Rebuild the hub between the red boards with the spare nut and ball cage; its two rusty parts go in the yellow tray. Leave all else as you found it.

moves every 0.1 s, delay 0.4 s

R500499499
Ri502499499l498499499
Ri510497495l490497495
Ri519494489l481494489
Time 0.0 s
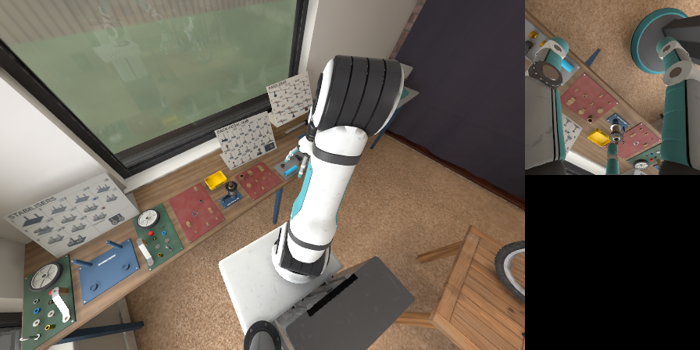C553 R550657391500600500413500451158t500410647i585472647m553573647r447573647l415472647e531532313

Ri518494489l482494489
Ri516495489l484495489
Ri512496491l488496491
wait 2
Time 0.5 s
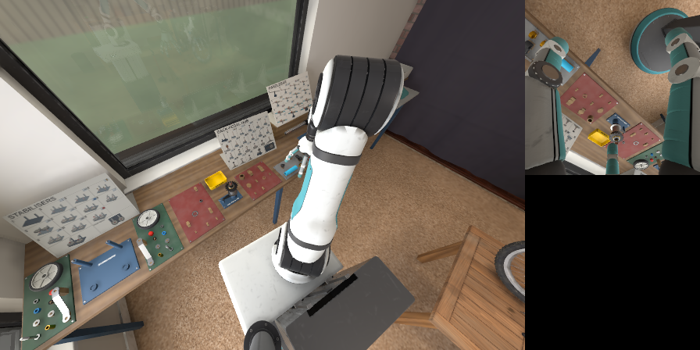C553 R550657391500600500413500451158t500410647i601467638m553573647r447573647l399467638e531532313

R499499499
R494497500500503500500t500504500m498497500r502497500
R487494500500507500500t500507500m496494500r504494500
R479495500500513500500t500510500m494492500r506492500
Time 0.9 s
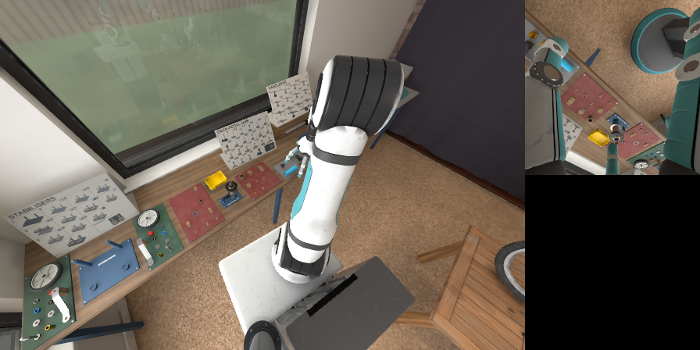C553 R550657391500600500413500451158t500410647i612463629m553573647r447573647l388463629e531532313

R472499500500519500500t500510500m494492500r506492500
R469501500500526500500t500509500m494492500r506492500
R469502500500532500500t500507500m494492500r506492500
R469503501500538501500t500505500m494491500r506491500
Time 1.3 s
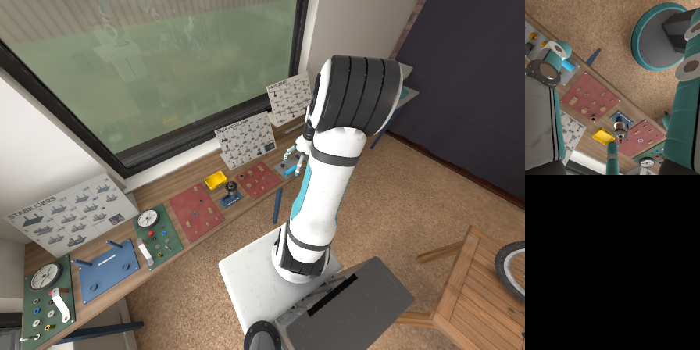C553 R545655392500600500408500461149t500417647i613463629m548567647r452567647l387463629e529532311

R470503501501541501500t500505500m494491500r506491500
R470504501500542500500t500506500m494491500r506491500
R470505500500542500500t500507500m493491500r507491500
R470505500500542501500t500508500m493491500r507491500
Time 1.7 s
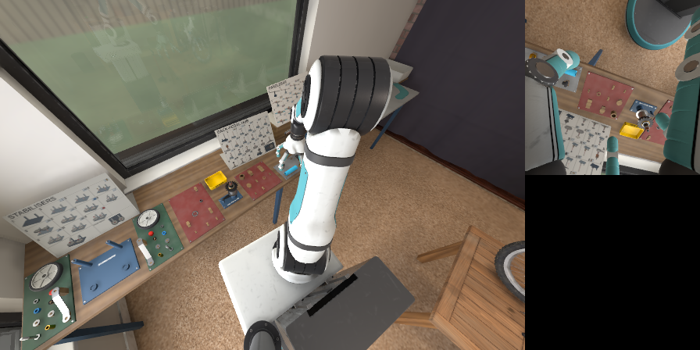C553 R531656392500600500400500508126t500428647i613463629m541557647r459557647l387463629e525532312

R470505500500542501500t500508500m493491500r507491500
R471506501500543500500t500508500m493491500r507491500
R471506501500543500500t500508500m493491500r507491500
R471507501501542501500t500509500m493490500r507490500
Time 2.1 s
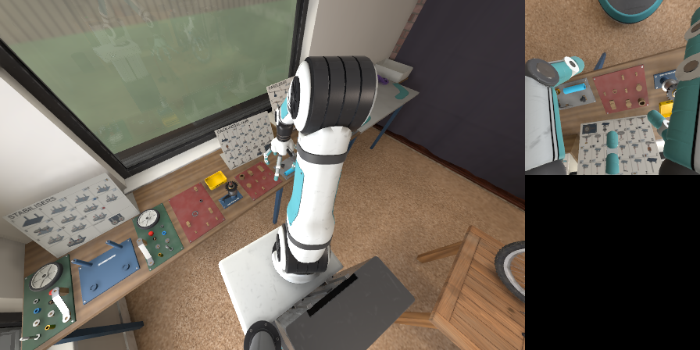C553 R517659393500600500425501566103t500436647i613463629m533546647r467546647l387463629e522532313

R471507501501542501500t500510500m493490500r507490500
R471507500500542501500t500510500m493490500r507490500
R471508500500542500500t500511500m493490500r507490500
R471508500500542500500t500511499m493490499r507490499
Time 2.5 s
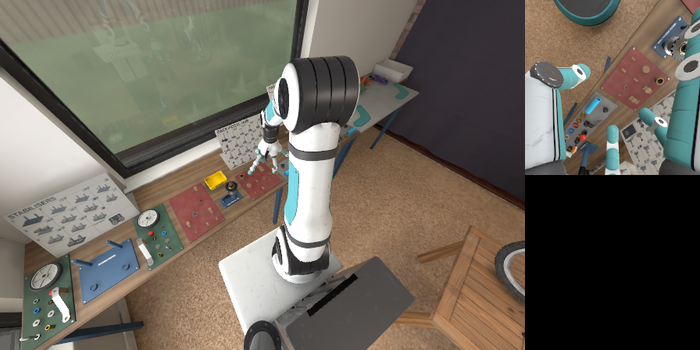C553 R504662394501600500481500598078t500446647i613463629m525535647r475535647l387463629e517534317

R471509500500542501500t500511499m496495499r504495499
R472509501501542501500t500511500m497495500r504495500
R473510501501543500500t500511500m498497500r502497500
R473510500500543500500t500508500m500499500r500499500
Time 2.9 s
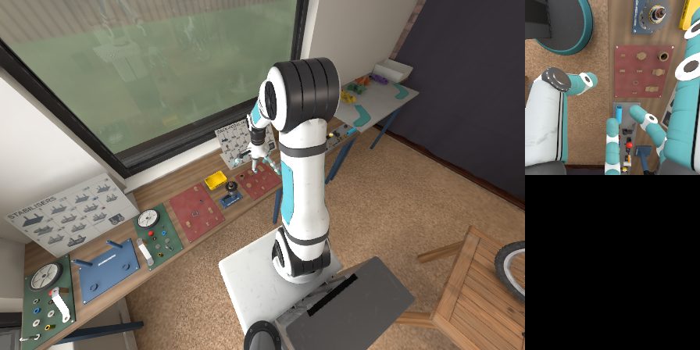C553 R490666394501600499544500590050t500460647i613463629m517523647r483523647l387463629e512536321

R473511500500542501500t500511495i499501501m493491495r507491495l501501501
R473512501501542501500t500501500i500500499m499499500r500499500l500500499
R473514500500542501500t500501501i500500499l500500499
R474515500500542501500t500507497i499500501m497495497r503495497l501500501
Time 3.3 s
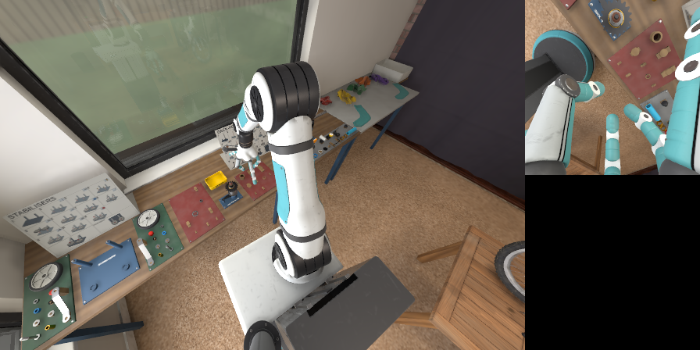C553 R478671395501600500589499545034t500473646i613463629m514519647r486519647l387463629e506540325

R475516501500541500500t500499501i501500499m501502501r499502501l499500499
R477517501500538500500t500499500i501500500m501501500r500501500l499500500
R478519500501533500500t500497503m503504502r497505502
R481522500501526500500
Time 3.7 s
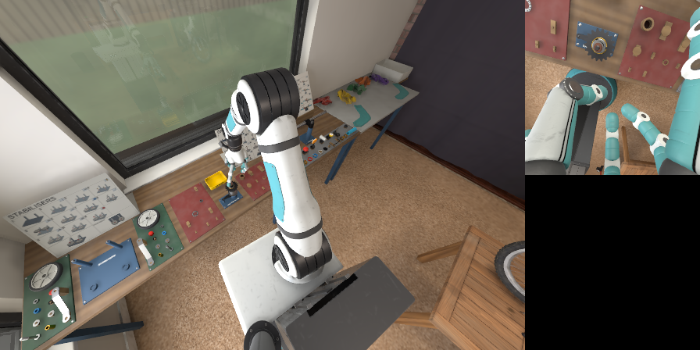C553 R465677395500600499598500482026t500478645i612464629m512516646r488516646l388464629e499544329

R485524500500520501500
R491522500500513501500
R496519500501507501500
R499513500
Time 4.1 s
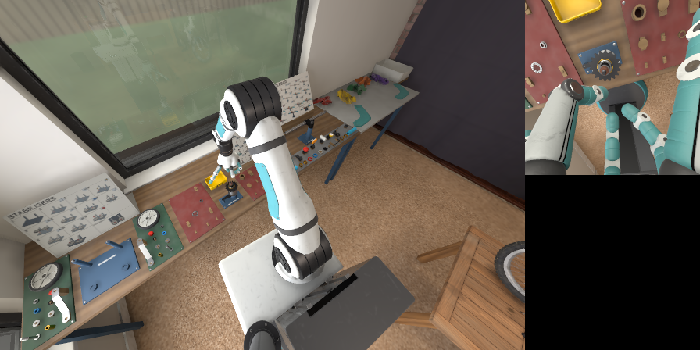C553 R455686396501600500577499437029t500477646i613463629m513518646r487518646l387463629e492551334

R502507499500500500500
R502502499
hold
hold
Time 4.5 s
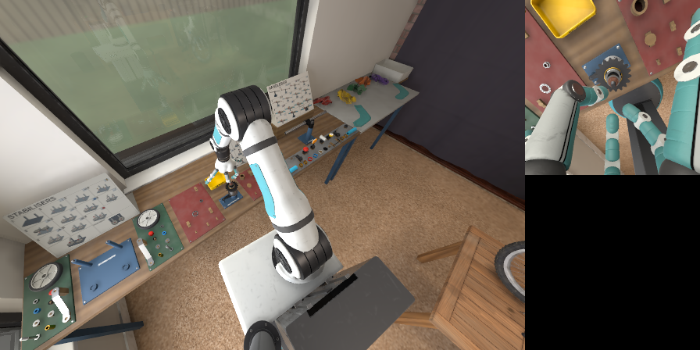C553 R452695396500600500568500427030t500477647i613464629m513518646r486519646l387463629e489556338

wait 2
R502499500
R503499500
hold
R502498499
hold
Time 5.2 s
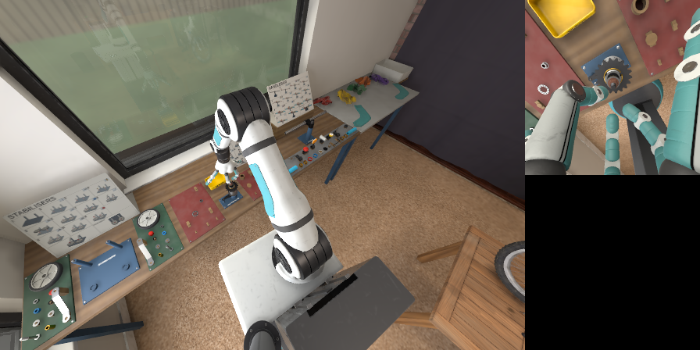C553 R452696396500600500569500427030t500477647i613464629m513518646r486519646l387463629e488557338

hold
R501510501
R501521502500501500500
R502523502
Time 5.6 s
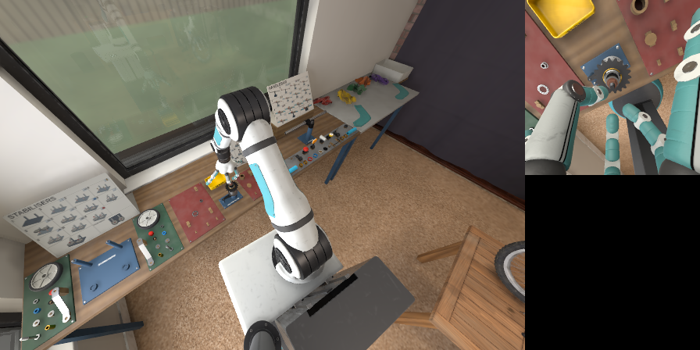C553 R452695396500600500569500427030t500477647i613464629m513518646r486519646l387463629e489557338

R502519501
R501515500
R501513500
R501510499
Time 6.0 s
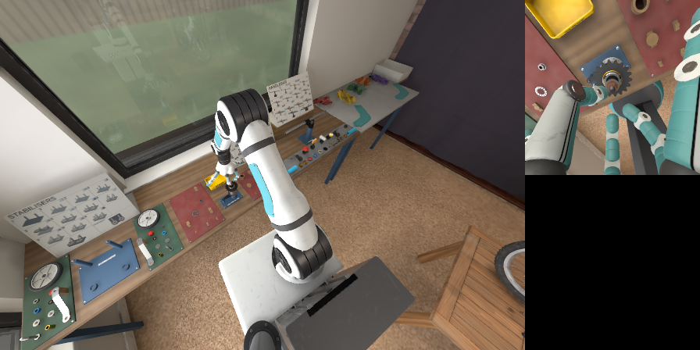C553 R452702396501600500568499427030t500477647i613464629m513518646r486519646l387463629e487561342

R502506499
hold
R502500500
hold
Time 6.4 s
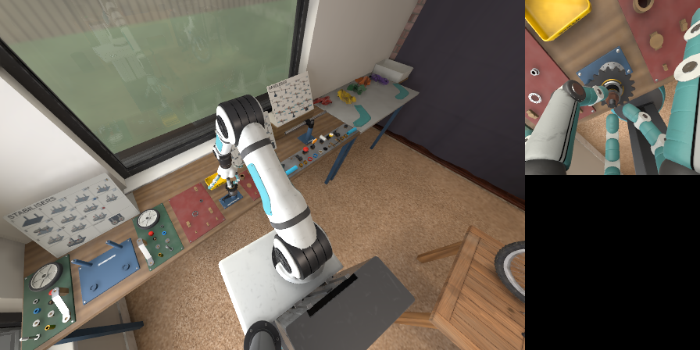C553 R452709397500600500568499427030t500477647i613464629m513518646r486519646l387463629e485565344

hold
Rt500502500m499499500r501499500
Rt500505500m497497500r503496500
Rt500505500
Rt500505500m497496500r503496500
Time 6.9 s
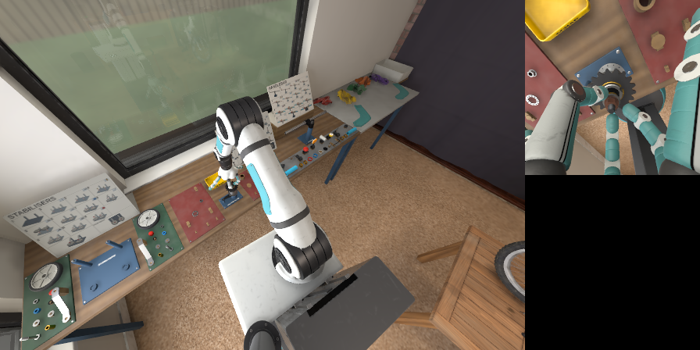C553 R453710397500600500568500427030t500477647i613464629m513518646r486519646l387463629e485566345

Rt500505500m498496500r503496500
Rt500505500m498496500r503496500
Rt500500499m497496500r503496500
Rm497496500r503496500
Rm497496500r500499500
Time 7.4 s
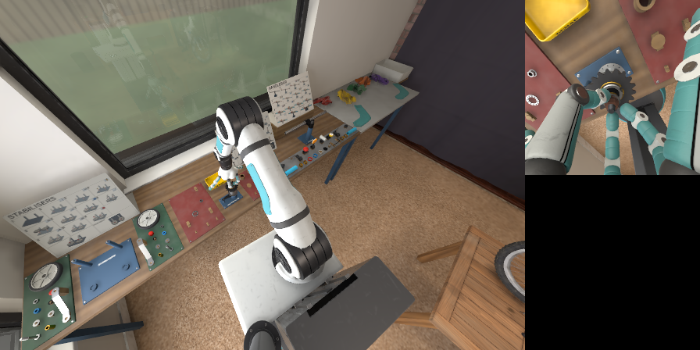C553 R453710397500600500568500427020t500483647i613464629m510515646r489515647l387463629e485566345

Rt500508497m497496497r503496497
Rt500520489i497501503m491488490r509488490l503501503
Rt500528481i494502506m487482483r514481483l506502506
R501499499500496500500t500522486i492502506m490485488r511484488l508502506
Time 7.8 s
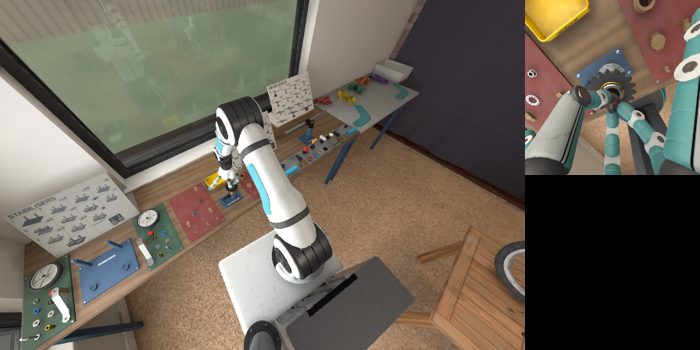C553 R453710397500600500568500427014t500483647i613464629m508511647r492511647l387463629e485566344

R501499499500478500500i493502506l507502506
R501499499500459501500i494502505m489484487r511484488l506502505
R502499500500451501500t500523485i494502504m488482486r513484487l506502504
R502499501500449501500t500525483m488478483r515483485
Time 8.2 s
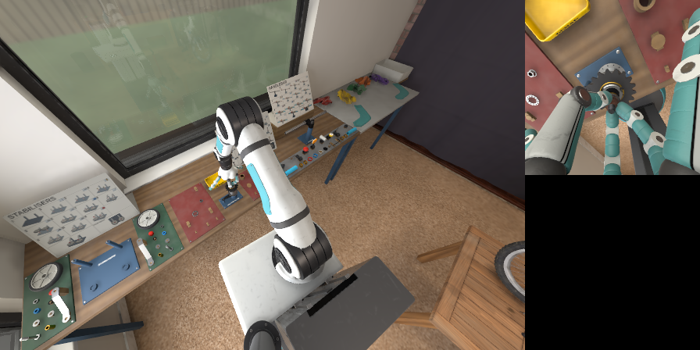C553 R453710397500600500569499427011t500486646i609465633m507510646r492511646l391465633e485566344

R501499500500448500500t500526481i497501502m489476482r518483483l503501502
R501499499500448500500t500528479i494502503m490474480r521482481l506502503
R501498499500449501500i494502504m491473480r522483481l506502504
R501498500500449501500
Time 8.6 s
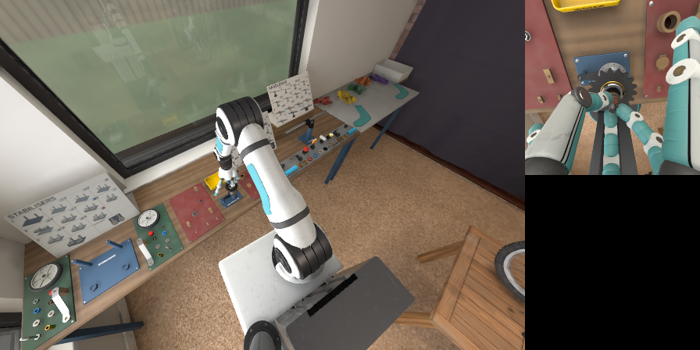C553 R452710397500600500598500480011t500487646i601467639m504513646r490508646l399467639e485566345

R501499501500448501500t499527480i496501502m487474479r518482482l504501502
R500499500500448501500
R500499500500449501500t500528478i499500500m484477480r515480481l501500500
R500499500500449501500i498501501l502501501
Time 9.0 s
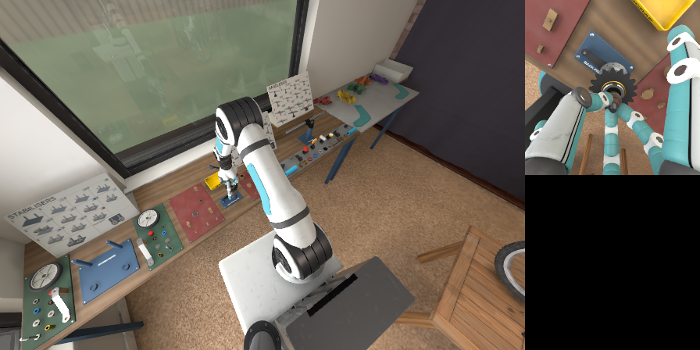C553 R453710397501600499589500547010t500487646i596469642m507512647r492509646l404469642e485566345

R500499499500449500500
R501499499500449500500
R501499499499448500500
R501499499499448500500
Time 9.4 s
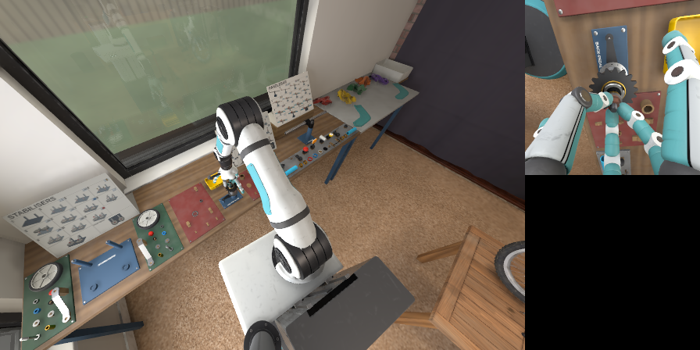C553 R452710397500600500520500598010t500487646i592470644m507512646r492509646l408470644e485566344

R501499498499449500500
R501498498499449500500
R501499498499449499500
R501499498500449499500
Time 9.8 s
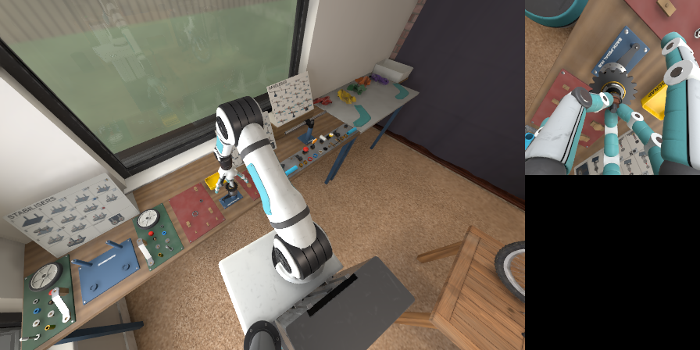C553 R452710397500600500444500583010t500488645i590471645m506513647r491509646l410471645e485565344

R502498498500448500500
R502499498499448499500
R502499498500449499500
R502498498500449499500
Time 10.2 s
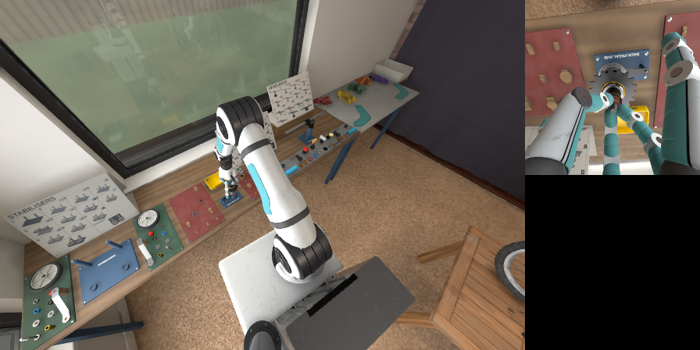C553 R452710397500600500402500520010t500488645i590471645m506513647r491509646l410471645e485565344

R503499498500449499500
R503499498500448499500
R503498498500448499500
R503498499500449500500t500527480i499500500m487475480r518483483l501500500
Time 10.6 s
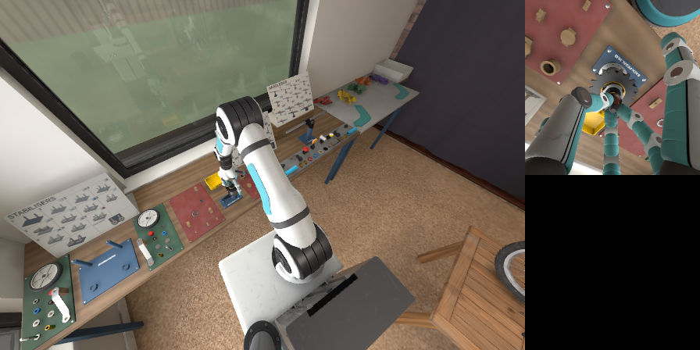C553 R452710397499600500417499445010t500488645i590471645m505513647r491509646l410471645e486565344

R503498499500449500500
R503498499501452500500m490473480
R504498499501470500500m493472481
Rm496471482r514482484
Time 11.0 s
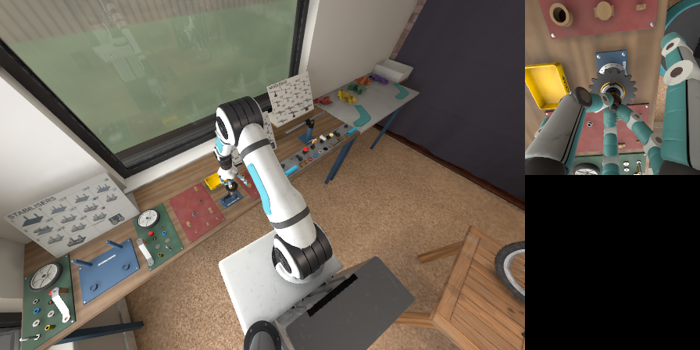C553 R452710397500600499481499402010t500488645i590471645m504514646r491507645l410471645e486566344

R505498500500499500500
hold
Rt499527479m498471482r513482485
R502499500500500500500
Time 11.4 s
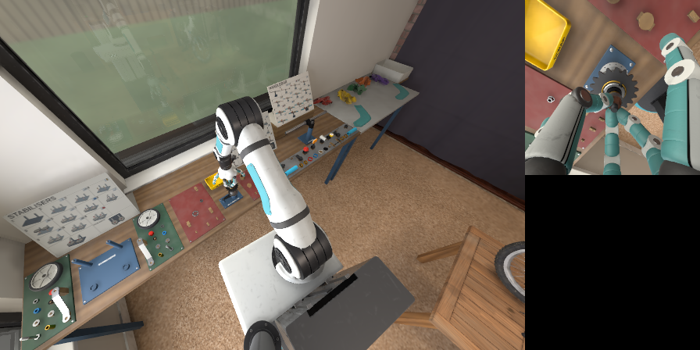C553 R452710397500600500536500407009t500488645i589471645m500515645r494508645l411471645e486565344

Rt499527479m499470482r512482485
hold
Rt499527479m499469481r511484486
Rt499524482m495474482r510487489
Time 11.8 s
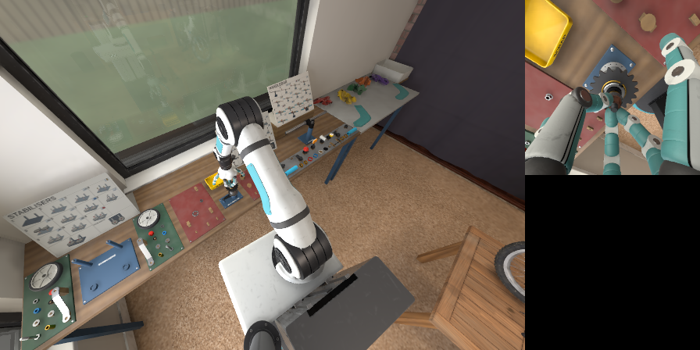C553 R452710396500600499536499407008t500488645i589471645m500514645r493507644l411471645e486566345

R505499501501501500500t500511494m497490495r505495496
R508499502501502500500t500498501m502501501r499506504
R510499501500504500500t500495502r497510505
R508500500500506499500t500495501m504502502r497510504
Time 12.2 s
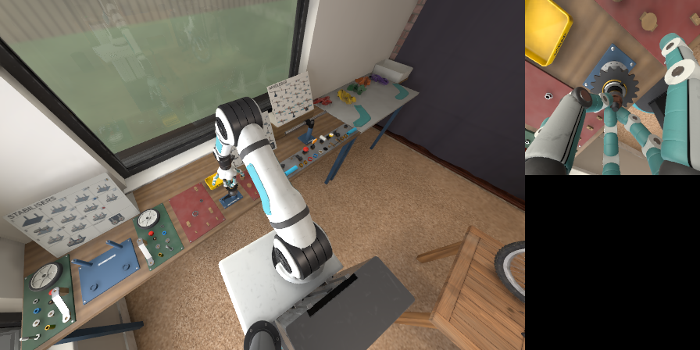C553 R451710396500600499537499407007t500489645i589471645m501514646r492503643l411471645e485566345

R506501499500521499500t500497500m504501501r498509503
R503502499500540500500t500497500m505501500r500507502
R502501499500550500500t500494500i506498497m508504500r499511503l494498497
R502501499500552499500t500495501i513496493m510503501r498512503l487496493
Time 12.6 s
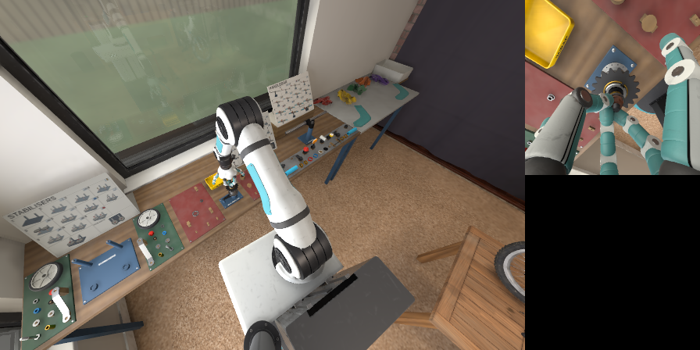C553 R452709397499600500533500406011t500487645i589471645m498516645r489499642l411471645e486565345

R502500499500552500500i513496492m508501501r500512503l487496492
R501499500500551500500i513496491m505499501r502506502l487496491
R502498500500551500500i512496491r502502500l488496491
R501499499500551500500i509497493m501499500l491497493
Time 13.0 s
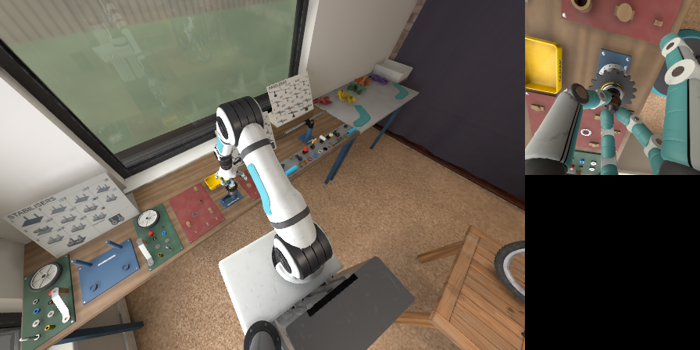C553 R452710397500600500475500403020t500481645i592470644m505518645r487510645l408470644e485566345

R501499499500551500500i506498495r500499500l494498495
R501499500500550500500
R502499500500550500500
R502499500500551500500
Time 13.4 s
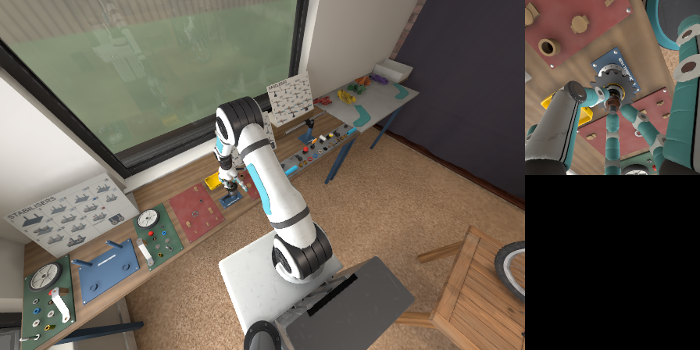C553 R453710397500600500414500450026t500479646i609465633m511517647r488518647l391465633e485566344

R501499499500551500500
R501499499500551500500
R501499500500551500500
R502499500500551501500
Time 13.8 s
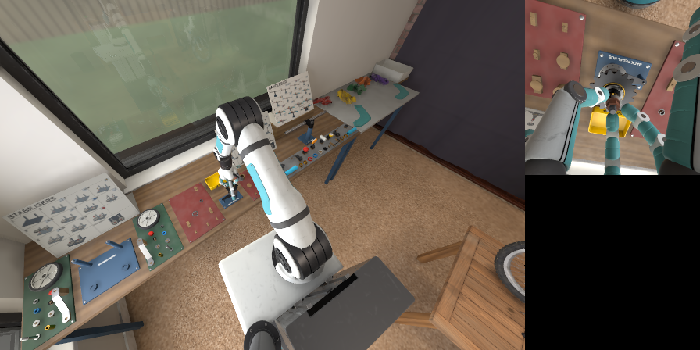C553 R453710397500600500403500525026t500479646i612463630m512517647r487517647l388463630e485566345

R502499500500551501500
R501499499500551500500
R501499499500550500500
R501499500500550500500
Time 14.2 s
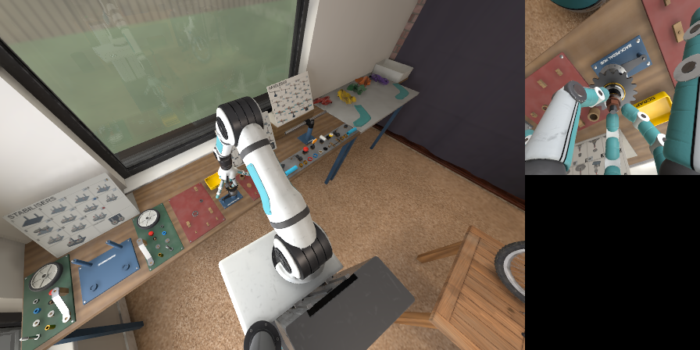C553 R452710397500600500449500586026t500479646i613463629m512517647r487517647l387463629e485566345

R501499500500551500500
R502499499500551500500
R502499499500551500500
R501499500500551500500
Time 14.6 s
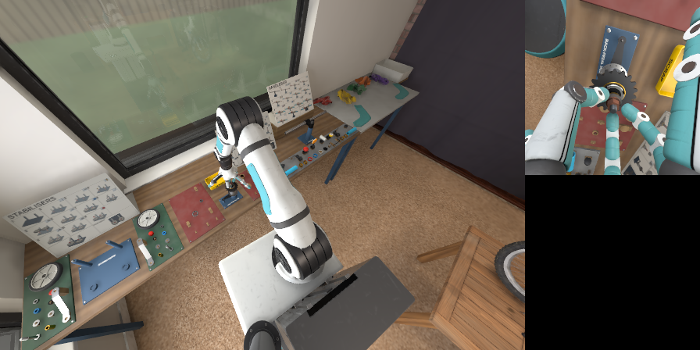C553 R453710397500600500524500597026t500479646i613463629m512517647r487517647l387463629e485566345

R501499500500551500500
R501499499500551500500
R501499499500551500500
R501499500501550500500
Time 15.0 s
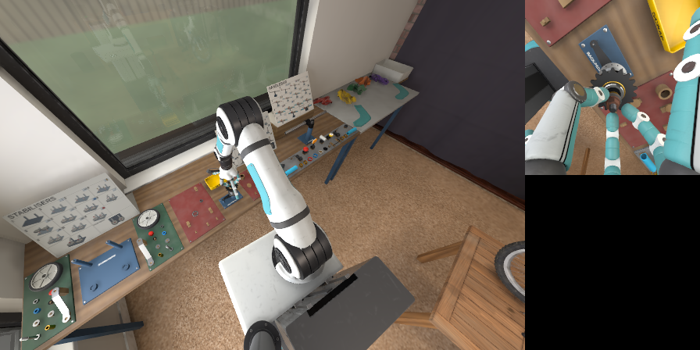C553 R453710397500600500586500552026t500479646i613463629m512517647r487517647l387463629e485566345

R502499500501550500500
R502499499500549500500
R501499499500534500500
R501499500500513500500
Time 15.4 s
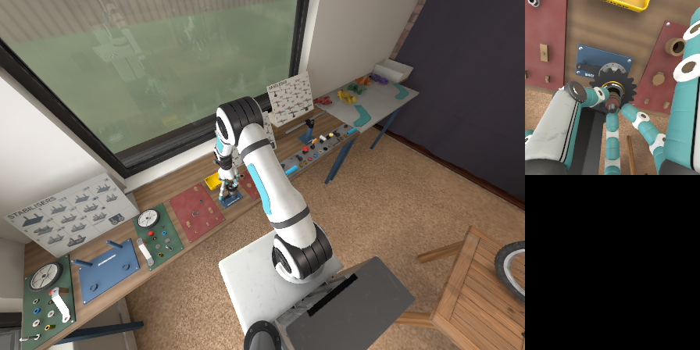C553 R452710397500600500597500476026t500479646i613463629m512517647r487517647l387463629e485566345

hold
hold
Rm500499500r501499500
Rt500504500m498496500r503496500
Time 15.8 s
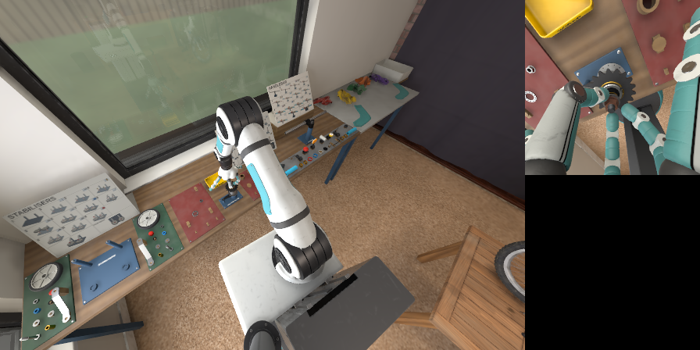C553 R452710397500600500568500426026t500479646i613463629m512517647r487517647l387463629e485566344

Rr503495500
Rt500504500m497496500r504495499
Rt500504500m497496500r504495499
Rt500504500m497496500r503495500
Rt500499500m497496500r500500499
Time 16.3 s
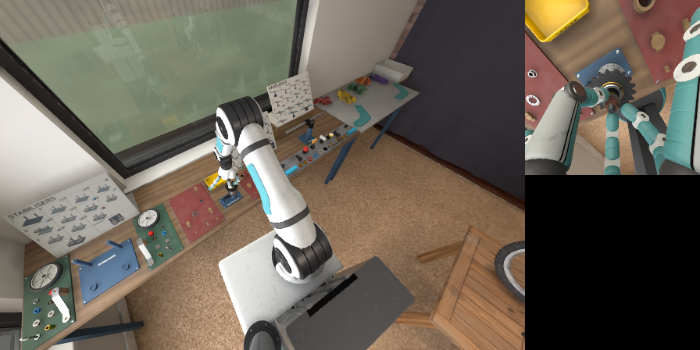C553 R453710397500600500568500427022t500481646i613463629m511515647r489515647l387463629e485566345

Rt500505497m497496497r503496497
Rt500522485i498501502m488484486r513483486l502501502
Rt500532475i495502505m483476477r518475478l505502505
R501499500500499500500t500530477i493502506m483477479l507502506
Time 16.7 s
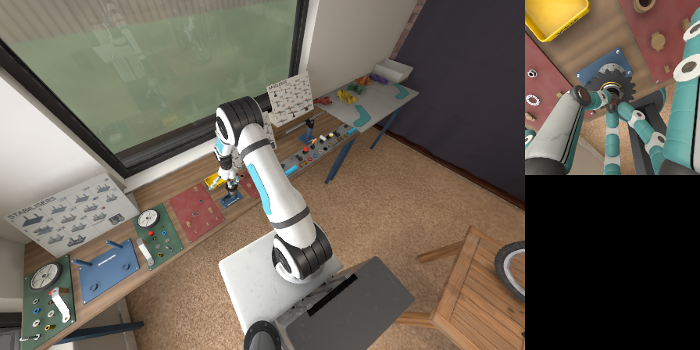C553 R453710397500600500568500427014t500485647i613463629m509512647r491512648l387463629e485566345

R501499500500483500500i493502506l507502506
R501499500500462501500i494502505l506502505
R501499500500451501500t500532473i494502505m482474475r520475475l506502505
R502499499501449500500t500535469m481471471r523472471
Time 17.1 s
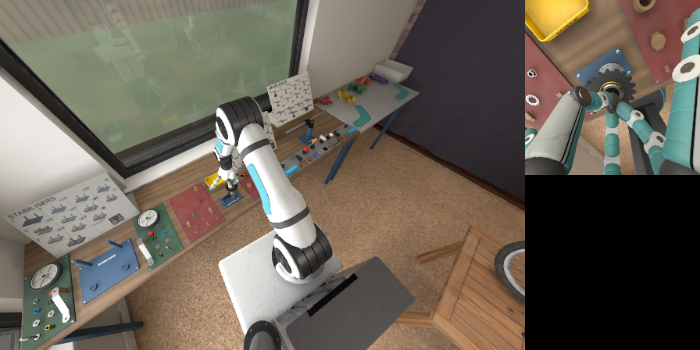C553 R453710397500600500568499427010t500487645i608465633m508510646r492510646l392465633e485566345

R501498499501449500500t500537465m480469468r525471467
R502498499500449501500
R502499500500448501500i499500501m480468467l501500501
R502499500500448501500m480467466r522473470
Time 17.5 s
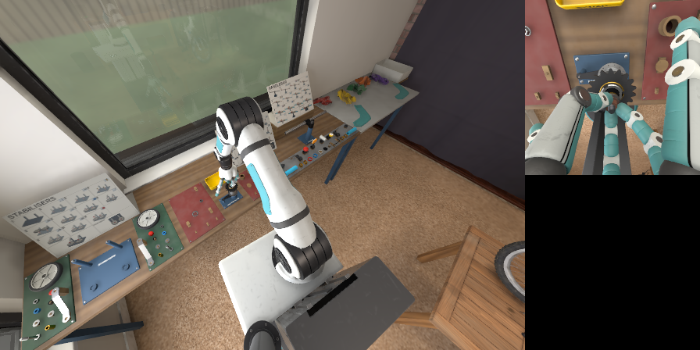C553 R452710397501600500599499485010t500487645i602467639m506511646r491509646l398467639e485566344

R502499499500449501500r521474471
R502499499499449500500
R501499499499449500500
R502499499499449501500
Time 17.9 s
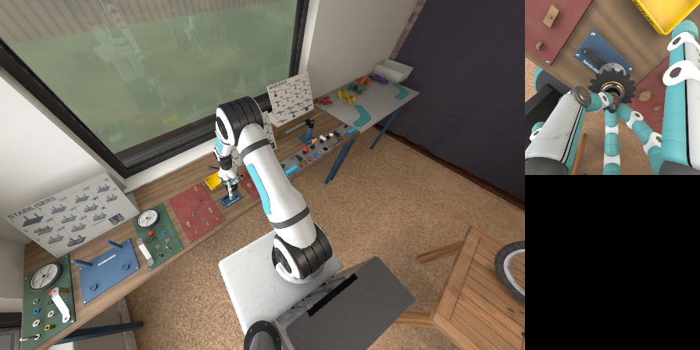C553 R453710397500600500580499560008t500487645i600467640m506511646r493507645l400467640e485566344

R502499499499448500500r522475472
R502499499499448500500m480466465
R502499499499449500500
R502499499499449500500
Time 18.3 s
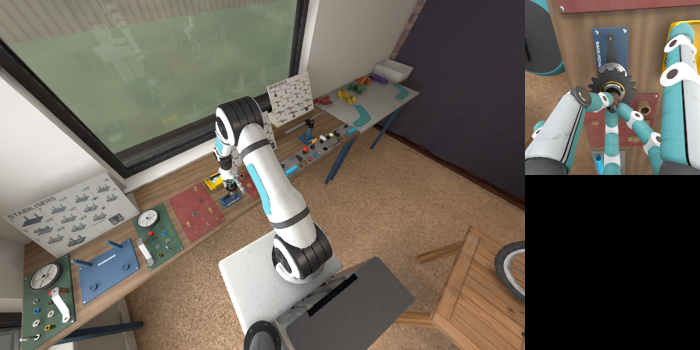C553 R452710397500600501515499599008t500487645i599468641m506511646r493507644l401468641e485565344

R502499498499449499500
R502499498500448499500
R502499498500448499500t500536466m480465463
R502499498499449499500
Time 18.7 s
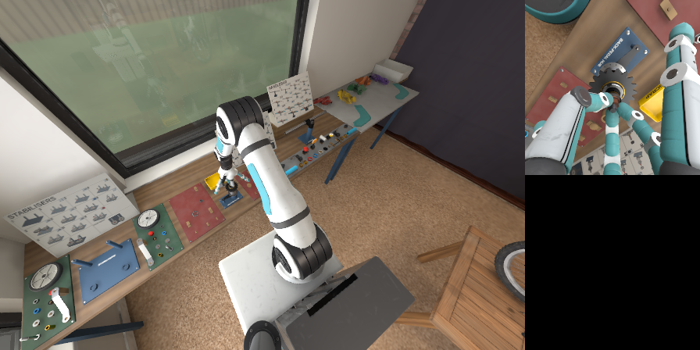C553 R452710397499600500440499580008t500488645i599468641m507511646r494508645l401468641e486565344

R502499498499449499500
R502499497500448499500m481469467
R503499497500448499500
R503499498500449499500
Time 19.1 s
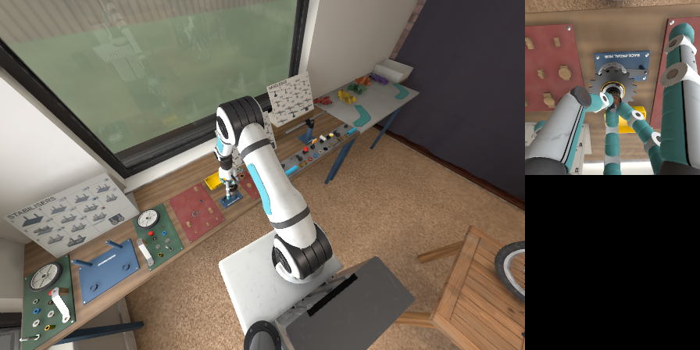C553 R452710397499600500401499514006t500488644i598468641m506509645r494508645l401468641e486565344

R503499498500449499500
R504499498500448499500
R504499498500448500500
R504499499500449500500
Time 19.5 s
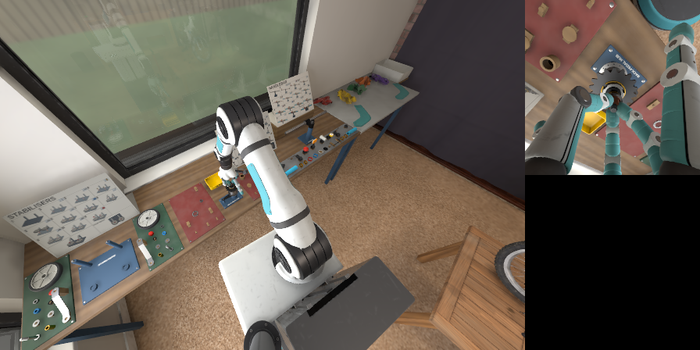C553 R452710397499600500420499440006t500488644i598468641m506509645r494508645l401468641e486565344

R504499499501449500500m483468467
R504499499501450500500
R504499500500466499500
R504499500500487499500
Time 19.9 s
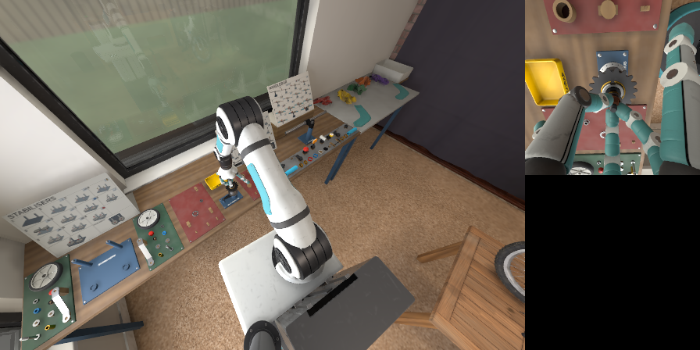C553 R452710397500600499486499401006t500488644i598468641m505509645r494508645l401468641e486565344

hold
hold
R502499500500500500500m484467466
hold
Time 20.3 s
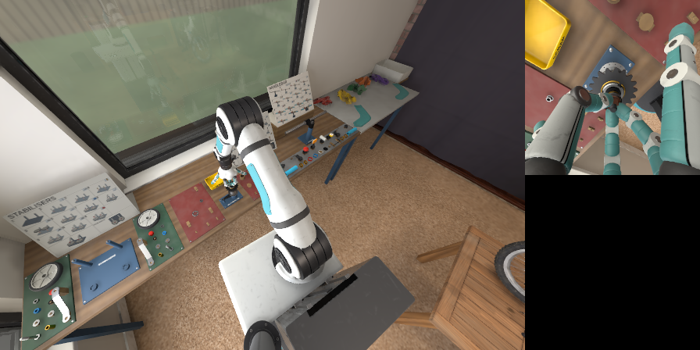C553 R452710397500600499536499407006t500488644i598468641m505509645r494508645l401468641e486566345

R502499500
hold
R501499500500500500500
Rr520475473
hold
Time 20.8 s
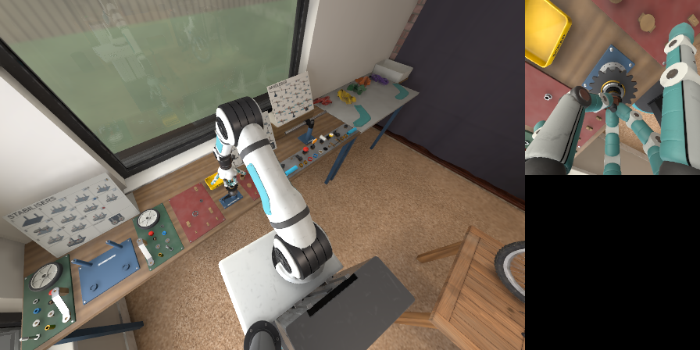C553 R452710397500600499536499407006t500488644i598468641m505509645r494508645l401468641e485566344

R502499500m484467466r519475473
R501499500500500500500m485467466r518475473
hold
Rr518475474
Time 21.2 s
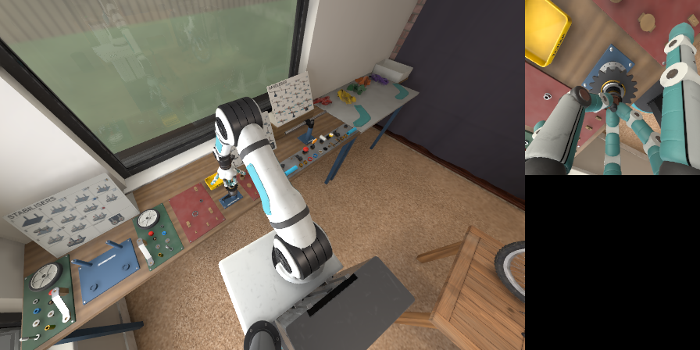C553 R452710396501600499537499407006t500488644i598468641m506509645r495508645l401468641e485566344

Rm485467466r517474474
R502499500r516475475
hold
R503499501501501501500t500521485i501500500m490481485r507486489l499500500
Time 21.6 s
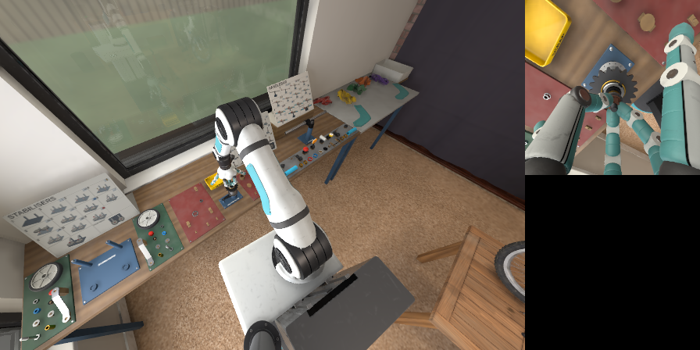C553 R452710396501600498537498407006t500488644i598468641m508508645r496508644l401468641e485566345

R505499502501502501500t500499500m501500500r497500500
R505499502501503501500m501501500
R504499501501504500500r498500500
R503499501500516500500t500501499i499500501m501500500l501500501
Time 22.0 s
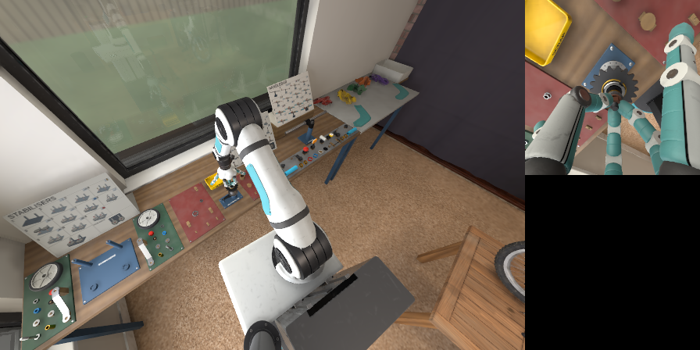C553 R452710396501600499537499407007t500488644i599468641m510508645r497509644l401468641e485566345

R502499500500535500500t500501499r501500499l500500501
R502500500500547500500t500499499i499500501m501501500
R501499500500550500500t500499499r501499498
R501499500500551500500
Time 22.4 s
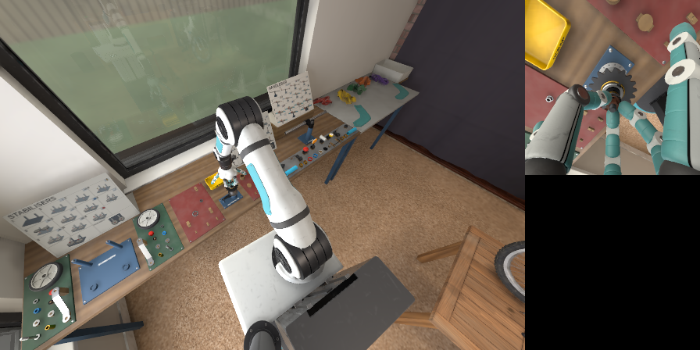C553 R452709397500600500525500403014t500484645i599468641m511510645r493511645l401468641e485565344

R501499500501551500500i501500500m499500500r501497498
R502499500501551500500t500501500
R502499500500551500500
R502499500500551500500r501496498
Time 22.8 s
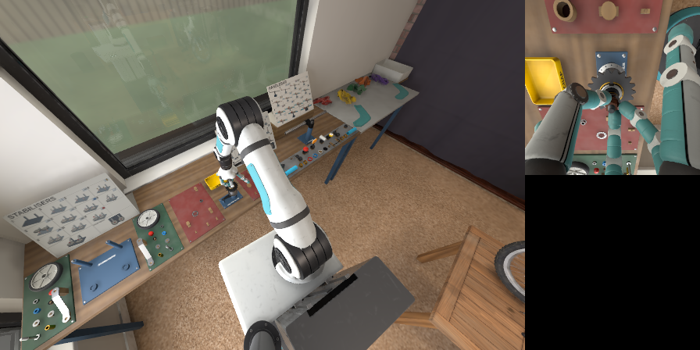C553 R452710397500600499453500412016t500484644i598468642m512511645r494514645l402468642e485566345

R502499500500551500500t500501500i499500501
R501499499500551500500r500495498
R502499500500551500500i500500501r499494498
R502499500500551500500
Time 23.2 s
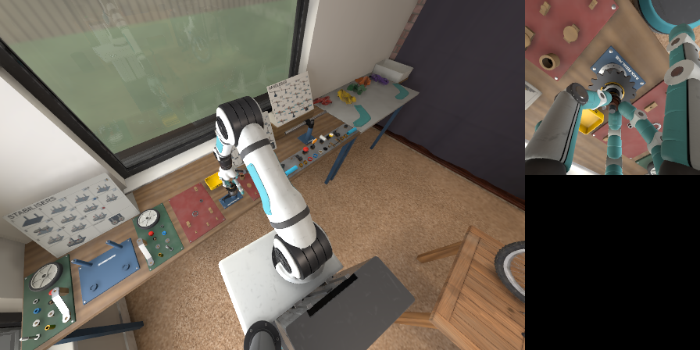C553 R452710397500600500404500471015t500484644i598468641m511511645r495514644l402468642e485565344

R502499499500551501500t500501500
R502499499500551501500r499494499
R503499499500551500500r499493498
R502500499500551500500r500493498
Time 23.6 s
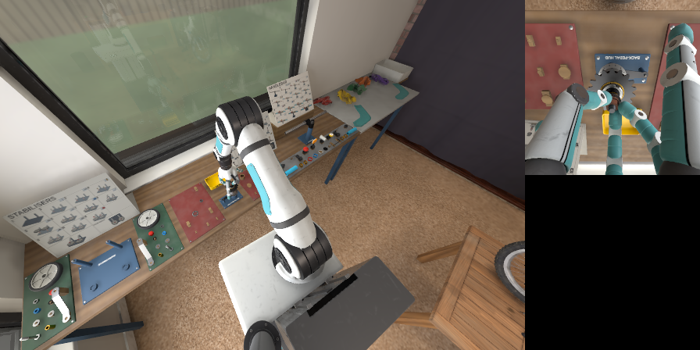C553 R452709397500600500412500547014t500485645i597468642m511511645r495513644l402468642e485565344

R501500499500551500500m500500499
R501499499500550500500t500502499i502499499r502496498
R501499499500550500500
R501499499500551501500r503496498
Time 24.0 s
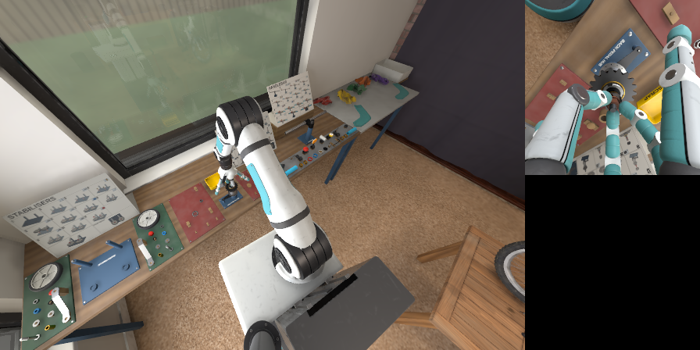C553 R452710397500600500470500595014t500485645i597468642m511511646r492510645l402468642e485565344

R501499499500551501500t500502498
R501499499500551500500r503496497
R500499500500551500500t500503498
R500499500500551500500
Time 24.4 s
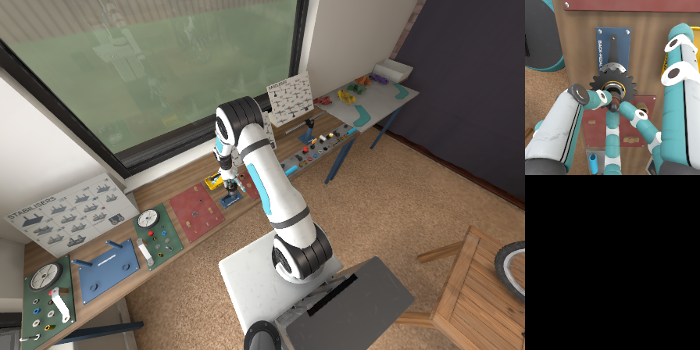C553 R452710397500600500546500589014t500484645i598468641m511511645r493510645l402468642e485565344

R501499500500551500500r502496497
R501499500500551500500
R501499499500551500500t500503499
R501499499501551500500
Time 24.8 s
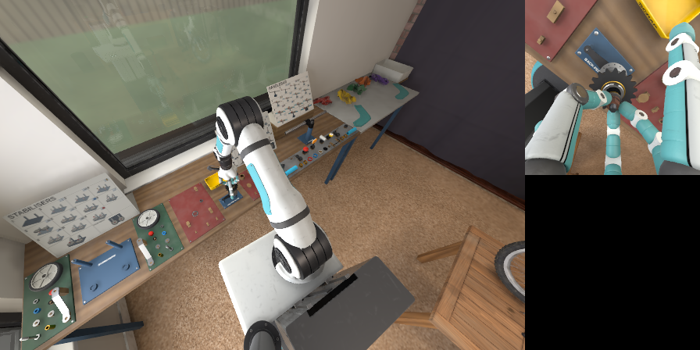C553 R452710397500600500595500531014t500485644i599468641m511511645r494512645l402468642e485565344

R501499500501551500500
R501499500500539500500
R501499500500518500500
Rt500503498r500494497
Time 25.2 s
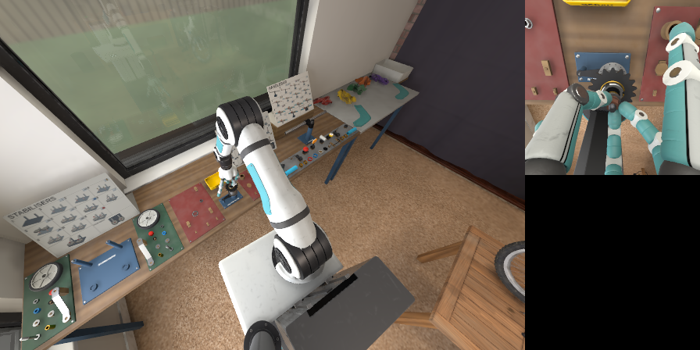C553 R452710397500600500589500455014t500485644i599468641m511511645r495512644l402468642e485565344

hold
Rt500503498
Rt500497502i514496488m498502502r495501502l485495487
Rt500496503m497501502
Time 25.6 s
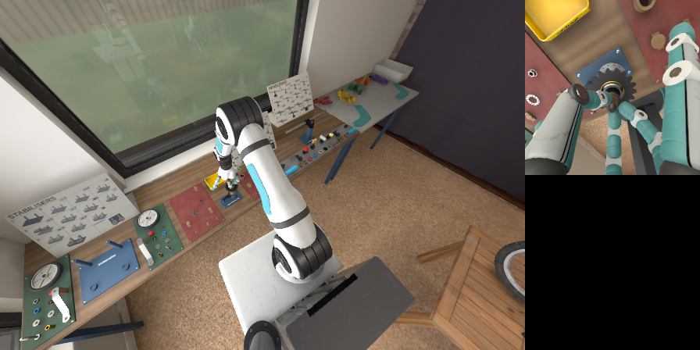C553 R452710397500600500568500426014t500485644i599468641m511511645r495512644l402468642e485565344

R501499500500499500500t500496502m497499501r496502502
Rm497497500
R502499499500498501500m497496500
R502499499500497501500t500505498i500500501m498497498r502497499l496499496
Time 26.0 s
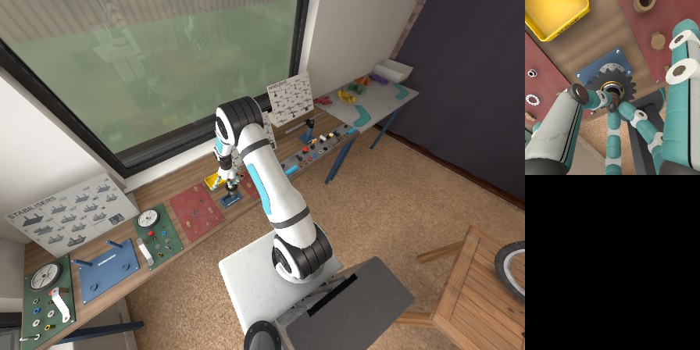C553 R452710397500600500568500427017t500483646i607465634m510513646r491513645l395466636e485565344

R501499499500486500500t500510495i497501503m495494495r505494496l499500499
R501500500500467500500t500513493i494502505m494492492r506491494l502501502
R501499500500454500500t500510495i494502505m494492494l504501503
R501498499500450500500i494502505r504494496l504501503
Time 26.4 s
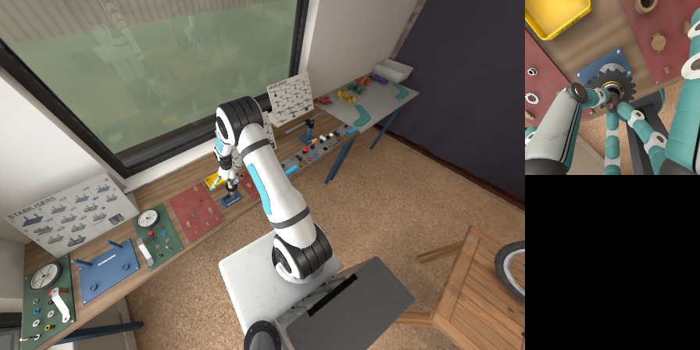C553 R452709397500600500570500429017t500482646i613463629m508511647r490514646l392465633e485565344

R501499498500449500500i494502505l504501503
R501499498500449500500i494502504l505502504
R501499498500449500500i494502504
R501499498500449500500i494502504l502501501
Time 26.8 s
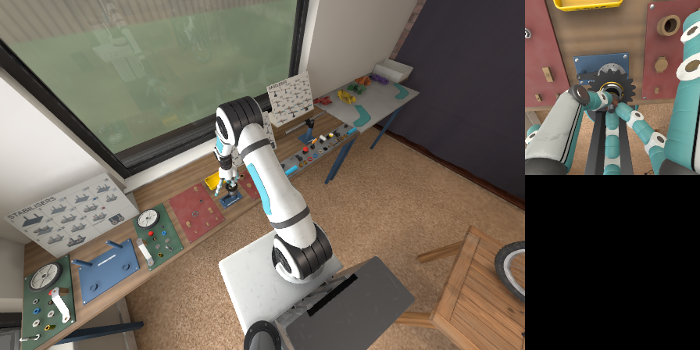C553 R452710397500600500599500483011t500486645i606466634m507510645r492511644l396466637e485565344

R502499498499449500500i493502504
R502499499499449500500i493502504r505494496
R502499499500449500500i493502504
R502499498500449500500
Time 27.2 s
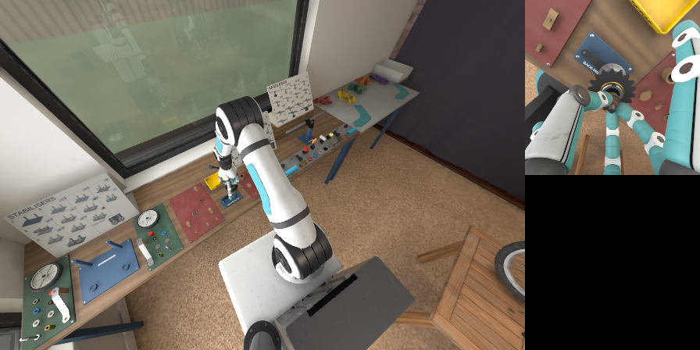C553 R452710397500600500582500558011t500486645i599468640m507510645r492512644l401468641e485565344

R502499498500449500500
R502499499500449500500i498501501r505493496
R502499499500449500500
R503499499500449500500
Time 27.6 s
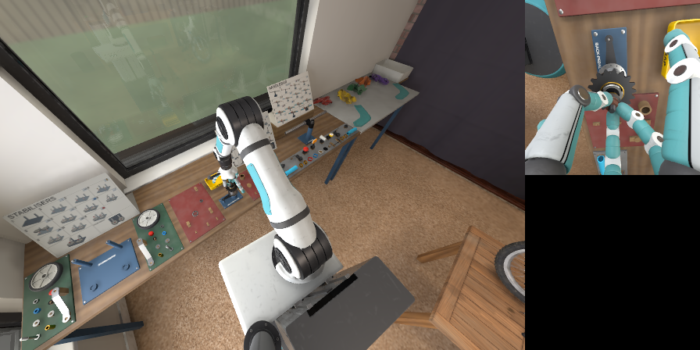C553 R452710397500600500517500599011t500487645i591470644m507511646r492512645l405469643e485565344

R503499499500449500500
R502499500500449500500
R502499500500450500500
R502499500500450500500
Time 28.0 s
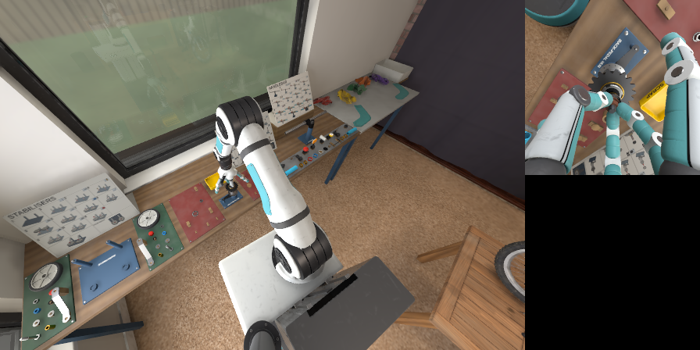C553 R452709397500600500443500582011t500487645i590471645m507511646r492512645l405469643e485565344

R502499500500449500500
R502499500500449500500
R502499500500449500500
R502499500500449500500
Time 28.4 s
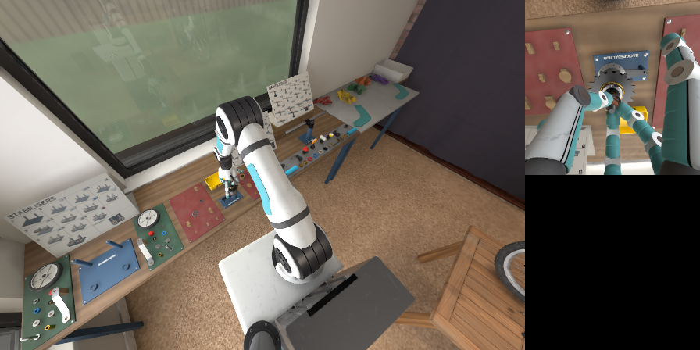C553 R452709397500600500402500518011t500487645i590471645m507511646r492512645l405469643e485565344

R501499500501449500500
R501499500501449500500
R501499500500449500500
R501499500500449500500m496492495r506493495
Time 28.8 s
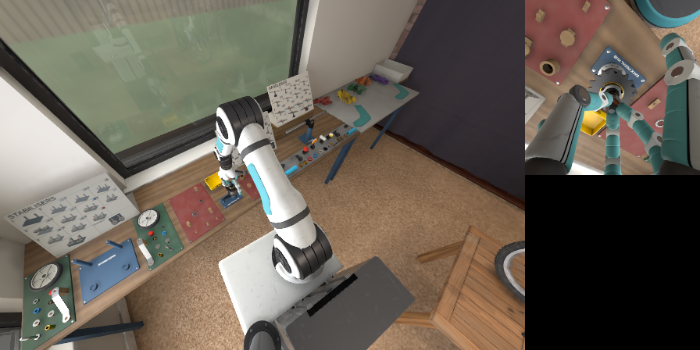C553 R452709397500600499417500444011t500487645i590471645m507511646r492512645l405469643e485565345

R501499500500449500500
R501499500500449500500
R501499499500461500500
R501499499500482500500
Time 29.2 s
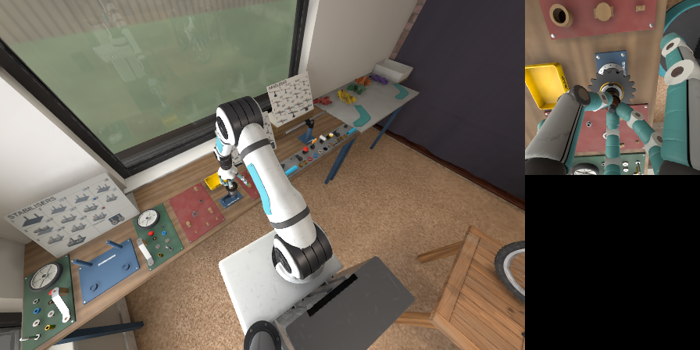C553 R452709397500600500481500402011t500487645i590471645m507510645r492512645l405469643e485565344

hold
Rt500505497i499500500m497495497r503496497l496498497
R501499499500500501500
hold
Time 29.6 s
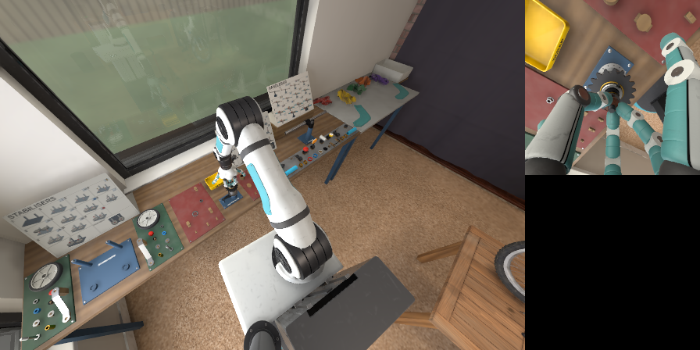C553 R452709397501600500535500406011t500486645i590471645m508510645r493512645l405469643e485565344

Rr503496498
R501499500500501500500t500503499m499498499r501498499l498499499
R501499500500504500500t500501500m500499500r500499500l499500500
R501499499500516500500t500499500m500501500r500501500
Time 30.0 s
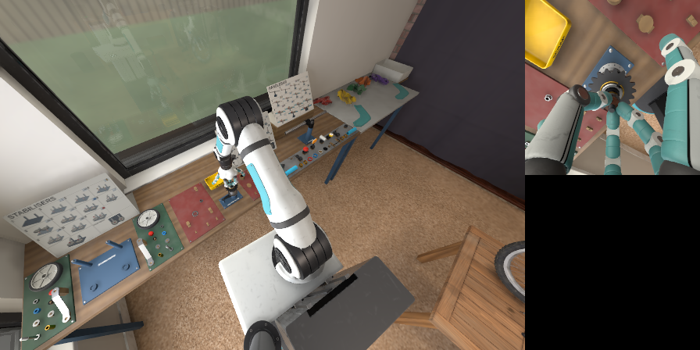C553 R452709397500600500536500407011t500486645i589471645m508510646r493512645l405469643e485565344

R501499499500534500500m500501500r500501500
R501499500500547500500t500499499m500501499r499501499
R501499500500551500500t500499500i502500499m500501500l498499499
R501499500500551500500t500498500i504499498m501502499r498501500l496498497
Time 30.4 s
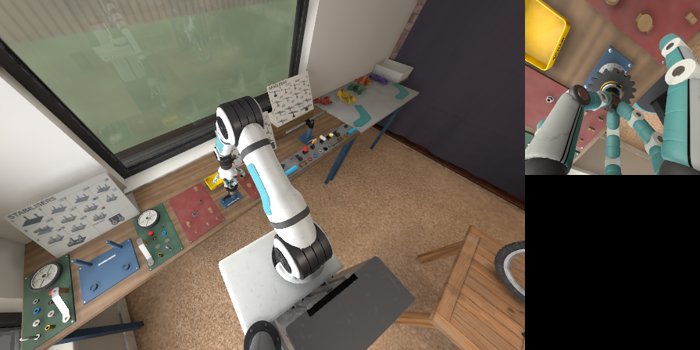C553 R452709397500600500525500403013t500485646i589471645m509511646r492513645l405469643e485565344

R501499499500550500500r499500500
R502499499500550500500i507498497m501502500r499500501l494498496
R502499499500551500500t500499501i511496494m501502501r499501501l490497493
R501499500500551500500i513496492m501502501r498501501l490497493
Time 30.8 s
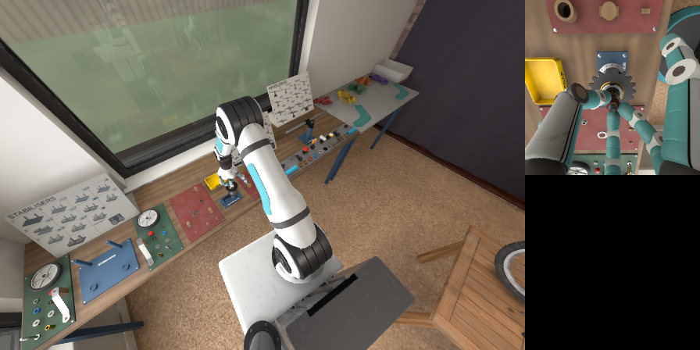C553 R452709397500600500452500412016t500483645i590471644m509512646r492514644l405469643e485565344

R501499500500551500500i511496492r499501501
R501500500500551500500i509497493r499501501l495499496
R502500499500551500500t500499501i507498494r499501501l494498494
R502499499500551500500i505498495l494498494
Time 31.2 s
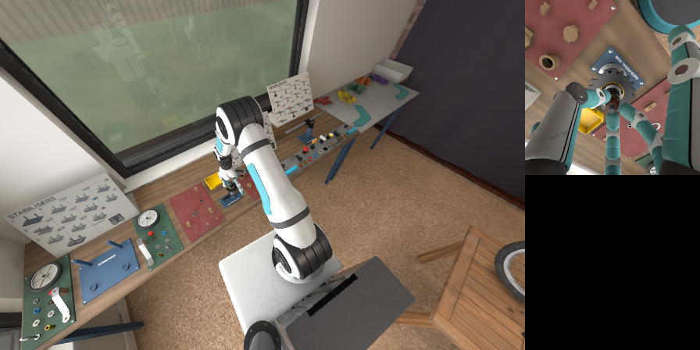C553 R452709397500600500404500471020t500482646i601467639m511514646r490514645l395466636e485565344

R501498500500551500500l496499496
R501499500500551500500i502499498
R501499499500550500500l494498494
R501499499500550500500
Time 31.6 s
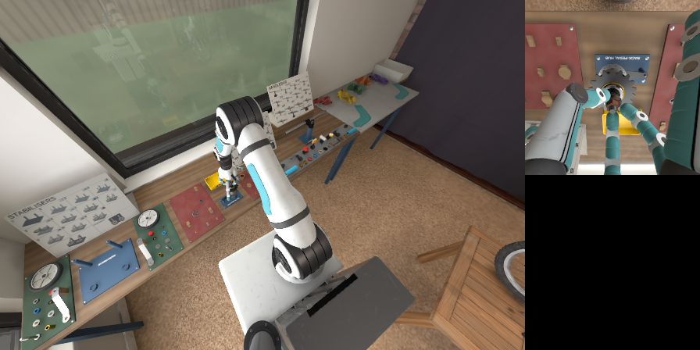C553 R452709397500600500412500547022t500481647i610464631m511515646r489515646l392465633e485565344

R502499500500551501500
R502499500500551501500l496499496
R502499500500551500500
R501499499500551500500l496499496
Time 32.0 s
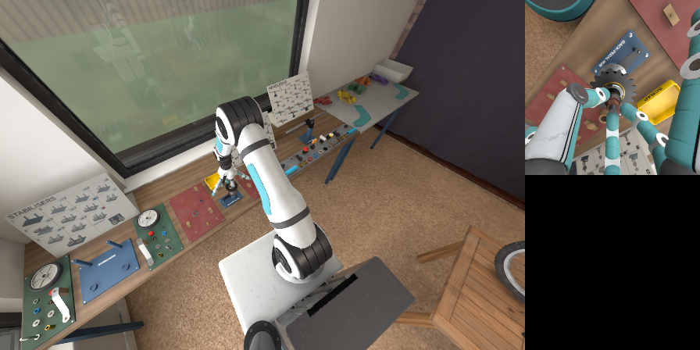C553 R452709397501600500470500595022t500480647i613463629m511515646r489515646l391464632e485565344

R501499499500551500500
R501499500500550500500
R501499500500550500500
R502499499500551500500
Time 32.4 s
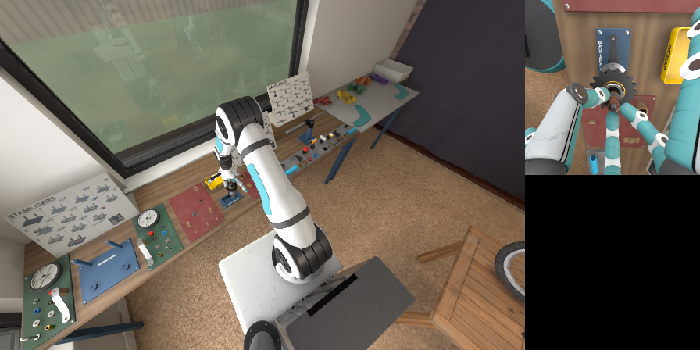C553 R452709397500600500546500589022t500480647i613463629m511515646r489515646l390464632e485565344

R502499499500551500500
R501499500500551500500
R501499500500551500500
R501499499500551500500
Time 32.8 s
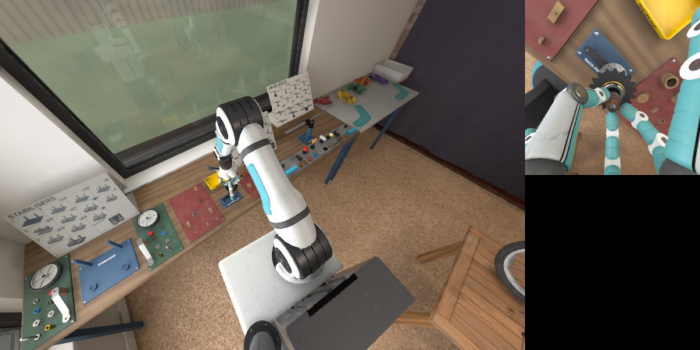C553 R452709397500600500595500531022t500480647i613463629m511515646r489515646l389464631e485565344

R501499499501550500500
R501499500501539500500
R502499500500519500500
hold
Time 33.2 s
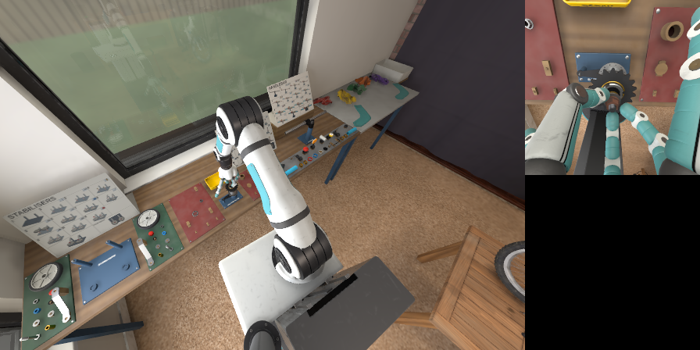C553 R452709397500600499589500455022t500480647i613463629m511515646r489515646l389464631e485565344

hold
R501499499
R501499499500499500500t500504499m498498500r502497500l498499498
Rt500506499m497497500r503496500
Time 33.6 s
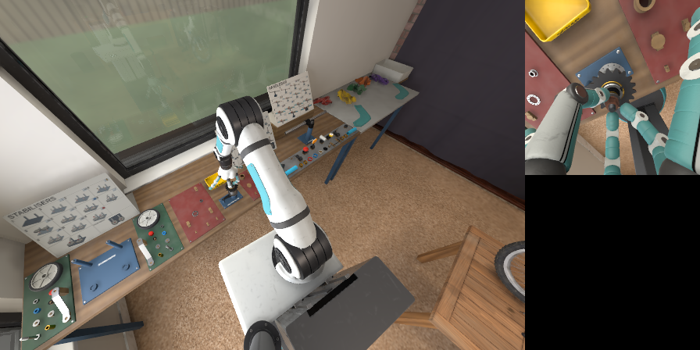C553 R452709397500600500568500426022t500480647i613463629m511515646r489515646l389464631e485565344

R501499500500499500500m497496500r503496500
R501500500500498500500t500501500m497496500r503496500
R502500499500498500500t500499500m497496500r503496500
R502499499500498500500t500503499m499498499r501498499
R501499500500486500500t500509495i497501503m497496496r503495496l501500500
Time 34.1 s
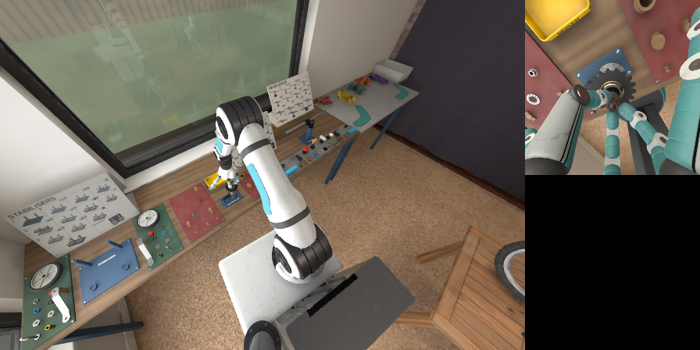C553 R452709397500600500569500427015t500485647i613463629m509513646r491512647l389464631e485565344

R501500500500466500500t500514493i494502505m495493494r506493494l504501503
R501499500500453501500t500513492i494502505m494491493r507492493l506502505
R502498500500450501500t500512493i494502505m495490494l505502504
R502499500500450500500t500511494i494502505l503501502
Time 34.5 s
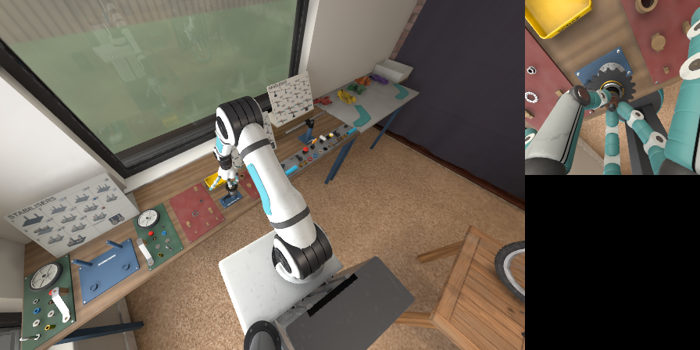C553 R452709397501600500576500435012t500485647i612463630m508511647r492510647l390464631e485565344

R501499500500449500500i494502504r507493495l502501501
R501498500500449500500i494502504m496490494
R501498500500449500500i494502504l498500499
R501499499500449501500i494502504
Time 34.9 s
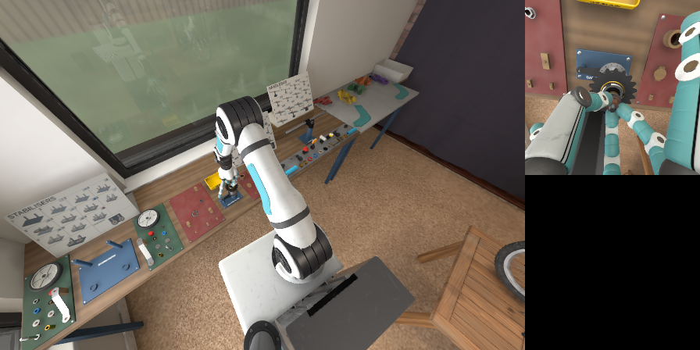C553 R452709397500600500600500503011t500487646i605466636m507512646r492510646l400467640e485565344

R501499499500449501500i493502504
R501499500500449500500i493502504m496489494
R501499500500449500500
R501499499500449500500i496502502
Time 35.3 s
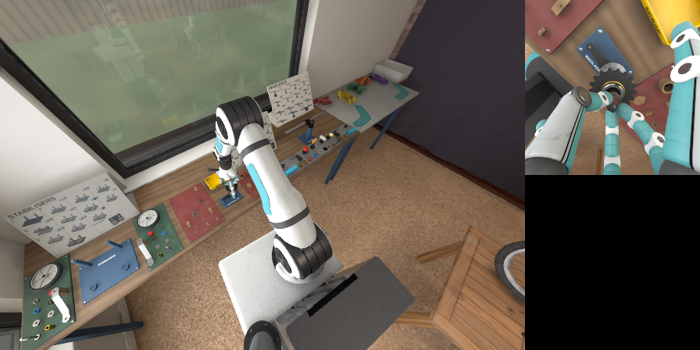C553 R452709397500600500569500573011t500487646i597468641m507512646r492510646l402468641e485565344

R501499499500449500500
R501499499500449500500
R501499499500449500500
R501499499500449500500
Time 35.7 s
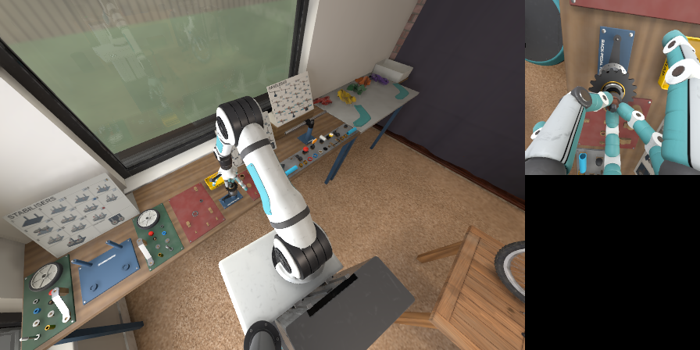C553 R452709397500600500497500600011t500487646i591470644m508512646r492510646l400468640e485565344

R501499499500450500500
R501499499500450500500
R502499498500449500500
R502499498500449500500
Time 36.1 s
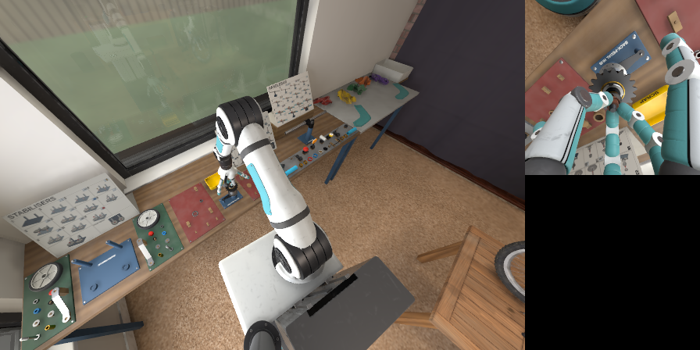C553 R452709397500600500428500569011t500487646i589471645m508512646r492510646l400468640e485565344

R502499499500449500500
R502499499500449500500
R502499498500449500500r508493495
R502499499500449499500
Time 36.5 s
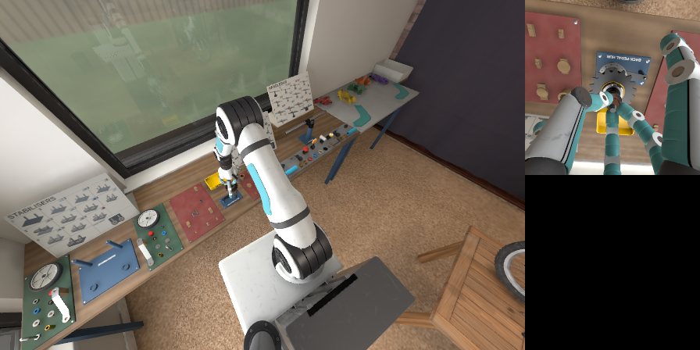C553 R452709397500600500400500499011t500487646i589471645m508512646r492510646l400468640e485565344

R502499499500449499500
R502499499500449500500
R503499499500449500500
R503499499500450500500
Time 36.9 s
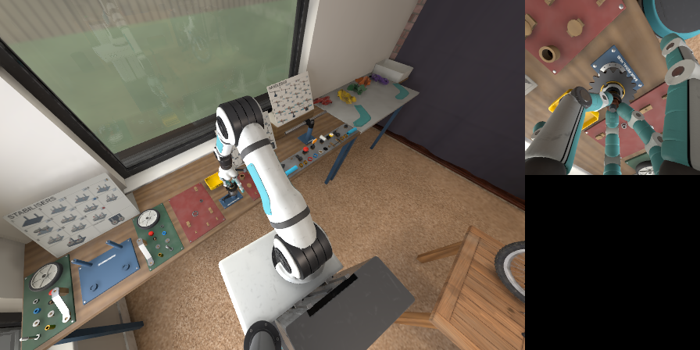C553 R452709397500600500430500428011t500487646i589471645m508512646r493510646l400468640e485565344

R502499499500450500500
R503499499500461500500
R503499500500481500500
hold
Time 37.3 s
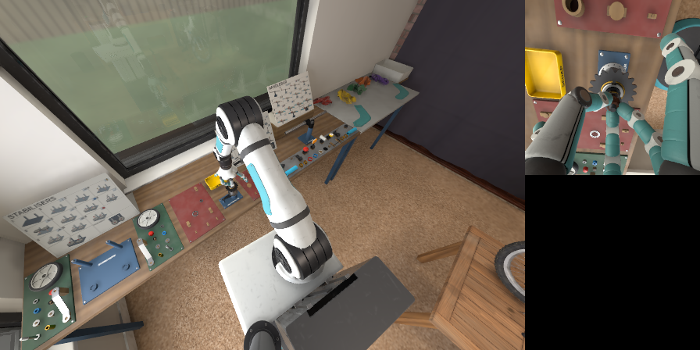C553 R452709397500600500500500400011t500487646i589471645m508511646r493510646l400468640e485565344

hold
R502499500500503500500t500509495m496492495r505495496
R502499500500509500500t500503499m499497499r502498499
R503499500500526500500t500499500m500501500r499500500
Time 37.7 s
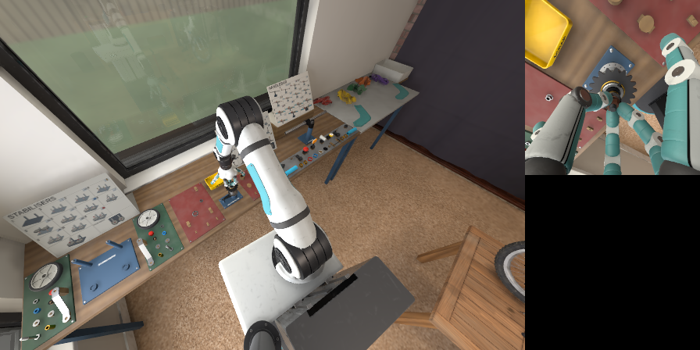C553 R452709397500600500536500407011t500486646i589471645m508511646r493510646l400468640e485565344

R503499500500542500500m500501500r499500500
R502499500500550500500t500500499m500501499r500500499
R501499499500552500500t500500499m501501500r500500499
R501499500500551500500t500497499m502503500r498501499
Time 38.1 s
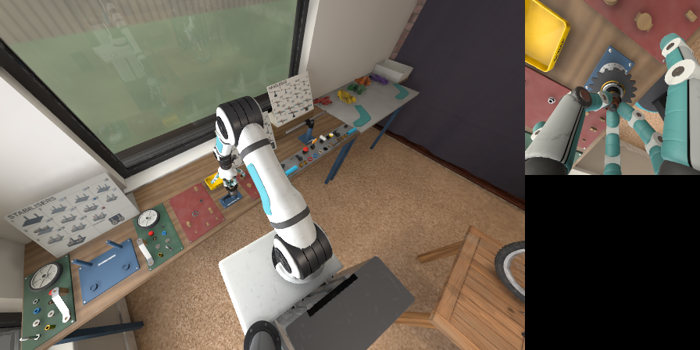C553 R452709397500600500518500402013t500485647i589471645m509512646r492511647l400468640e485565344

R501499500500551500500t500496500r497501499
R502499500500551500500t500498500r497501499
R502499499500551500500i506498497m501501500r498502500l497499498
R501499499500551500500t500500501i513496493r499502501l494498495
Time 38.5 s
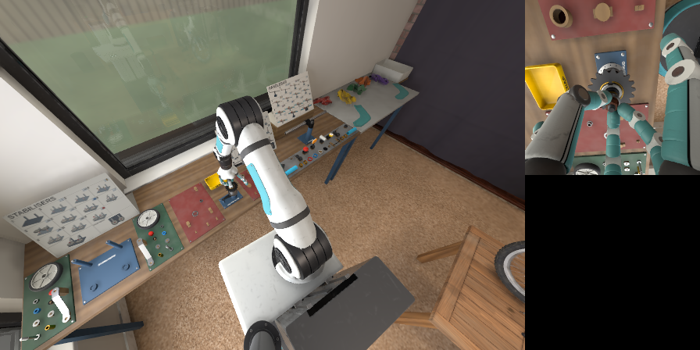C553 R452709397500600500444500417016t500484646i589471645m509513646r492513647l400468640e485565344

R501499500500550500500i513495492m501501501l495498496
R501499500500550500500i513496491l490497492
R501499500500551500500t500499500i511496491l490497492
R501500499500551500500i509497492
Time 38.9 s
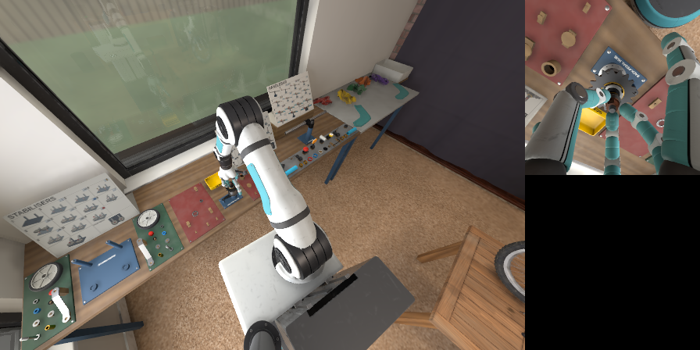C553 R452709397500600500402500481021t500482646i595469642m510515646r489515646l398467639e485565344

R502500499500551500500i506498495
R502499499500551500500l498499497
R501499500500551501500
R501499500500551501500
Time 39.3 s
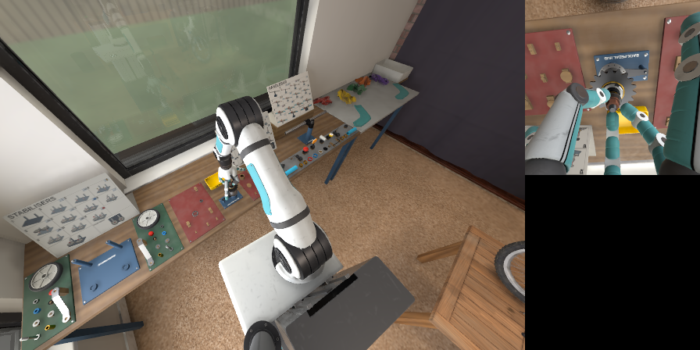C553 R452709397500600500416501555023t500481647i609465632m511516647r489516647l390465632e485565344

R502499500500551500500
R502499499500550500500l500500501
R501499499500550500500l499500500
R501499500500551500500
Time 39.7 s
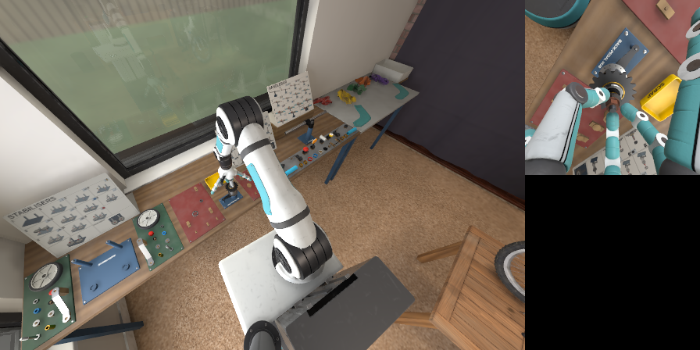C553 R452709397500600500480500598023t500480647i612464629m511516647r489516647l388464629e485565344

R501499500500551500500
R501499499500551500500
R501499499500551500500
R502499500500551500500l498499498
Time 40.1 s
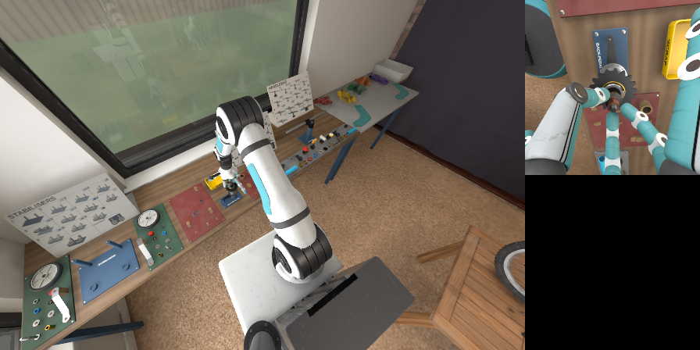C553 R452709397500600500554500584023t500480647i612464629m511516647r489516647l387464629e485565344

R502499500500550500500
R501499499500550500500
R501499499500551500500l500500499
R501499500501551500500
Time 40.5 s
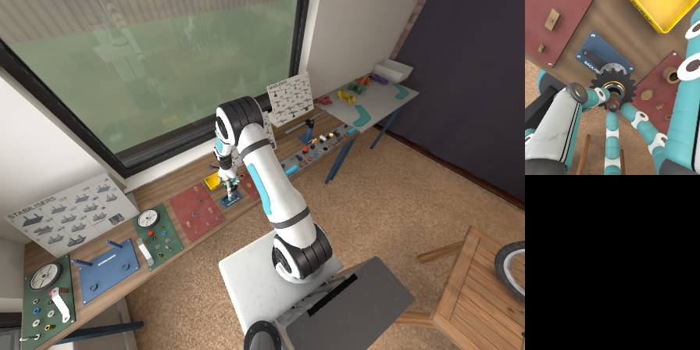C553 R452709397500600500598500521023t500480647i612464629m511516647r489516647l388464631e485565344

R502499500501547500500l500500499
R501499499500529500500l498499498
R501499499500510500500l498499498
hold
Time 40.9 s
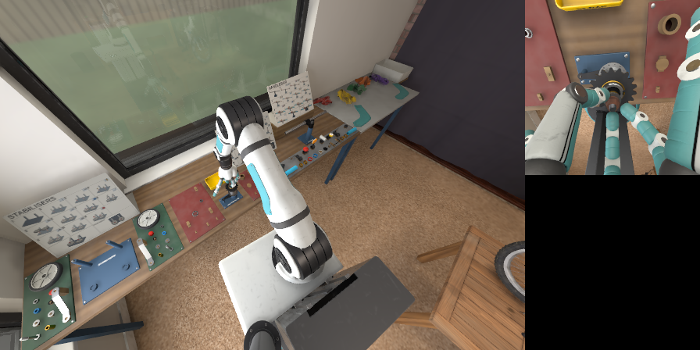C553 R452709397500600500585500447023t500480647i612464629m511516647r489516647l389464631e485565344

Rl496499496
Rt500502500m499498500r501499500l497499497
Rt500505500m497495500r503496500
R502499500500499500500t500505500l497499497
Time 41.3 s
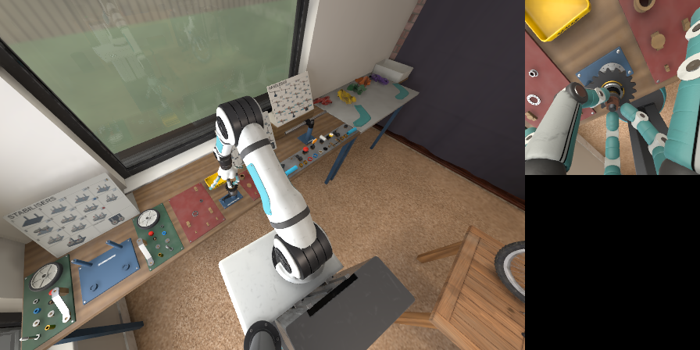C553 R452709397500600500568500427023t500480647i612464629m511516647r489516647l391464632e485565344

R502499500500498500500t500505500m496495500r503496500
Rt500500499m497496500r503495500
R501499499500498500500t500503498m498497498r502497498
R501499499500494500500t500509495i496501503m496494495r504494495l499500499
R501499500500476500500t500514493i494502505m494491493r506492493l503501502
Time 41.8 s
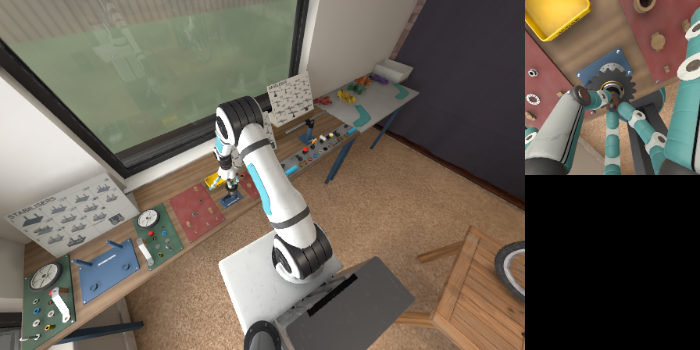C553 R452709397500600500569500428014t500485647i612464629m509512647r491512647l390464632e485565344

R501499500500458500500t500514492i494502505m493491493r506492494l505502505
R501499499500451501500t500511494i494502505m495492495r505492495l506502504
R501499499500450501500t500512493i494502505m494491494r506491494l504501503
R501499499500449500500i494502504l505501503
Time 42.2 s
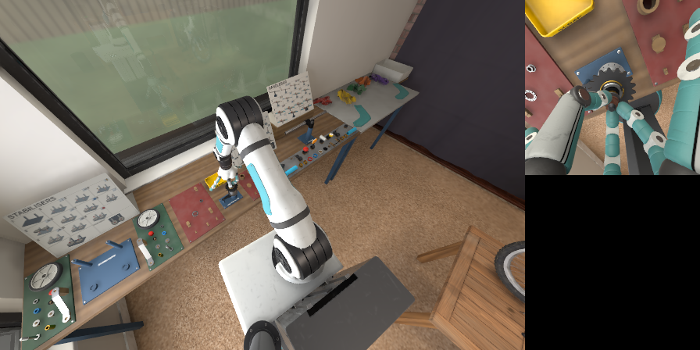C553 R452709397501600500581500441011t500486646i609465632m507510646r492511646l392465634e485565344

R501499499500449500500i494502504l506502504
R501499499500449500500i494502504l505502503
R502499499500449500500i493502504r505491494l505502503
R502499499500449500500i493502504l504501502
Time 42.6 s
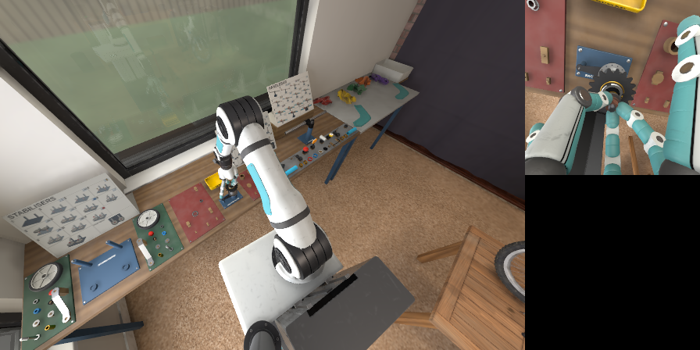C553 R452709397500600500599500513011t500486646i602467638m507510646r492511646l399467639e485565344

R502499499499449500500i494502503l504501502
R502499498499449500500i495502503m495491494l503501502
R502499498500450500500l503501502
R502499499500450500500
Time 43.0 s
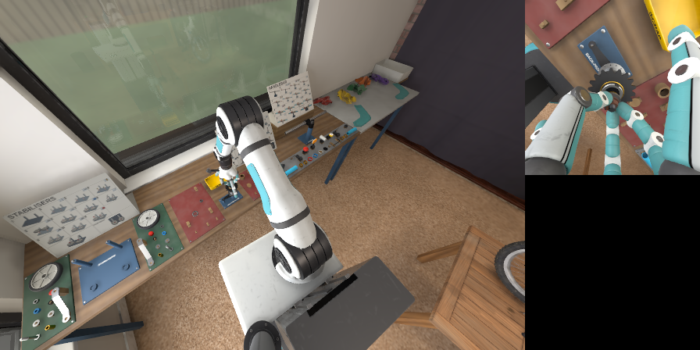C553 R452709397500600500561500579011t500486646i594469642m507510646r492511646l405469643e485565344

R502499499500449500500l501500500
R502499499500449500500
R502499499500449500500
R502499499500449500500l501501500
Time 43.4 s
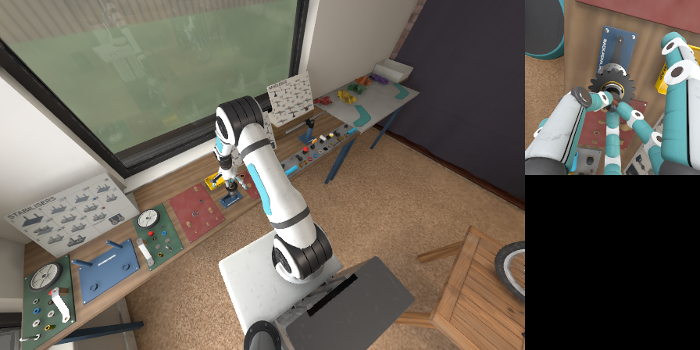C553 R452709397500600500488500599011t500487646i590471645m507510646r492511646l408470645e485565344

R502499499500449500500
R502499500500449500500
R502499500500449500500
R502499500500449500500
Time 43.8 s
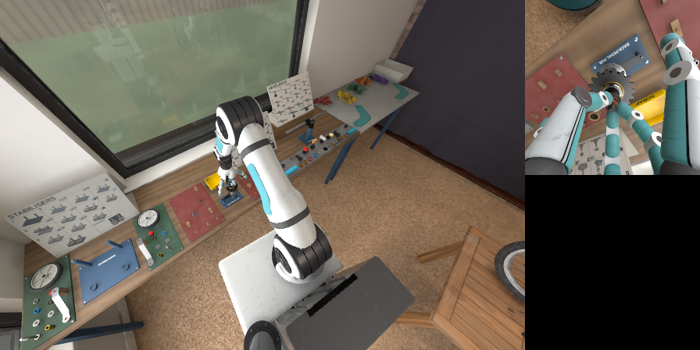C553 R452709397500600500422500562011t500487646i589471645m507510646r492511646l409470644e485565344

R502499500500449500500
R502499500500449500500
R502499500501449500500
R501499500501449500500
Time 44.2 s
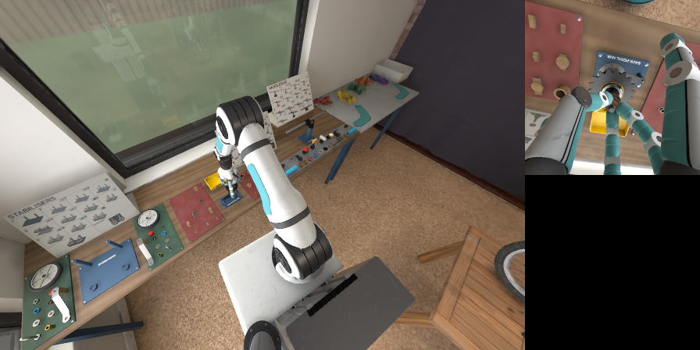C553 R452709397500600500401500489011t500487646i589471645m507510646r492511646l410471645e486565344

R501499500500449500500
R501499500500450500500
R501499500500450500500
R501498499500449500500
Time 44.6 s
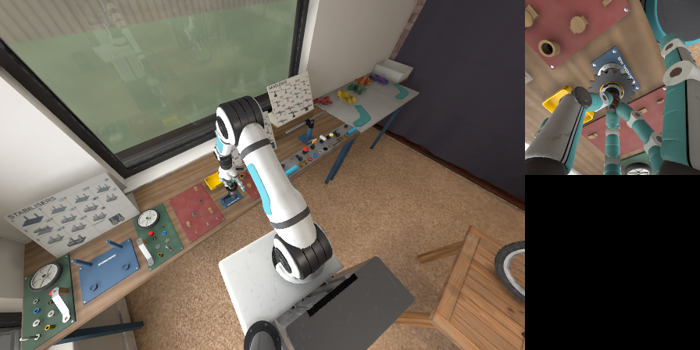C553 R452709397500600500430500428011t500487646i589471645m507510646r492511646l410471645e485565344

R501499499500452500500
R501499500500471501500
R501499500500490501500
Rt500510495m496493496r504491495l501500501
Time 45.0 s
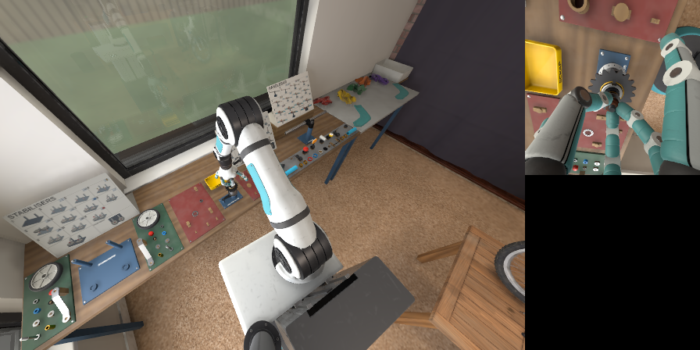C553 R452709397500600500510500401011t500487646i589471645m507510646r492511646l410471645e485565344

Rt500508496m497495497r503493496
R501499499500501500500t500506497m498496498r502495497l501500500
R501499499500503500500t500502499m499499499r501498499
R501499499500508500500t500500499m500500499r500501500l499500499
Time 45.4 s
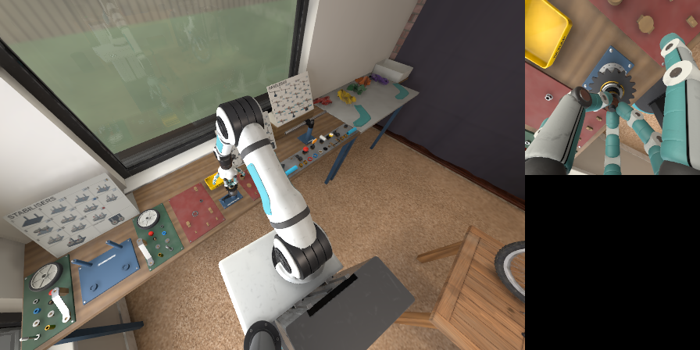C553 R452709397500600500536500407011t500486646i589471645m508510646r492511646l410471645e485565344

R501499499500525500500m500500499
R502499500500543500500t500500499m500501500r499501500
R502499500500550500500t500499500m500501500
R501499500500551500500t500497500m502502500r498502500
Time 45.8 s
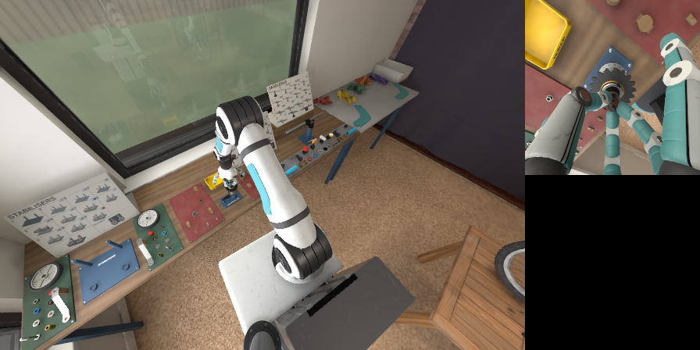C553 R452709397500600500530500405013t500485647i589471645m508511646r492512646l411471645e485565344

R501499499500551500500t500497500m502502500
R501499499500551500500t500498500i503499499m502502500l497499499
R501499499500552500500i513496492m502502500r499501500l489496494
R501499500500552500500t500499500i516494489m501502500l487495492
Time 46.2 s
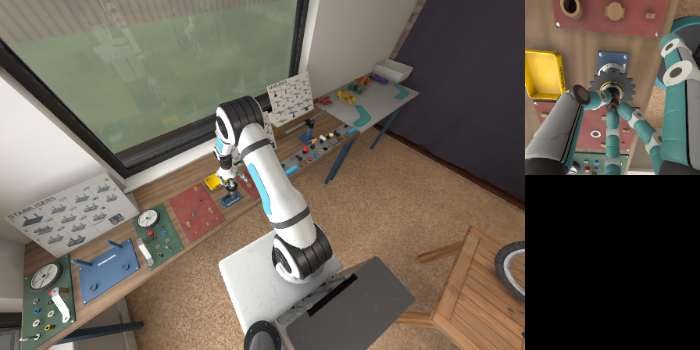C553 R452709397500600500461500408016t500484646i589471645m509512646r491513646l410471645e485565344

R502499500500551500500i515495489l487496492
R502499500500551500500i512496491m500501501l489496492
R501499499500551500500l491497493
R501499499500551500500i505499496l493498494
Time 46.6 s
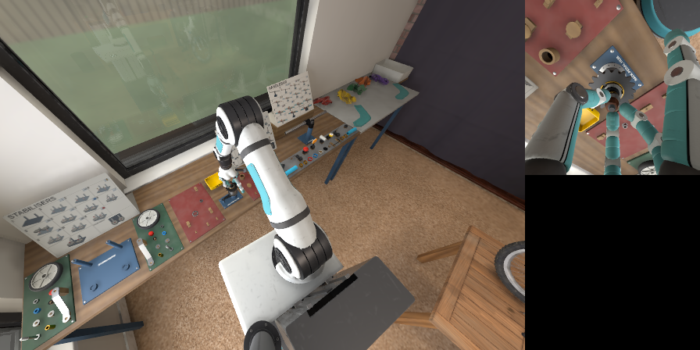C553 R452709397500600500407500463021t500481646i599468640m511514646r489515646l402468640e485565344

R502499500500552500500
R502499500500552500500
R501499500500551500500
R501499499500551500500
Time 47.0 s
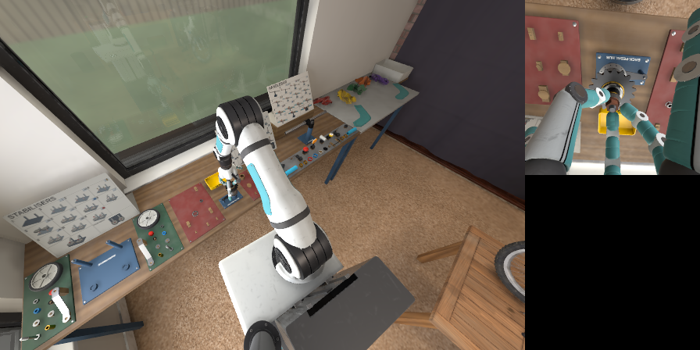C553 R452709397500600500408500539022t500481646i612464630m511516647r489515646l390464631e485565344

R501499499500551500500i500499499
R501499500500551501500
R501499500501551501500i501499499
R502499499500552500500
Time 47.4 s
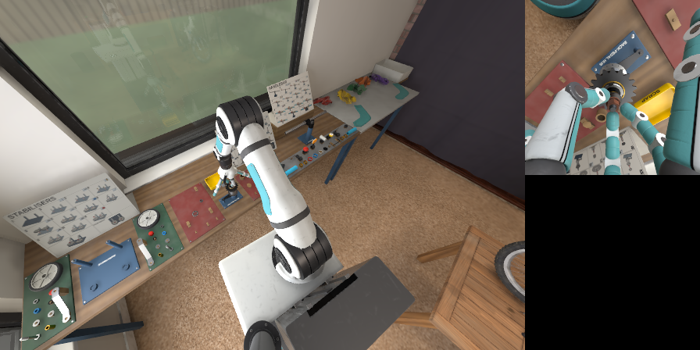C553 R452709397501600500464501593022t500481646i613464630m511515647r489515646l388464630e485565344

R502499499500552500500i503499497
R502500500500551500500
R501499500500548500500
R501499500500532500500
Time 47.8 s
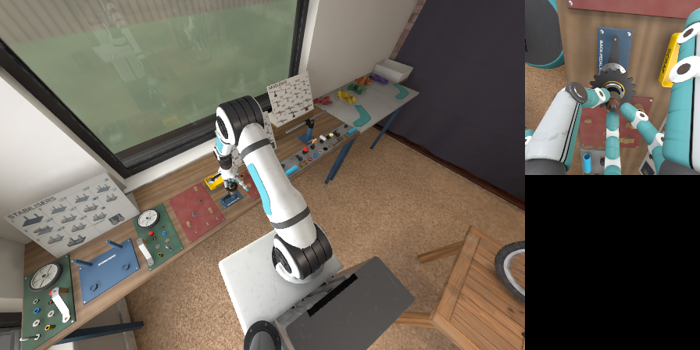C553 R452709397500600500540500591022t500481646i611464631m511515647r489515646l388464630e485565344

hold
hold
hold
Rt500502501m498497500r501498501
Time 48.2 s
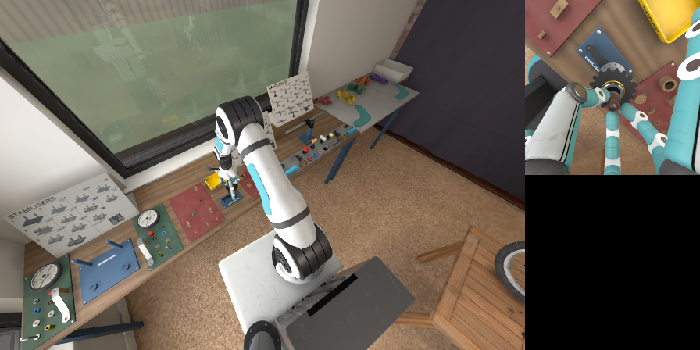C553 R452709397500600500588500547022t500481646i613463629m511515647r489515646l388464630e485565344

R501499499500499500500t500506501m497495500r502497501
Rt500505500m497495500r503496500
R502499499500498500500t500506499m496495499r504495499
R502499500500497500500t500503498m498498498r501498498
R501499500500494500500t500506496i497501503m496495496r502496497l502500502
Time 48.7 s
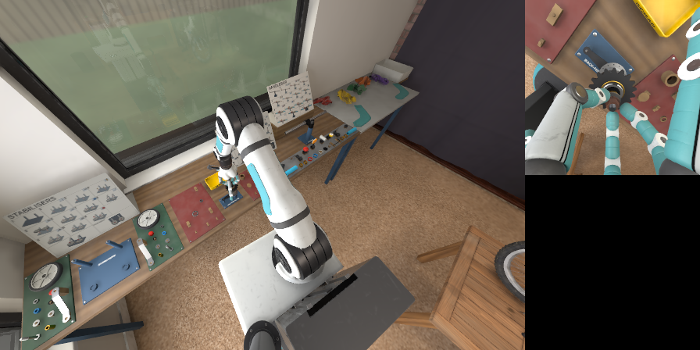C553 R452709397500600500589500547018t500483647i613463629m510513647r490514647l388464630e485565344

R501499499500477501500t500509495i494502505m495493495r504495496l506502505
R501499499500459501500t500507496i494502505m497494496r503496497
R501499500500451500500t500507497i494502505m497492496r504496498l506502505
R501499500500449500500t500508496i494502505m497490495r506496497l506502505
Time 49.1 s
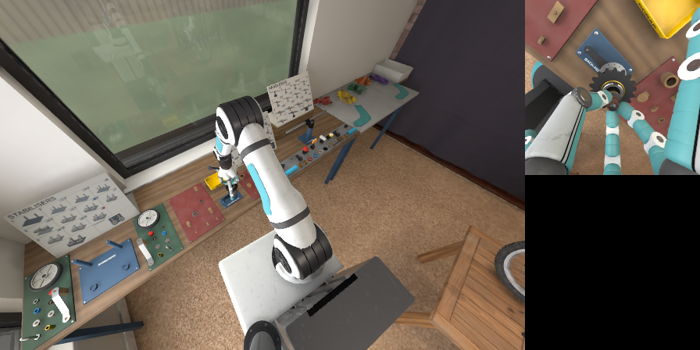C553 R452709397501600500586500551013t500485647i612463629m508512647r492511646l388464630e485565344

R501499500500449500500i494502505m498489495r508497497l506502505
R502499499500449500500i494502504m497491495r510497495l506502504
R502499499500449500500t500509495i494502504l506502504
R502499499500449500500i494502504r506495496l505501503
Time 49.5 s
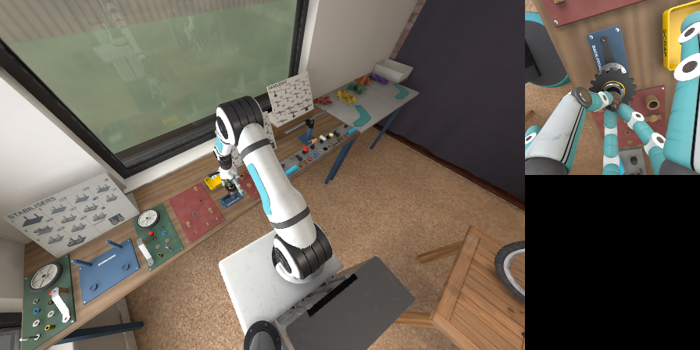C553 R452709397500600500533500594012t500487646i605466636m507512646r489510646l395466636e485565344

R501499499500449500500i494502504m498490495r505496497l505501503
R500499499500449500500m500488495r506497497
R500499499500449500500
R500499498500449500500m501487495r508498497l503501501
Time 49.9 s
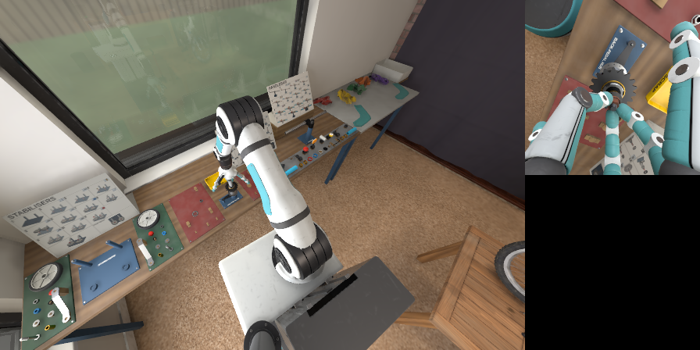C553 R452709397500600500457500590011t500487646i598468641m505513646r492510645l402468641e485565344

R501499498500449500500
R502499498500449500500
R502499498499449500500t499509495l504501502
R502499499500449500500
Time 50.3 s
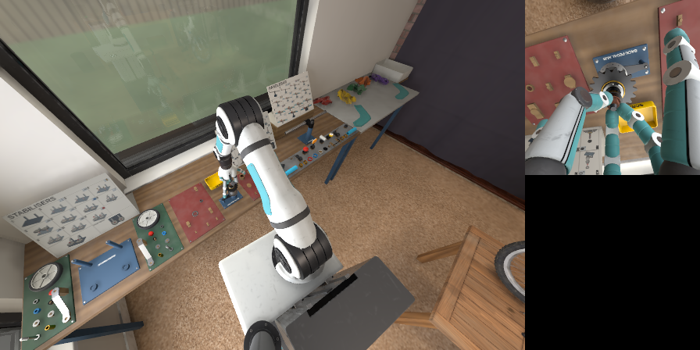C553 R452709397500600500406500534011t500487646i594469644m507512646r492510646l406469643e485565344

R501499501500449500500t499508495m496495496r506493495
R500499501500449500500
R500500500500449500500m494500498
R501499499500449500500m492498497
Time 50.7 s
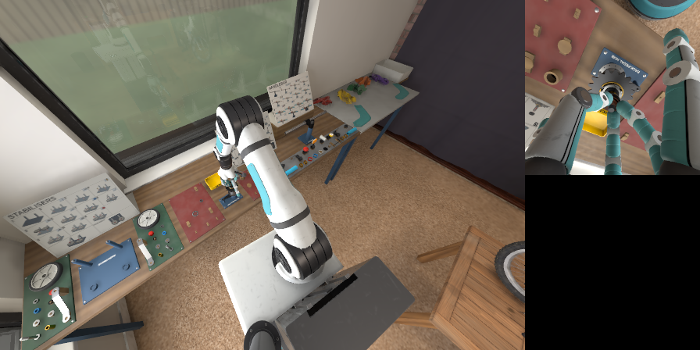C553 R453709397500600500409500458011t500487646i593469644m510508646r492513647l410470645e485565344

R501499499500449501500r510494495
R500499500500449501500
R500498500501451500500m497495497r506493495
R500494499500468500500
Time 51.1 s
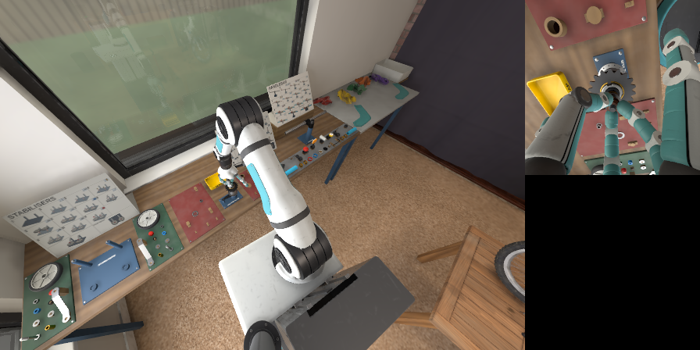C553 R453709397501600499465500406011t500487646i593469644m508509645r492512646l411471645e485565344

R501488499t499509496m498492496r507494495
R500483501500500501500t499506498m500494498r504498498
R498484503501504501500t500499500i502500498m498499499r500501500l497499498
R489487509501512500500t500499500i503499498m497500499r500500501l495499498
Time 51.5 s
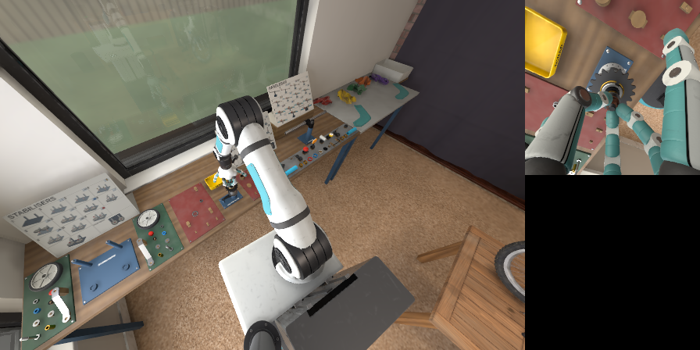C553 R452708397500600500530500405011t500486646i593469644m507512646r492511646l411471645e486564344

R483492513500517500500t500496503i519494485m499503502r498503503l476493484
Rr499502502
R498499502t500499501i513496490m499500500r501500500l486495489
Rt500499501i506498495m499500500r501500500l495498495
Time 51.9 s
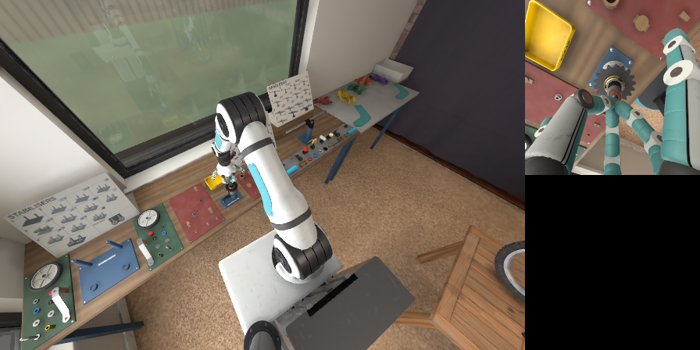C553 R449701399500600501522501403003t500492643i594469643m507507645r494508644l409470644e486562342

Rt500501500i502499499
R502499499500503500500t500499500m500501500r500501500l496499497
R503498499500507500500t500495500m502504500r498504500l497499498
R503498498500514500500t500491500m505507500r495507500l497499497
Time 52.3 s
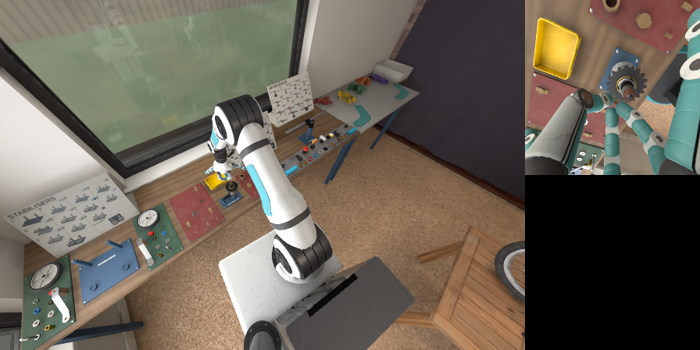C553 R447701401500600500514500401007t500489646i612464630m507509646r493509646l390464632e485563342

R504499498500523500500t500491501m505507501r495507501
R504499498500533500500
R504499498500542500500
R503500498500547500500m501501500
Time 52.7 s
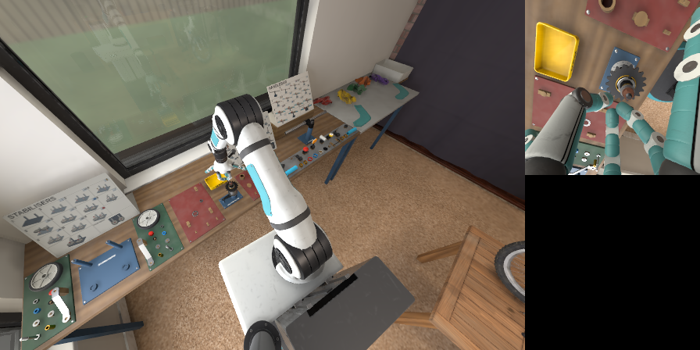C553 R447701401500600500502500400015t500484646i613463629m509512646r491512646l388463630e485563342

R503500498500549501500
R504500498500550501500
R504499498500551500500
R504500498500551500500
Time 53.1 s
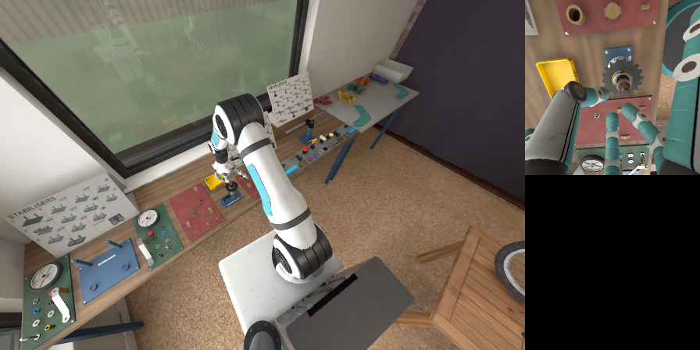C553 R448701400500600500445500417026t500479647i612463630m513517647r488517647l389464631e486562342

R503500498500550500500
R503500498499550500500
R504500498500550500500
R504501498500551500500
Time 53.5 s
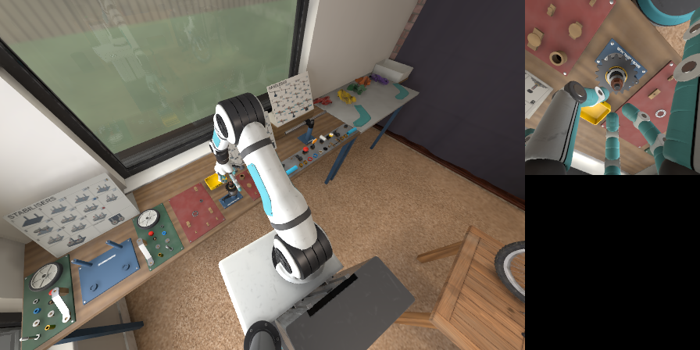C553 R449701399500600501402500479027t500479647i612463630m513517647r488517647l389464631e486562342

R503501498500551501500
R503501498500550501500
R503500498500550500500
R504500498500550500500
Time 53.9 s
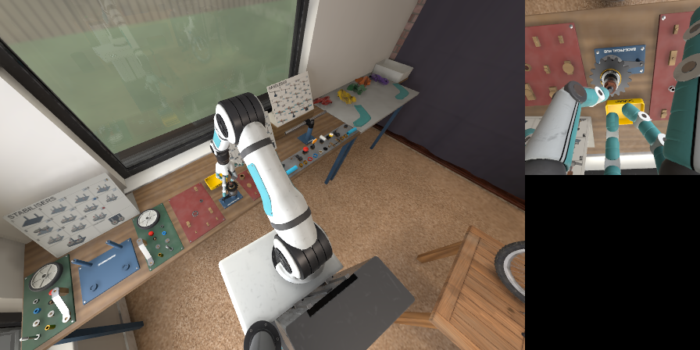C553 R450702398500600500416500554027t500479647i612463630m513517647r487517647l389464631e486562342

R503501498500550500500
R503501499500551500500
R503502499500551500500
R503502498500550501500
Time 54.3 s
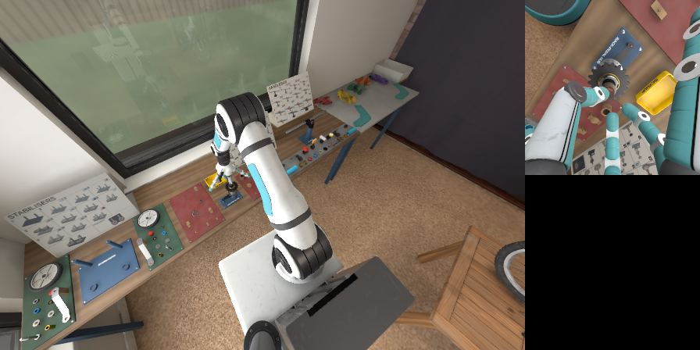C553 R451702398500600500477500597027t500479647i612463630m513517647r487517647l389464631e486562342

R503501498500549501500
R503501499500544500500
R503501499500536500500
R502502499500527500500
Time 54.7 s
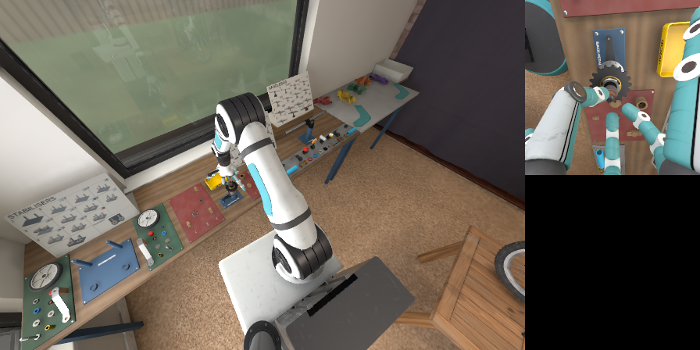C553 R452704397500600500552500586027t500479647i612463630m513517647r487517647l389464631e486562342

R502502499500518500500
R501504499500509500500
R501507499500503500500
R501508500
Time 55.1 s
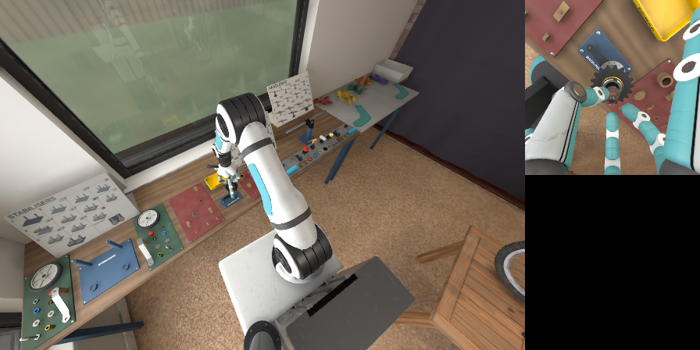C553 R452705397500600500590500545027t500479647i612463630m513517647r487517647l389464631e486562343

R502507500
R502504500
hold
hold
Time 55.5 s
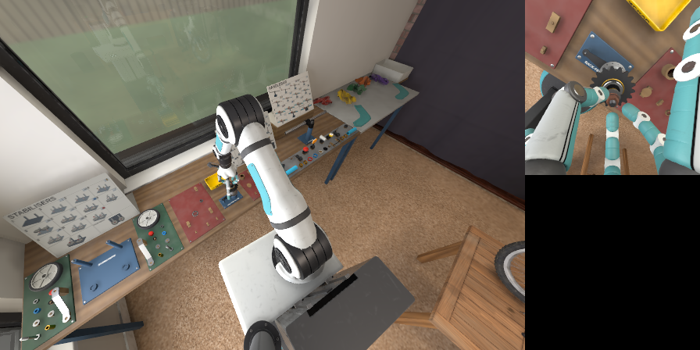C553 R452708397500600500593500537027t500479647i612463630m513517647r488517647l389464631e486564344

R501499499t500501500m499500500r501499500
Rt500504500m497497500r503496500
Rt500507500m495494500r505494500
R501499500500501500500t500505500m496494500r504495500
Rt500505500m497495500r504495500
R502499499500501500500t500501499m499498499r501498499
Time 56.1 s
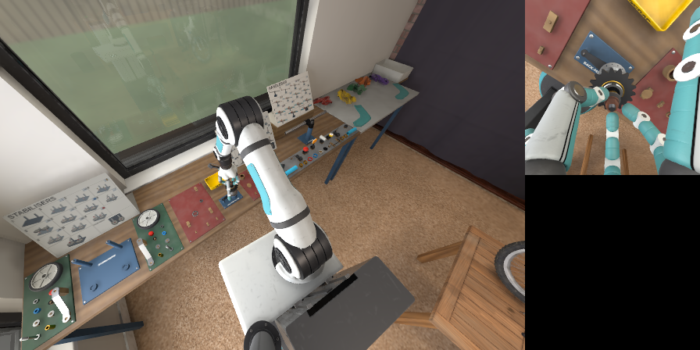C553 R452709397500600500593500537026t500479647i612463630m512517647r488517647l389464631e485565344

R502499499500502501500t500505497m498497497r503496497l499500499
R501500500500502501500t500509495i497501503m496495496r504494495l502501502
R501499500500506500500t500511494i493503506m495493495r505493495l506502505
R501499500500523500500i493503506m495494496l507502506
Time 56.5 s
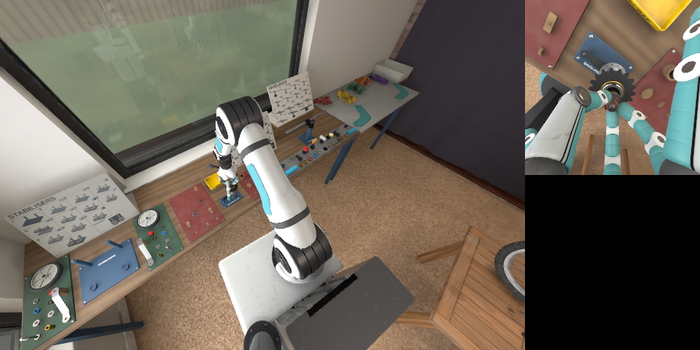C553 R452709397501600500593500536014t500485648i612463630m509512648r492512648l389464631e485565344

R501499500500541500500i494502505l507502505
R502499499500549500500t500509495i494502505r504492495l506502505
R502499499500550500500i494502504r503491495l505502503
R501499499500550500500i495502504l505502503
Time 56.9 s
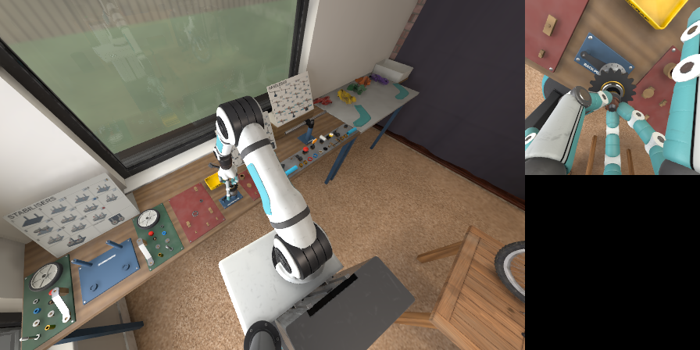C553 R452709397500600500596500526012t500486646i608465634m508511646r493511646l393465634e485565344

R501499499500543500500
R501499499500507500500i496501502m495496497l506502503
R501499499501468500500i499500500l506502503
R501499499500451500500t500508496m495497498r503492496l506502503
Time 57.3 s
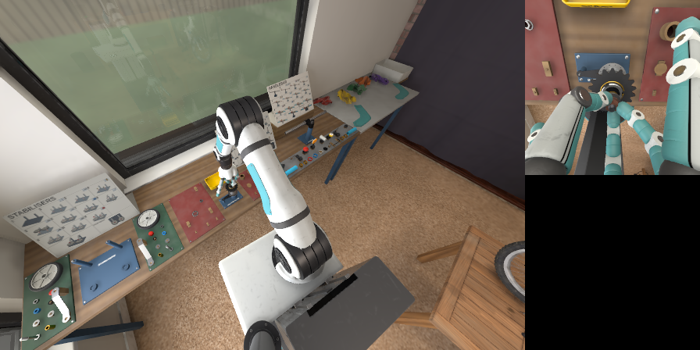C553 R452709397500600500589500455011t500486646i601467639m508510646r493512646l400468640e485565344

R501499499500448500500t500509495i497501502m495496497r504491495l505501502
R501499499500448500500i495502503
R501499499500448500500
R502499499500448500500
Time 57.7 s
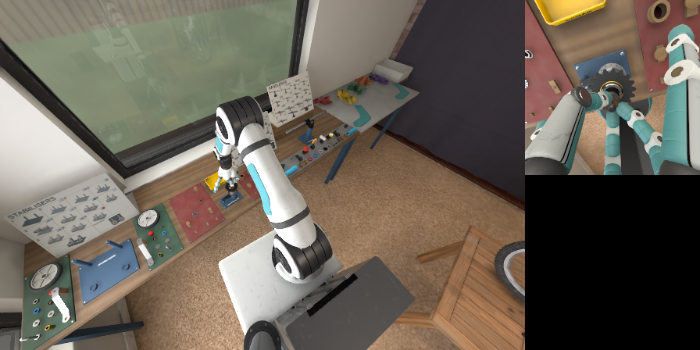C553 R452709397500600500592500461011t500486646i597468641m508510646r492511646l407470643e485565344

R502499499500448500500
R502499499499448500500i498500501m496496497
R502499499499448500500
R502499499500448500500
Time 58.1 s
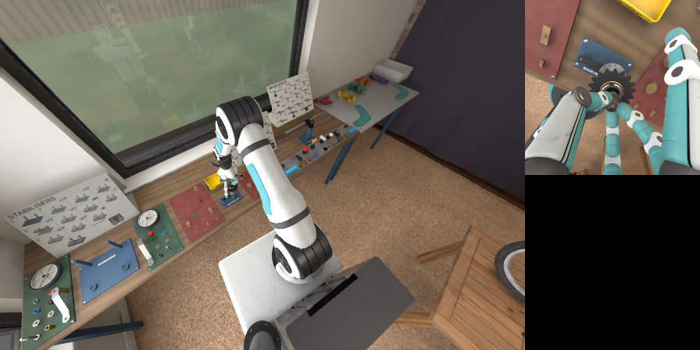C553 R452709397500600500592499539011t500486646i594470643m507511646r492511646l411471645e485565344

R502499499500449500500
R502499499500449500500
R502499500500448500500
R502499500500448500500
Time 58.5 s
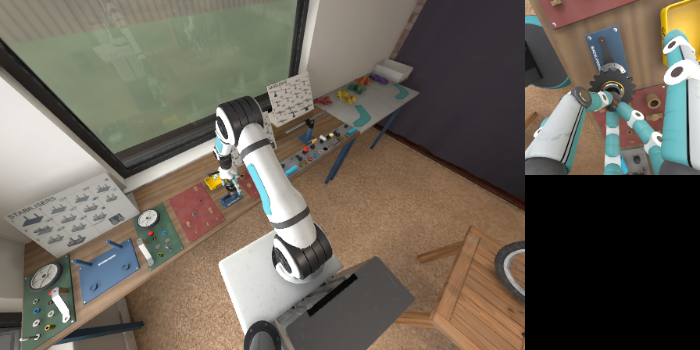C553 R452709397500600500536500593011t500486646i592470644m508510646r492511646l411471645e485565344

R502499500500448500500
R502499500500448500500
R502499500500448500500
R502499500500448500500
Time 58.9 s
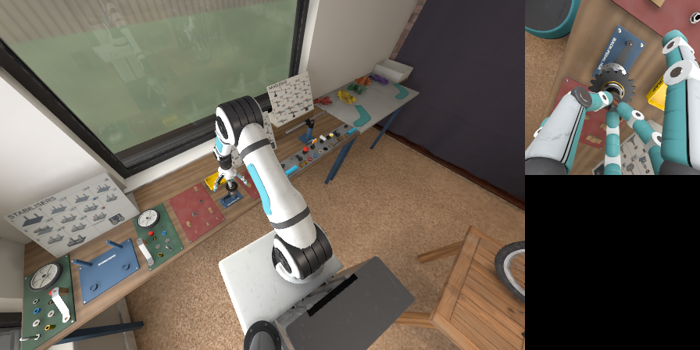C553 R452709397500600500459500591011t500486646i592470644m508511646r492511646l411471645e485565344

R502499500500448500500
R502499500500449500500
R501499500500449500500
R501499500500448500500
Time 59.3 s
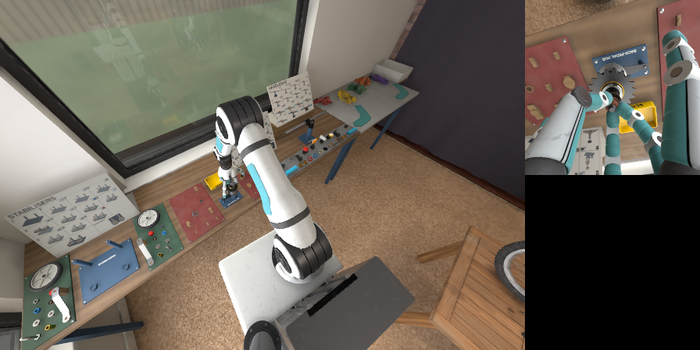C553 R452709397500600500406500534011t500486646i592470644m508511646r492511646l411471645e486565344

R501499500500448500500
R501499500500448500500
R501499500500448500500r503490495
R501498500500448500500
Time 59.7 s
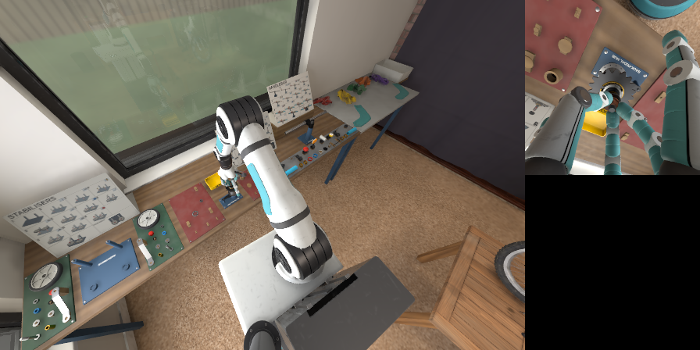C553 R452709397500600500410500457011t500486646i592470644m507511646r492511647l411471645e485565344

R501498500500448500500
R501499500500449501500
R501495500500462501500
R501489500501483500500
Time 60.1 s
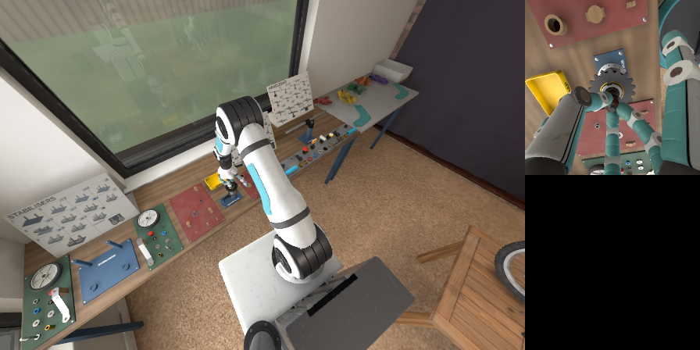C553 R452709397500600499468500405011t500486646i592470644m507511646r492511647l411471645e485565344

R500485500501497500500
R498483501500503501500
R491486507500510501500
R482491515501519501500t500506497m499499499r504493496
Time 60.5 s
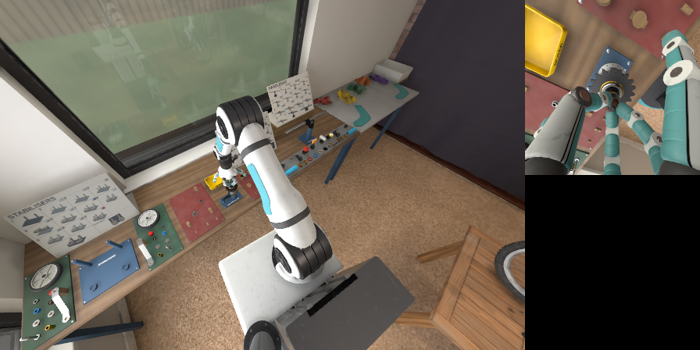C553 R452707397500600500530500405011t500486646i592470644m507511646r491511647l411471645e486564343

R473498521501525501500
R466504525501529501500m499498499r504492495
R464511526501530502500t500507496m498497498r505491495
R465517526501531502500t500508495m497496498r505491494
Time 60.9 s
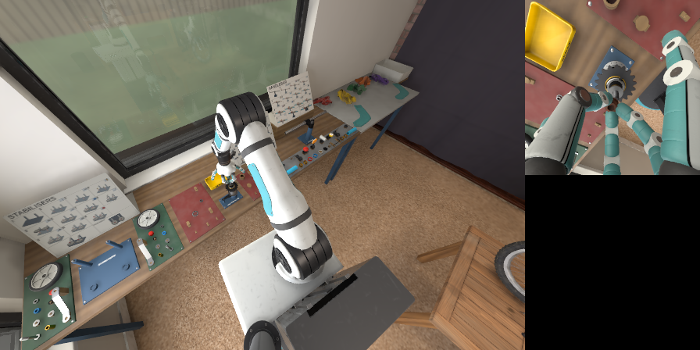C553 R449701400499600501521501402011t500486646i592470644m507511646r491511647l411471645e485563343

R468524524501531503500t500509495
R471530522501531503500r505490494
R476535519501531503500
R481539515501530503500
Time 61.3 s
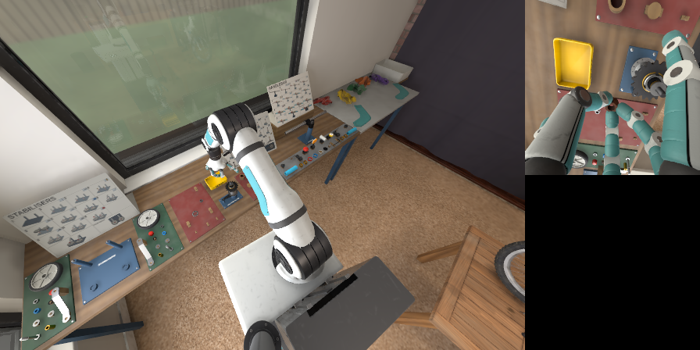C553 R434705411498600502477502403012t500486646i592470644m507511646r491511647l411471645e478577347

R487540511501530503500
R492539507501529503500
R496532503501523503500
R500522500501515502500
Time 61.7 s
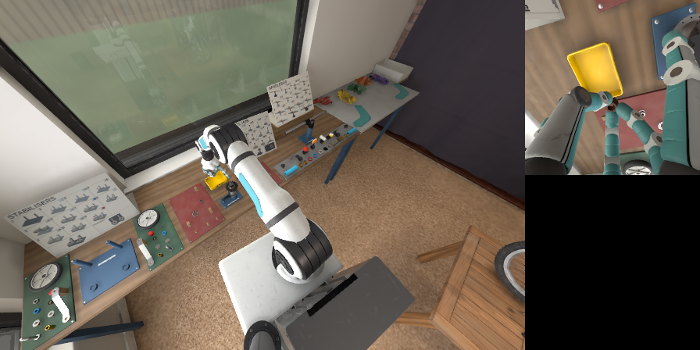C553 R421719420497600504435501424011t500486646i592470644m507511646r491511646l411471645e472599352

R501513500501508502500
R502508499t499506497m499499499r504493495
R502503500
hold
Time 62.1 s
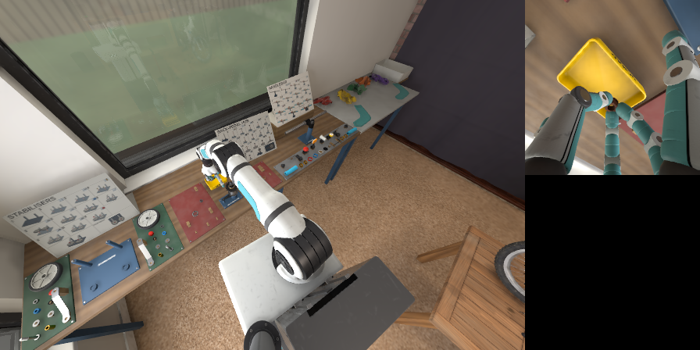C553 R418735423496600506411499455011t500486646i592470644m507511646r491511646l411471645e471614353

Rt499506497m499498499
hold
hold
R501503499
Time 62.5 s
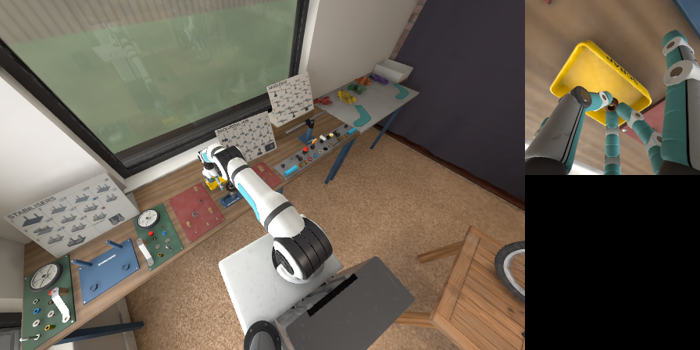C553 R418739423495600507409498459012t500486646i592470644m507511646r491511646l411471645e471615353

R501509499
R501513499
R501512499
R502510499
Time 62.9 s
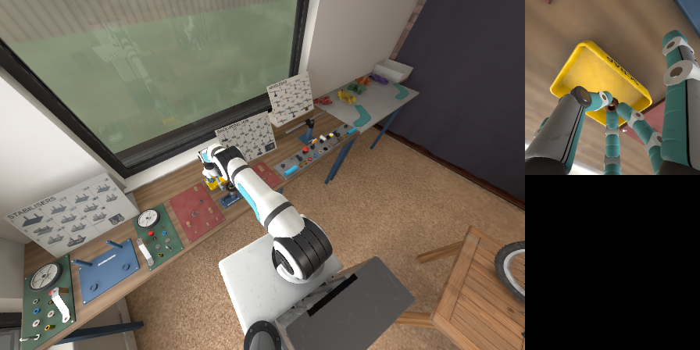C553 R418739423495600507409498458012t500486646i592470644m507511646r492511646l411471645e471616353

R502507499
R502506499
R501504500
hold
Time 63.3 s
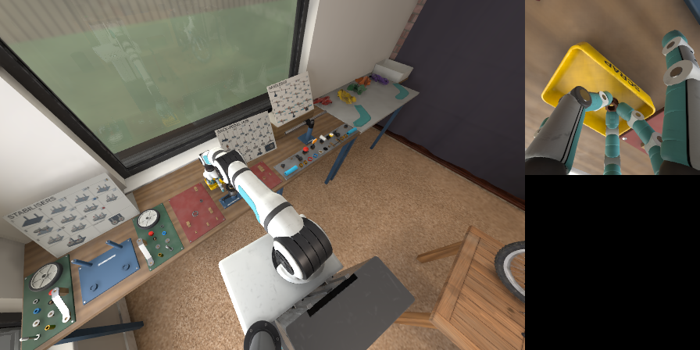C553 R418744423495600507409498458012t500486646i592470644m507511646r492511646l411471645e471622353

hold
Rr504493496
R501499499t500503499m500499500r502497499
R501499499500501500500t500499500m500501500r499500500
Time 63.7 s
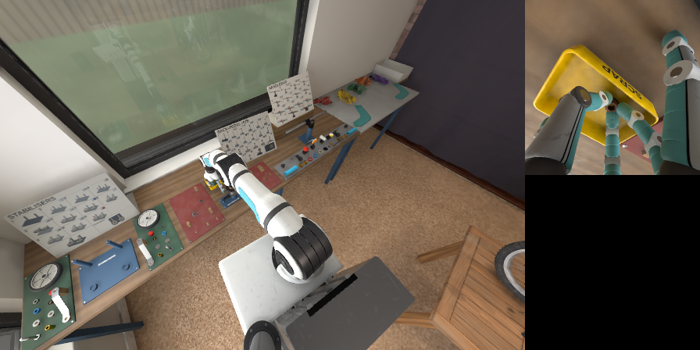C553 R418747423495600507409498458012t500486646i592470644m507511646r492511646l411471645e471625352

hold
R502498499500501500500m500501500r499500500
R502492499t500499500m501501500r500501500
R501483500t500498500i501500499m502502500r499501500l498500499
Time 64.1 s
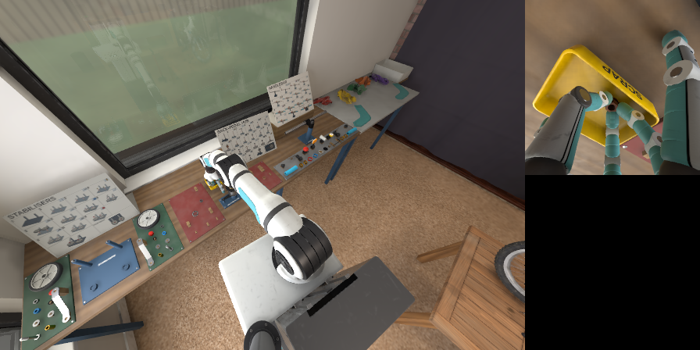C553 R418747423495600507409498459013t500486646i592470644m508511646r491512647l411471645e471625352

R501471500t500494500i504499498m504505500r497505499l496499498
R502460498499500499500t500495500i512496492r497504500l488496494
R503452497498499499500i513496492l487496492
R504448496497499498500i512496491l485495490
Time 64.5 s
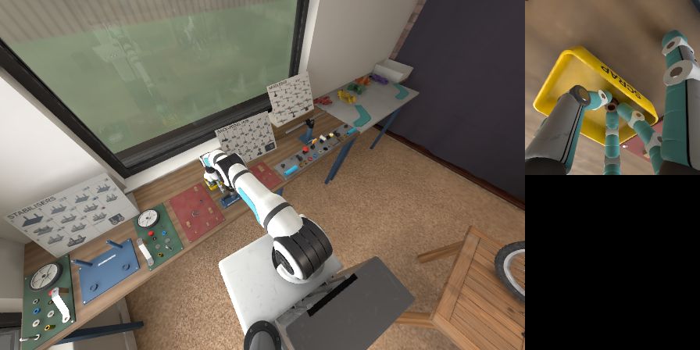C553 R418745423495600507408498460015t500484646i592470644m508512646r490513647l411471645e471621353

R506446494i510497492m501501500l488496491
R507447492498500498500i504499496
R509450490497499498500i503499497l495498496
R509455489497499498500
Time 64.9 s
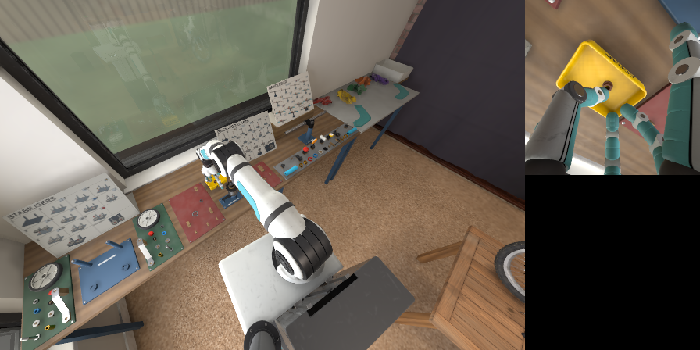C553 R418727422496600505409498459026t500479646i604466637m511517646r488517646l399467639e471603352

R509467490i504499497
R508479492498500499500l499500499
R505490495
Ri504499497
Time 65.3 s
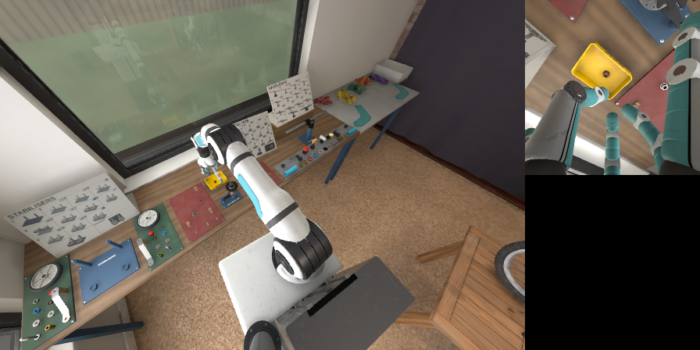C553 R421705418499600502409500458026t500479646i606466635m512517646r488517647l388463630e474584348

Ri504499496
Ri504499496
Rt500499500r499501500
Rt500490504m506508504r494509504
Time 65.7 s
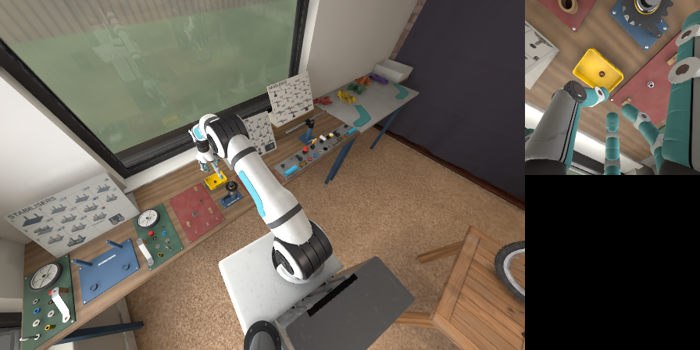C553 R423697416500600500409500458026t500479646i609465633m512517646r488517647l389464631e475579347

Rt500468507m519526507r481526507
Rt500447503m532544503r469543503
Rt500446497m534546497r467546497
Rt500462493m524532493r476533493
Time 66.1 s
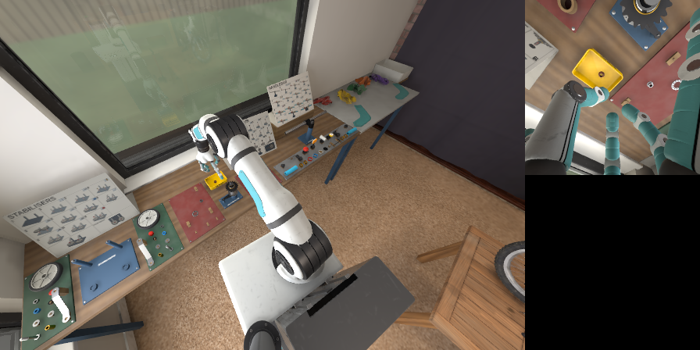C553 R423697416500600500409500458028t500478647i613464629m512518646r487518647l389464631e475579347

Rt500482495
hold
hold
Rm501501500
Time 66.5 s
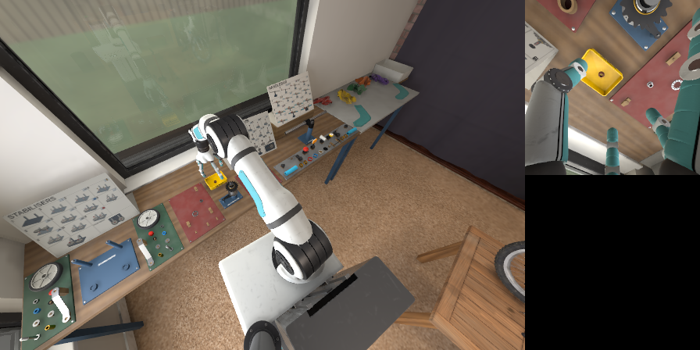C553 R423697416500600500409500458140t500421650i613464629m545563651r455562651l389464631e475580347

R502497499t500507500m498498500r501498500
R504494498500503500500t500510500m496495500r503495500
R506492497500508500500t500511500m494492500r505493500
R509492495500514500500t500509500m494492500r506492500
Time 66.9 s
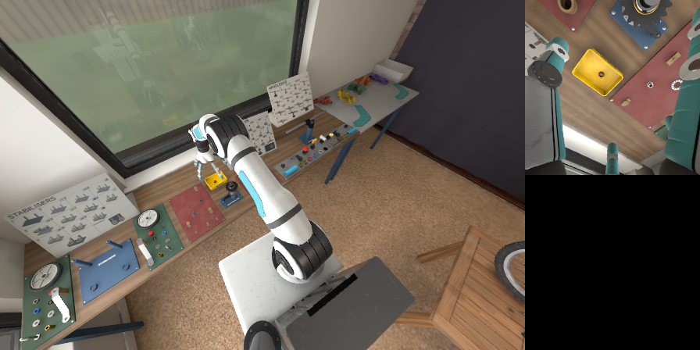C553 R423697416500600500409500458158t500410647i613464629m553572646r447573647l389464631e475580347

R511494494500520500500t500507500m494492500r506492500
R511496493500523500500t500505500m494492500r506492500
R511498493500525500500t500504500m494491500r506491500
R512498493500525500500t500505500m493491500r507491500
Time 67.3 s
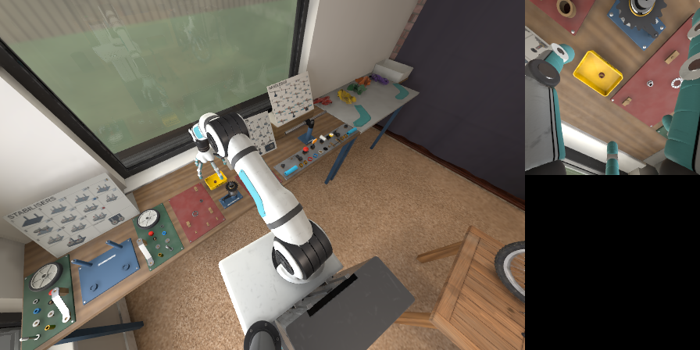C553 R424695415500600500406500466146t500421647i613464629m548566647r451567647l389464631e477576346

R512499493500525500500t500506500m493491500r507491500
R512499493500525500500t500507499m493491500r507491500
R512500494500525500500t500507500m493490500r506491500
R511500494500525500500t500508500m493490500r507491500
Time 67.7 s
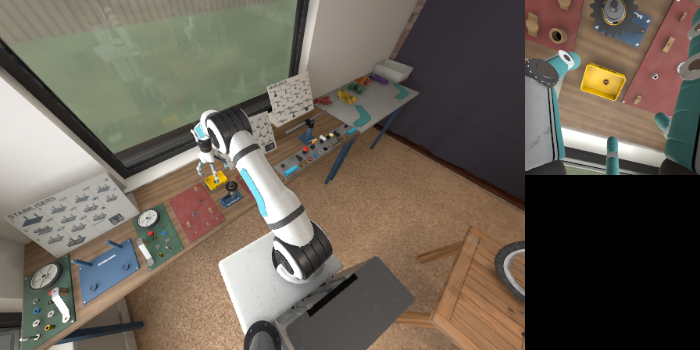C553 R429694412500600500400500502124t500429647i613464629m540555647r459556647l389464631e479572344

R511500493500525500500t500508500m493490500r507491500
R512501493500525500500t500508500m493490497r507491499
R512502493500525500500t500508499m493490492r507490494
R511501493500525501500t500509499m494491489r507490490
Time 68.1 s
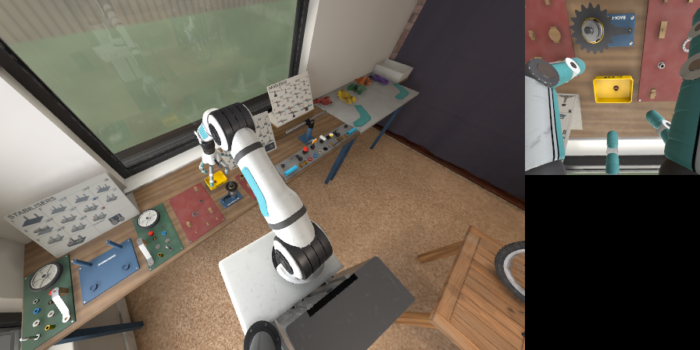C553 R433695409500600500408500540100t500437647i613464629m532544647r467545647l389464631e480568343

R511501494500524501500t500510499m494492489r506491488
R512503493499520500500t500511496m494492493r506492491
R511503493500515500500t500511493m494492497r506492495
R510503494500509500500t500510490m498497499r503497498
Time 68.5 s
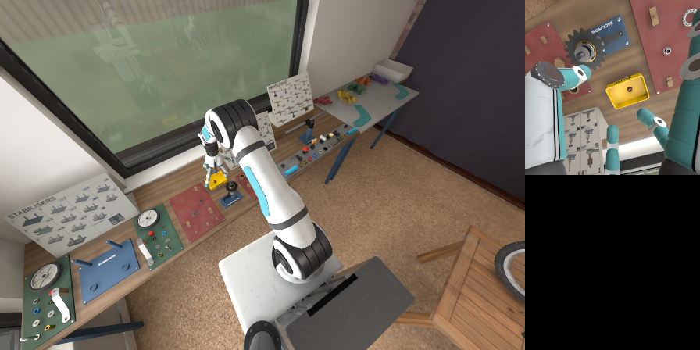C553 R438695406500600500430500572073t500447646i613464629m523532641r476534643l389464631e482565342

R511503494t500510490m498497499r502497499
R511504494t500510494m498498500r502497500
R511504493500500500500t500509497
R511504494t500499502i499500501m499499500r500499500
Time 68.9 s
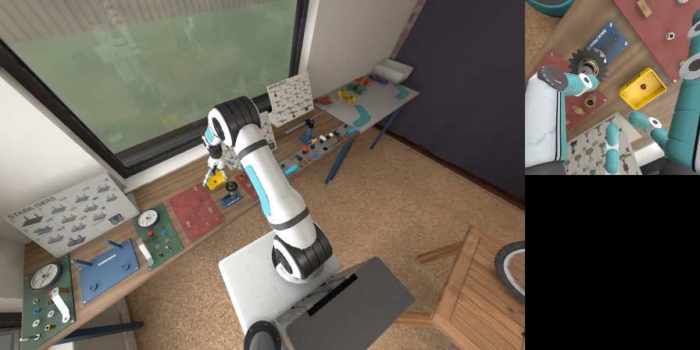C553 R441697404500600500452500587050t500460642i613464629m517523633r482524633l389464631e484564342

R510505494t500498500i497501503m498496498r502497498l501500500
R509506494t500497499i500499500m500499500r501499500l498500498
R509507494t500503498i501500499
R509507496r500501501
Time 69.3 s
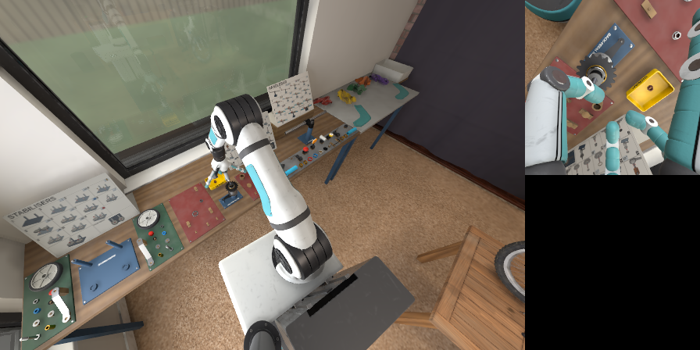C553 R446699401500600500454500589035t500473633i613464629m514520633r485521633l389464631e485562342

R509508495t500505498i499500501m499498499r501498499l498499498
R507509496t500502500i500499500m500501500r500499500l497499497
R505510497t500501500m500500499
R504511498t500501501m501501501r500501501
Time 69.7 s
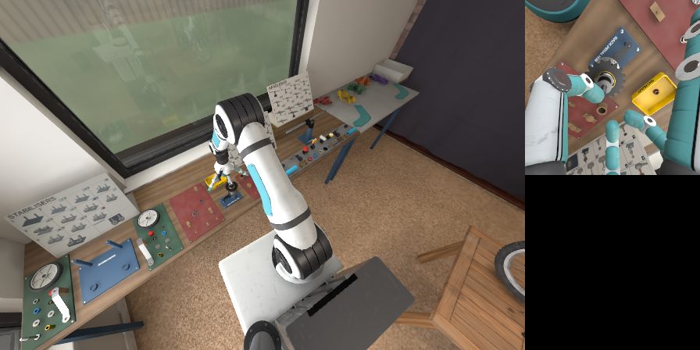C553 R450702399500600500454500589034t500472633i613464629m514519632r486519632l390465632e486562342

R503512498r500501500
R502514499
R502515500t500501500i500501500m500501500l496498496
R502511500
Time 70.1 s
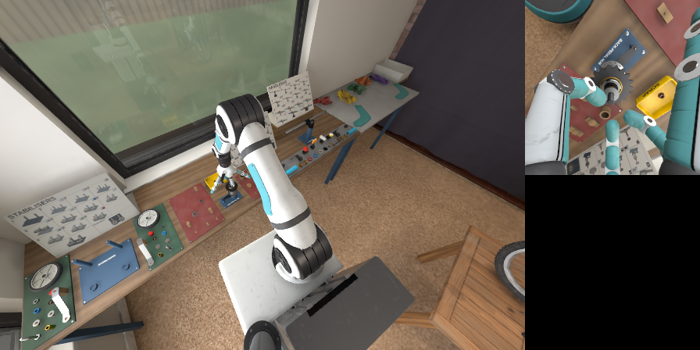C553 R452707397500600500454500589032t500474632i613463629m513518632r486519632l390465632e486564344

R501506500l497499497
R501503499l499500499
hold
hold
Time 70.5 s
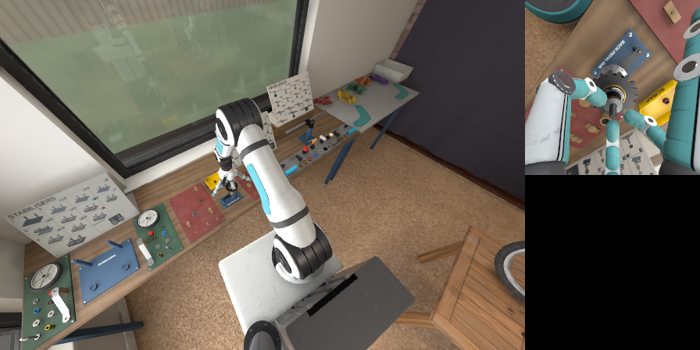C553 R452713397500600500454500589032t500476632i612463630m514519633r486519632l389464631e484568346

Rm500499500
Rt500504500m498497500r502497500
Rt500505500m497496500r503496500
Rm497496500
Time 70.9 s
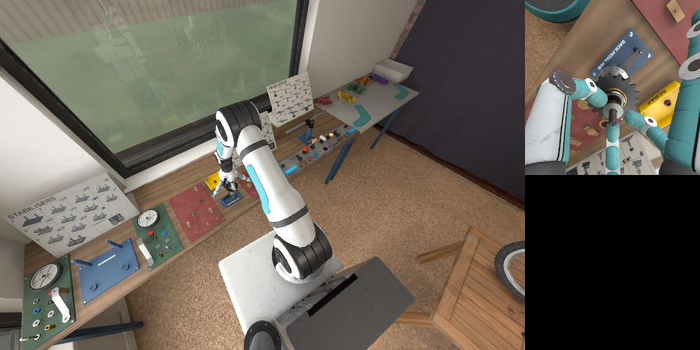C553 R452715397500600500454500589032t500476632i613464629m514519633r486519632l389464631e484569346

Rt500504500m497496500r503496500
Rt500500499m500499500r500499500
Rt500502498i498500502m499498498r501499498l500500499
Rt500504497i494502505m498497496r502497497l503501502
Rm497496496l506502505
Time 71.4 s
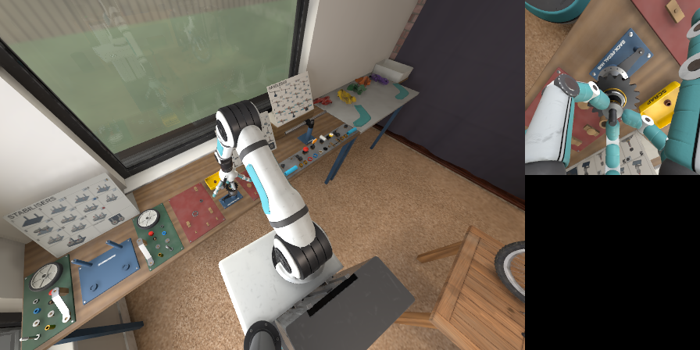C553 R452715397500600500454500589022t500481633i613464629m511515633r489515633l389464631e484569346

Rt500502500i494502505m498498499r501499500l504501504
R501498500t500501500i494502505m499499500
R501497500i494502505l498499499
R502497499t500502499m499498499r501498499l499500499
R502493499i498500501
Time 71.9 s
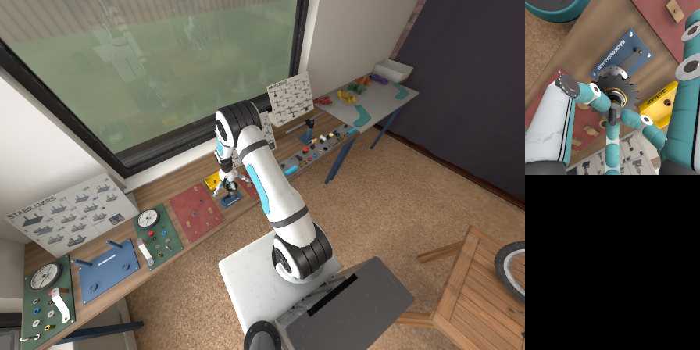C553 R452715397500600500454500589019t500483631i607465634m511514631r490514631l396466637e484569346

R501487500m498498499l499500499
R502482500500501500500t500503498m498497498l497499498
R502479500500502500500i497501502r502498498l497499498
R509483502500512500500t500504498i496502503m497497498r503497498l498499499
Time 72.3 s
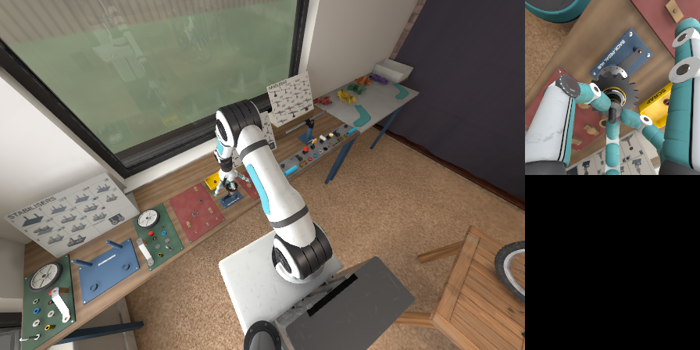C553 R452714397500600500454500589020t500483632i601467639m511515632r490514632l396466637e485568346

R519490505500528500500t500504497i495502503m497496497l501500501
R531500509500540500500
R541507513500546500500t500505497i496501502m496495497r504496497l503501502
R547514514500549500500i495502503
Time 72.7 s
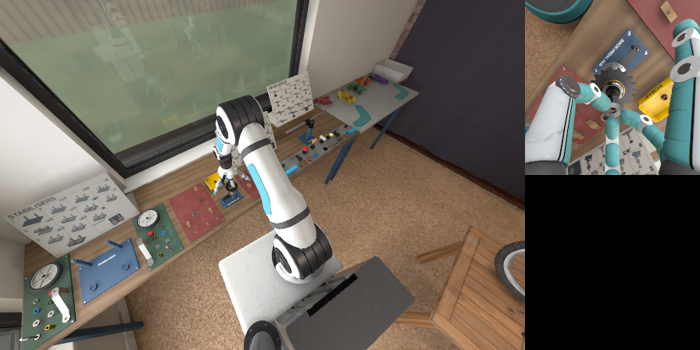C553 R453706397500600500458500591020t500483632i600467639m511514632r490514632l396466637e487563343

R548518514500549500500i495502503m496495496l503501502
R546523513500546500500i496501502l504501502
R544526513501541500500
R541530512501529500500i498500501l504501502
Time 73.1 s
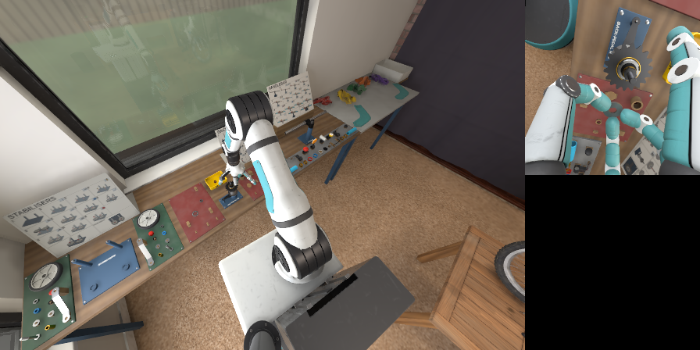C553 R465706401500600500509500600019t500483632i595469642m511515633r490514632l398467638e492562346

R538534511500513500500l505502503
R532537509
R524539507501500499500
R515534504
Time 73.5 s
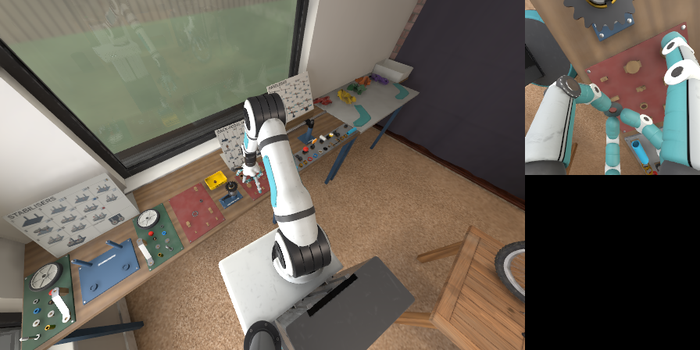C553 R487718408500600500575500566019t500483632i590471645m511515633r490515633l403468641e504571356

R507525501
R503516499
R501509499
R500504499
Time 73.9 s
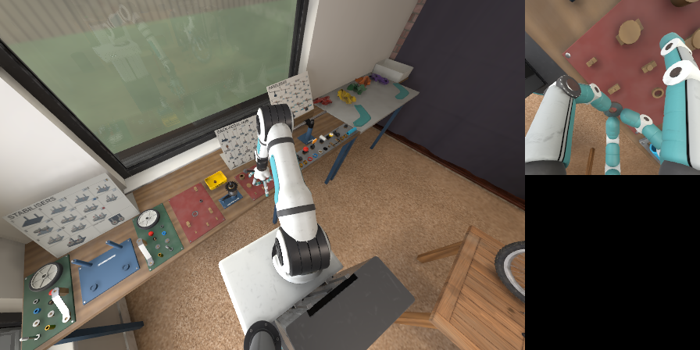C553 R499735411500600499580500560019t500483632i589471645m511515633r490515633l407470644e509585364

R500501499
Rm495495495l501500500
hold
hold
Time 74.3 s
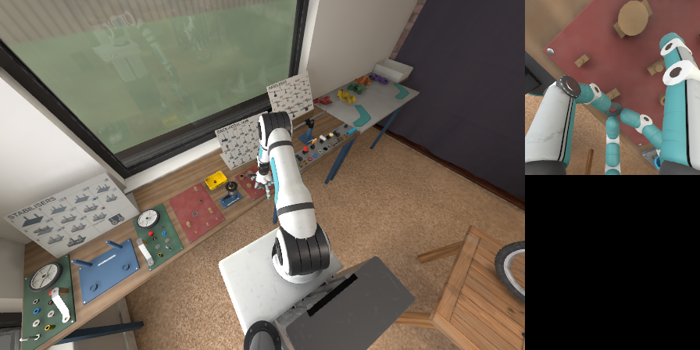C553 R501742412500600500580500561019t500483632i589471645m511515633r490515632l408470644e509589365

Rl502501501
hold
R500499499
hold
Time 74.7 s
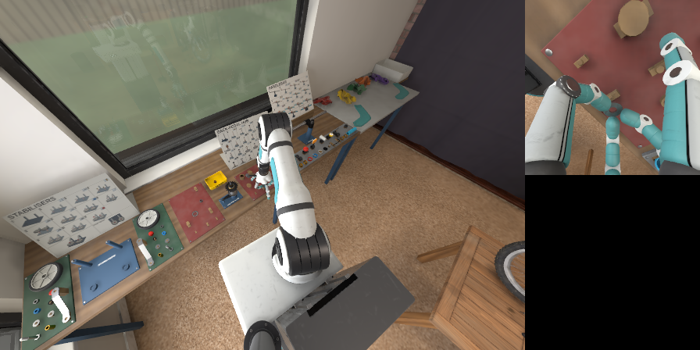C553 R501742412500600500579500561019t500483632i589471645m511515633r490514633l410471645e509589365

R500499499
R500499499
hold
R500500499
R500506499
R500511498
R501511498
R501509499
R501506499
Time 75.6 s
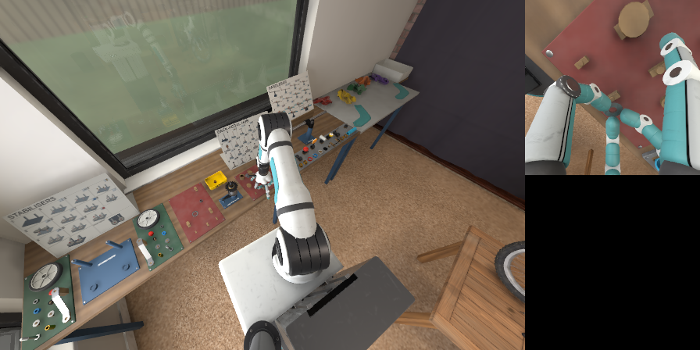C553 R500743412500600500579500561019t500483632i589471645m511515633r490514633l410471645e508590366

R500504499
Rt500504498
hold
hold
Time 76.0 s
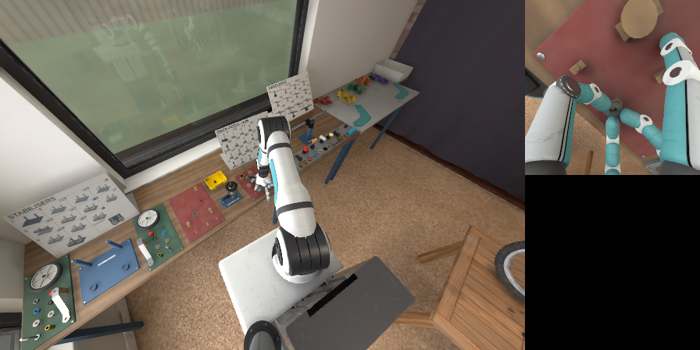C553 R500748411500600500579500561019t500483632i590470645m511515633r490514633l410471645e508593367

R500499499500500500500
hold
hold
hold
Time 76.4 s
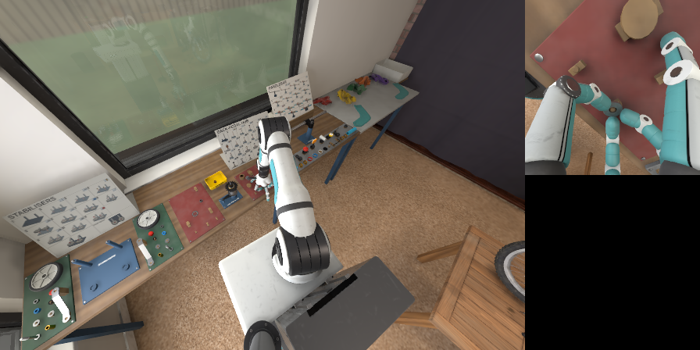C553 R500748412499600501579500561019t500483632i590470645m511515633r490514632l410471645e508594367

hold
R501501499499499499500t500503499m497497497r503497498
R501502499t500501500m499499500r500499500
R501501499499499499500t500499500i499500500m500501500r500501500
R501500499m501501500r499501500
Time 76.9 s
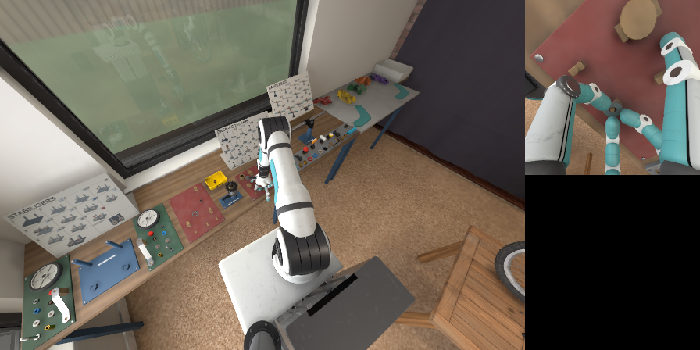C553 R500748412499600501580500561019t500483632i590470645m510515633r490514632l410471645e509593367

R500494499t500498500r499502500
R499485499t500498500m502502500
R496472498500506500500t500498500i503499499r498502500l496499498
R492462496500515500500i511496494l487496492
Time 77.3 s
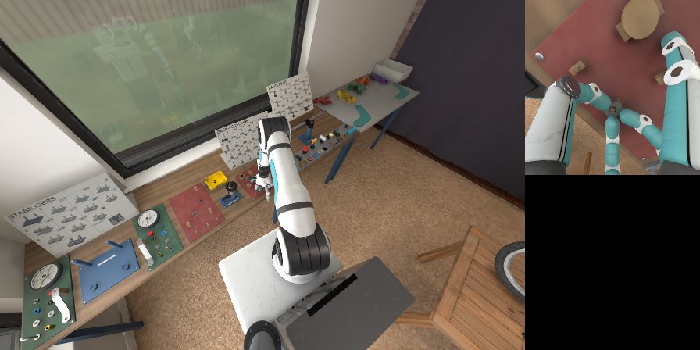C553 R500748412499600500579500562020t500482633i591471644m510515633r490514632l410471645e508594367

R483457493500524500500t500499500i513496492r499501500
R474457491500531500500i513496491l487496492
R467460489499533500500i512496491l489496492
R463465488499534500500i510497492l491497492
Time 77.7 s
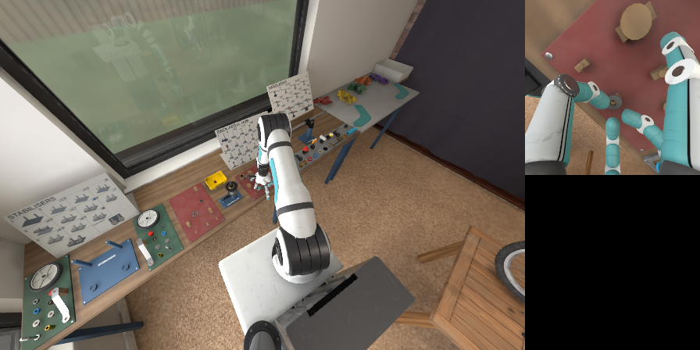C553 R499739411500600500583500556025t500480633i592470644m512517633r488516632l409471644e508584363

R460469487500535500500l495498495
R458472487500534500500
R456476485499534500500l494498494
R455480485500534501500i501500499
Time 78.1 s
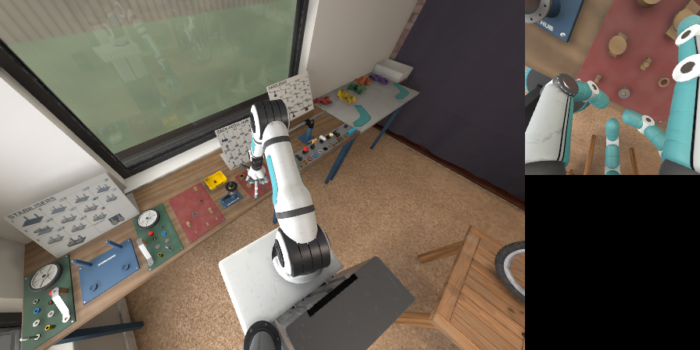C553 R486721407500600500599500513026t500479633i608465633m512517633r488517632l392465634e501570355

R458486486500533501500l496499496
R464491488499531500500l496499496
R475500492500522500500
R486508495500513501500
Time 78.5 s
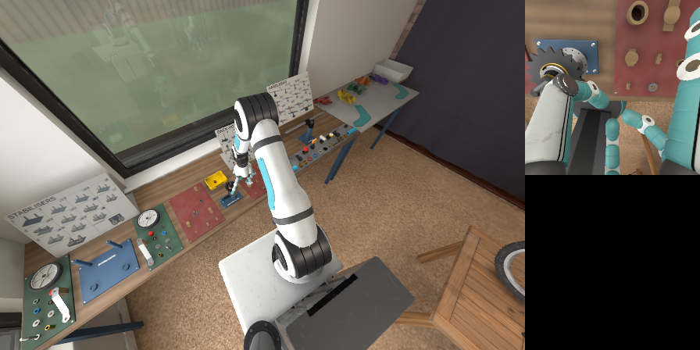C553 R467710401500600500592500461026t500479633i612463630m512517633r488517632l391465633e492564347

R495514497500506501500
R500515499
R502512500
R501507500
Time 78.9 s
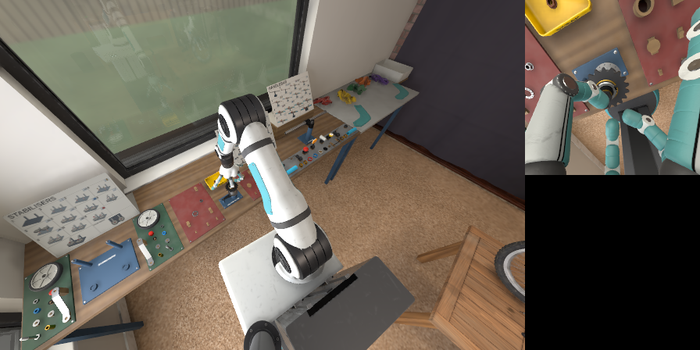C553 R453708397501600500570500429026t500479633i613464629m512517633r488517632l391465633e486565344

hold
R502500500
R502499500
hold
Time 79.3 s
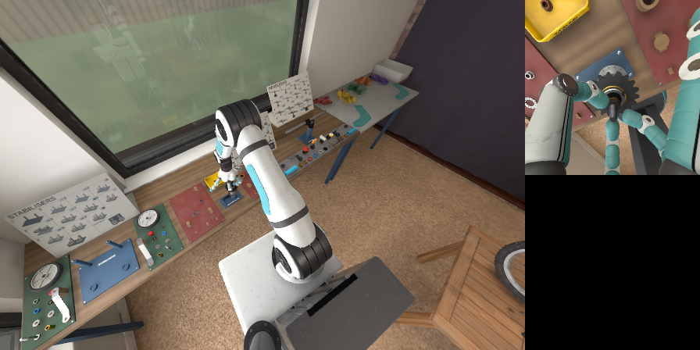C553 R452714397500600500568500427026t500479633i613464629m512517633r488517632l391465632e484569346

hold
hold
hold
R502499500
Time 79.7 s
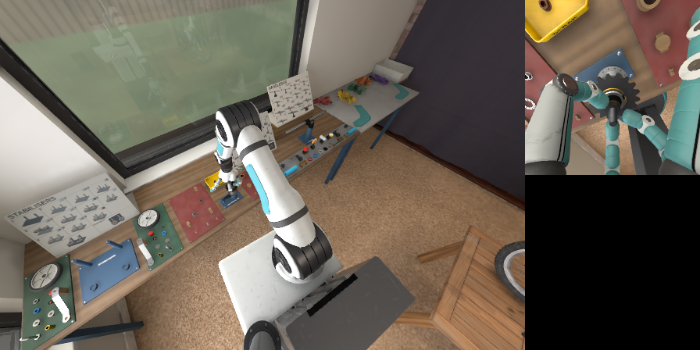C553 R452715397500600500568500427026t500479633i613464629m512517633r488517632l391465632e484569346

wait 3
Rt500504500m498497500r502497500
Rt500505500m497496500r503496500
Rt500505500m497496500r503496500
Rt500505500m497495500r503496500
Rt500505500m497495500r503496500
Rt500500499m497495500r503496500
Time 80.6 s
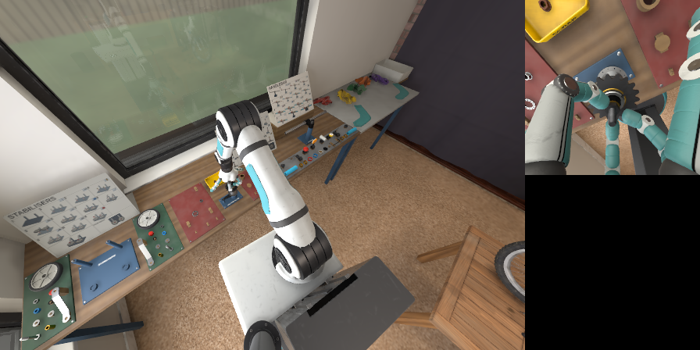C553 R452715397500600500568500427021t500482633i613464629m511515633r489515633l391465632e484569346

Rt500504497m497496497r502497498l497499497
Ri497501502r502497497l498499498
R501500500500488500500t500505497i496501504m498498496r502498497l499499499
R501500500500467500500
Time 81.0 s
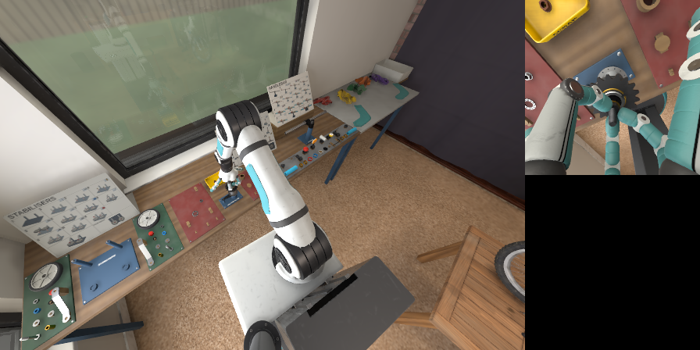C553 R452715397500600500568500427013t500485634i613464629m509512634r491512634l391465632e484569346

R501500499500454500500i496501503m498496496l499500499
R502500499500449500500t500505496i498501502m498494496r504497496l500501500
R502500500500448500500
R501500500500449500500t500506496i497501502r505497496l500499500
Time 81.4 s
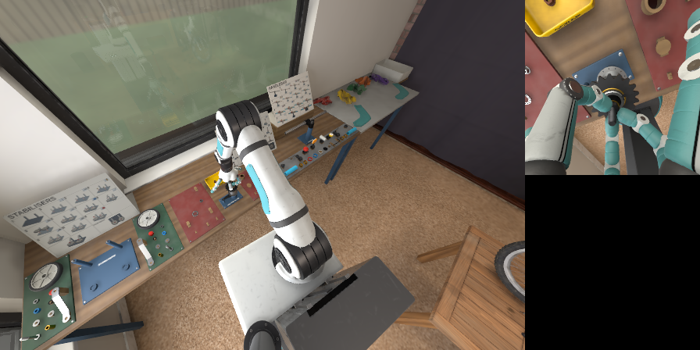C553 R452715397500600500578500437013t500486633i611464631m508512633r491511633l391465633e484569346

R501500500500449500500i499500501m498493496r505496496l499499499
R501500500500449500500
R501500500500449500500t500507495i498501501m497492495r505495495
R501500500500449500500i499500500m497492494r506495495l501500500
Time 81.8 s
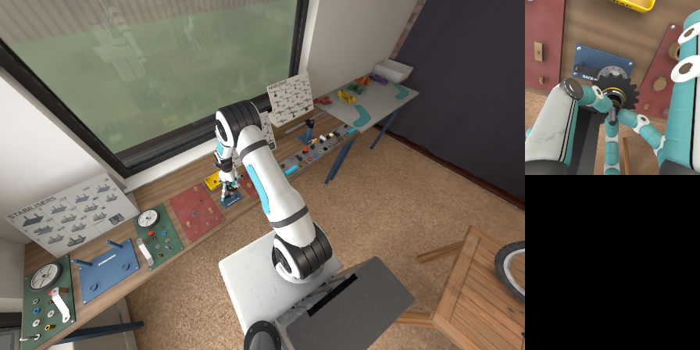C553 R452715397500600500598500519013t500486632i607465634m508513633r491511633l394466635e484569346

R501500500500448500500t500508494i499500501m496491494r506494494
R501500500500448500500i496501503l502501502
R501500500500449500500t500509494m496490493r507494494l505502504
R501500500500449500500t500510493i498501501r507493493
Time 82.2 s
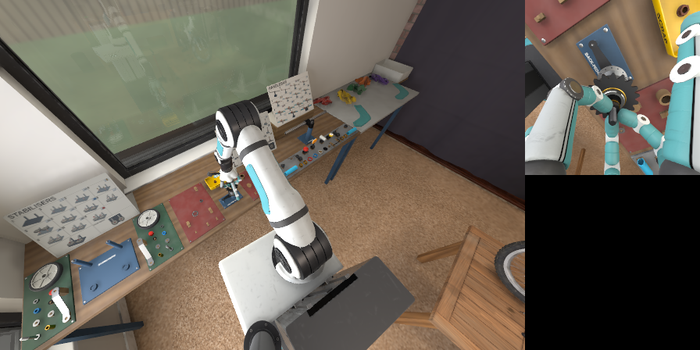C553 R452715397500600500556500583013t500486632i605466636m508513633r491511633l393465634e484569346

R501500499500449500500i499501501l502501501
R501500499500449500500i498501501m495489492r508493492l501500501
R501500499500449500500t500511492i497501502r508492492l502501501
R502500499500449500500m495488491
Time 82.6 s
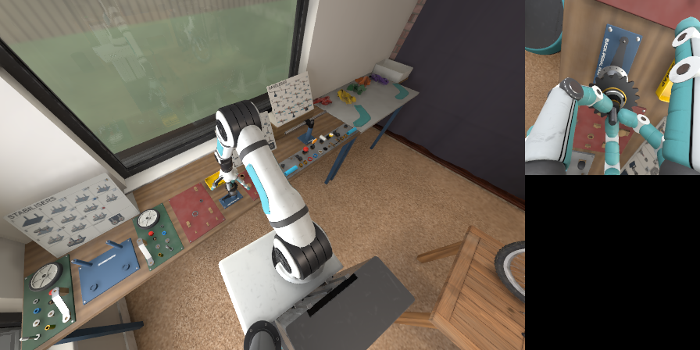C553 R452714397500600500480500598013t500486632i602467638m508513633r491511633l397467638e484569346

R502500499500449500500t500512491i497501501r509491491l501500500
R502500499500449500500i497501502m494487490r509491490l503501501
R502500499500449500500
R502500499500449500500t500513490i498500501m494486489r510490489l504501502
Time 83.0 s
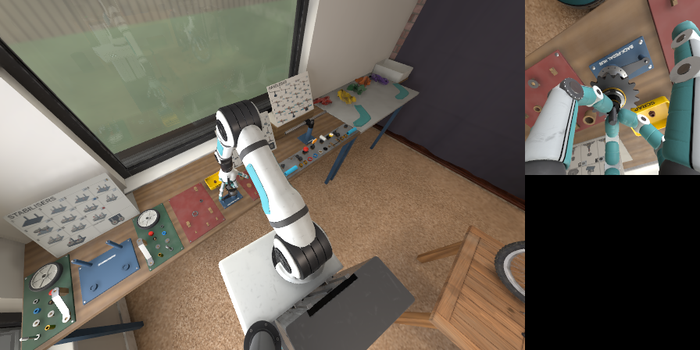C553 R452714397500600500417500556013t500486632i600468639m508513633r491512633l400468639e484569346

R502500499500448500500
R502500499500448500500t500514489i498501501m493485488l502501502
R502500499500449500500r511489488
R502500499500449500500t500515488i498501501m493485487l502501502
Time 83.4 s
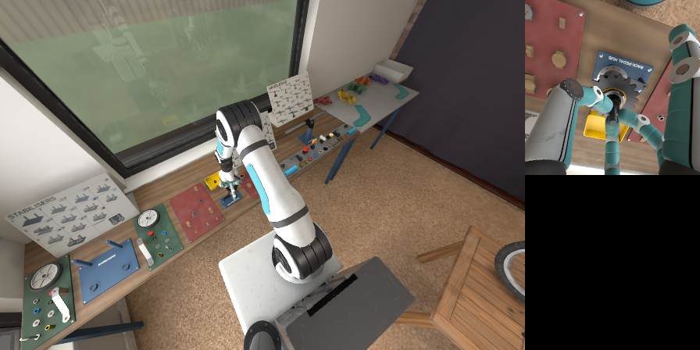C553 R452714397500600500402500481013t500486632i597469641m508513633r491512633l403469641e484569346

R502500499500449500500
R502500499500449500500t500516487i498501501m492484486r512488486l502500501
R502500500500449500500
R502500500500449501500t500516486i498501501m492483485
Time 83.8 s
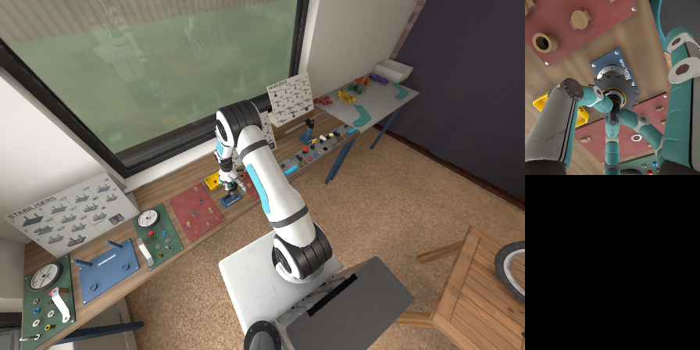C553 R452714397500600500445500417013t500486632i595469642m508513633r491512633l405469642e484569346

R502500500500460501500t500517486r513487485l502501501
R502500500500481500500t500517485i498500501m491482484
Rt500518485i498500501r513486484l502501501
hold
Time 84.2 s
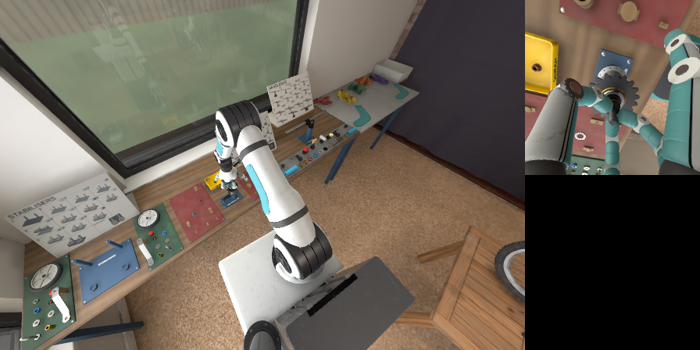C553 R452714397500600500520500402013t500487632i593470643m508513633r491512633l407470643e484569346

Ri498501501l502501501
R501499500500500500500
hold
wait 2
R502500500500501500500t500511491m494488491r509491491
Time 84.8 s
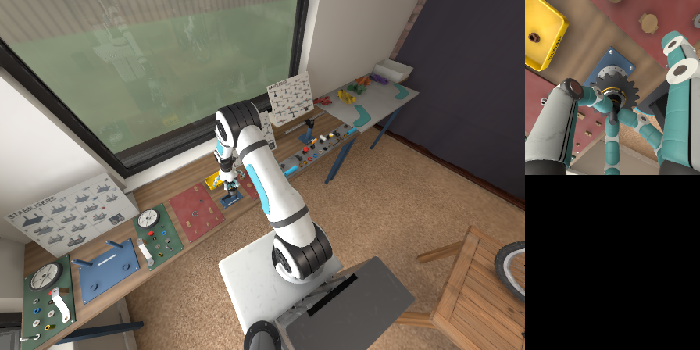C553 R452714397501600500537500407013t500487633i590471644m508513633r491512633l410471645e484569346

R502500500500502501500t500502499m499498499r502498499
R502500500500503501500t500499500m500501500r500501500
R502500500500508500500r499501500
R502500500500525500500t500498500m501501500
R502500499500542500500t500498500m501502500r499501500
R502500499500549500500t500496500m503504500r497504500
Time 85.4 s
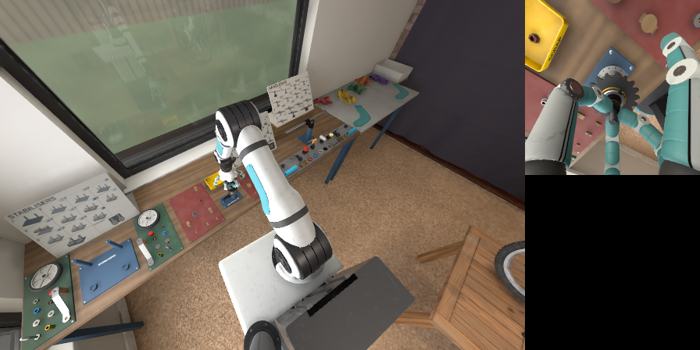C553 R452714397500600500535500406013t500486633i590471645m508513633r491512633l410471645e484569346

R501499499500550500500t500496500m502503500r498503500
R501499500500551500500i505498497l495498497
R501499500500551500500i512496493m501500500l487496492
R501499500500551500500i513496492l487496492
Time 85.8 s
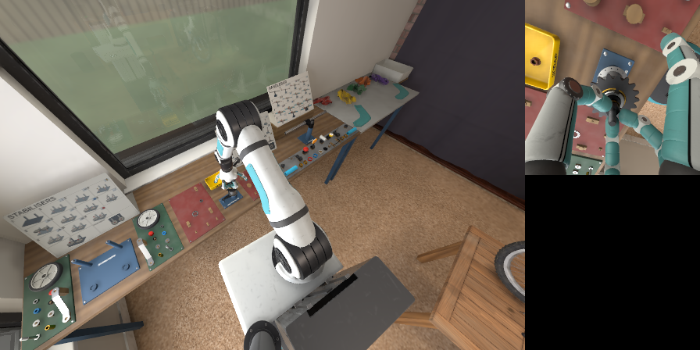C553 R452715397500600500490500401017t500484633i590471645m509514633r490513633l410471645e484569346

R501499499500551500500i515495490l487496491
R501499499500551500500i512496492l490496492
R501499500500551500500i509497493m500499500l492497493
R501499500500551500500l494498495
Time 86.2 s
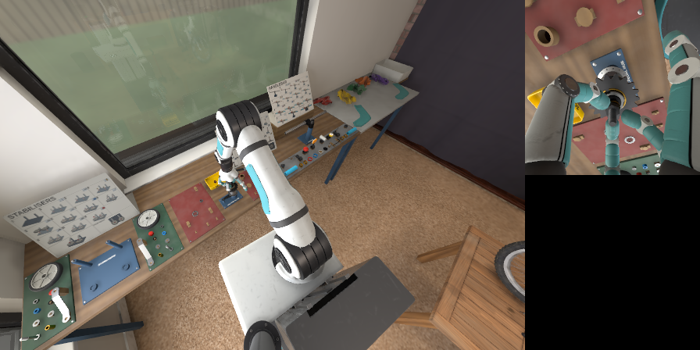C553 R452715397500600500423500436023t500481633i597469641m511517633r488516633l402469641e484569346

R502499499500551500500i502499498
R502499499500550500500
R501499500500550500500
R501499500500551500500l499500500
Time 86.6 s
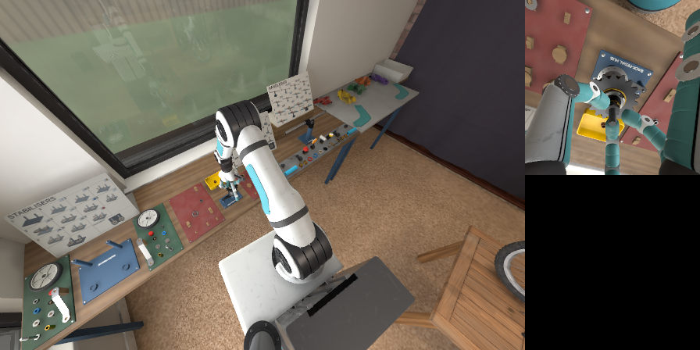C553 R452715397500600500400500510023t500481633i611464631m511516633r488516633l390464632e484569346

R501499500500551500500
R502499500501551500500
R502499499501551500500
R501499499500551501500
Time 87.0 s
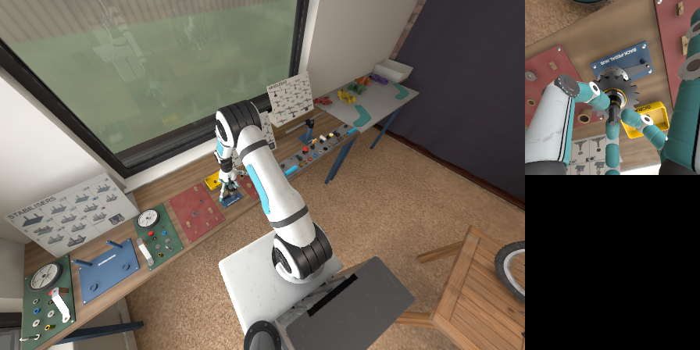C553 R452715397500600500436501577023t500481633i612463629m511516633r488516633l388464629e484569346

R501499500500550501500
R502499500500550500500
R501499499500551500500
R501499499500551500500
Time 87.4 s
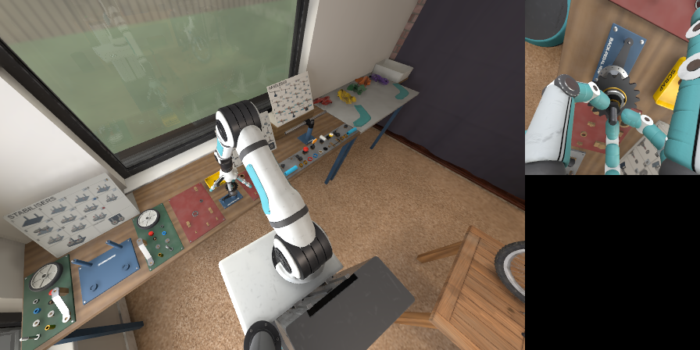C553 R452715397500600500509500600023t500481633i612463629m511516633r488516633l387464629e484569346

R501499500500551500500
R502499500500551500500
R502499499500551500500
R501499499500550500500
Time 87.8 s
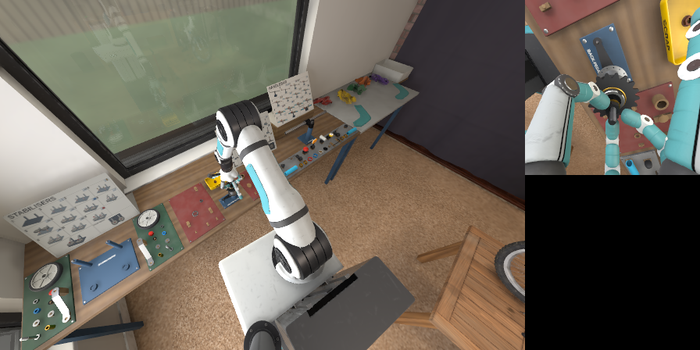C553 R452715397500600500576500565023t500481633i612463629m511516633r488516633l387464629e484569346

R501499500501550500500
R501499500501551500500
R501499499500547500500
R501499499500529500500
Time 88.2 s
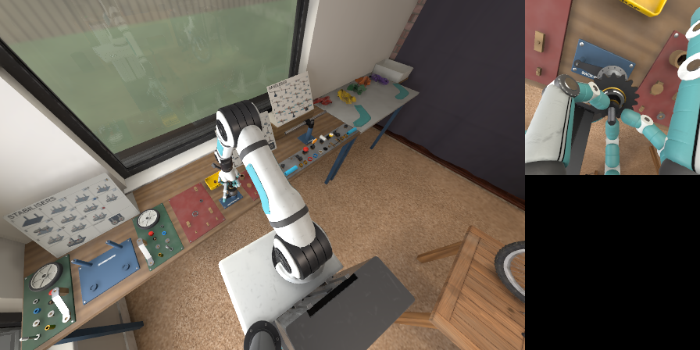C553 R452715397500600499600500492023t500481633i612463629m511516633r488516633l387464629e484569346

R501499500500510500500
hold
hold
Rt500502500m499498500r501498500
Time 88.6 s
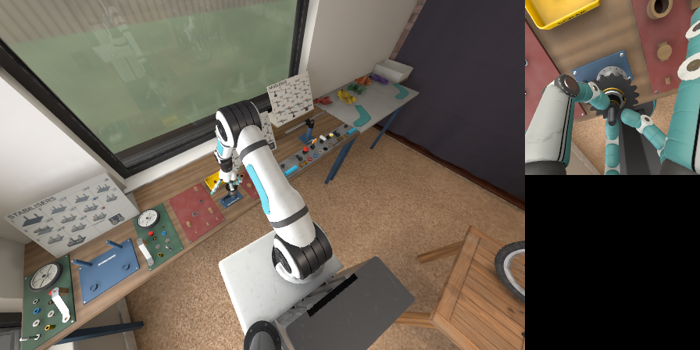C553 R452715397500600500571500429023t500481633i612463629m511516633r488516633l387464629e484569346

R502499499500499500500t500505500m497495500r503496500
R502499499500498500500t500505500r503496500
Rt500505500m496495499r504496499
R501500500500498501500t500500499m497496499r504496499
R501500499500494501500t500502498m498498498r501498498l501500501
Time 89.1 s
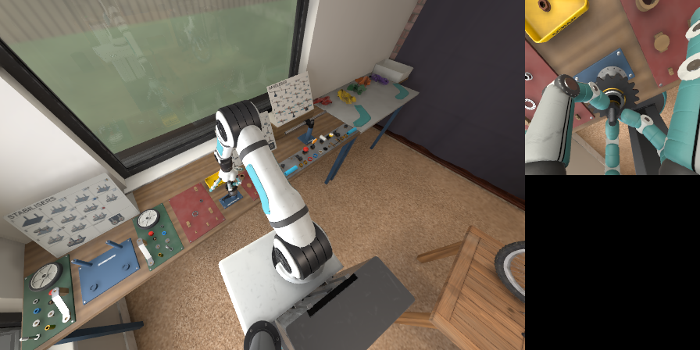C553 R452714397500600500568500427021t500482633i612463629m511515633r489515633l387464629e484569346

R501500499500476500500t500504497i497501503m498497497r502497497l503501503
R501500500500458500500i494502505m498498497l504501504
R501500500500451500500i494502505
R501500499500449500500t500505497i495502504m499497497r502497497l504501503
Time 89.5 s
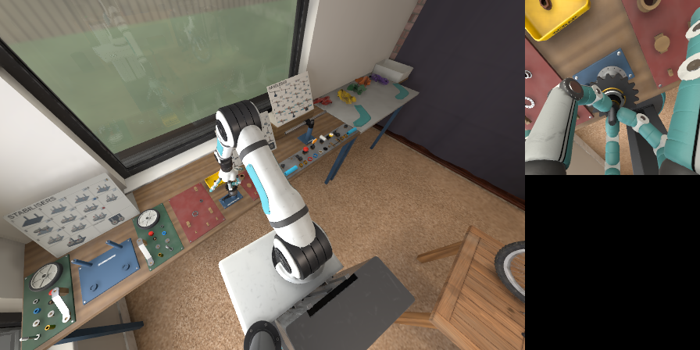C553 R452714397500600500570500428013t500485633i612463629m508511633r491512633l387464629e484569346

R502500499500449500500i494502505m499496497r503496497l504501503
R502500499500449500500t500505496i494502505m498495497r503495496l504501503
R502500499500449500500t500506496i494502504l506502505
R502500499500449500500
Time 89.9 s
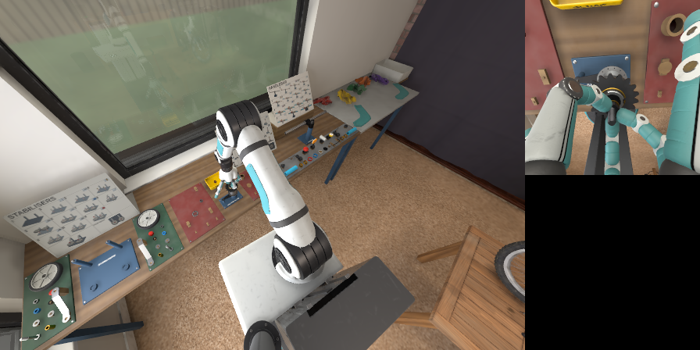C553 R452714397500600500599500484013t500485633i607465634m508511633r491512633l391465633e484569346

R502500499500449500500t500507495i497501502m497494496r504494495l505502504
R502500499500449500500i495502503l501500501
R502500500500450500500
R502500500500450500500t500508494i495502503m496493495r504493494l501500500
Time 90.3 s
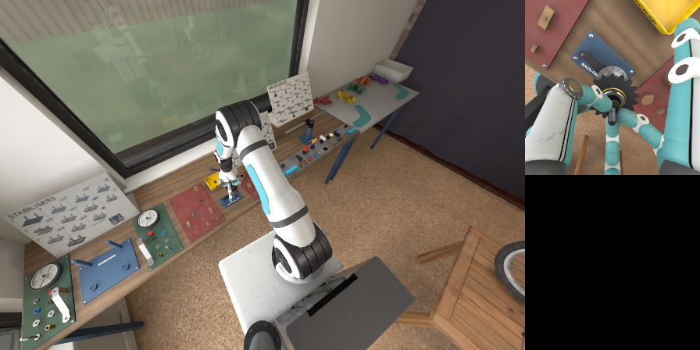C553 R452714397500600500581500558013t500485632i600468639m508511633r491512633l396466637e484569346

R502500500500449500500i495501502
R502500500500449500500
R502500500500449500500i496501502
R502500500500449500500
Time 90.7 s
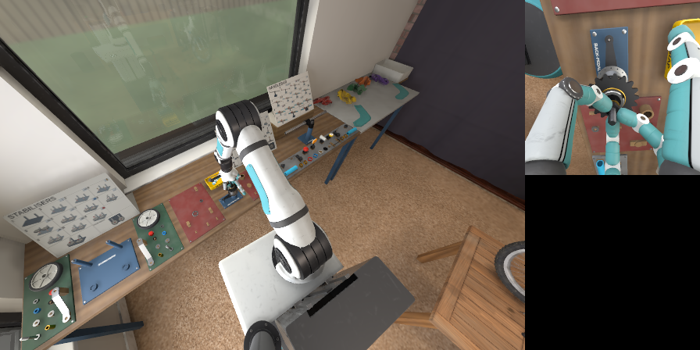C553 R452714397500600500517500598013t500485632i595469642m508511632r492512633l399467639e484569346

R502500500500449500500
R502500500500449500500
R502500500500450500500
R502500500500450500500
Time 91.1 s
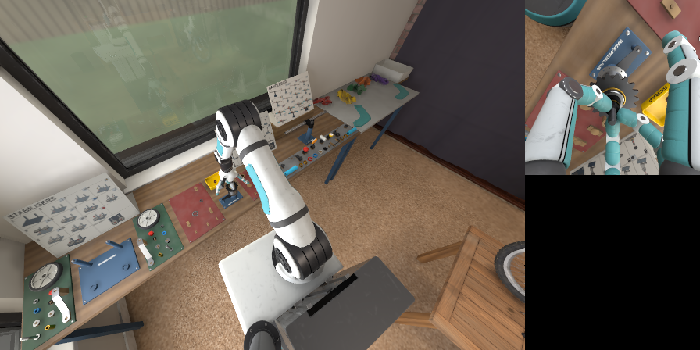C553 R452714397500600500443500582013t500485632i591470644m508511632r492512633l404469643e484569346

R502500500500449500500
R502500500500449500500
R502500500500449500500
R502500500500449500500
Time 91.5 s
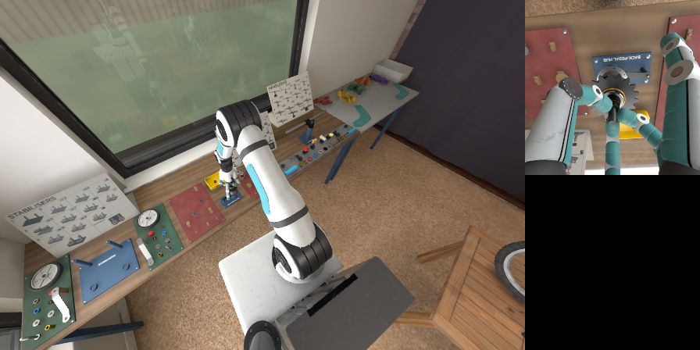C553 R452714397500600500402500518013t500485632i589471645m508511632r491512633l404469643e484569346

R501500500500449500500
R501500500500449500500
R501500500500449500500
R501500500500449501500
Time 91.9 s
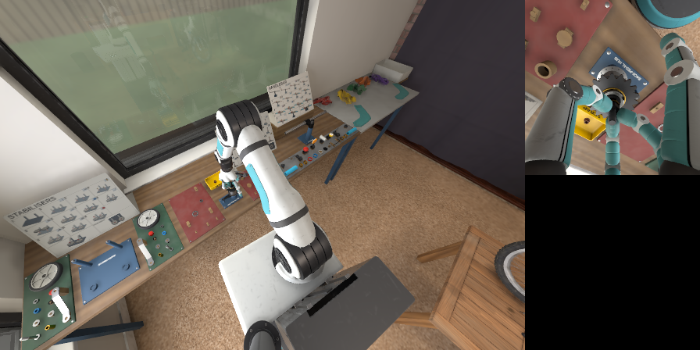C553 R452714397500600500418500443013t500485632i589471645m508511632r491512633l404469643e484569346

R501500500500450501500m497493496r503492494l496499497
R501500500501453500500
R501500500501471500500
R501500500500490500500
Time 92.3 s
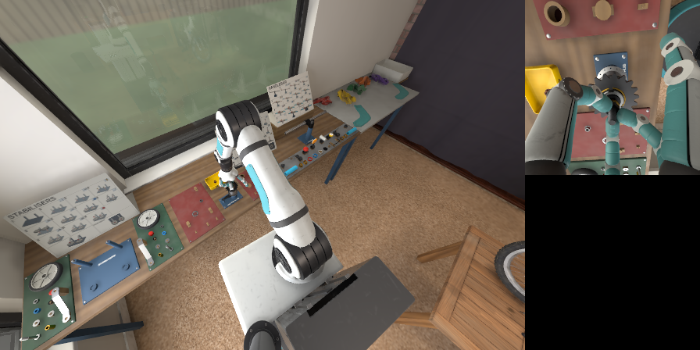C553 R452714397500600500482500402013t500485632i589471645m508511632r492512633l404469643e484569346

hold
hold
R501499500500500500500
hold
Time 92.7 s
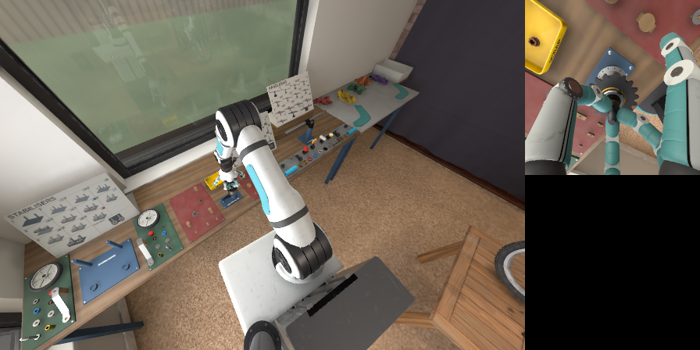C553 R452714397500600500535500406013t500485633i589471645m508511633r491512633l405469643e484569346

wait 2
R501500500500503501500t500507495m498494496r503493495
R501500499500509501500t500503498m499498499r501497498l498499499
R501500500500526500500t500499500m500501500r499500500l499500500
R501500500500542500500r499501500
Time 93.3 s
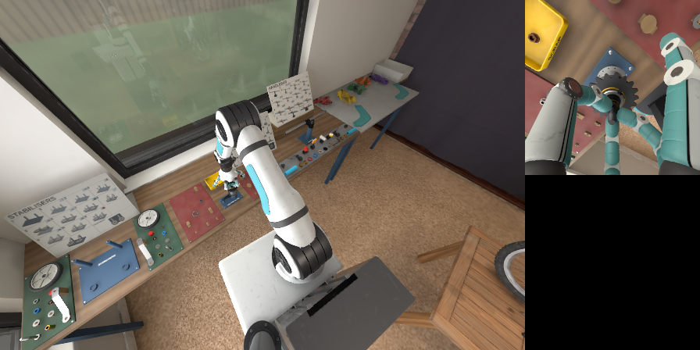C553 R452714397501600500536500407013t500485633i589471645m508511633r491512633l405469643e484569346

R501500499500550500500t500498500m500501500
R501500500500551500500m500501500r499501500
R501499500500551500500t500497500i504499498m502503500r498502500l496498497
R501499500500551500500t500497500m503505500r498503500
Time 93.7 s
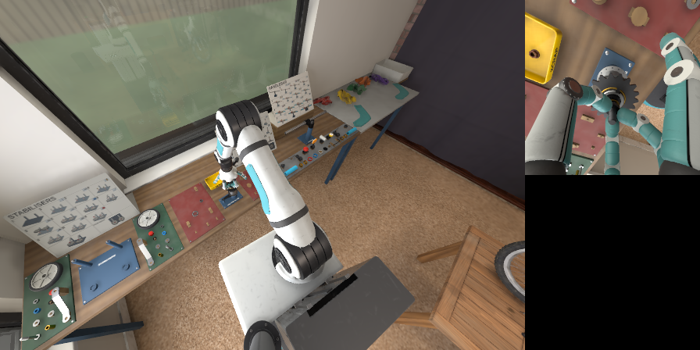C553 R452714397500600500500500400014t500485632i589471645m509511633r491512633l405469644e484569346

R502499499500551500500
R502499499500551500500i511496493m501502500l494498496
R501499500500551500500i513496492l490497493
R501499500500550500500i514495490l485495488
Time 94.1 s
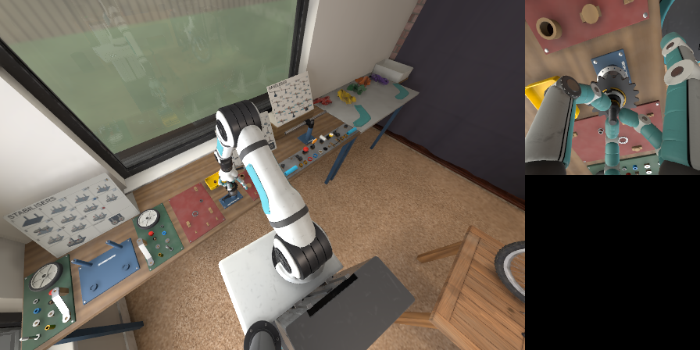C553 R452714397500600500429500429020t500482633i592470644m511514633r489514633l406469644e484569346

R501499499500550500500i511497491l488496491
R502499499500551500500i508498494
R502499500500551500500i505498496
R501499500500551500500l496499496
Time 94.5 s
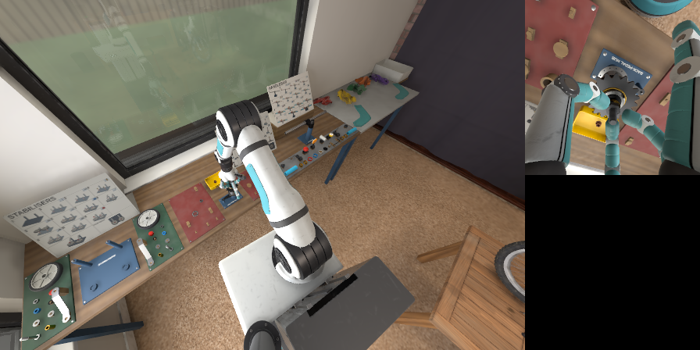C553 R452714397500600500400500499023t500481633i605466636m512516633r488516633l400467640e484569346

R501499499500551500500l496499496
R501499499500551500500
R501499500500551500500l495499495
R501499500500550500500
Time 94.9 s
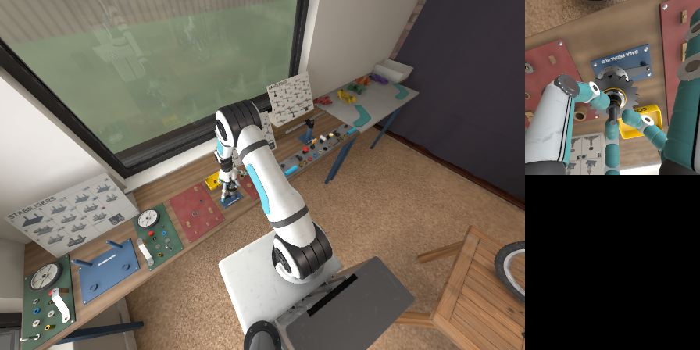C553 R452714397500600500429500570023t500481633i613463629m512516633r488516633l392465633e484569346

R502500500501550500500
R502499499501551500500
R501499499500551501500
R501499500500551501500
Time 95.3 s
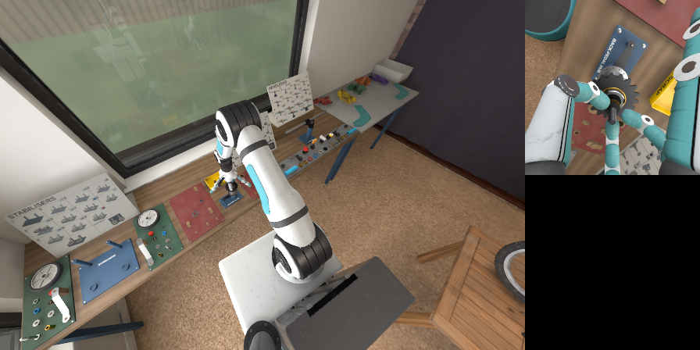C553 R452714397500600499499501600023t500481633i613463629m512516633r488516633l392465634e484569346

R502499500500551500500
R502499500500551500500
R501499499500550500500
R501499499500550500500
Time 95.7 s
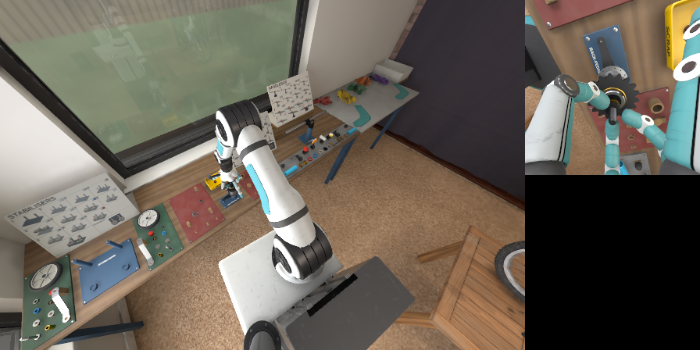C553 R452714397500600500570500572023t500481633i613463629m512516633r488516633l392465633e484569346

R501499499500551500500
R501499500500551500500
R501499500500551500500
R502499499500547500500m500499500
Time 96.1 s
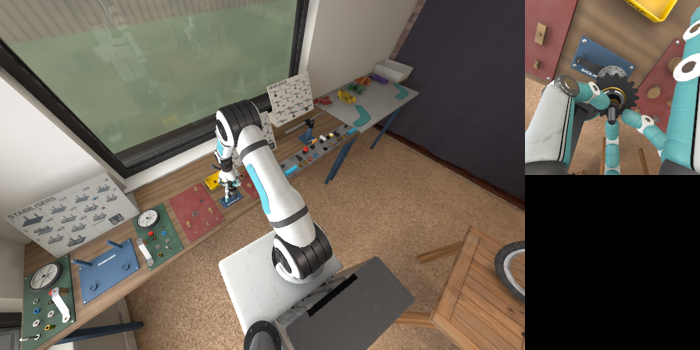C553 R452714397500600500600500503023t500481633i613463629m512516633r488516633l392465633e484569346

R502499499500529500500
hold
R501499500501501500500
hold
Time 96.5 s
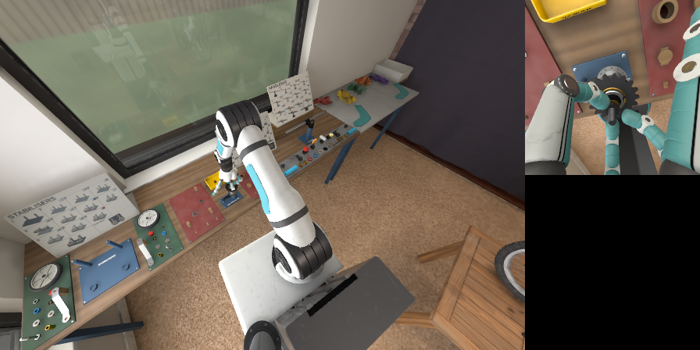C553 R452714397500600500574500433023t500481633i613463629m512516633r488516633l392465633e484569346

hold
Rt500502500m499499500r501499500
R501499500500499500500t500505500m497496500r503496500
R501499500500498500500
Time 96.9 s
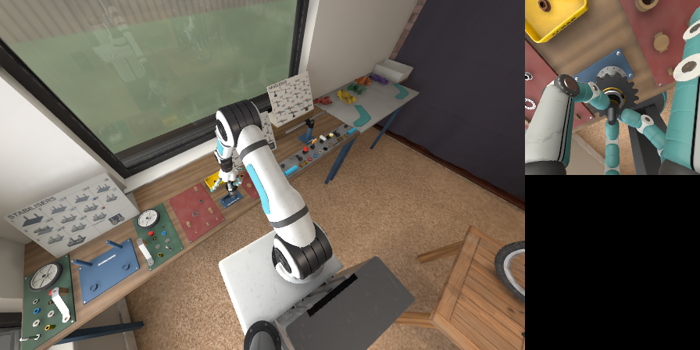C553 R452714397500600500568500427023t500481633i613463629m512515633r488516633l392465633e484569346

Rt500505500m497496500r503496500
R502499499500498500500t500505500m496496500
R501499499500494500500t500501499m499499499r501499499
R501500499500476500500t500503497i498501501m498497497r503497497l497499497
R501501499499458500500i497501503m498497496l499499499
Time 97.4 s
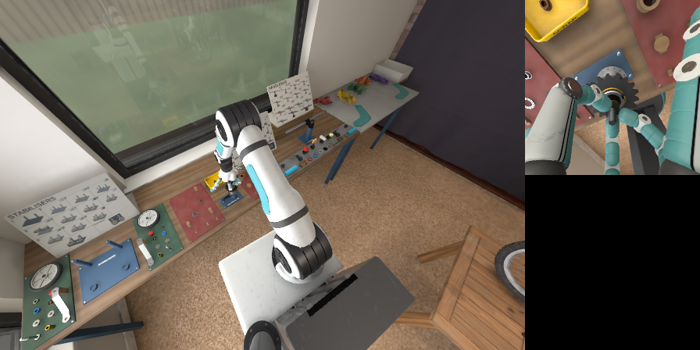C553 R452714397500600500569500428014t500486633i613463629m509512633r491513633l392465633e484569346

R502500500499451500500t500505497i496502503m497496497r503496497l500499500
R502500500500450501500i497501502r503495497l501500501
R502500499500449501500t500506497i497501502m496495497r504495497l501501501
R502500499500449500500t500506496i494502505m496494496r504495496l502501502
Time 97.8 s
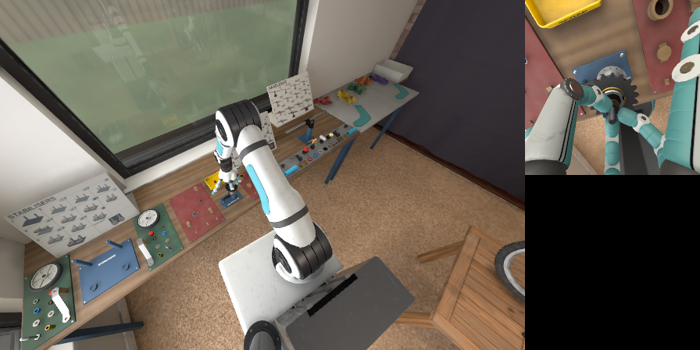C553 R452714397501600500590499456013t500486632i609464632m509512633r491512633l392465634e484569346

R501500499500449500500t500507495i494502505m495494495r504494496l503501502
R501500499500449500500i494502504l503501502
R502500499500449500500t500508494i496501503m495493494r505494495l503501502
R502500499500449500500i496501502m494493494r505493495
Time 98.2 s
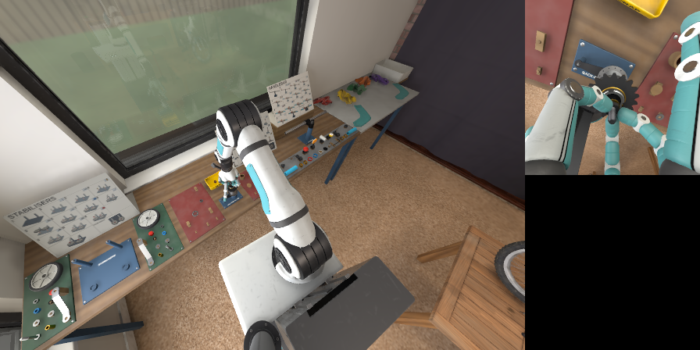C553 R452714397500600500595500532013t500486633i605466635m509511633r491512633l393466635e484569346

R502500499500450500500t500509493i495502503m494493493r506493494l499499499
R502500499500450500500
R502500500500449500500i495502503r505493494l498499499
R502500500500449500500
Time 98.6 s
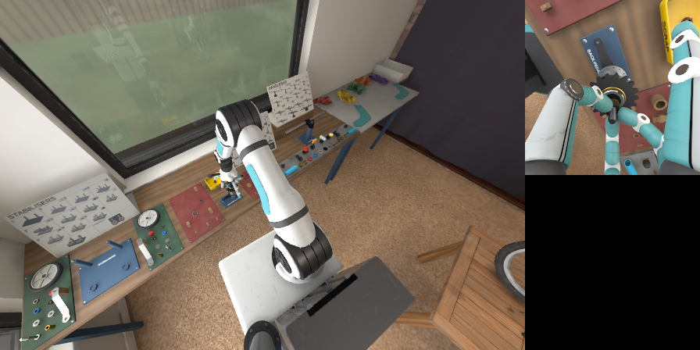C553 R452714397500600500544500590013t500486633i599468640m509511633r491512633l401468641e484568346

R502500500500449500500
R502500500500449500500i497501501
R502500500500449500500
R502500500500449500500t500509494i498501501l501501500
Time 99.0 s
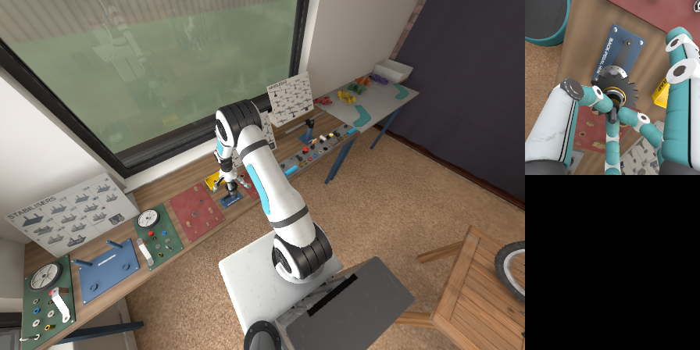C553 R452714397500600500469500595013t500486633i593470643m509511633r491512633l401468640e484568346

R502500500500449500500
R502500500500450500500i499500501l502501501
R502500500500450500500l505502503
R502500500500449500500i499500500m493492493r505492494l506502504
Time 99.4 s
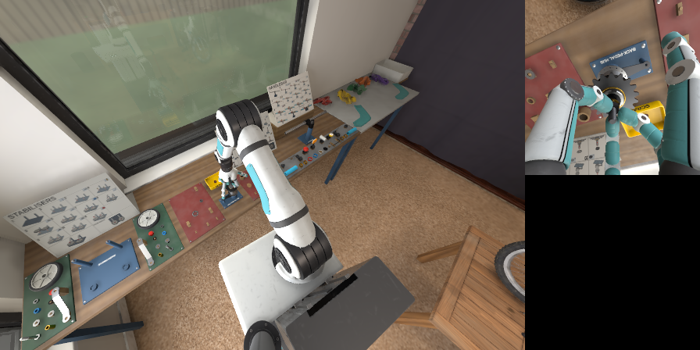C553 R452714397500600500411500545013t500486633i590471645m509511633r491512633l401468640e484568346

R502500500500449500500
R502500500500449500500
R501500500500449500500
R501500500500449500500l500500499
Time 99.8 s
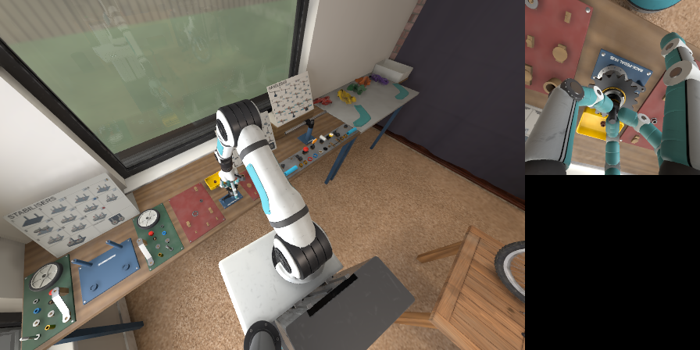C553 R452714397500600500405500470013t500487633i589471645m509512633r491512633l405469643e484568346

R502500500500449500500
R502500500501449500500
R502501500501449500500l503501501
R501501500500453500500
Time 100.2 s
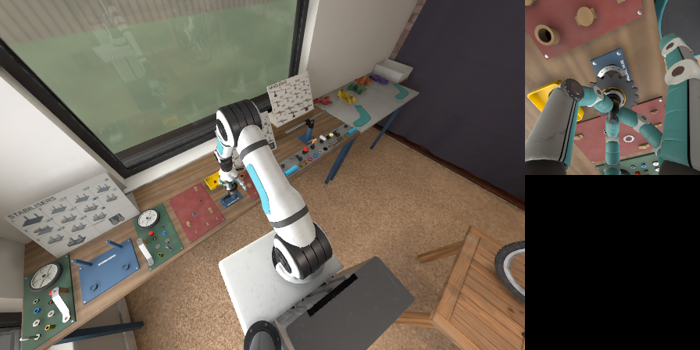C553 R452714397500600500454500411013t500487633i589471645m509512634r491512633l408470644e484569346

R501501500499471500500
R502501500500490500500
hold
hold
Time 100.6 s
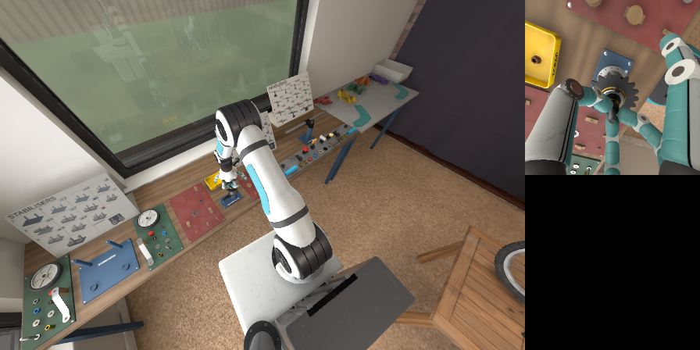C553 R452714397500600500527500404013t500487633i589471645m509512634r491512633l410471644e484568346

R501499500500500500500
hold
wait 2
R502500500500503501500t500505496m496495495r503495496
R502501500500509501500t500501499m499499499r501499499
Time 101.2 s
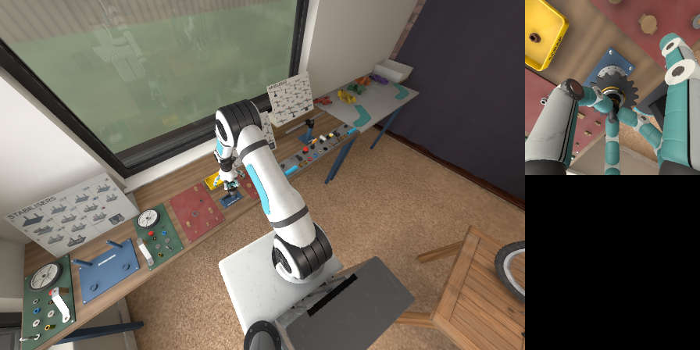C553 R452714397501600500536500407013t500487633i589471645m509512634r491512633l411471645e484568346

R502501500500526500500t500499500m500501500r500501500
R501501500500543500500r499501500
R501500499500550500500t500498500m501501500r499501500
R501500499500551500500t500498500m501502500
R501500499500551500500t500495500m503504500r497503500
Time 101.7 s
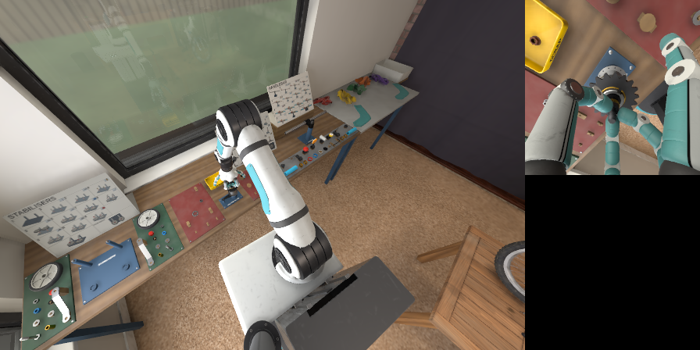C553 R452714397500600500526500403013t500487633i589471645m509512633r491512633l411471645e484568346

R501499499500551500500i511497494m502503500r498503500l490497494
R502499500500551500500i513496492r499502500l484495491
R502499500500551500500i513496492
R501499500500551500500i512496492m500500499l489496492
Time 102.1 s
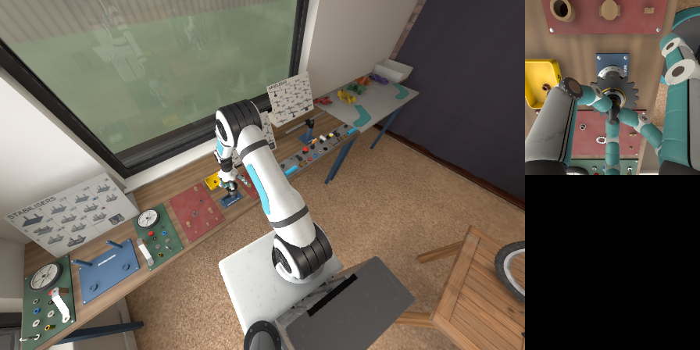C553 R452714397500600500453500412017t500484633i589471645m510513633r490514633l411471645e484569346

R501499499500551501500i509497494r500500499l491497493
R501499499500551501500i508497493l493497494
R502499500500551500500
R501499500500550500500
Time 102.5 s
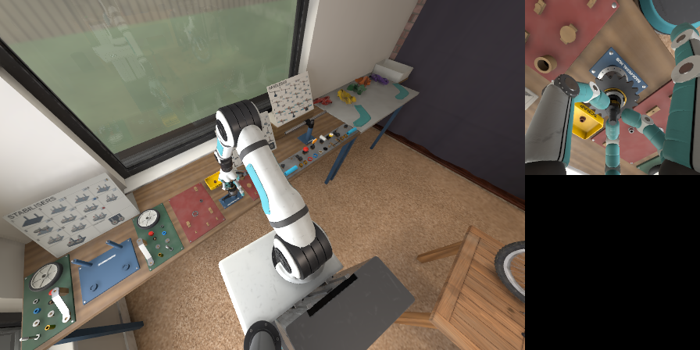C553 R452714397500600500404500471023t500481633i602467637m512516633r489516633l396467637e484569346

R501499499500550500500i502499498l499500499
R501499499500551500500i502499498
R501499500500551500500
R502499500500551500500i504499496
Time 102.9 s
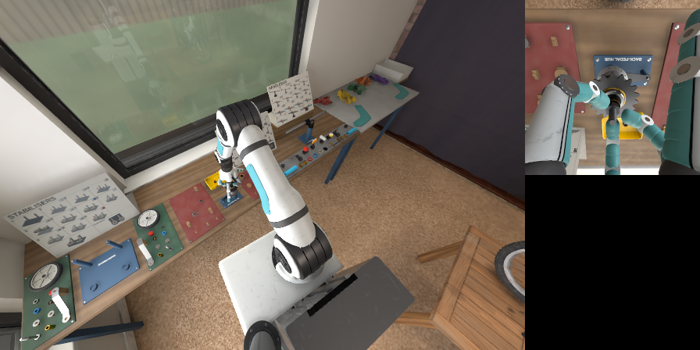C553 R452714397500600500412500547023t500480633i609465633m512515633r489516632l388463630e484569346

R502499500500551500500l498499498
R501499499500551500500i503499498
R501499499500551501500
R501499500500550501500i504499496
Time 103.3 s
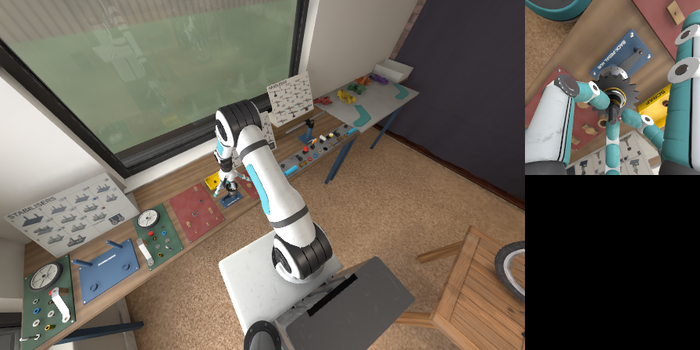C553 R452714397500600500470500595023t500480633i608465633m512515633r489516632l389464631e484569346

R502499500500550500500
R502499500500551500500
R501499499500551500500
R501499499500551500500
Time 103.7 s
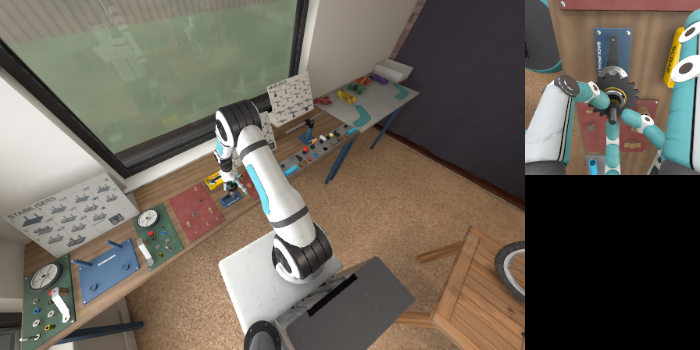C553 R452714397500600500546500589023t500480633i610464632m512515633r489516632l387463629e484569346

R501499499500551500500
R501499500500551500500
R502499500500550500500
R502499499500550500500
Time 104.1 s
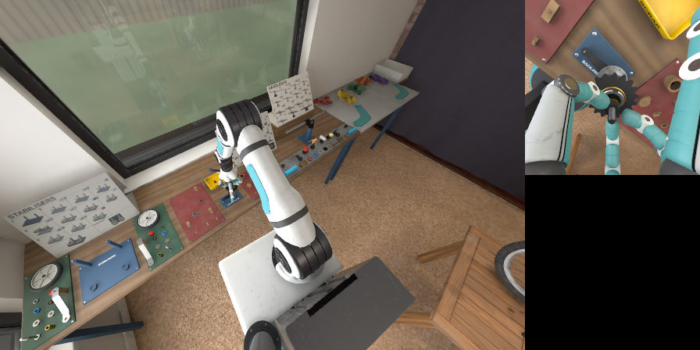C553 R452714397500600500595500531023t500480633i613464629m512515633r489516632l387463629e484569346

R501499499500547500500
R501499500501529500500
R501499500501510500500
hold
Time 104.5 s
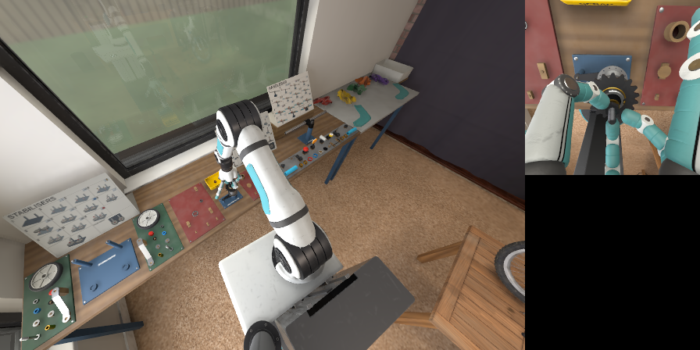C553 R452714397500600500589500455023t500480633i613464629m512515633r489516632l387463629e484569346

hold
Rt500502500m499499500r501499500
R501500500500499500500t500505500m497496500r502496500
R501500499500498500500t500505500
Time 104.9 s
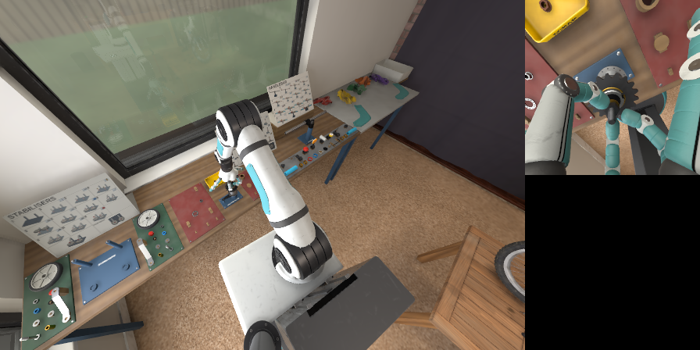C553 R452714397500600500568500426023t500480633i613464629m512515633r489516632l387463629e484568346

R502499499t500505500m497496500r503496500
R502498500500498500500t500501500m497496500r503496500
R502499499500494500500t500500499m497496500r503496500
R501500499500476500500t500503497m499499498r501499498l501500501
R501500500500458500500t500506496i496501503m498498496r502499497l502501502
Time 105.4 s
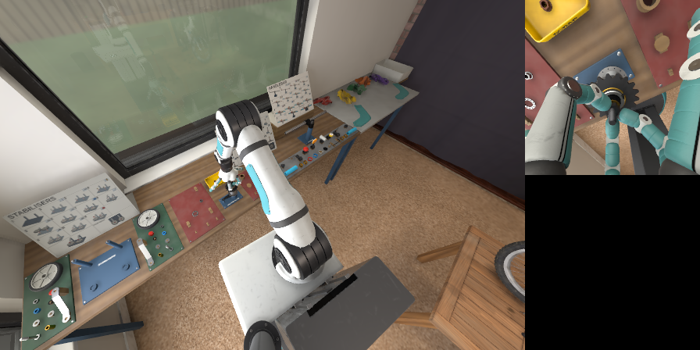C553 R452714397500600500569500428015t500485633i613464629m509512633r490513632l387463629e484568346

R501500500500450500500t500506497i495501504m499498497l504501503
R501500499500449500500i495501504m498496497r502498498l504502504
R502500499499449500500i496501503l505502504
R502500499499449500500t500505497i496502504m498495496r502496497l506502505
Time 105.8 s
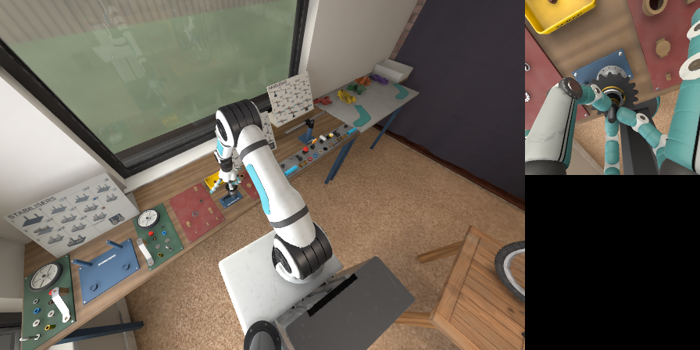C553 R452714397500600500585500448013t500485633i612464629m508511633r492511633l387463629e484568346

R502500500500450500500t500506496i496502504m497494496
R502500500500450500500i495502504m497494495r503495496l506502504
R502500500500449500500t500507495i494502504m497493495l505502504
R502500500500449500500i494502504r504495496l506502504
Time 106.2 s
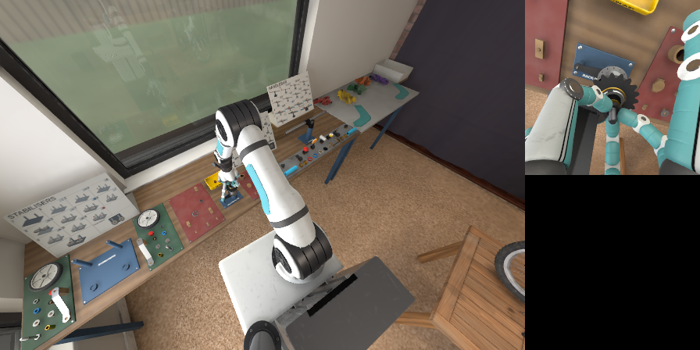C553 R452714397500600500597500523013t500486633i607465634m508512633r492512632l393465634e484569346

R502500500500449500500t500508494i493502504m496492494r504494495l506502503
R502500500500449500500i493502504l504501502
R502500500500449500500i493502504l505501503
R502500500500449500500i494502503l506502503
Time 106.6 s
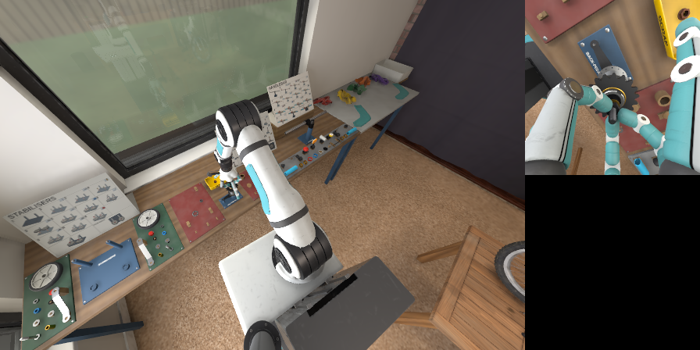C553 R452714397500600500553500585013t500486633i601467639m508512633r491512632l399467639e484568346

R502500500500449500500
R502500500500450500500
R502500500500450500500
R502500500500449500500
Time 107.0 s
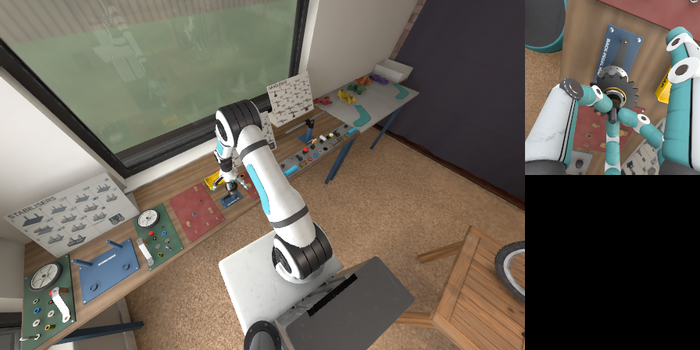C553 R452714397500600500478500598013t500486633i593470643m509512633r492512632l405469642e484568346

R501500500500449500500
R501500500500449500500
R501500500500449500500
R501500500500449500500
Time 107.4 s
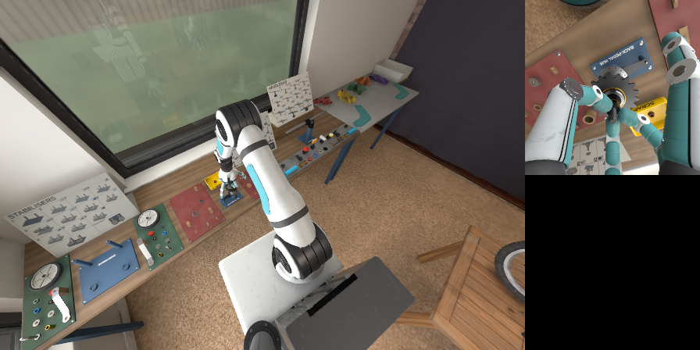C553 R452714397500600500416500554013t500486633i590471644m509512633r492512632l410471645e484568346

R501500500500449500500
R501500500500449501500
R501500500500449501500
R501500500500449500500
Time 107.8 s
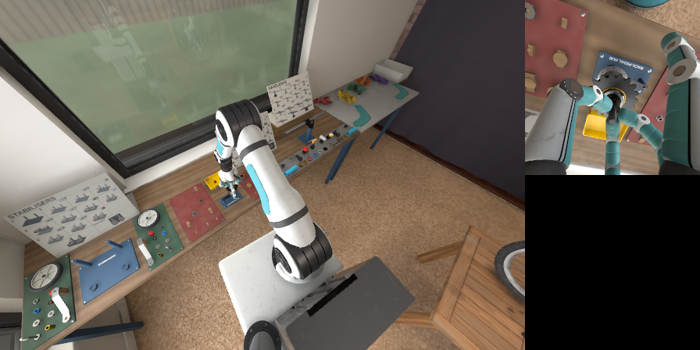C553 R452714397500600500402500479013t500486633i590471644m509512633r492512632l410471645e484568346

R501500499500449500500
R502500499500450500500t500508495i499500501m496491493l501500501
R502500499500450500500
R502500499500453500500
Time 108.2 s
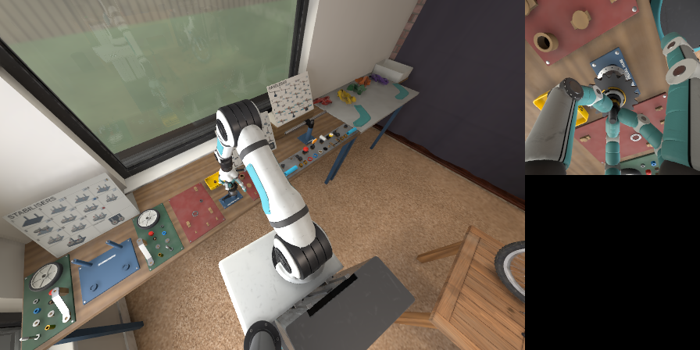C553 R452714397500600500445500416013t500486633i590471644m509512633r492512632l410471645e484568346

R502500499500470500500
hold
hold
hold
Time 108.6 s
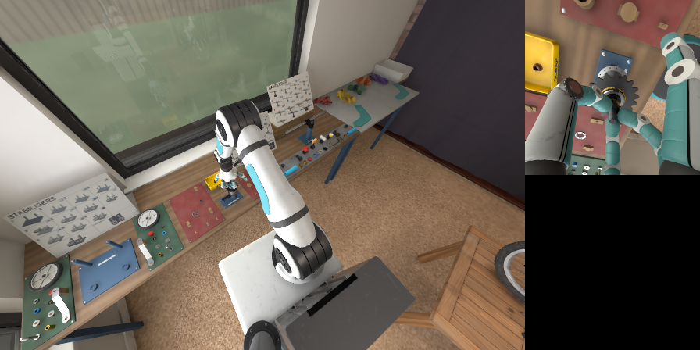C553 R452714397500600500519500402013t500486633i590471645m509512633r492512632l410471645e484568346

R502500499500503500500t500504498m498495497r502497498
R502500499500508500500t500501500m499500500r500499500
R502500499500526501500t500499500m500501500r499500500
R502500499500544501500m501501500r499501500
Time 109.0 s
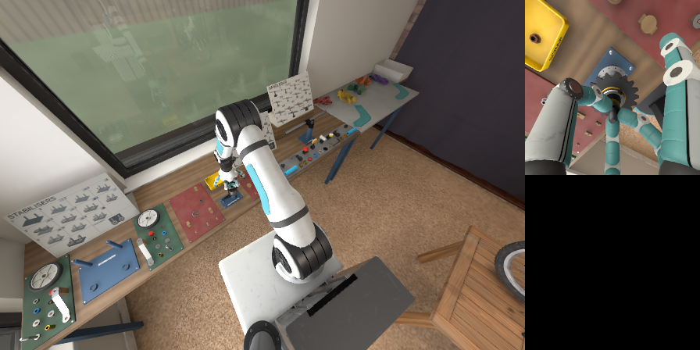C553 R452714397500600500536500407013t500486633i589471645m509512633r492512632l411471645e484568346

R502500500499551500500t500498500m501502500r499502500
R501500500500552500500t500498500m501502500r499502500
R501499500500552500500t500496500m502503500r497503500
R501499499500552500500
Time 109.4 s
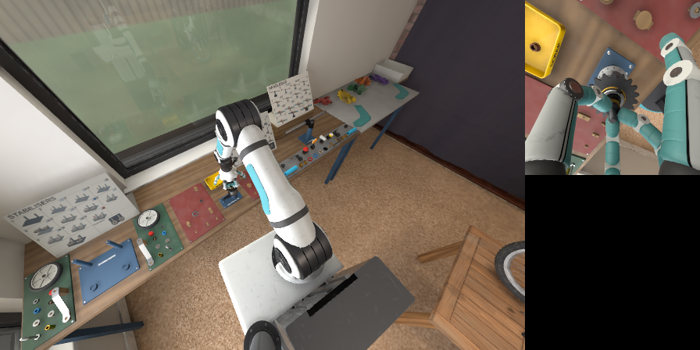C553 R452714397500600500509500400014t500485633i589471645m509512633r491512632l411471645e484568346

R501499500500552500500i509497495r499501500l491497495
R501499500500551500500i513496492l487496492
R501499500500551500500i517495488l487496492
R501499499500552500500i513496491l487496491
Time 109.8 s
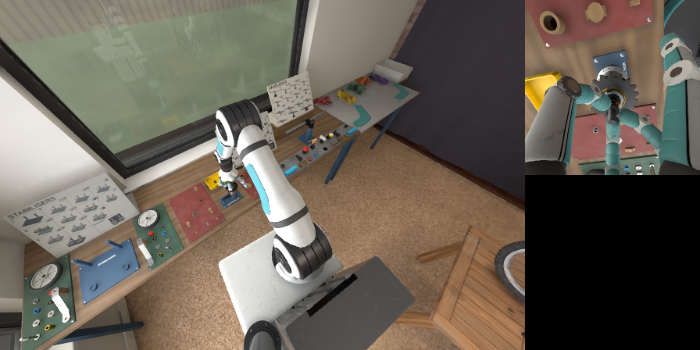C553 R452714397500600500435500424020t500482633i589471645m510515633r489515632l411471645e484568346

R501499499500552500500i511497492l489496491
R502499500500552500500i506498495l491497493
R502499500500551500500i503499497
R501499500500551501500
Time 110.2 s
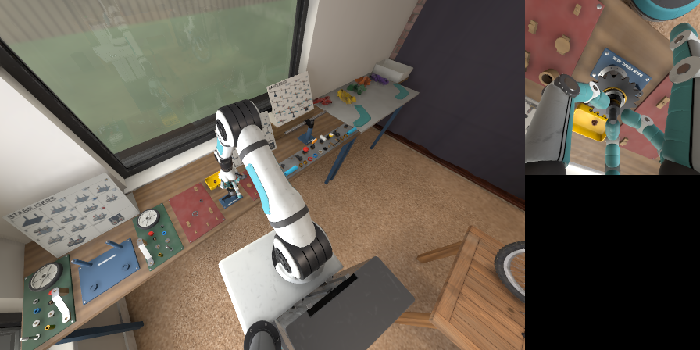C553 R452714397500600500400500493023t500481633i603466637m511516633r489515632l398467638e484569346

R501499499500552501500i504499496l499500499
R502499499500552500500i504499496
R501499500500551500500
R501499500500551500500
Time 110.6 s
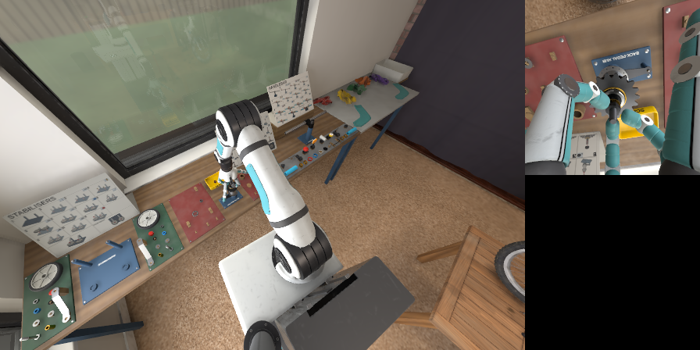C553 R452714397500600500425500566023t500481633i609465633m511516633r489515632l388463630e484568346

R501499499500552500500
R501499499500552500500
R502499500500552500500
R502499500500552500500
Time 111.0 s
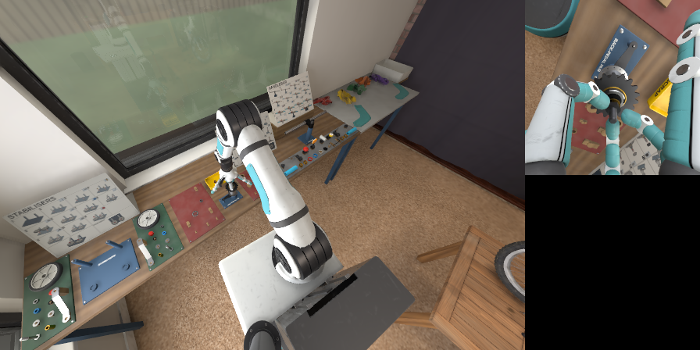C553 R452714397500600500494500600023t500481633i609465632m511516633r489515632l387463629e484568346

R501499500500551500500
R501499499500551500500
R501499499501552500500
R501499499501552500500
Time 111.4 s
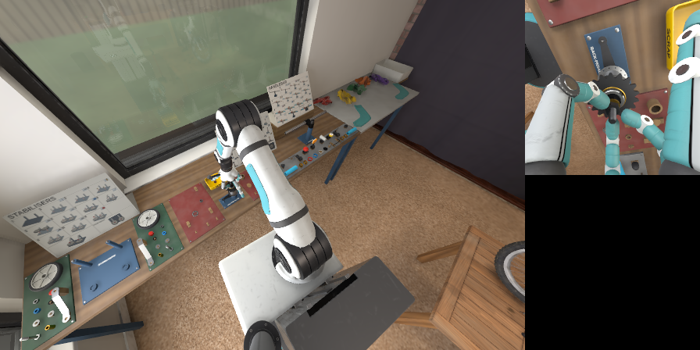C553 R452714397500600500568500574023t500481633i609465633m511516633r489515632l387463629e484568346

R501499500500551500500
R502499500500548500500
R502499500500530500500
hold
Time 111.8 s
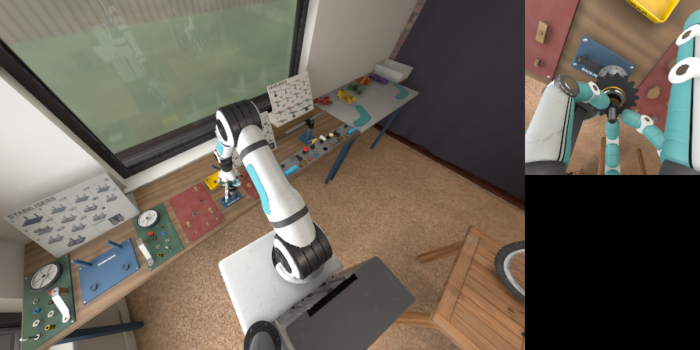C553 R452714397500600500600500504023t500481633i609465633m511516633r489515632l387463629e484568346

hold
hold
Rt500504500m498497500r502497500
Rt500505500m497495500r503496500
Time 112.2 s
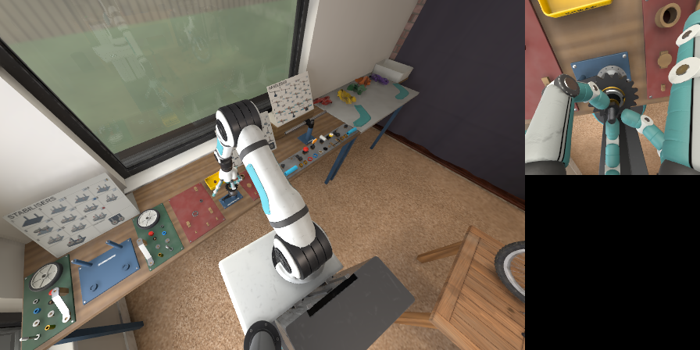C553 R452714397500600500587499450023t500481633i609465633m511516633r489515632l387463629e484568346

R501499499500499501500t500505500r503496500
R501499499500498501500t500505500m497495500r503496500
R502499499500497500500t500501500m498498500r500499500
R502500499500494500500t500503497i503499497m498498497r501498497l501500501
R501501499500477500500t500504496i501499499r502497497l505502504
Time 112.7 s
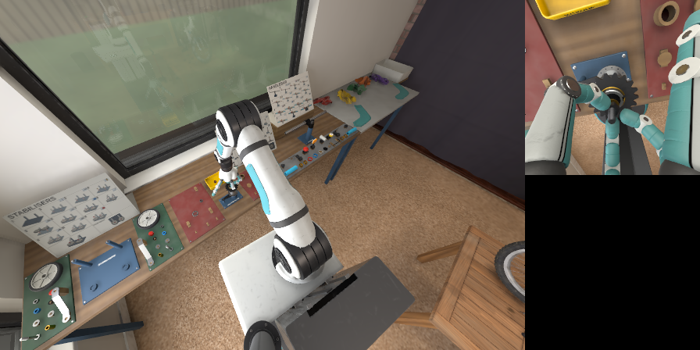C553 R452714397500600500587500450016t500484633i609465633m509513633r491513633l387463629e484568346

R501500499500458500500i499500500m499498497l506502505
R502499499500450500500i499500501m499497498l506502505
R502500499500449500500i498501502l505502504
R502500499500449500500t500505496i498501501m498496497r503497497l506502504
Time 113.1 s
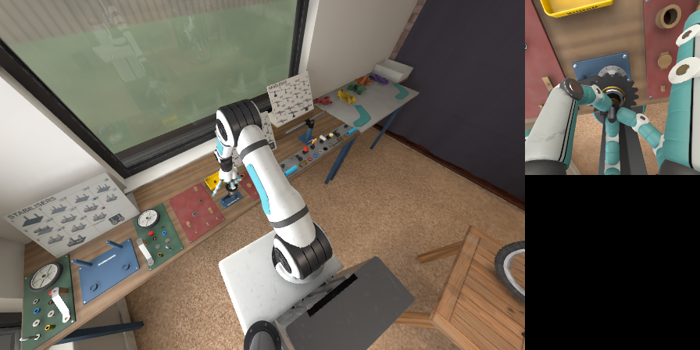C553 R452714397500600500591500460013t500485633i609465633m508511633r491512633l388464630e484568346

R502500500500448500500t500506496i497501502r503496497l506502504
R502500500500448500500i497501502r503496496l506502504
R502499500500449500500t500507495i494502504m497495496r504495496l505501503
R502500500500449500500i494502504l506502503
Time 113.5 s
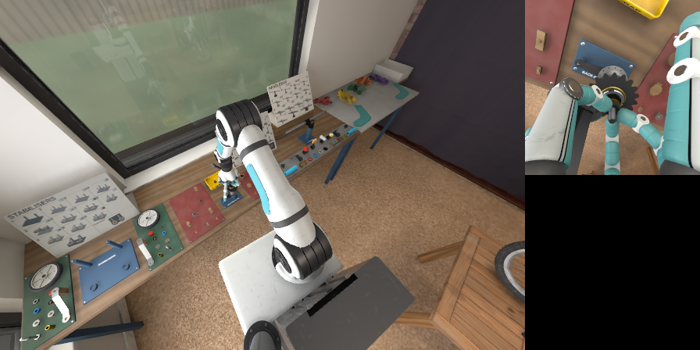C553 R452714397500600500594500533013t500485633i606466635m508512633r491512632l395466635e484568346

R502500500500449500500i493502504l506502503
R502499500500449500500i493502504l504501503
R502499500500449500500i494502504l503501502
R502500500500449500500i494502503l503501502
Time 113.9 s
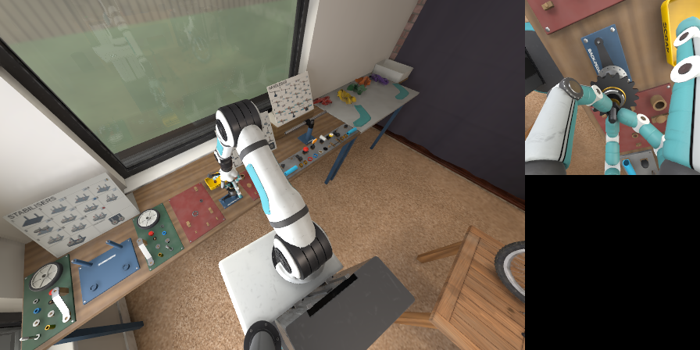C553 R452714397500600500543500590013t500485633i601467639m508511633r491512632l402468640e484568346

R502500500500449500500l505501503
R502500500500449500500
R501500500500449500500
R501499500500448500500
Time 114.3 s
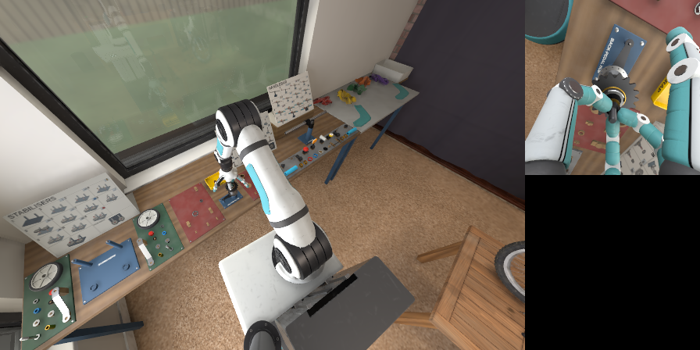C553 R452714397500600500467500594013t500485633i594470643m509511633r492512632l407470643e484568346

R501499499500448500500
R501500499500449500500
R501499500500449500500
R501499500500449500500
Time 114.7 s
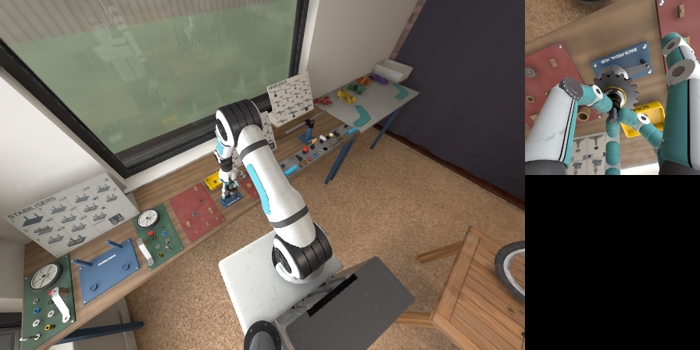C553 R452714397500600500410500543013t500485633i590471645m509511633r492512632l411471645e484568346

R501500500500449500500
R502500499500449500500
R502500499500449500500
R501500499500449500500
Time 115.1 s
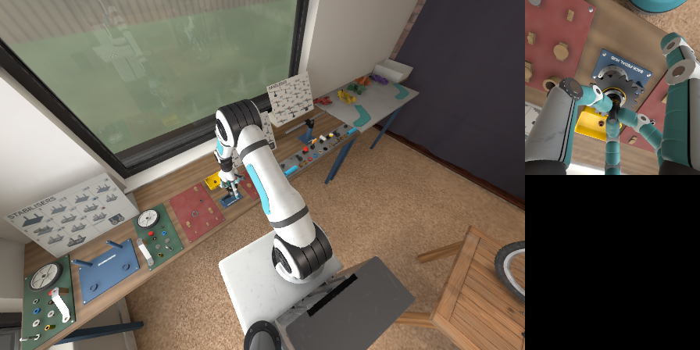C553 R452714397500600500406500466013t500485633i590471645m509511633r492512633l411471645e484568346

R501500499500449500500
R502500500500449500500
R502498500500452500500i499500500m497496497r503494495
R501493499500470500500
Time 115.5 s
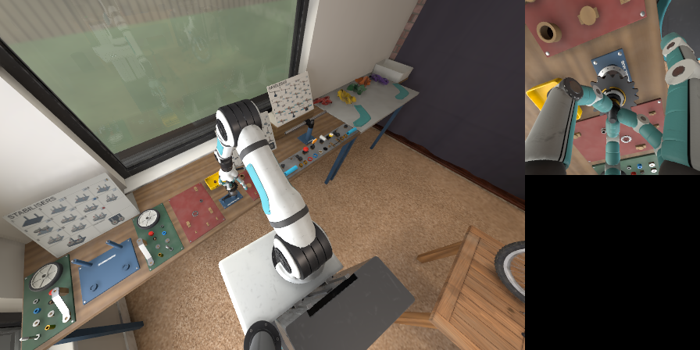C553 R452714397500600500457500410013t500486633i590471645m508511632r492512633l411471645e484568346

R501486499
R502481500
R505481500500504500500
R513489501500516500500
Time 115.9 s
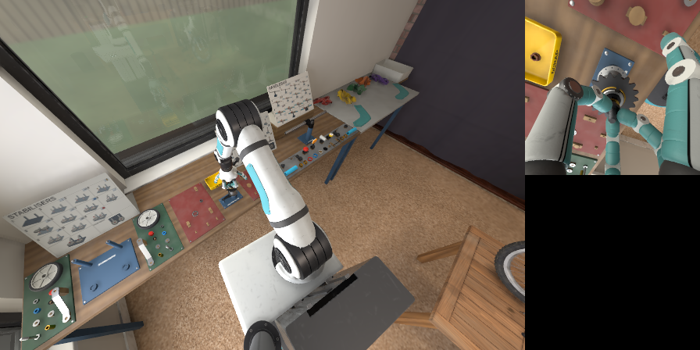C553 R452713397500600500528500404013t500486633i589471645m508511632r491512633l411471645e485567345

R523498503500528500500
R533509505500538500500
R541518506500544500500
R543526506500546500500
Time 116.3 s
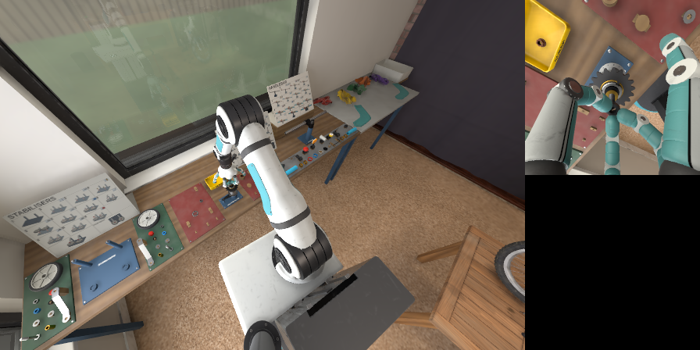C553 R454706397500600500526500403013t500486633i589471645m508511632r491512633l411471645e487563343

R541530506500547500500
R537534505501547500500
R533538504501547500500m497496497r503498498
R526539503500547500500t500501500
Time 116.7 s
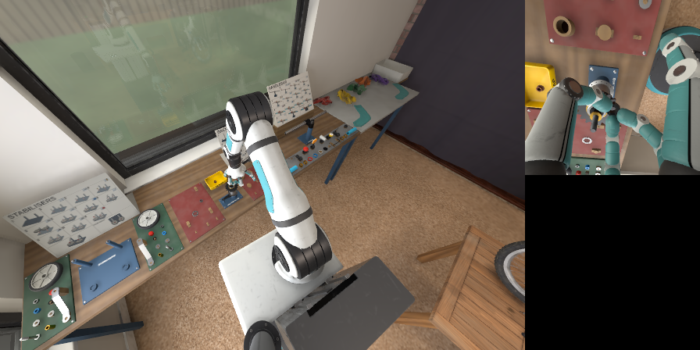C553 R468712399500600500466500406013t500486633i589471645m508511632r491512633l411471645e494565349

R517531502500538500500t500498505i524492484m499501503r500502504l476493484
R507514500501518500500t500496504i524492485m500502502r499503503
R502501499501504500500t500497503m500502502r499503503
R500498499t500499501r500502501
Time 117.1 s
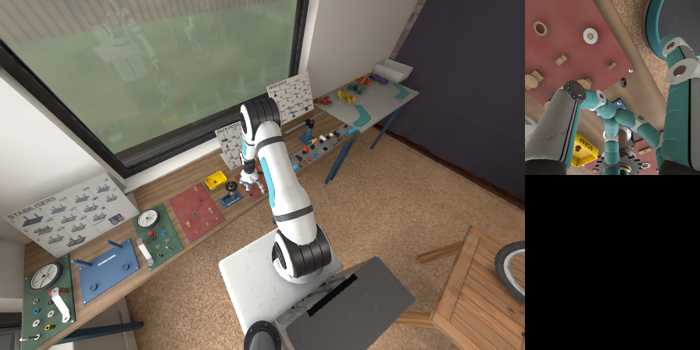C553 R484728401500600500412500452002t500492628i589471645m506507630r493507629l411471645e499576358

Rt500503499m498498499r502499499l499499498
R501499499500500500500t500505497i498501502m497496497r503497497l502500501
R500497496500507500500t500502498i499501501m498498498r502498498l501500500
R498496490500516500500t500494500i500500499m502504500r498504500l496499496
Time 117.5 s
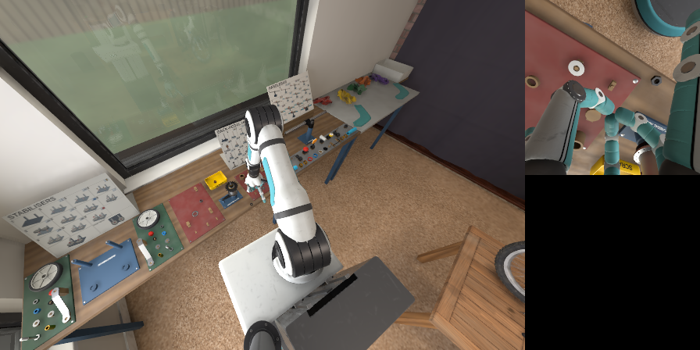C553 R487734402500600500403500476007t500489632i612463630m507509632r492509632l389464631e500579359

R495499479500524500500t500488502i503499497m505509501r495508501l496499496
R492505468500530500500t500488502m506510501r495509501
R491513464500533500500i504499496r496506501
R491520467500534500500i504499496
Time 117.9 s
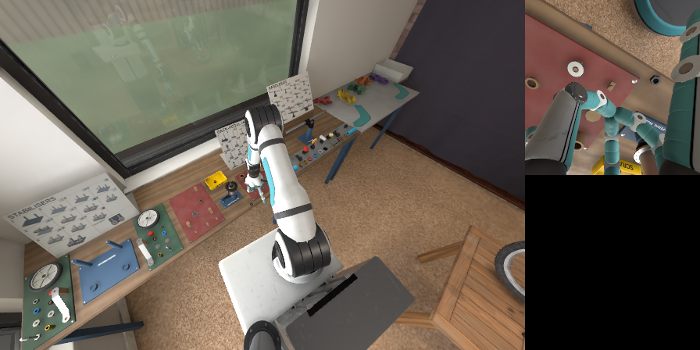C553 R486733401500600500401500483003t500492630i610465632m506507631r493508631l393465635e499578359

R494521476500532500500
R497518486500528500500i502499498
R499513494500519501500i502499498
R501508499500508501500i504499496
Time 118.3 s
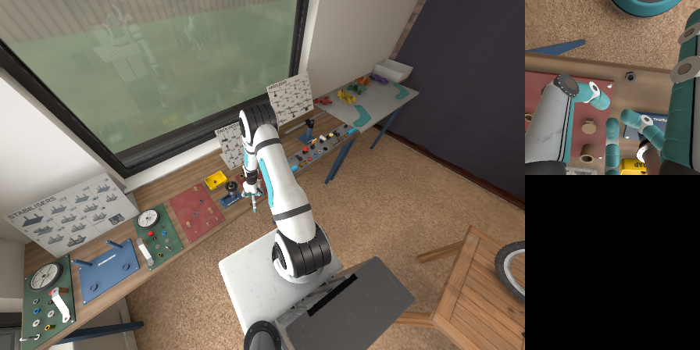C553 R483737388500600500404500529025t500479632i610464632m512516632r488516632l393465635e494579357

R502504499i504499497
hold
R501499500500500500500i501499498
hold
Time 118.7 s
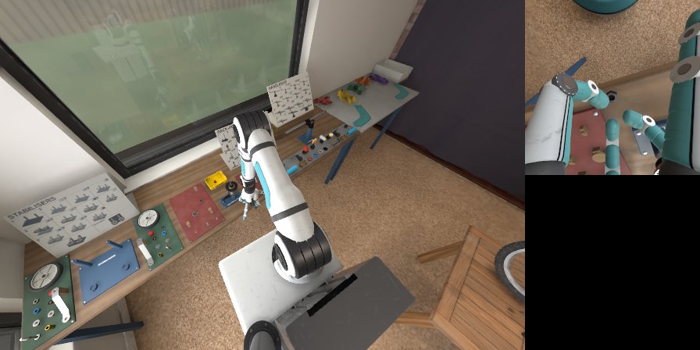C553 R481745382500600500420500561027t500479632i610464632m513517632r487517632l393465635e491584358

hold
R501503500500503500500
R500509501500506500500
R500511501500506500500i500500501
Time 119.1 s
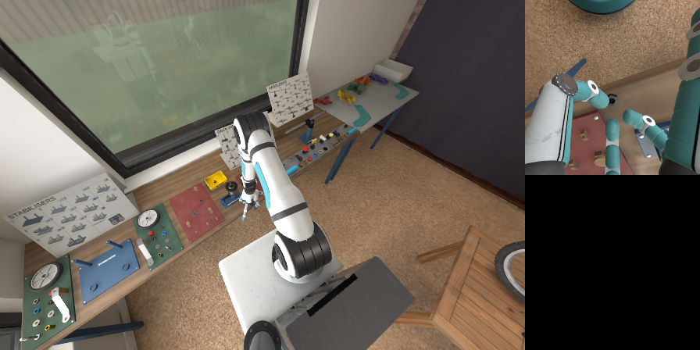C553 R481746382500600500421500561027t500479632i612464629m513517632r487517632l393465635e491584359

R501510501500504500500
R501507500
R501504499
R501502499
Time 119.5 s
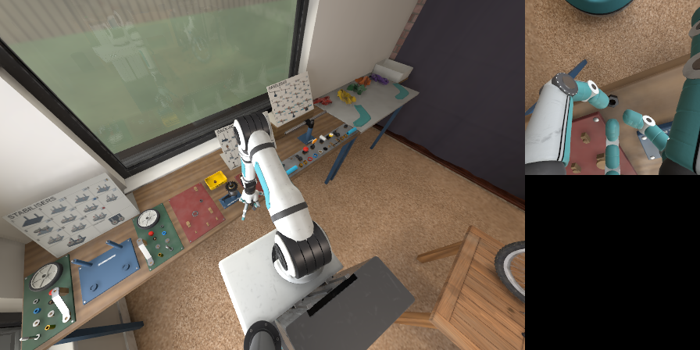C553 R481748383500600500424500565027t500479632i612463629m513517632r487517632l393465635e491588360

hold
R501499500
Ri500500499
Rl494498494
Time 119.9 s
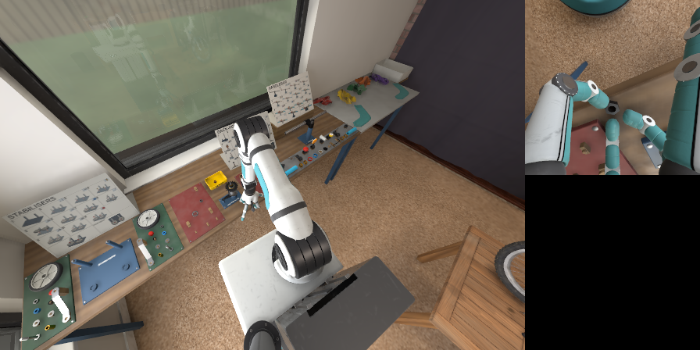C553 R481751383500600500426500567027t500479632i612463629m513517632r487517632l393465635e491590360

Rt500504500m498497500r502497500
Rt500505500m497496500r503496500
hold
Rt500504500m497496500r503496500
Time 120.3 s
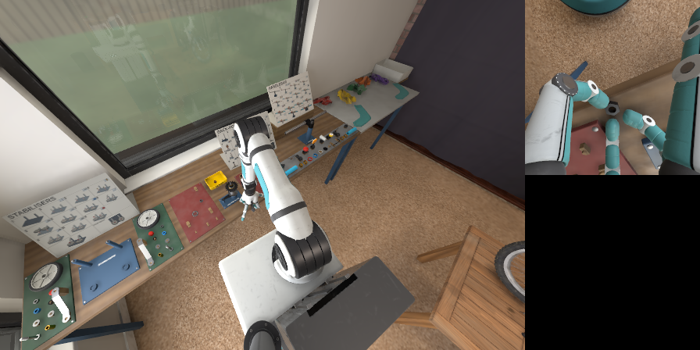C553 R481752383500600500426500567027t500479632i610464631m513517632r487517632l393465635e491590360

Rt500504500m497496500r503496500
Rt500504500m497496500r503496500
Rt500499500m500500499r503496500
Rt500502498i504499497m499498498r501499498l496499496
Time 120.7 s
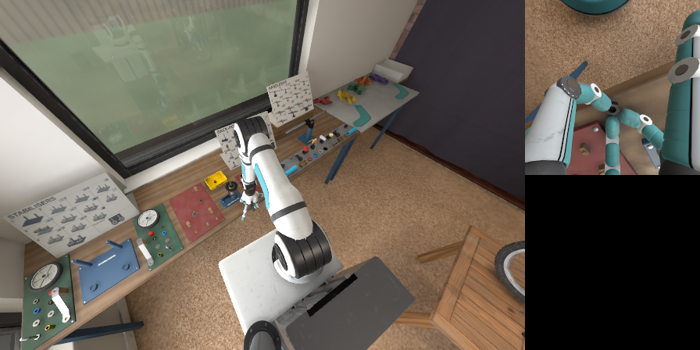C553 R481752383500600500426500567017t500484632i608464633m510513632r490513632l392465633e491590360

Rt500504497i502500499m498497497r502498497l498499498
Rt500505497i499500501l500501500
R501496499t500506497i495502504m498496498l502501502
R501491500t500506496i494502505r502497497l503501503
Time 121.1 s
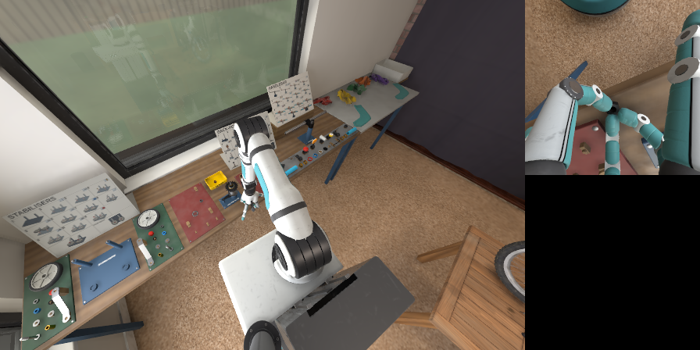C553 R481751383500600500426500567013t500484633i609464633m509512632r492511633l392465633e491590360

R502484503i495502504m497495497r502496497l503501502
R504479507i494502505m497494496l504501503
R507478517t500506495i494502504r503496496l504501503
R510481528l505501503
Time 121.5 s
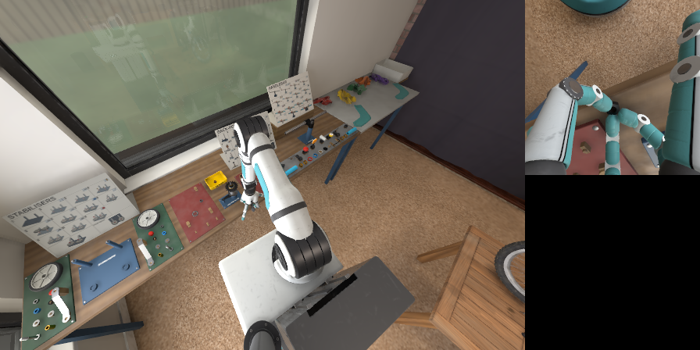C553 R481750383500600500426500567013t500486633i606466635m509512633r492511633l395466636e491588360

R512486532500501500500t500507495i497501502l502501501
R512492531i496501502l501500501
R509498524i496501502r503495497l503501502
R506502515m496494495
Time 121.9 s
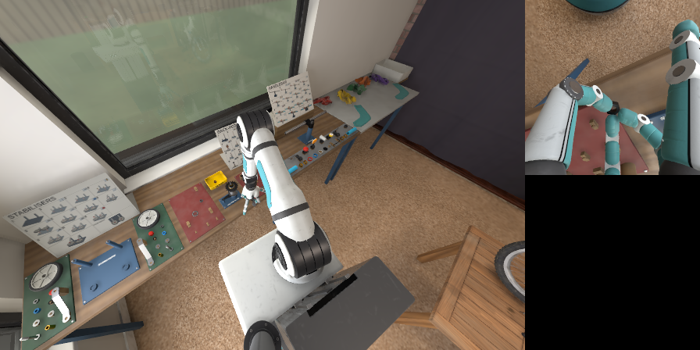C553 R484741391500600500426500567013t500485633i599468640m509512633r492511632l400467640e495582359

R504504507i496501502r504495496l502501501
R501504502i496501502r505495495l501500500
R500503500l501500500
Ri497501501l503501501
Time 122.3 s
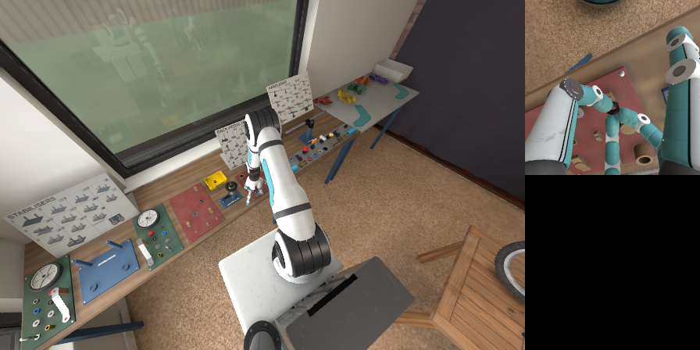C553 R487740401500600500427500568013t500486633i595469643m509512633r491511633l403469642e500584361

Rl504501502
Ri498501501l504501502
Rl504501502
R501499499
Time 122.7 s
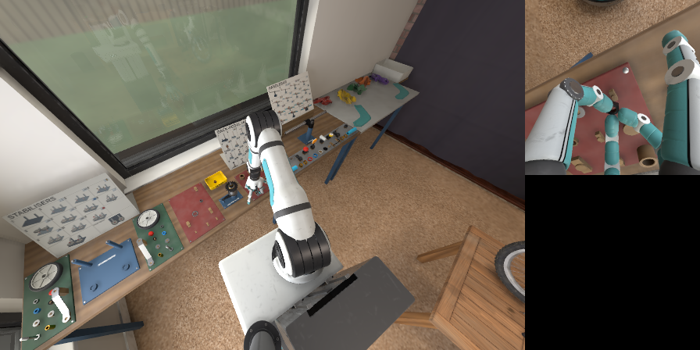C553 R488741402500600500427500568013t500486633i590470645m509512633r491511633l406469643e500586362

R501501499
R500506499
R500511498
R500511499
R500508499t500507495m495495496r506495495
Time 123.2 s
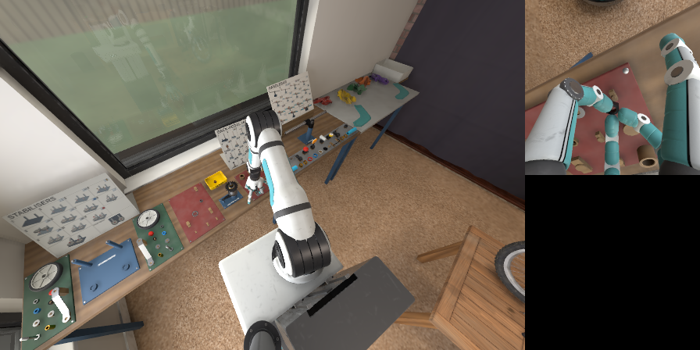C553 R488742402500600500426500568013t500486633i589471645m509512633r491511633l410471645e500586362

R500505499
R500503499
hold
R501501499
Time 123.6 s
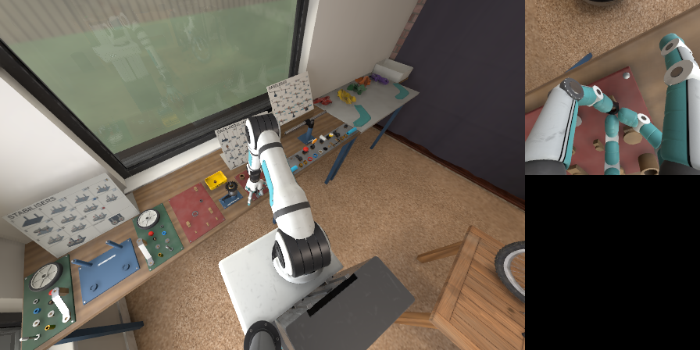C553 R487746402500600500426500568013t500486633i589471645m509512633r491511633l410471645e499590363

hold
hold
R501499500
hold
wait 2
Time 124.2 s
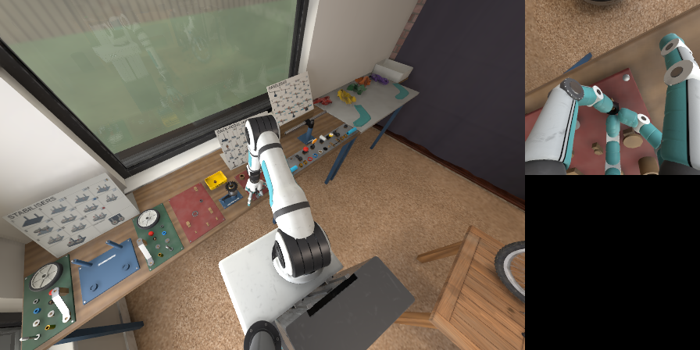C553 R487747402500600500426500568013t500486633i589471645m509512633r492512633l410471645e499591364

R501500499t500505496m496496496r503495496
Rt500502499m499499499r501498499
R501500499500501500500t500499500m500501500r500501500
R501499499m501501500
R501493499500501500500t500498500r499501500
R500484499500502500500t500497500i504499498m502502500r498502500l496499498
R496471499500507500500t500495500i513496492m503504500r496504500l487496492
R491461498500512500500t500494500i518494489m503504500r496504500l484495490
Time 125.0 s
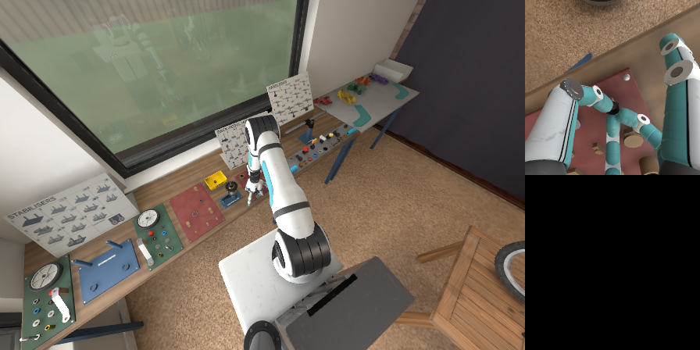C553 R487747402500600500427500568014t500486633i589471645m509513633r492513633l410471645e499591364

R483456497500518500500i516495490
R475455495500523500500i511496492l489497492
R468457495500524501500i506498494l492498493
R464461494500524501500l494498495
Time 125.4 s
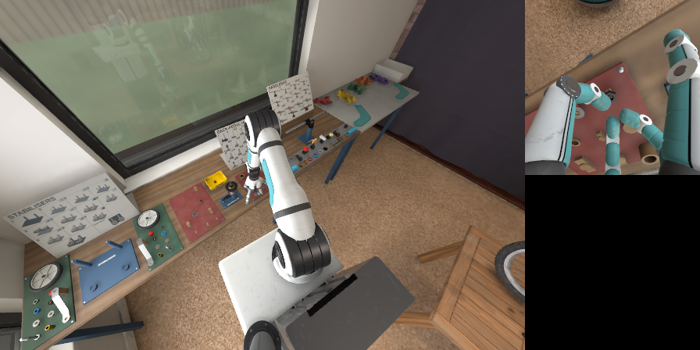C553 R485736401500600500435500576023t500481633i600468639m511516633r489516633l400467639e499581360

R460466494499525500500i504499497
R459471494499525500500i502499498
R462479494500523500500i504499496
R469488495500521501500
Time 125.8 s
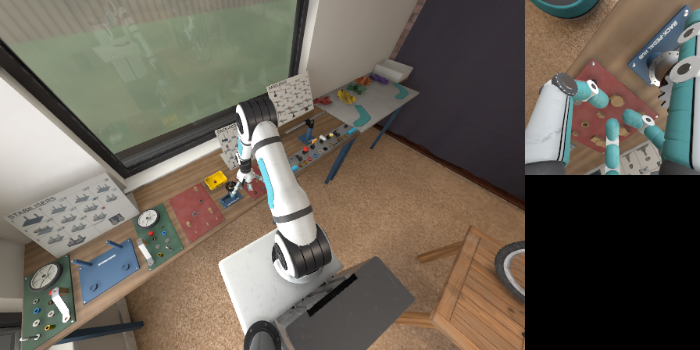C553 R472717400500600501466499594027t500478633i609465633m512517633r487517633l389464631e494567350

R481500496500514501500
R492511499500507501500
R498517500
R501518500
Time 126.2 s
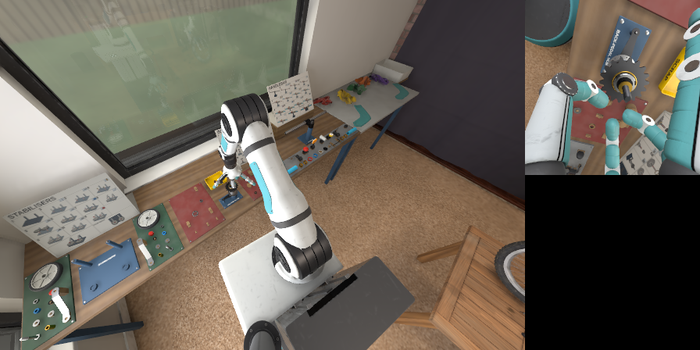C553 R455708397500600500501500600027t500478633i612464630m512517633r487517633l387463629e487564344

R501513499500500500500
R501507499
R501503499
hold
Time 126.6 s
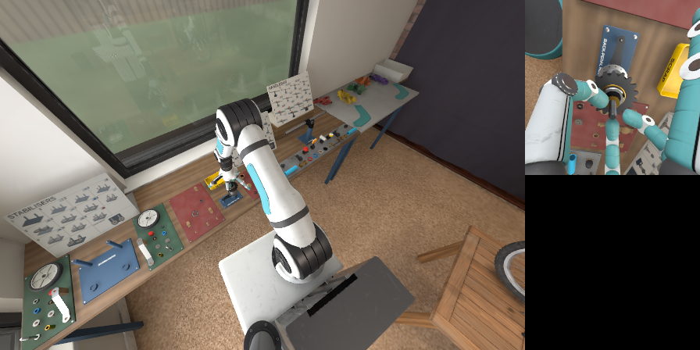C553 R452714397500600500507500600027t500478633i613463629m512517633r487517633l387463629e484569346

R502499500
hold
hold
hold
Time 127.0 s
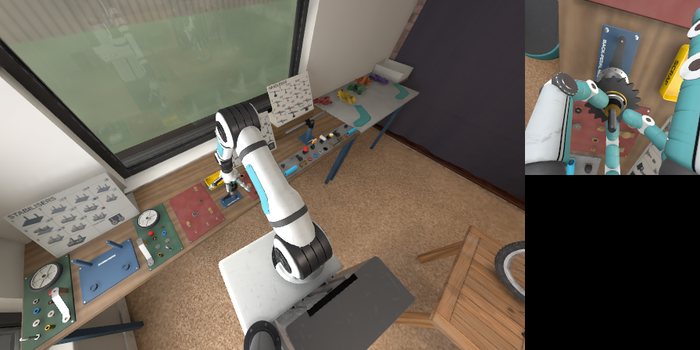C553 R452717397500600500507500600027t500478633i613463629m512517633r487517633l387463629e483570347

Rt500504500m498496500r503497500
Rt500505500m497495500r504495500
Rt500505500
Rt500505500m497496499r503496499
Rt500501499i499500501m498498498r501498498
Rt500503497i496501504m497497497r502497497l502501502
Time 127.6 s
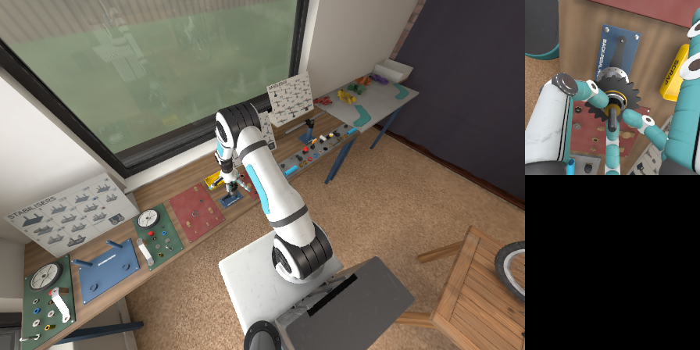C553 R452717397500600500507500600023t500480633i613463629m512516633r488516633l387463629e484570347

Rt500505495i494502505m497495496r503496496l505502505
Rt500503497i494502505m498497498r502498498l507502506
Rt500501500i494502505m500499500r500499500
R501499499i494502505
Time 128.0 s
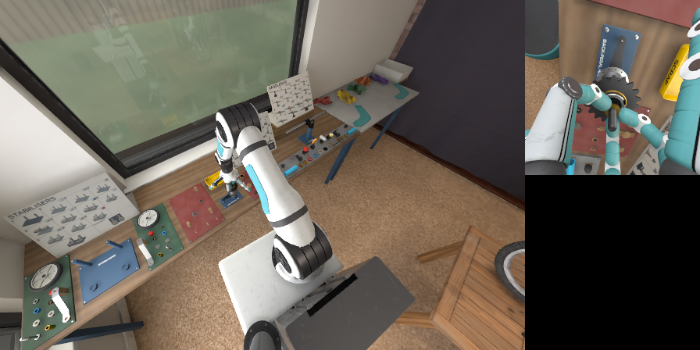C553 R452717397500600500507500600016t500484633i613463629m509513633r491512633l387463629e484570347

R501498499t500502499i494502504l502501502
R501498499i497501502l502501502
R501494499
R501488499i499500500m500498499l499500499
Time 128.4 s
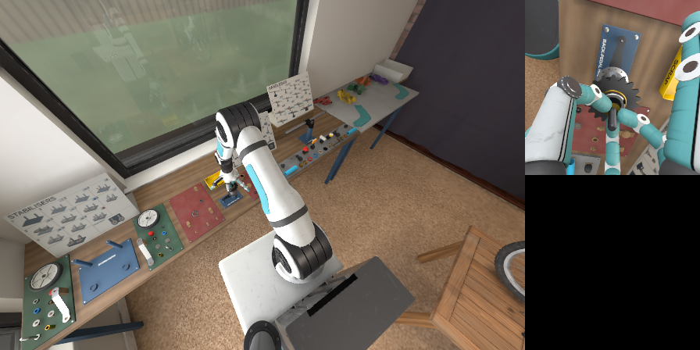C553 R452716397500600500507500600014t500484632i606466635m508512632r491511632l394465635e484570347

R501482499
R501477500
R503474501500498500500
R507475503500495500500
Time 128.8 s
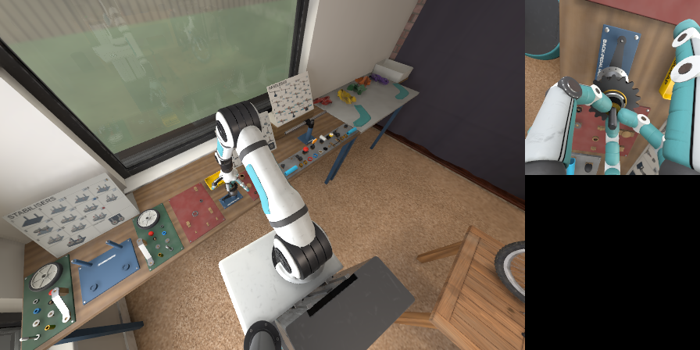C553 R452715397500600500507500600014t500485632i601467638m509512632r491512632l396466637e484568346

R514479509500490500500
R524485517500482500500
R533493524500475500500
R538501528500470500500
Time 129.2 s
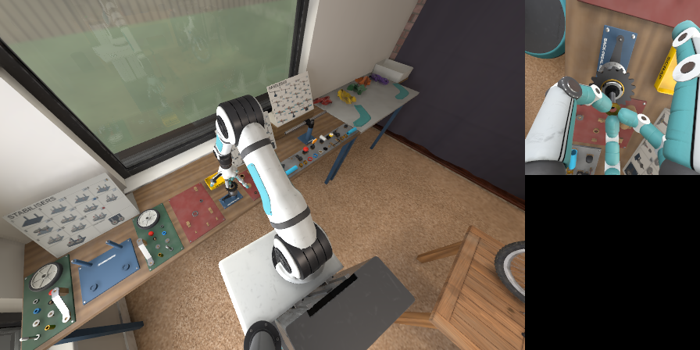C553 R453705397500600500505500600014t500485632i600467639m509512632r491511632l397467638e487562342

R541507529500468500500
R541512529500468500500m499498498r501500500
R540515528500468500500
R539517528500468499500
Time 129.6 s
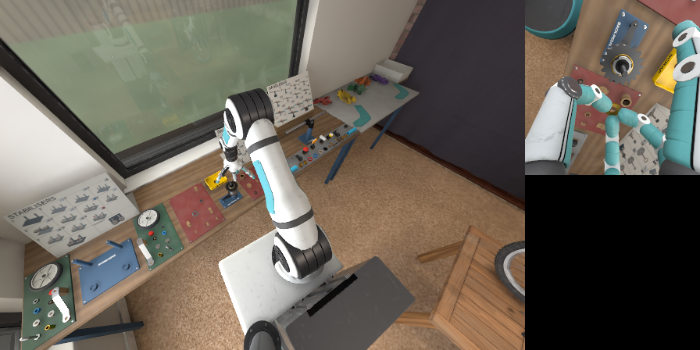C553 R464700406500600500474500597014t500485632i600467639m509512632r491511632l397467638e495561346

R538520527501467499500
R537522526501467500500
R536524525501468500500
R535526525501468500500
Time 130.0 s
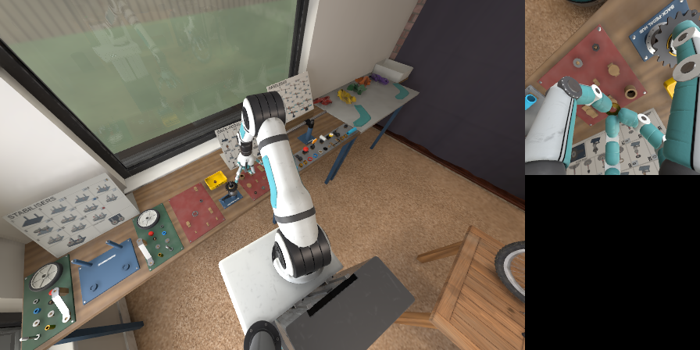C553 R482706419500600499431500573014t500485632i600467639m509512632r492511632l397467638e503569355

R533530523500468500500
R531533522501468500500
R526535519501468500500
R520535514501470499500
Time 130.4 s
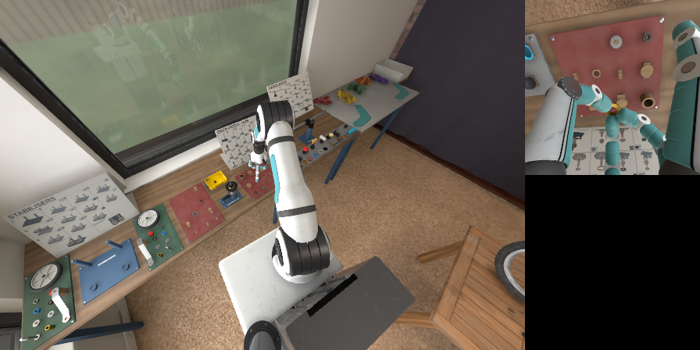C553 R498717430500600500405500531014t500485632i600467639m509512632r492512632l397467638e511581363

R513531508501475499500
R506523504501482500500
R502514501501490500500
R501508499501496500500
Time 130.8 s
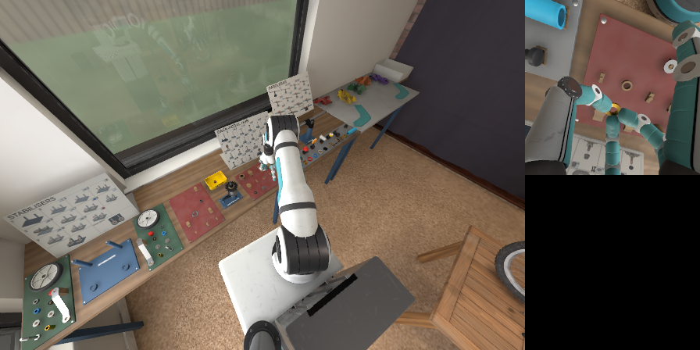C553 R510732440500600499401499483014t500485632i600467639m509512632r492512632l397467638e517599369

R500504499
hold
hold
hold
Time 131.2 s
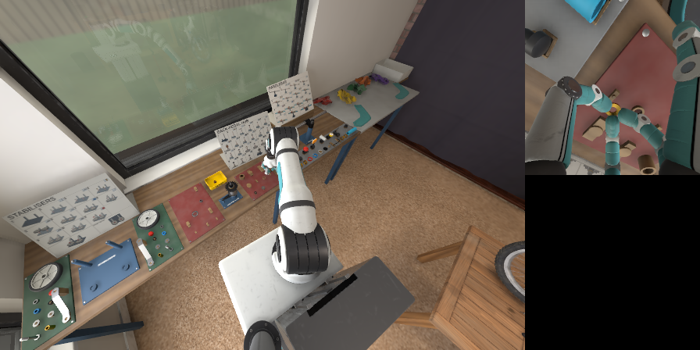C553 R513742442500600500408500460014t500485632i600467639m509512632r492512632l397467638e518607370

hold
hold
R499499498
hold
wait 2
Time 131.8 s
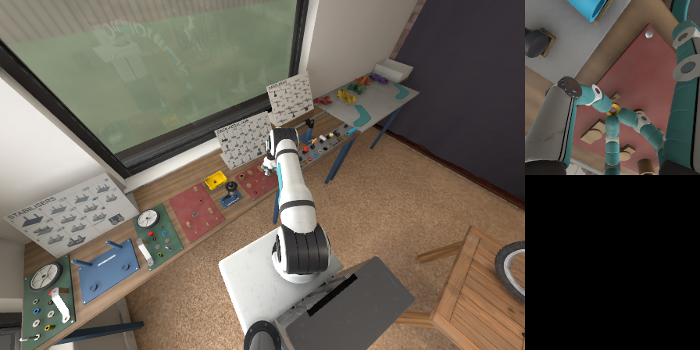C553 R513742442500600500408500460014t500485632i600467639m509512632r492512632l397467638e518607370

R500505499
R499511498
R499512498
R500509499
R500507499
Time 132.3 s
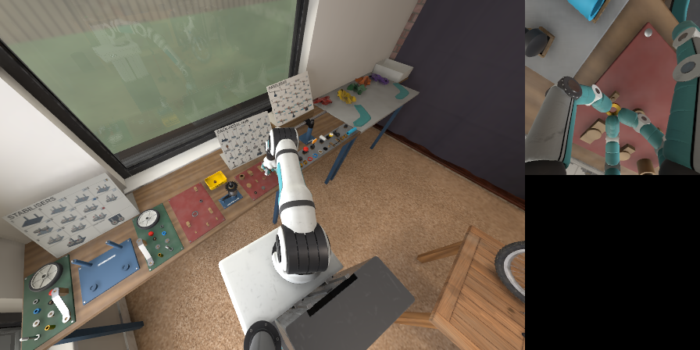C553 R513743442500600500408500460014t500485632i600467639m509512632r492512632l397467638e518608370

R500504499
hold
hold
hold
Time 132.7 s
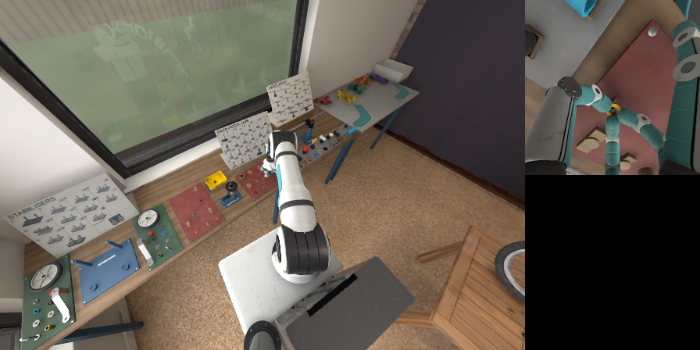C553 R512748441500600500408500460014t500485632i600467639m509512632r492512632l397467638e517612370

hold
Rt500501499m499499499l498499499
R500500499500501500500t500501500m500500501l499500500
Rt500499500m500501500r500501500
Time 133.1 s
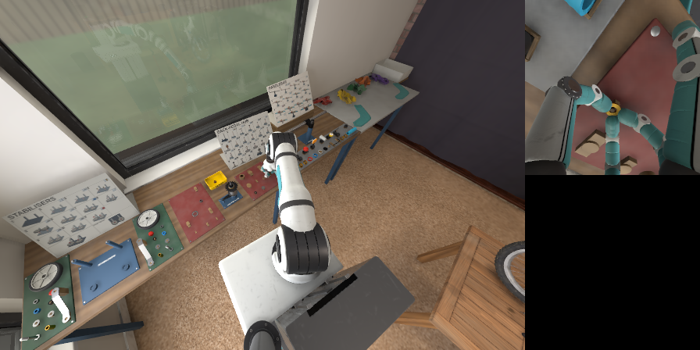C553 R512749441500600500408500460014t500484632i600467639m509512632r492511632l397467638e517612370

R501498499500501500500m501501500r499501500
R501492499t500498500m501501500r499502500
R500485499500501500500t500498500i502500499m502502500r498503500l498499499
R498478498500505500500t500496500i507498495m503504500r497504500l494498495
R495474495500509500500i509497493l492497493
R492474494500516500500t500498501i509497493r498503501l492497493
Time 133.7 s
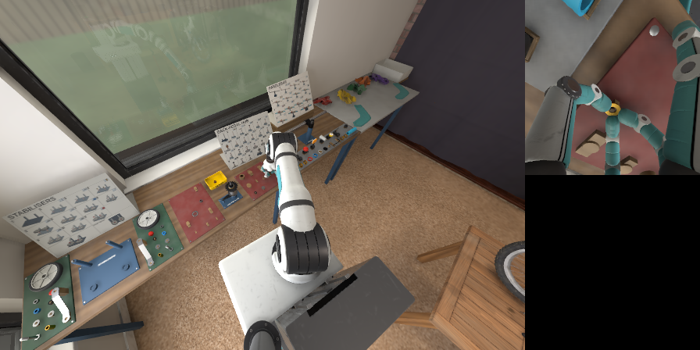C553 R512748441500600500408500461015t500484632i600467639m509512632r491512632l398467638e517611370

R490476492500524500500i507498495
R488478490500532500500i503499498l497499497
R486479488500538500500i502499499
R484481487500541500500
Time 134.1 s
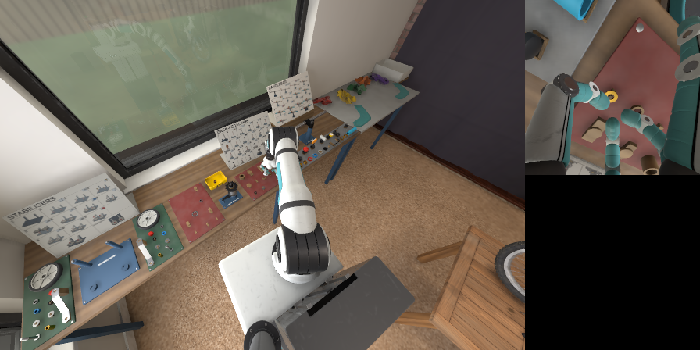C553 R511739440500600500404500471024t500480632i607465634m512516632r489516632l392465633e516601369

R483482487500543500500
R483484487499545501500
R483485486499545501500i502500498
R483485486500544500500
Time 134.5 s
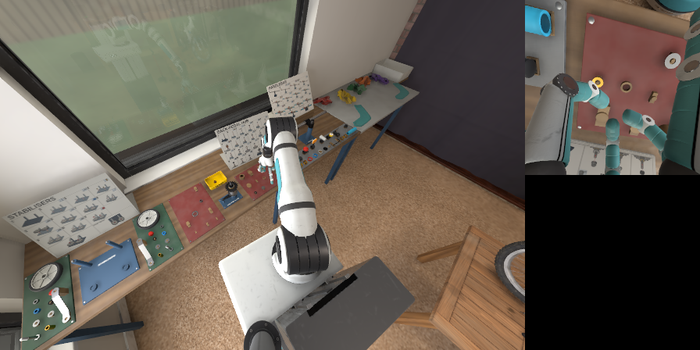C553 R505730436500600501403500522026t500479633i613463629m513516632r488517632l388464630e513591366

R482486485500544500500
R481487485500545500500
R481488485500545500500i503499497
R481489485500544501500
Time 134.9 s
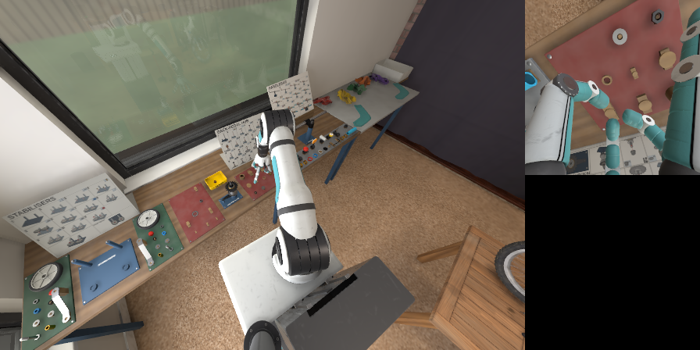C553 R497723430500600500439500579026t500479633i611464631m513516632r488517632l388464629e509583363

R481489485500544501500
R482489484499544500500i502499498
R481490484499544500500
R481490484500545500500
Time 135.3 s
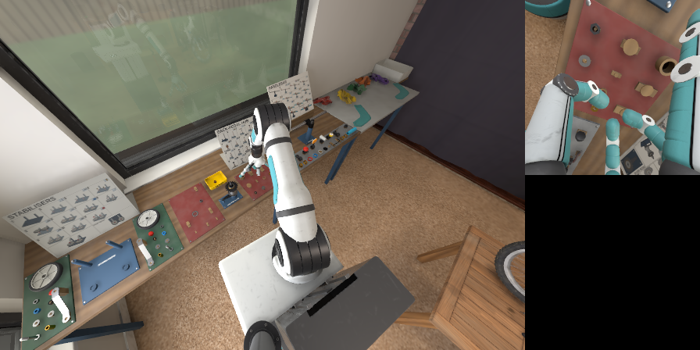C553 R489718424500600501502499600026t500479633i611464631m513516632r488517632l388464629e504576359

R480491484500545500500i500500499
R480491484500544501500
R481492484500544501500
R481493484500544500500
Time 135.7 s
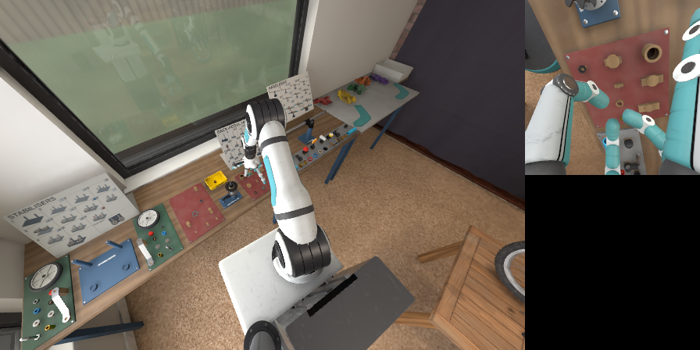C553 R480713418500600500564500576026t500479633i613463629m513516632r488517632l388464629e499571355

R480493484500545500500i502499498
R480494484500544500500i502499498
R480494484500542500500
R480495484500538501500i504499496
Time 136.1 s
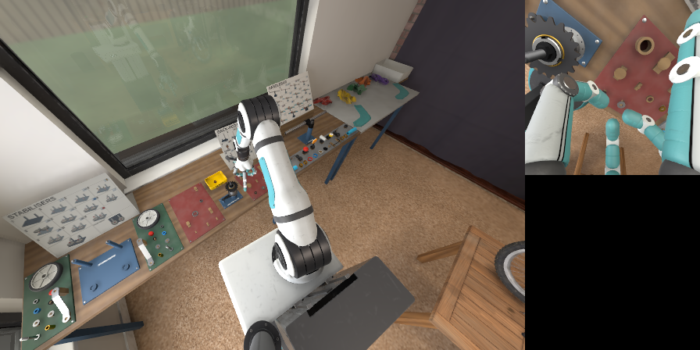C553 R471710411500600500598500519026t500479633i609465632m513516632r488517632l388464629e495567351

R480496484500532501500
R480498484500524500500
R482501485500517500500i502499498
R488508490500510500500
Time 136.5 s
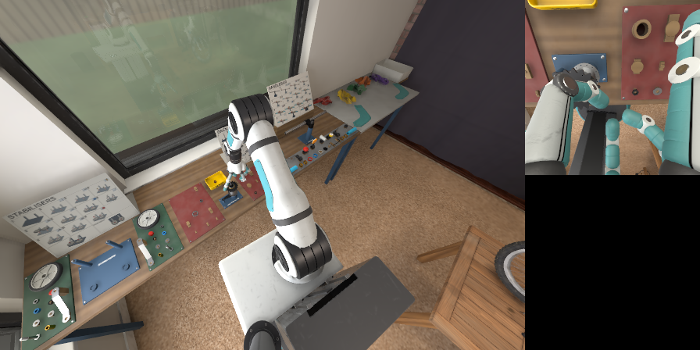C553 R462708404500600500589500455026t500479633i609465633m513516632r488517632l388464629e490565347

R495515495
R500519498i504499496
R501519499500500501500
R502514500
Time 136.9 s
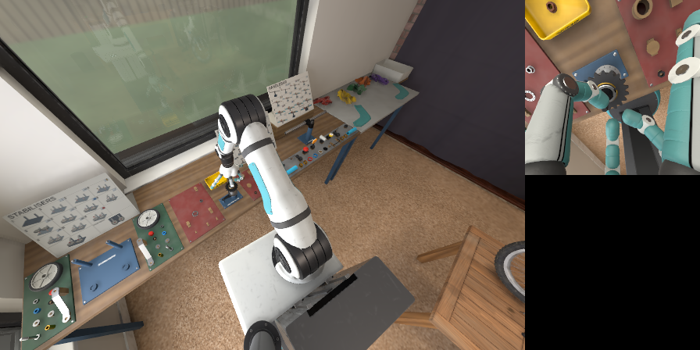C553 R453708398500600500569500428026t500479633i609465633m513516632r488517632l388464629e485565344

R502507500
R501503499
R501500499
hold
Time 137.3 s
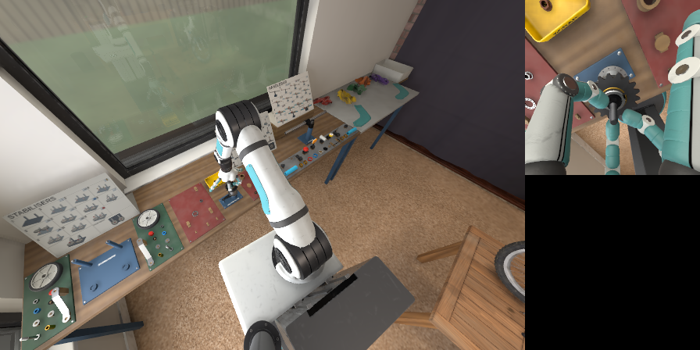C553 R452716397500600500568500427026t500479633i609465633m513516632r488517632l388464629e483570347

hold
hold
hold
R502499500
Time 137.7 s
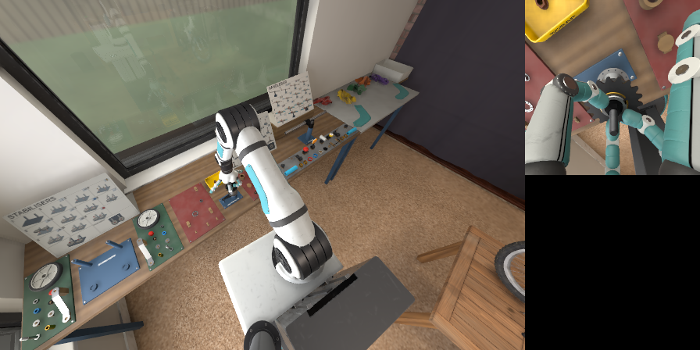C553 R452718397500600500568500427026t500479633i609465633m513516632r488517632l388464629e483571347

R503499500
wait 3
Rt500504500m498498500r502497500
Rt500505500m497497500r503496500
Rt500505500m497496500r503496500
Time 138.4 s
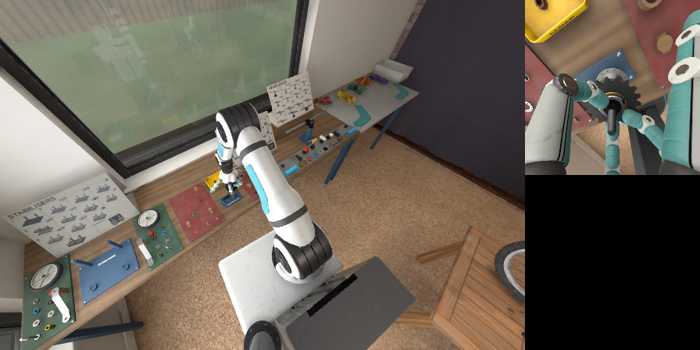C553 R452718397500600500568500427026t500479633i609465633m513516632r488517632l388464629e484571347

Rt500505500m497496500r503496500
Rt500503500m497496500r503496500
Rt500500499m497496500r503496500
Rt500502499m500500499r500499500
R501500500t500509494i502499498m496495495r504494495l502501502
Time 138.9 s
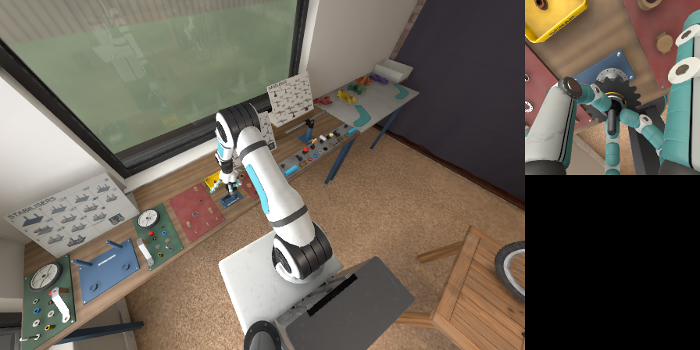C553 R452718397500600500568500427017t500484633i609465633m510513632r491513633l388464629e483571347

Rt500516488i499500500m493490490r507489489l506502505
Rt500519483i497501503m490486486r510485484
R502499500500488500500i495502504r510486485l506502505
R502499499500468500500i496501503r510485485l506502505
R501499499500454500500t500519484i496501503r512486485l506502505
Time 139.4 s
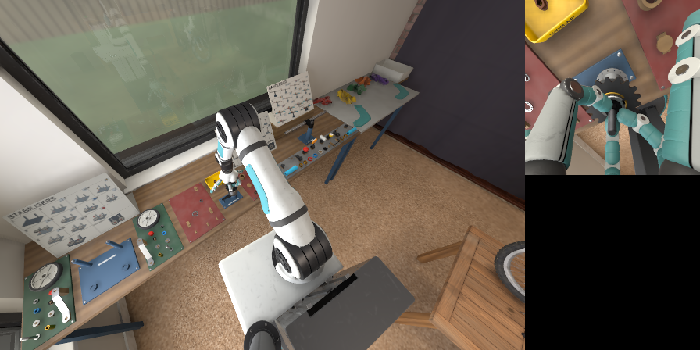C553 R452718397500600500568500427011t500487633i608465634m508511632r492511633l390464631e483571347

R501499499500449500500i495501503l506502504
R501499500500448500500t500518484i497501502m494483486r515487484l507502504
R502500499500448500500i498501501l507502504
R502500499500448500500i497501502r515488484l507502504
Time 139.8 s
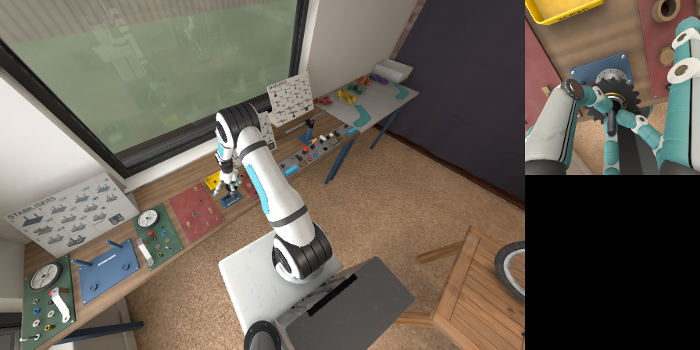C553 R452718397500600500592500461011t500487632i602467638m505513632r489509633l397467637e483571347

R502500500500449500500i496501502l507502504
R502500500500449500500
R502500500500449500500i497501502r515488484l504501502
R502500500500449500500i496501502
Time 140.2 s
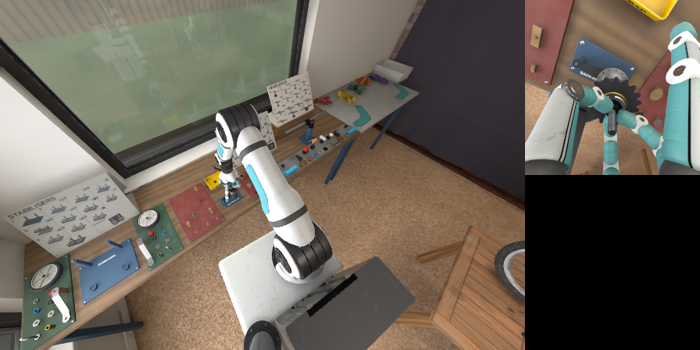C553 R452717397500600500592500538011t500487633i598468641m506513632r490510633l405469642e483571347

R502500500500449500500
R502500500500449500500i499501501
R501500500500448500500i498501501m492483485
R501500500500448500500
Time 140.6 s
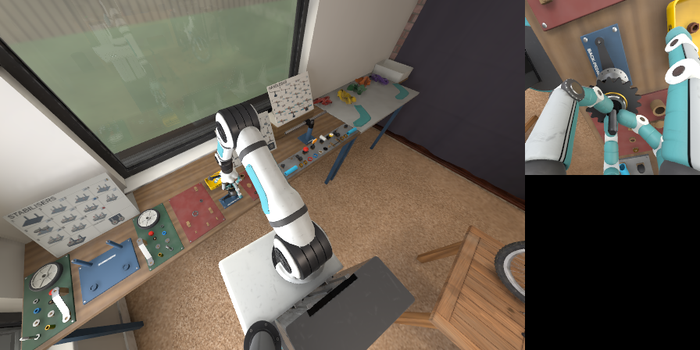C553 R452717397500600500539500592011t500487633i594469643m507513632r491510633l410471645e483571347

R501500500500449500500i500500499
R501500500500449500500i500500499
R501500500500449500500i499501500
R501500500500449500500
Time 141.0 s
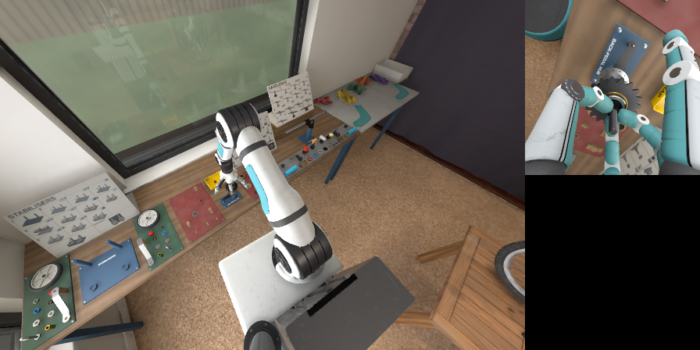C553 R452717397500600500461500592011t500487633i591470645m508512632r492510633l411471645e483571347

R501500500500449500500
R501500499500449500500
R501500499500449500500
R501500499500449500500
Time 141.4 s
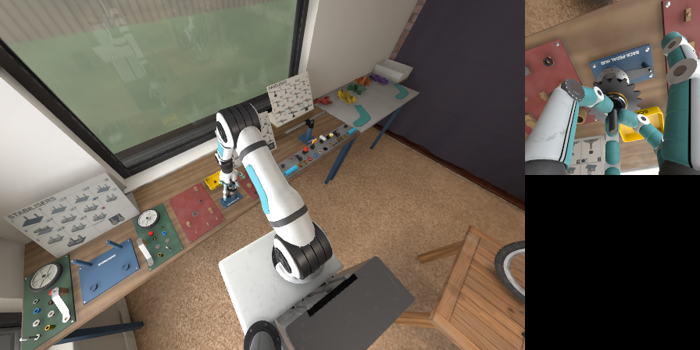C553 R452717397500600500408500538011t500487633i590471644m508512632r492511633l411471645e483571347

R502500499501449500500
R502500499501448500500
R502500499500448500500
R502500499499449500500
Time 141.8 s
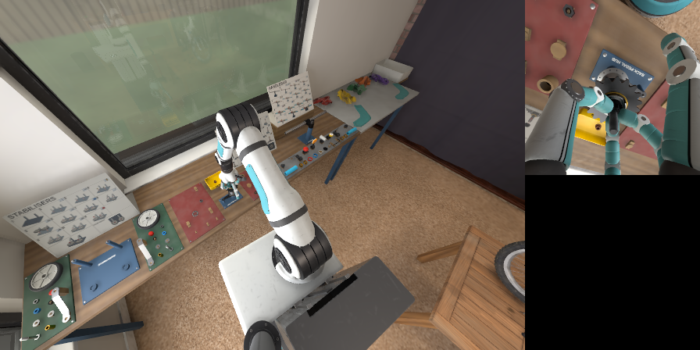C553 R452717397500600499408500462011t500487633i590471645m508512632r492511633l411471645e483571347

R502500499500449500500
R502500499500449501500
R502500499500449501500m491482484r514488484
R503500500500461500500
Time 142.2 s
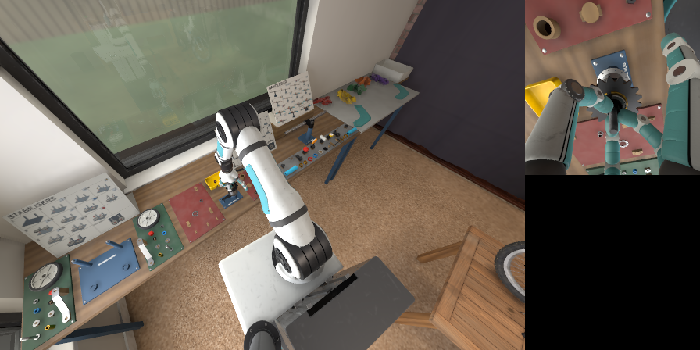C553 R452717397501600500462500407011t500487633i590471645m508512632r492511633l411471645e483571347

R503500500500481500500
hold
hold
R502499500500500500500
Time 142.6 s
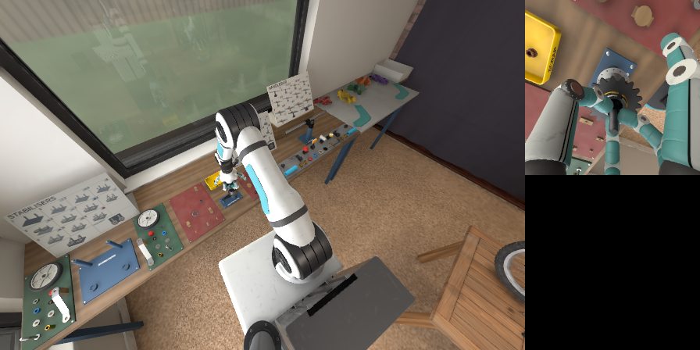C553 R452717397500600500532500405011t500487633i590471645m508512632r492511633l411471645e483571347

hold
hold
R502499500
Rt500515487m492485486r511489487
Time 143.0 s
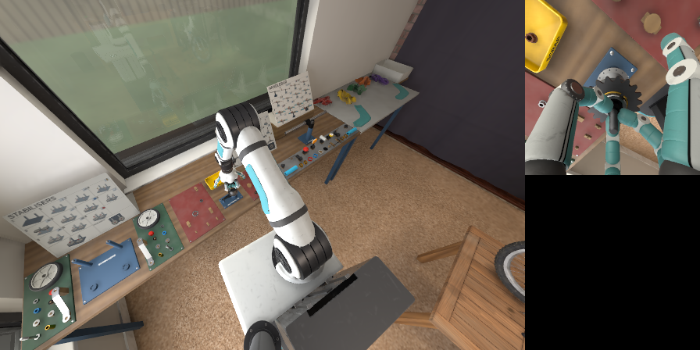C553 R452717397500600500537500407011t500487633i590471645m509512633r493511633l411471645e484571347

R503499500500502500500t500507495m496493495r505495495
R503500500t500499500m499500500r499500500
R504500500500503500500m500501500
R503500500500506500500t500499500r499501500
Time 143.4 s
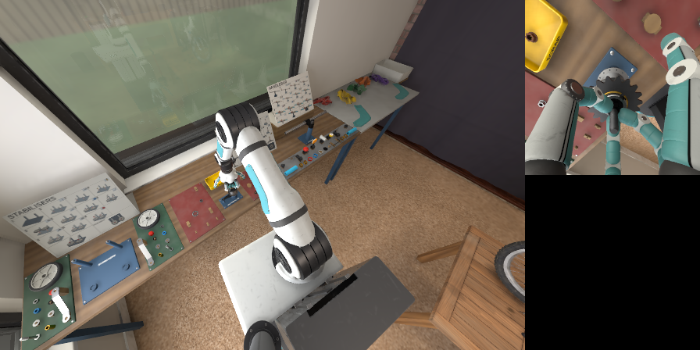C553 R452717397500600500537500407011t500487633i590471645m509512633r494511632l411471645e483571347

R502500500500521501500t500499500m501501500
R502500500500540501500t500498499m502502500r499502499
R502499500500549500500t500496499m503503500r498503499
R501499500500551500500m502502500r498503500
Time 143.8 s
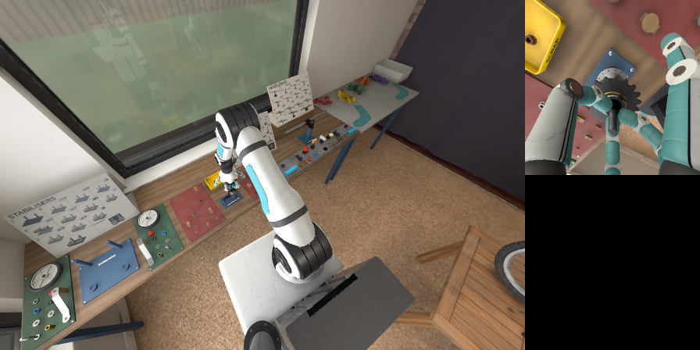C553 R452717397500600500532500405014t500486633i590471645m509513633r492512633l411471645e483571347

R501499500500551500500t500498500m500501500
R501499500500551500500i503499499l497499499
R501499500500551500500i512496494r499500500l487496493
R501499499500551501500i513495492l487496492
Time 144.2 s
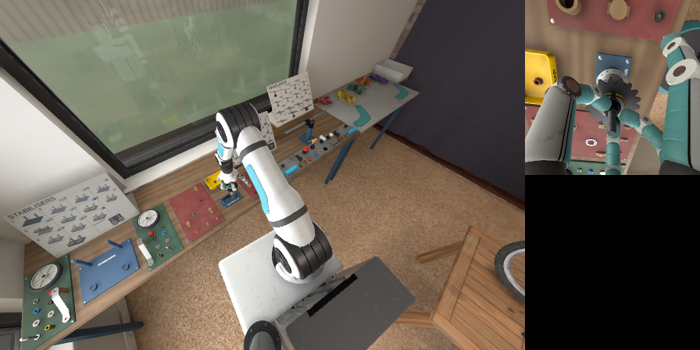C553 R452717397500600500465500406021t500482632i590471645m511515633r491515632l411471645e483571347

R501499499500551501500i513495491r499499500l488496492
R501499500500551500500i510496492r500499500l491497493
R501499500500551500500i509497492l490497492
R501499499500550500500i506498494
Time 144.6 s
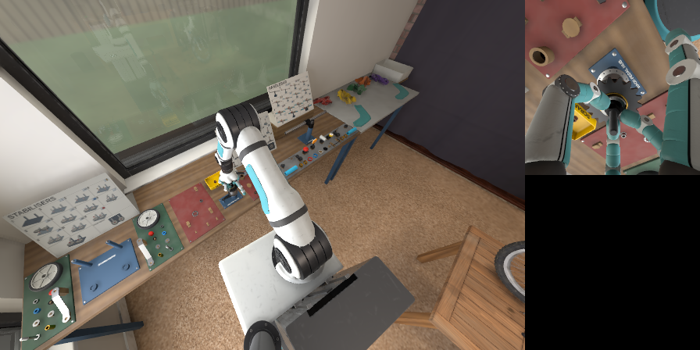C553 R452717397500600500409500458022t500481632i599468640m511515633r490516632l401468640e484571347

R502499499500550500500i504499496l495498496
R502499500500551500500
R501499500500551501500i501500500
R501499500500551501500l498500498
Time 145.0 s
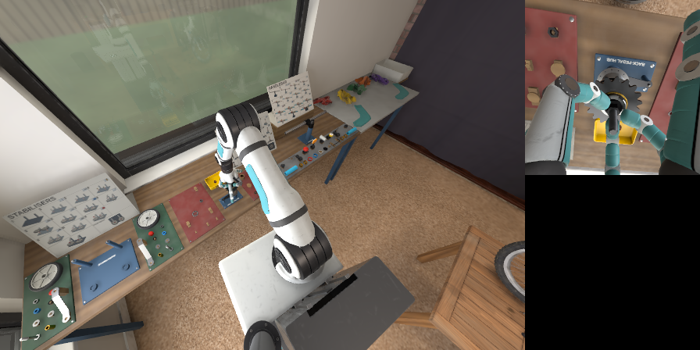C553 R452717397500600500406500534021t500481633i610464631m511515633r489515632l389464631e483571347

R501499500500551500500i501500500
R501499499500551500500
R501499499500551500500l497499497
R502499500500550500500
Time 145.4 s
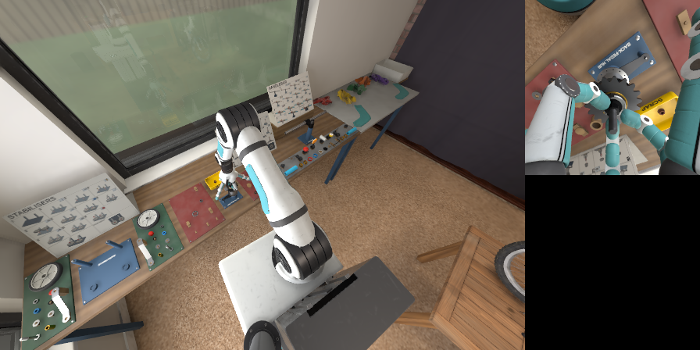C553 R452717397500600500457500590021t500481633i613463629m511515633r489515632l389464631e484571347

R502499500500550500500
R501499500500551501500
R501499499500551501500l498499498
R502499499500551500500
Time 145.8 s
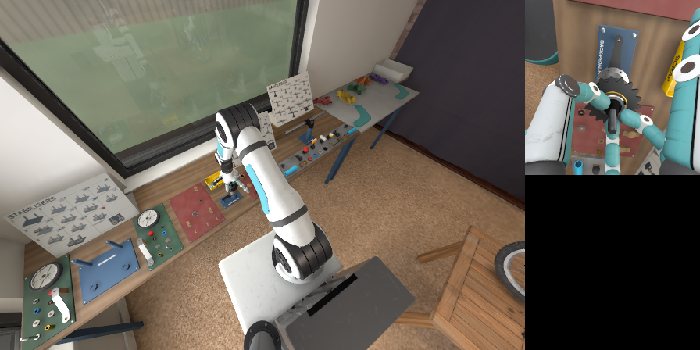C553 R452717397500600500533500594021t500481632i612464630m511515633r489515632l389464631e483571347

R501499500500551500500
R501499500500551500500l500500499
R501499499500550500500
R501499499500550500500
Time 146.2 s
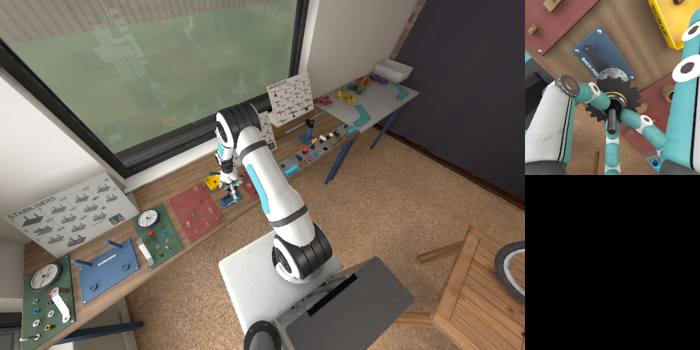C553 R453717397500600500590500543021t500481633i612464630m511515633r489515632l387463629e484571347

R501499500500551500500
R502499500500550500500l498499498
R502499499500533500500l498499498
R501499499500513500500
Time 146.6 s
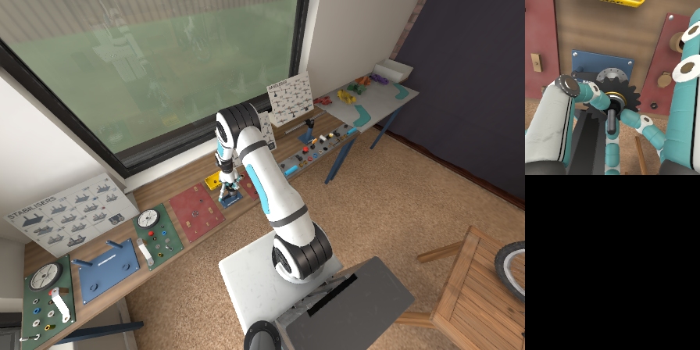C553 R452717397500600500595500468021t500481633i612464630m511515633r489515632l390464632e484571347

Rl496499496
hold
Rt500501500m500499500r500499500
R501499500500499500500t500504500m498496500r503496500
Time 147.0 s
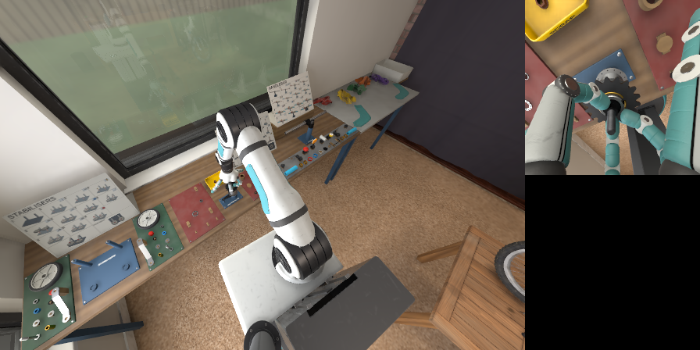C553 R452717397500600500567500426021t500481632i612464630m511515633r489515632l391464633e484571347

Rt500505500m497496500
R502499500500498500500t500505500m497496500r503496500
Rt500505500m497496500r500500499
R501500500501498500500t500501499i500500499m499499499r501498498
R501500500500496500500t500504496i499500501m498497496r504496496l498499498
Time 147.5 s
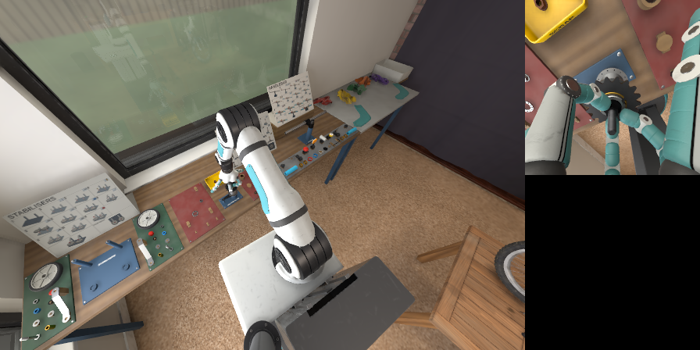C553 R452717397500600499568500427015t500485633i612464630m509513633r491513633l391465633e483571347

R501500499500480500500t500506494i496501504m496495494r506493495l502501502
R501499500500461500500t500505496i494502505m497496496r504495496l505502504
R502499499500452500500i493502506r504495496l506502505
R502499499500450501500t500506495i494502505m497496496r505494495l505502504
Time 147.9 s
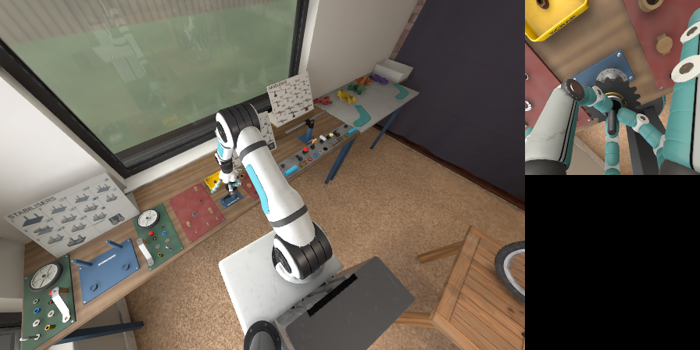C553 R452717397500600500571500430013t500486633i610464632m508511633r491512633l391465633e483571347

R502499499500449501500t500507495i494502504m496495496l505502504
R502499500500449500500i496501503l503501502
R502499499500449500500
R502499499500449500500i497501502
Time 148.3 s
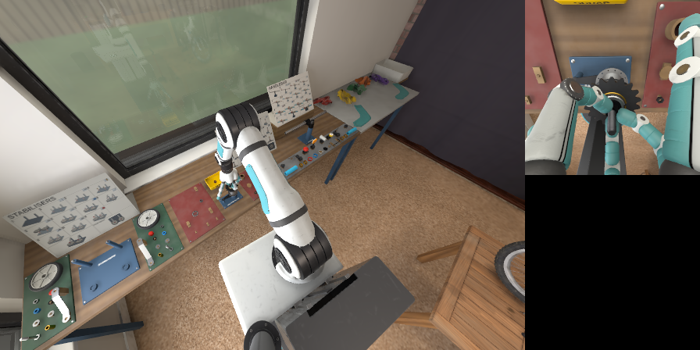C553 R452717397500600500599500489012t500487632i604466637m508511632r491512632l397467637e484571347

R502499499500449500500i499500500m496496496l499499499
R502499499500449500500
R502499500500449500500t500507494i499501501
R502499500500449500500i495502503
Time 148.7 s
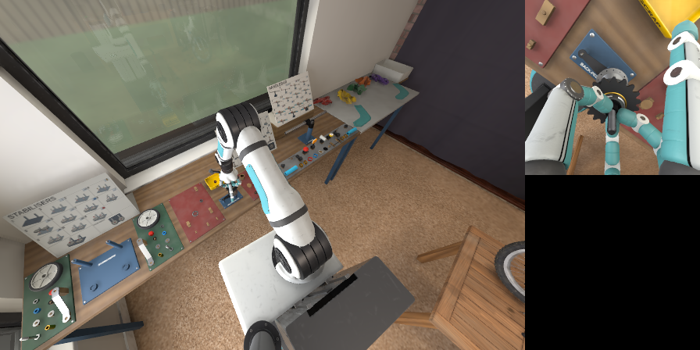C553 R452717397500600500578500563011t500487632i600468640m508510632r492511632l402469642e484571347

R502499500500449500500i496502503
R502499500500449500500i499500500
R502499500500450500500i499500500
R502499500500450500500
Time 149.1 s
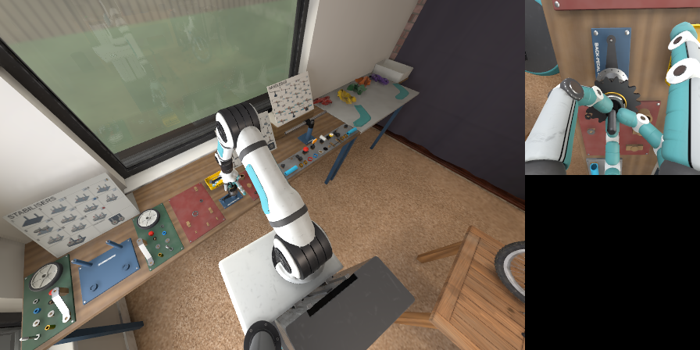C553 R452717397500600500511500599011t500487632i598468641m508510632r492511632l403468642e484571347

R502499500500449500500i498501501
R502499500500449500500i497501502
R502499500500449500500
R502499501500449500500
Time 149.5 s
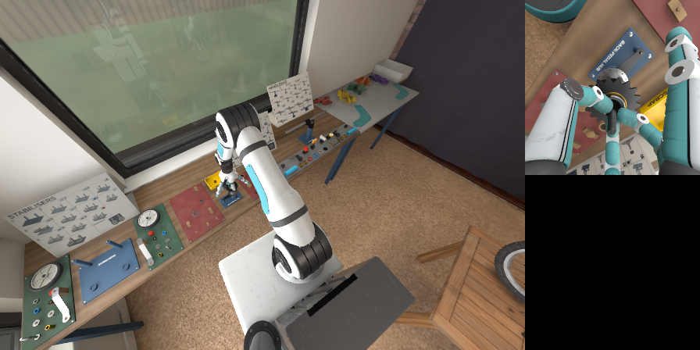C553 R452717397500600500438500579012t500487632i595469643m508511632r492512632l403468642e484571347

R502499501500449500500
R502499501500449500500i501500499
R502499501500449500500
R502499501500449500500
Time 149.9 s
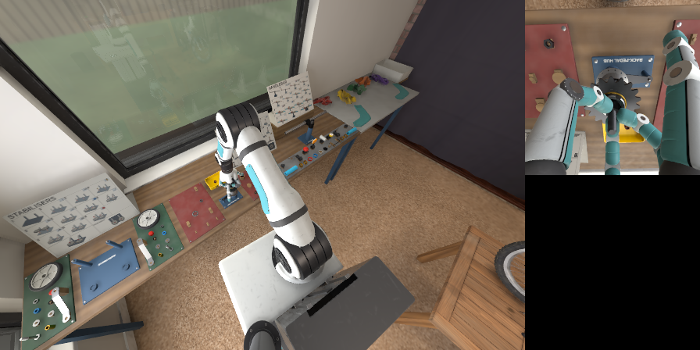C553 R452717397500600500401500512012t500487632i592470644m508511632r492512632l403468642e484571347

R502499500501449500500i498500501m495496496
R502499500501449500500
R501499501500449500500
R501499500500449500500
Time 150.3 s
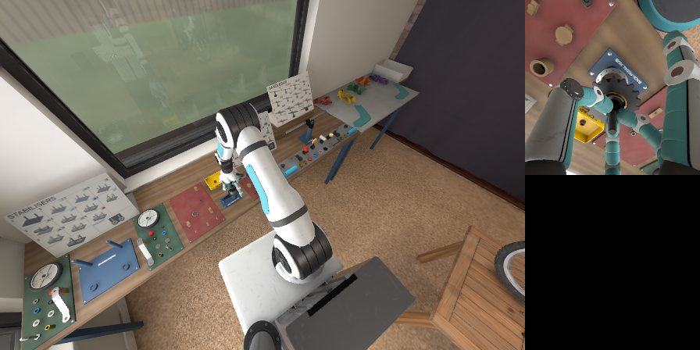C553 R452717397500600499421500439012t500487632i593470644m508511632r492512632l403468642e484571348

R501499500500450500500
R501499500500451500500
R501499500500466500500
hold
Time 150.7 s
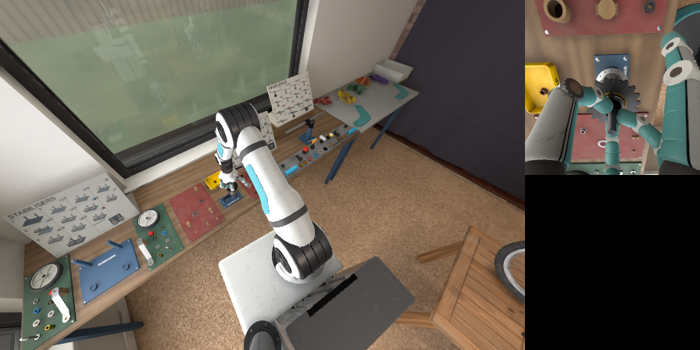C553 R452717397500600500487500401012t500487632i590470645m507511632r491512632l403468642e483571347

R501499500500498501500t500506495m497496497
Rt500505496m498498498r504495497
hold
Rt500504497r503496498
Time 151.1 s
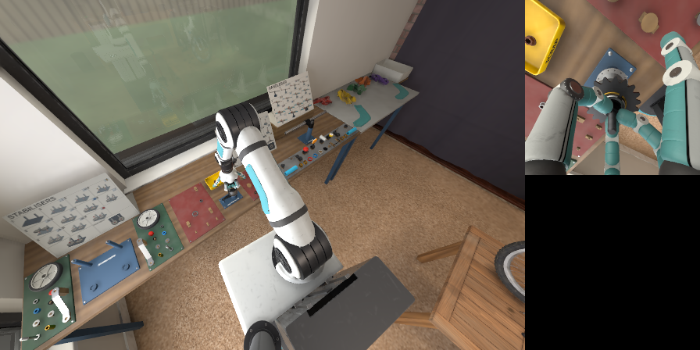C553 R452717397501600500536500407012t500487632i590470645m507511632r491512632l403468642e483571347

R501499500500502500500t500502499m499499500r501498499l499500499
R501499500500506500500t500499500m500499500r500500499l499500500
R501499500500521500500m500501500r500500499l499500500
R501500500500539500500m500501499r500501499
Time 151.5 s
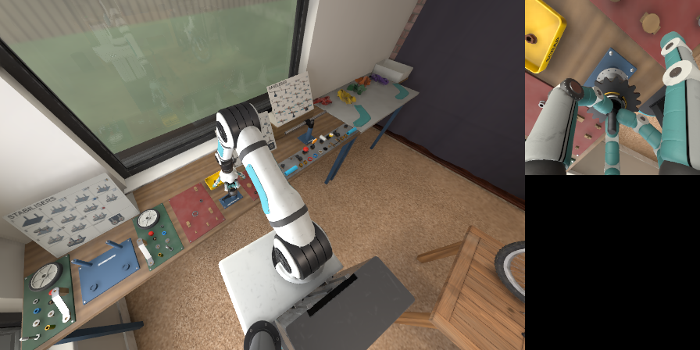C553 R452717397500600500536500407012t500487632i590470645m508511632r491512633l403468642e484571347

R501500500500549500500t500499500m500501499r499501500
R501499499500551500500t500497500i501500499m501502499r498502500l498499499
R501499499500551500500t500496500
R502499499500551500500t500498500m501502500r499501500
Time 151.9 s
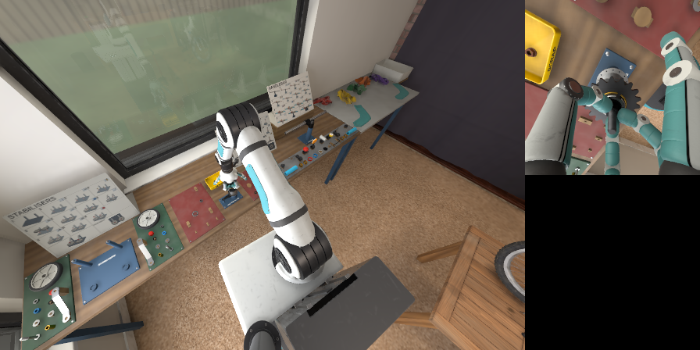C553 R452717397500600500503500400015t500486632i590470645m509512633r491513633l404469642e483571347

R502499499500551500500t500499500i511497494l492497494
R501499500500551500500i513496492l492498494
R501499500500550500500i513496492l492498494
R502499499500550500500i512496491l492498493
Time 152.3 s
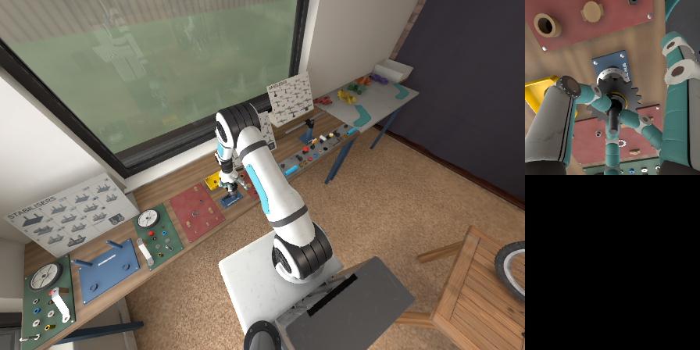C553 R452717397500600500432500427020t500482632i591470644m510514632r489515633l402468642e484571347

R502499499500551500500i509497492l492497493
R501499500500551500500t500499501i506498494
R501500500500551501500
R501500499500551501500l499500499
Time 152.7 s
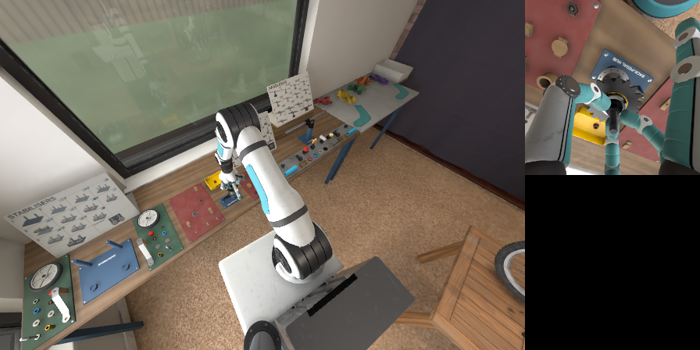C553 R452717397500600500400500495020t500482632i606466635m510515632r489515633l393466635e484571347

R502499499500551500500
R501498500500550500500
R501499500500550500500i501500500
R501499500500551500500l498499498
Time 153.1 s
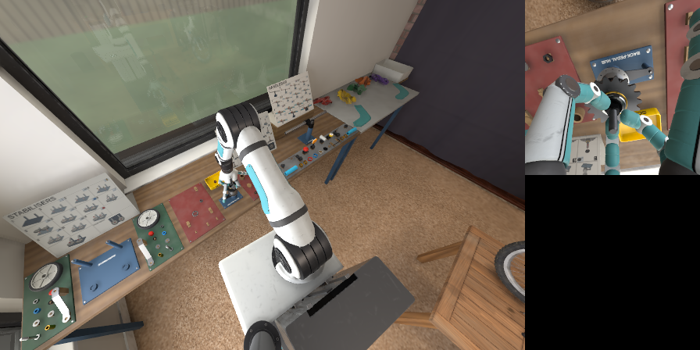C553 R452717397500600500426500567021t500482633i612464629m510515632r489515633l387463629e484571347

R501499499500551500500
R501499499500551501500
R502499500500551501500l499500499
R502499500500551500500
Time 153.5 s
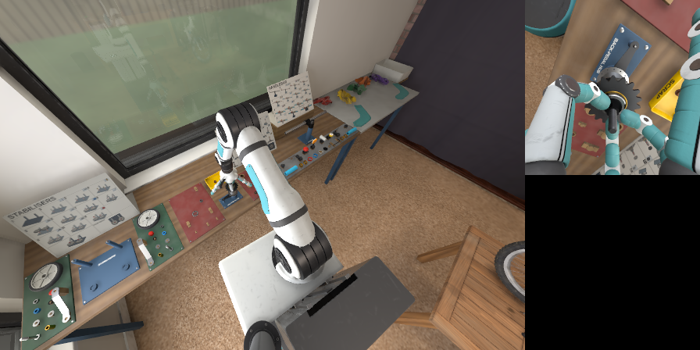C553 R452717397500600500495500600021t500482633i614463628m510515632r489515633l389464631e483571347

R501499500500550500500
R501499499500550500500l498499498
R501499499500551500500l498499498
R501499500500551500500
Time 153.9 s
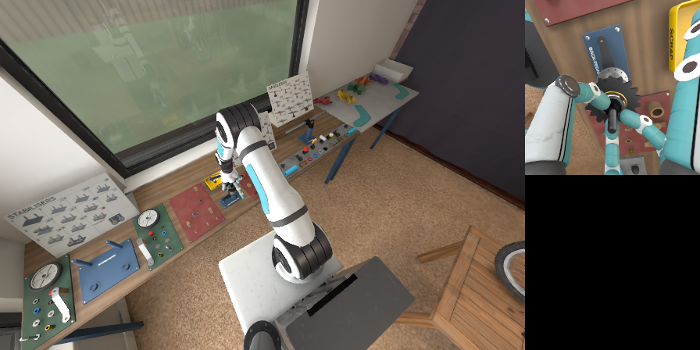C553 R452717397500600500567500574021t500482633i613464629m510515632r489515633l388464630e484571347

R501499500500551500500
R502499499500551500500
R502499499500551500500
R501499500501549500500
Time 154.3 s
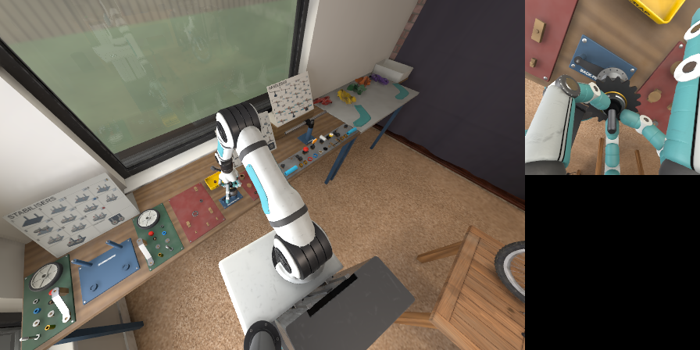C553 R452717397500600500600500506021t500482633i613464629m510515632r489515633l387463629e484571347

R501499500501533500500
R501499499500513500500
hold
hold
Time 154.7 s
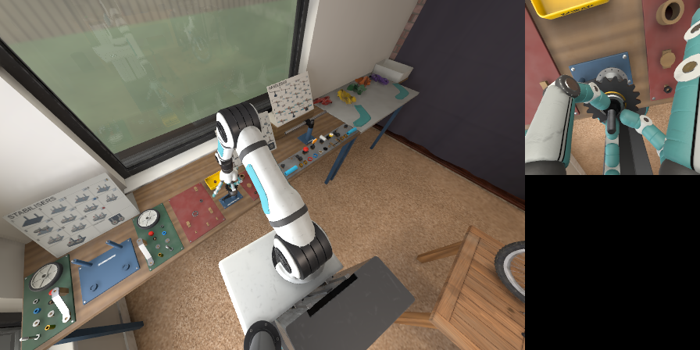C553 R452717397500600500576500435021t500482633i613464629m510515632r489515633l387463629e484571347

R501499500500499500500t500503500m499498501r502498500
R501499500500498500500t500505500m498496501r503496500
Rt500505500r503496500
R502499499500499500500t500505500m497495500r503496500
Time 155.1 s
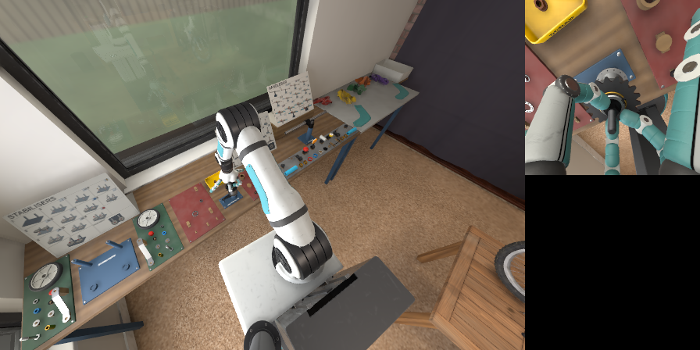C553 R452717397500600500568500426021t500482633i613464629m510515632r489515633l387463629e483571347

R502499499500498500500t500501499m499499499r501499499
R502500500500493500500t500504496i499500501m498497497r502497497l501501501
R502500500500476500500t500507494i496501504m497495495r504495495l504502504
R501499499500459501500t500509493i493502506m496494494r505494494l507502506
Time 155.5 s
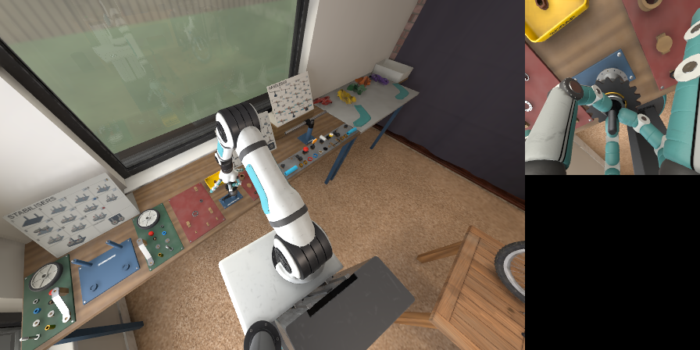C553 R452717397500600500569500428013t500486634i613464629m509512634r491512633l387463629e483571347

R501499499500451501500t500508494i493502506m496494495
R502499500500449500500i494502505r505495495l506502505
R502499500500449500500i494502505l506502505
R502499500500449500500i494502505l506502505
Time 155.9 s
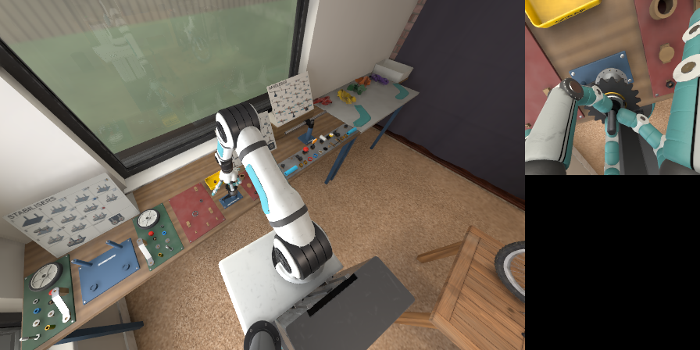C553 R452717397500600500590500456012t500487632i610465632m508511632r491511632l390465632e484571347

R502499500500449500500
R502499500500449500500
R502499500500449500500
R502499500500449500500
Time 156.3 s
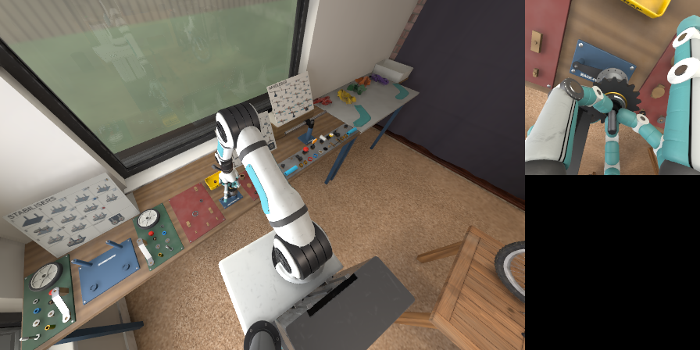C553 R452717397500600500595500532012t500486632i602467638m508511632r491511632l397467638e484571347

R502499500500450500500
R502499500500450500500
R502499500500449500500
R502499500500449500500
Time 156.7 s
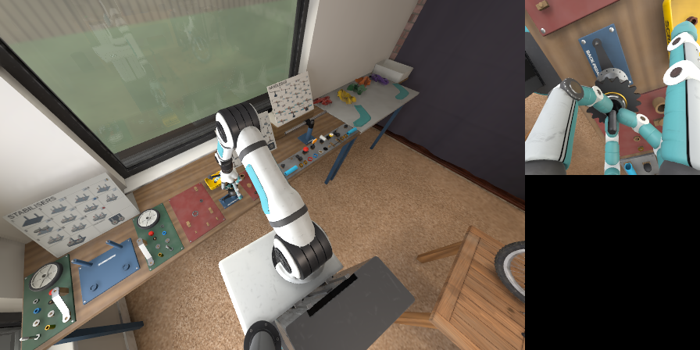C553 R452717397500600500544500590011t500486632i600468640m508511632r492511632l400467640e484571347

R502499500500449500500
R502499501500449500500
R502499501500449500500
R502499500500449500500
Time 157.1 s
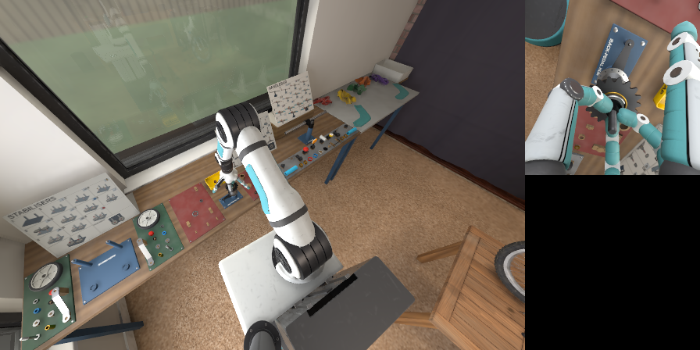C553 R452717397500600500469500595011t500487632i600468640m508511632r492511632l400467640e484571347

R502499500500449500500
R502499500500449500500
R502499500500450500500
R501499500500450500500
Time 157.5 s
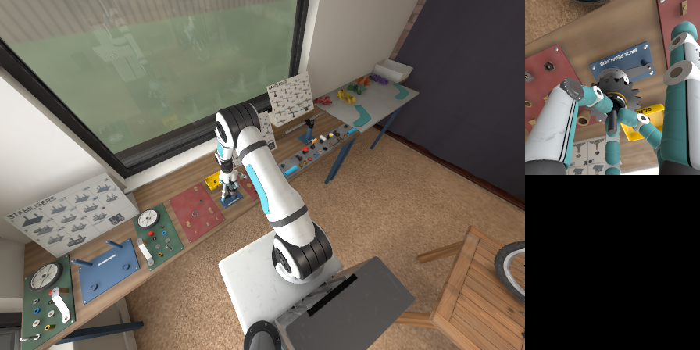C553 R452717397500600500411500545011t500487632i600468640m508511632r492511632l400467640e484571347

R501499500500449500500
R502499500500449500500
R502499500500449500500
R502499500500449501500
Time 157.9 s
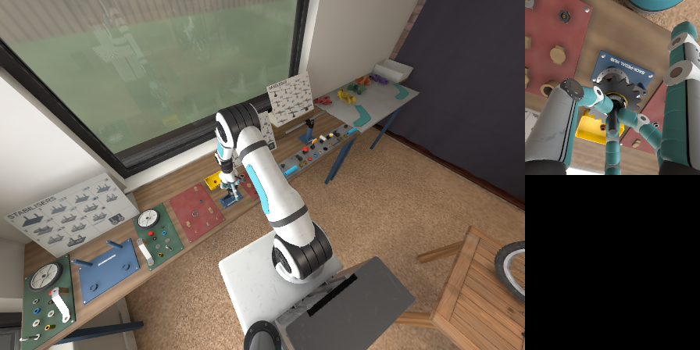C553 R453717397500600500402500480012t500487632i600468640m508511632r492511632l400467640e484571347

R502499500500449501500
R501499500500449500500
R501499500500449500500
R502499500500453500500t500507495m496493495
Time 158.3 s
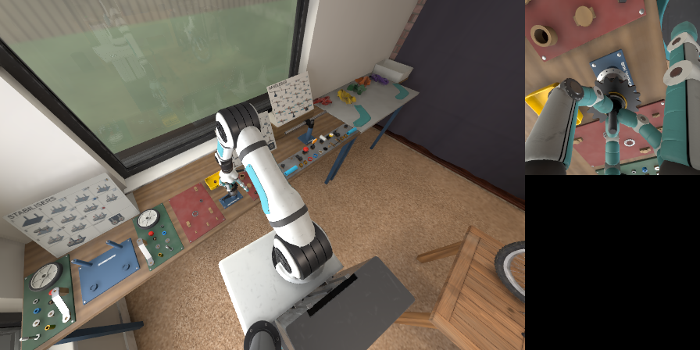C553 R453717397500600500454500411012t500487632i600468640m508512632r492511632l400467640e484571347

R502499500500471500500
R502499500500490500500
hold
hold
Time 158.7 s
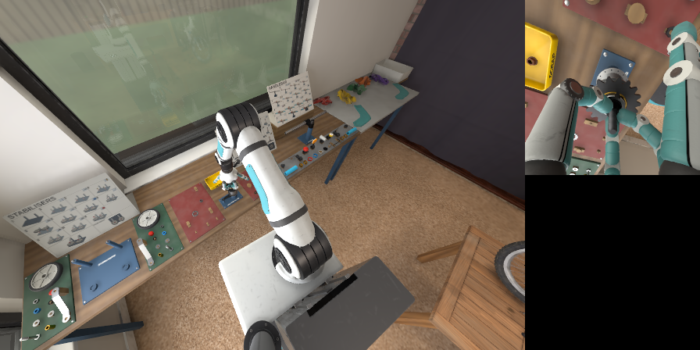C553 R452717397500600500527500404012t500487632i600468640m508512632r491511632l400467640e484571347

R502499499500503501500t500504498m498496498r502497498
R502499499500509501500t500500499m500499500r500499500
R502499500500525500500t500499500m500501500r500501500
R501499500500542500500m501501500r500501500
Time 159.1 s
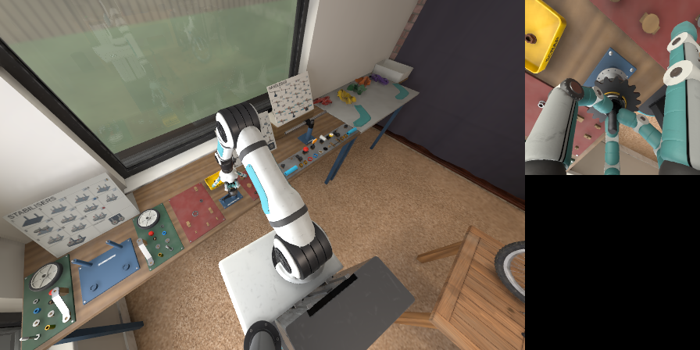C553 R452717397500600500536500407012t500487632i600468640m508512632r491511632l400467640e484571347

R501499499500550500500t500499499r499501499
R501499500500551500500t500498500m501502500
R501499500500551500500t500497500m501502500r498501499
R501500500500551500500m501502499r498501499
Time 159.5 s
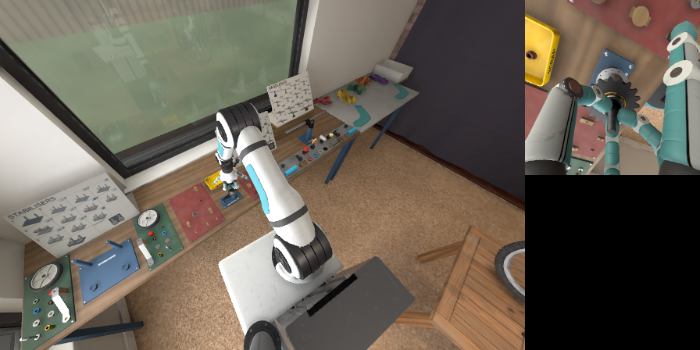C553 R453717397500600500499500400014t500486632i600468640m508512633r491513633l400467640e484571347

R501500499500550500500r499501500
R501499499500550500500i505498496m501501500l495498496
R501498500500551500500i507498495l491497493
R501499500500551500500i510497492l491497493
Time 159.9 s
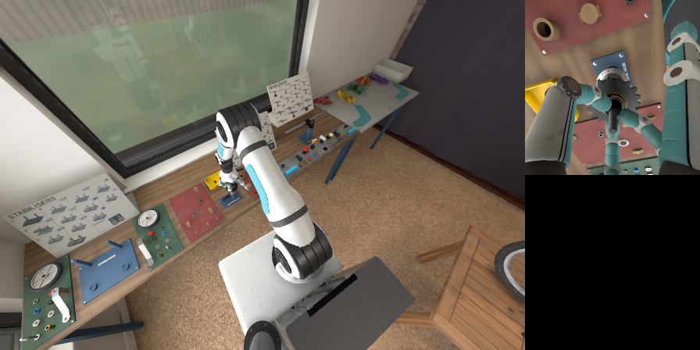C553 R452717397500600500429500430019t500483632i600468640m510514633r489514632l400467640e484571347

R502499499500551500500l494498495
R502499499500551500500i506498495l495499496
R501499500500551500500i504499496l496499496
R501499500500551500500
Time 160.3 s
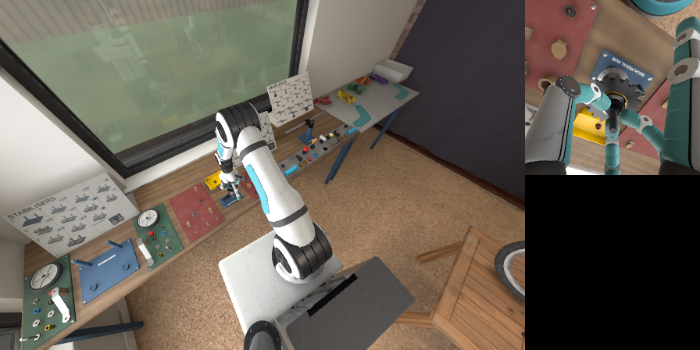C553 R452717397500600500401500490020t500482632i605466636m510515632r489514632l394465636e484571347

R501499500500551501500i503499497l497499497
R501499500500550501500l498499498
R502499499500550500500
R502499499500551500500l496499496
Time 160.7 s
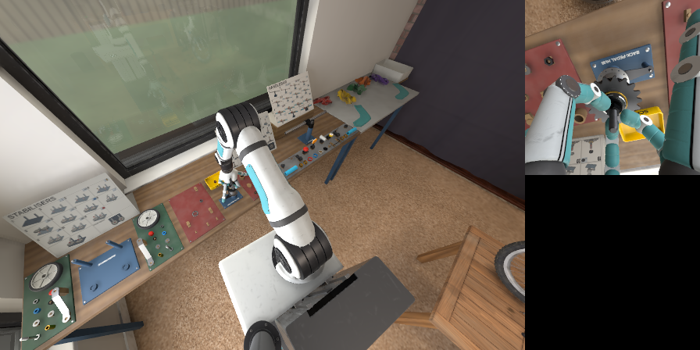C553 R452717397501600500429501570020t500482632i610465632m510515633r489514632l390465632e483571347

R501499499500551500500
R501499500500551500500
R501499500500551500500
R501499500500551500500
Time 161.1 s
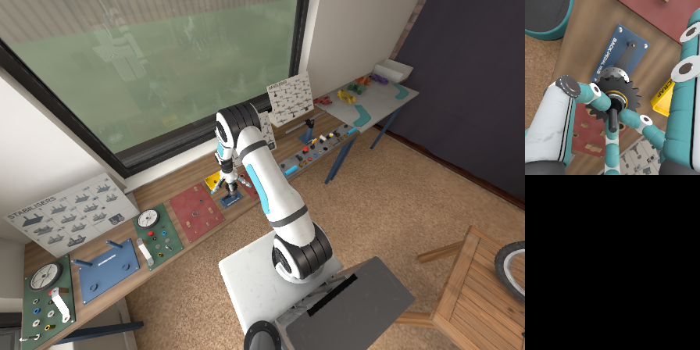C553 R452717397500600500499500600020t500482632i611464631m510515633r489514632l390464632e484571347

R501499499500550500500
R502499499500550500500
R502499500501551500500
R501499500501551500500
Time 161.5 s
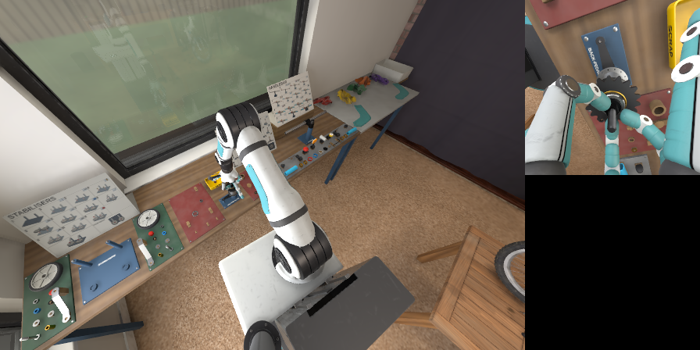C553 R452717397500600500570500572020t500482632i611464631m510515633r489514632l390464632e484571347

R501499499500551500500
R501499499500551501500
R501500500500551501500
R502499500500547500500
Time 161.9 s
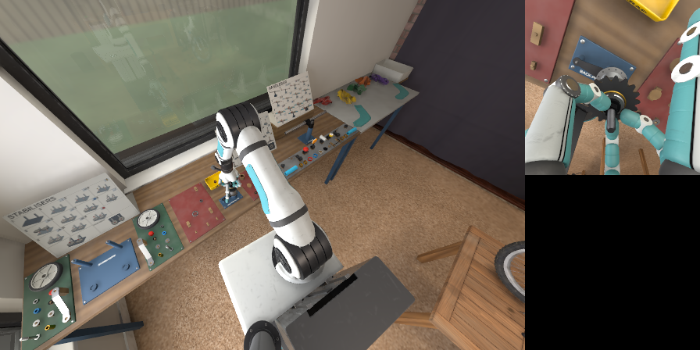C553 R452717397500600500600500502020t500482632i612464631m510515633r489514632l390464632e483571347

R502499499500529500500
R501499499
R501499500500501500500
R501499500
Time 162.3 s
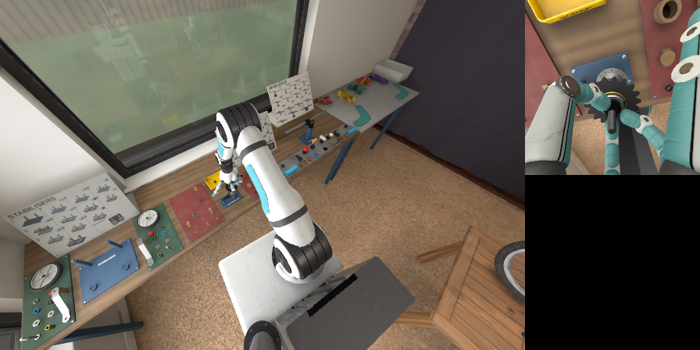C553 R452717397500600500574500433020t500482632i612464631m510515633r489514632l390464632e484571347

Rt500501501i501499499m499498500r501500501l498499497
R501499499500499500500t500504501m497496500r503497501
Rt500505500m497496500
R501499500500499500500t500505500i501500499m497496500r503496500
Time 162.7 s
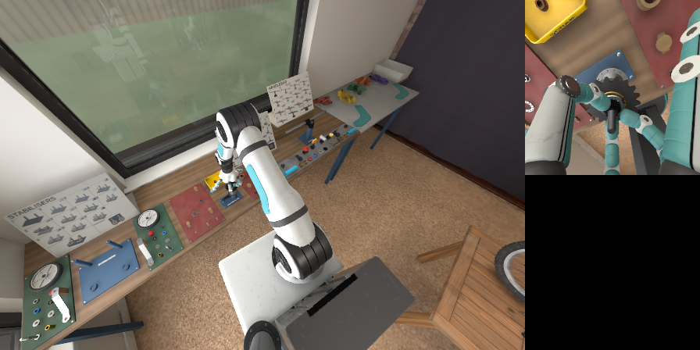C553 R452717397500600500568500426020t500482632i612464631m510515633r489514632l390464632e484571347

R502499500500498500500t500501499m500499499r501499499
R502499500500497500500t500503497i499500501m498497497r502497497l497499497
R501500500500494500500t500506494i497501503m497495495r504494494l501500500
R501499500500477500500t500508494i494502505m496494495r505493494l503501503
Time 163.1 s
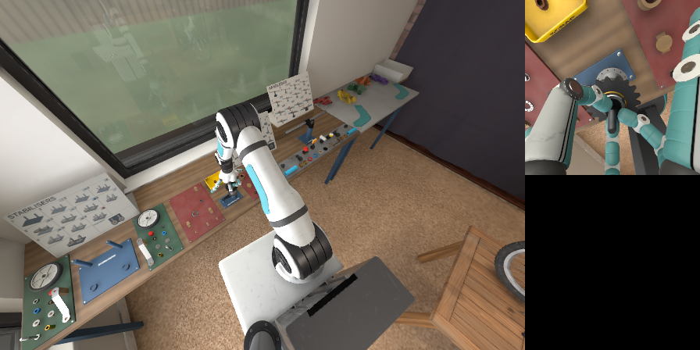C553 R452717397500600500569500427014t500486633i612463630m508512633r491513634l391465633e484571347

R501499500500458500500i492503506r505494495l505501504
R501499499500451501500i493502505l504501503
R502499499500450501500i494502505l504501503
R502499499500449500500i494502504m496495496l503501502
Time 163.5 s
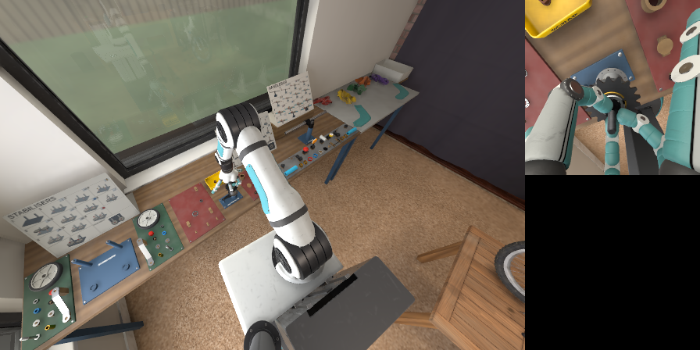C553 R452717397500600500580499440012t500487632i609465633m508511632r491512632l395466636e484571347

R502499499500449500500i494502504
R502499499500449500500
R502499499500449500500i496501502l503501502
R502499499500449500500
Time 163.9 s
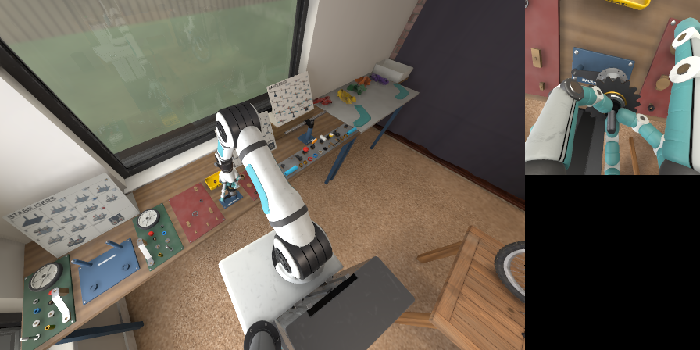C553 R452717397500600500600500503012t500487632i602467639m508511632r491512632l398467639e484571347

R502499499500449500500i496501502l503501502
R502499500500449500500i496501502l502501501
R502499500500449500500
R503499500500449500500i497501501m495496496l502501501
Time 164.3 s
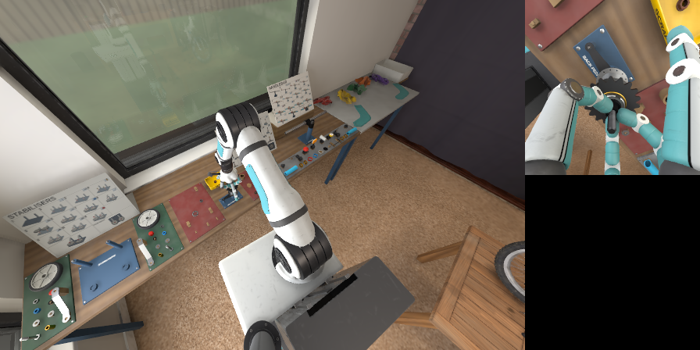C553 R452717397500600500561500579012t500487632i595469643m508511632r491512632l402468641e484571347

R503499500500449500500l503501501
R502499500500450500500
R502499500500450500500i499501500l503501502
R502499500500449500500l504501502
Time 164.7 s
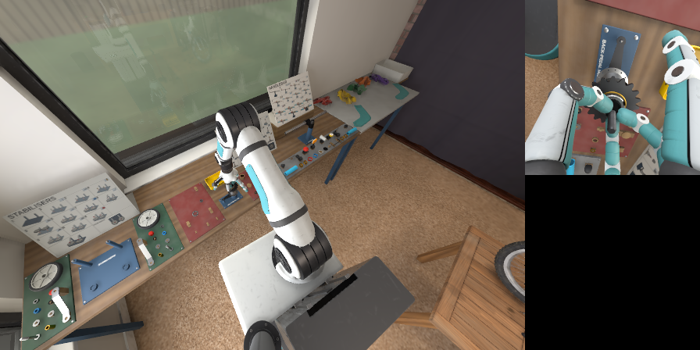C553 R452717397500600500488500599012t500487632i591470644m508511632r491512632l404469642e484570347

R502499501500449500500
R502499501500449500500l502501500
R502499501500449500500l501501500
R502499501500449500500
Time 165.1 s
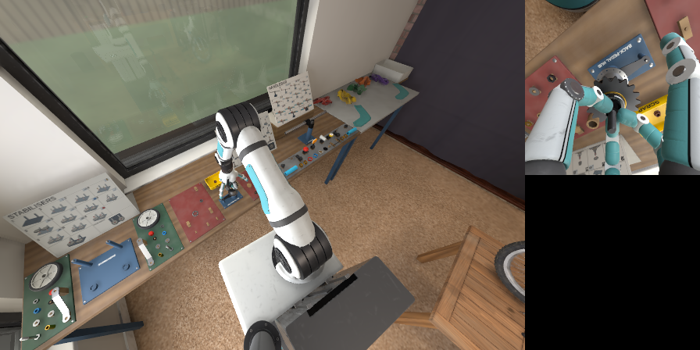C553 R452717397500600500422500562012t500487632i589471645m508511632r491512632l408470644e484570347

R502499501500449500500
R502499501500449500500
R502499501500449500500
R501499501500449500500
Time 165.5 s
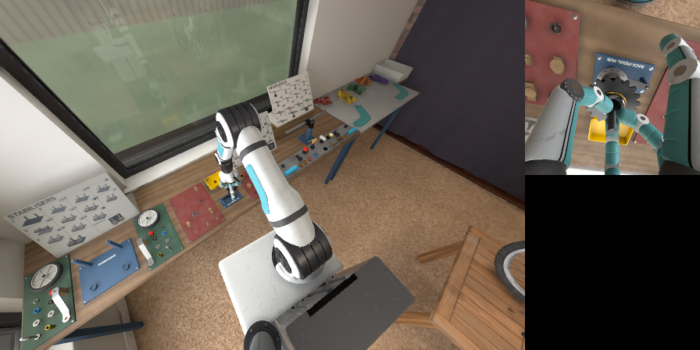C553 R452717397500600500401500489012t500487632i589471645m508511632r491512632l411471645e484571347

R501499501500450500500
R501499501500450501500
R501499500500449501500
R501499500501449500500
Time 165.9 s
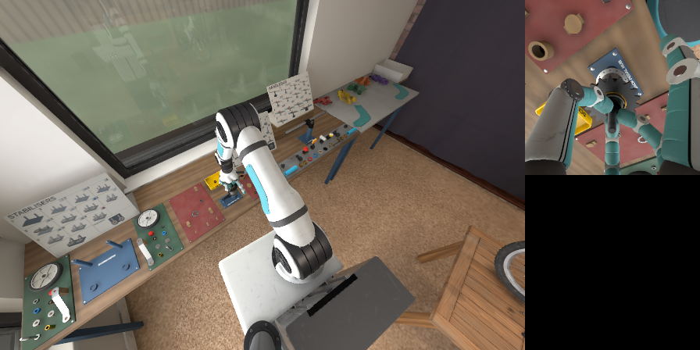C553 R452717397501600500438500422012t500487632i589471645m508511632r491512632l410471645e484571347

R501499500501452500500
R501499500500471500500
R501499500500490500500
hold
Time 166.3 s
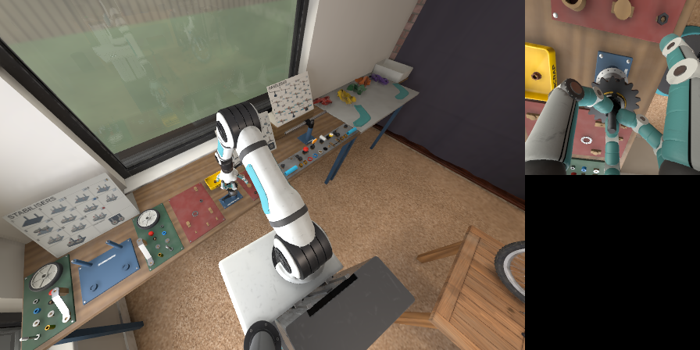C553 R452717397500600500510500401012t500487632i589471645m507511632r491512632l410471645e483570347

hold
R501499500500503500500t500506496m497496497r505496496
R501499500500509500500t500502499m499499499r502499499
R501499500500526501500t500499500m500501500r499500500
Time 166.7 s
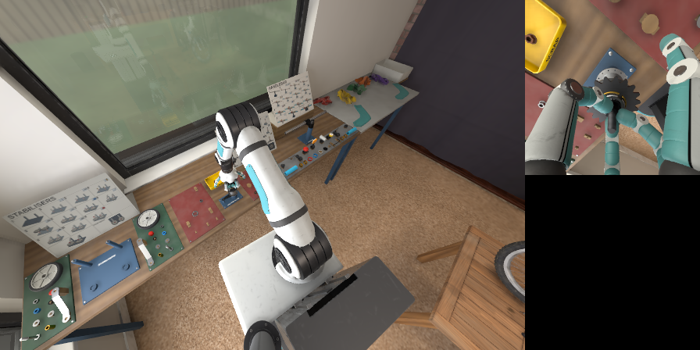C553 R452717397500600500536500407012t500487632i589471645m507511632r491512632l410471645e483570347

R501499500500542501500r499500500
R501499499500550500500t500499500m500501500r499500500
R501499499500551500500t500499499
R501500499500551500500t500496499i503499499m501502499r498502499l497499499
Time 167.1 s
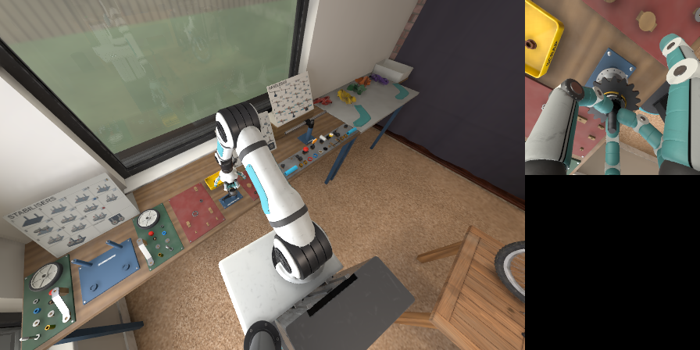C553 R452717397500600500517500401013t500487633i589471645m508512632r491513633l410471645e484570347

R502500499500552500500r499502499
R502499500500552500500r499501500l498499499
R501499500500551500500t500499501i511496494l490496494
R501499500500551500500i515495491m501500501l487495492
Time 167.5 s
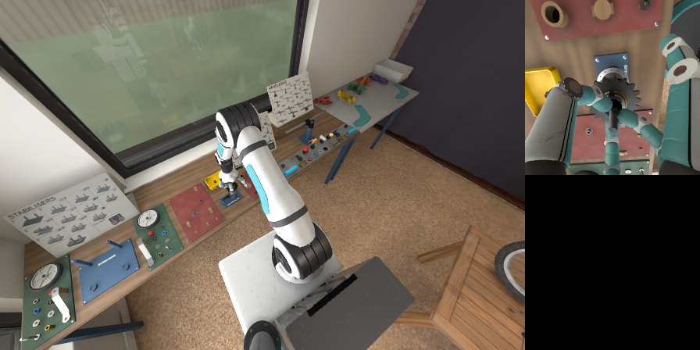C553 R452717397500600500444500417016t500484632i589471645m509513632r490513633l410471644e484570347

R501499499500551500500i514495491l487496491
R502499499500551501500i511497492l489497492
R502499499500551501500i507498494l492498493
R501499500500552500500l494498495
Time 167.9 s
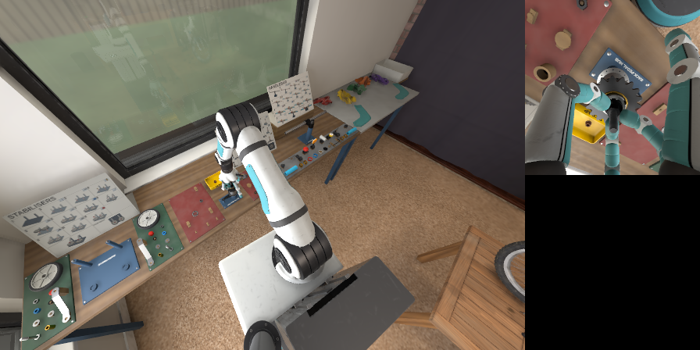C553 R452717397500600500402500482020t500482632i600468639m510515632r489514633l400468639e483571347

R501499500500552500500i503499497
R501499500500551500500i503499497l497499497
R501499500500551500500i504499496
R501499499500551500500
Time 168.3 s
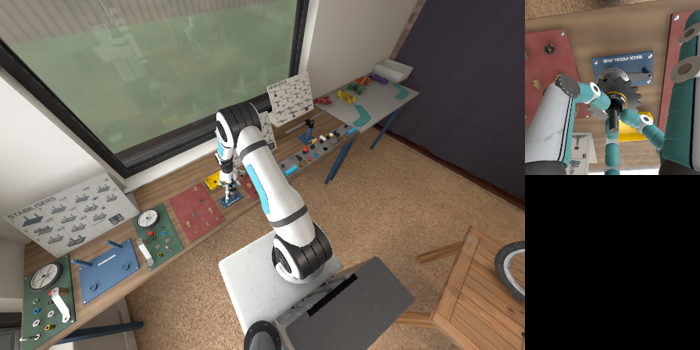C553 R452717397500600500418500557021t500482633i610465632m511514633r489514633l390465632e483570347

R502499499500551501500l498499498
R502499500500551501500
R502499500500552500500
R501499499500552500500i503498497l499500499
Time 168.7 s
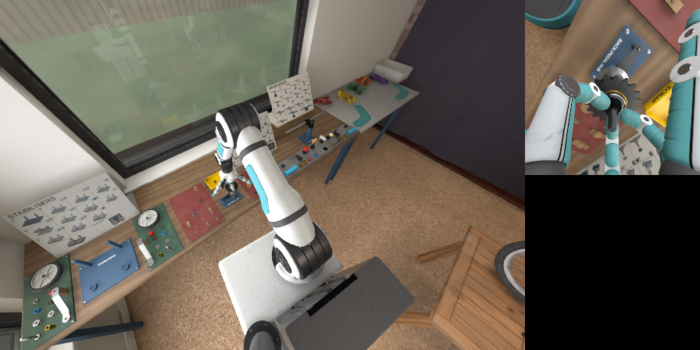C553 R452717397501600500483500598021t500482633i610465631m511514633r489514633l389464631e483571347

R501499499500551500500
R501499500500548500500
R501499500500531500500i501500499
R501499499500512500500l498499498
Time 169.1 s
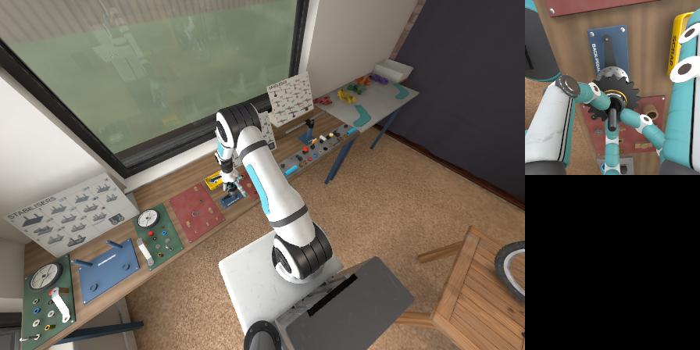C553 R452717397500600500558500582021t500482633i611464631m511514633r489514633l387463629e484570347

hold
hold
Rt500501500m499499500r501499500l500500499
R502499500500498501500t500505500m497496500r503496500
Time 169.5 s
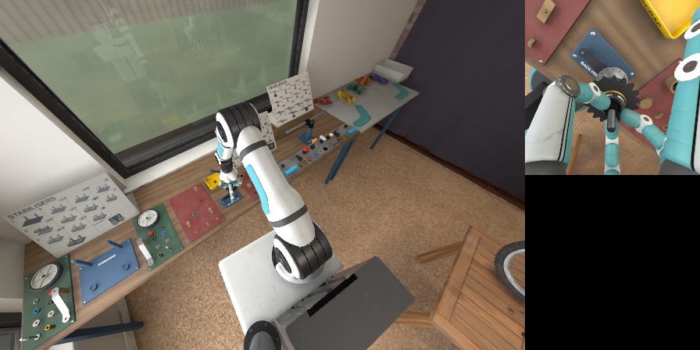C553 R452717397500600500589500546021t500482633i613463629m511514633r489514633l389464631e484571347

hold
R501499500500498500500t500505500m497496500r503496500
R501499499500498500500t500500499r504496500
R501500499500494500500t500502498i499500501m499498498r502499498
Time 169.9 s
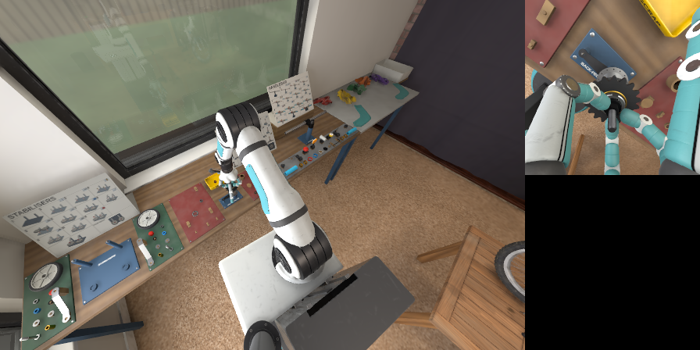C553 R452717397500600500589500546018t500483633i613463629m510513633r490513633l389464631e484570347

R501500500500477500500t500505496i496501504m497496496r503497496l498499498
R501500500500458500500t500508495i494502505m496494495r504496495l502500501
R501499499500450500500i493502506l505501504
R501499499500449500500i494502505l505502504
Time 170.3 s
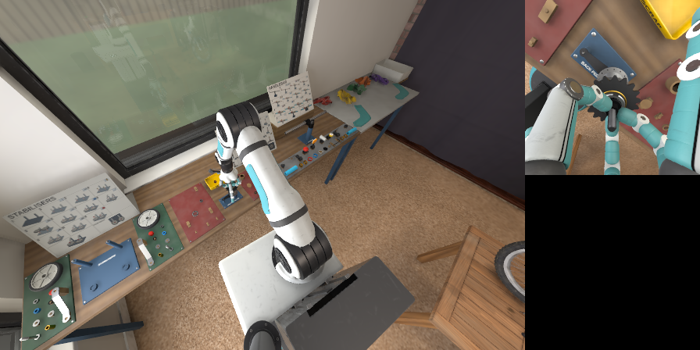C553 R452717397500600500586500551013t500485633i613463629m508511634r492511634l391465633e484570347

R502499500500450500500t500506496i494502505l503501502
R502499500500450500500i494502505r504495496l502501501
R502499500500449501500i494502504
R502499499500449501500i497501502m496494495
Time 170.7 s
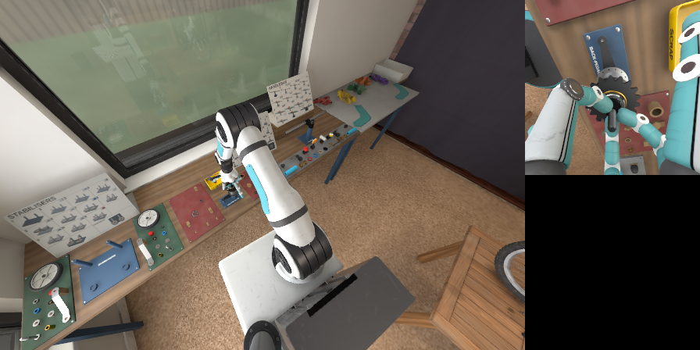C553 R452717397500600500533500595011t500487632i606465635m508511633r492511632l398466638e484570347

R502499499500449500500
R502500499500449500500
R502500500500449500500
R502499500500449500500
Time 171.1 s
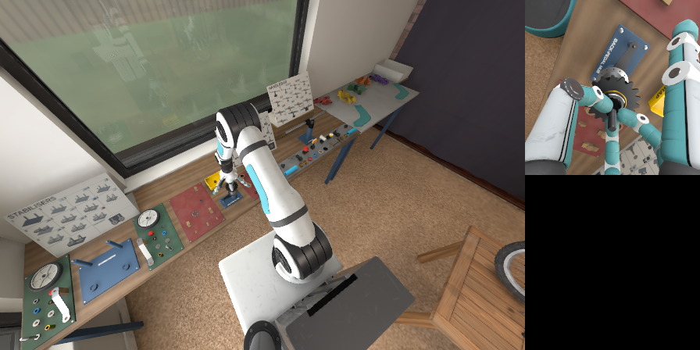C553 R452717397500600500457500590011t500487632i598468642m508511633r492511632l404469643e484570347

R502499500500449500500
R502499500500449500500
R502499500500449500500
R502499500500450500500
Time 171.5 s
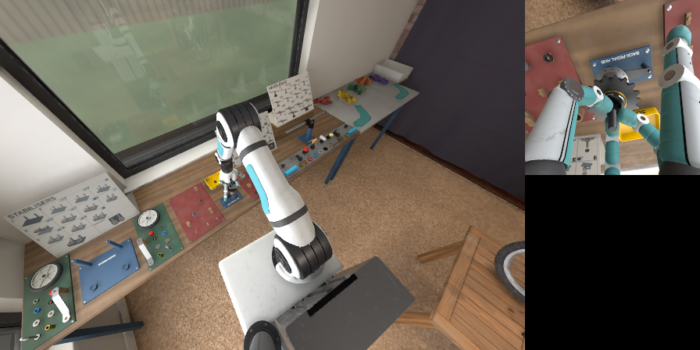C553 R452717397500600500406500534011t500487632i597468642m508511633r492511632l405469643e484570347

R502499500500450500500
R502499500500449500500
R502499500500449500500
R502499500500449501500
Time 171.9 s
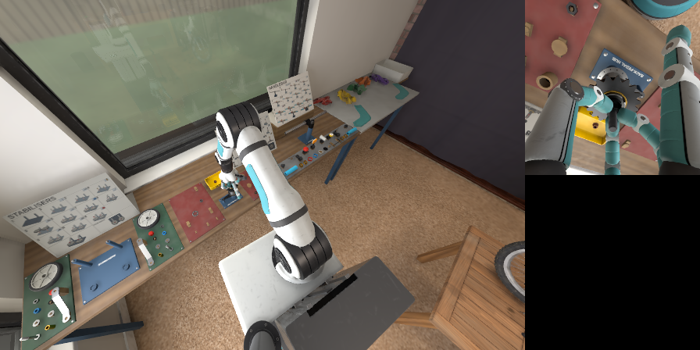C553 R452717397500600500409500458011t500487632i597468642m508511633r492511633l405469643e484570347

R502499500500449501500
R502499500500449500500
R501499500501452500500
R501493500500469500500
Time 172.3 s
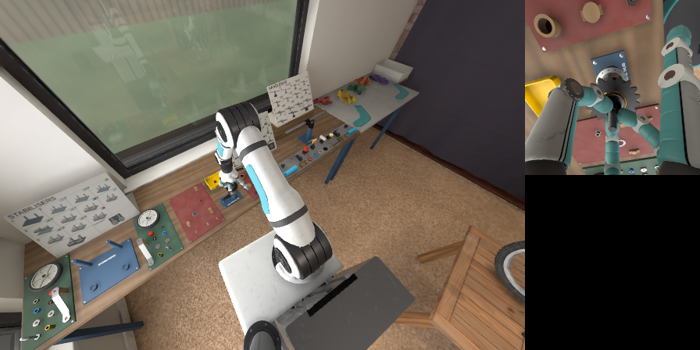C553 R452717397500600500465500406011t500487632i597468642m508511633r492511633l405469643e484570347

R502485500500488500500
R502479500
R502475500
R503477501500503500500
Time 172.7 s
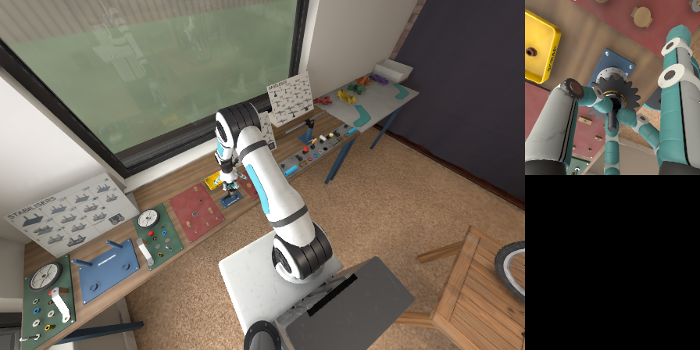C553 R452716397500600500529500404011t500487632i597468642m508511633r491511633l405469643e484570347

R507482502500507500500
R516493506500519500500
R526503510500532501500
R532512513500541501500
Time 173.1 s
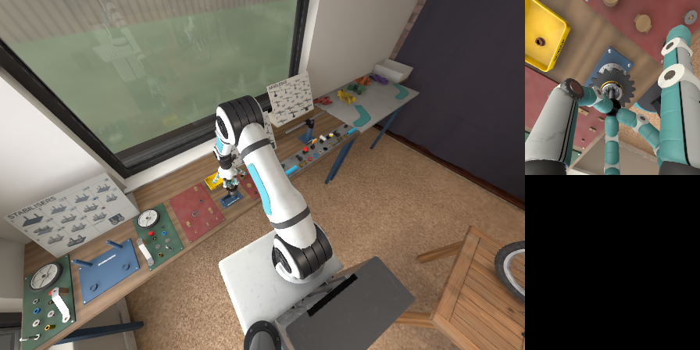C553 R453706397500600500530500405011t500487633i597468642m508511632r491511633l405469643e486563343

R535517513500547500500
R534521513500550500500
R533524512500550500500
R531527511500550500500
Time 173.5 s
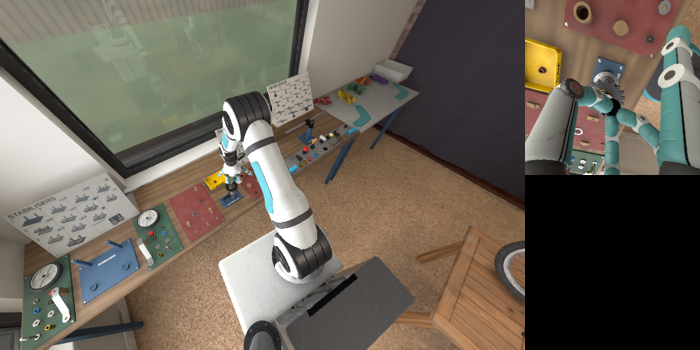C553 R462707401500600500486500401011t500487633i597468642m508511632r491511633l405469643e491563346

R529529511500550500500t500505496r505495494l496499497
R527531510500550499500
R524533509500550499500
R519535507501549500500
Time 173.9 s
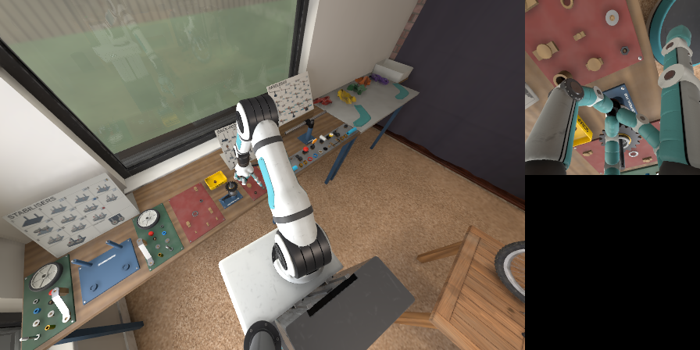C553 R477718407500600500421500439011t500487633i597468642m508511632r491511633l405469643e497570354

R514536504501548500500
R509530502500540500500
R504522501500529500500
R502513500501516500500
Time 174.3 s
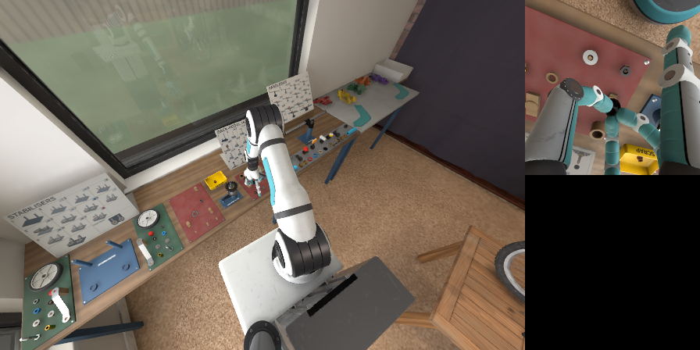C553 R487733411500600500401500510011t500486633i597468642m508510632r492511632l405469643e501582361

R501507499
R500503499
hold
hold
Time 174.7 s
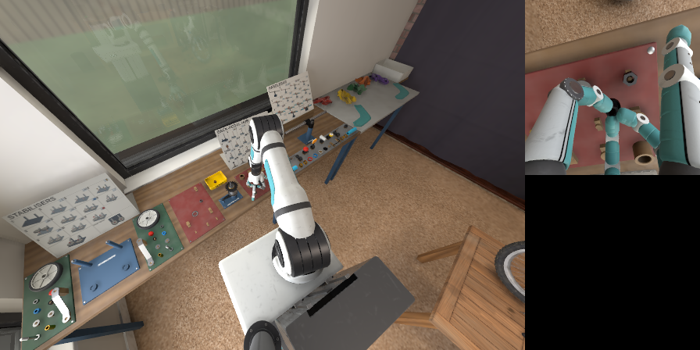C553 R489744412500600500415500553011t500486633i597468642m508510632r492511632l405469643e502591364

hold
hold
Rm496496496r504495496
R500499499
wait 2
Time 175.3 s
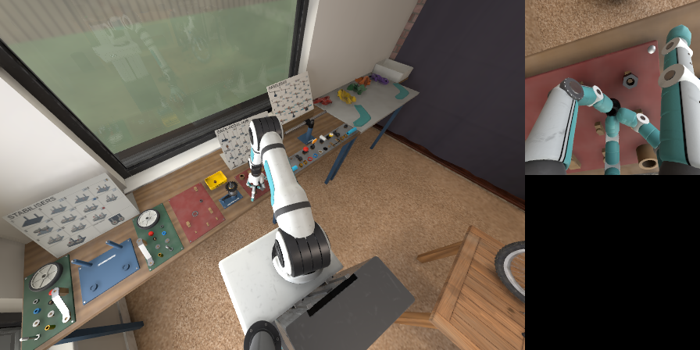C553 R489745412500600500416500554011t500486633i597468642m508510632r492511632l405469643e502592365

R500503499
R501507499
R501507499
R501504499
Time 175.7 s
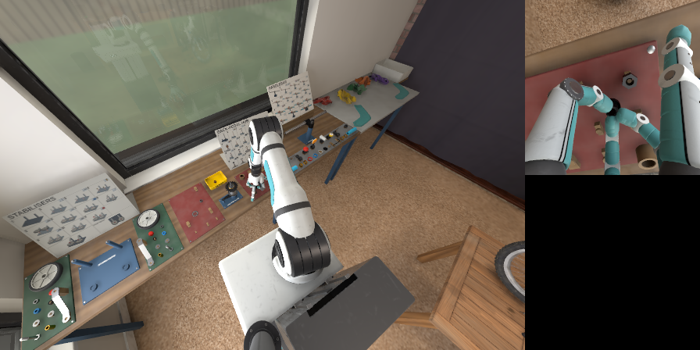C553 R489745412500600500416500554011t500486633i597468642m508511632r492511632l405469643e502592365

R500501500
hold
hold
R500500499500501500500t500504497i502499499m497496497r503496497l495498497
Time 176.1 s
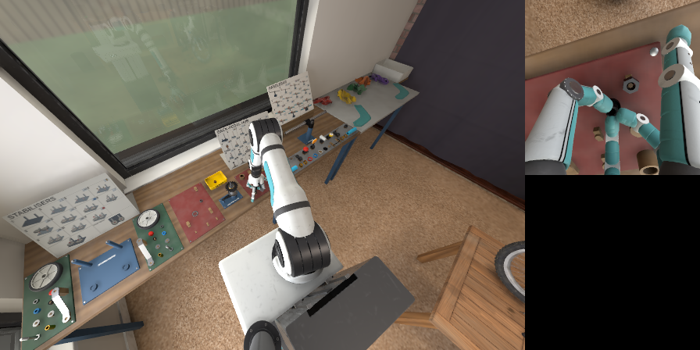C553 R489748411500600500416500554011t500486632i597468642m508511632r492511632l405469643e502595365

Rt500501499i501500499m499499499r501499499l499500499
R501500499500501500500t500499500i500501500m500501500r500501500l501500500
R501499499i499500500l501500501
R501493499t500499500m501501500r499501500
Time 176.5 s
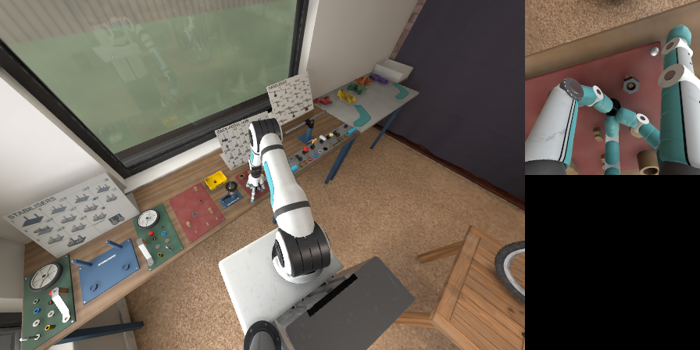C553 R489748412500600500416500554011t500486632i597468642m508511632r492511632l405469643e501595365

R500486499m501501500r499501500
R498474499t500497500i506498496m502503500r498503500l493498495
R495465496500498500500t500494500i511497492m504506500r496506500l488496491
R489458494500497500500t500491500i512496491m506508500r495508500l490497493
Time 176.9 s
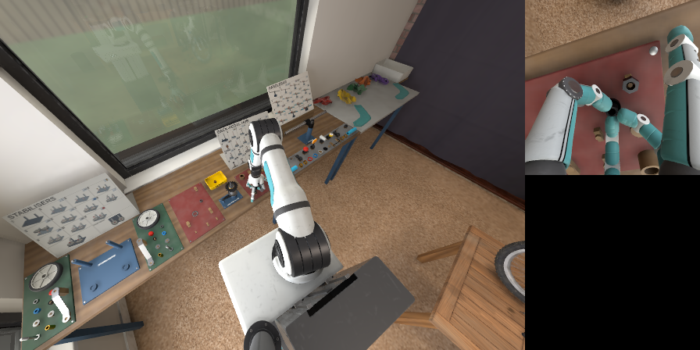C553 R489747411500600500416500555014t500485633i596469642m508512632r491512632l406470644e501594365

R483456492499496500500t500489500i510497492m507509500r494509500l489497492
R477457490499495500500t500490500i507498494m506508501r494508501l491497493
R474459489500495500500t500494500
R471461488500495500500i503499497r498503500l496499496
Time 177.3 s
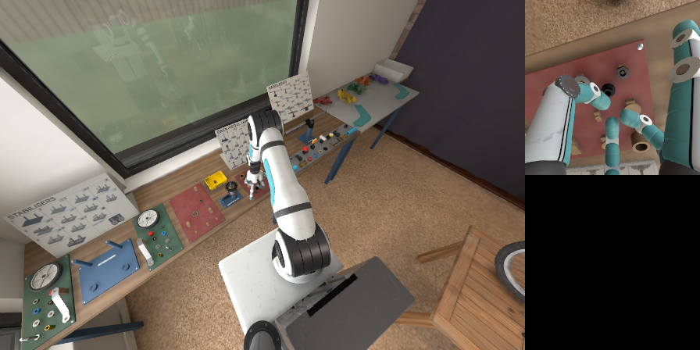C553 R486733410500600501415500553026t500479633i605466636m512517632r487517632l397466637e500582361

R468464486500495500500l498499498
R466469485499495500500
R465473485499495501500
R467483486500495501500
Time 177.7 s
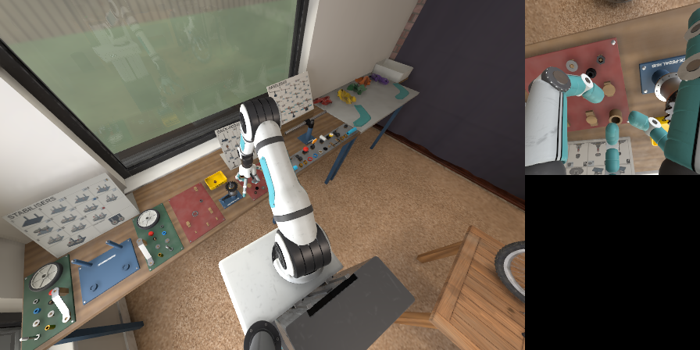C553 R475714406500600501411500546045t500469633i612464630m518524633r482524633l389464631e496568352

R471493487500495500500
R479506491499496500500
R488516495500497501500
R495526497500498501500
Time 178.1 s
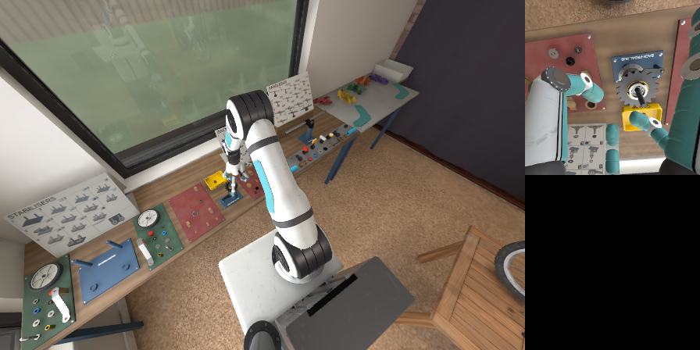C553 R459703400500600500408500539045t500469633i613463629m518524633r482525633l387463629e490561344

R500531498
R501527500
R501518500
R502511499
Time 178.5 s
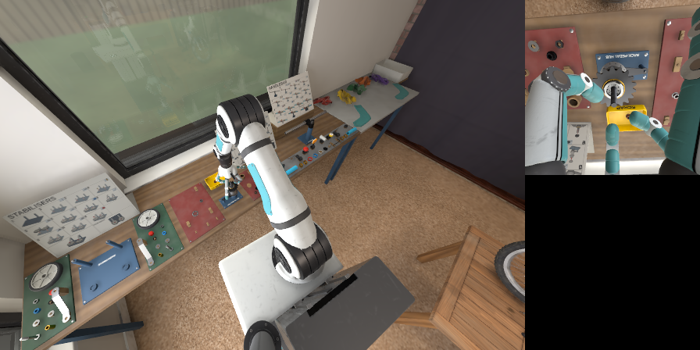C553 R452710397500600500406500534045t500469633i613463629m518525633r482525633l387463629e485566345

R502506500
hold
hold
Rm499499500r501499500
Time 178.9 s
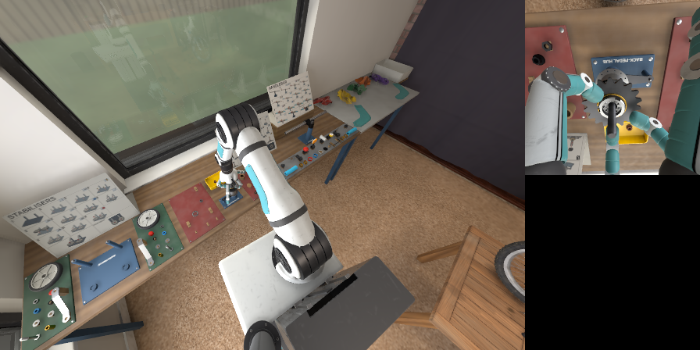C553 R452719397500600500406500534045t500469633i613463629m518525633r482525633l387463629e483572348

Rt500504500m497496500r503496500
Rt500507500m495493500r505493500
Rt500510500m494492500r506492500
Rt500505500m497496500r503496500
Rt500502498i500500501m499498498r501499498
Rt500504496i497501503m498497496r502497496l502501502
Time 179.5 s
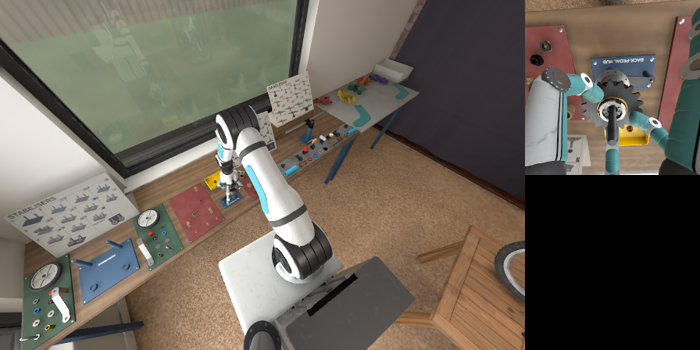C553 R452720397500600500406500534040t500471633i613463629m516522633r483523633l387463629e483573348

R501499499i496501504l503501503
R501497499i494502505r502497498l504501503
R501494500i495502504l503501503
R501493500i496501503l503501503
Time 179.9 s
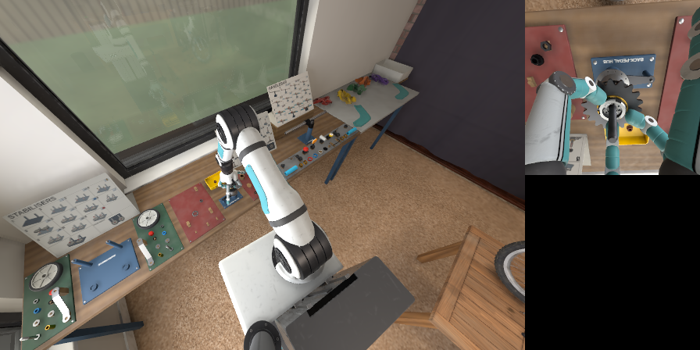C553 R452720397500600500406500534035t500474633i613463629m515520633r485520633l387463629e483573348

R501493500t500505497i495502504m497496498r503496498l505502504
R501494500t500506496i494502504m496495497r503496497l503501502
R501495500i494502504r504495497l503501502
Rt500507496i495501503l504501503
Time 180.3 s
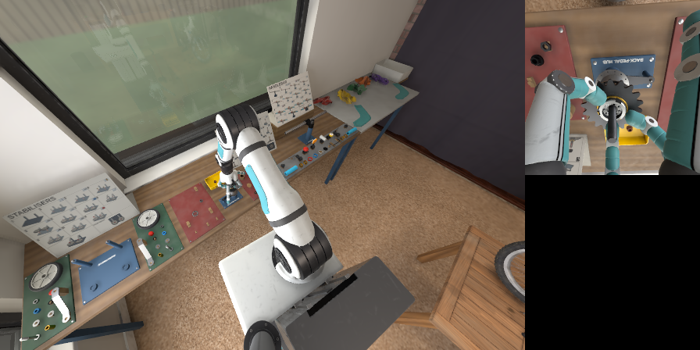C553 R452719397500600500406500534034t500474633i606466635m515520633r485520633l391464633e483572348

Ri496501503m495494496r504494496l506502504
Rt500508495i496501503r505494495l506502504
Ri496502502m495493495r505493495l505502503
Rt500509494i497501502l505502503
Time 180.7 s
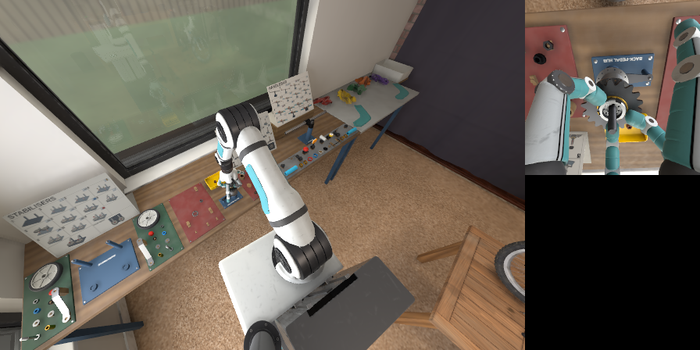C553 R452717397500600500406500534034t500474633i601467638m515520633r485520633l395466636e483571347

Rt500510494i497501502r506493495l505502503
Ri496501502m494492494r506492494l505502503
R502499499l505501502
hold
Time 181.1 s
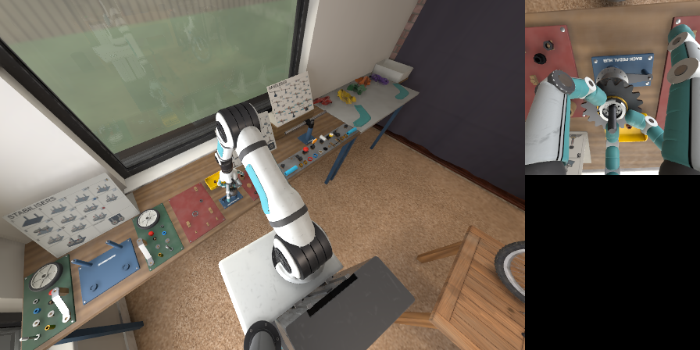C553 R452717397500600500406500534034t500474633i595469642m515520633r485520633l402468641e483571347

R502498500t500510493i498501501l503501501
R502498500
hold
hold
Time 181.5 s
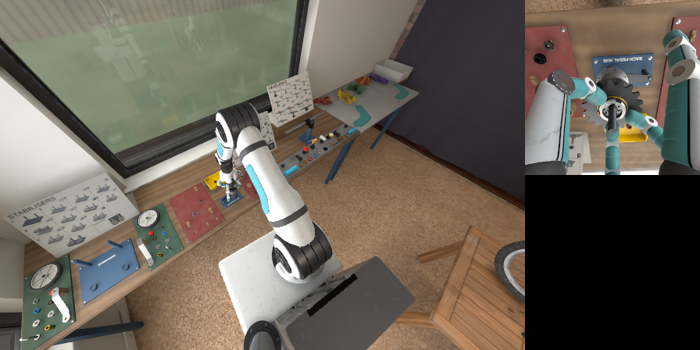C553 R452717397500600500406500534034t500475633i591470644m515520633r485520633l408470644e484571347

R502492500
R502484500
R502477499
R502473499
R502472500
R502473500
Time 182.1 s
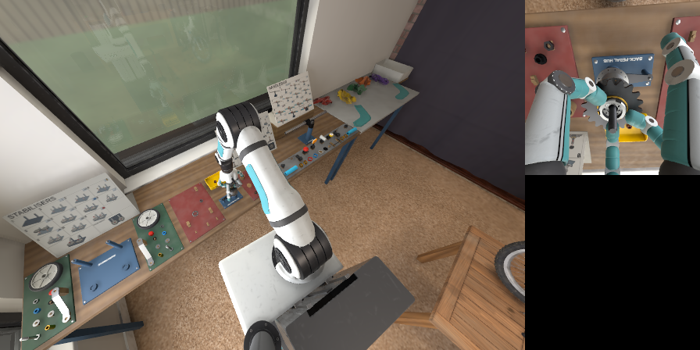C553 R453715397500600500406500534034t500475633i590471645m515520633r486520633l410471644e485569346

R502474501500501500500
R502475503500503500500
R505481511500509500500
R507489520500514500500
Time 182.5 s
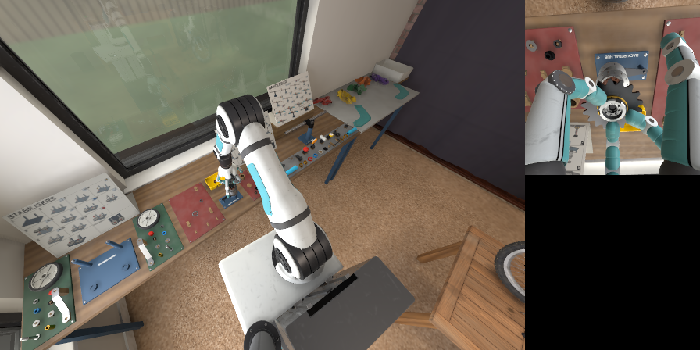C553 R452704397500600500406500534034t500475633i590471645m515520633r486520633l410471644e487561342

R510500529500518500500
R512509536500519500500
R512517537500519500500
R512522535500519500500
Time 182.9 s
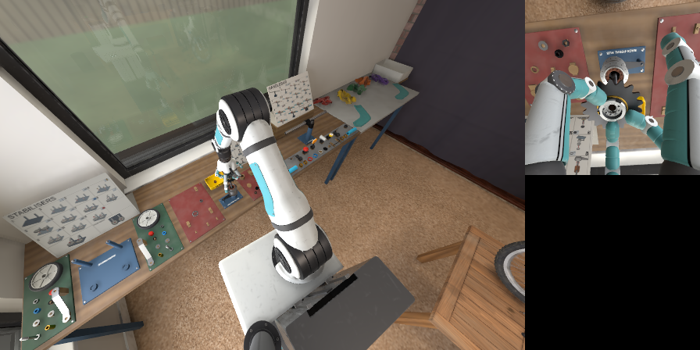C553 R454696401500600500410500543034t500475633i590471645m515520633r485520633l410471644e490559341

R512526532500518500500
R511529530501514500500
R509532526501508500500
R507535522
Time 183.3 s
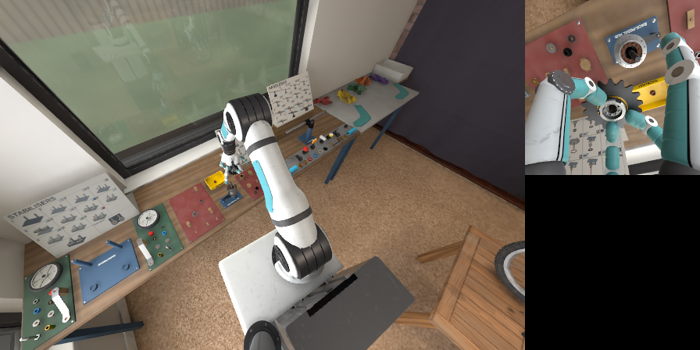C553 R458701416500600499426500567034t500475633i590471645m515520633r485520633l410471644e491570351

R506537517
R505536511
R503528506
R502520502
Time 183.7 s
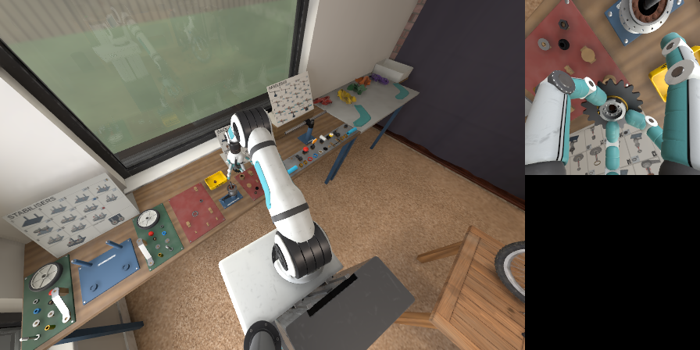C553 R462715429500600499439501579034t500475633i590471645m515520633r485520633l410471644e492587359

R501512500
R501506499
R500501500
hold
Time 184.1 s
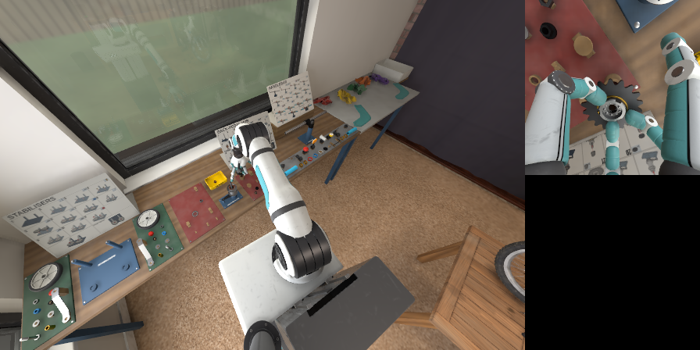C553 R464730433500600499439501579034t500475633i590471645m515520633r485520633l410471644e492600363

hold
hold
hold
R501505499
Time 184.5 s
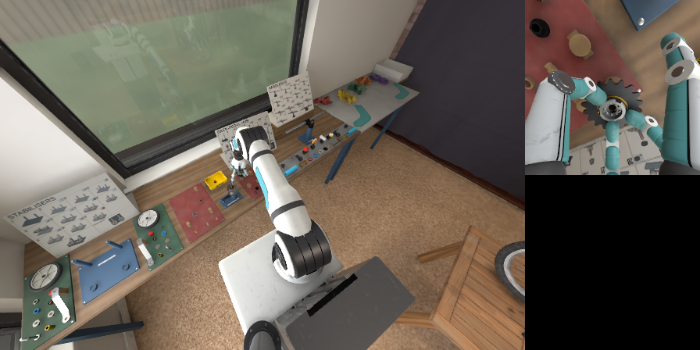C553 R464733434500600500439500579034t500475633i590471645m515520633r485520633l410471644e492602363

R501511499
R501512499
R501509499
R501508499
R501506500
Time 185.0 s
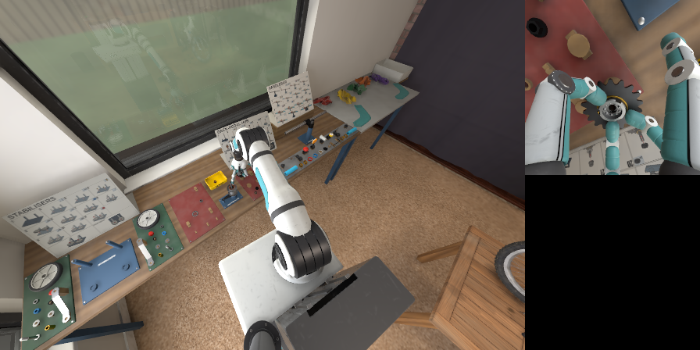C553 R464736433500600500439501579034t500475633i590471645m515520633r485520633l410471644e491604364

R501504499
R501503498
R501501499
hold
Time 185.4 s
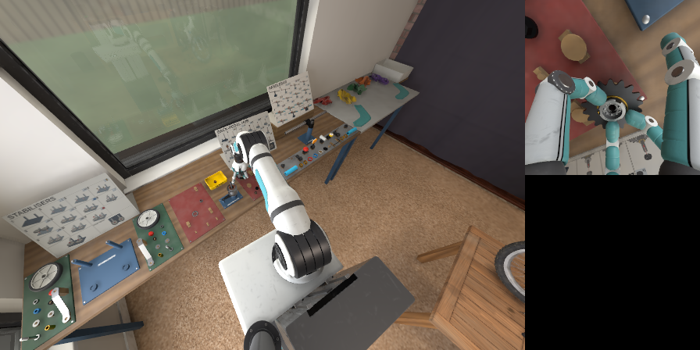C553 R464740434500600500439500579034t500475633i590471645m515520633r486520633l410471644e491608364

hold
R501500499500501500500t500505497m497496498r503496498
Rt500499500m500499500r500499500
R501500499500501500500m500501500r499500500
R501499499t500499500r499501500
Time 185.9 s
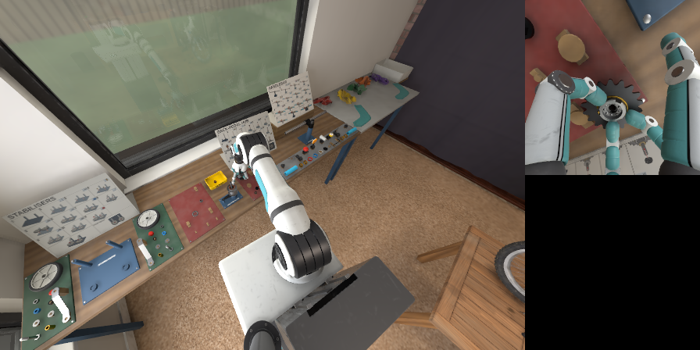C553 R464741433500600500439500579034t500475633i590471645m515520633r486520633l410471644e491609364

R501493499t500498500m501502500r499502500
R501485500r499502500
R502473501500499500500t500495500i507498497m503504500r497504500l493498497
R502463502500497500500t500493503i513496492m505507503r495506503l488496493
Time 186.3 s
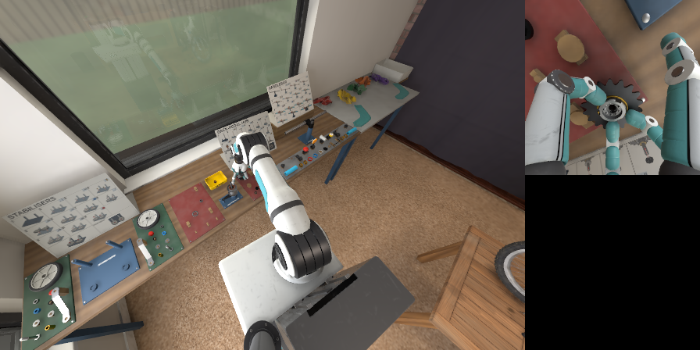C553 R464741433500600500440500580035t500474633i590471645m515520633r485520633l410471644e491609364

R502455503500494500500t500491507i517494489m506509507r494508507l487496492
R501452500500492500500t500491509i514495489m507509510r493509510l487496491
R499454493500491500500t500491510i510497492m506509511r493509511l490497493
R496459483500491500500i504499496m504506507l492497494
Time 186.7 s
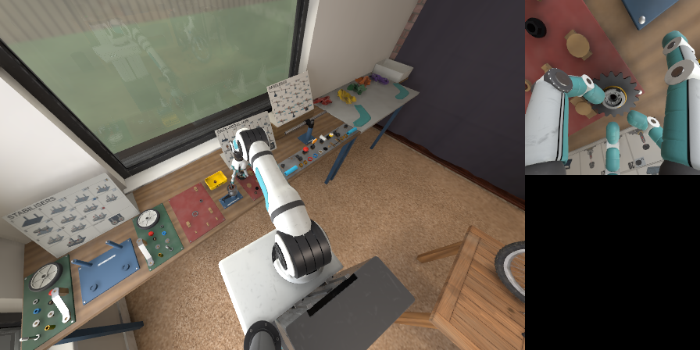C553 R464731434500600500438500579045t500469634i596469642m518524633r483524634l404469642e492600363

R492466471499491500500t500496503r498503503l495498495
R489472462499491500500l497499497
R488480456500491500500t500499500
R487487453500491500500t500499500l496499496
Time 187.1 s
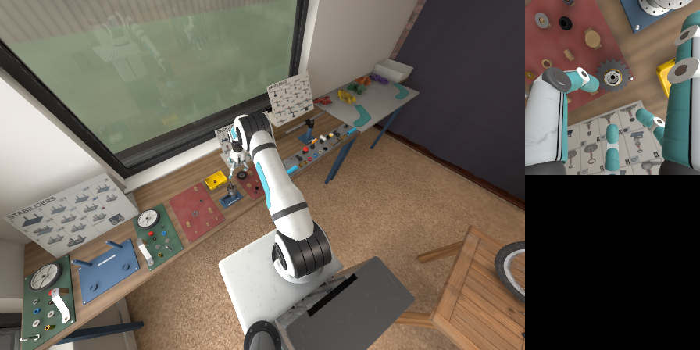C553 R463711431500600501429500570071t500458646i608465634m526536646r474535646l390465632e493582358

R487495453499491500500l496499496
R488503456499491500500
R491512466499493500500
R494519478499495500500
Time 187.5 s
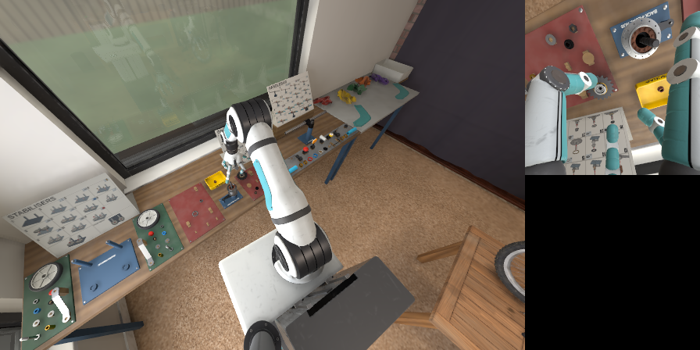C553 R457702413500600501420500559073t500456646i607465634m526536647r474536646l390465632e490567348

R498526489500497500500
R500532496
R502536499
R502537500
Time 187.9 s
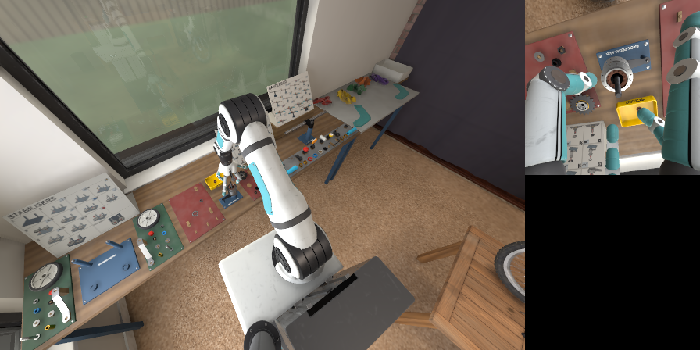C553 R453707398500600500413500550074t500455646i607465634m526536647r474536646l390465632e486564344

R502529500
R501520500
R501511500
R502506499
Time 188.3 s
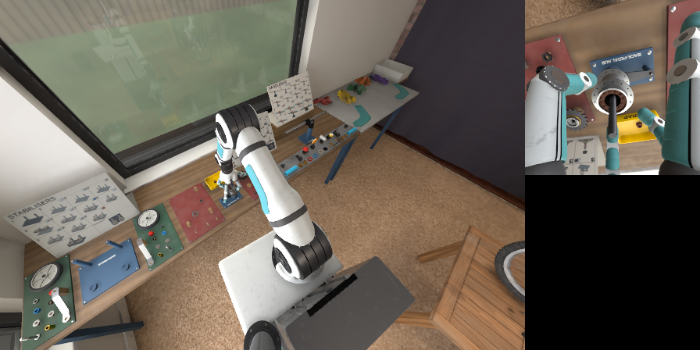C553 R452723397501600500413500549074t500455646i607465634m526536647r474536646l390465632e482575349

R501502499
hold
hold
hold
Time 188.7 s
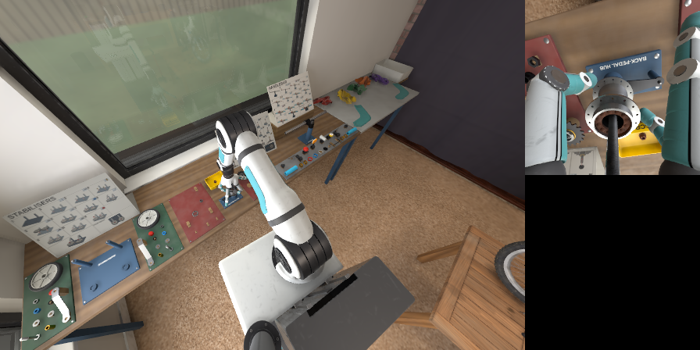C553 R452729397500600500413500549074t500455646i607465634m526536647r474536646l390465632e481580351

R502499500t500505496i506498495m498497497r502497496l497499497
Rt500508492m496494493r505494492
Rt500511489m495492490r506492489
Rt500509491m494492489r506492490
Rt500503496m498497494r502497494
Rt500500499m498497496r502497497
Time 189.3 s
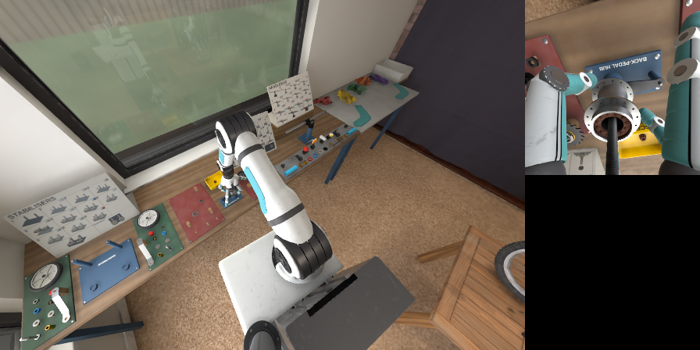C553 R452729397500600500413500549068t500458644i609465633m525534645r475534644l390465632e481580351

Rt500499500m498498499
Rt500500499m498498499
Rt500502499
Rt500503499
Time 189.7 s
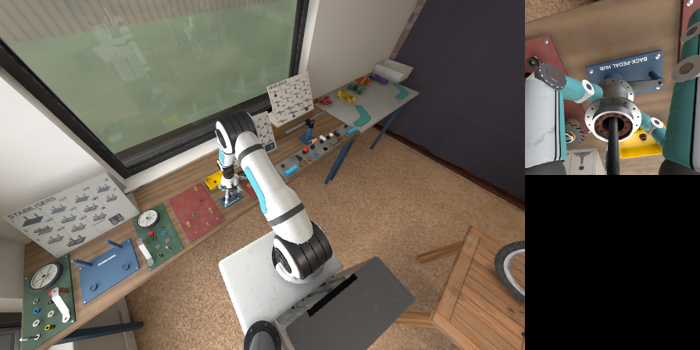C553 R452729397500600500413500549049t500468634i611464631m519526634r481526633l390464632e481580351

Rt500501500i501500499m498498499r501498499l498499498
Rt500503499i498500501m497495498r503495498l501500500
R501495499t500506497i495501504m495493496r505493496l504501503
R501489499t500506497i494502505l506502505
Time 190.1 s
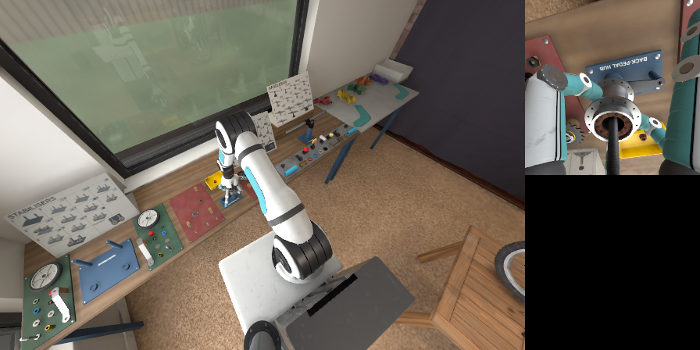C553 R452729397500600500413500549046t500468633i611464631m518524633r482524633l390464631e481580351

R501481500t500508495i495502504m494492496r505493497l505501504
R501475500t500506497i497501502m496494498r504495499l503501502
R502472500t500504498i498501501m497496499r503497500
R502471500t500503499m498497499r502498499
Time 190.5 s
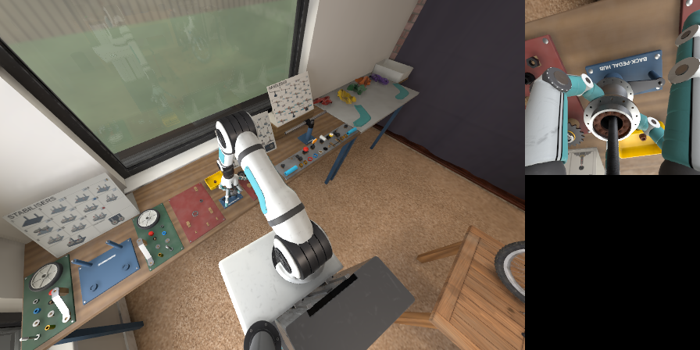C553 R452728397500600500413500549039t500471633i605466636m516522632r484521631l395466636e481578350

R501472500t500502498i504499497l501501501
R501473499t500502498i507498495m498498498r501498498
R501472500t500502499i509497494l499500499
R501472500t500502499i509497493m499498499r501499499l495498496
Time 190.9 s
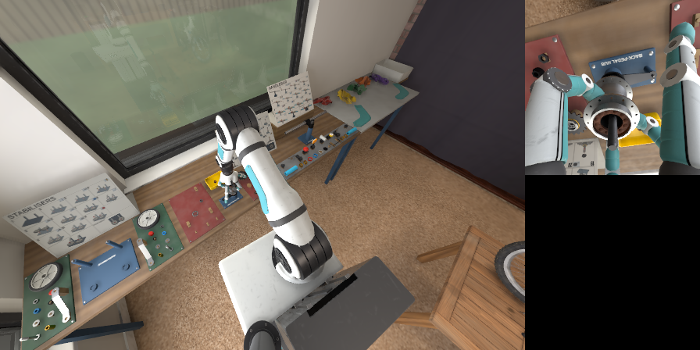C553 R453718397500600501413500549039t500470633i597469642m516521633r485521633l400467639e484570347

R501473499i508497494
R501474499t500502499
R498478499499494500500i502499498l498499498
R492485498499483500500t500501499i502499498l498499498
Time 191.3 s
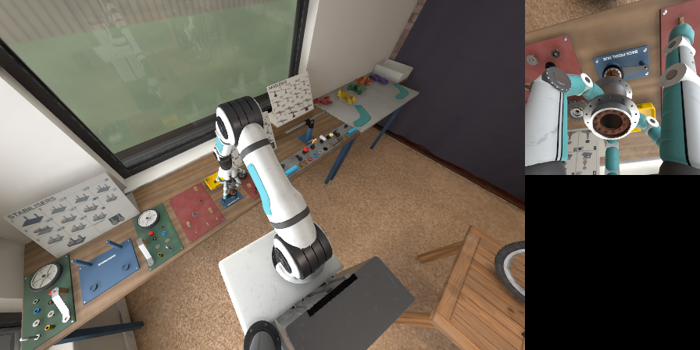C553 R452706397500600501413500549040t500469633i602467639m516521633r484521633l400468640e486562342

R482495495500472500500r500499500l497499498
R470505491500462500500i501500499m499499499l497499498
R462514488500457500500
R458521488500456501500r501499499l498499498
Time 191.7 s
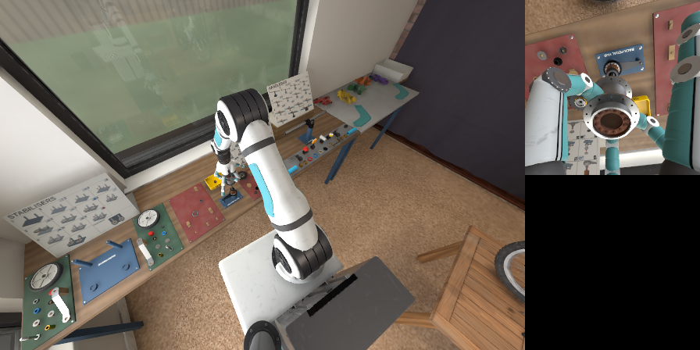C553 R451697397500600500410500543040t500469633i607465634m516521633r484521633l395466636e487558339

R459525488500457501500i501500499
R462529488500460500500
R465532489500470500500
R468536490500484501500
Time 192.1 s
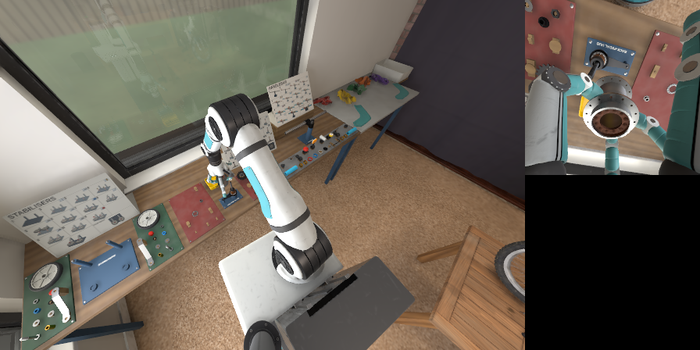C553 R437701393500600500401500485041t500469633i608465633m516521633r484521633l391465633e478565339

R474538492l497499497
R481539494
R489533496
R496524498
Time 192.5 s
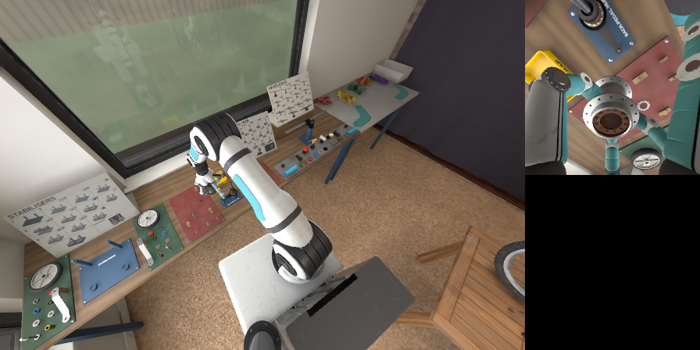C553 R420715388501600499422500438041t500469633i609465632m516521633r484521633l392465634e467579339

R499515499501500501500
R501508499
R501503500
hold
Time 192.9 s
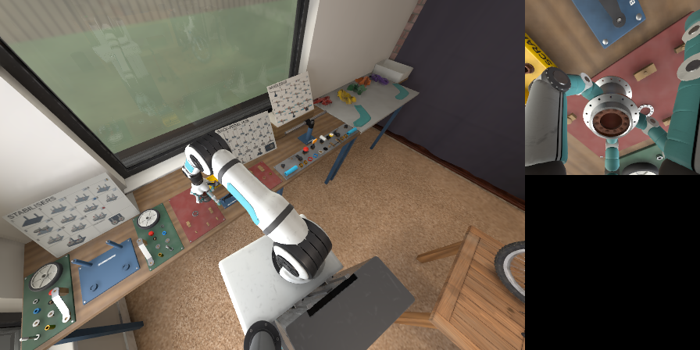C553 R412732386501600499423500436041t500469633i609465632m516521633r484521633l392465634e462593340

hold
hold
R501502499
R501506499
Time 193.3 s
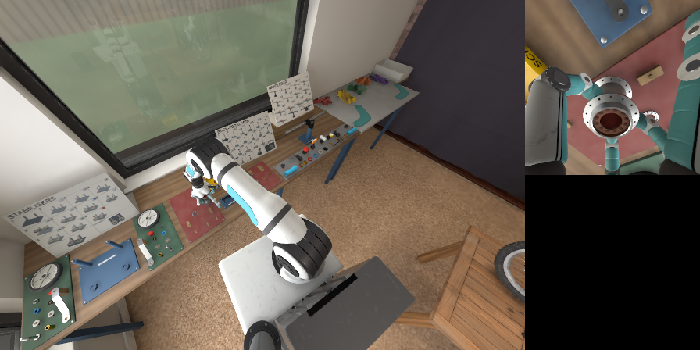C553 R412736386500600500423500436041t500469633i609465632m516521633r484521633l392465634e461596341

R502507499
R501505500
R501503500
R501501500
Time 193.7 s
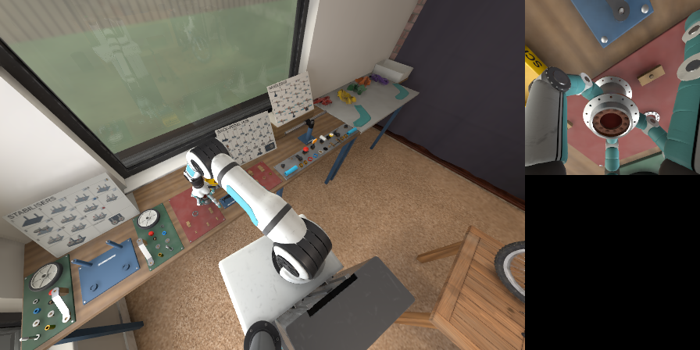C553 R412737386500600500423500436041t500469633i609465632m516521633r484521633l392465634e460597341

hold
hold
R502500499t500501500l498500499
R502500499500501500500t500500501m500500501r500500501l499500500
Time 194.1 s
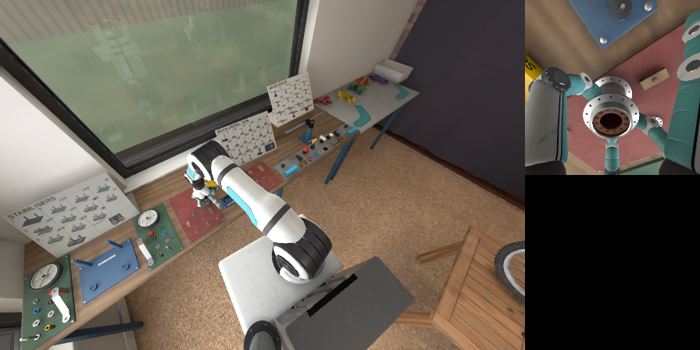C553 R411740386500600500423500436040t500469633i609465632m516521633r484521633l392465634e460599341

Rt500499501m500501500r500501500
R502500500500501500500t500499501m501501500r499501500
Rt500499501
R501499500500501500500t500498502m501502500r499501500
Rt500495505m503504500r496505500
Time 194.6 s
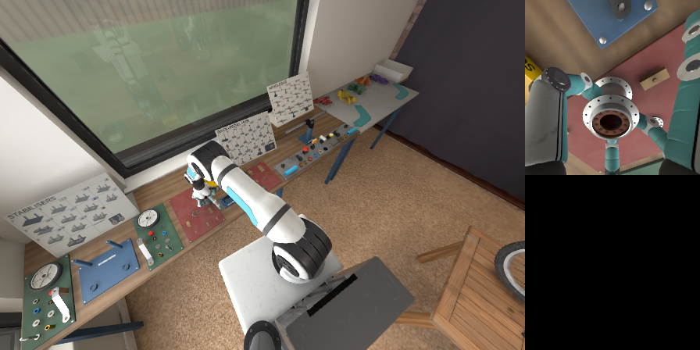C553 R412740386500600500422500437041t500468634i609465632m516522634r484521633l392465633e460599341

R501497499500501500500t500493509i502499498m507509508r494509508l497499497
R501493499t500490510i503499498m507510511r493510511l496499496
R501487499t500490507i503499498m506509511r493510512
R502482500t500494503m504506507
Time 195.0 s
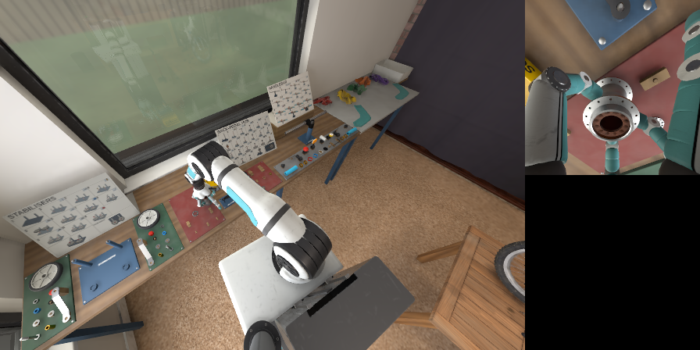C553 R412740386500600500421500438046t500466637i609465632m517524633r482523633l393465634e460599341

R501477500t500498500i500500499m502503503l498499498
R501475499t500501500
R501474500500499500500i501499499
R502477500500498500500i502499498
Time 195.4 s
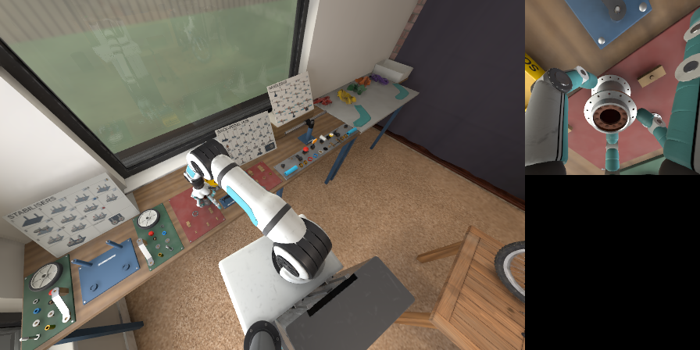C553 R412736386500600500421500439073t500454647i612464630m526535646r473536646l393465634e461595341

R501481500500498500500
R501490499500498500500i502500498
R501496500
Ri501500499
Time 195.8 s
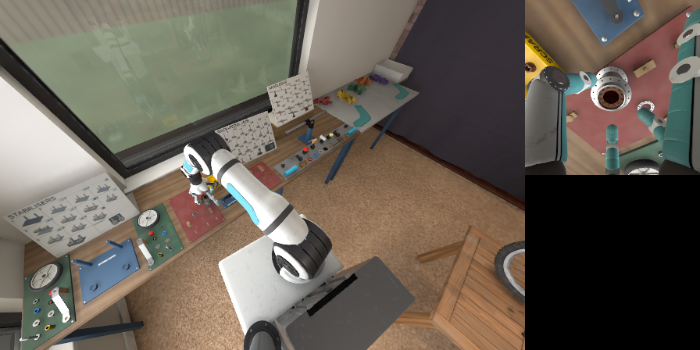C553 R412725386500600500422500437074t500455647i611464631m526536647r473536647l394465635e462587339

hold
Rl495499496
Rt500493502m504505502r497505502
Rt500479504m512517504r488517504l496499497
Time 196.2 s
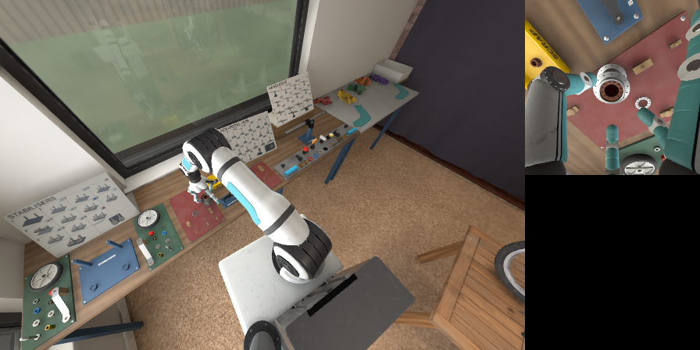C553 R412723386500600500423501436074t500455647i613464629m526536647r473536647l394465635e463585339

Rt500465502m521528502r480528502l496498496
Rt500467499m522530498r479530498l497499497
Rt500476496m515521496r485521496
hold
hold
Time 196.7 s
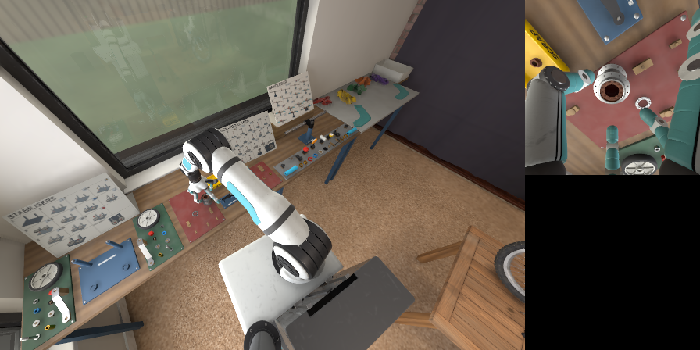C553 R412723386500600500423501436101t500441650i613464629m534547650r466547650l390465632e463585339

Rr499501499
hold
R501499499t500509500m498498500r502497500
Rt500512500m496495500r504495500
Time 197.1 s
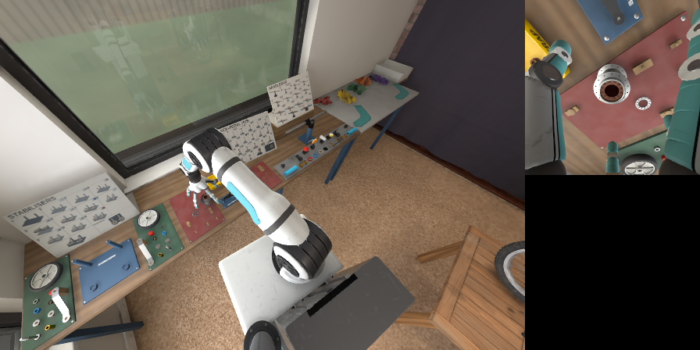C553 R412723386500600500423501436158t500411647i613464629m552572647r448572647l387464629e463585339

R500498498t500511500m495492500r505493500
Rt500508499m494492499r506492499
R500499499t500506499m494492499r506492499
R500500499t500504500m494492500r506492500
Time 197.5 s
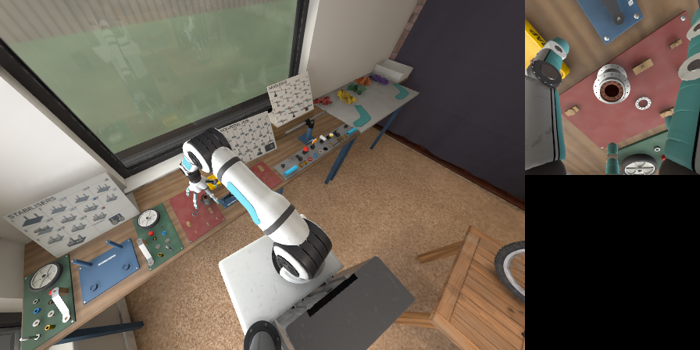C553 R411723386500600500423501436157t500416647i613464629m551571647r449571647l387464629e463585339

R500499498t500504500m494492500r506492500
R501499498t500505500m494491500r506491500
R501499499t500507500m493491500r507491500
R500500499t500507500m493491500r507491500
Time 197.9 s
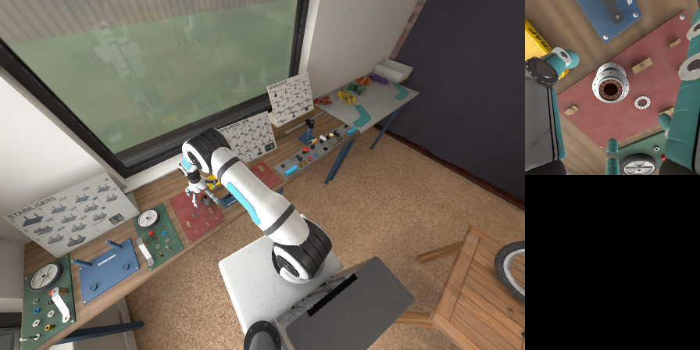C553 R411723386500600500423501436132t500427646i613464629m544560647r456560647l387464629e462585338

R500500498t500508500m493491500r507491500
R500500498t500507500m493490500r507490500
Rt500508500m493490500r507490500
R500499499t500508500m493490500r507490500
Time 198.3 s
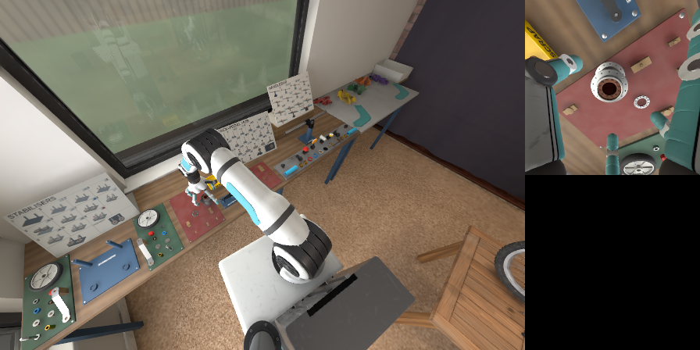C553 R410723385500600500423501436111t500433646i613464629m536550647r464550647l387464629e462585338

R500500499t500509500m493490500r507490500
Rt500510500m493491500r507490500
R501500499t500510500m493491500r507490500
R500500498t500511500m493491500r507491500
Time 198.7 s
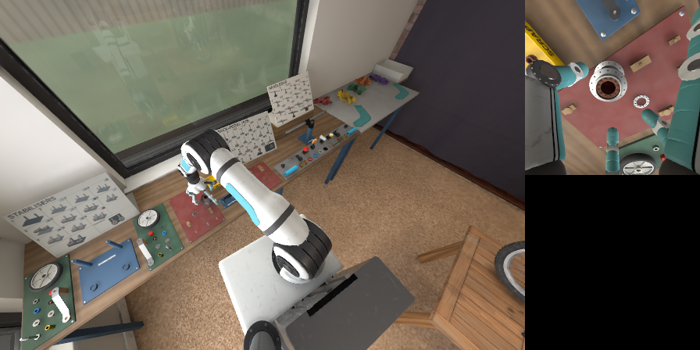C553 R410723385500600500423501436086t500443647i613464629m528539647r472539647l387464629e462586338

Rt500511500m493490500r507491500
R500500499t500511500
Rt500511500m497495499r503495499
R501500499t500511500m498496499r503496499
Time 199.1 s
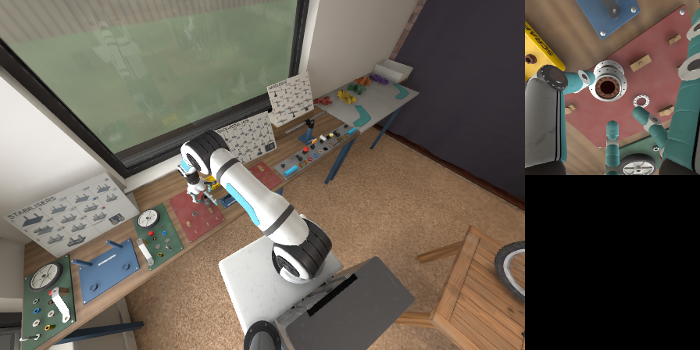C553 R410724384500600500423501436059t500455647i613464629m520528647r480527647l387464629e462586338

R501500498t500511500r502497500
R501500498t500502499i499500501m497496499r502497499l501500501
R501500499t500501500i500499500m499500500r500499500l500499500
R501501500t500502500l500499500
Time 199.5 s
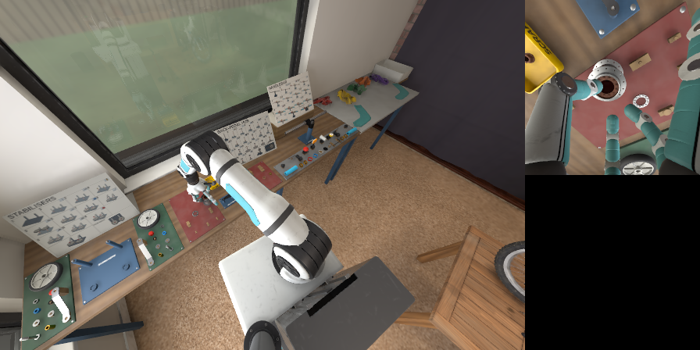C553 R409724384500600500423501436037t500469647i613464629m514520647r486520647l387464629e461587338

Rt500505499i499500501m499498499r502498499l501500501
R501500499t500501500i500501500m501500500r500500501l500501500
R501501499t500501500m500499500r501500500
R501502499t500505498i499501501m498497498r502497498l501501501
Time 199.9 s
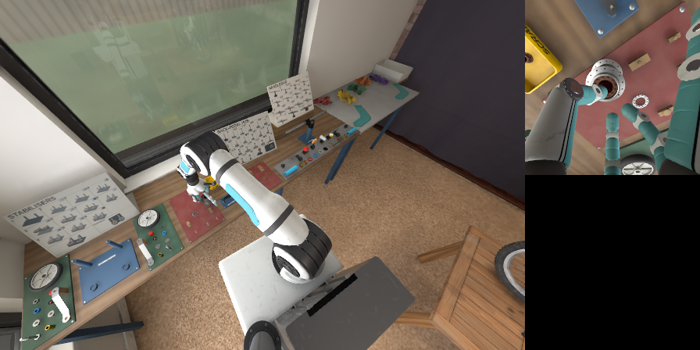C553 R409725384500600500423501436029t500475646i613463629m512517646r487517646l387463629e461587338

R501502500t500501500i503499497m500501501r500501500l497499497
Rt500499501r499501501
hold
Ri502499498l498499498
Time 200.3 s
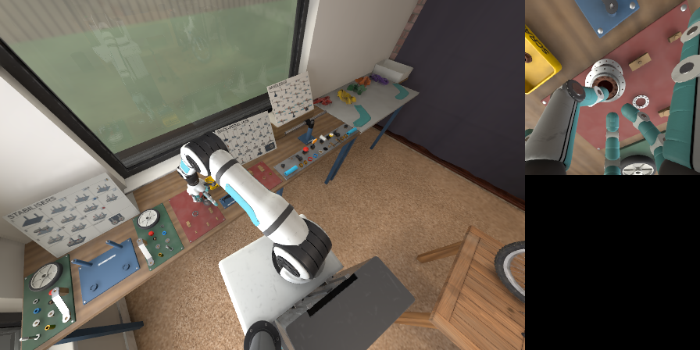C553 R409726383500600500423501436026t500478646i611464631m512516646r488517646l389464631e461588338

hold
R501501499
R501504499
R502507499
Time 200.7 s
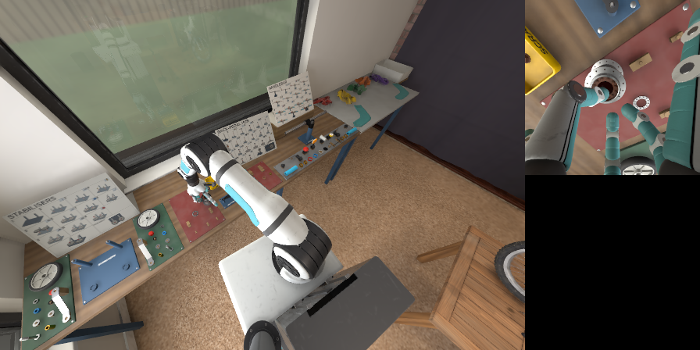C553 R409727384500600500423501436027t500478647i612464630m512517647r488517647l388464630e461588338

R501508500
R501508500
R500507498
R499507497
R498506497
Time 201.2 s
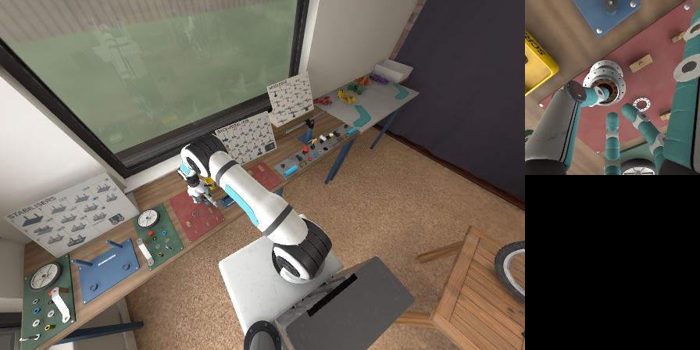C553 R409729383500600500423501436027t500478647i613463629m512517647r488517647l387463629e460591338

R499506497
R499505498
R499503498
R499502497
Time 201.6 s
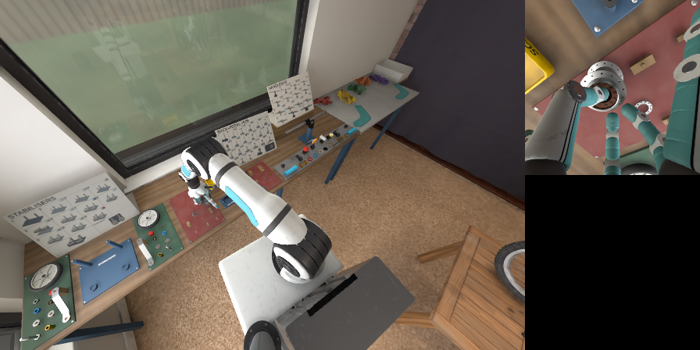C553 R408733383500600500423501436027t500478647i613463629m512517647r488517647l387463629e459594338

R499501497
R499499498
R500498499498500502500
R501496499497500504500
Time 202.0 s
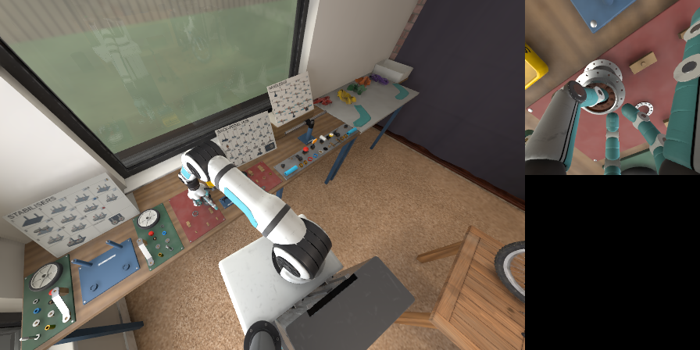C553 R407735382500600500423501436027t500479647i613463629m512517647r488517647l387463629e458596338

R502494500495500506500
R503492501492500510500
R504491502490500512500t500502499
R504491502490500512500
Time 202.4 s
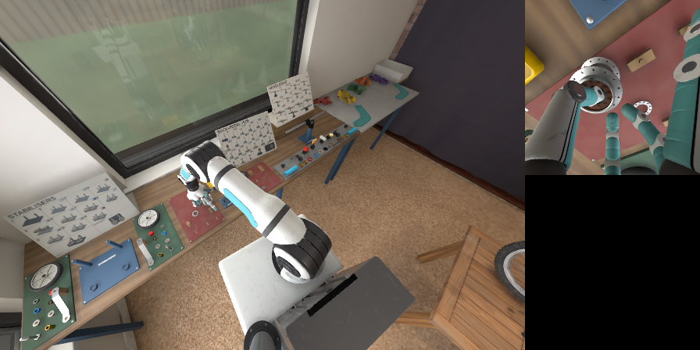C553 R406735381499600499423498436027t500478647i613463629m512517647r488517647l387463629e459595339

R504492501490500512500t500501500
R504492502490500512500
R503493502491500511500
R503494502492500510500
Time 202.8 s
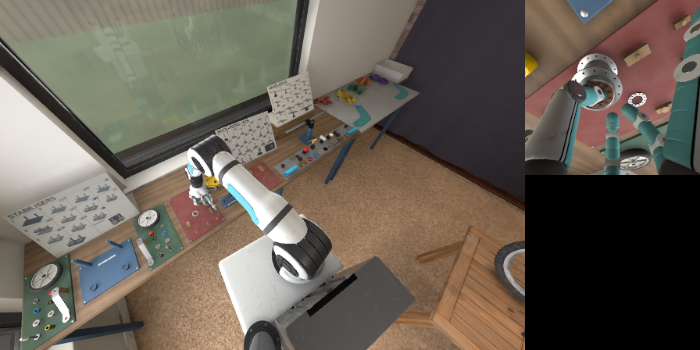C553 R406732381484598487425479438027t500478647i613463629m512517647r488517647l387463629e464593344

R503495501494500507500
hold
R501498499500500501500
hold
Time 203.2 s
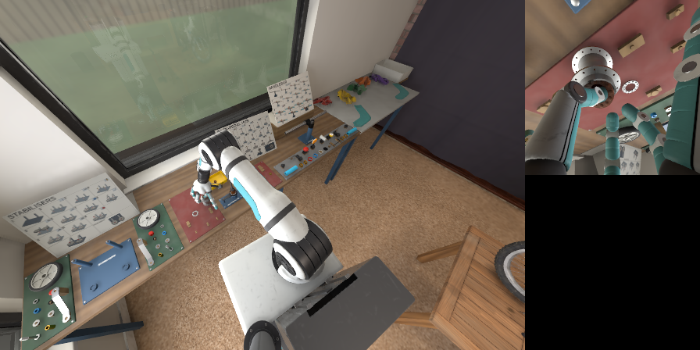C553 R407729382468591473430458442027t500479647i613463629m512517647r488517647l387463629e470594349

Rt500500499
hold
hold
hold
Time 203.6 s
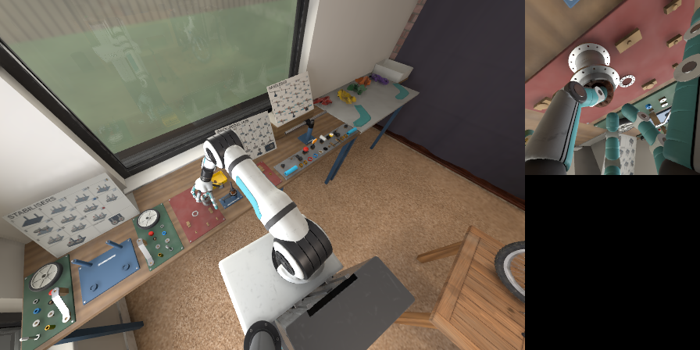C553 R407728382464588470432453444027t500478647i613463629m512517647r488517647l387463629e470594349

Rt500499500m500499500r501499500
Rm498497500r503496500
R502498499m497496500r503495500
R502497500m497496500r503495500
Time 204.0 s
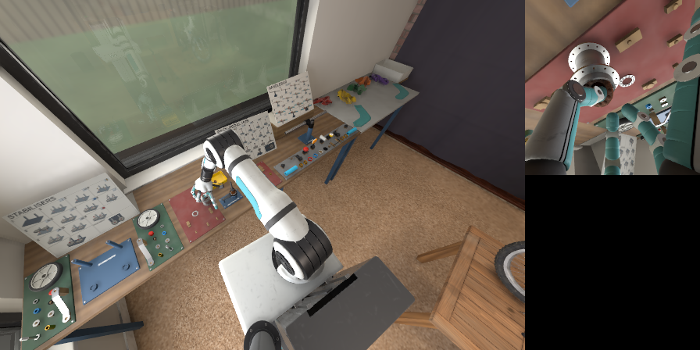C553 R407728382464588470432453444027t500478646i613463629m512517647r488517647l387463629e470594349

R501496500m497495500r504495500
R501496500m497495499r504495499
R501496499m497495499r504495499
R502495499m497496499r504495499
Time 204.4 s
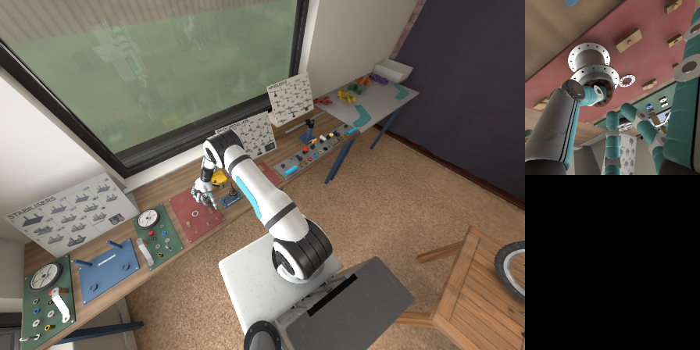C553 R407728382464588470432453444023t500477647i613463629m510514647r490514647l387463629e471594349

R502494499m497496500r504495501
R501489500m496497500r504495502
R501484500m495496501
R502480501501499500500t500501500m495495501r504496499
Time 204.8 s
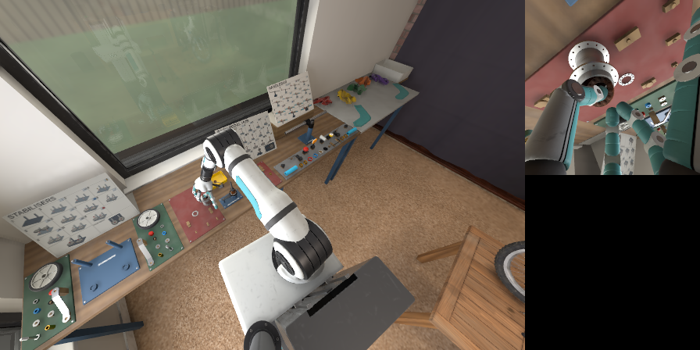C553 R407727382464588470432453444015t500477646i613463629m508509647r494508647l387463629e471593349

R502479505503497500500t500505498i498500501m495496496r506494496l501500501
R504482517509491499500t500501500i500500499m496498499r504498498l500500499
R507488529515485498500t500503501i501500499m496498500
R508495540518481498500t500503502i503499497m495499501l499500499
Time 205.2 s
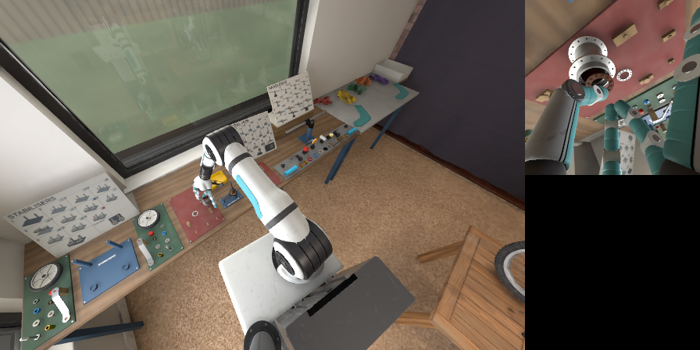C553 R407722382464588470432453443011t500477646i613463629m507506649r494505651l387463629e472588348

R509500547520479497500t500505500
R510507550521478495500t500506500
R510511549520478494500t500506499
R510517547519478493500t500506500m496498498
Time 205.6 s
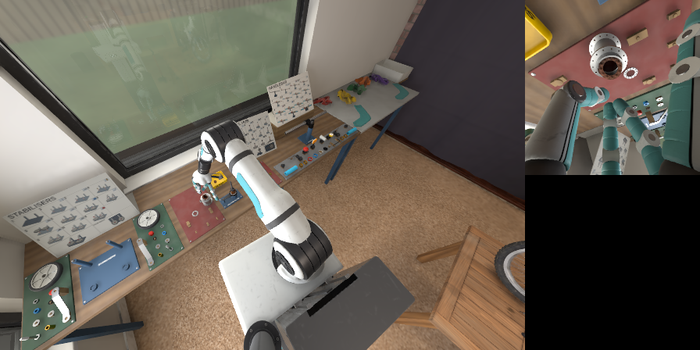C553 R409716392470593480442465426008t500480647i610464632m507505651r494503649l390464632e473585348

R509521544519477491500t500505500
R507527537518477490500t500505500
R506530529517478489500t500506499
R504527517514482490500t500503499m496497498
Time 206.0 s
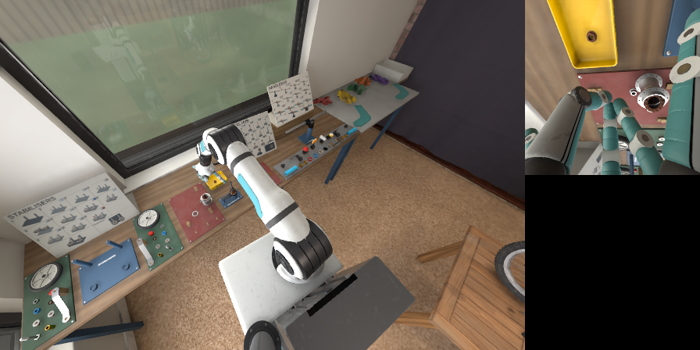C553 R413720414480598500470494405002t500487647i610464632m506505651r494502649l389464631e473595351

R502520507511487493500t500504498i501500499m494494497r505496498l500500499
R502513501507492496500i499500501l502500501
R502508500i498501501l502501502
Rt500504498i498501501l501500501
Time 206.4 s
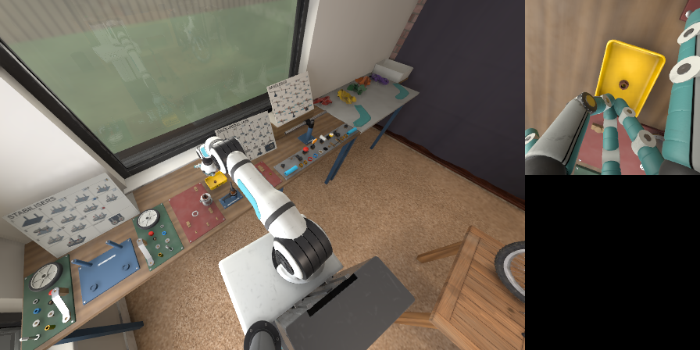C553 R416732430493598520505521402000t500492647i610464632m507505651r494503650l389464631e470610352

R501501499i499501501
Ri495502504
hold
R501497499i496501503m495496497
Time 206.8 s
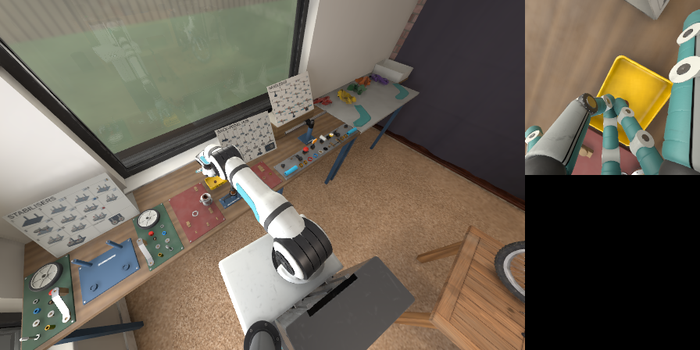C553 R416737432495596527516528405000t500492647i607465634m506504650r494503650l394465635e469613352

R502491499t500500498i501499499m498500498r502501499l499500499
R502484499500501500500t500492499i507498495m503507499r496508499l496499496
R501477495499503501500t500488500i509497492m509515499r492514499
R499472489497507502500t500489500i508498493m507513497r492514497l493498493
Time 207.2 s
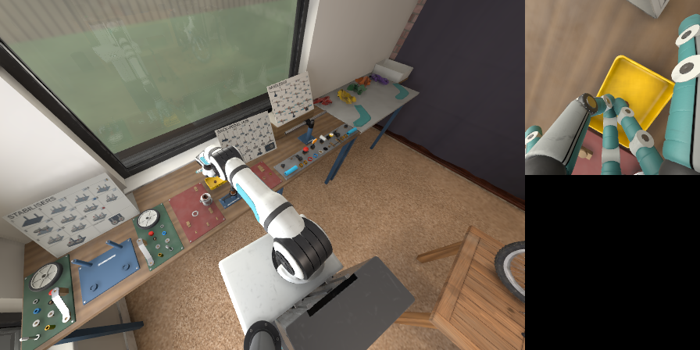C553 R416738431495596527516528405000t500492647i603467637m506504650r494503650l393465635e469613352

R497472476495515503500r494510498l494498494
R496474463493522504500t500497500i502499498r498505499
R494480454492525504500
R493486449492526503500
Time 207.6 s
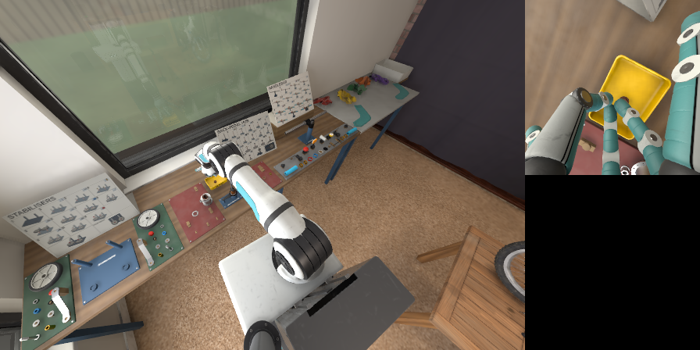C553 R416730430495596527512527405015t500483647i609465632m510511649r490510648l393465635e469604350

R494492447491527503500m499500500
R494497448491527502500
R494503451492527501500
R494509456492526501500
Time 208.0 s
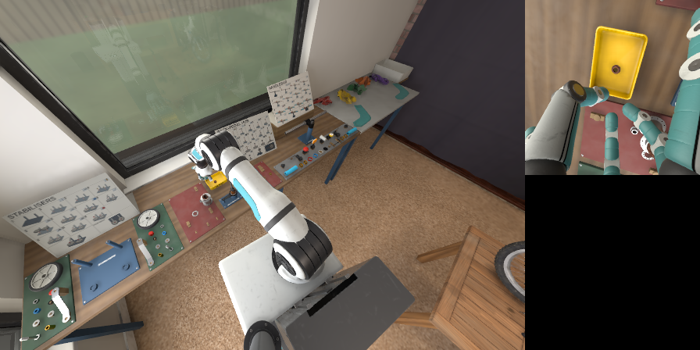C553 R413720413497598518479517404028t500478647i612463629m514518647r487517647l392465633e466589344

R496512469493524501500
R499513483494520500500
R501510493496512500500
R501507498
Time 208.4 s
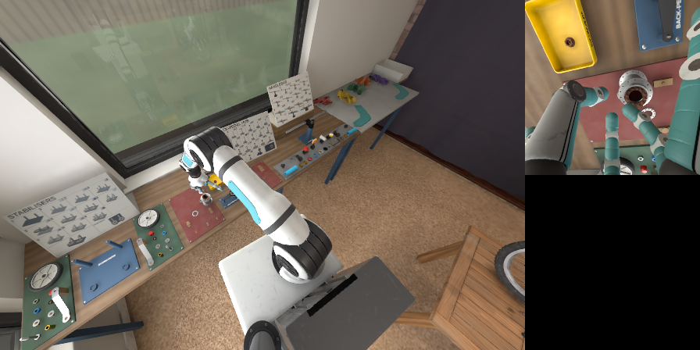C553 R410721391499600507441505419027t500478647i612463629m513518647r487517647l392465633e462584338

hold
R501500499500500500500
hold
hold
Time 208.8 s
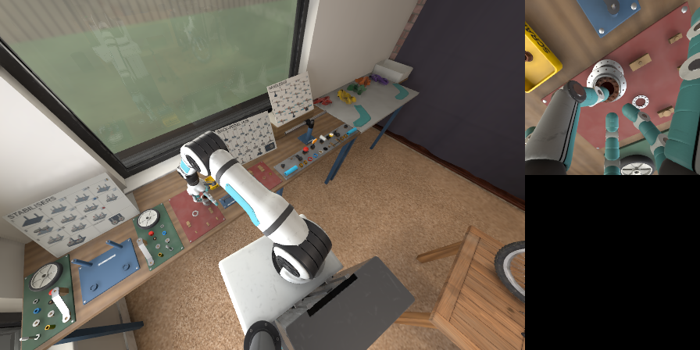C553 R409726383500600500423500436027t500478647i612463629m513517647r487517647l392465633e461588338

R503499501496502505500t500502500m499499500r502499500
R503498502492504510500t500505500m497496500r504496500
R505498504490506513500
R506499503489506515500m498498500r501498500
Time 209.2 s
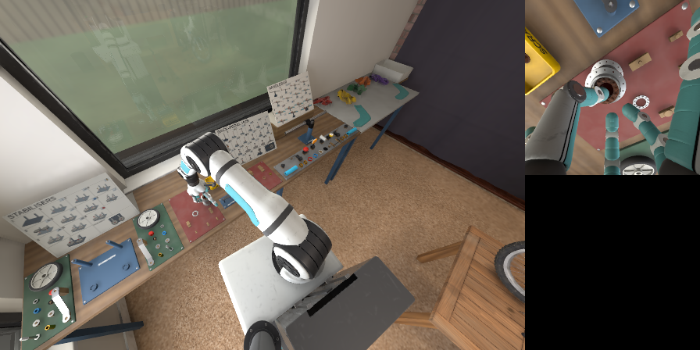C553 R409726383500600500423500436027t500478647i612463629m513517647r487517647l392465633e461588338

R506500503489506515500t500504498i499500501m497497498r502497498l496499496
R506500503490507515500t500501500i501500500m499499500r501499500
R505501502491506515500t500502499i500500501m498498499r502498499
R504500502493505513500t500506497i496501504m497495497r504495497l498499498
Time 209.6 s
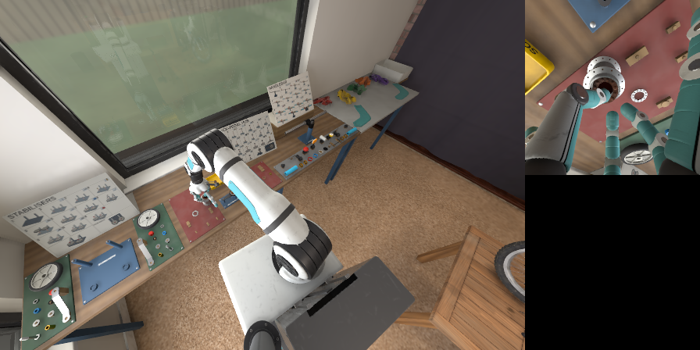C553 R409726384485598489420481443019t500483647i612463629m511514647r490514647l392465633e467588344

R503500501494504510500t500511493i494502506m494491494r506491494l501500501
R502500501496503508500t500499501i501500499m501500501r500500501l495498496
R500502499498502505500t500499501i501500499m499500500r501500500l496499497
R499503498t500502499i498501502m497498498r503497498l500500499
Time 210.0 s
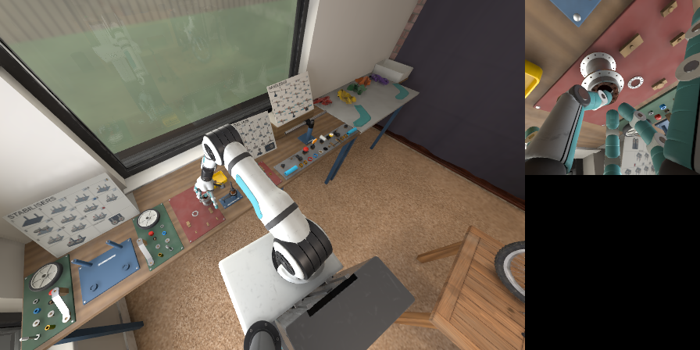C553 R410727385462590478422456455014t500485646i612463630m509513646r491512646l392465633e473590350

R498504498t500496503i502499498m501503502r498504502l497499497
R499504498
R499503499i503499497
R499502499t500498501i503499497
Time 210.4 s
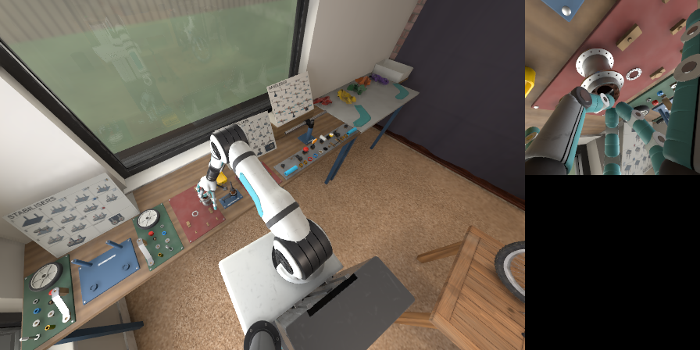C553 R410728385453585475425447460007t500489644i611464631m508509644r493509645l390464632e474592352

R500502498
R500501498
hold
Rt500498500
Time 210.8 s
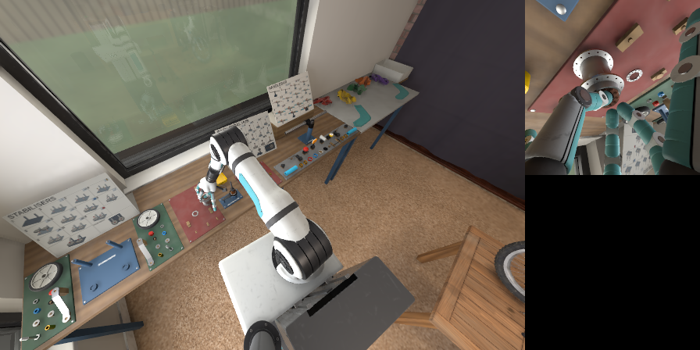C553 R409730385453585475425447460014t500485647i611464631m509512646r491512646l388464630e474594352

R501500500
Rt500497501
hold
Rt500499501i501500499m499499500r501498500
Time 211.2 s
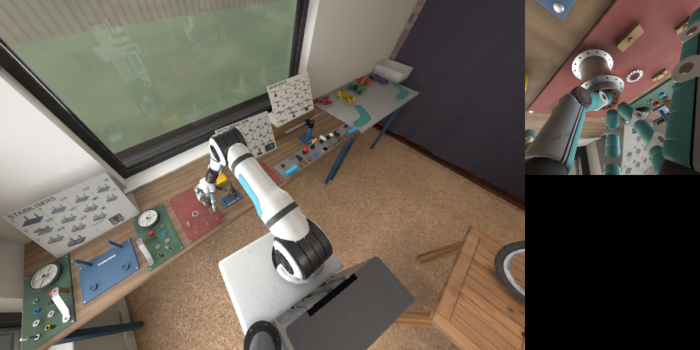C553 R408730384453585475425447460013t500486646i611464631m509512646r491512647l388464629e473594352

Rt500503501m497496500r503496500
hold
Rt500503501m497496500r503496500
Rt500505500m496495499r504495499
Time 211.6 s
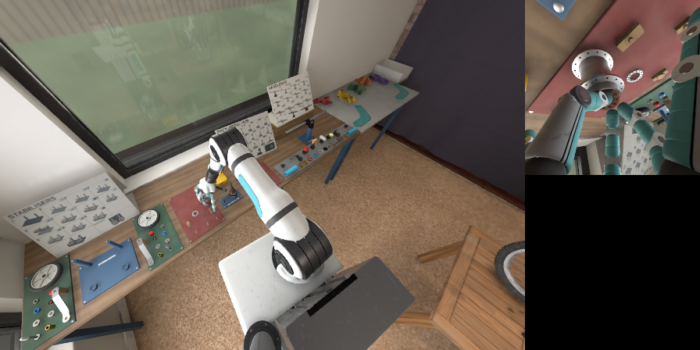C553 R408730384453585475425447460014t500486646i611464630m509512647r491512647l388464629e473594352

Rt500500499m496495501r505494501
Rt500503498m498497498r502497498
Rt500506496i501500499m496495495r504495495l503501503
Rt500509495i497501503m494494493r505494493l506502505
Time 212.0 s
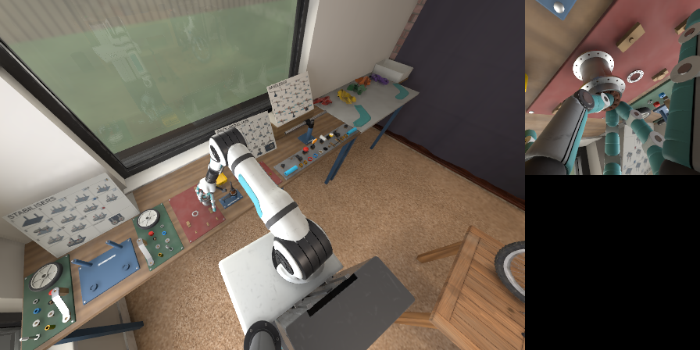C553 R408730384453585475425447460007t500489647i610464632m507509648r493509648l388464629e473594352

Ri494502505
Rt500508496i493502505l506502505
Rt500508496i494502505m495495497l506502505
Ri494502504r505496497l506502505
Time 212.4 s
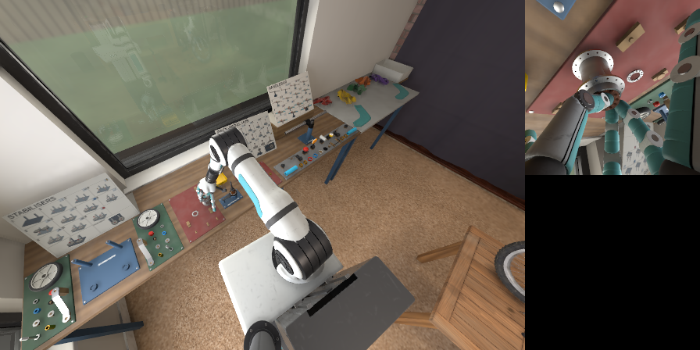C553 R408730384453585475425447460004t500489647i610465632m507507647r494507648l388464630e473594352

Rt500503499m496497498r505497498l506502504
Rt500498502i511496490m499502501r502501501l490497491
Rt500502502r504498503
Rt500503501r503499502
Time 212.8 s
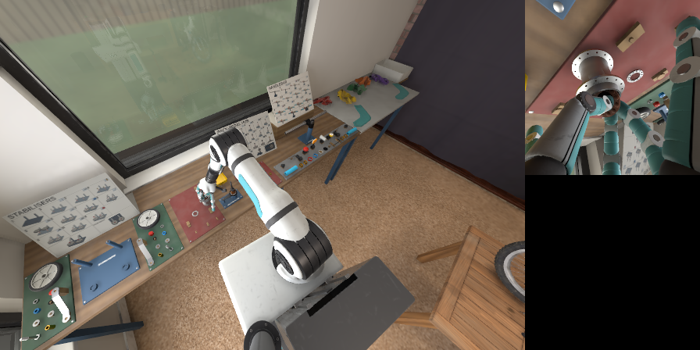C553 R408730384453585475425447460000t500493645i603467638m506505646r494505646l396466637e473594352

Rt500502498i504499497m496498498r504498496l497499497
R501498499t500503496i497501503m495495496r505495493l503501503
R501497499i494502505l504501504
R501496500t500505498i494502505m494495497r506495497l505502505
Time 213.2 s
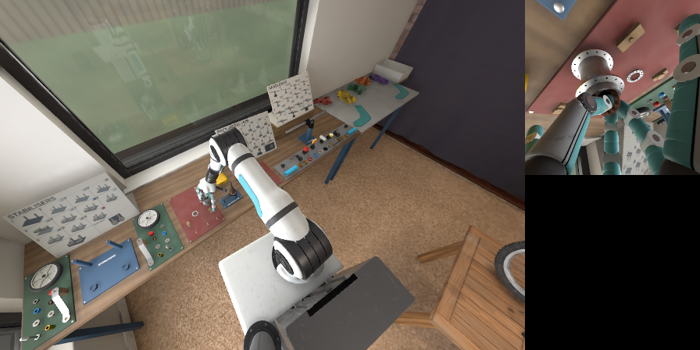C553 R408730384453585475425447460002t500493647i610464631m507507647r493507650l390464631e473594352

R501495500t500506498i494502505m494495497r506496497l506502505
R501494499t500506497i494502505m493495496l506502505
R501492499i494502504r507495496l506502505
R502489500t500505497i494502504m494496496r506496496l506502504
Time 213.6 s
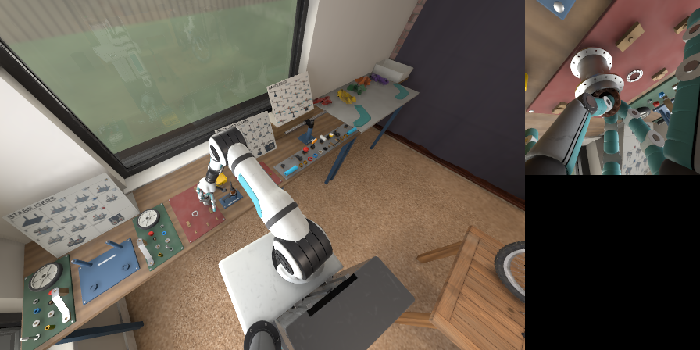C553 R408730384453585475425447460000t500494645i608465633m506505646r494504646l391465632e473594352

R502485500t500504498i494502504m495496497r506496497l504501502
R502482501501499500500t500503499i495502503m496497498r505498498l500499500
R501479503502498500500i499501501l501500500
R503481512508492498500i502499499l500500499
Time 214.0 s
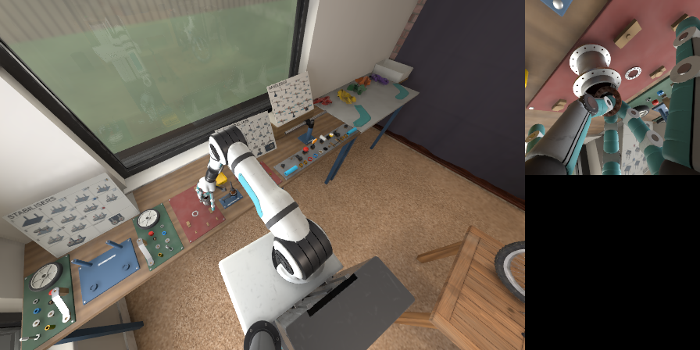C553 R408727384453585475425447460000t500494646i601467639m506505647r494504648l397467638e474591351

R505486523516484497500i504499498r505497498l498500498
R506493535521479496500i503499498m495497498l498500499
R507498545523476494500i502499498m495496498r506496498
R508504548523474492500t500504497m494496497r506496497l501500501
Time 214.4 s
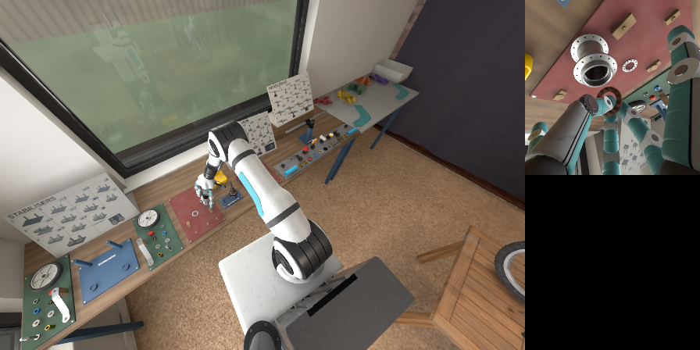C553 R408719386454586476426448456000t500494647i597469641m506505647r494505648l401467640e475585349

R509509548522474491500t500505497i499500500m494495497r507495497l503501501
R508515546521474489500t500506496i496501502r507495496l503501502
R508520544520473488500t500507496i494502503m493494496r507494496l505501503
R507525538519473487500i494502503l506502503
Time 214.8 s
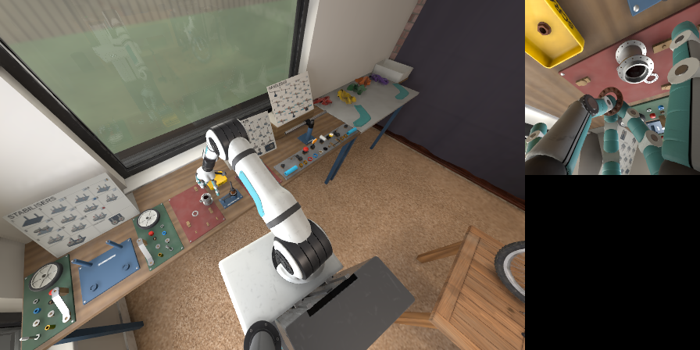C553 R411718403466594492444473421000t500493647i600467639m506505648r494505649l399467639e475587350

R506528530518473485500i495502503l506502503
R503526518515477486500l505502503
R502521507511483489500i497501502l504501502
R502514501507490494500i496501502
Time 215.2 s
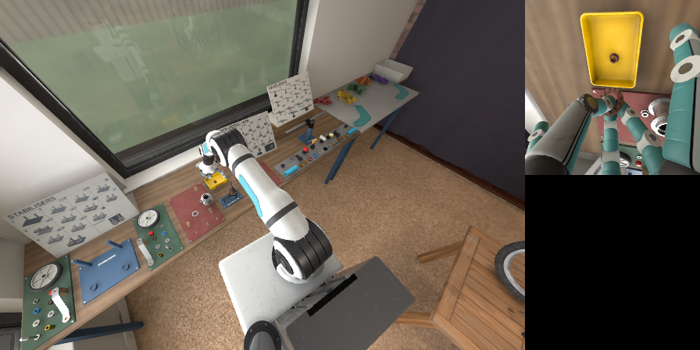C553 R415725424482598510481507402000t500493646i596469641m506504648r494504649l403469641e472602353

R502508499t500506497m494496496r507496496
R501503499t500504498i501500500m495497497r506497497l498499499
R501501500501500500500i506498497l494498497
Ri508498496l492497496
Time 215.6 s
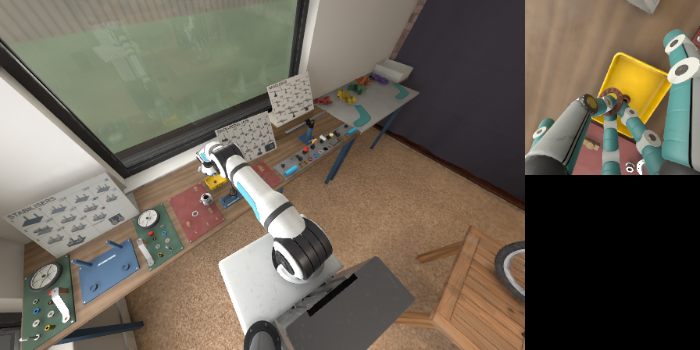C553 R416736431495597526515526405000t500493646i592470644m506504648r494504649l409471644e469613352

Ri507498496l492498496
Ri506498497l494498497
R502503499l496499497
R502509499i502499498
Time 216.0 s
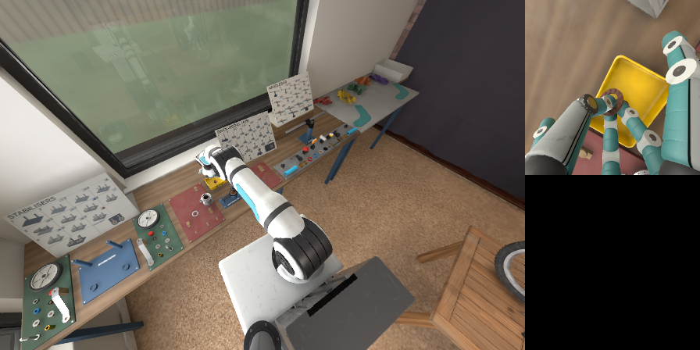C553 R416738431496596528516528405000t500493647i593470643m506504648r494504649l407470643e469614351

R502513499i502499498
R502513499i501500499
R502510499
R502507499
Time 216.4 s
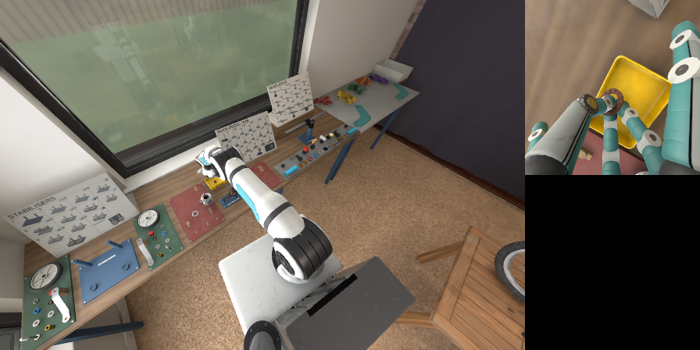C553 R416739431496596528516528405000t500493647i601467639m506504648r494504649l400467639e469616352

R501504499
R502503497
R502503496
R502502496
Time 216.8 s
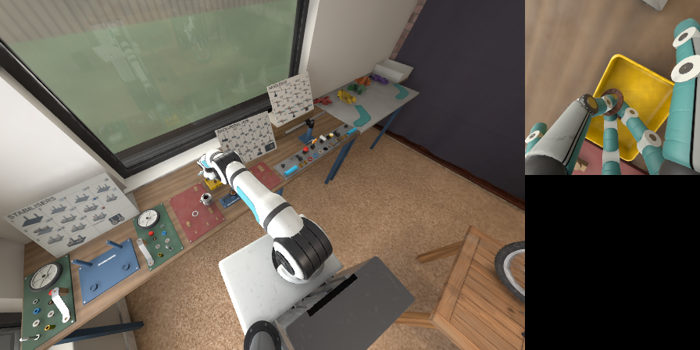C553 R417745431496596527516528405000t500493647i602467638m506504648r494504649l399467638e469621351

R502501496t500504498
Rt500505497i499500500
Ri498500501m494496497r506497497l501500501
Rt500506496i497501502m494496496r507496496l503501502
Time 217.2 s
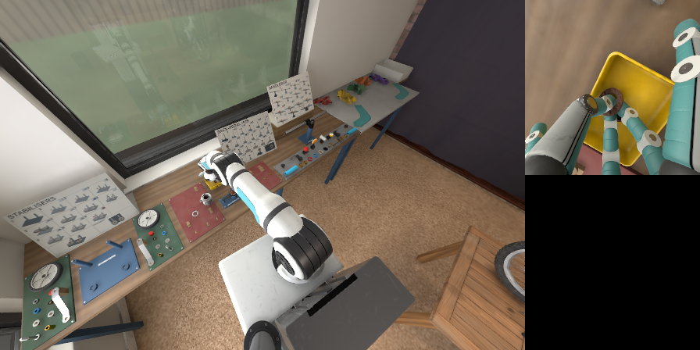C553 R417747430495596528516528405000t500493647i602467638m506504648r494504649l399467638e469621351

Ri496501503l504501503
Rt500503497i500500501m496499497r504499497l501500500
R501499500499501500500t500493500i508498495m502507499r498508499l492498495
Rt500486500i512496491m506513499r494514498l486496490
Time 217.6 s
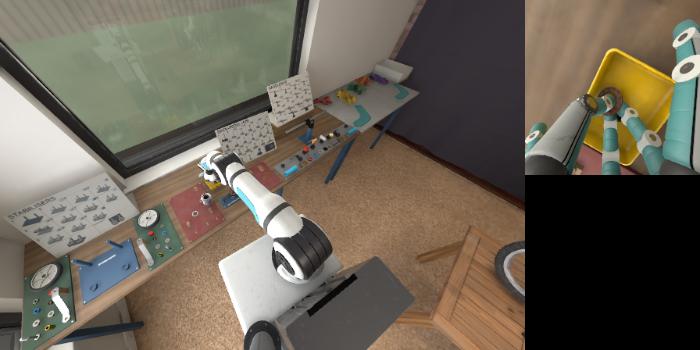C553 R417747430495596528516528405000t500493647i600467639m506504648r494503649l399467639e469621351

R501498500500501500500t500485501i508497493m507513499r493514499l488496490
R502494499i505498495m506510500r494511500
R502488499i505499496l497499497
R502479499498500500500t500499500i504499496
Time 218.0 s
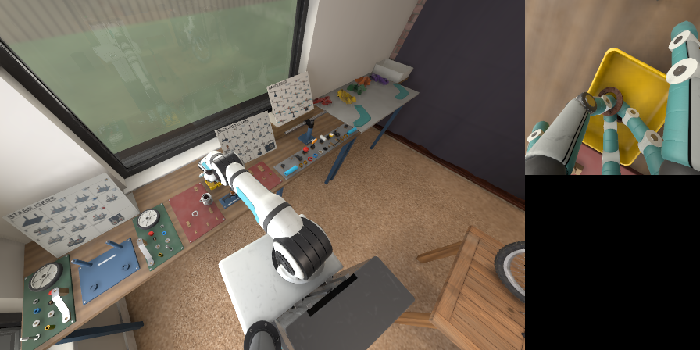C553 R417747430496596527515527405004t500490646i603467637m507507647r493506647l397466637e469622351

R502470499495500499500
R503462498492500499500
R505456495489499498500
R507453493487499498500
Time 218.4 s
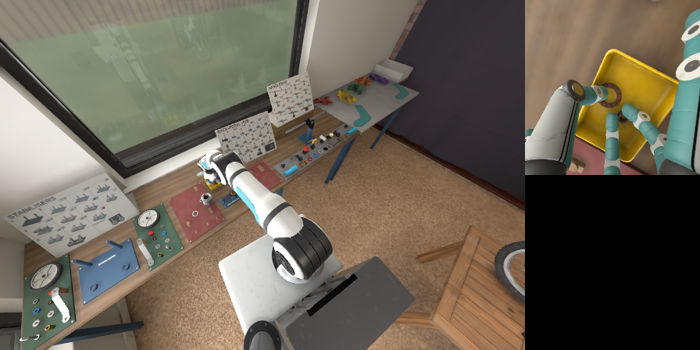C553 R417744430496596527515527405030t500477647i611464631m513518646r487518647l388464629e469617351

R509453490487499498500
R511454488490500498500
R511455486493500499500
R511459486
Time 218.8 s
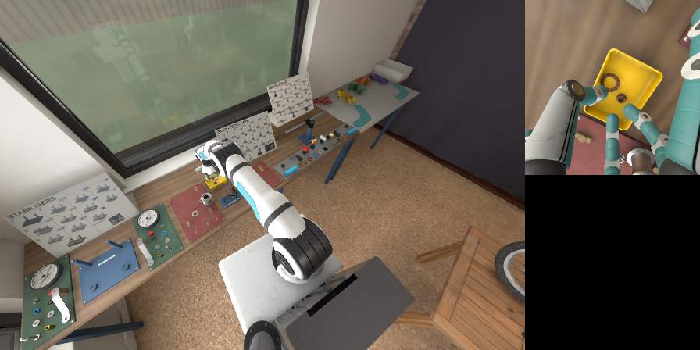C553 R418727428498599514516514402031t500477647i612464629m514519647r486519647l387463629e471605352

R512463486
R511473488
R508483490
R505491494
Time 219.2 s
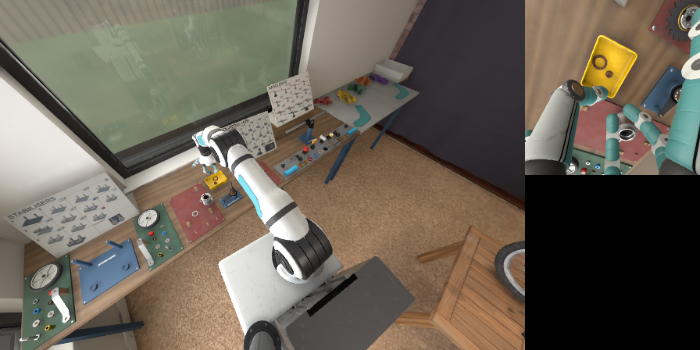C553 R422707422500600501517501401031t500477647i613464629m514519647r486519647l387463629e474589350

R503496498499500500500
hold
hold
hold
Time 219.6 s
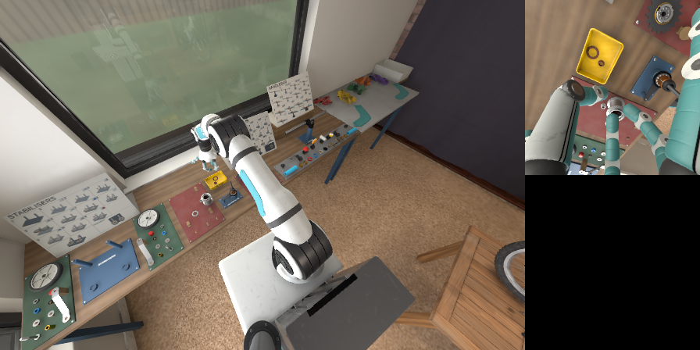C553 R425697418500600501516501401031t500477647i613464629m514519647r486519647l387463629e476579347

Rt500493502m504505502r496505502
Rt500474506m515521506r485521506
Rt500454504m529540504r471540504
Rt500447499m533546498r467546498
Rt500459494m525535494r475535494
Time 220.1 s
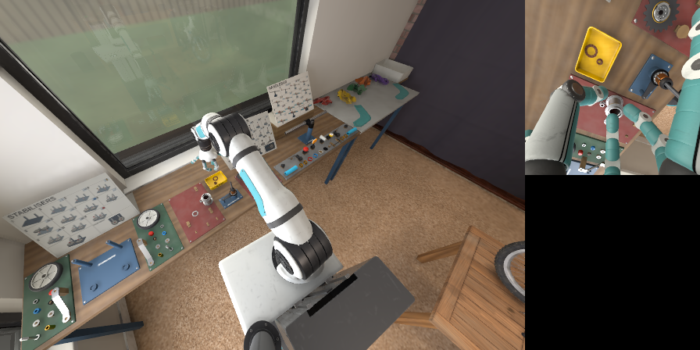C553 R426697417500600500516500401031t500477647i613464629m514519647r486519647l387463629e477579348

Rr486519494
Rt500491497
hold
hold
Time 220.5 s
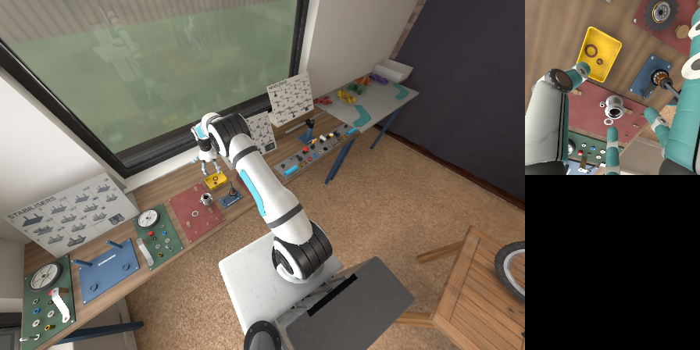C553 R426697417500600500516500401134t500425651i613464629m544560651r456561651l387463629e477579348

hold
R498496495500504500500t500508500m498498500r502498500
R495495489500509500500t500512500m496495500r504495500
R491498482500516500500t500512500m495492500r505493500
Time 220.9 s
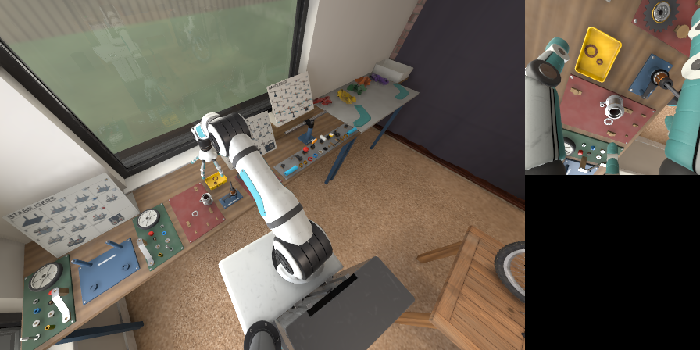C553 R426697417500600500516500401158t500410647i613464629m552572647r447572647l387463629e477579348

R489502477500524500500t500509500m494492500r506492500
R488505476500533500500t500506500m494492500r506492500
R488506477500539500500t500504500m494491500r506491500
R489508478500543500500t500504500m494491500r506491500
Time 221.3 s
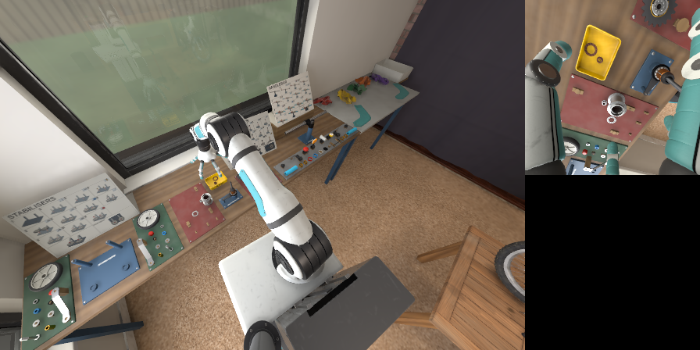C553 R424696414500600500507500400151t500420647i613464629m549568647r450569647l387463629e475577345

R489510478500545500500t500505500m494491500r506491500
R489511478500545500500t500506500m493491500r506491500
R489511478500545501500t500507500m493491500r506491500
R489511478500545501500t500507500m493491500r507491500
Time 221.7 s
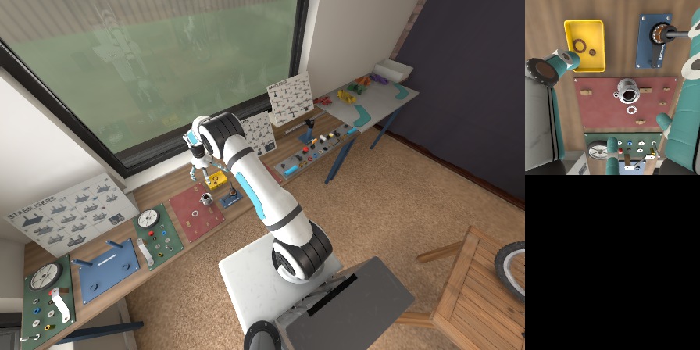C553 R418699404500600500455500411128t500428647i613464629m542558647r458558647l387463629e472575341

R489511479500545500500t500508500m493491500r507491500
R490513479500545500500t500508500m493491500r507491500
R490514480500545501500t500508500m493491497r507491498
R490514480500546501500t500508500m493490493r507490494
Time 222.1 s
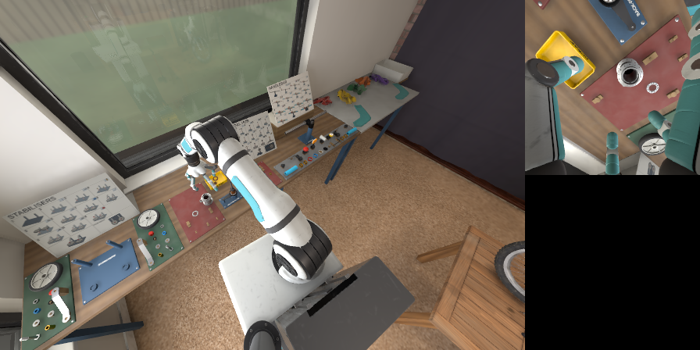C553 R412704395500600500408500460105t500435647i613464629m534547647r465548647l387463629e468576338

R490514480500546500500t500509500m493490490r507490490
R491515481499545500500t500510499m494491489r506491488
R491517482500545501500t500511495m498497494r502497494
R491518482500545501500t500511491m498497496r502497495
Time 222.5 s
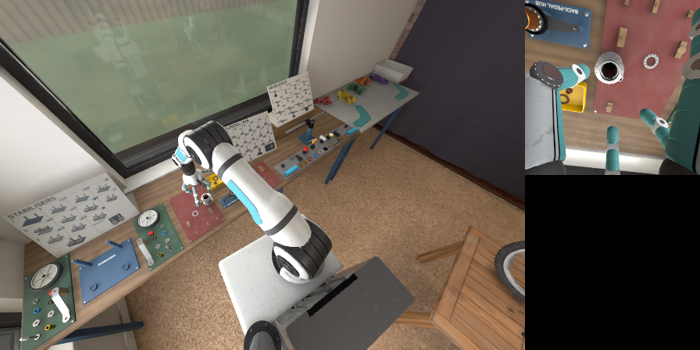C553 R407710386500600500404500528080t500445647i613464629m526536645r474537646l387463629e463579335

R492518483500545500500t500511488r502497498
R493519484500545500500t500509492m501500500r501500500
R493520485500545501500t500504499i499500501m499498498r501498499l501500501
R494522487500545501500t500498502i500499500m499499499l499500500
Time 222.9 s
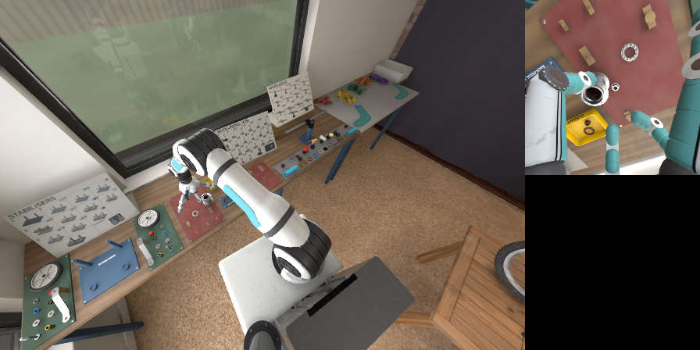C553 R402718377500600500444500583056t500458644i613464629m519527634r480527635l387463629e459583333

R495522488500544500500t500500498
R496523490500538500500t500502497i501500500r501499499
R497524492500531501500t500504497i498501503m498497498r503497498l502500502
R499522494500522501500t500500499i500501500m500500501r501500500l500500499
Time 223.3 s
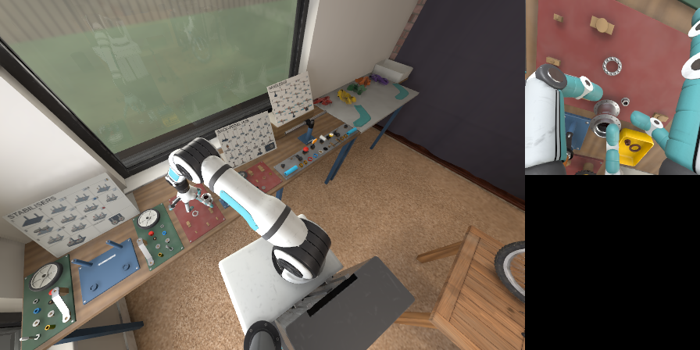C553 R398727371500600500510500599047t500468636i612464629m518525633r482525633l388463629e455590331

R500518497500514500500t500500499m500499500
R500512499501507500500t500503498i499500501m498498499r501498499l501500500
R501507499t500501500i503499497m500501500r499501501l497499497
R502503499500500501500t500501499i503499497m499499499r501499499l497499497
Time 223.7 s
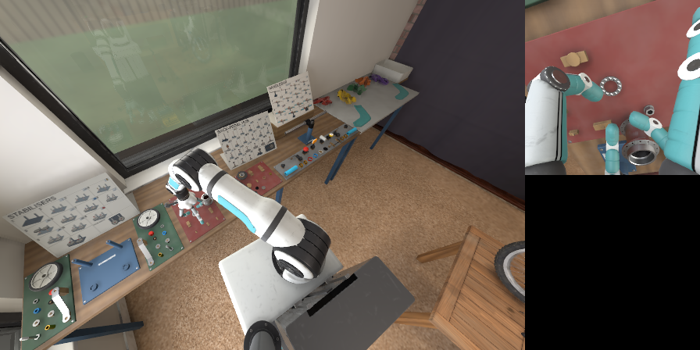C553 R396738367500600500560500580043t500469633i613463629m517523632r483523631l388464630e452599330

Rt500499501i503499497m501502501r499502501
Ri504499496m501501501l496499496
R501498500500500500500i504499496
R501499500l496499496
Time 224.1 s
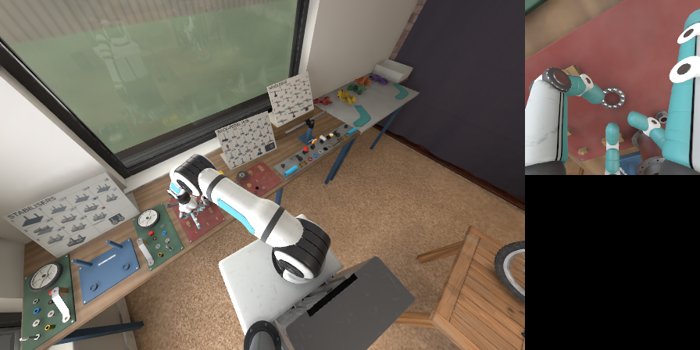C553 R396744366500600500567500574042t500471632i610464632m516523632r483523632l392465633e451602330

R501505500
R502510500
R502511500l494498494
R502509500
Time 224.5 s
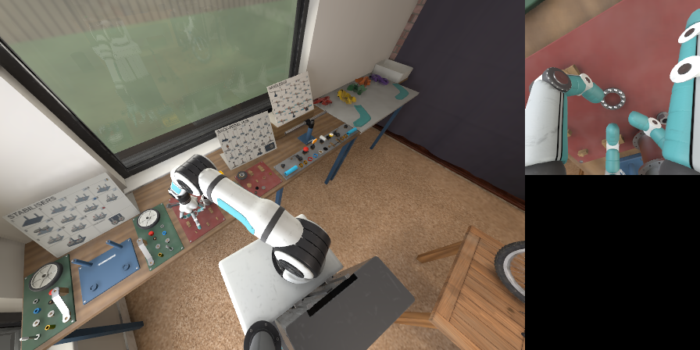C553 R396744366500600500568500574044t500470633i611464631m517524632r483524632l392465633e451603330

R501506500l496499496
R501503500l496499496
R501501499
Rl496498496
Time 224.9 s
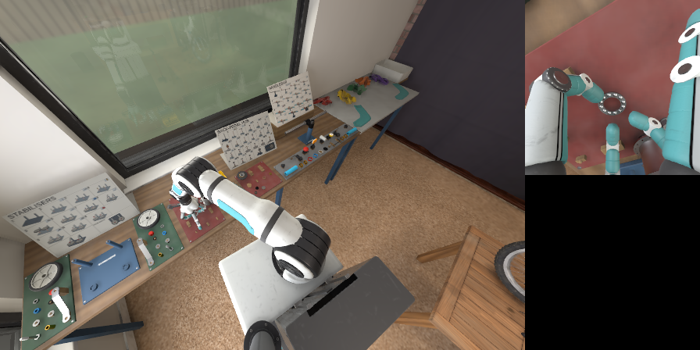C553 R396748366500600500567500574044t500470633i611464631m517524632r483524632l391465633e451607331

hold
hold
Rt500505500i502499498m498497500r502497500l498499498
Rt500506500m497496500r504494500
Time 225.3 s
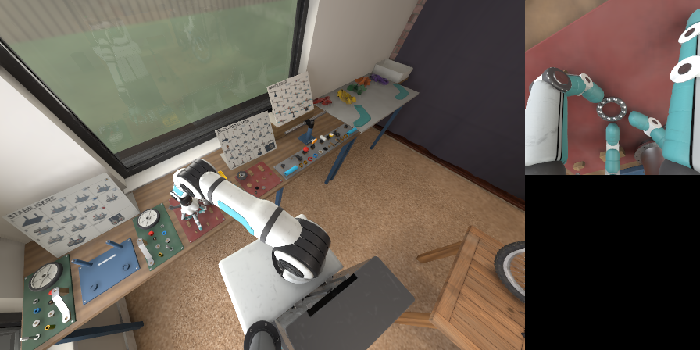C553 R396750367500600500567500574044t500470633i611464631m517524632r483524632l390465632e451608331

Rt500506500m497496500r503496500l499500499
Rt500505500m497496500r503496500
Rt500500499m497496500r499500500
Rt500502498m499498499r501498499
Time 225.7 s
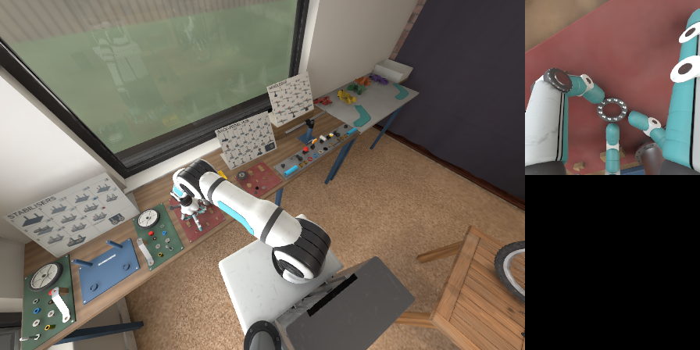C553 R396750366500600500567500574038t500474633i611464631m516522633r484522633l388463630e450608331

Rt500505496i498500501m498497497r503496497l501500501
Rt500505497i495502505l505502504
R502495500t500503498i495502505m499498498r502497498l505502504
R502489500l504501503
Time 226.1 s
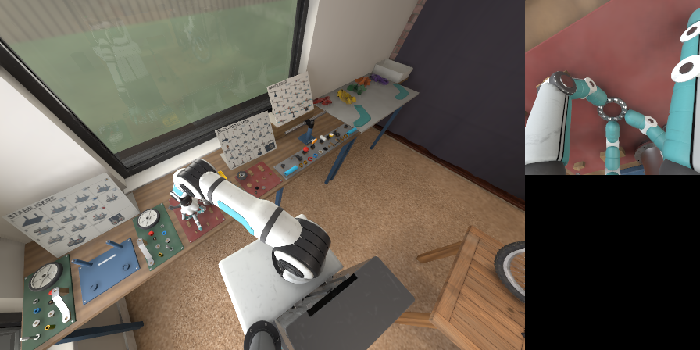C553 R396750367500600500567500574034t500475633i611464631m514519633r485520633l389464631e450608331

R503478502500495500500i498501502l505502504
R506467506500488500500t500504498i498500501m498497498r502497498l506502504
R512461514500482500500i498501502r503496498l506502504
R520462523500479500500t500505498i497501502l506502504
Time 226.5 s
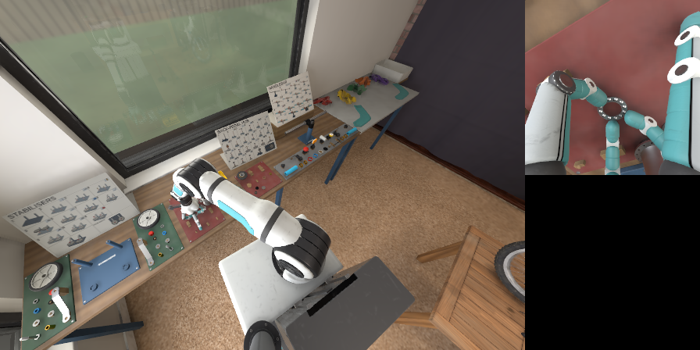C553 R396748367500600500567500574032t500476632i605466636m514519632r486520632l394466635e451606331

R526468530500478500500t500506497i496501503m497496497r503495497l506502504
R528478532500478500500t500507496m496495497r504495496l506502503
R524488528500478500500i497501502r504494496l504501502
R518497520500480499500i499500500l503501502
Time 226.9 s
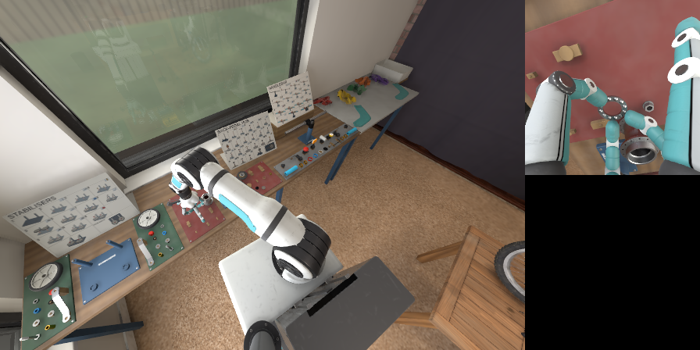C553 R401733373500600500547500588032t500476632i602467638m514519632r486519632l401468640e455592333

R511503512500485499500l504501502
R506505505500493500500i498501501
R502504501i495502503l502500500
Rl501500500
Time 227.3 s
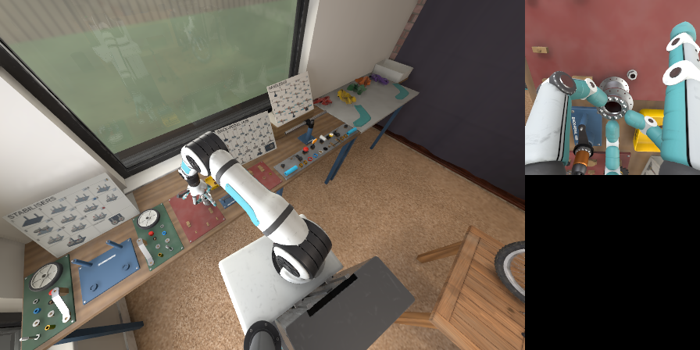C553 R411727385500600500516500599032t500476633i598468641m514519632r486519632l407470643e461588339

R501499499
Ri497501501
hold
R502501500i498501501
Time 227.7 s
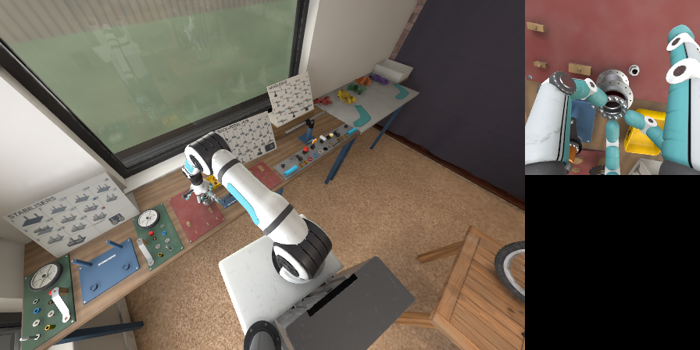C553 R412729386500600500510500600032t500476633i595469643m514519632r486519632l410471645e462590340

R503506502i497501501
R503509502
R502507501
R501504500
hold
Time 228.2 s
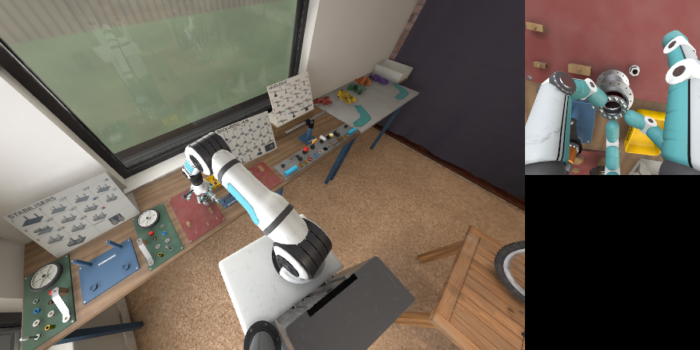C553 R412730387500600500510500600032t500476633i591471644m514519632r486519632l410471645e462591341

hold
hold
R502499499500499500500t500505497m497496497r503496497
Rt500502499m499499499r501499499
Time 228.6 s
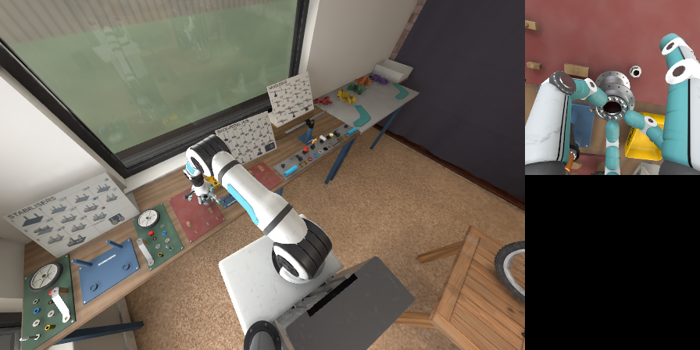C553 R412733387500600500510500600032t500476633i589471645m514519632r486519632l410471645e462593341

R501499500500499500500t500499500m500501500r500501500
R501498500500499500500r499501500
R502496500t500498500m501501500
R502495499t500497500i507498497m502502500r498502500l493498497
Rt500494500i513496493m504505500r496505500l487496493
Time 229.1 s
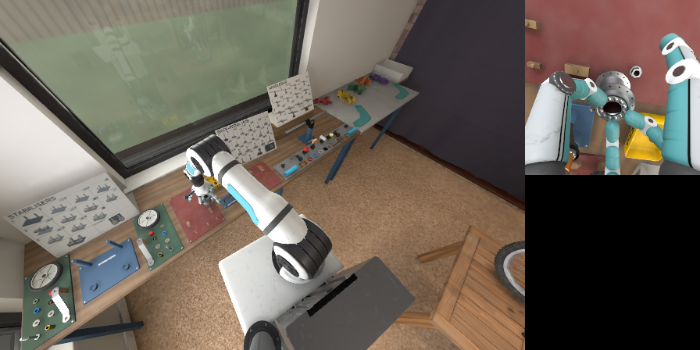C553 R412733387500600500508500600032t500476633i589471645m514520632r486520632l410471645e462593341

Rt500492502i513496492m506507503r495507503l487496492
R500500500t500490506i513496491m507509507r494509507l485495489
R500501500500501500500t500490510i511496492m507509511r493510511
Rt500490511i508497494m506509511r494509511l492498493
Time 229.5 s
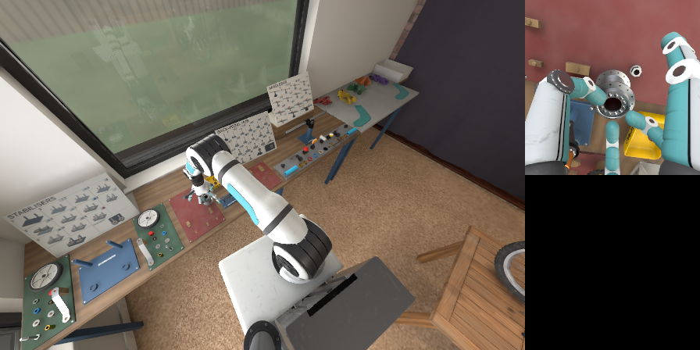C553 R412732387500600500508500600039t500472633i595469642m516522632r484522632l404469642e462592341

R501500499i506498495m504506507r496506507l496499496
Rr498503503
R502501499
R502505500
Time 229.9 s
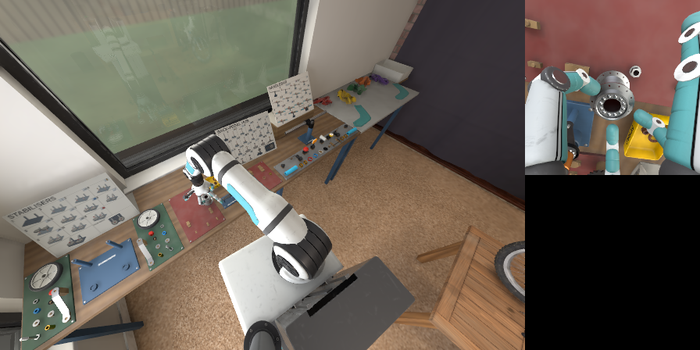C553 R412732387500600500509500600066t500459643i610464632m524533643r476534643l390464632e462593341

R501510500t500499500
R501513500
R501513499t500499500
R502510499
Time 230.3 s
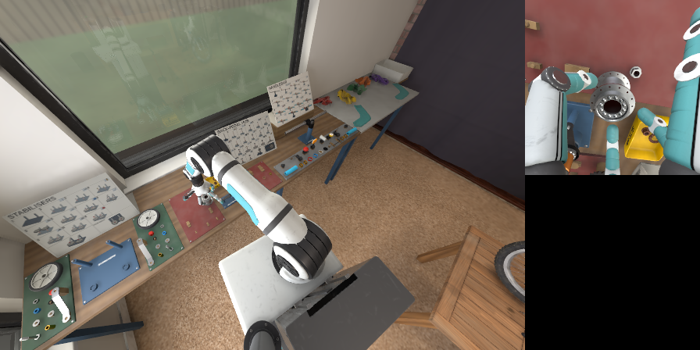C553 R412734387500600500509500600073t500456646i612464630m526536646r474536646l388464629e461594341

R501506500
hold
hold
hold
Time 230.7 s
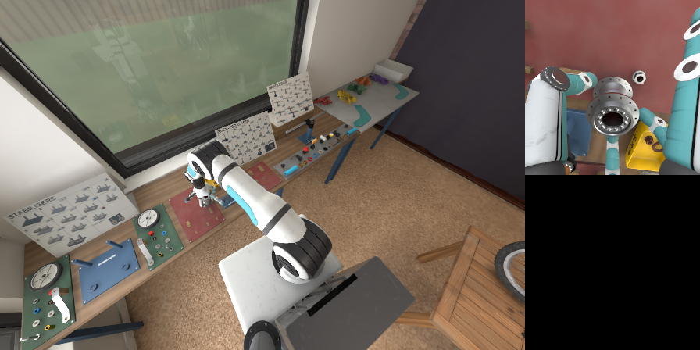C553 R412739386500600500509500600074t500455646i612464630m526536646r474536646l388464629e461598342

Rt500503497m497496496r502498498
Rt500507493m495493492r504495494
Rt500509490m494492488r505492490
Rt500510489m494492490r506492488
Rt500504495m498497494r502497494
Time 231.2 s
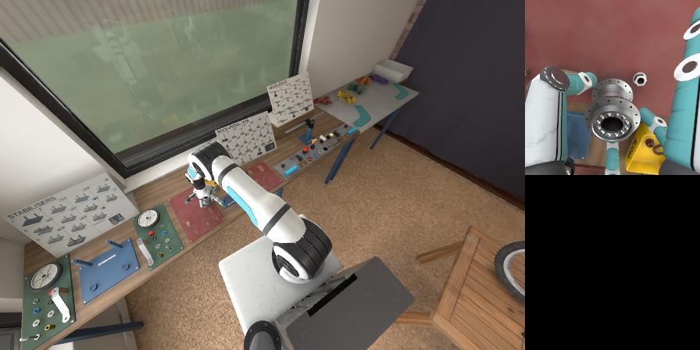C553 R412740387500600500509500600074t500455646i612464630m526536646r474536646l388464629e461599342

Rt500501498m498497498r502497496
Rr502497499
Rt500501499
Rt500502499
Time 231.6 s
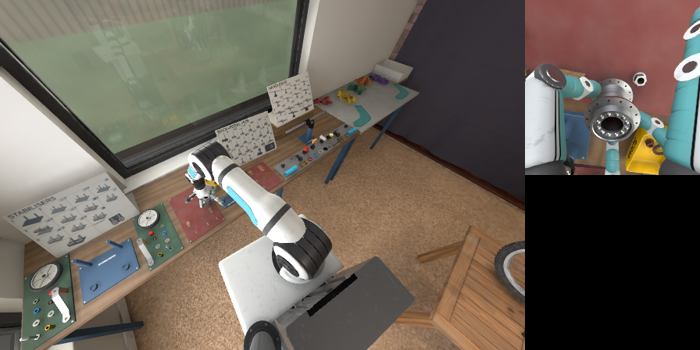C553 R412740387500600500509500600050t500467635i612464630m519526634r481527635l388464629e461599342

Rt500504499
Rt500501500m499498499r501498499l500500501
Rt500503499i498501502m497496498r503496498l503501503
R501496499t500506497i494502505m495493496r505493496l506502505
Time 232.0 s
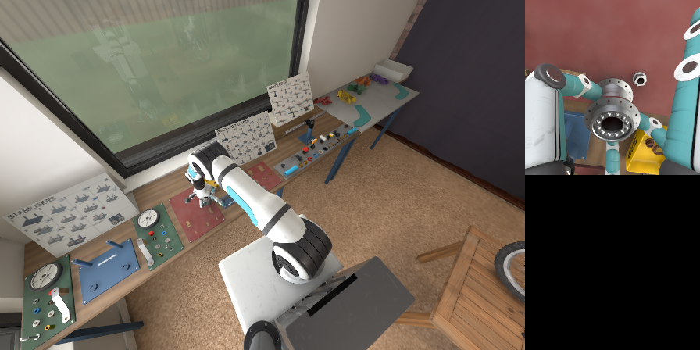C553 R412740387500600500509500600046t500467634i612464630m518524633r482524633l388464629e461599342

R501489499i493502506l506502505
R502478500500499500500t500507496i494502505m495493497r505493497l506502505
R503467501500495500500t500505497i494502505m496495498r504495498l506502505
R506458501500489500500t500504498i494502505m497497499r503496499l506502504
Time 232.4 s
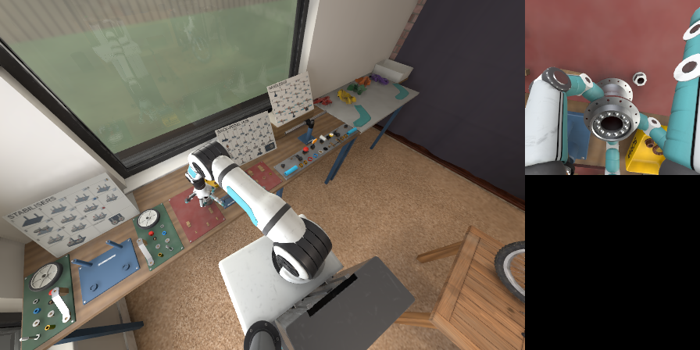C553 R412740386500600500509500600040t500470633i610464632m516522632r484522632l390464632e461599342

R511452502500482500500t500503498i494502504m498497499r502497499l506502504
R518450504500477500500t500502498i499500500m498498499r502498499l506502504
R524452506500475500500i502499498
R529457508500475500500t500502499i501499499m499498499r501498499l499500500
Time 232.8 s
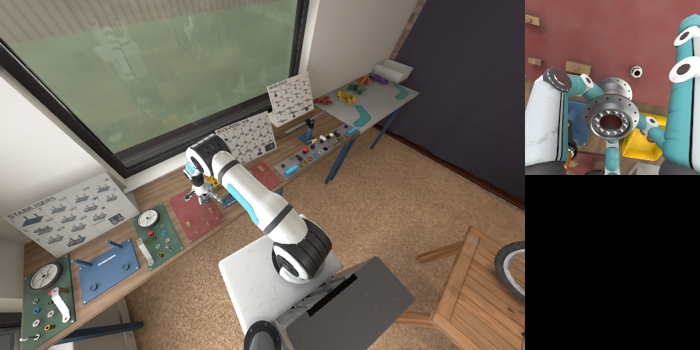C553 R413727387500600500500500600039t500470633i603467638m515521633r484521633l397467637e463588340

R534462509500475500500t500502499i501500499l496498497
R539467510499475500500i502499498l494498496
R543471511499475499500t500502499i504499497m499499499r501499499l494498496
R544478512500475499500i505499497l495498496
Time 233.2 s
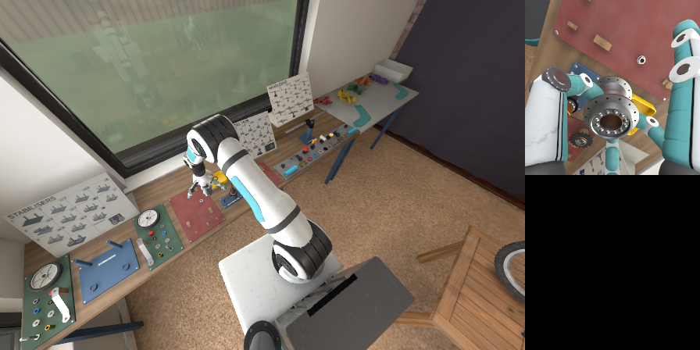C553 R423707389500600501464499593040t500469633i602467638m516521633r484521633l402468641e472570338

R542486511500475500500i504499497l497499497
R535494509500477500500i503499498l497499497
R524501506500481499500t500501499
R514505503500487499500i502499498
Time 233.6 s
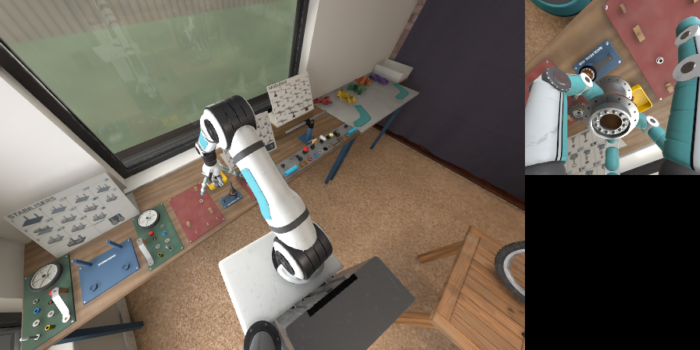C553 R440695394500600500431500573040t500469633i605466636m516521633r484521633l395466636e483559337

R506505501i502499498
R503503500l499500499
R501500500501500500500
Ri503499497l499500499
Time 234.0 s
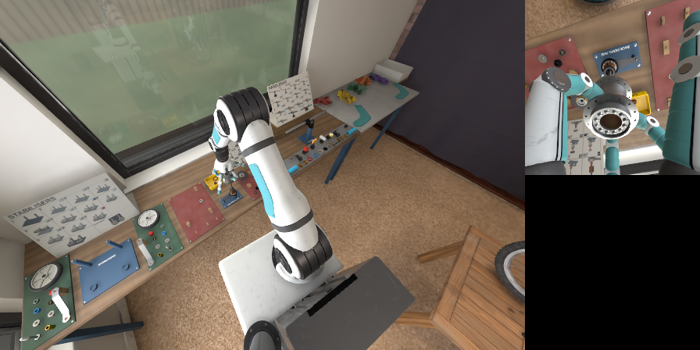C553 R451695397500600500413500550040t500469633i609465633m516521633r484521633l392465633e488557339

R501498499500500500500
hold
R502500500
R502505499
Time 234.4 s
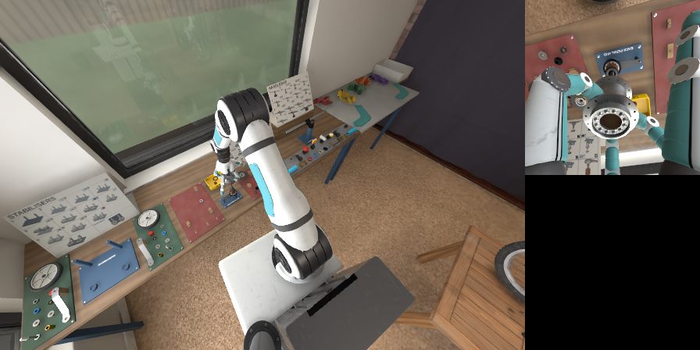C553 R452697397500600500413500549040t500469633i608465634m516521633r484521633l391465632e488558339

R501510499
R501515499
R501521500
R502526500
R502527499
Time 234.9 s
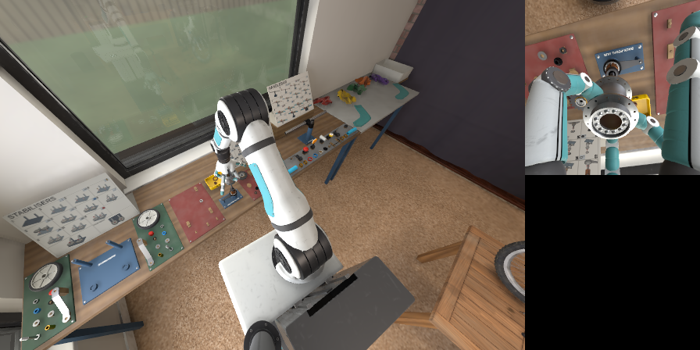C553 R452699397500600500413500549040t500469633i607465634m516521633r484521633l391465632e487560340

R501525499
R501521499
R502515499
R502510499
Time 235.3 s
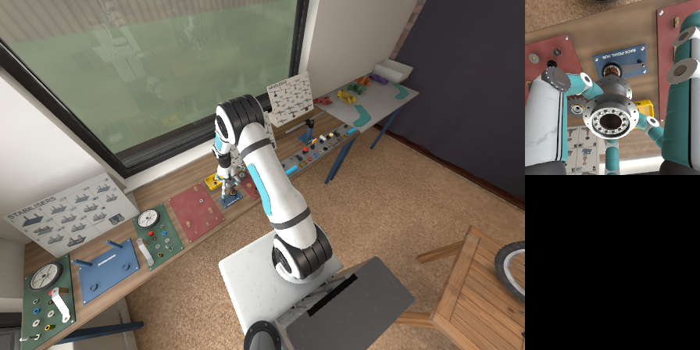C553 R452710397500600500413501549040t500469633i607465634m516521633r484521633l391465632e485567345

R501508500
R501509500
R501509499
R502509499
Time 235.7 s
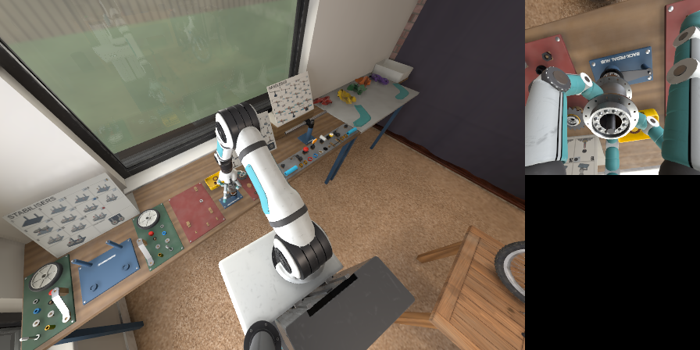C553 R452719397500600500413500549040t500469633i607465634m516521633r484521633l391465632e483572348

R502509500
R501508500500498500500
R501506500500495500500
R501504499500492501500
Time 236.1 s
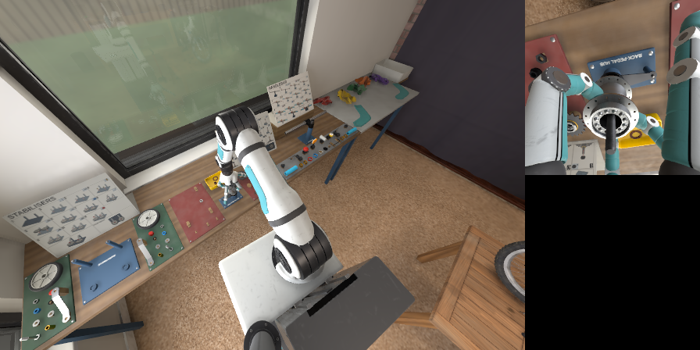C553 R452723397500600500413500549040t500469633i607465634m516521633r484521633l391465632e482576349

R501502499500490501500
R501501499500489500500
R501500499500487500500
R501500499500486500500
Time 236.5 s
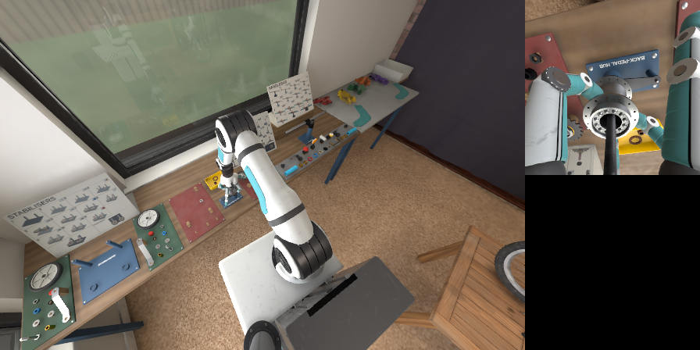C553 R452728397500600500411500545040t500469633i607465634m516521633r484521633l391465632e481579351

R502500500500485500500
R501500500500485500500
R501500499500485500500
R501500499500485500500
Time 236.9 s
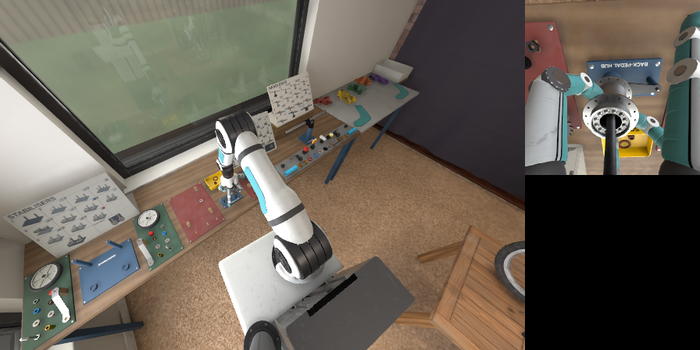C553 R452729397500600500404500527040t500469633i607465634m516521633r484521633l391465632e481580351

R501500499500486500500
R501500499500489500500
hold
hold
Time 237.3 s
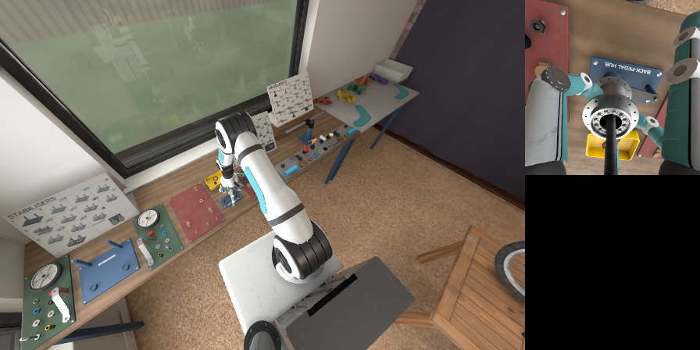C553 R452729397500600500400500504040t500469633i607465634m516521633r484521633l391465632e481580351

R501498500
hold
hold
hold
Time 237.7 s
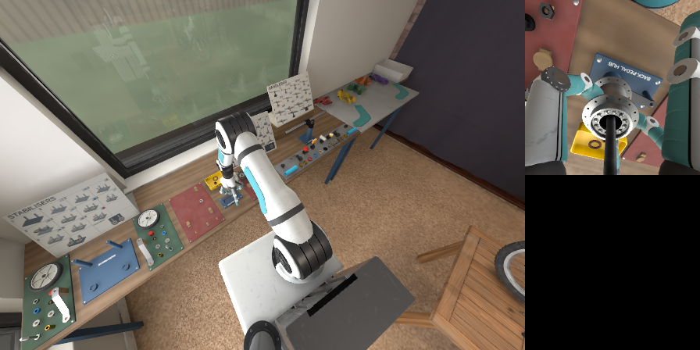C553 R452729397500600500400500492040t500469633i607465634m516521633r484521633l391465632e481580351

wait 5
R502500499t500501500i502499498
R502501499t500500501i501500500m500501500r500501500
R502501499500501500500t500499501
Rt500499500m501501500r499501500
R501499500500501501500t500499500i500500501m501501500r499501500
R501499500t500498503i498500502m502502500r498501500
R502499500500501500500t500495507i500500501m504505502r496505501
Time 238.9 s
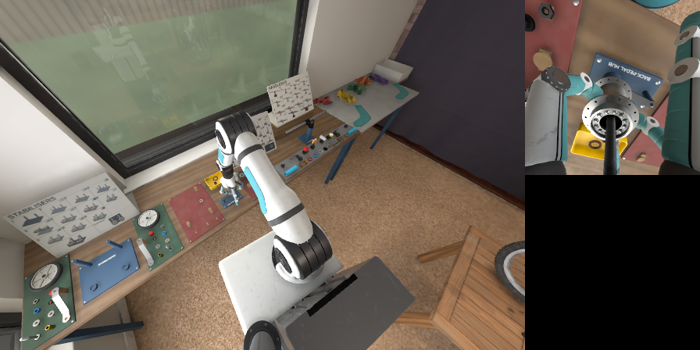C553 R452729397500600500400500492041t500468634i607465635m516522633r484522633l391465632e481580351

R502498499t500491510i503499497m507509508r493509508l498499498
R501492499500501500500t500489509i505499495m507511512r493511512l497499498
R501485500t500490506i504499496m506509511r494510511l497499498
R501479500t500495502i507498494m504506506
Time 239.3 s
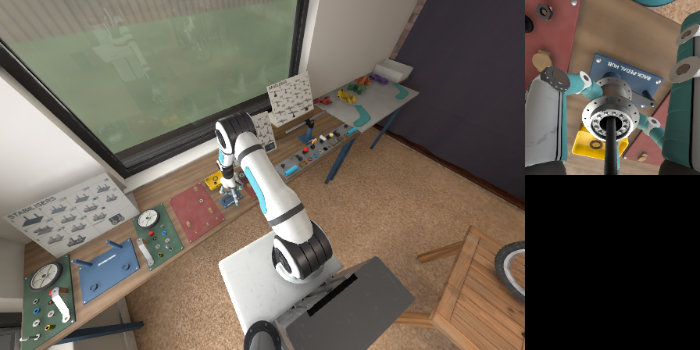C553 R452730397500600500400500494047t500465637i606465635m518524633r482524633l391465632e481580351

R501476499t500499500i506498495
R501474500t500501500
R501473499t500501500
R501473500l500500499
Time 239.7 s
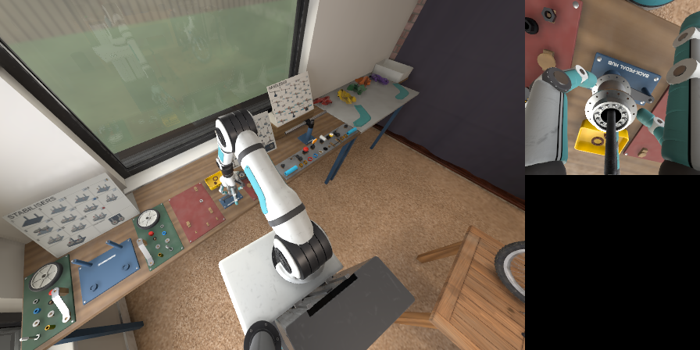C553 R452724397500600500400500495074t500453646i608465634m526536646r474536646l388463630e482576349

R502474500t500501500
R502477500
R502480503
R505487511l500500501
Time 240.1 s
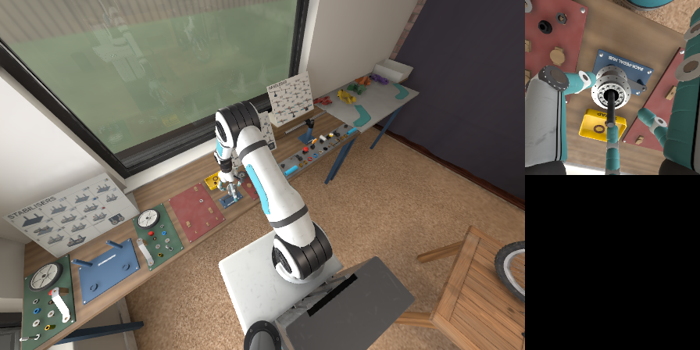C553 R452713397500600500400500495075t500454646i613464630m527537646r474537646l388464630e484568345

R508495521500499500500
R511505532500498500500l500500501
R514514539500498500500
R515521542500498500500
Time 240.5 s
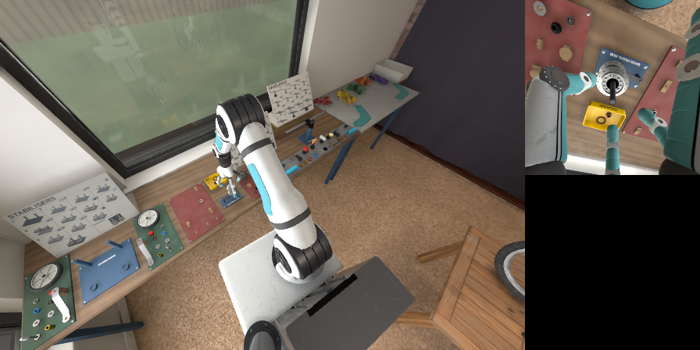C553 R452704399500600500400500494074t500455646i613463629m527537646r474537646l387463629e487563344

R515525541501498500500l499500499
R514529538501498500500
R512533534
R509536527501498501500l498499498
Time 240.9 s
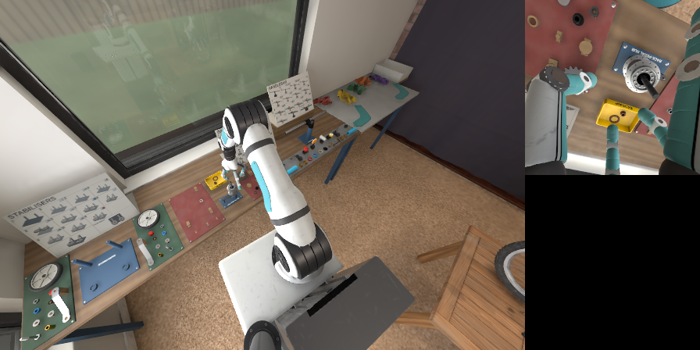C553 R458710415500600499400500491074t500455646i613463629m527537646r474537646l388464630e489574352

R507535519
R504528510501499500500
R502520504501499500500
R501512500
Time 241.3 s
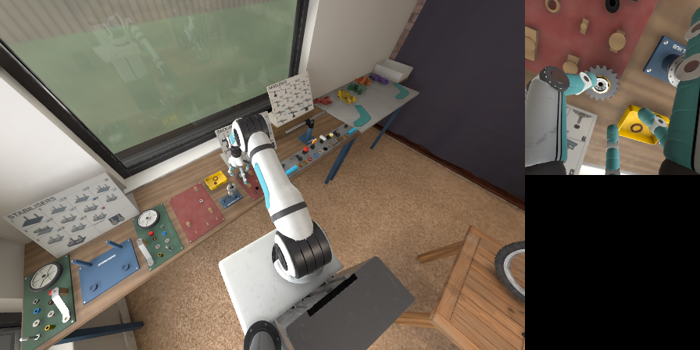C553 R463725430500600499401500489074t500455646i613463629m527537646r474537647l389464631e491593361

R501507499
hold
hold
hold
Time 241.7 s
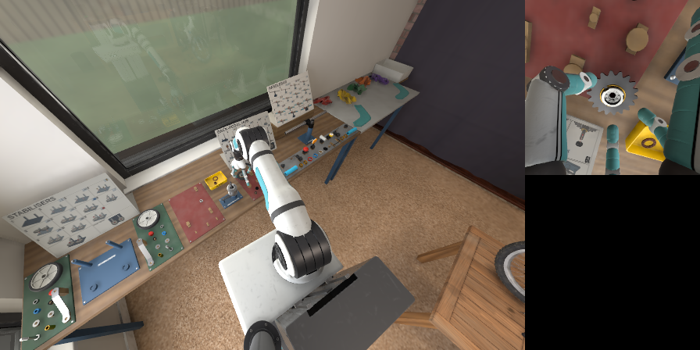C553 R464735433500600499401500487074t500455646i613463629m527537646r474537647l387463629e492603363

hold
R501501499t500503498m498498498r502497498
R501503499t500506494m496495494r504494493
R501504499t500509491m495492491r505492490
R500503499t500510489m494492489r506492489
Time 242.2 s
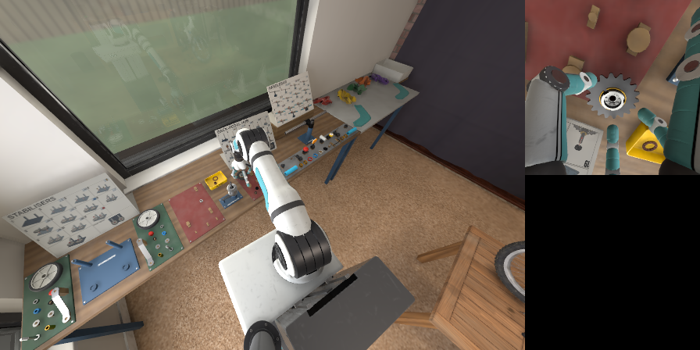C553 R464736433500600500401500487074t500455646i613463629m527537646r474537647l387463629e491603364

R500503499t500507495m499499499r501499499l501500500
R501504499t500503500i498501502m498498500r502498500l502501502
R501504499t500498501i500500499m499499497r501499497l500500499
R501503499t500499498i500500499m498497495r502497495
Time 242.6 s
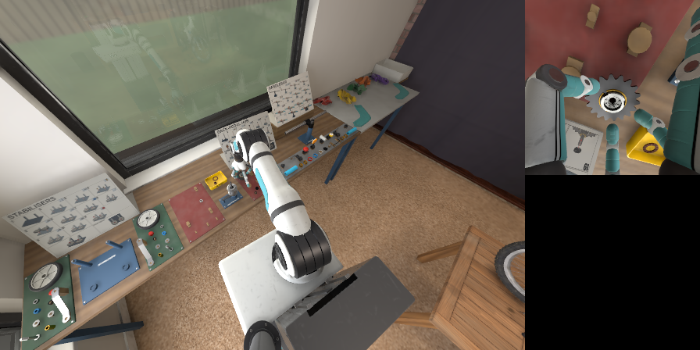C553 R463737433500600500401500487054t500465637i613463629m521528637r480528637l387463629e491605364

R500503499t500501496m499498496l497499497
R500504499t500502499i501499499m501500500r499500500
R501504499t500504499i500500501m498497498r502497498l498499498
R501503500t500501500i501500500m500500499r500499500l497499497
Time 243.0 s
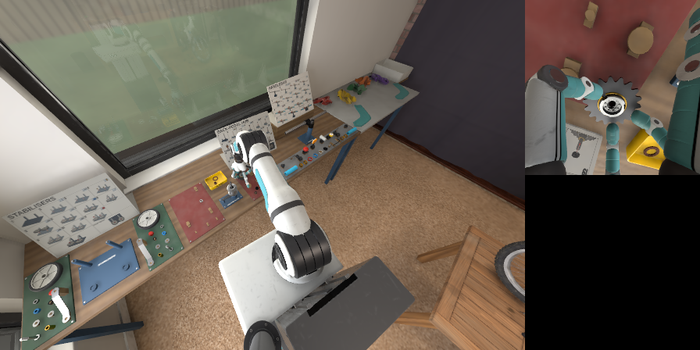C553 R463740433500600500401500487049t500467635i611464630m519526634r482526634l390464632e491607364

R501501500t500501499i499500501m499499499r502498499
Rt500498501i499500500m500501501r499501501l496499496
Rt500498500
Ri503499497
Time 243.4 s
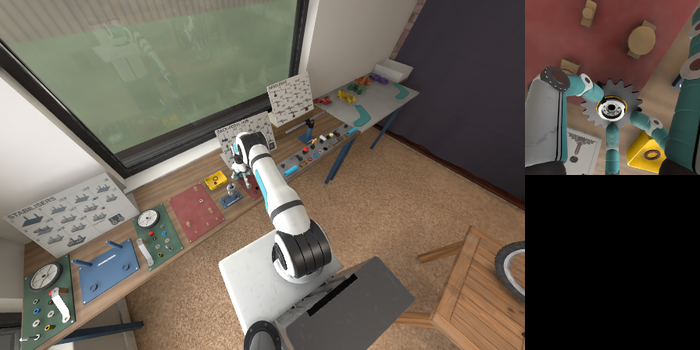C553 R463741433500600500401500487044t500470633i613463629m518524632r482524632l390464632e491609364

Rt500499500i503499497m499499500r501499500l497499497
Rt500504500m497496500r503496500
Rt500508500m495493500r505493500
Rt500510500m494492500r506492500
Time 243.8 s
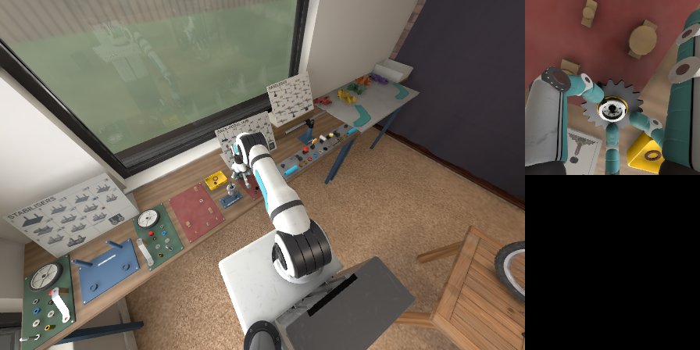C553 R463742433500600500401500487045t500469632i610464632m518525632r482524632l390464632e491609364

Rt500505500m497496500r503496500
Rt500502498m499498498r501499498l498499498
Rt500503496i501500499m498497496r502497496l500500499
R501499499i500501500m498497497l501500501
R501496499r502498498l502501501
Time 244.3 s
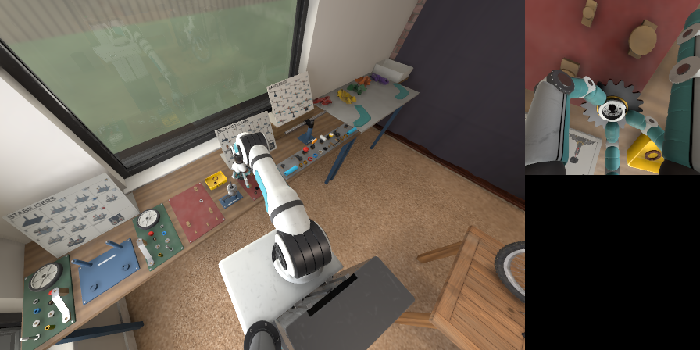C553 R463741434500600500401500487034t500474634i609464632m514520634r486520634l389464631e491609364

R501494499t500504498i500500499l501500500
R501493499
R501493499t500505498i501499499m497496498r503496498l506502504
R501495500t500506497i501499499m497496497l504502504
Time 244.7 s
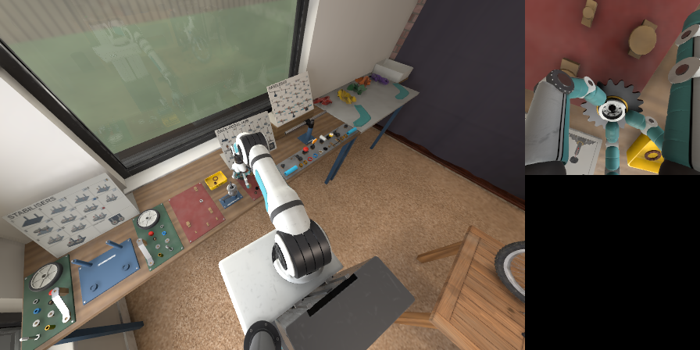C553 R463741433500600500401500487034t500474632i607466634m514520632r485520632l391465633e491608364

R501496500m496495496r504495497l504502503
Rt500507496i500500499m496494496r504494496l505502504
R500497499t500508495l506502504
Ri500500499m495493496r505494496l506502504
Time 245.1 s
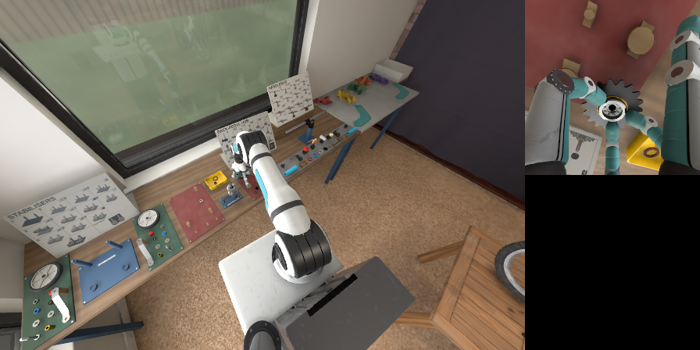C553 R463739433500600500401500487034t500474633i604466637m514520633r486520633l395466635e491606364

Rt500509494i501500499m495493495r505493495l505501503
Rl505501503
R501497500t500510493i502499498m495492494r506492494l505501502
R501492500
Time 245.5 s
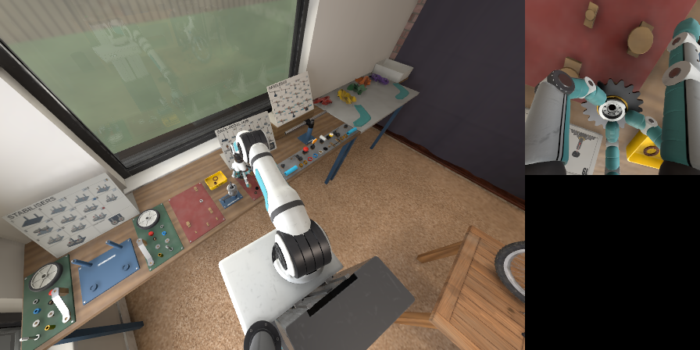C553 R463739433500600500401500487034t500474633i601467639m514520633r485520633l401468640e491606364

R501484499500499500500i502499498m494492494l504501502
R501475497500495500500
R500468495500491500500
R498462491500483500500
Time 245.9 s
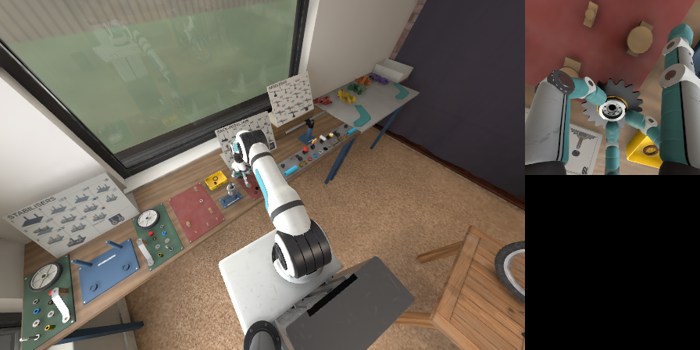C553 R463738433500600500401500487034t500474633i597468642m514520633r486520633l408470643e491605364

R496460485500476500500i504499497l502501501
R494461479500473500500
R493463474500473500500
R493466471499474500500
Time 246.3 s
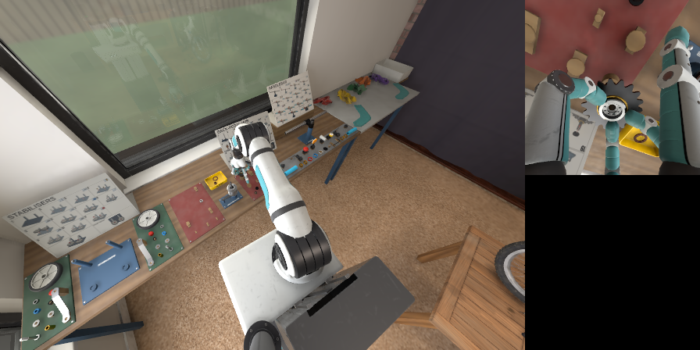C553 R463725431500600500404500472034t500474633i595469643m514520633r486520633l410470644e492593361

R492469469499476499500
R491472467500484500500
R491474465500493500500
R491478464499498500500
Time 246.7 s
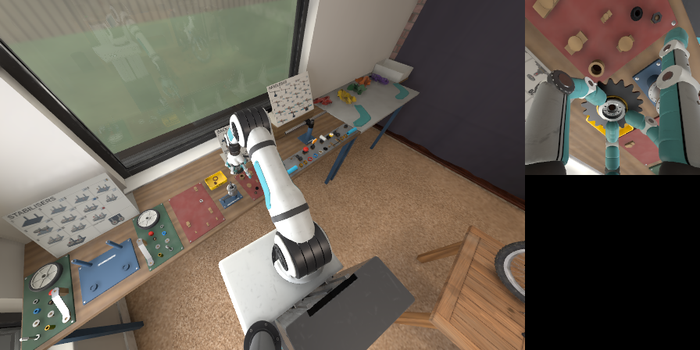C553 R459709421500600500423500436034t500474633i595469643m514520633r486520633l411471645e491575354

R491484465
R493492472
R496498481
R499503491
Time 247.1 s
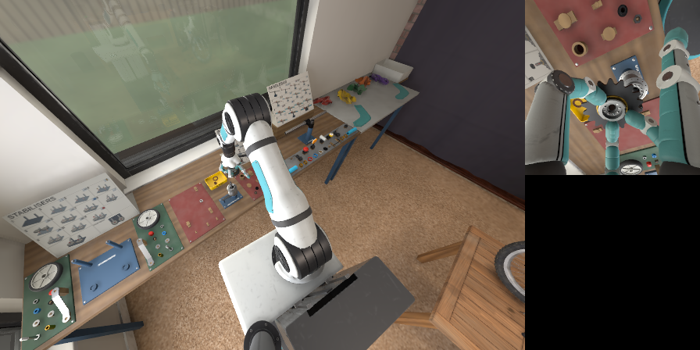C553 R455698406500600500434500425034t500474633i595469643m514520633r486520633l411471645e490561344

R500504498
hold
hold
R502498499
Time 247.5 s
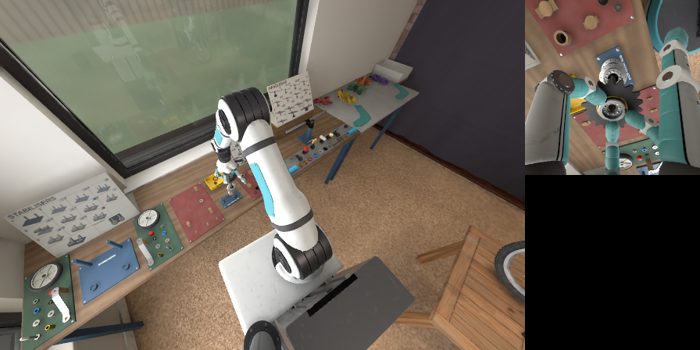C553 R452697397500600500434500425034t500474633i595469643m514520633r486520633l411471645e488558340

hold
hold
R501501500
R502504499
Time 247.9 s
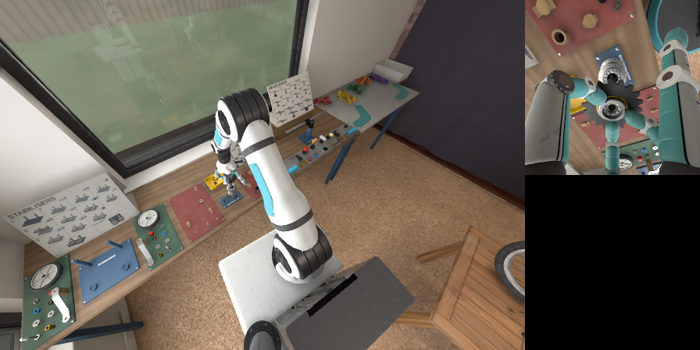C553 R452698397500600500434500425034t500474633i595469643m514520633r486520633l411471645e488558340

R502504499
R502503499
R501502500
R501501500
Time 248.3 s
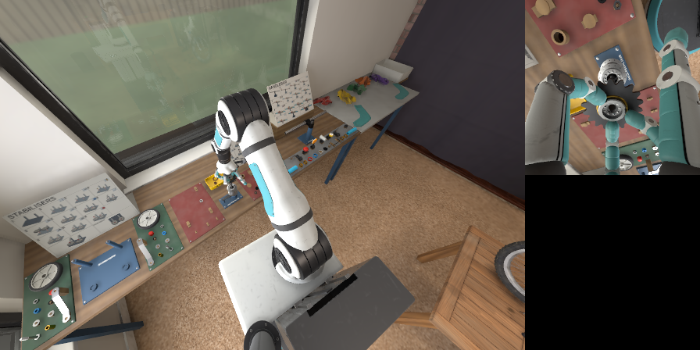C553 R452699397500600500434500425034t500474633i595469643m514520633r486520633l411471645e488559340

hold
hold
hold
hold
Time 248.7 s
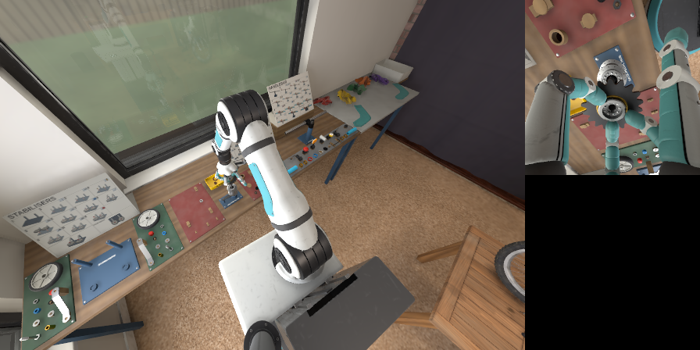C553 R452700397500600500434500425034t500474633i595469643m514520633r486520633l411471645e488560341

hold
R502498500
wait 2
R502503500
R502508500
R502514500
R502518500
R502521500
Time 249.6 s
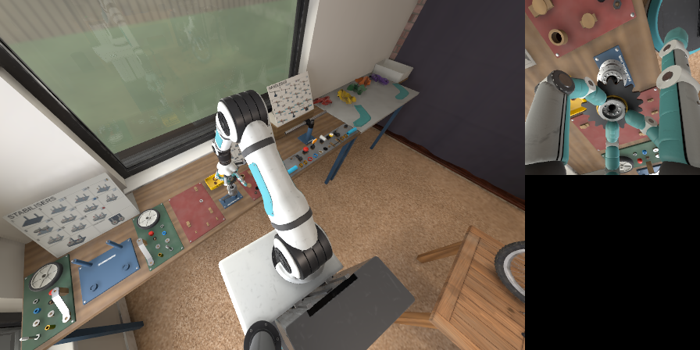C553 R452701397500600500434500425034t500474633i595469643m514520633r485520633l411471645e488560341

R502523500
R502519500
R502513500501499500500
R502511500501497500500
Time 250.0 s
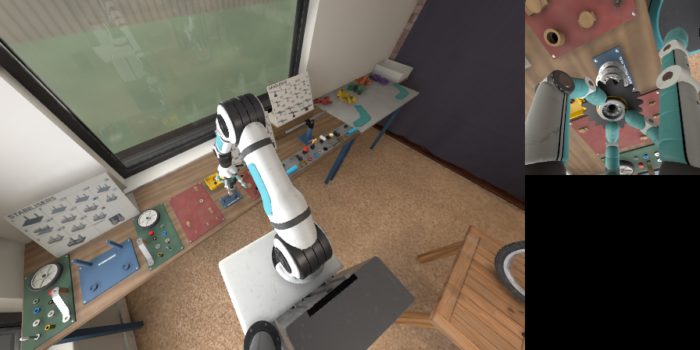C553 R452708397500600499434500425034t500474633i595469643m514520633r485520633l411471645e486565345

R502511500500494500500
R502509500500490500500
R502505500500486500500
R502501500500483500500
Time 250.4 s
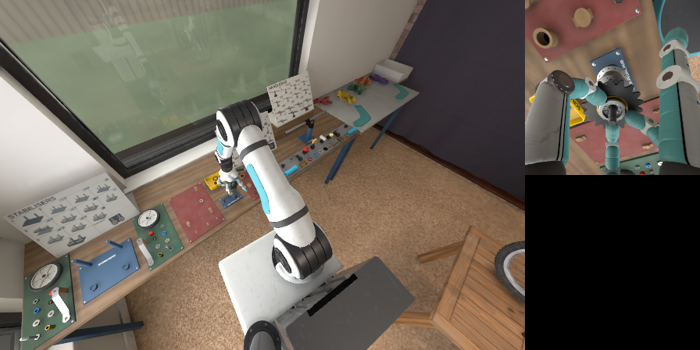C553 R452716397500600500435500424034t500474633i595469643m514520633r485520633l411471645e484570347

R503500500500482500500
R503501500500482500500
R502501500500482500500
R502500500501483500500
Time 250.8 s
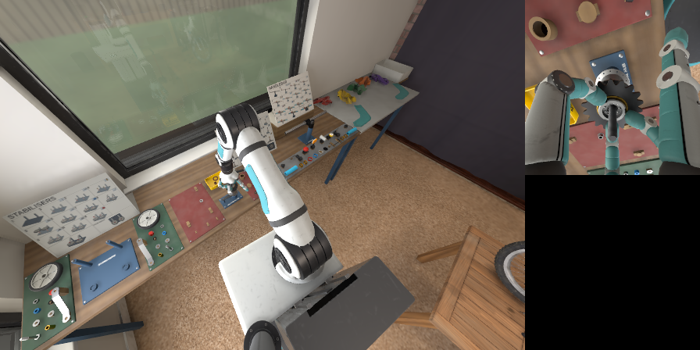C553 R452719397500600500449500414034t500474633i595469643m514520633r485520633l411471645e483572348

R502500500501485500500
R502500500500491500500
hold
R502500500500499500500
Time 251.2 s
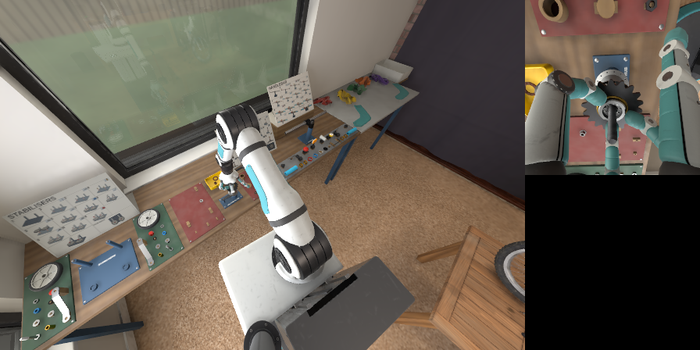C553 R452720397500600500474500403034t500475633i595469643m514521633r485520633l411471645e483573348

hold
Rt500510493m496491494r507492495
R501498500
hold
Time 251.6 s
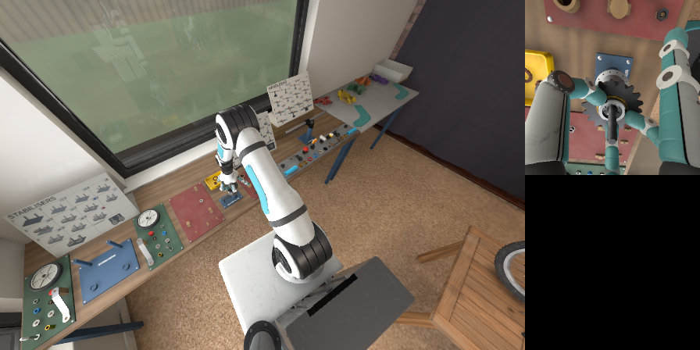C553 R452720397500600500485500401034t500475633i595469643m514521633r485520633l411471645e483573348

R502499500
hold
Rt500509494i504499497m495492495r505493495
R502500500t500504498i502499499m498497498r502497498
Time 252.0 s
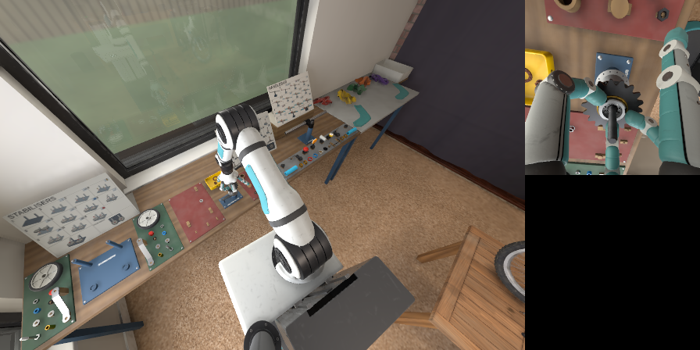C553 R452720397500600500485500401034t500475633i595469643m515520633r486520633l411471645e483573348

R502500500500501500500t500499500i501500500m501500500r500500501
Rm501501500r500501500
R502500500500501500500t500498500r499501500
R502495500t500498500m501501500r499501500
R502488499t500497500i503499498m502502500r498502500l496499498
R502481499t500495500i506498496m503504500r496504500l491497495
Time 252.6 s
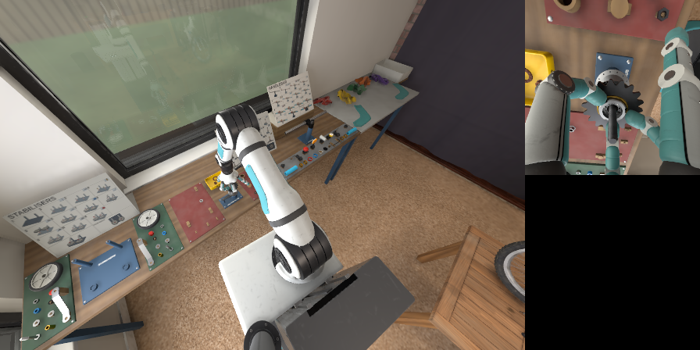C553 R452720397500600500484500401035t500474633i595469643m515521633r486520633l411471645e483573348

R501476499t500497500i510497493r497504500l485495491
R501474499i512496491l485495490
R502475499500501500500i510497492l486496490
R506480501500506500500i508497493l491497493
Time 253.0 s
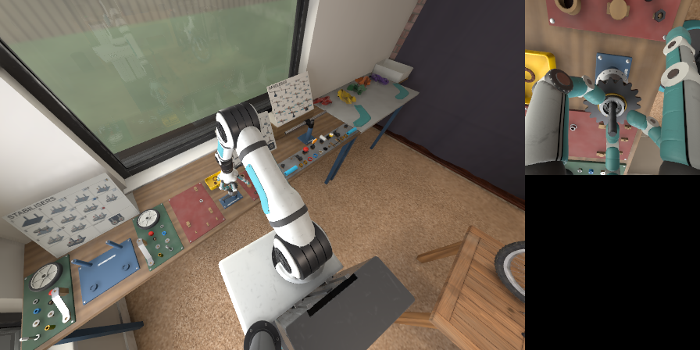C553 R453715397500600500484500401041t500470633i597468642m517523633r484523633l408470644e484569346

R512487504500512500500i504498496r500500499l494498495
R522497509500523500500i503499497
R532505513500535500500
R539513515500542501500
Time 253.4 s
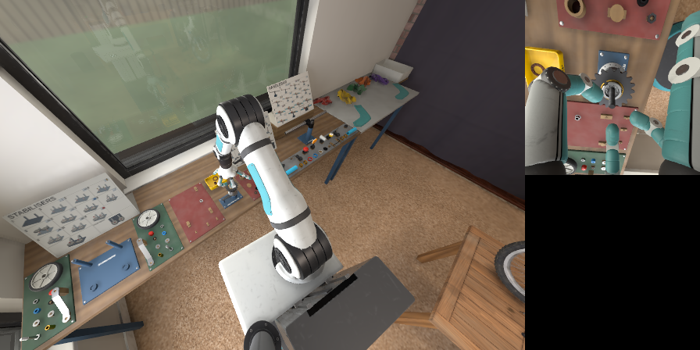C553 R453705397500600500480500402046t500469633i610465632m518525633r482525633l391465632e487562343

R542519516500544500500l499500499
R541526515500544500500
R538531514500543500500
R533536513500543500500
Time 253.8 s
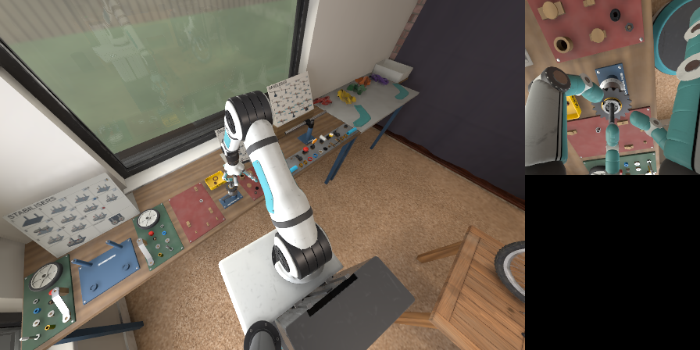C553 R466707402500600500436500423046t500469633i612464630m518525633r482525632l388464630e493563347

R529539511500544500500
R522540507501544499500
R515538505501543499500
R508531503501536500500
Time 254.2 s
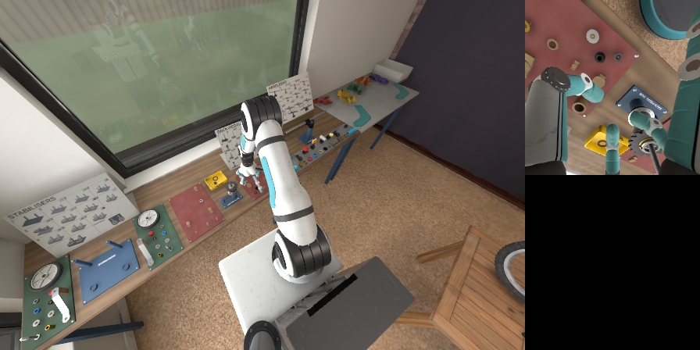C553 R482721409500600499402499480046t500469633i612464629m518525633r482525632l387464629e500573356

R503521500500527500500
R501513499500515500500
R501507499501505500500
R501503499
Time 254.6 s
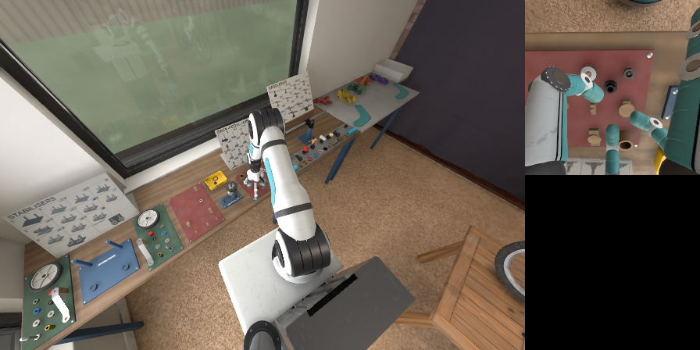C553 R489738412500600500409500541046t500469633i612464629m518525633r482525632l387464629e502586363

R500500499500500500500
hold
hold
hold
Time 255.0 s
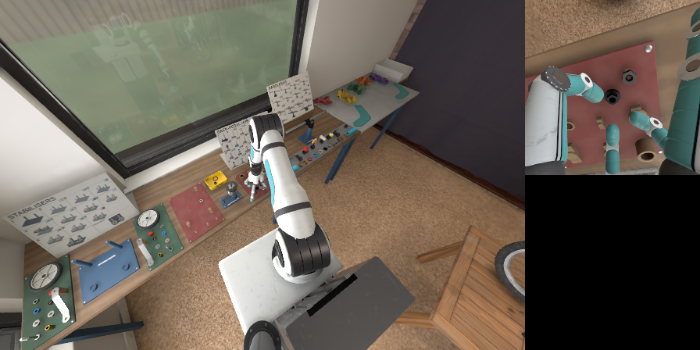C553 R489742412500600500416500554046t500469633i612464629m518525633r482525632l387464629e502590364

hold
hold
R500499499
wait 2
R500502499m499499499r500499500
R501504499t500503499m497496499r502497500
R501505499t500506500r505494501
R501505500t500509500m497496500r503496500
R501505500t500506500m497496500r503496500
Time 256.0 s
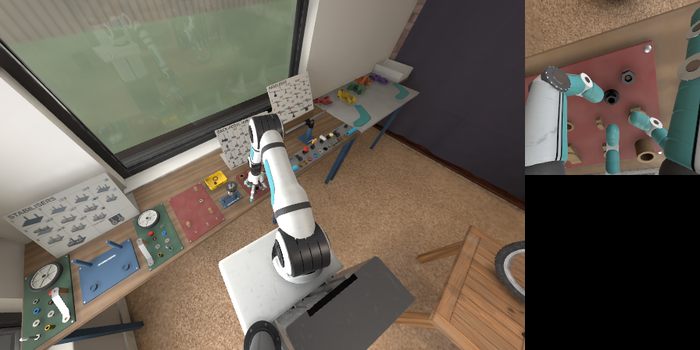C553 R489742411500600500416500554046t500469633i612464629m518525633r482525632l387464629e502590364

R501505499t500504500r503496500
R501505499t500500499m499500499r501499499
R501504499t500503498i498501502m498498498r502497498l503501502
R501504499t500501500i500500499m499498500r501499500l500499500
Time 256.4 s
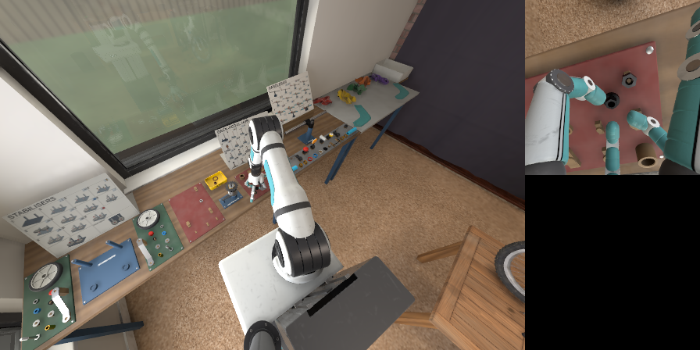C553 R489745411500600500416500554034t500476633i612464629m515521632r485521633l387464629e502592365

R500504499t500502499i499500501m499498499r502498499l501500501
Rt500504498i495501504m498496499r503496498l504501504
Rt500499501i501500499m501501501r500500501l499500500
R501499500m500500502
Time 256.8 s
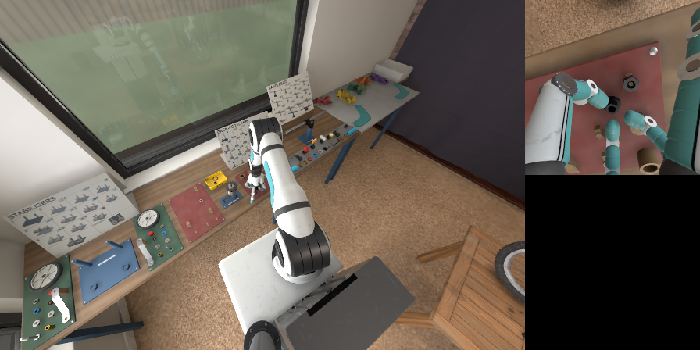C553 R489747411500600500416500554029t500478632i612464630m513519632r487518632l388464630e502594365

hold
Rt500501501r500499501
Rt500505500m497497500r503496500
Rm497496500
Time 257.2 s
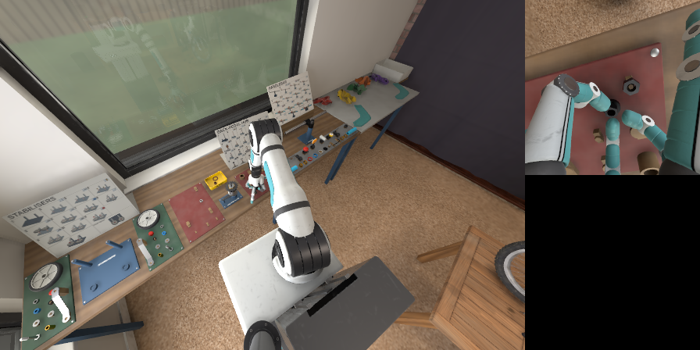C553 R489748411500600500416500554024t500481631i610464631m512517631r489516632l389464631e502595365

Rt500505500m497496500r503495500
Rt500505500m497495500r503495500
Rt500505500m497495500r503495500
Rt500500499m497495499r500500499
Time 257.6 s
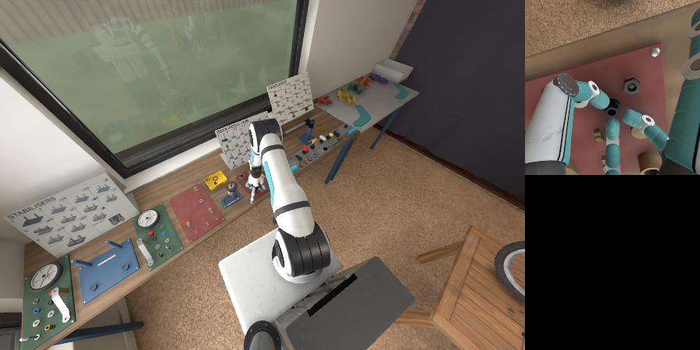C553 R489748411500600500416500554021t500482633i612464629m511516633r489515633l389464630e502595365

Rt500503497i499500501m498498497r502497497l499500499
Rt500506495i497501503m497497495r503496495l502501502
Ri494502505m498497496l506502505
R501498499i494502505r503496497l507502506
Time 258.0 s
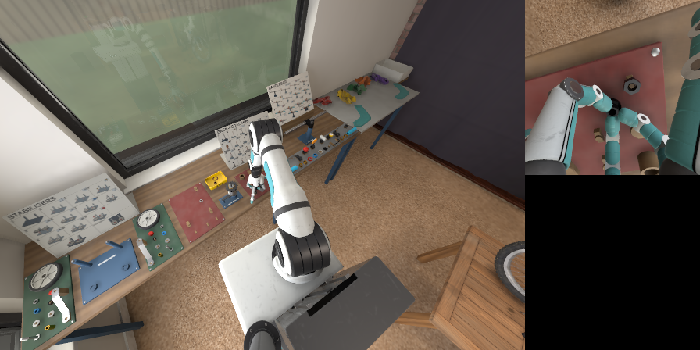C553 R489748412500600500416500554013t500486634i613464629m509512634r492511634l389464630e502595365

R500492499i494502505l507502505
R500485499500498500500i494502505l506502505
R498476498500489500500i494502504l505502504
R495468497500479500500i494502504l506502504
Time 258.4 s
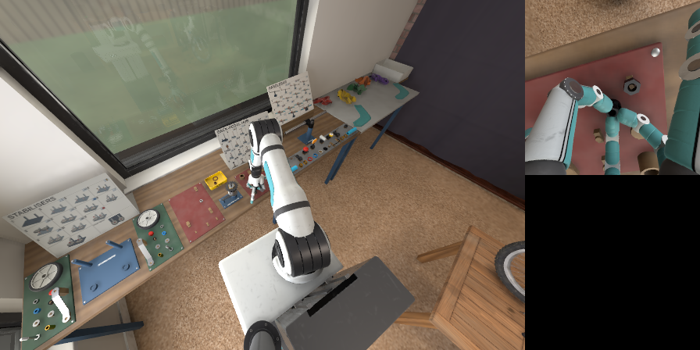C553 R489748411500600500416500554012t500486632i609465633m509511632r492511632l392465634e502595365

R491464496500468500500i493502504l502501502
R487464494500459500500i493502504m496496496r504495496
R484466493500455500500t500506496i493502504l501500500
R481467491499453500500i495502503m496495496
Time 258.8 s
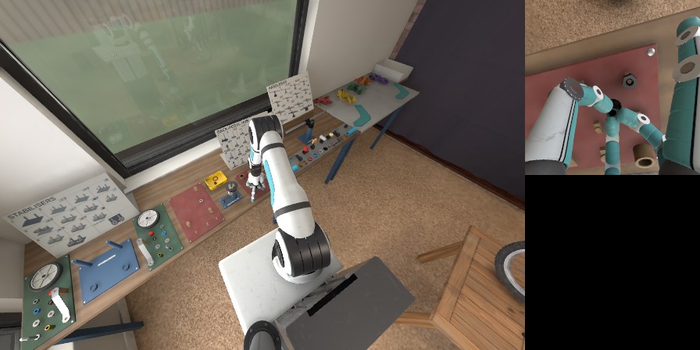C553 R488740411500600500410500543012t500486632i601467638m509511632r492511633l399467639e501586363

R479469490499453500500i495501503l502500501
R477471490500453500500i496501502l504501502
R475473489500453500500t500506495
R474474488500453500500
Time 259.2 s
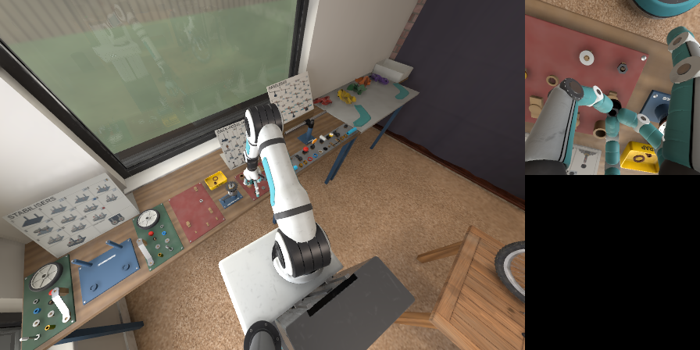C553 R482725409500600500402500482012t500486632i594470643m508512632r492511633l402468641e498574356

R473476488500453500500l503501502
R472478488499454500500
R471481488499454500500
R472485488500456501500
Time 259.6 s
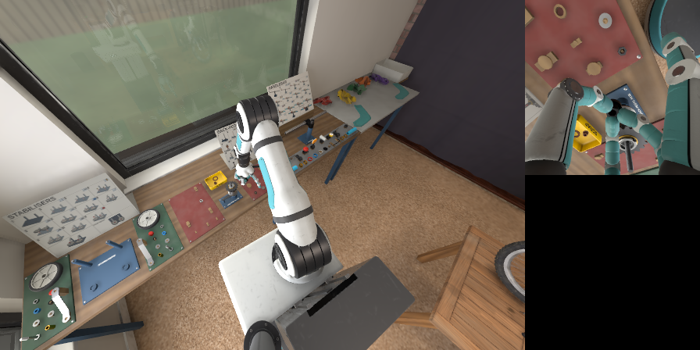C553 R471712404500600500438500421012t500486632i590471645m508511632r492511633l406469643e494565349

R478492490500465501500l499500499
R485500493500476500500
R493504497500487500500
R499504499l502501501
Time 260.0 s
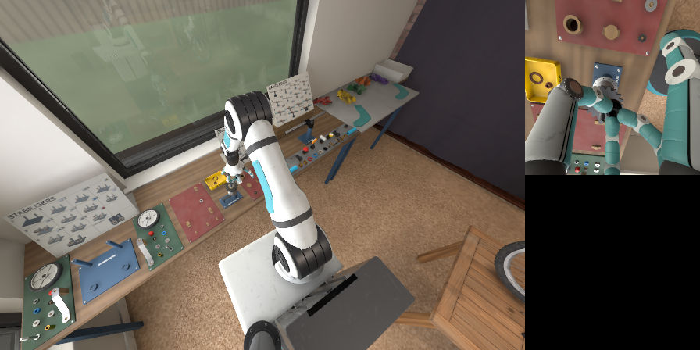C553 R458704399501600500505500400012t500487632i589471645m508511632r492511633l408470645e489561343

R502502500
R502500500500500501500
hold
hold
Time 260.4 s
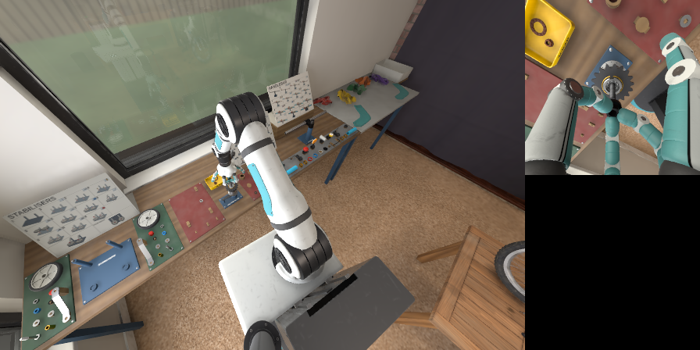C553 R452704397501600500536500407012t500487632i589471645m508511632r492511633l408470644e486562342

hold
hold
hold
R502499500
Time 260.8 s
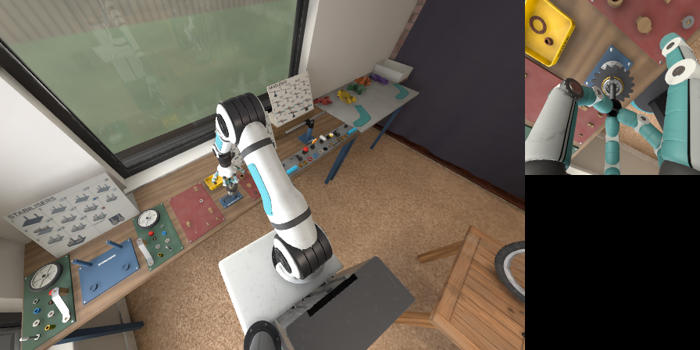C553 R452704397500600500536500407012t500487632i589471645m508511632r492511633l410471645e486562342

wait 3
R501502499
R501504499
R501504500
R502504500
R502503499
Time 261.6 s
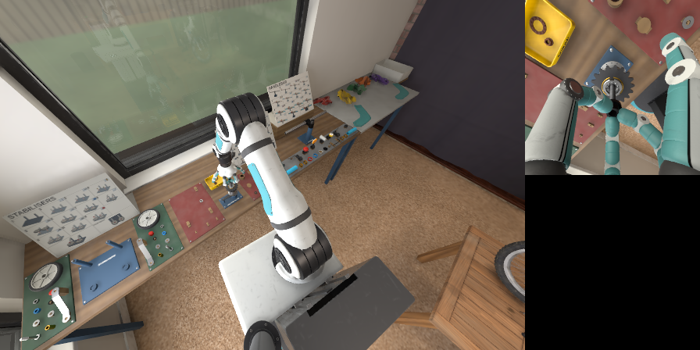C553 R452705397500600500536500407012t500487632i589471645m508511632r492511633l410471645e486562343

R502502499
hold
hold
hold
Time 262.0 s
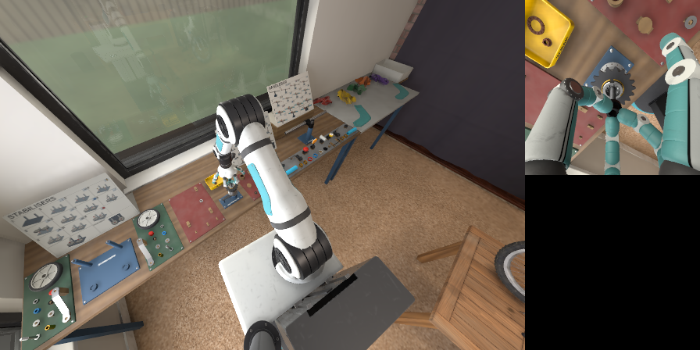C553 R452707397500600500536500407012t500487632i589471645m508511632r492511632l410471645e486564343

R501504500
R501509500
R501513500
R502514500500500500500
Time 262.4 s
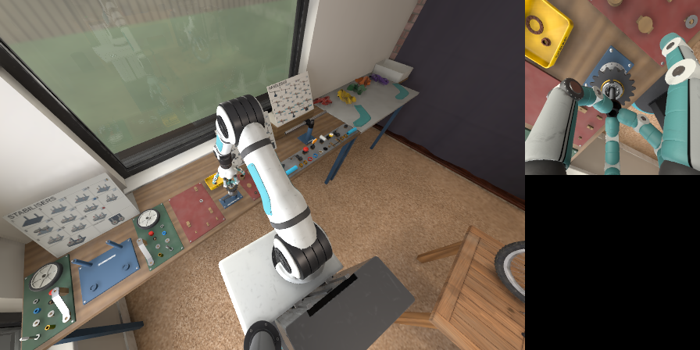C553 R452707397500600500536500407012t500487632i589471645m508511632r492511632l410471645e486564344

R502513500
R501511500
R501507500
R502504500500504500500
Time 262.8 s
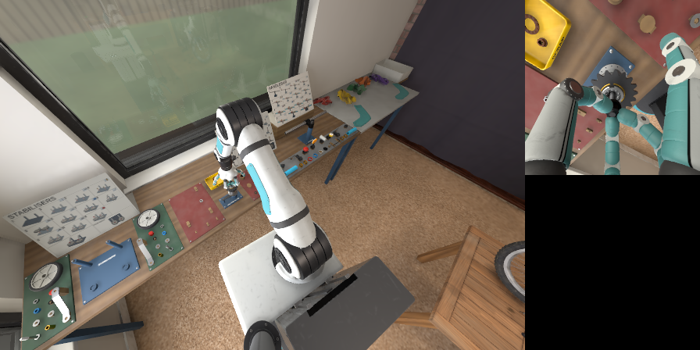C553 R452713397500600500536500407012t500487632i589471645m508511632r492511633l410471645e484568346

R502502500500522500500
R501500500500541500500
R501499500500549500500
R502499500500551500500
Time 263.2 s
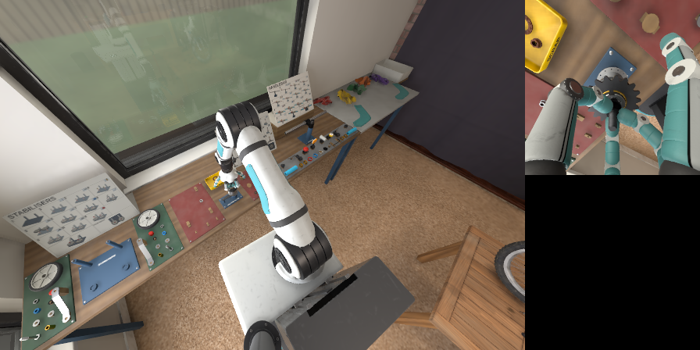C553 R452717397500600500534500406012t500487632i589471645m508512632r492511633l410471645e484570347

R502499500500552500500
R502499500500552500500
R502499500500551500500
R502499499500551500500
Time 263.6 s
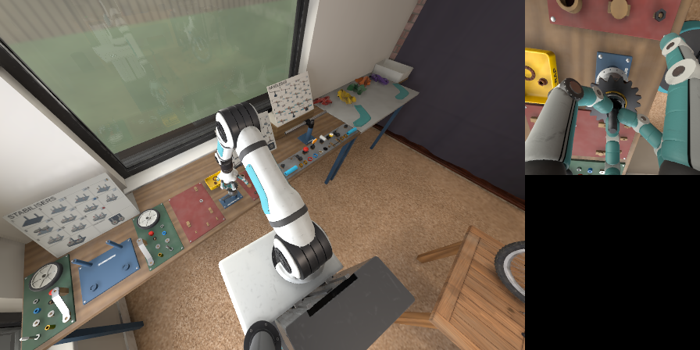C553 R452717397500600500466500406012t500487632i589471645m508512632r492511633l410471645e484571347

R502499499500551500500
R502499499500551500500
R502499499500551500500
R502499499500551500500
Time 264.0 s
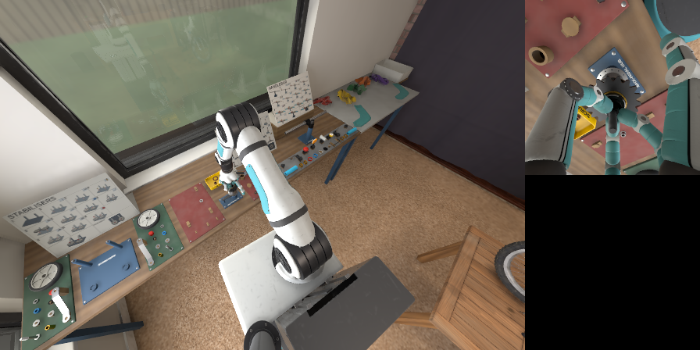C553 R452717397500600500409500458012t500487632i589471645m509512632r492511633l410471645e484571347

R502499499500552500500
R502499499500552500500
R502499499500551500500
R502499499500551500500
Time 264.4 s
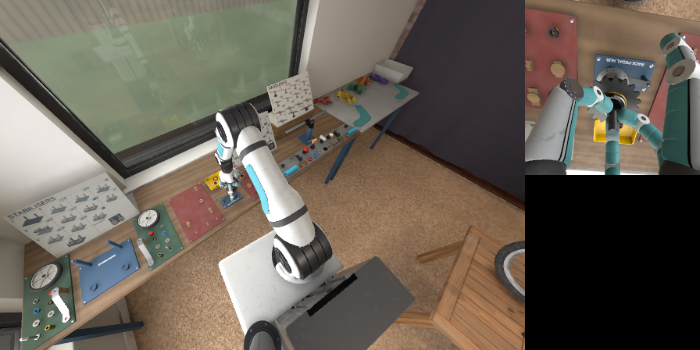C553 R452717397500600500406500535012t500487632i589471645m509512632r492511633l410471645e484571347

R502499499500551500500
R502499500500551500500
R502499500501551500500
R501499499501552501500
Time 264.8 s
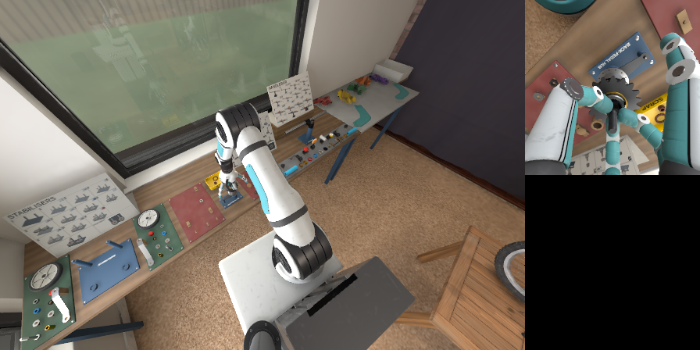C553 R452717397500600500459500591012t500487632i589471645m509512633r492511633l410471645e484571347

R501499499500552501500
R501499500500551500500t500506497m495495496r503494496l501500500
R501499500500551500500
R501499500500551500500
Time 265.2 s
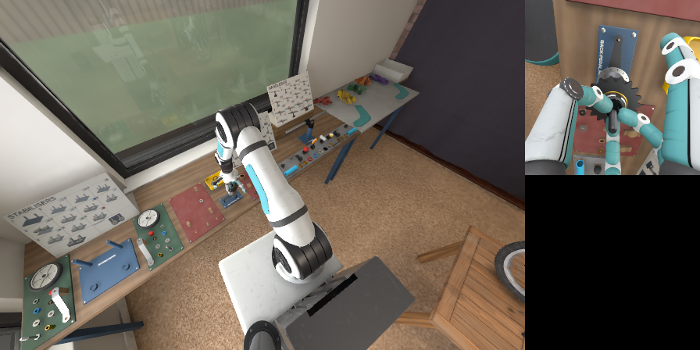C553 R452717397500600500535500594012t500486632i589471645m509511632r493511633l410471645e484570347

R502499500500551500500
R501499500500551500500
R501499500500551500500
R501500500501551500500
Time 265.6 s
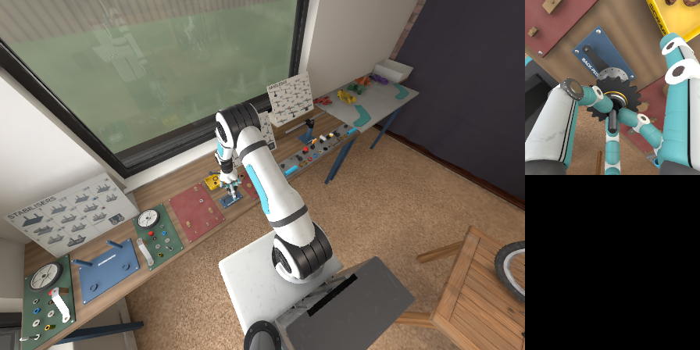C553 R452717397500600500591500541012t500486633i589471645m508511633r492511633l411471645e483571347

R502500500501551500500
R502499500500548500500
R502499500500530500500
R501499500500510500500
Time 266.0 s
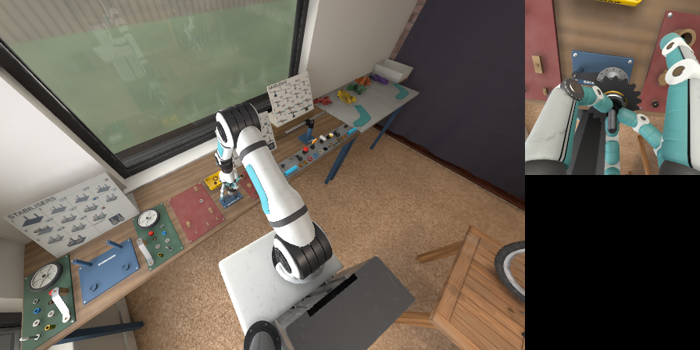C553 R452717397500600500594500465012t500486633i589471645m508511633r492511633l411471645e483571347

hold
hold
Rt500503498m498498498r502497498
R502499500500499500500t500499500m500499500r500499500
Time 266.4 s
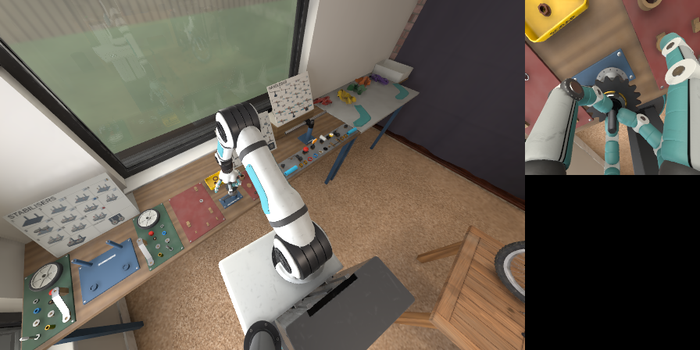C553 R452717397500600500568500427012t500486633i589471645m508511633r492511633l411471645e484571347

R502499500500497500500m500501500r500501500
R502499500500493501500t500499500m500501500r500501500
R501499500500476501500m501501499r500501499
R501499500500458500500t500499499r499501499
R501499499500450500500t500496500m502502500r498503499
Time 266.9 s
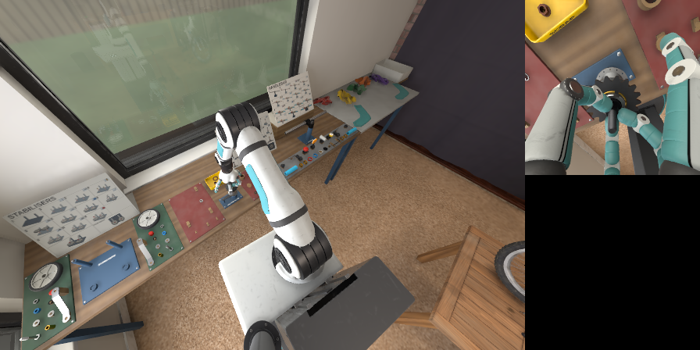C553 R452717397501600500570500428014t500485633i589471645m509512633r491511633l411471645e483571347

R502499499500449500500t500497500
R502499499500449500500i503499499l497499499
R501499499500450500500i512496493r500501500l488496493
R501500500500450500500i516495491l487496492
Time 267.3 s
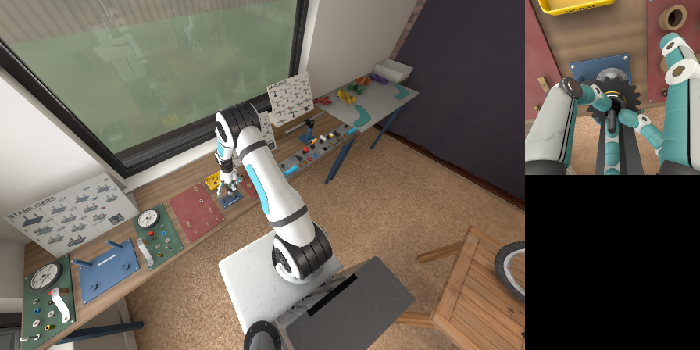C553 R452717397500600500597500475017t500483633i589471645m510513632r490513633l411471645e484570347

R501500500500449500500i515495490l485495490
R502499500500449500500i512496491l488496492
R502498499500449500500i505499496l491497493
R501499499500449500500i504499497l495498495
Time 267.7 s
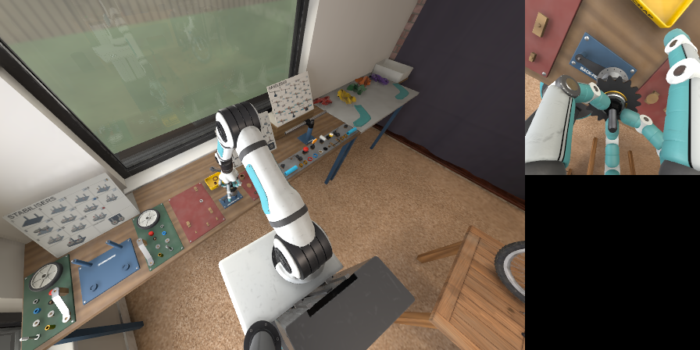C553 R452717397500600500587500550021t500482633i599468640m511515633r489515633l402468640e483571347

R501499500500449500500i504499496l497499497
R501499500500449500500
R501499500500450500500l498499498
R501499499500450500500i504499496l496499496
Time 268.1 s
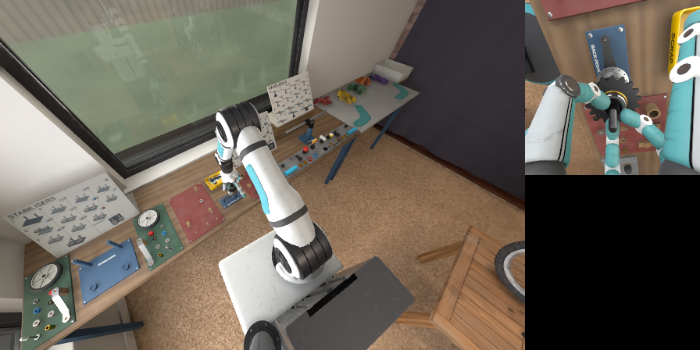C553 R452717397500600500526500596021t500482633i610465632m511515633r489515633l391464632e483570347

R502499499500449500500
R502499499500449500500
R501499500500449500500
R501499500500449500500
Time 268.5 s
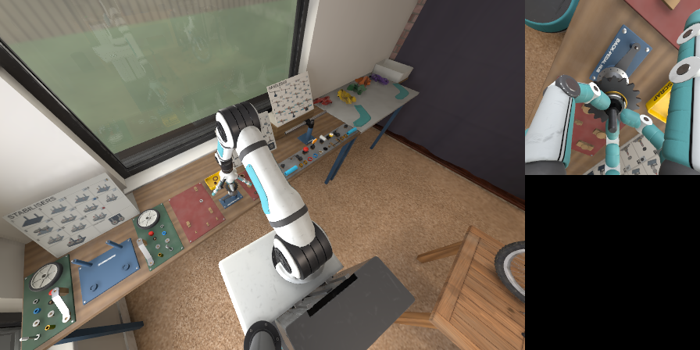C553 R452717397500600500451500587021t500482633i610465632m511515633r489515633l390464632e484570347

R501500500500449500500
R501500499500450500500
R502499499500450500500
R502498499500449500500
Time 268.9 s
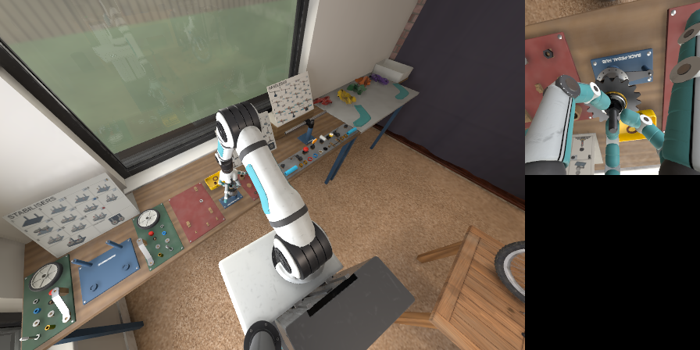C553 R452717397500600500404500527021t500482633i610465632m511515633r489515633l390464632e484570347

R501499500500449500500
R501499500500449500500
R501499500500449500500
R501499500501449500500
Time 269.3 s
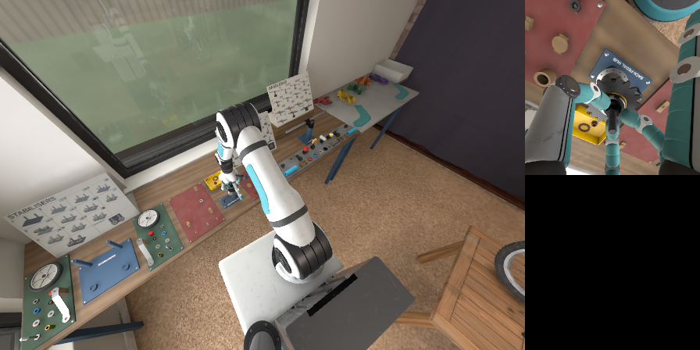C553 R453717397500600500412500452021t500482633i610465632m511515633r489515633l390464632e484570347

R501499499500449500500
R501499499500450500500
R502499500500453501500
R502499500500471501500
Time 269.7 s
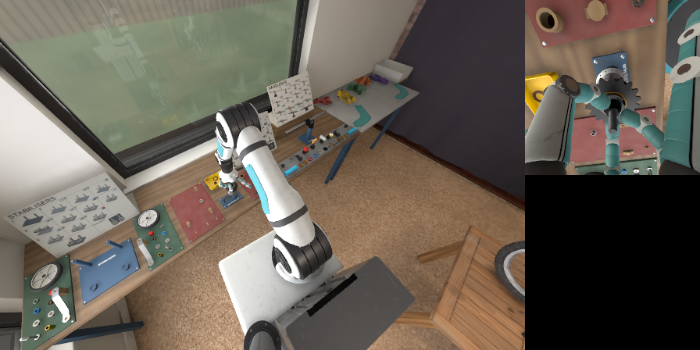C553 R452717397500600500472500404021t500482633i610465632m511515633r489515633l390464632e483571347

R501499500500490500500
R501499499
hold
Rt500502500i503499497m499498500r501499500l497499497
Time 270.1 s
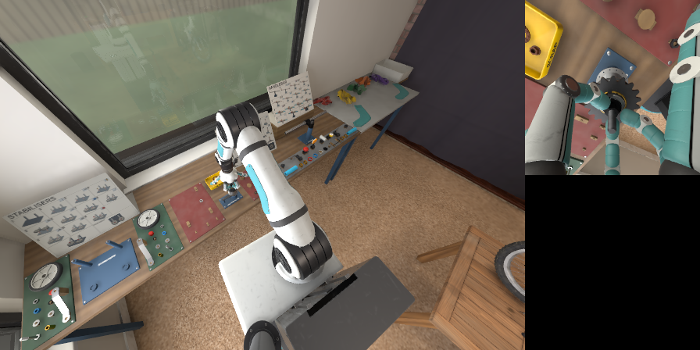C553 R452717397500600500534500406021t500482633i610465632m511515633r489515633l390464632e484571347

R501499500500501500500t500505500m497496500r503496500
Rt500505500m497496500
R502499499500502500500t500505500m497496500r503496500
R502499499t500500499m500499500r503496500
R502500499500502500500t500504497i502499498m498497497r501498498l498499498
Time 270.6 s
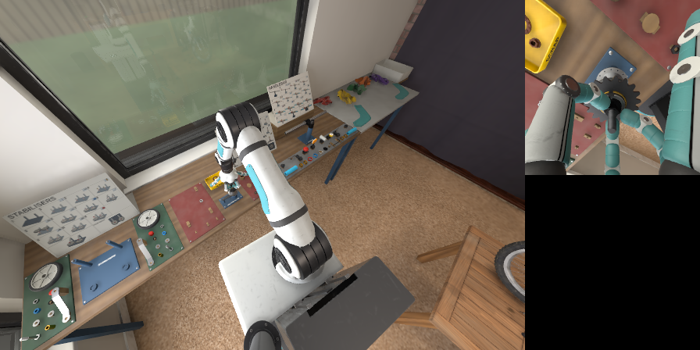C553 R452717397500600500536500407019t500483633i610465632m510514633r489515633l390464632e483571347

R501500499500506500500t500507494i499500501m497495495r503496495l501500501
R501500500500524501500t500509494i495501504m496495495r503495495l504501504
R502499500500542501500i493502506l507502505
R502499499500549500500i493502506m495495496r503494496l507502506
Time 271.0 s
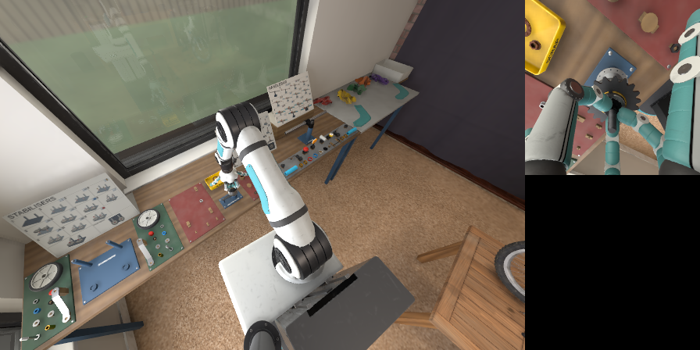C553 R452717397500600500534500406013t500485634i611464631m508511634r492511634l390464631e484571347

R501499499500550500500i494502505r504493495l506502505
R501499499500551500500l506502504
R501499500500551500500t500508494l504502503
R501499500500551500500l502501501
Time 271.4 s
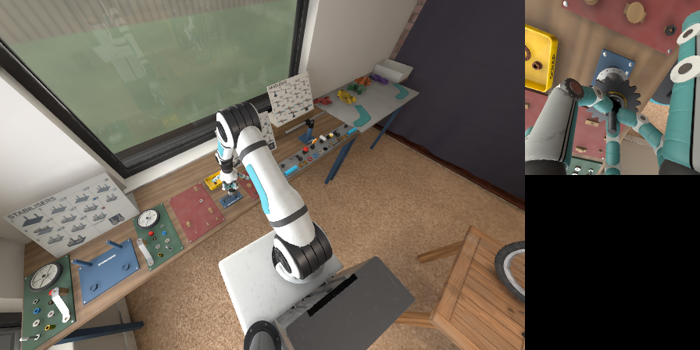C553 R452717397500600500489500401012t500487632i606466636m508510632r492512632l395466636e484571347

R501499500500551500500
R501499500500551500500
R501499500500551500500
R501499500500551500500
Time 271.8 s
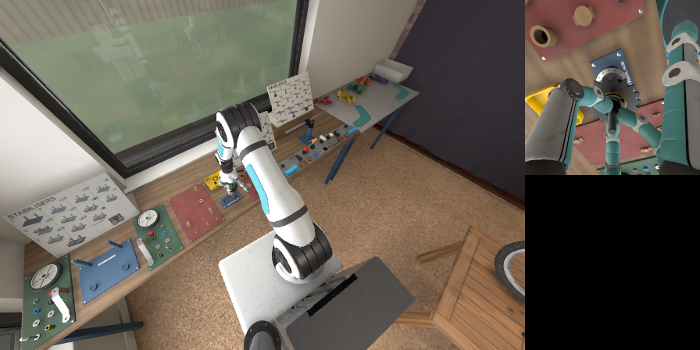C553 R452717397500600500423500437011t500487633i600468640m508510632r492512632l403469642e484571347

R502499500500551500500
R502499500500550500500
R502499500500550500500
R502499500500551501500
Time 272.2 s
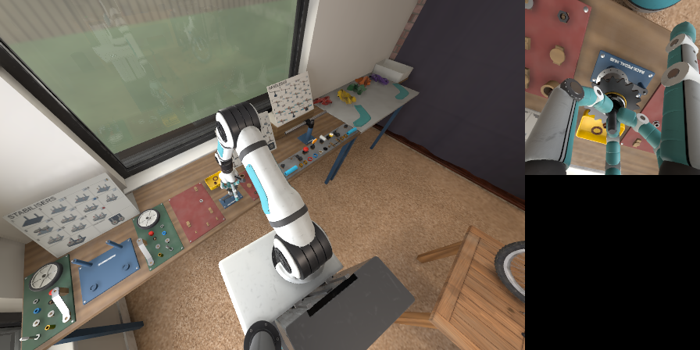C553 R452717397500600500400500510011t500487633i599468640m508510632r492512632l405469643e483571347

R502499500500551501500r503492494
R502499500500551500500
R502499500500551500500
R502499500500551500500
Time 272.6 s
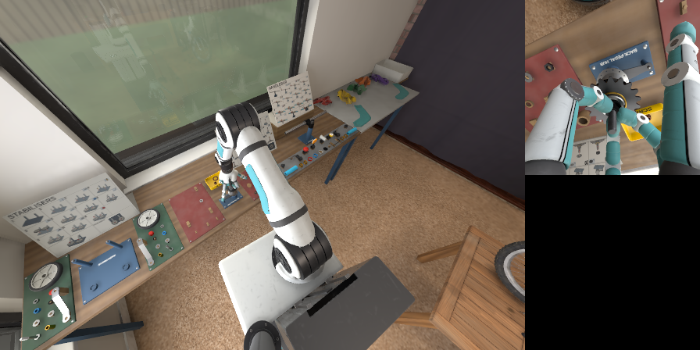C553 R452717397500600500436500576011t500487633i599468640m508510633r492512632l405469643e484571347

R502499500500551500500
R502499500500551501500
R502499500500551501500
R503499500500551500500
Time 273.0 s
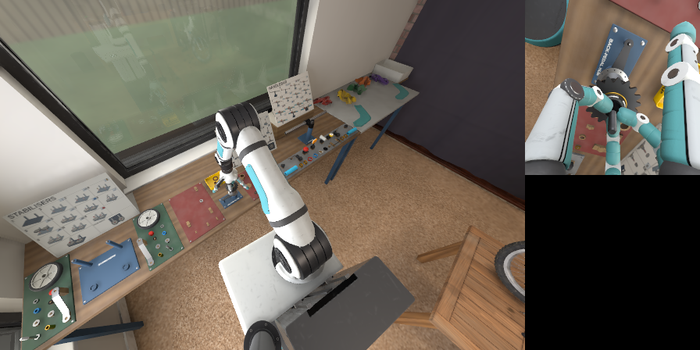C553 R452717397500600500508500600011t500487633i599468640m508510633r492512632l405469643e484571347

R503499499500551500500m494496495r502492494
R502499499500551500500
R502499499500551500500
R502499499500551500500
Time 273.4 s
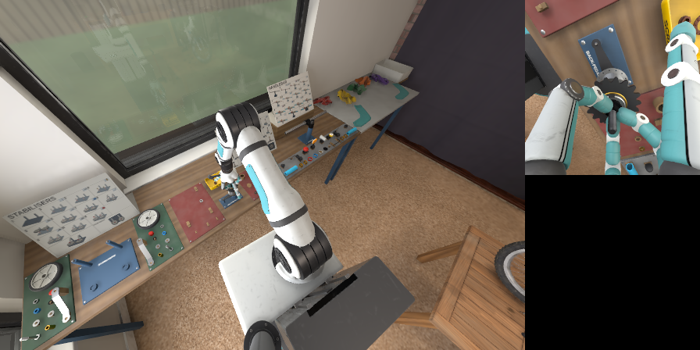C553 R452717397500600500576500565011t500487633i599468640m508510633r492512632l405469643e484571347

R502499499500551500500
R502499499500550500500
R502499499500547500500
R502499499500529500500
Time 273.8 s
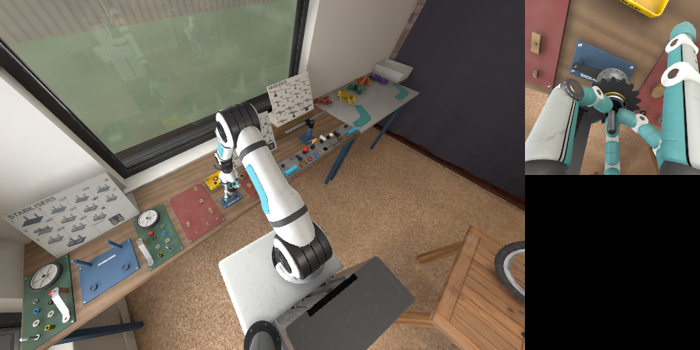C553 R452717397500600500600500492011t500487633i599468640m507511632r491511632l405469643e484571347

R501499499500510500500m496495496r504493494
hold
hold
R501499499500497500500t500506496i500500499m497496498r503494496l496499497
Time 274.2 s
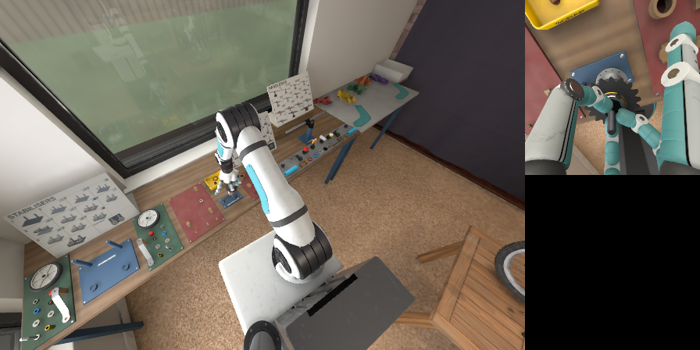C553 R452717397500600500571500429011t500487633i599468640m507511632r491511632l405469643e484571347

R501499499500492500500t500502499m499499499r501498499l499499499
R501499499500475500500t500499500m500500499r500501500l499500500
R501499499500458500500m500500499
R502499499500450500500t500499499i504499498m501500499r499501499
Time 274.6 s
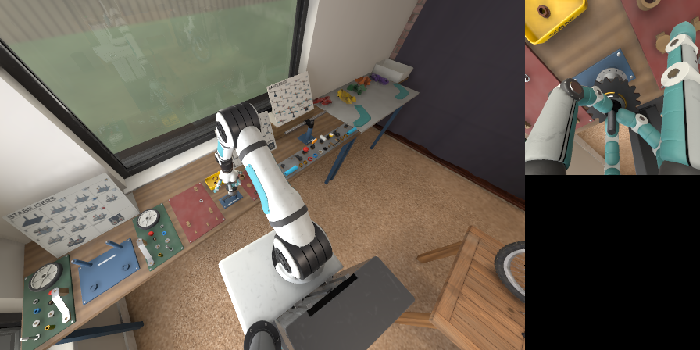C553 R452717397500600500568500427011t500487633i599468640m507511632r491511632l405469643e483571347

R502499499500449500500m501501500r499501500
R501499500500449501500t500497499i506498496m503503499r498503500l496499498
R501499500500449501500m503503500
R501499500500449500500i504499497m502502500r499501500l497499498
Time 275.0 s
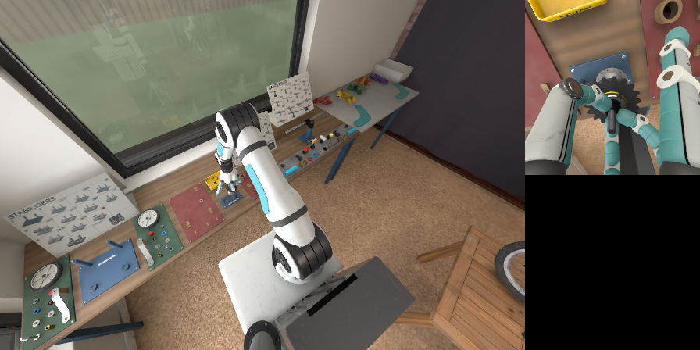C553 R452717397500600500594499465014t500485633i595469643m507512633r491512632l406470644e483571347

R501499500500449500500i507498495l494498495
R501500499500450500500i505498496l489496491
R502499499500450500500l490496493
R502499500500449500500i508497493r501501500l491497493
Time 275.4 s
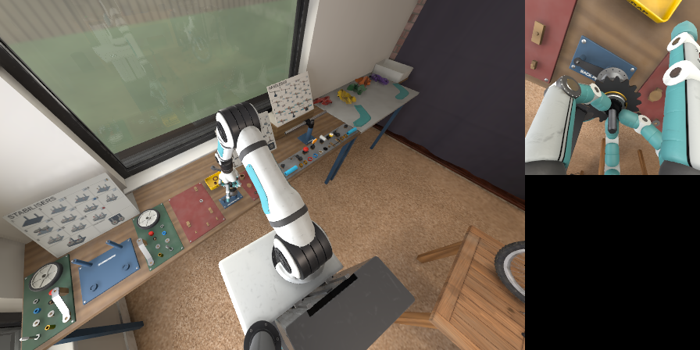C553 R452717397500600500591500541020t500482632i601467639m510515632r489514632l403469642e483571347

R501499500500449500500l490497491
R501499500500449500500i504499496l493498494
R501499500500449500500i503499497l495498495
R501499499500449500500
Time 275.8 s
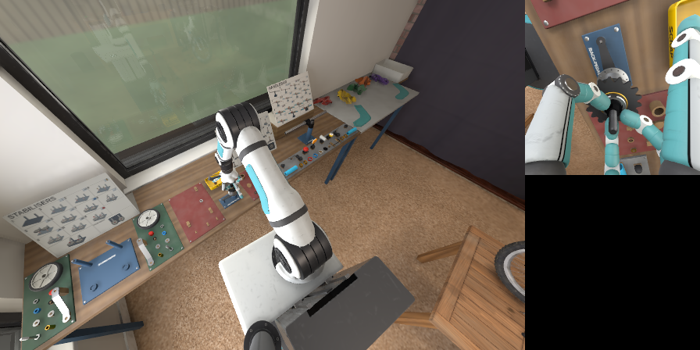C553 R452717397500600500536500593021t500482632i606465635m510515632r489514632l396466637e484571347

R501499499500449500500
R502499500500450500500l497499497
R502499500500450500500
R501499499500449500500l496499496
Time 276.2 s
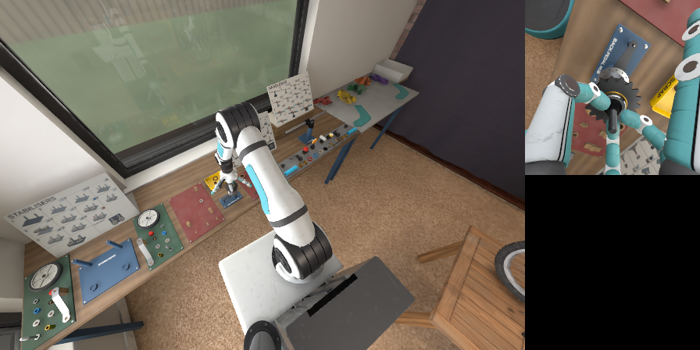C553 R452717397500600500460500591021t500482632i611464630m510515632r490515632l388464630e483571347

R501499499500449500500
R501499500500449500500
R502499500500449500500l498499498
R502499499500450500500
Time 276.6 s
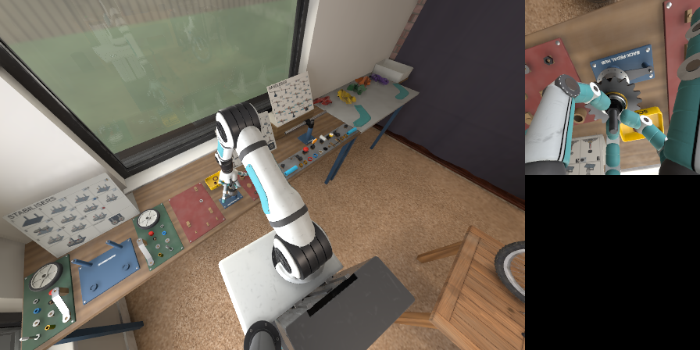C553 R452717397500600500407500537021t500482632i612463629m510515632r490515632l389464631e483571347

R501499499500450500500l497499497
R501499500500449500500
R501499500500449500500
R501499499500449500500
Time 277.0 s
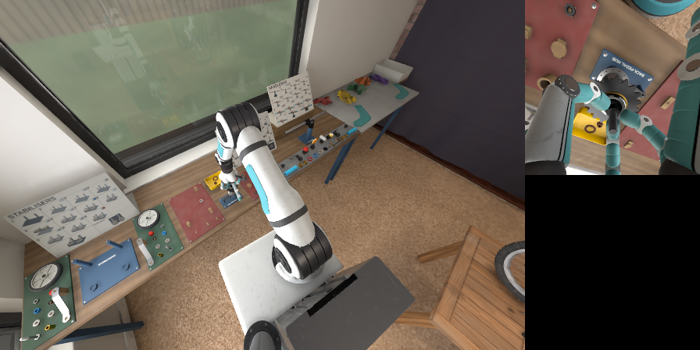C553 R453717397500600500408500460021t500482632i612463629m510515632r490515632l389464631e484571347

R501499499500449500500
R501499500500449500500
R502499500500453500500
R502499499500471500500
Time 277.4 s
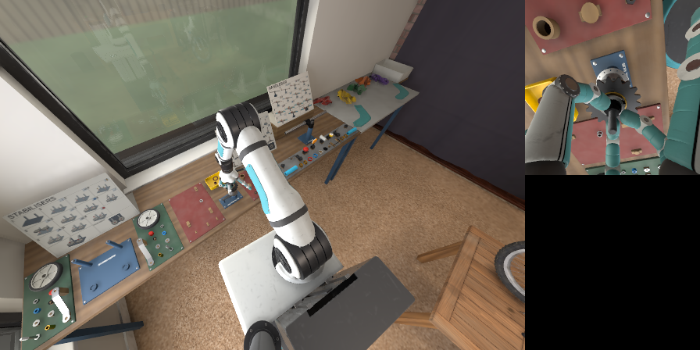C553 R452717397500600500462500407021t500482632i612463629m510515632r490515632l389464631e483571347

hold
R501499500500499501500
hold
hold
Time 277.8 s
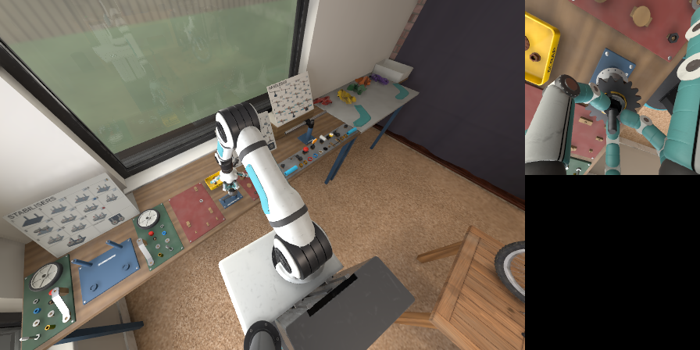C553 R453717397501600500532500405021t500482632i612463629m510515632r490515632l389464631e483571347

R501499499500501500500t500501500m500499500r500499500l499499498
Rt500504500m498496500r502496500
R501499500500501500500
R502499500500502500500t500504500m498496500r503496500l497499497
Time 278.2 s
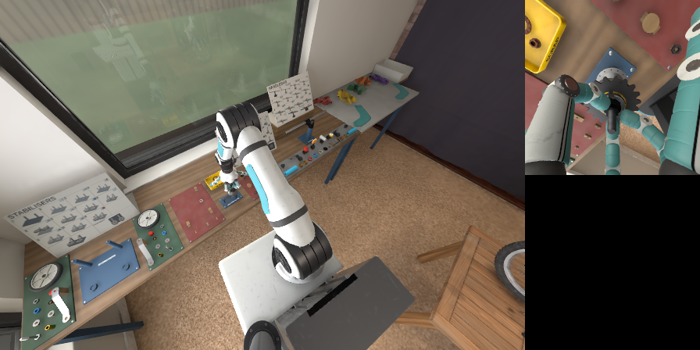C553 R452717397500600500536500407021t500482632i612463629m510515632r490515632l389464631e484571347

R502499500500502500500t500504500m499498500r500499500
R501500500500506500500t500501499m499499499r501499499
R501500500500524500500t500503497i497501503m498497497r503496497l498500499
R501500499500542500500t500505495i494502505m496495495r505494495l502501502
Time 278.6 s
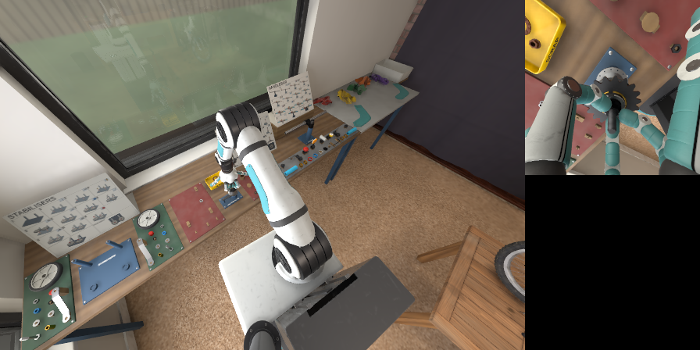C553 R452717397500600500534500406015t500485632i612463629m509512633r491512633l391464633e484571347

R501499499500549500500t500506495r504494495l505502504
R502499500500550500500i494502505l507502505
R502499500501551500500i494502505l506502505
R502499500501551500500i494502505l506502504
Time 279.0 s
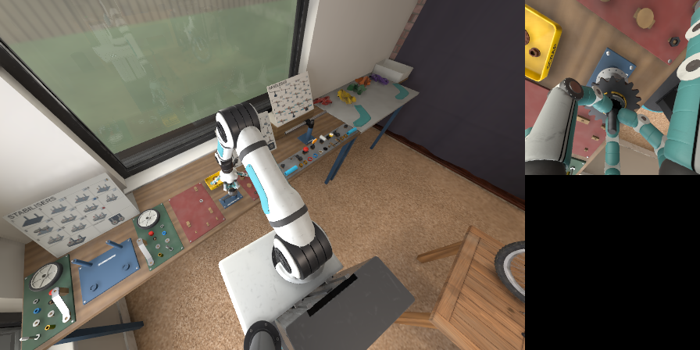C553 R452717397500600500509500400013t500486632i612464630m509511632r492512633l390464632e483571347

R502499500500551500500i494502504m495495496l506502504
R502499500500551500500t500506496i494502504
R502499500500551500500l505502503
R502499500500551501500i495502503l505502503
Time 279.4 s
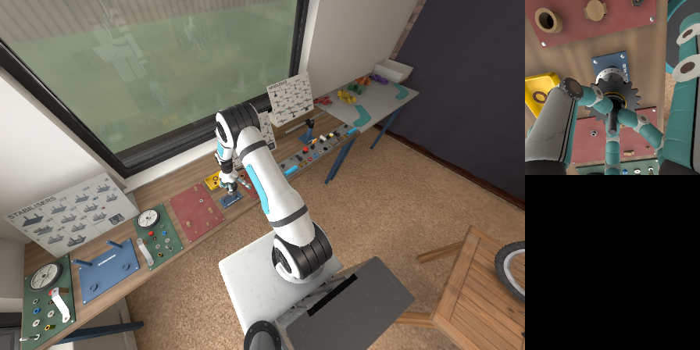C553 R452717397500600500437500423012t500487631i604466637m509511632r492511632l397466637e484571347

R502499500500551501500
R502499500500551500500i497501502l504501502
R502499500500551500500i497501501
R502499500500551500500
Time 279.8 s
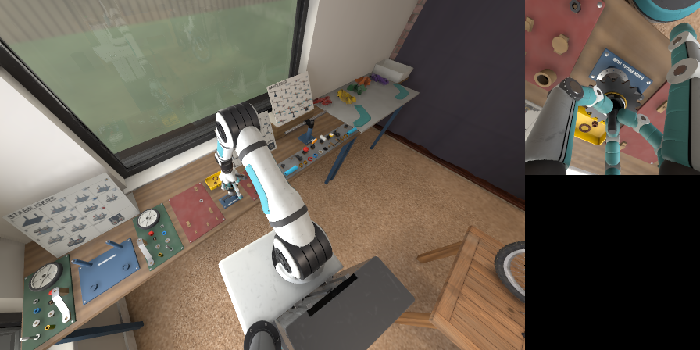C553 R452717397500600500401500490012t500487631i597468641m508511632r492512632l404469642e484571347

R502499500500551500500l503501501
R502499500500550500500i497501501
R502499500500550501500
R502499500500551501500
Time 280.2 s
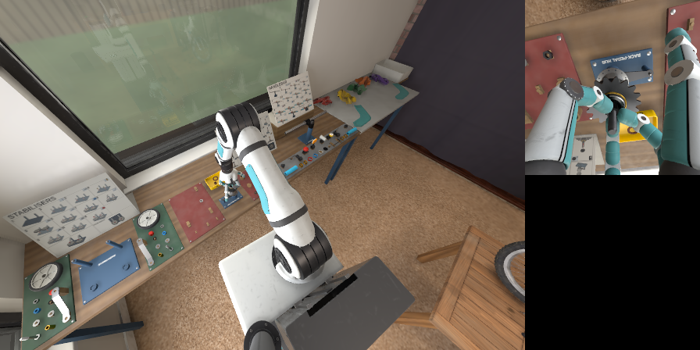C553 R452717397500600500422500563012t500487632i593470644m509511632r492512632l408470644e484571347

R502499500500551500500
R502499500500551500500
R502500499500551500500
R502500499500551500500
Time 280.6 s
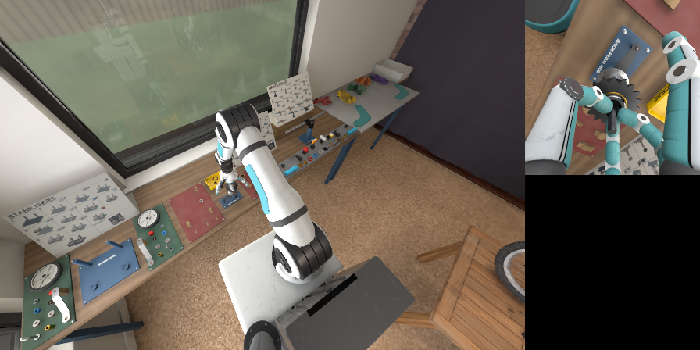C553 R452717397500600500489500599012t500487632i590471644m509511632r492511632l411471645e484571347

R502499500500551500500
R502500500500551500500
R502500499500551500500
R502499499500551500500
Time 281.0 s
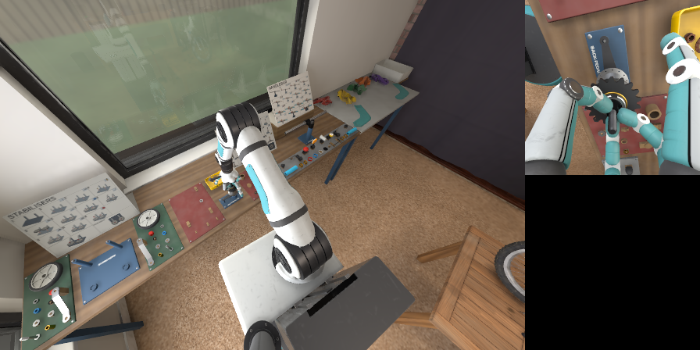C553 R452717397500600500562500578012t500487632i590471645m509511632r492511632l411471645e484571347

R502499499500551500500
R502500499500550500500
R502500499500550500500
R502499500500547500500
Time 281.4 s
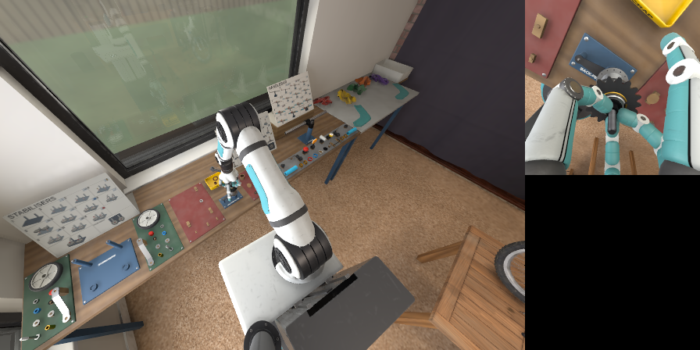C553 R452717397500600500599500512012t500486632i590471645m508511632r492511632l411471645e484571347

R501499500500530500500
hold
hold
hold
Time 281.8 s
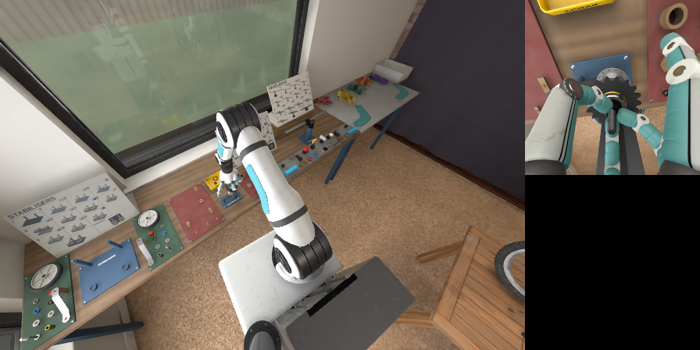C553 R452717397500600500580500440012t500486632i590471645m508511632r492511632l411471645e484571347

R501499500500497500500t500503497m498498498r502498498
R501499500500492500500t500499500m500499500r500499500
R501499499500475500500m500501500r500501500
R501499499500458500500t500499500m501501500r500501500
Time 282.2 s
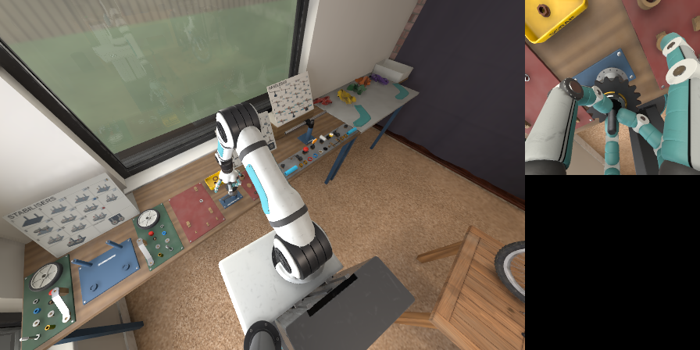C553 R452717397500600500568500427012t500486632i590471645m508511632r491511632l411471645e483571347

R501500500500451500500t500499500r500501500
R502500500500449501500t500499500m501501500r499501500
R502499499500449501500t500498500m501502500r498502500
R502499500500449500500t500498500r499502500
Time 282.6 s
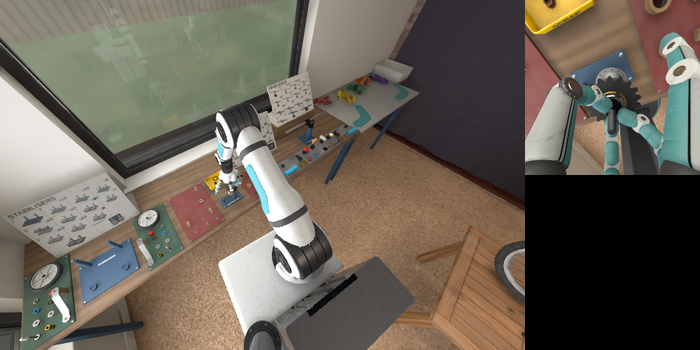C553 R452717397500600500585499448014t500485632i590471645m508512632r490511632l411471645e483571347

R501499500500449500500i502500499m501501500l498499499
R501499499500450500500i511496494l488496494
R501499499500450500500i516495491l487496492
R501499500500449500500m501501500l485495490
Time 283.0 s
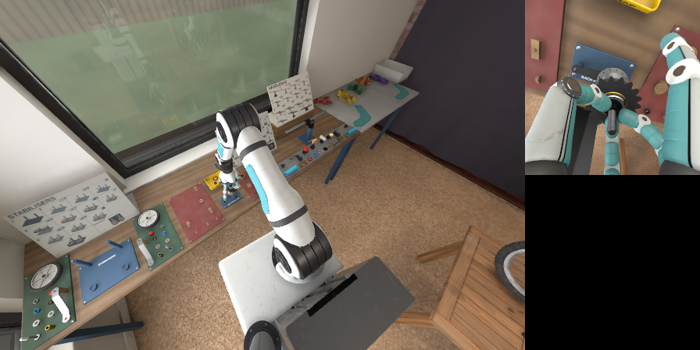C553 R452717397500600500597500523017t500483632i590471645m509513632r489513632l411471645e483571347

R502499500500449501500i512496491r500501500l489497492
R502499500500449501500i508497493l490497492
R501499500500449500500i506498494
R501499499500449500500
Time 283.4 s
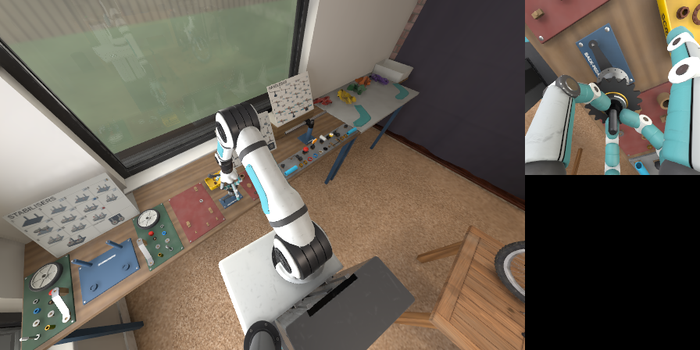C553 R452717397501600500553500585019t500482632i602467638m510514632r489514632l400467639e483571347

R501499499500449500500i502499498l498499498
R501499500500450500500
R501499500500450500500
R502499499500449500500
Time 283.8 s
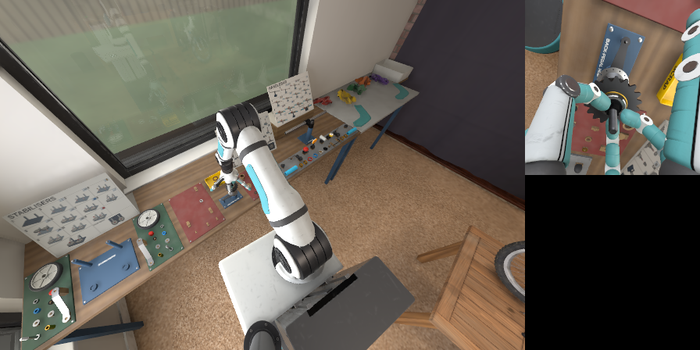C553 R452717397500600500478500598020t500482632i611464631m511515632r489515632l389464631e483571347

R502499499500449500500
R501499500500449500500
R501499500500449500500
R501499499500449500500
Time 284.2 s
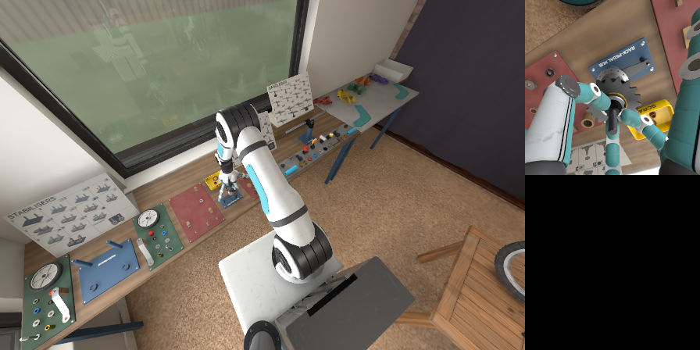C553 R452717397500600500416500554021t500482632i613463629m511515632r489515633l388463629e484571347

R501499499500450500500
R501499500500450500500
R501499500500449501500
R502499500500449501500
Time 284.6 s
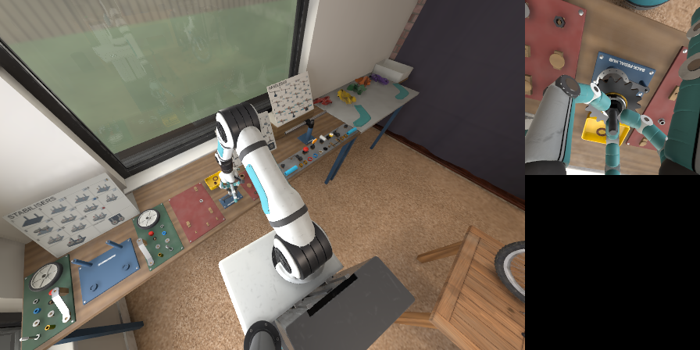C553 R452717397500600500402500479021t500482632i613463629m511515632r489515633l388463629e483571347

R502499500500449500500
R501499499501449500500
R501499499500449500500
R501499499500453500500
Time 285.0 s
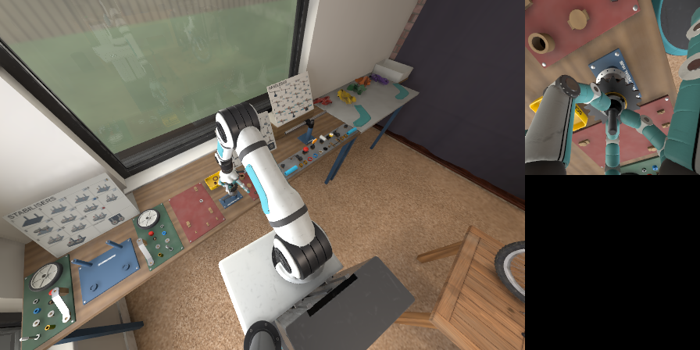C553 R452717397500600500445500416021t500482632i613463629m511515632r489515633l388463629e484571347

R502499500500471500500
R502499500
hold
hold
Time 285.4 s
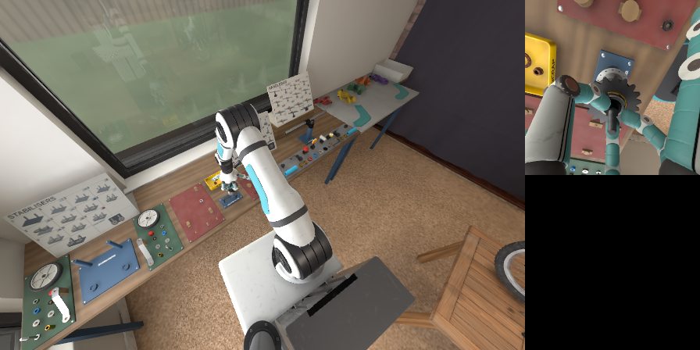C553 R452717397500600500520500402021t500482632i613463629m511515632r489515633l388463629e483571347

Rt500503500m498497500r502497500
R501499499500501501500t500504500m497496500r503496500
Rt500504500r503496500
R501499500500502500500t500499500m497496500r503496500
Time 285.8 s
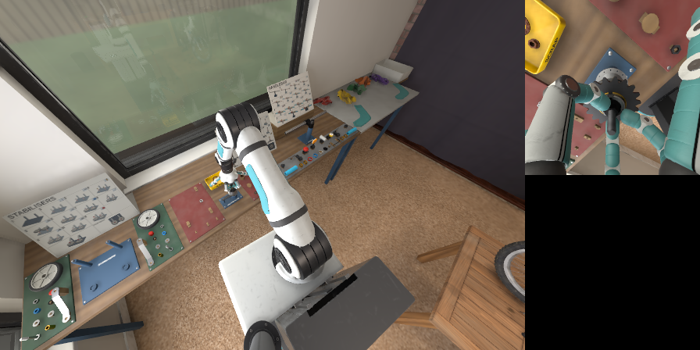C553 R453717397501600500535500406020t500482632i613463629m511515632r489515633l388463629e483571347

R501499499500503500500m497496500r500500499
R501500499500506500500t500502499m499499499r501498498
R501500500500523500500t500507497i496502504m498498497r502496497l504501503
R501499500500542500500t500508496i494502505m498497496r503495497l506502505
R501499500500549500500i494502505m497497496l506502505
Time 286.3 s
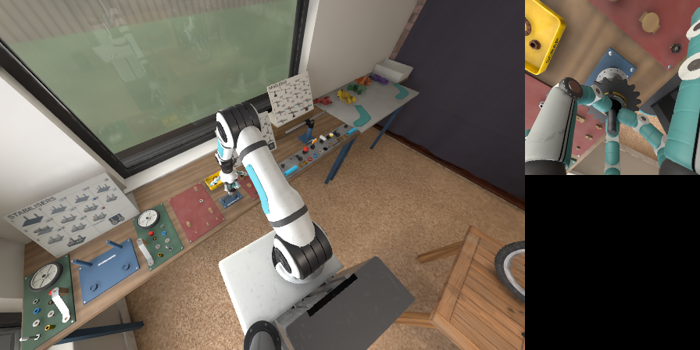C553 R452717397500600500533500406013t500484633i613463629m508511633r492512633l388463629e483571347

R501499500500550500500t500506496i494502505m496496496r503494496l506502505
R501499500500551500500t500506495i494502505r503493495l506502505
R501499500500551500500t500507495i494502504m496495496l506502504
R501499500500551500500i494502504l506502504
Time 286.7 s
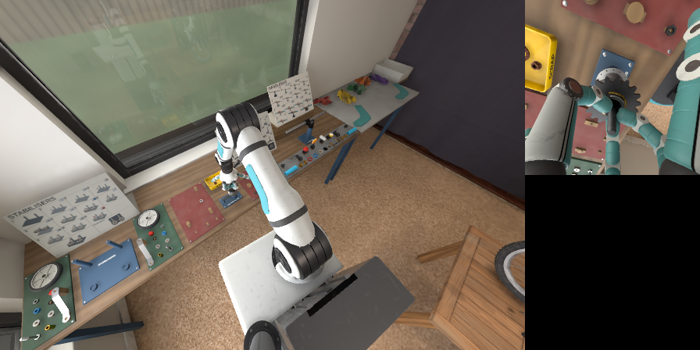C553 R452717397500600500490500401012t500486632i608465633m508510632r492512633l392465633e483571347

R501499500500551500500i494502504r503492495l506502504
R502499500500551500500i493502504l506502504
R502499500500551500500i493502504m495496496l507502504
R502499500500551500500i494502503l506502503
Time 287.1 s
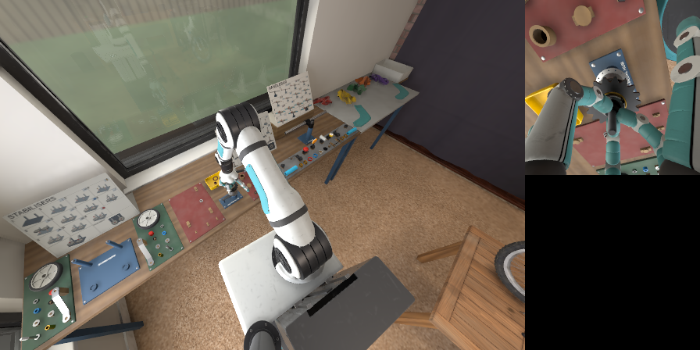C553 R452717397500600500423500436011t500486632i601467638m508510632r493512633l399467638e483571347

R502499500500551500500i495502503
R502499500500551500500i496501502r503492494l504502502
R502499500500551500500
R502499500500551500500
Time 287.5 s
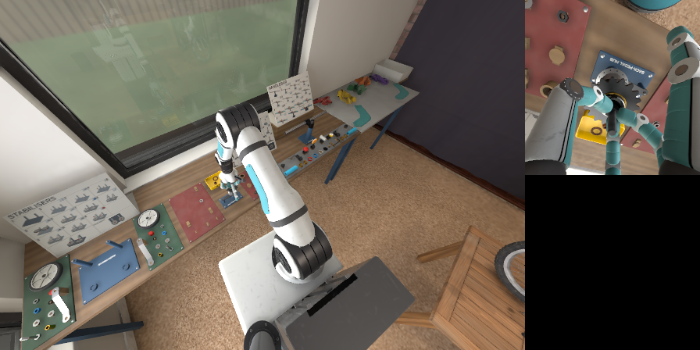C553 R452717397500600500400500509011t500486632i594469643m508510632r492512633l406469643e484571347

R502499500500550500500
R502499500500550500500
R502499500500551501500
R502499500500551501500
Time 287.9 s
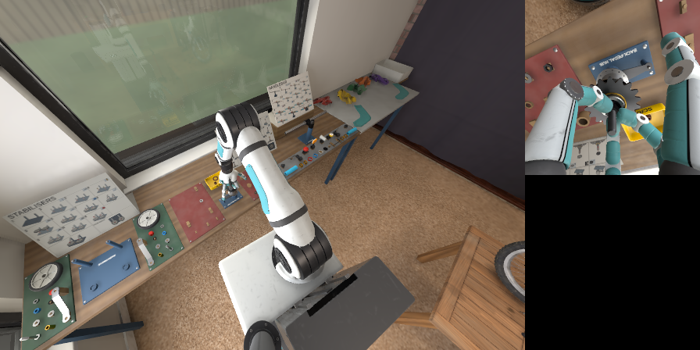C553 R452717397500600500436500577011t500486632i590471645m508510632r492512633l410471645e483571347

R503499500500551500500
R503499500500551500500
R502499499500551500500
R502499499500551500500
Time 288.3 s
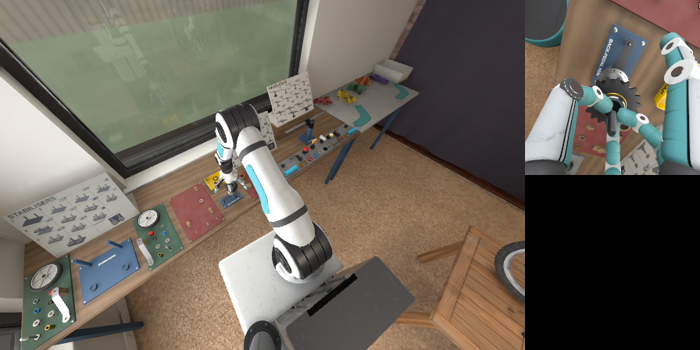C553 R452718397500600500508500600011t500486632i589471645m508510632r492512633l411471645e484571347

R502500499500551500500
R502499499500551500500
R502499499500551500500
R502499499500551500500
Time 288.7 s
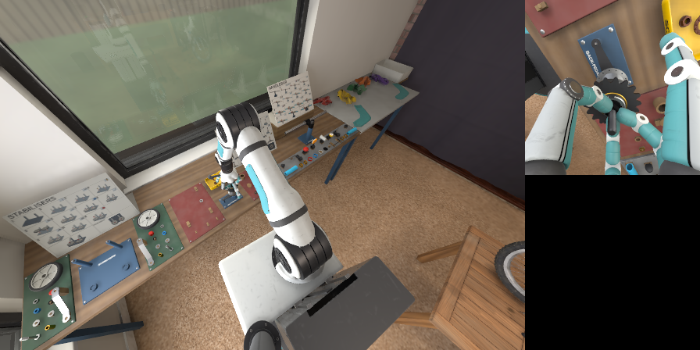C553 R452718397500600500576500565011t500486632i589471645m508510632r492512633l411471645e484571347

R502499499500551500500
R502499499500550500500
R502499499501547500500
R502499499501529500500
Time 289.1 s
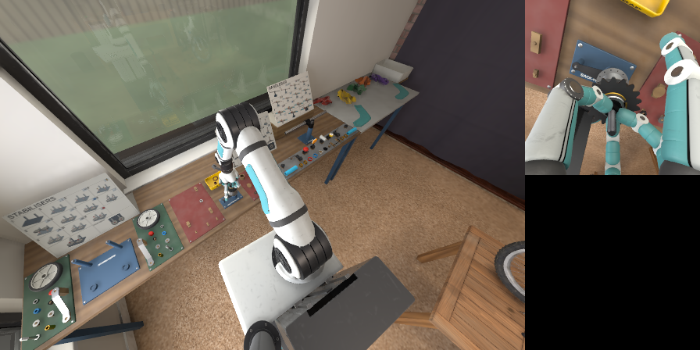C553 R452718397500600500600500492011t500486632i589471645m508510632r492512633l411471645e484571347

R501499499500510500500
Rt500506495m496498497r502493495
Rt500505496m497498498r501493496
Rt500504497r501495497
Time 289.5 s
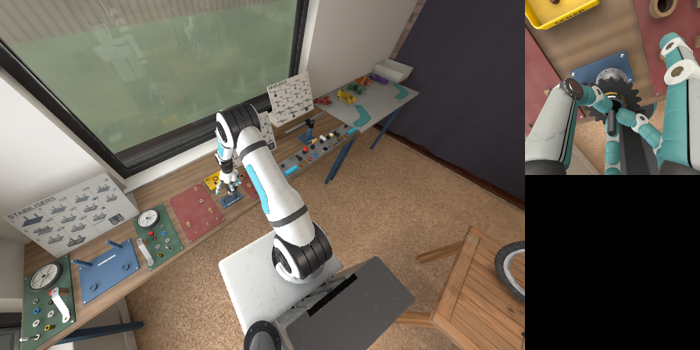C553 R453718397500600500571500429011t500486632i589471645m507510632r492511633l411471645e484571347

R501499499500497500500t500502499m499499499r501498499
R501499499500492500500t500499500m501500500r500501500
R501499499500475500500
R501500499500458500500m501501500r499501500
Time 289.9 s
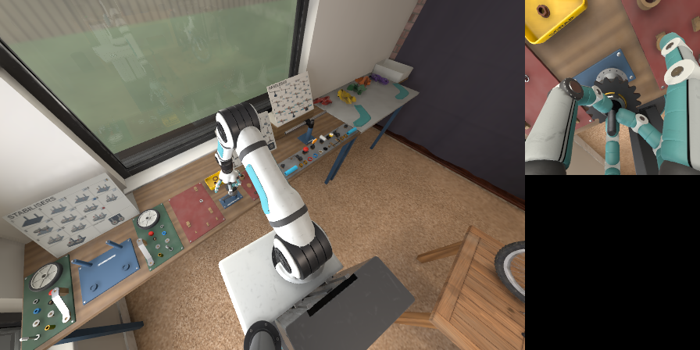C553 R452718397500600500568500427011t500486632i589471645m507511632r492511633l411471645e483571347

R501500500500451500500t500499500r499501500
R501499500500450500500t500497500m502502500r498503500
R501499500500450501500m502502499
R501499500500450501500t500499500
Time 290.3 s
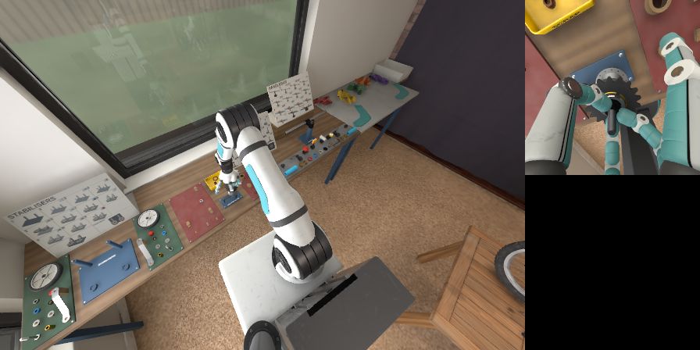C553 R452718397500600500585500448014t500484633i589471645m508511633r491512633l411471645e483571347

R502499500500450500500i508498496m501501500l492497496
R502499500500450500500i513496492l485495491
R501499500500450500500i513496492l485495491
R501499500500450500500i513496491l487496491
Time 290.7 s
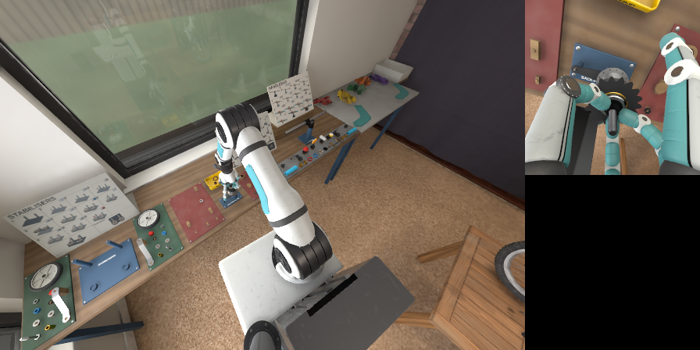C553 R452718397500600500598500522019t500482633i589471645m510514632r490514633l411471645e483571347

R501499499500450500500i510497492l490497492
R501499499500450500500i509497493l493498494
R501499500500449500500l495498496
R502499500500449500500i503499497
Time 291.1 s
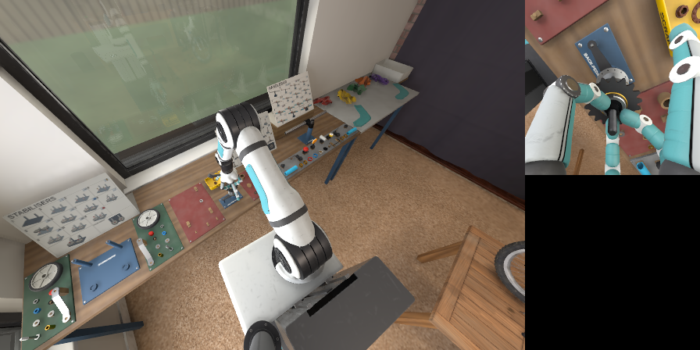C553 R452718397500600500555500583020t500482633i602467638m510514632r489515633l397467637e483571347

R502499499500450500500
R501499499500454500500i501500499l499500499
R501499500500471500500i502499498
Ri502499498
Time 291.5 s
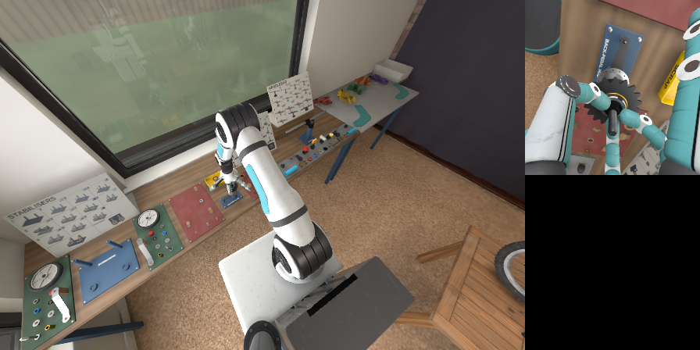C553 R452718397500600500481500598020t500482633i612463630m510514632r489515633l387464630e483571347

Ri503499497l498499498
hold
Rt500502500m499499501r501498500l499499499
Rt500505500m497496501r503496500
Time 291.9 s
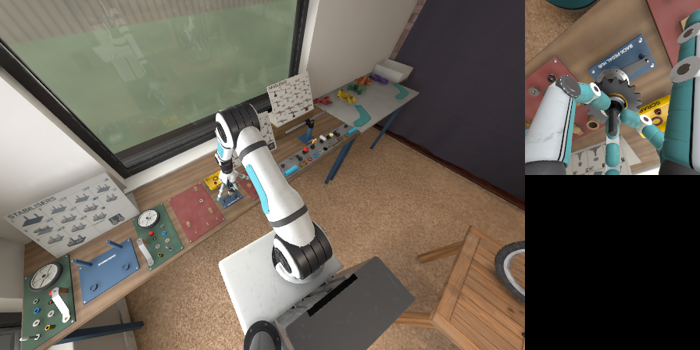C553 R452718397500600500433500574020t500482633i610464632m510514632r489515633l389464631e483571347

R501499499500501500500t500505500m497496500r503496500
Rt500505500m497495500r503496500
R501499500500502500500t500501499m499499499r501499499
R501499500500503500500t500508493i500500499m496493494r505494494l501501501
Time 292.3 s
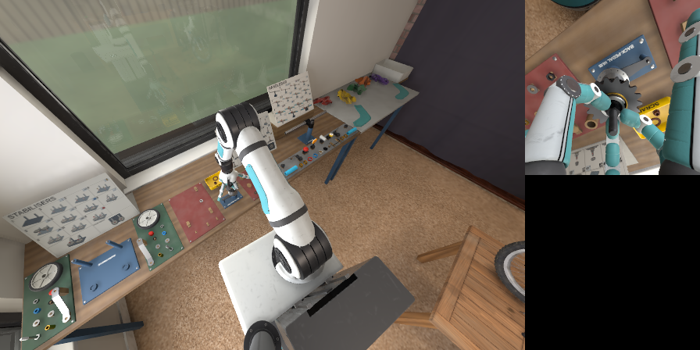C553 R452718397500600500433500574017t500484633i611464631m510513633r490513633l387463629e483571347

R502500500500506501500t500515487i498501502m492488488r508488488l504502504
R502499500500521501500t500519483i495502504m489485484r510485485l507502506
R501499500500538500500t500518484i494502504m489486485l506502505
R501499500500546500500i494502504m489485485l506502505
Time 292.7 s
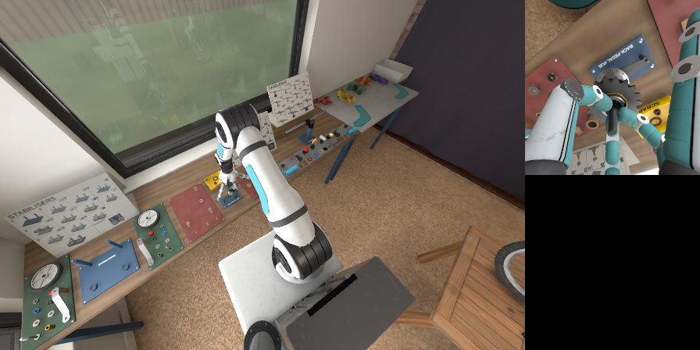C553 R452718397501600500435500576012t500486633i610464632m508511633r492512633l388463630e483571347

R501499500500548500500i494502504l506502505
R502499500500548500500i494502504l506502505
R502499500500547500500i493502504
R502499500501547500500i493502504
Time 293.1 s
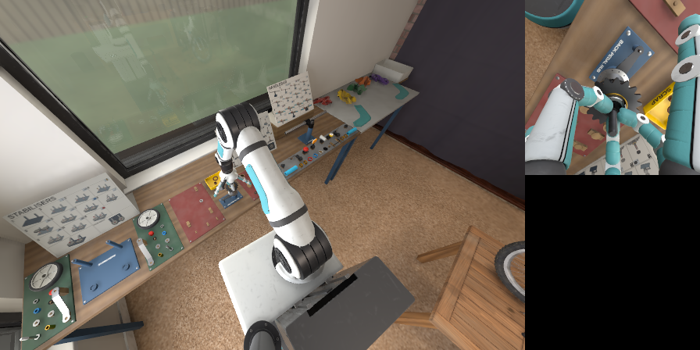C553 R452718397500600500479500598011t500487632i603467637m508511633r492512632l395466636e483571348

R502499500501547500500i493502504
R502499500500547501500i494502503
R502499500500547501500
R502499500500547500500
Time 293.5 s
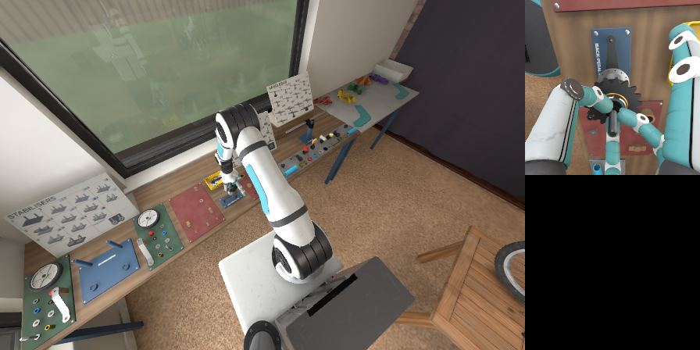C553 R452718397501600500549500587011t500487632i596469642m508511633r492512632l400468640e483571347

R502499500500547500500
R502499500501548500500
R502499500500544500500m486487485r508484486
R501499500500527500500
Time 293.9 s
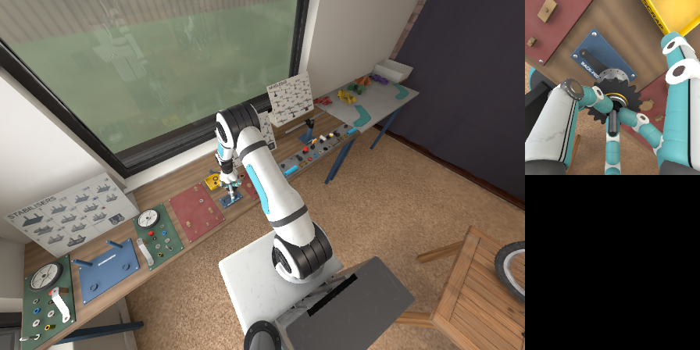C553 R452718397500600500591500541011t500487632i590471645m509511633r493512632l400468640e484571348

R502499500500510500500
hold
Rm484489484r506482485
Rt500514489m487491489r506487490
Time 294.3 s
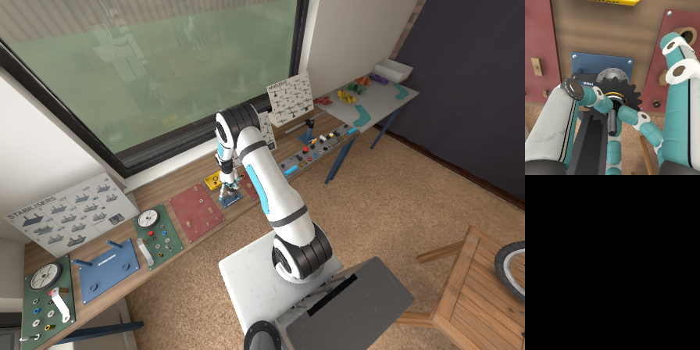C553 R452718397500600500597500475012t500487632i590471645m511509633r495513632l400468640e483571348

Rt500505497m495497497r502495497
R502499500500499500500t500499500m501500500r500501500
Rm501501500
R501498500500499500500t500499500r499501500
R501492500t500499500m501502500
R501484499t500497499m502503500r498502499
R502478499t500494500i508498496m503506500r495505500l496499497
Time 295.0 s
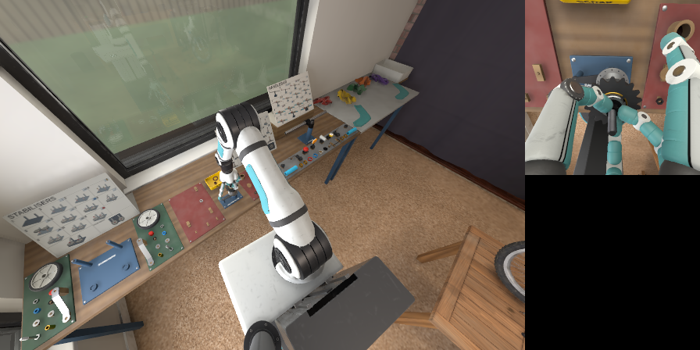C553 R452718397500600500597500474013t500486633i590471645m512509633r495514633l400468640e483571348

R502475499i513496492m501506500r495504500l493498495
R503477501500499500500i513496492m500505500r495502500l490497492
R506482503500497500500i512496492m499503500r497500500l491497492
R514489509500491500500i509497494
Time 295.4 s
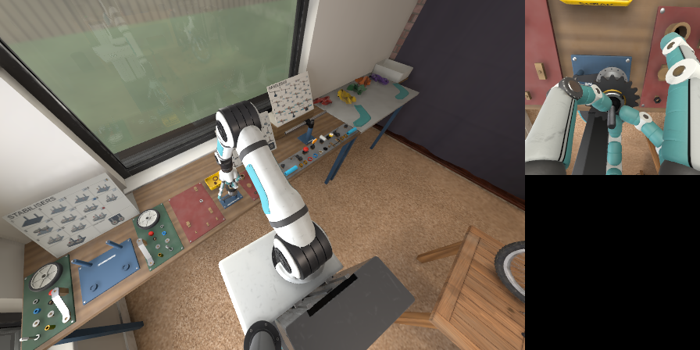C553 R452713397500600500597500474018t500483633i590471645m513511633r493515632l400468640e485567345

R522495515500484500500i508497494l496499496
R525500518500475500500i505498495
R526503518500468500500i503499497
R526504518500462500500l499499499
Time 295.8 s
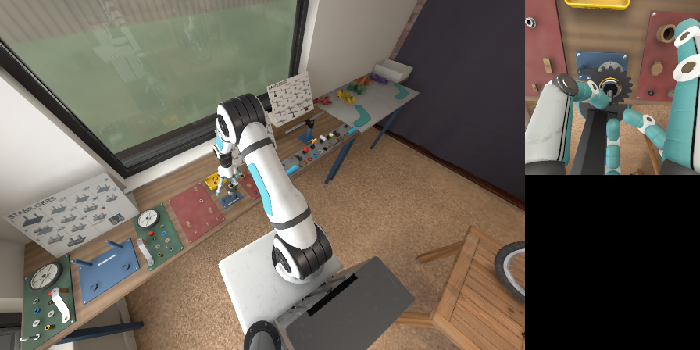C553 R454704398500600500598500478027t500479633i605466635m513517633r488518632l391465632e488562343

R526505518500457500500i504499496
R526506517500456500500i504499496
R526507518500456500500
R525508518500456500500
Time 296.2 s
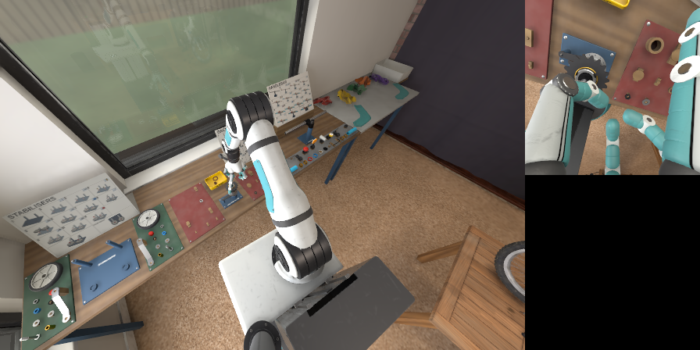C553 R465705406500600500598500520027t500479633i610464632m513517633r488517632l388464630e494564348

R525508517500456500500
R525509517501455500500
R524509517501455500500
R524511516500456500500
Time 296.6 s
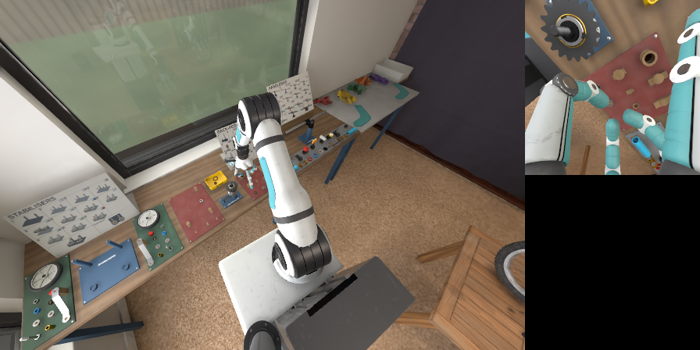C553 R476708414500600499564501577027t500479633i610464632m513517633r488517632l387463629e499568353

R524511517500456500500
R524512516501456500500
R523513516501456500500
R523514516501456499500
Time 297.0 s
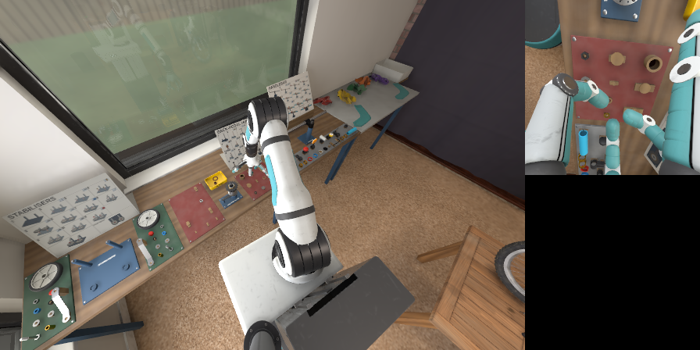C553 R486713422500600500502500600027t500479633i610464632m513517633r488517632l387463629e505574358

R522515515501456499500
R521516515500456500500
R520517514500456500500
R519519513500456500500
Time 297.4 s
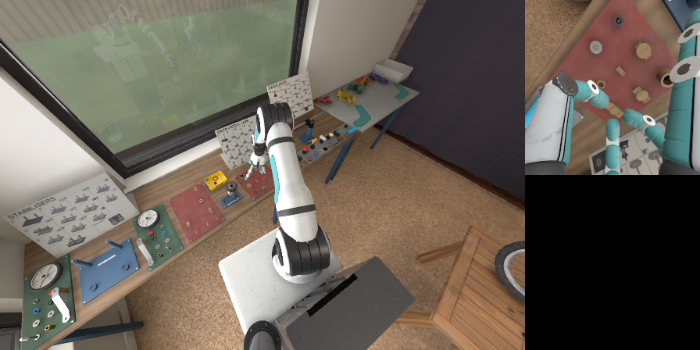C553 R496719429500600500439500579027t500479633i610464632m513517633r488517632l387463629e510581363

R518521512501457500500
R516524510501462500500
R513525508501468500500
R508523505501477500500
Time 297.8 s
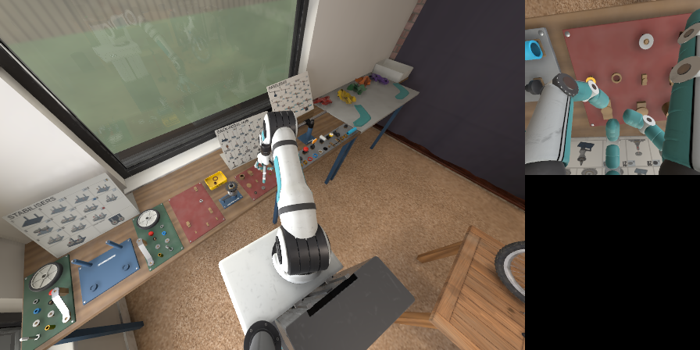C553 R506727436500600499403500523027t500479633i610464632m513517633r488517632l387463629e514592367

R504519502500485500500
R502513500500493500500
R501507499501498500500
R500502499
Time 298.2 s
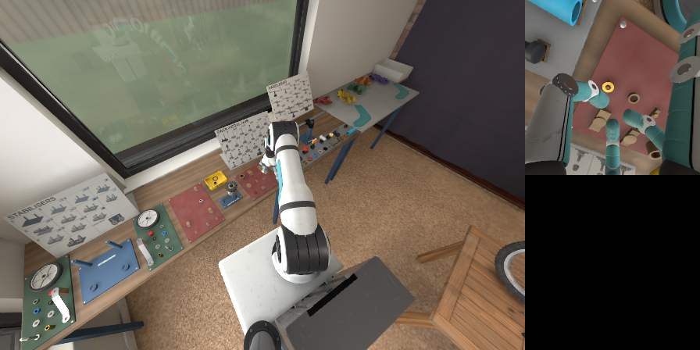C553 R512738441500600500405500469027t500479633i610464632m513517633r488517632l387463629e517603369

hold
hold
hold
hold
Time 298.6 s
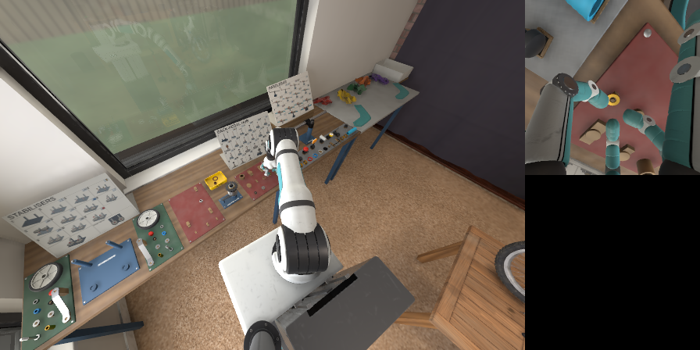C553 R513743441500600500408500460027t500479633i610464632m513517633r488517632l387463629e518607370

R499499499
hold
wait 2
R500504498
R500510498
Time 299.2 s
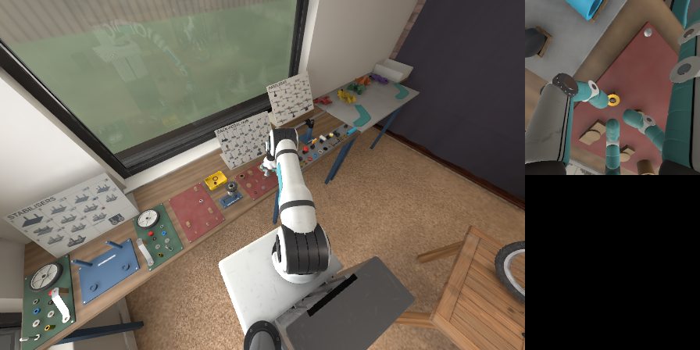C553 R512743441500600500408500460027t500479633i610464632m513517633r488517632l387463629e517607370

R500511498
R500508499
R500506499
R500503500
R500501499
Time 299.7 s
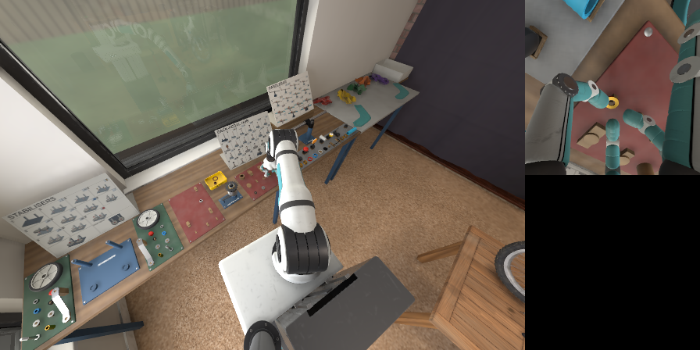C553 R512746441500600500408500460027t500479633i610464632m513517633r488517632l387463629e517610370

hold
hold
hold
Rt500504500i503499497m497497500r502497500
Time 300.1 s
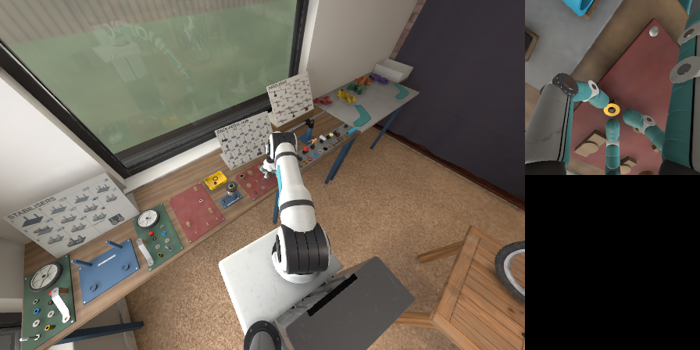C553 R512749441500600500408500460027t500479633i610464632m513517633r488517632l387463629e517612370

Rt500505500m497496500r503496500
Rt500505500m497496500
Rt500505500m497496500r503496500
Rt500501499i502499498m499499499r500499499
Rt500503497i501500499m499498498r501498498l503501503
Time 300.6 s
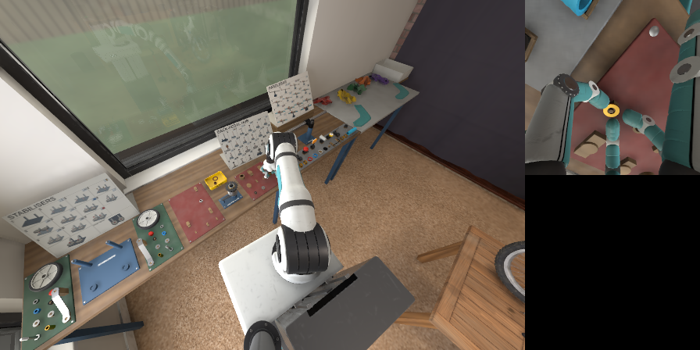C553 R512749441500600500408500460022t500482633i610464631m511515633r489516633l387463629e517612370

Rt500505495i497501502m498497496r502496496l506502505
Rt500503497i495502505m498498498r502497498l506502505
R500499499t500501499m499500499r501499499l506502505
R500498499m499500500l506502505
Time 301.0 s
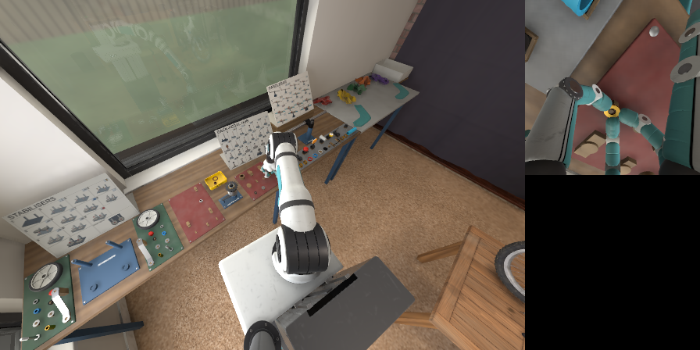C553 R512749441500600500408500460016t500484633i610464631m509513632r490514632l388463629e517612370

Rl506502505
R500497499i498500501l506502504
R500493499r501498499
R500487499500499500500i497501502
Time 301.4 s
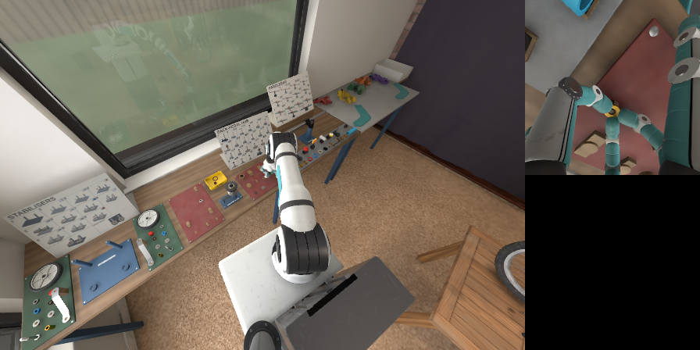C553 R512749441500600500408500460015t500485631i605466636m509512631r491513631l395466636e517612370

R497479497500495500500i496501503l503501502
R493469494500489500500
R487462490500483500500
R479461483500479500500
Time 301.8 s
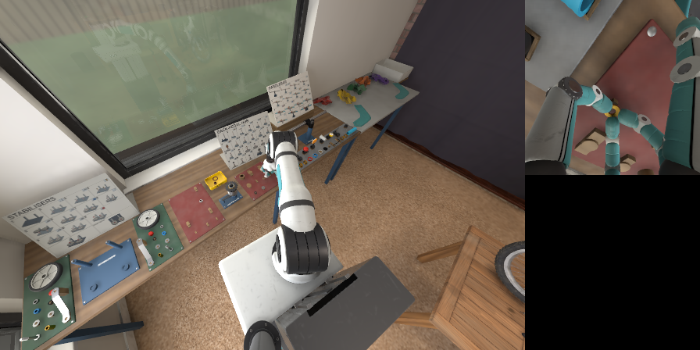C553 R512746441500600500408500460015t500485631i603467638m509512631r491513632l401467640e517610370

R473463478500478500500i501500499r502498499
R469467476499477500500t500501500l499500499
R467471474499477500500m499499500l498500498
R465474473500477500500t500502500i500500499l497499498
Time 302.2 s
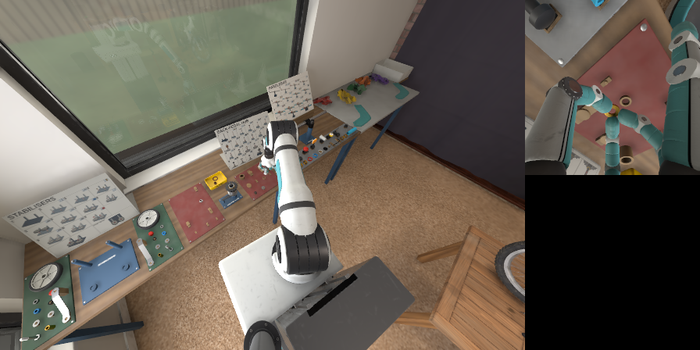C553 R506731437500600500421500439015t500485631i599467640m509512631r491513632l403468641e514593367

R464476472500478500500
R463478472499480500500r502498498l498499499
R463480471499485500500t500503498m499498499
R462482471500492500500i500500501
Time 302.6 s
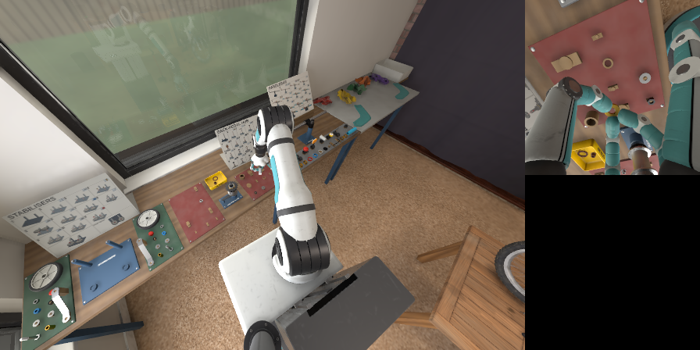C553 R492718426500600501447500415014t500485632i600468639m509512632r491513632l402468640e506578360

R462484471500497500500i499500501l502501501
R462486470i498501502r502497498
R463489471i497501502l502501502
R466492473
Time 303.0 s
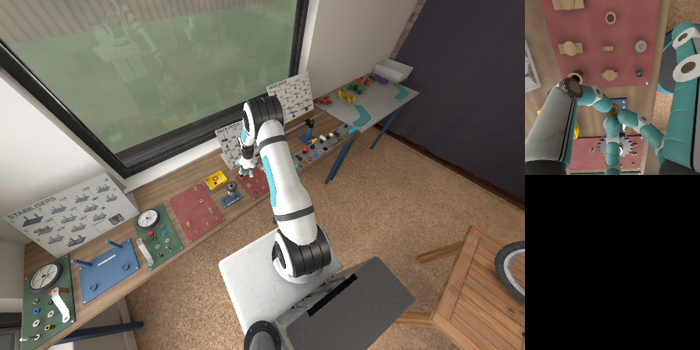C553 R475709413500600501468501405014t500485632i600467639m509512632r491513632l400467639e497568352

R472497478
R481501485
R490504492l499500499
R497505497
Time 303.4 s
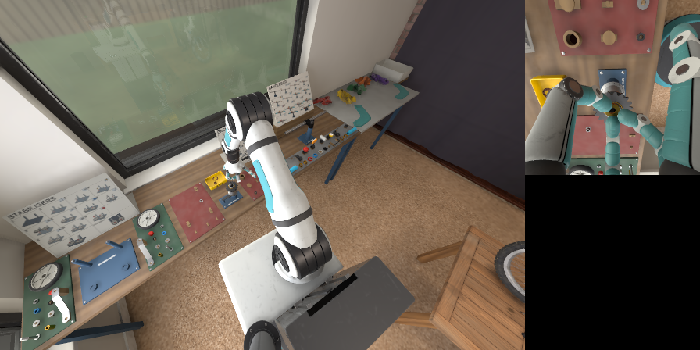C553 R458705401501600501468501405014t500485632i598468641m509512632r491513632l402468640e489563345

R501504499
Rl501500501
hold
hold
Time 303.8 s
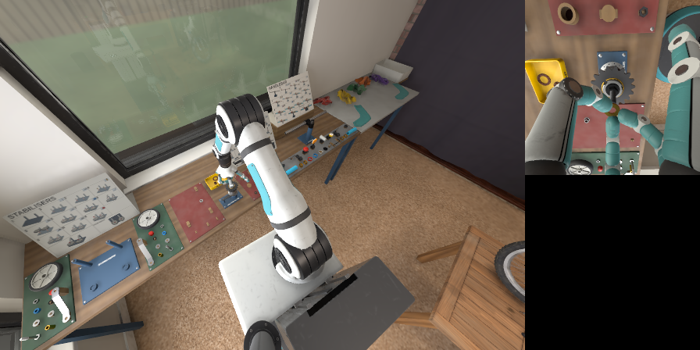C553 R452706397501600500468501405014t500485632i597468641m509512632r491513632l402468641e486564343

Rm500498499r502497497l499500499
hold
R502499500
R503499500l501500500
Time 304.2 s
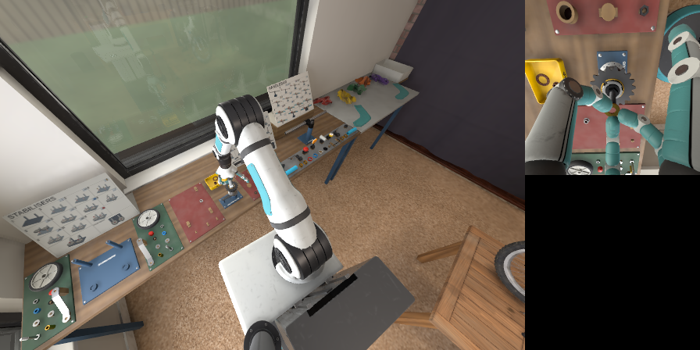C553 R452707397500600500468500405014t500485632i597468641m509512632r491513632l402468641e486564343

hold
hold
hold
R501502499
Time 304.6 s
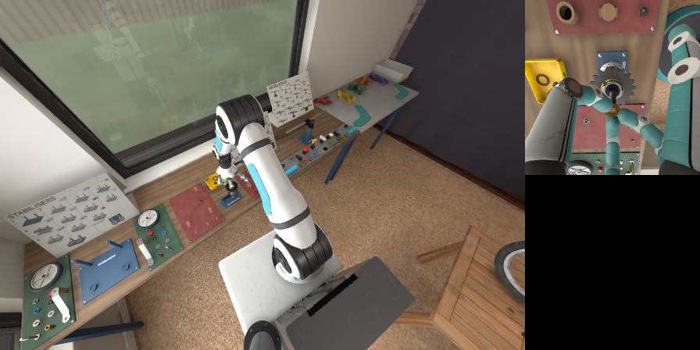C553 R452707397500600500468500405014t500485633i597468641m509512632r492513632l401468640e486564343

R501504499
R501504499
R501503500
R501503500
R501502499
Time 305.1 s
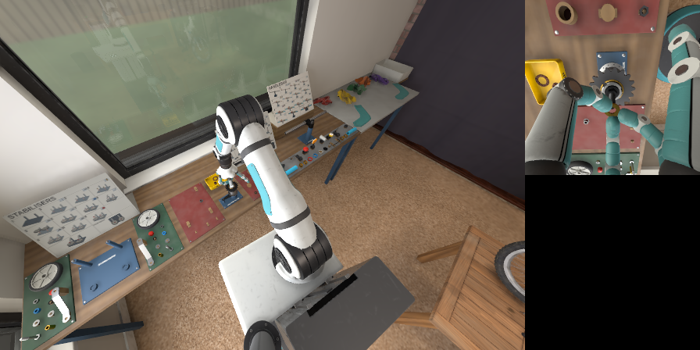C553 R452708397500600500468500405014t500485633i597468641m509512632r492513632l403468641e485564344

hold
hold
R502504500
R502509500
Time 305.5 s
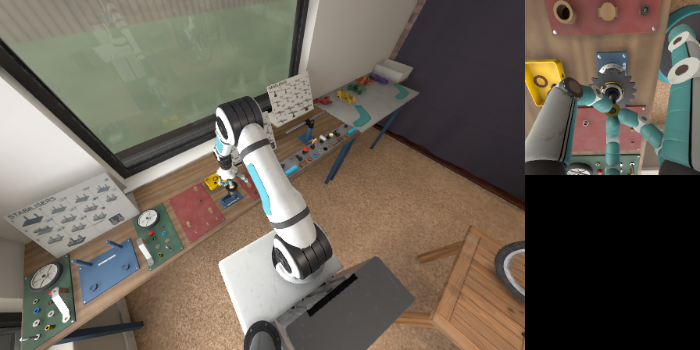C553 R452710397500600500468500405014t500485633i597468641m509512632r492513632l403468641e485566344

R501510500
R501509500m499499500r501497498
R501509499
R501508499
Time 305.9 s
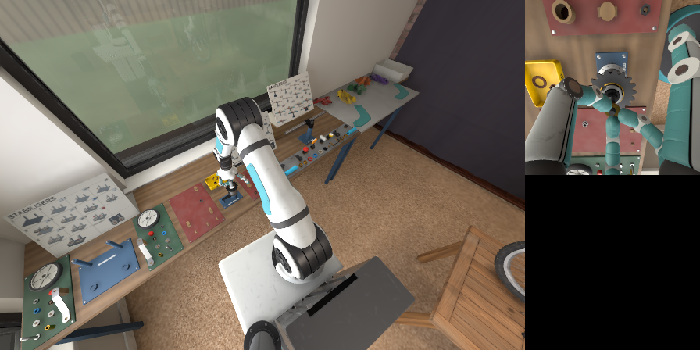C553 R452712397501600500468500405014t500485633i597468641m509512632r492513632l403468641e485567345

hold
hold
Rt500502499
R502500500500501500500t500501500m500499500r500499500
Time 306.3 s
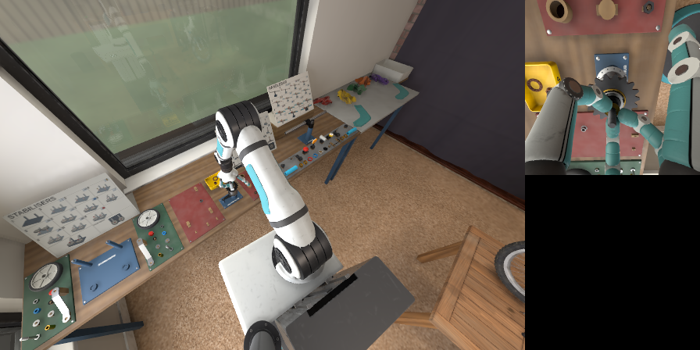C553 R452716397500600500468500405014t500485632i597468641m509512632r491513632l403468641e483570347

Rt500499500m500501500r500501500
R501499499500501501500m501501500
R501494499t500498500r499501500
R502486500m501501500r499501500
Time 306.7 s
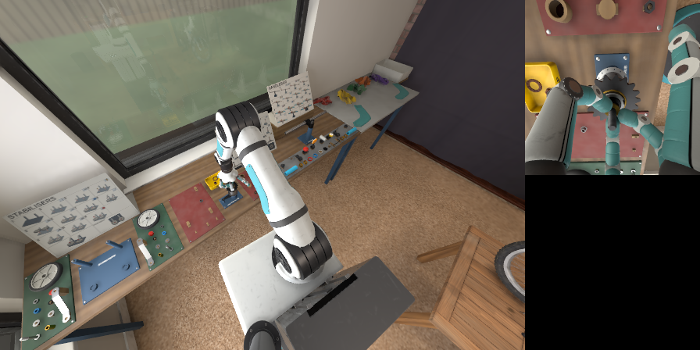C553 R452716397501600500468500405014t500486632i597468641m509512632r491513632l403468641e483570347

R502479500t500496500i502499499m502503500r497503500l498499499
R502476499t500495500i508497494m503504500r497504500l492497494
R503478500i511496492l489497493
R507484501i511497491l490497492
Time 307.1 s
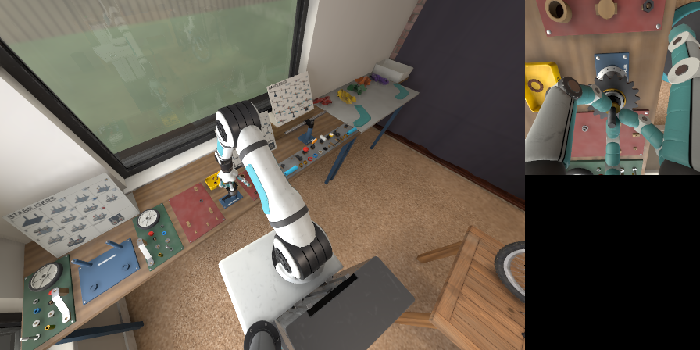C553 R452714397500600500467500406017t500484632i597468641m510513632r491514632l403468641e484568346

R517495502499499500500i508498494l492498494
R526504503500498500500i505499496l496499496
R535514505500497500500
R541522506500497500500i501499499l496499496
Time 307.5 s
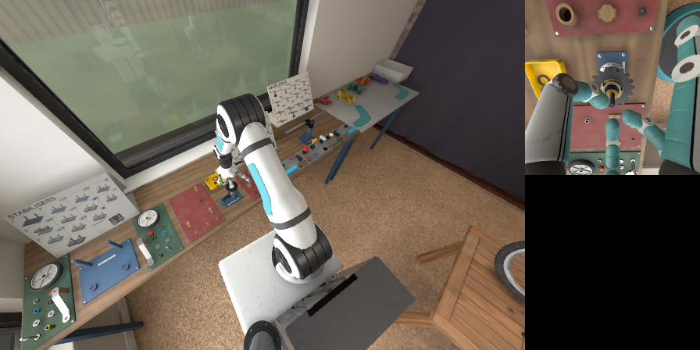C553 R454705397500600500467500406026t500479632i607465634m512517632r488517632l391465633e487562343

R542528505500497500500l498499498
R539532504500497500500
R534535505501497500500
R530538504501497499500l496499496
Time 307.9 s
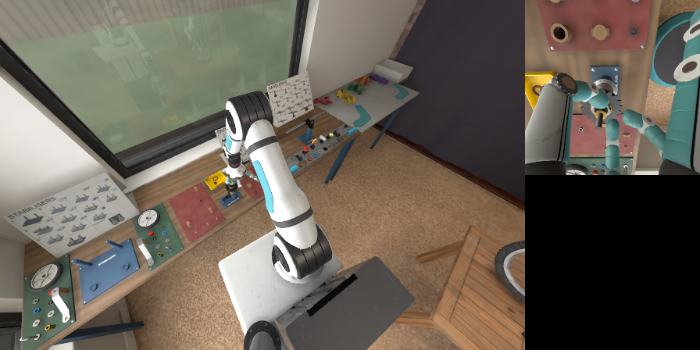C553 R468711399500600500470500404027t500479632i613464630m513517632r488518632l390465632e493564347

R524538502500497499500
R516536502500498500500
R509528501501498500500
R504519500l498499497
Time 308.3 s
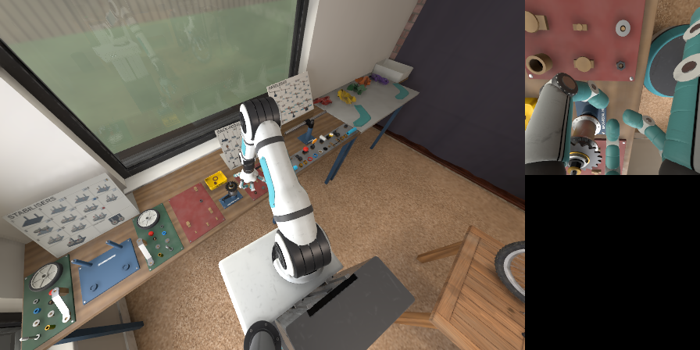C553 R483727401500600500475500403027t500479632i612463629m513517632r488518632l390464632e498574356

R501511499
R501506499
R501502499l498499498
Rl498499498
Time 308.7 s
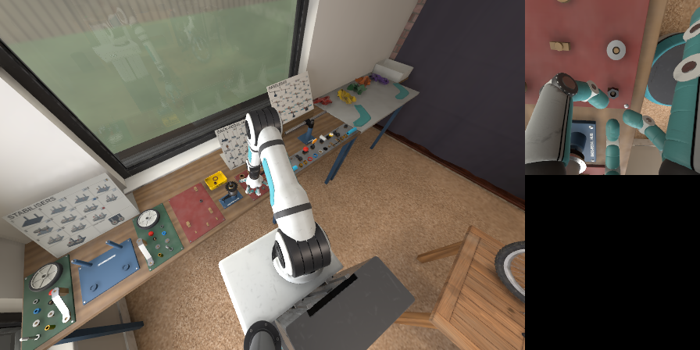C553 R487740402500600500478500402027t500479632i612463629m513517632r488518632l390465632e500584361

hold
hold
hold
hold
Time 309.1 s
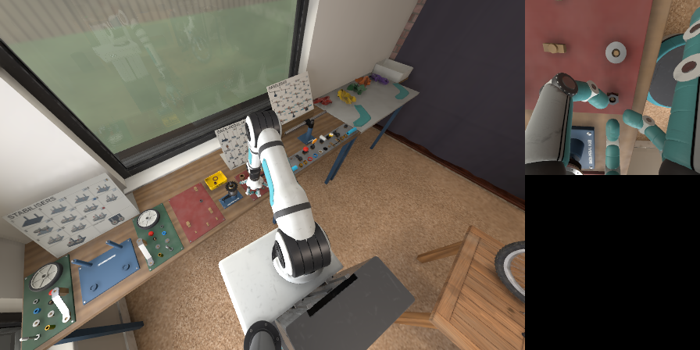C553 R487742402500600500478500402027t500479632i612463629m513517632r488518632l392465634e500586362

R500500499
hold
R500499499
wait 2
R501505499l495499495
R501511499r500499500l496499496
R501511500
R501508500
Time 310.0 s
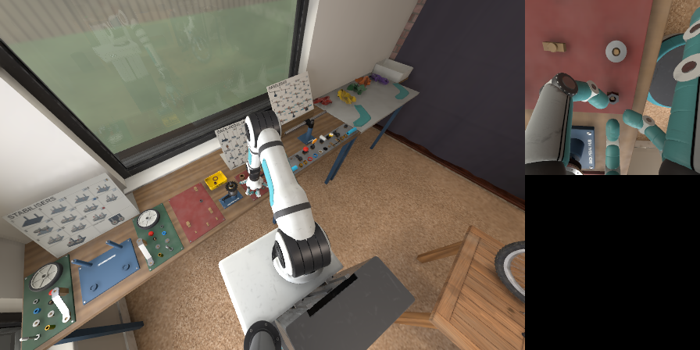C553 R487742402500600500478500402027t500479632i612463629m513517632r488518632l392465634e499586362

R501506499
R501504499
hold
hold
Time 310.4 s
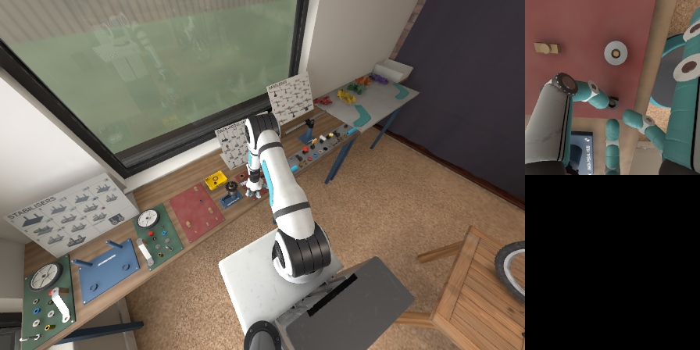C553 R487746402500600500478500402026t500479632i612463629m513517632r488517632l392465634e499590363

hold
Rt500503500m498498500r502498500l495498495
Rt500505500m497497500r503496500
Rm497497500
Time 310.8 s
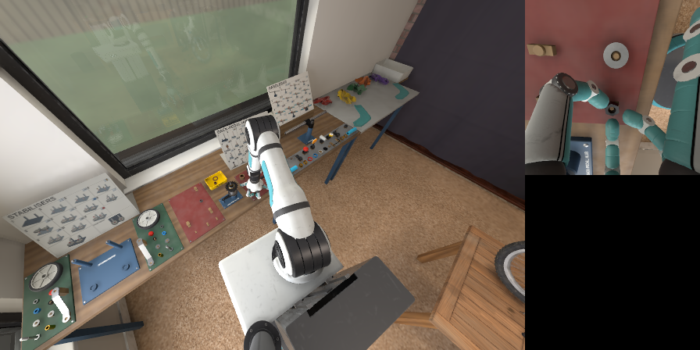C553 R487748401500600500478500402026t500479632i612463629m513517632r488517632l392465634e499591364

Rt500505500m497496500r503496500
Rt500504500m497496500r503496500
Rt500505500m497496500r503496500
Rt500500499m500499500r500499500
Rt500502497i499501501m499498497r502498497l497499498
Rt500503497i497501503m498497497r502497497l499500500
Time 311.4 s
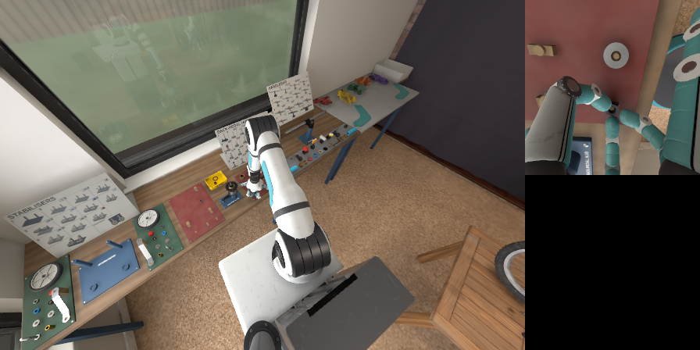C553 R487748401500600500478500402015t500485632i612463629m509513632r491512632l391464632e499591364

Rt500504498i496502504l502501501
R501496500i494502505l505502504
R501490499t500505497i494502505m497496497r503497497l506502505
R498479499i494502505l504501503
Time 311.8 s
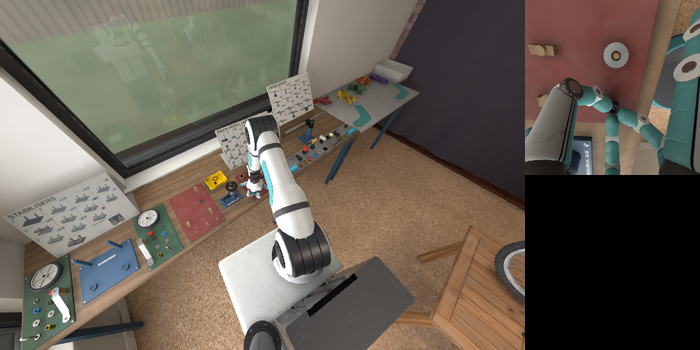C553 R487747402500600500478500402013t500485632i612464630m509512632r492511632l390464632e499591364

R495468499i494502505l502501501
R489460498i494502504l501500501
R482455497i497501502
R476455496499498500500i498500501r503496497
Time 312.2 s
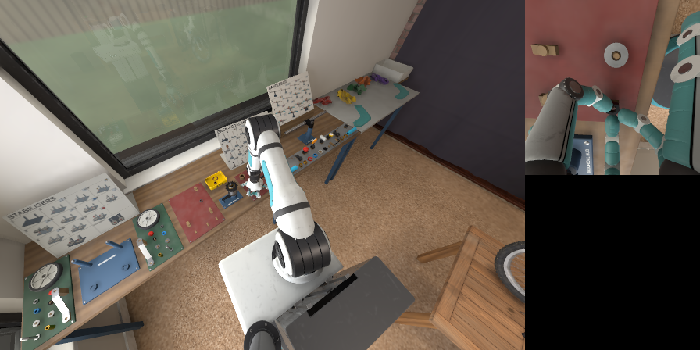C553 R487745401500600500478500402013t500486633i605466636m509512632r491511633l398467638e499587362

R471458495499495500500t500506496i496501502m496496496r504496496l499500499
R467462494500489500500m496495496r504495496
R464465494500482500500t500507495i496501502
R463469494499478500500i496502502
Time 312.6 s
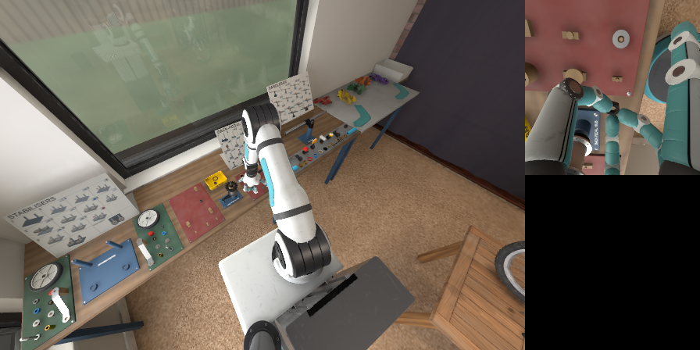C553 R481727401500600501478501402013t500486633i600468640m509512632r491511633l401468641e496572354

R463474495499476500500i496502502
R469483495500477501500i496502502
R477492497500479501500i496501502
R487499498500484500500
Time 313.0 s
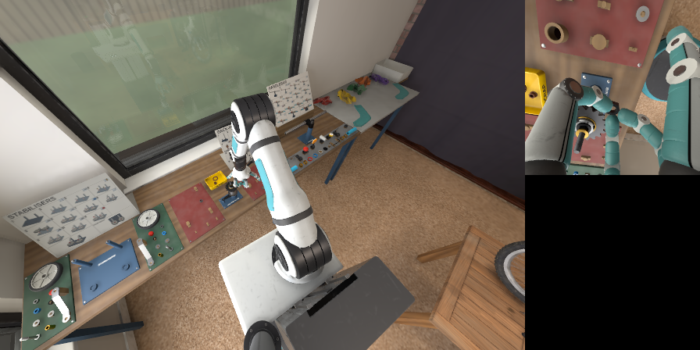C553 R466710399501600500499500400013t500486633i595469642m509512633r491511633l405469643e491563346

R495503499
R501504499500498501500
hold
R502500500
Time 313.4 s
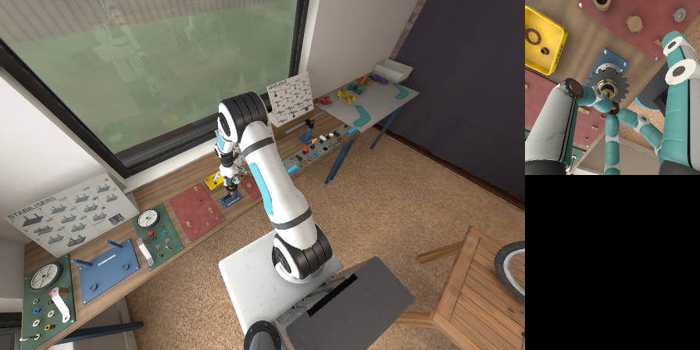C553 R453705397501600500532500405013t500486633i590471645m509512633r491512633l405469643e486562343

hold
hold
hold
hold
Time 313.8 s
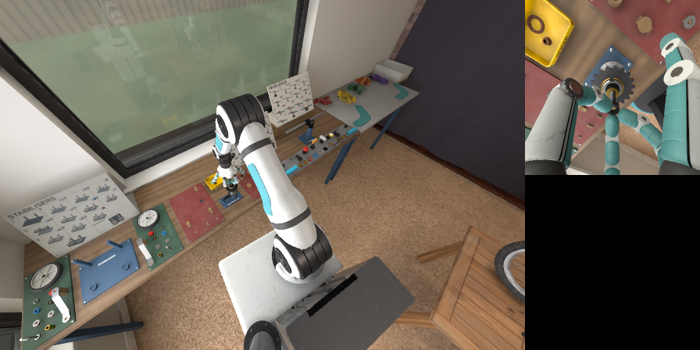C553 R452706397500600500536500407013t500486633i589471645m509512633r491512633l405469643e486563343

R502499499
hold
R502499500
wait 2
R501501500
R500503500
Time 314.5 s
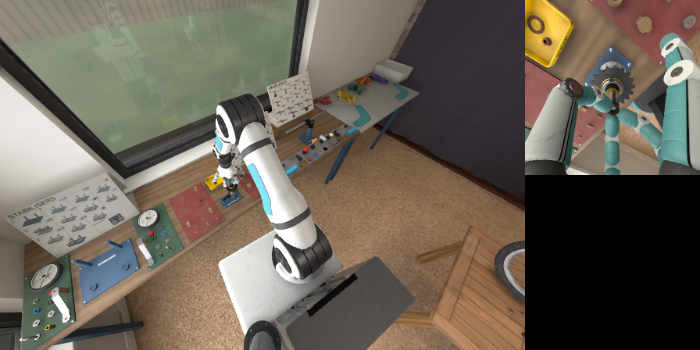C553 R452706397500600500536500407013t500486633i589471645m509512633r491512633l405469643e486563343

R501504499m495495496r505495496
R501504499
R501503499
R501501500
R502500500
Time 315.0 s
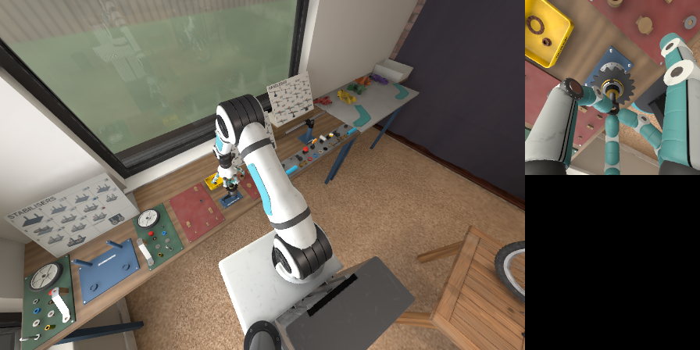C553 R452707397500600500536500407013t500486633i589471645m509512633r491512633l405469643e486564344

hold
hold
R501504500
R501508500
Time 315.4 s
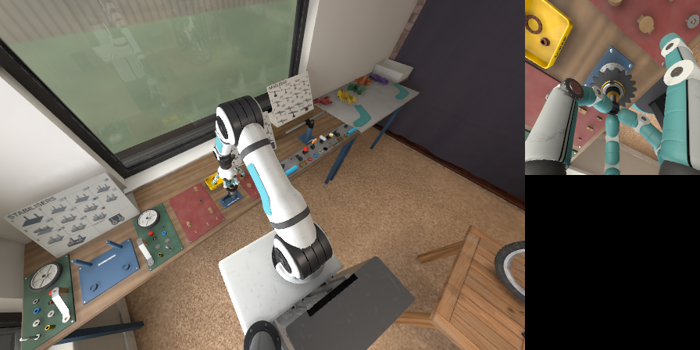C553 R452709397500600500536500407013t500486632i589471645m509512633r491512633l405469643e485565344

R501510499
R501509499
R501506500m495494495r506495495
R502502500500504500500
R502500500500522500500
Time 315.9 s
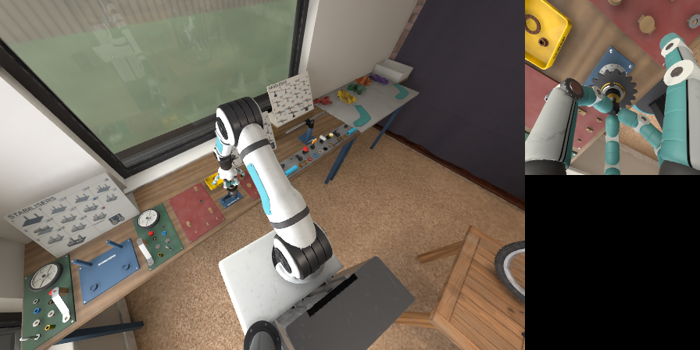C553 R452711397500600500536500407013t500486632i589471645m509512633r491512633l405469643e485567345

R502501500500541500500
R502501500500550500500
R502500500500552500500
R502500500500552500500
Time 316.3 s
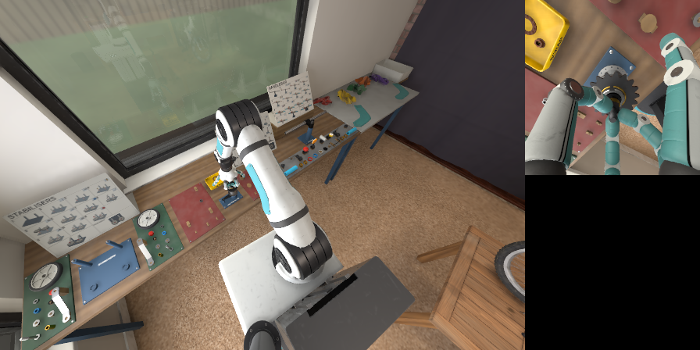C553 R452713397500600500529500404013t500486632i589471645m509512633r492512633l405469643e484568346

R502501500500552500500
R502501499500552500500
R502500499500552500500
R502501499500552500500
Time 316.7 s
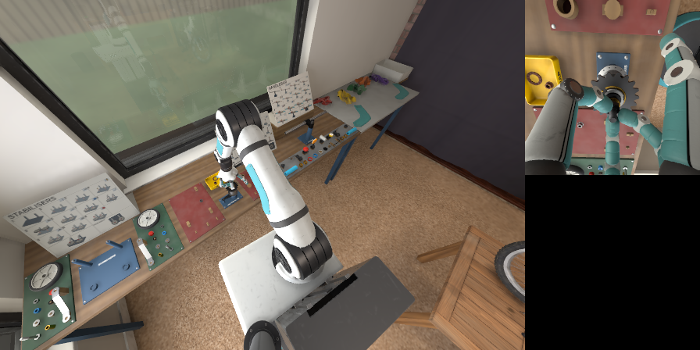C553 R452713397500600500457500410013t500486632i589471645m509512633r492512633l405469643e484568346

R502501499500552500500
R502500499500552500500
R502500499500552500500
R502501499500551500500
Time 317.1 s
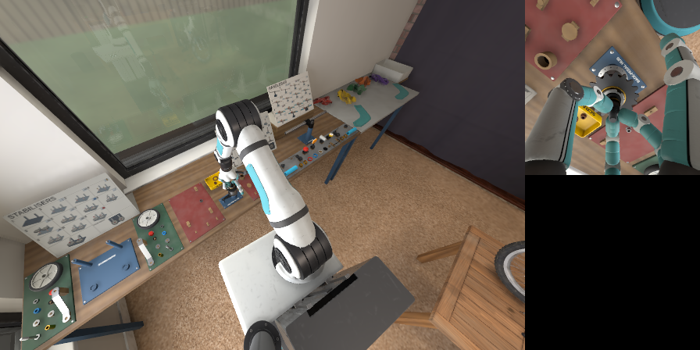C553 R452714397500600500406500467013t500486632i589471645m509512633r492512633l405469643e484568346

R502501499500551500500
R502500499500552500500t500506496r506495494
R502500499500552500500
R501501499500551500500
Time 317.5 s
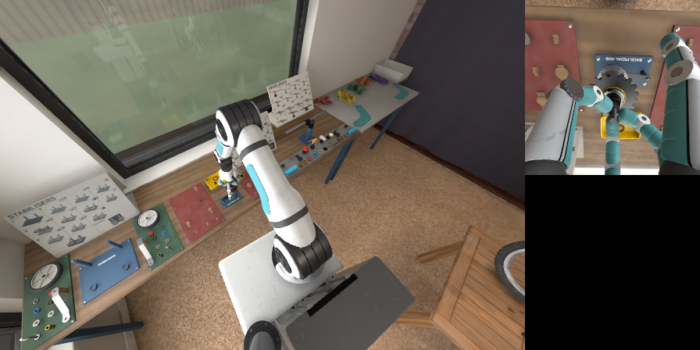C553 R452714397500600500410500544013t500486632i589471645m509512633r492512633l405469643e484568346

R501501499500551501500
R501500499500551501500
R501500500500552500500
R501500500500552500500
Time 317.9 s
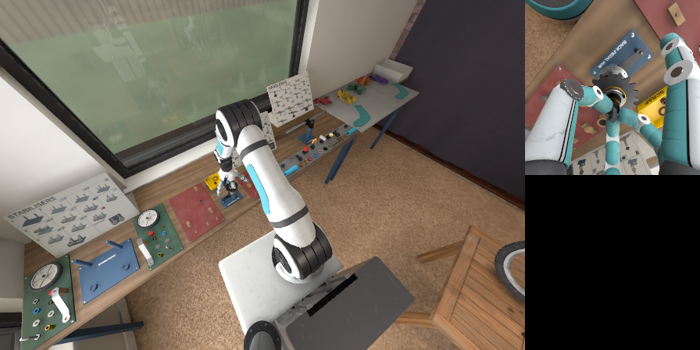C553 R452714397500600500468500595013t500486632i589471645m509512633r492512633l405469643e484568346

R501500500500551500500
R501500500500551500500
R501500500500551500500
R502500500500551500500
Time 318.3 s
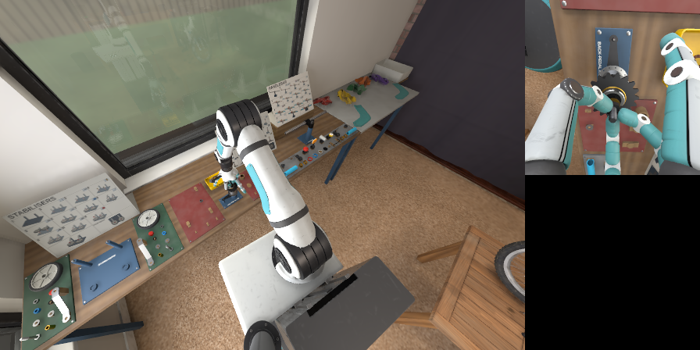C553 R452714397500600500545500590013t500486632i589471645m509512633r492512633l405469643e484568346

R502501500500551500500
R502500500500551500500
R502500500500552500500
R502500500500552500500
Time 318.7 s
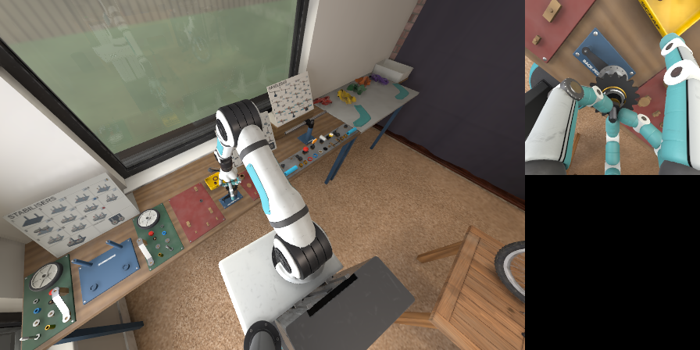C553 R452714397500600500595500532013t500486633i589471645m509512633r492512633l405469643e484568346

R502500500500548500500
R502500500500529500500
R502500500500510500500
hold
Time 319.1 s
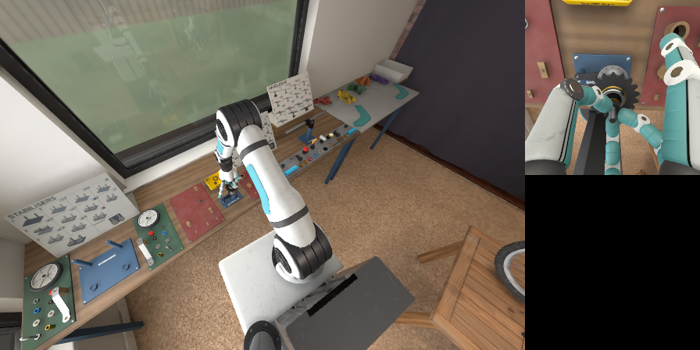C553 R452714397500600500589500455013t500486633i589471645m509512633r492512633l405469643e484568346

hold
R501499500500500500500t500505496m494495494
hold
hold
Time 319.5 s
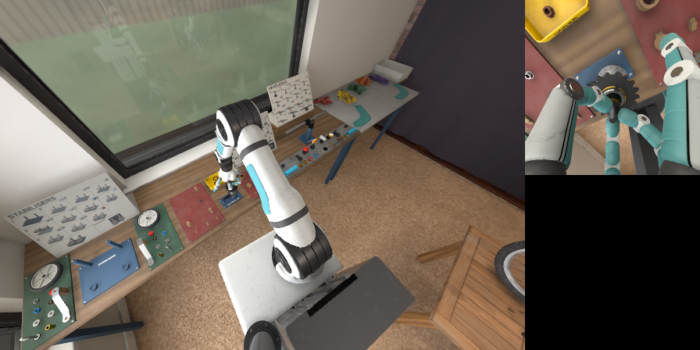C553 R452714397500600500567500426013t500486632i589471645m509512633r492512633l405469643e484568346

hold
R502500500500499500500t500505497m495495495r505495495
R502501500500497500500t500502499m498498498r502498498l498499499
R502501500500496500500t500499500m501500500r500501500l499500500
R502501500500493500500m501501500
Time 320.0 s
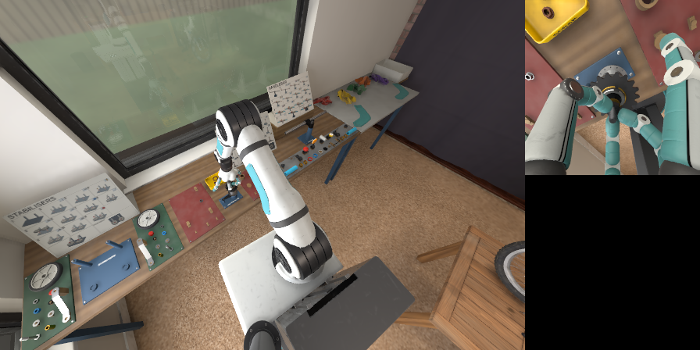C553 R452714397500600500567500426013t500486632i589471645m509512633r492512633l405469643e484568346

R502501500500476500500t500498500r499501500
R502500500500458500500m501502500r499501500
R502499499500450500500t500497500i504499498m502502500r499502500l496498497
R502499499500449500500t500495500m502502500r498503500
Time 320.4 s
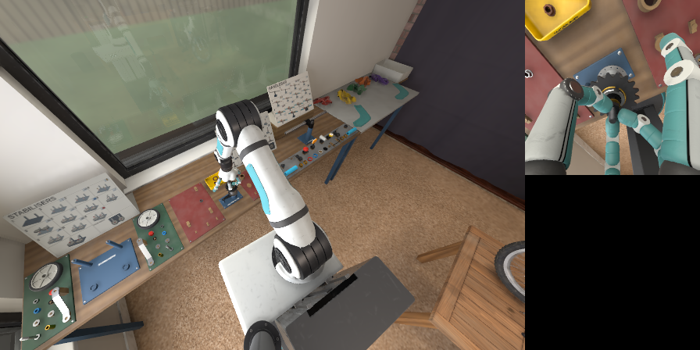C553 R452714397500600500572500431014t500486632i589471645m509513633r491513633l405469643e484569346

R501499499500449500500
R501499499500449501500t500498500i507498496l493498496
R501499500500449501500i513496492l492498495
R502499500500450500500t500501500i514495491l488496491
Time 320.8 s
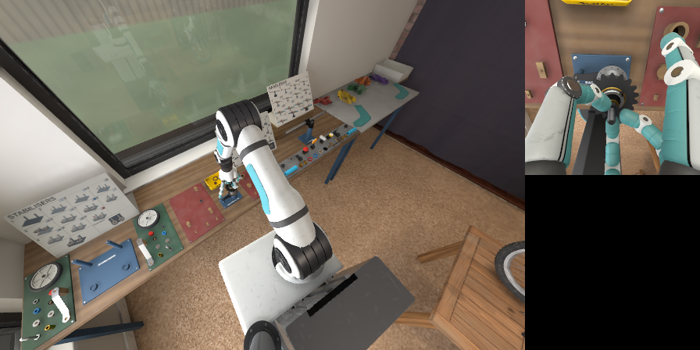C553 R453714397501600500600499494020t500482632i592470644m511515633r490514633l406469644e484569346

R502499500500450500500i512496491l492497494
R501499499500449500500i508497493r500499500l494498495
R501499499500449500500l494498495
R501499500500449500500
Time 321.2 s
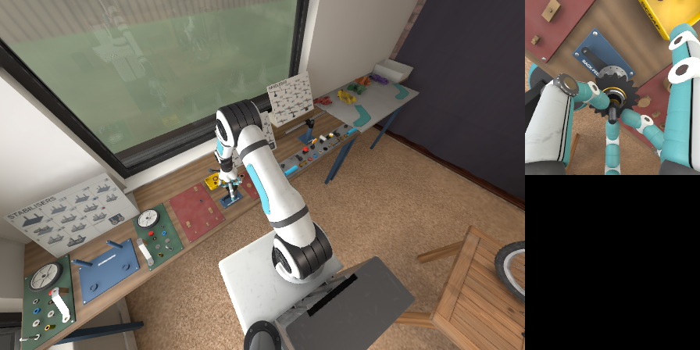C553 R452714397500600500575500566023t500480632i604467637m511515633r489516633l398467639e484569346

R501499500500449500500i504499496l494498494
R501499500500449500500l496499496
R501499499500449500500l497499497
R502499499500450500500i502499498l496499496
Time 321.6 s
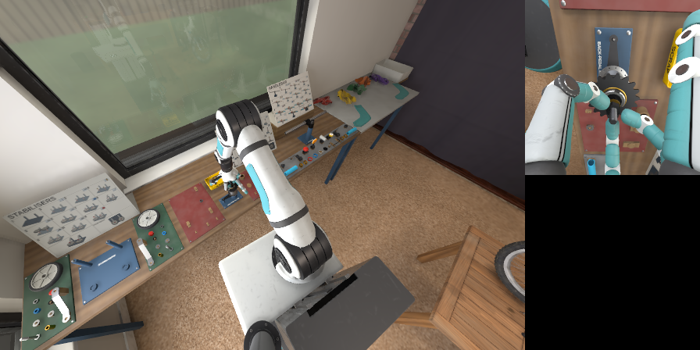C553 R452714397500600500507500600022t500481632i609465633m511515633r489515633l391465633e484568346

R502499500500450500500
R501499500500449500500
R501500500500449500500i504499496
R501500499500449500500
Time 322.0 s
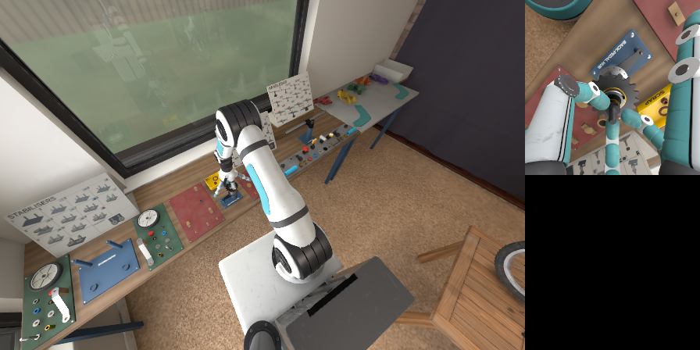C553 R452714397500600500435500576022t500481632i609465633m511515633r489515633l390464631e484568346

R501499499500449500500
R501498499500449500500
R502499500500450500500
R502499500500450500500
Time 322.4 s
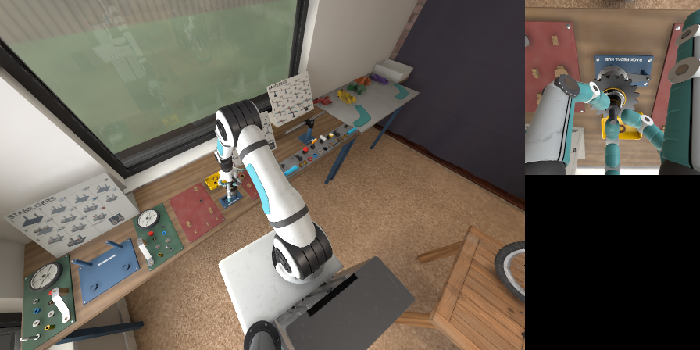C553 R452714397500600500400500508022t500481632i609465633m511515633r489515633l389464631e484569346

R501499500500449500500
R501499499500449500500
R501499499500449500500
R501499499500449500500
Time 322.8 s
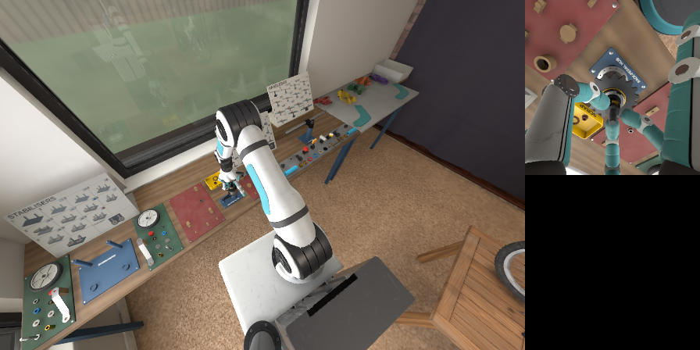C553 R453714397500600500423500436022t500481632i609465633m511515633r489515633l389464631e484569346

R502499500500449500500
R502499500500453501500
R502499500500471501500
hold
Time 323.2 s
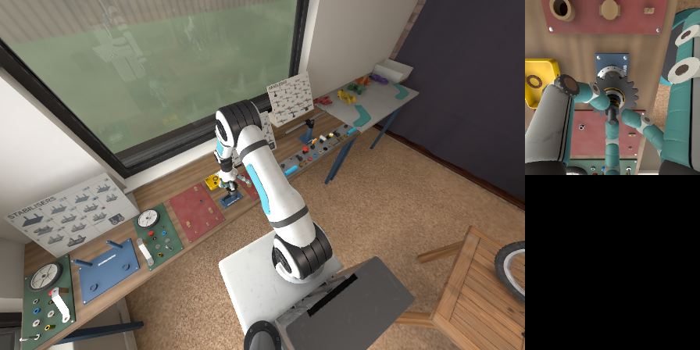C553 R452714397501600500491500400022t500481632i609465633m511515633r489515633l389464631e484569346

R501499499500499500500
hold
hold
hold
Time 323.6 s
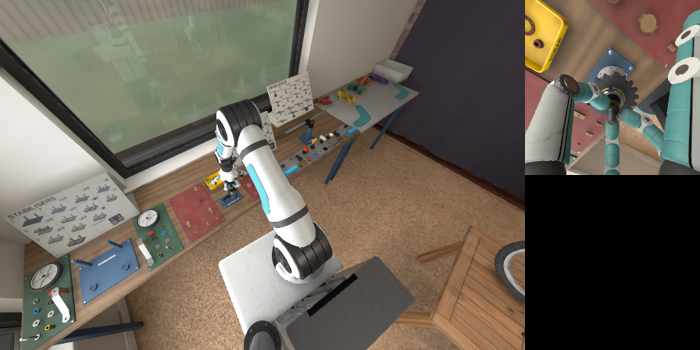C553 R453714397500600500536500407022t500481632i609465633m511515633r489515633l389464631e484569346

R501499500500501500500t500503500m498497500r502497500l498499498
Rt500505500m497496500r503496500
R501499500500501500500m497496500r503496500
R502499499500502500500t500505501m497496500r503496500
R502500499500502500500t500501500m499499499r501499499
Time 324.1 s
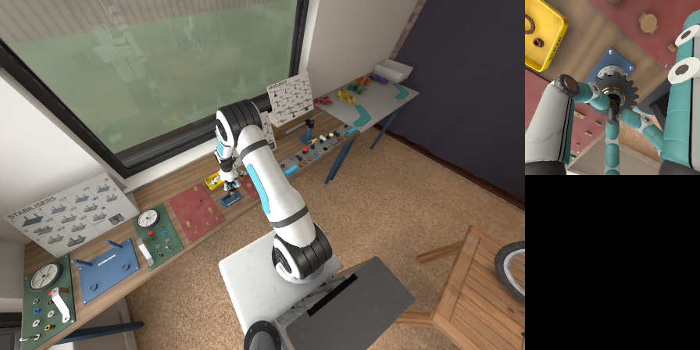C553 R452714397500600500535500406021t500482632i609465633m511515633r489515633l389464631e484569346

R502500499500506500500t500503497i503499497m498497497r502497497l499500499
R502501499500524500500i501499499l501500501
R502500499500542500500t500504497i500500499m498497498r502497498l502501502
R501500500500549500500t500505497i499500500l502501502
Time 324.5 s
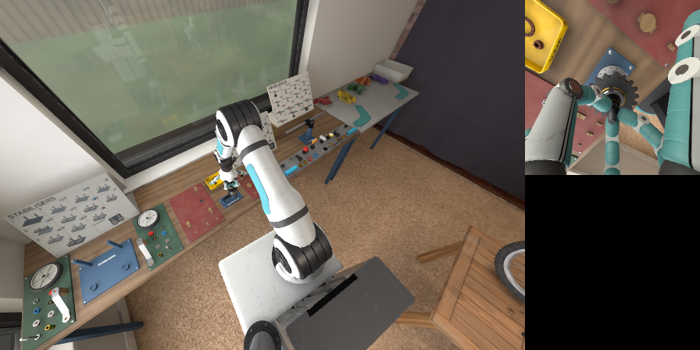C553 R452714397500600500533500406013t500485634i609465633m509512634r491512634l389464631e484568346

R501500500500551500500i499500501m497497498r503496498l503501502
R502500500500551500500t500506496i499500500m497496497r503495497l503501503
R502500500500551500500l503501502
R502500500500551500500t500507495i499501501m496495496r503494496l506502504
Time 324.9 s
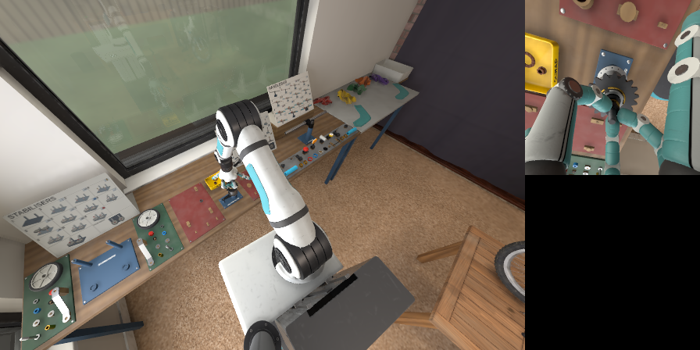C553 R452714397500600500480500402013t500485632i606465635m509511632r492512633l391465633e484569346

R502500500500551500500i494502504l506502504
R502500500500551500500t500508495m495494496r504493496l506502504
R501500500501551500500t500508494i495502503m495494495r504493495l507502504
R502500500501550500500t500509494i495502503r504492495l507502504
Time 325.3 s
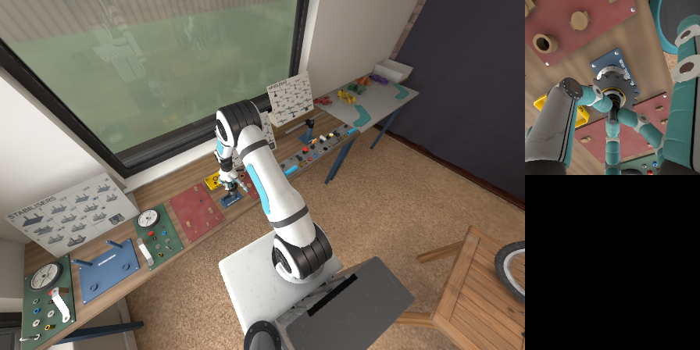C553 R452714397500600500417500445013t500486633i605466636m509511633r492512633l396466636e484569346

R502501500500550500500t500509493i494502504r504492494l507502504
R502501500500551500500i493502504l506502503
R502500500500551500500
R502500500500551501500
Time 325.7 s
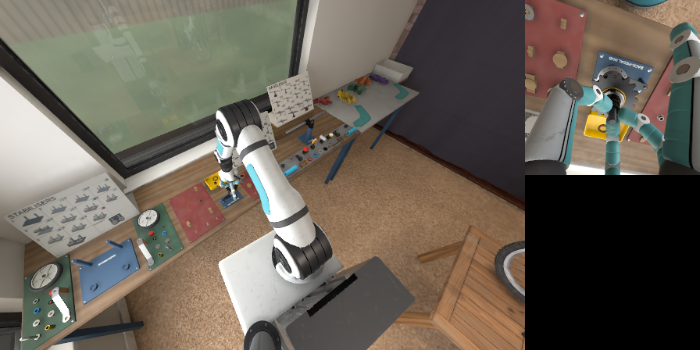C553 R452714397500600500402500519013t500486633i598468640m509511633r492512633l404469641e484568346

R502501500500551501500i498501501l502501501
R502501500500551500500
R502500500500551500500
R502500500500551500500
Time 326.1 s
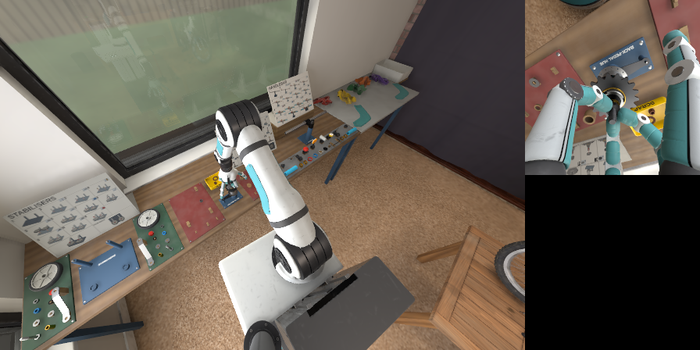C553 R452714397500600500444500583013t500486633i592470644m509511633r492512633l409471644e484568346

R502501500500551500500
R502501500500551500500
R502500500500551500500
R502501500500551500500
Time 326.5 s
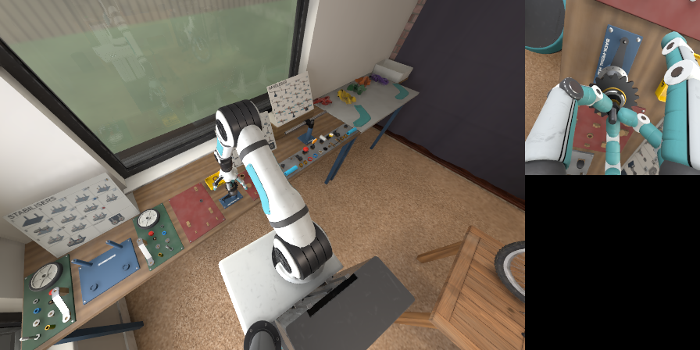C553 R452714397500600500518500598013t500486633i591471645m509511633r492512633l410471645e484568346

R503501500500550501500
R503500500500550500500
R502500499500551500500i498500500r503492494
R502501499500551500500
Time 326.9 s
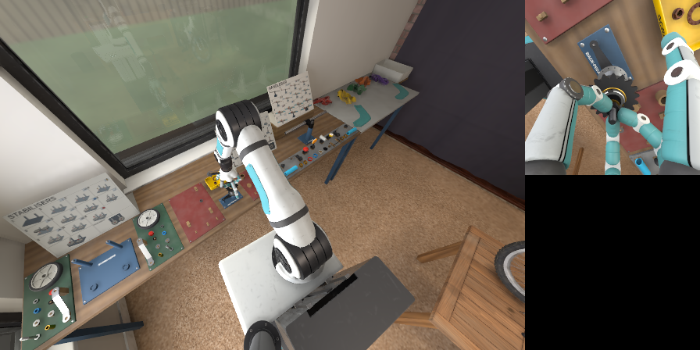C553 R452714397500600500582500557013t500486633i591471645m509512633r492512633l410471645e484569346

R502501499500551500500
R502500499500551500500
R502500499500547500500
R502500499500529500500
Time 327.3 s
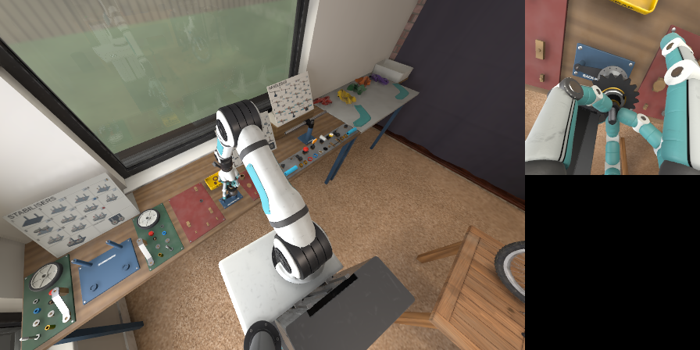C553 R452714397500600500599500483013t500486633i589471645m508512633r491512633l410471645e484569346

R502500499500510500500
hold
hold
R502500499500497500500t500505497m498497498r502496498
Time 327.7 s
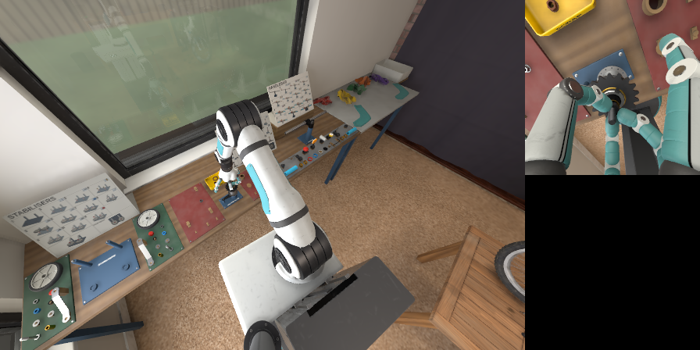C553 R452714397500600500569500428013t500486633i588471645m508512633r491511633l410471645e484569346

R502500499500491500500t500501500m500499500r500499500
R501500499500475500500t500499500m501500500r500501500
R501501499500458500500m501501500r500501500
R502501499500449500500t500498500r499502500
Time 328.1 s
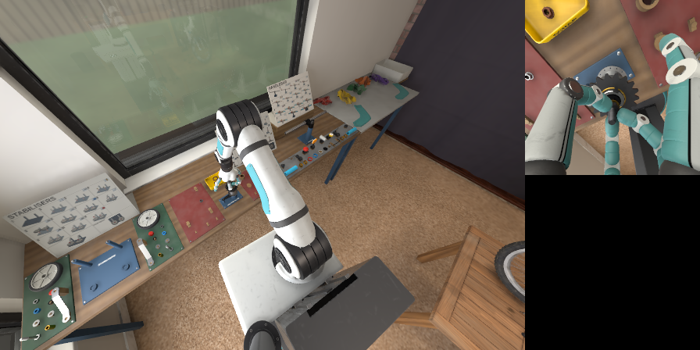C553 R452714397500600500568500427013t500486633i588471645m508512633r491511633l410471645e484569346

R501500500500448500500t500498500i502500499m502502500r499502500l498499499
R501499500500449500500t500496500i503499499m503504500r497504500l497499499
R501499500500449500500t500496500r498503500
R501499500500449500500t500498500i509497496m501502500l492497495
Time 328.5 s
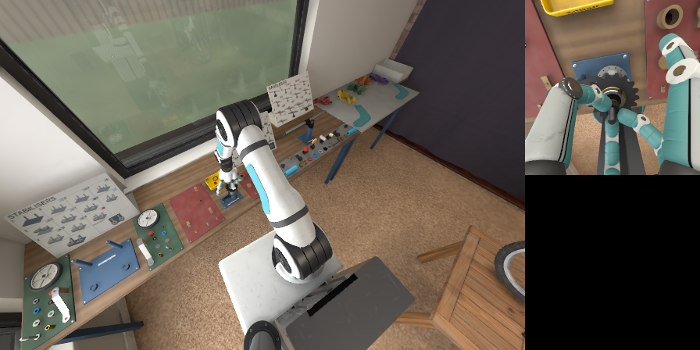C553 R452714397500600500597500474015t500484633i588471645m509513633r491512633l410471645e484569346

R501499499500449500500i514495491l487496492
R502499499500449501500i514496491l486495490
R502499500500449501500i512496491l487496491
R501499500500449500500i509497493l491497493
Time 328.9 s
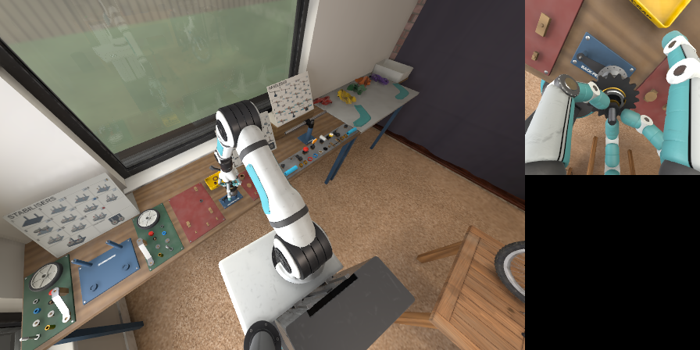C553 R452715397501600500587500550023t500480633i593470643m511516633r488515633l406470643e484569346

R501499500500449500500i506498495
R501499500500450500500l498499498
R501499500500450500500
R501499499500449500500i501500499
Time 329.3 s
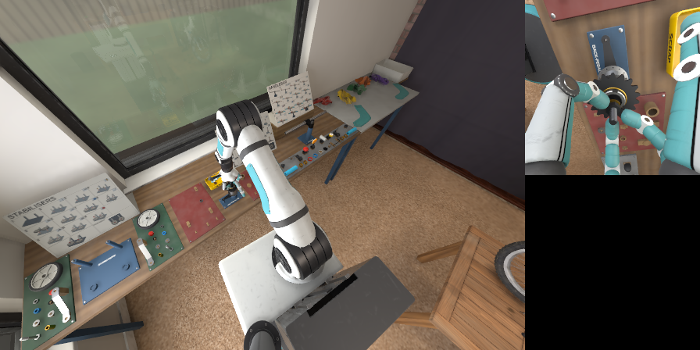C553 R452714397500600500526500597023t500480633i609464633m511516633r488516633l390464631e484569346

R502499499500449500500l499500499
R502499500500449500500
R501499500500449500500
R501499499500450500500l498499498
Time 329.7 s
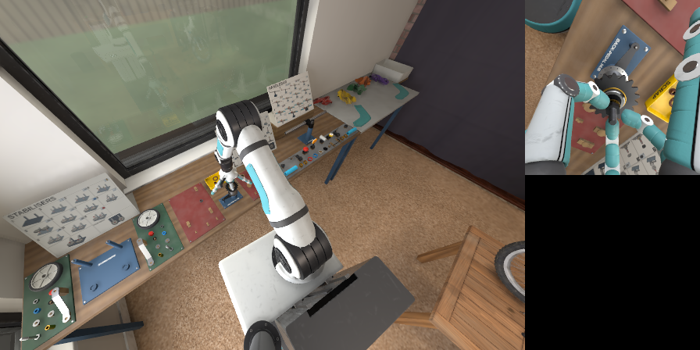C553 R452714397500600500451500587023t500480633i612463630m511516633r488516633l389464630e484569346

R501499499500450500500
R501499500500449500500
R501499500500449500500
R502499499500449500500
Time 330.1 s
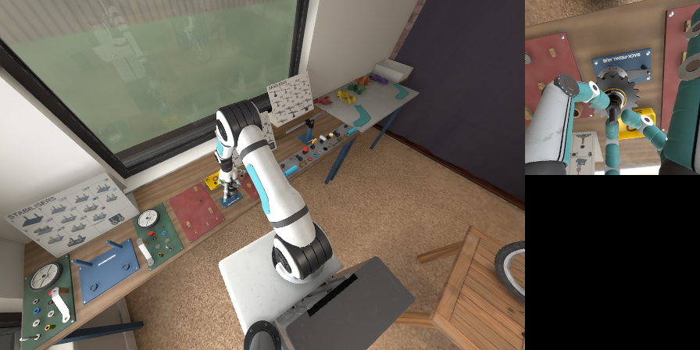C553 R452714397500600500404500528023t500480633i613463629m511516633r488516633l389464631e484569346

R502499499500449500500
R501499500500449500500
R501499500500450500500
R501499499500450500500
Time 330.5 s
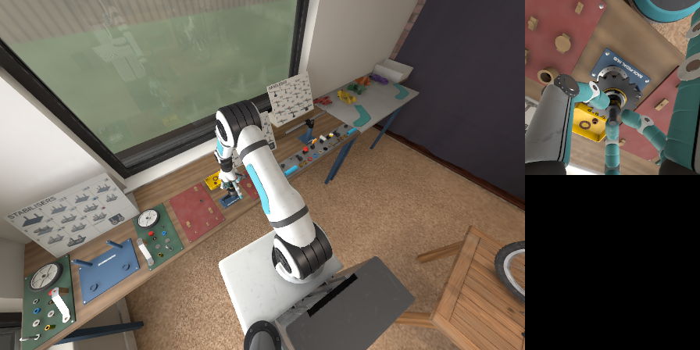C553 R452714397500600500412500452023t500480633i613463629m511516633r488516633l387463629e484569346

R501499499500449501500
R502499500500449501500
R502499500500453500500
R501499500500471500500
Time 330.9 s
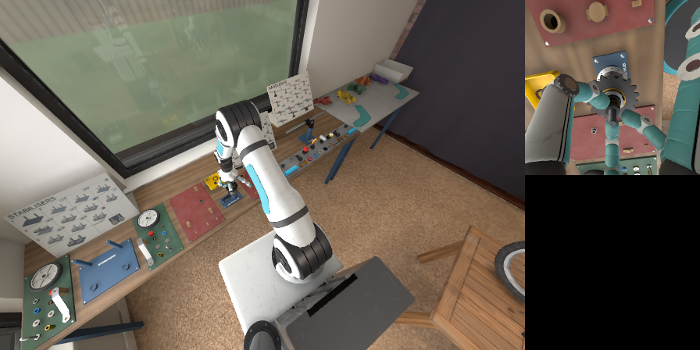C553 R452714397501600500471500404023t500480633i613463629m511516633r488516633l387463629e484569346

R501499499500490500500
hold
hold
Rt500502500m499498500r502498500
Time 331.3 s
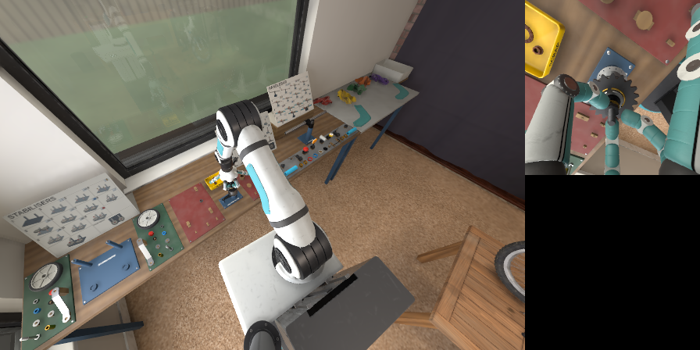C553 R452714397500600500535500406023t500480633i613463629m511516633r488516633l387463629e484569346

R501499500500501500500t500505500m497495500r504496500
R501499500500502500500t500505500
Rt500505500m497495500r503495500
R502499499500502500500t500505499m497495499r500499499
R502500500500507500500t500502498m499498498r502498498
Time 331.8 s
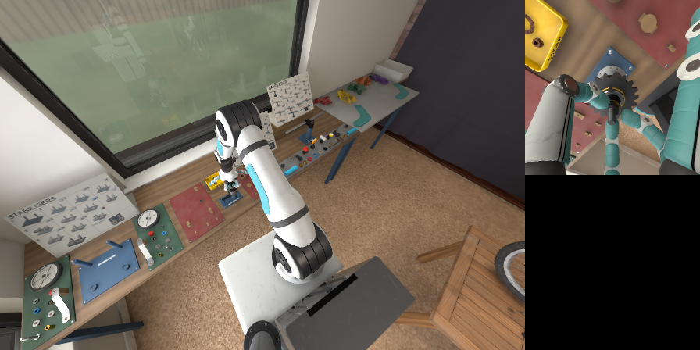C553 R452714397500600500535500406019t500482633i613463629m510514633r490514633l387463629e484569346

R501500500500524500500t500503496i496501503m498498496r503497496l502501502
R501500500500541501500t500503497i495502505l504501503
R501500500500549501500i494502505r502496497l504501504
R501500500500551500500i494502505m497498498l503501503
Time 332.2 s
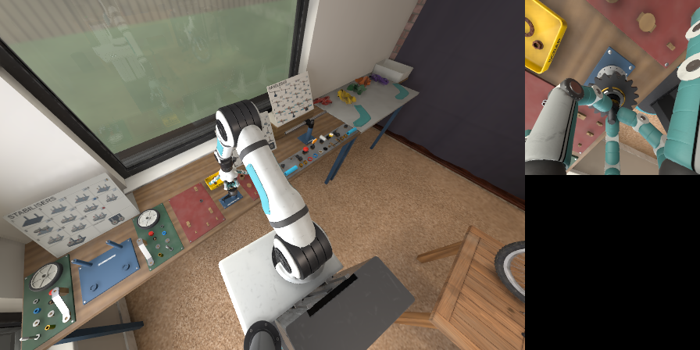C553 R452714397500600500530500405013t500486633i613463629m508511634r491512633l387463629e484569346

R501500500500551499500i496501503m496497498r502495497l502501501
R501500500500551500500t500504497i495501504m496497497l502501502
R501500500500551500500i495502504m496496497r503494496l502501502
R501500500500551500500
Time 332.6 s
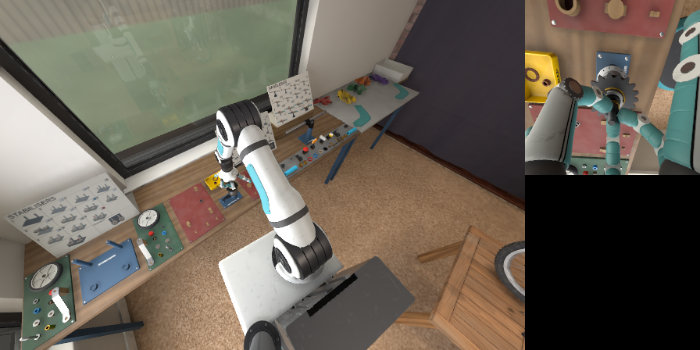C553 R452714397500600500462500408014t500486632i606466635m509511632r492513633l392465634e484569346

R502500500500551500500t500505496m495496496r504493495l501500501
R502500501500551500500t500506496i498500501m495495496l502501502
R502500501500551500500i498500501m494495495l503501502
R502500500500551500500t500507495i497501502r505492494l503501502
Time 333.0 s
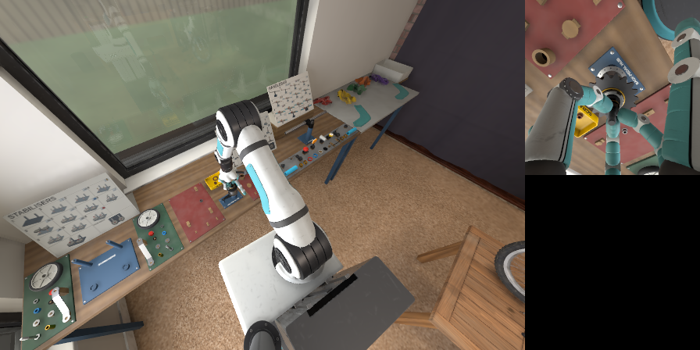C553 R452714397500600500408500462013t500486632i601467639m509511632r491513633l395466637e484569346

R502500500500550500500i496501502l502501502
R502500500500550500500i496501502l504501503
R503500500500551500500i497501502l503501502
R503500500500551500500i496501502l501500500
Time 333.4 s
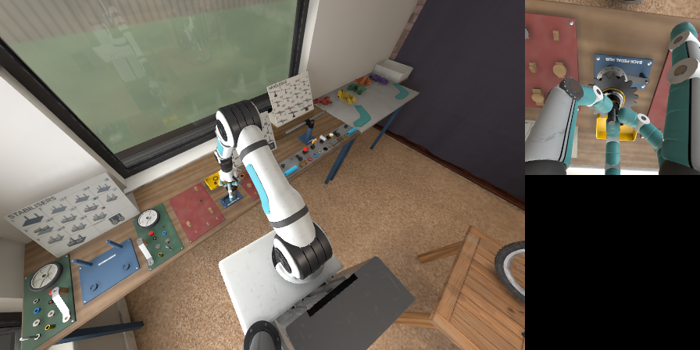C553 R452714397500600500407500538013t500486632i599468640m509511632r491513633l399467639e484569347

R503500500500551500500
R503500500500551500500
R503500500500551500500i498501501
R503500499500551500500
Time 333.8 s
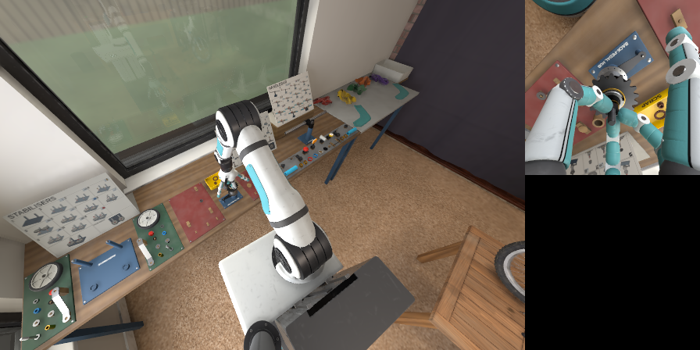C553 R452714397500600500461500592013t500486632i594469643m509511632r492513633l403469642e484569346

R503500499500551500500
R503500499500551500500
R503500499500551500500
R503500499500551500500
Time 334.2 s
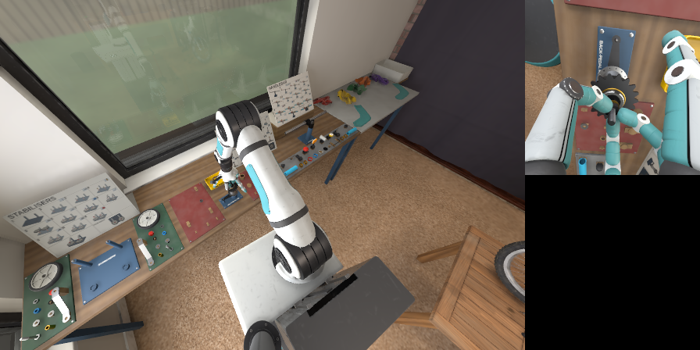C553 R452714397500600500537500593013t500486632i591470644m509511632r492513633l405469643e484569346

R502500499500551500500
R502500499500550500500
R502500499500550500500
R502500499500551500500
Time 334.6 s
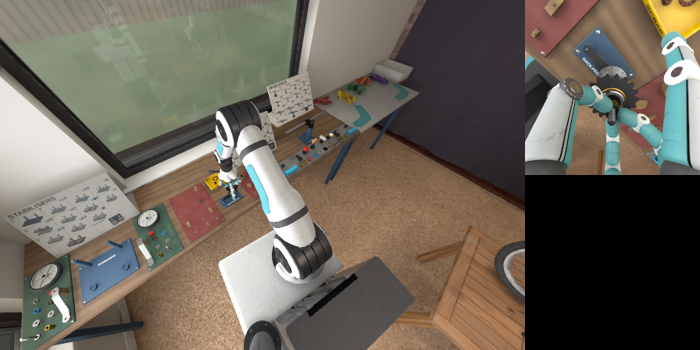C553 R452714397500600500592500540013t500486632i591470645m509511632r491513633l405469643e484569346

R502500499500551500500
R502500499500547500500
R501500499501529500500
R501500499501510500500
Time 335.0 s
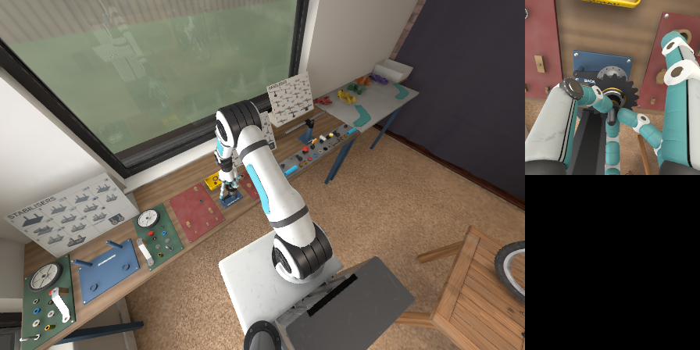C553 R452714397500600500593500464013t500486632i591470645m509511632r491513633l405469643e484569346

hold
hold
R501500499500497500500t500503498i499500500m496498497r503496497l498499499
R501500499500492500500t500499500i501500500m500499500r500499500l499500500
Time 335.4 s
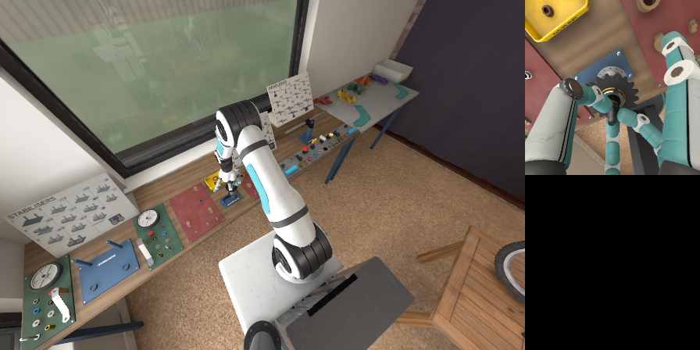C553 R452714397500600500568500427013t500486632i591470645m509511632r491513633l405469643e484569346

R501500499500475500500i501500500m501500500r500501500
R501500499500457500500t500499500m501501500r499501500
R501500500500449500500t500499500i499500500m501502500r499502500
R501499500500449500500t500499500i501500499m501502500r499502500l498499499
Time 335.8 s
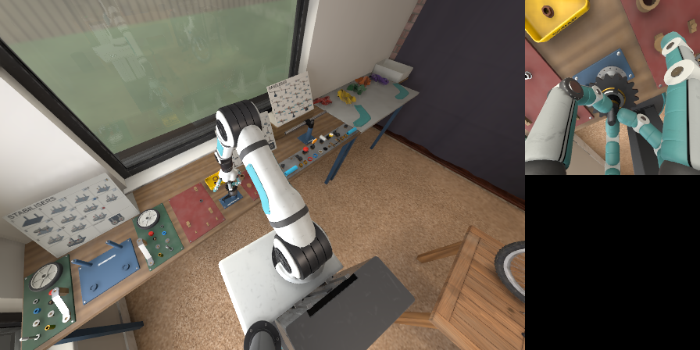C553 R452714397500600500571500430013t500486632i590471645m508511632r491512633l405469643e484569346

R502499499500449500500t500496500i504499498m502503500r498503500l496498497
R502499499500449500500
R501499500500449500500t500498500i511496493r499501500l491497493
R501499501500449500500i511496492l489497492
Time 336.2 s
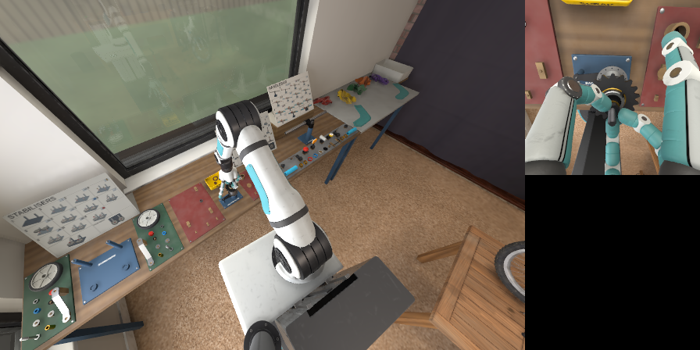C553 R452715397500600500600500493017t500484632i591471645m509513632r490514633l406469644e484569346

R501499500500449500500i511496492l489497492
R501499500500450500500i511497492l491497492
R501499499500450500500i508497493l494498495
R502499499499449500500l497499497
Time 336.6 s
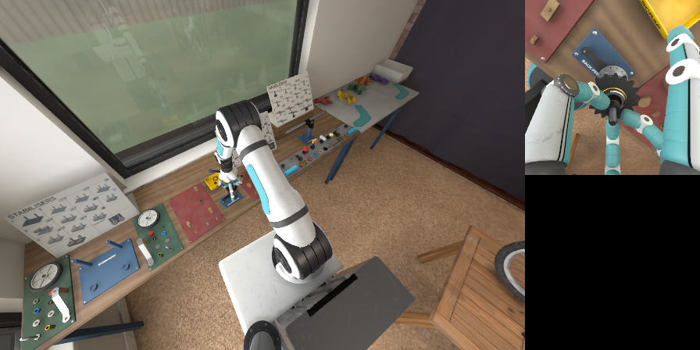C553 R452715397500600500575500566022t500481632i601467639m511515632r489516633l398466638e484569346

R502499500499449500500i503499497l496499496
R501499500500449500500
R501499499500449500500
R501499499500449500500l498499498
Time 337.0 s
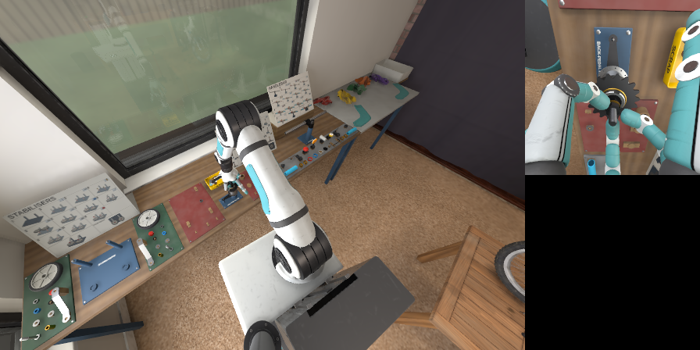C553 R452715397500600500507500600022t500481632i611464631m511515632r489516633l390464632e484569346

R501499500500450500500
R501499500500450500500
R502499500500449500500l496499496
R502499499500449500500
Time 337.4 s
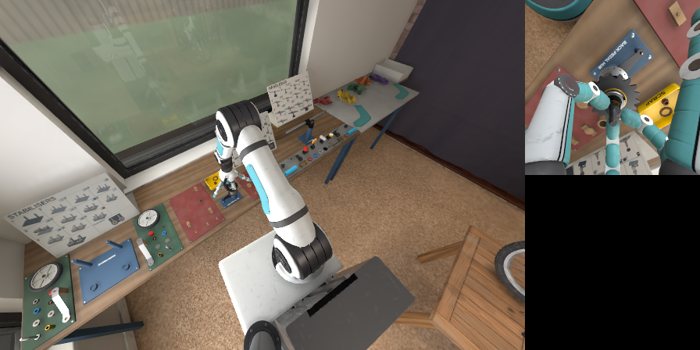C553 R452715397500600500435500576022t500481632i613463629m511515632r489516633l390464632e484569346

R501499499500449500500
R501499500500449500500
R501499500500449500500
R501499499500450500500
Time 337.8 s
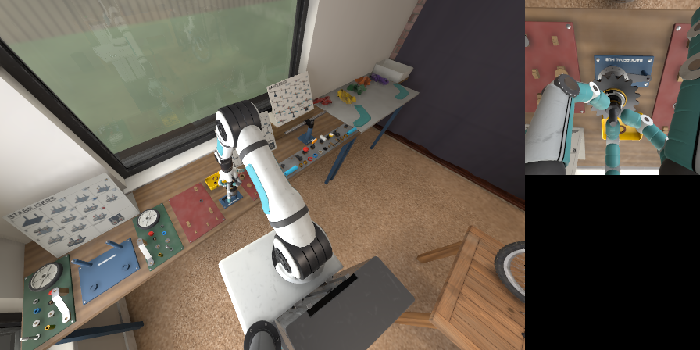C553 R453715397500600500400500508022t500481632i613463629m511515632r489516633l390464632e484569346

R501499499500450500500
R502499500500449500500
R502499500500449500500
R501499499500449500500
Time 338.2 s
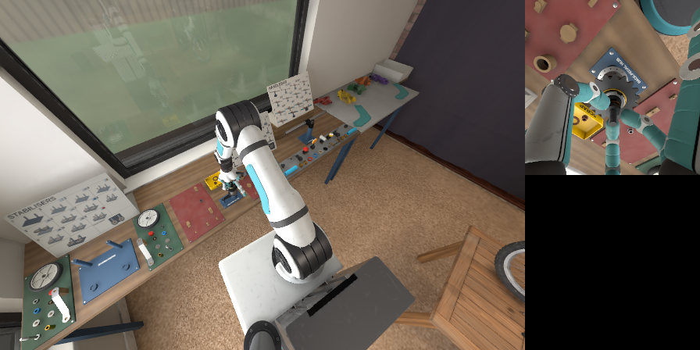C553 R452715397500600500423500436022t500481632i613463629m511515632r489516633l390464632e484569346

R501499499500449500500
R501499500500453500500
R502499500500471501500
hold
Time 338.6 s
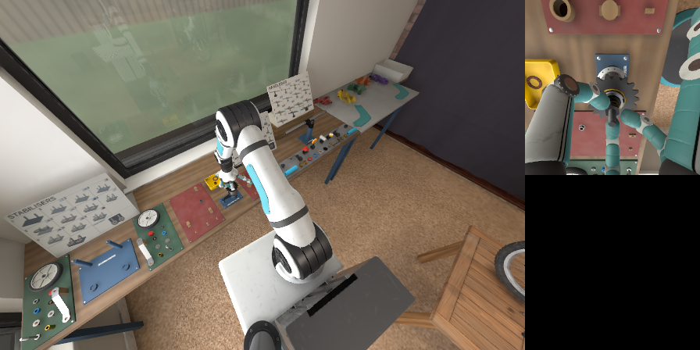C553 R452715397500600500491500400022t500481632i613463629m511515632r489516633l390464632e484569346

R501499500500499500500
hold
R501499499
Rt500501500m499499500r501498499l498499498
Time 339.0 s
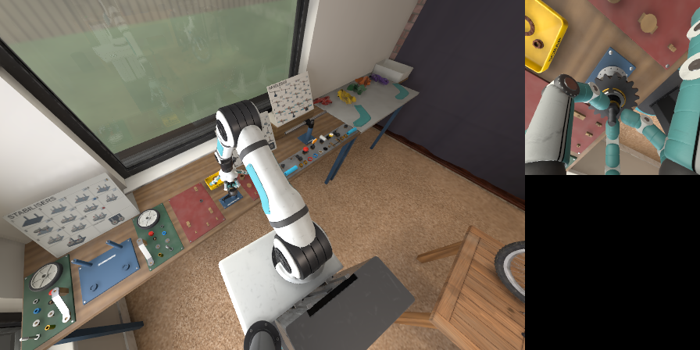C553 R453715397500600500536500407022t500481632i613463629m511515632r489516633l390464632e484569346

Rt500505500m497496500r503495499
R501499500500501500500r503496500
R501499500500502500500t500505500m497496500r503496500
Rt500499500m497496500r503496500
R502500499500502500500t500502498i499500501m498498498r501498498
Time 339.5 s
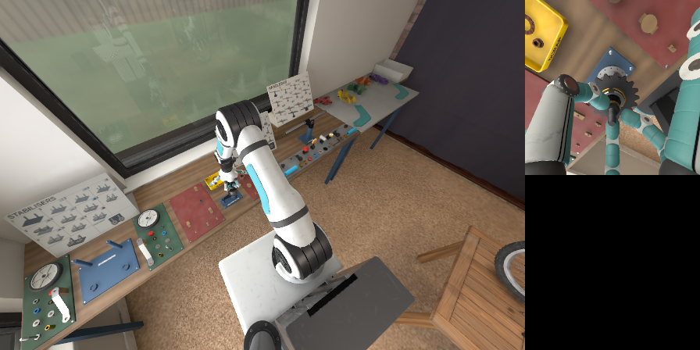C553 R452715397500600500536500407021t500481632i613463629m511515632r489515633l390464631e484569346

R502500500500506500500t500503497i496501504m498498497r501498497l501500500
R501500500500524500500i495502504l502501501
R501500500500542501500i494502505l502501502
R501500500500549501500t500504498i495502504r501497498
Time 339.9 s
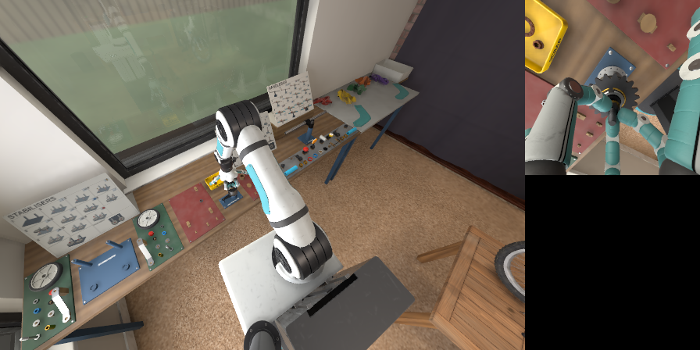C553 R452714397500600500534500406013t500484633i613463629m508511633r492511633l389464631e484569346

R502500500500551500500i494502504m498497498l500500499
R501500500500551500500t500504497i494502505r502496497l501500501
R501500499500551500500t500505497i494502504m498496497r502495497l503501502
R501500499500551500500i494502504m497496497l506502504
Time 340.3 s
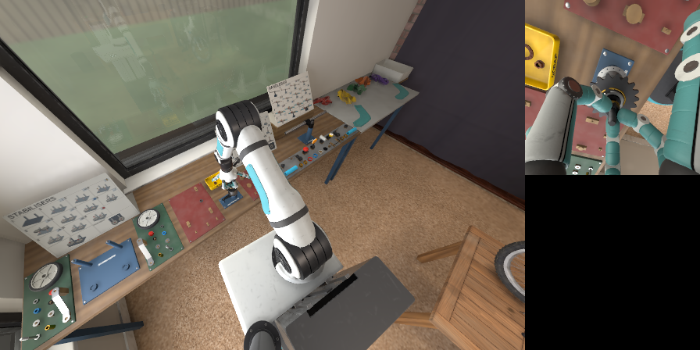C553 R452715397500600500490500401013t500485632i607465634m508512632r492512632l394466635e484569346

R501500500500550500500t500506496m496495496r502494496l504501503
R502500500500550500500i495502503r503494496
R502500500500551500500t500507495i494502503m496494495r503493495l498499498
R502500500500551500500
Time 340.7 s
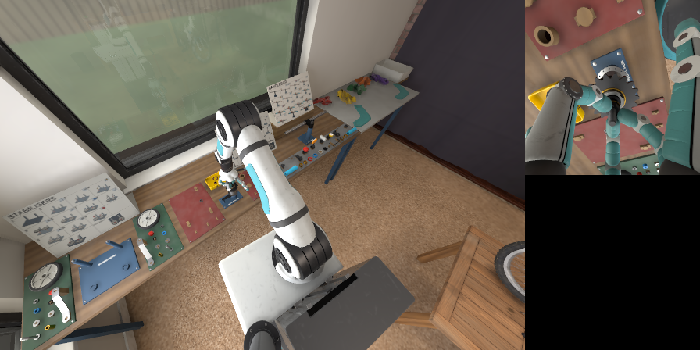C553 R452715397500600500423500437013t500485632i600468639m509512632r492512632l395466636e484569346

R502500500500551500500i495501502l499500499
R502500500500551501500
R502500500500551501500
R502500500500551500500
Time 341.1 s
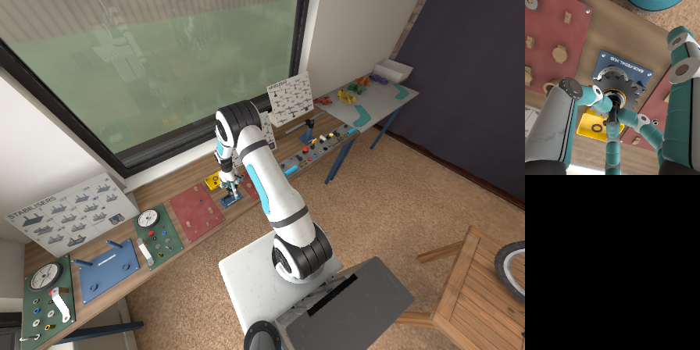C553 R452715397500600500400500509013t500486632i594470643m509512632r492513632l401468641e484569346

R502500500500551500500
R502500500500551500500i499501501m495495495l496499498
R502500500500551500500
R502500500500551500500
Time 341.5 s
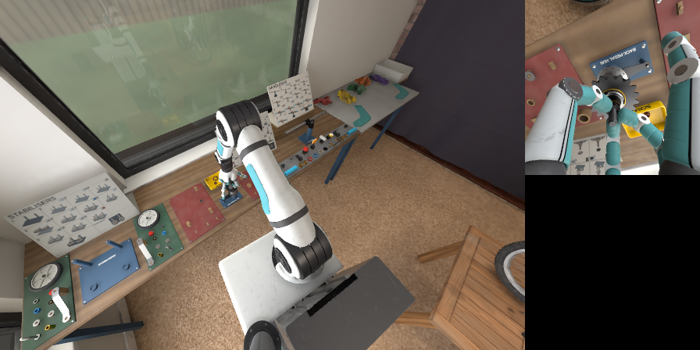C553 R452715397500600500429500570013t500486632i590470644m509511632r492513632l404469643e484569346

R502500500500551501500
R502500500500550501500r502492495l501500500
R502500500500550500500
R502500500500551500500l502501501
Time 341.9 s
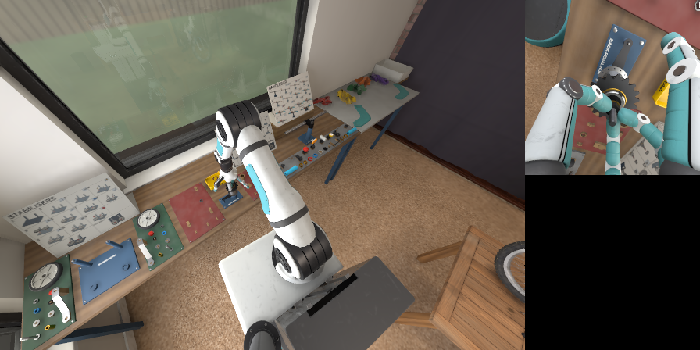C553 R452715397500600500509500600013t500485632i590471645m509511632r492513632l402468641e484569346

R503500499500551500500l504501502
R503500499500551500500l505502503
R502500499500551500500
R502500499500551500500l504501502
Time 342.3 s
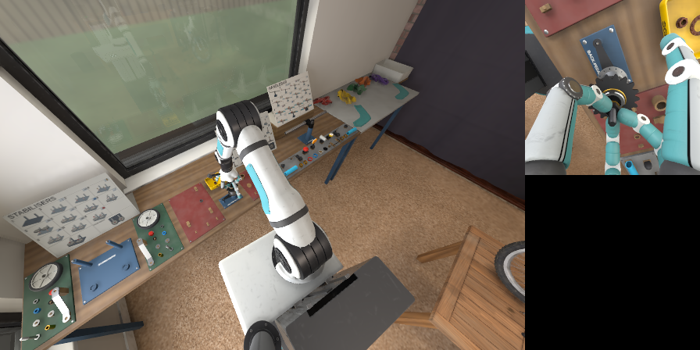C553 R452715397500600500576500565013t500485632i589471645m508512632r491512632l402468641e484569347

R502500499500551500500
R502500499500551500500
R502500499500547500500
R502500499500529500500l502501501
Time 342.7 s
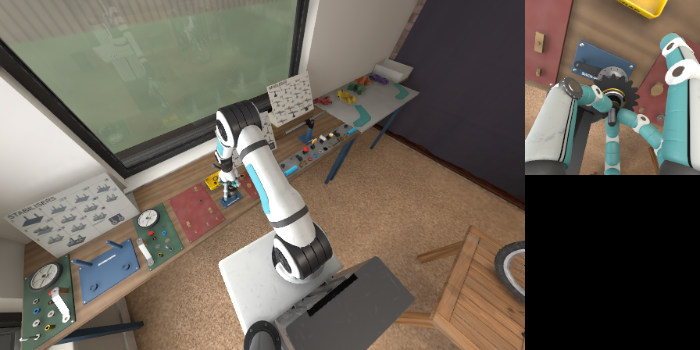C553 R452715397500600500600500493013t500485632i589471645m508512632r491512632l407470644e484569346

R502500499500510500500
hold
hold
R501500499500497500500t500504498m498497498r502497498
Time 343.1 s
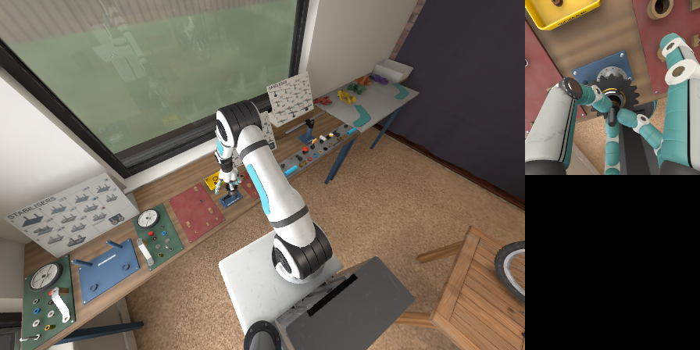C553 R452715397500600500571500429013t500485632i589471645m508512632r491512632l409470645e484569346

R501500499500491500500t500501500m500499500r501500500l499500500
R501500499500474500500t500499500m501500500r500501500
R502500499500457500500m501501500r499501500
R502500499500450500500t500498500r499502500l501500500
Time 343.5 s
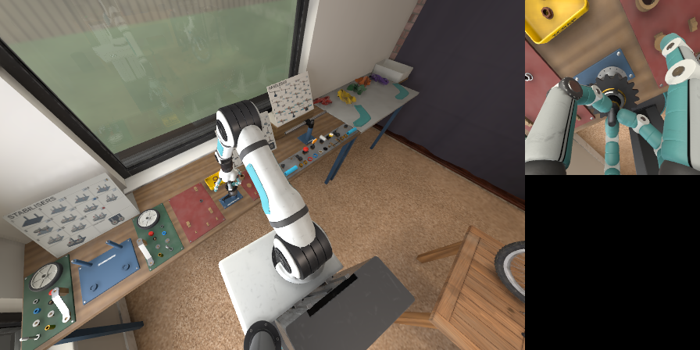C553 R452715397500600500568500427013t500485632i589471645m508512632r491512632l411471645e484569346

R501499500500449500500t500498500m501502500r499502500l501500500
R501499500500449500500t500497500m502502500r498502500
R501499500500450500500i504499498m502502500l495498498
R501499500500450500500i512496493m502502500r499501500l487496492
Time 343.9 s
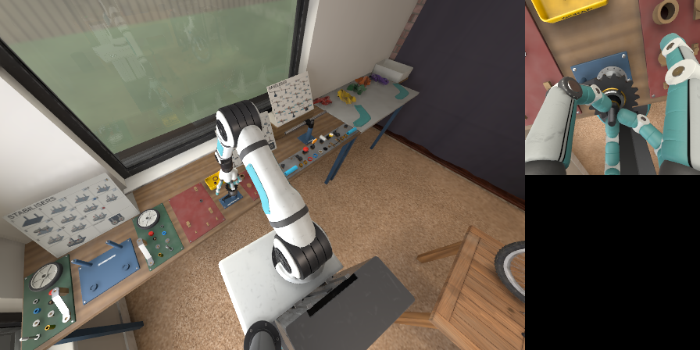C553 R453715397500600500594500465015t500484632i589471645m508512632r491512632l409471645e484569346

R501499500500449500500i513495492l484495489
R501499499500449500500i513495492r500501500l486495490
R501499499500450500500i511496492l489496491
R501499500500450500500i509497493l493498494
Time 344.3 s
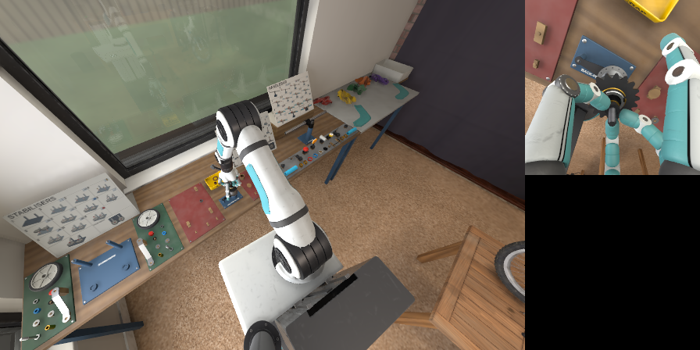C553 R452715397500600500591500540021t500481632i591471644m510514632r489514632l407470644e484569346

R502499500500449500500i506498494l496499496
R502499500500449500500i504499496
R501499500500450500500l498499499
R501499500500450500500
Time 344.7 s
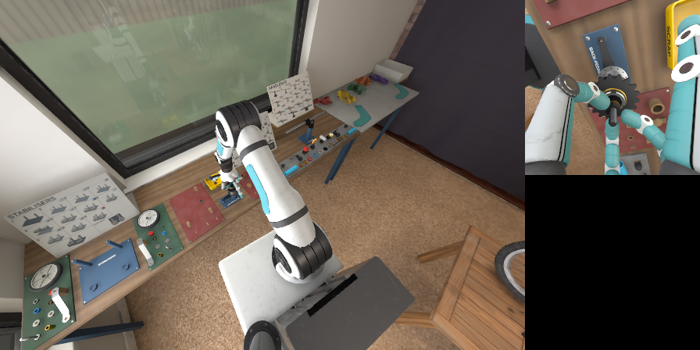C553 R452715397500600500537500593022t500481632i607465634m511515632r489515632l391464633e484569346

R501499499500450500500
R501499499500450500500
R501499499500449500500
R502499500500449500500
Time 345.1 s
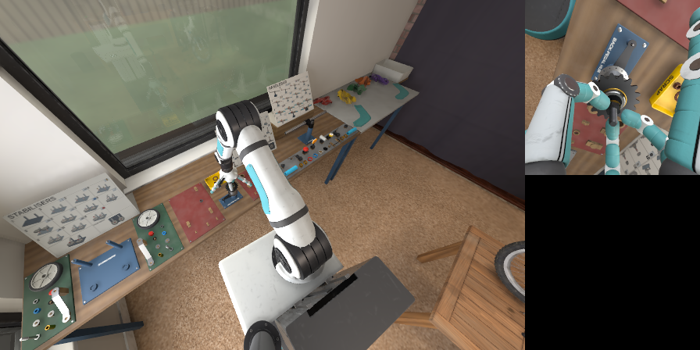C553 R452715397500600500461500592022t500481632i612464629m511515632r489515632l387463629e484569346

R502499500500450500500
R501499500500450500500
R501499499500449500500
R501499499500449500500
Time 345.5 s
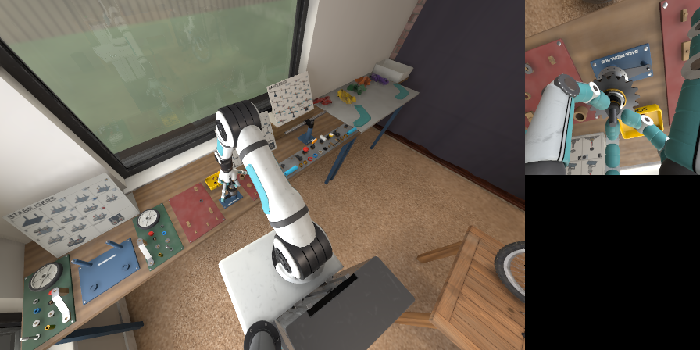C553 R452715397500600500408500538022t500481632i612464629m511515632r489515632l387463629e484569346

R501499500500453500500
R501499500500471500500
hold
hold
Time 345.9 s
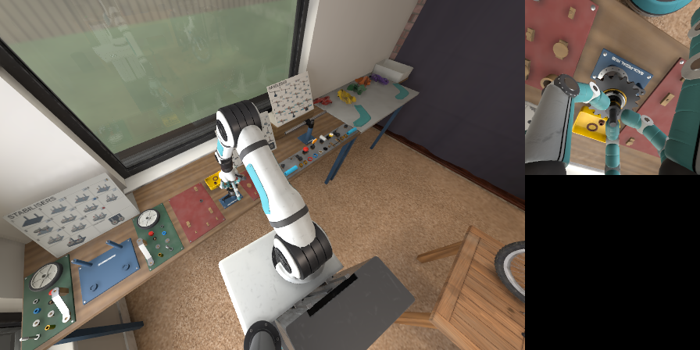C553 R452715397500600500407500462022t500481632i612464629m511515632r489515632l387463629e484569346

hold
Rt500503500m498498500r502498500
R502499499500501500500t500504500m498496500r503496500
Rt500504500m498496500
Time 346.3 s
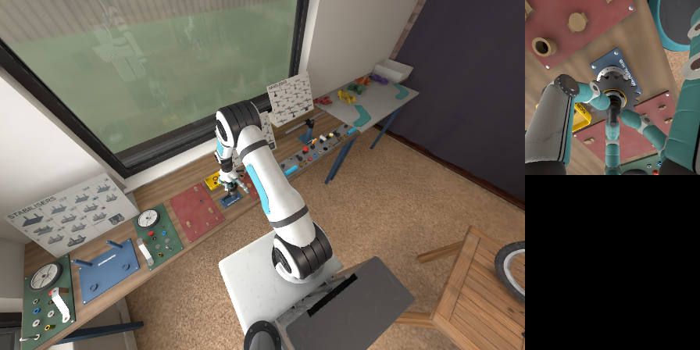C553 R452715397500600500426500433022t500481632i612464629m511515632r489515632l387463629e484569346

R501499500500502500500t500504500m497496500r503496500
R501499500500503500500t500504500m497496500r499500500
R502500500500506500500t500500501m499500500r500499500
R502500500500522500500t500503497i499500501m497498497r502497497l502501502
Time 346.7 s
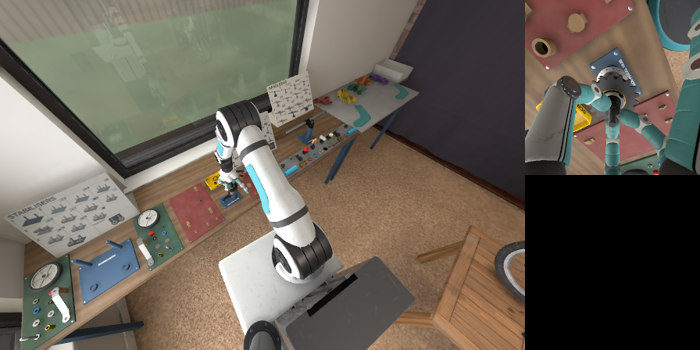C553 R452715397500600500425500433016t500485632i612464629m509513632r491513633l387463629e484569346

R501501500500540500500i498500502l504501503
R501500500500548500500i498501502l504502504
R501500500500549500500i497501503l504501503
R502500500500549500500i496502504m496497497l503501503
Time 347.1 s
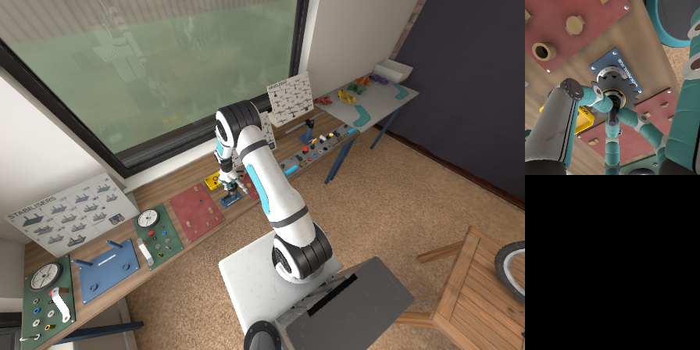C553 R452715397500600500415500447014t500486633i612464629m509512633r491513633l387463629e484569347

R502500500501548500500t500504497i496501504r503496498l503501503
R502500500501548500500t500505497i496501504m496496497l503501502
R502500500500549501500t500505496i498501502m495496496r503495497l501500500
R502500500500549501500t500506496i500500499m495495496
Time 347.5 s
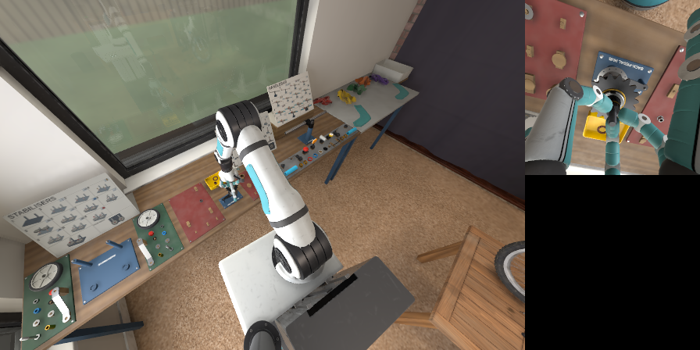C553 R452715397500600500402501518014t500486632i609465632m510512632r491512632l392465634e484569347

R502500500500548500500m494495495r503495496l502501501
R502500500500548500500t500507495i501500499r503494496l503501503
R502500500500549500500
R502500500500549500500t500508494i502499498m493494494r504493495l503501502
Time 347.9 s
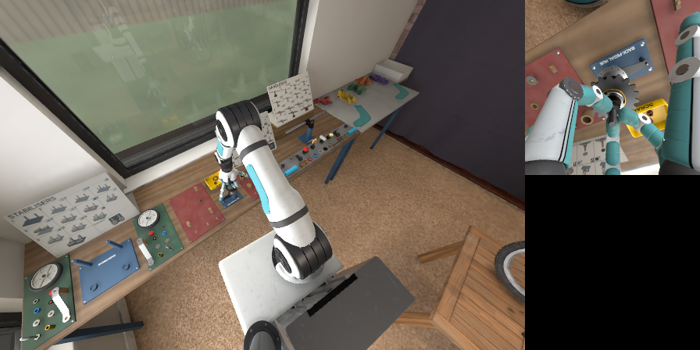C553 R452715397500600500440500580014t500486632i606466635m510512633r492512633l394465635e484569346

R502500500500549501500l501501501
R502500500500549501500t500509493i502499498m492493493l501500500
R502500500500549500500i503499498r504493495l502501501
R501500500500548500500t500510492m491493493
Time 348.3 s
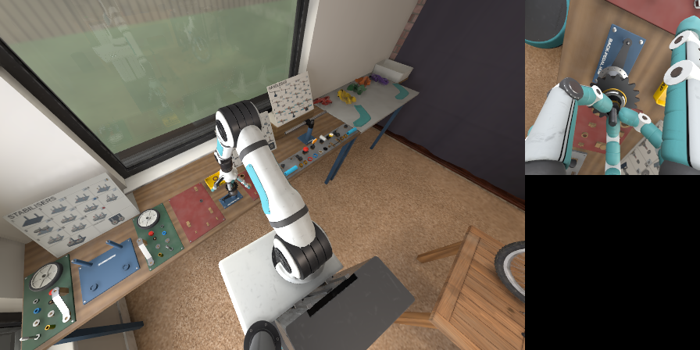C553 R452715397501600500510500600014t500486632i604467637m510511632r492512632l397466638e484569346

R501500501500545500500t500511491i503499498m491493492r503491494l502501502
R502501501500528500500
R502501500500510500500t500512490m491493492r503489493l502501501
hold
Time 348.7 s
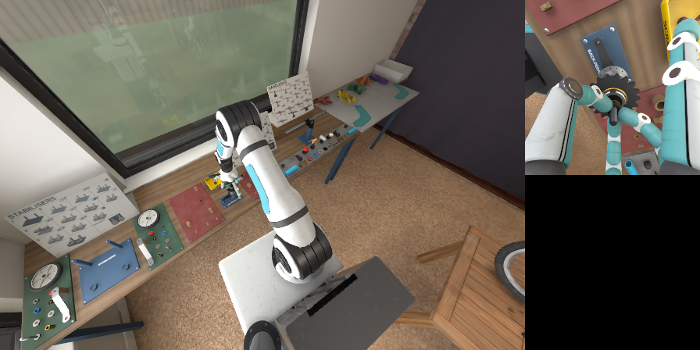C553 R452715397500600500574500567013t500485632i603466638m510511632r494513632l400468639e484569347

Rt500513489i499500501m491492491r503488492l501500500
R501499500t500514488m490492491r503487491l502500501
hold
hold
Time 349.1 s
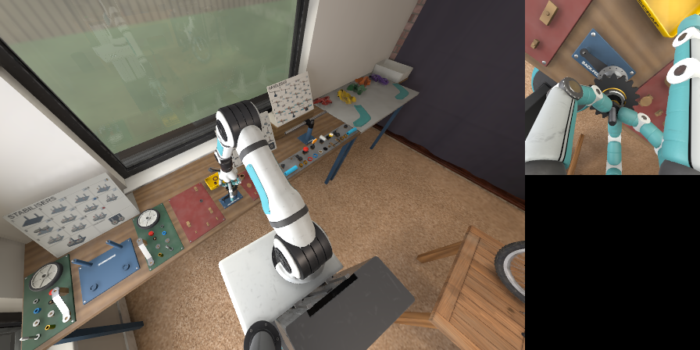C553 R452715397500600500589500546013t500485632i605466636m510510632r494514632l402469640e484569347

Rt500515487i499501500m490491490r503485490l502501501
Rt500513489m491492491r503487491l502501501
R502500500t500506496i501500500m496496497r501494497l501500500
Rt500499500m500501500r500501500l499499499
R502500499500499500500
Rt500499500m501501500r499501500
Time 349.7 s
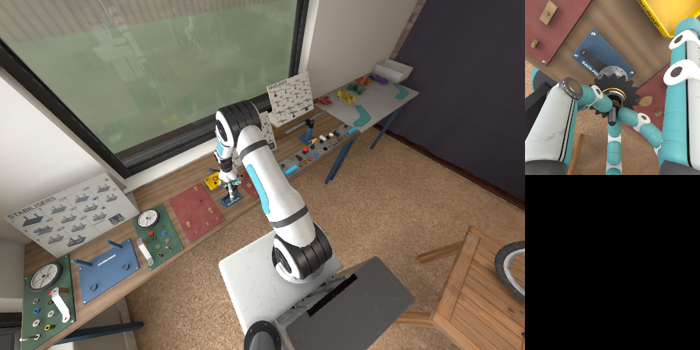C553 R452715397500600500589500546013t500485633i601467639m510510632r494514633l404469642e484569346

R502495499t500498500i500499500m501502500r499501500l499500500
R501488500t500497500i499500501m502502500r498502500
R501481500t500494500i503499497m503505500r496505500l494499497
R502477499t500493500i507498495m504507500r494505500l490497493
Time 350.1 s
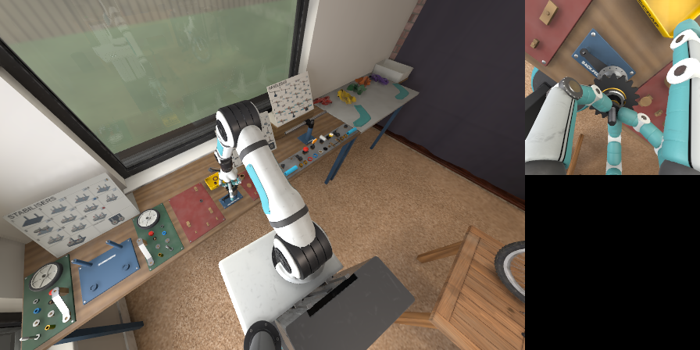C553 R452715397500600500588500547014t500485632i602467638m510511632r494514633l404468641e484569346

R505479501500499500500i508498493l489496492
R510486502500498500500r496502500l490497492
R521495506500497500500i507498494l493498494
R531501510500495500500i507498494r499500500
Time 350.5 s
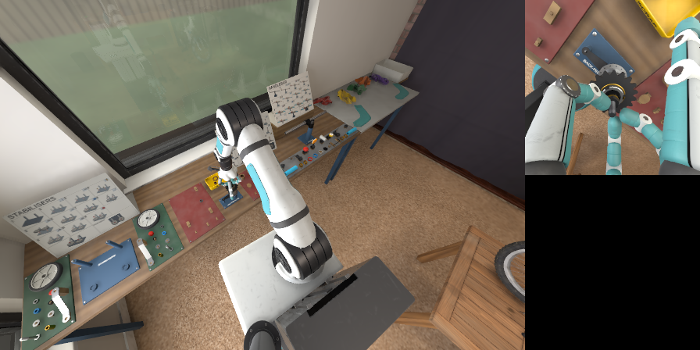C553 R452709397500600500588500547023t500480633i603466638m512514632r491517632l400468640e486564344

R540508512500495501500i504499496
R544514513500495500500i502499498l499499499
R545519513500495500500i502499498
R543522513500495500500
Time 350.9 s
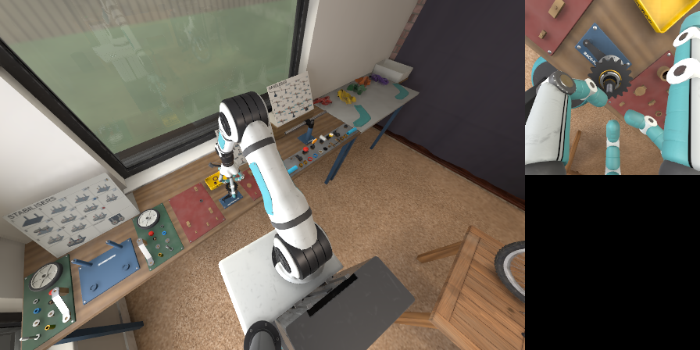C553 R459704399500600500586500550032t500476632i609465633m514519632r486520632l389464631e491562344

R542525512500495500500i502499498
R539528512501496500500
R536532510
R532536509
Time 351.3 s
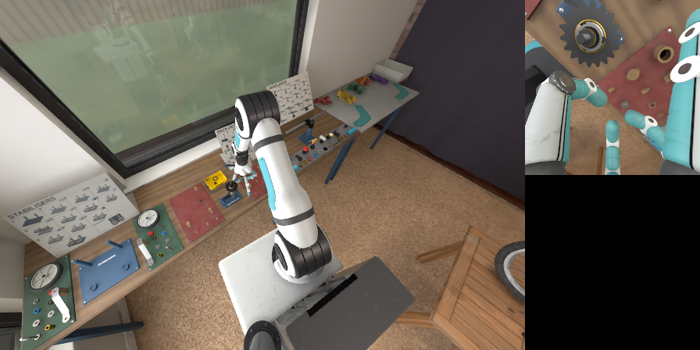C553 R477712405500600499582501557032t500476633i612464630m515519632r486520632l388463629e499566351

R525537507
R518536504
R510528502
R505520500
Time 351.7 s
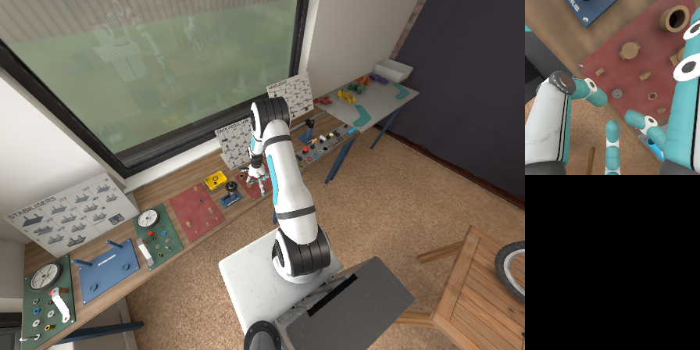C553 R494725410499600500579501561032t500476633i613463629m515519632r486520632l388463629e507577360

R502512500
R500507500
R500503499
hold
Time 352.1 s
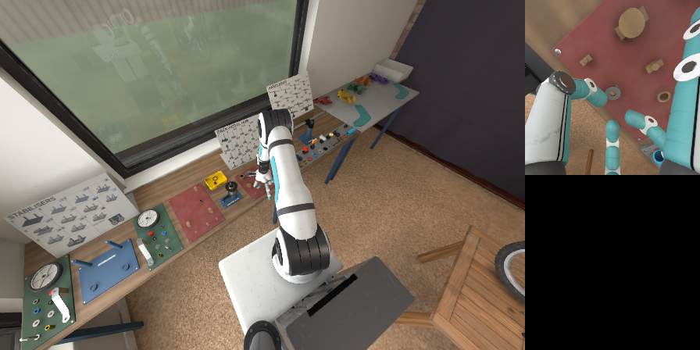C553 R500740411500600500579501561032t500476633i613463629m515519632r486520632l388463629e509588365

hold
hold
hold
R500499499
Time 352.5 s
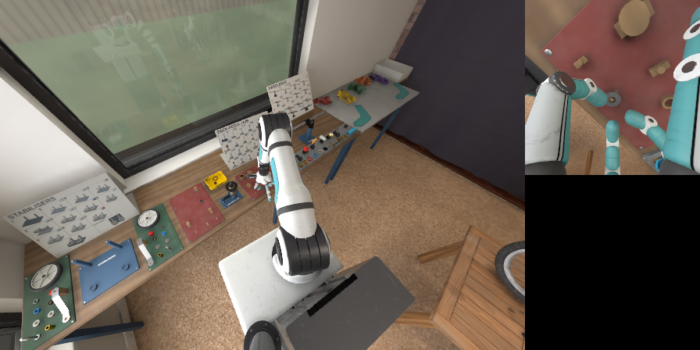C553 R501743412500600500579500561032t500476633i613463629m515519632r486520632l388463629e509590366

R499499499
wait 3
R501505499
R501511499
R501511499
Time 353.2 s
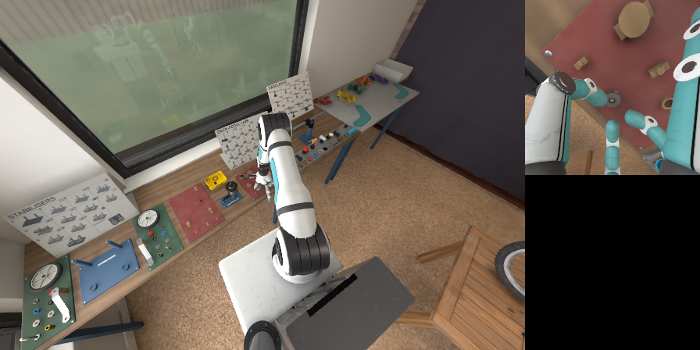C553 R500743412500600500579500561032t500476633i613463629m515519632r486520632l388463629e509589365

R501509499
R501506499
R501504499
hold
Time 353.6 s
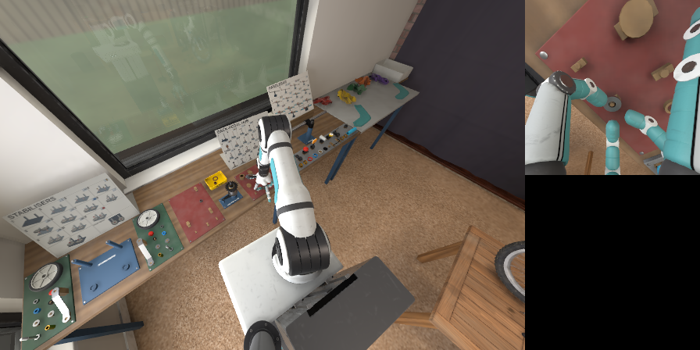C553 R500747412500600500579500561032t500476633i613463629m515519632r486520632l388463629e509593366

hold
hold
Rt500503500m498498500r502497500
Rt500505500m497497500r503496500
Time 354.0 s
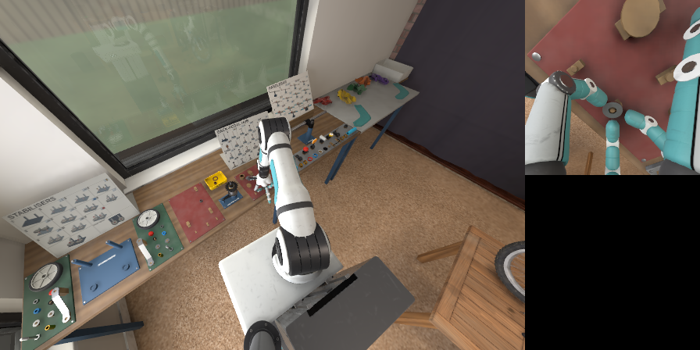C553 R501749412500600500579500561032t500476633i613463629m515519632r486520632l388463629e509595367

Rt500505500m497497500
Rt500505500m497496500r503496500
Rt500504500m497496500r502496500
Rt500500499m500500499r500499500
R500500499t500502498i499501501m499499498r501498498l502501502
Rt500502497i497501503l505502504
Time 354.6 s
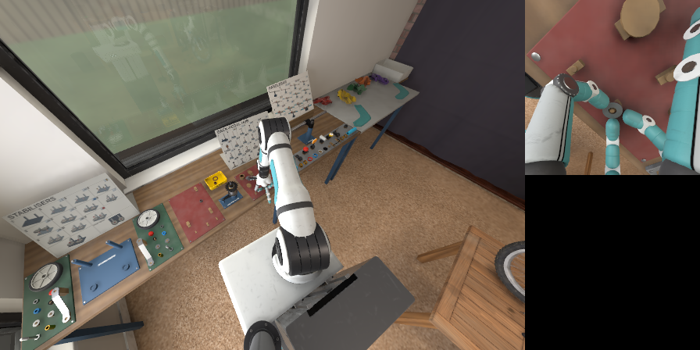C553 R501749412500600500579500561024t500481633i613463629m512516632r489516633l388463629e509595367

Rt500503498i495502504m498498499r502498498l506502505
R501498499i494502505l506502505
Ri494502505l505502504
R500497500i494502505l506502504
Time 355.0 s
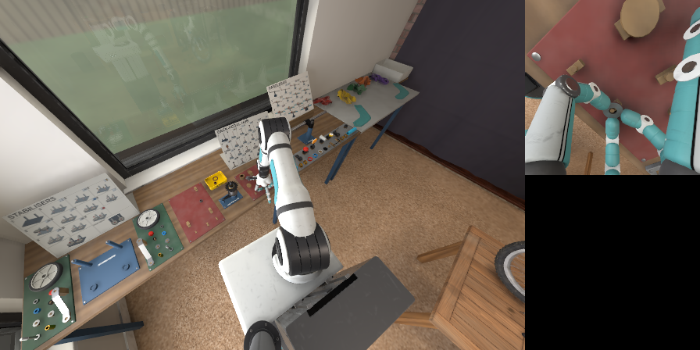C553 R500749412500600500579500561021t500482632i612464630m511515632r489514632l389463630e509595367

R500494500i494502504m499497499l506502504
R500488499500499500500
R500478498500495500500m498497498l504501503
R499467498500489500500t500503499i495502503l504502503
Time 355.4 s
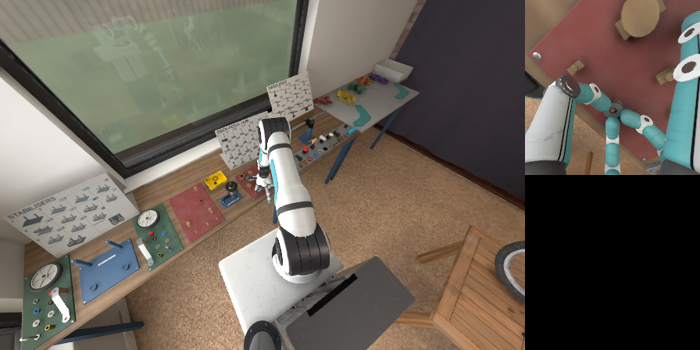C553 R501749412500600500579500561020t500483631i606466636m511515632r490514632l396466636e509594367

R495458498500482500500i493502504m497496497r502497499l505502503
R491452496500474500500t500504498r502497498l506502504
R485451494500470500500t500505497i494502503m496495496r503496497l506502503
R480453493499469499500l505502503
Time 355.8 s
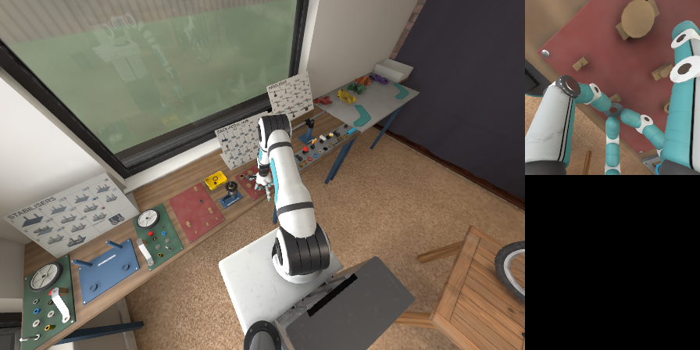C553 R500741411500600500576500565019t500483631i600468639m511515633r490514632l401468640e509586364

R474457491499468499500i496501502
R468461490500468500500l502501501
R464466488500468500500
R460472486499468500500
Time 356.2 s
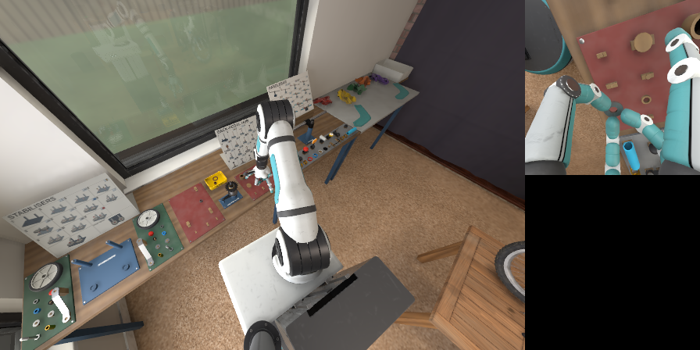C553 R495721410500600501544500590019t500483632i592470643m511515633r490514632l408470644e506569356

R456480485499468500500
R453487485500468501500
R455495485500469501500
R459503487500469500500
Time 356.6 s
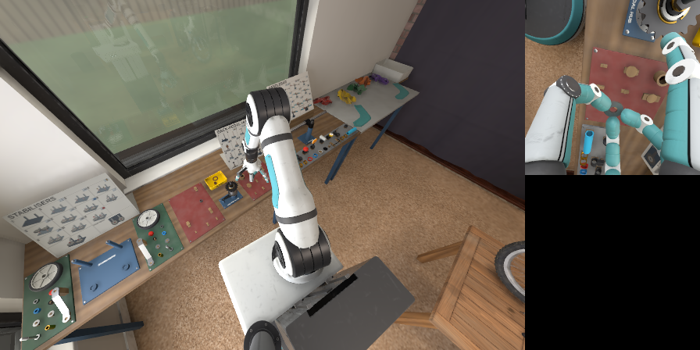C553 R480705405500600501496499600019t500483632i590471645m511515633r490514632l410471645e499559346

R469510490499473500500
R482513493499479500500
R493512497500487501500m496494495l501500500
R499508499
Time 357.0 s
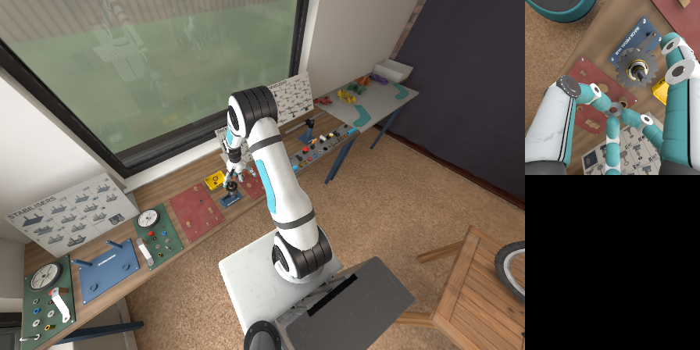C553 R460700399500600500449500586019t500483632i589471645m511515633r490514632l410471645e490559342

R501504499500499501500
hold
hold
hold
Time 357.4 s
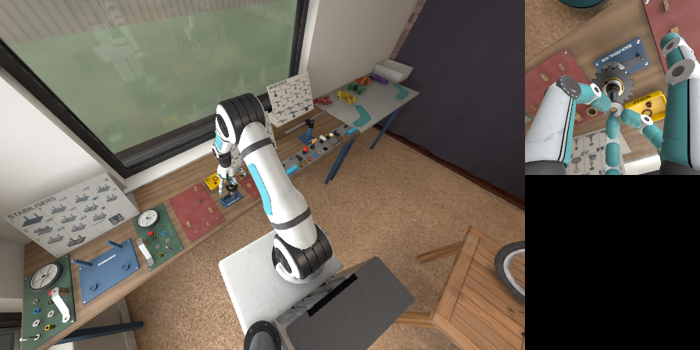C553 R452706397500600500427500569019t500483632i589471645m511515633r490514632l411471645e486563343

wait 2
R503500500
hold
R502499500
hold
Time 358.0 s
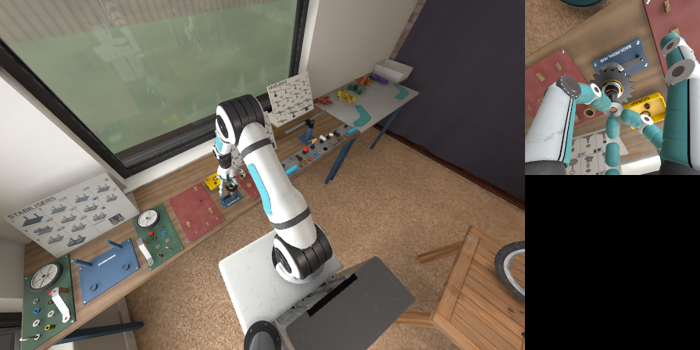C553 R452707397500600500427500569019t500483632i589471645m511515633r490514632l412471645e486564343

hold
R501501500
R502504500
R502504500
R501503500
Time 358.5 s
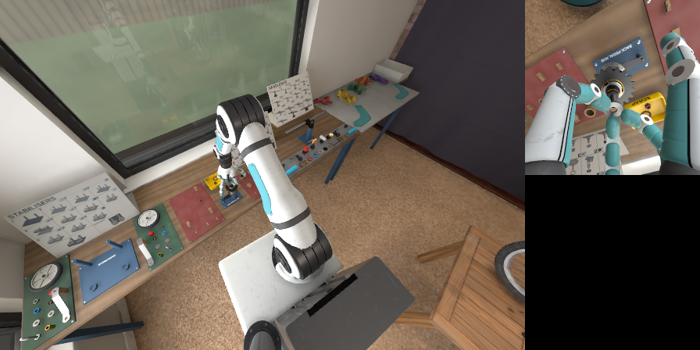C553 R452707397500600500427500569019t500483632i589471645m511515633r490514632l412471645e486564343

R501502499t500505498m495494494r503497498
R501502499
hold
hold
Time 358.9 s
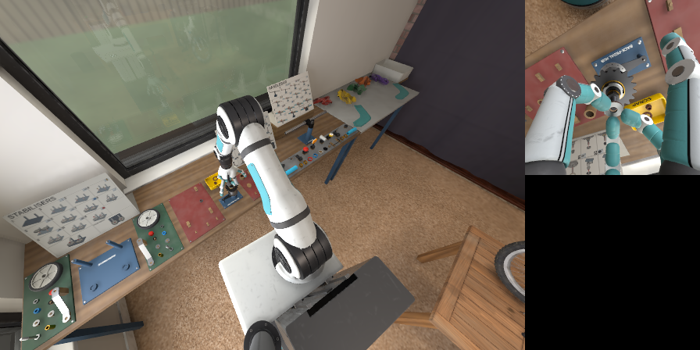C553 R453709397500600500427500569019t500483632i589471645m511515633r490514632l412471645e486565344

hold
R502504500
R502508500
R501510500
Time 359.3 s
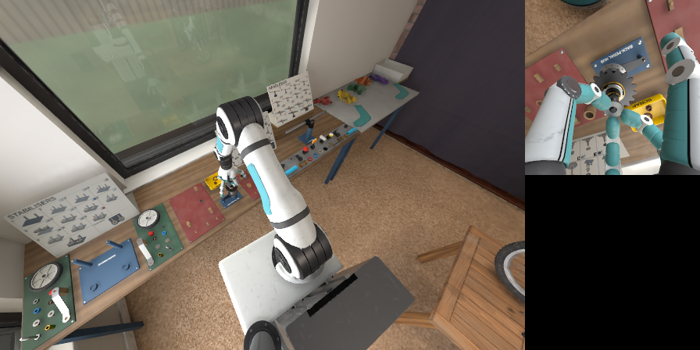C553 R452710397500600500427500569019t500483633i589471645m511515632r491514632l412471645e485565344

R501509500
R501505499
hold
hold
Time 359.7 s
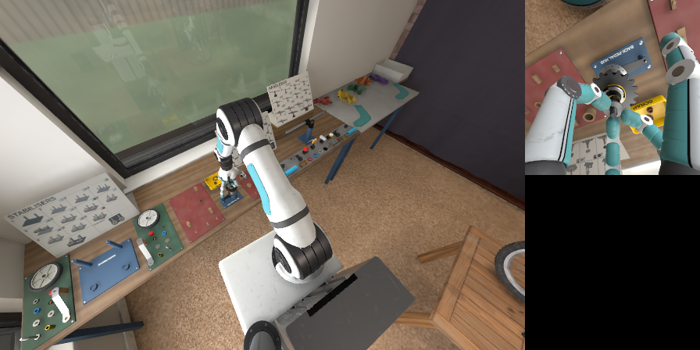C553 R453713397500600500427500569019t500483633i589471645m511515632r491514632l412471645e485568346

Rt500504497m497495496r502498498
R502500499500501500500t500501499m499498499r501499500
Rt500499500m500501500r500501500
R502499499500501500500m500501500r499501500
R501493500t500499500m501501500
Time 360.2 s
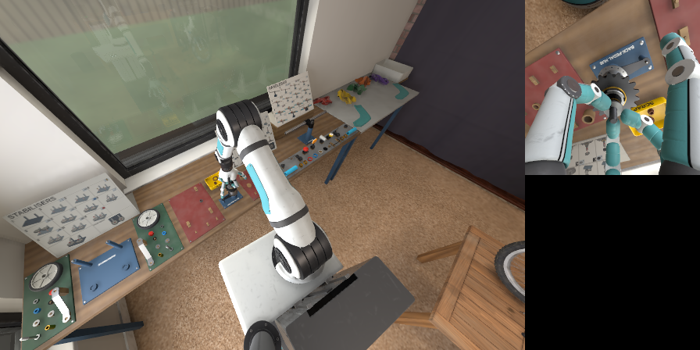C553 R452714397500600500427500569019t500483633i589471645m511515632r491514632l412471645e484569346

R501486500t500498500m501501500r499501500
R501480499t500495500i510497495m503504500r497503500l490497495
R500478499t500494500i516495491m503504500r496504500l484495491
R495482499500495500500t500496500i515495490
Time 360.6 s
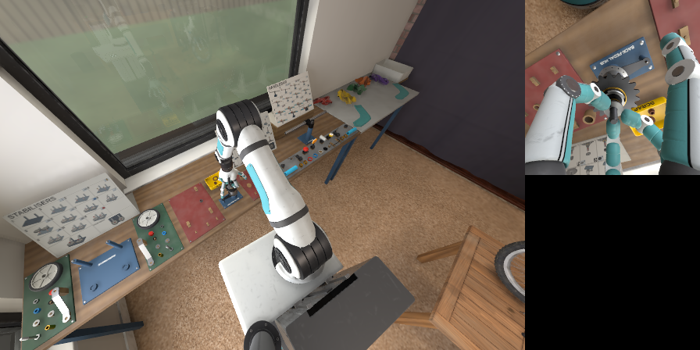C553 R453714397500600500428500570021t500482633i589471645m511515632r490515632l412471645e485568346

R488489498500488500500i511497492l488496491
R475498495500479500500i508497493l490497492
R464504493500470500500i507498494l492497494
R458511492500464500500
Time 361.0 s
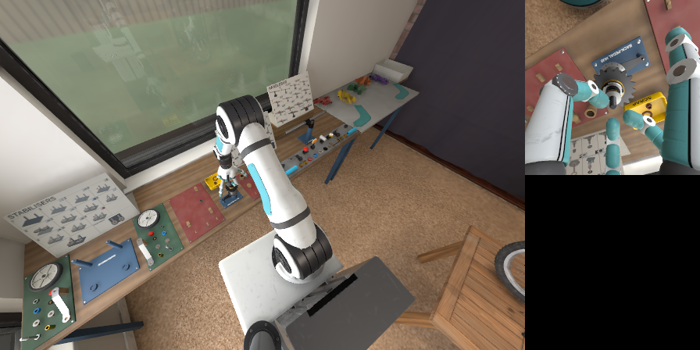C553 R452706397500600500428500569030t500477633i601467639m514519632r487518632l400468639e486563343

R456515491500462500500l498499498
R457519491500462500500
R458521492500462501500
R460525492500462501500
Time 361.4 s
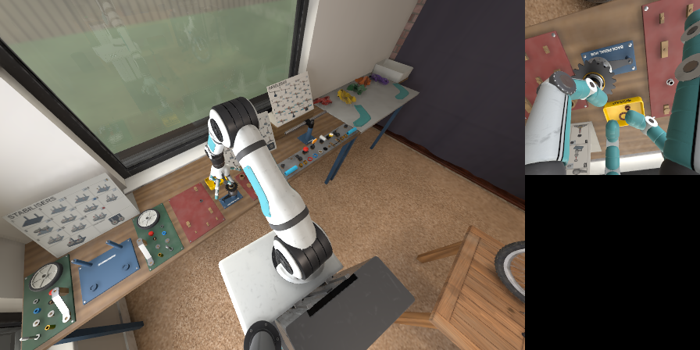C553 R439706395500600500407500538032t500476633i611464631m515520632r486519632l389464630e478567341

R461528493500463501500
R465532493500463501500
R469535494500462501500
R477536495500462501500
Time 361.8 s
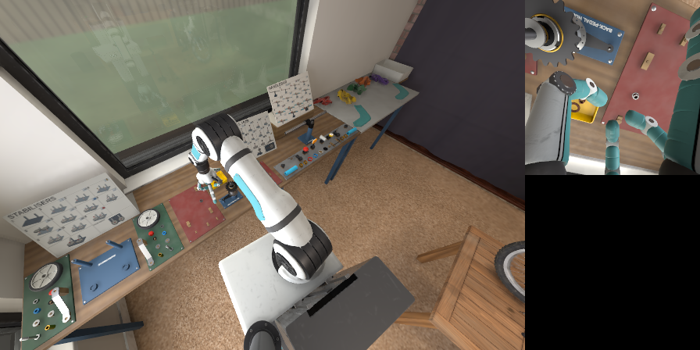C553 R420715391501600500402501479032t500476633i612464630m515520632r486519632l388464629e467581340

R485534496501465501500
R492527498501472501500
R497518499500481501500
R501511500500490501500
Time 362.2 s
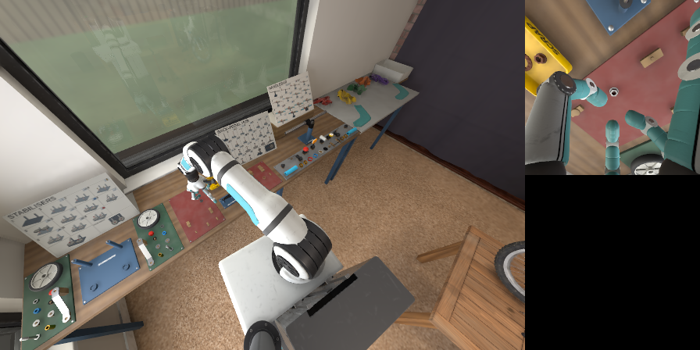C553 R404730389501600499430500429032t500476633i612464630m515520632r486519632l388463629e459599340

R502506500
R501502500
hold
hold
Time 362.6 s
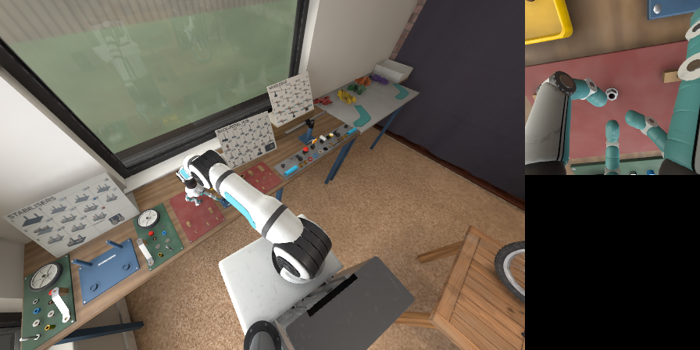C553 R401742388500600500461500408032t500476633i612464630m515520632r486519632l388463629e457609340

hold
R502504499t500503499m498498500r501498500
R501510499t500502499m499499500r501499500
R501511499t500504497i497501503m498497498r502497498l503501503
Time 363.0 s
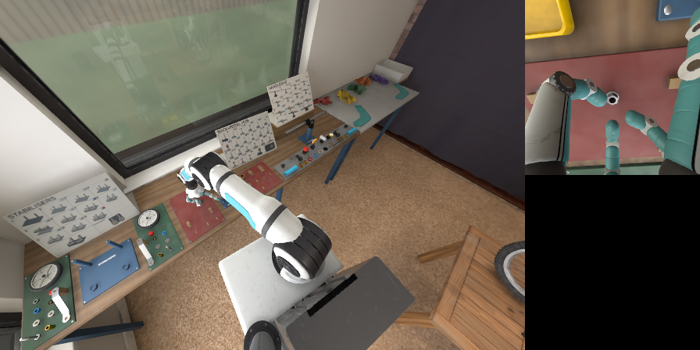C553 R401743388500600500462500408032t500476633i612464630m515520632r486519632l388463629e457610340

R501508499t500501500i501500499m499498500r501499500l499500500
R501505499t500501499i499500500m499499499r501499499l500500501
R501503499t500499501i502499498m500500501r500500501l499500499
Rt500501500i501499499
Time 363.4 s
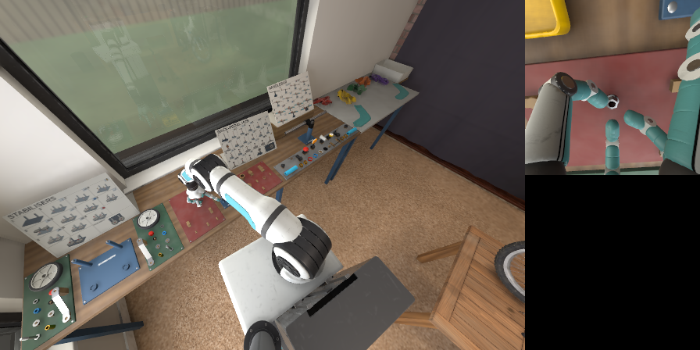C553 R400747388500600500462500408028t500478632i612464630m513518632r487518632l388464630e457613340

Rt500503499i498501502m498497499r502497499l503501502
R501499500t500500501i500501500m499500500r500499500l499500499
Ri501500499m500500501r500501501
Rt500500502m500500501r500500501
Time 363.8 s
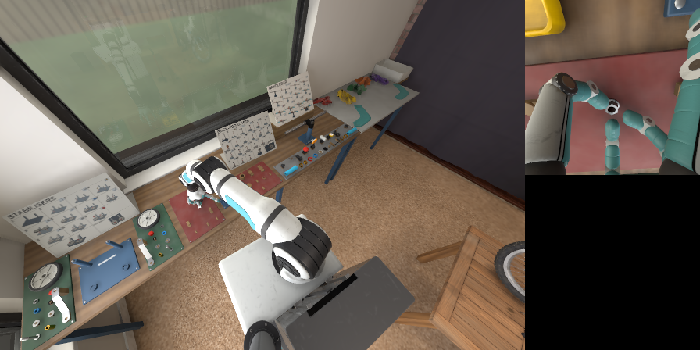C553 R400749388500600500462500408027t500479631i613463629m513517632r488517632l388464630e457615340

Rt500504501m498497501r503497501
Rt500505500m497496500r503496500
Rt500505500m497496500r503496500
Rt500505500m497496500r503495500
Rt500505500m497496500r503496500
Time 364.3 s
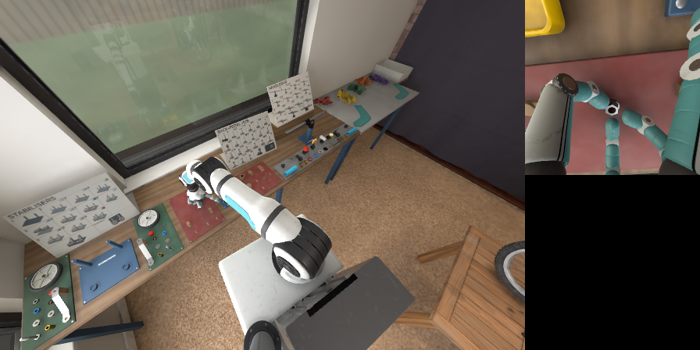C553 R400749388500600500462500408024t500480633i613464629m512517633r488516633l387464629e457615340

Rt500501500m497496500r500499500
Rt500502498i500500501m499498498r501498498
Rt500504496i497501503m498497496r502496496l504501503
Ri494502505m499498497r503497497l505501505
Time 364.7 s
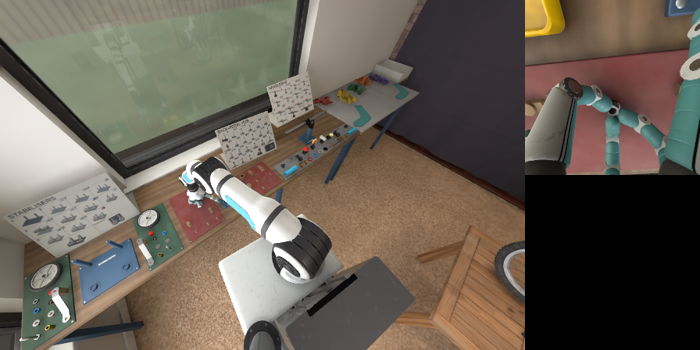C553 R400749388500600500462500408013t500486633i613464629m509512633r492511633l387464629e457615340

R502498500t500505497m498498498l506501505
R502492499500499500500i497501503r503496497l506502505
R502483500500497500500t500505497i499500501m497497498
R506470501500490500500t500506496i498500501m496496497r503495497l503501502
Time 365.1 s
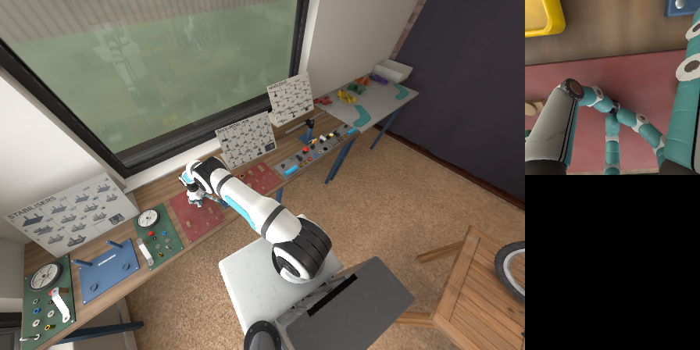C553 R400749388500600500462500408011t500487633i611464631m508511632r492511633l389464631e457615340

R512460501500482500500i497501502
R520455503500477500500t500506495i497501502m496496496r503494496l499500500
R528455505500474500500t500507495i495502503m496495495r504494495
R535458506500474500500i495502504l498499499
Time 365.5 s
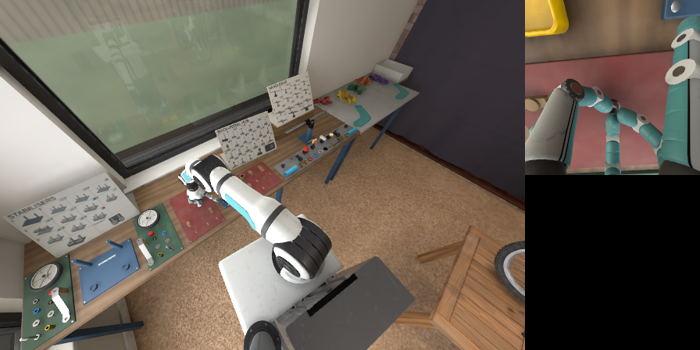C553 R401744388500600500466500406011t500487633i604466637m508511633r492511633l399467639e458608340

R539462506500474500500i495502503
R542466507500476499500i496501502
R544469507499480499500i501499499
R547472508499488499500
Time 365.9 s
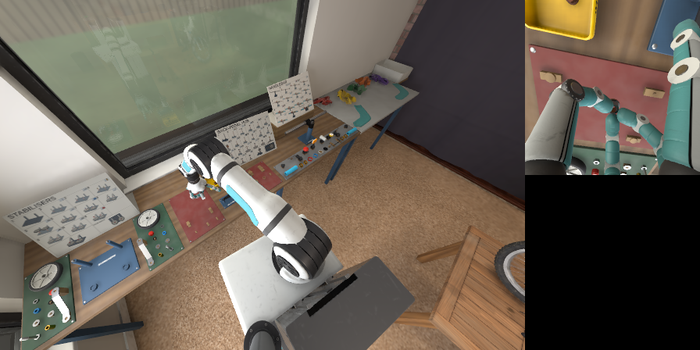C553 R410725390500600500501500400011t500487633i599468640m508511633r492511633l400468640e464586341

R548475508500495500500
R547480508
R544486507
R534494505
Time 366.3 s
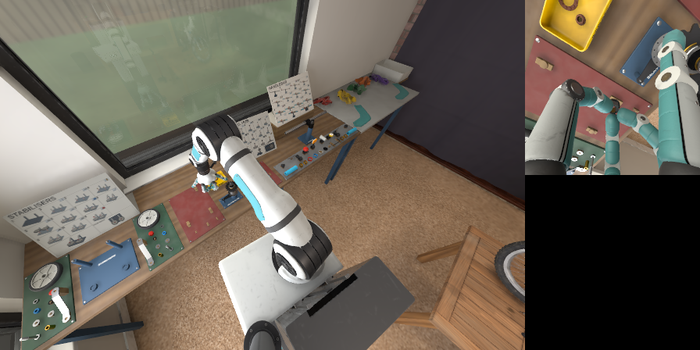C553 R429710393500600500533500406011t500487633i594469644m508511633r492511633l401468641e476570341

R523500503
R512503502
R505505501500500499500
hold
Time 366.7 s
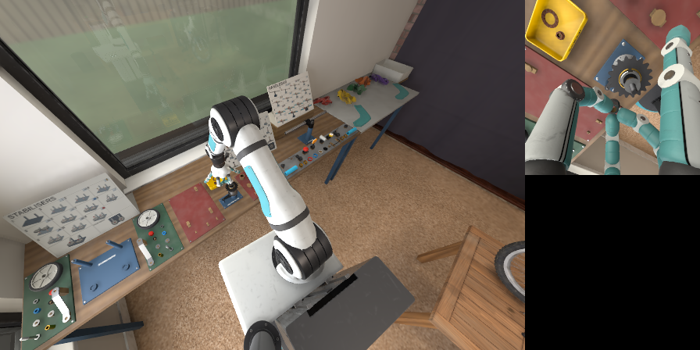C553 R448703396499600500536501407011t500487633i596468642m508511633r492511633l402468641e485562342

hold
hold
R501499499
R500500498
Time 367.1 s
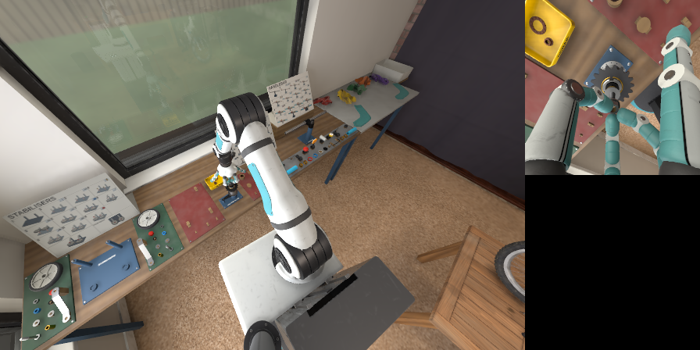C553 R453705397500600500536500407011t500487633i597468642m508511633r492511633l402468641e486563343

R500502499
R501503499
R502503500
R502503499
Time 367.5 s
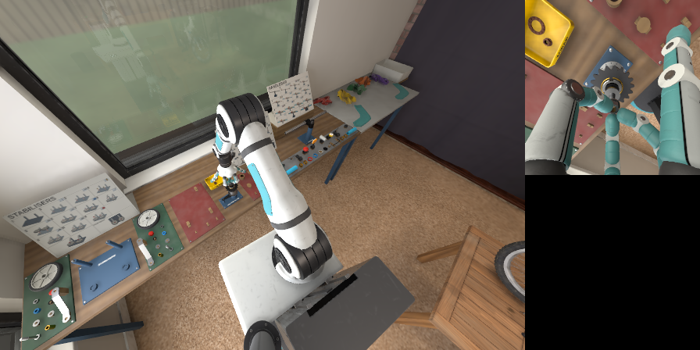C553 R452705397500600500536500407011t500487633i597468642m508511633r492510633l402468641e486563343

R501503499
R501502499
hold
hold
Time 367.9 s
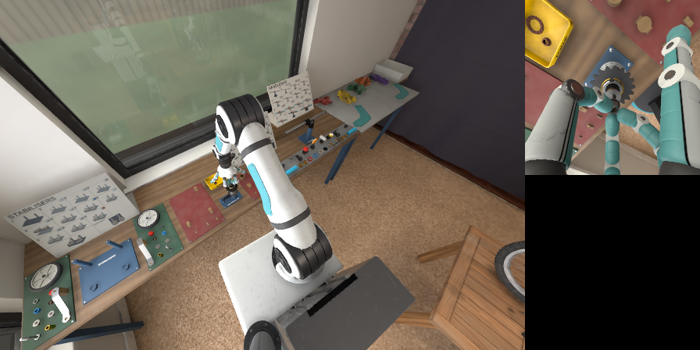C553 R452707397500600500536500407011t500487633i597468642m508511633r492510633l402468641e486563343

hold
R501504500
R501508500
R501506500
R502503500500504500500
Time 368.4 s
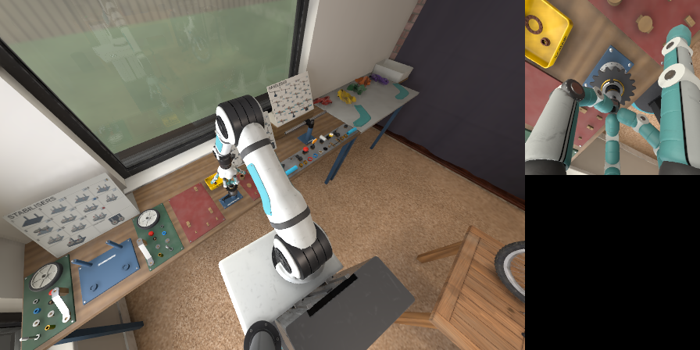C553 R452708397500600500536500407011t500487633i597468642m508511633r492510633l402468641e486564343

R501501499500522501500
R501501499500541501500
R502501500500550500500
R502501499500552500500
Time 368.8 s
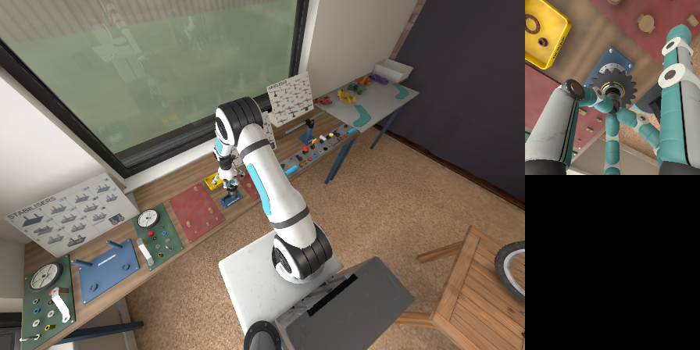C553 R452710397500600500535500406011t500487633i597468642m508511633r492511633l402468641e485566345

R502501499500552500500
R502501499500552500500t500508493r504495496l499500499
R502501499500552500500
R502501499499552500500
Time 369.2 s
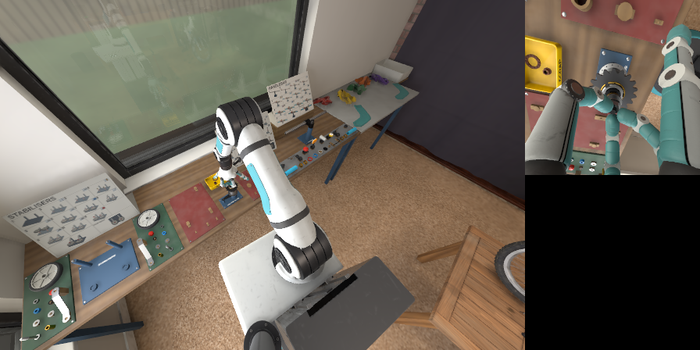C553 R452710397500600500475500403011t500487633i597468642m508511633r492511633l402468641e485566345

R502500499499552500500
R502500499500552500500
R502500498500551500500
R502500498500551500500
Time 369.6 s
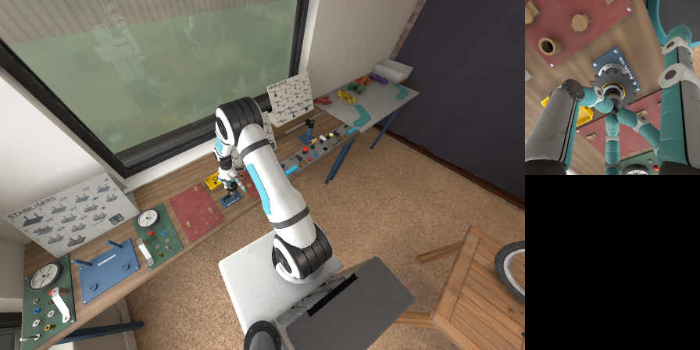C553 R452710397500600500414500449011t500487633i597468642m508511633r492511633l404469643e485566345

R502500499500552500500
R502500499500552500500
R501500499500551500500
R501500499500551500500
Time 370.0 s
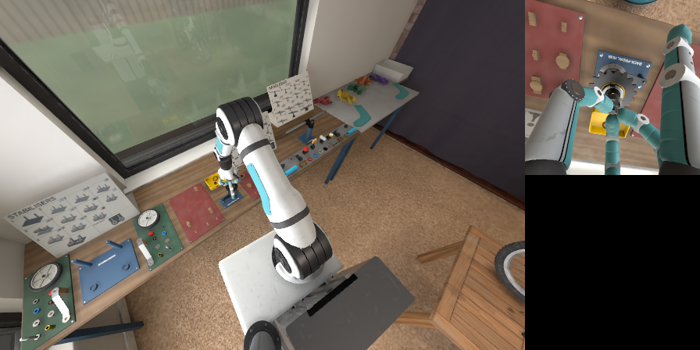C553 R452710397500600500403500525011t500487633i597468642m508512633r492511633l405469643e485566345

R501500499500551500500
R501500499500551500500
R501500499500551501500
R501500499500551501500
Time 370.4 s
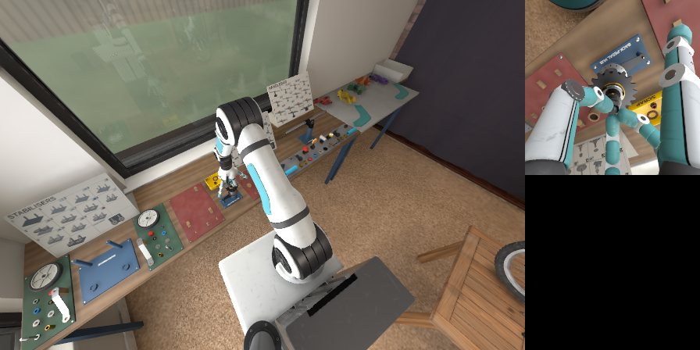C553 R452710397500600500450500587011t500487633i597468642m508512633r492511633l405469643e485566345

R501500499500551500500
R501500499500551500500
R501500499500552500500
R501500500500552500500
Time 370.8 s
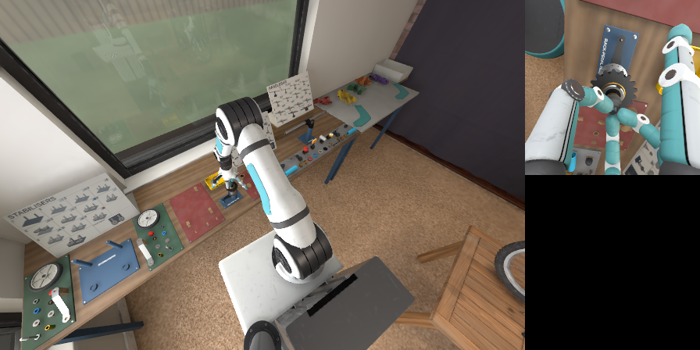C553 R452710397500600500526500597011t500487633i597468642m508512633r492511633l405469643e485566345

R501500500500551500500
R501500500500551501500
R501500500500551501500
R501500500500551500500
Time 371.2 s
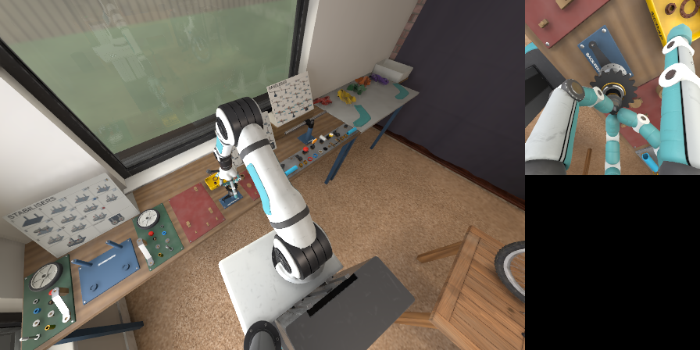C553 R452710397500600500587500550011t500487633i597468642m508512633r492511633l405469643e485566345

R501500500500551500500
R502500500500548500500
R502500500500530500500
hold
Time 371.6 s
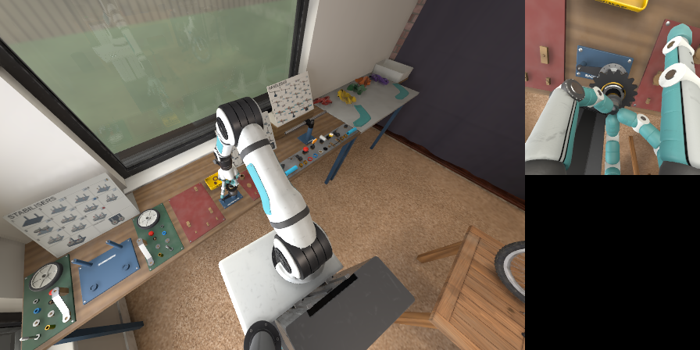C553 R452710397500600500597500474011t500487633i597468642m508512633r492511633l405469643e485566345

hold
hold
R502501500t500504497i501500499m498497498r502498498l498499499
R502502500501498500500t500501500i501500500m500499500r500499500l499500500
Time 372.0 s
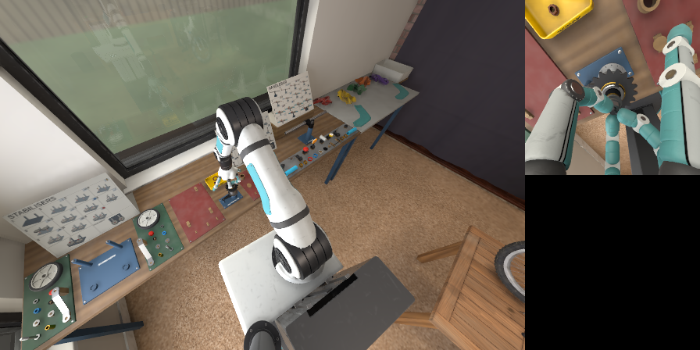C553 R452710397500600500568500427011t500487633i597468642m508512633r492511633l405469643e485566345

R502502499500497500500t500499500m500501500r500501500
R502501499500492500500i501499499m501501500r499501500
R502501500500475500500t500498500
R502500500500458500500t500497500i501500500m502502500r499502500l498499499
R502500499500450500500t500495500i503499499m502503500r497504500l496498497
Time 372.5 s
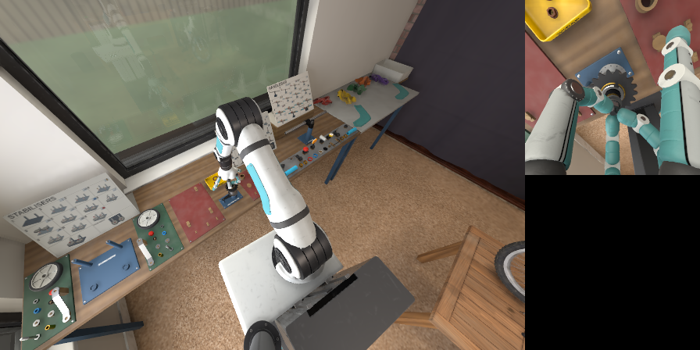C553 R452711397500600500569500428011t500487633i597468642m508512633r492511633l405469643e485566345

R501499499500449500500t500495500i503499498m501502500r498503500
R501499500500449501500l497499498
R501499500500449501500t500500501i507498495l492498494
R501499500500449500500t500501500i507498494l489497492
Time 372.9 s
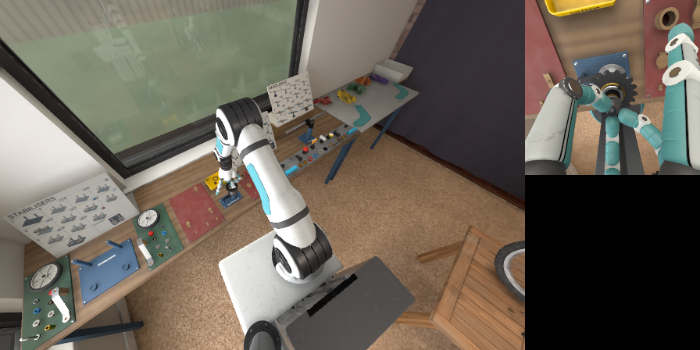C553 R452711397500600500597500475017t500484632i598468641m510514633r491513633l405469643e485566345

R501498500500449500500
R501499500500449500500i504499497l491497493
R502499500500450500500i505499496l494498495
R501499499500450500500
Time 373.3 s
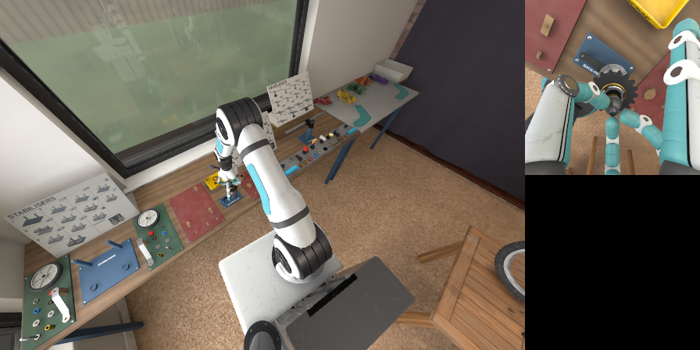C553 R452711397500600500586500550021t500481633i604466637m510515633r489515633l397467638e485567345

R501499499500449500500i504499497
R501499500500449500500i504499497
R502499500500449500500i504499497
R502499500500449500500i504499496l499500499
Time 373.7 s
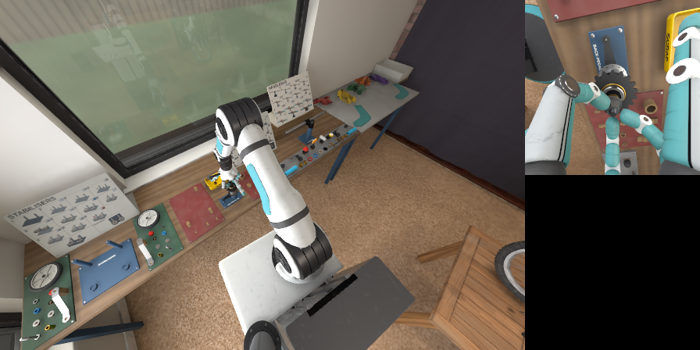C553 R452711397500600500527500596021t500482633i607465635m510515633r489515633l389464631e485566345

R501499500500449500500
R501499499500449500500
R501499499500450500500
R501499500500450500500
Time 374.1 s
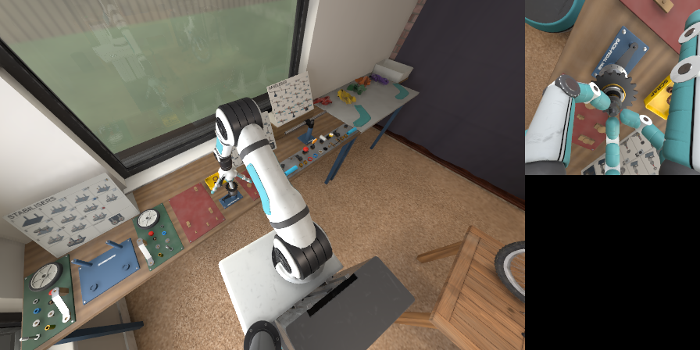C553 R452711397500600500451500587021t500482633i610464632m510515633r489515633l388464630e485566345

R501499500500449500500
R502499499500449500500
R502499499500449500500
R501499500500449500500
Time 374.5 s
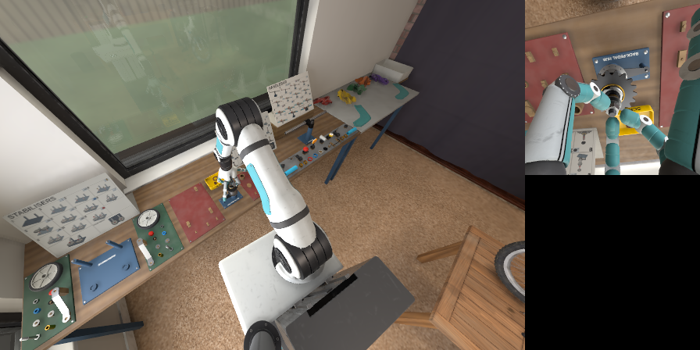C553 R452711397500600500404500527021t500482633i613464629m510515633r489515633l387464629e485566345

R501500500500450500500
R501500499500450500500
R501499499500449500500
R502498500500449500500
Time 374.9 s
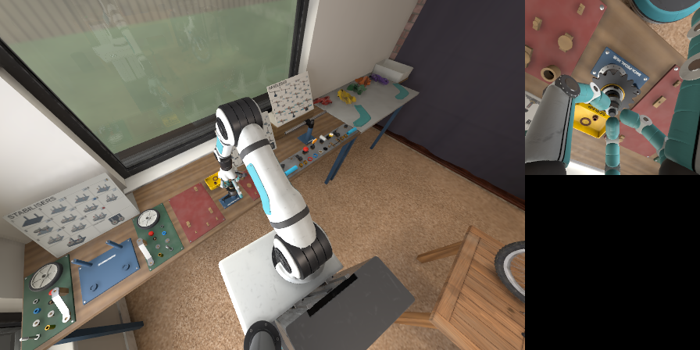C553 R452711397500600500413500451021t500482633i613464629m510515633r489515633l387464629e485566345

R502499500500449500500
R501499500500449500500
R501499499500453500500
R501499499500471500500
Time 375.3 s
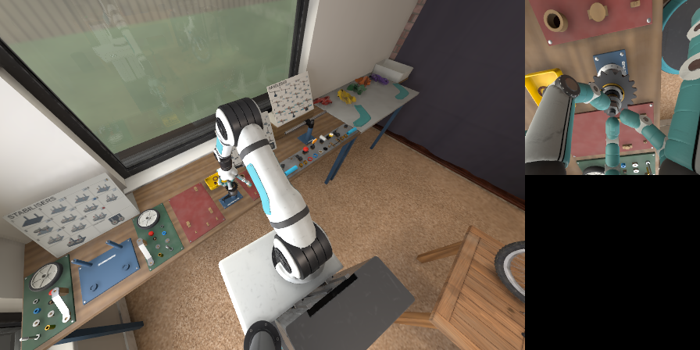C553 R452711397500600500472500404021t500482633i613464629m510515633r489515633l387464629e485566345

hold
R502499500500499501500
hold
hold
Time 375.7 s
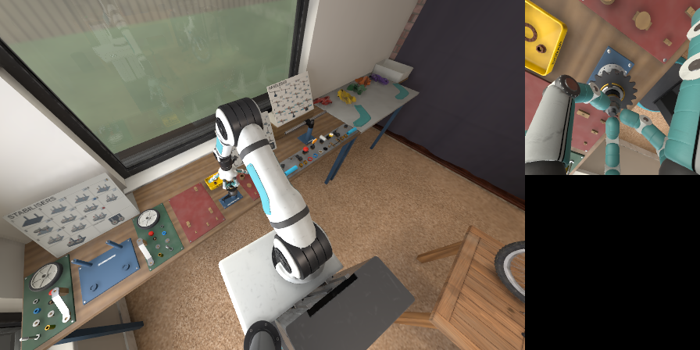C553 R452711397501600500535500406021t500482633i613464629m510515633r489515633l387464629e485567345

Rt500502500m499498500r501498500
R501499499500501500500t500505500m497496500r503496500
R501499499500502500500m497496500r503496500
Rt500505500m497496500r503495500
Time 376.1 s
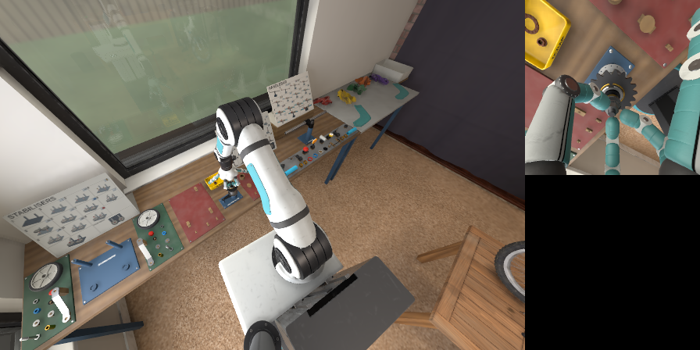C553 R452711397500600500536500407021t500482633i613464629m510515633r489515633l387464629e485566345

R501499500500502500500t500499500m497496500r503495500
R501499499500506500500t500501499m500499499r501499499
R501500499500524500500t500504497i499500501m498497497r502498497l502500502
R501500500500542500500i496501504l505501504
R502500500500549500500i495501505r501498498l505501505
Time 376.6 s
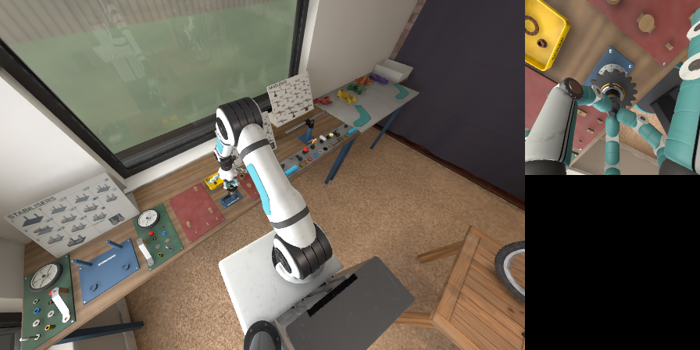C553 R452711397500600500534500406012t500486633i613464629m508511633r492511634l387464629e485566345

R502500500500551500500i494502505
R502500499500551500500i498501502l505502504
R502500499500551500500i499500501r502497498l503501502
R502500499500551500500i498500501l502501502
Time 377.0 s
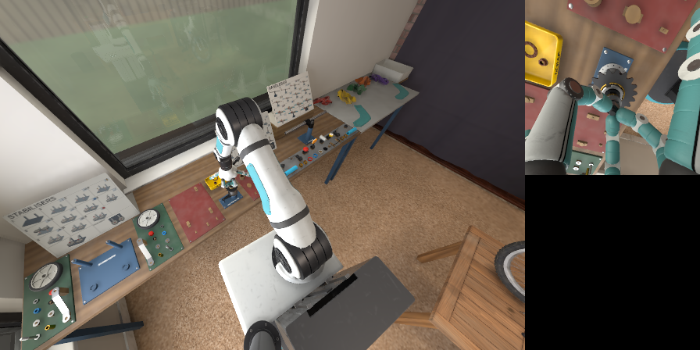C553 R452711397500600500490500401011t500486633i611464631m508510633r493511633l390464632e485566345

R502500499500551500500t500505497i499500501m498497497r502496497l503501502
R502500499500551500500i498501501m498496497l504501503
R502500499500550500500t500506496i497501503r503495496l503501502
R502500499500550500500m497495496l504501502
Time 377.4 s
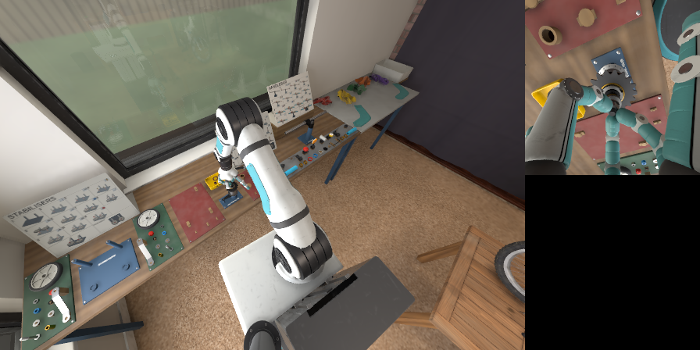C553 R452711397500600500423500437011t500486633i608465634m507510633r492511633l395466636e485566345

R502500499500551500500i495502504r504494495l504501503
R502500499500551501500t500507495i497501502m496494496l505502503
R502500499500551501500r504493495l506502503
R502500499500551500500t500508494i497501502m495494495r504492494l504502502
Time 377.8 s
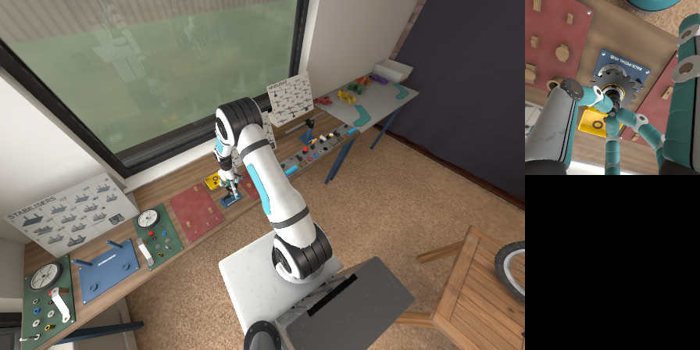C553 R452711397500600500400500509011t500486633i604466636m507511633r492511633l398467638e485566345

R502500499500551500500i496501503l505502503
R502500499500551500500i495502503l505502503
R502500499500551500500i498501501
R502500499500551500500
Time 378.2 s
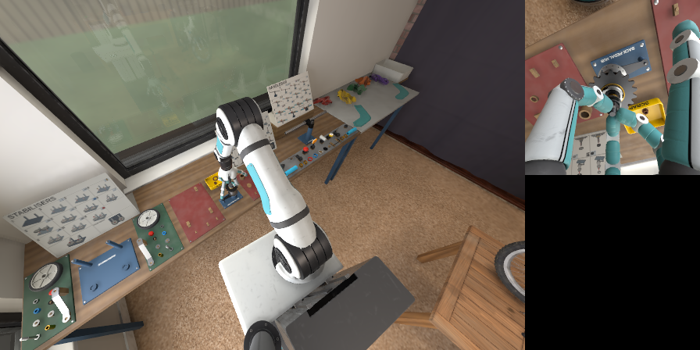C553 R452711397500600500436500577011t500486633i601467639m508511633r493511633l405469642e485566345

R502500499500551501500i498500501
R502500499500551501500
R502500499500551500500i496501502l501500500
R502500499500550500500
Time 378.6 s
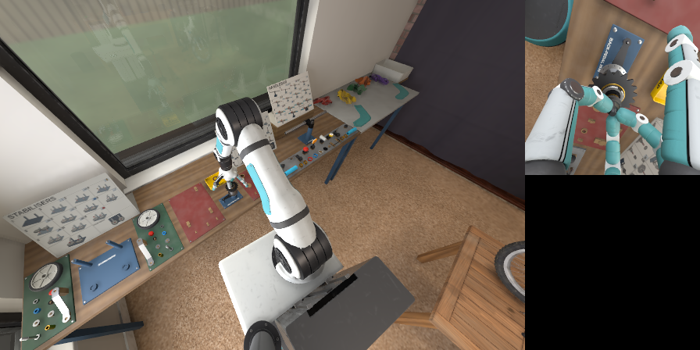C553 R452711397500600500508500600011t500486633i596469642m508511633r493511633l409471645e485566345

R502500499500550500500
R502500499500551500500i498501501
R502500499500551500500
R502500499500551500500
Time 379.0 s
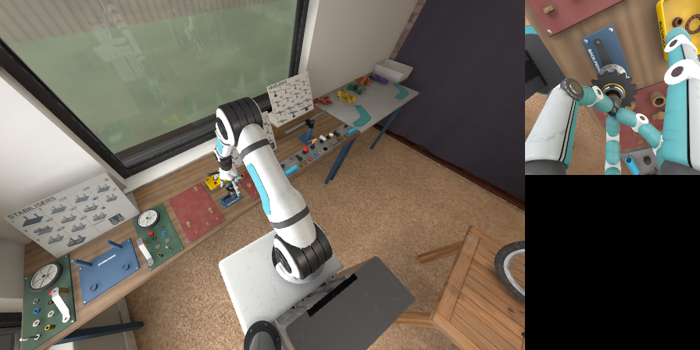C553 R452711397500600500576500565011t500486633i593469643m508510633r493511633l411471645e485566345

R502500499500551501500
R502500499500551501500
R501500499500547500500i498500500
R501500499500529500500
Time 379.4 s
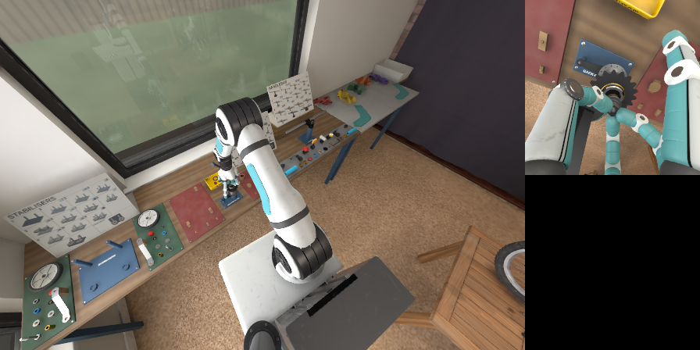C553 R452711397500600500600500493011t500486633i591470644m508510633r493511633l411471645e485566345

R501500499500510500500
hold
hold
R502500499500497500500t500506496m496496496r503494496
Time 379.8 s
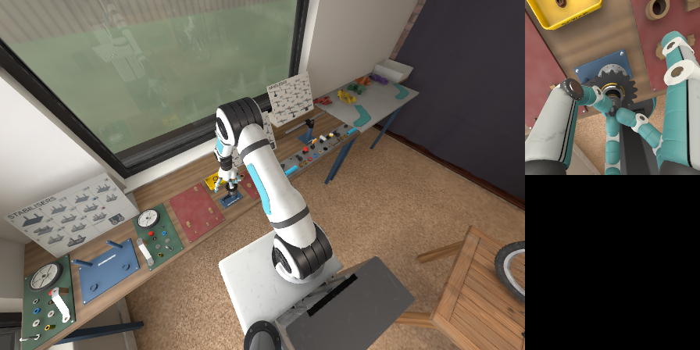C553 R452711397500600500571500429011t500486633i590471645m508510633r493511633l411471645e485566345

R502500499500492500500t500502499m499498499r501498499
R501500499500475500500t500499500m501500500r500501500
R501500499500457500500m501501500r500501500
R501500499500449500500t500499500m501501500r499502500
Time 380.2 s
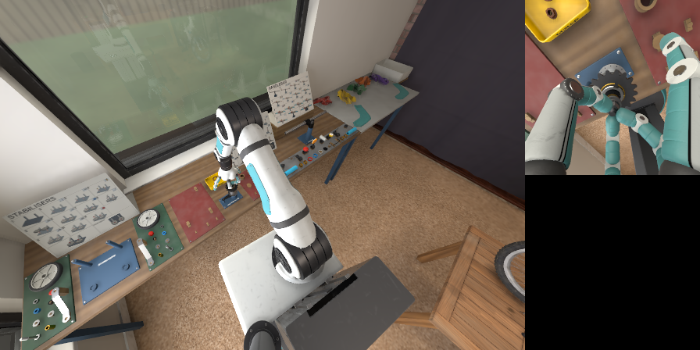C553 R452711397500600500568500427011t500486633i589471645m507510633r493511633l411471645e485566345

R501500500500448500500t500499500m501501500
R501500500500449500500t500496500i501500499m503503500r498503500l498500499
R501499500500449500500m503503500r498503500
R501499500500449500500t500498500
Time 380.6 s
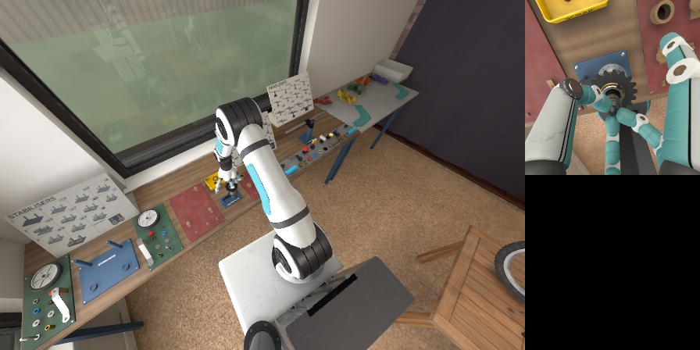C553 R452711397500600500594500465012t500485633i589470645m508511633r492511633l411471645e485566345

R501499500500449500500i512496494m501501500l490496494
R501499500500449501500i513496493l484494490
R502499500500450501500i516495490l486495491
R502499500500450500500i511497492l490497493
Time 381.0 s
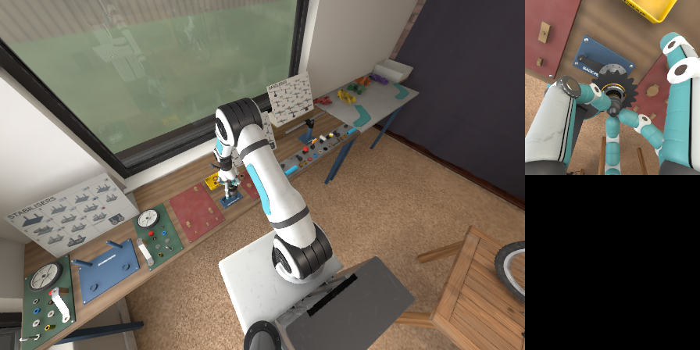C553 R452711397501600500591500542020t500482633i590470644m510514633r490514633l409471644e485567345

R501499499500449500500i508497494l492498494
R501499499500449500500i506498495l494498495
R501499500500449500500l496499496
R501499500500449500500l498499498
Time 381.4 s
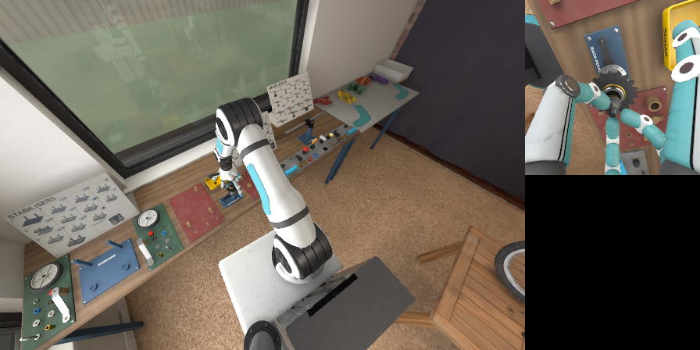C553 R452711397500600500536500593021t500482633i605466636m511515633r490515633l395466635e485567345

R502499500500449500500
R502499499500450500500i501500499
R501499499500450500500
R501499500500449500500
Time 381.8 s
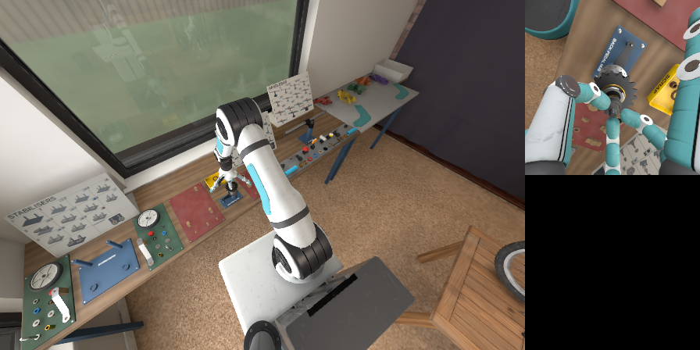C553 R452711397500600500459500591021t500482633i612463630m511515633r490515633l389464630e485567345

R501499500500449500500
R501499500500449500500
R501499499500449500500
R501499499500449500500
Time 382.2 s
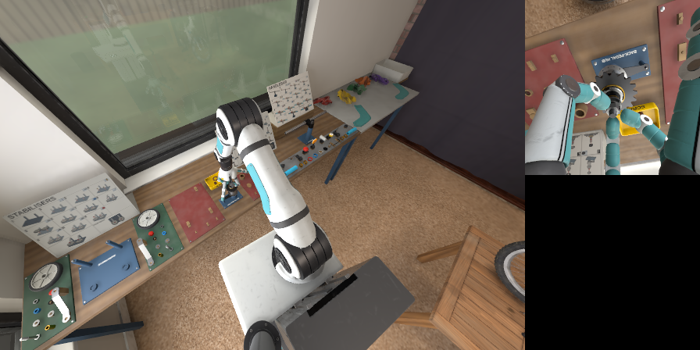C553 R452711397500600500407500537021t500482633i613463629m511515633r490515633l387463629e485567345

R502499499500449500500
R502499500500450501500
R501499500500450501500
R501499500501449500500
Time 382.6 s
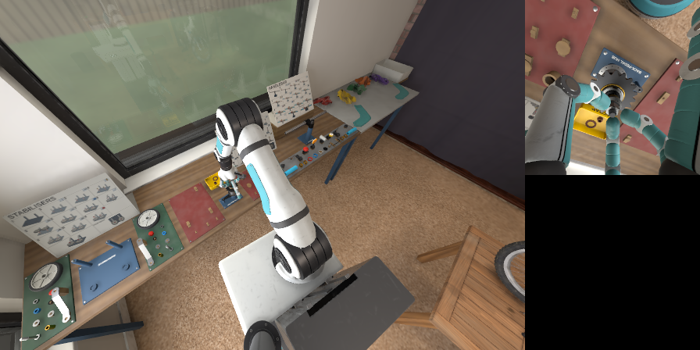C553 R452711397500600500408500460021t500482633i613463629m511515633r490515633l387463629e485567345

R501499499501449500500
R501499499500449500500
R502499500500453500500
R502499500500471500500
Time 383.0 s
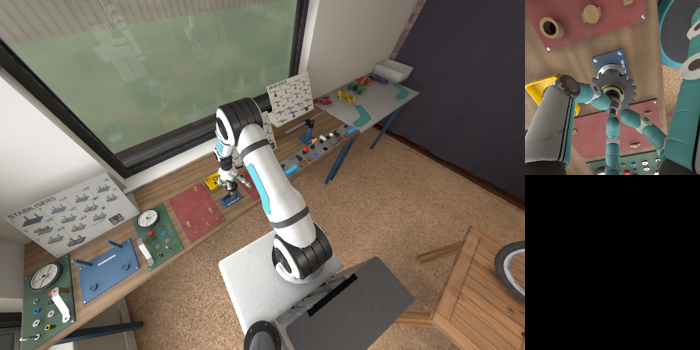C553 R452711397500600500463500407021t500482633i613463629m511515633r490515633l387463629e485567345

hold
hold
hold
Rt500504500m498497500r502497500
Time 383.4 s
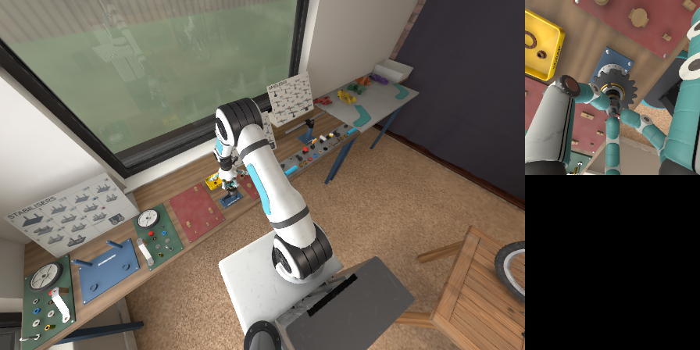C553 R452711397500600500533500405021t500482633i613463629m511515633r490515633l387463629e485567345

Rt500505500m497496500r503495500
R501499499500501500500t500505500m497496500
R501499499500502500500t500505500m497496500r503495500
R501499500500503500500t500500499r500499499
R502500500500506500500t500503497i499500501m498498497r502497497l501501501
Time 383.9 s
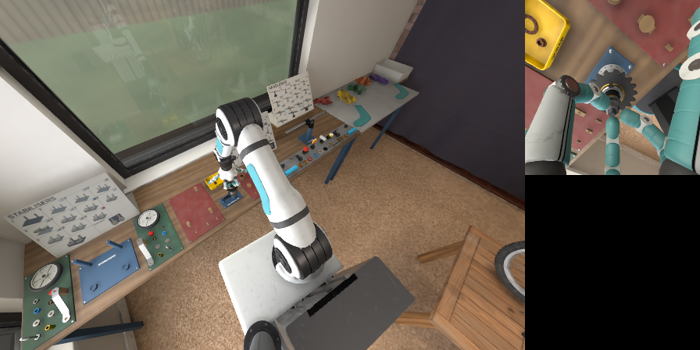C553 R452711397500600500536500407017t500484633i613463629m510514633r490514633l387463629e485567345

R501500500500523501500t500504496i496501504m498497496l505502504
R501500500500542501500i495502505m498498497l506502505
R501500500500550500500i494502505
R502500499500550500500i497501503r502496497l504501503
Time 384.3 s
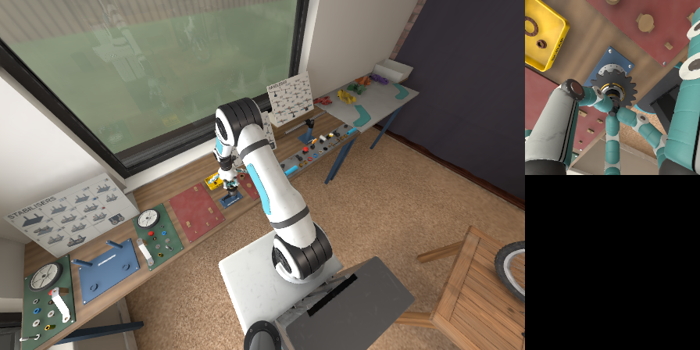C553 R452711397501600500532500405012t500486633i613463629m508511634r492511634l387463629e485567345

R502500499500551500500t500505497i497501502m497497497l505501504
R502500499500551500500i496501503m497496497l505502504
R502500499500551500500t500506496r503495496l505502504
R502500499500551500500i494502504m496495496l506502504
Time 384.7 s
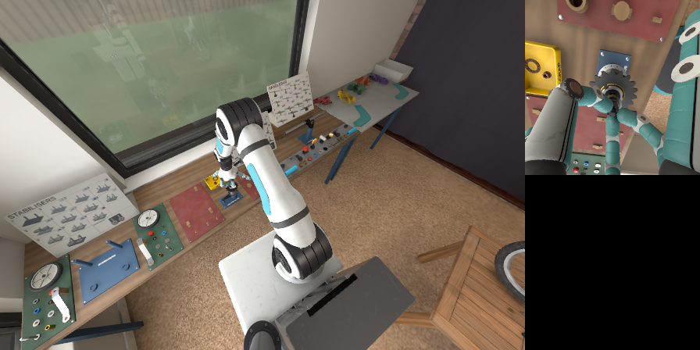C553 R452711397500600500471500404011t500486633i607465634m508511632r493511633l393465634e485567345

R502500499500551500500t500507495i495502504r504494496l507502504
R502500499500551500500i494502504m496494495r504494495l506502504
R502500499500550500500t500508494i495502503l506502503
R502500499500550500500i497501502m495494495r505493495l506502503
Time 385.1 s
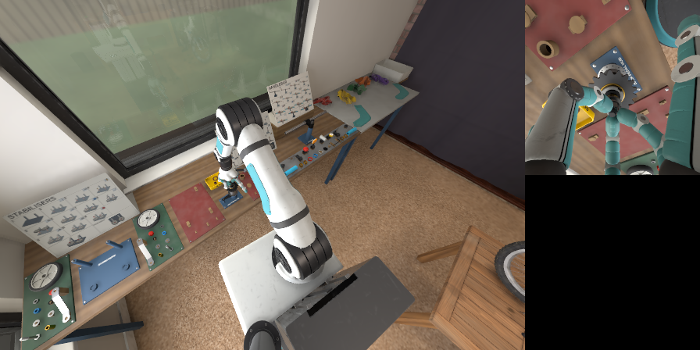C553 R452711397500600500412500453011t500487633i604466637m508511632r492511633l398467638e485566345

R502500499500551501500i496501502
R502500499500551501500
R502500499500551500500l502501501
R502500499499551500500i497501501
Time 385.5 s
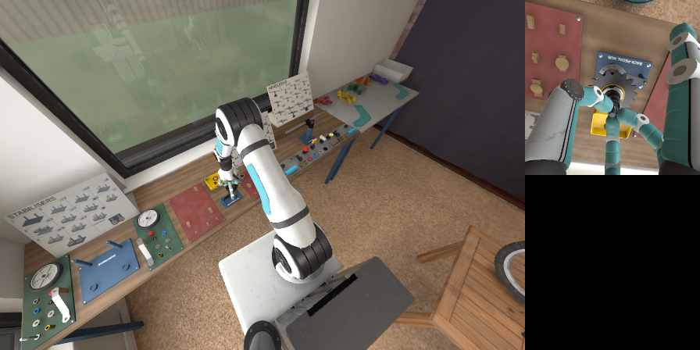C553 R452711397500600500404500528011t500487633i597469642m508511632r492511633l406470643e485567345

R502500499499551500500
R502500499500551500500i497501501l501500501
R501500499500551500500
R501500499500551500500
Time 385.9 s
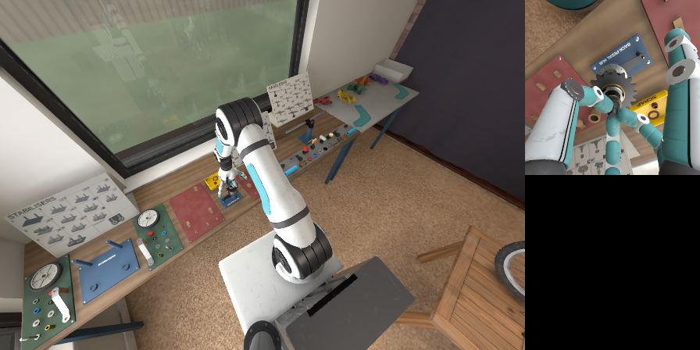C553 R452711397500600500452500588011t500487633i593470643m508511633r492511633l409471644e485567345

R502500499500551500500
R502500499500551500500
R502500499500551500500
R501500499501551500500
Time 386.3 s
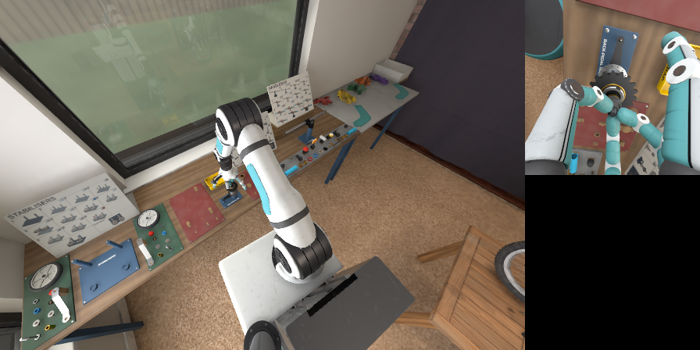C553 R452711397500600500528500596011t500487633i590471644m509511633r493511633l410471645e485567345

R501500499501551500500
R502500499500550501500
R502500499500550501500
R501500499500551500500
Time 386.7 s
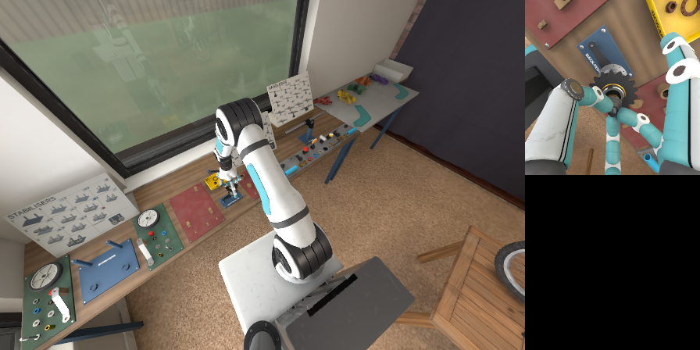C553 R452711397500600500587500549011t500487633i590471644m509511633r493511633l411471645e485567345

R501500499500551500500
R502500499500547500500
R502500499500529500500
R501500499500510500500
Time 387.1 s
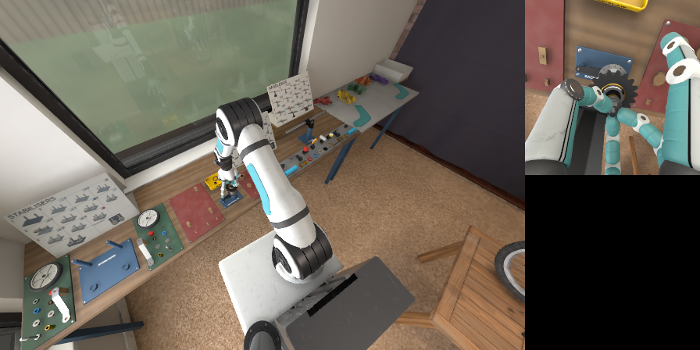C553 R452711397500600500597500474011t500487633i590471644m509511633r493511633l411471645e485567345

hold
R502500499500500500500
hold
R501500499500499500500t500506496m496496496r503495496
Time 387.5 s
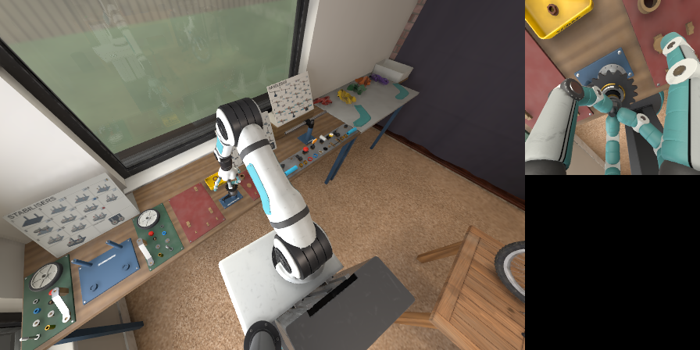C553 R452711397500600500569500428011t500487633i590471644m508511633r493511633l411471645e485567345

R501500499500497500500t500502499m499498499r501498499
R502500499500491500500t500499500m501500500r500501500
R501500499500474500500m501501500
R501500500500457500500t500499500r499502500
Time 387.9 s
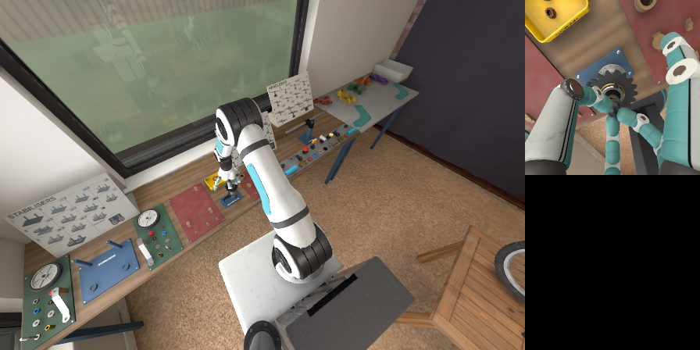C553 R452711397500600500568500426011t500487633i590471644m508511633r493511633l411471645e485567345

R501500500500450500500t500499500m501502500
R502499500500449501500t500496500m502503500r498503500
R502499500500449501500t500496500
R501499500500450500500i501500499r498502500l498500499
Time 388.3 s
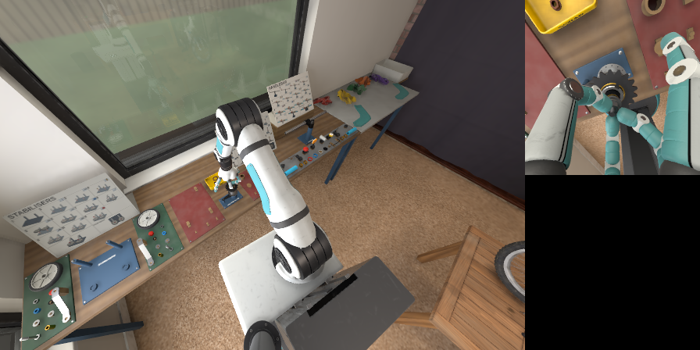C553 R452711397500600500585500448013t500486633i590471644m509511632r492512633l411471645e485567345

R501499500500450500500t500499500i511496494l488496493
R501499500500449500500t500501500i516495490l487496492
R501499500500449500500l487496492
R501499499500449500500i511497492l488496491
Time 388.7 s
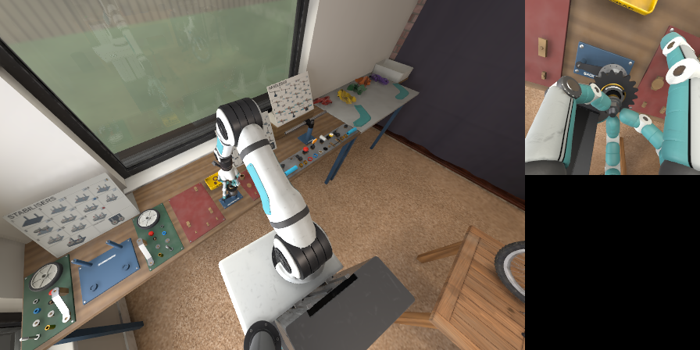C553 R452712397500600500597500523020t500482633i590471644m511514632r490514633l411471645e485567345

R501499499500449500500i507498495l490497492
R501499500500449500500i505498496l493497494
R502499500500449500500i504498496l496498496
R502499500500449500500i503499497l498499498
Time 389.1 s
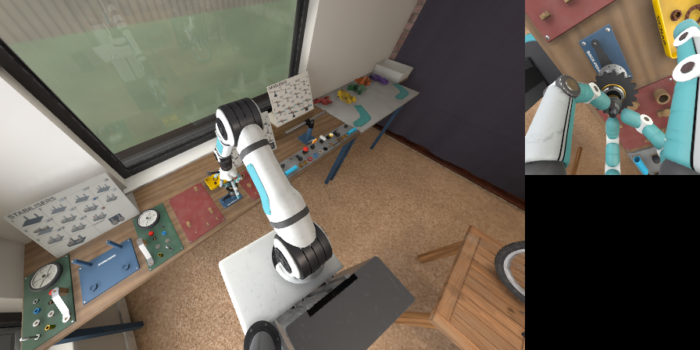C553 R452712397500600500553500585020t500482633i604466636m511514633r490515633l397467637e485567345

R501499500500450500500
R501499499500450500500
R501499499500449500500
R501499500500449500500
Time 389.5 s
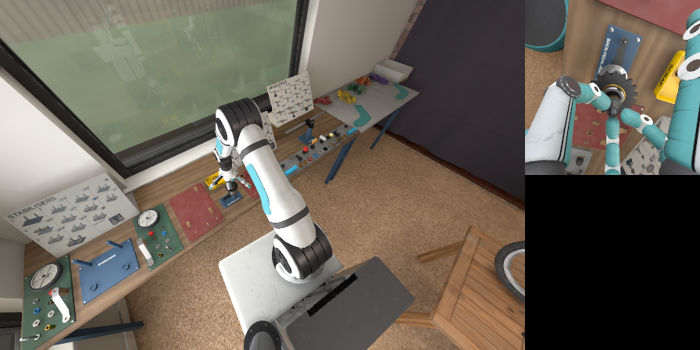C553 R452712397500600500478500597020t500482633i611464630m511514633r490515633l388463630e485567345

R502499500500449500500
R502499499500449500500
R501499499500450500500
R501499499500450500500
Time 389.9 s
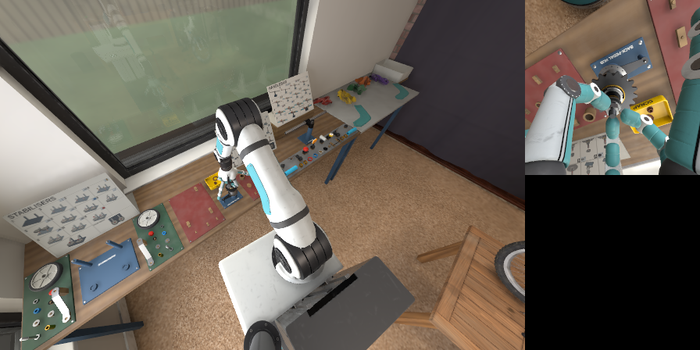C553 R452712397500600500416500554020t500482633i612464629m511514633r490515633l388463629e485567345

R501499500500449500500
R501499500500449500500
R502499499500449500500
R502499499500449500500
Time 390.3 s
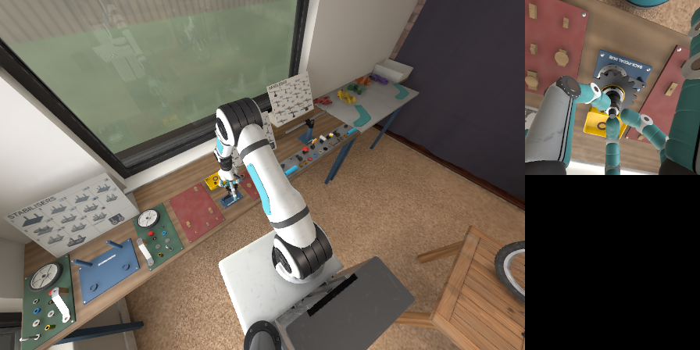C553 R452712397500600500402500479020t500482633i612464629m511514633r490515633l388463629e485567345

R501499500500449500500
R501499500500450500500
R501499500500450500500
R501499500500453500500
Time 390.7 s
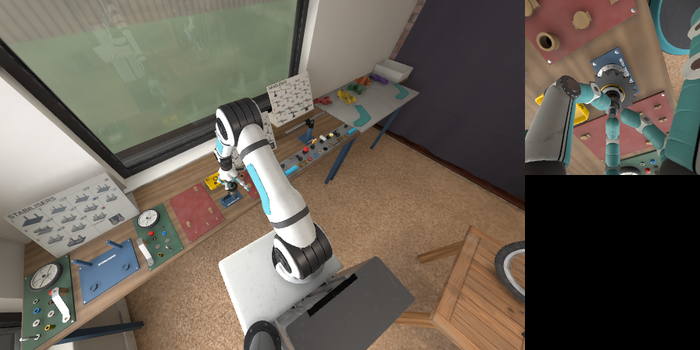C553 R452712397500600500446500416020t500482633i612464629m511514633r490515633l388463629e485567345

R501499499500471500500
R502499499500490501500
hold
hold
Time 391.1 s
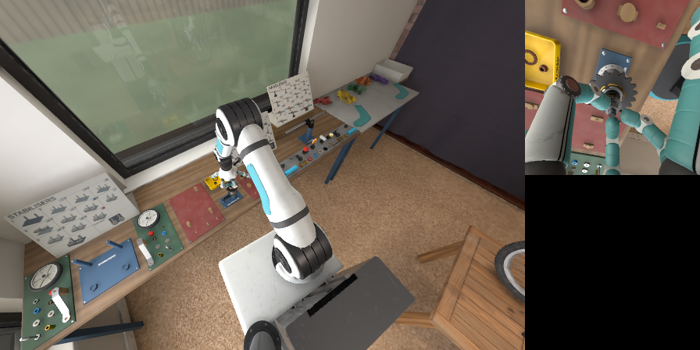C553 R452712397500600500519500402020t500482633i612464629m511514633r490515633l388463629e485567345

Rt500502500m499499500r501498500
R501499500500501500500t500505500m497496500r503495500
R501499500500502500500t500505500
Rt500505500m497496500r503495500
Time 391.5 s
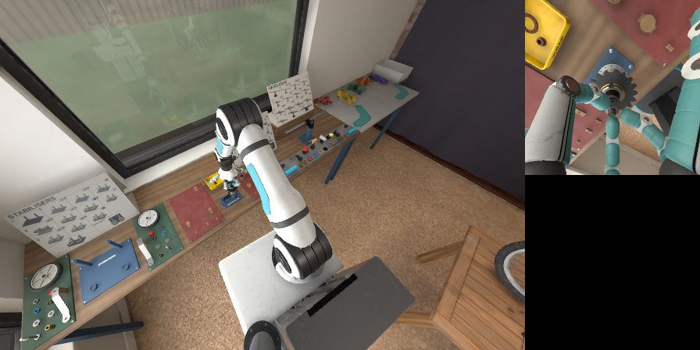C553 R452712397500600500536500407020t500482633i612464629m511514633r489515633l388463629e485567345

R501499499500502500500t500500499m497496500r501499499
R501500499500506500500t500502499m499500500r501499499
R502500499500524500500t500505496i499500501m498498497r503496496l501501501
R501500499500542500500i498501502r502496497l504502504
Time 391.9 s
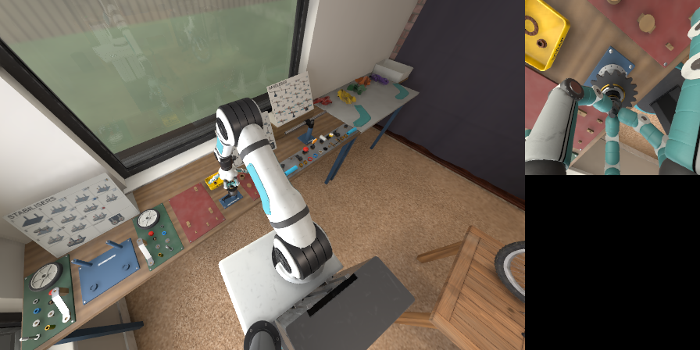C553 R452711397500600500534500406012t500486634i612464629m509511633r492511634l388463629e485567345

R501500499500549500500i497501503l505502504
R501500499500550500500i496501504l506502505
R501500499500551500500t500506496i495502504m497497497r502494496l506502505
R501500499500551500500i494502505l505501504
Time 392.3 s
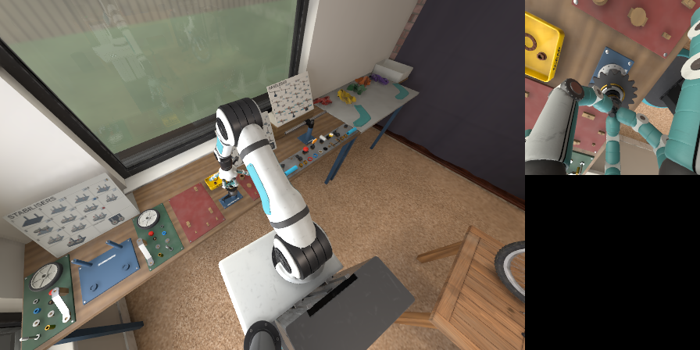C553 R452711397500600500499500400011t500486633i612464630m508510632r493512633l389464631e485567345

R502500500500551500500t500507496i494502505r502493496l506502504
R502500500500551500500t500507495i494502504m496496497r503493495l506502504
R501500499500551500500t500508495i494502504m496496496r503492495l506502504
R501500499500551500500t500508494i494502504m496495496r503492494l506502504
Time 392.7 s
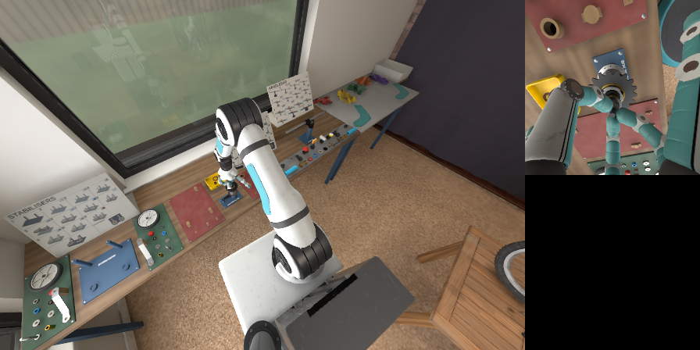C553 R452711397500600500429500429011t500486633i606466635m508510632r493512633l396466636e485567345

R501500500500551500500i493502504r504491494l506502503
R502500500500551500500
R502500500500551501500t500509493i494502503m496494495l505501502
R502500499500551501500i495502503l504501502
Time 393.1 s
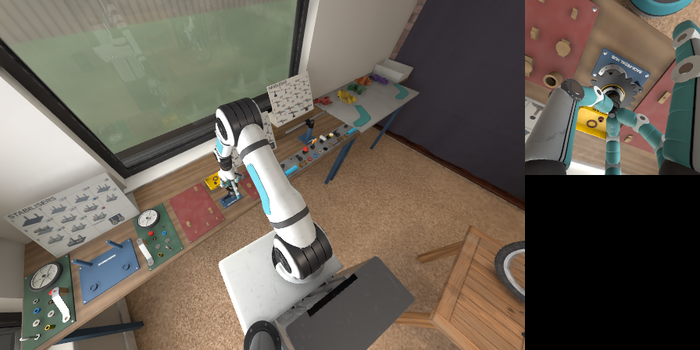C553 R452711397500600500400500500011t500487633i599468640m508511632r492512633l403469641e485567345

R502500499500551500500
R502500499500550500500
R502500499500550500500
R502500499500551500500
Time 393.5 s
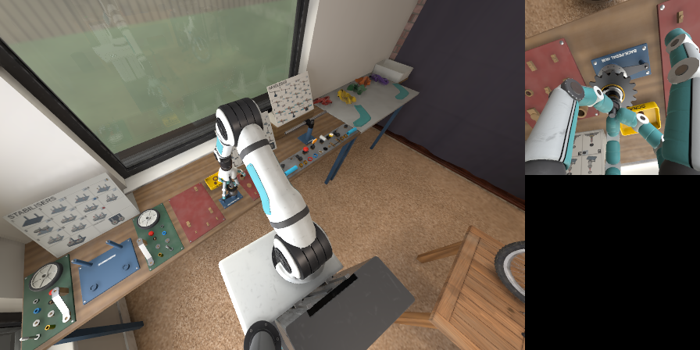C553 R452711397500600500429500570011t500487633i592470644m508510632r492512633l409470644e485567345

R502500499500551501500i499500500r503490493
R502500499500551501500
R502500499500551500500
R502500499500551500500
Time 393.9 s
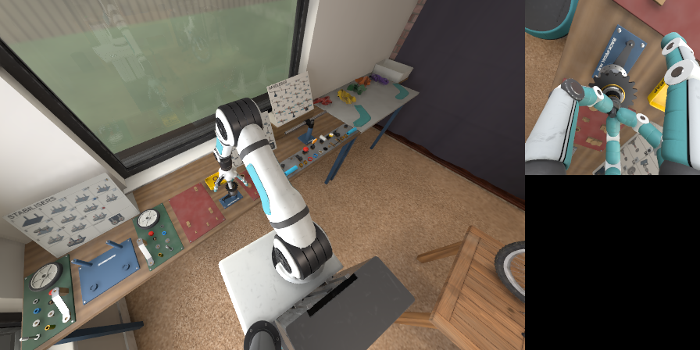C553 R452711397501600500498500600011t500487633i590471645m508510632r493512633l410471645e485567345

R502500499500551500500
R502500499500551500500
R502500499500551501500
R502500499500551501500
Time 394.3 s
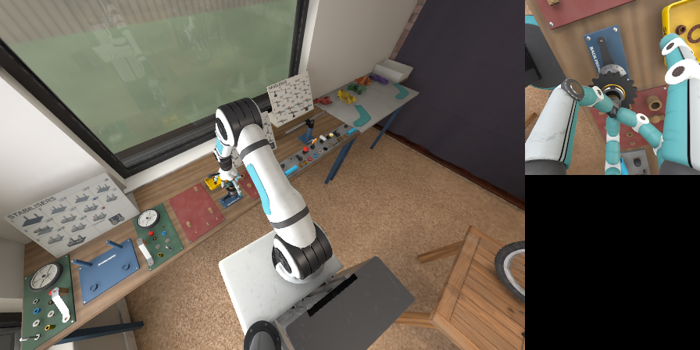C553 R452712397500600500569500572011t500487633i589471645m508510632r492512633l410471645e485567345

R502500499500551500500
R501500499500551500500
R501500499500550500500
R501500499500547500500
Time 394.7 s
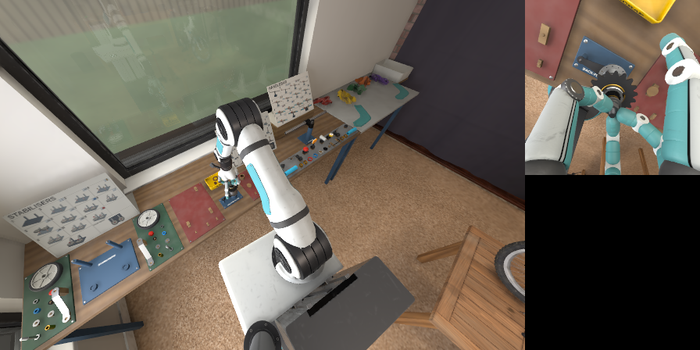C553 R452712397500600500600500502011t500487633i589471645m508510632r492512633l410471645e485567345

R501500499500529500500
R501500499500510500500
Rr502489493
hold
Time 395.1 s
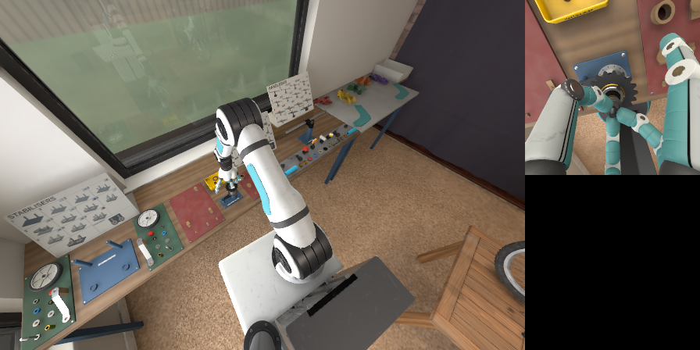C553 R452712397500600500574500433011t500487633i589471645m508510632r492512633l410471645e485567345

Rt500507495m497496497r502492495
R501500499500497500500t500502499m499499499r501498499
R501500499500491500500t500499500m500501500r500501500
R501500499500474500500m501501500
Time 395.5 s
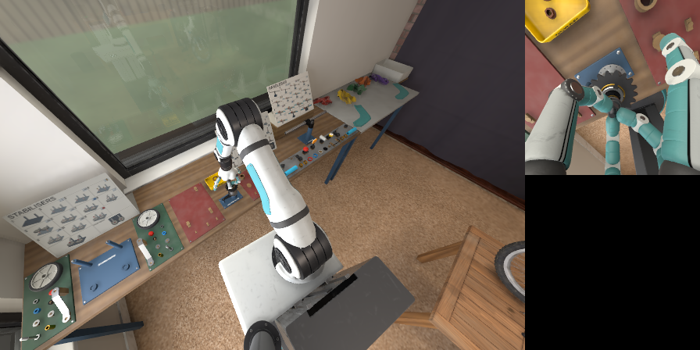C553 R452712397500600500568500426011t500487633i589471645m508510632r492511633l410471645e485567345

R501500499500457500500t500499500r500502500
R501500499500449500500t500499500m501501500r499502500
R502499500500447500500t500497500m502503500r498503500
R501499500500448500500t500495500m503503500r498503500
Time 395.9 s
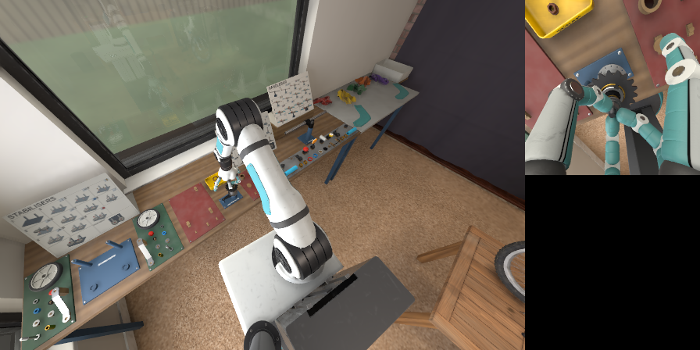C553 R452712397500600500580500440012t500486633i589471645m508511632r492512633l410471645e485567345

R501499500500448501500t500497500i502500499l498500499
R501499500500448501500i512496494m501501500l489496494
R502499500500448500500t500501499i513496492r499500499l484495491
R501499500500448500500i513496492l485495490
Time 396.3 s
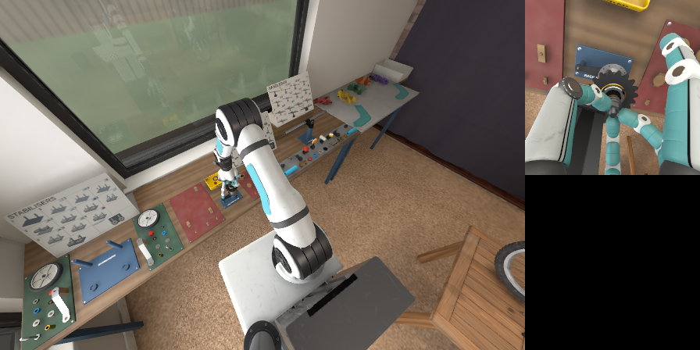C553 R452712397501600500599499515019t500482633i589471645m510513632r490514633l410471645e484567345

R501499499500448500500i512496491l488496491
R501499499500449500500i510497492l492497493
R501499500500449500500i507497494l494498495
R502499500500448500500
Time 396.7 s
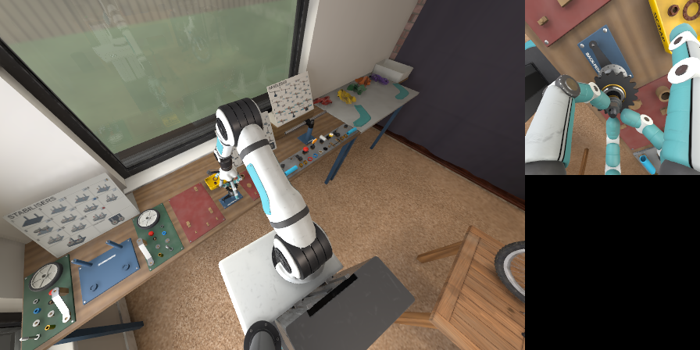C553 R452712397500600500558500581021t500482633i601467638m511515632r489515632l396466637e485567345

R502499500500448500500i502499498
R501499500500448500500
R501499499500448500500
R501499499500448500500
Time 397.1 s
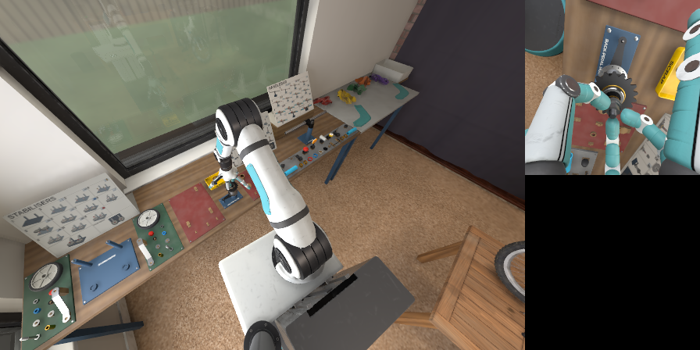C553 R452712397500600500483500598021t500482633i612463630m511515632r489515632l388463629e485567345

R501499500500448500500
R501499500500448500500
R502499499500452500500
R502499499500471500500
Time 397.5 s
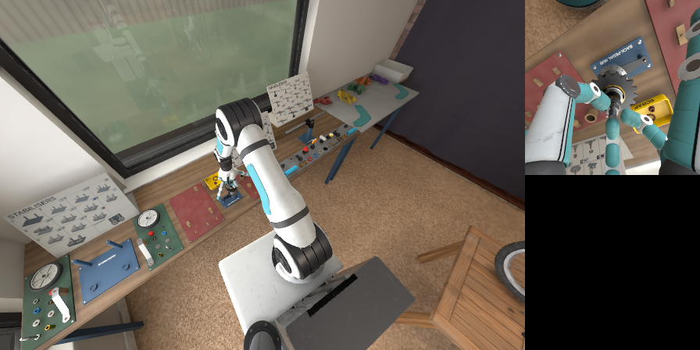C553 R452712397500600500417500556021t500482633i612463629m511515632r489515632l387463629e485567345

R501499500500490500500
R501499500
hold
Rt500502500m499499500r501499500
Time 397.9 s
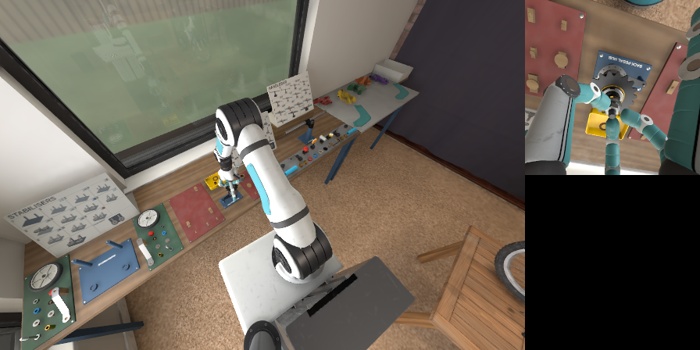C553 R452712397500600500400500495021t500482633i612463629m511515632r489515632l387463629e485567345

R501499500500501500500t500505500m497496500r503496500
Rt500505500
R501499499500502500500t500505500m497496500r503496500
Rm497496500r503496500
R502499499500502501500t500503497m498498498r502497498
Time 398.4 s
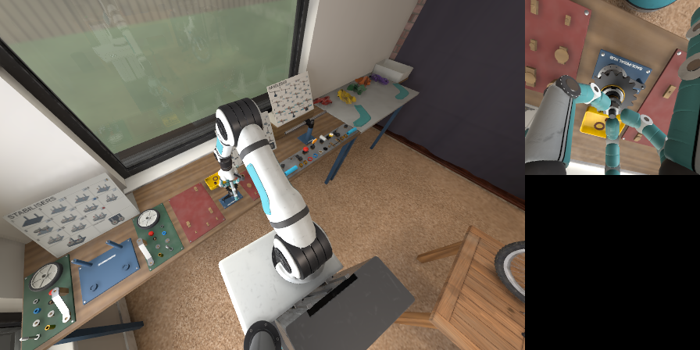C553 R452712397500600500400500494018t500484633i612463629m510513633r490514632l387463629e485567345

R502500499500506500500i497501502m498498497l502501501
R502500500500523500500t500503497i496501503l502501502
R501500500500541500500i496501503r502497497l502501502
R502500500500549500500l504501503
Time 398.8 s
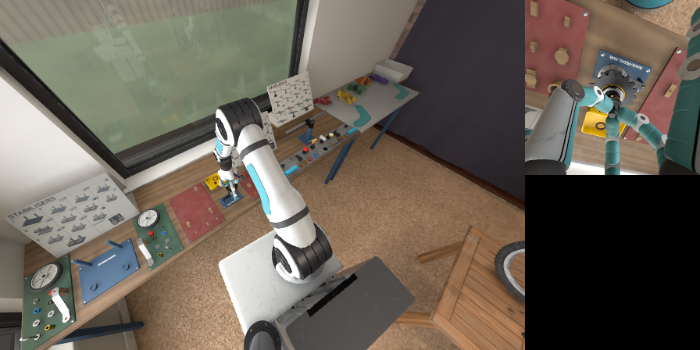C553 R452711397500600500400500496011t500487633i612463629m508511634r492511634l387463629e485567345

R502500499500550500500
R502500499500551500500t500504497i498501502m497497497r502496496l503501503
R502500499500551500500m496497497r502495496l503501502
R502500499500550501500
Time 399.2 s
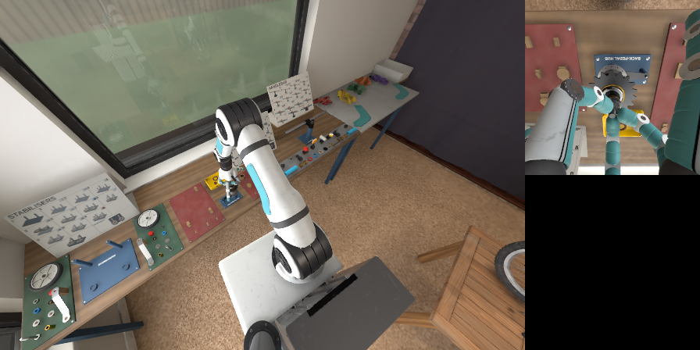C553 R452712397500600500412500547011t500487632i608464632m509511632r492512633l390464632e485567345

R502500499500550501500t500505497i497501503m496496496r503494496l501500500
R502500500500550500500
R502500499500550500500t500506496i496501503m495495495r504493495
R502500499500550500500
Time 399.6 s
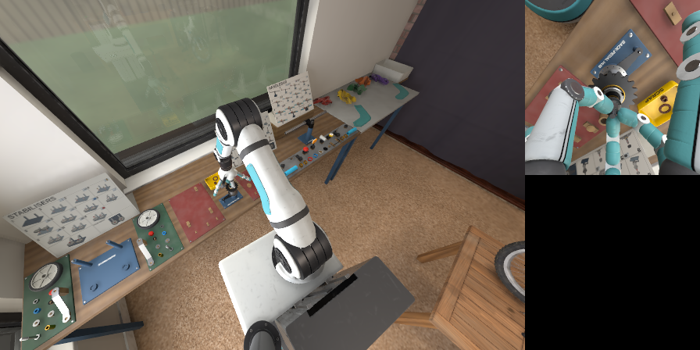C553 R452712397500600500470500595011t500488632i607465634m509511632r492512632l396466637e485567345

R502500499500551500500
R502500499500541500500t500508495i498501501m493494494r504492494l496499497
R501500500500520500500
R501500500500506500500t500509493i498501501m491494493r503492494l497499498
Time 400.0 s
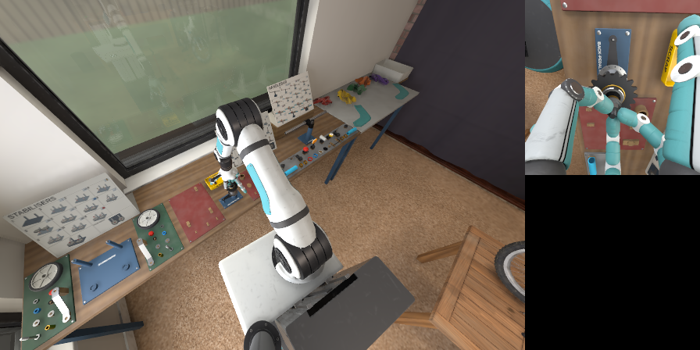C553 R452712397500600500545500589012t500487632i603466637m509511632r493512632l398466638e485567345

hold
Rt500510492i498501501m490493492r504491493
R502500500500506500500
R502500500500519500500t500511491i498501501m490492491l501500501
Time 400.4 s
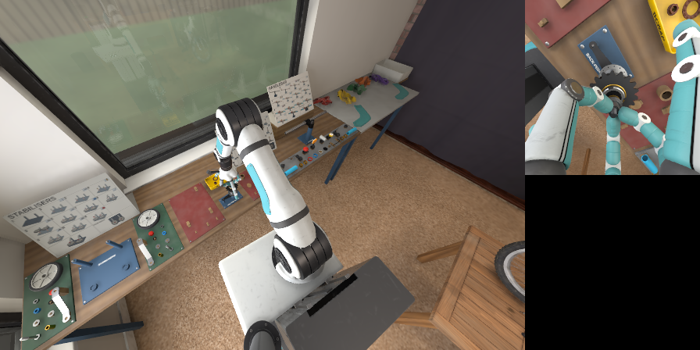C553 R452712397500600500575500566011t500487633i600467639m510510632r493511632l396466637e485567345

R502500500500530500500
R502500500500533500500t500512490i498500501m489492491r504489492l501501501
R501501500500527500500
R502501500501514500500t500513489i498500502m489491490r503487491l501501501
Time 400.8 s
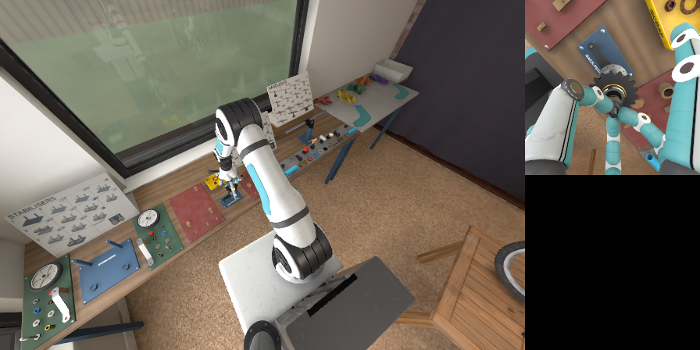C553 R452712397500600500583500555011t500487633i598468640m510511632r494512632l395466636e485567345

hold
Rt500514488i498501502r503486490
Rt501515487i498501501m488490489r503486489l501500501
R502501500500507500500
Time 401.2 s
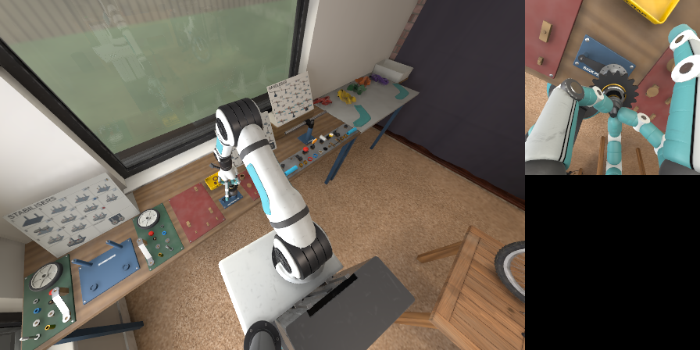C553 R452712397500600500598500521011t500487633i597468641m509510632r495513632l396466637e485567345

R502501500500520501500t501516486i498501501m488490488r503485488l501500501
R502501500500530501500
R502501499499534500500t501517485i498501501m487490487r504483487l501500501
R501501498499528500500
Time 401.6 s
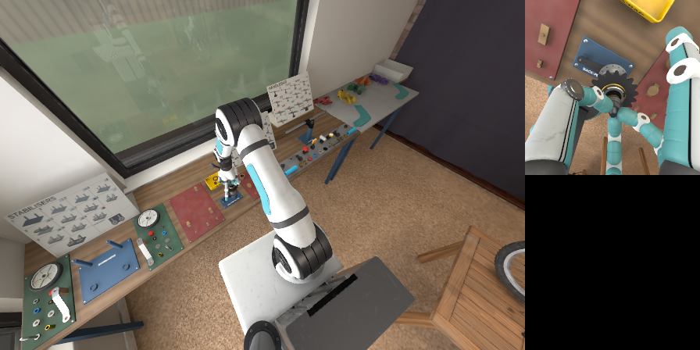C553 R452711397500600500599500517011t500487633i594469642m509510632r494513632l398467638e485567345

R501501498500514500500t501517485i498501501r503480486l501500500
Rt501517484i498501501m484491486r502479485
R502501498500501500500t501518484i497501501l502501501
Rt501518484l505502503
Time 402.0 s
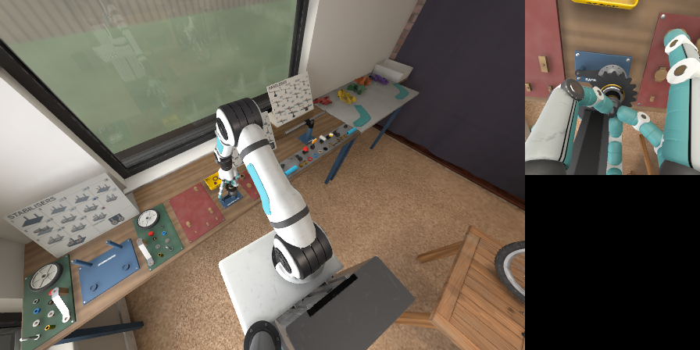C553 R452711397500600500596500473012t500487632i593470643m511508632r496515632l399467639e485567345

R501499499500500500500t501518484r501478485l506502504
hold
hold
Rt501518484m483492486
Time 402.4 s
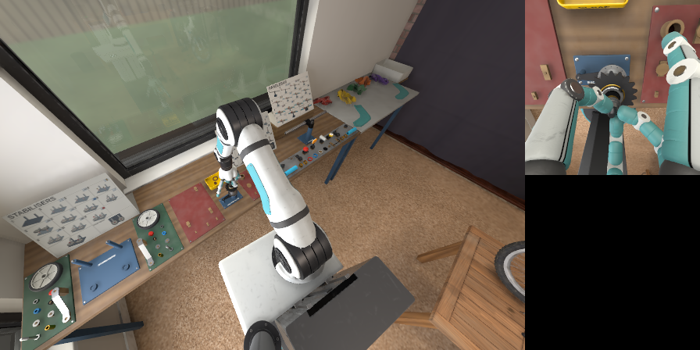C553 R452711397500600500595500470012t500487632i590471645m511508632r496515632l402468640e485567345

R501499499500500500500t501518484r501477484
Rt501518484
Rt502518484r500477484
R501499499t502518483m483493486
Rt501514488m489492490r503482487
R501500498t500505496m495498497r501494496
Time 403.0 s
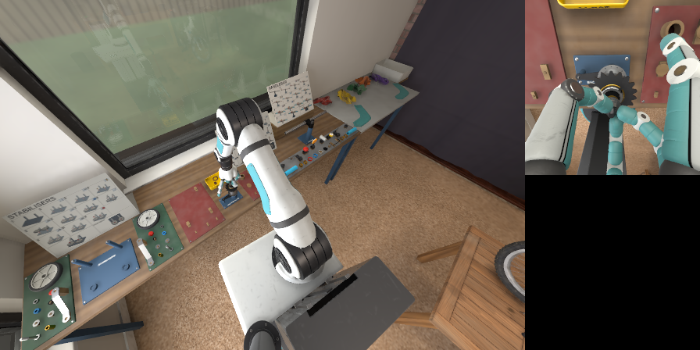C553 R452711397500600500596500471012t500487633i589471645m510508632r495515632l406469644e485567345

R501501497t500499500m501500500r501500500
Rm501501500r500501500
R501500498500499499500t500499500r499501500
R501494499t500498500m500502500r498502500
R501487499t500496500i503499499m501504500r497503500l498499499
R502479499500499501500t500493500i510497495m503507500r494504500l492497495
R503474498500496501500t500491500i513496493m504509500r492506500l487496491
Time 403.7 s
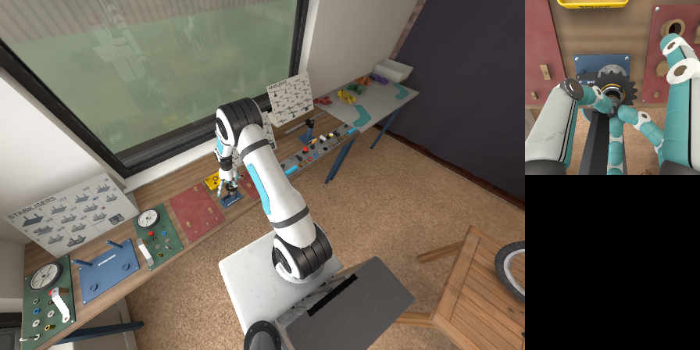C553 R452712397500600500596500471014t500486632i589471645m511509632r495515632l406469644e485567345

R507467493500487500500t500490500i513496492m505510500r491507500l488496491
R512462486500479500500t500489500i512496491m505511500r491508501l490497492
R518463479500474500500t500489504i510496492m506511504r492508506
R522467474499473500500t500490507i508497494m506510507r493508508l495499495
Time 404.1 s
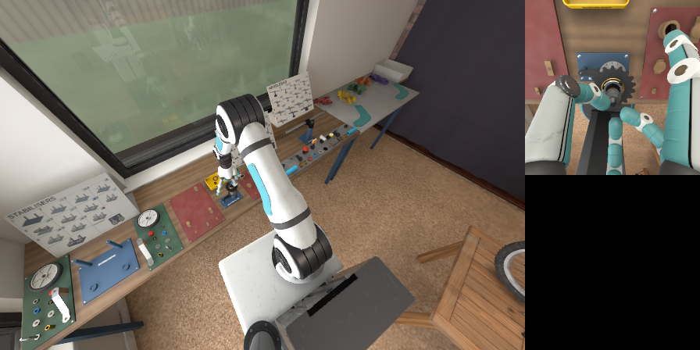C553 R453704396500600500596500473026t500479632i597469641m514515632r490519632l399467639e487561342

R522474473499472499500r496505506l497499497
R520482475500473499500l497499497
R515492482500477500500t500499501i500500499
R510499488499483500500i502499498
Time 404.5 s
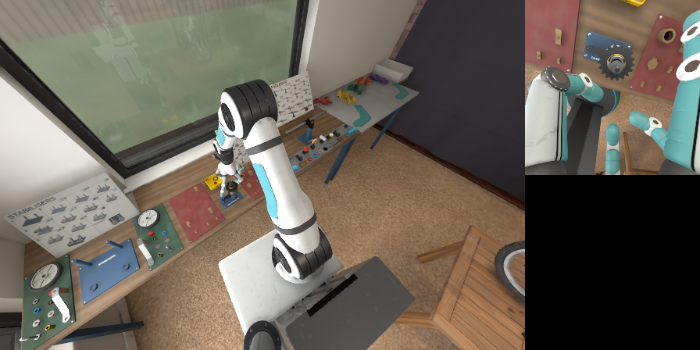C553 R459688388500600500599500510053t500465636i611464631m520528636r480529637l390464632e494548331

R506501494499490500500
hold
Ri501500499
hold
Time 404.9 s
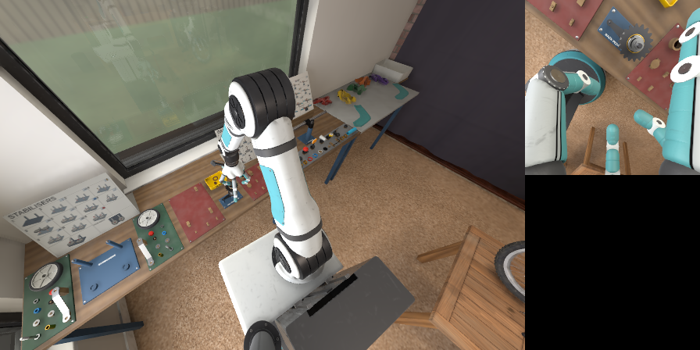C553 R465684380500600500590500544060t500462640i610464632m522531639r478531640l389464631e498542325

hold
R501499500
hold
hold
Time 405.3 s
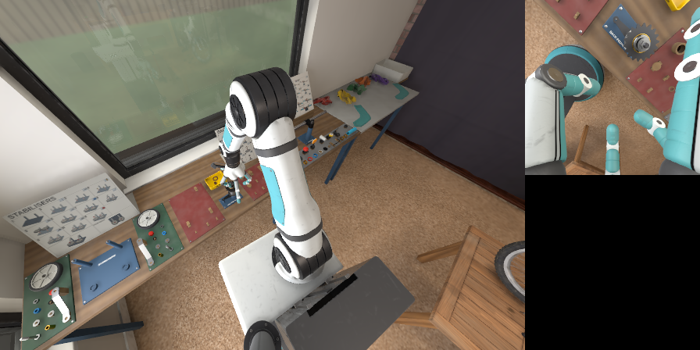C553 R466684379500600500588500547060t500462640i612463630m522531639r478531640l389464631e499541324

hold
hold
hold
hold
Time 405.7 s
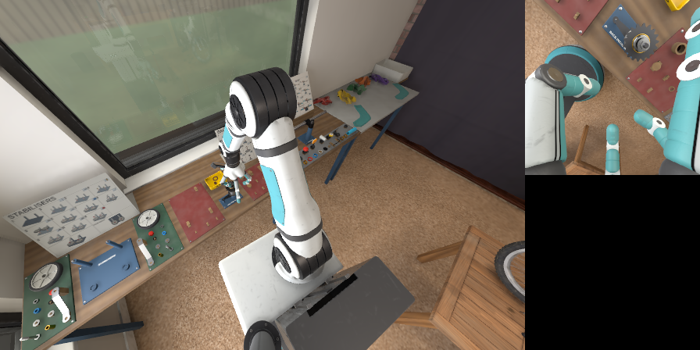C553 R466684379500600500589500547060t500462640i612463629m522531639r478531640l389464631e499541324

hold
hold
hold
hold
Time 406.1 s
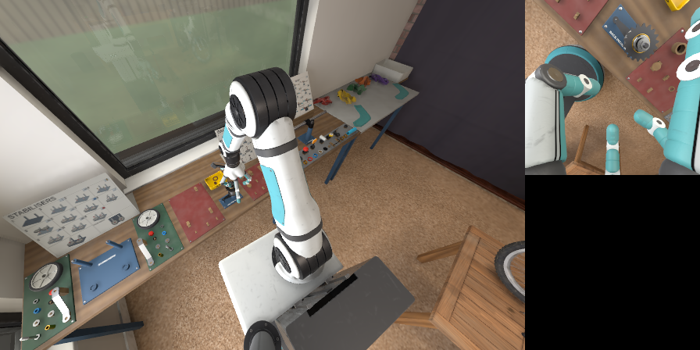C553 R466684379500600500589500546060t500462640i612463629m522531639r478531640l389464631e499541324

done
